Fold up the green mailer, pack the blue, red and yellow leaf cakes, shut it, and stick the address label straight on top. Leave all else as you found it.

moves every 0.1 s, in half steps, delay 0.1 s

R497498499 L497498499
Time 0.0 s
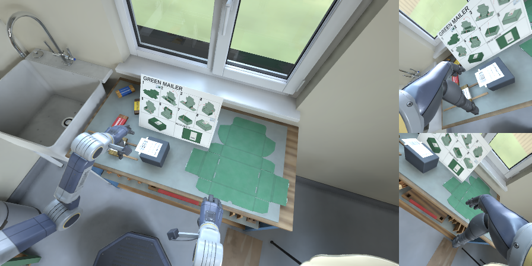C562 R515697269500600500520500598096t515488623i521606624m504606625r487607622l472604602e504701190 L432691337500600500480500402096t515512623i521394624m504394625r487393622l472396602e389693269

B502497497
B509488488
L501500497 B517476475
B524465464
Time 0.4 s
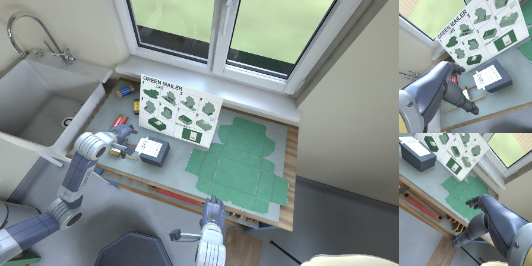C562 R518696268501600500522500597096t515488623i521606624m504606625r487607622l472604602e507701190 L438691338501600500477500403096t515512623i521394624m504394625r487393622l472396602e392693270

B529457457
B532452452
B533451450
R496496493 B531453452
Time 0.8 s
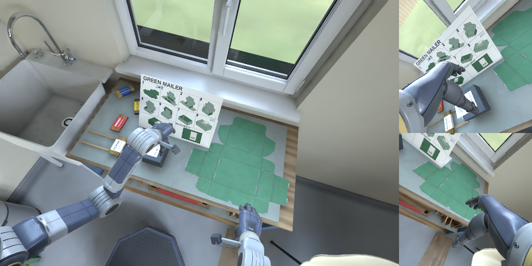C562 R551698261500600500536501593096t515488623i521606624m504606625r487607622l472604602e526701185 L481692341500600500464499407096t515512623i521394624m504394625r487393622l472396602e422693279

B528458457
B523466465
B517476475
B509487487
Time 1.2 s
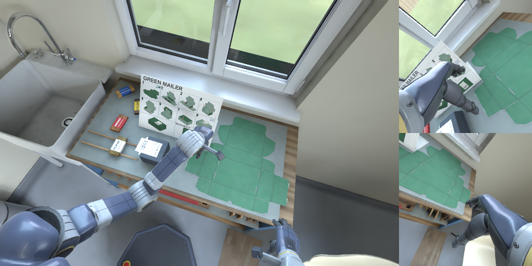C562 R578698250499600500547500588096t515488623i521606624m504606625r487607622l472604602e544701178 L518691338499600500453500412096t515512623i521394624m504394625r487393622l472396602e454693285

hold
hold
hold
hold
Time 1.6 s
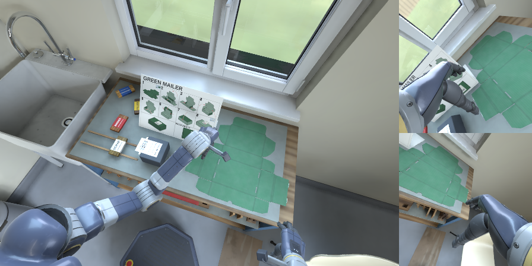C562 R579697248500600500548500588096t515488623i521606624m504606625r487607622l472604602e548701176 L520691337500600500452500412096t515512623i521394624m504394625r487393622l472396602e460693285

hold
hold
L497498499
hold
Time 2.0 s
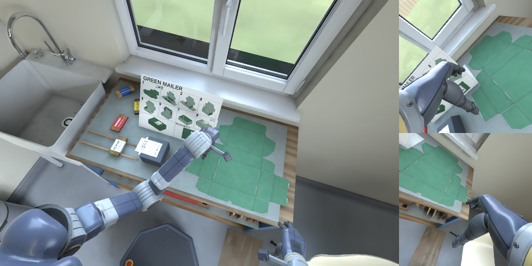C562 R580697248499600500548500588096t515488623i521606624m504606625r487607622l472604602e548701176 L521691337499600500452500412096t515512623i521394624m504394625r487393622l472396602e460693285

hold
hold
R499504498 L499504498
R499516498e501516502 L499516498e501516502
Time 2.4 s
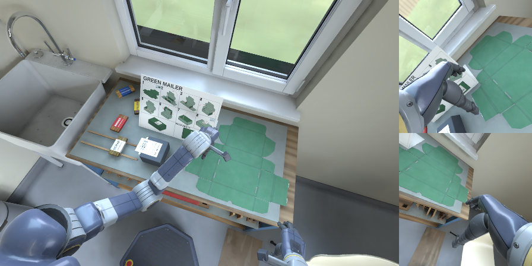C562 R580697248500600500548500588096t515488623i521606624m504606625r487607622l472604602e548701176 L521691338500600500452500412096t515512623i521394624m504394625r487393622l472396602e460693285

R497530499e506532501 L497530499e501532502
R496542500e501542502 L496544500e500542500
R497548499e491546501 L497548499e498544497
R497548499e491546501 L497546499e498544497
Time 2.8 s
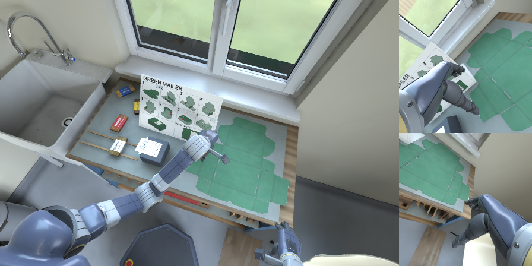C562 R580704248500600500548500588096t515488623i521606624m504606625r487607622l472604602e547708176 L521698338500600500452500412096t515512623i521394624m504394625r487393622l472396602e459699285

R497542499e498542501 L497542499e500542500
R497538499e503540501 L497540499e501540502
R497536499e504538500 L497538499e501538502
R497538499e503538501 L497536499e501538502
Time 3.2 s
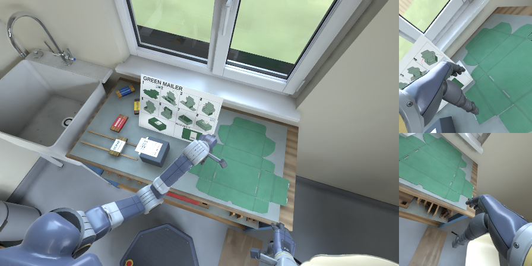C562 R580715248500600500548500588096t515488623i521606624m504606625r487607622l472604602e546717177 L521709338500600500452500412096t515512623i521394624m504394625r487393622l472396602e459709284

R497534499e506538501 L497532499e502536503
R497524499e516530499 L497522499e506530506
hold
hold
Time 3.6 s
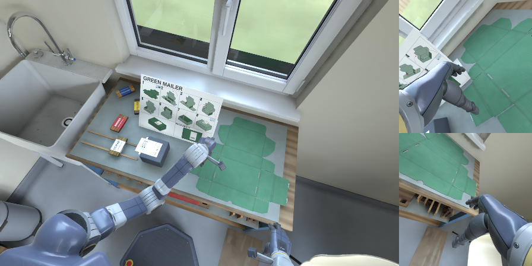C562 R580722248500600500548500588096t515488623i521606624m504606625r487607622l472604602e547725176 L521715338500600500452500412096t515512623i521394624m504394625r487393622l472396602e460717285

hold
L496502498
hold
Lt501500500i500499500
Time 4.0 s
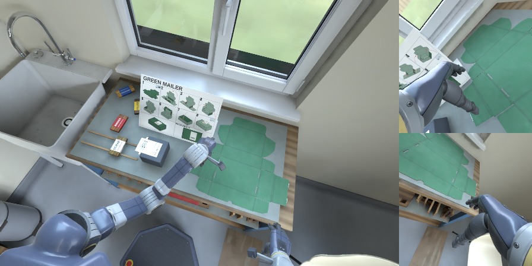C562 R580721248500600500548500588096t515488623i521606624m504606625r487607622l472604602e548726176 L521715338500600500452500412096t515512623i521394624m504394625r487393622l472396602e460717285

Lt520488503i501493497m500496500r500499500
Lt550458495i502483492m500486497r499491497l499498499
Lt558429477i504469479m500466488r498484494l495492495
Lt533412458i505470478m500466485r496471483l491486489
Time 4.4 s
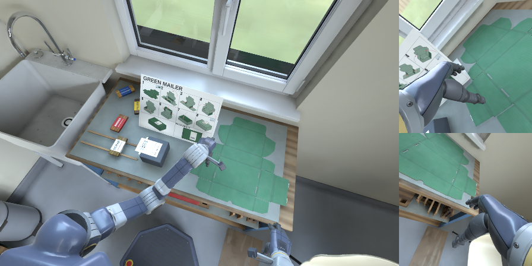C562 R580721248500600500548500588096t515488623i521606624m504606625r487607622l472604602e548726176 L521715338500600500452500412089t552488624i522384620m504384624r487388620l471395602e460717285

Lt494423456m500472482l491486486
Lt478452471m500486487r498485489l493491490
Lt483481489i500498498l497496495
Lt496500502i496512511m500507507r499501501
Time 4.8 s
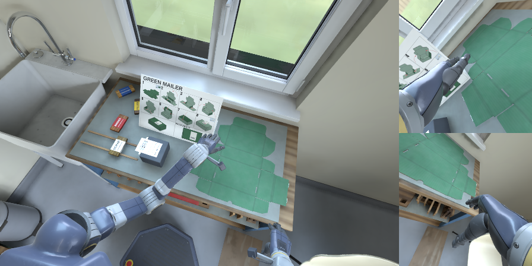C562 R580721248500600500548500588096t515488623i521606624m504606625r487607622l472604602e548726176 L521715338500600500452500412031t562400576i527359600m504349604r483361604l462382591e460717285

Lt496515510i490543526m500549523r500526514l500508505
Lt489528513i491572525m501593504r504575510l506544514
Lt476539506i496572513m502593464r507593473l514574493
Lt469541495i500551499m502555452r506567448l514566466
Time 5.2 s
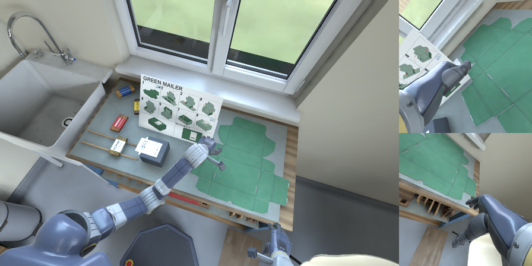C562 R580721248500600500548500588096t515488623i521606624m504606625r487607622l472604602e548726176 L521715338500600500452500412000t551418588i517415628m504424621r486415620l464411604e460717285

Lt476531493i500521497m501516469r503525458l518531460
Lt487516496l507504476
Lt494506499i500502500m500500495r500500494l501501492
Rt501500500i500501500 Lt497503498i500502499r500499496l500500495
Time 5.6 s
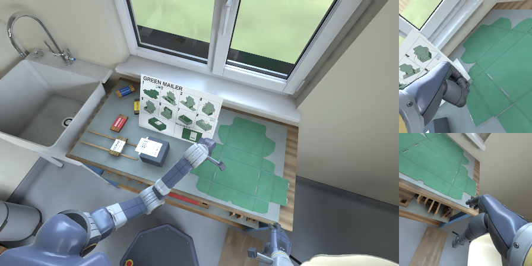C562 R580721248500600500548500588096t515488623i521606624m504606625r487607622l472604602e548726176 L521715338500600500452500412000t523454582i517447626m506457578r490461570l478461563e460717285

Rt520512503i501507497m500504500r500501500 Lt498502498i500504499
Rt550542495i502517492m500514497r499509497l499502499
Rt558571477i504532479m500534488r498516493l495508495 Li500503499
Rt533588458i505530478m500534485r496529483l491514489 Li500501500
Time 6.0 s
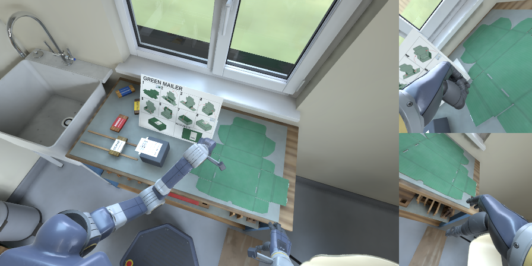C562 R580721248500600500548500588089t552512624i522616620m504616624r487612620l471605602e548726176 L521715338500600500452500412000t521456580i517451625m506456575r490460567l478461560e460717285

Rt494577456m501528482l491514486
Rt479548471m501514488r497519484l493509490
Rt483520488i500501498
Rt496500501i496488511m499492507r499503497
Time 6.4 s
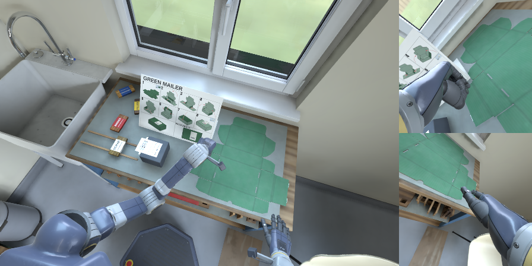C562 R580721248500600500548500588031t562600576i527641600m505651605r483641601l462618591e548726176 L521715338500600500452500412000t521456580i517452625m506456575r490460567l478461560e460717285

Rt496485510i490458525m499451522r500479514l500493505
Rt488471513i491430524m500407503r504426517l506456514
Rt476460507i496430511m502408464r507403481l514426492
Rt469458496i500452499m502445453r507426453l515434464
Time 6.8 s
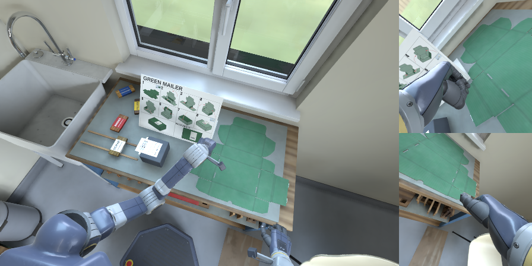C562 R580722248500600500548500588000t550582587i516583629m504576620r485592619l463589606e548726176 L521715338500600500452500412000t521456580i517452625m506456575r490460567l478461560e460717285

Rt477472494l517470455
Rt488485496i500493498m501497491l506495475
Rt493495498i500498499m501500494r500499493l500500492
R503498508502498499500t497498498r500501496l500500498 L495500496500502500500
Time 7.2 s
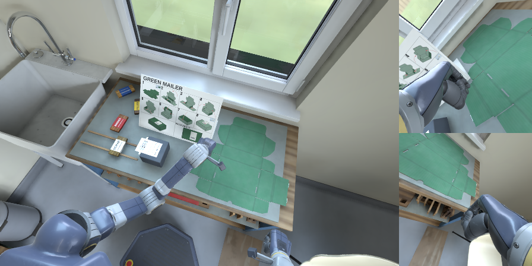C562 R580721248500600500548500588000t524547582i517550625m506543578r490539570l478539561e548726176 L521715338500600500452500412000t521456580i517452625m506456575r490460567l478461560e460717285

R517498541506492498500t497498499i500498500r500501497 L487502487503510498500
R532500575512484497500t499498499l500500499 L480506477504518495500
R536500589514480496500t499499499 L477508472504522495500
R537500590516480495500 L475508473504524495500
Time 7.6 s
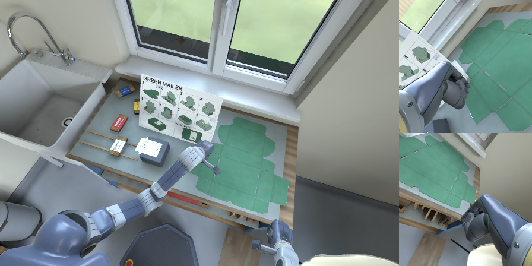C562 R585722260501600506540495591000t521544581i517548624m507544574r490540566l478539560e552724179 L519716334502600502444503417000t521456580i517452625m506456575r490460567l478461560e457720283

R540500591517482496500e538480533 L475508473504524495500
R540500591517482496500e539478534 L475508473504522495500
R538500589516482495500e536478541 L475508473504522495500
R538500589517482494500e534478545 L475508473504522495500
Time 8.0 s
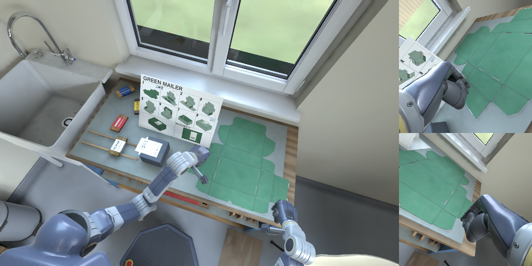C562 R594722280501599516527484595000t521544580i517547624m507544574r490540566l478539560e561719187 L514718328506600505431508428000t521456580i517452625m506456575r490460567l478461560e450726280

R540498591518482495500 L475508473502522496500
R540500591517480496500 L475508473502522496500
R540500591516480495500 L475510473504522495500
R540500591517482494500 L475514473504524495500
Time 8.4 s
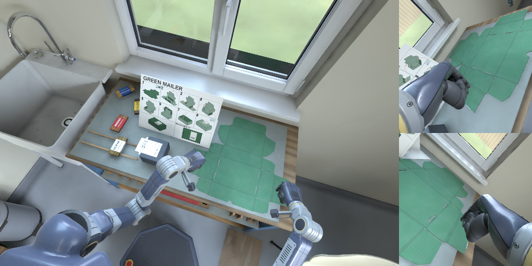C562 R602722298500596526514474596000t521544580i517547624m507544574r490540566l478539560e568714198 L510720323510599506421511440000t521456580i517452625m506456575r490460567l478461560e444731276

R538500589518482495500 L475520473504524495500
R537506583516484495500 L477528475502520496500
R531522570512486497500 L484536482502514496500
R522538553509490496500 L489542490501508497500
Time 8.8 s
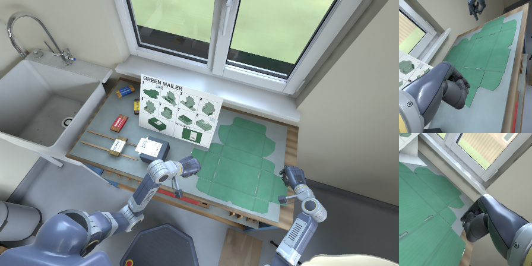C562 R611724320498593538499462593000t521544580i517547624m507544574r490540566l478539560e572706214 L505726317515599507412516455000t521456580i517452625m506456575r490460567l478461560e436735269

R511554528507494496500 L494544494500504500500
R501556509503498498500 L496540498
R497534499 L499524498
hold
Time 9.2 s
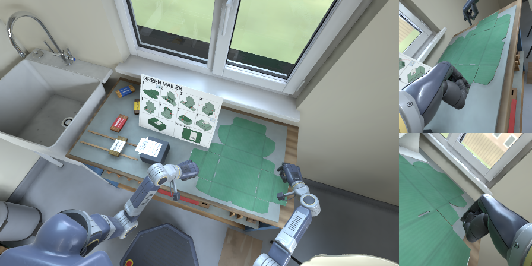C562 R614735326497591541494459591000t521544580i517547624m507544574r490540566l478539560e571705223 L504735316515599507411517458000t521456580i517452625m506456575r490460567l478461560e430738263

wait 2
L497498499
hold
R496496498e505494497 L494496499
hold
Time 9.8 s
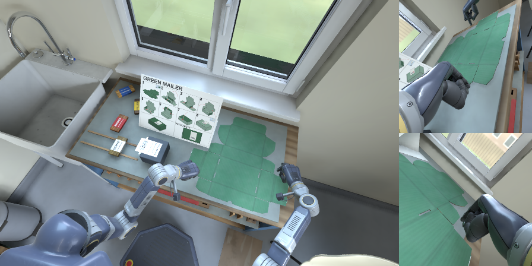C562 R614735326497591541495459591000t521544580i517547624m507544574r490540566l478539560e570706223 L504735316515599507411517458000t521456580i517452625m506456575r490460567l478461560e430738263

hold
hold
R496518500 L506520501500498500500
R494538502 L511538502501496497500
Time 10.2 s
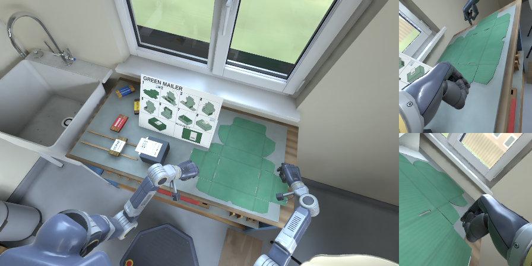C562 R614735326498591541495459591000t521544580i517547624m507544574r490540566l478539560e571705222 L504735316515599507411517458000t521456580i517452625m506456575r490460566l478461560e429738262

R493536500 L509536503
R493522497 L504524502
L500512500
R496504498 L499504498
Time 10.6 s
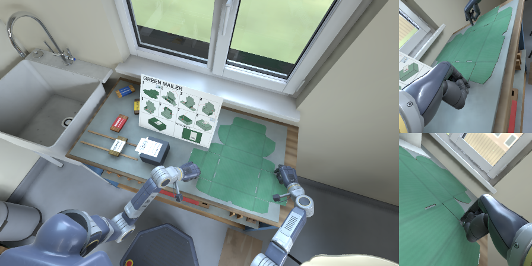C562 R613742326498591541495459591000t521544580i517547624m507544574r490540566l478539560e569708223 L506742317516598508412518456000t521456580i517452625m506456575r490460567l478461560e427738260

hold
hold
R488502496497498499500 L507502503500498500500
R481500489496496500500i500501500 L515500505
R487500480494496502500 L513498494i500499500
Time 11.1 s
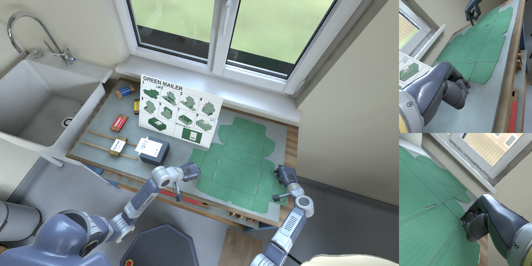C562 R612742326498591541494459591000t521544580i517548624m507544574r490540566l478539560e569708222 L507742317516598508412518456000t521456580i517454624m506456575r490460566l478461560e427738260

R498500471493494500500i500502501 L507498481499504503500
R503498457492492498500i500501501 L505500471499506503500i500499500
R506500446489490498500i499503501 L507500467499508503500i499497501
R507500436487488499500i499500500 L507500467499508503500i499496502
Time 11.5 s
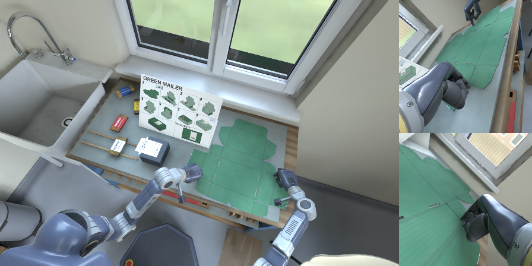C562 R611742320496593537490463592000t521544580i517549625m507544574r490540566l478539560e569709218 L509742314515599508411517458000t521456580i518453624m506456575r490460566l478461560e428738260

R509500432486486500500i500499500 L510500472498506501500
R512500430484486498500i500497499 L515500479498504501500i500499500
R512500430486488497500i501496499e517486470 L516500485i500501499
R511500429489488498500i501496499 L516498495
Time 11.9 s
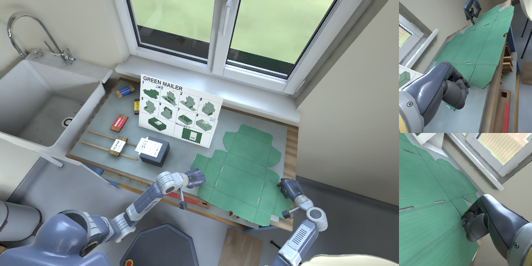C562 R614742305495596527481473594000t521544580i517551626m507544574r490540566l478539560e572707212 L512742308514599506409515462000t521456580i517452625m506456575r490460566l478461560e428738260

R510500427492486498500i500497499 L518498503500498500500
R507500429492486498500i500497499 L521498510501496497500i500498501
R502500430492486498500 L523500521502492496500i500498501
R492498432491486497500 L521500536502488496500
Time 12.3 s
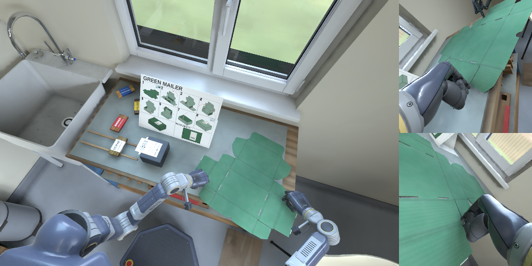C562 R616742289494598520471479594000t521544580i517547624m507544574r490540566l478539560e574706205 L517742308514599506409515460000t521456580i518454624m506456575r490460566l478461560e431738262

R483500433491486497500 L521500548503486493500
R474500438492486498500e494506461 L525500558503484491500i499498501
R468500442492486498500i500500499 L529500560505484492500i499497501
R461500447492486498500i500501500 L533500559506484491500
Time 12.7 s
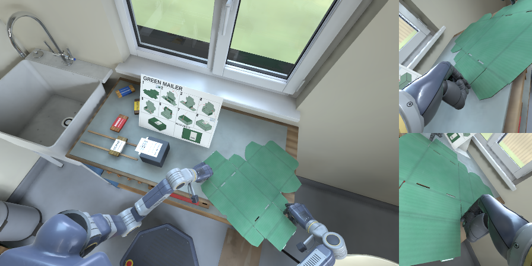C562 R614742275495599513462486591000t521544580i517546624m507544574r490540566l478539560e573708197 L522742319518598510415520452000t521456580i518454624m506456575r490460566l478461560e435736265

R459500451493488497500 L538500556508484490500i499497501
R456500457494488499500i500501500 L541500552507484488500i499497501
R452500462497488499500i499504501 L541500549509484487500
R447498470498490501500i499505502 L543500548510484489500
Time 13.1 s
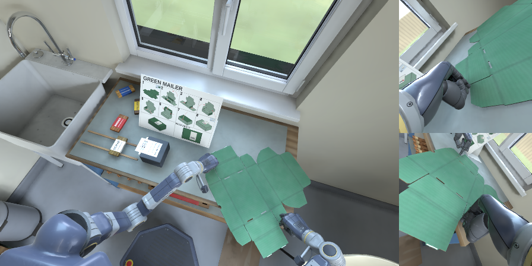C562 R606742263496600508453491588000t521544580i518544623m507544574r490540566l478539560e568712189 L531742332522596516423528443000t521456580i517452625m506456575r490460567l478461560e440733270

R444498476499492503500i499506502 L545500547510486489500
R438502485501494502500i499504501e470524479 L546500549511486488500
R435504492500494500500i499505501 L545502547511484488500i500501500
R438504497 L541502542510486489500i500502499
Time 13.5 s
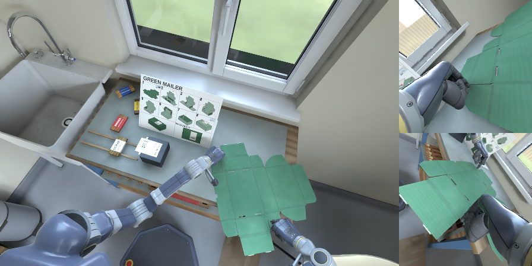C562 R594742258496600508448491585000t521544580i518545624m507544574r490540566l478539560e562718183 L541742344527593526432538437000t521456580i517449625m506456575r490460567l478461560e447730274

R444502502i499505501 L538502537508488490500
R454500506 L530502528507490493500i500502499
R467500504 L521500518507494496500i499498501
R482500502i499506502 L510500508
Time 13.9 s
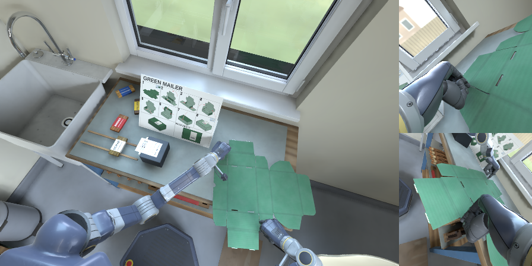C562 R582743258496600507446492584000t521544580i518545623m507544574r490540566l478539560e555723182 L549742353530589534441546434000t521456580i517451625m506456575r490460566l478461560e454726277

Li500499500
Ri499506502 Li500503499
Ri499507502
hold
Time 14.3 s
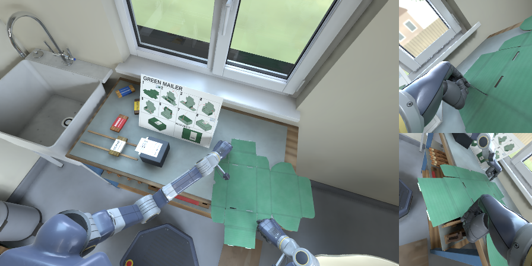C562 R580743258495600507446491584000t521544580i517547624m507544574r490540566l478539560e554724182 L551742354531588536442547434000t521456580i517449625m506456575r490460566l478461560e455725277

hold
R499476503i499507501 L495478496i501504499
R505454508 L489456490498502501500i501505498
R518454536506506501500i499503501 L477452465498508504500i500503499
R529464564511514502500i500499500e537476528 L467466433495516508500i500499500
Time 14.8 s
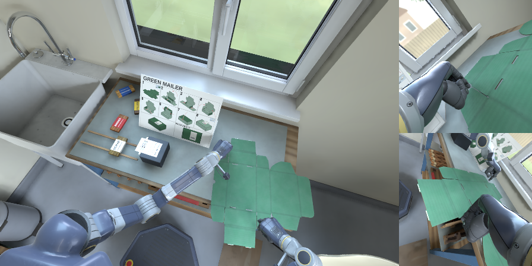C562 R581738259495600507446491584000t521544580i517549625m507544574r490540566l478539560e557722183 L550737353531588535442547434000t521456580i517453624m506456575r490460566l478461560e455725277

R536474582514518503500e537478536 L462476415495520510500
R537478590514520503500e533480543 L460480409493522512500
R536482593514520503500e526482548 L463486405491524513500i500501500
R533484595516520502500i500499500e520484549 L464486404493524512500i500502500
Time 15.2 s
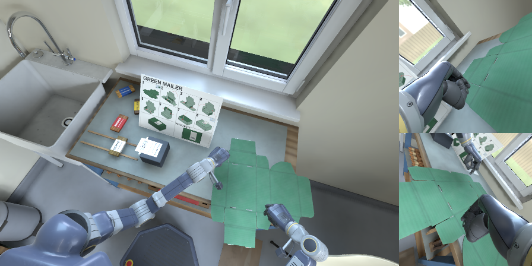C562 R588732276494598516457482589000t521544580i517549625m507544574r490540566l478539560e564717190 L543732336529592528430540441000t521456580i517452624m506456575r490460567l478461560e448730273

R528488596516520502500e515488550 L469490401493524512500i500501500
R524490596516520502500e512490552 L476492399493522514500i500499500
R519494600516522502500e506492553 L480496399493522514500
R513496601516520502500e501492554 L486500397493524512500
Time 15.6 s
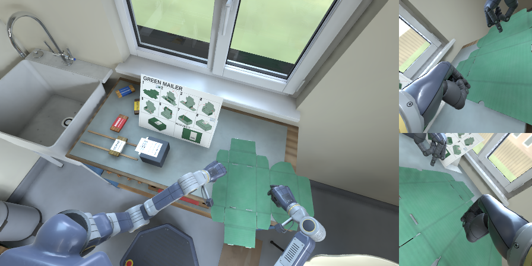C562 R595729298494596527471472591000t521544580i517547624m507544574r490540566l478539560e568714202 L537730314524595519417531453000t521456580i517453624m506456575r490460566l478461560e443733268

R506500601516520502500e498494556 L493504397493524512500
R501504602514520500500e494494556 L496506398493522512500i500498501
R498506601513520501500e492494558 L501508397493522512500
R496506600514520503500e488492560 L503510398493522512500
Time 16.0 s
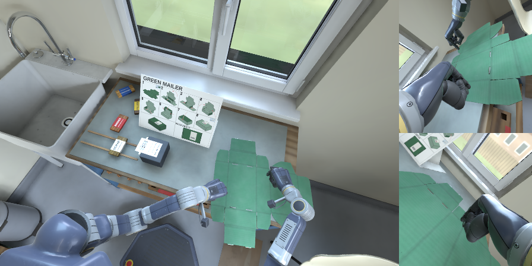C562 R597729321496593538485462591000t521544580i517547624m507544574r490540566l478539560e568711214 L535731291519598511408521467000t521456580i518454624m506456575r490460566l478461560e442734265

R493510600516520502500 L506510399493520512500i499499500
R491512596514520500500 L507512403493520512500
R492524576512516500500 L504526421494516509500
R496534553507510500500 L501536447496512505500
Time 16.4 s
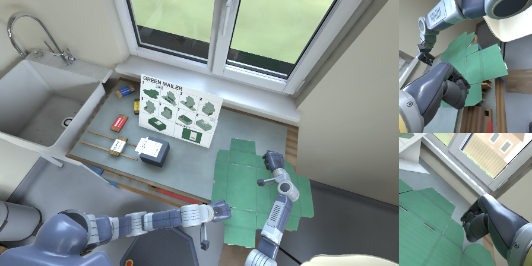C562 R595731343499588547499453588000t521544580i517547624m507544574r490540566l478539560e565709228 L536734269511599503403511481000t521456580i518454624m506456575r490460567l478461560e445734263

R497526525504506500500 L499526472
hold
hold
hold
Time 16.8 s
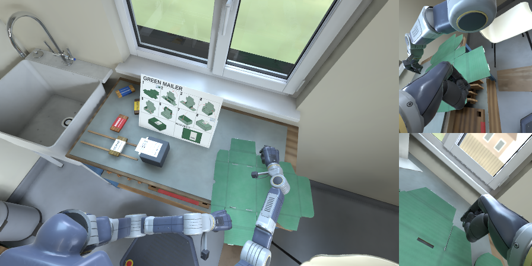C562 R595736351501587550503450587000t521544580i517547624m507544574r490540566l478539560e562709233 L537739262509600501401509486000t521456580i518454624m506456575r490460566l478461560e443735261

R494514499 L497514502
R491528501 L496528505
R488526500 L499528506
R491516497 L503518505
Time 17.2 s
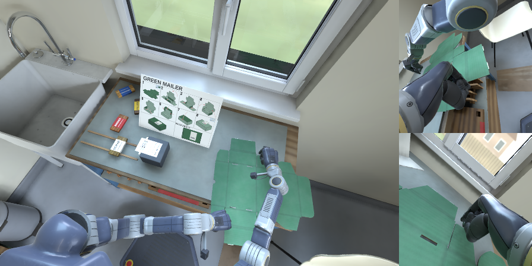C562 R594739351501587550503450587000t521544580i517547624m507544574r490540566l478539560e561710234 L537742262509600501401509486000t521456580i518454624m506456575r490460567l478461560e441735261

R487506491 L506508506
R487500487 L508500509
R499500487 L495496515
R515500483 L479496519
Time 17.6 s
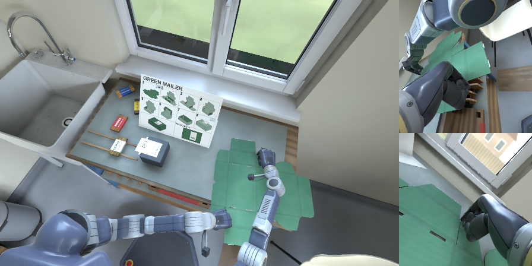C562 R592742350502586550503450586000t521544580i517547624m507544574r490540566l478539560e560713232 L538744264509600501401509486000t521456580i518454624m506456575r490460566l478461560e441735261

R528498477 L464496525i500498501
R535498470 L456496535
R539498461497498499500 L452494543
R538498456494496499500e521486484 L450492549i499497501
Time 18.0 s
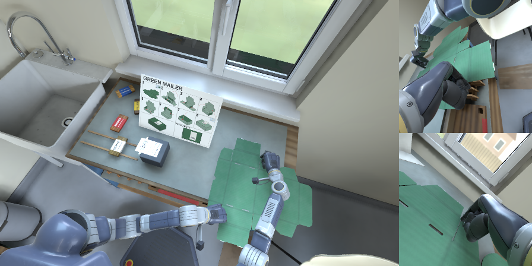C562 R598742345502587550503450586000t521544580i517548625m507544574r490540566l478539560e561713230 L532744270509600501401509486000t521456580i518454624m506456575r490460566l478461560e436737260

R536498453493494500500e524484482 L453490552501496502500i499497501
R531498452491492501500 L454490554501490502500i499497501
R524498449491492501500 L456492557500488500500
R520498447490490499500 L460496559500488500500
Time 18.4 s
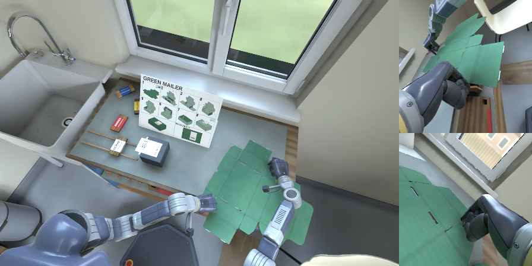C562 R607742335500589546499454589000t521544580i517548625m507544574r490540566l478539560e565710226 L521742281508600502402509482000t521456580i517452625m506456575r490460566l478461560e431738259

R515498443488488500500 L462500563500486500500
R509498440487488499500 L463500562501486497500
R499498436487488499500 L465500560502488496500i500499500
R491498434486488500500 L465500560502488496500i500501500
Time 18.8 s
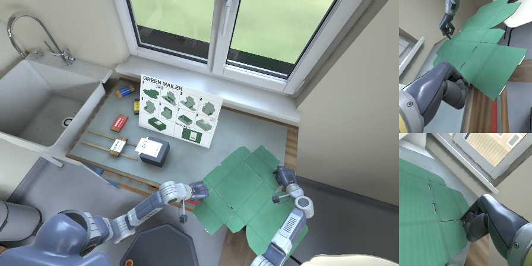C562 R611742322497592538492462592000t521544580i517548625m507544574r490540566l478539560e569709220 L513742294510600502404510473000t521456580i517451625m506456575r490460566l478461560e428738258

R483500433484486498500 L467500557501486494500
R477500434483484496500e506502461 L469500556501486494500i500499500
R471500436484484498500e505504459 L474500555504488495500i500501500
R467500438487486499500 L477500553504488495500
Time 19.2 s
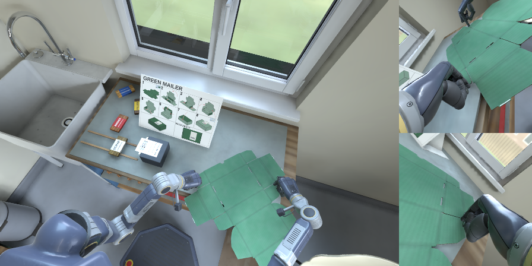C562 R608742307495596528481472594000t521544580i517548625m507544574r490540566l478539560e570711211 L506742307513599505408514464000t521456580i517452624m506456575r490460566l478461560e426739257

R463500438490486499500 L481500555503486493500i500499501
R458500442490486499500 L485498557503486493500i500501500
R454500447492486498500 L487498558503486493500i500499500
R450498449492486498500 L492498558504486495500
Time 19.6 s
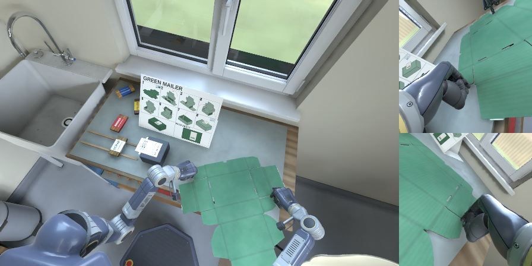C562 R601742293494598519471480594000t521544580i517547624m507544574r490540566l478539560e568714202 L502742320516598508413518455000t521456580i517453624m506456575r490460566l478461560e427739259

R446498449492486498500 L494500556504488495500i500499500
R444500453492486498500e479516468 L497500554505488492500i499498501
R446500461493488497500i500502500e482514471 L500500548505488492500i500499501
R449500469494490499500 L501500542506490494500i500498501
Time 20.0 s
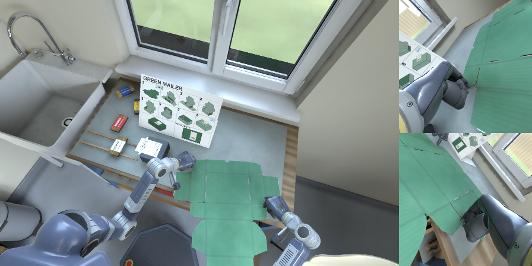C562 R590741282495599513462486591000t521544580i517547624m507544574r490540566l478539560e563719195 L501742333520597512418523447000t521456580i517453624m506456575r490460566l478461560e429738262

R459502477496492500500i500503501 L502500532504492495500i500501500
R471502485496494500500 L501500521502494496500
R483502492 L501498509
Ri499504501
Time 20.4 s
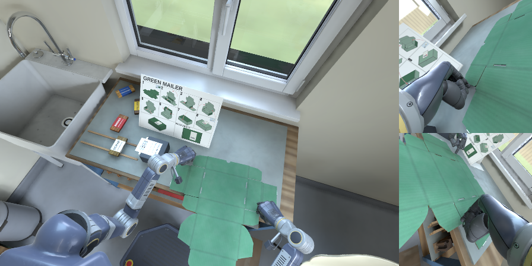C562 R581741277495599510456489589000t521544580i518546624m507544574r490540566l478539560e559722191 L502742340522596516423528443000t521456580i517452625m506456575r490460567l478461560e430737264

R497502499500500500500
hold
Ri499505501
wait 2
L499500498
Ri499506501
hold
Ri499507502
Ri499508502
R498490501 L499480498
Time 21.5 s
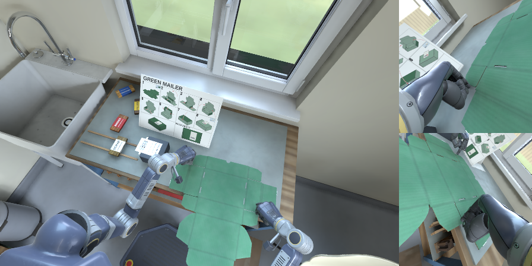C562 R581741276495599509456490589000t521544580i517547624m507544574r490540566l478539560e559722191 L502742340523596517423528443000t521456580i517452624m506456575r490460566l478461560e430737264

R498468501 L499446498
R499450503i499502501 L494422490501504497500
R499444503500500500500i500499500 L482422471501512494500
R503446505498494501500i500498499 L471440452500520493500
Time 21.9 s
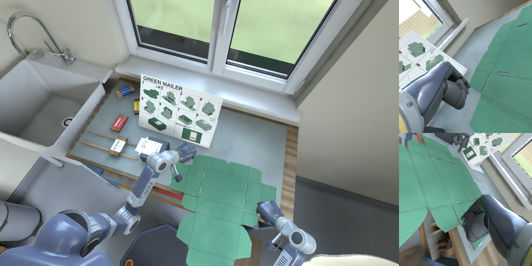C562 R581736276495599509456490589000t521544580i517550625m507544574r490540566l478539560e561720191 L502732340524596516422529444000t521456580i517452624m506456575r490460566l478461560e433736268

R509450511496488500500 L462466437502528492500
R513458516494484502500 L456486428502532489500
R515466519492480503500e545446533 L456492424500534488500
R516474518492480503500i500502501 L456494424500534488500
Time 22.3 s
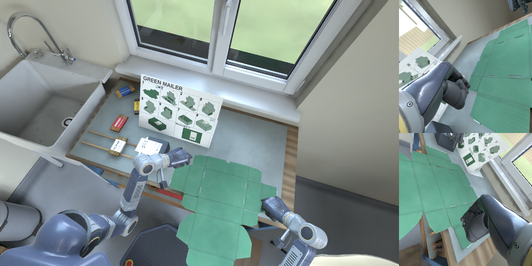C562 R583725278494600506449492586000t521544580i518546624m507544574r490540566l478539560e570712196 L495723326533594513415535460000t521456580i517452624m506456575r490460566l478461560e429738264

R516482518494480502500 L457496426500534488500
R516484518494480502500 L457496426500534488500
R517486520492480503500 L456494424502534489500
R517488520491480501500 L456494424502536489500
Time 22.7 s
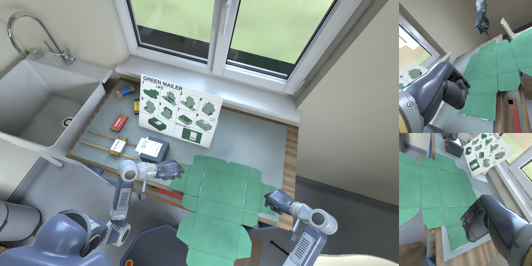C562 R587721282492600499436495577000t521544580i518548625m507544574r490540566l478539560e577702204 L487722309543590504411543483000t521456580i517452624m506456575r490460566l478461560e422739254

R515488519493480500500 L457496426500536488500
R514488517494480502500 L457496426500534488500
R515488519492480503500 L457496426500534488500
R516488518491480501500 L457496426500534488500
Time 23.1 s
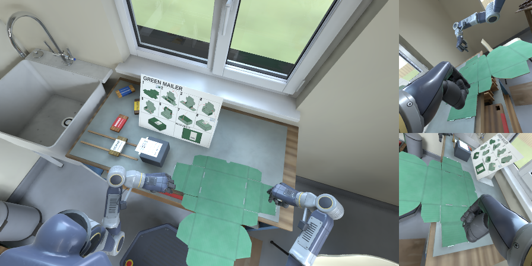C562 R591718287491599492425498566000t521544580i518548625m507544574r490540566l478539560e580692215 L479720293550586494414551506000t521456580i517452624m506456575r490460566l478461560e418739245

R516488518493480500500 L457496426500534488500
R511490514496484500500 L467496441499528491500
L484498472
L496500493
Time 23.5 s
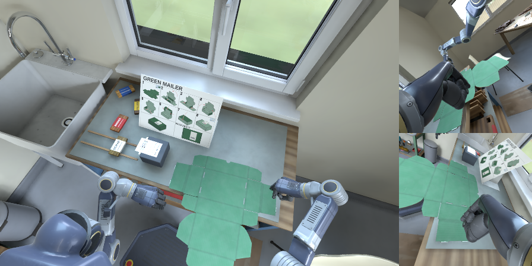C562 R594716290491598485416500555000t521544580i518548625m507544574r490540566l478539560e580682227 L471719277554582482422557526000t521456580i517452624m506456575r490460566l478461560e416738237

hold
R497498499
L497500499
hold
L496500500
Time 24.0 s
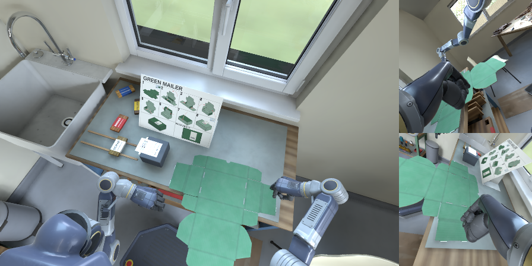C562 R594716291491598485416501555000t521544580i518548625m507544574r490540566l478539560e580681227 L471719276554582481423557527000t521456580i517452624m506456575r490460566l478461560e416738237

hold
hold
hold
Lt500500502i500497501
Lt499501515i499483504m500499511r500501504l500501501
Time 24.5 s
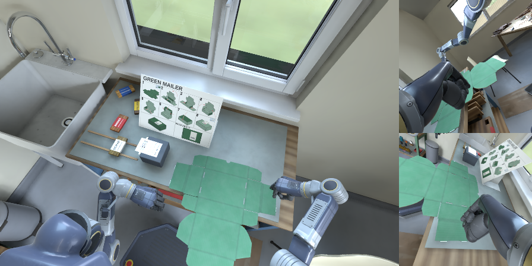C562 R594716291491598485416501555000t521544580i518548625m507544574r490540566l478539560e580681227 L470719276554582481423557527000t521456580i517452624m506456575r490460566l478461560e416738237

Lt497517537i500468504m499489532r499499524l500503514
Lt495545541i503451500m498459547r498473550l498490539
Lt496551527i504463498m498446538r498446550l494457546
Lt498538507m499456517r498437528l493435527
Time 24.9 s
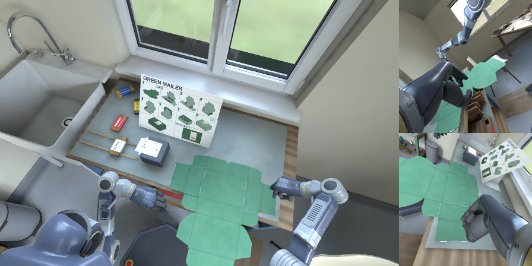C562 R594716291491598485416501555000t521544580i518548625m507544574r490540566l478539560e580681227 L470719276554582481423557527046t517483623i518413629m504433618r489449607l477460589e416738237

L497500499t499518498i502488497m500477502l495448504
Lt499507498i501493498m500487499r500482498l500474493
Lr500494498l501491495
Rt500500501i499502500 Ll500494497
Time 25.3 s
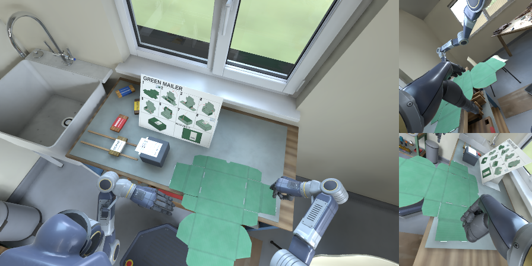C562 R594716291491598485416501555000t521544580i518548625m507544574r490540566l478539560e580681227 L470719276554582481423557527096t515511623i521395624m504396626r487395622l472401605e416738237

Rt500499513i499514503m499500508r500499503 Lt500501500
Rt497486535i499530504m498509528r500497518l501497510
Rt495459542i502550501m498536546r498519546l500506534
Rt495447528i503547497m498559540r496552551l495536547
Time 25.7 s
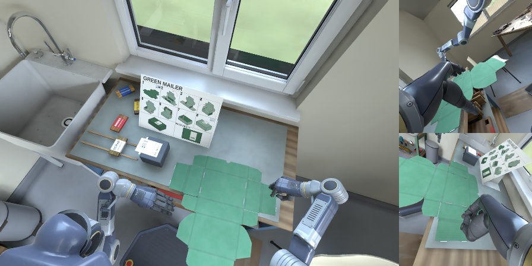C562 R594716291491598485416501555003t519539605i517565628m505547594r490537579l478536566e580681227 L470719276554582481423557527096t515512623i521394624m504393626r487393621l472396602e416738237

Rt497461510i504531496m499545522r497566533l493561533
Rt499480499i503515496m500526503r499548509l495557508
Rt500492498m500512499r501519499
Rt500496499r501507499l500512494
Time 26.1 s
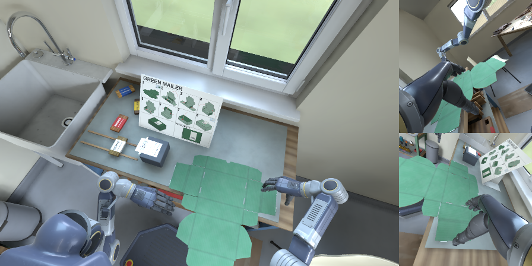C562 R594716291491598485416501555096t515491624i521604625m504600626r487603623l472597606e580681227 L470719276554582481423557527096t515512623i521394624m504393625r487393621l472395602e416738237

B499500502
B496500512
B491500530
B487499545
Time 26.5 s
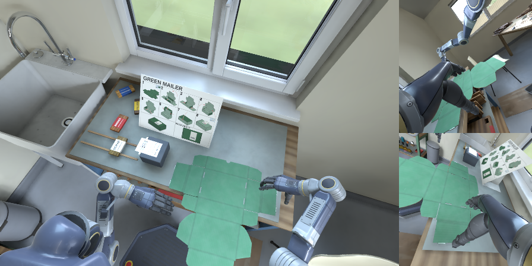C562 R592716293491598485415501552096t515488623i521606624m504607625r488607622l472601604e579681228 L468719276554582482422557525096t515512623i521394624m504393625r487393621l472395602e416738236

B485499552
B486499549
B489500537
B494500518
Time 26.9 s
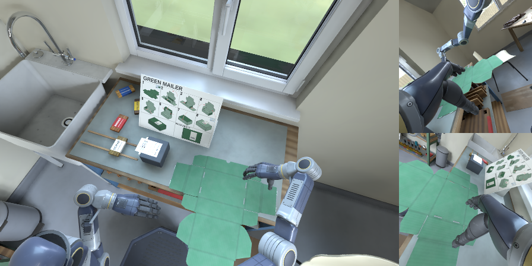C562 R575716306494599484408501539096t515488623i521606624m504607625r488607622l472601604e572682240 L455719271557582491419557513096t515512623i521394624m504393625r487393621l472395602e409738224

hold
R500500500
hold
hold
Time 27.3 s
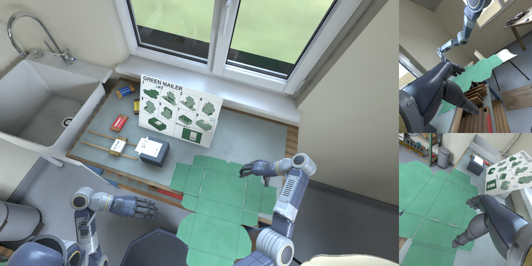C562 R573716308494598484407501538096t515488623i521606624m504607625r488607622l472601604e570681243 L454719271557582491419557511096t515512623i521394624m504393625r487393621l472395602e408738222

hold
hold
R499502498t500507501i500493501m500495500r500495500l500498501 L502538499500500493500t500492501i500508501m500509500r500509500l500506503
R499506498 L508574497499502487500t500489501i500512501m500512500r500513500l501509505
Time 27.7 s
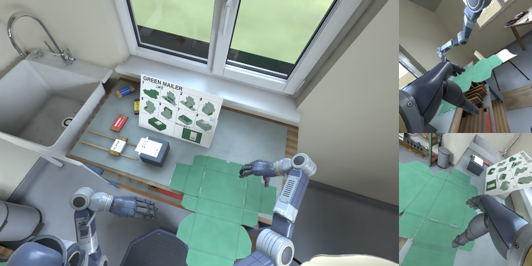C562 R573716308494599484407501538096t515488623i521606624m504607625r488607622l472601604e571682243 L454720270557582492419558512096t515512623i521394624m504394625r487393621l472396602e408738221

R496506498t500505501m500494500 L513568494498502478500t500487501i500513501m500511500r500512500
R496504498r500497499 L517546494495500470500t500487500i500512500m500512500r500512500l500506503
R499506498 L522534493496498467500t500488500i500512500m500512500r500512500l500508503
R499506498r500499500 L525530491496500467500t500487500i500511500m500512500r500512500l500509502
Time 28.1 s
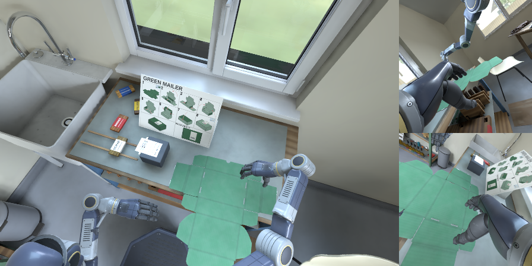C562 R573718308494598484407501538091t515494624i521599625m504600625r488600622l473597606e570682242 L458733269571569489432572510070t515495624i521412626m504410626r487410621l472406607e406735209

R497506499 L530530488497500466500t500488500i500511500m500512500r500512500l500511501
R497506499 L538530485497500466500t500496500i500502500m500501500r500505500l500509500
R499506498 L544530484497500466500t501484498i500508499m500504499r500505500l500508500
R498506497 L549528483500500467500t500498500i500503500m500505500l500505500
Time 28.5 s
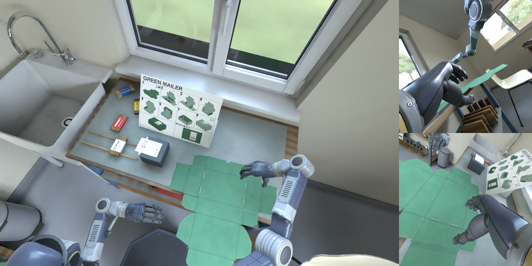C562 R573719308494598484407501538090t515494624i521599625m504600625r488600622l473597606e570683242 L467739267587548487453588509048t515484624i521422626m504420626r487422622l472419609e405733205

R496506498 L552528481500500467500t500499500m500505500
R499506498 L550528482499500469500t500497500i500503500m500501500
L530518488500500481500t500501500i501500500m500501500
Li500499500
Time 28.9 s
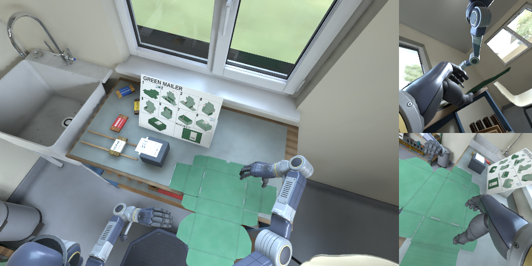C562 R573721308494598484407501538090t515494624i521599625m504600625r488600622l473597606e570684242 L478744263595527487474596508037t516478624i521427625m504424625r487425622l472423609e404733207

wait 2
Lt500501500
hold
L499498498
L500498500
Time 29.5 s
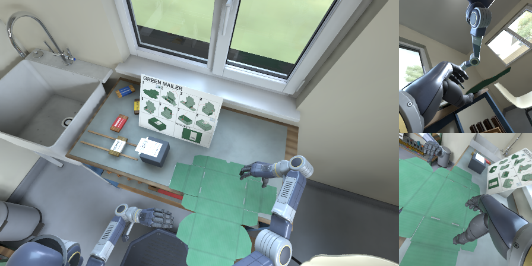C562 R573721308494598484407501538090t515494624i521599625m504600625r488600622l473597606e570684242 L478744263596526487475596508040t515480624i521425625m504426625r487425622l472423609e404734207

hold
hold
hold
L525500494t500496500i500505500m500505500r500505500l500505500
L552500488499500498500
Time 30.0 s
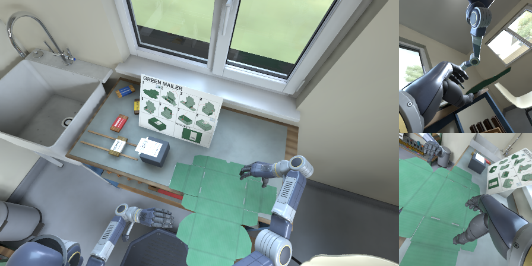C562 R573721308494598484407501538090t515494624i521599625m504600625r488600622l473597606e570684242 L479744263596526487475596508040t515480624i521425625m504426625r487425622l472423609e404734207

L562502486497500499500t500496500i500505500m500505500r500505500l500505500
L562502486t500497500i500505500m500505500r500505500l500505500
L561502487t500497500i500505500m500505500r500505500l500505500
L556500488498500501500t500497500i500506500m500505500r500505500l500505500
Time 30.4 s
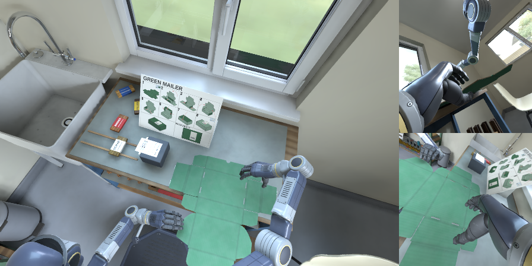C562 R573721308494598484407501538090t515494624i521599625m504600625r488600622l473597606e570684242 L492745261596526486475597507030t515476624i521431626m504432625r487431622l472429609e402735210

L533500493t500497500i500506500m500505500r500505500l500505500
R496498498 L509500496t500496500i500506500m500505500r500505500l500505500
Li500506500m500505500r500505500l501505500
L497498499t500496500i500506500m500506500r500505500l501505500
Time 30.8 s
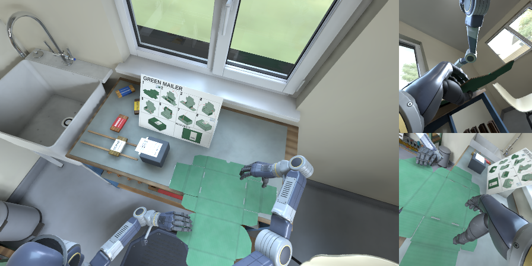C562 R573721308494598484407501538090t515494624i521599625m504600625r488600622l473597606e570684242 L500745259595526486475597506019t515472624i521439626m504438626r487438622l472436609e402736214

Lt499496500i500506500m500506500r500505500l500505500
Lt499496500i500506500m500506500r500505500l500505500
Lt500496500i500506499m500506499r500505500l500505500
Lt500496500r500505500l500505500
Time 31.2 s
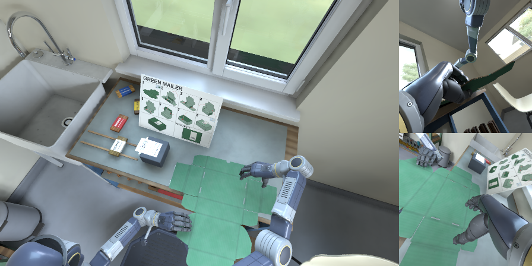C562 R573721308494598484407501538090t515494624i521599625m504600625r488600622l473597606e570684242 L500745259596526486475597506007t515468624i521446626m504445626r487444622l472442609e402736213

Lt500495500m500502500
Lt501493498i500504499m500502499r500506500l500506500
Lt503478491i499512495m501506497
Lt505466482i498520490m501510494r501506497
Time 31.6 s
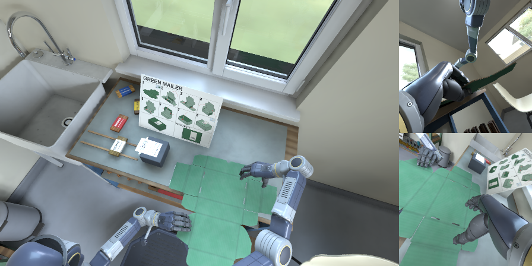C562 R573721308494598484407501538090t515494624i521599625m504600625r488600622l473597606e570684242 L500745260596526486475597506001t515465625i521449625m504448626r487449622l472448609e402736213

Lt505462479i498521489m501511494r502508496
L498488501491500501500i497522489m501511494
L499472503479500504500r502507497
L497466507474500507500
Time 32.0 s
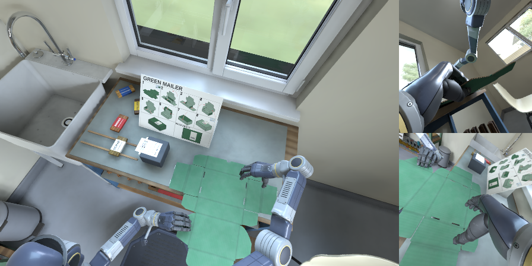C562 R573721308494598484407501538090t515494624i521599625m504600625r488600622l473597606e570684242 L500744260596526485475597504000t515463624i521451625m503450625r487450622l472451609e402736213

L494468513475502506500
L487480528484506505500
R497498499 L482492542494508502500
L486498533497506499500
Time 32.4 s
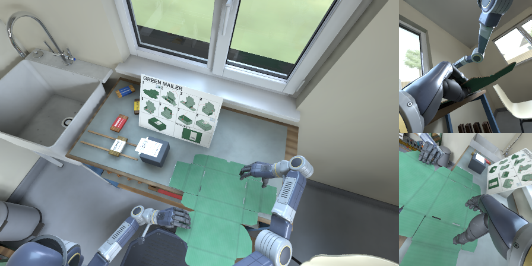C562 R573721307494598484407501538090t515494624i521599625m504600625r488600622l473597606e570684242 L499738263594527479470595489000t515463624i521451625m505450625r488450622l472451609e402735213

hold
L497500499
hold
hold
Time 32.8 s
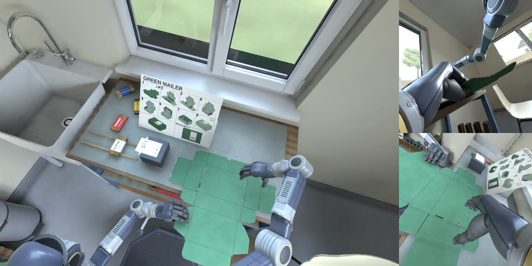C562 R573721308494598484407501538090t515494624i521599625m504600625r488600622l473597606e570684242 L497738267593527476470595489000t515463624i521451625m505450625r488450622l472451609e403737216

L497498499
R497510499
R497536499
R497558499 Lr501507496l501500500
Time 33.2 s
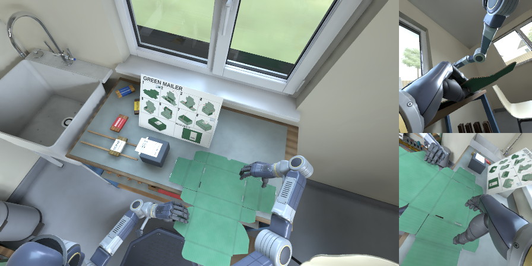C562 R573722308494598484407501538090t515494624i521599625m504600625r488600622l473597606e570684242 L497738267593527476470595489000t515463624i521451625m505450625r488450622l472451609e403737216

R496566498500498500500
R496560498
R497546499
R499532498
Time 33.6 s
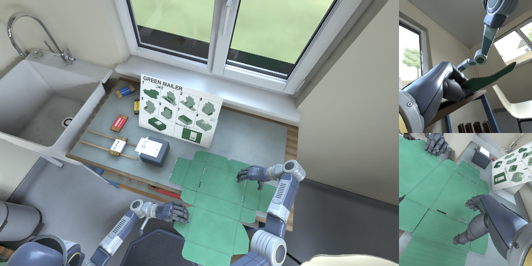C562 R573736308494598483407501537090t515494624i521599625m504600625r488600622l473597606e568690242 L497738267593527476470595489000t515463624i521451625m505450625r488450622l473451609e403737216

R498526497
R497518499 L498492501495500503500
R499514498 L502476506481500507500
L503462512469500511500
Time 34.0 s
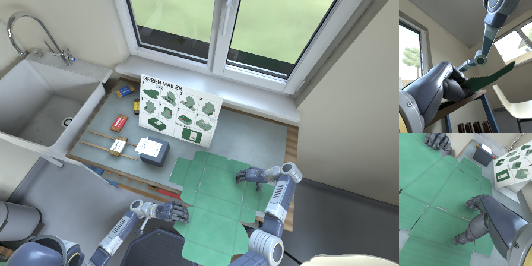C562 R573740308493599484407500537090t515494624i521599625m504599624r488600622l473597606e567691243 L497737267593527475469594488000t515463624i522451625m505450625r488451622l473451609e403737216

Rm499500502 L504458517464500511500
L503458519464498511500
L505460523464498511500
Rm499500502 L508462523466498510500
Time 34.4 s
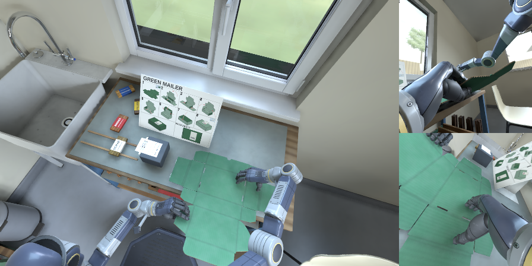C562 R573740308492599485407498537090t515494624i521599625m505599624r488600622l473597606e567691243 L498729270591527468462586465000t516463624i521451625m505450625r488451622l473451609e403736215

L507464526466500510500
Rm499501502 L508464528464500511500
L510466530464498511500
L511470531464498511500
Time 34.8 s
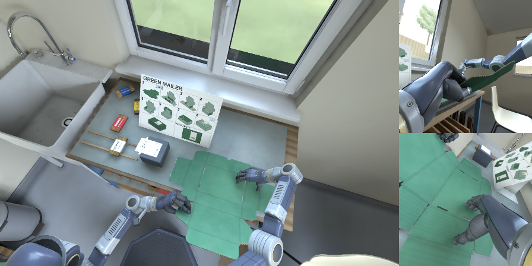C562 R573740308492599486407498537090t515494624i521599625m504599625r488600622l473598606e567691243 L499721275589525461456570444000t516463624i521451625m505450624r488451621l473451609e403737218

Rm499501502 L512472533465500513500
L511474536465500513500
L512478537464498511500
Rm498501502 L512480537464498511500
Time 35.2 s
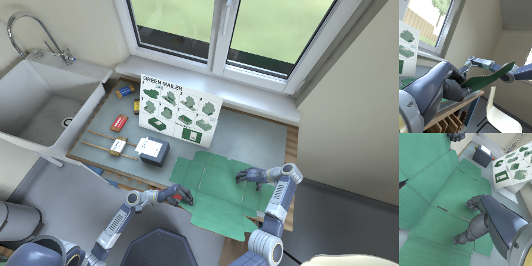C562 R573740308492599486407498537090t515494624i521599625m504599625r488600622l473598606e567691243 L501714283587521455451549428000t516463624i522451625m505450625r488451621l473451609e405738225

Rm498502502 L512482537466500510500
L513486539466500510500
L514490541464500511500
L514492541465500513500
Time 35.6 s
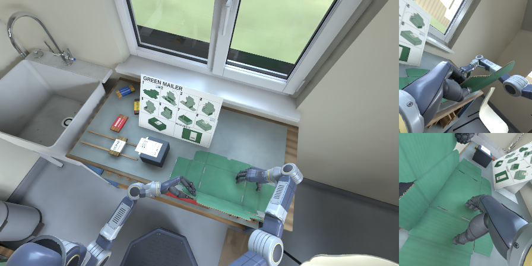C562 R573740308492599486407498537090t515494624i521599625m504599626r488600622l473598606e567691243 L504711290586516451449528419000t516463624i522451625m505450625r488451621l473451609e407739235

L513496542465500513500
L511498536469500511500t505463480i497522488m500509495r501506497l499500500
hold
Rm498502501 L500500504
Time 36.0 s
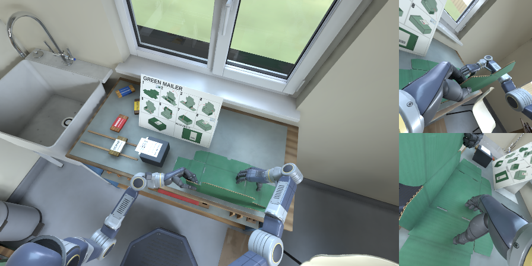C562 R573740308492599486407498537090t515494624i521599625m504599626r488600622l473598606e567691243 L507709300585508447447500415000t516463624i521451625m504450625r488451621l473451609e410739245

hold
Rm498503500
hold
L501500502498500501500
L504502514486500504500
L511504531473500510500
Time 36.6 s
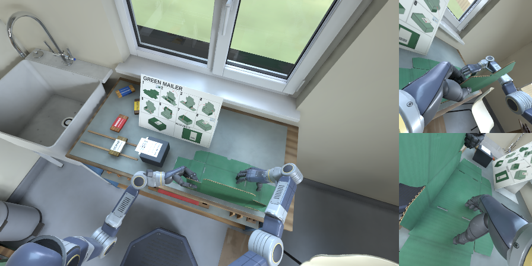C562 R573740308492599486407498537090t515494624i521599625m504600625r488600622l473598606e567691243 L507709301585508447447497415000t515463624i521451625m503450625r488451621l472451609e410738246

Rm499502501 L513508542467500512500
L513512542464500511500
L513516539464500511500
L512518537465500513500
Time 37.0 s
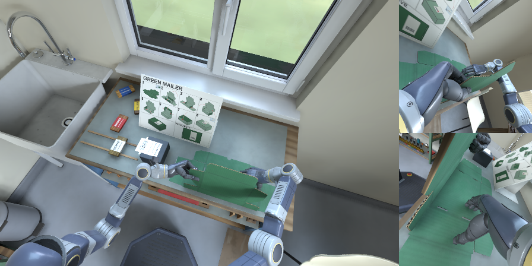C562 R573740308492599485407498537090t515494624i521599625m504600625r488600622l473598606e567691243 L510710309584500446449472419000t515463624i521451625m503450625r488451621l472451609e413737254

L512520537465500513500
L512522537465500513500
L506516525475500509500
hold
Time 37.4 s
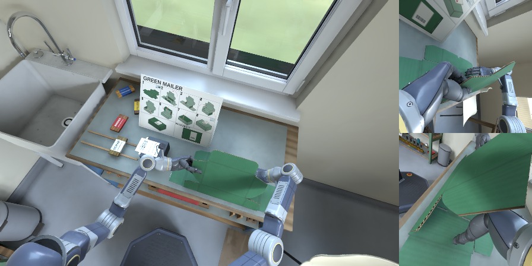C562 R573740308492599485407498537090t515494624i521599625m504599625r488600622l473598606e567691243 L512714318585493447452449429000t515463624i521451625m503450625r488451621l472451609e416733263

L496496486511500498500
Rm498502502 L491486468529502493500
L487484458534502490500
L486486457536500489500
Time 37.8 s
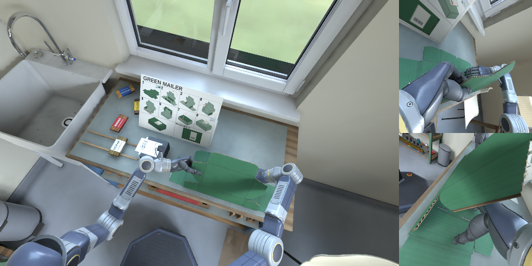C562 R573740308492599485407498537090t515494624i521599625m504599625r488600622l473598606e567691243 L511712314585497447450459424000t516463624i521451625m503450625r488451621l472451609e415734262

L486490457536500489500
L485492455536502489500
L485494455536502489500
L485498455537500491500
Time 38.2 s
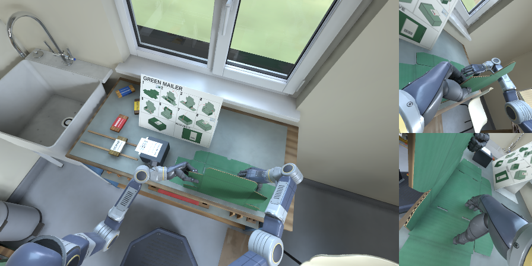C562 R573740308492599486407498537090t515494624i521599625m504599626r488600622l473598606e567691243 L508709305585504447448485416000t515463624i521451625m503450625r488451622l472451609e412737252

L485500455537500491500
Rm499502501 L485504455537502488500
L486506457537502488500
L486510457536500489500
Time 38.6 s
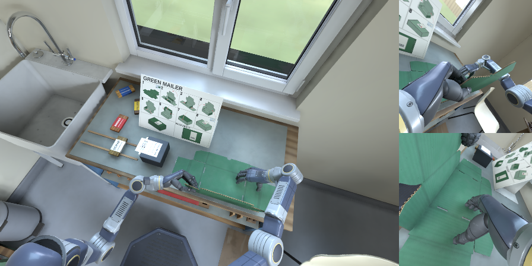C562 R573740308492599486407498537090t515494624i521599625m504599626r488600622l473598606e567691243 L505710295585512449448513416000t515463624i521451625m503450625r488451622l472451609e409739241

L486512457536500489500
L486514457536500489500
L487518458536500489500
Rm498502500 L488520460536500489500
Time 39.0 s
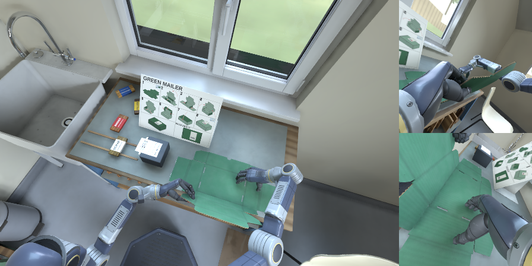C562 R573740308492599486407498537090t515494624i521599625m504599626r488600622l473598606e567691243 L502712286587519454450539423000t515463624i521451625m503450625r488450622l472451609e406739230

L490522462536502489500
L488524463534502490500
L491516475522500493500
L496504491508500497500
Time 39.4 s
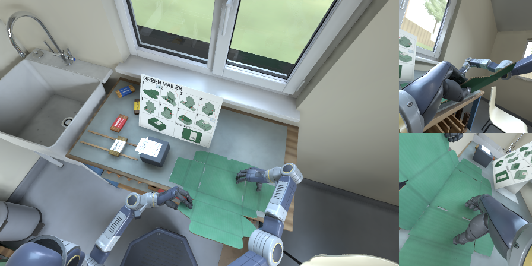C562 R573741308492599485407498537090t515494624i521599625m504600624r488600622l473598606e567691243 L500718278588523459454561436000t515463624i521451625m503450625r488450622l472451609e403738221

hold
Rm498502502
R497508499
R497476499 Lt504464480m502510494
R497438499497502495500m498502501e515478493 L497500499
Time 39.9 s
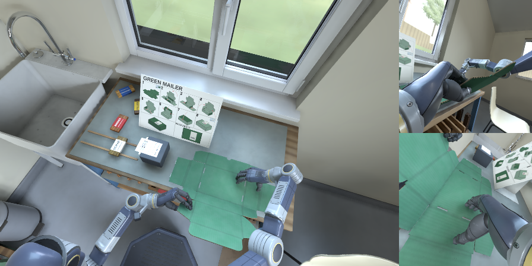C562 R573740308492599485407498537090t515494624i521599625m504600625r488600622l473598606e567691243 L500718278588523459454563437000t515463624i521451625m503450625r488450622l472451609e403737220

R490428499498512494500m501499500 L496506493506500498500
R482448497501526494500m502498499 L493514485514500496500
R480464499504534495500 L494518483518500495500
R478470500506536494500 L495520484518500495500
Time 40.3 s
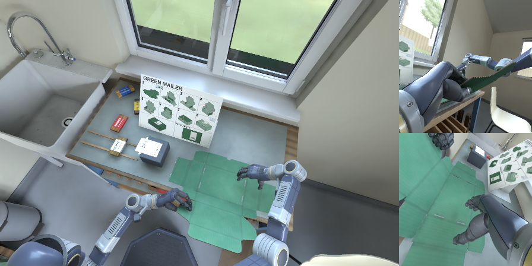C562 R571729308494599485411502546091t515494624i521599625m503601626r488600622l473598606e570691238 L500719277589524460455567441000t515463624i521451625m502450625r488451622l472451609e403737219

R477470501504536495500 L493520485518500495500
R477470501505536497500 L493520485518500495500m503511494
R478468500505536497500 L493520485518500495500
R478468500504536495500e504512469 L494520487517500494500
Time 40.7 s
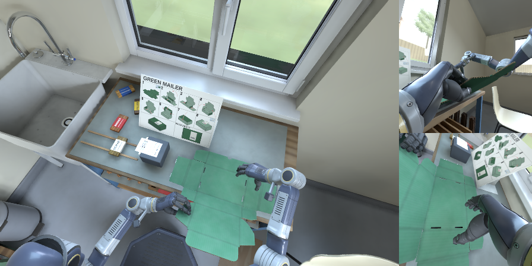C562 R567722308495599491427503568090t515494624i521599625m504600625r488600622l473598606e571697229 L499723273590526464458577451000t515463624i521451625m503450625r488451622l472451609e402737217

R477470501504536495500 L494520487517500494500m500509495r500506497
R477470501507536496500 L494520487518500495500
R477470501507536496500 L494520487517500496500
R477470501504536495500 L495522489517500496500m502511494
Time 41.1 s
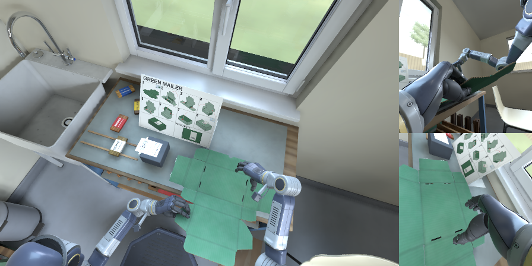C562 R563716309496600495446502584090t515494624i521599625m504600625r488600622l473598606e572700223 L498727271591526467462584461000t515463624i521451625m503450625r487450622l472451609e402736215

R477470501504536495500 L495522489518500495500
R477470501504534495500 L495520489518500495500
R486480500502522496500 L497514492512502497500
R493492500 Lm501510494
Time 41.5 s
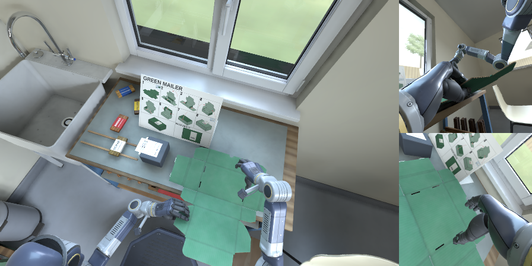C562 R558709309500600500474500597090t515494624i521599625m504600625r488600622l473598606e572701222 L497732269592527472465590475000t515463624i521451625m504450625r487450622l472451609e402736215

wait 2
R499500498500500500500
hold
Rt502501500i500502500
Rt526517501i501512496m500506500r500502499
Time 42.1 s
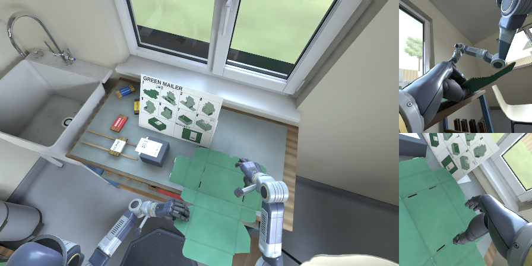C562 R557708309500600500477500597090t515494624i521599625m504600625r488600622l473598606e572701222 L497733268592527472466591477000t515463624i521451625m504450625r487451622l472451609e402736216

Rt552545491i503528487m500524496r499512497l498505498
Rt555571472i505536478m500539488r497522493l494510494
Rt525583455i505531477m500542480r496532485l490519485
Rt489569458i503517484m500524486r496526485l490519484
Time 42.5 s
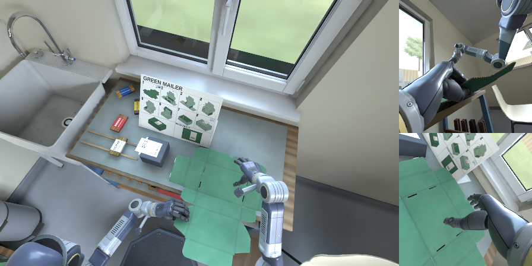C562 R557708309500600500477500597076t567535617i524626613m504624622r487612619l470603603e572701222 L497733268592527472466591477000t515463624i521451625m504450625r487451622l472451609e402736216

Ri501507492m500511491r498516489l494512489
Rt485516490m500506494r499510491l497505495
Rt493505497r499507493l499502497
Ri498494507m500490509r502487510l503495506
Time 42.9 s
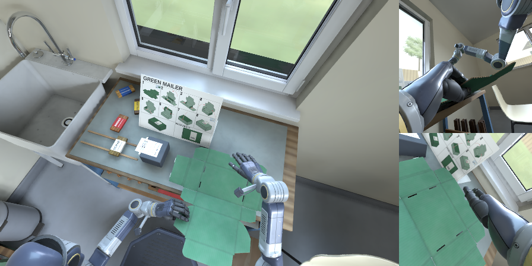C562 R557708309500600500477500597030t558602575i527643597m504650605r483640603l461621588e572701222 L497733268592527472466591477000t515463624i521451625m504450625r487451622l472451609e402736216

Rt498501500i497495506m500485513r503486512l505492509
Ri497493508m499485513r503485511l504491508
Ri498486511m499484511r500484509l500487509
Ri500486511m498483510r497483508l493485508
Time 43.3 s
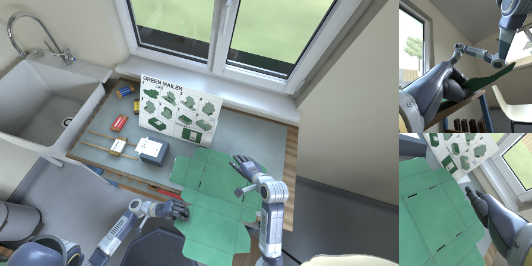C562 R557708309500600500477500597020t556604574i524638603m504639616r485628612l465613596e572701222 L497733268592527472466591477000t515463624i521451625m504450625r487451622l472451609e402736216

Ri504485510m498482509r495483507l494485507 Lm501510495r502507497
Ri504484508m499482507r497482506l495484506
Ri502484508m500481506r500482504l496484504
Ri499483506m500481504r502482503l498484503 Lm503511493r502507496
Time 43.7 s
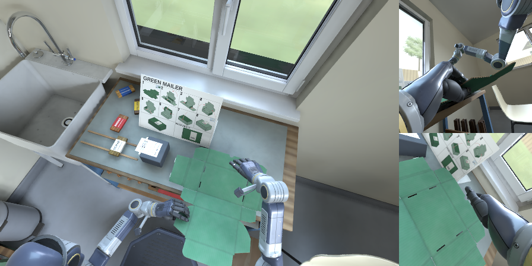C562 R557708309500600500477500597000t556604574i527619617m502617628r481606621l459594606e572701222 L497733268592527472466591477000t515463624i521451625m502450625r487451622l472451609e402736216

Ri498483505m501481503r502482501l501485502
Ri498483504m501481501r502483500l504486501 Lm502510494
Ri498483502m501481500r502483499l506487500 Lm497506497
Ri499483501m501481499r502483497l506488499
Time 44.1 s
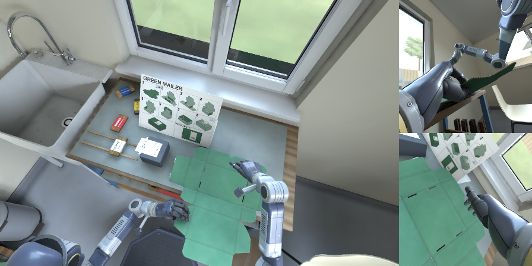C562 R557708309500600500477500597000t556604574i525597624m503592632r484583624l457574609e572701222 L497733268592527472466591477000t515463624i521452625m508451624r488451621l472451609e402736216

R499500510503506501500i499483500m501482497r502483496l506488498
R503506538504518500500i499483498m501482496r502484495l505489497e498496516 Lm500509495
R507514562507530500500i498483497m501483495r502485494l504489496e494496528 L497500499
R509516573509534499500i498484496m501483493r502485493l504489495
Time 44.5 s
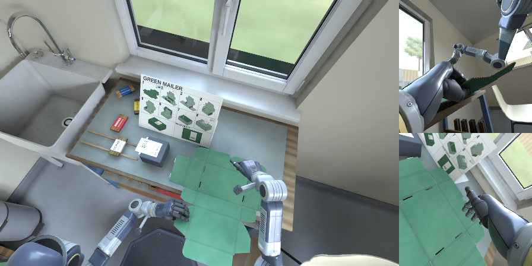C562 R558709313500600502483498599000t556604574i524574625m504568629r486561620l465558607e571701224 L497733268592527472466591477000t515463624i521451625m505450625r488451621l472451609e402736216

R509516573511534498500i498486496m501484492r502486492l504490495
R508514571511536498500i499487496m500488493r502489493l503490495
R508516571512536500500i499488496m500492494l502494497
R508522568512534500500i499489496m500496495
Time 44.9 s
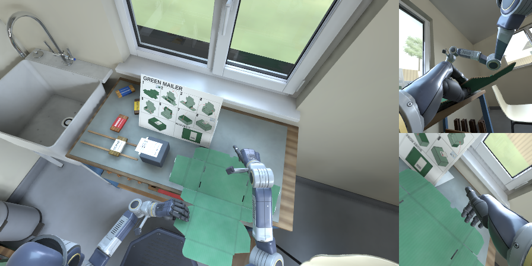C562 R560713330502600508509492599000t555604574i521555620m505547620r489543611l471545601e568701232 L497733268592527472466591477000t515463624i521451625m506450625r488451621l472451609e402736216

R507534555511528498500i499489495m500497495 Lt505464480m499508496
R502550529511516495500i499492496m500498495e484524501
R500564507509506496500e487534480
R499568498511502498500m500499498
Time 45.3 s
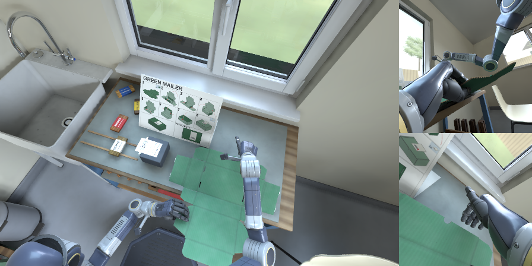C562 R562719341504599514528486595000t555604574i520543615m505543615r489541609l472542599e564703237 L497733268592527472466591477000t515463624i521451625m505450625r488451621l472451609e402737216

R498566497509500496500
R498566497508500497500
R498560494502500499500i500501501
R494542487489500502500
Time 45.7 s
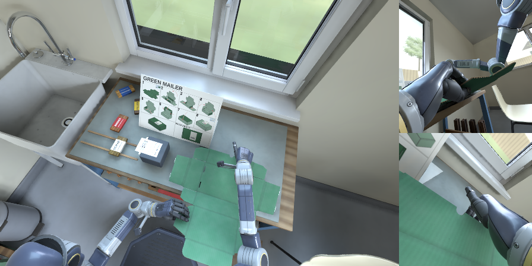C562 R562736342506598521528478593000t555604574i520539613m505542612r489541609l472542599e559712231 L497733268592527472466591477000t515463624i521451625m504450625r488451621l472451609e402736216

R494520483478500507500
R491508479470500510500
R494500480472500508500 L498494501494498502500
R495496489 L501480509483498506500
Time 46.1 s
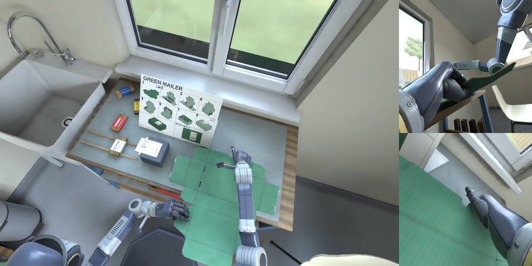C562 R561743338502600507529493595000t555604574i520539614m505541612r489541609l472542599e559711233 L497733268592527472466591477000t515463624i521451625m504450625r488451621l472451609e402736216

R497496495497500502500 L504470514472500508500
L505466516470500510500
Rl501499499 L505466518469500511500t506464480m501509495
L506466520469500511500l501502499
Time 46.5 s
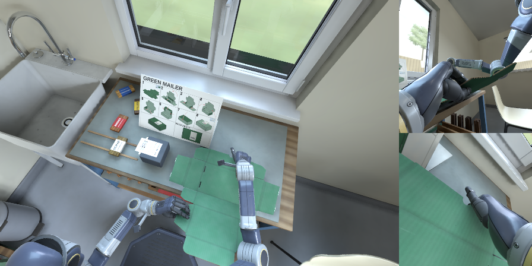C562 R560742336500600500529500596000t555604574i520539614m505541612r489541609l472542599e560709235 L498727271591527467461584462000t515463624i521452625m504450625r487450621l472451609e402736216

R497500499l501498499 L505466523469498511500
L506468525468498509500t507462480i498519490m499508496
Rl501498500 L506474520472498508500
L504484509i498516491m499506497r501507496
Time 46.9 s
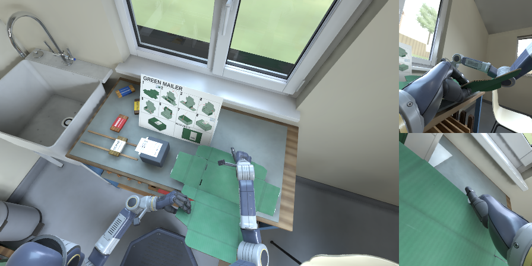C562 R561742336500600500529500596000t555604574i520539614m505541612r489541609l472542599e560709235 L499720276589525461456570444000t514465624i521454624m506452624r487450622l472450609e403737218

L501492502493500500500t508460479i498515492
Rl500499500 Li498514492
Rl500499499 L502498496497500499500
L502498496t505474490i499508496m500504498r501504498l501502499
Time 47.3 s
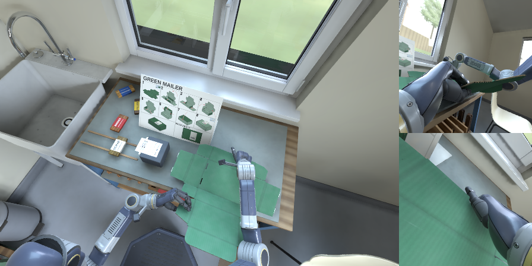C562 R561742336499600500529501596000t555604574i520539614m505541612r489541609l472542600e560709235 L499719278588525460455566440000t514466624i521455624m504452624r487450621l472449610e403737219

Rl500500498 Lt501496499i499502500m500501500r500501500l500501500
Lt500501500i499499500m500499500r500499500l500499500
Lt500502500i499497500m500497500r500497500l500498500
Rl500499501 Lt501501499i500494501m500495500r500496500
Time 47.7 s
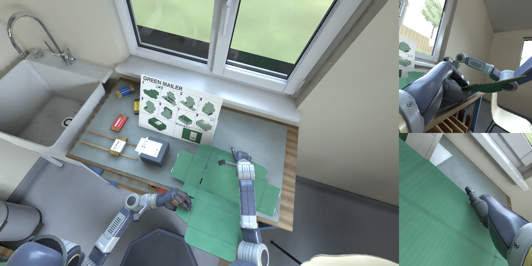C562 R561742336499600500529501596000t555604574i520539614m505541612r489541609l472542598e560709235 L499719278589524460455566439001t513470625i521456623m504452625r487449622l472449610e403737219

Rl500498502 Lt502502499i501488501m500490500r500491500l499490500
Ri500501501l500497501 Lt503509499i501476501m500484500r500484500l500484500
Lt503518499i500471501m500481501r501482500l500480500
Lt503527498i500471501m500474501r501479501l501476500
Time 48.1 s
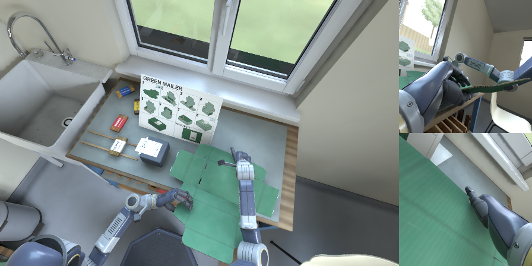C562 R560742336500600500529500596000t555604574i520540614m505541612r489541609l472540600e560709235 L500718277588524460455565439024t514478624i521441624m504438624r487436621l472436610e403737219

R499498498500500500500i500500499l500501499 Lt503533497i500471501m500473501r501476501l500473497
Lt503532496i500475500m500478501r500480501l499477495
R500498500l500502500 L499502498t501523495m500484500r500482499l500486495
Lt503513495l500493497
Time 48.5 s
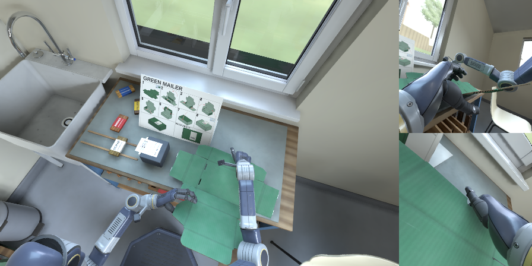C562 R560742336499600500529501596000t555604574i520540613m505541612r489541609l472541599e560709235 L500718277588524460455565439096t518517621i521404626m504407626r488408623l472404607e403737219

Lt501504498m500496499r500494499l500498499
Lt499498500
Lt498494503
Lt498492503
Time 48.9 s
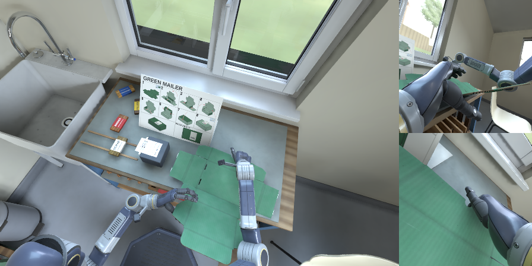C562 R560742336499600500529501596000t555604574i520540613m505541612r489541609l472542599e560709235 L500719277588524460455565439096t518522618i521401625m504401625r488400622l472401605e403737219

L480498506t499491503
L452498514t500491503
L435500518t500492503
L435500518t499495502
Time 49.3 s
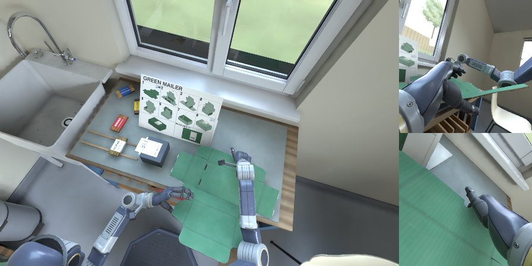C562 R560742336499600500529501596000t555604574i520540613m505541612r489541609l472542599e560709235 L493719279589524460455565439096t517512622i521401625m504401625r488400622l472401605e403737218

L446496523508504505500t501496502
L457492530518508510500t499497501
R500500500 L476488532526510514500
L492488529530512517500t498498500
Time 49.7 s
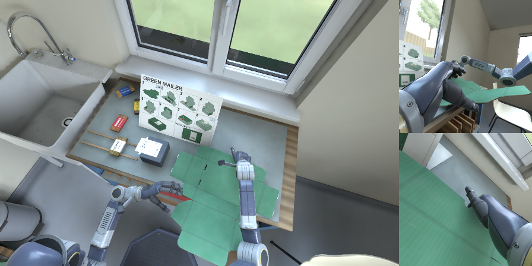C562 R560742336499600500529501596000t555604574i520540613m505541612r489541609l472542599e560709235 L483718285586532460450568447091t516507625i521401625m504401625r488400622l472401605e406738220

L500486526532512517500
L503486527532510517500
L503486527530510517500
L502486525530512517500
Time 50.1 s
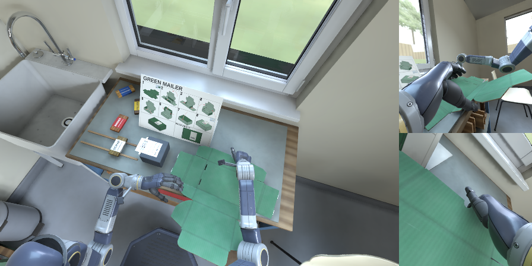C562 R560743337500600500529500596000t555604574i520540613m505541612r489541609l472542599e560709235 L483716292577552463437571468090t515506625i521401625m504401625r488400622l472401605e409739235

L500486526532512517500
L502486525532510517500
L502488525531510518500
L503488524531510518500
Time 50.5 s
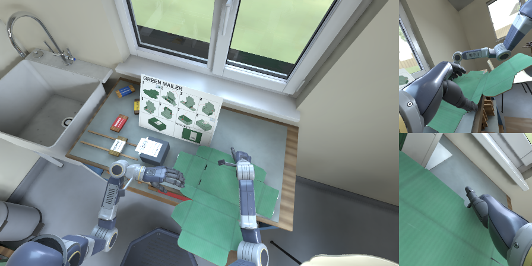C562 R560743337500600500529501596000t555604574i520540613m505541612r489541609l472542599e560709235 L483714298566570471426566490090t515506624i521401625m504401625r488400622l472401605e411738250

L506488525531510518500
L511492521529510519500
L524498518527510523500
L537504514526510526500
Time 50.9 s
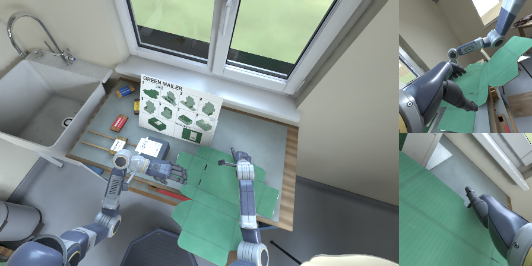C562 R560743337500600500529501596000t555604574i520540613m505541612r489541609l472542599e560709235 L484713304552584484416554510090t515506624i521401625m504401625r488400622l472401605e413734263

L556514506519506530500
L577526498513502532500
L589532495510500534500
L593534493508500535500
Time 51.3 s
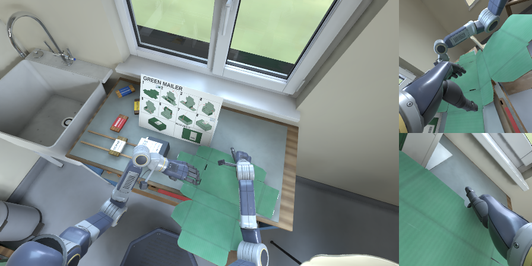C562 R560743336500600500529501596000t555604574i520540613m505541612r489541609l472542599e560709235 L498718306530595493407530520090t515506624i521401625m504401625r488400622l472401605e419728274

L592534491508500535500
L590534492510498534500
L565524494508498523500
L526510495
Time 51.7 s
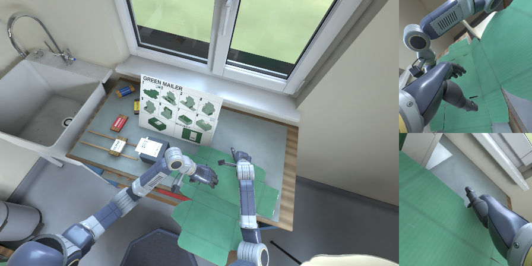C562 R561743337500600500529501596000t555604574i520540613m505541612r489541609l472542599e560709235 L517726305503600499402503521090t515506624i521401625m504401625r488400622l472401605e432718282

hold
hold
L496498498500500500500
hold
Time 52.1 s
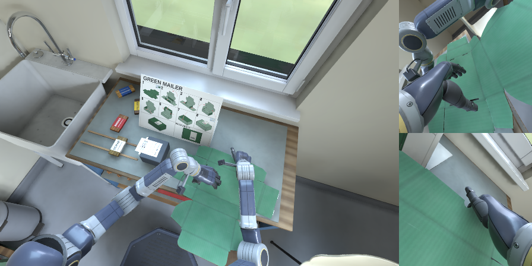C562 R560743336500600500529500596000t555604574i520540613m505541612r489541609l472542599e560709235 L518726305502600500402502521090t515506624i521401625m504401625r488400622l472401605e435716283

hold
R499498498
R499498498
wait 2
L499532506500506500500
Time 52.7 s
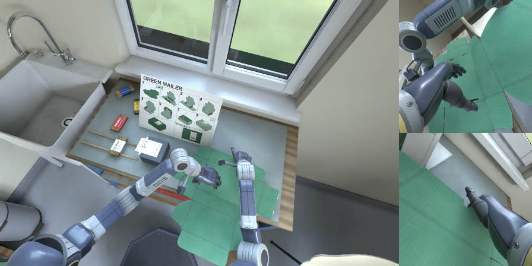C562 R561743336499600500529501596000t555604574i520540613m505541612r489541609l472542599e560709235 L518726305501600500402501521090t515506624i521401625m504401625r488400622l472401605e435716283

L497564514500512500500
L497566514500512500500
L497552509499508498500
L497538502
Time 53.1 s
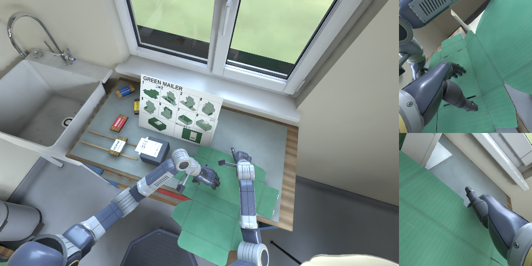C562 R561743336499600500529501596000t555604574i520540613m505541612r489541609l472542599e560709235 L518737307501600500404501527090t515506624i521401625m504401625r488400622l472401605e434717282

R498494497 L496532500501502502500
R501476494502490499500i500499501 L496530498
R502458489501480497500l501498499 Lm499499502
R499458479501472497500i500498501l501497498 Lt500499500
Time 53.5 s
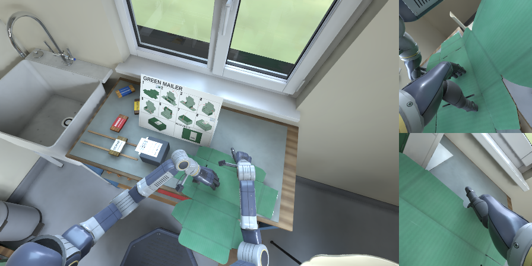C562 R561741336499600500526500597000t555604574i520540614m505541612r489541609l472543600e561709235 L519740308504600500404503529090t515507624i521401625m505401624r488400622l472401605e433718281

R490466473502466499500i500497499l501497497
R487472468500464500500i499496497l501497497
R484478468500464500500i499495495 Lm499498503
R482486464500464500500l500501500 Lt500498501
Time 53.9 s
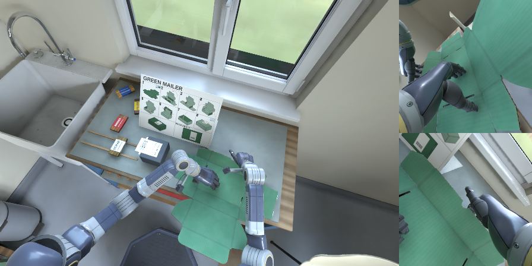C562 R560734330500600500502500600000t555604574i519543617m505542613r489541609l473540597e564708231 L519740308504600500405504530091t515507624i521401625m505402624r488400622l472401605e433719281

R480492461498462501500i499490493m500498499l499502502 Lm497498503
R477496460498462501500i499488491m500499500l499502502e509500477 Lt501498501
R478502459498464501500i499487490 Lt502498500m496498501
R480508458498464501500i500490491m500501500 Lt501495501i500502500m499500499
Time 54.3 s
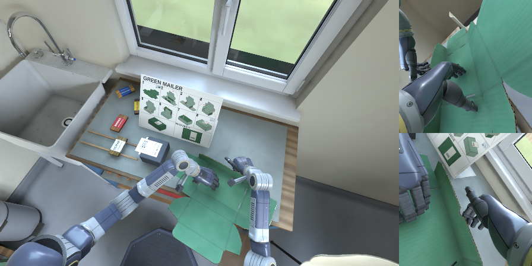C562 R557732323501600501474500597000t555604574i520538614m505541612r489541609l472541599e565708226 L519741308503600500405503530092t514507624i521401625m505399626r488400622l472401605e433719281

R483514459498466501500i500492492 Lt501489502i500505501m499503499
R488512474498480501500i500497497 Lt501482503i500508502m499506500
R496502493i500505504 Lt501484502i500506501
R507488522498512501500i501512509 Lt501487502i499504501m499505501
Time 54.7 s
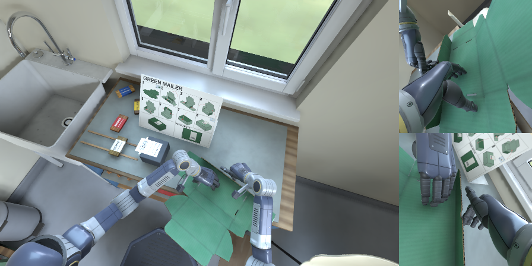C562 R554734316500600501453499588000t555604574i520532607m505541612r489541609l472541599e566710222 L518741308502600500405502530090t514506625i521404626m505398625r488400622l472401605e433718281

R515474545498528501500i502513510 Lt501489502
R518468550500534500500i502514509 Lt501492501i500501500
R517464541500532500500i501510506 Lt501493501m500503500
R518446512500526500500i499502501e515470512
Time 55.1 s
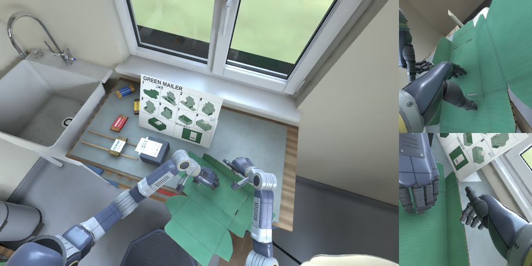C562 R557729323500600500467500594000t555604574i521546618m505541612r489541609l472541599e566706228 L518741308502600500404501529087t514504625i521405627m504399625r488400622l472401605e433718281

R515426483500520500500i498492495e521470496 Lt501493501i499500500
R513418465500516500500i499490494e524470489 Lt501495501i499499500
R511422465500512500500i500492495 Lt501497501i499498500m500502501
R508452478 Lm500501501
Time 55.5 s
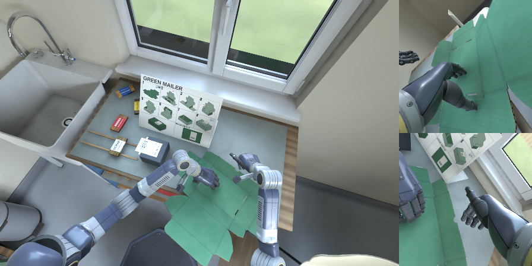C562 R560717322500600500482500598000t555604574i520545617m505541612r489541609l472541599e570700228 L518741308501600500404501529087t514504625i521405626m504400625r488400622l472401605e433718281

R503484493 Lt501499500i500498499
Lt501497500
Lt501495501i500501500m500501501
R497500499 Lt501496501i500500501
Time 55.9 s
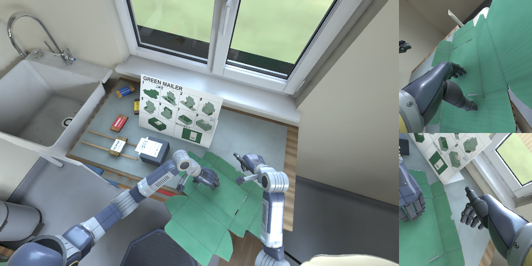C562 R562708318500600500485500599000t556604574i520540614m505541612r489541609l472541599e572697227 L518741308502600500404501529088t514505624i521403626m504401625r488400622l472401605e433718281

Lt501497500
Rt503498501i500502502 Li500499500
R498500501500502500500t518480514i503516510m500509506r500503502l500501501
Rt518448534i504538515m499529514r498516509l499508505 Lt501497501
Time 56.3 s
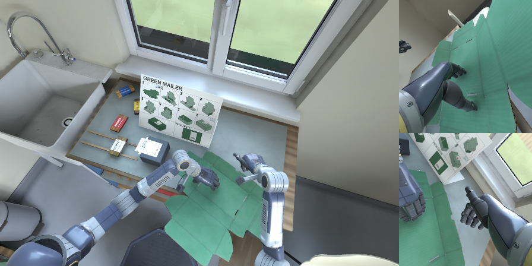C562 R561708318500600500485500599000t556604574i520540614m505541612r489541609l472541599e572697227 L518741308502600500404502529088t514505624i521403627m504400625r488400622l472401605e433718281

Rt493419546i502554509m499548514r498537515l496529512
Rt447405536i500545501m499550507r498553511l499548508
Rt445432517i497529495r500540505l502545500
Rt465463501m500519498r501522499l504533492
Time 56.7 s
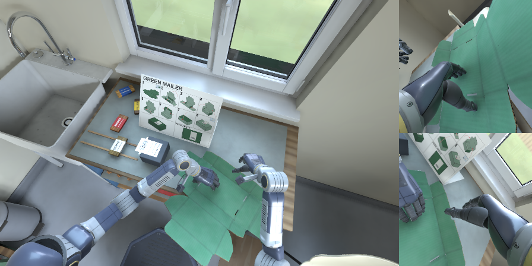C562 R561709318500600500486500599051t556525623i524594628m504588627r487577624l469570611e572697227 L519741308502600500404502529089t514505624i521403626m504401625r488400622l472401605e433718281

Rt489486497r500514497l502516493
Rt494495498r500510498l500508496
R500502500499502498500t495508501i500495501m500494500r500498499l500495503 Lt501498500
R507510503496510500500t496514501i500489500m500488500r500489500l500489505
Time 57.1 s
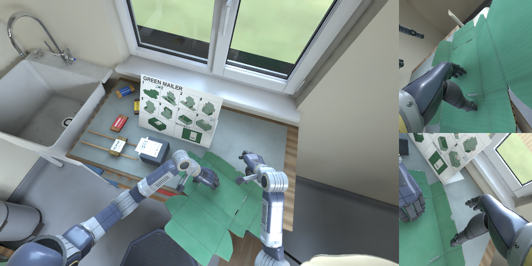C562 R561709318500600500486500599096t520488623i521603625m504606626r488603622l472601604e572697227 L518741308502600500404502529089t514505624i521403626m504401625r488400622l472401605e433718281

R512516504494520502500t499513501m500489500 Lt501499500
R515520505491522501500t500508500i500494498m500489499r500489500l500488502 Li500499499
R515520505491522501500t500504500i500492499m500488500r500489500l500488501
R514518507493522500500i500487500m500488500r500489500l500489500
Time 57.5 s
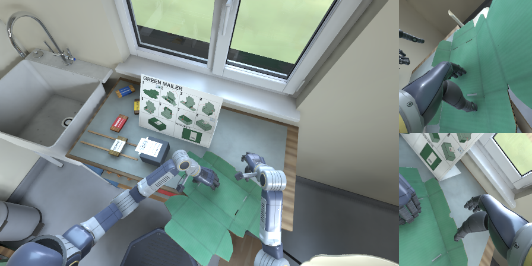C562 R564712319499600495498504600075t515502626i521592625m504593625r488593622l472588610e572697228 L519741308502600500404502529089t514505624i521403626m504401625r488400622l472401605e433719281

R514520507493522500500t499504498i500487500m500488500r500489500l500492499
R515520505493522500500t500510500i500488500m500488500r500488500l500497500
R515520505491524501500t500512500i500495500m500495500r500495500l500498500
R513520506491524501500t500512500i500495500m500495500r500495500
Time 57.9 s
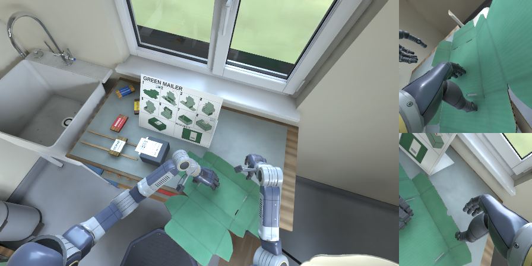C562 R568716320497599490515510598054t515508624i521577625m504577625r488578622l472575609e571697230 L519741308502600500404502529089t514505624i521402625m504401625r488400622l472401605e433719281

R512520504493522500500t500501500i500499500m500499500
R513522501493522500500t501511498i500492499m500494499e500494507
R509528499494520502500t500504500i500499500m500498500
R501534490494516502500t501511498i500496499m500497499
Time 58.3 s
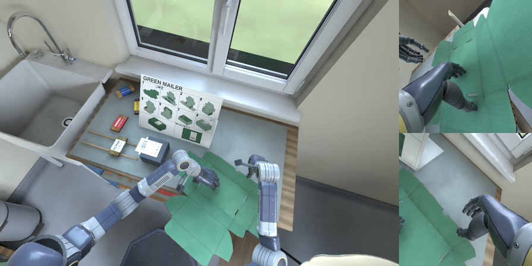C562 R571721321494599484532517593040t515518624i521572625m504573625r488573622l472575609e570696232 L519741308502600500404502529089t514505624i521402625m504401625r488400622l472401605e433719281

R493536485496512500500t499498501i500503501m500501501
R494522490t500498501
R495506496500502500500
hold
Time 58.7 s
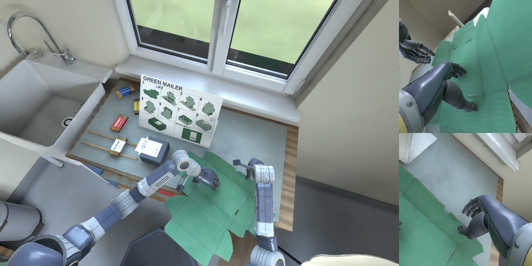C562 R571728319492598482540520589034t515522624i521571625m504572626r488573622l472575609e569700231 L519741308502600500404502529089t514506624i521402625m504401625r488400622l472401605e433719281

hold
R491514489t500506500i500494500m500494500r500494500l500495500
R483530478
R479538475t500506500i500494500m500494500r500494499l500495500
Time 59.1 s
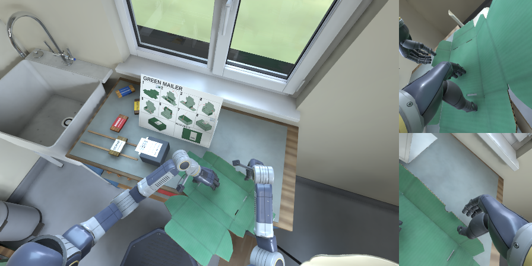C562 R570729318492598482540520589034t515522625i521571626m504571626r488571622l472574609e569701230 L519741308502600500404502529089t514506624i521402625m504401625r488400622l472401605e433719281

R479534478t500505500i500494500m500494500r500494499l501495500
R486520485t500505500i500494500m500494500r500494500l501495500
Rt500505500i500493500m500494500l500494500
Rt499505500i500493500m500494500r500495500l500495500
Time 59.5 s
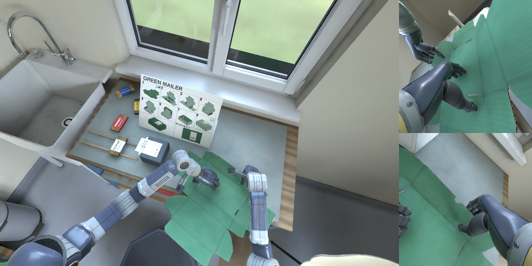C562 R566736313492598482541520589018t516530625i521562626m504562626r488563621l473567609e567707225 L519741308502600500404502529089t514506624i521402625m504401625r488400622l472401605e433719281

Rt499505499i500499499m500494499r500495500l500494500
Rt500505499i500501499m500494499r500495500l500494500
Rt500505500m500494500r500495500l500494500
Rr500495500l500494500
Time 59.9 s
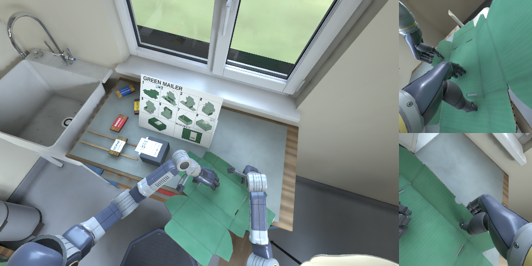C562 R566736313491598482541520589006t515536624i521559625m504555625r488557622l472559610e567707225 L519741308502600500404502529089t514506624i521402625m504401625r488400622l472401605e433719281

Rt500501500m500499500r500495500
Rt501513495i499493498m500496497r500497500
Rt504528486i499485494m501492494l501498499
Rt505537478i499480491m501488493l501497499
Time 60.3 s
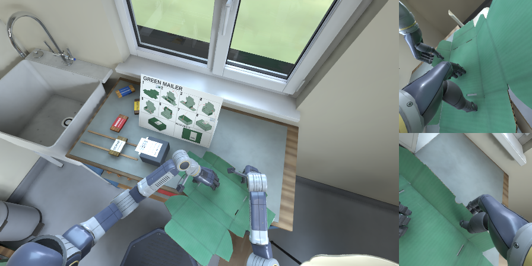C562 R566736313491598482540520589003t515538624i521559625m504553626r488552622l472554610e567707225 L519741308502600500404502529089t514506624i521402625m504401625r488400622l472401605e433719281

R500500500t505535479i499483492r500499499
Rt504534480m500488493r501493496
Rt504533481l501497499
Rm502487493r501494497
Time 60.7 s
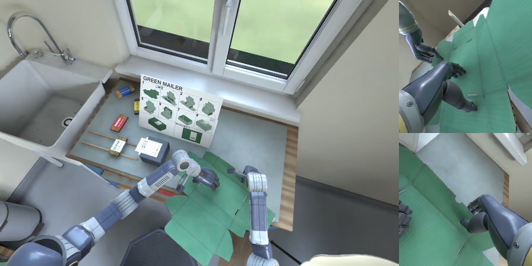C562 R566736313491598482540520589000t515542623i519556624m503552625r487551622l472553609e567707225 L519741308502600500404502529089t514505624i521402625m504401625r488400622l472401605e433718281

Rm504488494
R502500499502502496500
R494498487513502491500
R485496476525502487500e488536444
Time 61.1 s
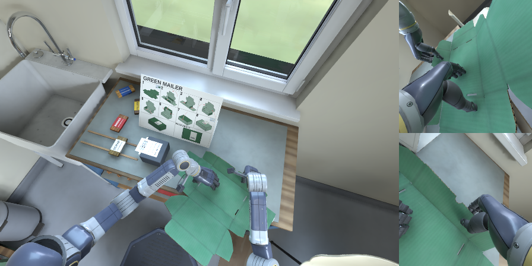C562 R566736313492598482540520590000t515542623i518555623m505552625r487551621l472553609e567707225 L518741308502600500404502529089t514505624i521402625m504401625r488400622l472401605e433718281

R479498471531502485500e477546431
R477502467532502487500
R474508467530500488500t503532481m499487492r501496498l499500500
R474514467529500486500
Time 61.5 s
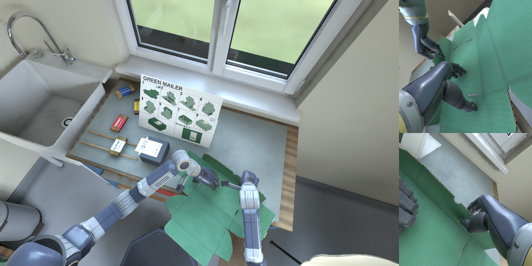C562 R563734308502600504541495591000t516543623i518555623m506552625r488550620l473551608e563716211 L518741308502600500404502529089t514505624i521402625m505401625r488400622l472401605e433718281

R474522467527502487500
R476524470524502489500r500498500l501500500
R484520482516500495500
R490514492
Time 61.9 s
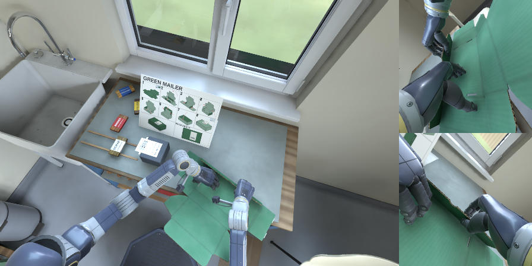C562 R559735303513596526539471587000t516542623i518555623m506554624r488549620l472551609e546729196 L518741308502600500404502529089t514505624i521402625m505401625r488400622l472401605e433718281

hold
hold
R492514495 Lt501493501i500504500m499502500r500502500l500501501
R490516492e497502495 Lt501489502i500507501m499503501
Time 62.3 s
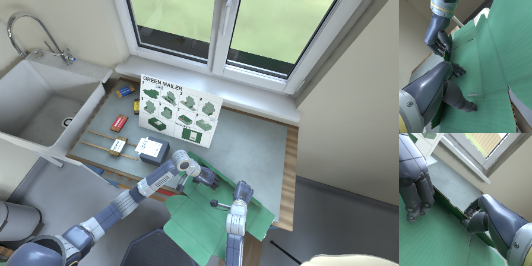C562 R559736302514594530539467586000t516542623i518555623m505554624r488549620l473551609e543731194 L518741308502600500405502530090t514506624i521402625m505401625r488400622l472401605e433718281

R491516489495502503500e494502494 Lt501488502
R492516491i502484493m500484493e496502498 Lt501490502i500502501m499504501
R501508502487500509500 Lt501492501i500501500
R509498513480500513500 Lt501491501
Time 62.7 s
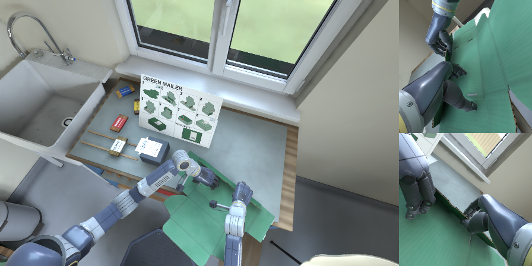C562 R558736301515594529540467586000t515542623i519555623m504554625r488549621l473551609e542731193 L518741308502600500405502530086t514504624i521407626m505400625r488402622l472402606e433718281

R514492522474500515500t502532481i500484494m504487494 Lt502488501i500503500m499505500
R516492525472500516500 Lt502489501i500502500
R518494529472500516500t501533481i498486494m502488493r500498499 Lt502491501i500501500m499504500
R514494529474500515500t499533481i497487494m498486491 L496510498t501493501i500499500
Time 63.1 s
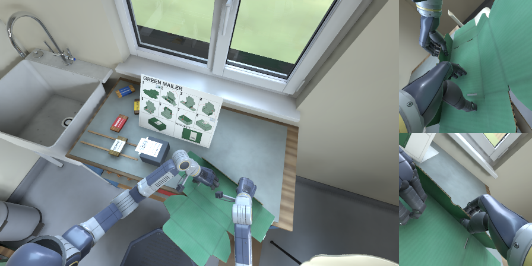C562 R561734304508598515542483589000t517542623i522555624m506552625r488548621l473551609e557722205 L518741308502600500404502530086t514505624i521407626m505401625r488402622l472402606e433718281

R506496520482500509500 L496480498t501494501m500502501
Rt500531482i499484493 L496444498t501496501i500499500
Rm502487492r501495498 L498416497t500503500i500497500m500500501
R498494497 L494416494499498498500m500499500
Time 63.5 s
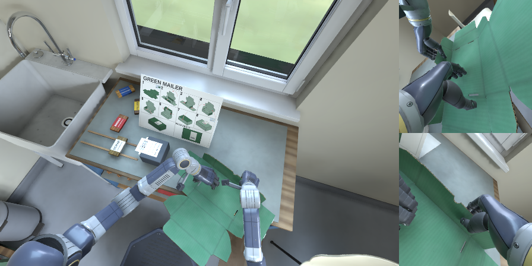C562 R564734309499600499542501591000t516543622i520556624m502552625r487550621l473551609e563715214 L518736308501600500404501529079t515499625i521406626m504404625r488402622l472402606e434717283

R498498501502498499500t500530483i501482492r501496498 L491446497499490498500
R498500504i501481491m501486491r501499499
L496500500
Rr501498499
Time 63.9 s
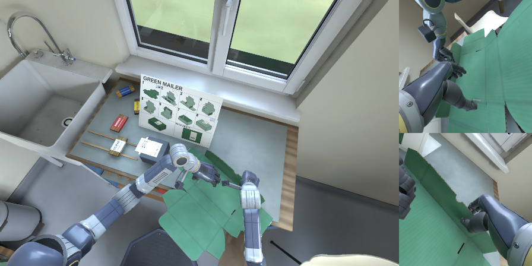C562 R563734309499600500541500591000t516544622i519557624m504552625r487549621l473551609e563715214 L517724308502600499403502525085t514503625i521403626m504403625r488402622l472402606e436714285

R499498498499500498500i498483492m502487492r501496498
Rt498530482i497484493
hold
R498498501 L494498499500496500500
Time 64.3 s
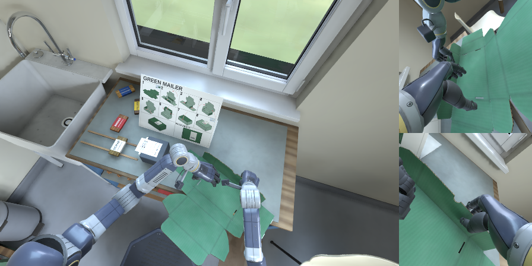C562 R564733309500600500541500591000t518543622i524556624m502551625r488549621l473551609e563715214 L517724308502600499403502525085t514503625i521403626m504403625r488402622l472402606e436714285

R496498505500496500500 L486494500497484499500
R495498510500492500500t497529483i498483492 L476492499493474497500
R493498512502492499500 L473492498493470497500
R493498512502492499500 L471492500493470497500
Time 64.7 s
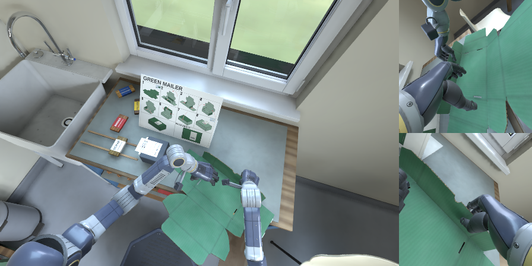C562 R563733310499600500539500592000t517544622i523557625m502551625r488549621l473551609e564714215 L515723308503600497401503514085t514503625i521403626m504403625r488402622l472402606e434716284

R494498513499492498500 L471492500493468497500
R497498514499490498500 L470492498494464499500
R497498514500490500500 L470492498494464499500
R497498514502490499500 L468492499493464497500
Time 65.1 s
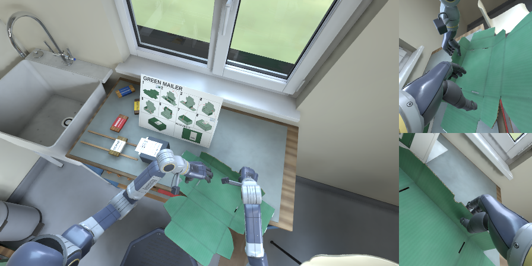C562 R562733313500600500532500595000t517543622i524556624m502551625r488549621l473551609e565713217 L509722307506600493401505489085t514503625i521403626m504403625r488402622l472402606e429721280

R495498515502490499500t496530483m503486491 L468492499492464498500
R495498515500492500500 L470492498492464498500
R495500515500490500500 L470490498493464497500
R497498514502490499500 L468490499493466497500
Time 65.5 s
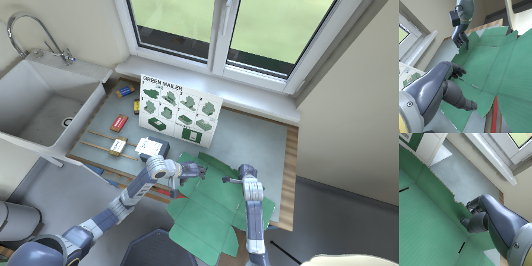C562 R562733317500600500526500597000t517543622i524556624m503551625r488549621l473551609e565711220 L503720307510599490408506461085t514503625i521403626m504403625r488402622l472402606e426725275

R496498512502490499500t495529483 L467492497494466499500
R494498513500490500500 L469492496493464500500
R495498515500490500500 L470492498492464498500
R495498515499490498500 L470492498493464497500
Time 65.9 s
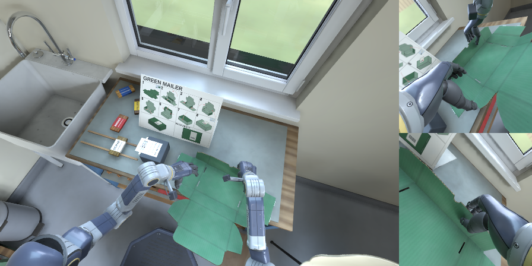C562 R561733320499600500518500598000t517543622i524556624m503551625r488549621l473551609e566710222 L496718307515598488422504438085t514503625i521403626m504403625r488402622l472402606e425728272

R496498512499490498500 L470492498493464497500
R494498513502490499500 L470490498493466497500
R494500513502490499500 L467490497494466499500
R496502512500492500500 L472492497494468499500
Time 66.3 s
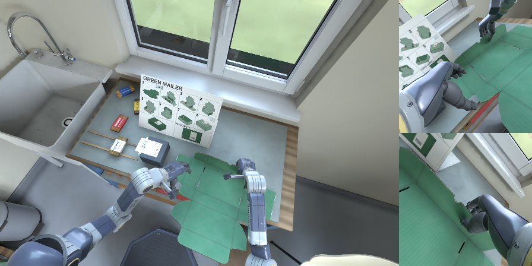C562 R561733323500600499512501599000t517543622i524556624m503551625r488549621l473551609e566708225 L491717307520597488440503420085t514503625i521403626m504403625r488402622l472402606e424730269

R497508507t494529484i496483492m502485491 L484496498496482500500
R498512501
R499510498 L499500498500500500500
Ri499481491
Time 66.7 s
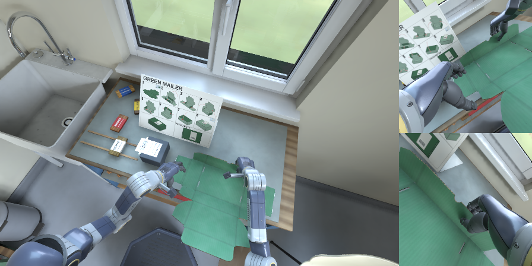C562 R560735325500600500507500600000t517543622i521556624m504552625r488549621l473551609e566708226 L487715306523597488455500411085t514503625i521403626m504403625r488402622l472402606e424730268

hold
hold
R502506496500494500500
R506508494502490499500e506496494
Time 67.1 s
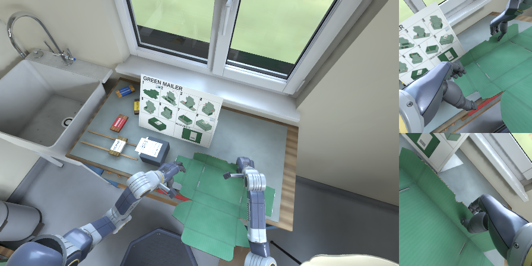C562 R560735325500600500507500600000t516543622i517556624m504552625r488550621l473551609e566708226 L487716306523597488455500411085t514503625i521403626m504403625r488402622l472402606e424730268

R506512494t494528484i502480490
R504516495
R501516494497500499500
Ri497482491r500497499
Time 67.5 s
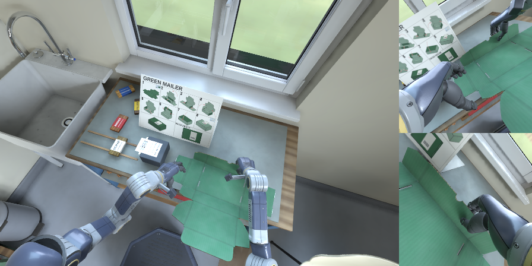C562 R561735325500600501502499600000t517543622i523557624m505551625r488549621l473551609e566708225 L487715306523597489455500411085t514503625i521403626m504403625r488402622l472402606e424730268

hold
hold
R500516496
Rt493527485i498480491m501485490r501498499 L498510501
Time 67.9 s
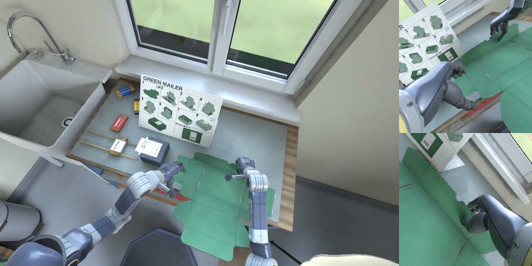C562 R561735325500600501502499600000t517544622i522557624m505552625r487549621l473551609e566708225 L487716306523597488455500411085t514503625i521403626m504403625r488402622l472402606e424730268

L492536503
L491558504
Ri495481491m502485490r500497498 L494562502500498500500
L500560500500496500500
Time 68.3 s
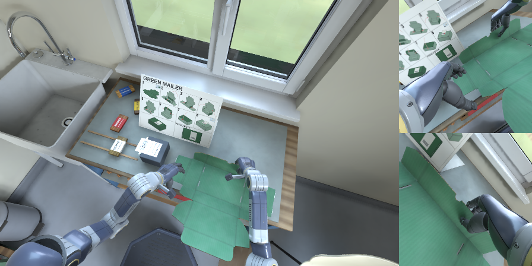C562 R561735325500600501502499600000t518543622i526557624m503551624r488549621l473551609e566707225 L486723307523597488455500411085t514503625i521403626m504403625r488402622l472402606e420733262

L502560499500494500500
L509550496500494500500
L528530489
L542514485
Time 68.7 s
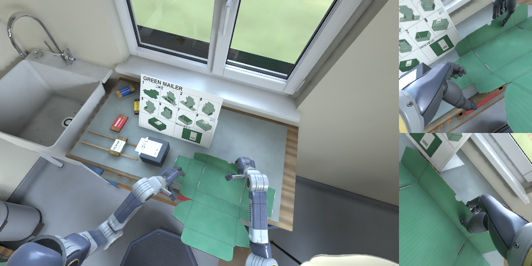C562 R561735325500600501503499600000t518543622i526557624m504551624r488548620l473551609e566707225 L486735307523597489458500409085t514503625i521403626m504403625r488402622l472402606e416737253

L545508485
L542504499501504502500
L536496529505510508500
Rt492528484i494480490r501497499 L532490550508516512500
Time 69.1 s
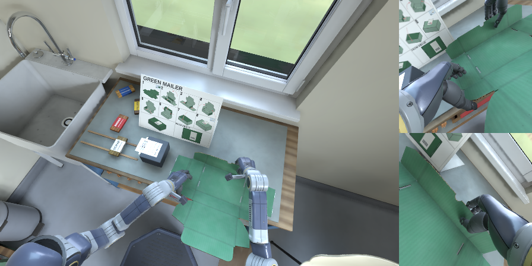C562 R561735325500600501503499600000t518543622i526557624m504551624r488548620l473551609e566707225 L496738305523597489457500410085t514503625i521403626m504403625r488402622l472402606e419736255

L537490554509520513500t502494501
L549496550511524514500t503490502
L558496534511526514500t503491502
L561494518511526514500t502493502
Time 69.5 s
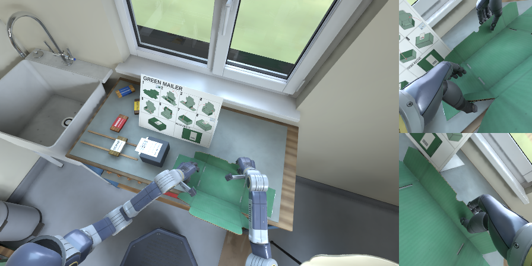C562 R561735325500600501502499600000t517544622i522557624m504551624r488548621l473551609e566707225 L504736315511599492444500417088t514506624i521403626m504403625r488402622l472402606e427729268

L564494504512524511500t502496501
Rt493527485i498478490m501484490 L566496491510522508500
L560496475505522504500
L557494466503522501500t501500500
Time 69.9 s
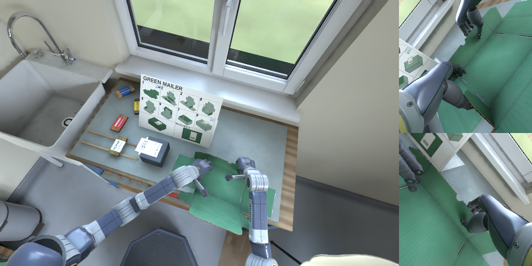C562 R561735325500600501502499600000t517544622i521557624m504551625r488548621l473551609e566707225 L517735317500600499429500429082t516500625i521403626m504403625r488402622l472402606e435722275

L554494463502522499500t501501500
L534480476502516499500
L495448503499502498500t501502500
L466422522499492498500e502476529
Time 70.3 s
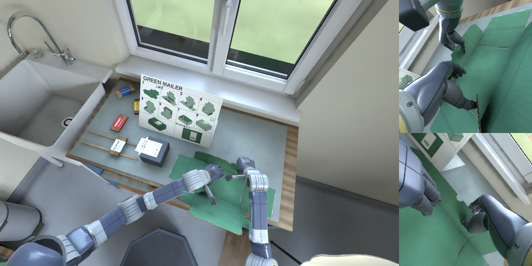C562 R561735325500600501501499600000t516544622i517557624m505552625r488549621l473551609e566707225 L528733311500600501419500441083t515501625i521403626m504403625r488402622l472402606e441718276

L457414530500488500500t501502500
L454432539500486500500
L452468559500486500500t500501500
L452496574498486501500
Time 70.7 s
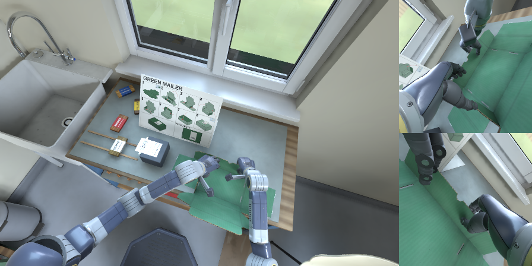C562 R561735325500600501501499600000t516544622i517557624m505552625r488549621l473551609e566707225 L520716317500600501424501435085t516503625i521403626m504403625r488402622l472402606e441713282

L453502578498484501500t499500500
L461502561500486500500
L479502530
hold
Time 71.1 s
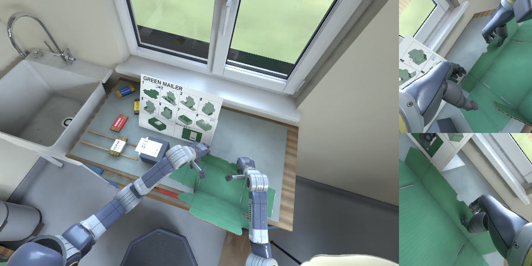C562 R561735325500600501501499600000t516544622i517557624m505552625r488548621l473551609e566707225 L510716332500600500432500427086t515503625i521403626m504403625r488402622l472402606e437712286

hold
Ri502478489r500498499
hold
hold
Ri499479490 L502502499
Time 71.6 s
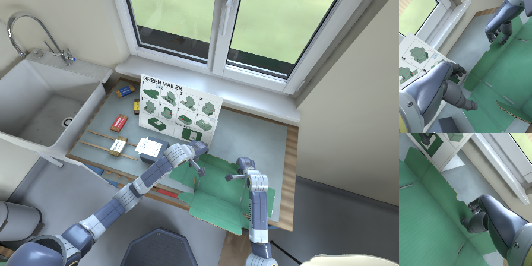C562 R561735325500600501502499600000t517544622i521557624m505551625r488548621l473551609e566707225 L510716333500600500432500427086t515503625i521403626m504403625r488402622l472402606e437712286

hold
L500500500
hold
hold
L481508529500494500500
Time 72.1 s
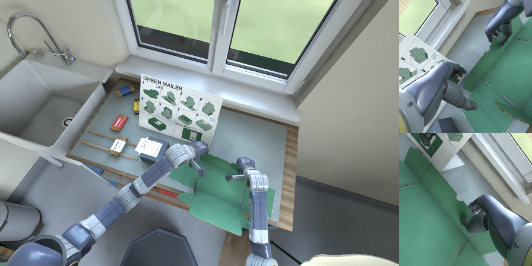C562 R561735325500600501502499600000t517544622i519557624m505552625r487549621l473551609e566708225 L510716333500600500432500427086t515503625i521403626m504403625r488402622l472402606e437712286

Ri501478489 L467520552500488500500
L474540538
L492556510
L501564497
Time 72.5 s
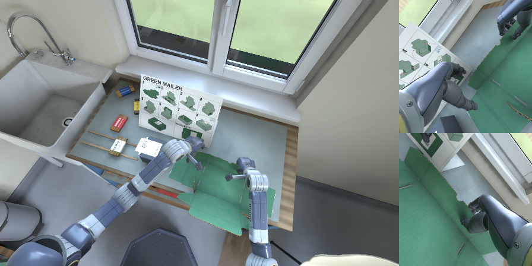C562 R561735325500600501502499600000t517544622i519557624m505552625r487549621l473551609e566708225 L506721340500600500436500423086t515503625i521403626m504403625r488402622l472402606e434713286

L499562491
L488538474500506500500
L476512459500516500500i500501500
L475502447500524500500
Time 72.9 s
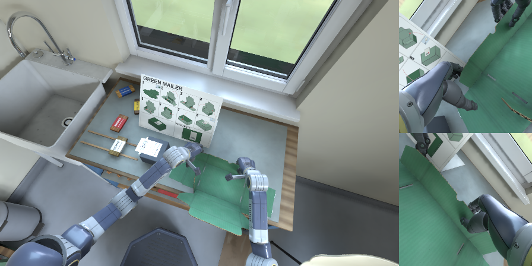C562 R561735325500600501502499600000t517544622i520557624m505552625r487549621l473551609e566708225 L505732338500600500435500424086t515503625i521401625m504403625r488402622l472402606e431720281

L482500443500526500500i500504501
L503496446500518500500
L525496453498508501500
L540498462498504501500i501501500
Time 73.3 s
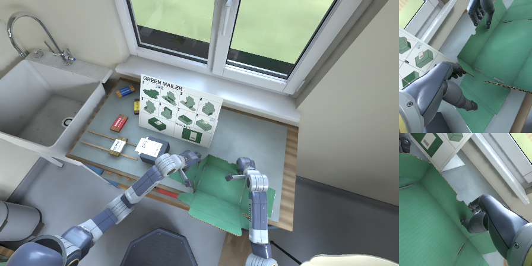C562 R561735325500600501502499600000t517544622i520557624m505552625r487549621l473551609e566708225 L502732326501600501423501436085t515503625i520404626m504403625r488402622l472402606e427725276

L548500471500504500500
L555498481500508500500
L552492493500512500500
L520464501500504500500i501498499
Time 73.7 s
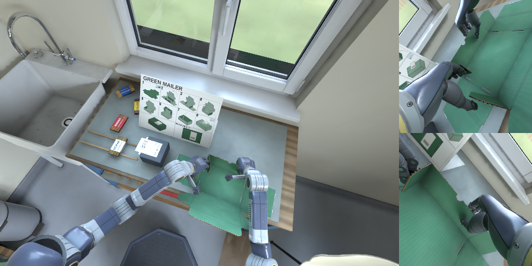C562 R561735325500600501502499600000t517544622i520557624m505552625r487549621l473551609e566708225 L512732320500600500421500439084t515503625i521406626m504403625r488402622l472402606e432722277

L485434510500494500500i500498500
L468418513502490499500
L465422516500488500500e503470531
L463448519500478500500
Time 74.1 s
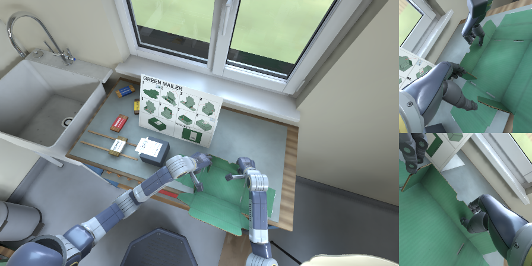C562 R561735325500600501502499600000t517544622i520557624m505552625r487549621l473551609e566708225 L512720321500600501422500438085t515503625i521403626m504403625r488402622l472402606e436717281

L460474523500470500500
L457486525500466500500
L458488527500466500500
L460488526500466500500
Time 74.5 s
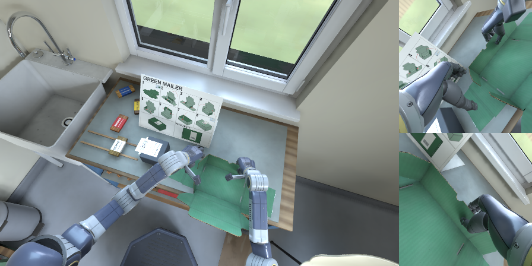C562 R561735325500600501502499600000t517544622i520557624m505552625r487549621l473551609e566707225 L505712325500600501433501425085t515503625i521403626m504403625r488402622l472402606e435715284

L460488526498466501500
L460488526498466501500
L463488524500468500500
L476492515500480500500
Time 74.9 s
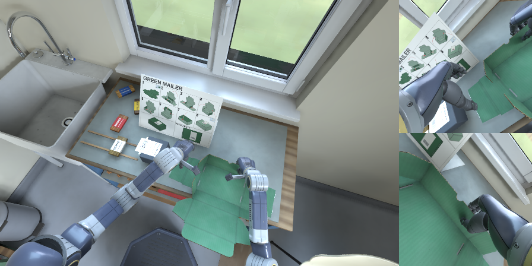C562 R561735325500600501502499600000t517544622i520557624m505552625r487549621l473551609e566707225 L495709331500600500458500409085t515503625i521403626m504403625r488402622l472402606e434714286

hold
hold
hold
Lt505497500i500497499
Lt532478500i501485495m500491500r500497500
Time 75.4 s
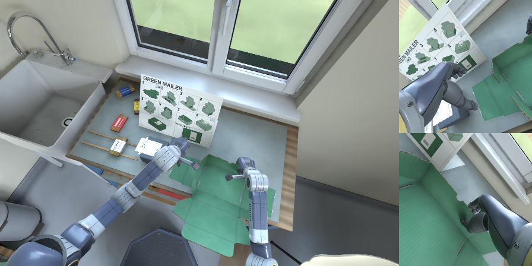C562 R561735325500600501502499600000t517544622i520557624m505552625r487549621l473551609e566707225 L492708333500600500466500406085t515503625i521403626m504403625r488402622l472402606e434713286

Lt554451487i503471487m500475497r499485497l498495497
Lt551427468i504464478m500454484r497473491l494489494
Lt517420454i504469476m500460482r496465484l490479484
Lt486438461m500472482r496473483l491481483
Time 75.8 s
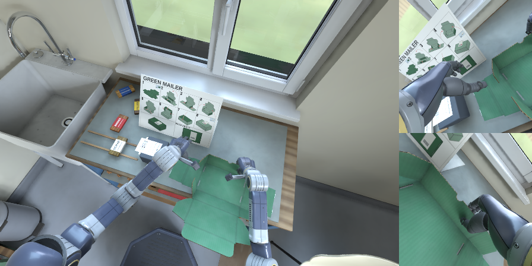C562 R561735325500600501502499600000t517544622i520557624m505552625r487549621l473551609e566707225 L492709333500600500466500406068t570458613i524375613m504376622r486387619l470397603e434713286

Lm500488489r498486489l494486485
Lm500494494r499492492l497494492
Lt494496498r499494494
Li499506507m500514512r503514511l503507507
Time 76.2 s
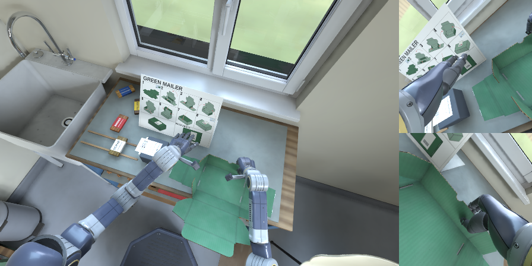C562 R561735325500600501502499600000t517544622i520557624m505552625r487549621l473551609e566707225 L492708333500600500466500406030t558397575i526357597m504348603r483360602l461379588e434713286

Li498505506r504514512l505509509
Li497511511m500515513r502515511l503509508
Li498514511m499517510r500516509l498513509
Li500514511m498517509r496517508l493515508
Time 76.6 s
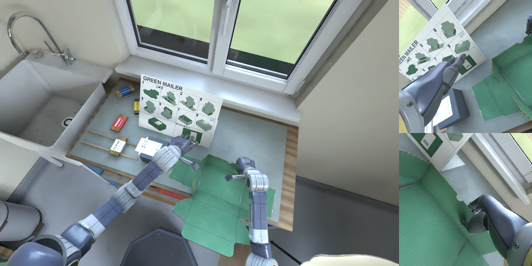C562 R561735325500600501502499600000t517544622i520557624m505552625r487549621l473551609e566707225 L492709333500600500466500406019t555396574i524363604m504362615r486371611l465388597e434713286

Li504516510m497518508r495517507l494515507
Li504516508m499518506r497518506l495516506
Li502517507m500518505r500518504l497516504
Li499517506m501518504r502518503l499516503
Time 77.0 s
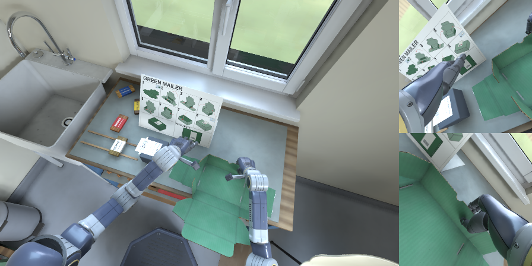C562 R561735325500600501502499600000t517544622i520557624m505552625r487549621l473551609e566707225 L492709333500600500466500406000t556396574i527384618m501384626r481393621l458407607e434713286

Li498517504m501518502r502518501l502515502
Li498517503m501518501r502517500l505514501
Li498517502m501518500r502517499l506514500
Li498517500m501518498r503517497l506512499
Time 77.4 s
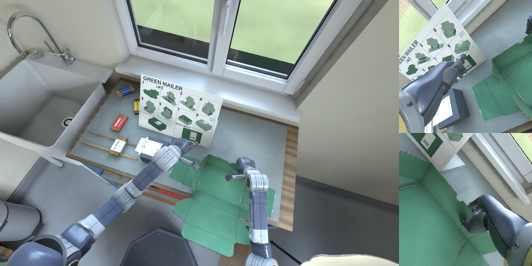C562 R561735325500600501502499600000t517544622i520557624m505552625r487549621l473551609e566707225 L492709333500600500466500406000t556396574i525406624m503408630r483417624l458428610e434713286

R496506493502500499500 L504510514i498517499m501518497r503516496l505512498
R494490490509500496500 L515528538i498517498m501517496r502516495l505512497
R493476485517500494500i500479490m501483489r501498499 L520540554500502500500i499516497m500517494r502515494l504511496
R492468484521500491500 L521544558i499515497m500516493r502515493l504511495
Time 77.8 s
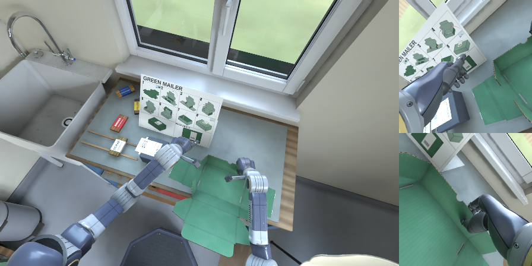C562 R561735325501600502502498600000t517544622i520557624m505552625r487549621l473551609e566709223 L493710336500600500466500406000t556396574i523425624m504428628r487436620l464442609e434713286

R492468484521500491500 L521544558i499514496m501515492r502514492l503509495
R493470485521500491500 L521544558502502499500i499512496m501514491r501512493l503506496
R495478489517500494500 L516534544i499512496m501512492l502504496
L506516520i499511496
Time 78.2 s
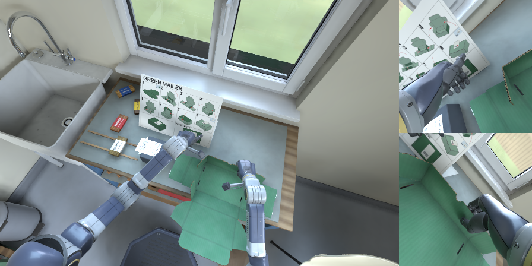C562 R560728322507598519501481598000t517544622i521557625m503551625r488549621l473551609e564714216 L499722351499600499465499406000t555396574i522446619m505451617r489457610l471456602e435711288

Li499511496
R497498499 Li499507497
L499498498
hold
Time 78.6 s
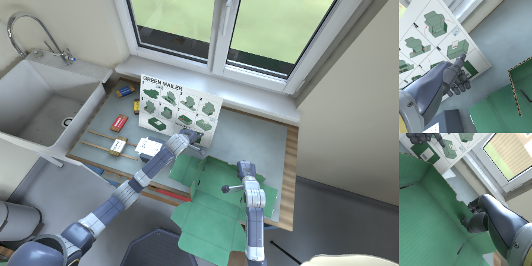C562 R560726322508597523501477597000t517544622i521557625m503551625r488549621l473551609e563715214 L500724353500600500465499406000t555396574i521459615m505458612r489460608l472458600e435711288

hold
R497500499
R496500500
hold
hold
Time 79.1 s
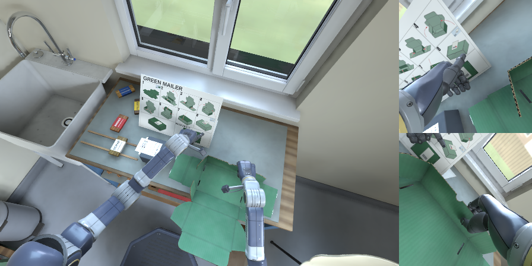C562 R560727322508597523501477597000t517544622i521557625m503551625r488549621l473551609e563715214 L500724353500600500465500406000t555396574i520460614m505458612r489460608l472458600e435710288

hold
L495534496
L493568493
L493578493500498500500
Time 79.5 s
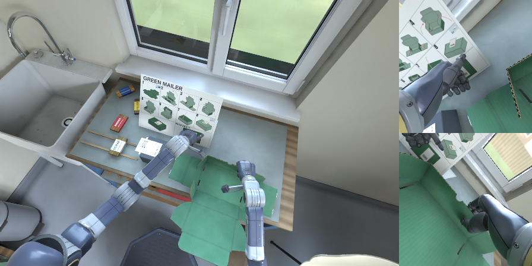C562 R560727322508597523501477597000t517544622i521557625m503551625r488549621l473551609e563715215 L500729353500600500465500406000t555396574i520460614m505458612r489460608l472458600e435712287

L492568491
Rm502483488r500497499 L489548479
L486526466
L482510457
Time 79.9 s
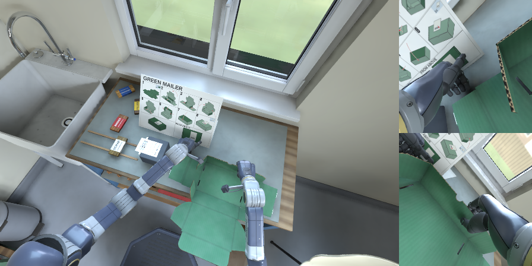C562 R560727322508597523501477597000t517544622i521557625m504551625r488549621l473551609e563715214 L498742350500600500465500406000t555396574i520460614m505458612r489460608l472458600e431719281

R499502498r501499500 L481502455
R500514504489500502500 L486500471
R503528512478500507500 Ll500501499
R505534516473502510500 Ll501501499
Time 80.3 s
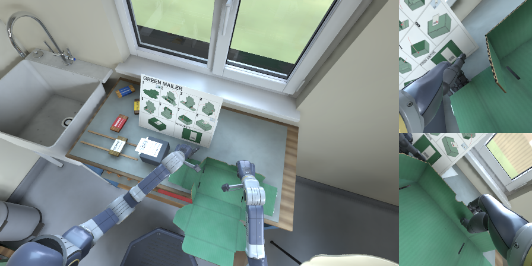C562 R560729323507598517501483599000t517544622i521557624m504552625r488549622l473551609e564714216 L495743342500600500465500406000t555396574i520460614m505458612r489460608l472458600e428724276

R504534514475502509500
R503528508483500506500e508478528
R500522504491500504500i499480490r500497498l496501501 L496492498501500497500i500501499
Rr500498498l500499500 L488468500495500484500i500502498l499500500
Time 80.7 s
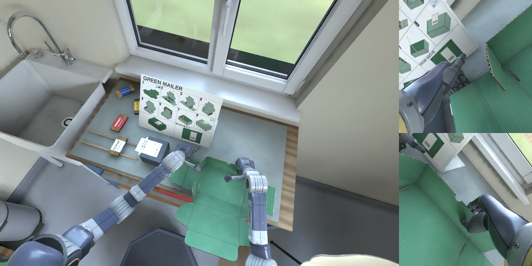C562 R561735325500600501501499600000t517544622i521556624m504552625r488550622l473551609e566708224 L495743343500600500465500406000t555396574i520459615m505458612r489460608l473459599e428724276

R501516497 L486444504490500473500i499504497e486496511
Ri501479490r501495498l502500500 L502432499492500477500i499505496
Ri501479489r501494497l496502501 L526434488494500487500i500505496
L546442480i500504497
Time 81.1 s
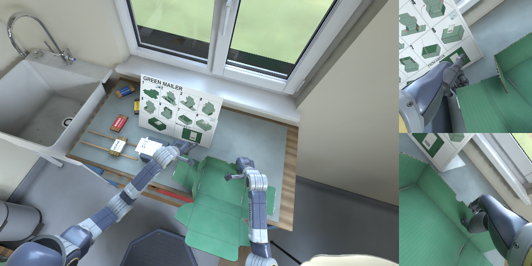C562 R560735325500600500501500600000t516544622i518556624m504552625r488550621l472552609e566707225 L495731342515599495466501406000t555396574i520461613m505458612r489460608l472459599e426723278

Ri501479490r501495498l501500499 L557450478i500502499
L564460473i500500502
Ri500480491 L567468471i500497504
L570482472i500495504
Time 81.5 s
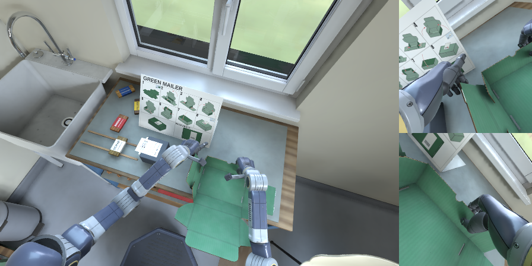C562 R561735325500600500501500600000t516544622i519556624m504552624r488550622l472552609e566707225 L508721337516598494465500406000t555396574i520462613m505458612r489460608l472459599e435717282

Ri501479490r500496498l501499500 L573496472i501495503
Rt495527485i503478489r500495497l497501501 L573510472i501496501
L566518474i501498499
Ri499481491r501496498l501498500 L541514483i500500497
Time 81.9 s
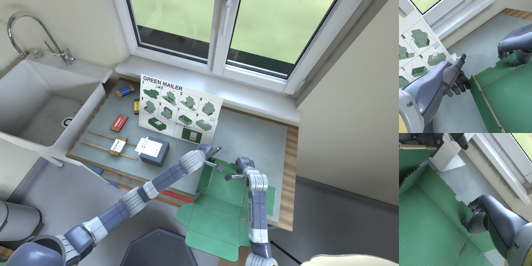C562 R561735325500600500501500600000t517544622i521556624m504552624r488549621l471552609e566707225 L523721332516599494466499406000t555396574i521458616m505458612r489460608l472459599e444711282

Rl503499500 L510502494i499503496
Ri497482492m501483489 L478476507i500503498
Rt492529484i493487494r501496498 L451452517i500502501
L441440523i500503501
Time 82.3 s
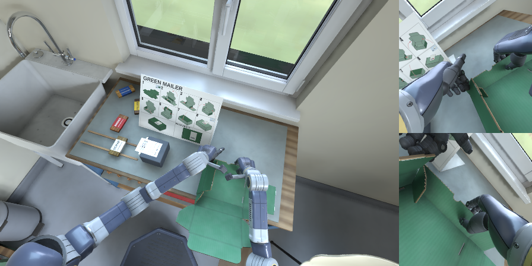C562 R561735325500600500502500600000t519543622i526556624m504551624r488549621l473552609e566707225 L524718331516599494465500406000t555396574i520462611m505458612r489460608l472459599e446710282

Ri495484492m501483489r501494497l497500500 L440438525i500502501
Rt493528485i497482491r501494497 L440438525i500499503
Ri499481491l498500500 L445444521i500495504
Ri501480490r500495497l502500500 L465466513i500496502
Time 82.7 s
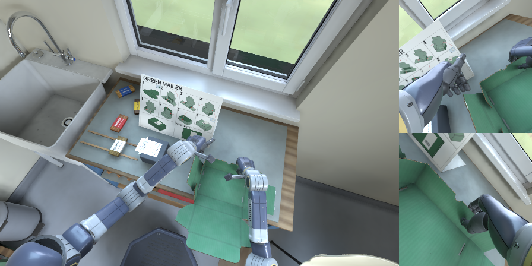C562 R561735325500600500501500600000t516544622i517556624m504552624r488550621l470552609e566707225 L511705336516598494465500406000t555396574i520463614m505458612r489460608l472459599e443707286

Ri503479490 L488488503i500498500
Li500500499
Ri499481491r501495498
hold
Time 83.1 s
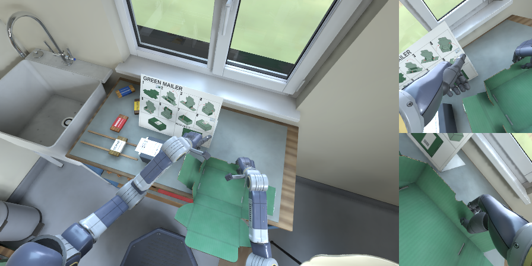C562 R561735325500600500502500600000t518543622i522556624m504551624r487549621l472552610e566707225 L508702337516599494465500406000t555396574i520460614m505458612r489460608l472459599e442706288

Lt510508505i501492505m500497502
Ri497482491m501483489r501496498l501499499 Lt522533521i501475512m498483510r498491506l499496503
Lt513563539i501449512m499462514r496473514l497482510
Lt479586544i501447505m499450510r496455515l498460511
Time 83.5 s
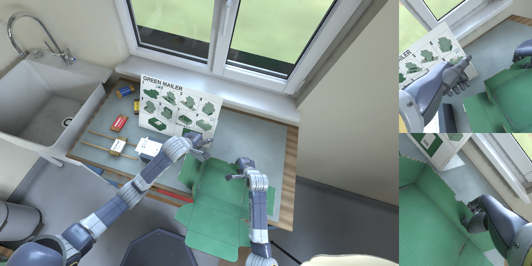C562 R561735325500600500502500600000t518544622i521556624m504552624r488549621l473551609e566707225 L508702337516599494465500406000t571414587i521443624m504448619r488455612l471456601e442706288

Ri499480490r501495497l496501500 Lt445581530i500464498m500459504r498449507l500449502
Li500482496m500476500r501467501l504464496
Rl501499500 Lt471530498m500486498r503481498l504482494
Lt490514497m500492499r503490498l502489495
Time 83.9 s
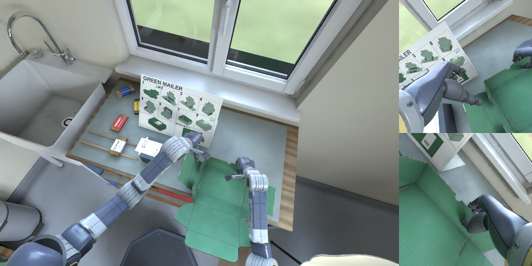C562 R561735325500600500502500600000t517544622i521556624m504552624r488549621l469552609e566707225 L508702337516599494465500406089t524503626i521398625m504400626r485402624l471405607e442706288

Lt493507498l501493497
Ll500496498
R498508497r501494497l496502501 Ll500498499
R496498498500502500500
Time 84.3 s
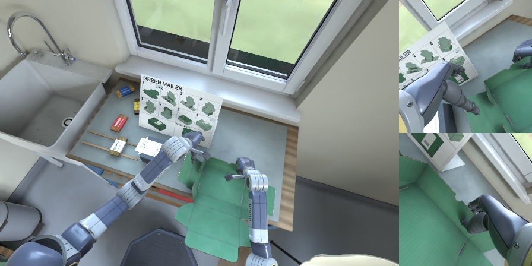C562 R561735325500600500502500600000t517544622i521556624m504552624r488549621l472551609e566707225 L508702337516599494465500406096t516512623i521394624m504393626r488394622l472397603e442706288

R499496498500510500500r501495497l501500500
R502496496502522499500
R503496493502530499500
R503498493502530499500
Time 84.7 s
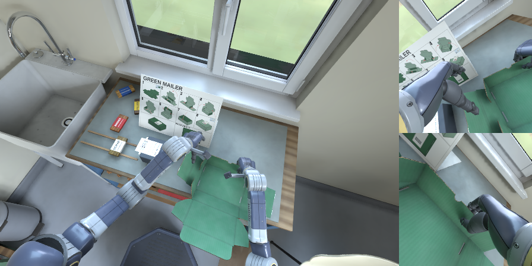C562 R562735325499600500510500600000t517543622i521556624m504552624r488549621l471552609e566708225 L509702338516599494465500406096t515512623i521394624m504393626r488394622l472395602e442706288

R503498493502530499500
R503500493501530497500
R502498496499522498500 L497500499
hold
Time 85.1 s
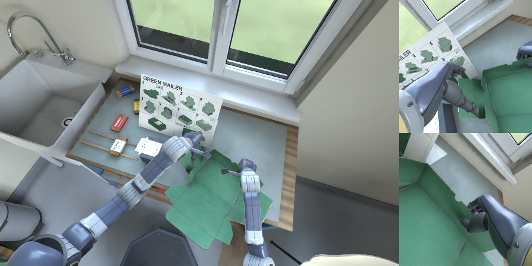C562 R563735324500600501534500594000t517544622i521556624m504552624r488549621l472552609e564710225 L508702337516599494465500406096t515512623i521394624m504393626r488394622l472395602e442706288

hold
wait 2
R499500498502500499500
L496498498
hold
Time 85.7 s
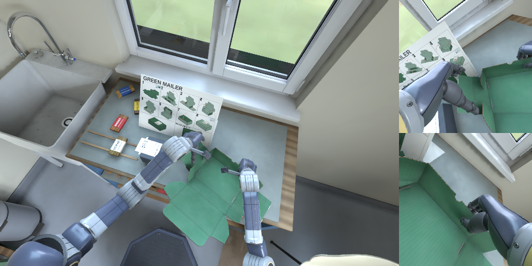C562 R563735324500600501536500593000t517544622i521556624m504551624r488549621l472552609e564710225 L508702337516599494465500406096t515512623i521394624m504393626r488394622l472395602e442706288

hold
Rt498524488i499482492m501486491r500497498 Lt500498501i500502501m500502500r500501500l500501501
Rt496512495i500492497m501493496r500498499 Lt500490501i500510501m500510499r500510500l501507504
Rt500499500i501500500m499500500r500501500 Lt500488501i500511501m500512500r500511500l501509505
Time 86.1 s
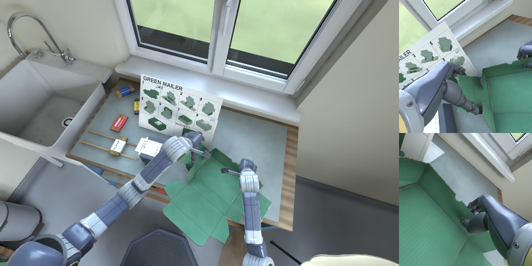C562 R563735324500600501536499593000t518544622i520556624m504552624r488549621l472552609e564710225 L508702337516599494465500406096t515512623i521394624m504394626r488394622l472396602e442706288

Rt500498500i501502500m499501500r500502500l500502500 Lt500487501i500513500m500512500r500510499l500508504
R497498499t499497500i500503500m500503500r500503500l500504500 Li500511500m500512501r500510499l500509504
Rt499496500i500503499m500503499r500504500l500505500 Li500512500m500512500r500511500l500509503
Rt498488501i500510500m500513500r501510500l500513500 Lt499497498i500512500m500512500r500512500l500511502
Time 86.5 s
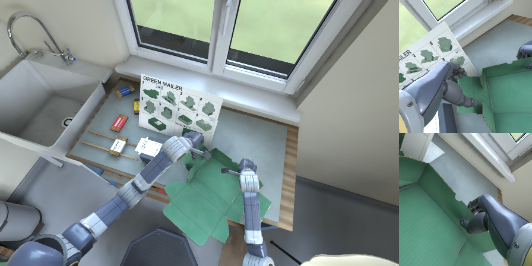C562 R563735324500600501536499593002t518541622i521560625m504555625r488552621l472554609e564710225 L508702337516599494465500406070t516496626i521412625m504411626r488410621l472408608e442706288

Rt498479502i500519501m500521501r500521501l500520500 L496498498t499492499i500512500m500512499r500512500l500512500
Rt498473502i500525501m500523501r500525501l499523501 Lt500490500i500507500m500511500r500512500l500511500
Rt499471501i500527500m500522500r499527501l499527499 Lt500489500i500505500m500505500r500505500l500503500
Rt499476500i500521500m500523500r500520501l499523496 Lt500489500i500503500m500504500r500505500l500504500
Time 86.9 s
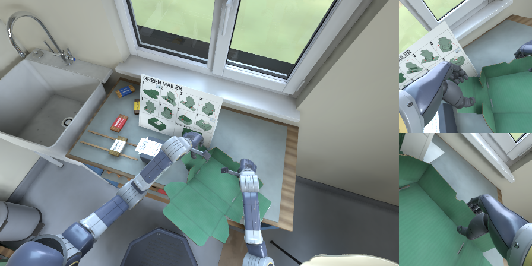C562 R563735324500600501536499593048t516517624i521582626m504577626r488575622l471578610e564710225 L508702337516599494465500406048t515488624i521425625m504426625r488425622l472423609e442706288

Ri500510500r500518500l501514496 Lt500495499i500505499
Rt500493500l501506497 Lt500501500i500501500m500501500r500501500l500499500
Rl501504498 Lt500497500i500502500m500501500r500501500l500501500
Lt501484497i500507499m500504499
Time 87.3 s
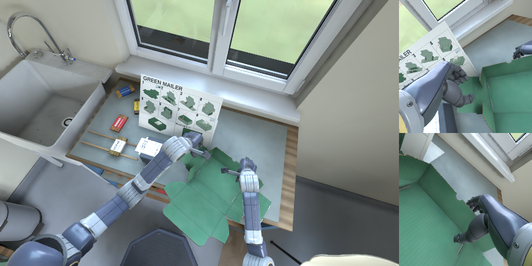C562 R563735324500600501536499593085t515497624i521597626m504597626r488597622l472595607e564710225 L508702337516599494465500406039t515482624i521429625m504428625r488427621l472423609e442706288

Lt500496500i500499500m501500500
Li500497500m500499500
hold
hold
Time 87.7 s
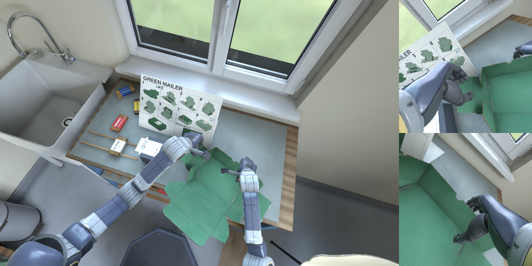C562 R563735324500600501536499593085t515497625i521597626m504597626r488597622l473595607e564710225 L508702337516599494465500406033t515477624i521429625m504429625r488428621l472425609e442706288

hold
hold
R497480499 L491498504501502502500
R497454499e516474514 L480498510499506506500e488492515
R496438498e521464518 L475498513497508507500
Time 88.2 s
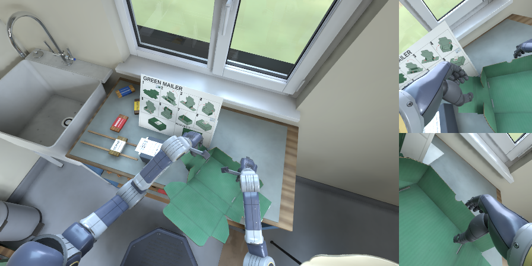C562 R563732324500600501536499593085t515497625i521597626m504597626r488597622l473595607e564710226 L507702338515599494464499407035t515478624i521428625m504428625r488428621l472425609e441706288

R498434497 L474498515497508507500
R490436488499498503500 L474496515498506508500
R479438471500494504500 L475498513498506508500
R466446448503492508500 L475498513498508508500
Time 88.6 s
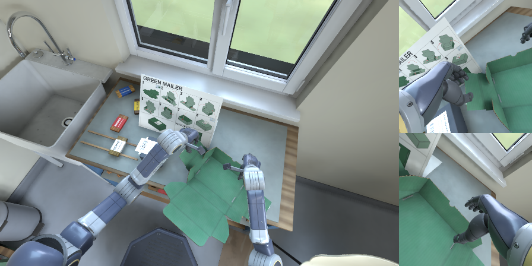C562 R562718322499600501535500594085t515497625i521597626m504597626r488597622l473595607e568703228 L502702341508599491459495409035t515478624i521428625m504428625r488428621l472425609e439704292

R455458429503488512500 L474496515498508508500
R446466420503486515500e502518458 L475496513498506508500
R445468419503486515500e502516458 L475498513498506508500
R445470419503486515500e497518462 L476498515498508508500
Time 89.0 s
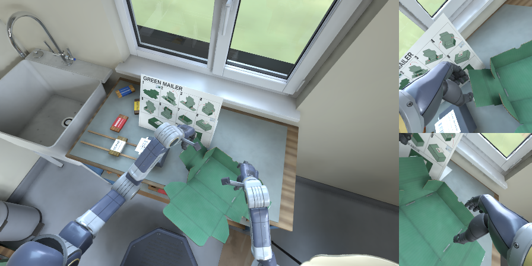C562 R552709307490599503527500596085t515497625i521597626m504597626r488597622l473595607e569705221 L496702345501599489455491411035t515478624i521428625m504428625r488428621l472425609e437701294

R445470419503486515500e493520464 L476498515498508508500
R445468419502486518500e491518468 L475498513498508508500
R446468420502486518500e492516472 L474498515498506508500
R462478444500490512500 L480498510499504506500
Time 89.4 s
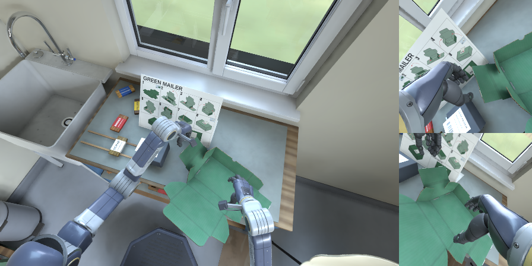C562 R540702289478597504517499599085t515497625i521597626m504597626r488597622l473595607e568709213 L491701348494599488450486414035t515478624i521428625m504428625r488428621l472425609e435699296

R482490476
hold
hold
R499500498
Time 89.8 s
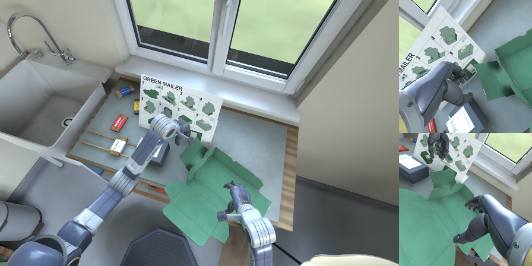C562 R537701284475597503513500599085t515497625i521597626m504597626r488597622l473595607e568711211 L490701349492599487450485415035t515478624i521428625m504428625r488428621l472425609e435698297

B503500494
B508500480
B515499463
B521498449
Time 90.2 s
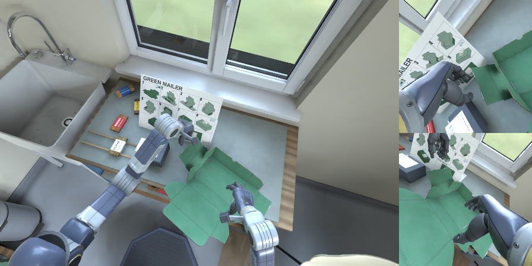C562 R541700282475597504517500598085t515497625i521597626m504597626r488597622l473595607e568711209 L496701349492599488446485417035t515478624i521428625m504428625r488428621l472426609e438698299

B525498439
B526498436
B526498438
B522498445
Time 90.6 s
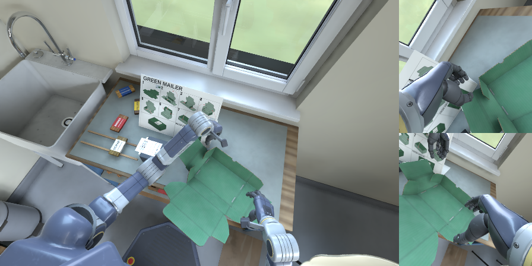C562 R559701275476597509535501594085t515497625i521597626m504597626r488597622l473595607e572711198 L528702349489599489432485428035t515478624i521428625m504428625r488428621l472426609e459698310

B517499457
B510499474
hold
hold
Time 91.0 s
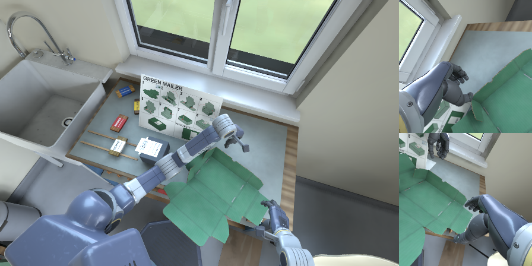C562 R570701269477597511545500589085t515497625i521597626m504597626r488597622l473595607e574711189 L547702346488599490424485436035t515478624i521428625m504428625r488428621l472425609e477698315

hold
hold
hold
hold
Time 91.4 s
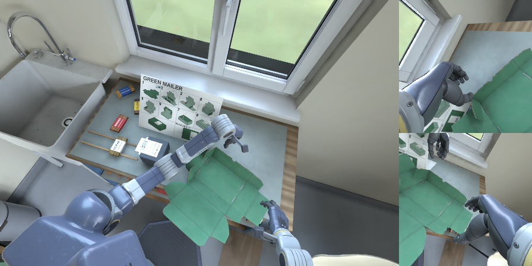C562 R569701269477597511545500589085t515497625i521597626m504597626r488597622l473595607e574711189 L546701346488599490425485436035t515478624i521428625m504428625r488428621l472425609e477698315

hold
hold
hold
Le484488522
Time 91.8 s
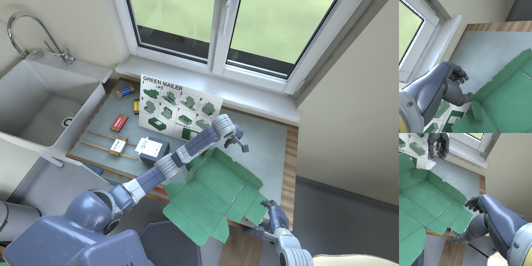C562 R569701269477597511545500589085t515497625i521597626m504597626r488597622l473595607e574711189 L546701346488599490425485436035t515478624i521428625m504428625r488428621l472426609e477698315

Le468478539
Le465474542
Le467470541
Le466464539
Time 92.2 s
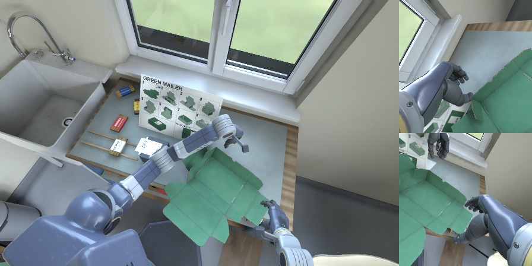C562 R569701269477597511545500589085t515497625i521597626m504597626r488597622l473595607e574711189 L546701346488599491425485436035t515478624i521428625m504428625r488428621l472426609e471694321

Le466460536
Le468460532
Le470454531
Le471448528
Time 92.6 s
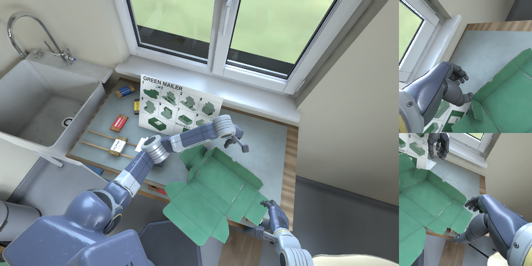C562 R569701269477597511545500589085t515497625i521597626m504597626r488597622l473595607e574711189 L546701346488599491425485436035t515478624i521428625m504428625r488428621l472426609e464686329

Le473444525
Le477444520
Le479442516
Le485458510
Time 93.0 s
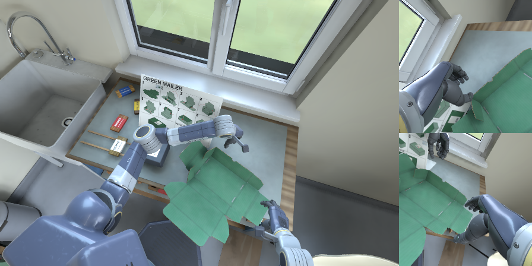C562 R569701269477597511545500589085t515497625i521597626m504597626r488597622l473595607e574711189 L546701346488599491425485436035t515478624i521428625m504428625r488428621l472426609e458674335

hold
hold
hold
R494528499500502500500 L503532505496502505500
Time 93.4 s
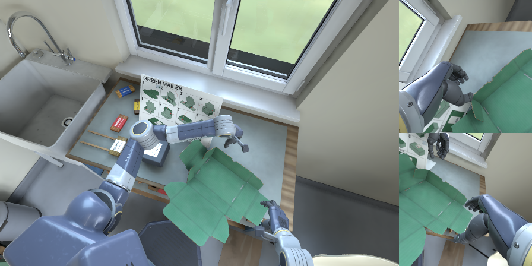C562 R569701269477597511545500589085t515497625i521597626m504597626r488597622l473595607e574711189 L546701346488599490425485436035t515478624i521428625m504428625r488428621l472426609e456668336

R492556498 L510564512492502510500
R492566498502502499500 L514576515490504511500
R493560500502504499500 L511568514490504511500
R494536499 L504540507
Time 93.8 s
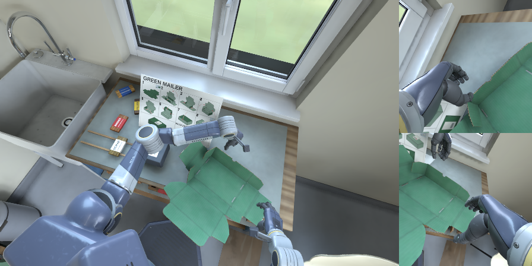C562 R568712269477597512547500588085t515497625i521597626m504597626r488597622l473595607e566719187 L548714348481597485425476439035t515478624i521428625m504428625r488428621l472426609e460673334

hold
L497498499
R497498499
L496504498t500496500i500503500m500504500r499504500l500504500
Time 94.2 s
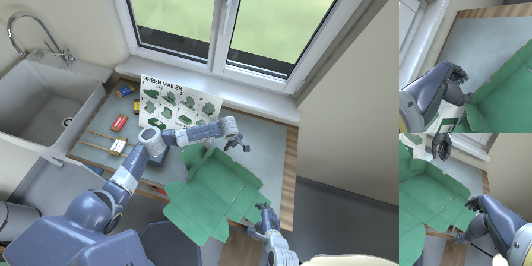C562 R568715269477597513547500588085t515497625i521597626m504597626r488597622l473595607e561723186 L548718349479596483425474440035t515478624i521428625m504428625r488428621l472426609e462675333

L492520491t500495500i500504500m500505500l500505500e489508502
L484540482i500504500m500505500r500505500l500505500e486518504
L481548479t500496500i500504500m500505500r500505500l500505500
L481548479t500496500i500504500m500505500r500505500l500505500
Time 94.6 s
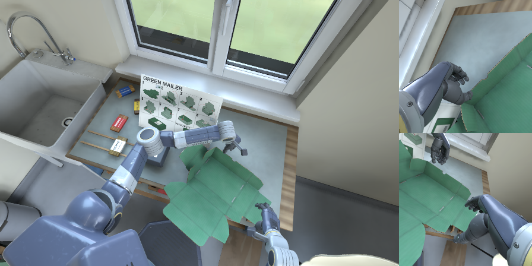C562 R568715269477597513547500588085t515497625i521597626m504597626r488597622l473595607e561723186 L547724346479596484425474440026t515473624i521432625m504433625r487433621l472431609e460677333

L481548479i500504500m500505500r500505500l500506500
L483546480t500496500i500504500m500505500r500505500l501506500
L490528488t500496500i500504500m500505500r500505500l501506500
L494508494t500496500i500504500m500505500r500505500l500506500
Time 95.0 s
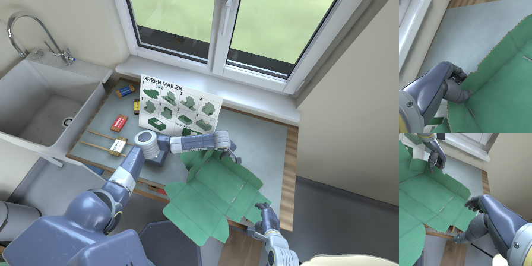C562 R568715269477597513547500588085t515497625i521597626m504597626r488597622l473595607e561723186 L543734342479596484425474440016t515469624i521437625m504440625r487439622l472438609e455684333

Lt500496500i500504500m500505500r500505500l500506500
Lt500496500i500504500m500505500r500505500l500506500
Lt500496500i500504500m500505500r500505500
Lt500496500i500504500m500505500r500504500
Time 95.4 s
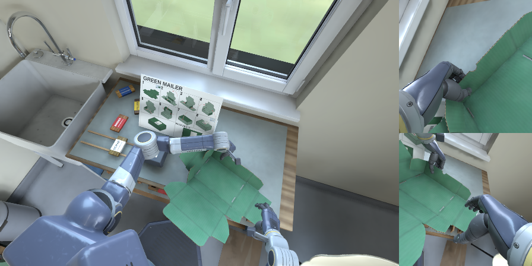C562 R568715269477597513547500588085t515497625i521597626m504597626r488597622l473595607e561723186 L543735342480596484425474440005t515464624i521442625m504446625r487446622l472446610e455685333

Lt500496500i500505500m500503500
Lt500499500i500505500m500501500
Lt500493498i500503499m500503499r500504500l500504500
L497498499501500497500t502477490i499510495m501507496
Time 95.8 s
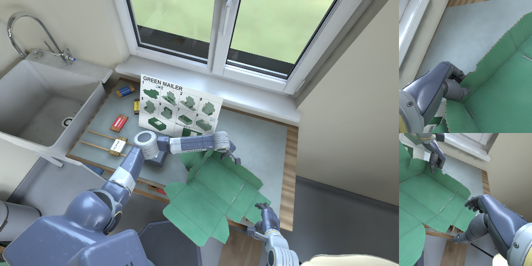C562 R568715269477597513547500588085t515497625i521597626m504597626r488597622l473595607e561723186 L543734342479596484425474440001t515462625i521445626m504448626r487449622l472447609e455685333

L495498496508500490500t505464481i498517491m501511494
L490498492515500483500t505461477i498520489m501512493r501506497
L486498490518500479500t505463479i501521490m501513493r502507496e455514508
L488498489515500479500t505465479
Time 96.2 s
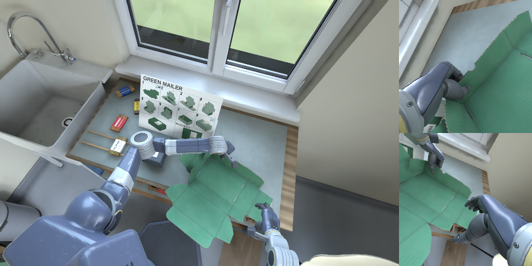C562 R568715269477597513547500588085t515497625i521597626m504597626r488597622l473595607e561723186 L542734341488599491423485438000t516458623i519445625m502449625r487452622l472451610e451687334

L492504491511500484500i499523489r501505498
L496510493508500490500i500522489m497513492r501503498
L497510495504500495500
hold
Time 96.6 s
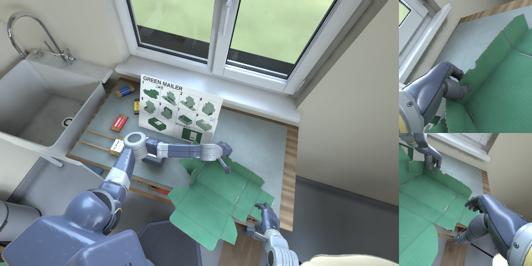C562 R568715269477597513547500588085t515497625i521597626m504597626r488597622l473595607e561723186 L541734340499600499422499437000t519458623i521445625m508449625r488453621l472451609e443690334

hold
L499514498
R502504499500498500500 L499518498t500465480m497514492r500502499
R517524501500494500500 L498518497
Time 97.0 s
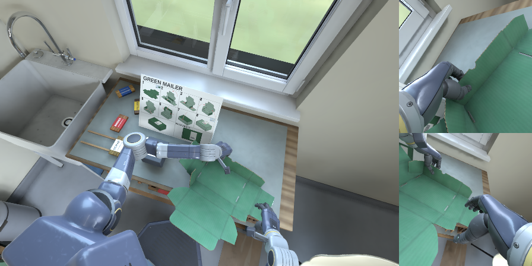C562 R568715269477597513547500588085t515497625i521597626m504597626r488597622l473595607e561723186 L542734340500600499422499438000t518458623i521445625m508449625r488453620l472451609e443690334

R532544506500490500500e481510489
R523558506 Lt501466480m500512493
R508564502499502498500
R498564501499506498500 Lt504464479i499522490m500512494
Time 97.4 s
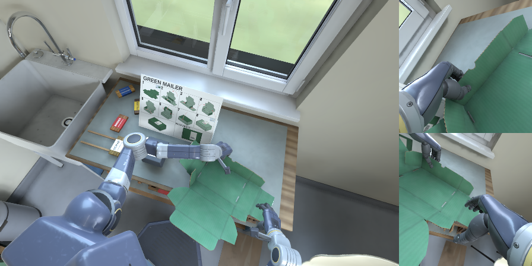C562 R572726269476597511543500590085t515497625i521597626m504597626r488597622l473595607e556726184 L542734340500600499422499437000t518458623i520445625m507449625r488453621l472451609e443690334

R495558503500506500500
R481540512
R467520523
R459508529e488508510
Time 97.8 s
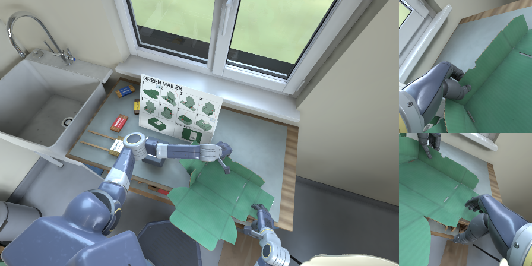C562 R571736271477596512546500589085t515497625i521597626m504597626r488597622l473595607e543732185 L541734340500600499422499437000t518457623i521444625m506449626r488453621l472451609e443690334

R463506531499500498500e499502510
R492500539497494492500e542486513
R517494553495486489500e582468521
R523490561493482485500e592458531
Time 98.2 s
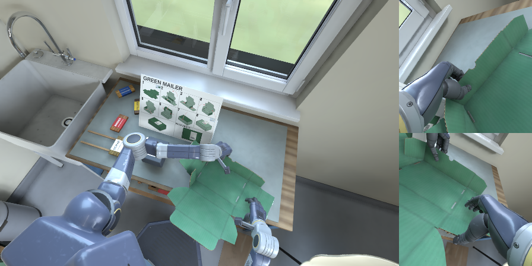C562 R565737279480598509543500590090t514492623i521597626m504597626r488597622l473595607e545732188 L541734340500600499422499437000t518457623i521444626m506449626r488453621l472451609e443690334

R514494567495478484500t502508502e578458543 Lt502465479i498523488m499512493r501503499
R497498573496474483500t504511503 Li498522489
R483500573498474482500t504511503
R468496561498474482500t504508502
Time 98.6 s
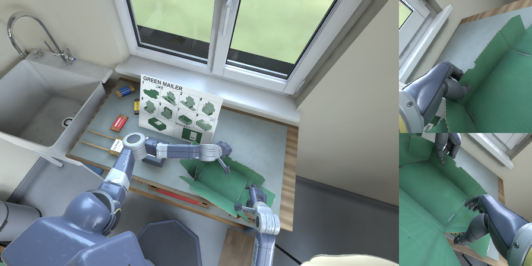C562 R567735293491600502526501597087t514496624i521597626m504597626r488597622l473595607e563723197 L542734341500600500422500437000t518457623i521444625m506449625r488453621l472451609e443691334

R458496549499476484500
R448496538501478490500t502503500
R440494529500478496500
R437496524500478500500t502501500e508488531
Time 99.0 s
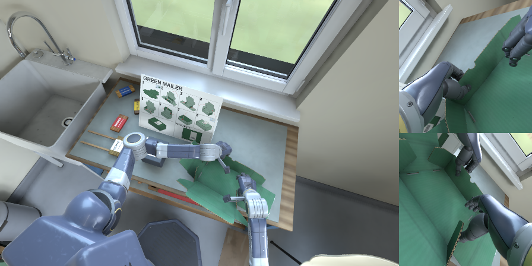C562 R558735303500600500508500600082t515500625i521597626m504597626r488597622l473596607e568718208 L541734341500600500422500437000t518457623i521444625m506449625r488453621l472451609e443690334

R445492519500480500500t501500500
R483462504500492500500t501499500
R527430490501506502500t501498500
R547416484501512502500t501497499
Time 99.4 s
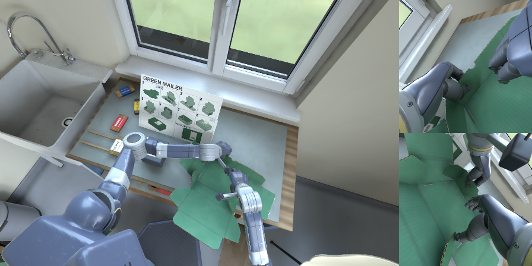C562 R551729306501600500498501600082t516500625i521597626m504597626r488597622l473596607e571715214 L541734341500600500422500437000t518457623i521444625m506449625r488453621l472451609e443690334

R554420484500512500500t500497499
R576452492500514500500e527466494
R591486501500518500500t499499500
R564500504500512500500
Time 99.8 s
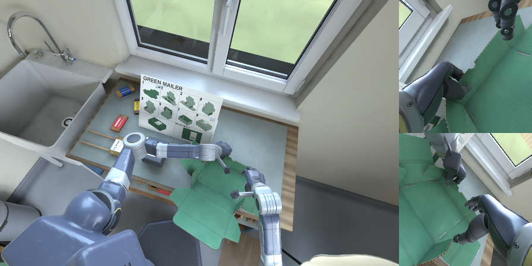C562 R565715304500600500509500600085t516497624i521597626m504597626r488597622l473596607e577707214 L541734341500600500422500437000t518457623i521444625m506449625r488453621l472451609e443690334

R523502502
hold
R499500498
hold
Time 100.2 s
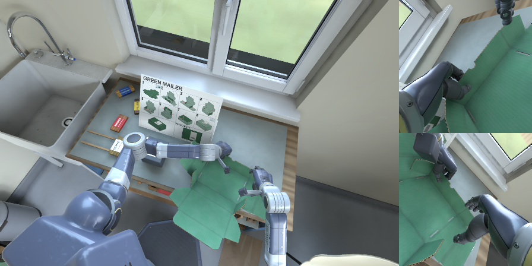C562 R571716304500600500512500599085t515497624i521597626m504597626r488597622l473596607e578706213 L541734341500600500422500437000t518457623i521444625m506449625r488453621l472451609e443690334

hold
R501500497
hold
R502500499
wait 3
R547502503500508500500
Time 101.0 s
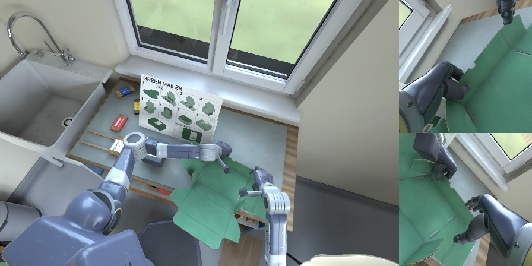C562 R571716304500600500512500599085t515497624i521597626m504597626r488597622l473596607e578706213 L541734341500600500422500437000t518457623i521444625m506449625r488453621l472451609e443690334

R589508505500516500500
R579530504500514500500
R544556502500510500500
R514572500e479532482
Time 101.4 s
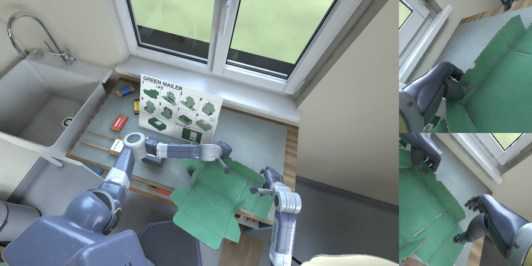C562 R584719305500600500520500598085t515497624i521597626m504597626r488597622l473596607e578706212 L541734341500600500422500437000t518457623i521444625m506449625r488453621l472451609e443690334

R497574495502500499500e476534477
R487548475502492499500
R475534450496482500500i501491502
R472506449497476499500i501493501
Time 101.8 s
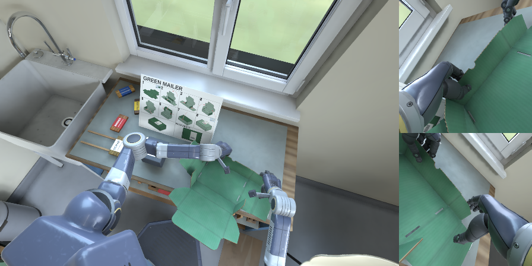C562 R585732303501600501520499598088t515497624i520601624m504597625r488597622l473596607e573713206 L541734341500600499422499437000t518457623i521444625m506449625r488453621l472451609e443690334

R462500456496474500500i501493501
R452498474497482502500
R446496494498492501500i501497501
R445498511500496500500
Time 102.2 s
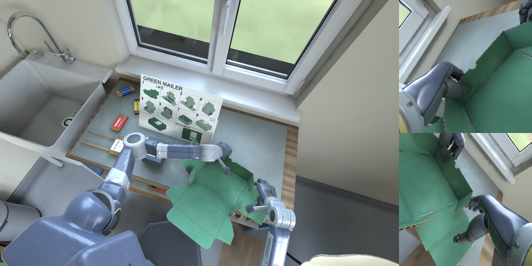C562 R578732294500600500504500600084t515497624i521595625m504597625r488597622l473596606e570716200 L542734340499600499422499438000t518457623i521444625m506449626r488452621l472451609e443690334

R447498525500496500500e504498521
R453498535500492500500i501501500
R464494537500488500500i501502500
R489466516500496500500i500503500
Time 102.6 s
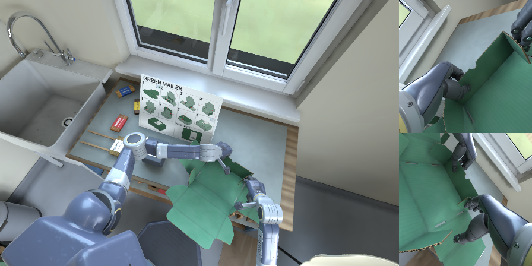C562 R567732298500600500500500600083t515497624i521593626m503596626r488597622l473596606e570716204 L542735340499600499422499438000t518457623i521444625m506449626r488452621l472451610e443691334

R516434495500506500500
R527418483500510500500i499502499
R530422481500512500500e532456506 Lt503465479r500505497
R536448482500520500500
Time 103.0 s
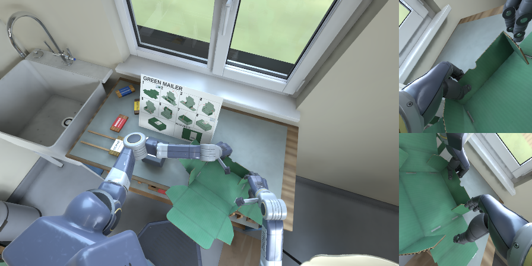C562 R568720299500600500502500600085t515497624i521596626m504597626r488597622l473596606e575710208 L542735340499600499422499438000t518457623i521444625m506449626r488452621l472451610e443690334

R541474483500530500500
R544486484500534500500
R545488485500534500500
R544488484500534500500
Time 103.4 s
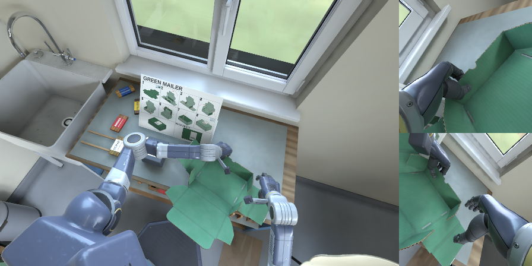C562 R576712295500600500522500598085t515497624i521597625m504597626r488597622l473596606e578706207 L542735340499600499422499438000t518457623i521444625m506449626r487452621l472451610e443690334

R544488484500534500500
R544488484500534500500
R541488486500532500500e509486496
R525492491499520498500
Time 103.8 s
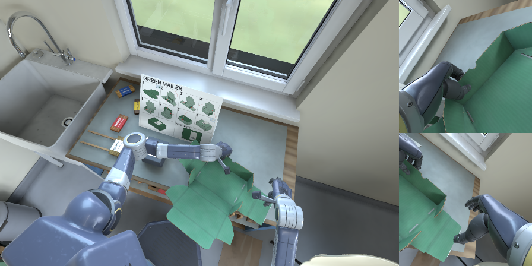C562 R587709292500600500546500589085t515497624i521597625m504597626r488597622l473596606e579705206 L542735340499600499422499438000t518457623i521444625m506449626r487452621l472451610e443690334

hold
hold
hold
hold
hold
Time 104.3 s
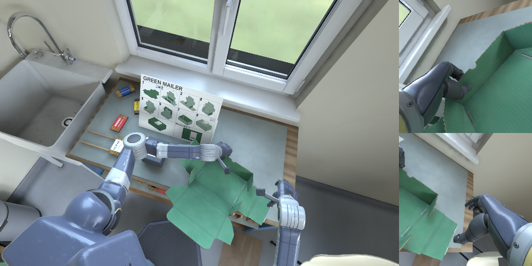C562 R590708291501600500554500584085t515497624i521597625m504597626r488597622l473596606e580703206 L542735340499600499422499438000t518457623i521444625m506449626r487452621l472451610e443690334

R498500501 Lt502465479r502506497
hold
R498500501
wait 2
Rt504502501i501503500
Rt530519500i501511497m500509500r499503499l499502499
Rt553547488i504531486m500525497r498515496l497507497
Rt552572469i505539476m500546484r497531489l493515491
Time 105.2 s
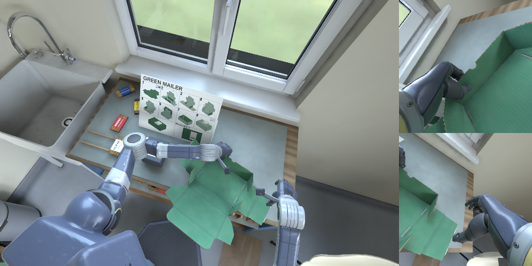C562 R590708291501600500554500584084t524501626i521601624m504599626r488598622l473596606e580703206 L542735340499600499422499438000t518457623i521444625m506449626r488452621l472451610e443690334

Rt519581455m501540482r496538481l490522484
Rt487565459m501527483r497526485l491519483
Rt478536477i501506493m501512489r498512491l494511489
Rt489511493i501504495m500506494r499508493l497505494
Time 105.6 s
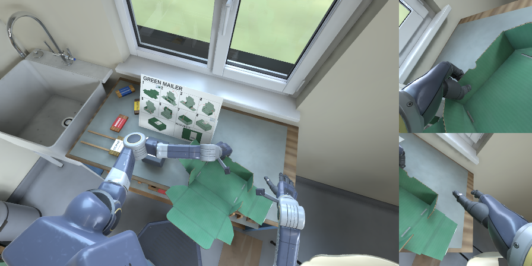C562 R590708291501600500554500584039t571590582i526639601m504647608r484637605l464616594e580703206 L542735340499600499422499438000t518457623i521444625m506449626r488452621l472451610e443690334

Rt494503500l498504496
Rt497501501i498495506m499488511r502487511l504493506
Ri497495506m499486514r503487513l505492508
Ri496487512m499485513r502486512l502493506
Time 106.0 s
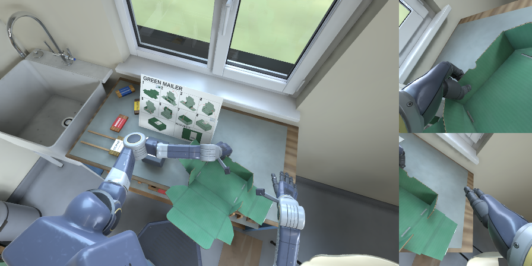C562 R590708291501600500554500584029t557603575i527642598m504651605r483641603l462619591e580703206 L542735340499600499422499438000t518457623i521444625m506449626r488452621l472451610e443690334

Ri499486511m499484511r500484510l497486508
Ri501485511m499483510r497483510l493485508
Ri504484509m498482509r495483508l494485507
Ri503484508m499482507r497482507l496484505
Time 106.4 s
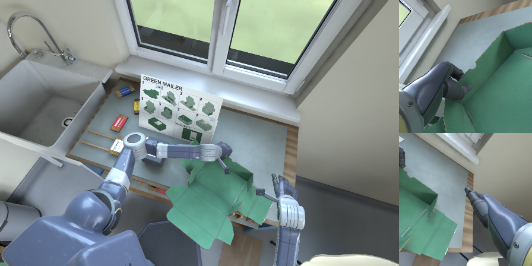C562 R590708291501600500554500584009t556603576i524626613m503629623r484618620l461602602e580703206 L542735340499600499422499438000t518457623i521444625m506449626r488452621l472451610e443690334

Ri501483507m499481506r500482506l497484504
Ri499483505m500481505r502482504l499484503
Ri498483504m501481503r502482503l502485502
Ri498483503m501481502r502482501l505486501
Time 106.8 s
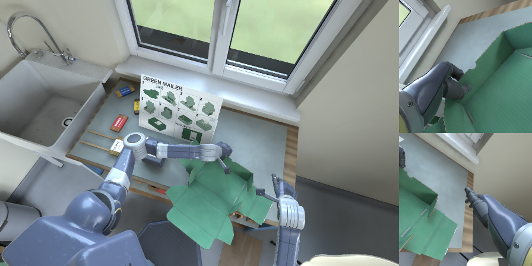C562 R590708291501600500554500584000t556603576i526604622m502605631r482596628l456582608e580703206 L542735340499600499422499438000t518457623i521444625m506449626r488452621l472451610e443690334

Ri498483501m501481500r502482500l506487500
Ri499483500m501481499r503482499l506488499
R510516515500502500500i499483499m501481497r503482497l505488498 L495504496505498497500
R526542540500504500500i499484498m501482496r503482496l505488497 L491480489515498490500
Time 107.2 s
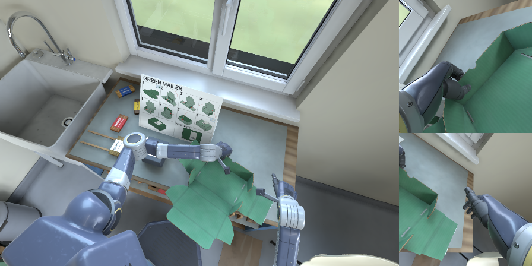C562 R590708291501600500554500584000t556603576i524582624m503580632r485573629l462564609e580703206 L542735340499600499422499438000t518457623i521444625m506449626r488452621l472451610e443690334

R537562557500504500500i498485497m501482495r502487496l504489496 L489462486524498485500
R540566562500504500500i498486497m501483493r501491496l504489495 L486454483528500480500e476498503
R530552547502504499500i499488497m501484493r500494496l504489494 L487464484522500483500
R511524521i499488497m500489493r500495496l503492495
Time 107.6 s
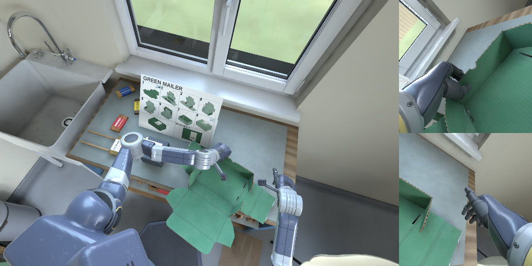C562 R597720302500600499556501583000t555603576i522562622m504557626r488554624l469550604e579705211 L540728338509599514423516439000t518457623i521444625m506449626r488452621l472451610e438691335

Ri499489497m500493494r501495496
Ri499489496m500496495r501496496 L499500498
R499498498500500500500i499489495m500497495r501496496
Ri499492496m500497495r500497496
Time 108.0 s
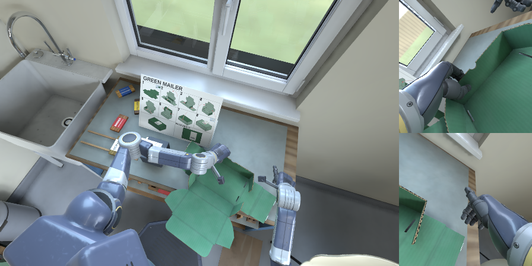C562 R599723305500600500557500582000t555603576i521548618m505545618r489547618l472542599e578706213 L540726337512597519423521439000t518457623i521444625m506449626r488452621l472451610e437691335

Rm501498495r500497496
Rr500497496
Rr501497495
R499498498r501497495
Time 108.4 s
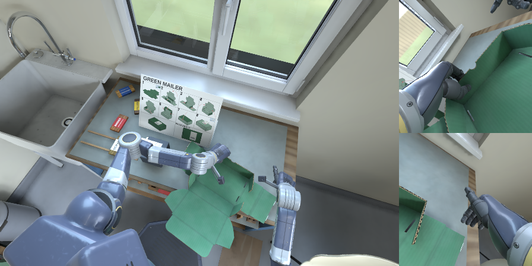C562 R599723305500600500557500582000t555603576i520540614m505542612r489543613l472542599e578706213 L540726337512597518423521439000t518457623i521444625m506449626r488452621l472451610e437691335

hold
hold
R503532505500496500500
R508566512500494500500e487520494
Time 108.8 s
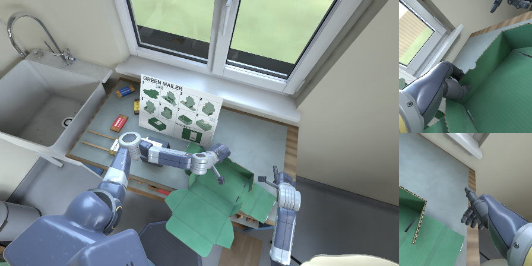C562 R599723305500600500557500582000t555603576i520540614m506540611r490539608l472542599e578706213 L540726337512597518423521439000t518457623i521444625m506449626r488452621l472451610e437691335

R503576508500496500500e482526490 Lm499514492r501505498
R498568497e479528485
R486548483
R478528469
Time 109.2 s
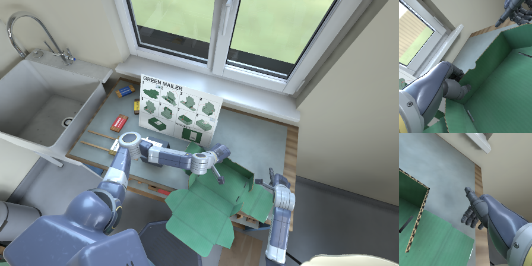C562 R600738307500600500555500584000t555603576i520540614m506540611r490539608l472542599e574711211 L540726337512598518423521439000t518457623i521444625m503449625r488453621l472451610e437691335

R474512460 Lm502512493
R472504461 L500502500500500500500
R481500474 L503516505492500505500
Rl501499499 L506530513483500514500
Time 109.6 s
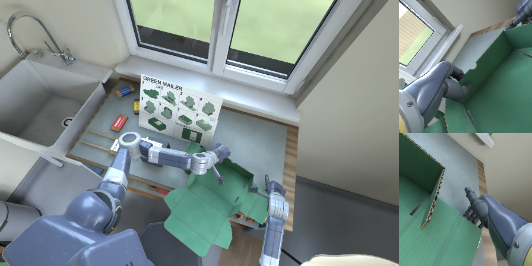C562 R595742299500600500555500584000t555603576i520540614m506540611r490539608l472542599e569717204 L540726337512598518423521440000t519457623i522445625m508449626r488452621l472451610e437691335

L510534515478498517500
R500498500 L509534513478498514500
Rl500499499 L505528508485498510500m497514492r501507496
R499492498501500502500i500499500 L502522503492498505500l501501499
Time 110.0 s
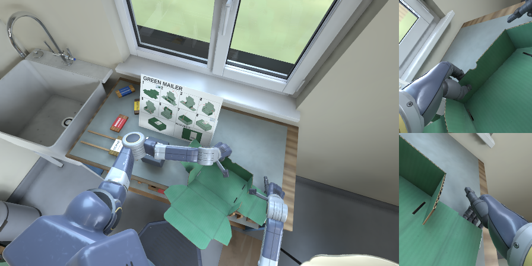C562 R594742298500600500555500584000t555603576i520540614m506540611r490539608l472542599e569718203 L541733340501600503422503438000t519457623i522445625m508448626r488452622l472450610e442690334

R506468491510500512500l500499500 L497518502
R511442491517500522500i500497499l500500501
R497432502513500520500i501495497
R475434516508500512500i500494496e525474517
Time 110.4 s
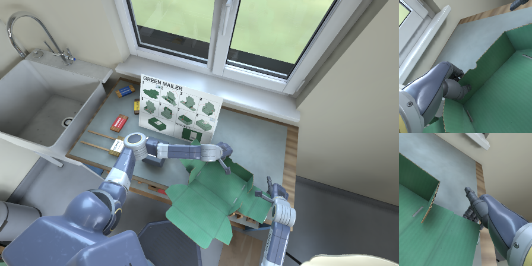C562 R595736297491599506555499584000t555603576i520541615m506540611r490539608l472541599e570717202 L542735340499600499422499438000t518457623i521444625m501450625r487452621l472450609e443691334

R458442527503500505500i499495495l500501500
R448450534
R441458538i500500498
R438468540i500503501 Lt501465479r502508496l500501500
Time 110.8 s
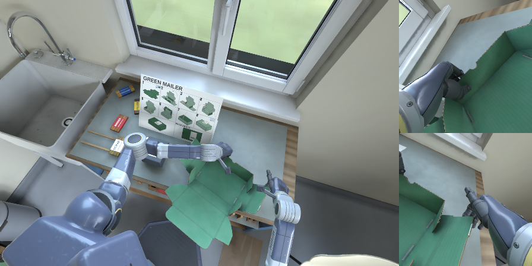C562 R587723302486599510555500584000t555603576i520536611m506540611r490539608l473542599e574712207 L542735340499600499422499438000t518457623i521444625m501450625r487452621l472450609e443691334

R436482541i501506504
R434494542i501508506e501488542
R434508542i502505505
R439518539i500503504
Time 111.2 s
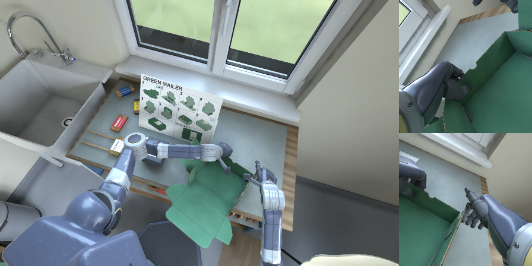C562 R574719311486599509555500584000t556603576i520541614m506540611r490539608l473542599e575709217 L542735340499600499422499438000t518457623i521444625m501450625r488452621l471451609e443691334

R461516525i499500502 Lt500466479m504514491r501507496
R487504509i499497500
R516476487i500496498
R538452473i500496496
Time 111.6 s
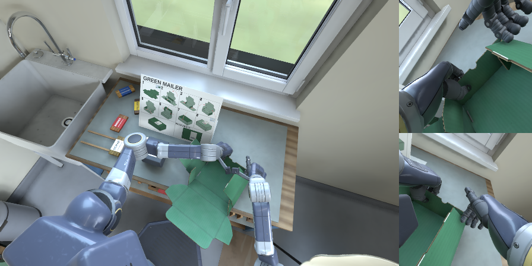C562 R566721316486599510555500584000t556603576i520541616m506540611r490539608l473542599e573709222 L542735340499600499422499438000t518457623i521444625m503449625r487452621l471451609e443691334

R549440466i500499497
R551438465i500503499e527466483
R551440465i501505500e527464483
R549444469i501503501e524468485
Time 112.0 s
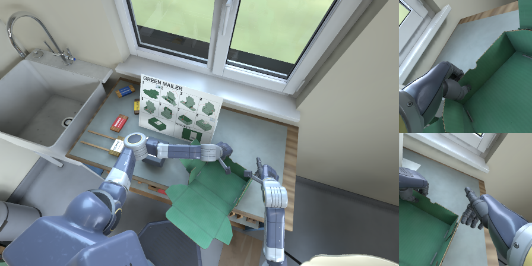C562 R576709309486599510555500584000t556603576i520538612m506540611r490539608l473542599e578704219 L542735340499600499422499438000t518457623i521445625m503449625r487452621l471451609e443691334

R529466482i500500501 Lm502514492r502508496l500501500e500500500
R508488495
hold
Ri500499500
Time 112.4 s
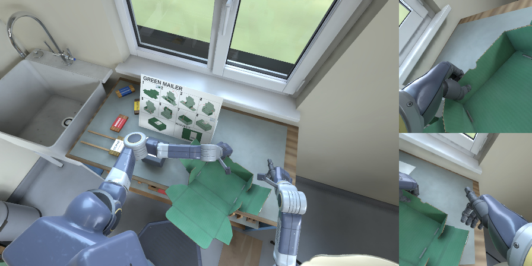C562 R582702305486598510554500584000t556603576i520541614m506540611r490539608l472542599e581699216 L542735340499600499422499438000t518457623i521445625m504449625r487452621l471451610e443690334

hold
R497500499
Rt503498501i500502502m500501501 Lt499466480r503509496
Rt518480512i501515509m500509506r499499498l500499499
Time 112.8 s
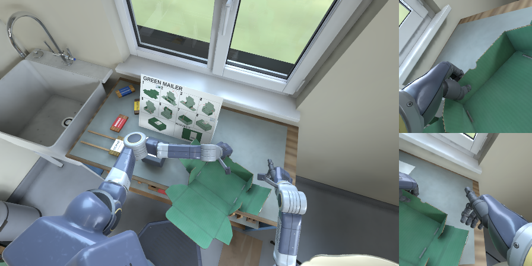C562 R583702305486599510555500584000t556603576i520540614m506540611r490539608l472542599e581699216 L542735340499600499422499438000t518457623i521445625m504449625r487452621l471451610e443690334

Rt519451531i504538514m499526513r499496487l503496494
Rt496422544i503554509m501550515r498496474l507492479
Rt452408536i501543502m502548509r499502467l507495471 Lr501508496
Rt443431518i500526497m503539501r500505474l503502470
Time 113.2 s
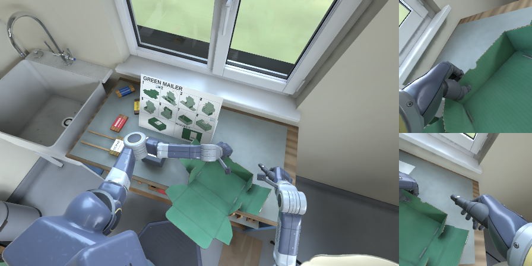C562 R582702305486599510555500584000t574559605i524577628m505567624r488535593l476537590e581699216 L542735340499600499422499438000t518457623i521445625m504449625r488452621l471451610e443690334

Rt462462502i500513497r501504490l500503480
Rt487484496m501509498r500502498l500503490 Lt498466480r503509495
Rt493494498m500503499r500501499l501501497
Rm499501500r500500498l501501499
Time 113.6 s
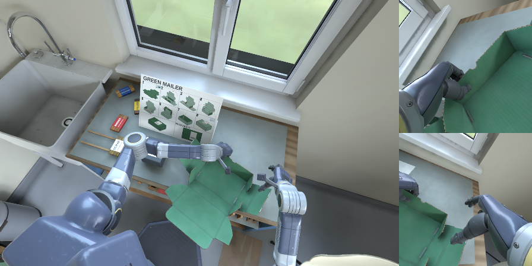C562 R582702305486599510555500584096t521490624i524605624m508605625r488539569l478538561e581699216 L542735340499600499422499438000t518457623i521445625m504449625r487452621l471451610e443690334

R496500498499496498500t496510501i500492501m499494500r501501498l501500499 Lr500507496
R487502491500484493500t499518501i500485501m499487500
R478506484502472489500i500486501m500488500
R473506480503466486500t500513500i500488500m500488500 Li498522489r502508496l501501499
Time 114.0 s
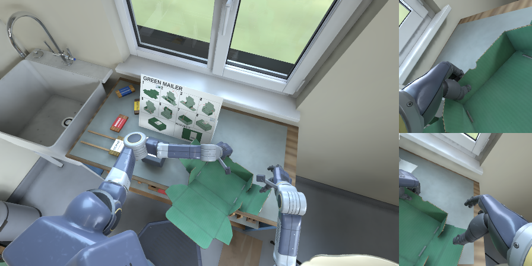C562 R581702304488599509550499587086t515497624i524597626m507600625r489540566l478539560e581700215 L542735340499600499422499438000t518457623i521445625m504449625r487452621l471451610e443690334

R472506478502466484500t499515500i500489500m500488500
R472506478502466484500t500515500i500489500m500488500
R473506480503466486500t500511500i500488500m500488500
R473506480501466487500t500502500i500495500m500488500
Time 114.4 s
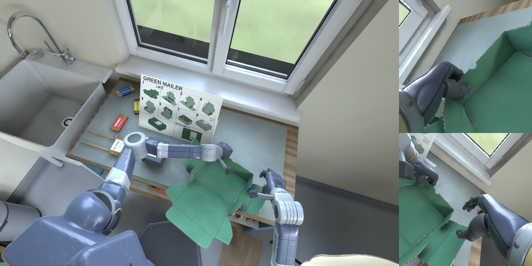C562 R576703299497600509526492596052t515516624i524581626m507584625r489540566l478539560e580704210 L542735340499600499422499438000t518457623i521445625m504449625r488452621l471451609e443690334

R473506480501466487500t500501500i500494500m500495500
R473506480501466487500t500501500i500497500m500496500e497506476
R472506478502466484500t500507499i500494499m500497499r500500499l501500499
R473506477502466484500t500502500i500499500m500498500r499500500l501500500
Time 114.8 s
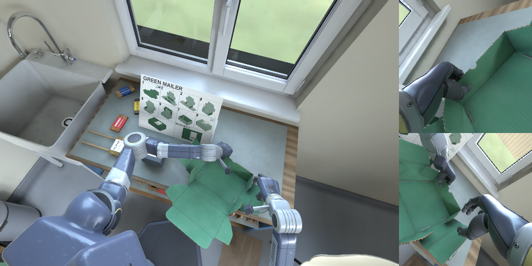C562 R571705295504599511499489599039t515520624i524573626m507574625r489540566l478539560e578706205 L542735340499600499422499438000t518457623i521445625m504449625r488452621l471451609e443690334

R474506478501466487500t500506499i500496499m500496499r500500499l501500499
R473508480501466487500t500498501i500502501m500500501r500500501l500500501
R472508478502466484500i500502500
R473506477502466484500
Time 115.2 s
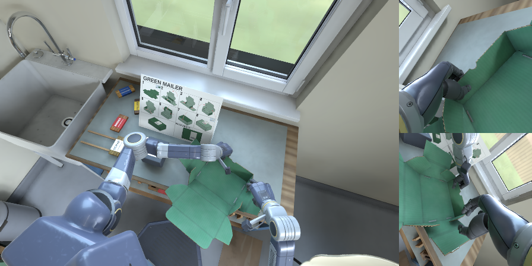C562 R565706290512598515472489595031t515525624i524570625m507571625r489540566l479539559e577708201 L542735340499600499422499438000t518457623i521445625m504449625r488452621l471451609e443690334

R474506478501466487500l501500500
R474506478501466487500r500500499
R472508478500466486500
R473508477500466486500e500500486
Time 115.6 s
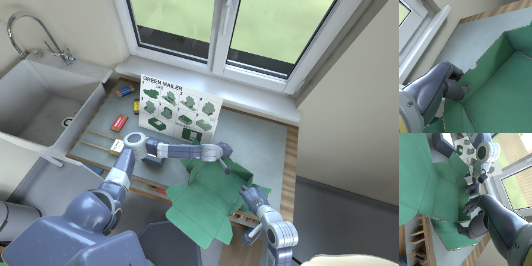C562 R560708285519596521447492585036t515522625i524572625m507572626r489540567l479539560e575710197 L542735340499600499422499438000t518457623i521445625m504449625r488452621l471451609e443690334

R473506477503466486500
R474506478503466486500
R475506480501468487500
R485504488500482493500
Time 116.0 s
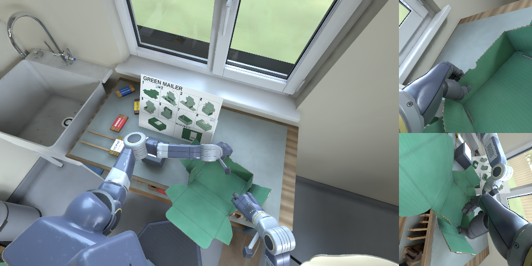C562 R555709280523593528427498568036t515521625i524572625m507572626r489540566l479539560e574711194 L542735340499600499422499438000t518457623i521445625m504449625r488452621l471451609e443690334

hold
Lt497466480l501500500
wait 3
R499500503
hold
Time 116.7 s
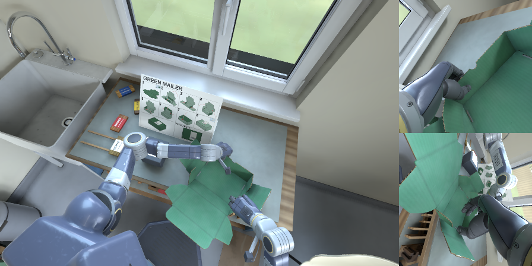C562 R553710278524592530421500562036t515521625i524572625m507572626r489540566l479539560e574711193 L542735340499600499422499438000t518457623i521445625m504449625r488452621l472450609e443690334

hold
R498504501t500502500m500498500
R498524501t500505500i500495500m500495500
R500546500498500501500
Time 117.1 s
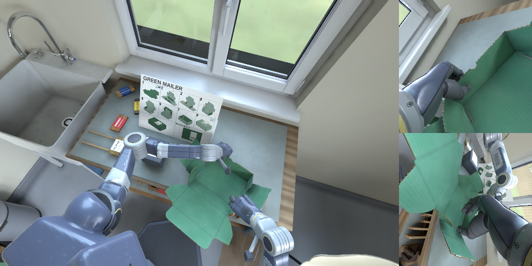C562 R553710279524592530421500562036t515522625i524572625m507572626r489540566l479539560e574712194 L542735340499600499422499438000t518457623i521445625m504449625r488452621l472450609e443690334

R500554500t500501500i500498500m500499500
R500556500498500501500t500506499i500499500m500497499l500500499
R498556501t500501500i500499500m500500499l500501500e468526483
R500552500498500501500l501500500e471520485
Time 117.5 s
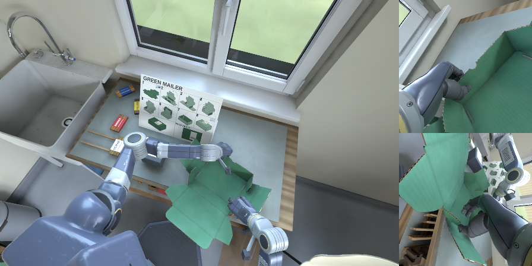C562 R553721279523593529421500562027t515526625i524569625m507568625r489540566l479539559e566719190 L542735340499600499422499438000t518457623i521445625m504449626r488452621l472450609e443690334

R500530500t500498500m500501500l501500500
R498510501
hold
hold
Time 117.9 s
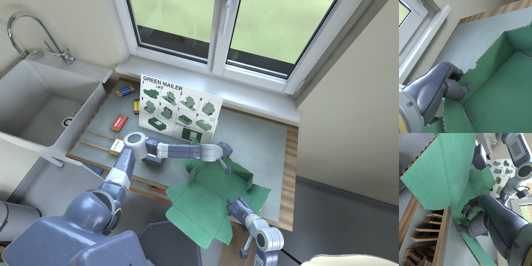C562 R554729279522593529421500562026t515527624i524567625m507567625r489540566l479539559e562722188 L542735340499600499422499438000t518457623i521445625m504449626r488452621l472450609e443690334

Rt500504500i500496500m500497500
Rt500505500m500496500
Ri500495500m500496500
Rt500504500i500495500m500496500
Rt500504500i500495500m500496500
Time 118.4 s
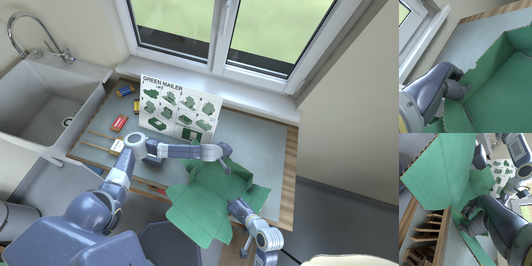C562 R553729279522593529421500562018t515531624i524563625m507564625r489540566l479539559e562722188 L542735340499600499422499438000t518457623i521445625m504449626r488452621l472450609e443690334

Rt500504500i500495500m500496500
Rt500504500i500495500m500496500
Rt500504500i500495500m500496500
Rt500504500i500495500m500496500
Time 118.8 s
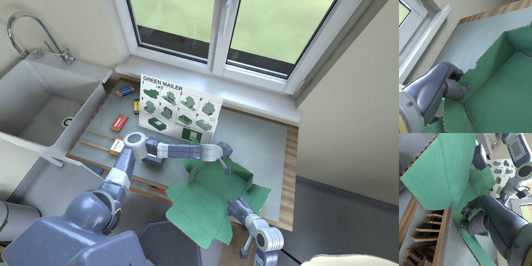C562 R553729279522593529421500562008t515535624i524557626m507559625r489540566l479539559e562722188 L542735340499600499422499438000t518457623i521445625m504449626r488452621l472450609e443690334

Rt499500500i500499500m500495500 Lt496466481r502509495l500501500
Rm500495500
Rm500495500r501500500
Rt502517494i498490497m499495497r501500499l500500499 Li499522490r501508495
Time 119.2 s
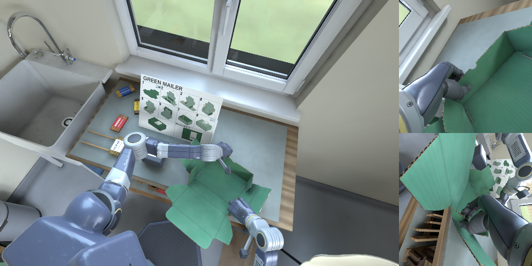C562 R553729279522593529421500562004t515536625i524556626m507553625r489540566l479539559e562722188 L542735340499600499422499438000t517457623i521445625m504449625r489452621l471451609e443690334

Rt504531486i496483493m499490493r500500497l500500498
Rt506540477i494477489m498485489l500500497
Rt505537479r500500497 Li501520491r500507496
Rr500500497l501501498
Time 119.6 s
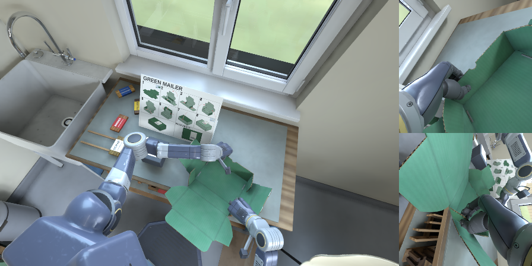C562 R553729279522593529421500562000t516540624i524554626m507552624r490540564l479539557e562722188 L542735340499600499422499438000t517457623i518445625m504449626r489451621l471451609e443690334

Rl501501498
Rr500500497l501501498 Lr502508496
hold
Rr500501497l500500498
hold
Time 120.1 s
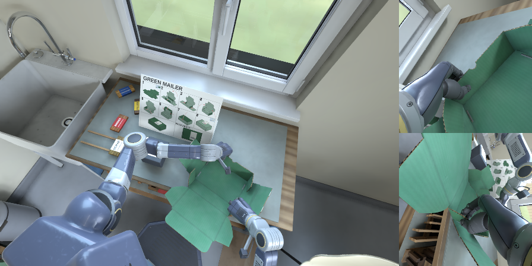C562 R553729279522593529421499562000t516540623i525554626m507552624r490541559l479540553e562722188 L542735340499600499422499438000t517457623i519444625m504449626r488452621l471451609e443690334

hold
Rm498484490r500501498l500501498
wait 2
R501500502497500499500r499501499l500501500
R506500513488500508500
R509500525478500514500
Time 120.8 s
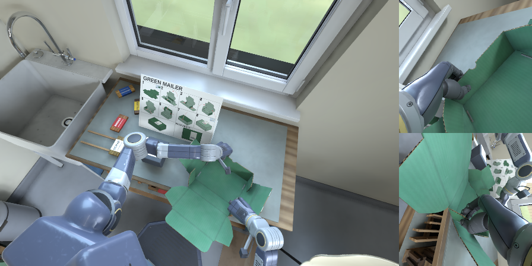C562 R553729280521594527421499562000t516540623i525553626m506551624r490542556l478542551e562722188 L542735340499600499422499438000t517457623i519444625m504449626r488452621l471451609e443690334

R510502534476498518500
R512504537476500518500
R513510535474500519500
R514516534474500519500
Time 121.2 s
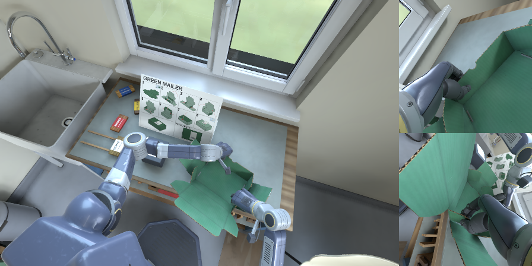C562 R555729286508599510421500562000t515540623i524552625m506552624r490542556l478542551e572714199 L542735340499600499422499438000t517457623i519444625m504449626r488452621l471451609e443690334

R515522531476500518500
R515528526476500518500i494481490m498482488r500501500
R514532522477500520500
R511534517479500516500
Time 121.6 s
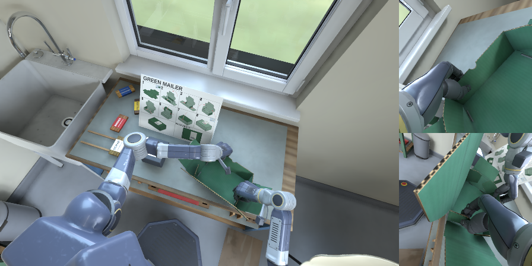C562 R558732291493599491421500561000t514541623i524551625m506553625r490543556l478542551e577708211 L542735340500600499422499438000t517457623i519444625m504449626r488452621l471451609e443690334

R505530508487500509500 L492510495501496502500
R500524500 L491504489502494499500
R498520497t507537479m498483489 L489502486503494498500
R498522497 L488500481502494499500
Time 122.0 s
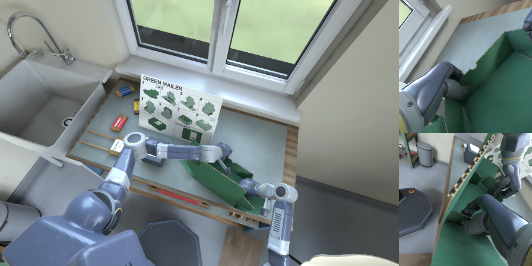C562 R559734293486597483421500562000t514541623i524551625m507553625r490543556l478542551e577706216 L542734339500600499423499436000t517457623i519444625m504449626r488451621l471451609e443690334

R498524497 L488502481t497467480r501507496l502501499
R498526497 L490504480
L494504483
hold
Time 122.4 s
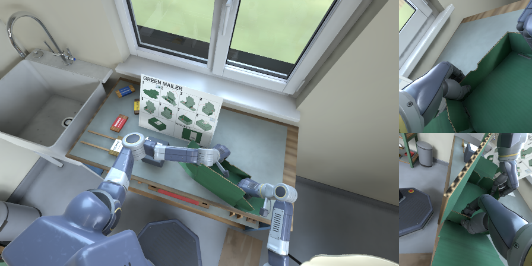C562 R559734293486598483421500562000t513541623i524551625m507553625r490543556l478542551e577706216 L539734337501600500425501434000t516457623i519444625m504448626r488452621l473452608e442691334

hold
L496504486
L494504483
hold
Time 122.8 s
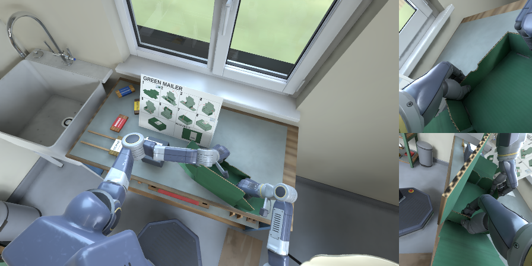C562 R559734293486598483421500562000t513541623i524551625m507553625r490543556l478542551e577706216 L538734336501600501425501434000t516457623i519444625m503448626r488452620l473452608e441691334

hold
L501504487
Lm502516491r501505498
Ri495482491l502498504
Rl501499506
Rl501499506
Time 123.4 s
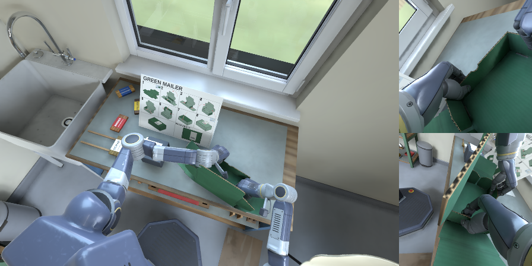C562 R559734293486598483421500561000t513541623i523551625m507554625r490543556l479541553e577706216 L538734336501600501425501434000t516457623i519444625m503449626r487452621l473452608e441692334

Rl500499507
Rl500500507
Rl500501507
Rl500501508
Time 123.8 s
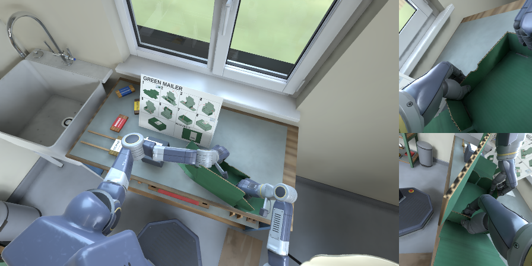C562 R559734293486598483421500561000t513541623i523551625m507554624r490543556l478540562e577706216 L538734336501600501425501434000t516457623i519444625m503449626r487452621l473452608e441692334

Rl500502508
Rl500503508
Rl500504508
hold
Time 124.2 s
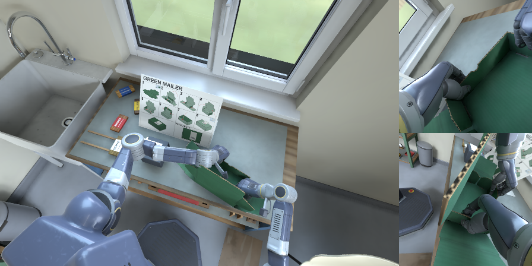C562 R559734293486598483421500561000t513541623i523551625m507554624r490543556l478542572e577706216 L538734336500600501425501434000t516457623i519444625m503449626r487452621l473452608e441692334

hold
Rl503495500
Rl500502506
Rl498506507
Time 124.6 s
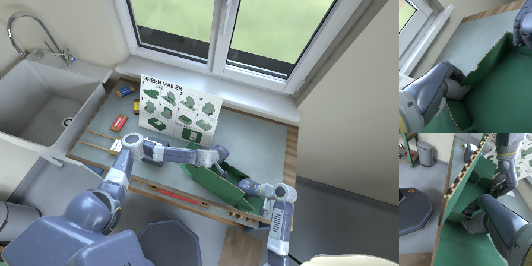C562 R559734293486598483421500561000t513541623i523551625m507554624r490543556l478542577e577706216 L538734336500600501425501434000t516457623i519444625m503449626r487452621l473452608e441692334

Rl498506508
Rl499505506
Rl500504505
Rl499507506
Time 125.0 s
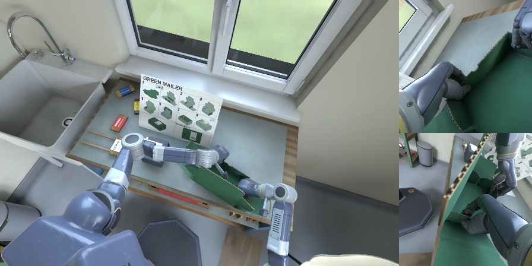C562 R559734293487598483421500561000t513541623i523551625m507554625r490543556l477548585e577706216 L538734336500600501425501434000t516457623i519444625m503449626r487453621l473452608e441692334

Rl499508506
hold
hold
L502500499500500500500
Lt499466479m502516490r501504498
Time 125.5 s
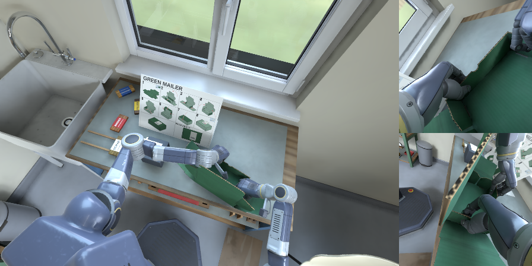C562 R559734293487598484421500562000t513541623i523551625m507554625r490543556l477554589e577706216 L538734336500600501425501434000t516457623i519444625m503449626r488453621l473452608e441692334

hold
hold
L500500500500500500500m501514492
R501526497
hold
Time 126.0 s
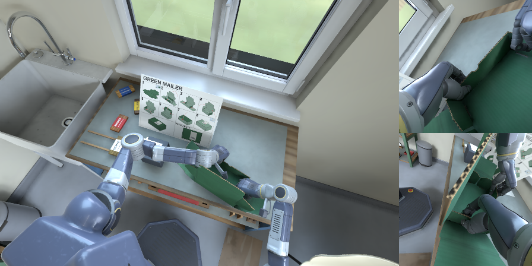C562 R559734293487598484421499562000t513541623i523551625m507554625r490543556l477554589e577706216 L538734336501600501424501434000t517457623i519445625m503449626r488453621l473452608e441692334

Lm502516490r501503499
Lt498475487i500515494m502512493r500502499
Lt499492497i500504498m501503498r500501500
Lt500501500i500499500m498499500r500499500l500499500
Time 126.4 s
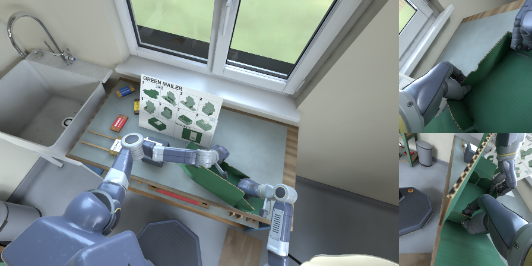C562 R559734293487598484421499561000t513541623i523551625m507554625r490543556l477554589e577706216 L538734336501600501425501434000t517458623i519445625m506449626r488453621l473452608e440692334

L502500499t499502500i500497500m498498500r500497500l500497500
Lt499503500i500497500m499497500r500495500l500496500
Lt499504500i500496500m499495500r500494500l500495500
Lt499514500i501488500m499487499r500481501l499483501
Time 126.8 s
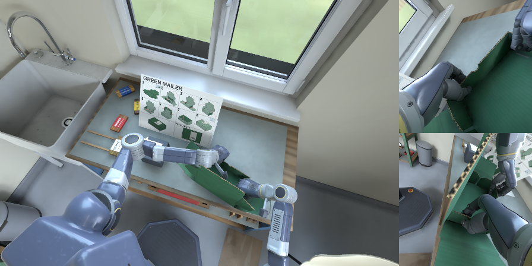C562 R559734293487598484421499561000t513541623i523551625m507554625r490543556l477554589e577706216 L538734336500600501425501434003t517461624i519441625m503446626r487449621l473449608e441692334

Lt499521500i501481500m500482499r500480501l499477501
Lt499519501i501484500l499480501
Li501491500m501487500r500489500l500487500
Li501498500r500492500l501492500
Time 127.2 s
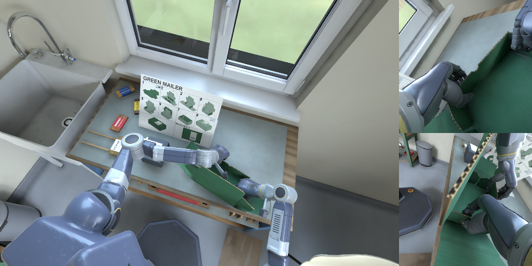C562 R559734293487598484421499561000t513541623i523551625m507554625r490543556l477554589e577706216 L538734336500600501425501434041t516481624i520423625m503428625r487429622l472426610e441692334

hold
hold
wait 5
L502496499498500501500
L502474496493498504500
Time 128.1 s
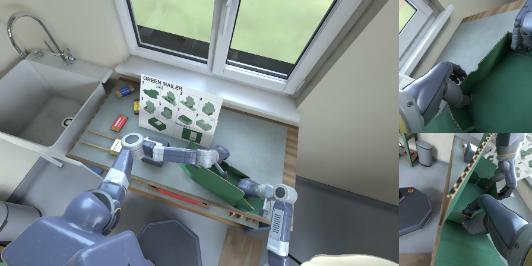C562 R559734293487598484421499561000t513541623i523551625m507554625r490543556l477554589e577706216 L538734336500600501425501434047t515484625i521422625m504422625r487422622l473420610e441692334

L505450497493496507500
L507438500492494510500
L502436506494496509500
L484440513496510505500e489464512
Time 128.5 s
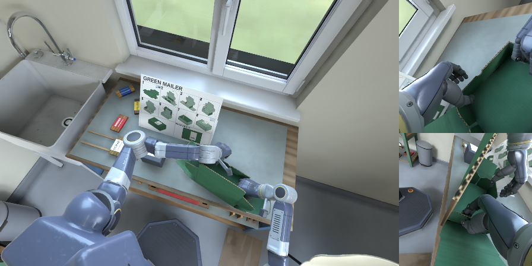C562 R559734293487598484421499561000t513541623i523551625m507554625r490543556l477554589e577706216 L538724335496600496427494432047t515484625i521422625m504422625r487422622l473420610e445686335

L468446516497522499500
L457454518501530497500
L454462518504534495500
L455466519503536493500
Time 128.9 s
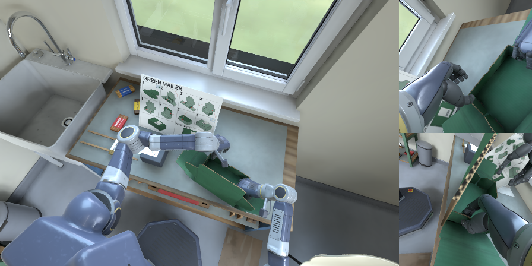C562 R559734293487598484421499561000t513541623i523551625m507554625r490543556l477554589e577706216 L532712338494600495418493443047t515484625i521422625m504422625r487422622l473420610e439681337

L454468518503536493500
L451472517503534493500
L449476516502534492500e438510492
L443484515501534490500
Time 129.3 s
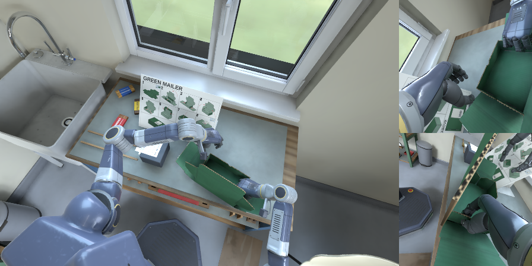C562 R559734293487598484421499561000t513541623i523551625m507554625r490543556l477554589e577706216 L522705342499600499406499467047t515484625i521422625m504422625r487422622l473420610e425683337

L439494513500534488500
L435504511499532487500
L433512510499532484500
L430516509499532484500
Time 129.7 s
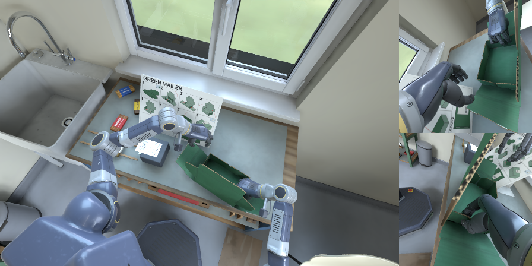C562 R559734293487598484421499562000t513541623i523551625m507554625r490543556l477554589e577706216 L509703345508600499401508492047t515484625i521422625m504422625r487422622l473420610e411689332

L429516508499532484500e452542459
L430516509499532484500e458536460
L430518509497532485500e470532465
L430518509497532485500e478528469
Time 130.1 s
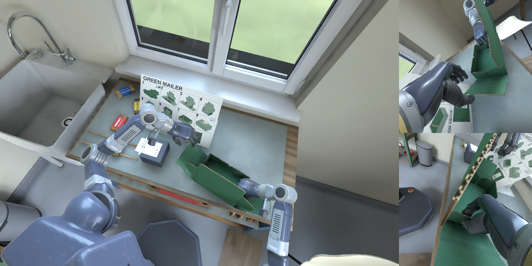C562 R559734293487598484421499562000t513541623i523551625m507554625r490543556l477554589e577706216 L493706346521598495404522515047t515484625i521422625m504422625r487422622l473420610e401700323

L439516508499528487500e485520476
L464508504499516491500e492510488
hold
hold
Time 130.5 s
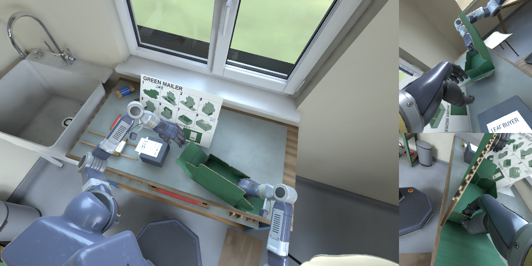C562 R559734293487598484421500562000t513541623i523551625m507554625r490543556l477554589e577706216 L481709348530595489411532533047t515484625i521422625m504422625r487422622l473420610e397705317

hold
hold
L503502501
L506504501
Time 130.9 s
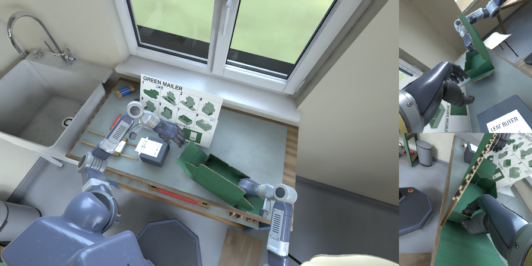C562 R559734293487598484421499562000t513541623i523551625m507554625r490543556l477554589e577706216 L481709348530595489411532533047t515484625i521422625m504422625r487422622l473420610e397704317

hold
hold
hold
L502506506502510503500t500492499i500507500m500506500r500507500l500505500
L503514515503518508500i500511500m500511500r500511500l500510500
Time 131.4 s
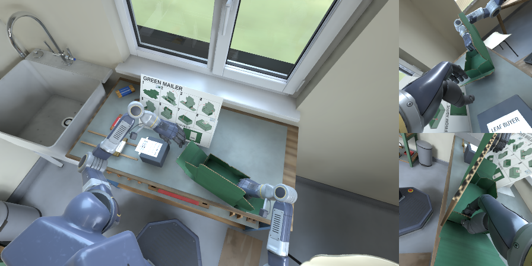C562 R559734293487598484421499562000t513541623i523551625m507554625r490543556l477554589e577706216 L482710348530595489411531533047t515484625i521422625m504422625r487422622l473420610e397705317

L505518518504518509500t500494500i500507500m500511500r500505500l500510500
L504520517505516508500t500497500i500505500m500504500r500505500l500503499
L504524509503512505500t500497500m500502500l500503499
L503530501t499497500i500502500
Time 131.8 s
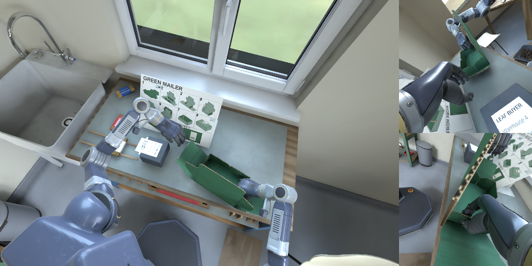C562 R559734293487598484421499561000t513541623i523551625m507554625r490543556l477554589e577706216 L482713351523597489414525545030t516477624i521432625m504433625r487430622l473430609e401701322

L503534498t500498500i500502500l500502500
L503536498t500490498i500506499m500503500
L503536498t500498500i500502500m501500500e496512491
L505532497499500498500t500501500i500499500
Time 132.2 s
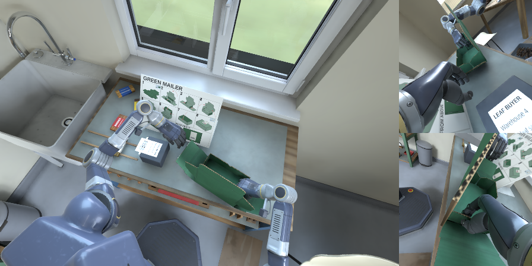C562 R559734293487598484421499562000t513541623i523551625m507554625r490543556l477554589e577706216 L482721351522597488415525547023t515472624i521435625m504434625r487433622l473431609e402704321

L511524495492498488500m500499500
L517514489488500477500i500498500
L522504483488500477500
L528498477490500485500
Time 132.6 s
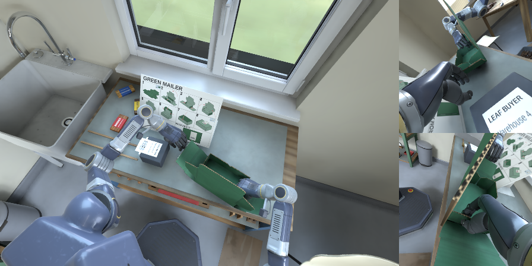C562 R559734293487598484421499562000t513541623i523551625m507554625r490543556l477554589e577707216 L484726350530594483418535545024t515473624i521434625m504433625r487433622l473431609e403709318

L531490471
L531484471501500502500
L520488480
hold
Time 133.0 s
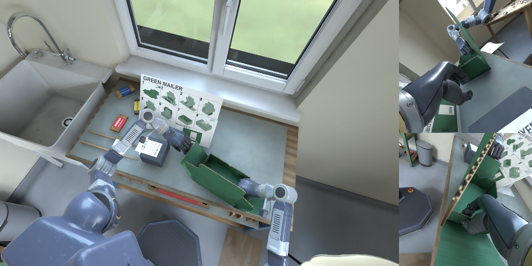C562 R559734293487598484421499562000t513541623i523551625m507554625r490543556l477554589e577707216 L491724344536591480420541544024t515473624i521434625m504434625r487433622l473431609e405712316

hold
hold
L509482480506498510500t500509500i500490500m500491500r500491500l500490500e491486508
L518464462510496520500t500511500i500488500m500489500r500489500l500489500e490474518
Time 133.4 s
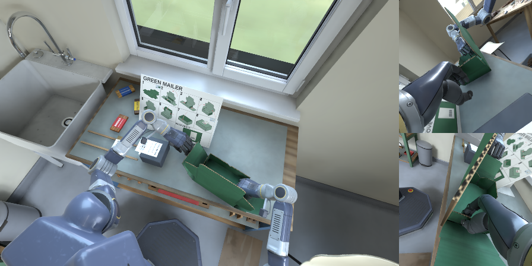C562 R559734293487598484421500562000t513541623i523551625m507554625r490543556l477555589e577707216 L492723343535592481419540544025t515473624i521434625m504433625r487433622l473431609e405712316

Rl500498503 L532462461509502513500m500488500e506474525
L542470466502508503500m500492500l500496500e522482524
Rl500498503 L550482468498508497500m500494500e528492518
Rl500501503 L553494468497504495500
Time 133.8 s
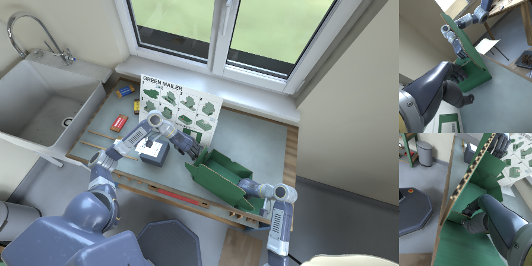C562 R559734293486598483421500562000t513541623i523551625m507554625r490543556l476554593e577706216 L499716335527595484418531548047t515484624i521422625m504421625r487422622l472420609e406707321

Rl500502503 L550506468495502492500m500498500
Rl500502503 L549514466494500490500m500499500
L546524468495500492500m501500500
L543532470497500495500m501499501
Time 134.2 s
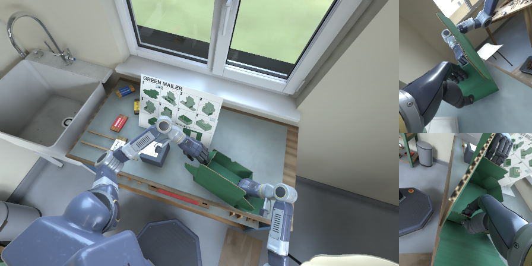C562 R559734293486598483421500562000t513541623i523551625m507554625r490543556l476556597e577706216 L509717329532593481420537547048t515484624i521422625m504421625r487422622l472419609e412710321

L536534475503502508500
L529532479507502522500i500496501e522478524
L521528484509502532500i501495501m500499501e524460537
L514524489510504534500i501495501
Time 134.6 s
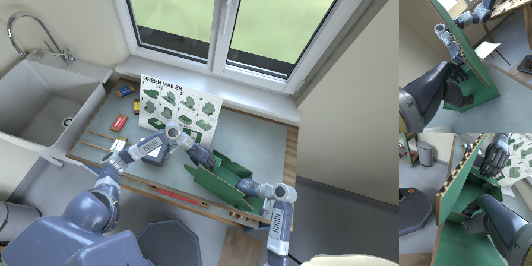C562 R558734293486598483421500561000t513541623i523551625m507554625r490543556l476556598e577706216 L516723324525595482418531548045t515484624i521425625m505423624r487422622l472419609e417710322

L508522490508504523500m500497502
Li500496500m500495503
Li500499500m500493504
Li500502500m500492505
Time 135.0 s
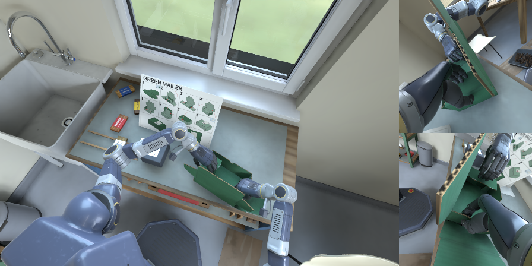C562 R559734293486598483421499561000t513541623i523551625m507554625r490543556l476556598e577706216 L517724323514598485416519550046t515484624i521420626m504426623r487422622l472419609e421705327

L498516497500500507500t500496501i500504500m500498504r500505500l500504500
L495522496499502513500i500505500m500501503l500505500
L494528494497504518500t500495500i500506500m501502502r500506500l500505500
L491536494496504524500t500501500i500506500r500506500l500505500
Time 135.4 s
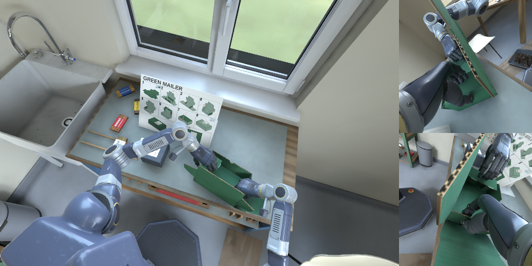C562 R559734293486598483421499562000t513541623i523551625m507554625r490543556l476556598e577706216 L517724323512598485415518550042t515482625i521424626m503426623r487426622l472424609e421704327

L486542493496504527500i500506499r500506500l500505500
L482550490495504529500i500507499l500505500
L477556491493504530500i500506500l500505500
L473564491490504533500r501505500l500505500
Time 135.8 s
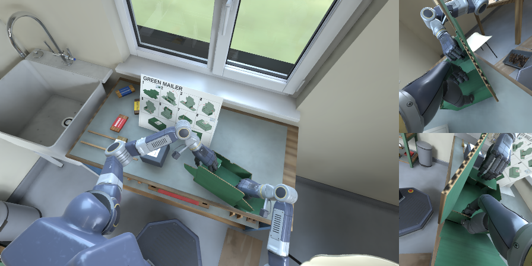C562 R559734293486598484421499562000t513542623i523552625m507554625r490543556l476556598e577706216 L517723322504598483414513550040t515483625i521430625m503427623r486426621l472430609e424701329

L469572489487506535500i500505500m501497502r502505501l500505500
R499502503500500500500 L499502503502500499500i500507500r502504501l500505500e500500500
L501502502m501497503r502499502l500505500
Li500507499l500505500
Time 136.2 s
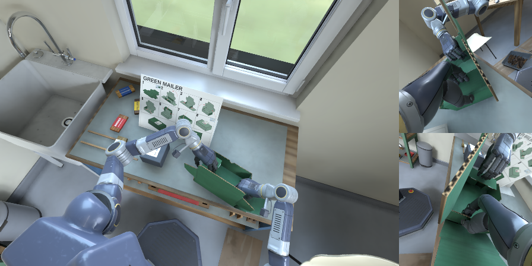C562 R559734293486598483421499562000t513542623i523552625m507554625r490543556l476556598e577706216 L518722323507598482414515549039t515483625i521434626m504424624r487428622l472436609e424701330

Li500507500l500505500
Li500508499l501505500
Li500508499m500498501l501505500
Li500510499l500505500
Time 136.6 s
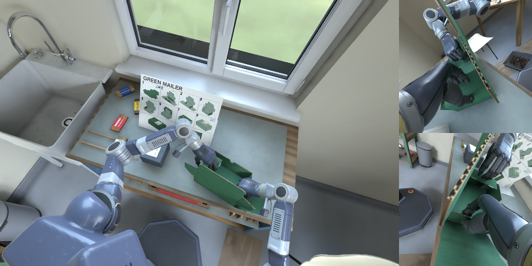C562 R559734293486598483421499562000t513542623i523551625m507554625r490543556l476556598e577706216 L518722323505598481414514549038t515483625i521436627m504424625r487424622l472442609e424701330

Ll500504500
Li500510498
Lt500494499i499508497m500502499r500501500l500495500
Lt502477495i499516494m500506498r500503499l500491500
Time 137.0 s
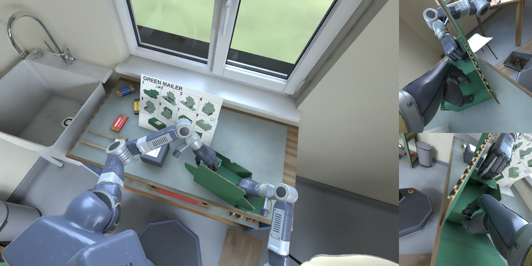C562 R559734293486598484421499562000t513542623i523552625m507554625r490543556l476556598e577706216 L518722323505598481414514549037t515483625i522440627m504423626r487424622l472447609e424700330

Lt503463488i498523490m500510497r500505499
Lt503469490i498521491l500496500
Lt502481494i500508497m500504500
Lt501493498i501501500m500500501
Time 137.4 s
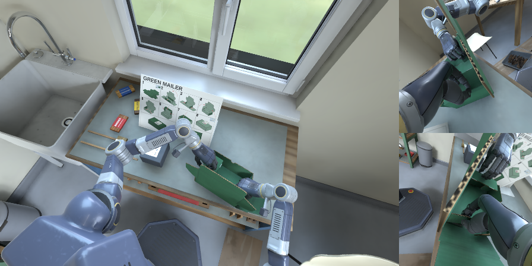C562 R559734293486598483421499562000t512542623i522550625m507555625r490543556l476556598e577706216 L517722323504598482414513549007t515465621i518455621m504431623r487427621l472438609e424700330

L500504500501500502500t501495499i501500501m500498502r500501500
L492488505504498495500t501500500i501493502l500497500
L486468511508496490500t500508502i501485503m500496502l500491500
L481454515510496489500t499513503i501475503r500499501l500490500
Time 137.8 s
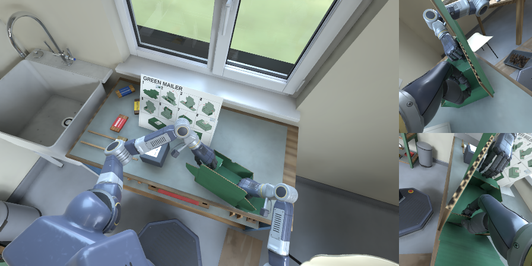C562 R559734293486598483421499562000t512542623i522551625m507555625r490543556l476556598e577706216 L516720324507598484414514549009t516465622i520451623m504431624r487428621l472436609e423701330

L480448517510494489500t499512502m500497501l500491500
L479448523508490495500i500488500m500498501
L481446526507488503500e486462516
L487448528505484508500e492452522
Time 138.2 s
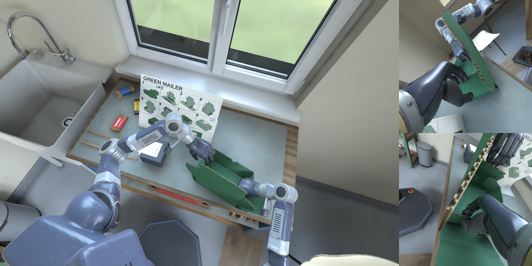C562 R559734293486598483421499562000t512542623i522551625m507555625r490543556l476556598e577706216 L512709329513599491412515544035t515478624i521428625m504427625r487427622l472426609e418698330

L497454528504478509500e500456519
L512472523504470509500e507464515
L528488513503466508500e515472512
L534498509503466508500e522476512
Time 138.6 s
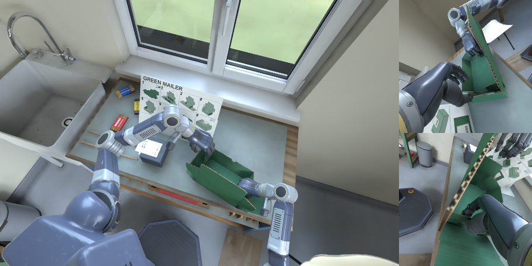C562 R559734293486598483421499562000t512542623i522551625m507555625r490543556l476556598e577706216 L513701334507600496404508527036t515478624i521428625m504427625r487427622l472426609e418688334

L537502509503466508500e526478512
L537504509503466508500e528476510
L536504508503466508500
L537506505503464505500
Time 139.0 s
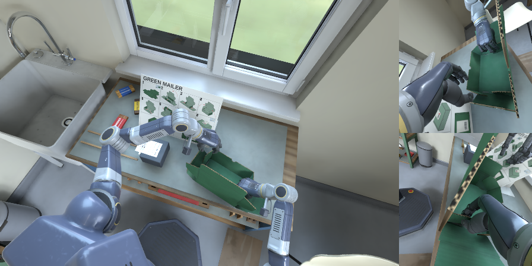C562 R559734293486598483421499562000t512542623i522551625m507555625r490543556l476556598e577706216 L520701337502600498400502505036t515478624i521428625m504427625r487427622l472426609e423683337

L535512503502464503500
L534514502502466503500
L533516500502466503500
L531520497502464503500e537488502
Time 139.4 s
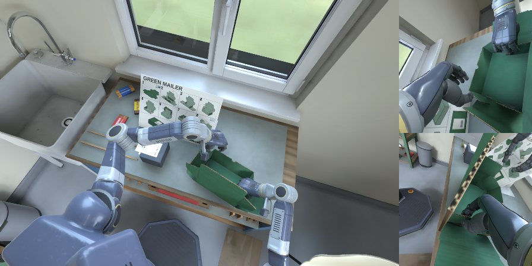C562 R559734293486598483421499562000t512542623i522551625m507555625r490543556l476556598e577706216 L529704338498600500403498475036t515478624i521428625m504427625r487427622l472426609e430679338

L530524495501464502500e536490501
L529526493503464501500
L528528492502464499500
L528528492502464499500
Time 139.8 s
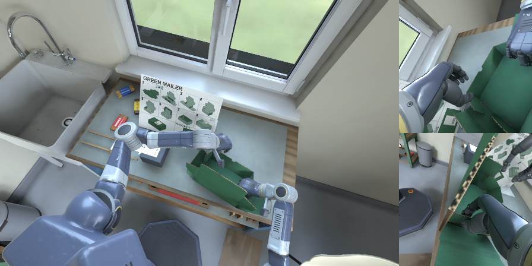C562 R559734293486598483421499562000t512542623i522551625m507555625r490543556l476556598e577706216 L536710337497600500414497449036t515478624i521428625m504427625r487427622l472426609e438678338

L528528492502464499500
L528528492502464499500
L525526491501468502500e546500490
L515516493501482502500
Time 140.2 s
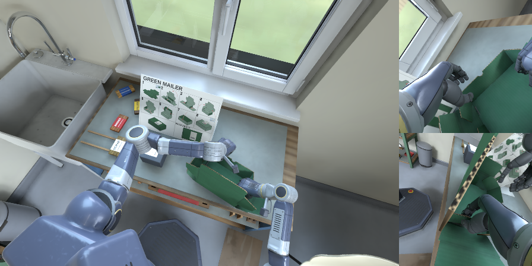C562 R559734293486598483421499562000t512542623i522551625m507555625r490543556l476556598e577706216 L542716336497600500431498428036t515478624i521428625m504427625r487427622l472426609e448679336

hold
hold
R497504499
hold
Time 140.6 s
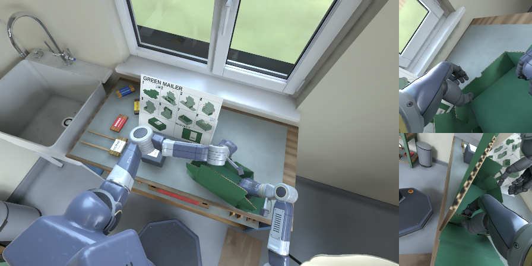C562 R559734293486598483421499562000t512542623i522551625m507555625r490543556l476556598e577706216 L543717335496600500434498425036t515478624i521428625m504427625r487427622l472426609e452679336

hold
L497498499
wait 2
Rl500501503
Rl502490494
hold
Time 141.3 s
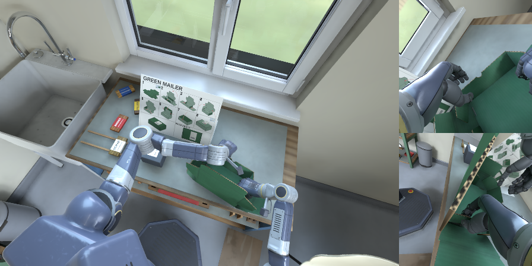C562 R559734293486598483421499562000t512542623i522551625m507555625r490543556l476556599e577706216 L543717335496600500434498425036t515478624i521428625m504427625r487427622l472426609e452679336

Rl502490493
Rl502492492
Rl503492492
Rl503493491
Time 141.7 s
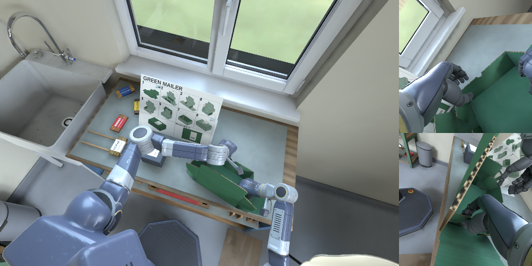C562 R559734293486598483421499562000t512542623i522551625m507555625r490543556l479542588e577706216 L543717335496600500434498425036t515478624i521428625m504427625r487427622l472426609e452679336

Rl502494491
Rl502495491
hold
hold
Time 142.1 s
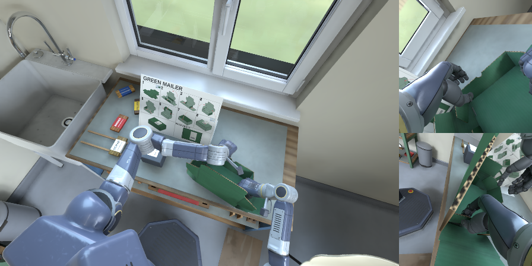C562 R559734293486598483421499562000t512542623i522551625m507555625r490543555l481535577e577706216 L543717335496600500434498425036t515478624i521428625m504427625r487427622l472426609e452679336

R501506497501502502500 L505508518488504508500
R503510498500502504500 L510518538478510517500
R505512497500502504500 L513524542472512520500
R504516495500502504500 L509528532476512518500
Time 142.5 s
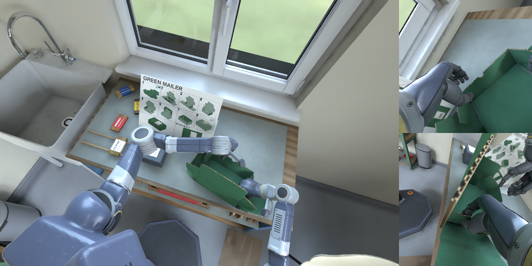C562 R559734293483597484422497562000t512542623i522551625m507555625r490543555l481534576e577707216 L544720340488599489432484429036t515478624i521428625m504427625r487427622l472426609e454678335

R506518494502504506500 L500532512486508511500
R508520495500504504500 L490536492
R508524495500504504500 L486538483e484518501
R507526493500502504500 L487534480
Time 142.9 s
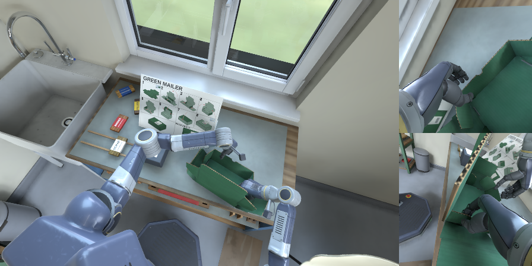C562 R560734293478597486424493564000t513543623i523552625m507555625r490543555l481534576e576708215 L543727342480596481430472434036t515478624i521428625m504427625r487427622l472426609e457680333

L488518477
L486502478
L487492480
L486490478
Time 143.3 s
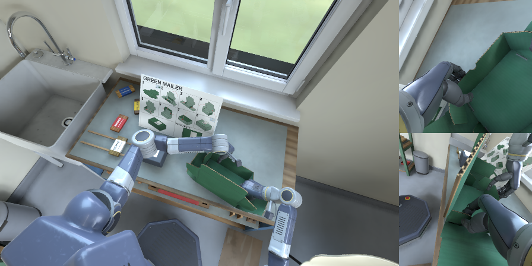C562 R561734293476596487424490565000t513543622i523553625m507556625r490543555l481534576e576708214 L540730337481596481430473434037t515478624i521426625m504427625r487427622l472426609e454683334

L488490477i500502500
L488492477i500503500
L492494484i500505500m500501500
Li500506500
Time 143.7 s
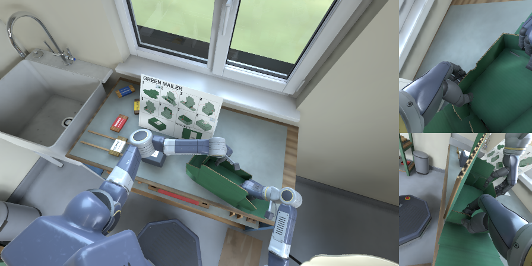C562 R561734293476596486424490565000t513543622i523552625m507556625r490543555l481534576e576708214 L537728333481596481430473434038t515478624i521423626m504427626r487427622l472426609e452683334

Li500507499
L502500496i500508499
Li500509499
L499500491
L497500488i501509499
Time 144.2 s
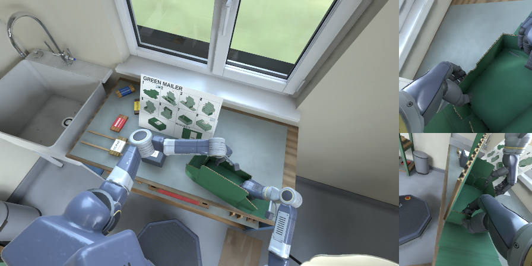C562 R561734293476596486424490564000t513543622i523552625m507556625r490543555l481534576e576708214 L537728333481596481430473434037t515478624i521425626m504427626r487427622l472426609e451683334

R502526496499502498500 L496500486
L496500486i501509498
L500500488
hold
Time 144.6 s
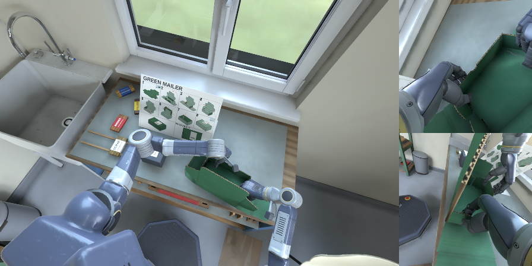C562 R561734292476596487424490565000t513543622i523552625m507556625r490543555l481534576e576708214 L536728331481596481431473433037t515478624i521426626m504428625r487427622l472426609e450684335

hold
hold
R503526498496500500500 L505500497
R503526498491498504500 L507500500e504490502
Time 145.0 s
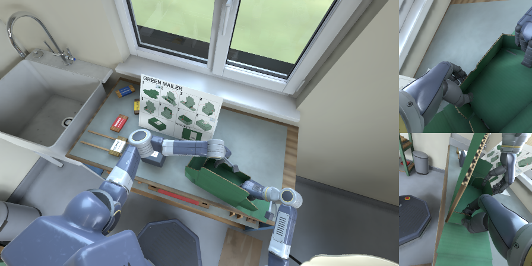C562 R561734292476596487424490565000t513543622i523552625m507556625r490543555l481534576e576708214 L536728331480596481431473433036t515478624i521428625m504428625r487427622l472426609e451684335

R504526500489496505500 L508498502e506492501
R504526500491496504500 L507500503e504498500
R503524498494498502500
Li501503500
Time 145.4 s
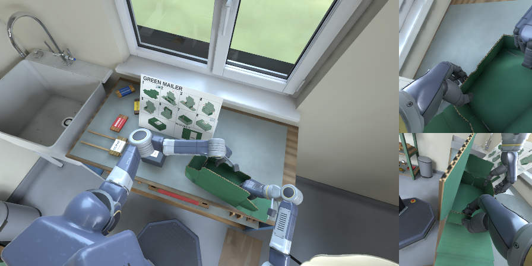C562 R561734292472594481423490563000t513543622i523552625m507556625r490543555l481533576e576706217 L537728332480596481430473434034t515478624i521431625m504428625r487427622l472426609e451683335

Li501502500
R501526497497502499500 Li500501500
Li500500499
Rl500502506
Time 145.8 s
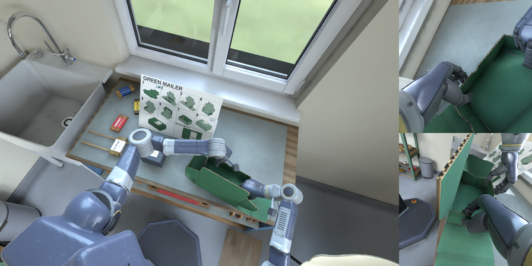C562 R561734292472594480423490563000t513543622i523552625m507556625r490544555l481533575e576706218 L537728332480596481430473434034t515478624i522431625m504428625r487427622l472426609e451683335

Rl499506509 Li500499500
Rl499506509
R502524496l498507509
Rl496507509 Li499500500
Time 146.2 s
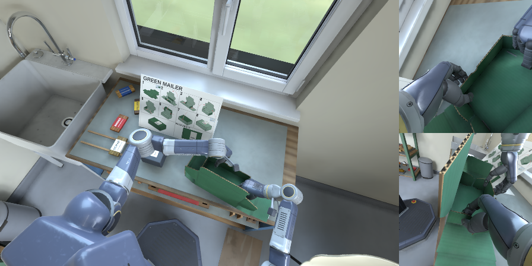C562 R561734293472594481423490563000t513544622i523553625m507556625r490543556l482537582e576706218 L537728332480596481430473434035t515478624i522429625m504428625r487427622l472426609e451683335

Rl495507508
Rl496505506 Li500499500
Rl500501504
L500500500
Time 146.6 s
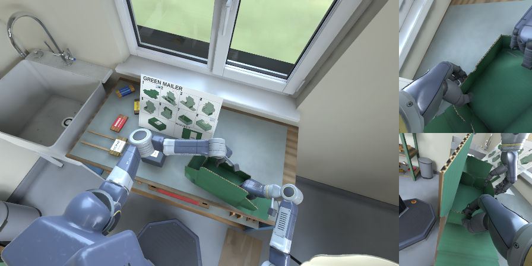C562 R561734292471594480423490563000t513544622i523553625m507556625r490543556l478545591e576706218 L537728332480596481430473434036t515478624i521428625m504428625r487427622l472426609e451683335

Li500501500
Li500502500
L502500499
hold
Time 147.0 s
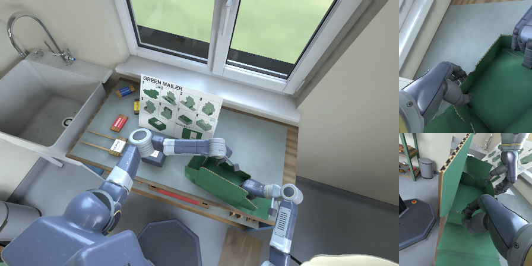C562 R561734292471594480423490563000t513544622i523553625m507556625r490543556l478545594e576706218 L537728332480596481430473434036t515478624i521427625m504428625r487427622l472426609e451683335

L500502500t500497501i500501500m500505500r500505500l500504500
L500508504504498495500t500496501i499500500r500506500l500505500
L502514511510494489500t500496500i500499500m500505500r500506500l500505500
L503518512511494488500t500494500i501500500m500506500r500506500l500505500
L503518512512494490500t500494500i501500500m500501500r500506500l500505500
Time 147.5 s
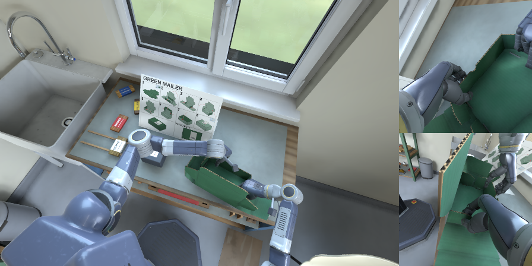C562 R561734292471594480423490563000t513544622i523553625m507556625r490543556l478545594e576706218 L537729333485598484430478432031t515475625i521427625m504432626r487432622l472430609e449684335

L503518512512492490500r500506500l500506500
L502516511511494488500t500495500r500506500l501506500
L502510506t500495500m500499500r500506500l501506500
Lt500495500r500506500l500506500
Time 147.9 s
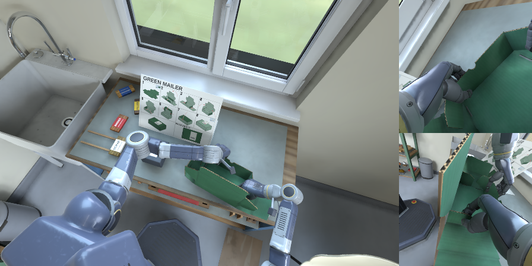C562 R561734292471594480423490563000t513544622i523553625m507556625r490543556l478545594e576706218 L538733336494600492432490427024t515469625i522427625m504433626r487440622l472437609e446688334

Lt500495500r500506499l500506500
Lt500495500r500501499l500506500
Lt500495500
Lt500495500
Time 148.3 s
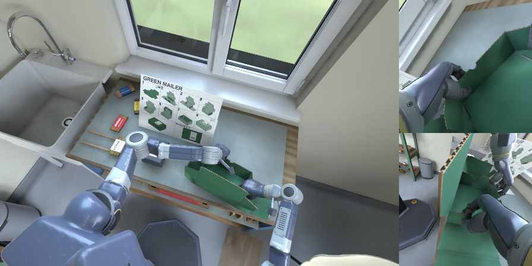C562 R561734292471594480423490563000t513544622i523553625m507556625r490543556l478545594e576706218 L538734337494600493432491427018t515463625i522427625m504433626r487445622l472445610e446688334

L500504500t500495498i499503499m500503499r501493500l500492500
L500510500t501484493i499510498m500507498l500489499
L500514500t503472485i499517496m500510497r500495500
L500512500t505467479i499520494m500511496r500500499
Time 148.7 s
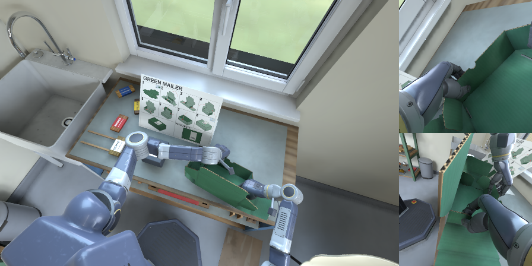C562 R561734292471594480423490563000t513544622i523553625m507556625r490543556l478545594e576706218 L538735337494600493432491427006t516454623i521430624m504436625r488439621l472440610e446689334

L501508502t504473483r500505498l501500500
Lt504475484i500516495l501502500
Lm501509496
Lr500502500
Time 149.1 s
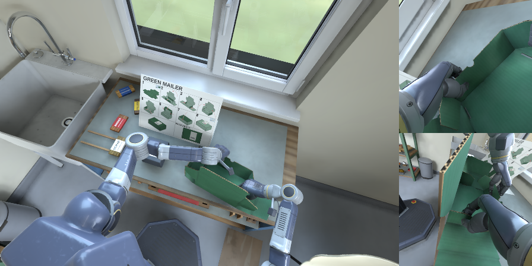C562 R561734292471594480423490563000t513544622i523553625m507556625r490543556l478545594e576706218 L538736337494600493432491427000t516448620i520435624m504439624r488440620l473437609e446689334

R501524497498498497500
R498518497501492487500
R497512495506484477500 Lr500499500
R494506490513482472500
R490498485519486474500 L502508499502500499500
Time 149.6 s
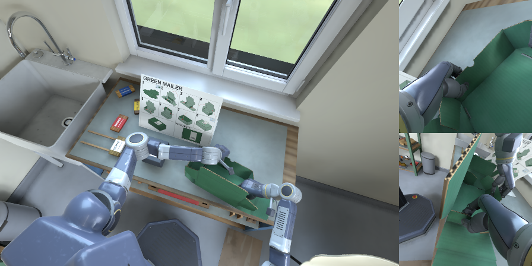C562 R561734292478596481420493560000t513543622i523553625m507556625r490543556l478545594e577705218 L538736337494600493433491427000t516448620i521435624m504439624r487440621l473437609e446689334

R489490476523492476500 Lt503475484r500502499
R487486468526496478500e492522443
R486488464530498481500e485528436
R488492463530498481500
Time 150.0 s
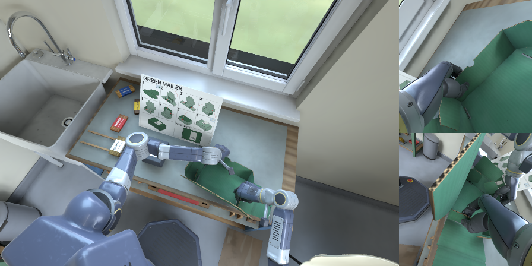C562 R559731289499600498415500553000t513543623i523553626m507555625r490543556l478545594e576708209 L538736337494600493433491427000t516448620i521435624m504439624r487440621l473437609e446689334

R487496461530498481500
R486498464527500483500
R492500477516500487500
R496502491
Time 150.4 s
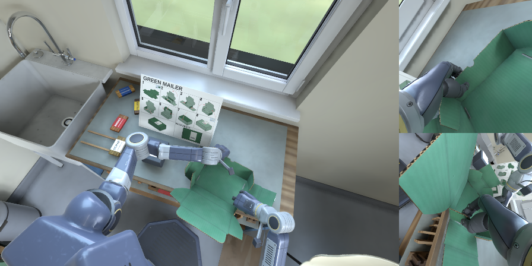C562 R557729283512597521415499553000t514542623i523554626m506553624r490543556l478545594e569717196 L539736337494600493433491427000t516448620i521435624m504439624r487440620l473437609e446689334

hold
hold
Rt504525488i498485494m499488494l500500501
Rt501506498i499497499m500497499
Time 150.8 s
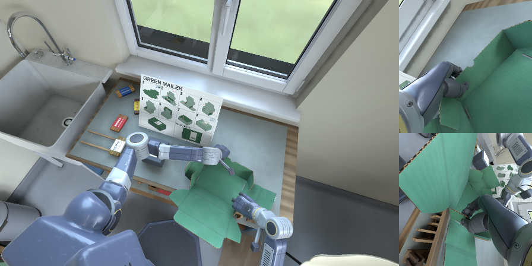C562 R557729282515596524415500552000t514542623i523554626m506553624r490543556l478545594e568718194 L539736337495600493433491427000t516448620i521435624m504439624r487440620l473437609e446689334

Rt500499500i499501500m500501500l500500499
Rt499498500i499502500m499503500l500500499
Rt500498499i500503499m500504500
Rt500496499i500507499m500506500r500499501l501497496
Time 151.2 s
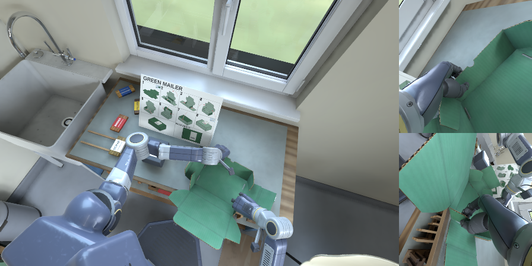C562 R557729281515596523415500552002t515539624i523557626m507555624r490543556l478544594e568718194 L539736337494600493433491427000t516448620i521435624m504439624r487440620l473437609e446689334

Rt500487500i500513499m500511501r500498505l502493484
Rt500488501i500510500r500497506l501494479 Lt503476485r501503499
Rt500492501i501505500r500498506l500497478
Rm499502501r500499505
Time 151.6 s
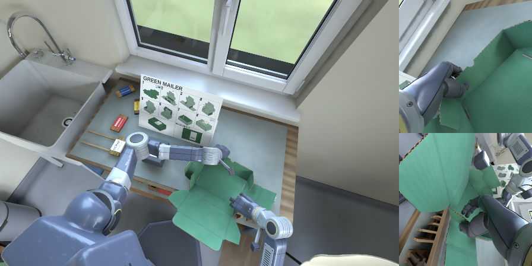C562 R557729281514596523415500552025t515528624i523568625m507566624r490541561l479538575e568718194 L539736337494600493433491427000t516448620i521435624m504439624r488440620l473437609e446689334

Rr500501503l501500492
Ri500499500r500500502l500502495
Rr500500502l500501495
hold
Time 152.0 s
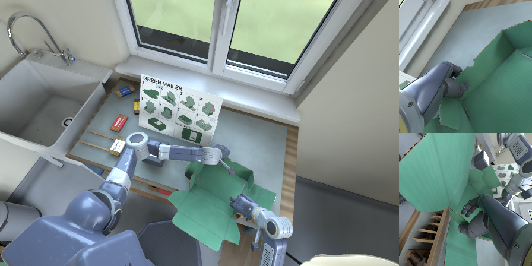C562 R557729281515596523415500552026t515526624i524567625m506567625r490540565l479539563e568718194 L539736337495600493433491427000t516448620i521435624m504439624r488440620l473437609e446689334

hold
Rl500500498
R499492498
R499464498
R500438500
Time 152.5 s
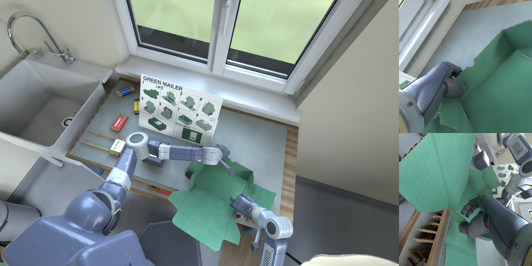C562 R557728281514596523415500552026t515526624i524567625m506567625r490540566l478539560e569718194 L539736337495600493433491427000t516448620i521435624m504439624r488440620l473437609e446689334

R498428501
R499434503501506502500e534460516
R505452508500520504500
R510472512499530506500 Lt502477485
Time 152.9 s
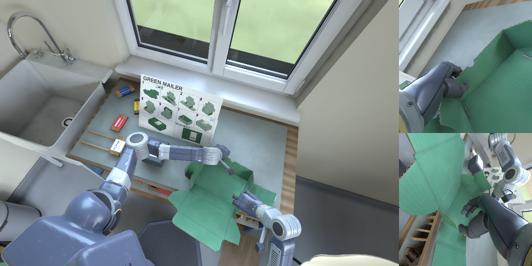C562 R557714282515596523416500554026t515526624i524567625m506567625r490540566l478539559e576710198 L539736337495600493433491427000t516448620i521435624m504439624r488440620l473437609e446689334

R511488514498534508500
R510498515498536508500
R510502515499538506500
R511502514499536506500 L497506499
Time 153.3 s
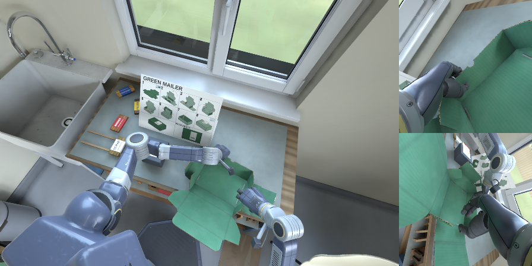C562 R560711285514597518432497573026t515526624i524567625m506567625r490540566l478539559e577709199 L539736337495600493433491427000t516449620i521435624m504439624r488440620l473437609e446689334

R511500514500536507500
R511500514500536507500
R511500514497536507500
R510502515497536507500
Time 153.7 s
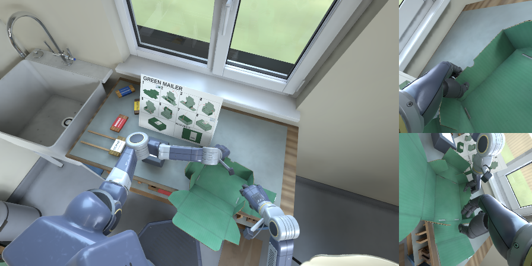C562 R562711288513598513455494589026t515526624i524567625m506567625r490540566l478539559e576710200 L539736337495600493433491427000t516448620i521435624m504439624r488440620l473437609e445689334

R511502517499536506500e503496508
R511500514499536506500
R511500514499536506500 Lt502477486
R511500514499536506500
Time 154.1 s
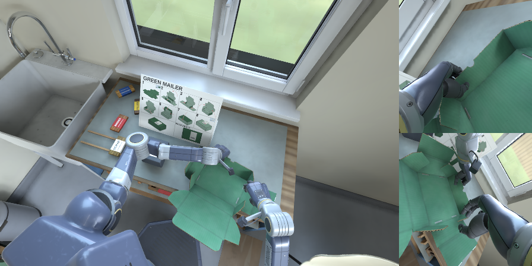C562 R565711291511599508481495598026t515526624i524567625m506567625r490540566l478539559e576709202 L539736337495600493432491427000t516448620i521435624m504439624r488440620l473437609e445689334

R511502514499536506500
R511500514499534506500
R511500514500534507500
R513500516500536507500
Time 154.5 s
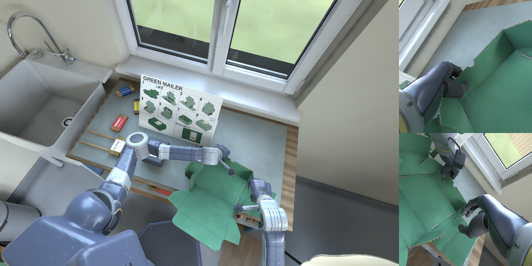C562 R568712294508600504509496600026t515526624i524567625m506567625r490540566l478539559e576709206 L539736337495600493433491427000t516448620i521435624m504439624r488440620l473437609e445689334

R513502516497536507500
R511502514497536507500e506488525
R511500514499536506500
R509500511499532506500 Lt501478487m500509496
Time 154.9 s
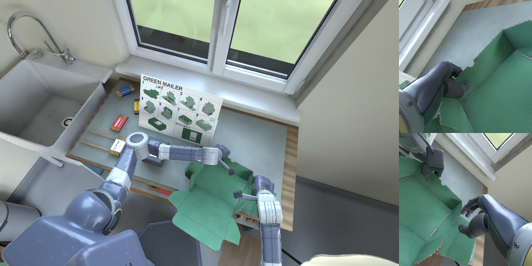C562 R570712297503600501536498593026t515526624i524567625m506567625r490540566l478539559e577708212 L539736337495600493432491427000t516448620i521435624m504439624r488440620l473437609e445689334

R504500507499518503500
hold
hold
hold
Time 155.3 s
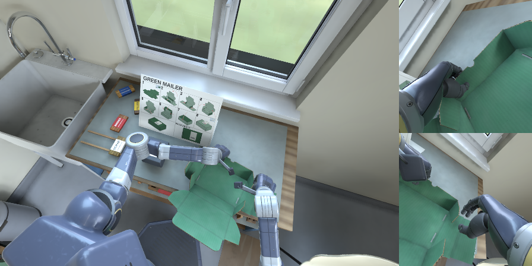C562 R572712299500600500549500587026t515526624i524567625m506567625r490540566l478539559e577707215 L539736337495600493432491427000t516449620i521435624m504439624r488440620l473437609e445689334

hold
hold
R499500498
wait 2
R504514495503494498500t500498500i500502500m500502500 L497508499
R511530491507488496500t500489500i500511500m500511500
R510538489509488496500t500488500i500512500m500512500 L496510498
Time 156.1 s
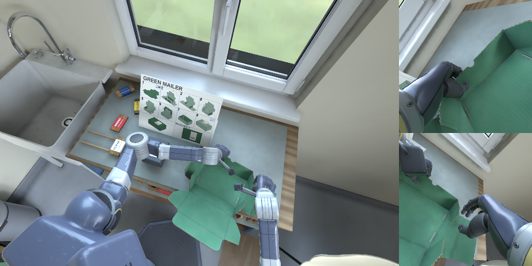C562 R573715298501600502547498588028t515525624i524568625m506568625r490540566l478539559e576708213 L539736337495600493432492427000t516449620i521435624m504439624r488440620l473437609e445689334

R506538494508490497500
R502536496 L495512496
R500534500
R500530500 L495514496
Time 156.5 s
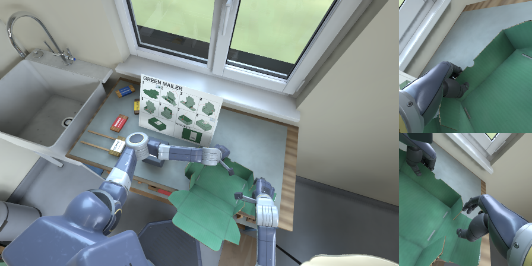C562 R574722297503600507541493591050t515514624i523578625m506579625r490540566l478539559e571716205 L539736337495600494433492427000t516448620i521435624m504439624r488440620l473437609e445690334

R497540499e487514487 L495516496
R495550503i502505501e485516488
R492554505494498502500i502510503e485518491 L498520501
R478542510494490502500i503517504 Lt505473482m501507497r500500501e500502500
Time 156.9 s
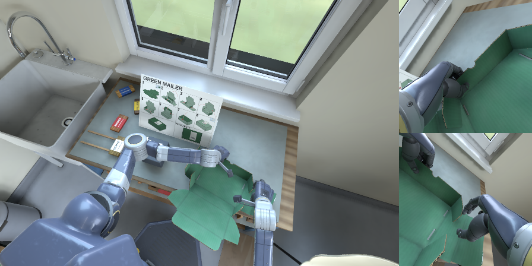C562 R574726296504599509542490590043t515514624i522564621m506579625r490540566l478539559e568718202 L538735335496600495432493427000t516449620i521437623m504440623r488441620l473437609e445690334

R466528514494482502500i503524505
R466514517494476502500i503522502 Lm501506498r500498501
R468500513498472501500i500502500 Lt504475484r499496501
R473494510500468500500t501502500i499502499
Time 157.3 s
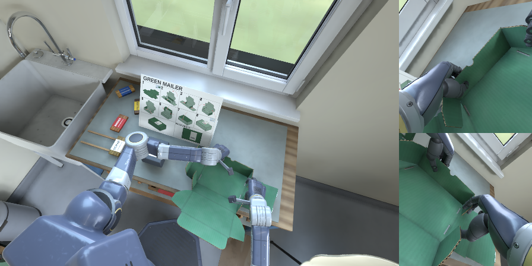C562 R568731300502600507528493596055t515514624i525587626m506579625r490540566l478539559e567720202 L539736338496600495433493426000t517445618i521433624m504437624r488439621l473437609e445689334

R481496512500468500500t501508500i498497500m500496499r500500499l501500499 Lt503478486r500502499
R487500520500468500500t501515499i498494500m501494499r500500497l501500497
R488502526500468500500t501517498i498491500m501495499
R489504531500468500500t500493500m501507501r500500501l500500501
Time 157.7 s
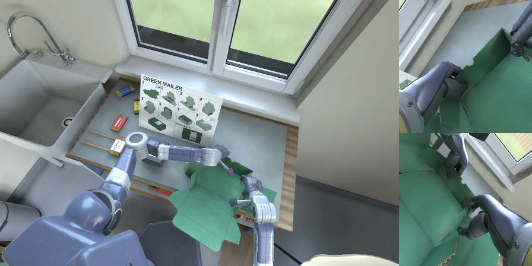C562 R565731303501600507505493600040t516524624i526587626m504571624r490540564l479539558e569717204 L538736337495600494433493426000t517445618i521433624m504437624r487438621l473437609e445689334

R491506530500468500500t499487501i497491499m502513502l500500502
R493506519501478502500i497489500m503518503
R493500504501492502500i496485500m504520503r500500501l500500501 L497514492498500501500
R496488486500510500500i495482500m505522502
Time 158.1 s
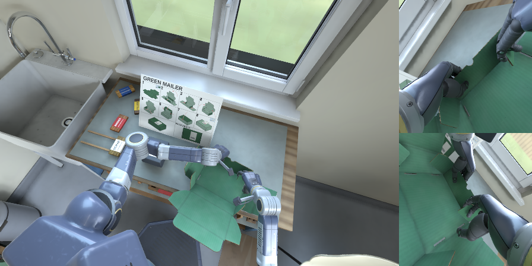C562 R564732307499600508488492599050t515515624i527591625m503568624r490540566l479539559e572714208 L538736337495600494433492426000t517445618i521433624m504437624r487438621l473437609e445689334

R499474472499522498500i495479499m505523501e505498485
R502454470500528500500i495478498m505523500e511488491
R507436474500530500500i495477498m506521500
R512426482500530500500i495478498m507521500
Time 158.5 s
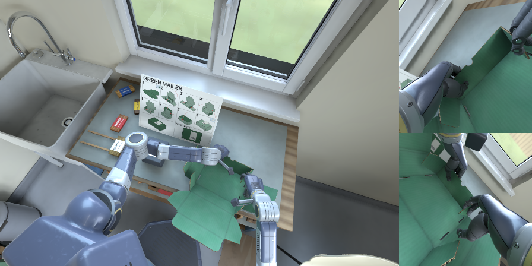C562 R565726302500600507506493600051t515514624i525585625m505575625r490540566l478539560e572715205 L538735337496600493434492425000t517445619i520433624m504437624r487438621l472436609e445689334

R524424489500530500500i496480497
R549442499498530501500m507519500
R575472506496528500500i500504501m499496500 Lm500510496r500504499l500501500
R589496512494526502500i502513502m495487500
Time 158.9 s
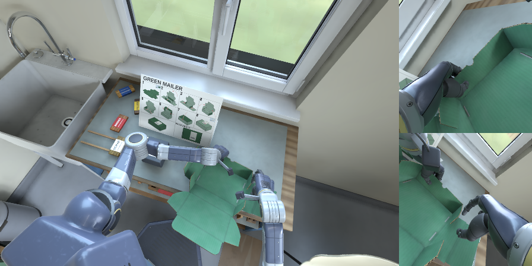C562 R573713300501600505529494596051t515514624i521564623m512595625r490540566l478539560e577708209 L538736336495600493433492426000t517445619i520433624m505437624r488438621l473437609e445690334

R593506516494524502500i502513502m495486500e516474511
R595508518496524500500i502508501m498492500e515472512 Lr500501500
R586508516496522500500m499496500
R553506509498514501500
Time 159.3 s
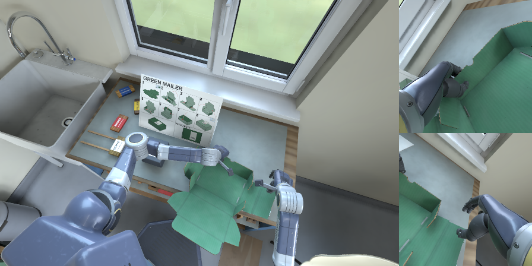C562 R593714304500600501546499589051t515514624i523579625m507580625r490540566l478539560e580702212 L538736336495600493433492426000t517445619i520433624m504437624r487439622l472437609e445689334

R518502503500504500500 Lr501500500l500499500
hold
hold
Rt501500500i500501500 Lr500502499l500501500
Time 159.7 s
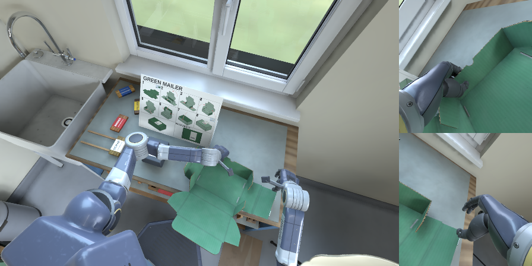C562 R598714305500600500549500587050t515514624i524579626m506579625r490540566l478539560e581700213 L538736336495600493433492426000t517445619i520433624m504437624r488438622l472436609e445689334

Rt516508501i501510500m500505501r500500501
Rt541527494i502532494m500521502r500500517l501499504
Rt552550478i502547485m499543497r496527548l497508529
Rt537565461i502549474m498560482r492579546l488543544
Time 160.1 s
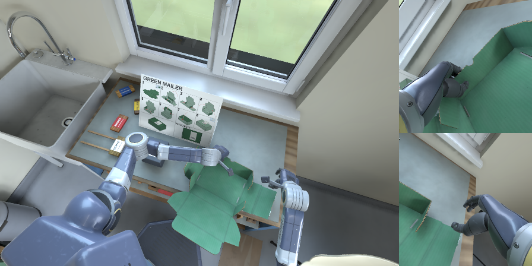C562 R598714305500600500549500587053t544529623i525601623m506593627r490539577l479538563e581700213 L538736336495600493433492426000t517445619i520433624m504437624r488438621l472437609e445689334

Rt500566454i501532478m498545481r493598515l477575524
Rt485543469m499524485r497576483l484571499
Rt487519486i500506494m500510491l495544481
Rt493506495m500507493r500511490
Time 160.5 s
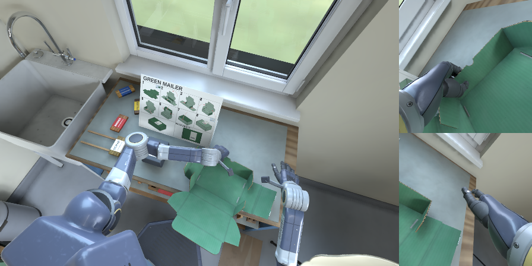C562 R597714305500600500549500587029t560601576i527642599m504647608r483639604l459613594e581700213 L538736336495600493433492426000t517445619i520433624m504437624r488438621l472437609e445689334

Rt497502499i498494507m500493506r502492508l505497504
Ri497494507m499485513r503486512l505497505
Ri497494507m499485513r503486512l502495506
Ri498486511m499484511r501484510l496487510
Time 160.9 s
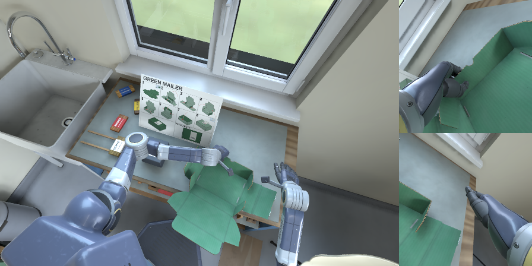C562 R597714305500600500549500587020t556604574i525638604m504640615r485632609l464617592e581700213 L538736336495600493433492426000t517445619i520433624m504437624r488438621l472437609e445689334

Ri500486511m499483509r498484509l493486509
Ri503485510m497482509r494483508l494485509
Ri504484509m499482507r496482507l495484507
Ri502483508m500481505r499482505l496484506
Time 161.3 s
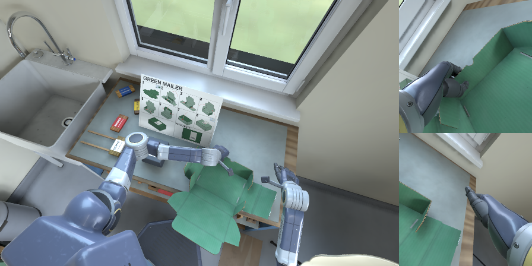C562 R597714305500600500549500587002t556604574i525621616m502619627r482613620l457601603e581700213 L538736336495600493433492426000t517445619i520433624m504437624r488438621l472437609e445689334

Ri500483506m501481504r501482504l499484505
Ri499483505m501481503r502482502l503485504
Ri498483504m501481501r502482501l505486503
Ri498483502m501481500r503482500l505486502
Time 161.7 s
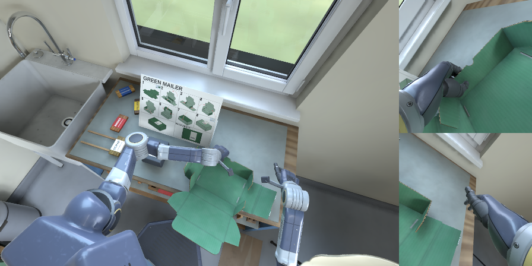C562 R597714305500600500549500587000t556604574i526599625m503594632r483589625l456580610e581700213 L538736336495600493433492426000t517445619i520433624m504437624r488438621l472437609e445689334

Ri498482501m500481498r503483498l506486500
Ri498483500m500482497r502483497l506487499
Ri498483498m501482496r502483496l506488498
Ri498483497m501483494r502484495l505488497
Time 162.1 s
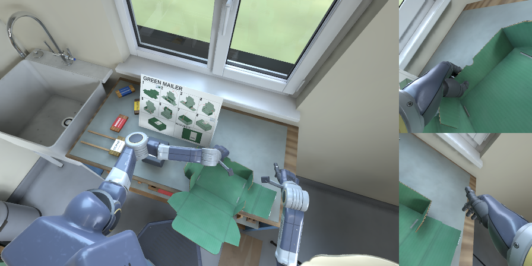C562 R597714305500600500549500587000t556604574i523576626m503570630r486566623l463562610e581700213 L538736336495600493433492426000t517445619i520433624m504437624r488438621l472437609e445689334

R502500499i499483496m501483493r502485493l504488496
Ri499484495m501484492r502485492l503490496
Ri499485494m501488492r502488493l502493496
Ri499486494m501492494r501492493l502496497
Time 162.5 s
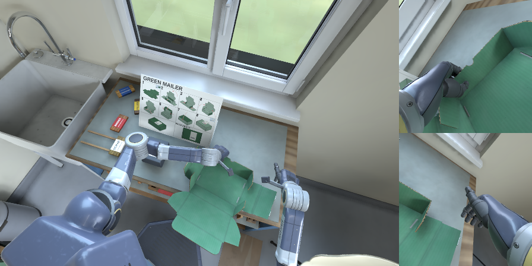C562 R598714305500600500549500587000t556604574i522555621m505548621r488546614l469548606e581700213 L538736336495600493433492426000t517445619i520433624m504437624r488438621l472437609e445689334

Ri499488494m500496495r501496495l502497497
R505518508i499492496m500497495l501497497
R512548523500498500500m500498496l501497497
R515566526l501497497
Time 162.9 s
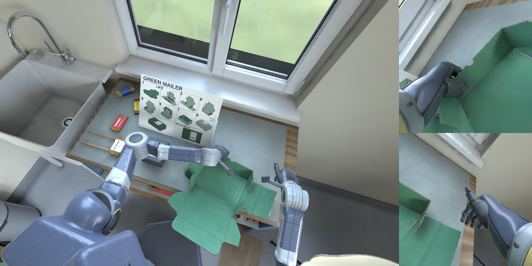C562 R599717306500600500549500587000t556604574i520541614m505542613r490540608l471544602e581701213 L538736336495600493433492426000t517445619i520433624m504437624r488438621l472437609e445689334

R512564519
R505560508
R501554502e489520490
R499550498
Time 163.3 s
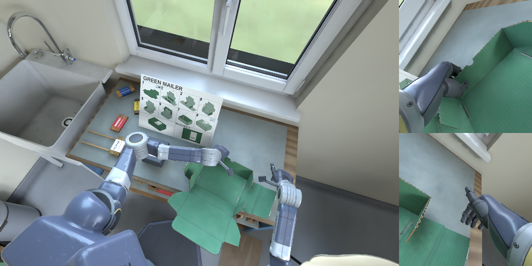C562 R600731310500600500548500588000t556604574i520540614m505541612r490540608l472541599e577706215 L538736336495600493433492426000t517445619i520433624m504437624r488438621l472437609e445689334

R499550498
R494538487
R482518469
R476502459
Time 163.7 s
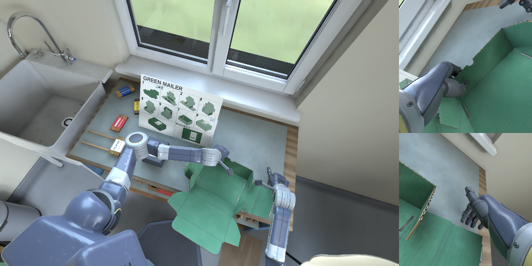C562 R599740308500600500548500588000t556604574i520540614m505541612r490540608l472541599e574710212 L538736336495600493433492426000t517445619i520433624m504437624r488438621l472437609e445689334

R475498454
R485490462503500508500
R499472477509500518500
R500456493512498523500i500499500e513486491
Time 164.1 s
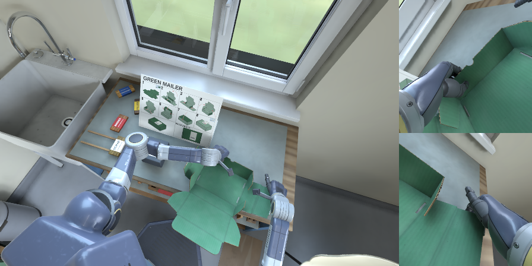C562 R595738299496600502548500588000t556604574i520540614m505541612r490540608l472541599e571715204 L538736336495600493433492426000t517445619i520433624m504437624r488438621l472437609e445689334

R487448506509498518500
R474448515505500511500
R459452522i500499499
R452458526
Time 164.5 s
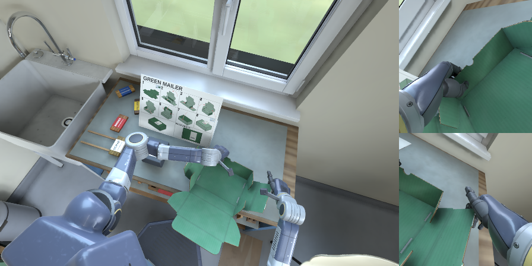C562 R591727301485599508548500588000t556604574i520539614m505541612r490540608l472541599e574712204 L538736336495600493433492426000t517445619i520433624m504437624r488438621l472437609e445690334

R447464529500498500500i500499499
R447474532500494500500i500500499
R445486533500488500500i500501500
R442496532500482500500i500502501e503490527 Lt504477485l500499500
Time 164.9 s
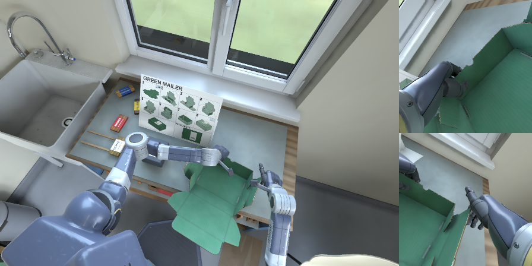C562 R581721307485599508546500589000t556604574i520538613m505541612r490540608l472541599e575709211 L538736336495600493433492426000t517445619i520433624m504437624r488438621l472437609e445689334

R441504533500480500500i500503503e502492525
R442514532500478500500i500503503
R444522531500478500500i501502503
R459522524500484500500
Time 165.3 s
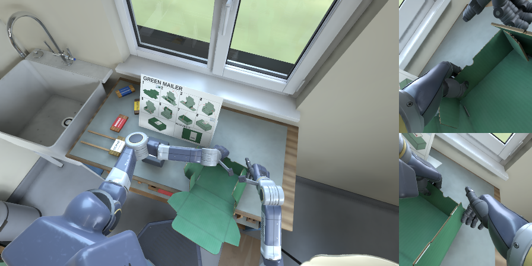C562 R567722314484599505531500595000t556604574i520540614m505541612r490540608l472541599e575708217 L538736336495600493433492426000t517445619i520433624m504437624r488438621l472436609e445690334

R479514511501492502500i501501501 Ll501501500
R504490495501502502500i500502501
R532460479500514500500i501504502
R552438469500520500500i501505502
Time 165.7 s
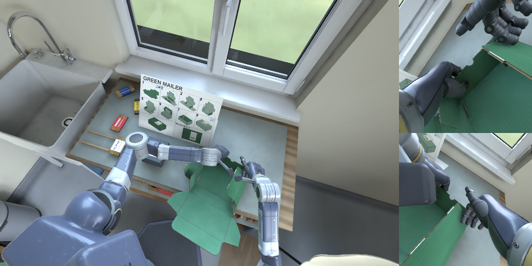C562 R565721316483599505528500596000t556604574i520539614m505541612r490540608l472541599e574708219 L538736336495600493433492426000t517445619i520433624m504437624r488438621l473436609e445689334

R558432465500522500500i500505501e526466485
R562436463500522500500i500502499e525464484
R563438464500522500500i499498498e524466485
R546454472500516500500i500496499
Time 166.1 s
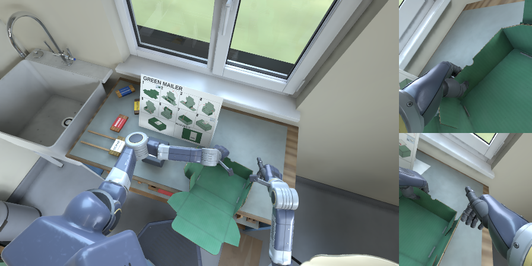C562 R578707308485598508543500590000t556604574i520543615m505541612r490540608l472541599e579702216 L538736336495600493433492426000t517445619i520433624m504437624r488438621l473436609e445689334

R522478486
hold
hold
hold
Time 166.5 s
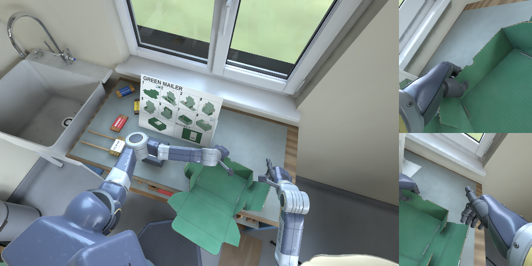C562 R582703306485598509548500588000t556604574i520540614m505541612r490540608l472541599e582699215 L538736336495600493433492426000t517445619i520433624m504437624r488438621l473436609e445689334

Rt503498501i500502502
Rt518480513i503515509m499509506r500499498l500500499
Rt520451532i505537514m499526512r499495487l503496493
Rt497422545i504550510m500548513r500496473l507493479
Rt452408538i502544502m502552507r500500465l507495471
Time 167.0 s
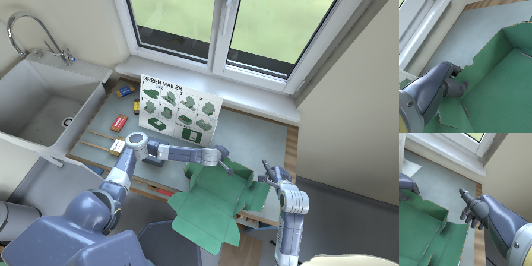C562 R582703306485599508548500588000t572585587i523556624m504552619r489538604l473540597e582699215 L538736336495600493433492426000t517445619i520433624m504437624r488438621l473436609e445689334

Rt446431519i498528496m502537501r501504475l504502472
Rt458461502i498515496m502519498r500505487l499505482
Rt482484497r500502496l499502493
Rt491493498r500501498l500501498
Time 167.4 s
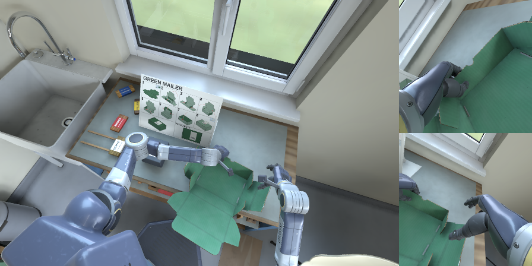C562 R582703306485599508548500588094t524494625i524602625m506604626r490539568l479538563e582699215 L538736336495600493433492426000t517445619i520433624m504437624r488438621l473436609e445689334

Rm500501500l501501498
R499500498500498500500t498509501i500491501m500494500l501501498 L500514496
R492502491501486494500t500512501i500484501m500488500 L498514494502500499500
R485506484502474489500t500514501i500485501m500488500 L497514492503500498500
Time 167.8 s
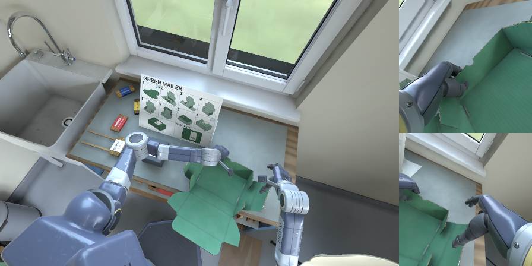C562 R582703306485599508547500588096t515490623i523603625m507605625r490540567l478539560e582699215 L538736336495600493433492426000t517445619i520433624m504437624r488438621l473436609e445689334

R481506479504468488500t500512500i500487500m500488500 L496516491503502498500
R480506480504466488500t500513500i500488500m500488500 L496516491503502498500
R480506480502466489500t500513500i500488500m500488500 L496516491503500498500
R480506480502468489500t500512500i500489500m500488500 L496518491502500499500
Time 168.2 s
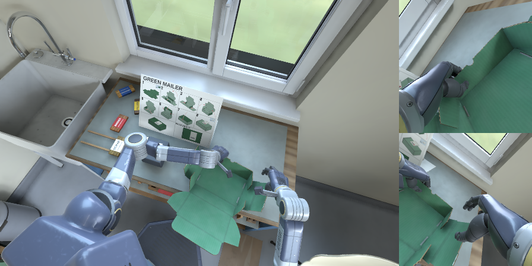C562 R579704302492599508526494596064t515507624i523583625m506588625r490540567l479539560e581702210 L538736336498600497433496426000t517445619i520433624m504437624r488438621l473436609e444690334

R480506480504468488500t500510500i500495500m500488500 L495518489502500499500
R480506480504468488500t500502500i500496500m500495500 L495518489502500499500
R481506479501468487500t500502500m500496500e499504479 L494520487502500499500t503478485r500503499
R480506480501468487500t500501500r500500499e500502481 L494520487502500499500
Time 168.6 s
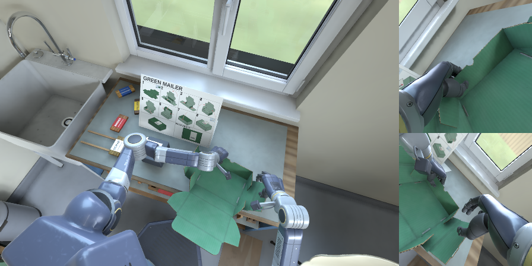C562 R575705297499599510501490599040t515519624i523574625m506574625r490540567l479539560e579705206 L537736335500600500434500425000t517445618i520433624m504436624r488438621l473436609e443691334

R480504480502468489500t501512498i500494499m500494499r500501498l500500498 L494520487501500497500
R480506480502466489500t500503500i500498500m500498500r500500499l501500500 L494522487501500497500
R481506479504466488500t500510498i500495499m500495499r500500498l500500499 L493522485502500499500
R481506479504468488500t499496501i500503501m500502501r500500501l500500501 L493522485
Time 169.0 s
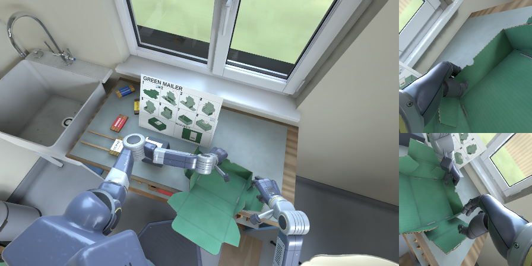C562 R571707293506599513475489596029t516526624i523569625m506570625r490540565l479539558e579706202 L537736335504600503434505425000t517444618i520433624m504436624r487438621l473436609e441692334

R481506479502468489500i500503500l500500501 L493522485500502500500
R480506480502468489500 L493522485500502500500
R480506480502468489500m500501500 L492522484500500500500
R479506478502468489500 L492522484500500500500
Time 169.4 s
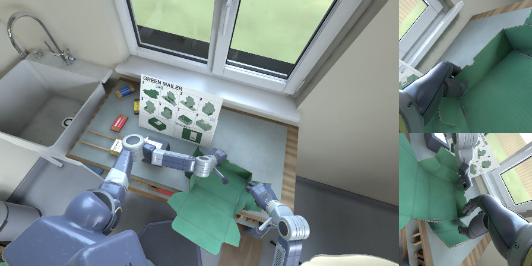C562 R567708289511598518451490587035t515523624i523572625m506572626r490540566l478539560e577708199 L537736334506600506434509425000t517443618i520432624m504436625r487438621l473436609e440693333

R479506478501468487500 L492522484500500500500
R481506479503468486500e500498488 L492522484498500501500
R481506479502468489500e501498487 L492522488498500501500
R481506479502468489500 L491522487500500500500e494506499
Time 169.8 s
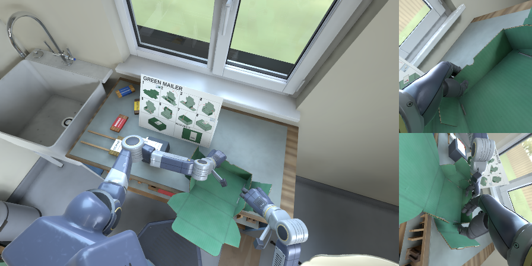C562 R563709284516596523431494572036t515522625i523572625m506572625r490540566l479539560e576709197 L536736333508599509435512425000t517443617i520432624m504435625r487438621l473436609e439695333

R480506480502468489500 L490522485500500500500
R483506480502470489500 L492522488498500501500
R491504489501482494500 L494520490497502502500
R495500496 L494520490
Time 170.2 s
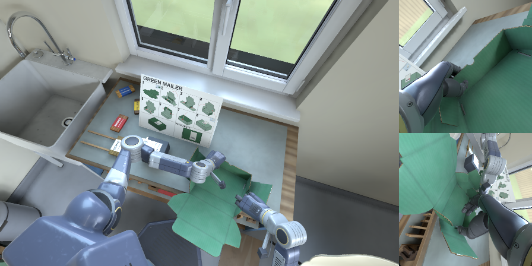C562 R559711280518594530415499553036t515522625i523572625m506572625r490540566l479539560e576709195 L536736332511599512435516426000t517443617i521431624m504435625r487437621l473436609e438695333

R497498499500500500500
hold
hold
Le505476508
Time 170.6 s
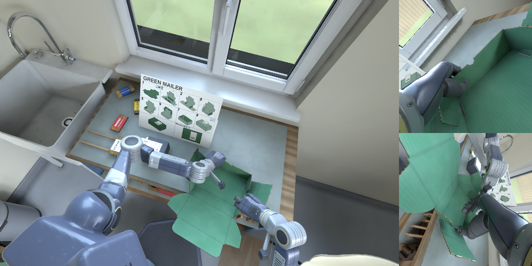C562 R559711279518594530414500551036t515522625i523572625m506572625r490540566l479539560e576710195 L536736332511599512435516426000t517442617i521431625m504435625r487438621l473436609e438695333

Le510448520
Le515440519
Le517440515
Le522434512
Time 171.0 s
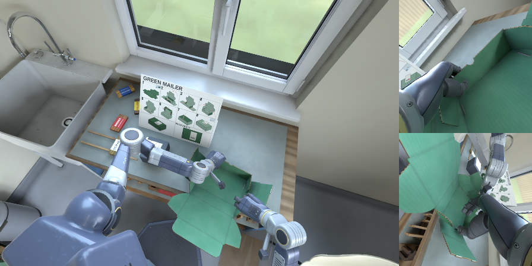C562 R559711279518594530414500551036t515522625i523572625m506572625r490540566l479539560e576710195 L536736332511599512434516426000t517442617i521431624m504435625r487438621l473436609e439685336

Le522442508
Le514466503
hold
hold
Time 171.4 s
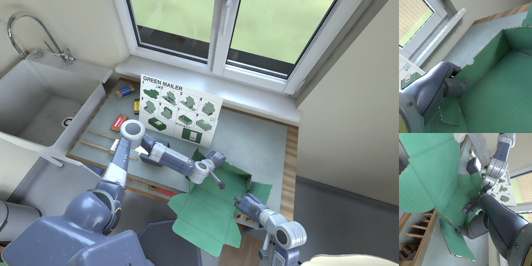C562 R559711279518594530414500551036t515522625i523572625m506572625r490540566l479539560e576709195 L536736332511599512435516426000t517442617i521431624m504435625r487438621l473436609e442673339

R500524500t500504500i500498500m500496500 L495520492491498508500
R501548497500498500500i500496500m500495500 L495520492486498511500
R501556497 L495522492484500513500
R501554497t500503499i500499500 L494522490485500514500t503481487r501505498e513492499
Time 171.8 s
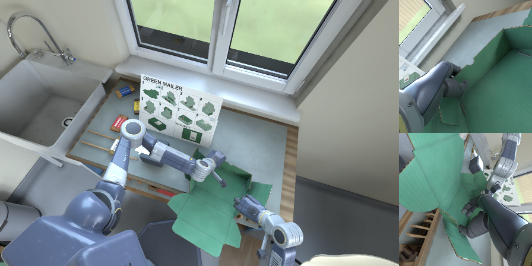C562 R559718279517594530414500550029t515525625i523569625m506568625r490540566l479539560e573713193 L536736332507599508435511425000t517442617i521431625m504435625r487437621l473436609e443672339

R501554497t501509498i500498500m500496499r500500498l500500498 L494522487484500515500e513496499
R501550497t500501500i500499500m500500499r501500500l501500500 L495522489485498514500e515502497
R499530498t500498501m500501500r500500501 L494522487488500510500
Rr500500501l500500501 L494522490
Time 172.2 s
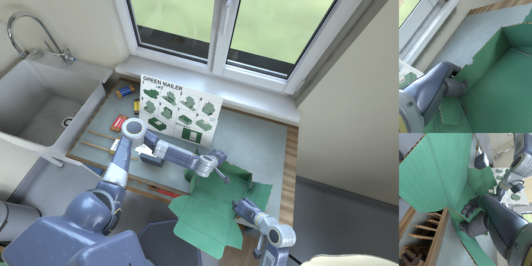C562 R559729279517594530414500550022t515530624i523567625m506566625r490540565l479539559e566720190 L536736332500600500435500424000t517442617i520431625m504435625r488438621l473436609e445669338

R500500500499498498500
Rt500499500
R499500498500500500500
hold
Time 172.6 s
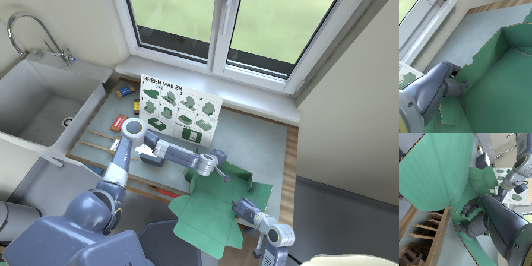C562 R559729279518594530413500549026t515526625i523567625m506567625r490540566l478539560e565720190 L536736332500600499435499424000t518442617i520431625m504435625r488438621l473436609e445669338

Rt500505500i500497500m500496500
Rt500506500i500496500m500495500
Rm500495500
Rt500505500i500496500m500495500
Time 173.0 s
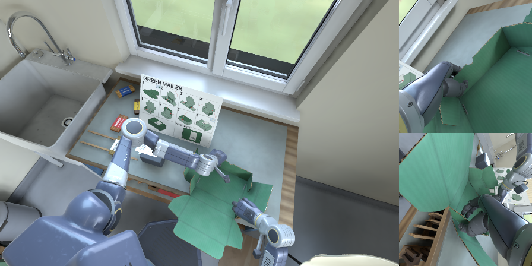C562 R559729279518594530413500550018t515531625i523564625m506563625r490540566l478539560e565720190 L536736332500600499435499424000t518442617i520431625m504435625r488438621l473436609e445669338

Rt500505500i500496500m500495500
Rt500505500i500496500m500495500
Rt500505500i500496500m500495500
Rt500505500i500496500m500495500
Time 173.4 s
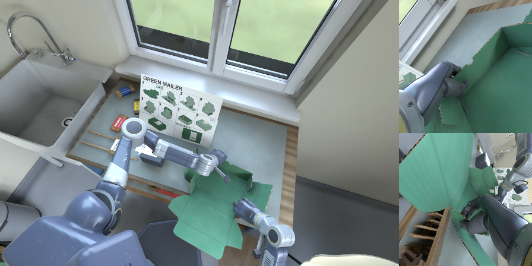C562 R559729279518594530413500550008t515536625i523560625m506558625r490540566l478539560e565720190 L536736332500600499435499424000t518442617i520431625m504435625r488438621l473436609e445669338

Rt500505500i500496500m500495500
Rt500505500i500496500m500495500
Rt500501499i500495500m500500499
Rt501511496i499497498m499496497
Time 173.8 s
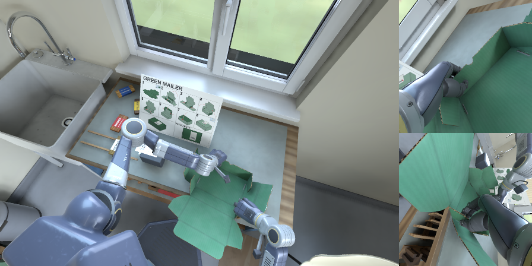C562 R559729279518594530413500550001t515539626i524556626m507553626r490540566l478539560e565720190 L536736332500600499435499424000t518442617i520431625m504435625r488438621l473436609e445669338

R500500500t503527488i498490495m499489493r500500497l501500498
Rt505539478i496484491m498483490
Rt505540476i496481491m498481489r500500497l501501497
Rr500500497
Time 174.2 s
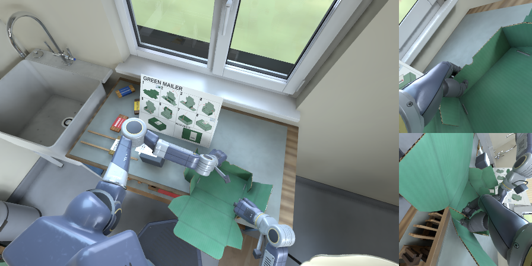C562 R559729279517594530413500550000t516542624i522555625m507553625r490540564l479539558e565720190 L536736332500600499435499424000t518442617i520431625m504435625r488438621l473436609e445669338

Rt505539477r500500497l501500498
Rr500500497l500500498
Rr500500497l500500498
hold
Rm498480488r500501497l500501498
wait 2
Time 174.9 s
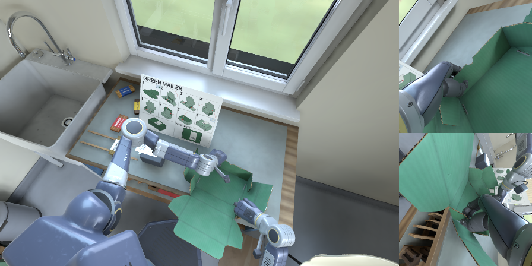C562 R559729279517594530413500550000t515542624i522555625m506553625r490540559l479540554e565720190 L536736332500600499435499424000t518442617i520431625m504435625r488438621l473436609e445669338

Rr499501499l500501498
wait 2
R499500503498500501500t505538477r500501499
R501500513488500503500
R504500528477500508500
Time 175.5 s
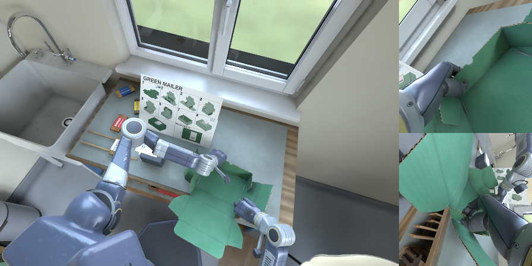C562 R559729279516594529413500550000t515542624i522555625m506553625r490542556l478542551e565720190 L536736332500600499435499424000t518442617i520431625m504435625r488438621l473436609e445669338

R507502536472502511500e551450557
R507504536470502510500
R506510534472502508500
R507514533473502510500
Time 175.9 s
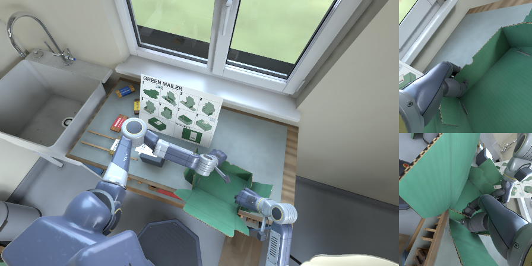C562 R560730285510599507413505549000t514542624i522554624m507554626r490542556l478542551e575710202 L536736332500600499435499424000t518442617i520431625m504435625r488438621l473436609e445669338

R511518531474502512500i498485492r500501500
R511522528474502512500
R511526524475504513500i497486494m497478486
R509530521479504511500i495488495
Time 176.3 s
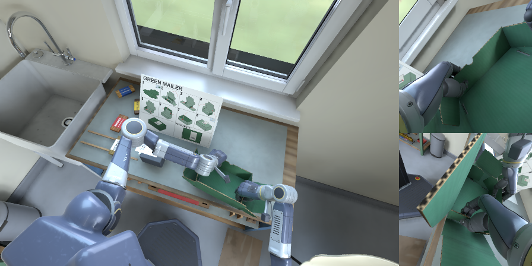C562 R562733291500599486413507549000t515542624i526552623m507554626r490543556l478542551e579704215 L536736332500600499435499424000t518442617i521431625m504435625r488438621l473436609e445669338

R506526513488502508500
R503524505498500501500t506539476i495486493m497479487
R503524505 L495518489
L494512487
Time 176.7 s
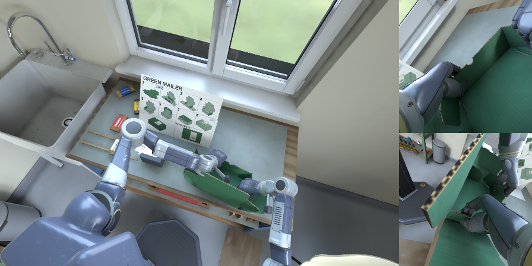C562 R562735292495597478413507549000t515542624i527551623m507554626r490543556l478542551e578701221 L535736331500600499435500424000t518442617i521431625m504435625r488438621l473436609e445669338

L493508485
Ri492488494 L493504485
hold
hold
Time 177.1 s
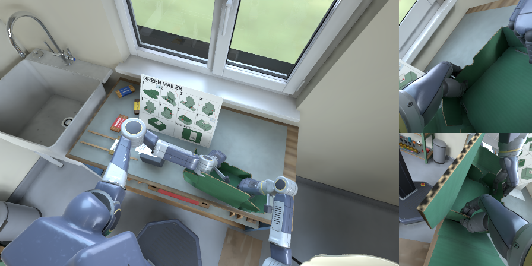C562 R562735292495597477413507549000t516542624i524552624m507555626r490543556l478542551e578701221 L535736331499600499435498424000t518442617i520431625m504435625r488438621l473437609e445669338

Rt505539477i497485493
hold
L499504491495500503500t502485491i500515496m500509497r500503499
R503522501 L500498493491500508500t501495497i500505499m500503499r500501500
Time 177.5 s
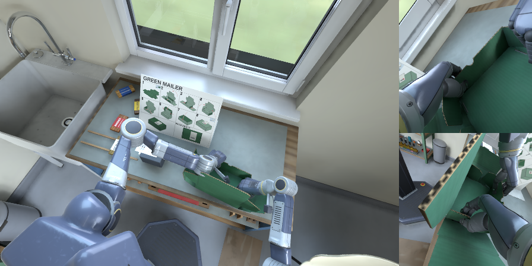C562 R562735293495597478413507549000t517542624i527552624m507555626r490543556l478542551e578701221 L535736331499600498435498424000t518443617i521431625m504435625r488438621l473437609e445669338

R502522499500500500500 L504492495486500511500t500501500i500499500m500499500r500499500l500499500
L507486496484500513500t500502500i500498500m500498500r500498500l500497500
R503524498501500502500 L508482497484500515500t500503500i500497500m500497500r500497500l500496500
R503524498503498501500 L509482499484500515500t500503500i500497500m500497499r500496500l500495500
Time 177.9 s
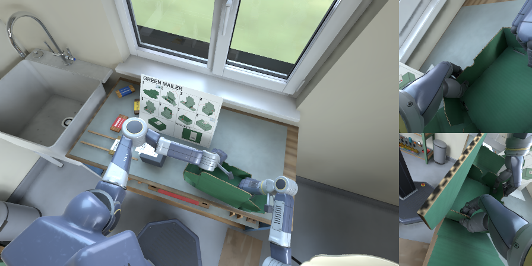C562 R563735293494597478413506549000t517542624i528552624m507555626r490543556l478542551e578701222 L535734330491599489436486424001t517445618i520427625m504431626r487435622l473435609e447668338

R503524498 L508480502486500511500t499523505i500491500m501492499r500490500l500491500
R503524498500500500500 L507480503489500509500t498527506i501491500m501492499r500492500
R505526497500500500500 L504482502493500504500t498525505i501492500m501493500r500496500
R505526497501498502500 L503482501t499514502i500498500m500496500e504486500
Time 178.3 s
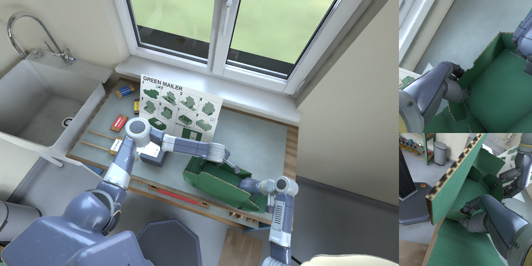C562 R563735293493597478412504548000t517542624i528552624m507555626r490543556l478542551e578701222 L536729330483596479438473426032t516467623i521418625m504422625r487426622l473426609e451666337

L501482502t499507501i500502500m500499500
R505526497 L501490497t500504500i500505500m500502500
L498496494i500506500m500505500r500502499
L496498491i500506500m500506500
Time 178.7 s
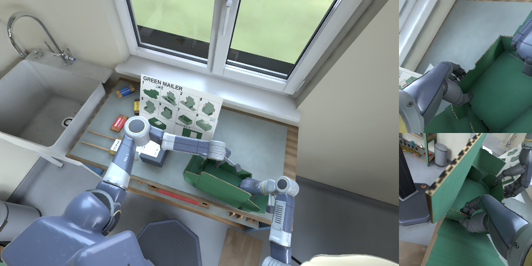C562 R563735293492597479412503547000t518542624i528552624m507554626r490543556l478542551e578701222 L536727330483596479438473426043t515477624i521418625m504421625r487426622l473425609e451664337

L496498491i500505500m500506500r500501500
R504526495 L496500491i500505500
L497500492m499505500
L497500495i500504500
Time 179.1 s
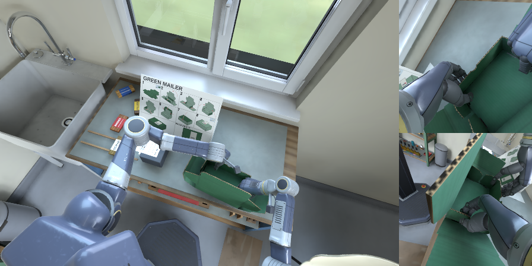C562 R563735293492597479412503547000t518542624i528552624m507554626r490543556l478542551e578701222 L535726328483596479438473426040t515478624i521421626m504426626r487428622l473425609e450664337

hold
Lm500504499
Li500503499
hold
R508526495501504502500
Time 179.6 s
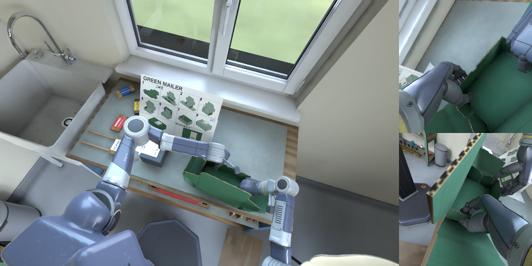C562 R563735293492597479412503547000t517542624i528552624m507555626r490543556l478542551e578701222 L535726328483596479438473426039t515478624i521422626m504427626r487428622l473425609e450664338

R512526492503506505500
R513526491507508507500
R513526491506508506500 Lm501503499
R512526492502504503500 Li500502500
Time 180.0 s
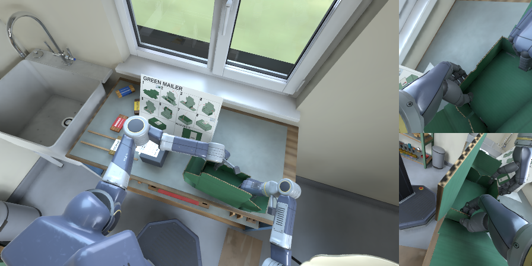C562 R563735292487597482413498549000t518542624i528552624m507555626r490543556l478542551e578703220 L535726328484596479438473427038t515478624i521423625m504428625r487428622l473425609e450664338

hold
L500502500499498503500
Li500501500
hold
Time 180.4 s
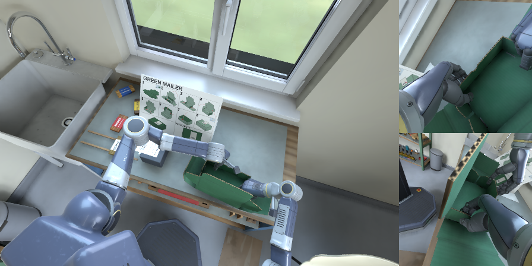C562 R564735292485597483414495550000t518543624i528553624m507555626r490543556l478542551e578704219 L535726328483596479438473426038t515478624i521423625m505428625r487428622l473425609e450663337

Ri492486493l502498504 Lm499502499
Rl502500506 Li500500501
Rl502500506
Rl499499507
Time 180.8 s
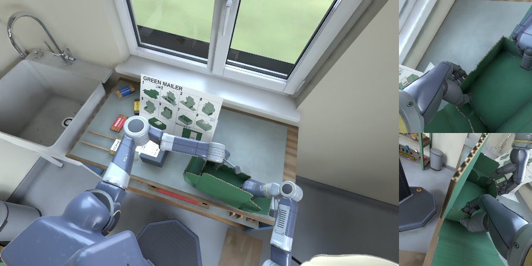C562 R564735292485598484413495550000t517544623i526554624m507556626r490543557l480541554e578704219 L535726328483596479438473426038t515478624i521422626m504428625r487428622l473425609e450663337

Rl499499507 L502502499m500502500
Rl499500507
Rl499501508 Li500500499
Rl499501508
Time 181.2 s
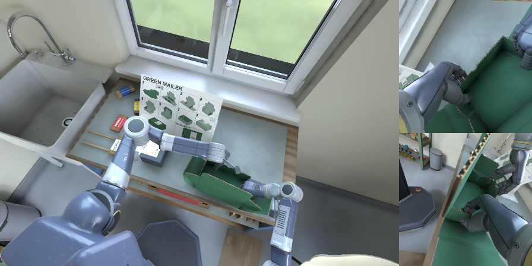C562 R564735292485598484414495550000t517544623i526554624m507557626r490543556l480540561e578704219 L535726327483596478439472426038t515478624i521422626m504428625r487428622l473425609e451663337

Rl499502508
Lm501502500
hold
hold
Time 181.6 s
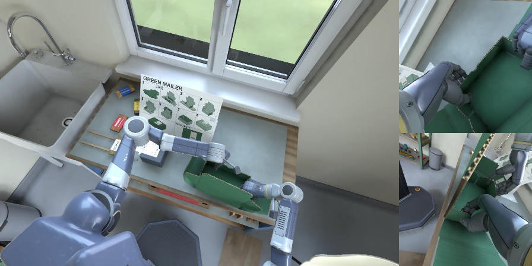C562 R564735292485598486414494550000t516544623i526554624m507557627r490544557l480541565e578704218 L535726327483596478439472426038t515478624i521422625m504428626r487428622l473425609e451663337

L505480508500498500500t500506500i500494500m500496499r500494500l499495500
L505454516500494500500m500494499
L501436516502498499500i500497500e493462500
L491432513504508495500i500502500
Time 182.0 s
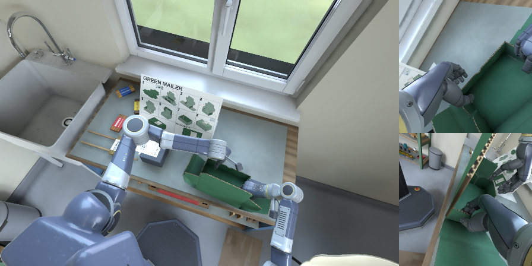C562 R564735292485598486414494550000t516544623i525554624m507557627r490544557l480541566e578704218 L535721329483596478440472425046t515482624i521418625m504425625r487423622l472421609e451661337

L475442513506518491500i500505500
L463458512508526490500
L455468512510532489500i500503500
L455470512510532486500
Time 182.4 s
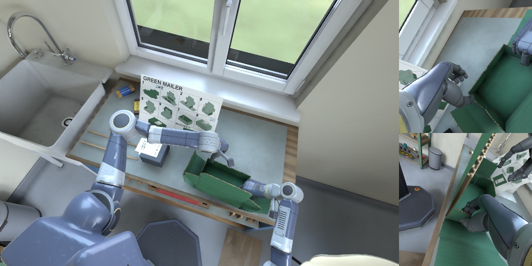C562 R564735292485598486414494550000t516544623i525554624m507557627r490544557l480541566e578704218 L529708332487598486428481434048t515484624i521421625m504422625r487422622l472420609e441656339

L457472511510530486500e416504502
L457474511509532487500e421504496
L456478509506532487500
L452484507506530487500
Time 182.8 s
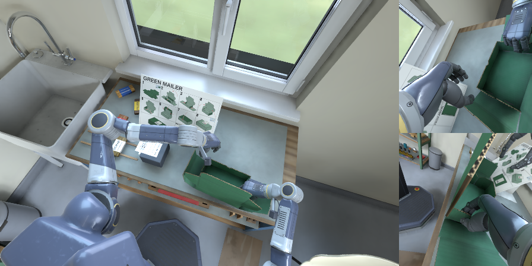C562 R564735292485598486414494550000t516544623i525554624m507557627r490544557l480541566e578704218 L519702335496600496412494453047t515484624i521422625m504422625r487422622l472420609e424657339

L450492504505530485500
L451498501505532485500
L448506497504532483500
L445512495502530484500e425558460
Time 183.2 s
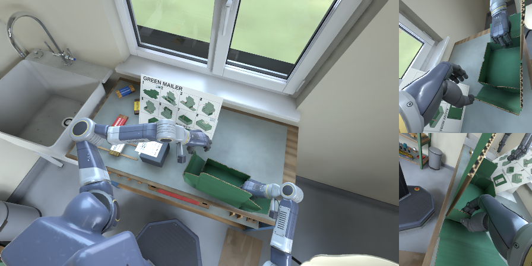C562 R564735292485598486414494550000t516544623i525554624m507557627r490544557l480541566e578704218 L508700335507600500404507475047t515484624i521422625m504422625r487422622l472420609e405665335

L444516494502530484500e429562453
L445518492501532483500e438568447
L445520492499532484500
L444518494500532486500
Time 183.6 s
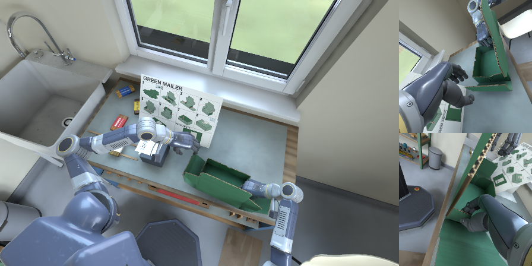C562 R564735292485598486414494550000t516544623i525554624m507557627r490544557l480541566e578704218 L496703334520598498402520497047t515484624i521422625m504422625r487422622l472420609e389679324

L445518492502530484500
L451518494502528484500
L470512498501518490500
hold
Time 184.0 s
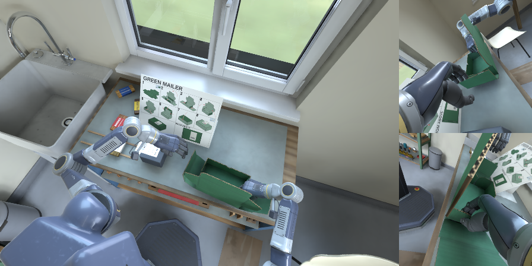C562 R564735292485598486414494550000t516544623i525554624m507557627r490544557l480541566e578704218 L484706332531595494407532518047t515484624i521422625m504422625r487422622l472420609e382694312

L503502501499502503500
hold
L504506500
L507528496500500500500
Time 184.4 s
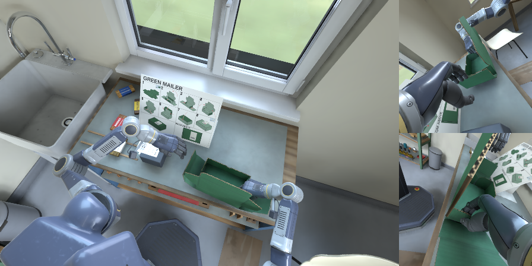C562 R564735292485598486414494550000t516544623i525554624m507557627r490544557l480541566e578704218 L484707332531595493407532520047t515484624i521422625m504422625r487422622l472420609e382695311

L509552492499500498500e498530478
L510560489498500497500e500534474
L510560489501502497500e503536472
L508558490501502497500e506536472
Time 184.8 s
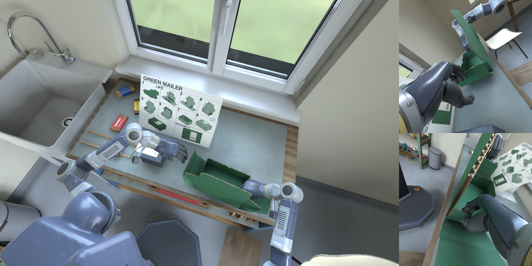C562 R564735292485598486414494550000t516544623i525554624m507557627r490544557l480541566e578704218 L485717330533594493408534520047t515484624i521422625m504422625r487422622l472420609e382701307

L509558492499502498500e507534474
L509558492499502498500e507532474
L512552490500504496500e509526480
L526524488501510497500e516512506
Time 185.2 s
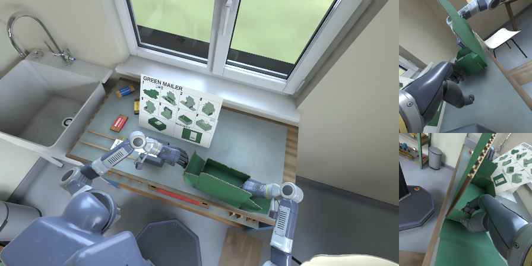C562 R564735292485598486414494550000t516544623i525554624m507557627r490544557l480541566e578704218 L486730328535593492409536521047t515484624i521422625m504422625r487422622l472420609e383708301

L541494486500514500500e525496536
L545478485
L542472485
L543472482500502500500m500500501
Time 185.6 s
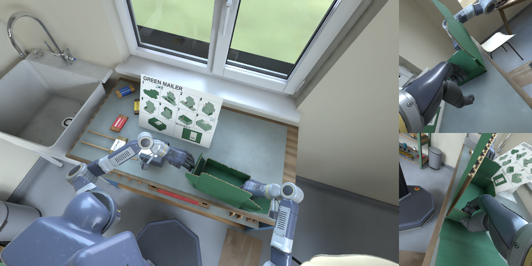C562 R564735292486598486414494550000t516544623i525554624m507556626r490544557l480541566e578704218 L494729325535593489411537528047t515484624i521422625m504422625r487422622l472420609e388709306

L545476481
L546478482
L546480482499502498500e525486531
L546478482500506496500
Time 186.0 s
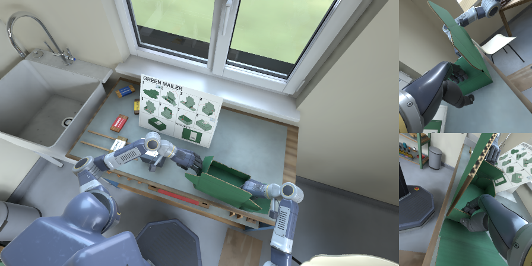C562 R564735292486598486414494551000t516544623i525554624m507556626r490544557l480541566e578704218 L504723320535593489411537529046t515484624i521424625m504422626r487422622l472420609e393707313

L544480484498508494500i500497501
L542494485497508495500i500496501
L541512486498506497500i500496501
L534522486501504509500i500497500
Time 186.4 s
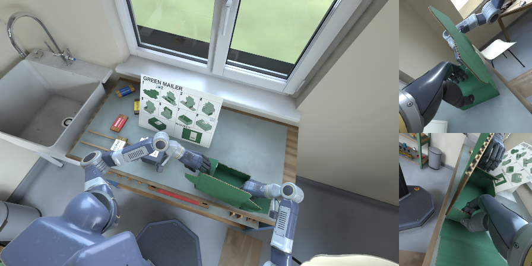C562 R565735292485598486414494551000t516544623i525554624m507556626r490544557l480541566e578704218 L513720317537592485415540533046t515484624i521423626m504422626r487422622l472420609e400705319

L525524487503502524500i500497500
L516522492504502533500i500500499e541444552
L513518494504502533500i500501500
L507510496502502522500
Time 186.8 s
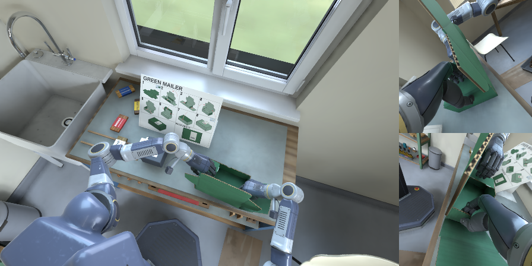C562 R565735292485598486414494551000t516544623i525554624m507556626r490544557l480541566e578704218 L517725315520597487410524536048t515485624i521421625m504423625r487422622l472420609e408699326

Li500501500
Lt500499501m500499500
Lt500498501
L502504499t500499500i500504500m500504500r500504500l500504500
L499510498497500507500i500505500r500505500l500505500
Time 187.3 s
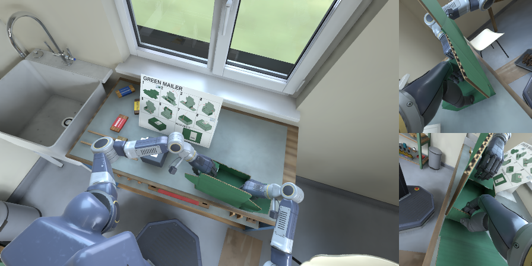C562 R565735292485598486414494551000t516544623i525554624m507556626r490544557l480541566e578704218 L517725314514598487408518536048t515485625i521422625m504422625r487422622l472420609e412695330

L497514495494500513500m500505500r500505500l500505500
L495516496494502516500i500505500m500505500r500505500l500505500
L495516496495502515500i500504500m500505500r500505500l500505500
L493516497494502516500t500501500i500505500m500499500r500505500l500505500
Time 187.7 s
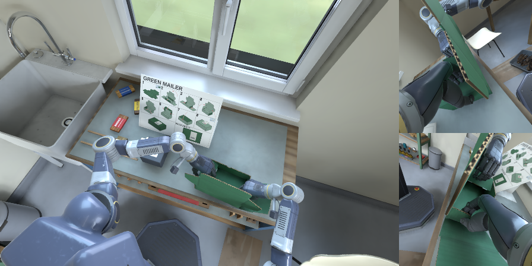C562 R565735292485598486414494551000t516544623i525555624m507556626r490544557l480541566e578704218 L516728313506598484408512536043t515484624i521428625m504425625r487428622l472426609e414693331

L492518495492502517500i500505500m500498500r500499500l500505500
L492518495490500514500i500505500r500499500l500505500
L492516495489500512500i500505500l500505500
L491516494489500512500t501491499i500503499m500503499r500501500l501500500
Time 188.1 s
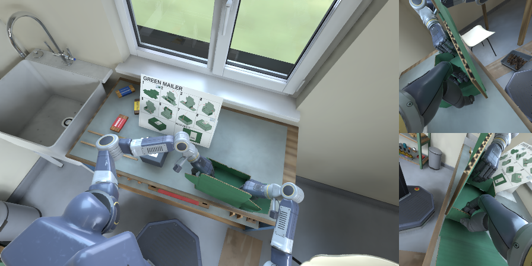C562 R565735292485598486414494551000t516544623i525555624m507556626r490544557l480541566e578704218 L514730312497598479407505537041t515485624i521433625m504425625r487429622l472432609e417692332

L491518497488500510500e506500501
L491518497487500509500t501491499i500503499m500503499r500501500l500499500
L492516498484500505500t500495500m500502500r500501500
L494510502486502497500t500496500i500504500m500503500r500501500
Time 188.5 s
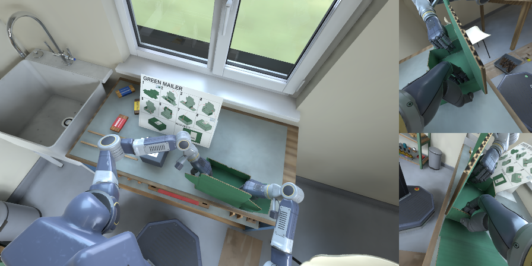C562 R565735292485598486414494551000t516544623i525555624m507556626r490544557l480541566e578704218 L512734311489594469407501536031t516477623i521435625m504428625r487429622l473433609e418693332

L495504503489502490500t500496499i500505499m500503500r500502500l500501500
L497500502490500485500t500494499i500507499m500504500
L497500502492500484500t500494499i500508498m500503500r500502500
L497498502490500485500t500494499i500509498m500503500r500502499l500501500
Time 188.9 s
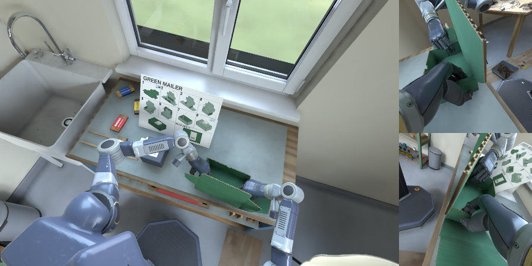C562 R565735292485598486414494551000t516544623i525555624m507556626r490544557l480541566e578704218 L511735310494592460408510537023t516471623i521436625m504431625r487431622l472433609e416698329

L497498502490500485500t500494499i500510498m500503500
Lt500494499i500511498m500504500r500502500l500501500
L499498503498500497500t500493498i499512497m500504499r500501500l500501500
Lt501491498i499514496m500505499
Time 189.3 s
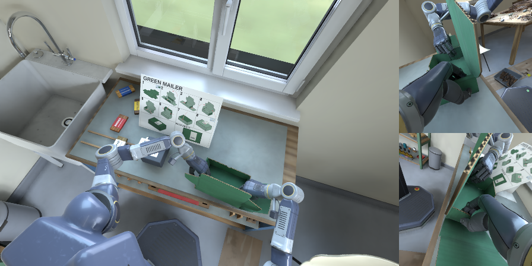C562 R565735292485598486414494551000t516544623i525555624m507556626r490544557l480541566e578704218 L511735310503589455409521536015t516466622i521437626m504435625r487433621l472434609e413703326

Lt501490497i499515496r500502500l500502500
Lt501489497m500504499
Lt501487496i500516495m500505499
Lt501485495i500517494m500505498r500502500l500502500
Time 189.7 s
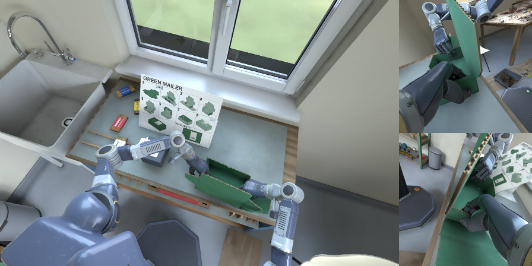C562 R565735292485598486414494551000t516544623i525555624m507556626r490544557l480541566e578704218 L511735310503589455409521536013t516465622i521439626m504437625r487435621l472435609e413703326

Lt501484494i499518493m501506498
Lt501483494i498518493r500502500
Lt501482493i498519493r500502499l501502500
Lt501481493m500506498r500503499
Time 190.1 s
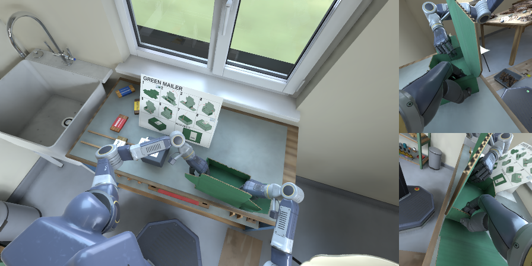C562 R565735292485598486414494551000t516544623i525555624m507556626r490544557l480541566e578704218 L511735310503589455409521536011t516464622i521440626m504438625r487437621l472437609e413703326

Lt502480492i500520493l501502499
L499500503500500496500
L498498504497500488500t502478491i499521492
L497498502495500484500e485516484
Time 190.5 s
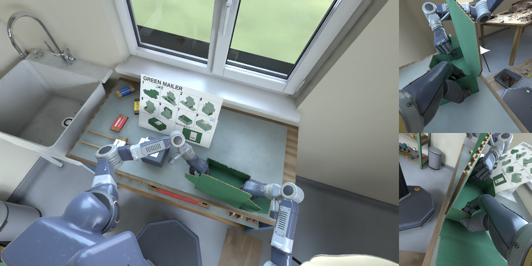C562 R565735292485598486414494551000t516544623i525555624m507556626r490544557l480541566e578704218 L511735311504589454409522536010t516464623i522440627m504439625r487438621l473438609e413704325

L497498502495500484500t501477489i498522490m500507497
L498498501494500483500
L499496503494498483500t502476489i501525490m500508497r501502500l500501500
L500496504494498483500
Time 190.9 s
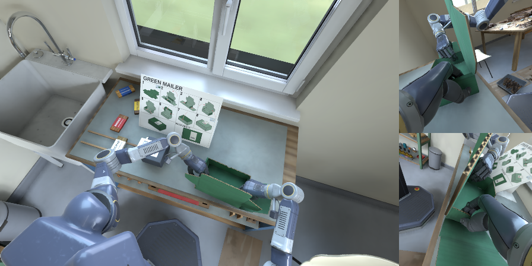C562 R565735292485598486414494551000t516544623i525555624m507556626r490544557l480541566e578704218 L510734310514586451413534535009t515463622i517440626m504439625r487438621l472438609e411708321

L499498506494498483500t503474488i503526489
L498498504494498487500t503473487m501507496r500502499l500501500
Lt503472486i501527488
L499496503497496495500
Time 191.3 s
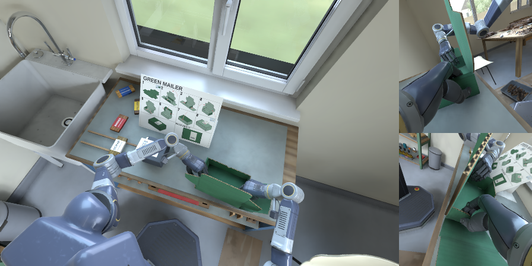C562 R565735292485598486414494551000t516544623i525555624m507556626r490544557l480541566e578704218 L510734310521582447417544535009t516463622i518440627m503440625r488439621l472436609e410712318

Lt502470485i500528487m501508496r500501500
hold
hold
hold
hold
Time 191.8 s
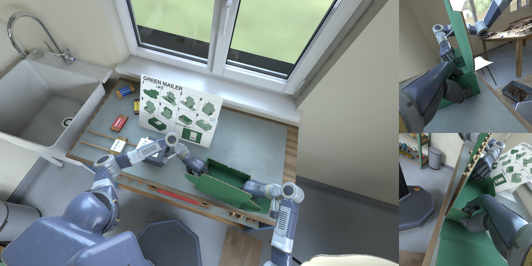C562 R565735292485598486414494551000t516544623i525555624m507556626r490544557l480541566e578704218 L510734311522582448417544535008t518463622i522440627m505440625r488440621l473436609e410712318

hold
Rl499499493
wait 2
Rl500499497
Rl500500497 Lt500469484i498529486r500502500l498503500
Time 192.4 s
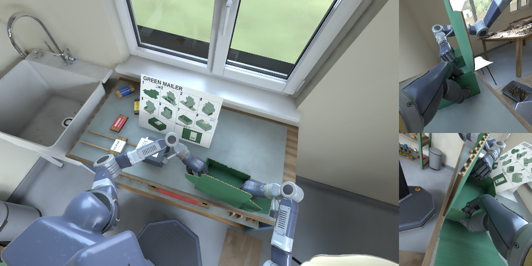C562 R565735292485598485414495550000t516544623i525554624m507556626r490543556l479541560e578704219 L510734311522582448417544535008t518463622i522440627m505440625r488440621l473436609e410712318

Rl499500496
hold
hold
Li500529485r500502500l501504500
hold
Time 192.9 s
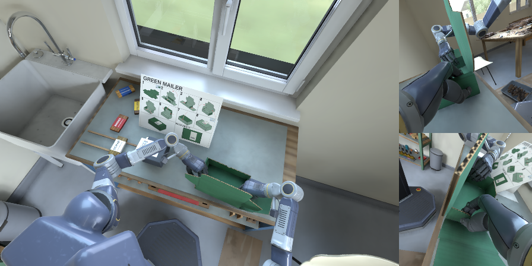C562 R564735292485598484414495550000t516544623i525554624m507556626r490543556l478541556e578703219 L510734310522582448417544535008t517463622i520440627m504440625r488440621l472437609e410712318

hold
R503526493t502524489i497490496m498486493l500500498 L502496503495496510500t499474488i500526488m500506497
Rl500500497 L503496505493496526500t498478490i500524489m500505497
R501524494l499500496 L505498504492496531500t498480492i500523490m500504498l499502500
L504500502493498533500t498482493i501522490e523462535
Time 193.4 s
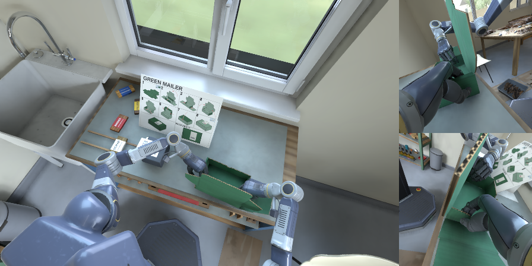C562 R564735292485598484414495550000t516543624i526554624m506556626r490543556l477541555e578703219 L510734311514584447414536535008t516463622i519440626m504440625r487440622l473439609e412709321

R503522493l500500497 L504500502493498533500t499482493i501521491m500503499
Rt502518492i498494497m500491496 L504500502493500533500i498519492l499502500
R503520493 L501500502494500535500t499481493i494515494r500501500
L501502502495500537500t501482493i498516493m500502499
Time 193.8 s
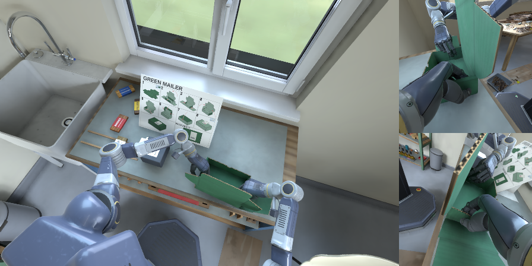C562 R565735292485598484414495550000t516543624i526555624m506556626r490543556l477541552e578704219 L511734311494582443407516534009t514465623i522442626m504440624r487440622l472439610e418701328

R503518493 L503504501495502537500t503479492i498518493m500504499l501503499
L502504499493502538500t505479493i498517494r500503499e549464521
R503516493i498494498m499493497 L500506500492502539500m500503500
L500508500491500537500t507479492i499515494l500502500
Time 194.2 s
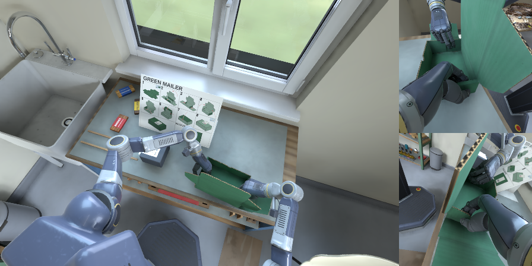C562 R565735292485598484414495550000t517544624i526555624m507557626r490543556l477541551e578704219 L511733311474578443406494535008t511466623i521445626m504441624r487439622l472439610e426694333

Rm499492497 L498514501488498526500i499514494
L496520500486498516500t509478492
Ri498493497 L494524502484496513500i498512495l499502500
L495530503480494513500t506480492i498511495m500503498r501503499l501503499
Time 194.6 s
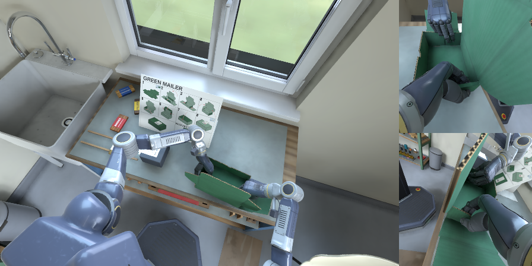C562 R565735292485598484414495551000t516544623i526556624m507557627r490543556l477541551e578703219 L511734311462573443409481536006t511466624i522448625m504443624r487440622l472440610e433690335

Lr501503499l501503499
hold
hold
L494530502t506475490i499513494m500503499r500502499
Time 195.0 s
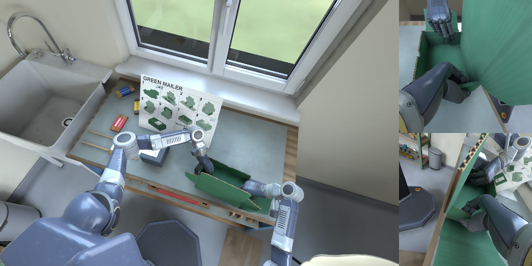C562 R565735292485598484414495551000t516544623i526556624m507557627r490543556l477541551e578703219 L511734311462573443409481537005t512467623i520449625m504445623r488443621l472442609e433690335

L494534502t508464482i499519490m501506497r500504499
L494538502t508463481
L494542502t508461480i500521490m501507497
Lr500504499l500502500
hold
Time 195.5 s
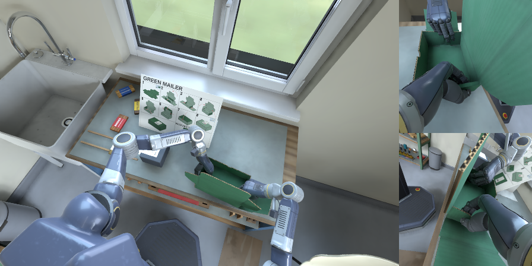C562 R565735292485598484414495551000t516544623i526556624m507557627r490543556l477541551e578703219 L512734311463574444409482536004t513467623i521450624m505446622r488444621l473443609e433690335

hold
R501512497 L492534503t507463482i498519491m500505498r501504498l500502500
R502510496 L491528504478496514500t506466485i499516492m499504499r501504499
R501508494500500500500 L489522505t506469487i499515493m499503499r500503499
R501506494m499493497 L489514505480496513500t505472488i499514493
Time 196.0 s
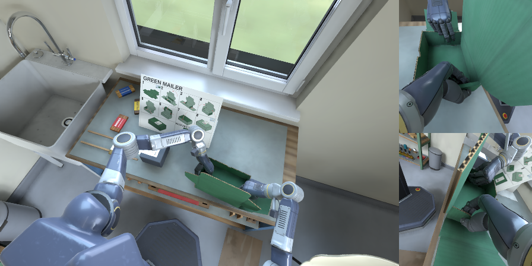C562 R565735292485598484414495551000t516544623i526556624m507557627r490543556l477541551e578703219 L512734311462574444409481537004t513467624i521450625m505446623r488444621l473443610e433690335

R501504494 L487510506t506473490i501514494m500503499l500503499e506504498
R501500494m499492497e505496492 L488506508483496511500t506475490i503514494
Ri498493498 L488506508t506476491i501513494m501503498
Li498513494m501503498
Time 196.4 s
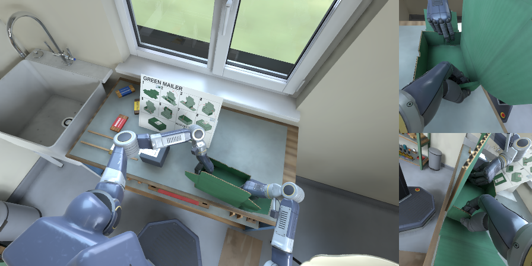C562 R565735292485598485414495551000t517545623i526557624m507559627r490543556l477541551e578704218 L511733312461572443409481538004t512466624i522449626m504445624r487443622l472443610e433689335

R500506493 L489518502t505477491
L489528502t506478492m500503499
L489536502488492510500i499513495r501504499
L489540505483492511500i499512495
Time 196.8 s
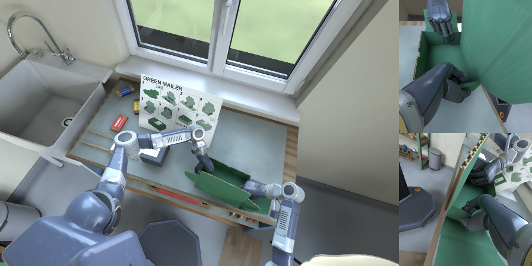C562 R565734292485598484414495551000t517545623i527558625m507559627r490543556l477541551e578703218 L511734312461572443410482538005t512466624i521449625m504445624r487443622l472443610e434689335

L489538505
hold
hold
R495504503497496495500 L489524505t503482494i498509496m500502499r500503499l500502500
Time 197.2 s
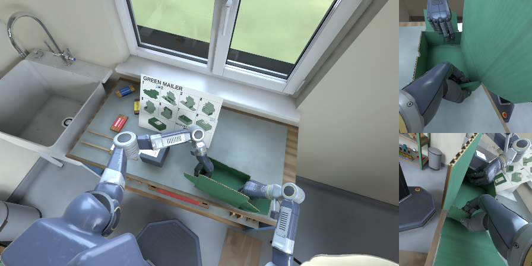C562 R565735291485598485414495551000t517545623i527558625m507558627r490543556l477541551e578703218 L511734312462573444409482538005t514467624i522449625m504446624r488444622l473443609e433690335

R489504505496492491500 L489514505t501494499i499503499m500501500r500501500l500501500
R484504505495490489500t501517492 L489504505t500501500i500499500m500499500r500499500l500499500
R486504504494490490500 L489496505483492511500t501502500i501498500m500498500r500498500l500498500
R489504502 L492496503496496500500t502502500i501496500m500496500r500497500l499496500
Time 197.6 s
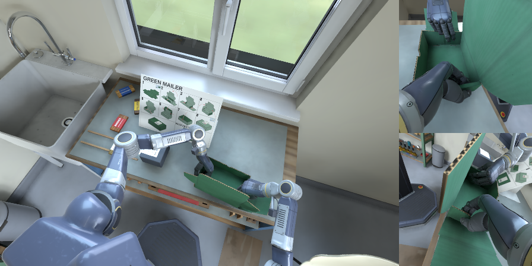C562 R564735292491598482412500548000t517545623i526557625m507558627r490543556l477541551e579702220 L511734312461572442409481538007t512469625i521449625m504445624r488443622l473443610e433690335

L495498503510500486500t502503499i501495500m500495500r500496500l500496500e479496501
L497498502519502481500t501510499i500483500m500487500r501491499l499487499
L497496502525504479500t501517500i500477500m500484501r500486499l498481500
L499496503526506478500t501519500i499478500m500481501r500482500l500482500
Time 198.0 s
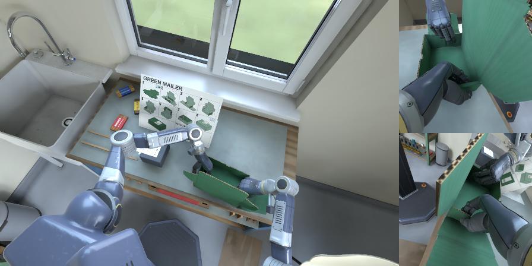C562 R563735293493598480411503545000t517545623i526557625m507558627r490543556l477541551e579701221 L510733314466579449408485537019t514474624i522441625m504438624r488438622l473436610e429689336

L499500503528506477500t501511500i499484500m500484501l501488500
L507508503528504477500r500488500l501493499e475498497
L516516502528502477500l500494499
L520526501528502480500
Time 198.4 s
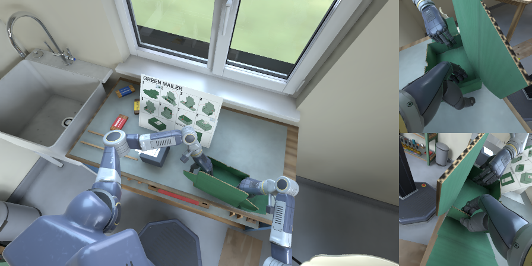C562 R563735293493598480411503545000t517545623i526557625m507558627r490543556l477541551e579701221 L511734315479593468408492538058t515490624i521417626m504417625r488419622l473417610e422688335

L518534503524502482500l500498500
L512532500514502489500
L503526498
L497522499
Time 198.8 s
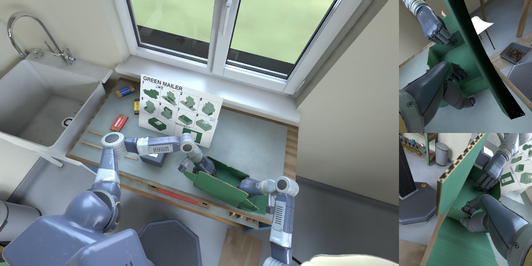C562 R563735293493598480411503545000t517545623i526557625m507558627r490543556l477541551e579701221 L516740317491598485408498539059t515491624i521416626m504418624r488416621l473413609e420691334

Lm499496502
hold
Lm499495503r499497501
Rt501513494i498495498m499494498 Lm499494503
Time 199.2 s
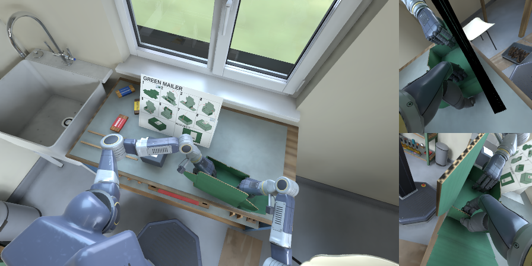C562 R563735293493598480411503546000t517545623i526557625m507558627r490543556l477541551e579701221 L516741316494599485408500539058t515491624i521416626m505419623r488417621l473413609e420693333

Rt500505498i499498499m500498499 Lm498493503r499496501
Rt500499500i500501500m500501500
Rt500498500i501502500m500503500 Lm498492504
Rt500497500i501504500m500504500 Lr499495501
Rt500497500i501504500m500504500 Lm498491504
Rt500486500i499512500m500510499r500498503l501499504 Lm498490504r499496501
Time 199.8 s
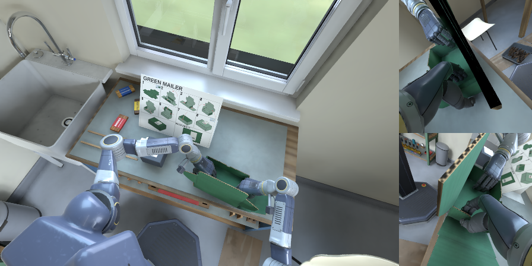C562 R562735292493598480411503545004t516541623i527559625m506560627r490543556l477541551e579701221 L516740316494599485408500539058t515491624i521416626m504419624r488416622l473413609e419693333

Rt499482501i498513501m500512499r500499503l501499503
Ri498508501m500509499r500498506l501499506 Lm498489503
Rt499491500i498503500r500499504l501500503 Lm497488503
Rt500496500l500500503 Lm497487503
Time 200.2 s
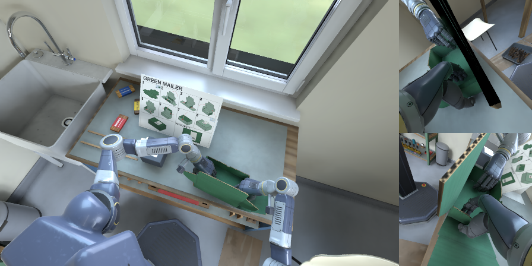C562 R562735292494598480411503545032t515525624i525572625m507572626r490542560l478540555e579701221 L516740316494599485408501539058t515491624i521416626m504419625r487414622l473413609e419693333

Rt500498500i499500500r500500502l500500502 Lr499498500
Rr500500502 Lm497486503r500499500
Rm500499500r500500502
R500498500r500500502l501500501 Lm497485503
Lr500500499
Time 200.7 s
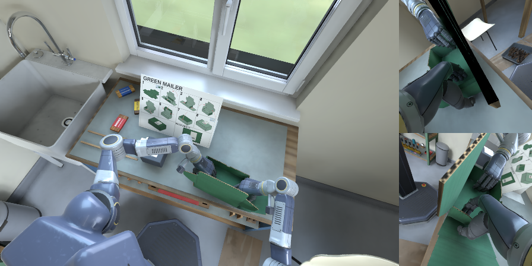C562 R562735292494598480411503545037t515521624i524572625m507573625r490541564l478540558e579701221 L516740316494599485408501539058t515491624i521416626m504418625r487414622l473413609e419693333

Lm497484503
R502500499r500499501l500499501
R502494499 Lm497483503r501501500
R502470499
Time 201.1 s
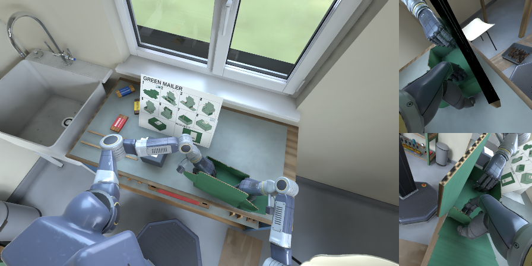C562 R562735292494598480411503545036t515521624i524572625m507572625r490540566l479539560e579701221 L516740316494599485408501539059t515491624i521416626m504418625r487414621l473413609e419693333

R500446500 Lm497482503
R500434500
R503434501e516464506 Lm497481503
R513436499507504503500e523456492
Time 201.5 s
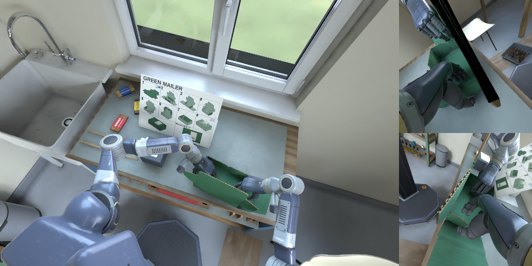C562 R562723292494598480411503545036t515521624i524572625m507572625r490540566l478539560e580698222 L516740316494599485408501539059t515491624i521416626m504418625r488415621l473413609e419693333

R527438497512508507500e521464481 Lm497480503
R541448497518510512500e514482477 Lm497480502
R548460497521514515500
R553464497523516514500 Lm497479502
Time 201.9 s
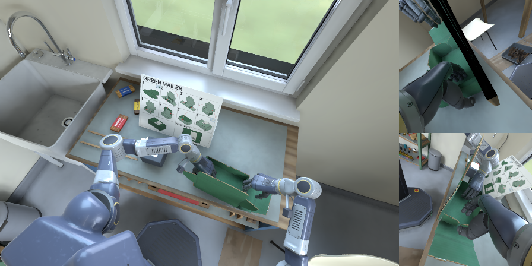C562 R569710292487599491414493551036t515521624i524572625m507572625r490540566l478539560e584690219 L516740317494599485408501539059t515491624i521416626m504417625r488415621l473413609e419693333

R548468497521514515500
R531480499514508510500
hold
Lm497479502
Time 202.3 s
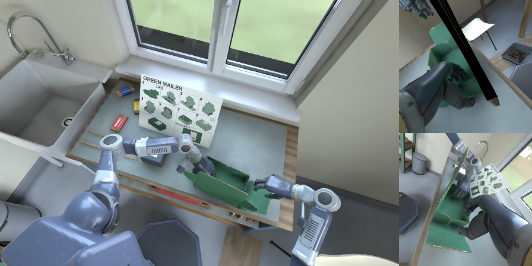C562 R576704293478597505420479556036t515521624i524572625m507572625r490540566l478539560e585692215 L516740317494599485408500539059t515491624i521416626m504417625r488415621l473413609e419693333

R500502500
Lm497478502
hold
R502502499
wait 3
Rt500499500i500502500m500501500
Rt500492502i500510502m500506501r500499505l501500501
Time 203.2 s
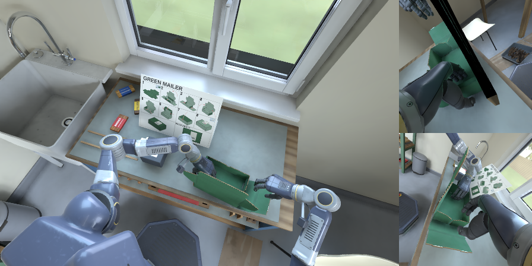C562 R576705293478597505420479556036t515521624i524572625m507572625r490540566l478539560e585692215 L516740317494599485408500539059t515491624i521416626m504417625r488415621l473413609e419693333

Rt500481502i499518502m499517502r499501524l502497513 Lm496477501
Rt500472499i498527499m498524501r497527550l499510537
Rt500475497i497523497m498524500r497554549l494542546
Rm498518498r498563528l492567526 L501520497
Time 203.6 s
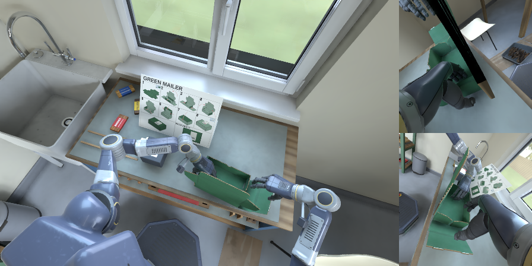C562 R576705293478597505420479556082t515498625i523597627m505592627r488551607l479540588e585692215 L516740317494599485408501539062t515491624i521416626m503410625r488415621l473413609e419693333

R502500499m499510498l493550506 Lm498487502
Rl499525494 Lm499491503
Rr500506499l500509496 Lm499495503
R507502496t500511501i500494501m500494500r500495499l501492503 Lm500498503
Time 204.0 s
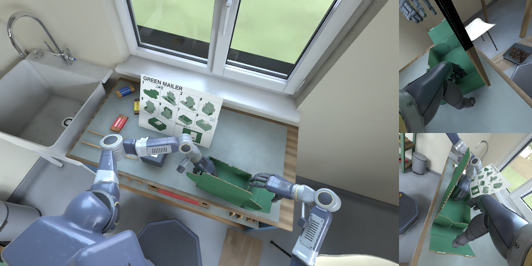C562 R576705293478597505420479556096t515488623i521605624m504606625r487604622l472601604e585692214 L516740317495599485408501538066t515491624i521416626m502404625r488415621l473413609e419693333

R521504489503502501500t500516501i500488501m500488500r500490499l500491504 Lm500500503
R533506481506502501500t500515501i500486501m500488500r500489499l500489504 Lm500502503
R536508479506502501500t500512500i500489500m500488500r500488500l500489501 Lm500504502
R536508479t500513500i500489500m500488500r500487500l500491500 Lm500506502
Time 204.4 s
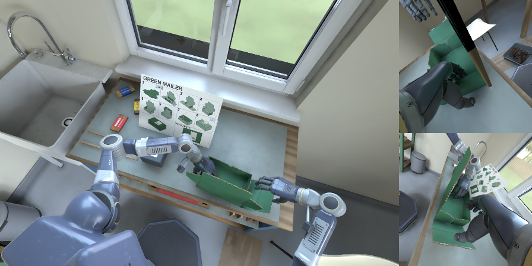C562 R582706290477597508420477556075t515504624i521592626m504594625r487594621l473588610e585692213 L517740317496599485408502538065t515491624i521416626m503405626r488415621l473413609e419693333

R536506479503502501500t500506500i500490500m500488500r500487500 Lm501507502
R536506479506502501500t500505500i500491500m500490500r500495500e505494485 Lm501509501
R535506480506502501500t500503500i500496500m500495500r500495500e505492485 Lm501510501
R535506480506502501500i500497500m500497500 Lm501512501
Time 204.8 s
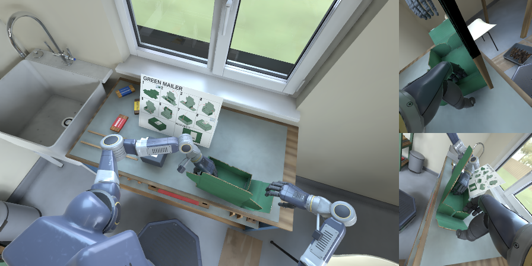C562 R590707285477597511422474556052t515513624i521580626m504580625r487581621l473580609e586692210 L517740317496599485408502538064t515491624i521416626m503407626r488415621l473413609e419693333

R535504480506502501500t500504500i500497500 Lm501513501
R534504478504502500500t500501500i500499500 Lm501514501
R535506480504502500500 Lm501515500
R535506480503502501500 Lm501516500
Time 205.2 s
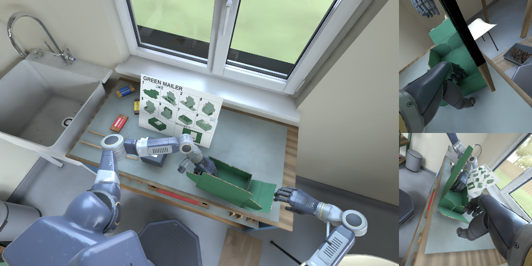C562 R598708281476596516423472557047t515516624i521577626m504578625r487578621l473580609e586691207 L518740317496599485408502538063t515491624i521416626m504408626r488415621l473413609e420693333

R533506481504502502500 Lm501517500
R527504483504502500500 Lm500515500
R513502491
hold
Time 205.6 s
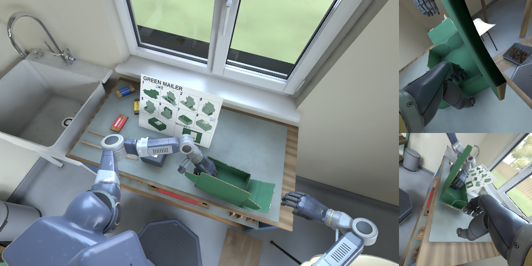C562 R605710277475595519424469557048t515516624i521578626m504578625r487578621l473580609e587689207 L517740316495599485408501539058t515491624i521416626m505420624r488415621l473413609e420693333

R497498502500500500500 Lm499505501
Lm499502502
R497500499 L491518501m499500502r499500501
R500500496 L494518499m498498503 B500500502
R502500489500502500500 L498518497501502509500m498496503 B501500505
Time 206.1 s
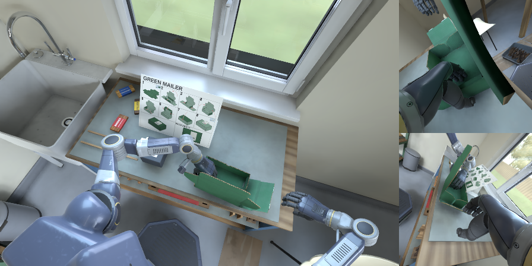C562 R605710277475595519424469557048t515516624i521578626m504578625r487578621l473580609e587689207 L517741316494599485408500539056t515490624i521416626m505424624r488415621l473413609e420693333

R505498482500504500500 L504518495500504507500m499495503 B501500509
R506500477500506500500 L507520493500504507500m499493503r500501500e528494506 B500500512
R509500473498506501500 L512520492500506507500m499492503 B500500514
R512500466498506501500 L514520489500506507500m498490503 B501500516
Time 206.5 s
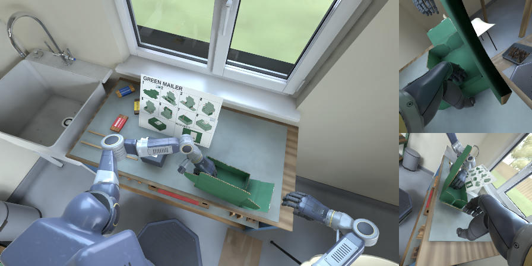C562 R605710277475595519424469557048t515516624i521578626m504578625r487578621l473580609e587690207 L517740316494599485408500539056t515490624i521416626m504423624r487415622l473413609e420692333

R514500463499508498500e500502467 L519520485498506508500m498489503 B501500518
R513500461499508498500e500502462 L521520484500508507500m498488503 B501500520
R512500456500508500500 L522518483501508509500m498487503 B500500521
R514500455501508502500 L525518484501508509500m498486503 B500500522
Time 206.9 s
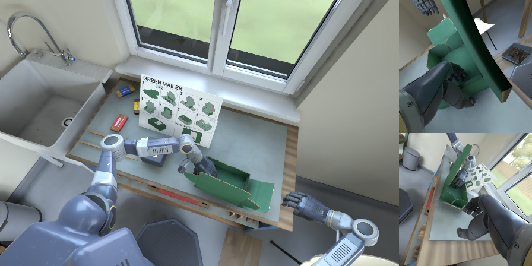C562 R605710277476595519424470557048t515516624i521578626m504578625r487578621l473580609e588691207 L517740316494599485408500539056t515490624i521416626m504422624r487414621l473413609e420692332

R516500454500508500500 L526520481500508507500m498485503r500502500 B501500522
R517500456500508500500 L524520482499508506500m498484503r500503500 B501500522
R516500459500508500500 L525520484500508507500m498483503 B501500521
R513500461500508500500 L524520485500508507500m498482503e541492505 B501501520
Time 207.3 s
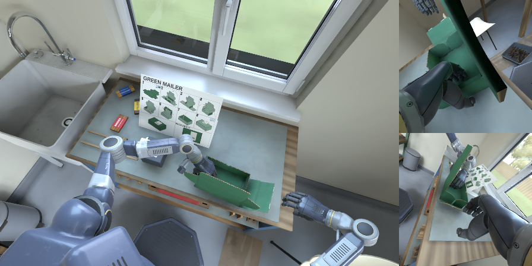C562 R605710277475595519424469557048t515516624i521578626m504578625r487578621l473580609e587693208 L516740316494599485408500539057t515490624i521416626m504421624r487414621l473413609e420692330

R512500464498508501500 L522520486500506507500m498481503r501503501 B501501518
R511500469498506501500 L519520488500506507500m498481503 B500500516
R510500472500504500500 L515520490500504507500m497480503 B500500514
R508500476500504500500 L512520490500504507500 B500500511
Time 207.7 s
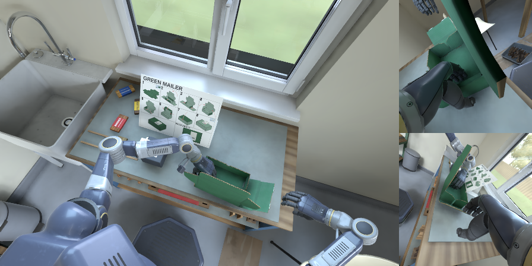C562 R605710278475595519424469557048t515516624i521578626m504578625r487578621l473580609e587695210 L516740317494599485408500539058t515490624i521416626m505418624r488415622l473413609e420691329

R506500484 L507520493m497481502 B500500508
R503500491500502500500 L504520495500502507500r499502500 B500500505
hold
L498520497r499501499
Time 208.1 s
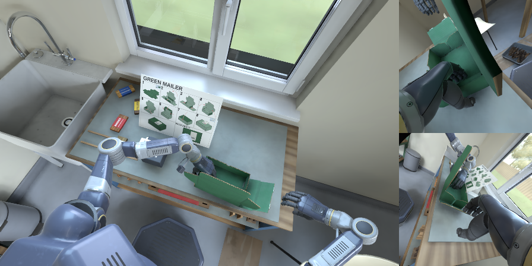C562 R605710278475595519424469557048t515516624i521578626m504578625r487578621l473580609e587695211 L516740317494599485408500538060t515490624i521416626m504415625r488416622l473413609e420691328

hold
Lm498484503r500499499
Lr500498500
Lm498485503
Lm499485503
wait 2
R498526516501498502500e502496503 L500500500500500500500m499486503
R497550528502494503500e500500512
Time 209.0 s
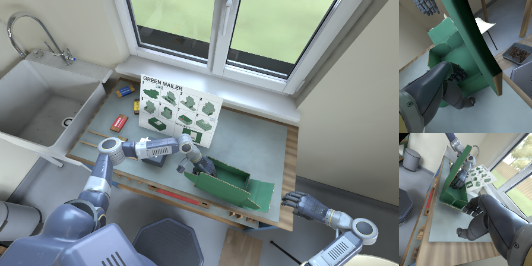C562 R605710278475595519424469557048t515516624i521578626m504578625r487578621l473580609e587695210 L516740317495599485408501538060t515490624i521416626m504414625r487416621l473413609e420691328

R497558521502496503500e496512512
R494556506503500505500e492520505 Lm500502500
R494554499503500505500 Lm499504500
R491550501506498506500 Lm500506499
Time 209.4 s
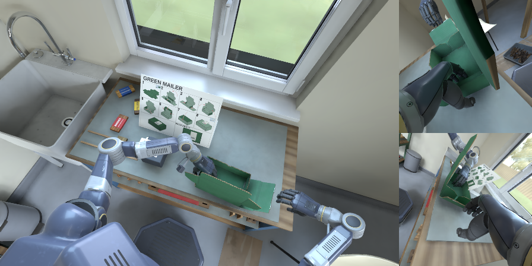C562 R604722282471594520424465554048t515516624i521578626m504578625r487578621l473580609e586698212 L517740317496599485408502538065t515490624i521416626m504404628r487416621l473413609e419691328

R474526512507494507500 Lm500508499
R455498522506492510500 Lm501508499
R444478524502492503500 Lm500509499
R444468520496492493500e498504497 Lm500509499
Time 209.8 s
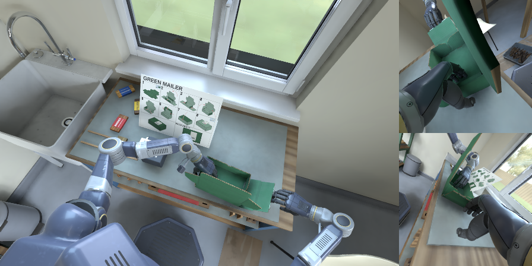C562 R599728285465591523424458550048t515516624i521578626m504578625r487578621l473580609e583702214 L517740317495599485408501538063t515491624i521416626m503409626r487416621l473413609e419691328

R447460510491492487500e509484485 Lm500508499
R449456506492492484500e514476484
R447462510495488489500
R446470520498488497500
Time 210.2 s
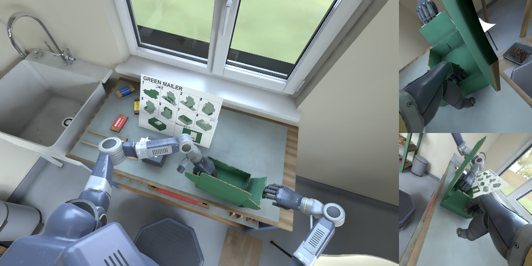C562 R588720287472595516418468547048t515516624i521578626m504578625r487578621l473580609e584701211 L517740317495599485408501538059t515491624i521416626m504417625r487416621l473413609e419691328

R444480524502490503500
R444490524504494507500 Lm501500500
R444504524504498509500e488520510 Lm501499500
R444514524505500511500e485524507
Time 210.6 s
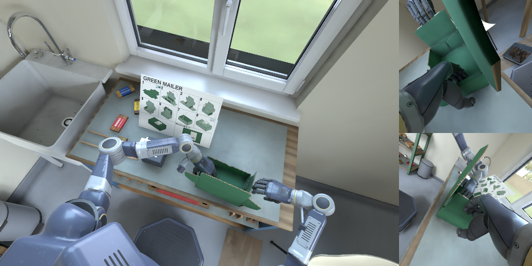C562 R576715292470594514415467540048t515516624i521578626m504578625r487578621l473580609e583702214 L516740317495599485408501538059t515491624i521416626m504418625r487416621l473413609e420691328

R445524521504500509500 Lm500498500
R448530519503500505500
R458532515495498496500
R469530511485498484500 Lm499498501
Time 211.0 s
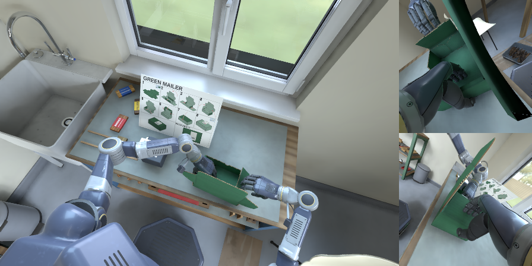C562 R565720297464592517417460539047t515516624i521576625m504578625r487578621l473580609e579708215 L516740317494599485408501538060t515491624i521416626m505417625r487416621l473413609e420691328

R477524505479498475500i501503500 Lt500499501
R482518502478496474500
R491510501486498483500
hold
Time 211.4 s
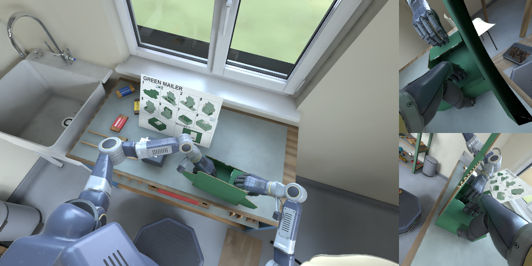C562 R560725298476597505412476542047t515516624i521578625m504577625r487578621l473580609e581706219 L516740317495599485408501538060t515491624i521416626m504416625r487416621l473413609e419691328

hold
R501506494493500497500t500504500i500496500m500497501r500496500l500496500
R499512491487498494500t500505500i500495500m500496500r500495500l500495500
R499516491484498494500t500505500i500495500m500495500r500495500l500495500e511482510 Lm500499500
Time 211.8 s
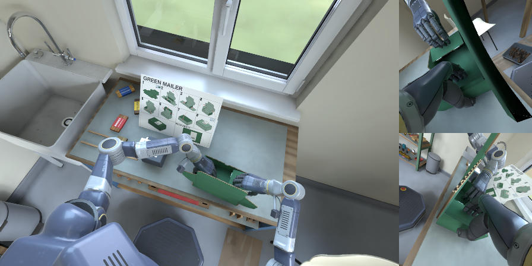C562 R560726298482598500411484542047t515516624i521578625m504578625r487578621l473579609e582705220 L516740317495599485408501538060t515491625i521416626m504416625r487416621l473413609e419691328

R501516490484500494500t500504500i500495500m500494500r500495500l500495500e510484508
R500516488484498494500t500504500i500495500m500499500r500495500l500495500 Lt500499499
R500516488482498495500t500504500i500495500m500501500r500501500l500495500
R501516487482500497500t500504500i500495500r500501500l500495500
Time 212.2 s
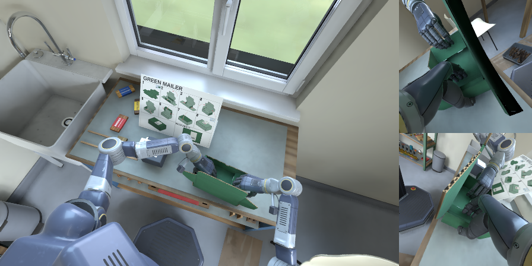C562 R560729296486598490410491543037t515521624i521572625m504574626r487572621l473573609e583702221 L516740317495599485408501538060t515491625i521416626m504415625r487416621l473413609e419691328

R503516486483500499500t500504500i499500500l500495500 Lt500501500
R503516486484498501500t500505500l500495500
R504518488482500502500t500505500l500500501
R504516488483500504500t500505500l500501500 Lm500502501
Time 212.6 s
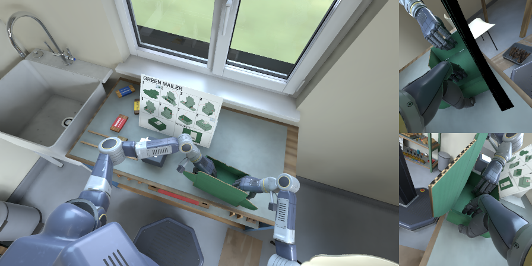C562 R561732293487596476410498543032t515527625i521570626m504576625r487573622l472567609e584701224 L516740317495599485408501538061t515491624i521416626m504414625r487416621l473413609e420691328

R502514489485500507500t500504500i501500500 Lm500502500
R502508492493500512500t500504500
R504504495500500514500t500504500 Lm499503500
R505500497504500517500t499504500i500499500e502494499
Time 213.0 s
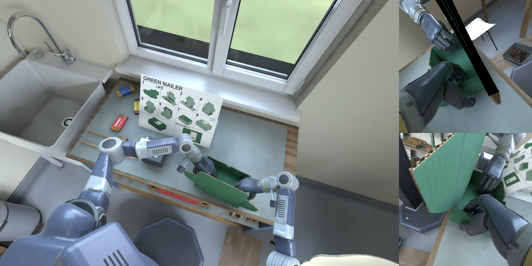C562 R561735291482593467410497543026t515532625i521570626m504576625r487573622l473569609e583701226 L516740317495599485408501538061t515491624i521416626m504415625r487416621l473413609e420691328

R502498496505500518500t499504500l500499500e507488496
R502498496505500518500t500504500 Lm500502500
R503498498505500516500t500500499m500499500
R500498500504500509500t502514495i499490498m500495499r500498500
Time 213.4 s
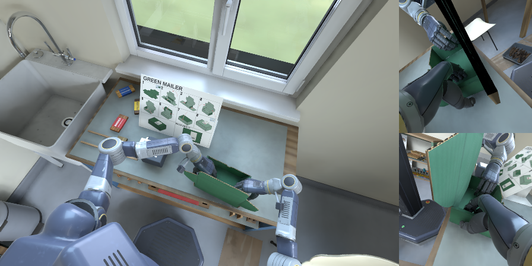C562 R562735291469590470411484542023t515536625i521571626m504576625r487573622l472570609e584700225 L516740317495599485408501538060t515491624i521416626m503416625r487416621l473413609e419691328

R499498498t504528487i499482495m501491498r501496499l501498500
Rt505538479i499477492m501489497r501495499l501497500
R497498499t505535480i499477492r501495499l500496499
Ri499476491m500492497r500495499
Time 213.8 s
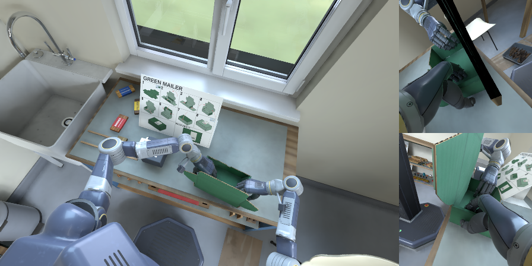C562 R562735291465589471411479541016t515540623i521569626m504571625r488571621l473570609e583701225 L516740317495599485408501538060t515491624i521416626m504416625r487416621l473413609e419691328

Ri500476492
R496498500l501496500 Lm501500500
R493496500m500493498r500495499
hold
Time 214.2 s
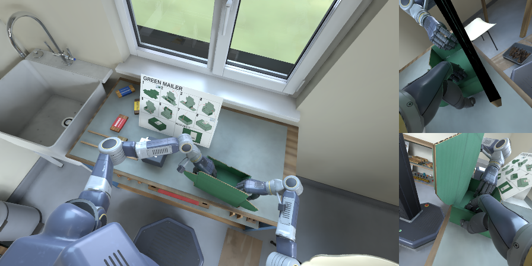C562 R562735291466589471411479541015t516540623i522569625m504570624r488570621l472569609e583701225 L516740317495599485408501538060t515491624i521416626m504417625r487416621l473413609e419691328

R496496500 Lm500499501
Lm500498501
hold
Lm500497501
hold
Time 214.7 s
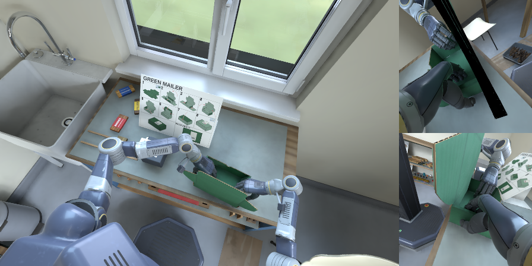C562 R561734291466589471411479541015t516540623i522569625m504570624r487570621l473568609e583701225 L516740317495599485408501538059t515491624i521416626m504418625r487416621l473413609e419691328

hold
Lm500496501
hold
hold
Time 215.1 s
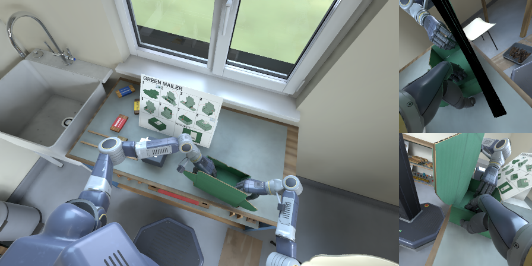C562 R561734291466589471411479541015t516540623i522568625m504570624r487570621l473568609e583701225 L516740317495599485408501538059t515491624i521416626m504417625r487416621l473413609e419691328

R499498498503502508500t503534481 Lm500495501
R499498498506502513500
R499496498508500516500
R499496498508500516500 Lm499495501
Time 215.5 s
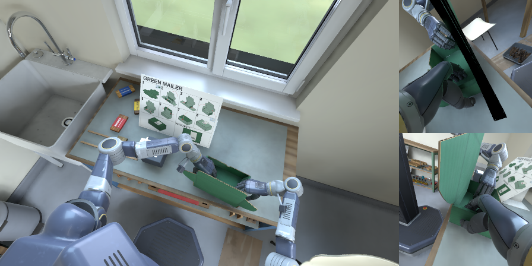C562 R561734291460588474413473541013t516541623i522568625m504568624r487568621l473567609e582703225 L516740317495599485407501538060t515491624i521416626m504417625r487416621l473413609e419691328

R500496500508500516500
R499496498508500516500t502531482r500497500l500499500e498504504 Lm499494501
R499496498508500516500
R500496500508502516500 Lm500494501
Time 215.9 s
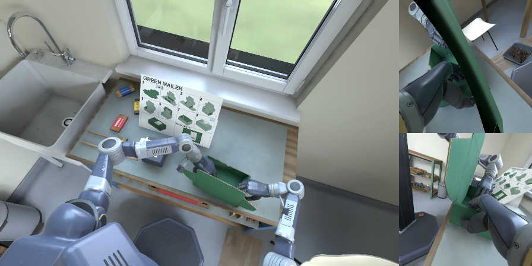C562 R561734291451584478416461539010t517542623i522567625m504567624r487566621l473567609e581704225 L516740317495599485407501538060t515491624i521416626m503416625r487416621l473413609e419691328

R500496500505502511500m500497499r500497500l501498500
hold
Rt500530483m500498499r500497499 Lm501494501
Rr500501500l501497499
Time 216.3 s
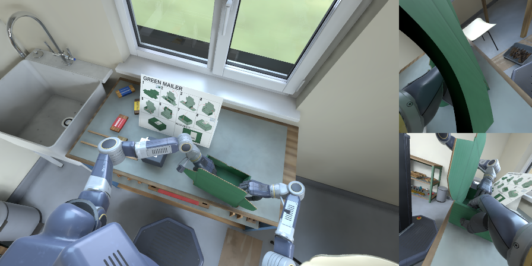C562 R562734291447582480418456537009t517543622i522567625m504566623r487564621l473567609e581705225 L516740317495599485407501538060t515491624i521416626m503416625r487416621l473413609e419691328

hold
Rr501500500
Ri498478491r500498500 Lm500494502
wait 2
R495498496507510500500t499529484r500502500 L498508497
R493498493515516497500 L498512497
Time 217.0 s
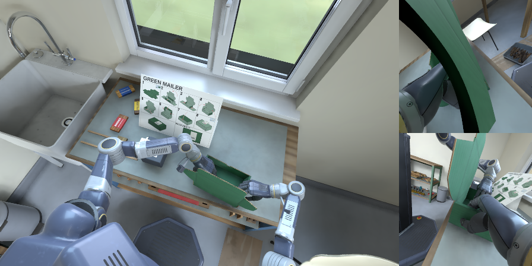C562 R562734291447582480418456537009t517543622i521567625m504566623r487563621l473566608e581705225 L516740318495599485407501538060t515491624i521416626m504416625r487416621l473413609e419691328

R492496491518520495500 L500512496
R489496490520520494500i500479492r500497499l500498500 L498514497m501493502
R489498490520518494500 L498516497
R490498492517518494500 L499518498
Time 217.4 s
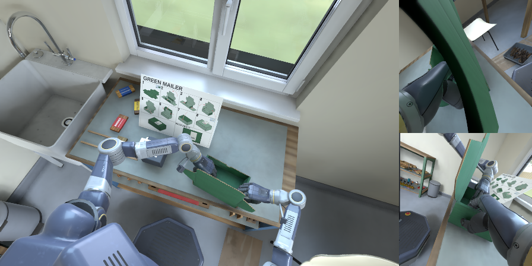C562 R560734289450587496420456541008t515543622i521566625m504566623r487565621l473566608e578710215 L517740318496599485407502538059t515491624i521416626m504418625r487416621l473413609e419691327

R492496495511512498500i499481493r500499500e486514471 Lm499491502
Lm499490502
L496516498500500504500m498489503
Ri499483493m501500500r500501500l502497500
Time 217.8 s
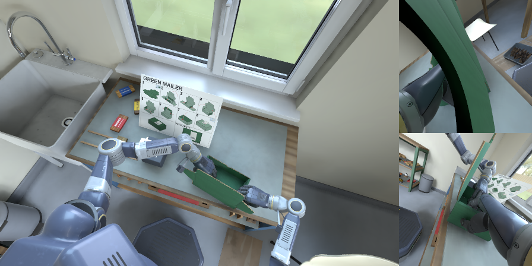C562 R560735288453588505422456544007t516542622i521564624m504565623r487563621l472567609e575713209 L517741318497599485408503538059t515491624i521416626m505418624r487416621l473413609e419692327

Lm498488503
Lm498488503
Rr501498500 Lm497487503
Ri499483494m499498499
R497496502503502501500t500528485 Lm497486503
R496494505493500497500r500501500
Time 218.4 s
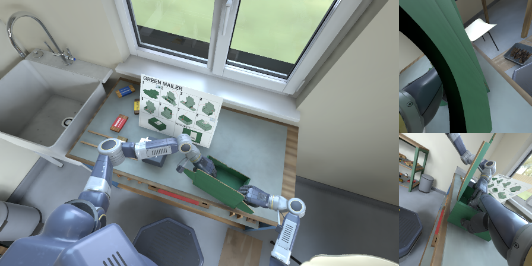C562 R560735288453588504422456544007t515542622i520564624m504565623r488563621l472567609e575713209 L517740317497599485408503538059t515491624i521416626m504418624r487415621l473413609e419692327

R494494506480500494500r499502500
R493494507473500491500 Lm498485503
R493496507471498488500t501531484i500482493m500497499r500496499l501497500
R492496505471498488500 Lm498484503
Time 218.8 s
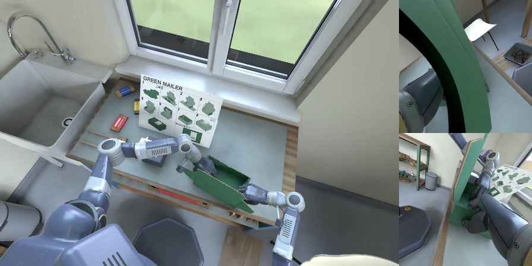C562 R560734288459591490419469550007t513542622i520563624m504564622r487565621l474565609e578710212 L517740317497599485408503538059t515491624i521416626m504418624r487415621l473413609e419692327

R490496506469498489500t503531484l499498500
R491498508470498491500t504532483m500497500r500497499l499498500 Lm498483503
R493498507469498492500i500483494e518466539
R493496507469500492500l499498500
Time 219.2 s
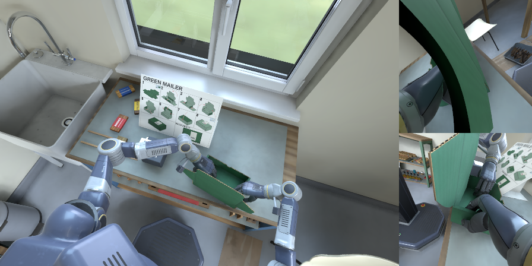C562 R559734288468589469416488553005t512542623i520561624m504563622r488562620l473563609e582704219 L517740318497599485408503538060t515491624i521416626m504416625r487415621l473413609e419692327

R493496507467500490500t505532482l499500500
R494496506467500490500t506533482
R494498506469500492500t507533482i500485494l499501500e511464543
R495498508467500493500l499500500e510456546
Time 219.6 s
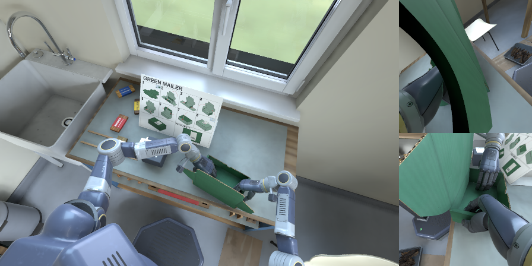C562 R559734289474582449416507554004t511542623i520560624m504562622r487563620l472564609e585697227 L516740318497599485407503538060t515491624i521416626m504416625r487415621l473413609e419692327

R497498507469502492500t508534481i500486494e506464546 Lm499485503
R496496505478502495500t510534481i499488495l500499500
R497498502
Rt512535481
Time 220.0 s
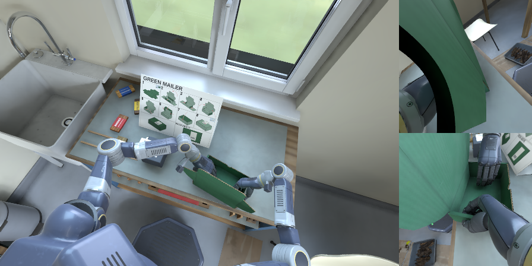C562 R559734289479575438417520552005t509541624i521558624m504562622r487563621l472564609e587691234 L516740318497599485407503538061t515491624i521416626m504415626r487415621l473413609e419692327

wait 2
R497496499492502503500t506519492i500494498m500499499r500498500
R496494500494502502500t499500500i500499500m500499500r500499500l499500500
R496492500495502503500t500499500i500501500m500502500r500501500l500502500
R497492499497500502500t501498500i500503500m500503500r500503500l500503500 Lm499486502
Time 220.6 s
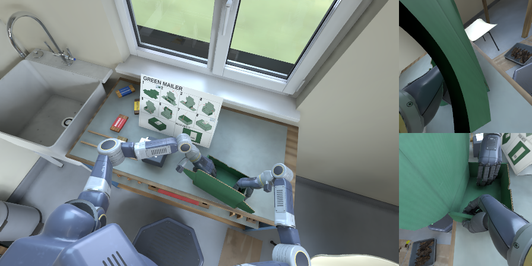C562 R559733289480576438417520552006t509540624i520559624m504562622r487564621l471564609e587691234 L516740318497599485407503538061t515491624i521416626m504415626r487415621l473413609e419692327

R497494499t502498499i500505500m500505500r500505500l500505500
R500490500503500501500t503490500i500510501m500509502r500509500l500508500
R502476503510498501500t505477499i500518501m500518502r500513501l500514500 Lm499487501
R506462506517498501500t506471499i500523501m500521502r500519501l500518500
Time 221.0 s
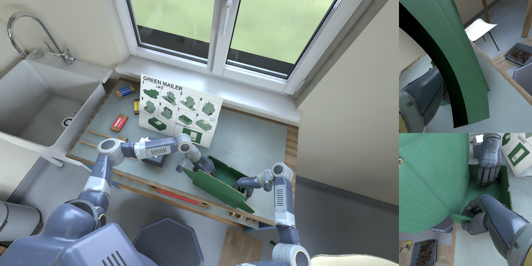C562 R558731289479576438417519552017t509534624i520564624m504567623r487569621l471570609e587690234 L516740318497599485407503538061t515491624i521416626m504414626r487415621l473413609e419692327

R509456506520498501500t504481500i500516501r500514500l501512500
R508456505520498501500t502493500i500506500m500506500r500506500 Lm499488502
R504474502m500499501
R503492501504500500500m500497501 Lm499489502
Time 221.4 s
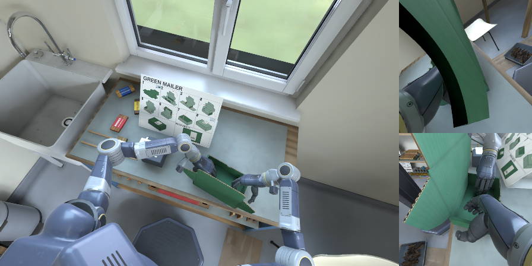C562 R559723291479583449416511553063t515508624i521585625m504588625r487586622l472587609e588688231 L516740318497599485407503538061t515491624i521416626m504414625r487415621l473413609e419692327

Rm500497500e503492501
hold
hold
Lm499490502
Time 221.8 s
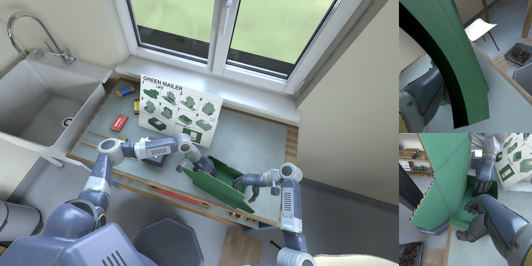C562 R560722292480585451416511553060t515509624i521584625m504584625r487585622l472587609e589687230 L516740318497599485407503538061t515491624i521416626m504414625r487415621l473413609e419692327

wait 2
R502502499
Lm499490502
Lm499491502
R501500497
hold
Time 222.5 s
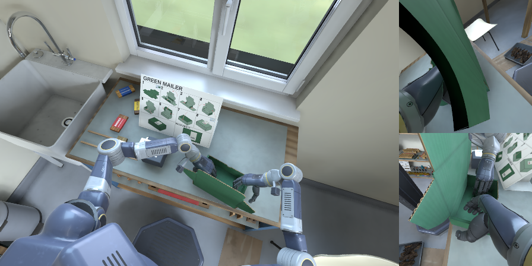C562 R560722291479584451416510553060t515509624i521584625m504584625r487585622l472587609e589687230 L516740318497599485407503538061t515491624i521416626m504415625r487415621l473413609e419692327

R504494500506502498500t500493500i500507500m500507500r500506500l500507498 L500496496t500507500i500493500m498483501r500493500l500496499
R511482502517504494500 L500460496m498482501
R517472504525506491500 L501424497m499488499r500494500e507456515
R514468500527506490500 L497408499i500498500m501505499l500499500e504446517
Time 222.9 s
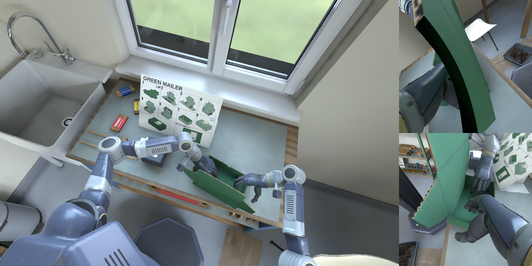C562 R562720292481589458417508555072t515504624i521590625m504590625r487591622l472593608e589687227 L517735318495599485407501538078t515497624i521410626m502399626r487409621l473409608e419690328

R516470499527508490500 L485412507500496500500m502510499e491454513
R522470498527510490500 L469424522500490500500m501509500e474464507
R530472490522514490500 L455440541501486502500l500499500e459470503
R537474481518520491500 L444456550501482502500m500502500l500498499e450476499
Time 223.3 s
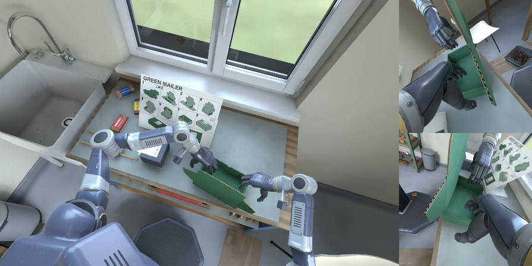C562 R567714293486597478422502562074t515503624i521591625m504591625r487591622l472593607e590686219 L512717321496599486406501533075t515498624i521409626m504407625r487408622l473409608e416680331

R546476472516524492500 L438466554501480502500
R554480465512526492500 L436468556502480499500
R543486470506520494500 L451478541500486500500
R519494485501510497500 L477490520501494502500
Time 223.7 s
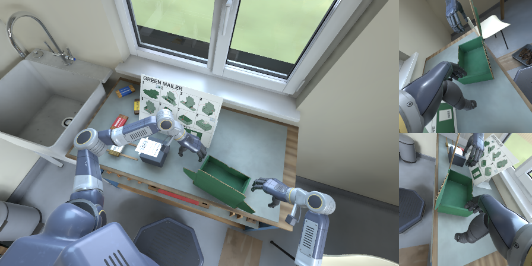C562 R578709287489599491434499575074t515503624i521591625m504591625r487591622l472593607e590687206 L499709333498599486402500519074t515498624i521409626m504409625r487408622l474410609e404676329

Re502492499
hold
L497500499500500500500
R496490498 L475502509502494499500t500508500i500492500m500492500r500492500l499491496
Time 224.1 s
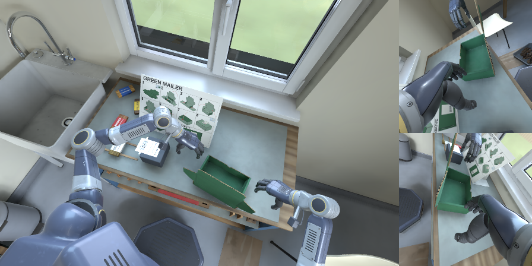C562 R580709287489599491436500577074t515503624i521591625m504591625r487591622l472593607e589686204 L498709335497599486402499518074t515498624i521409626m504409625r487408622l474410609e402676329

R496476498 L440506529504484502500t500514499i500488499m500485500r500489500l498485493e449502483
R496466500 L415508545507478503500i500490499e432496475
R496464500 L408508550507478503500i500493499r500493500e427500468
R497464499 L408508550507478503500r500495500e432504465
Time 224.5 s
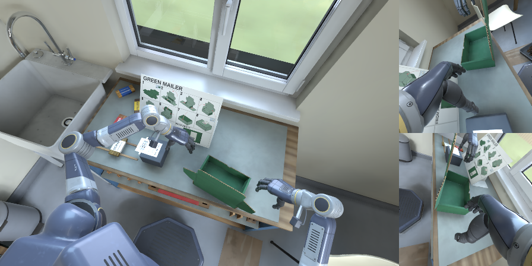C562 R580704287489599491436500577074t515503624i521591625m504591625r487591622l472593607e590684204 L485710342497599490400498505096t515511623i521397625m504395626r487398622l472398604e392676325

R499464498 L410510548507476503500e438504463
R499464498 L412510547507476503500e446502464
R499464498 L412508547507478503500l500498499e449504461
R499466498 L411508550508478505500e455504463
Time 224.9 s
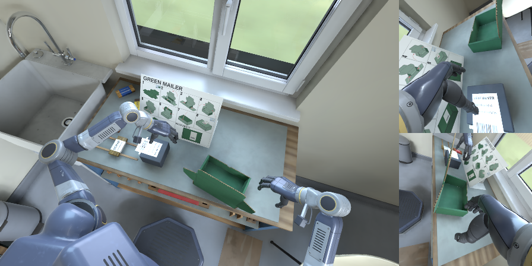C562 R580696287489599491436500577074t515503624i521591625m504591625r487591622l472593607e591680206 L465712353497600494401496488096t515512623i521396625m504394625r487393622l472397603e378677317

R499466498 L409508551508476505500e461502466
R499464498 L410508548507476503500e463500464
R499464498 L412510547507476503500
R499466498 L410510548508478505500
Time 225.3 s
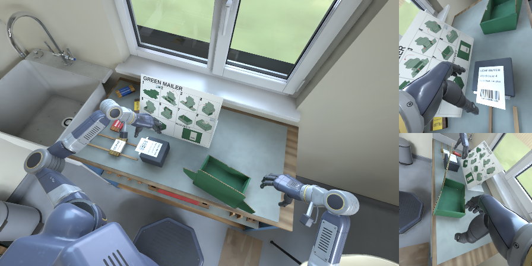C562 R580688287489599491436500577074t515503624i521591625m504591625r487591622l472593607e592675207 L445715364495600498405495470096t515512623i521396625m504394625r487393622l472395602e368677308

R499466498 L413508549508478505500
R499464498 L413508549508476505500e479496475
R499464498 L413508549507476503500e484498479
R499466498 L410508548508478502500e486498483
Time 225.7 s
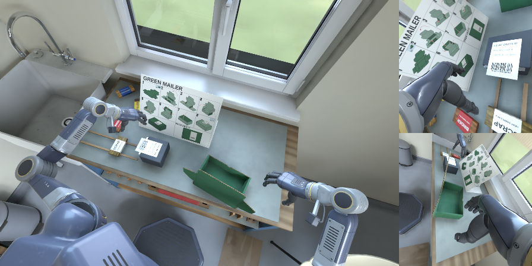C562 R580681287489599491436500577074t515503624i521591625m504591625r487591622l472593607e593671209 L425717375492600502412494453096t515512623i521396625m504394625r487393622l472395602e363678302

R499466498 L410508548509478503500
R499466498e502474506 L412508547508476505500
R499464498 L413508549507476503500
R501464497 L413508549507476503500
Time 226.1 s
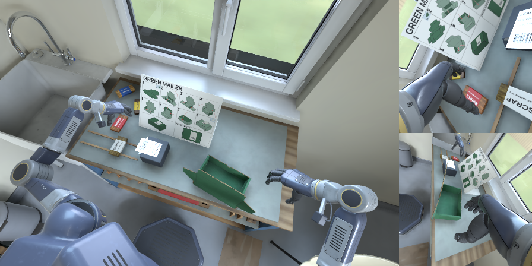C562 R580674287489599491436500577074t515503624i521591625m504591625r487591622l472593607e594666211 L408719385490599506420495440096t515512623i521396625m504394625r487393622l472395602e361678298

R501466497e500472507 L413508549508476505500e502498503
R499466498e499460498 L413508549508478505500e504494507
R499464498e496458498 L412508547508478505500e509494513
R501464497e498468504 L413508549509476503500e511496517
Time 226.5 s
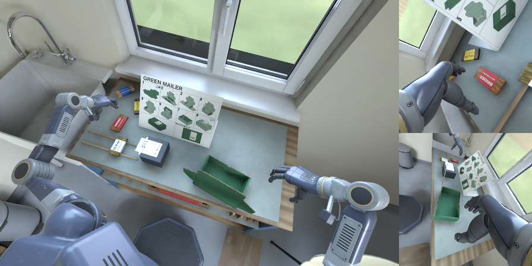C562 R580665287489599491436500577074t515503624i521591625m504591625r487591622l472593607e593659211 L386721397486599509434497425096t515512623i521396625m504394625r487393622l472395602e361678299

R501466497e498474511 L413508549509476503500
R499474498 L433504536507482503500
L469500515
hold
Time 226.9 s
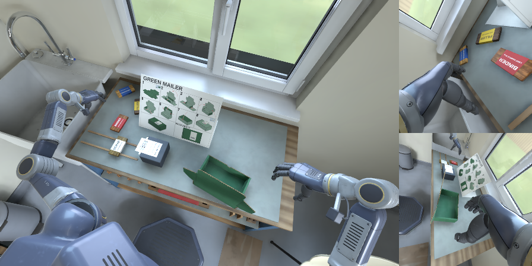C562 R579659287489599491436500577074t515503624i521591625m504591625r487591622l472593607e593653212 L369723406483598511446500416096t515512623i521396625m504394625r487393622l472395602e364677303

R501498494
hold
R501500497
hold
Re504518517
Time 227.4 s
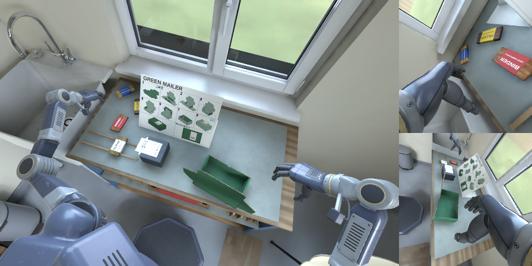C562 R580659287489599491436500577074t515503624i521591625m504591625r487591622l472593607e593653212 L369723406482598511446500416096t515512623i521396625m504394625r487393622l472395602e364677303

Re505534530
Re504542536
Re503538541
hold
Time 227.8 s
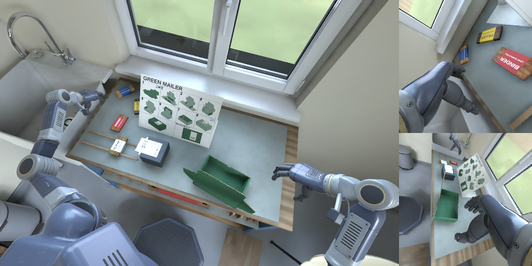C562 R580659287489599491436500577074t515503624i521591625m504591625r487591622l472593607e594659217 L369723406482598511446500416096t515512623i521396625m504394625r487393622l472395602e364678303

L499500498
hold
R501498497
hold
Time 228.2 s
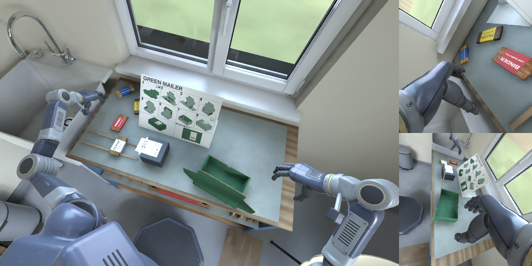C562 R579659287489599491436500577074t515503624i521591625m504591625r487591622l472593607e594662220 L369723407482598511446500416096t515512623i521396625m504394625r487393622l472395602e364677303

hold
B499504496
B496513486
B492526472
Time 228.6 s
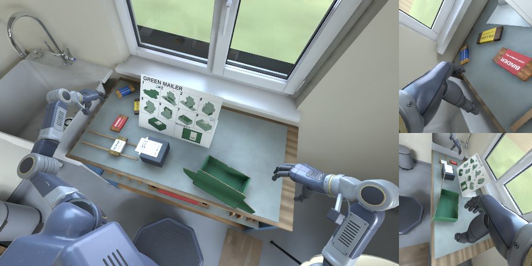C562 R580659286489599491437500577074t515503624i521591625m504591625r487591622l472593607e593661219 L370722408482598511445500416096t515512623i521396625m504394625r487393622l472395602e364677304

B489538459
B486548448
B485555441
B484559438
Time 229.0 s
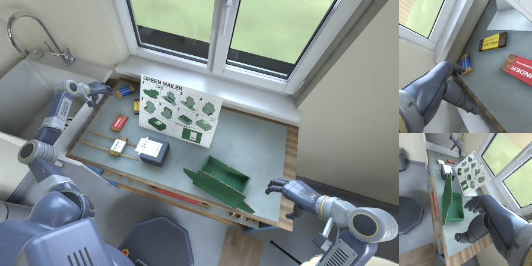C562 R569659272488599493448500585074t515503624i521591625m504591625r487591622l472593607e576661206 L378723421484598514434500424096t515512623i521396625m504394625r487393622l472395602e359677317

B484559438
B485555440
B487549447
B489540457
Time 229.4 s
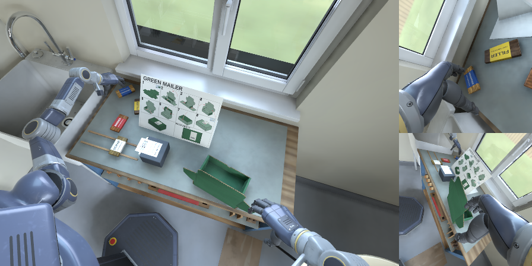C562 R551659257487599495464500593074t515503624i521591625m504591625r487591622l472593607e546661190 L391723438487598516422500438096t515512623i521396625m504394625r487393622l472395602e354677340

B492529468
B495516482
hold
hold
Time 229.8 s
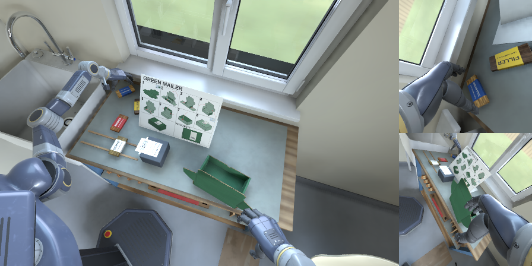C562 R543659251487599496472500596074t515503624i521591625m504591625r487591622l472593607e529661184 L398723445488598517417500445096t515512623i521396625m504394625r487393622l472395602e353677352

hold
hold
hold
hold
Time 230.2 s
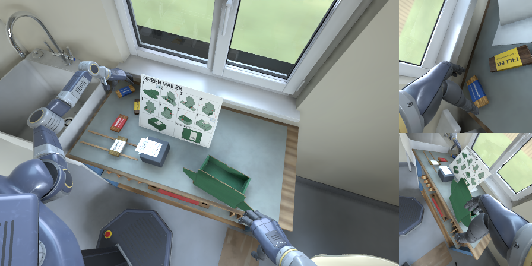C562 R544659251486599496472500596074t515503624i521591625m504591625r487591622l472593607e529661184 L399723445488598517417500444096t515512623i521396625m504394625r487393622l472395602e353677352

hold
hold
hold
Lt500503499i500495498m500499499
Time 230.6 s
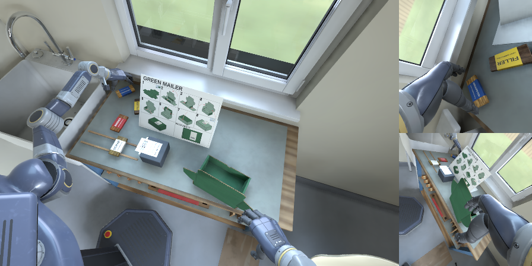C562 R543659251487599496472500596074t515503624i521591625m504591625r487591622l472593607e529661184 L398723445488598517417500444096t515512623i521396625m504394625r487393622l472395602e353677352

Lt500510495i500486493m500492496r500496498l500499499
Lt500518489i500480487m500488492r500488493l499493495
Lt501519487i500480487m500481487r501485490l498487490
Lt500514488i500486487m500487489r501485488l498484486
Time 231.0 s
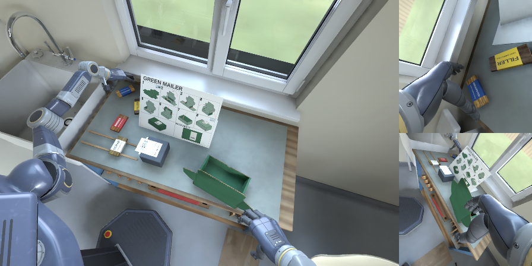C562 R543659251486599496472500596074t515503624i521591625m504591625r487591622l472593607e529661184 L398723445488598517417500444096t515526616i521381617m504385620r487385617l472393601e353677352

Lm500488491l498485485
Lt499503497r500491493l497487486
Lt500501499r499493495l496487486
Lt500497503i500503503m500504504r499501502l499498498
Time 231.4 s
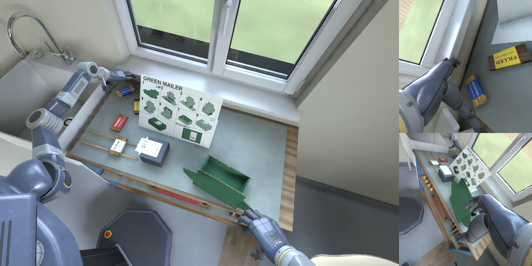C562 R543659251487599496472500596074t515503624i521591625m504591625r487591622l472593607e529661184 L397723444488598517417499444096t515536607i521371607m504370609r488373607l472384593e352678352

L502492506t500490508i500512510m500512510r499507507l499501501
L497492507t500492507i500502501m500502500r499504504l499497497
L493496504500498500500t500487508i500507504m500504501r499505504l499498498
L495498503t501475510i500512505m500507501r500504503l499499499
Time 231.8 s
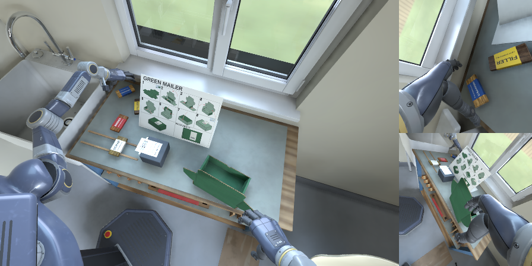C562 R544659251486599496472500596074t515503624i521591625m504591625r487591622l472593607e529661184 L398723444488598517416500445096t515528614i521377612m504376613r488377611l473385595e352678352

Lt502465511i499519508m500512505
Lt502470507i499515505
Lt501478503i500511504m500506503
Lt500486500i500507503m500505502
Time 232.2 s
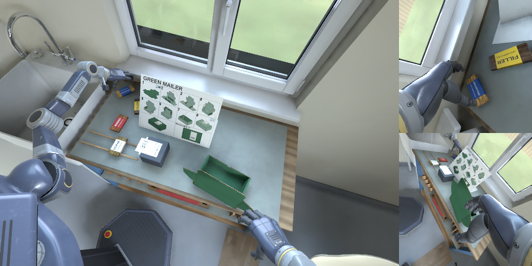C562 R543659251486599496472500596074t515503624i521591625m504591625r487591622l472593607e529661184 L397723445488598518417500445091t516496625i520394619m504386617r488381614l474387596e352678352

L498502501t499498499i500503502m500503502
L498522508499500498500t499537491i501488498m500497502r500505503l498499500
L500544514495500496500t498541491i501482495m500491499r500501500l498496497
L501556521493500497500r500499499
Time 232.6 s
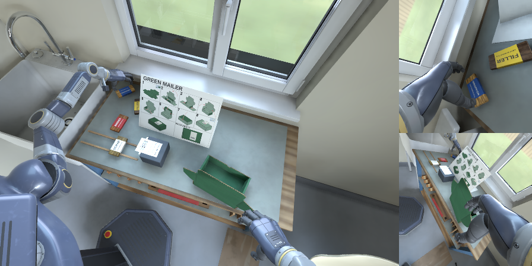C562 R543659250487599496472500596074t515503624i521591625m504591625r487591622l472593607e529661184 L397726445489598517417500445096t516504623i521392621m504388620r488383616l474389598e353679352

L502558522493500497500t499511495l496493494
L504550521t500503498l495491493
L504538514497500499500
L502528506
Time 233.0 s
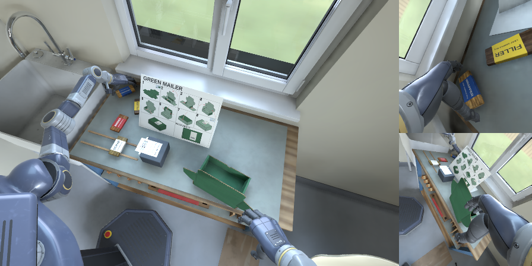C562 R544659251486599496472500596074t515503624i521591625m504591625r487591622l472593607e529661184 L397738449491599514416500445096t515524616i521382617m504382618r488381614l472384594e361683355

L499522503l498498498
L497514499l500501501
Ll501502502
hold
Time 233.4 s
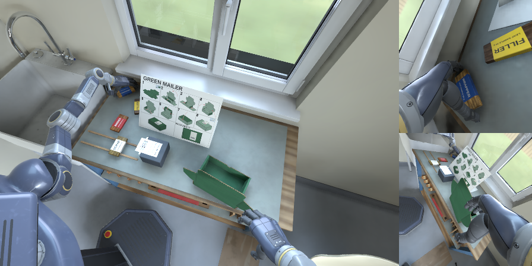C562 R543659251487599496472500596074t515503624i521591625m504591625r487591622l472593607e529661184 L398742450491599513416500446096t515524616i521382617m504382618r488381614l471383592e366684356

Ll501501501
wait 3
L500496496
hold
hold
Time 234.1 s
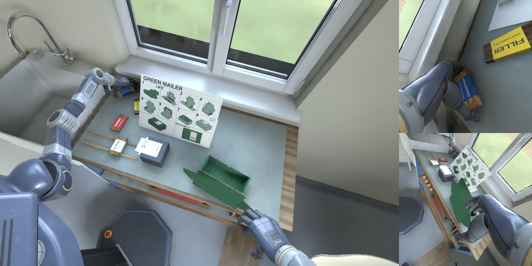C562 R543659251486599496472500596074t515503624i521591625m504591625r487591622l472593607e529661184 L397742450491599513416500445096t515524616i521382617m504382618r488381614l472384594e365684356

hold
Lt500498501i500505503m500504503r500504503l500504503
Lt500489506i500513507m500512507r500512507l500511509
L499498498t500488507i500513507m500512507r500513507l500511508
Li500512505m500512504r500513504l500510507
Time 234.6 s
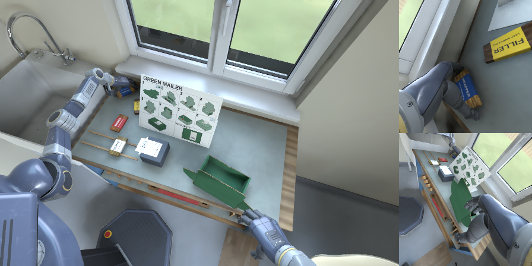C562 R543659251486599496472500596074t515503624i521591625m504591625r487591622l472593607e529661184 L397742450491599513416500445096t514519620i521390622m504389623r488388619l472391599e365684356

Lt501499500i500499499m500505501r500504501l500504502
Lt501498500i500501500m501500500l500503502
Lt500485505i500503501m501500500r500501500
Lt499478506i499508503m500503501r500502501
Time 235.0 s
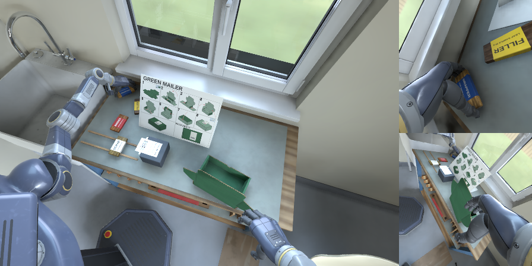C562 R543659251486599496472500596074t515503624i521591625m504591625r487591622l472593607e529661184 L397742450491599513416500445096t516517621i521393623m504394625r488395621l472400605e365684356

Lt499477506i499509503m500505501r500503501
Lt499479505r500504501
Li500510503r500504501
hold
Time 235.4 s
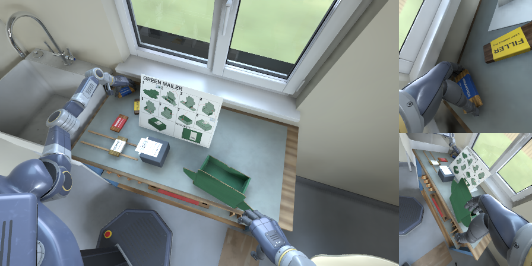C562 R543659251486599496472500596074t515503624i521591625m504591625r487591622l472593607e529661184 L397741450491599513416499445096t515515622i521392623m504393625r488394621l472399604e365684356

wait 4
L501494497
L500466493502500499500
L499434484503500501500e455476489
L501412464506500501500
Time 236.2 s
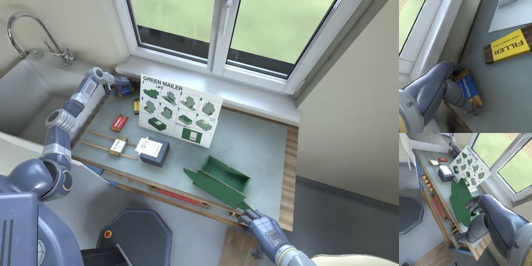C562 R543659251486599496472500596074t515503624i521591625m504591625r487591622l472593607e529661184 L398739449491599513416500445096t515515622i521393623m504393625r488394621l472399604e363683355

L504412443507504503500
L513432420502512503500
L524456404497518502500e443490467
L529470398496522500500e451494468
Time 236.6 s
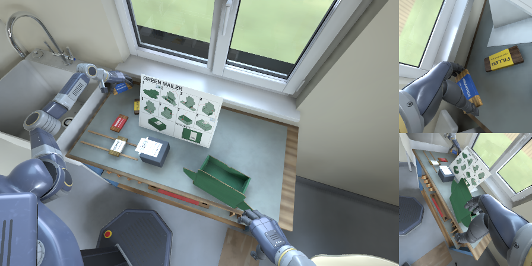C562 R543659251487599496472500596074t515503624i521591625m504591625r487591622l472593607e529661184 L399722438489598517414500449096t515515622i521393623m504393625r488394621l472399604e348679349

L531474397494524499500t498481504m500506501r501504501
L530476395493524500500
L527476394493524500500e472500475
L530476395493524500500e476498477
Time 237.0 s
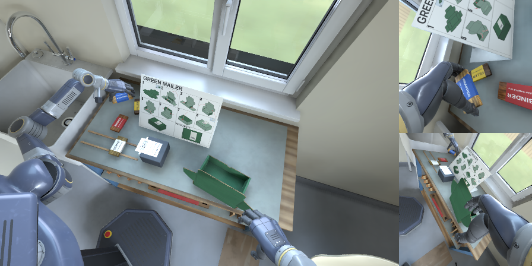C562 R543659251486599496472500596074t515503624i521591625m504591625r487591622l472593607e529661184 L406716416491598516407498464096t514515622i521393623m504393625r488394621l472399604e338679341

L530476395493524500500e481498481
L530476395494524499500e481496481
L528476396494522499500e486496485
L528476396493522500500e492496491
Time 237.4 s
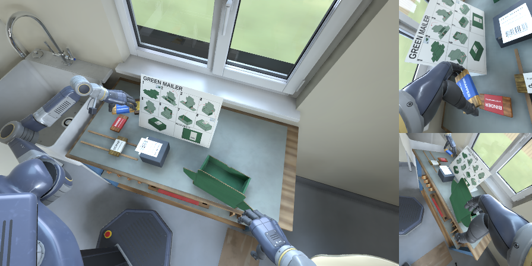C562 R543659251486599496472500596074t515503624i521591625m504591625r487591622l472593607e529661184 L412711393494599514402497481096t514515622i521393623m504393625r488394621l472399604e332678336

L531476397493524500500e495494496
L539478401494526499500e503494505
L543482411494524499500t500481505i500510503m499506501e515492516
L529488446496514500500
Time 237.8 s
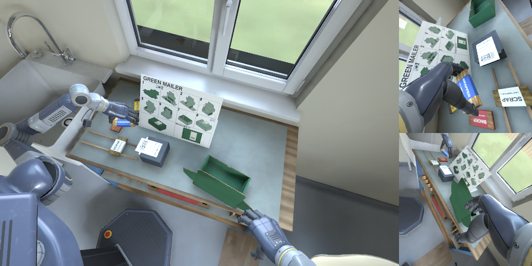C562 R543659251486599496472500596074t515503624i521591625m504591625r487591622l472593607e529661184 L420706370496599511400496499096t514515622i521393623m504393625r488394621l472399604e331677334

L510494482
hold
hold
hold
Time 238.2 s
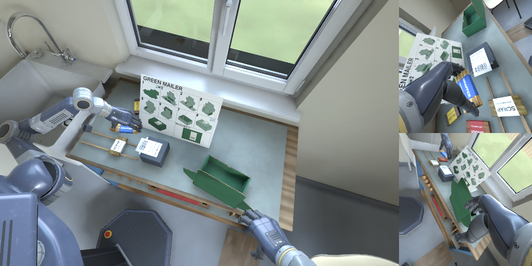C562 R543659251486599496472500596074t515503624i521591625m504591625r487591622l472593607e529661184 L424705363496600509400496505096t514515622i521393623m503394625r488394621l472399604e332676336

hold
L500500500
hold
hold
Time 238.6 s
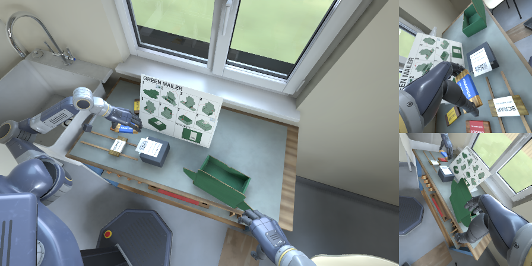C562 R543659251486599496472500596074t515503624i521591625m504591625r487591622l472593607e529661184 L424705364496600509400496505096t514515622i521393623m503394625r488394621l472399604e332676336

hold
L539500480497510499500
L581502460496522500500
L601506457496524500500e577490567
L604508462496522500500e586488564
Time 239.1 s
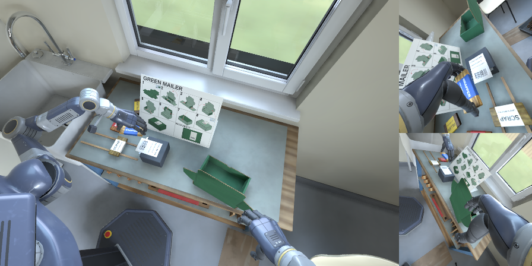C562 R543659251487599496472500596074t515503624i521591625m504591625r487591622l472593607e529661184 L433705360497600507401496513096t514515622i521393623m503394625r488394621l472399604e338676342

L602506463497524499500e594490558
L600506464496524498500e601496549
L600506464494522499500e605496542
L602506466496522500500e607496533
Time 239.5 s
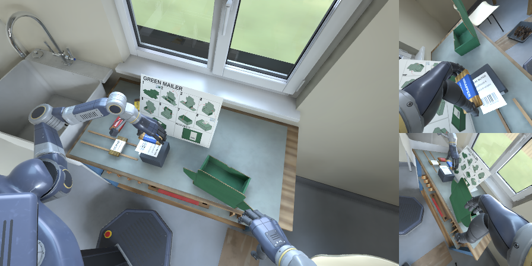C562 R543659251486599496472500596074t515503624i521591625m504591625r487591622l472593607e529661184 L456707352497600504405496531096t514515622i521393623m503394625r488394621l472399604e359674355

L602506466497522499500e608500523
L602508466496522498500e613502513
L600508464496522498500e612500504
L600506464494522499500e617502494
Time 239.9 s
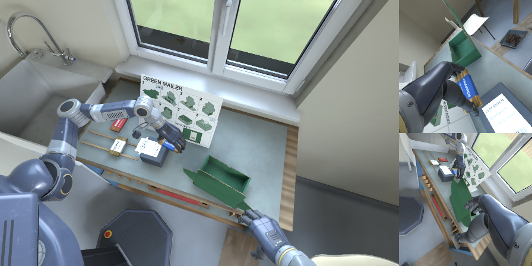C562 R544659251486599496472500596074t515503624i521591625m504591625r487591622l472593607e529661184 L479709345497600501411497546096t514515622i521393623m503394625r488394621l472399604e383673361

L600506464496522498500e618504484
L600506459496520498500e612496475
L596506453497516499500t499482505m500505501r500505501
L592506448499512498500
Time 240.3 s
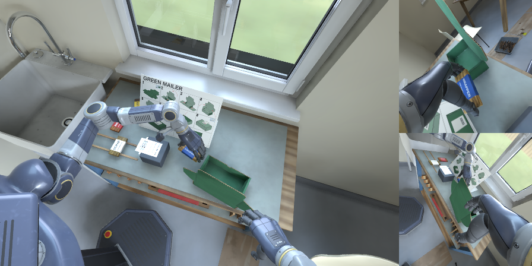C562 R544659251486599496472500596074t515503624i521591625m504591625r487591622l472593607e529661184 L502711337497600498420499560096t514515622i521393623m503394625r488394621l472399604e408673358

L589506443501508497500
L587506439502506499500e594492442
L587504439502506499500e590484433
L582510443501506497500e592488424
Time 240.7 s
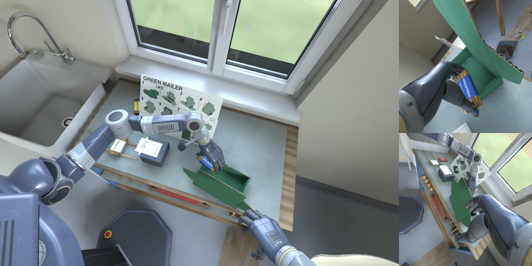C562 R544659251486599496472500596074t515503624i521591625m504591625r487591622l472593607e529661184 L523713324497600497425499566096t514515622i521393623m504394625r488395621l472399604e431672348

L562532456501504497500
L538554471501502497500
L516570487
L500576496
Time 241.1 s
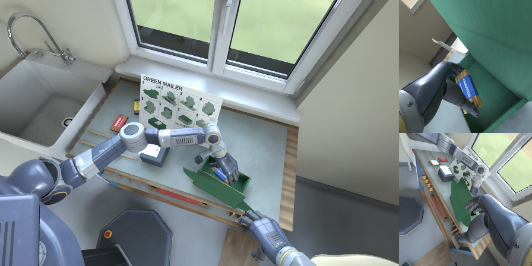C562 R544659250486599496472500596074t515503624i521591625m504591625r487591622l472593607e529661184 L538720314497600498428500569096t514515622i521393623m504394625r488395621l472399604e445672334

L494570499
L496560498
L496546498
L497532499500500500500
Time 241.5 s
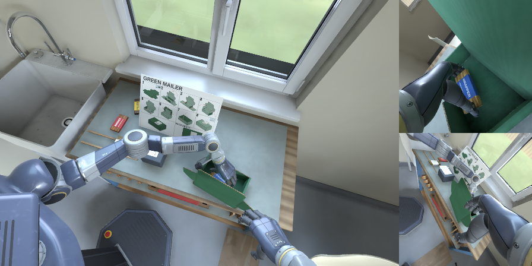C562 R544659251486599496472500596074t515503624i521591625m504591625r487591622l472593607e529661184 L538736314497600498428500569096t514515622i521393623m504394625r488395621l472399604e446680331

L496516500
hold
hold
hold
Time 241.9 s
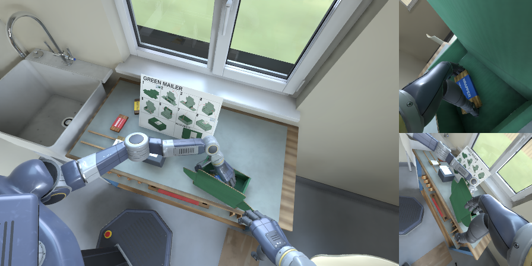C562 R544659251486599496472500596074t515503624i521591625m504591625r487591622l472593607e529661184 L538740313498600498428500569096t515515622i521393624m503394625r488394621l472399604e446683330

Lt499491503i500504501m500503500r500503501
Lt499500500i500501500m500501500r500501500
Lt500501499i500498499m500498499r500498500l500499499
Lt500502499i500497498m500497498r500497499l500498499
Lt500503499i500496498m500496498r500496499l500496498
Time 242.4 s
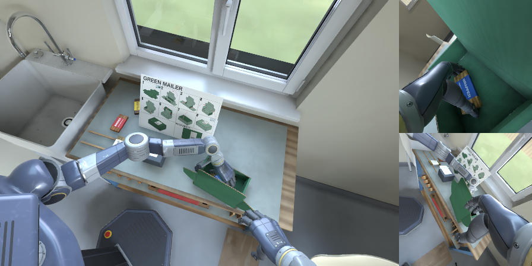C562 R544659251486599496472500596074t515503624i521591625m504591625r487591622l472593607e529661184 L538740314497600498428500569096t514518621i522393623m503393625r488393621l472399604e446683330

Lt500506496i500492495m500492496r500491495l500490494
Lt500508495m501493496r500492495
Lt501503497i500496498
Ll500495496
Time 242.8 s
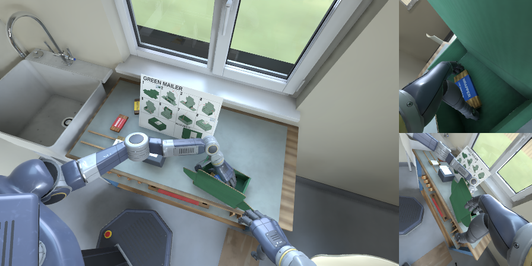C562 R544659251486599496472500596074t515503624i521591625m504591625r487591622l472593607e529661184 L538740314497600498428500569096t514523618i522385619m503385621r488385617l472392600e446683330

hold
Ll499496497
hold
hold
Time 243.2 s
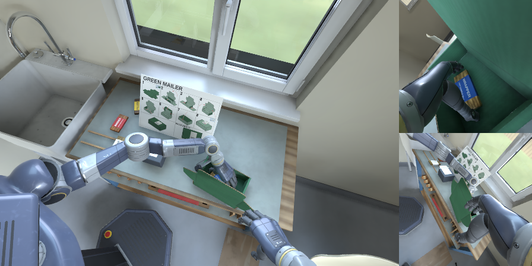C562 R544659251486599496472500596074t515503624i521591625m504591625r487591622l472593607e529661184 L538740314497600498428500569096t515523617i522384619m504384620r488383615l472388597e446683330

Ll500499499
L497476499e504482502
L498438501e504464509
L498410504e505454511
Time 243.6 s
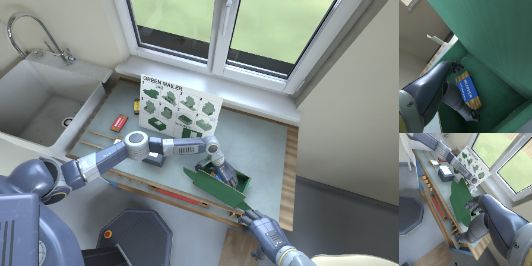C562 R544659251486599496472500596074t515503624i521591625m504591625r487591622l472593607e529661184 L538737314497600498428500569096t515523617i522384619m504384620r488383615l472388596e446681331

L495402503
L480416513
L456440531500498500500
L434462545500496500500
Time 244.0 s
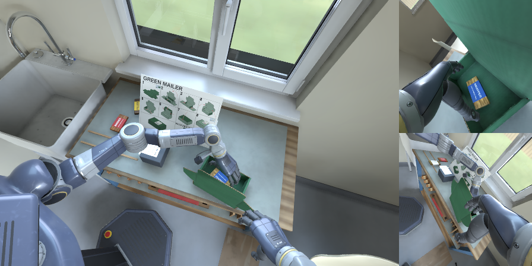C562 R544659250486599496472500596074t515503624i521591625m504591625r487591622l472593607e529661184 L536718316498600498427500569096t515523617i522384619m504384620r488383615l472388597e444672335

L423478550500494500500e428500565
L419486552498494501500e424500559
L419488552498494501500e427504549
L418488550498494501500e426504543
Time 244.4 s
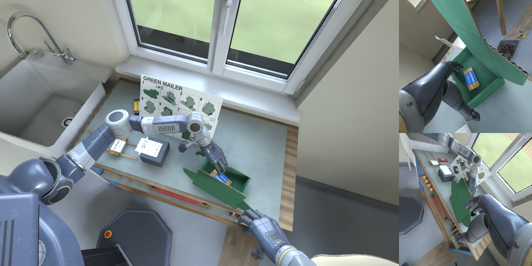C562 R543659251486599496472500596074t515503624i521591625m504591625r487591622l472593607e529661184 L519713327498600498424500566096t515523617i522384619m504384620r488383615l472387596e428672349

L419490552500494500500
L436492541
L469496518
L492498503
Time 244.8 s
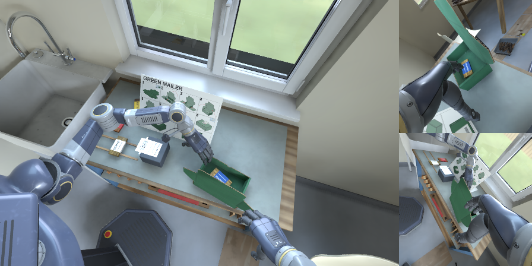C562 R543659251486599496472500596074t515503624i521591625m504591625r487591622l472593607e529661184 L505711336499600498422500563096t515523617i522384619m504384620r488383615l472387596e412673357

hold
hold
Lt500499501
Lt500497502i499503502m500501501r500501501
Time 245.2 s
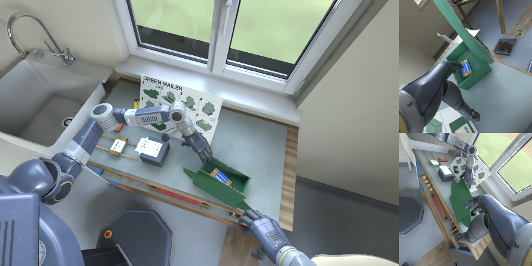C562 R544659251486599496472500596074t515503624i521591625m504591625r487591622l472593607e529661184 L505711336498600498422500563096t515523617i522384619m504384620r488383615l472387596e411673357

Lt500494504i499506504m500505503r500503502l500501501
Lt500491505i500509505m500508505r500507504l500504503
Lt500491504m500508504r500508505l500506505
Lt500495502i500505502r500507504l500507505
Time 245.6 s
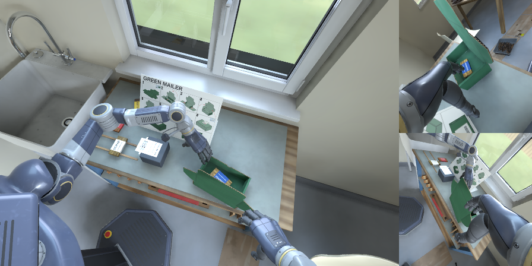C562 R544659251486599496472500596074t515503624i521591625m504591625r487591622l472593607e529661184 L505711336498600498422500563096t515516622i521391623m504390623r488388618l472390598e411673357

Lt500498501
hold
hold
L456502521498496501500t500497501i500505501m500504501r500503500l500502501
L414506541498492501500t500489501i500514501m500512500r500511500l500508504e416514521
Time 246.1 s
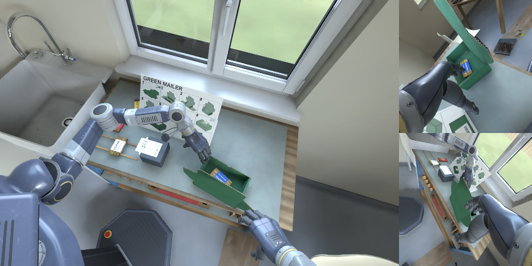C562 R544659251486599496472500596074t515503624i521591625m504591625r487591622l472593607e529661184 L505711336498600498422500563096t515512623i521394624m504393625r488393621l472396602e411673357

L397508547498490501500t500489501m500513500r500512500l500508504e400514519
L397510547497490502500t500494500i500505500m500511500r500510500e404518510
L402510547497490502500t500495500i500502500r500505500l500505502e408520502
L403510546497492502500i500503500m500501500e410514496
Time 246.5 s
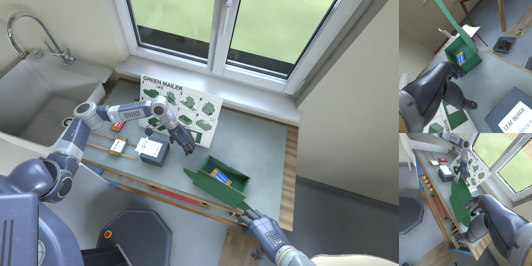C562 R543659251486599496472500596074t515503624i521591625m504591625r487591622l472593607e529661184 L485713346497600496418500557080t515502624i521408625m504406625r488406621l472404606e391677361

L402508547497492502500t500490501i500506500m500501500l500502501
L401508545497492502500t500497500i500501500
L401508545497492502500t500501500i500498500l500501501e423512480
L402508547498490504500l500501500e425508477
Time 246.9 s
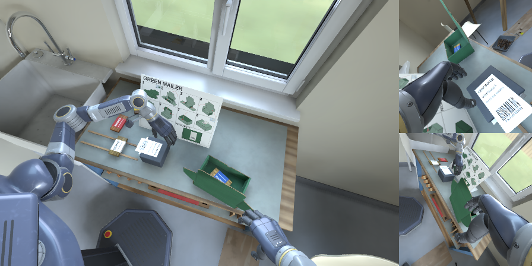C562 R544659251486599496472500596074t515503624i521591625m504591625r487591622l472593607e529661184 L466715354497600494415501552070t515495625i521412625m504408625r488408621l472406607e371681358

L402510547498490504500t500502500e431508473
L402510544497492502500l500499500e436508470
L403510546498492501500e443506470
L402508547498490501500e447504470
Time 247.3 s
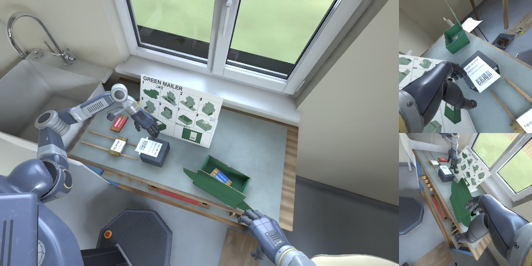C562 R543659251486599496472500596074t515503624i521591625m504591625r487591622l472593607e529661184 L442718365496600491411501546074t515498625i521409625m504409625r488408621l473410609e355683352

L402508547497490502500e456504472
L403508546498492504500e462500474
L403510546498492504500e466494477
L402508544498492501500e470494479
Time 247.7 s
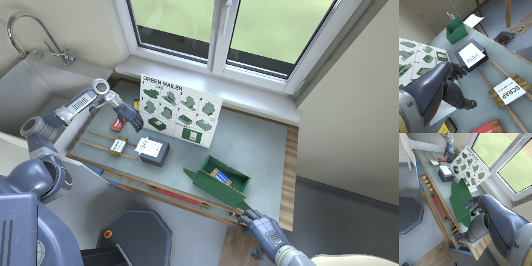C562 R543659251486599496472500596074t515503624i521591625m504591625r487591622l472593607e529661184 L420720376496599489408501539074t515498625i521409625m504409625r488408621l473407608e344684345

L402508544498492501500e476494482
L408508542499492503500e484492489
L442506525499494503500
hold
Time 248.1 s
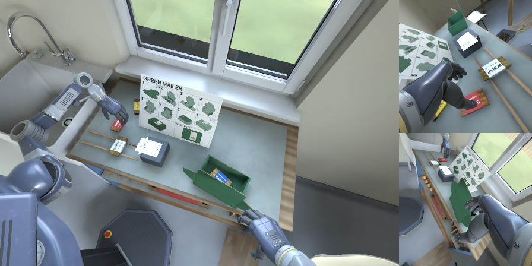C562 R543659251487599496472500596074t515503624i521591625m504591625r487591622l472593607e529661184 L399722385496599487406501533074t515498625i521409625m504409625r488408621l473407608e338683340

hold
hold
hold
L499498498
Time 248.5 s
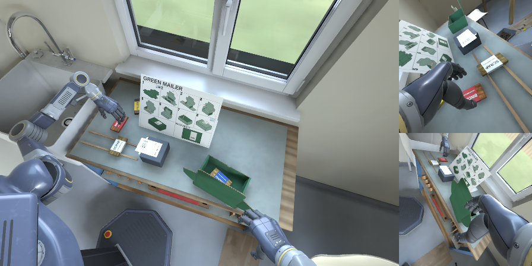C562 R543659251486599496472500596074t515503624i521591625m504591625r487591622l472593607e529661184 L397722386496599487405500532074t515498625i521409625m504409625r488408621l473407608e337682340

L499510503
L502534511500502500500
L504550514
L504552514500502500500
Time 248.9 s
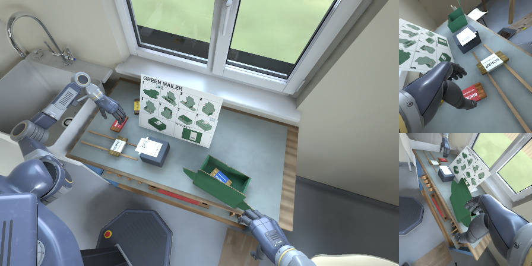C562 R543659251487599496472500596074t515503624i521591625m504591625r487591622l472593607e529661184 L397726388495599487406500533074t515498625i521409625m504409625r488408621l473407608e339684341

L503546512e517514508
L501540509e514510507
L499532506e510508505
L500528504
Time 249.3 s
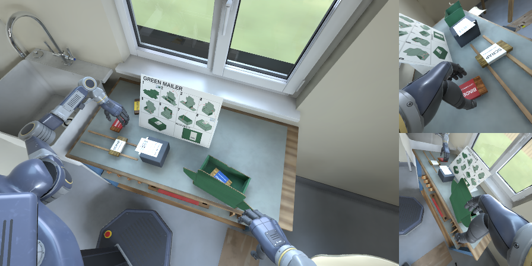C562 R543659251486599496472500596074t515503624i521591625m504591625r487591622l472593607e529661184 L398736391495599487406500534074t515498625i521409625m504409625r488408621l473407608e342687342

L501522502
hold
hold
Lm500499500
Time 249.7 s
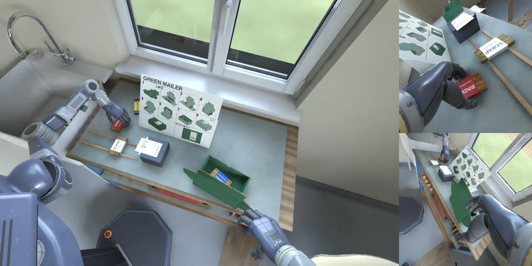C562 R543659251486599496472500596074t515503624i521591625m504591625r487591622l472593607e529661184 L398741391495599487406500534074t515498625i521409625m504409625r488408621l473407608e343689342

hold
Lt500493500i500508500m500509500r500509500l500511501
L499498498500502500500t500489500i500512500m500512500r500512500l500515501
Lt500490500i500512500m500512500r500512500l500513500
Lt500490500i500510500l500505500
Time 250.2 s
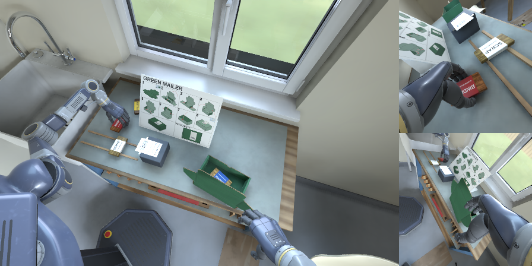C562 R543659251486599496472500596074t515503624i521591625m504591625r487591622l472593607e529661184 L398741391495599487406500534057t515490625i521418625m504418625r488417621l473420609e344689342

Lt500497500i500505500m500505500r500505500l500502500
Li500501500m500501500r500505500
Lt500491499i500504500m500501500
Lt501483498i500507499m500502499r500501500
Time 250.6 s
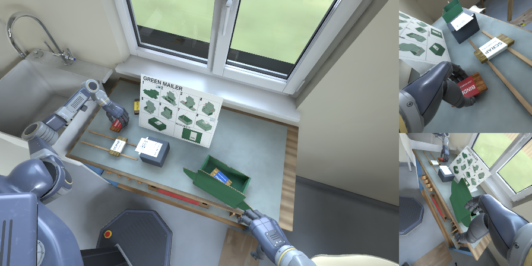C562 R543659251486599496472500596074t515503624i521591625m504591625r487591622l472593607e529661184 L398741391495599487406500534053t515489625i521422626m504422625r488423622l473423609e344689342

Lt500482498m500503499r500501500
Lt500481497i500511498m500507499l500503500
hold
Lr500503499
hold
Lm500506499
L498480494
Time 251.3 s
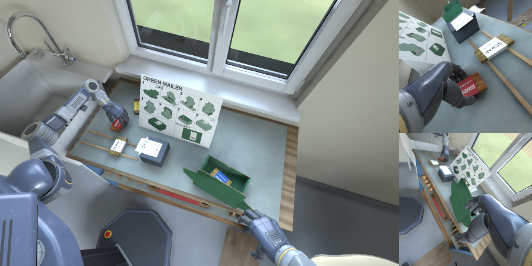C562 R543659251486599496472500596074t515503624i521591625m504591625r487591622l472593607e529661184 L398741391495599487406500534050t516487624i521422625m504422625r488423621l473426609e344689342

L497448488500498500500
L502422477e478470495
L517414463e477468494
L542428454500502500500e490480499
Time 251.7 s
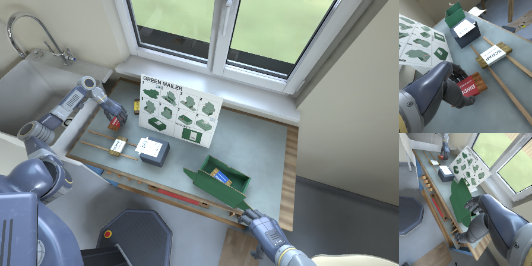C562 R543659251486599496472500596074t515503624i521591625m504591625r487591622l472593607e529661184 L398734390495599487406500534050t516487624i521422625m504422625r488423621l473426609e341686341

L570456450500504500500e509492511
L591478449498506501500e525500520
L598488449498508501500e536504527
L598490449499508498500e540502529
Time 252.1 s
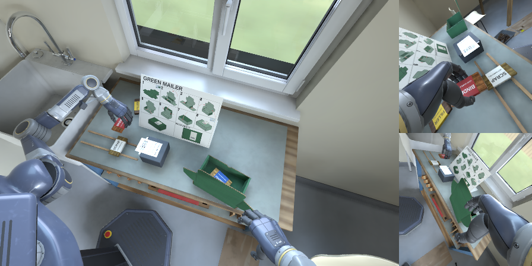C562 R543659251486599496472500596074t515503624i521591625m504591625r487591622l472593607e529661184 L412720379494599487407499536050t516487624i521422625m504422625r488423621l473426609e341683343

L595488448499508498500e543498530
L595488448499508498500e551498531
L596490450500508500500e559496533
L596490450500506500500e564494533
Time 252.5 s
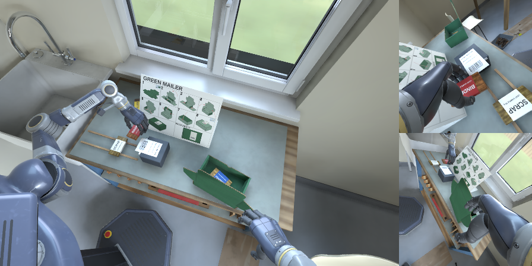C562 R543659251487599496472500596074t515503624i521591625m504591625r487591622l472593607e529661184 L434718368493599487409499542050t516487624i521422625m504422625r488423621l473426609e351683350

L595488448499508498500e570492531
L595488448499508498500e575492528
L596488450502506499500e580490525
L596488450502508499500e587490520
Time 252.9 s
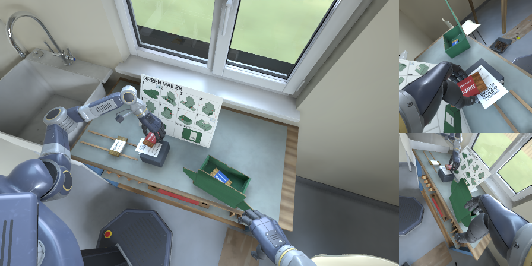C562 R543659251486599496472500596074t515503624i521591625m504591625r487591622l472593607e529661184 L456716357492599487412499548050t516487624i521422625m504422625r488423621l473426609e366681357

L595488448499508498500e591486515
L595490448499508498500t499481498r500502500e592482510
L595490451499508498500
L595488451500506500500
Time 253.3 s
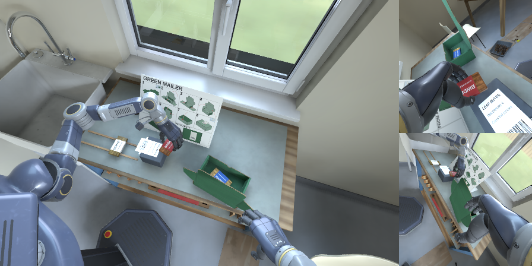C562 R544659251486599496472500596074t515503624i521591625m504591625r487591622l472593607e529661184 L477714346491599487415499553050t516487625i521422625m504422625r488423621l473426609e386677361

L593488449502506499500
L594490447501508497500e599484479
L593494445499508498500e600480471
L590498444500506500500
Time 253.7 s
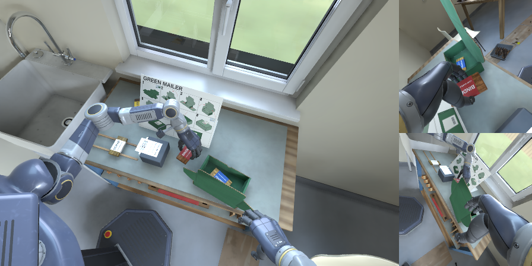C562 R544659251486599496472500596074t515503624i521591625m504591625r487591622l472593607e529661184 L499712336491599487418499558050t515487625i521422625m504422625r487422622l473426609e408674358

L589502443502506499500
L587504439501506497500
L587506439501506497500e594486435
L582514443501506497500
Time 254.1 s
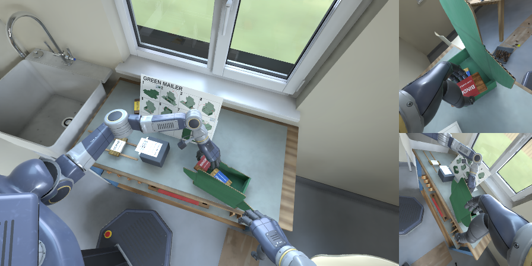C562 R544659251486599496472500596074t515503624i521591625m504591625r487591622l472593607e529661184 L520712323490599488421499562050t515487625i521422625m504422625r487422622l473426609e430672348

L574524448501506497500
L551544460500504500500
L520564480
L501572494
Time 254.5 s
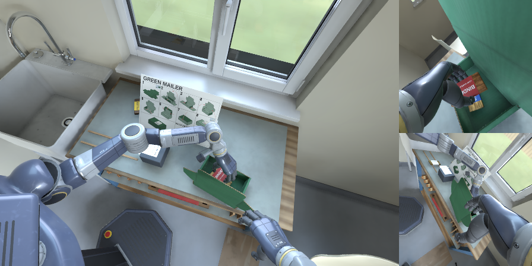C562 R544659250486599496472500596074t515503624i521591625m504591625r487591622l472593607e529661184 L536719312489599488424499565050t515487625i521422625m504422625r487422622l473426609e447671332

L494566499
L494554499
L496540500
L497524499
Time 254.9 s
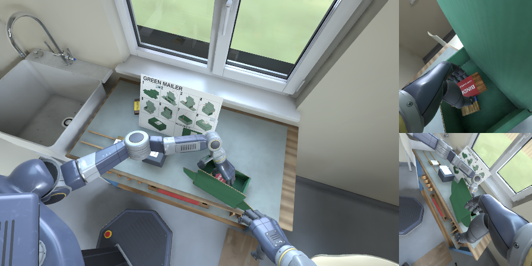C562 R543659251486599496472500596074t515503624i521591625m504591625r487591622l472593607e529661184 L537733311489599488424499565050t515487625i521422625m504422625r487422622l473426609e448679329

hold
R496498500 L494500499
Lt501481497i499510499
hold
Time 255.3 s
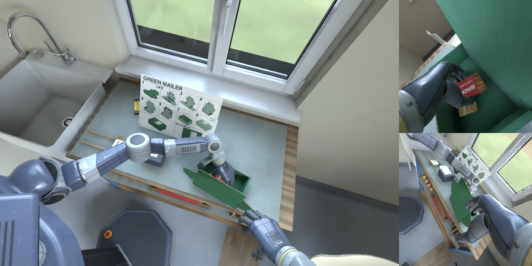C562 R544659251486599496472500596074t515503624i521591625m504591625r487591622l472593607e529661184 L537737311489599488424500565050t515487625i521422625m504422625r487422622l473426609e448680328

Lt501487498i500507499m500504499r500501500
Lt500497500i500502500m500501500
Lt500501500i501499500m500499500r500499500l500499500
Lt500502500i500497500m500497500r500497500l500497500
Lt500503500i500496500m500496500r500496500l500496500
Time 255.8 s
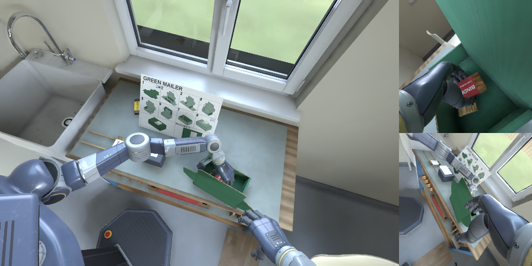C562 R544659251486599496472500596074t515503624i521591625m504591625r487591622l472593607e529661184 L536737311489599488424500565052t515489625i521422626m504422625r487422622l473426609e448681329

Lt500505500i500495500m500493500r500493500l500493500
Lt500506500i500492500m500489500r500491500l500488500
Lt500504500m500490500
Lt500501500m500492500l500495500
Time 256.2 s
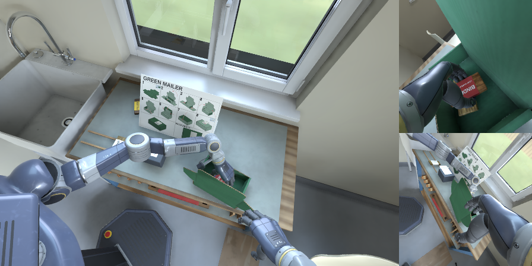C562 R544659251486599496472500596074t515503624i521591625m504591625r487591622l472593607e529661184 L536737311489599488424500565064t515494625i521415626m504415625r487414622l473417609e448681329

Lr500499500
hold
Lm500499500
Lm500501500
hold
L497484499m500502500
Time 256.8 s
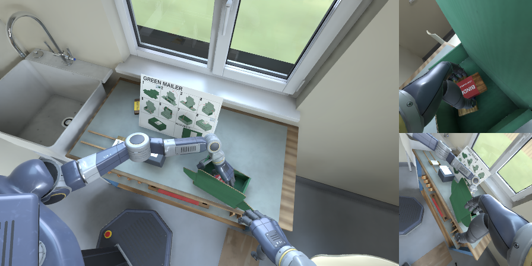C562 R544659251486599496472500596074t515503624i521591625m504591625r487591622l472593607e529661184 L536737311489599488424500565070t515495625i521412626m504408625r487411622l473412609e448680329

L498444501m500502500e502468506
L494408506m500503500e496452517
L479402516e482456531
L459420529500498500500e465470549
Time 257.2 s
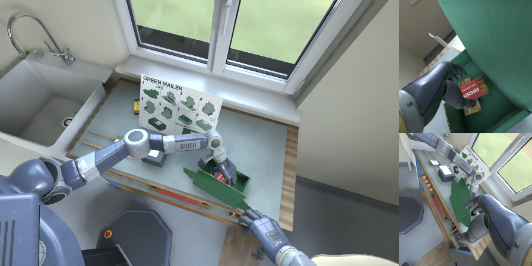C562 R544659251486599496472500596074t515503624i521591625m504591625r487591622l472593607e529661184 L537726312489599488424500565069t515495625i521412626m504410625r487411622l473412609e447675331

L434452545500494500500e436492570
L415476557500494500500e416506576
L407486560498494501500e413506568
L408488557498494501500
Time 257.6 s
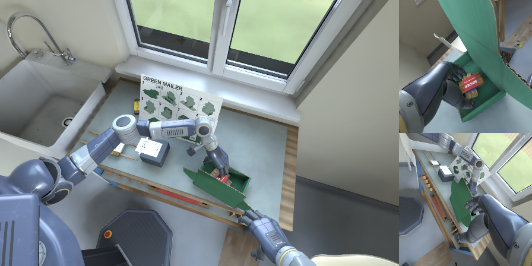C562 R544659251486599496472500596074t515503624i521591625m504591625r487591622l472593607e529661184 L524714321490599489422500563068t515495625i521412626m504412625r487411622l473412609e433672346

L408488557498494501500
L421488551500494500500
L455494529
hold
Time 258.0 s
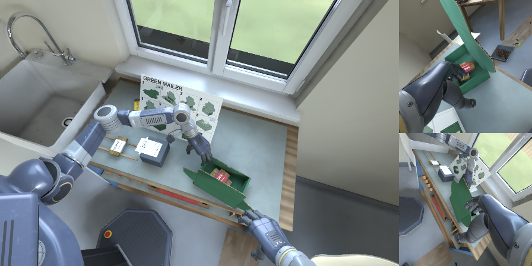C562 R543659251486599496472500596074t515503624i521591625m504591625r487591622l472593607e529661184 L505711333491599488419500558068t515495625i521412626m504412625r487411622l473412609e414674356

L499500498
hold
L484498505t500503500i500497500m500497500r500497500l500497499e489494505
L445496521500494500500e447498517
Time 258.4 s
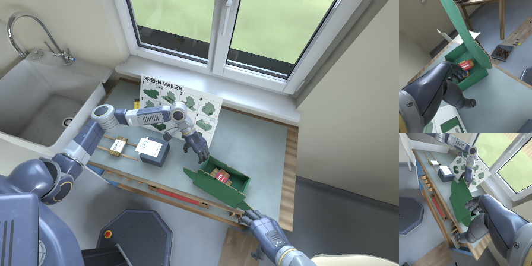C562 R544659251486599496472500596074t515503624i521591625m504591625r487591622l472593607e529661184 L503711334491599488419500558068t515495625i521412626m504412625r487411622l473412609e412674357

L408496535500488500500e408508523
L395496539500486500500l500499500e393510519
L395496539500486500500e397512509
L397496540498486501500l500499500e396512501
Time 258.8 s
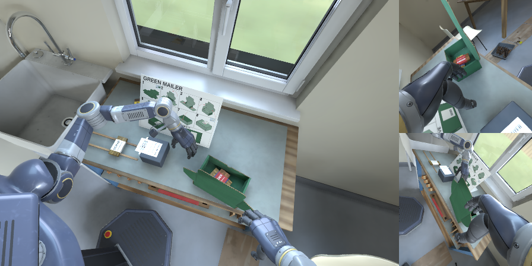C562 R543659251486599496472500596074t515503624i521591625m504591625r487591622l472593607e529661184 L487711340492599488415500552074t515498625i521409626m504409625r487408622l473409608e395675361

L399496539498486501500l499498499e397512492
L398496537500486500500e402510485
L398496537500486500500e402508477
L396498538500486500500
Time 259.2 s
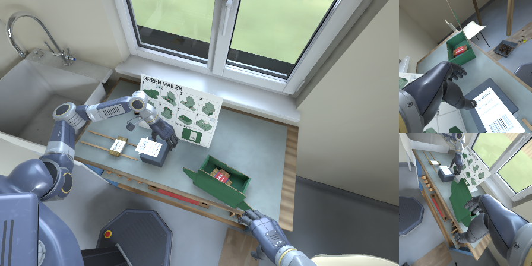C562 R543659251486599496472500596074t515503624i521591625m504591625r487591622l472593607e529661184 L465710348494599487410500543074t515498625i521409626m504409625r487408622l473409609e371677359

L397498540501488502500
L400496541499488503500e424506463
L401498542498486501500e429502460
L402500547500486500500e434504457
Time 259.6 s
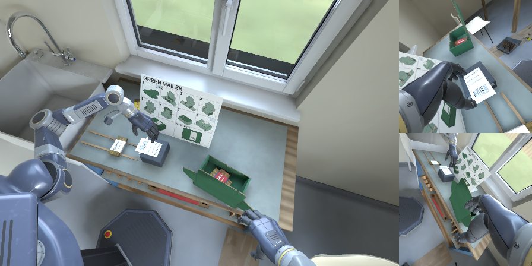C562 R543659251486599496472500596074t515503624i521591625m504591625r487591622l472593607e529661184 L442710357495599486406500533074t515498625i521409626m504409625r487408622l473410609e351680351

L405502552501486502500e446504461
L410504560501484502500e459504467
L417506570501484502500e473500477
L426510576500484500500e484496486
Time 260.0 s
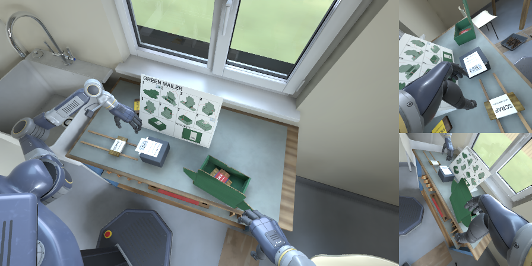C562 R543659251486599496472500596074t515503624i521591625m504591625r487591622l472593607e529661184 L422710368497599486402500522074t515498625i521409626m504409625r487408622l473410609e339681341

L432512582500484500500e496496498
L439514587501484502500e505490508
L446516590501484502500e516490518
L455520593501484502500e526488526
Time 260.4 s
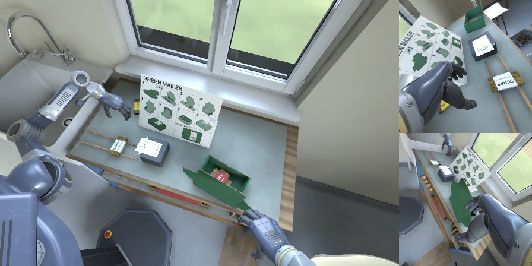C562 R543659251486599496472500596074t515503624i521591625m504591625r487591622l472593607e529661184 L408712384499599485401500511074t515498625i521409626m504409625r487408622l473410609e337680340

L471522595503484501500e538488533
L505528592503484501500e557490544
L537532588503484501500e573490551
L558534579503486501500
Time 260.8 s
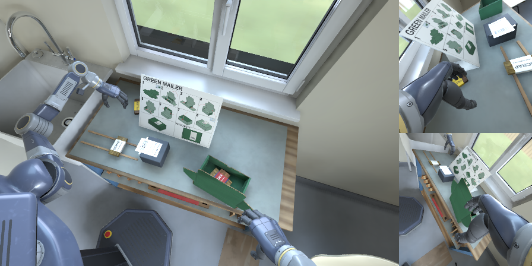C562 R543659251487599496472500596074t515503624i521591625m504591625r487591622l472593607e529661184 L400718407501599485400500497074t515498625i521409626m504409625r487408622l473410609e345678347

L559530566503488501500
L537516536
hold
hold
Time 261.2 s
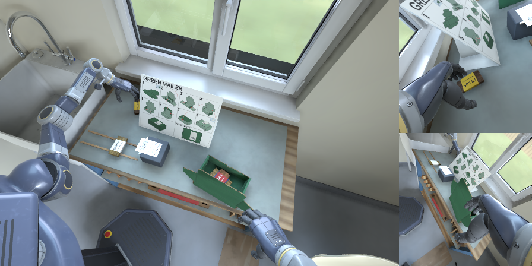C562 R544659251486599496472500596074t515503624i521591625m504591625r487591622l472593607e529661184 L411725421502599485401500489074t515498625i521409626m504409625r487408622l473410609e361677356

hold
hold
hold
L503500498
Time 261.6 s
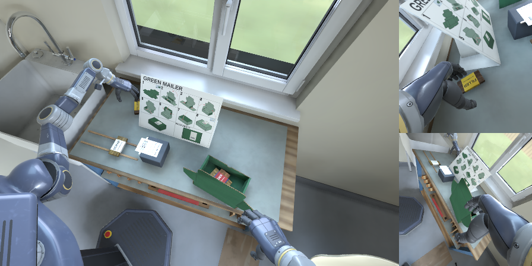C562 R543659251487599496472500596074t515503624i521591625m504591625r487591622l472593607e529661184 L411724421502599486401500489074t515498625i521409626m504409625r487408622l473410609e361677356

hold
hold
L514518500500498500500
L530536502
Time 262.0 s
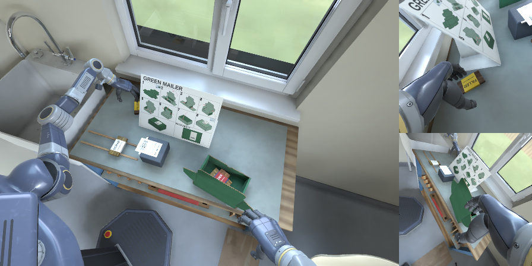C562 R543659251486599496472500596074t515503624i521591625m504591625r487591622l472593607e529661184 L411725421502599486401500489074t515498625i521409626m504409625r487408622l473410609e361677356

L536544501500498500500
L533540500500496500500
L526536500
L519532500
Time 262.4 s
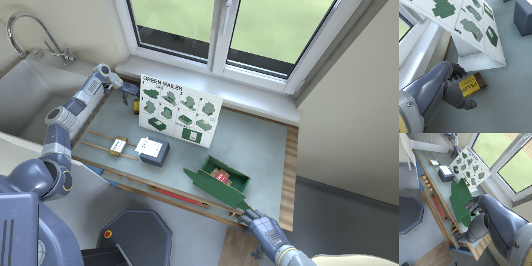C562 R543659251486599496472500596074t515503624i521591625m504591625r487591622l472593607e529661184 L418734422502599486401500487074t515498625i521409626m504409625r487408622l473410609e366681357

L514530500
L509524499
L506512498
hold
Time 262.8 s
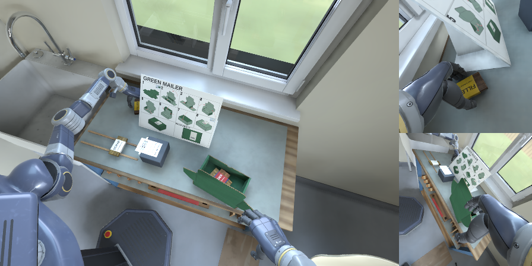C562 R543659251486599496472500596074t515503624i521591625m504591625r487591622l472593607e529661184 L422740422502599486401500486074t515498625i521409626m504409625r487408622l473410609e370684357

hold
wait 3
L496498498
hold
L498498497
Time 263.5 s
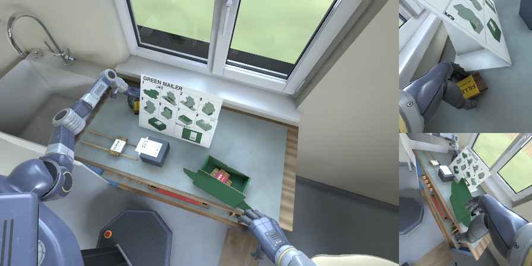C562 R543659251486599496472500596074t515503624i521591625m504591625r487591622l472593607e529661184 L422741422502599486401500486074t515498625i521409626m504409625r487408622l473410609e370684357

hold
hold
Lt500497500i500503500m500504500r500504500l500503500
Lt500489500i500511500m500512500r500512500l500511500
Li500511500m500512500r500512500
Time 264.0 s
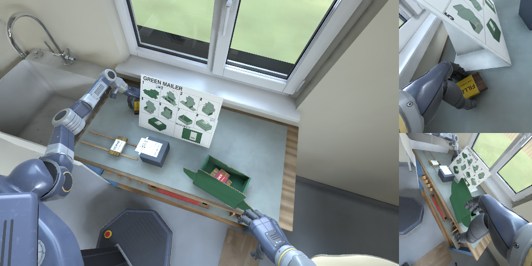C562 R543659251486599496472500596074t515503624i521591625m504591625r487591622l472593607e529661184 L422741422502599486401500486073t515497625i521409626m504410625r487409622l473411609e370685357

Lt500490500i500511500m500512500r500512500l499506499
Lt500491500i500505500m500505500r500505500l499501499
Lt500502500i500501500m500499500r500504500l499502500
Lt500495499i500502499m500500499r500501500l500503500
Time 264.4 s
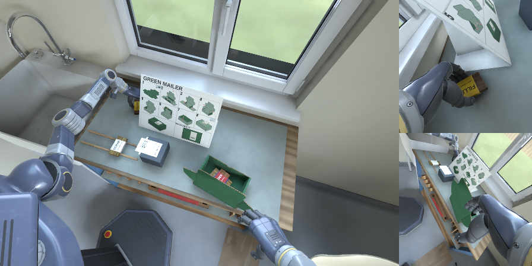C562 R543659251486599496472500596074t515503624i521591625m504591625r487591622l472593607e529661184 L422741422502599486401500486052t515489625i521421626m504422625r487422622l473421609e370685357

Lt500488498i500506499m500503499
Lt501481498i500508499m500505499r500502500
Lt500483498i500508499
Lt500482498i500511499m500507500l500502500
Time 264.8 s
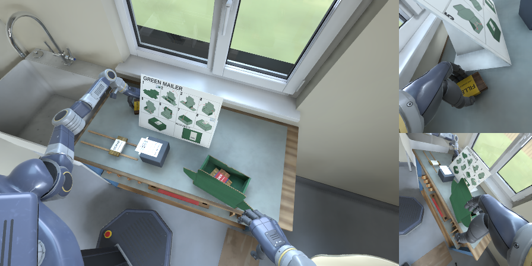C562 R543659251486599496472500596074t515503624i521591625m504591625r487591622l472593607e529661184 L422741422502599486401500486051t516487624i521422625m504422625r487422622l473424609e370685357

Lr501503499
Lm500507499
hold
L496494498
L481466496e481482500
L465438494500502500500e465468497
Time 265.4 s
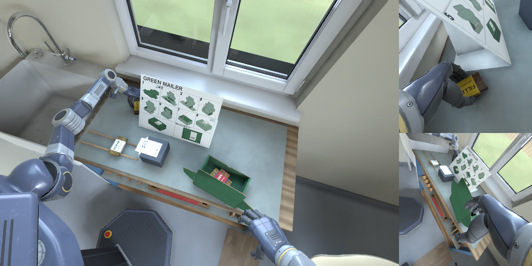C562 R543659251486599496472500596074t515503624i521591625m504591625r487591622l472593607e529661184 L422741422502599486401500486050t516487625i521422625m504423625r488423621l473426609e370684357

L447424484500504500500
L434424471500508500500
L429436453500510500500
L432450435500512500500
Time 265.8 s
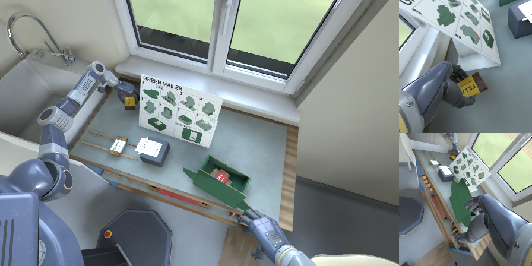C562 R543659251486599496472500596074t515503624i521591625m504591625r487591622l472593607e529661184 L411726419501599486401500489050t516487625i521422625m504423625r488423621l473426609e358678355

L447460418500514500500e423500454
L468466406497516499500e433498455
L502472404497516499500
L533476403498516501500
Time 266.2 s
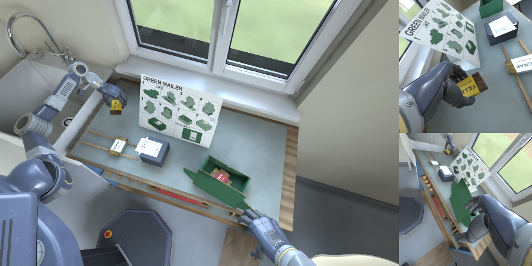C562 R543659251487599496472500596074t515503624i521591625m504591625r487591622l472593607e529661184 L400717402500599487400500500050t516487625i521422625m504423625r488423621l473426609e341678344

L550478404498518501500
L556482407497518499500e492504491
L564484411497516499500e499502498
L569486415497516499500e510504508
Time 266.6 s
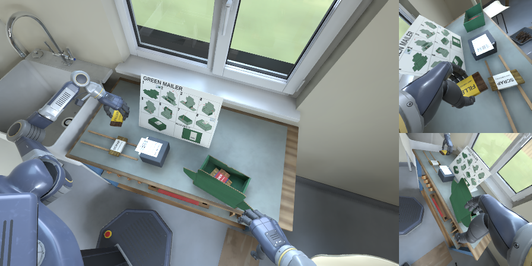C562 R543659251486599496472500596074t515503624i521591625m504591625r487591622l472593607e529661184 L409712382497599487401499513050t516487625i521422625m504423625r488423621l473426609e336681339

L576490422499516498500e525504520
L583492430499516498500e536500529
L590494440499516498500e549496540
L586496449500514500500e552494540
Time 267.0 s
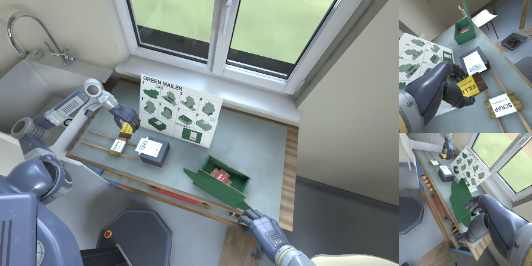C562 R543659251486599496472500596074t515503624i521591625m504591625r487591622l472593607e529661184 L426710365496599486403499524050t516487625i521422625m504423625r488423621l473426609e341681343

L552498469500508500500
L516498487
hold
Lt499482497r500502500
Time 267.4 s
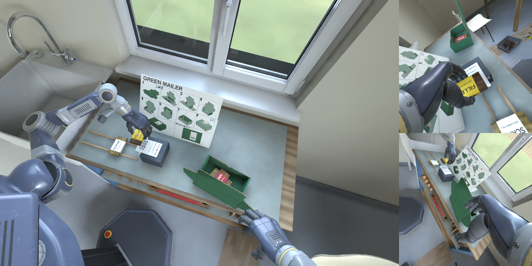C562 R544659251486599496472500596074t515503624i521591625m504591625r487591622l472593607e529661184 L438710358494599486405499531050t516487625i521422625m504423625r488423621l473426609e348680349

hold
hold
L500500500
L498500501
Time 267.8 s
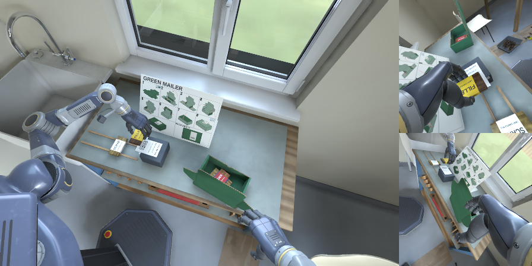C562 R543659251486599496472500596074t515503624i521591625m504591625r487591622l472593607e529661184 L438709358495599486405499531050t515488624i521423625m504423625r488422622l473426609e348680349

L498500501
hold
hold
L542500480500506500500
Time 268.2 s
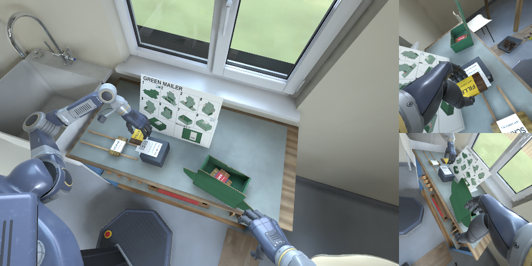C562 R543659251486599496472500596074t515503624i521591625m504591625r487591622l472593607e529661184 L438710358495599486405500531050t515488624i521423625m504423625r488422622l473426609e348680349

L584500465500512500500e570494538
L603500457500514500500e589488543
L602502458500514500500e595488536
L599502458500514500500e598488530
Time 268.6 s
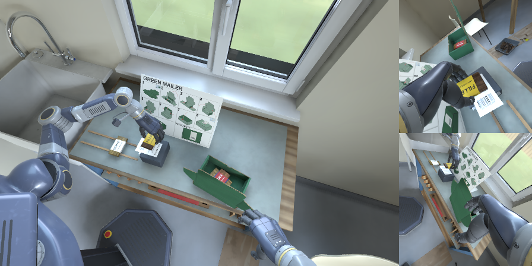C562 R544659251486599496472500596074t515503624i521591625m504591625r487591622l472593607e529661184 L456710352493599486408499539050t515488624i521423625m504423625r488422622l473426609e361679355

L597500459499514498500e600490522
L599500458499514498500e604490514
L600502459501512497500e606490506
L600502459502512499500e609492496
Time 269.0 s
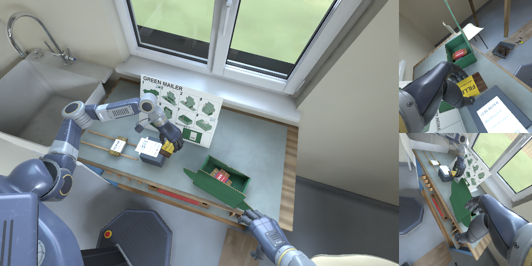C562 R543659251487599496472500596074t515503624i521591625m504591625r487591622l472593607e529661184 L478711343492599486413499549050t515488624i521423625m504423625r488422622l473426609e383676361

L597500459502514499500e611490488
L596500457501514497500e606490480
L594502454499512498500t501481498i500509499m501506498e606494470
L592504448499508498500e602490463
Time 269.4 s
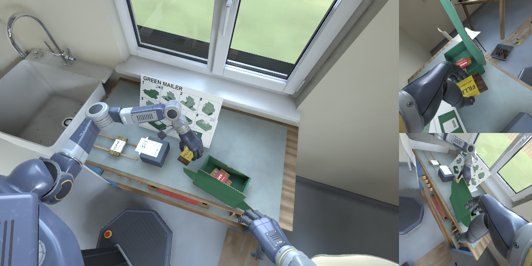C562 R544659251486599496472500596074t515503624i521591625m504591625r487591622l472593607e529661184 L501711334490599487418499557050t515488624i521423625m504423625r488422622l473426609e407674359

L590504444502506499500
L588504441502506499500
L587506439501506497500
L584508441501506497500
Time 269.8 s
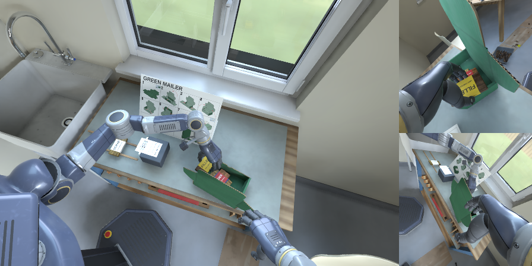C562 R544659251486599496472500596074t515503624i521591625m504591625r487591622l472593607e529661184 L521713322489599488422499562050t515487625i521422626m505422625r488422622l473426609e429672349

L577516446502506499500
L553538461e558502432
L524562478501502497500e532520461
L505568492e511530481
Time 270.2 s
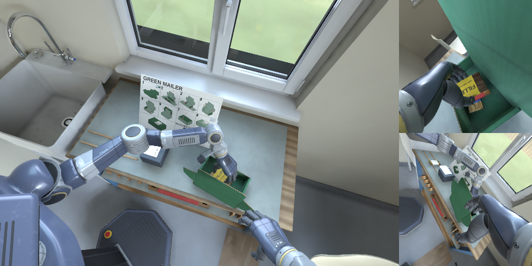C562 R544659250486599496472500596074t515503624i521591625m504591625r487591622l472593607e529661184 L536719312489599489424499565050t515487625i521422626m505422625r488422622l473426609e446671333

L496560498
L496544500
L496532500
L496516498
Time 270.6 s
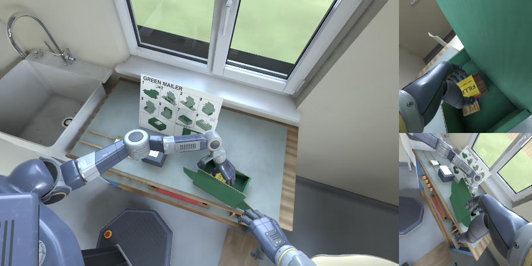C562 R543659251486599496472500596074t515503624i521591625m504591625r487591622l472593607e529661184 L537732311490599488424500565050t515487625i521422626m505422625r488422622l473426609e447677330

hold
L496498500
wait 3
L494498499
L493496500
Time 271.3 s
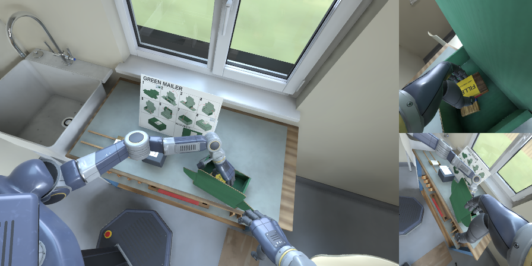C562 R544659251486599496472500596074t515503624i521591625m504591625r487591622l472593607e529661184 L537733311490599489424500565050t515487625i521422626m505422625r488422622l473426609e447678330

hold
L494498499
hold
hold
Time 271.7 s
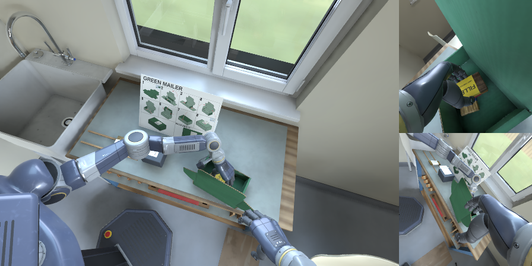C562 R544659251486599496472500596074t515503624i521591625m504591625r487591622l472593607e529661184 L536733311490599489424500565050t515487625i521422626m505422625r488422622l473426609e447679331

Lt501491499i500505499m500503499r500501500
Lt499500500i500501500m500501500r500501500
Lt500502500i500498500m500499500r500498500l500498500
Lt500502500i500497500m500497500r500497500l500497500
Lt500503500i500496500m500496500r500495500l500495500
Lt500506500i500492500m500492500r500491500l500489500
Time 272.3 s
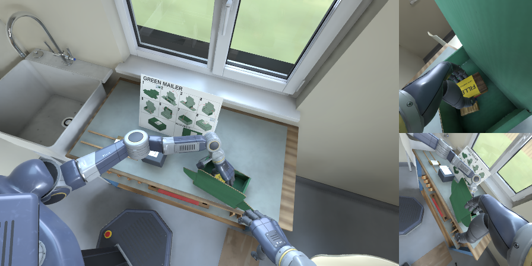C562 R544659251486599496472500596074t515503624i521591625m504591625r487591622l472593607e529661184 L536733311490599489424500565055t515490625i521420626m505420625r488420622l473424609e447679331

Lt500505500i500492500m500492500r500492500l500486499
Ll500490499
hold
Lt500499500
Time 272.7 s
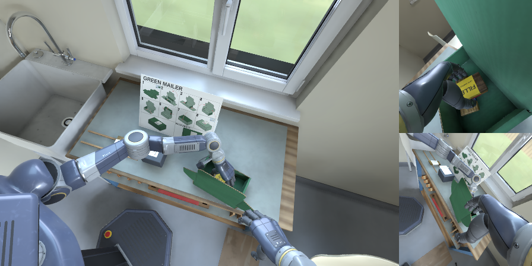C562 R544659251486599496472500596074t515503624i521591625m504591625r487591622l472593607e529661184 L536733311490599489424500565068t515495625i521412626m504412625r488412622l473409608e447679331

Lt500499500
Lm499500500
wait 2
L498476501
L499434503
L486412511
L464422525500498500500e473466543
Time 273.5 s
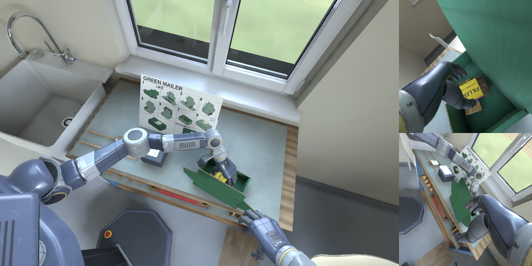C562 R544659251486599496472500596074t515503624i521591625m504591625r487591622l472593607e529661184 L536724311490599489424500565068t515495625i521412626m504412625r488412622l473409608e447676331

L442446540498496501500e451480560
L424470551498494501500e428496570
L414484555500494500500
L414488555500494500500
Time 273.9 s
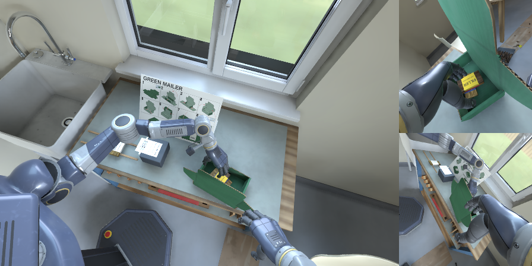C562 R544659251486599496472500596074t515503624i521591625m504591625r487591622l472593607e529661184 L523714321490599488422500562068t515495625i521412626m504412625r488412622l473409608e435671344

L413488554498494501500
L414488555498494501500e417502541
L433490543e439498527
L467494519
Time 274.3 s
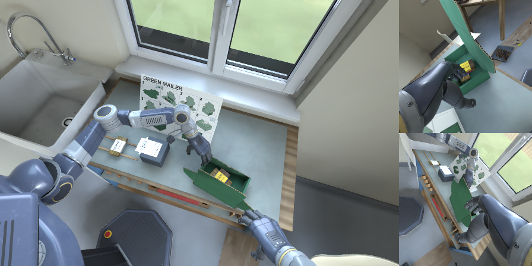C562 R543659251486599496472500596074t515503624i521591625m504591625r487591622l472593607e529661184 L505712332491599488419500559068t515495625i521412626m504412625r488412622l473409608e416673356

L492498503
hold
hold
hold
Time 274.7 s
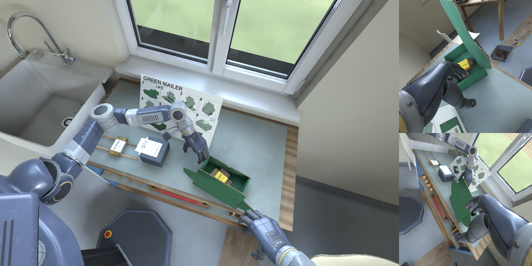C562 R544659251486599496472500596074t515503624i521591625m504591625r487591622l472593607e529661184 L503711333491599487419500559068t515495625i521412626m504412625r488412622l473409608e412673357

R489496505501510509500t500507500i500495500m500496500r501496500l500491502e495494489 L485486495491486501500t500497500i500504500m500504500r500504500l500506501
R484496508502520518500t500515500i500487500m500488500r501489500l500483502e489490476 L475474490482474502500t500489500i500511500m500512500r500512500l500514501
R479496509501524521500i500487500m500488500r500489500l500484501e488490474 L471470488479470501500t500489500i500511500m500512500l500513500
R479498509501524521500t500512500i500488500m500488500r500489500l500490500e488490474 L471470488479470504500t500489500i500511500m500512500r500511500l500509500
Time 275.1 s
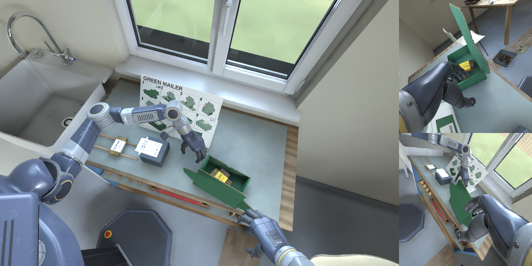C562 R541659252478597498482497598056t515512624i521582625m504583625r488584622l472581609e528660181 L500708332492597478412504548054t515488625i521419626m504419625r488419622l473420610e408674358

R480498510501524521500t500502500i500499500m501500500l500499500e489496479 L472468490479470504500t500492500i500505500m500505500r500505500
R482498509502524522500t501515498i500492499m500497499r500494500l500499500 L474470488478470502500t500497500i500505500m500504500r500504500
R481498507502524522500t500502500i501496500m500495500r500495500l500499500 L472470487478470502500t500497500
R481496507503524519500t500501500m500496500 L471470488478470502500t500497499i500504499m500502500e453498504
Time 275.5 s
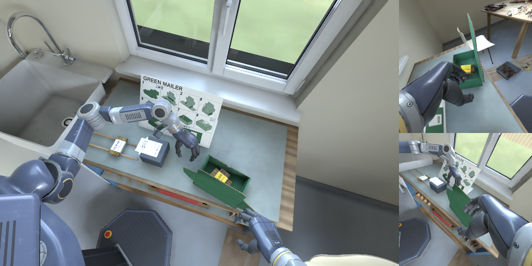C562 R537658254462592505500495600036t515524623i521573625m504577625r488575622l472575609e526660176 L495701328497592461404508526038t515480625i521427626m504428625r488427622l473425610e398676360

R481498507501524521500m500496501 L470472486479470504500t500499500i500501500m501500500
R481498507501524521500t501512498i500494499m500499500 L470472486479470504500
R481500507501524521500t500500501i499500500 L471472488478470502500m500499500
R481498507501524521500i500501500m500499500 L471470488478472502500
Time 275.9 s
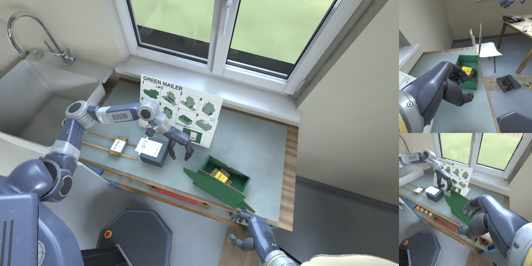C562 R533658256450585514520496598028t516528623i521569625m504572625r488572622l472575609e524663172 L489694325506585447400507501035t515479625i521429626m505428625r488428622l473425610e387675361

R479498509501524521500e491522487 L471470488478472502500
R479498509502522522500t500497500e492526488 L471470485479470504500e450490496
R480498506502522522500 L471472485479470504500e452478495
R480500506503524519500 L471472485478470502500
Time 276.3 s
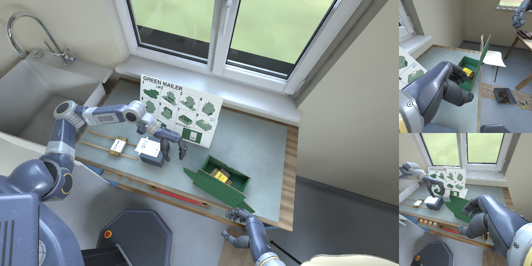C562 R529657259439576524537500593034t515522624i521571625m504572625r488572622l472575609e522667168 L484687322518575436403504478036t515479625i521429626m504428625r488428622l473425610e376675360

R480502506501524521500 L469472485478470502500
R481498507501524521500 L470470486481470503500
R479498509501524521500 L471472485479472504500
R478500507501524521500 L470472483478472502500
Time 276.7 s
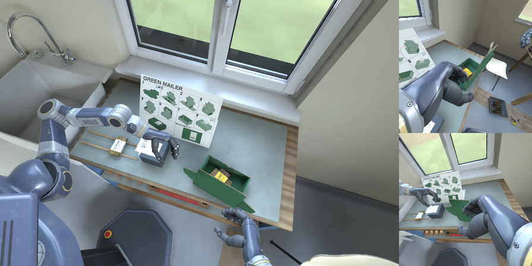C562 R524657261434566537553506585035t515522624i521571625m504572625r488572622l472575609e518670164 L478681318532565431410497456036t515479625i521429626m504428625r488428622l473425610e365670358

R480500506501524521500 L470470483478470502500
R478498507501524521500e479498478 L470470483478470502500e455458479
R478498507501524521500e478494476 L470470483478470502500
R480500506503522519500e480502480 L471474485481472503500
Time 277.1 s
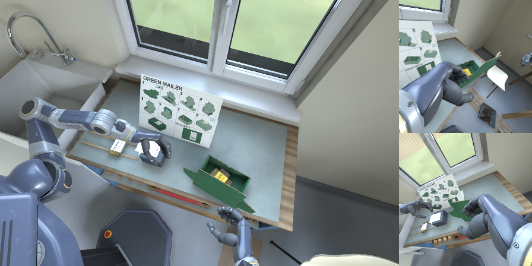C562 R520657263432554550566515574035t515522624i521571625m504572625r488572622l472575609e514671159 L472674315547554430423486438036t515479625i521429626m504428625r488428622l473425610e355663354

R488500503503512512500e488502489 L482484490488484503500
R496498500500504504500e498498497
R500500500
hold
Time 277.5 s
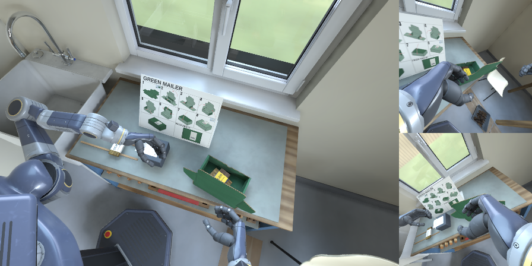C562 R518657264433549556571520568035t515522624i521571625m504572625r488572622l472575609e511671156 L470672313553550431430480432036t515479625i521429626m504428625r488428622l473425610e349657351

hold
hold
R495498496 L498500497
hold
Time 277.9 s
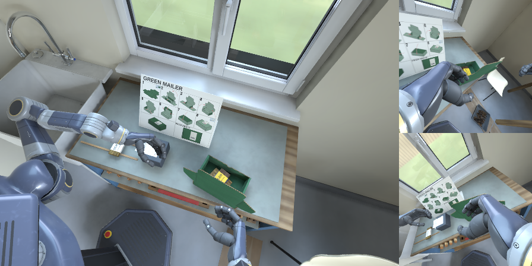C562 R518657264433549556570520568035t515522624i521571625m504572625r488572622l472575609e511671156 L470671313553549431429480432036t515479625i521429626m504428625r488428622l473425610e350658351

R497498499
R497498499
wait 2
B501497502
B505488509
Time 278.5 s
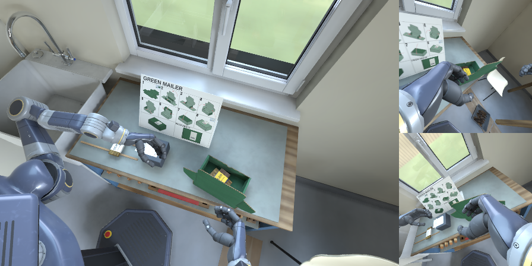C562 R518656264433549555570520568035t515522624i521571625m504572625r488572622l472575609e511671156 L470672313553549431429480432036t515479625i521429626m504428625r488428622l473425610e350658351

B511476520
B516464529
B521455536
B524448541
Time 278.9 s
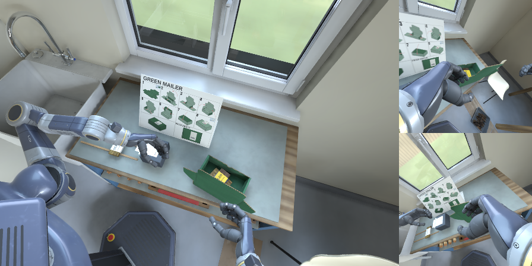C562 R524656266430549552567519572035t515522624i521571625m504572625r488572622l472575609e524671157 L474671313557549434433480428036t515479625i521429626m504428625r488428622l473425610e353658344

B525445544
B525446544
B524449541
B521455536
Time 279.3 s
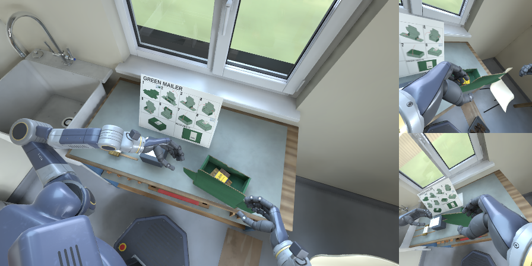C562 R545657271423549542557520580035t515522624i521571625m504572625r488572622l472575609e558671164 L489672311564550442443480420036t515479625i521429626m504428625r488428622l473425610e364658327

B517464529
B512475521
B506487511
L490498499
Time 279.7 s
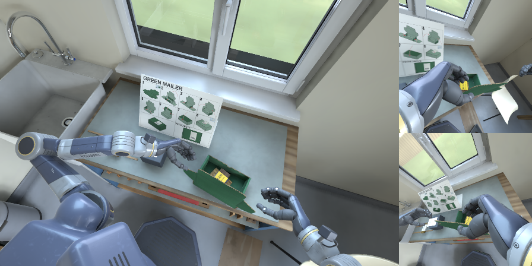C562 R559657277420548535549520585035t515522624i521571625m504572625r488572622l472575609e580671172 L499672312569550448451480415036t515479625i521429626m504428625r488428622l473425610e372658316

hold
hold
hold
hold
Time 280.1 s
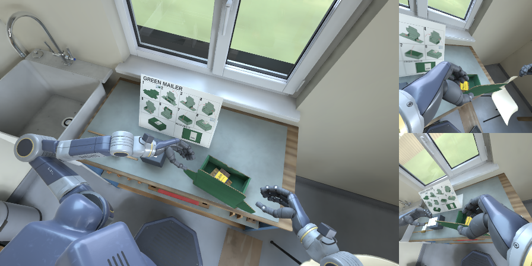C562 R557656278420549534549519585035t515522624i521571625m504572625r488572622l472575609e581671172 L498671312570549448451480415036t515479625i521429626m504428625r488428622l473425610e372658315

hold
hold
hold
Li500499500
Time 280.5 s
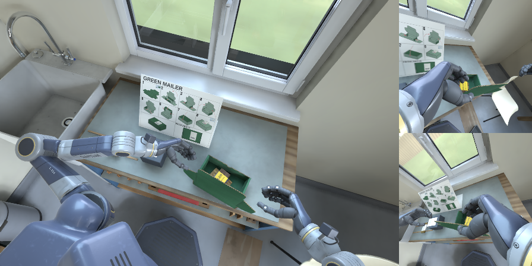C562 R559656278420549535549520585035t515522624i521571625m504572625r488572622l472575609e582671172 L499672312570550448451480415036t515479625i521429626m504428625r488428622l473425610e373658315

Lt500504501i499494501m500505497r500502499
Lt499514502i497485502m501520485r500515492l500506499
Lt500525500i496474500m501525469r502530474l504526488
Lt500527498i495476498m502521457r502529455l506534470
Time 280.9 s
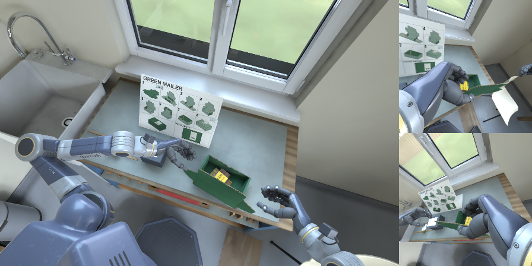C562 R558656278420549535549520585035t515522624i521571625m504572625r488572622l472575609e581671172 L499671312570550448451480415038t515481625i521425626m504431623r488429621l473425609e373658315

Lt501519497i497484497m501510469r502516458l505526456
Lt500510497i498492497m501502483r501503476l502510464
Lt500504499m500500493l500501484
Lr500500498l501500497
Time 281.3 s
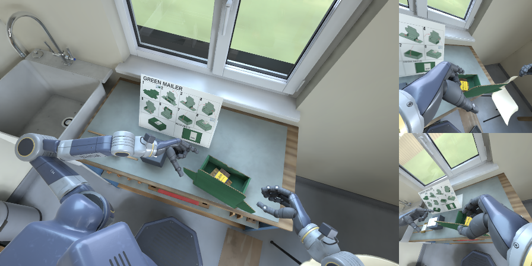C562 R558656278420549535549520585035t515522624i521571625m504572625r488572622l472575609e582671172 L499671312570549448451480415069t515510624i516397625m506457578r490461571l479462566e373658315

Lr500499496l500499497
Rt500497501i499505502m500497498 Lr500500498l500500498
Rt500487502i498515503m501484488r500490495l501495499 Lr500500498l500500498
Rt500476501i496524501m501476472r501476479l504477491 Lr500500499l500500499
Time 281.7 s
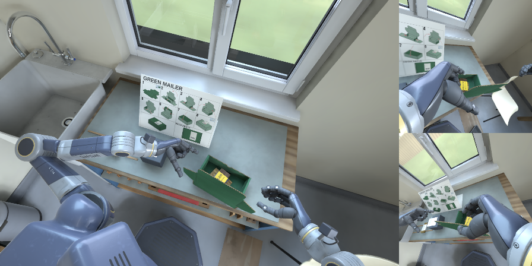C562 R558656278420549535549520585036t515521624i521573626m504571625r488572622l472575609e581671172 L499671312570550448451480415070t515512623i515399625m506456574r490460568l479461560e373658315

Rt500472498i495527497m502477457r502470459l507465472
Rt500478497i496519496m501490466r502480455l505472457 Lr500499499
Rm501497483r501493468l502489465
Rm500499494l500500480
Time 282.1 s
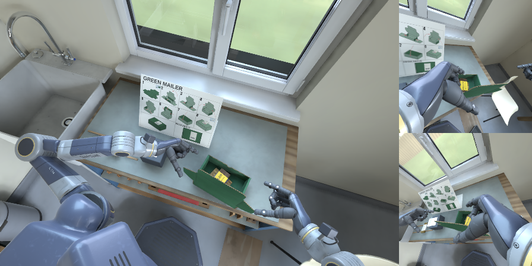C562 R558656278420549535549520585066t515492624i516603625m506544582r490540582l479539581e581671172 L499671312570549448451480415070t515512623i515399625m506456574r490460567l479461560e373658315

Rm500499496l500501493
R499500498t500505501i500498500r500500498l500500496 Lt500499500i499500500
R499520498t500514501i499490501 Lt500490501i500509500
R498548497t500516501i500488501 L500500500t500486501i500510500
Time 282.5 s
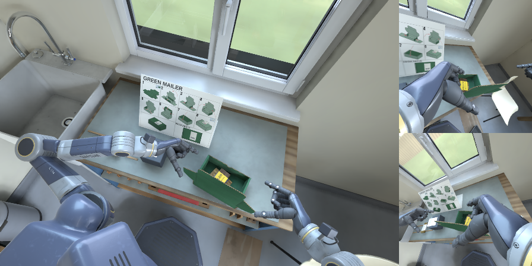C562 R558656278420549535549520585070t515489623i515603625m506543575r490540567l478539561e581671172 L499671312570549448451480415069t515512623i515399625m506456574r490460566l479461559e373658315

R498562497t500513500i500490500 L502500499t500485501i500510500
R498566497500502500500t500512500i500491499e482540488 L502498499499500498500t500487500i500510499
R498546497t500514500i500490500 Lt500487500i500511500
R498518497t500514500i500489500 Lt500487500i500511500
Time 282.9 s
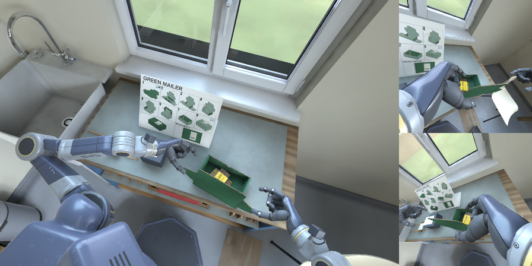C562 R558669277420549535549520585044t515507624i515589626m506543575r490540566l478539560e579680170 L499671312570549448451480415046t515495624i515413626m506456574r490460566l479461559e373658316

Rt500510500i500488500 Lt500488500i500511500
Rt500503500i500494500m500500499 Lt500499500i500503500
Rt500497500i500499500 Li500501500
Rt500501499i500495499 Lt500498500i500503500
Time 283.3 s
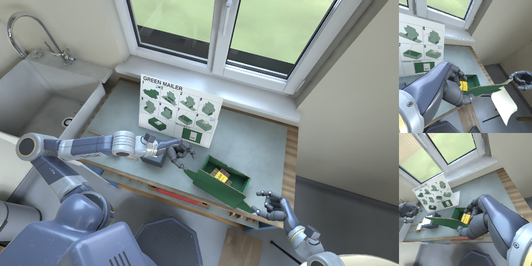C562 R558671277420549535549520585024t515520624i515575626m506543574r490540566l478539560e578682169 L499671312570549448451480415026t515482624i515425625m506457574r490460566l479461559e373658316

Rt501517496i502480495m500500498r500501498l501501498 Lt500496500
R500498500t500503500i500497500m500500501r500501500l501500500 Lt500495500
Rt501510499i501492499m500500499r500500499l501500499 Lt500496499i500505499
Rt500493502i499509502m500500501r500500501l500500501 Lt500499500i500501500
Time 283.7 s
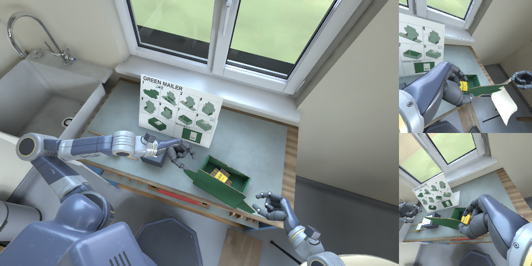C562 R558671277420549535549520585010t515529622i516563623m506543573r490540565l479539559e578682169 L499671312570549448451480415024t515481624i515427625m506457574r490460566l479461559e373658316

Lt500497500i500504500
Lt500500501i500498500
R494502502t499505500i499497500 L504502495t500496500i500505500
R480510510498500501500t500506500i500496500 L517510486498502501500t500495500
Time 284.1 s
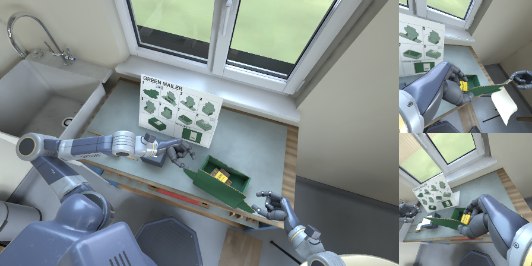C562 R559671277420549535549520585020t515523624i516572625m506543574r490540566l479539560e578681169 L499671312570549448451480415020t515478624i516430625m506457574r490460566l479461559e373658316

R467516519t500506500i500496500 L529516479t500494500
R462518522498500501500t500504500i500496500 L535518477498500501500t500495500i500505500
R461518520t500504500e509492511 L537520476t500495500i500505500e543484534
R463518519498500501500t500504500i500496500 L536518475498498501500t500495500i500505500e547500536
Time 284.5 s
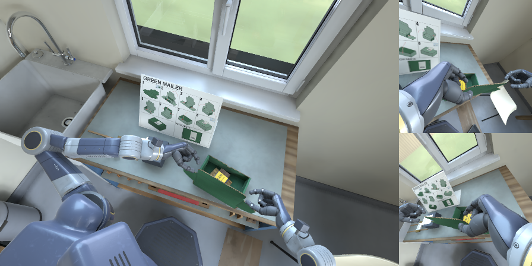C562 R553675281420549534549521584011t515529624i515568625m506543574r490540566l479539560e579682171 L505675309569549447450479416012t515472625i516434625m506457574r490460566l479461559e379654320

R466516517t500504500i500496500 L529516479t500496500i500505500
R479508509t500504500i500496500 L514508489t500495500i500505500
Rt500504500i500496500 L502500496500500500500t499495500i500505500
Rt500504500i500496500 Lt499495500i500506500
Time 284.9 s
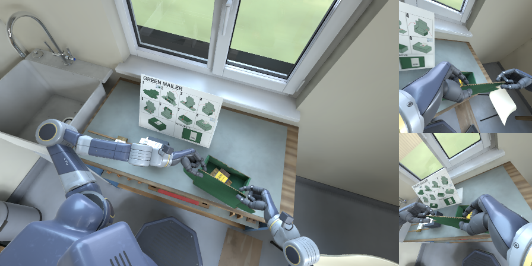C562 R546678285419548534549522584004t515534624i516563625m506543574r490540566l479539560e581681173 L512678305569549447451478416003t516467625i516440626m506457574r490460566l479461559e386654326

Rt499504500i500495500 Lt500495500i501506500
Rt499504500i500495500 Lt500495500i501506500
R500500500t500504500i501495500 Lt500495500i500503500
Rt500499500i500495500 L499500498t501495498i501507498r500500499
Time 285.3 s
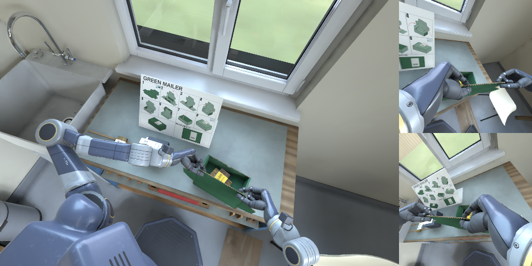C562 R546678285419548534549522584000t515538625i516558626m506543574r490540566l479539560e580681173 L511678305569549447451478416000t515462625i516446626m506457574r490460566l479461559e387654326

Rt500499500i500495500 Lt501489495i502513495m501500497r500500497l500499498
Rt501506498i501496498 Lt502483492i504519491l501500497
Rt501515495i501492496m500500498r500500498l500500498 Li503517492m500500497r500500497l501499497
Rt502521493i503487494m500500497r500500497 Lt502482493i503517493m500500497r500500497l501499498
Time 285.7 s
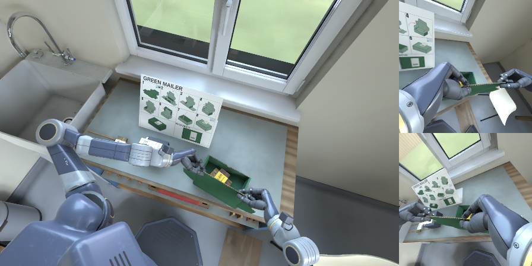C562 R547678285419548534549522584000t515537625i516553626m506543574r490540566l479539560e581681173 L512678305569549447451478416000t515461624i516448625m507456572r490460564l479460558e387654326

Rt502519493i503485494m500500497l501500497 Lm500500497r500500497l500500498
Ri503484493m500500497r500500497 Lm500500497r500500497l500500498
Rm500500497r500500497l501501498
Rm500500497l501500498 L500498500m500500497r500499497l500499498
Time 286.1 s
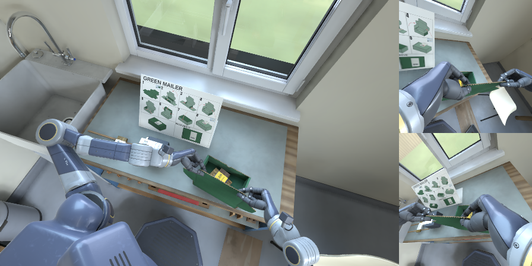C562 R547678285419549534549522584000t516542624i519554625m506543570r490540562l479540557e580681173 L511678305569549447451477416000t516460624i520448626m506456568r490460560l479460554e387654326

Rm500500497r500500497l500500498
hold
Rm500500497r500501497l500500498 Lt502482493m500499498r499499498l500499498
hold
Rm500501497r500501498l500501498
R499500503491498504500 L502500503492500505500m500499499r500498499
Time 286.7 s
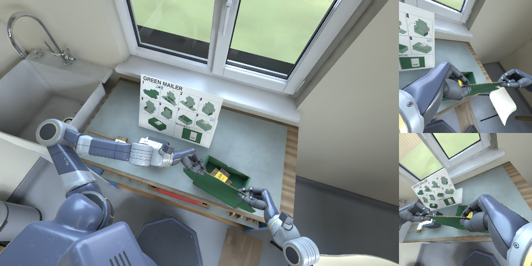C562 R547678285420549534549522584000t516541624i520554625m506543565r490541558l479540553e580681173 L512678305569549447451477416000t516460624i520448626m506456564r490458557l478458552e387654326

R504500509479498511500 L505502508479500511500
R507502515473500517500t502517494m500501499r500501499l500501499 L508502512472500516500
R507504515471500518500 L507504515470500517500
R506502513470500517500e522458538 L506504513470502517500e528506513
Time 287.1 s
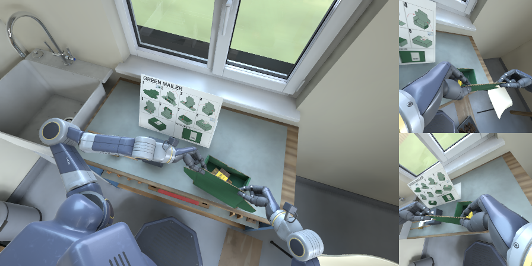C562 R548678286416546527547537580000t516541624i520553625m506545563r490541557l478541552e584675178 L513678307566546441454463419000t516460624i520448626m506455563r490457556l478458551e389654328

R503502512470500517500t502517493r499501499e519460537 L506504510471502518500t504482493
R505506516470500517500e518468543 L509506513471500518500
R509510518469500518500e518474550 L511510517471500518500
R510514520469500518500e517480553 L510514520470500517500
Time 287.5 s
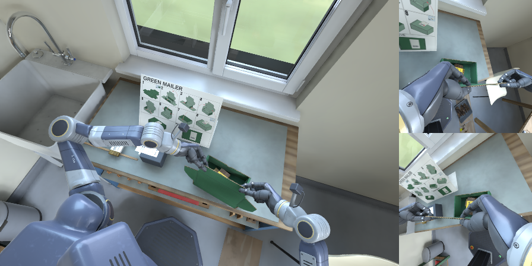C562 R549679289410540518540560569000t516541625i520553625m506545562r490543556l478542551e588667186 L514679310560540431460440431000t516461624i520449626m506455563r490457556l478458551e395656331

R511518521470498517500t503518493 L513516520469500518500
R511522521470498517500 L513520520470502519500
R510524520470500517500 L512524519471502518500
R509528518469500518500t503519492i499487494e506492553 L511526517471500518500e523514509
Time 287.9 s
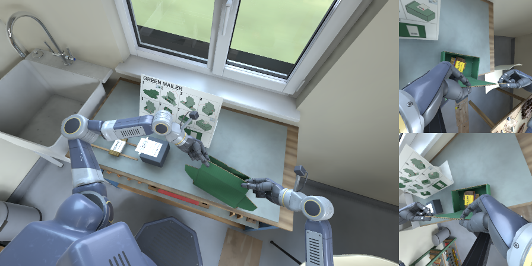C562 R552681294405531510531578554000t517539625i520552625m506545562r490543556l478542551e591664198 L517681314556530422468421447000t516462625i520450625m506455563r490457556l478458551e402659334

R509530518469498518500 L510528515472500520500e538516511
R508530516470500517500 L510528515472502520500e543520511
R507530515470500517500i500488495 L510528515471500518500e540522510
R506530510470502517500 L508530509470498517500e533520507
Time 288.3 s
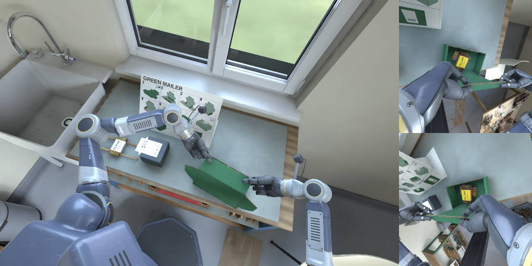C562 R554685298402519504519592534000t517539625i519552624m506545562r490543556l478542551e592662209 L519686319552519417480408466000t517462625i520450625m506455563r490457556l478458551e410663337

R504530507470504517500 L506528506470496517500e529518505
R502532503470504517500 L503528505471496518500
R502530503470504517500 L503526505473494517500
R501522502480502513500 L504520502480496510500
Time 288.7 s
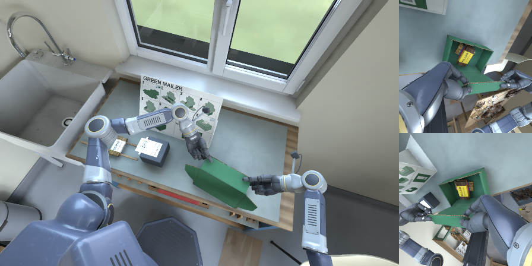C562 R556691301400507503507599512000t517540624i517553625m506545562r490543556l478542551e591665217 L520691321552506415493401488000t518461624i520449626m506455563r490457556l478458551e416667338

R499512498
hold
hold
R497514495485502507500 L500510496488496510500
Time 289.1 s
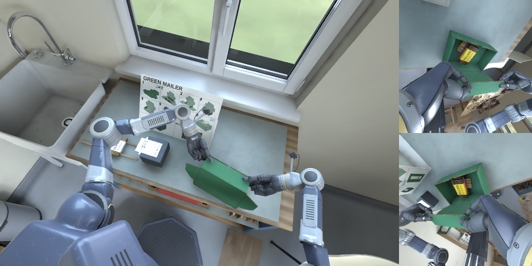C562 R556693301400501504501600503000t518540624i517553625m506545562r490543556l478542551e591667220 L521693321553501415498400498000t518461624i519449626m506455563r490457556l478458551e418670338

R498526497471504514500t501518493 L500522496473494517500
R498530497469504518500 L500528496470494519500
R496528493467504519500 L498526494470494519500
R495526489466506517500e494516520 L496522491470494519500e514536496
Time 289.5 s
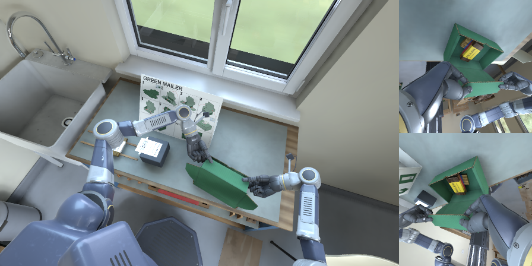C562 R556696301400493507492599487000t517540624i517553625m506545562r490543556l478542551e590670224 L521697321556493417508401514000t519461624i519449626m506455563r490457556l478458551e420674338

R493526485466506517500e495516518 L494522487468494521500e510540494
R490526480466504517500 L491524482469494522500e507538493
R489526479469504515500 L490524480472496520500e500530493
R490518485481502507500 L493516485484496513500
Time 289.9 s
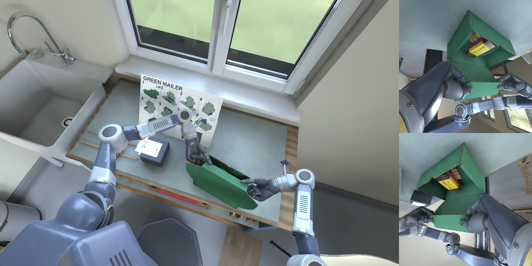C562 R555701299403482514478590463000t518540624i516553625m506545562r490543556l478542551e589673227 L520701319561482423521410538000t519461624i519448626m506455563r490457556l478458551e422681337

R495510492492500503500
Rt499518493 L501504497501500502500
R498506497
hold
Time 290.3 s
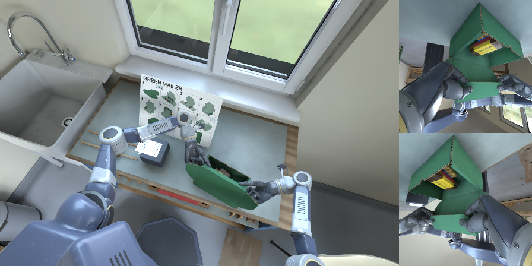C562 R554702298403480516474586455000t518540624i516553625m506545562r490543556l478542551e589675227 L519702317563479425525414545000t520461624i519448626m506455563r490457556l478458551e421683336

R498504497502500499500t499514495i502489496 Lt500486495i500514494
R501498502510498494500t500505499i501496499 L504496502511500495500t500495499i500504499
R503492505520498487500t500499500i500501500 L507490507521502489500t500501500i500499500
R504486507526496485500t500498500i500502500 L507484507526504485500t500502500i501498500
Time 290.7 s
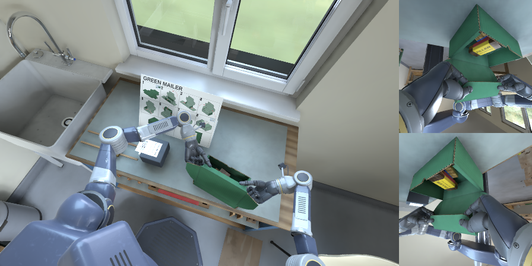C562 R554702298403481515477589460000t518539625i517554625m506545562r490543556l478542551e589675227 L519702318562481424523412541000t519462625i519447626m506455563r490457556l478458551e422683336

R502484506527496487500t500497500i499504500 L506482506527504483500t500503500i500497500
R500480504528496484500t500498499i499505500 L505478504529504482500t500503499i500492501
R501476502530494483500t499490499i499512500m500499505r500500503l501498502 L501474502531504482500t499510499i499481499m500501505r500502504l501502502
R497470495531492482500t498484498i499515500m500499504r500499504l500499503e505474482 L498470497533506481500t497518499i497475500m500502507r500501503l501503503e489466505
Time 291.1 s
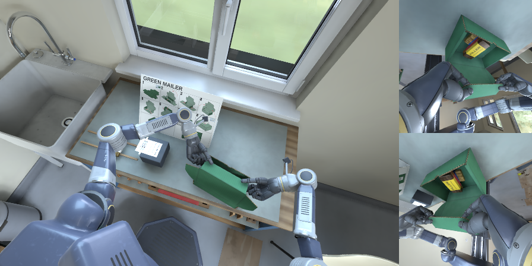C562 R555698300401490508488597479003t517533625i516558625m506545563r490543556l478542551e590672225 L520698319557489419512403521002t519467625i519446626m506455563r490457556l478458551e421679337

R494468490531492482500t498484498m500499508r500498507l501498506e505472471 L495466492532508479500t496515499i497484498m500502507r500502507l500502505
R492466488531494482500t498489498m500500504r500499504e505478471 L491464487530508481500t497506500i497494499m500500506r500501504
R496466486531492482500t499498500m500501504r500501504l500500503e504480473 L488466489530508481500t499498500m500500504r500500504l500500503
R515470486530492483500t500504501i500501500m500500502r500500502l500500502 L478472510530508483500r500500502
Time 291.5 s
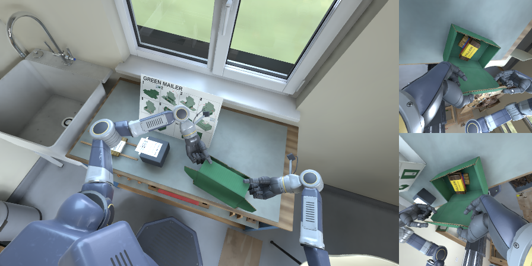C562 R554692298400502501502600502027t515516623i515572625m506544570r490541563l479539557e591666219 L519691317552502414498400497026t515482624i515427625m506457572r490459562l478461556e417672338

R536478486525492484500m500500502r500500502 L465480530527508487500r500500502l501500502
R550484485524492485500m500500502 L459484540526508488500m500500501r500500502
R554486484524492485500m500500502r500499501l501500501 L458486541525508487500r500500502l500500502
R549488480524492482500m500500502r500499501e501488483 L460488533526510485500r500501501
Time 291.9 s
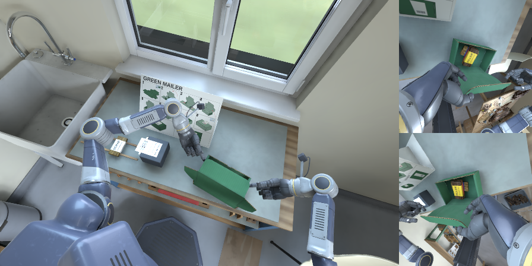C562 R563688294401514496513597522023t515521624i515573625m506544572r490541565l478539559e592663214 L512688324547515413487404476022t516479624i515427625m506457574r490459565l479461558e411668337

R538490478528492480500e501486476 L462492522531510485500r500501501l500500501
R523498476530492481500r500500501 L467498507531510482500
R507504474530494481500 L473504496531510482500e461502487
R500506471529494479500 L477508491531508482500
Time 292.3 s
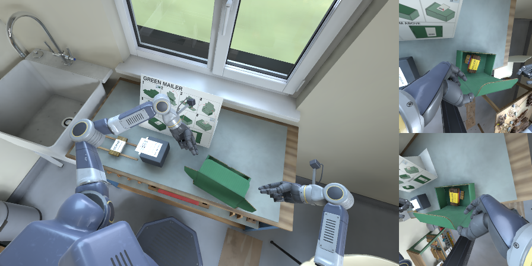C562 R571687290404529495524587543023t515521624i515573625m506544574r490540566l479539559e592662207 L504687328543529415473414457022t516479624i515427625m506457574r490460566l478461560e403668335

R500506471529494479500 L478508488531508482500
R499506472529494479500 L476508489530510483500
R499508472529494479500 L476508489530510483500
R499508472530494481500e484526446 L476508489531508482500
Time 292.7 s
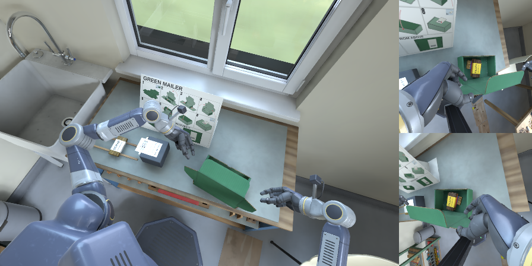C562 R571689285410543498533572560023t515521624i515573625m506544574r490540566l479539559e590666194 L500689326542542420461428442022t516479624i515427625m506457574r490460566l478461560e394670331

R498508471530494481500e480526444 L476508489531508482500
R498508471529494479500 L475508487531510482500
R498508471529494479500 L477508486531510482500
R498506471530494481500 L476508489531508482500e462528467
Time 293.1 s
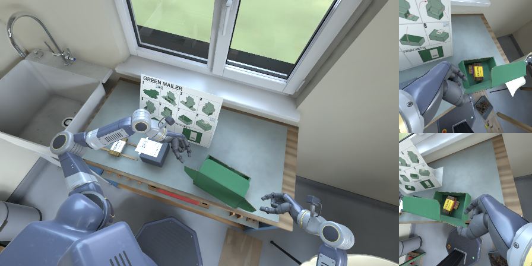C562 R572692278418557507540548578023t515521624i515573625m506544574r490540566l479539559e586672182 L494692324544556430447453429022t516479624i515427625m506457574r490460566l478461560e385675325

R498508471530494481500 L476508489531508482500e463528464
R498510471529494479500 L475508487530510483500e463536462
R498508471529494479500 L475508487530510483500e470538460
R499508472529494482500 L476510489531510482500e471542455
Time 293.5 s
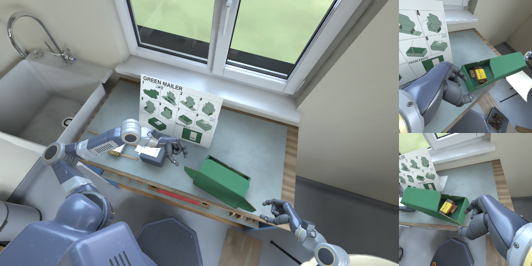C562 R572694273428567518542522588023t515521624i515573625m506544574r490540566l479539559e579682171 L490694322547566441437478425022t516479624i515427625m506457574r490460566l478461560e377682317

R500508474527494483500 L478510488530508483500
R498506482516496487500 L486504493517504489500
hold
R500500500500500500500
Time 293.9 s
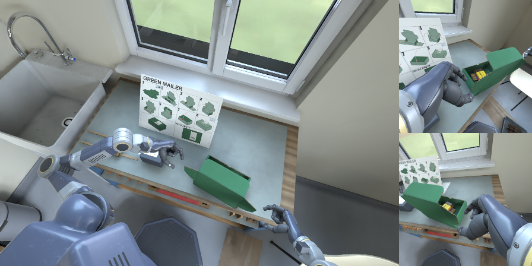C562 R572696268434571526540503591023t515521624i515573625m506544574r490540566l479539559e570692165 L486696321551570451433497426022t516479624i515427625m506457574r490460566l478461560e372690308

hold
hold
L498500497
hold
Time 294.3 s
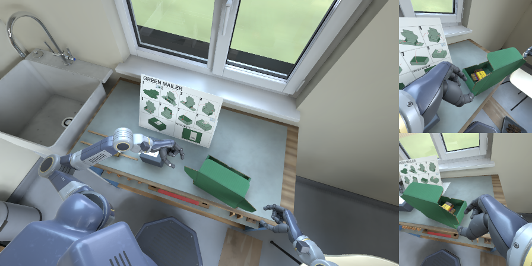C562 R572696269434571526540504591023t515521624i515573625m506544574r490540566l479539559e570693165 L486696321551570450433496426022t516479624i515427625m506457574r490460566l478461560e372690308

R496498498
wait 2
R499500498
hold
R489504505t500504500i500496500 L507504493t499496500i500505500
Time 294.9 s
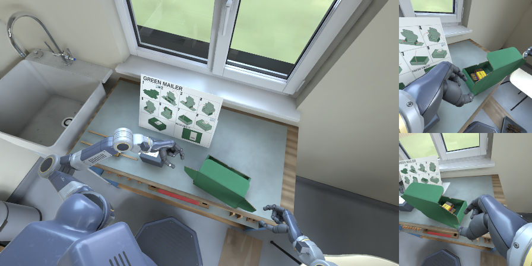C562 R572696269434571526540504591023t515521624i515573625m506544574r490540566l479539559e570693165 L486696321551570450433496426022t516479624i515427625m506457574r490460566l478461560e372690308

R475512516 L525512484500502500500
R464518525498502501500t500504500i500496500e504502507 L538518478t500496500i500505500
R462520529t500503500i500495500e507500507 L540520477498502501500t500496500i500505500
R459520529t500503500e508502512 L540520477498502501500i500505500
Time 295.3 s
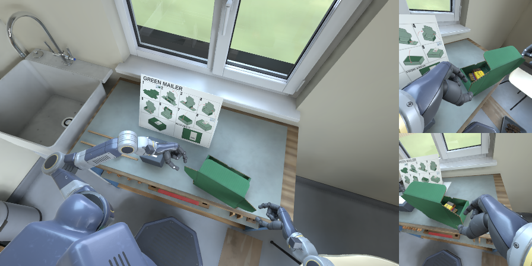C562 R568699272434570526541504591017t515524624i515569625m506544574r490540566l479539559e571693166 L491699318551570450432496427016t515475624i515431625m506457574r490460566l478461560e375691312

R459518529498500501500t500503500i500495500 L540518477498502501500t500497500i500505500
R468514521t500503500i500495500 L530514481t500496500i500505500
Rt499503500i500495500 L513506491t500496500i500505500
R496500500t499504500i500495500 Lt500496500i501505500
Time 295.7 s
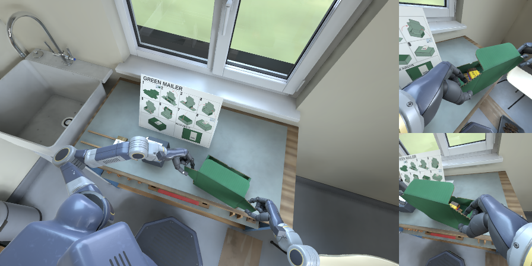C562 R560703278433570525541506591011t516528624i515564625m506544574r490540566l479539559e572694168 L500703314549570448431494428010t515472624i515437626m506457574r490460566l478461560e381691318

Rt500504500i501495500 Lt500496500i501506500
Rt500504500i500495500 Lt500496500i501505500
Rt500504500i500495500 L499500498t500496500i501506500
Rt500504500i501495500 Lt500496500i501506499
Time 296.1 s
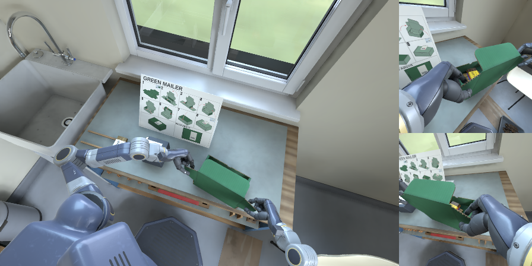C562 R559703278434570526541506591005t515532624i516558626m506544574r490540566l479539559e572694168 L500703314549570448431495428003t515467624i516443626m506457574r490460566l478461560e382691318

R499498498t500504500i501494499 Lt500496500i500504499
Rt500504500 Lt500499500i500501500
Rt500504500i500499500 Lt500496499i500505499m500500499r500500499
Rt500503499i500496499 Lt501492497i502510497m500500497r500500497l501500497
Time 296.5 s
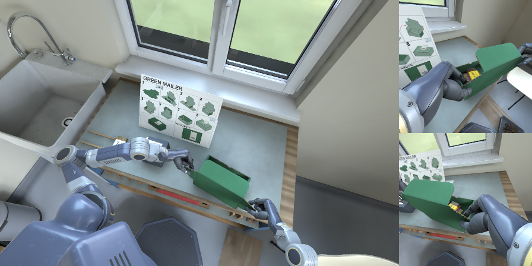C562 R559703278434570526541506591000t515536624i517553626m506544574r490540566l479539559e572694168 L500703314549570448431494428000t515464625i516447626m506457574r490460566l478461560e382691318

Rt500506498i501492497m500500498r500500498l500500498 Lt501491497i502511496
Rt501508497i502489496m500500497r500500497 Lt501489497i502511496m500500497r500500497
Rt501509497m500500497l501500497 Lm500500497r500500497l501500497
Rt501510497i502490497m500500497r500500497 Lm500500497r500500497
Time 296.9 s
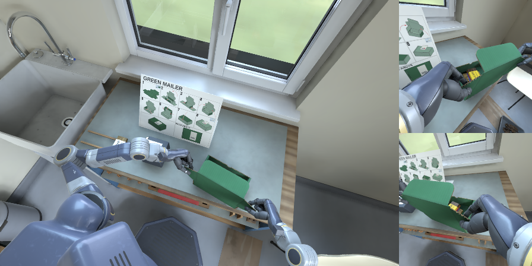C562 R559703278434570526541506591000t515537624i517552625m506544572r490540564l479539558e572694168 L500703314549570448431494428000t516463624i517449625m506457571r490460563l479461557e382691318

R500498500m500500497r500500497l501501497 Lm500500497r500500497
Rm500500497 Lm500500497r500500497l500500498
Ri501490496m500500497r500500497l500500498
R497500499m500500497l500500498 Lm500500497r500499498l500499498
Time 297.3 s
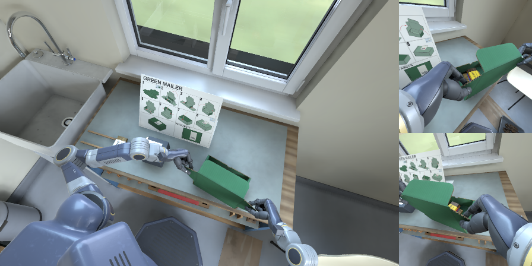C562 R560703278434570526541506591000t515537624i517551625m506544568r490540561l479540555e573694169 L500703314549570448431495428000t516463624i517449626m506457567r491460560l479461554e382691318

Rm500500497r500501497l500500498
R499500498500498500500 L499498498500502500500
R499500503500486500500i502491497m500500497r500501498l500501498 L501500502499514498500m500499498r499499499l500499499e506496506
R502500506501470502500 L502500503499526498500
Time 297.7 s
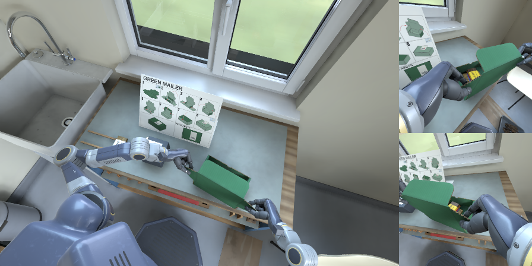C562 R560703278433570525541506591000t515537624i517551625m506544565r490541558l479540553e573694169 L500703314549570448431494428000t516463624i517449626m506457564r491459558l479460552e382691318

R503500508501464502500 L503500505499532498500
R501500509501462502500m500501499r500501499l500501499 L503500505499532498500r500499499l500499499
R501500509501462502500 L502498503499532498500
R501500509501464502500e529488553 L504500502499532498500
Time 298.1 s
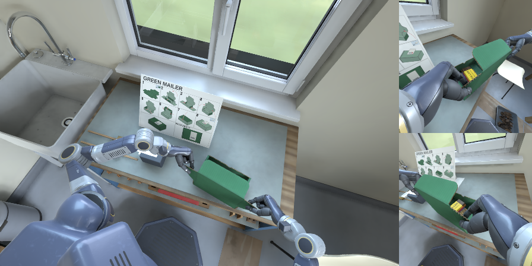C562 R560703280428569508517505598000t516537624i518551626m506544563r490541557l478541551e578694178 L501703314537569438417495445000t516463625i517449626m506455563r490459557l478459551e386692320

R501500509501464502500e528484551 L507500503499532498500
R501500509501462502500 L508500505499532498500
R502500511501462502500 L510500505499532498500
R501500513501464502500 L512500507499532498500t499490496m500499500r500499499
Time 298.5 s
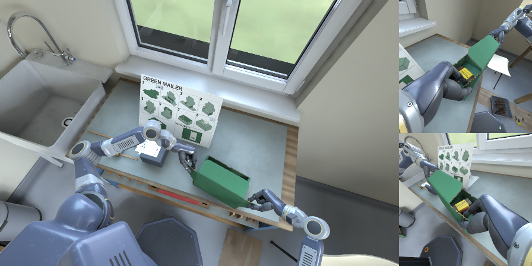C562 R561703281428568489489504599000t517537624i518552626m506545562r490542556l478542551e584692190 L502703315522568430406496466000t517463625i517448626m506455563r490458556l478458551e394694325

R498498516501464502500 L512498507499534498500e552488526
R496498517501462502500 L515498505499532498500e555484526
R490500525501462502500 L525500503499530498500e564484525
R483500532500466500500 L533500500499528498500
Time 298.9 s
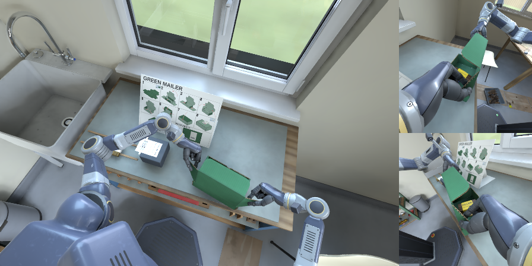C562 R561703284433567470462503592000t517536625i518552626m506545562r490542556l478542551e588689204 L504703317505567426401497490000t516464624i517449626m506455563r490457556l478458551e405692330

R472500534500474500500 L538498492500522500500t499488496i501508497
R466500529501484502500t499512496i500494497r499501500 L536498486500512500500
R473500517t500514496i500497499 L522500486i501506498
L507500493t503487497
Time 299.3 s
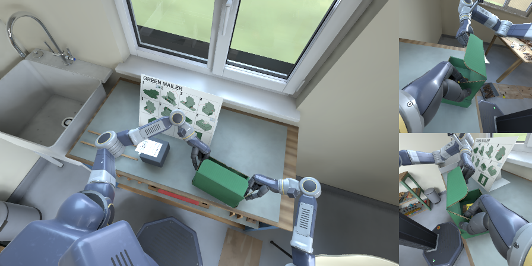C562 R557703290439567457444502583000t515533625i518546624m506545562r490542556l478542551e588686218 L511703316493567426400497507000t513466624i517452625m506454563r490457556l478458551e417689334

Li501505498
Ri500496498
Rt501516495
L502502496t505484496
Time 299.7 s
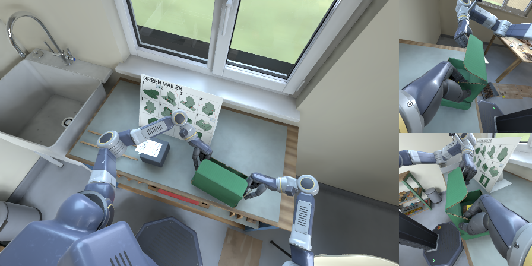C562 R556703291440567456443502582000t515531626i518545623m506546562r489543556l478542551e588686220 L512703316493567426400497507000t512468625i518453624m506454563r490457556l478458551e418689334

Ri500498499
R491502501 L500502496i500503499
R483502504500500500500 L497502495
R476502503502500499500e501498502 L493502493501496497500
R472502504502500499500 L490502492t505484495i500503499
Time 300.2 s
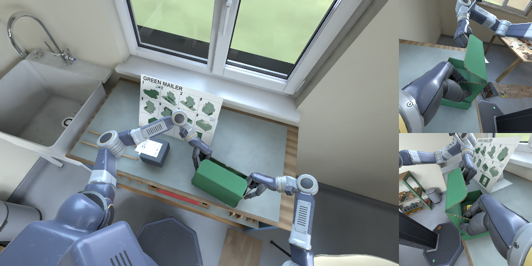C562 R556703291440567456442503582000t515530625i518544623m506546562r489543556l478542551e588686220 L512703316492567426400497507000t513468625i517453624m506454563r490457556l478458551e418689334

R475502502 L491502494
Rt502515496i501495498 L497502495500496500500
L500502496
Rt504515497
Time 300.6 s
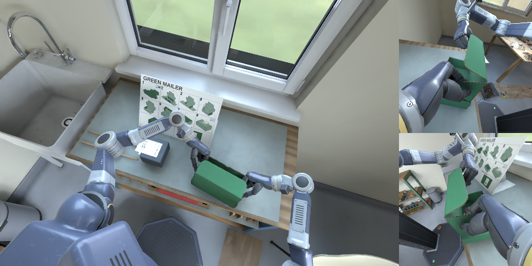C562 R552703292441567455442503581000t513531625i517546624m506545562r489543556l478542551e588686220 L510703315494567426400498506000t513466624i517452625m506454563r490457556l478458551e416690334

hold
R496506505496502500500 L503506501497498502500
R508516516485502503500 L511516517490500514500
R517526527475504502500 L517526527484500522500
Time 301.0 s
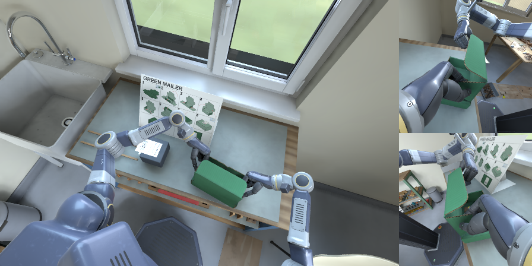C562 R553703292441566453441505581000t513532625i518546624m506545562r489543556l478542551e588685221 L511703316493566425400496506000t513466624i517452625m506454563r490457556l478458551e416690334

R517532530471508500500 L520532528484494527500
R513532527468512499500 L518532524485488529500e534486504
R510532520468516499500 L512532519485482529500
R508532516469520496500 L510532515488480529500
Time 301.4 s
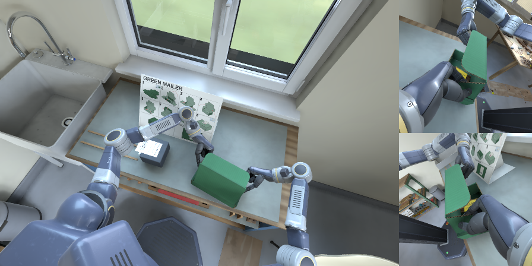C562 R557708298438553443446523581000t516532626i518547624m506545562r489543556l478542551e586683232 L514708323484553417403477504000t515466625i517452625m506454563r490457556l478458551e426687335

R505534516468520494500 L510532512489480531500
R504534514467520493500 L509532511489482531500
R503536512467518493500 L508534509487482532500
R501530509472514494500 L506530506491484527500
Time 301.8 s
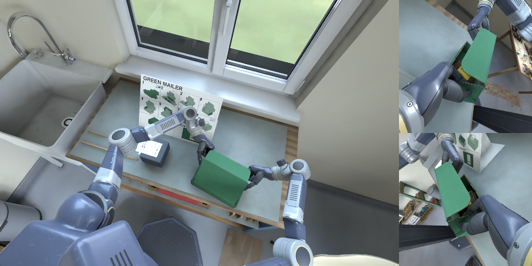C562 R560713302431541440458545579001t514530626i518546624m506545562r489543556l478542551e584682238 L516714326485540410410456495000t515467625i517451625m506454563r490457556l478458551e430686336

R496518505485510495500 L504518500498490516500
L502508496502496506500
Rt505518495i501495498
hold
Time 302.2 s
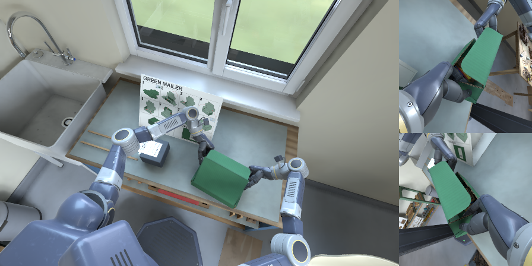C562 R560716303429536439462553575001t513530626i518546624m506545562r489543556l478542551e583682241 L516716327485535408416447494000t514468625i517451625m506454563r490457556l478458551e433685336

R496504498 L501504494t503490498i500503499
R498502494503502498500e505496492 L498502497503498498500t501498500i500501500
R502502492504502500500 L495500496504500495500t500501500i500499500
R503500491507502500500 L492500498504500495500t500502500i499497501
R502500492 L493496504508498497500t500503500i499496501
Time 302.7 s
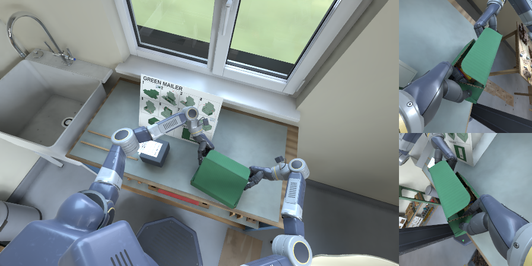C562 R561716302429536439461552576000t514531625i518547624m506545562r489543556l478542551e584681240 L516716327485537408415448494002t513470625i517451625m506454563r490457556l478458551e432685336

Rt503514496 L500488522517490504500t501505499i499490500m500500502r500501502l500501501
L501482535523482509500t501510499i498476499m500500503e488462510
L496486538521476515500t501506500i498475498m500502508r500501505l500501504e480458510
L491492534516472518500t501500500i499483498m500501505r500501504l500501503e478468507
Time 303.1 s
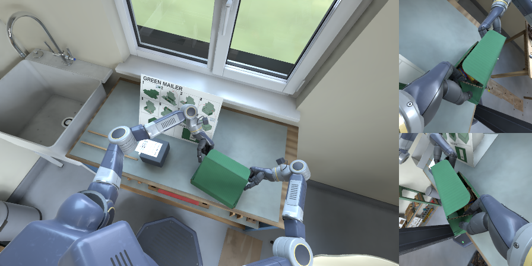C562 R561716302429537440461550577000t515533625i518548625m506545562r489543556l478542551e584681239 L516714331489546412417448483013t514475624i516440626m507454564r490458557l478459551e430681337

L487498532512470519500i500501500m500500506r500501507l501501506e480474506
L485496529513476513500i500507501m500500504
L484490520521492503500i500507501m500501504r500500504l501501504
L484484513527506494500t500499500m500500502r500500502l500500502
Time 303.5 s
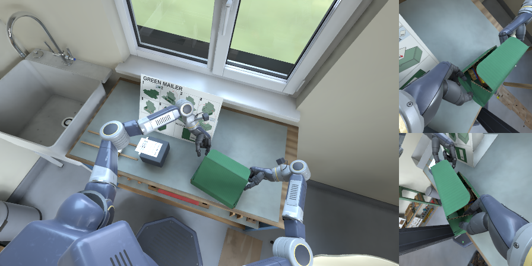C562 R561715302429537440461550577000t515533625i518548625m506545562r489543556l478542551e584681238 L514714339500554416429441462019t515476624i515428625m507456572r490460564l479460557e424675338

L485482507530514490500m500500501
L485482503530516488500l500500501
L485482503529516486500e470484498
L485482503529518486500
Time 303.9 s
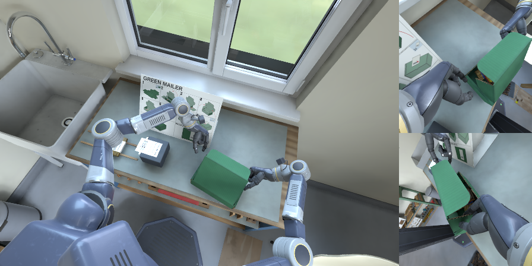C562 R561715302429537440461550577000t515533625i518548625m506545562r489543556l478542551e584681238 L511711341498571430423454456016t515475624i515431625m507456574r490460566l479461559e418671338

L485482503528518489500
L485484503528516489500
L486484500529516486500
L486484500529518486500
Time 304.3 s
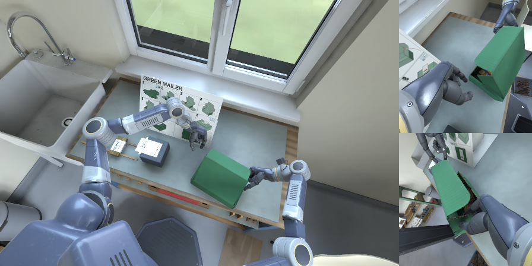C562 R561715302429537440461550577000t515533625i518548625m506545562r489543556l478542551e584681239 L508708343497585448414472458016t515475624i515431625m507456574r490460566l479461560e412669337

L485484503528518489500e475494495
L484484501528516489500e471492492
L484484498529516486500e467500490
L484486486530510488500
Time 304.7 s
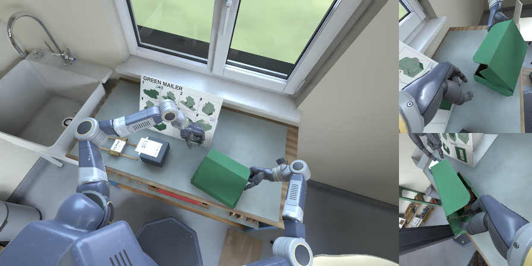C562 R561715302429537440461550577000t515533625i518548625m506545562r489543556l478542551e584681239 L505705345500595468407489466016t515475624i515431625m507456574r490460566l479461560e405668335

L485488462530498490500
L489490438528488492500
Rt503512497i501492497 L494492421523480492500e479458490
L499496410520474494500e502450499
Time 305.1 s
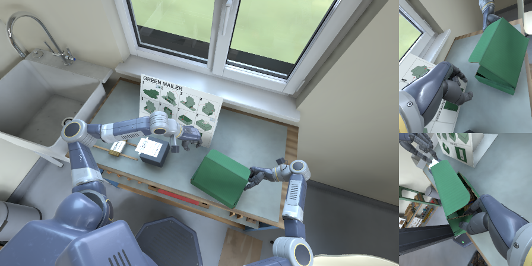C562 R561715302429537440462550577000t515533625i518548625m506545562r489543556l478542551e584681239 L502702338507599491406504465016t515475624i515431625m507456574r490460566l479461560e396665332

L508500405520472494500e535462513
L524504404516474492500e578472526
L543510408511478491500e618480531
L558516413506480491500e648490526
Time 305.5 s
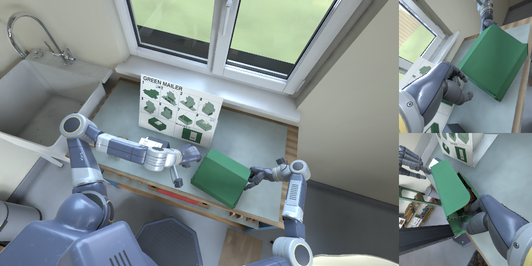C562 R561715301429538440462550577000t515533625i519548625m506545562r489543556l478542551e584681239 L505702319513599508415515449016t515475624i515431625m507456574r490460566l479461560e404656335

L565518416506482491500
L563518421506482491500
L558522432505484492500
L549526454503488493500e606516472
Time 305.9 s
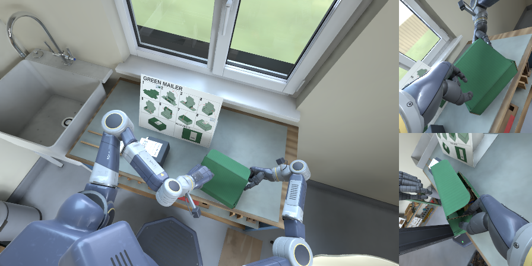C562 R561716302429538440461550577000t515533625i519548625m506545562r489543556l478542551e584682239 L519706301518597515424523439016t515475624i515431625m507456574r490460566l479461560e438656337

L534528490e547510484
L516524514
L503514512500500500500
hold
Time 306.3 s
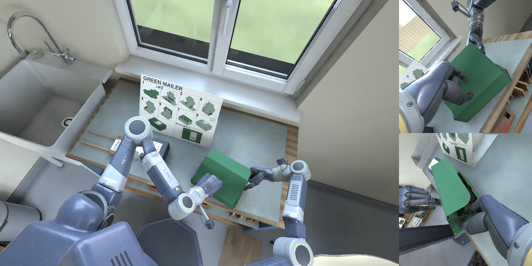C562 R561716301429538440461550577000t516533625i519548625m506545562r489543556l478542551e584681239 L527712298519597517429526435016t515475624i515431625m507456574r490460566l479461560e452659334

hold
R499498498500500500500
hold
hold
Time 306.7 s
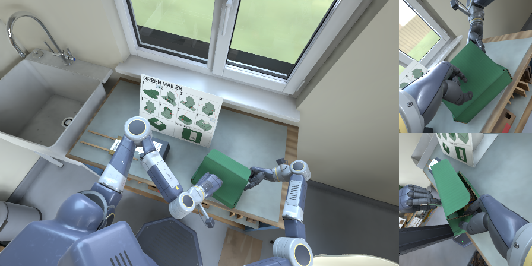C562 R561715301429537440461550577000t515533625i519548625m506545562r489543556l478542551e584681239 L527712298519597518429526435016t515475624i515431625m507456574r490460566l479461560e452659334

hold
Rt503511497i500492496
Rt502505499i500496499 L499500503500502500500
Rt500499500i500501500 L499502506500504500500
Rt500498500i500502500 L497504507500504500500
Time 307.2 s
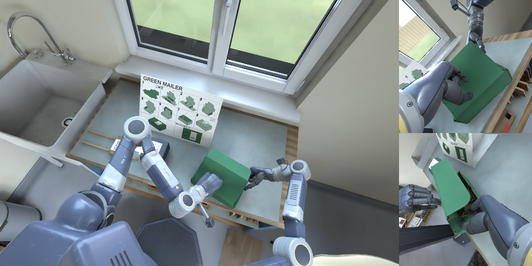C562 R561715301429537440461550577000t515533625i519548625m506545562r489543556l478542551e584681239 L527712298520597517428526436016t515475624i515431625m507456574r490460566l479461560e451659334

R499500498501502497500t500497500i500503500 L497504507500504500500
R505492504502510489500t500497500i500504500
R514486510504516481500t500493499i499513500m500499503r500499502l500499502
R519484511505520478500t500495499i497516500m500498507r501497504l500499503
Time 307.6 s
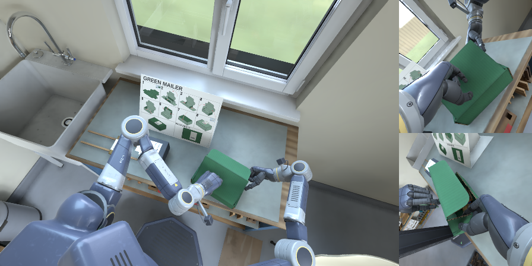C562 R562715302428542444468552580005t515529625i519553625m506545562r489543556l478542551e585680237 L527713299520597517426526437016t515475624i515433625m507456574r490460566l479461560e449659335

R521486510500522478500t500498499i497512500m500499508r500498506l501498506 L498500501
R523490506495522482500t500501500i497505501m500499507r500499503l501499503 Li500499501
R524496504490524485500m500500505r500500502
R527498502489526486500m500500502r500500502l500500502 Li500498501
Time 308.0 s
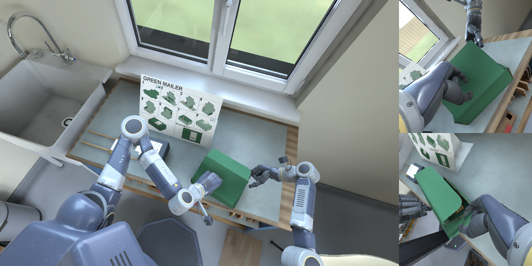C562 R568713305427552455489556582014t515526625i516567626m506543571r490540562l478540556e588676232 L527713300520597517426526437015t515475624i515433625m507456574r490460566l479461560e449659335

R526498500491522487500t500501500m500501502
R519492497505506485500r500500502e505482482
R510486494519490481500r500500502l500500502e508480478 L498504501
R508484490525484479500r500500502 Li499497500
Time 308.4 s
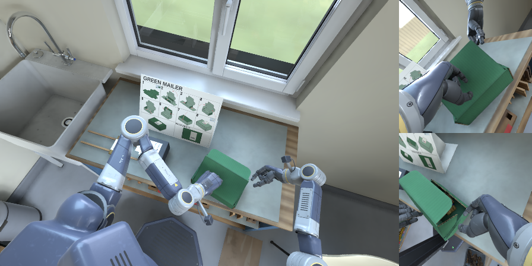C562 R573712305429560462504556583013t515527625i515566626m506544574r490540564l478540558e589672228 L527713300520597517427526437015t515475624i515433626m507456574r490460566l479461560e449659335

R508482490525484479500r500500502 L498506501
R508482490523484480500 Li499496500
R508484490523484480500l501499501 L498506501
R508484490523482480500 L499506503
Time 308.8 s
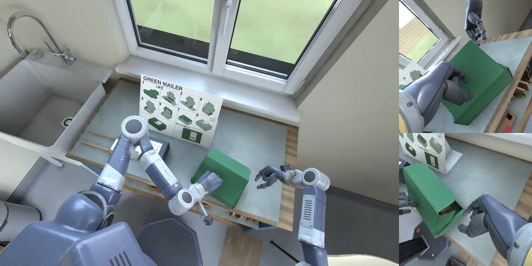C562 R576709303444576467500540592013t515527625i515566626m506544574r490540566l478540559e591670221 L527713300520596517426526438015t515475624i515433625m507456574r490460566l479461560e449660335

R507484488523482480500e503496467
R507482488524484482500e503496467 L499504503
R507484488524484482500e502498466 L499504503i500496501
R508484490525484479500e500506467 L499506503
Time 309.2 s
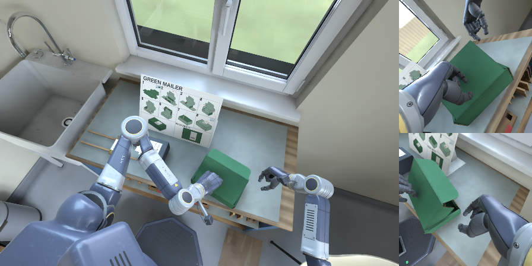C562 R579706301460589476493523597013t515527625i515566626m506544574r490540566l479539560e592670214 L527714300520596517426526438015t515475624i515433625m507456574r490460566l479461560e449660335

R508484490525482479500e499508469 L499506503
R508484490523482480500 L499506503i499495501
R505486492521482481500 L500504504
R499484506520480483500 L500504504
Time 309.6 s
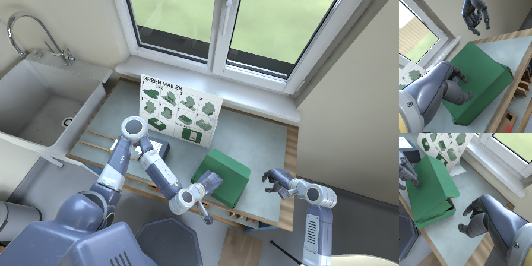C562 R581703300477597489482507598013t515527625i515566626m506544574r490540566l479539560e592671206 L528714300520596517426526438016t515475624i515431625m507456574r490460566l479461560e448660335

R493482519515476483500
R485480536511472484500 L498504501i500499501
R481480548509468485500 L499504503
R474482552507468486500e500480562
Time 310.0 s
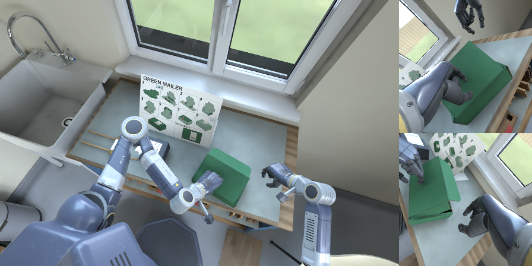C562 R580700306490600497463499593013t515527625i515566626m506544574r490540566l479539560e592671209 L528715301520596517427526437017t515475624i515430626m507456574r490460566l479461560e448661335

R468482554506470487500 L498506504i500499500
R450490556503470491500
R430502557503470493500 L499506503
R417510556502474496500e484496572 L499506503
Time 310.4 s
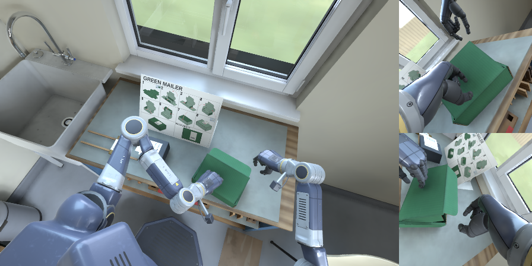C562 R572697318499600500442500581013t515527625i515566626m506544574r490540566l479539560e591668223 L528715301520596517427527438016t515475624i515431626m507456574r490460566l479461560e448661335

R413514554502476499500e480498572 Li500498500
R410514553500476500500e474504574 L498506501
R417514549500478500500e472502568 L499506503
R447508529500488500500e481502541
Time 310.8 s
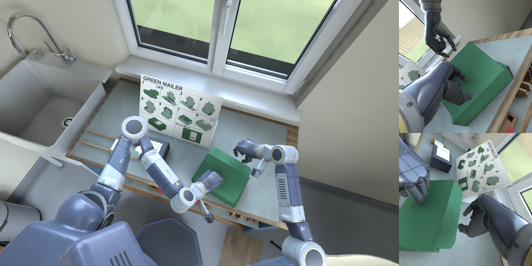C562 R553701330500600500428500569013t515527625i515566626m506544574r490540566l479539560e586668239 L529715302520596517427527437016t515475624i515432625m507456574r490460566l479461560e448661335

hold
hold
hold
R499500498
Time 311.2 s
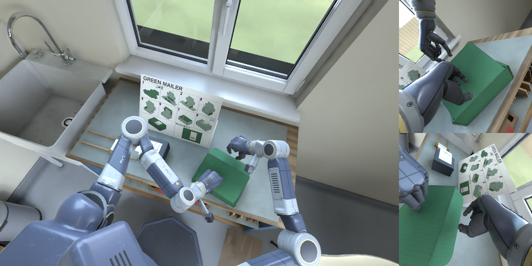C562 R549701332500600500425500567013t515527625i515566626m506544574r490540566l479539560e584668244 L528716302520596517427526437016t515475624i515432625m507456574r490460566l479461560e448661335

Li499498500
hold
R497500499
hold
Li500498501
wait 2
R495514496500498500500t500504499i500496499 L498500501
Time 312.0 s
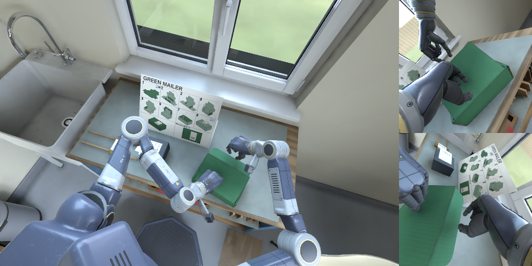C562 R549701332500600500425500567013t515527625i515566626m506544574r490540566l479539560e584668244 L528716302520596517427526437016t515475624i515432625m507456574r490460566l479461560e448661335

R493528493498496501500t501515496i502485496m500500499r500500498l500501498 L501498502
R495534492496498505500t500504499i500496499m500500501r500500499l500500499 L503498505
R494532490493500507500t501513496i502488496m500500498r500500498l500500498 L503496505i499499500
R491530487489500509500t502520492i503481491m500500497r500500497l500500497 L500498504500498500500
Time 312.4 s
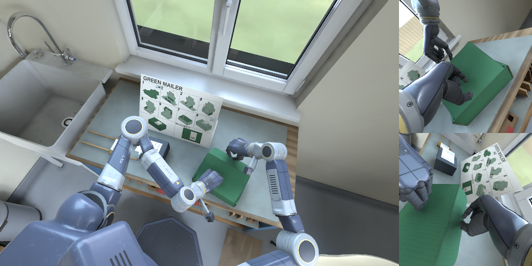C562 R548706331498600498424500565000t515536622i516556623m506544573r490540565l479539559e583672243 L529716302520597517426526437016t515475624i515432625m507456574r490460566l479461560e448661336

R489528486486500511500t503522491i504479490l501501497 L502500503
R488526481484500515500t502514495i500487495m500500497r500500497 L502504503
R488524481482500516500t501505499i496496499m500500497r500500497l501501498 L499506503
R492522488486500511500t501489504i497511504m500500504r500500502l500499504e494508509 L500510504i500496501
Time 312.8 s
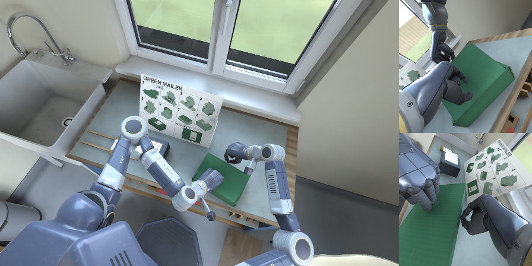C562 R546713328490599488424500566000t514543621i519551622m506544570r490540562l479540556e583676244 L530716303520597517427526437015t515475624i515433625m507456574r490460566l479461560e448661336

R497522499493500504500i498510503m500500502r500499503 L502514506
R500522504495500503500m500500502 L502516506i500495501e497502502
R502522503495500503500t502493502i499505501m500500502r500500502 L502518506
R504522502494500506500t503493501i499502500 L503520505i499495501
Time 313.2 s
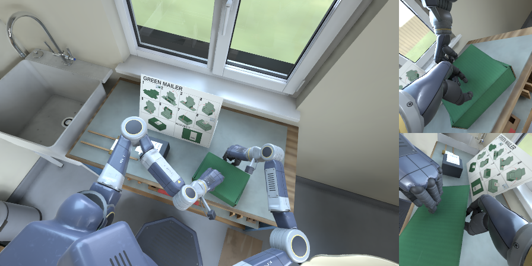C562 R545718327483597481425500566000t513537623i516560625m507544572r490539564l479539559e581678246 L530717304520596517427526437015t515475624i515433625m507456574r490460566l479461560e447662336

R504520502494500506500t504493501 L503522505i499494501
R503510501495500503500t505493501i500499500r500501501
R501502497498500501500 Li499493501
Rt506494501 L498512501
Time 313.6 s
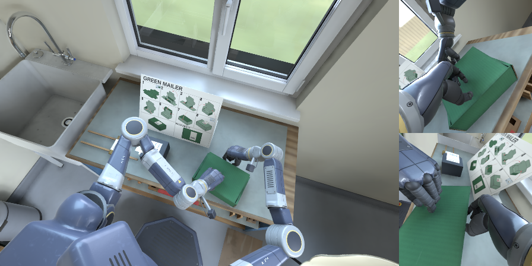C562 R546722328480595477425500566005t512534624i515562625m507544574r490540565l479539560e579680249 L531719305521596517427527437015t515475624i516434625m507456574r490460566l479461560e447663336

Rt507494502 Li498492502
R502494499502500499500
R510476512509500492500t507495502 Li498492502
R517454522516500485500t507495501 Li498491502
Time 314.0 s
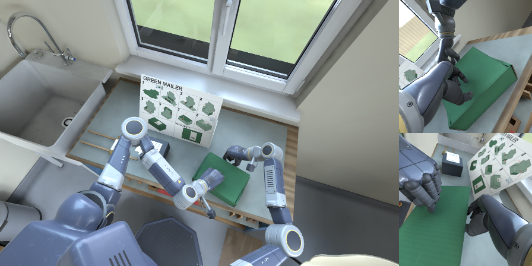C562 R546722328480595477424500565006t513532624i515561625m507544574r490540566l479539560e579680249 L531719305521596517427527437015t515475624i515434625m507456574r490460566l479461560e447663336

R506440510520502483500t506498500
R492438488520502483500t504500500e524466468 Li499492501
R483442473518500484500t502501500e526466459
R476456463516500485500t498503500
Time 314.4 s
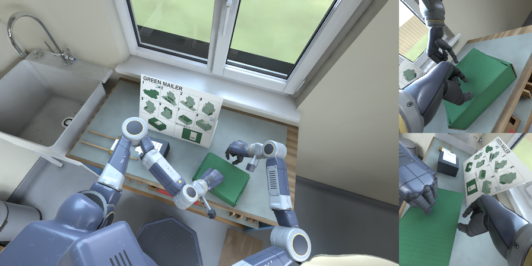C562 R547711330491599489425500566010t519528625i515561625m507544574r490540566l479539560e582674245 L531720306520596517427526437018t515475624i514428627m507456574r490460566l479461560e447663336

R471484455514500489500t496504499 Li500499499
R470512453509500492500t496503499 L498498497i500501499
R484530475 L491472487i500502499
R500536500 L481444479500502500500i500504500
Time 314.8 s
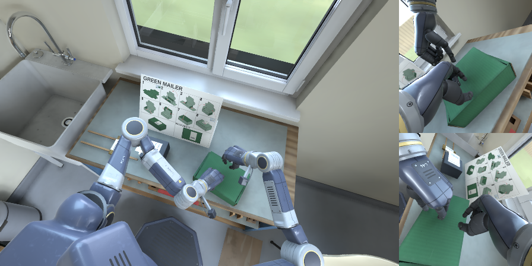C562 R542707321500600500425500566006t516532625i515561625m507544574r490540566l479539560e587673235 L531720306520597517427526437019t515475624i514426626m507456574r490460566l479461560e447663336

R505536511e496516505 L464448499498510501500i501504500e450464511
R502534511e496514505 L447464529498520504500i501504500e397466517
R501532509e494518506 L439474546496524505500e366472513
R502530506i500501500e497516502 L437480550496526505500e360478500
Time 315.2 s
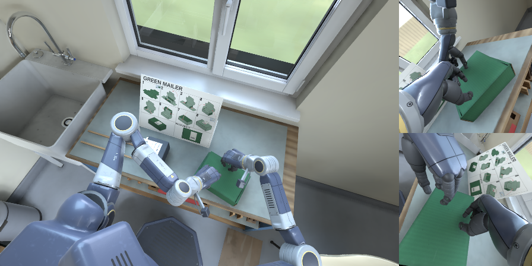C562 R543715322500600500425500566006t515532624i515561625m507544574r490540566l479539560e586677235 L524711306519597515422524442017t515475624i515430626m507456574r490460566l479461560e436657338

R502528503e497512502 L439480549498526504500e360476486
R501524502 L439480549497526507500e368480473
R501522502i499503501 L441480550497526507500e381502467
R501522502 L447482546498524504500e399510465
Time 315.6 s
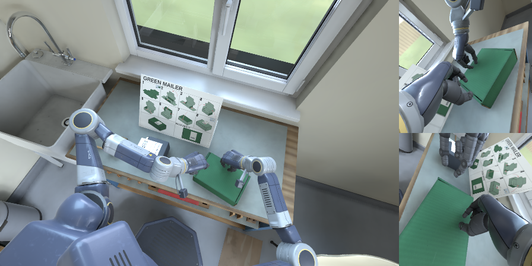C562 R543721324500600499425500566005t515532624i516560625m507544574r490540566l479539560e586679236 L510706317517598509411520458016t515475624i515431626m507456574r490460566l479461560e406651335

R500514500i499503501 L466488529498514501500
hold
Ri499503501 L499500498
Rt499501500
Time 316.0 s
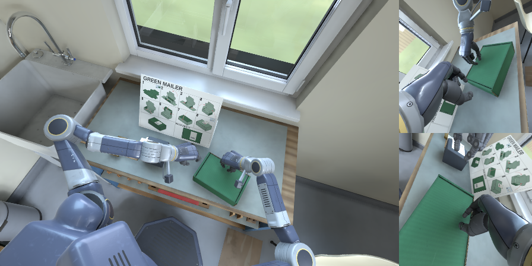C562 R544724324500600500425500566006t515532624i516560625m507544574r490540566l479539560e585681235 L502704323517598506407518468016t515475624i515431626m507456574r490460566l479461560e392653329

R501494497t499496500i499508500 L499500498
R506458494t500492500i499513500
R514420484502502499500i499510499
R537422462502504499500i500503500e518462465
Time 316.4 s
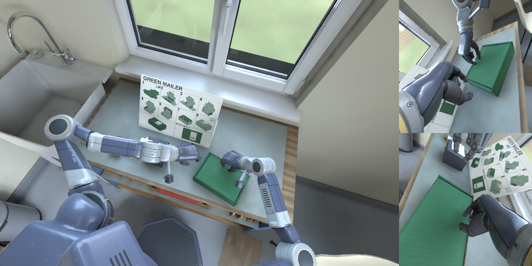C562 R544720324500600499424500566012t515529624i515567626m507544574r490540566l479539560e586679235 L503704323517598506407518468016t515475624i515431626m507456574r490460566l479461560e392653329

R561444439500506500500i500498500e520476439
R572458430499506503500e518486429
R576466430498506501500
R576470430500508500500i500499500
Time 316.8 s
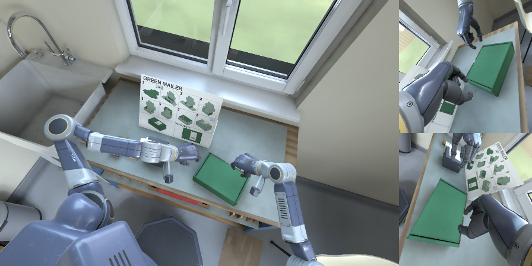C562 R556707313500600500427500568018t515524624i515570626m507544574r490540566l479539560e590674223 L502704323517598506407518468016t515475624i515431626m507456574r490460566l479461560e392652329

R569474434500508500500e505494437
R541484460
R512494485
R499498498
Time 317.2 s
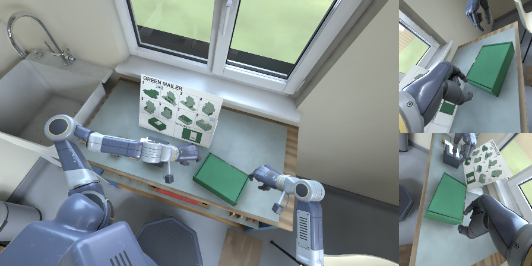C562 R570701300500600501431499572018t515524624i515570626m507544574r490540566l479539560e591673210 L503704323517598506407518468016t515475624i515431626m507456574r490460566l479461560e392653329

hold
hold
hold
hold
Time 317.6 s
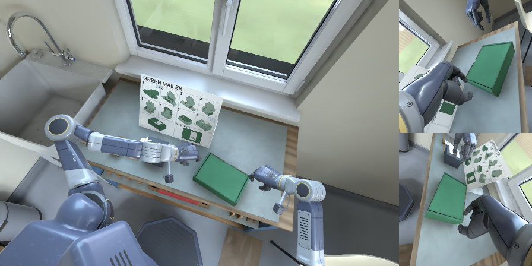C562 R570701300500600500431500572018t515524624i515570626m507544574r490540566l479539560e591673210 L503704323517598506407518468016t515475624i515431626m507456574r490460566l479461560e392653329

R499498498
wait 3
Lt500504501i500495501m499500504r500500501
Lt500515502i500482502m499499520r500502512l501501504
Lt500528501i501475501m497478542r498492537l501500525
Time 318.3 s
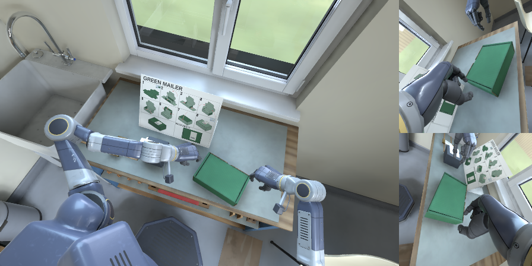C562 R570701300500600500431500572018t515524624i515570626m507544574r490540566l479539560e591673210 L503704323517598506407518468019t515477625i515428626m506457577r490460567l479461560e392653329

Lt500531498i503471497m497445545r496454553l497477546
Lt500523496i506480496m498447528r496436541l491442539
Lm501464508r499445516l492441518
Lm501482500r501476500l495459496
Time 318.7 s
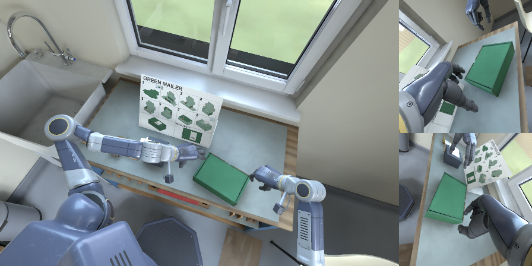C562 R570701300500600500431500572018t515524624i515570626m507544574r490540566l479539560e591673210 L503704323517598506407518468093t515510624i520396624m503406626r486410624l473423610e392653329

Lr501490498l501486494
Ll501493496
Rt500498501i500503501m500500502 Ll501497499
Rt500489502i500513502m499500514r500499505l500500502 Ll500497499
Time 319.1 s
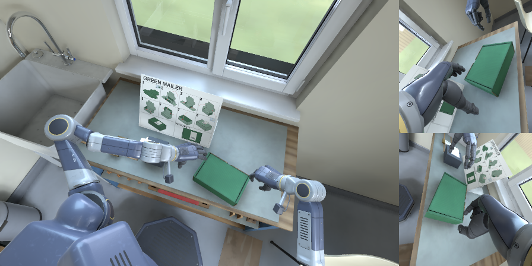C562 R570701300500600500431500572018t515524624i515570626m507544574r490540566l479539560e591673210 L503704323517598506407518468096t515512623i521394624m504394625r487393622l472397603e392653329

Rt500477501i503525501m497516537r499505532l501497517
Rt500470499i503526499m496548547r497534553l498515542
Rt500475497i505522497m497559534r498561547l494548544
Rt500485497i504512497m499546513r501554524l492562525
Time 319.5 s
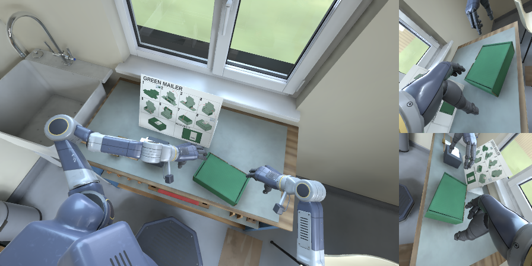C562 R570701300500600500431500572073t515498625i517597627m503573621r490556612l479543593e591673210 L503704323517598506407518468096t515512623i521394624m504393625r487393622l472395602e392653329

Rm501522500r498534503l494547502
Rr499515498l499520494
Rl500509495
hold
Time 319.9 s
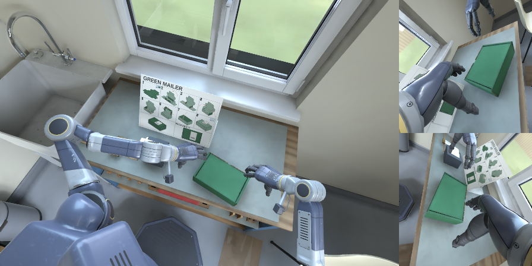C562 R570701300500600500431500572096t515488623i521603625m503606625r488605622l472600605e591673210 L503704323517598506407518468096t515512623i521394624m504393625r487393622l472395602e392653329

hold
L470498512500510488500t500486502i500514502m500509500r500508500l500506503
L444496527499520477500t500482502i500517502m500512500r500512500l500509505
L432494534499520472500t500484501i500515501m500511500r500512500
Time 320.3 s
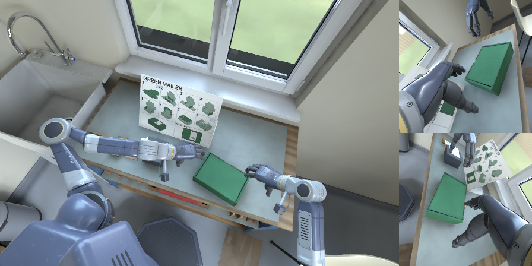C562 R571701300500600500431500572096t515488623i521603625m503607625r487607622l472604602e591673210 L499704325522597504406523473090t515505624i521402625m504398625r487398622l472399604e388655327

L433494536499518472500t500489500i500511500m500512500r500512500l500506503
L437494536499520472500t500489500i500510500m500512500r500512500l501509503
L439494535500522474500t500487500i500511500m500512500r500512500l500511502
L438494533502522473500t500489500i500512500m500512500r500512500l500511501e488618434
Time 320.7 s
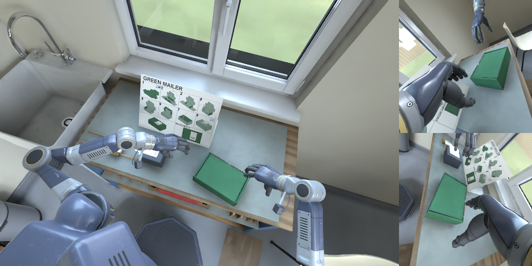C562 R570701300500600500431500572096t515488623i521603625m503607625r487607622l472604602e591673210 L485702333543590499410542486057t515488625i521418626m504414625r487414622l473410609e368676310

L435496532500524471500t500491500i500511500m500512500r500512500l500512500e504596447
L435496532499524472500t500493500i500506500m500511500r500511500l500512500
L436496534500522474500t500498500i500503500m500506500r500505500l500506500
L436496534500522474500t500501500m500501500r500503500l500505500
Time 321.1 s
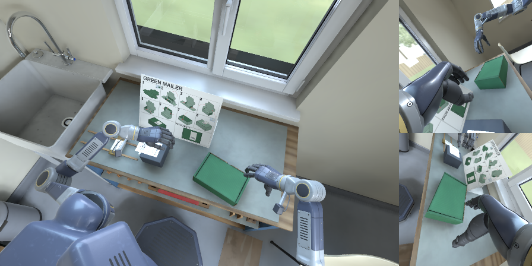C562 R570701300500600500431500572096t515488623i521603625m503607625r487607622l472604602e591673210 L472700340561579491421561500033t515477625i521430626m504428626r487428622l472425609e368698297

L436498534500524474500t501496499i500503499m500501499l500502500e522524508
L438498533500524474500t500498500i499500500m500501500e520510520
L439496535500524474500e523504528
L439496535500522474500i500499500m500501500e525498539
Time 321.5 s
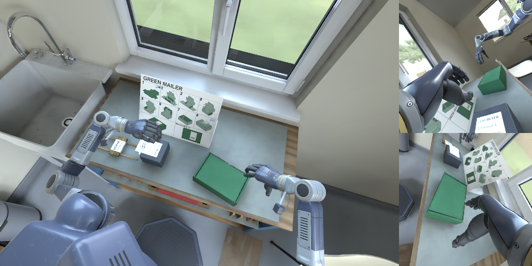C562 R570701300500600500431500572096t515488623i521603625m503607625r487607622l472604602e591672210 L458699347574564480437577512030t515475624i521431625m504430625r487430622l472428609e372705297

L442498532499522477500e524492541
L463498519500516486500
L489498505
R500498496
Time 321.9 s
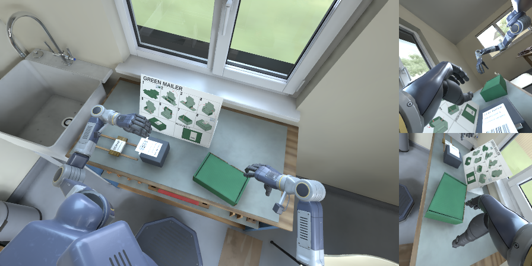C562 R570701300500600500431500572096t515488623i521603625m503607625r487607622l472604602e591673210 L448698353580552471451585518030t515476625i521431625m504431625r487430622l472428609e377705303

hold
hold
hold
hold
L502500499
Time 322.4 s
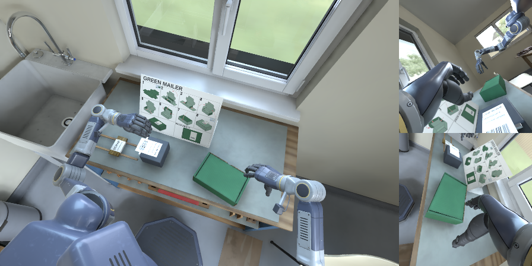C562 R570701300500600500431500572096t515488623i521603625m503607625r487607622l472604602e591673210 L449698353580553470451585519030t515476625i521431625m504431625r487430622l472428609e377705304

hold
L501500497
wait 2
B500502501
B498512507
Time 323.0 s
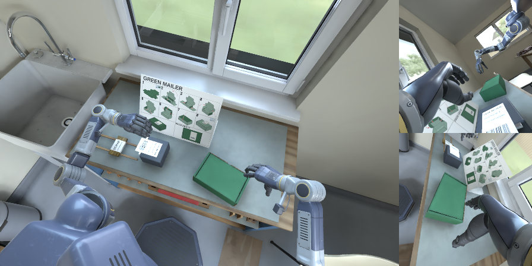C562 R570701300500600500431500572096t515488623i521603625m503607625r487607622l472604602e591673210 L449699353579553470451585519030t515476625i521431625m504431625r487430622l472428609e377705304

B495527515
B492537520
B492537521
B494527516
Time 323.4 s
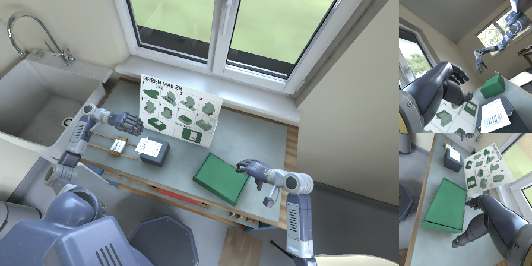C562 R558701307499600500428499569096t515488623i521603625m503607625r487607622l472604602e582673218 L435698355580553473450585517030t515476625i521431625m504431625r487430622l472428609e365705304

B498512507
hold
hold
hold
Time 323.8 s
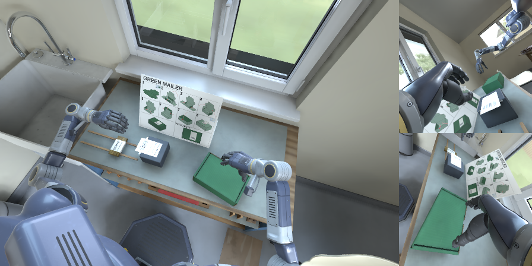C562 R548701313500600500426500567096t515488623i521603625m503607625r487607622l472604602e575673224 L423699357581553476450585515030t515476625i521431625m504431625r487430622l472428609e355705304

hold
hold
hold
hold
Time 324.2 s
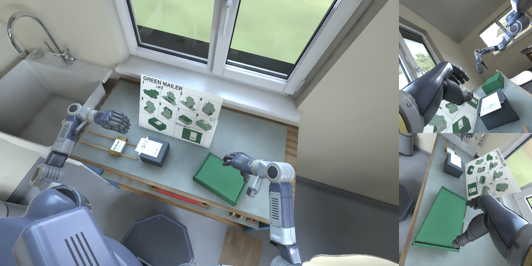C562 R548701313500600500426500567096t515488623i521603625m503607625r487607622l472604602e576673224 L423699357581553476450585515030t515476625i521431625m504431625r487430622l472428609e355705304

hold
hold
hold
L498534497
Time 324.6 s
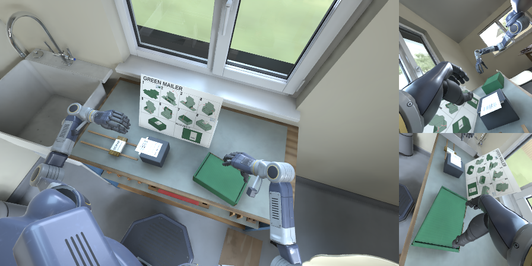C562 R548701313500600500426500567096t515488623i521603625m503607625r487607622l472604602e575673224 L424699357581553476449585515030t515476625i521431625m504431625r487430622l472428609e355705304

L498568497
L501582497e517522496
L501582497e514516500
L500582496e517518501
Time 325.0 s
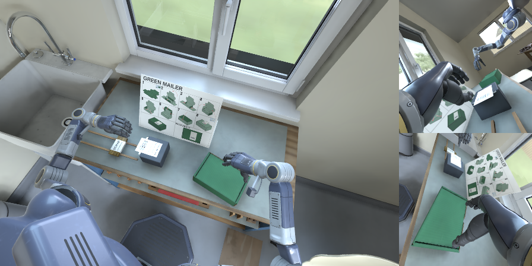C562 R548701313500600500426500567096t515488623i521603625m503607625r487607622l472604602e575672224 L424711357581553476450585515030t515476625i521431625m504431625r487430622l472428609e358709303

L501574497e519516504
L501544497
L499514498
hold
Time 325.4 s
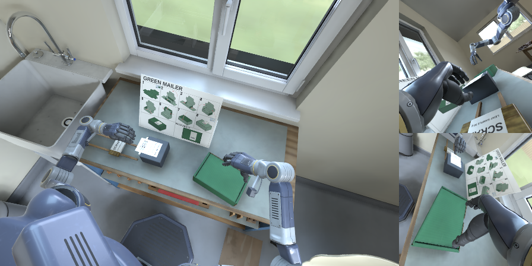C562 R548701313500600500426500567096t515488623i521603625m503607625r487607622l472604602e575672224 L424726357582552476450585515030t515476625i521431625m504431625r487430622l472428609e361712303

hold
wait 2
L499498498
hold
hold
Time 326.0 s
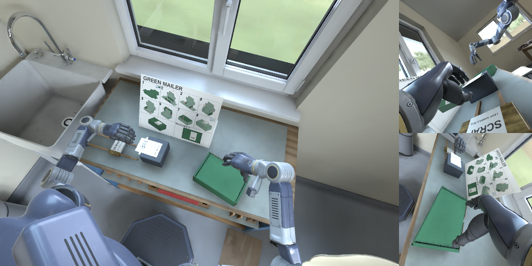C562 R548701313500600500426500567096t515488623i521603625m503607625r487607622l472604602e575672224 L424726357581553476449585515030t515476625i521431625m504431625r487430622l472428609e361712303

L499498498
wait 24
L516498492t500498499r500502500l500502500
L535498487t500493499i500502500m500501500
L541498486t500498500m500502500
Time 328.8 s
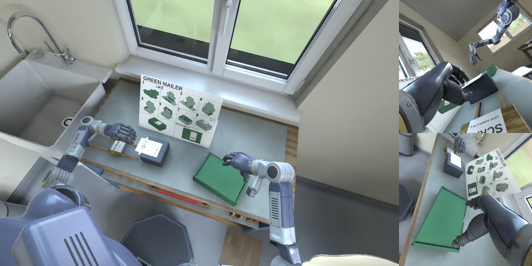C562 R548701313500600500426500567096t515488623i521603625m503607625r487607622l472604602e575672224 L426726356581553475450585515029t515475624i521431625m504431625r487431622l472429609e362712302

L538498485t500495499i500503500m500501500
L538498485t500502500i500501500m500501500e504508495
L536498486
L521500491i500499500
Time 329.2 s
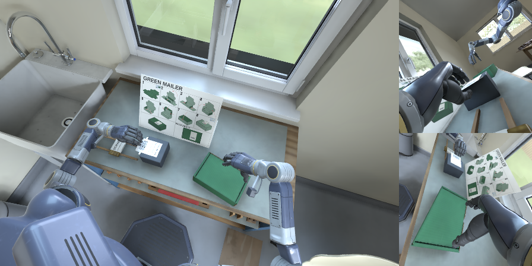C562 R548701313500600500426500567096t515488623i521603625m503607625r487607622l472604602e575673224 L435726353581553475449585516024t515471624i521434625m504432625r487432622l472430609e363715301

L507500496
hold
L499498498
Rt500502501i500501500m501498501r500499500 Lr500501500l500501500
Rt500510501i500496500m501494500r500495500l500497502 Lt500497500i500505500m500504500r500505500l500505500
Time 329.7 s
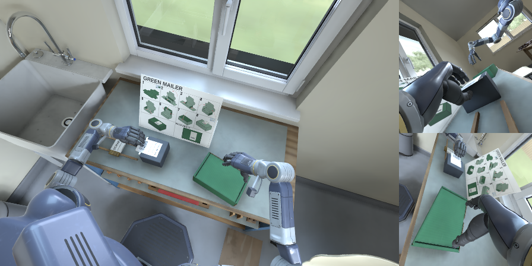C562 R548701313500600500426500567096t515488623i521603625m503607625r487607622l472604602e575673224 L437726353581553476449585515026t515473624i521433625m504432625r487432622l472430609e364716300

Rt500509501 Lr500505500
Rt500506501i500495500m500495500r500496500 Lt500497500i500505500m500505500r500505500l500505500
Ri500495500m500494500r500496500 Lt500497500i500505500m500505500r500505500l500505500
Ri500495500m500494500r500496500l501499501 Lt500497500i500505500m500505500r500505500l500505500
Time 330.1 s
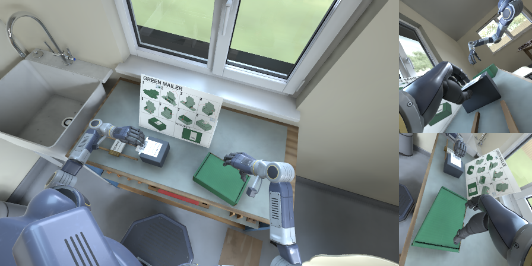C562 R548701313500600500426500567089t515496624i521598625m504601625r487602622l472602604e575673224 L437726353581553476449585515019t515470624i521437625m504436625r487437622l472435609e364716300

Ri500495500m500495500r500496500 Lt500497500i500505500m500505500r500505500l501505500
Rt500500499i500495500m500495500r500496500l500498501 Lt500497500i500505500m500505500r500505500l501505500
Rt500503499i500495500m500495500r500496500l500496502 Lt500497500i500505500m500505500r500505500l500505500
Ri500495500m500495500r500496500l500495502 Lt500497500i500506500m500505500r500506500l500505500
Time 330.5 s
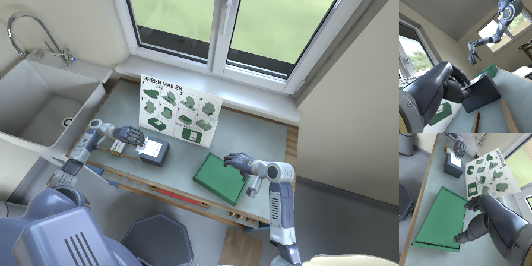C562 R548701313500600500426500567081t515497625i521592625m504594625r487597622l473599605e575673224 L437726353581553476449585515009t515467624i521443626m504443625r487443622l473441609e364716300

Rt500504500i500495500m500495500r500496500l500495502 Lt500496501i500500499m500503500l500504500
Rt500506500i500495500m500495500r500496500 Lt500496500m500500499
Rt500506500i500495500m500495500r500496500l500494502 Lt500495500i500499499m500499499
Rt500505500i500495500m500495500r500496500l500490502 Lt500493499
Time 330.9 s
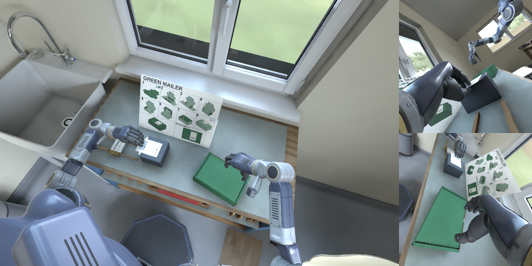C562 R548701313500600500426500567070t515502624i521585625m504587625r488592622l472593608e575673224 L436725353581553476450585515005t515464625i521445625m504445626r487448622l472446609e364716300

Rt500505500i501495500m500495500r500496500 Lt500496499m500502500r500502499l500501500
Rt500505500i501495500m499495500r500496500l500495500 Lt501493498i499504499m500504499r501503498
Rt500505500i500495500m499495500r500495500l500497500 Lt501489496i499506498m500505498r501504498
Rt500505500i500495500m500495500r500495500l500496500
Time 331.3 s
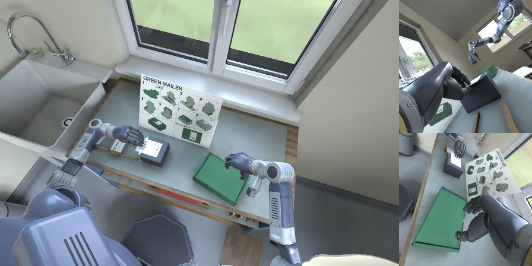C562 R548701313500600500426500567057t515508624i521579625m504581625r488587622l472583610e575673224 L436725353581553476450585516003t515462625i521445625m504445626r487448622l472447609e364716300

Rt500505500i500495500m500495500r500495500l500496500 Lt501489496i500505498m500505498r500503499l500501500
Rt500505500i500495500m500495500r500495500l500496500 Lt501491497
Rt500505500i500495500m500495500r500495500l500496500 Li500505498m501505498
Rt500504500i500495500m500495500r500495500l500496500
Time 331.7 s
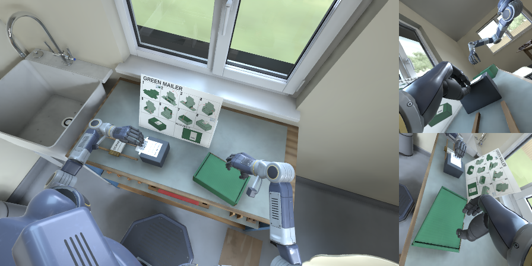C562 R548701313500600500426500567045t515514624i521573625m504575625r488580622l472578609e575673224 L437725353582552476450585516000t515460624i521446625m504445625r487448622l472448609e364716300

Rt500504500i500495500m500495500r500495500l500496500 Lr501504498
Rt500504500i500495500m500495500r500494500l500496500
Rt500504500i500495500m500495500r500494500l500496500
Rt500504500i500495500m500495500r500494500l500495500
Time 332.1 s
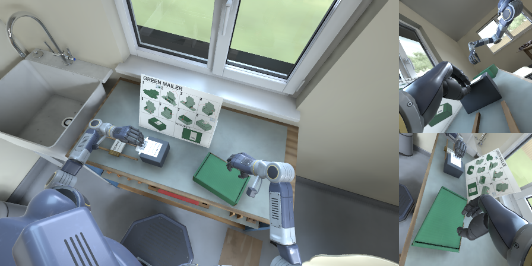C562 R548701313500600500426500567034t515519624i521566625m504568625r488574622l472573609e575673224 L437725353582552476450585516000t515460624i521446625m504445625r487448622l472448609e364716300

Rt500505500i500495500m500495500r500494500l500495500
Rt500505500i500495500m500495500r500494500l500495500
Rt500505500i500495500m500495500r500494500l500494500
Rt500505500i500495500m500495500r500494500l500494500
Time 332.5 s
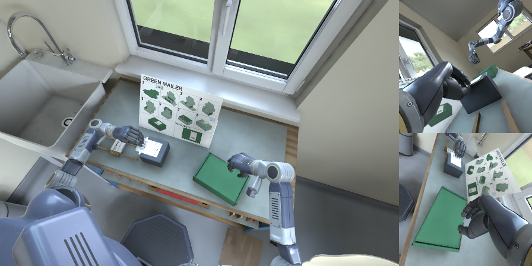C562 R548701313500600500426500567022t515524624i521560626m504562625r488566622l472567610e575673224 L437725353582552476450585516000t515460624i521446625m504445625r487448622l472448609e364716300

Rt500505500i500494500m500495500r500494500l501494500
Rt500505500i500494500m500495500r500494500l501494500
Rt500505500i500495500m500495500r500494500l500494500
Rt500505500m500495500r500494500l500494500
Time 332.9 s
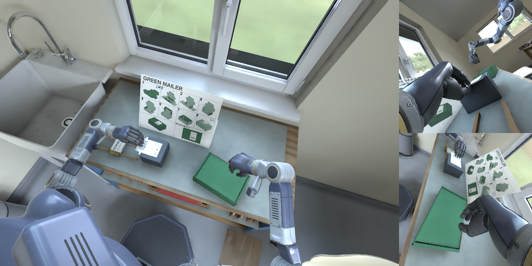C562 R548701313500600500426500567010t515530624i521554626m504556625r488559622l473560610e575673224 L437725353582552476450585516000t515460624i521446625m504445625r487448622l472448609e364716300

Rt500505500m500496500r500494499l500495500
Rt500505500
Rt500505500
Rt500505500
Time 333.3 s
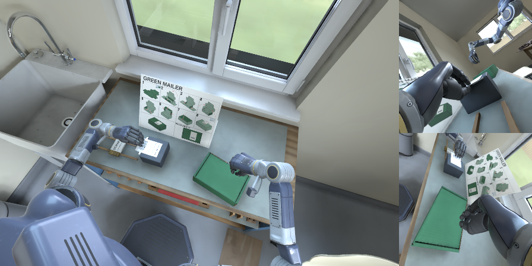C562 R548701313500600500426500567000t515536624i521551626m504551625r488551621l472553610e575673224 L437725353582552476450585516000t515460624i521446625m504445625r487448622l472448609e364716300

Rt500505500
Rt500504499i500497499m500499500
Rt500507497i499496498m500498499
Rt500504498i499497498m500499499
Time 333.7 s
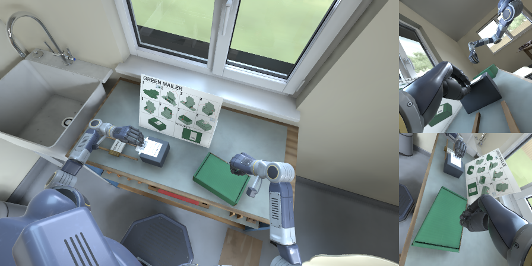C562 R548701313500600500426500567000t515540625i521551626m504550625r488551621l472553610e575673224 L437725353582552476450585516000t515460624i521446625m504445625r487448622l472448609e364716300

hold
Ri500497499
hold
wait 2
L494496499
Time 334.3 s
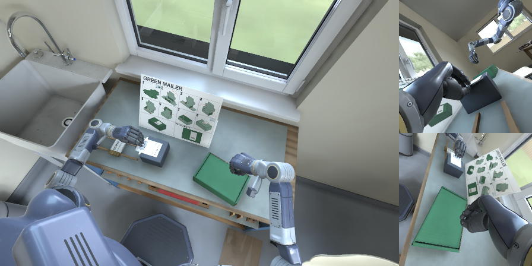C562 R548701313500600500426500567000t515541624i521551626m504550625r488551621l472553610e575673224 L437725353582552476450585516000t515460624i521446625m504445625r487448622l472448609e364716300

L487488501
L480480506
L474474507
L471470507t501493498i499506498r500500501
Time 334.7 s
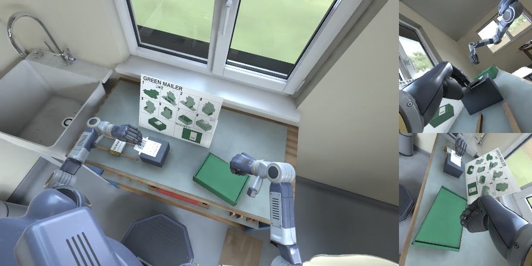C562 R549701313500600500426500567000t515541624i521551626m504550625r488551621l472553610e575673224 L434722354581553476449585516000t515459623i521446625m505447625r488450621l472448609e363715300

L471464507
L465452508e480474510
L457440511m500503499r500501499e475466513
L449432514e476462515
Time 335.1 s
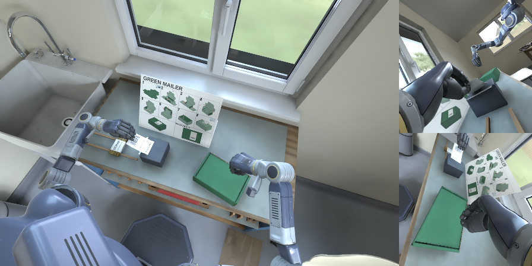C562 R548701313500600500426500567000t515541624i521551626m504550625r488551621l472553610e575673224 L427713356581553476449585515000t515458624i520447625m505447625r488450622l472448609e360711301

L448428515e479462516
R504500495 L486442504499492506500
R509500492500498500500 L546468487500482514500
R514500489 L586482475499474520500e486512464
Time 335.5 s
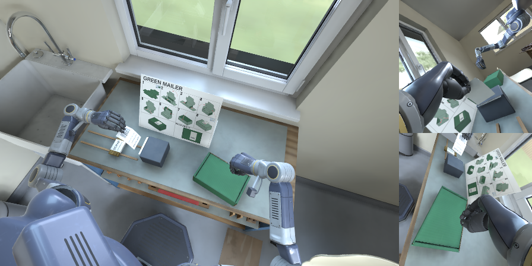C562 R549701312500600500426500567000t515541624i521551626m504550625r488551621l472553610e575673224 L421700358580556479446583513000t515459624i520447625m504447625r488451621l472448609e354704303

R517500486500498500500 L597486473499472520500e487508468
R517500489 L597486473499472520500e489500479
R515500490500498500500 L595486474499470520500e489490490
R514502489500496500500 L595488474500470519500e484472505
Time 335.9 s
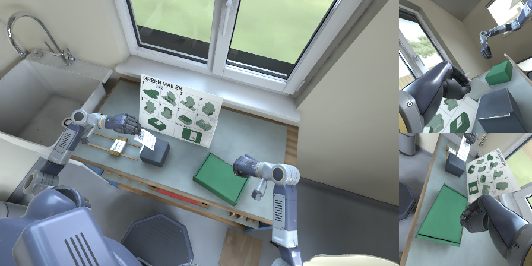C562 R552701310500600500425500566000t515541624i521551626m504550625r488551621l472553610e576673223 L442698354573568493432573499000t515459624i520447625m504447625r488451621l472448609e352706297

R514502489 L595488474501470521500
R512500490500498500500 L593488474500472519500
R512500490 L590490473500472514500e490402559
R511500491500498500500 L579492475502476511500e497370566
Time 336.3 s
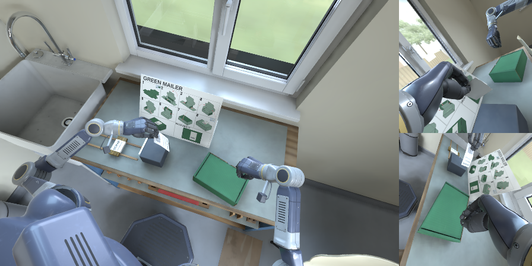C562 R556702308500600500423500564000t515541624i521551626m504550625r488551621l472553610e576674221 L462696349562578507423562483000t515459624i520447625m504447625r488451621l472448609e348695301

R507500493 L555492479503482505500e509376554
R504498495 L538496485502486503500e514394541
R502498496 L531498485501490502500
R502498496 L529498482501494502500e524450530
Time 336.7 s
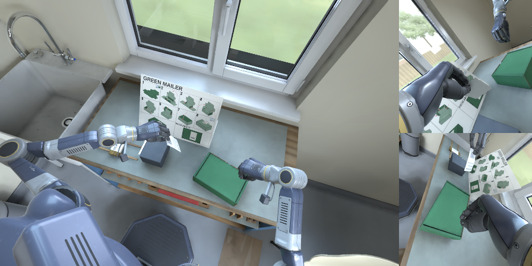C562 R557702307500600500423500564000t515541624i521551626m504550625r488551621l472553610e576674221 L474695346556582516423558473000t515459624i520447625m504447625r488451621l472448609e348669313

R504500495 L530496483501494502500e526504529
R504500495500498500500e500504500 L530496488501490502500e527550528
R506500494e500498500 L543498482503486501500e550602537
R509500492500498500500 L564498471506480501500e594642549
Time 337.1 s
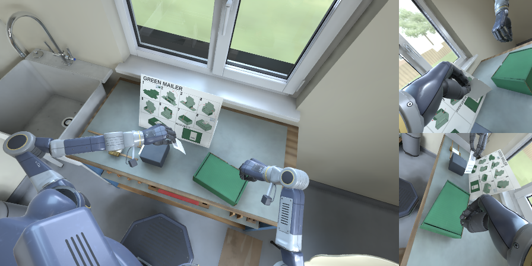C562 R559702307500600500422500563000t515541624i521551626m504550625r488551621l472553610e576674220 L481695343553582520424557469000t515459624i520447625m504447625r488451621l472448609e354667319

R512500490500498500500 L580498462507474500500e630636554
R515500490 L586500456509470496500e655604545
R515500490500498500500 L588502448511468491500e665578532
R514500489 L586504442513470487500e668560513
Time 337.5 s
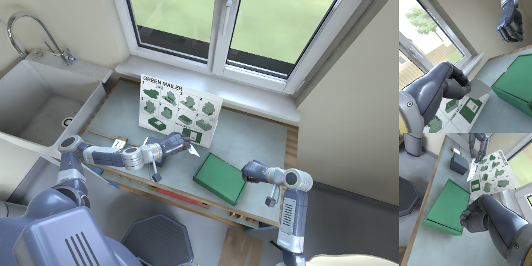C562 R562702305500600500422500562000t515541624i521551626m504550625r488551621l472553610e576674219 L498695336550580534432560458000t515459624i520447625m504447625r488451621l472448609e379694330

R513500487500498500500 L584508441515472486500e662544496
R511500488500496500500 L581510441516472485500e650532482
R511500491 L578510440517474482500e640522467
R512500490 L576510441519474481500e631514456
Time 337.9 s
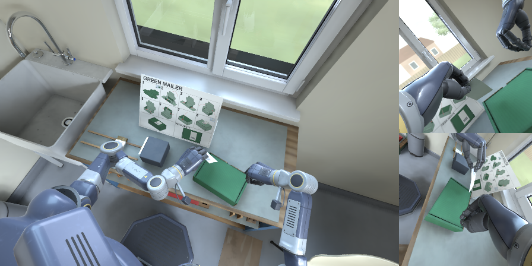C562 R565703303499600500420500560000t515541624i521551626m504550625r488551621l472553610e576674218 L517696324549570552449571452000t515459624i520447625m504447625r488451621l472448609e414704330

R512498490500498500500 L576510441519474481500t500494498i500506498l500501500e626504448
R512498490 L575508440517476482500e619498438
R509500492499498498500 L562506448514480484500e595494441
R504498495 L532502472508490490500
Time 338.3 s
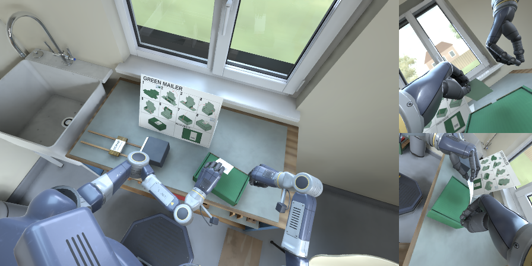C562 R568703301499600500420499559000t515541624i521551626m504550625r488551621l472553610e575674217 L534698313546556569468583454000t515459624i521447625m504447625r488451621l472449609e442706319

R497498499
hold
hold
hold
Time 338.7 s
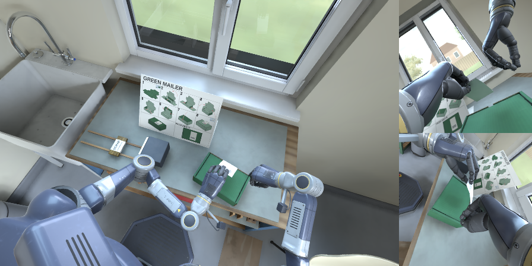C562 R569703301500600499419500559000t515541624i521551626m504550625r488551621l472553610e576674217 L536698311545553572472585455000t515459624i521447625m504447625r488451621l472449609e449705315

hold
L498500497
hold
hold
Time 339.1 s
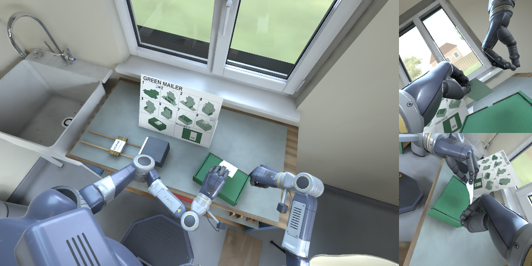C562 R569703300500600499419500559000t515541624i521551626m504550625r488551621l472553610e576674217 L537698311545553572472585455000t515459624i521447625m504447625r488451621l472449609e449705315

R491502504 L498522494500496500500
R485508507 L502544489500494500500
R484510508 L500544488
R484510508 L494532490500498500500
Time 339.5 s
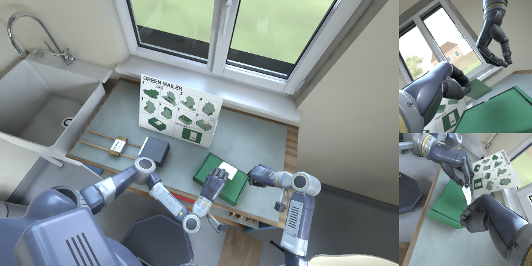C562 R567704302500600499419500559000t515541624i521551626m504550625r488551621l472553610e575674218 L537705309543553573473585454000t515459624i521447625m504447625r488451621l472449609e449707313

R482510509502500499500 L490528488
R482510509 L489528486
R481508507 L487528484
R484508508 L487528484
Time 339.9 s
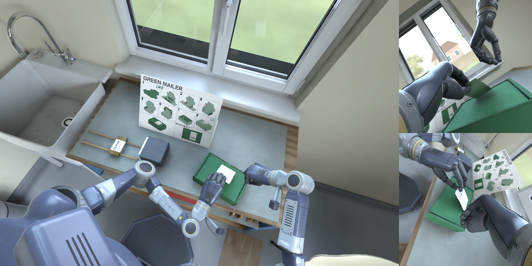C562 R564707304500600500419500559000t515541624i521551626m504550625r488551621l472553610e575676219 L536711307543553573473585454000t515459624i521447625m504447625r488451621l472449609e448711310

R484510508 L489530486e498508494
R484510508 L490530488
R484510508 L491530489
R484508508 L494528490
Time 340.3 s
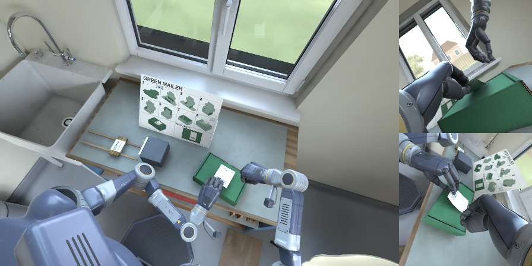C562 R561709306500600500419500559000t515541624i521551626m504550625r488551621l472553610e575678220 L534718304543553573473585454000t515459624i521447625m504447625r488451621l472449609e447713308

R489504505e500496504 L496518493
hold
hold
R497498499
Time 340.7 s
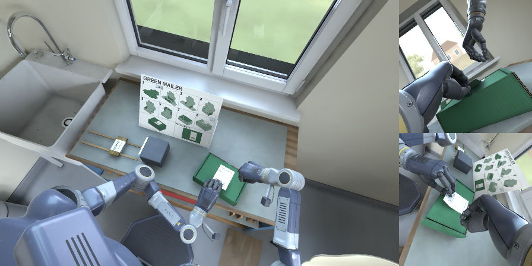C562 R559710307500600500419500559000t515541624i521551626m504550625r488551621l472553610e575678220 L533721303543553573473585454000t515459624i521447625m504448625r488450621l472449609e447715307

hold
hold
R496498500 L497498502
hold
R496498500 L497498502
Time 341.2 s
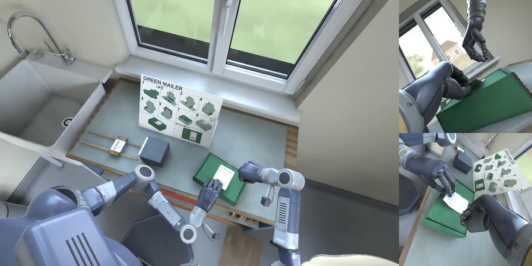C562 R559710307500600500419500559000t515541624i521551626m504550625r488551621l472553610e575678220 L533721303543553573473585454000t515459624i521447625m504448625r488450621l472449609e447715307

hold
hold
hold
R463510519 L496498500500502500500
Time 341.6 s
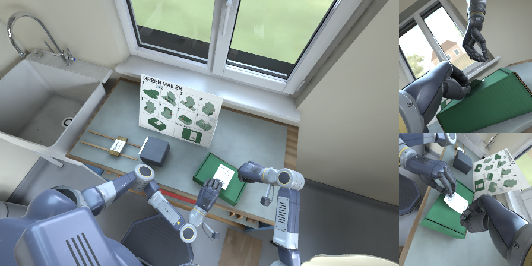C562 R559710307500600500419500559000t515541624i521551626m504550625r488551621l472553610e575678221 L533721303543553573473585454000t515459624i521447625m504448625r488450621l472449609e446715307

R426522540
R411528550e494512547 L494500502500504500500
R418528546e493510545 L494500502
R450528525e495512525
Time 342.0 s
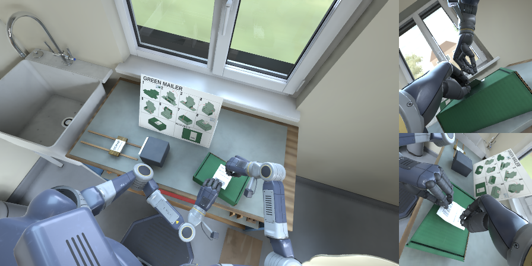C562 R544715315500600500419500559000t515541624i521551626m504550625r488551621l472553610e574680227 L533721304544553572472585455000t515459624i521447625m504448625r488450621l472449609e445715308

R483528506
R499526498
R499526498
R497528499
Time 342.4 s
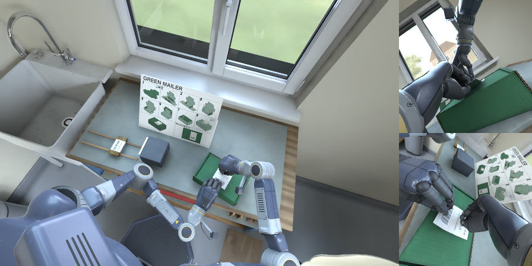C562 R540722317500600500419500559000t515541624i521551626m504550625r488551621l472553610e573683230 L533721303544553572472585455000t515459624i521447625m504448625r488450621l472449609e445715308

R497526499
R499522498t501505499i500497499m500499500 Lt501492497i500504498
Rt502510497i499495498m500498499
Rt502511496 L497498499t500491497i500503499
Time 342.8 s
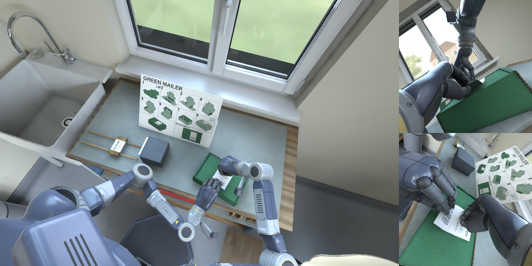C562 R540723318500600501419499559000t515541624i521550625m504549625r488551621l472553610e572685230 L533721304544553572472585455000t515460624i521448624m504448625r488450621l472449609e445715309

hold
Lt500493498i500503499m500501500
Ri500495498 L497494499t500498499i500501499r500501500
L497492499t500501500i500499500m500499500r500499500l500499500
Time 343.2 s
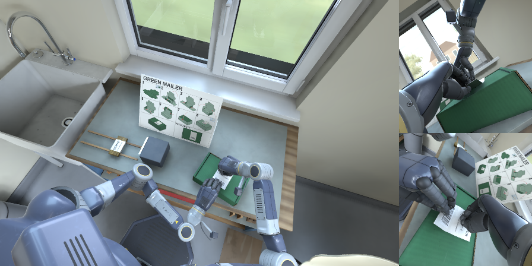C562 R540723318499600501419499559000t514541624i521549625m504549624r488551621l472553610e572685230 L532721303544553572472585455000t515460624i521448624m504448625r488449621l472449609e445715309

L497490499t500502500i500498500m500498500r500498500l500497500
L497490499t500503500i500496500m500496500r500496500l500496500
L497490499t499503499i500495500m500495500r500495500l500495500
L497490499t499508499i500490501m500490500r500489500l500487500
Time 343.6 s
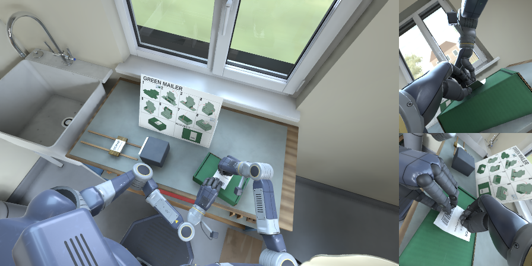C562 R540723318499600501419499559000t514541624i521549625m504549624r488551621l472553610e572685230 L532720304544553572472585455003t516464625i521446624m504446625r487447621l472447609e445715309

L496490498t498508499i500491501m500491500r500489500
L495490496500502500500t498506499r500491500l500491500
L490492488l500496500
L484494479i500499500l500498500
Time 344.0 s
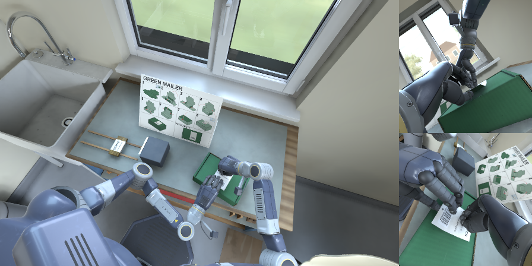C562 R540723318499600501419499559000t514541624i521549625m504549624r488551621l472553610e572685230 L532719304545553572471585455025t516475625i521436625m504435625r487435621l472434609e445714309

L483494473t497498499
R503520498 L483494470t498497499
L482494469t499496499e495516482
L478494466t499495499e490522478
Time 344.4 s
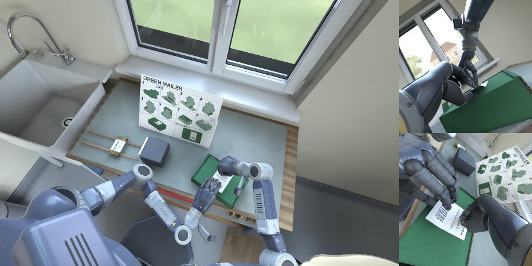C562 R540724317499600500419499559000t515542623i522549625m504549624r488551621l472553610e572685230 L530718300545553572472585455026t514476624i521435625m504435625r487434621l472433609e445715308

L476492463t500495499e491524475
L475490461t500495498e492526472
L482490469t500495498e494516480
L489492483t500497499e499506491
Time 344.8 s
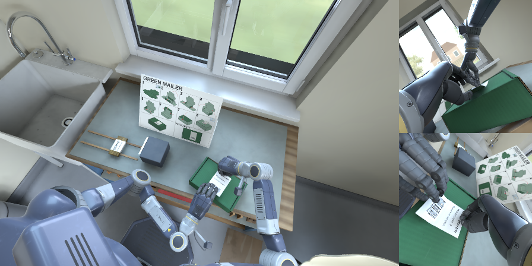C562 R540724317499600500419499559000t514542623i522549625m504549624r488551621l472553610e572685230 L526718294545553572471585455022t514472623i521435625m504435625r487434621l472433609e442720303

Lt501501501
hold
hold
hold
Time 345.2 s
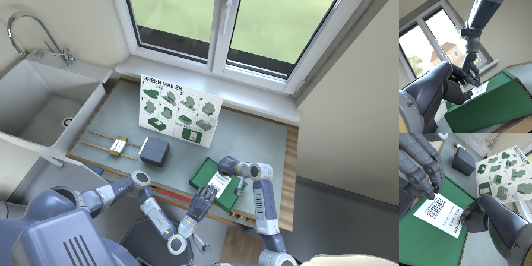C562 R540724317499600500419499559000t514542623i521549625m504549624r488551621l472553610e572685230 L525717293545553572471585455022t515472624i521435625m504435625r487434621l472433609e442721302

L500502500
L501502502
hold
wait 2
L471470485497510502500e469520496
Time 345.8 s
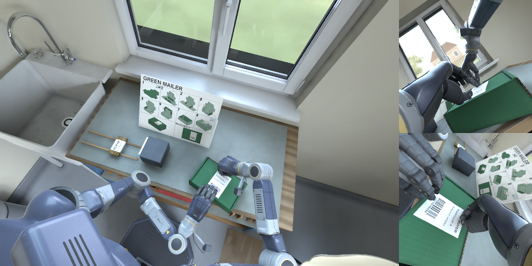C562 R540724317499600500419499559000t514542623i521549625m504549624r488551621l472553610e572685230 L525717293545553572471585455022t515472624i521435625m504435625r487434621l472433609e442721302

L444442476492520505500e437540491
L435444511489524509500e414534510
L443460548490528511500e399514539
L450474570491528513500e389498553
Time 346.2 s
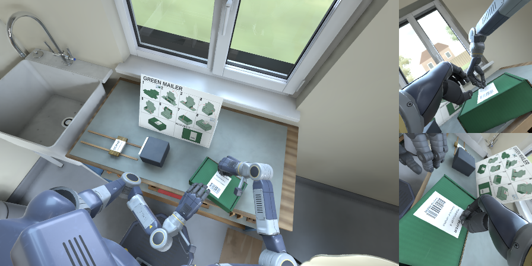C562 R540724317499600501419499559000t514542623i521549625m504549624r488551621l472553610e572685230 L515708293552560561460580455022t515472624i521435625m504435625r487434621l472433609e431727302

L453482575490526514500e388482555
L454482580490526514500e383462559
L451482584490528514500e372440563
L448484586489528516500
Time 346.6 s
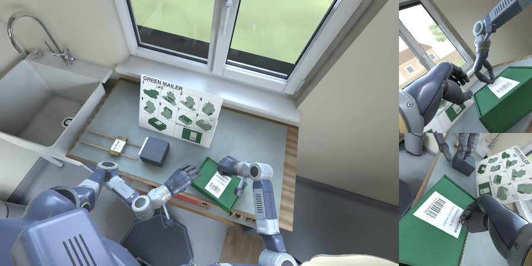C562 R540724317499600500419499559000t514542623i521549625m504549624r488551621l472553610e572685230 L505704308557569544443572460022t515472624i521435625m504435625r487434621l472432609e406723314

L449484587489530516500
L450484582488528515500
L453484575488526515500e383346525
L465486563489522512500e413344516
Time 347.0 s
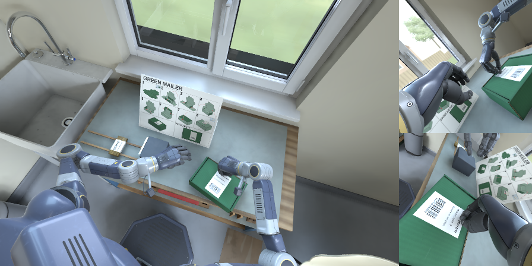C562 R540724317499600500419499559000t514542623i521549625m504549624r488551621l472553610e572685230 L493701326555579527427561469022t515472624i521435625m504435625r487434621l472432609e376701325

L481490536
L495496510
hold
L502500499500500500500
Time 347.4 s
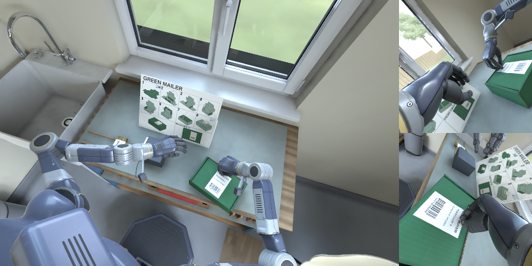C562 R540724317500600500419499559000t514542623i521549625m504549624r488551621l472553610e572685230 L489699332554582520423558472022t515472624i521435625m504435625r487434621l472432609e364680326

R501510494499502498500
R498488482499508498500e506488480
R489470464500510500500
R467470445
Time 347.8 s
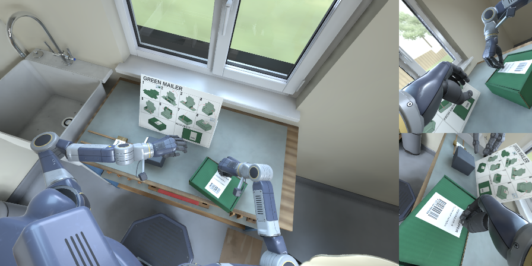C562 R539722316500600499422500562000t514543623i521550625m504549624r488551621l472553610e573684228 L490699333554582519423557472022t515472624i521435625m504435625r487434621l472432609e364680326

R454490439
R462508456e498508468
R479520475
R491526489
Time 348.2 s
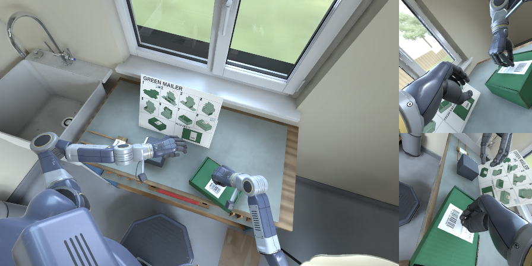C562 R532721305500600500422500563000t514543623i521550625m504549624r488551621l472553610e573685219 L489699332554582520423558472022t515472624i521435625m504435625r487434621l472432609e364680326

R492518491
R487488480t502504499i499497499m501500500
R477476465
R473486462t502509498i499494498m500498500
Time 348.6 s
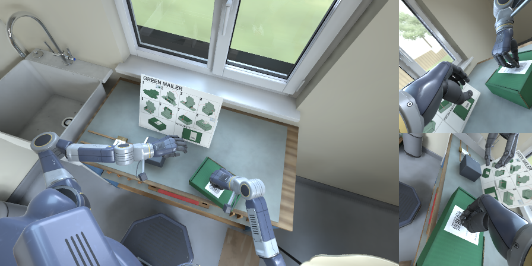C562 R529722302500600500422500563000t514542623i521551625m504550624r488551621l472553610e573686216 L490699332554582519423557472022t515472624i521435625m504435625r487434621l472432609e364680326

R477508467t502510497m500498499e497504473
R485522481
R496524493 L500500500
R499514498
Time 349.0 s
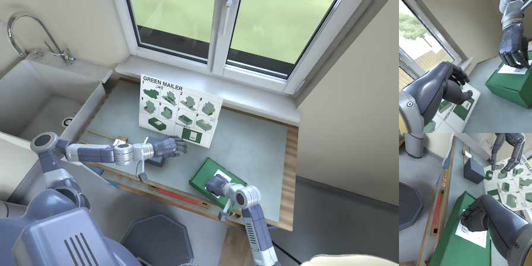C562 R526723296500600501422499563000t514543624i521550625m504550625r488551621l472553610e572687211 L490699332554582520423557472022t515472624i521435625m504435625r487434621l472432609e364680326

hold
hold
R507472496499502498500t502508497i499495498r500501500l500501500
R519432488499506498500t502500499i500503500m500505500r500506501l499506500e509462496
R543422477500512500500t501488501i500512501m500514501r500514501l499513500e506462472
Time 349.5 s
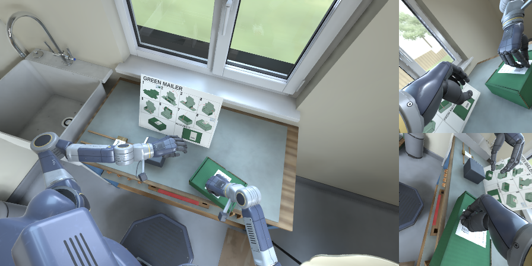C562 R526721296500600500423500564000t514543624i521551626m504550625r488551621l472553610e572686211 L490699332554582519423557472022t515472624i521435625m504435625r487434621l472432609e364681326

R566440462500518500500t501482501i500516500m500518501r500517500l500515500e497472447
R582456454500522500500i500516500l501511500e489482435
R588464453500522500500t500491500i500509499m500507500l501507500e485490436
R588466455500522500500e484488446
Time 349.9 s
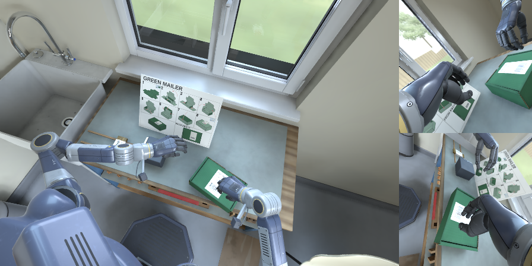C562 R540707289500600500432500573024t515528624i521566626m504567625r488568622l472568610e572680200 L490699332554582520423558472022t515472624i521435625m504435625r487434621l472432609e364680326

R588466455498522501500m500501500r500501500e486484452
R587466454497524499500t500499500e487484461
R587466454499524498500e486484464
R587466454500522500500e489480472
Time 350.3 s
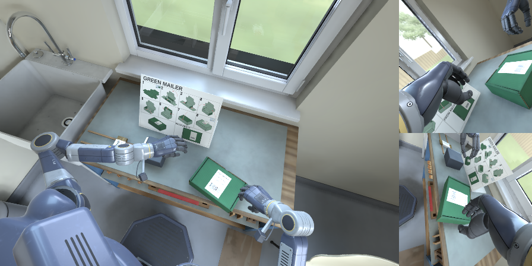C562 R559700280499600500445500584030t515525624i521569625m504569625r488570621l472571610e569677189 L490699332554582519423557472022t515472624i521435625m504435625r487434621l472432609e364680326

R580470458500522500500e491482479
R548482474e496490491
R513492491499504498500e500492496
R499498498
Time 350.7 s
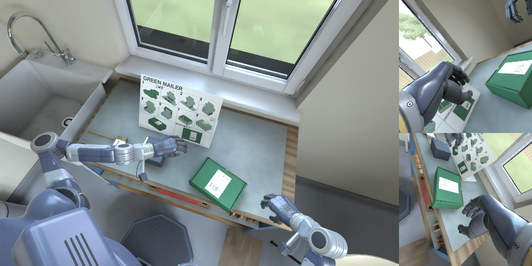C562 R576694272499600500458499591030t515524624i521569625m504569625r488570621l472571610e567674183 L490699332554582520423557472022t515472624i521435625m504435625r487434621l472432609e364680326

hold
hold
hold
hold
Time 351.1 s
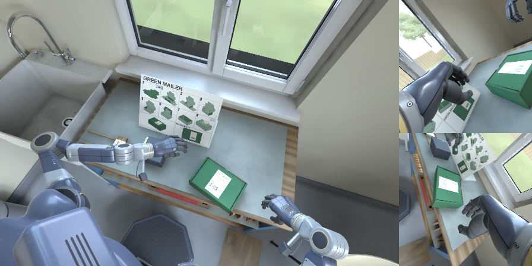C562 R576694271500600500458500591030t515524624i521569625m504569625r488570621l472571610e567674183 L490699332554582519423557472022t515472624i521435625m504435625r487434621l472432609e364680326

hold
hold
hold
hold
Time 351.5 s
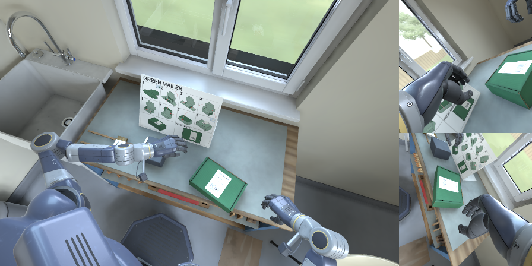C562 R576694271500600500458500591030t515524624i521569625m504569625r488570621l472571610e567674183 L490699332554582520423557472022t515472624i521435625m504435625r487434621l472432609e364680326

hold
hold
hold
hold
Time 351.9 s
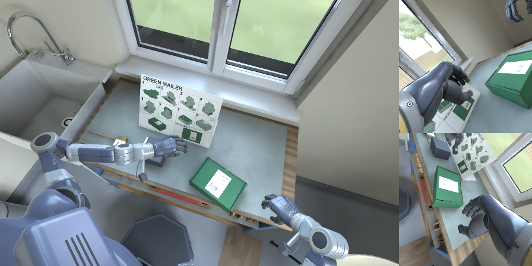C562 R576694271500600500458500591030t515524624i521569625m504569625r488570621l472571610e567674183 L490699332554582519423557472022t515472624i521435625m504435625r487434621l472432609e364680326

done
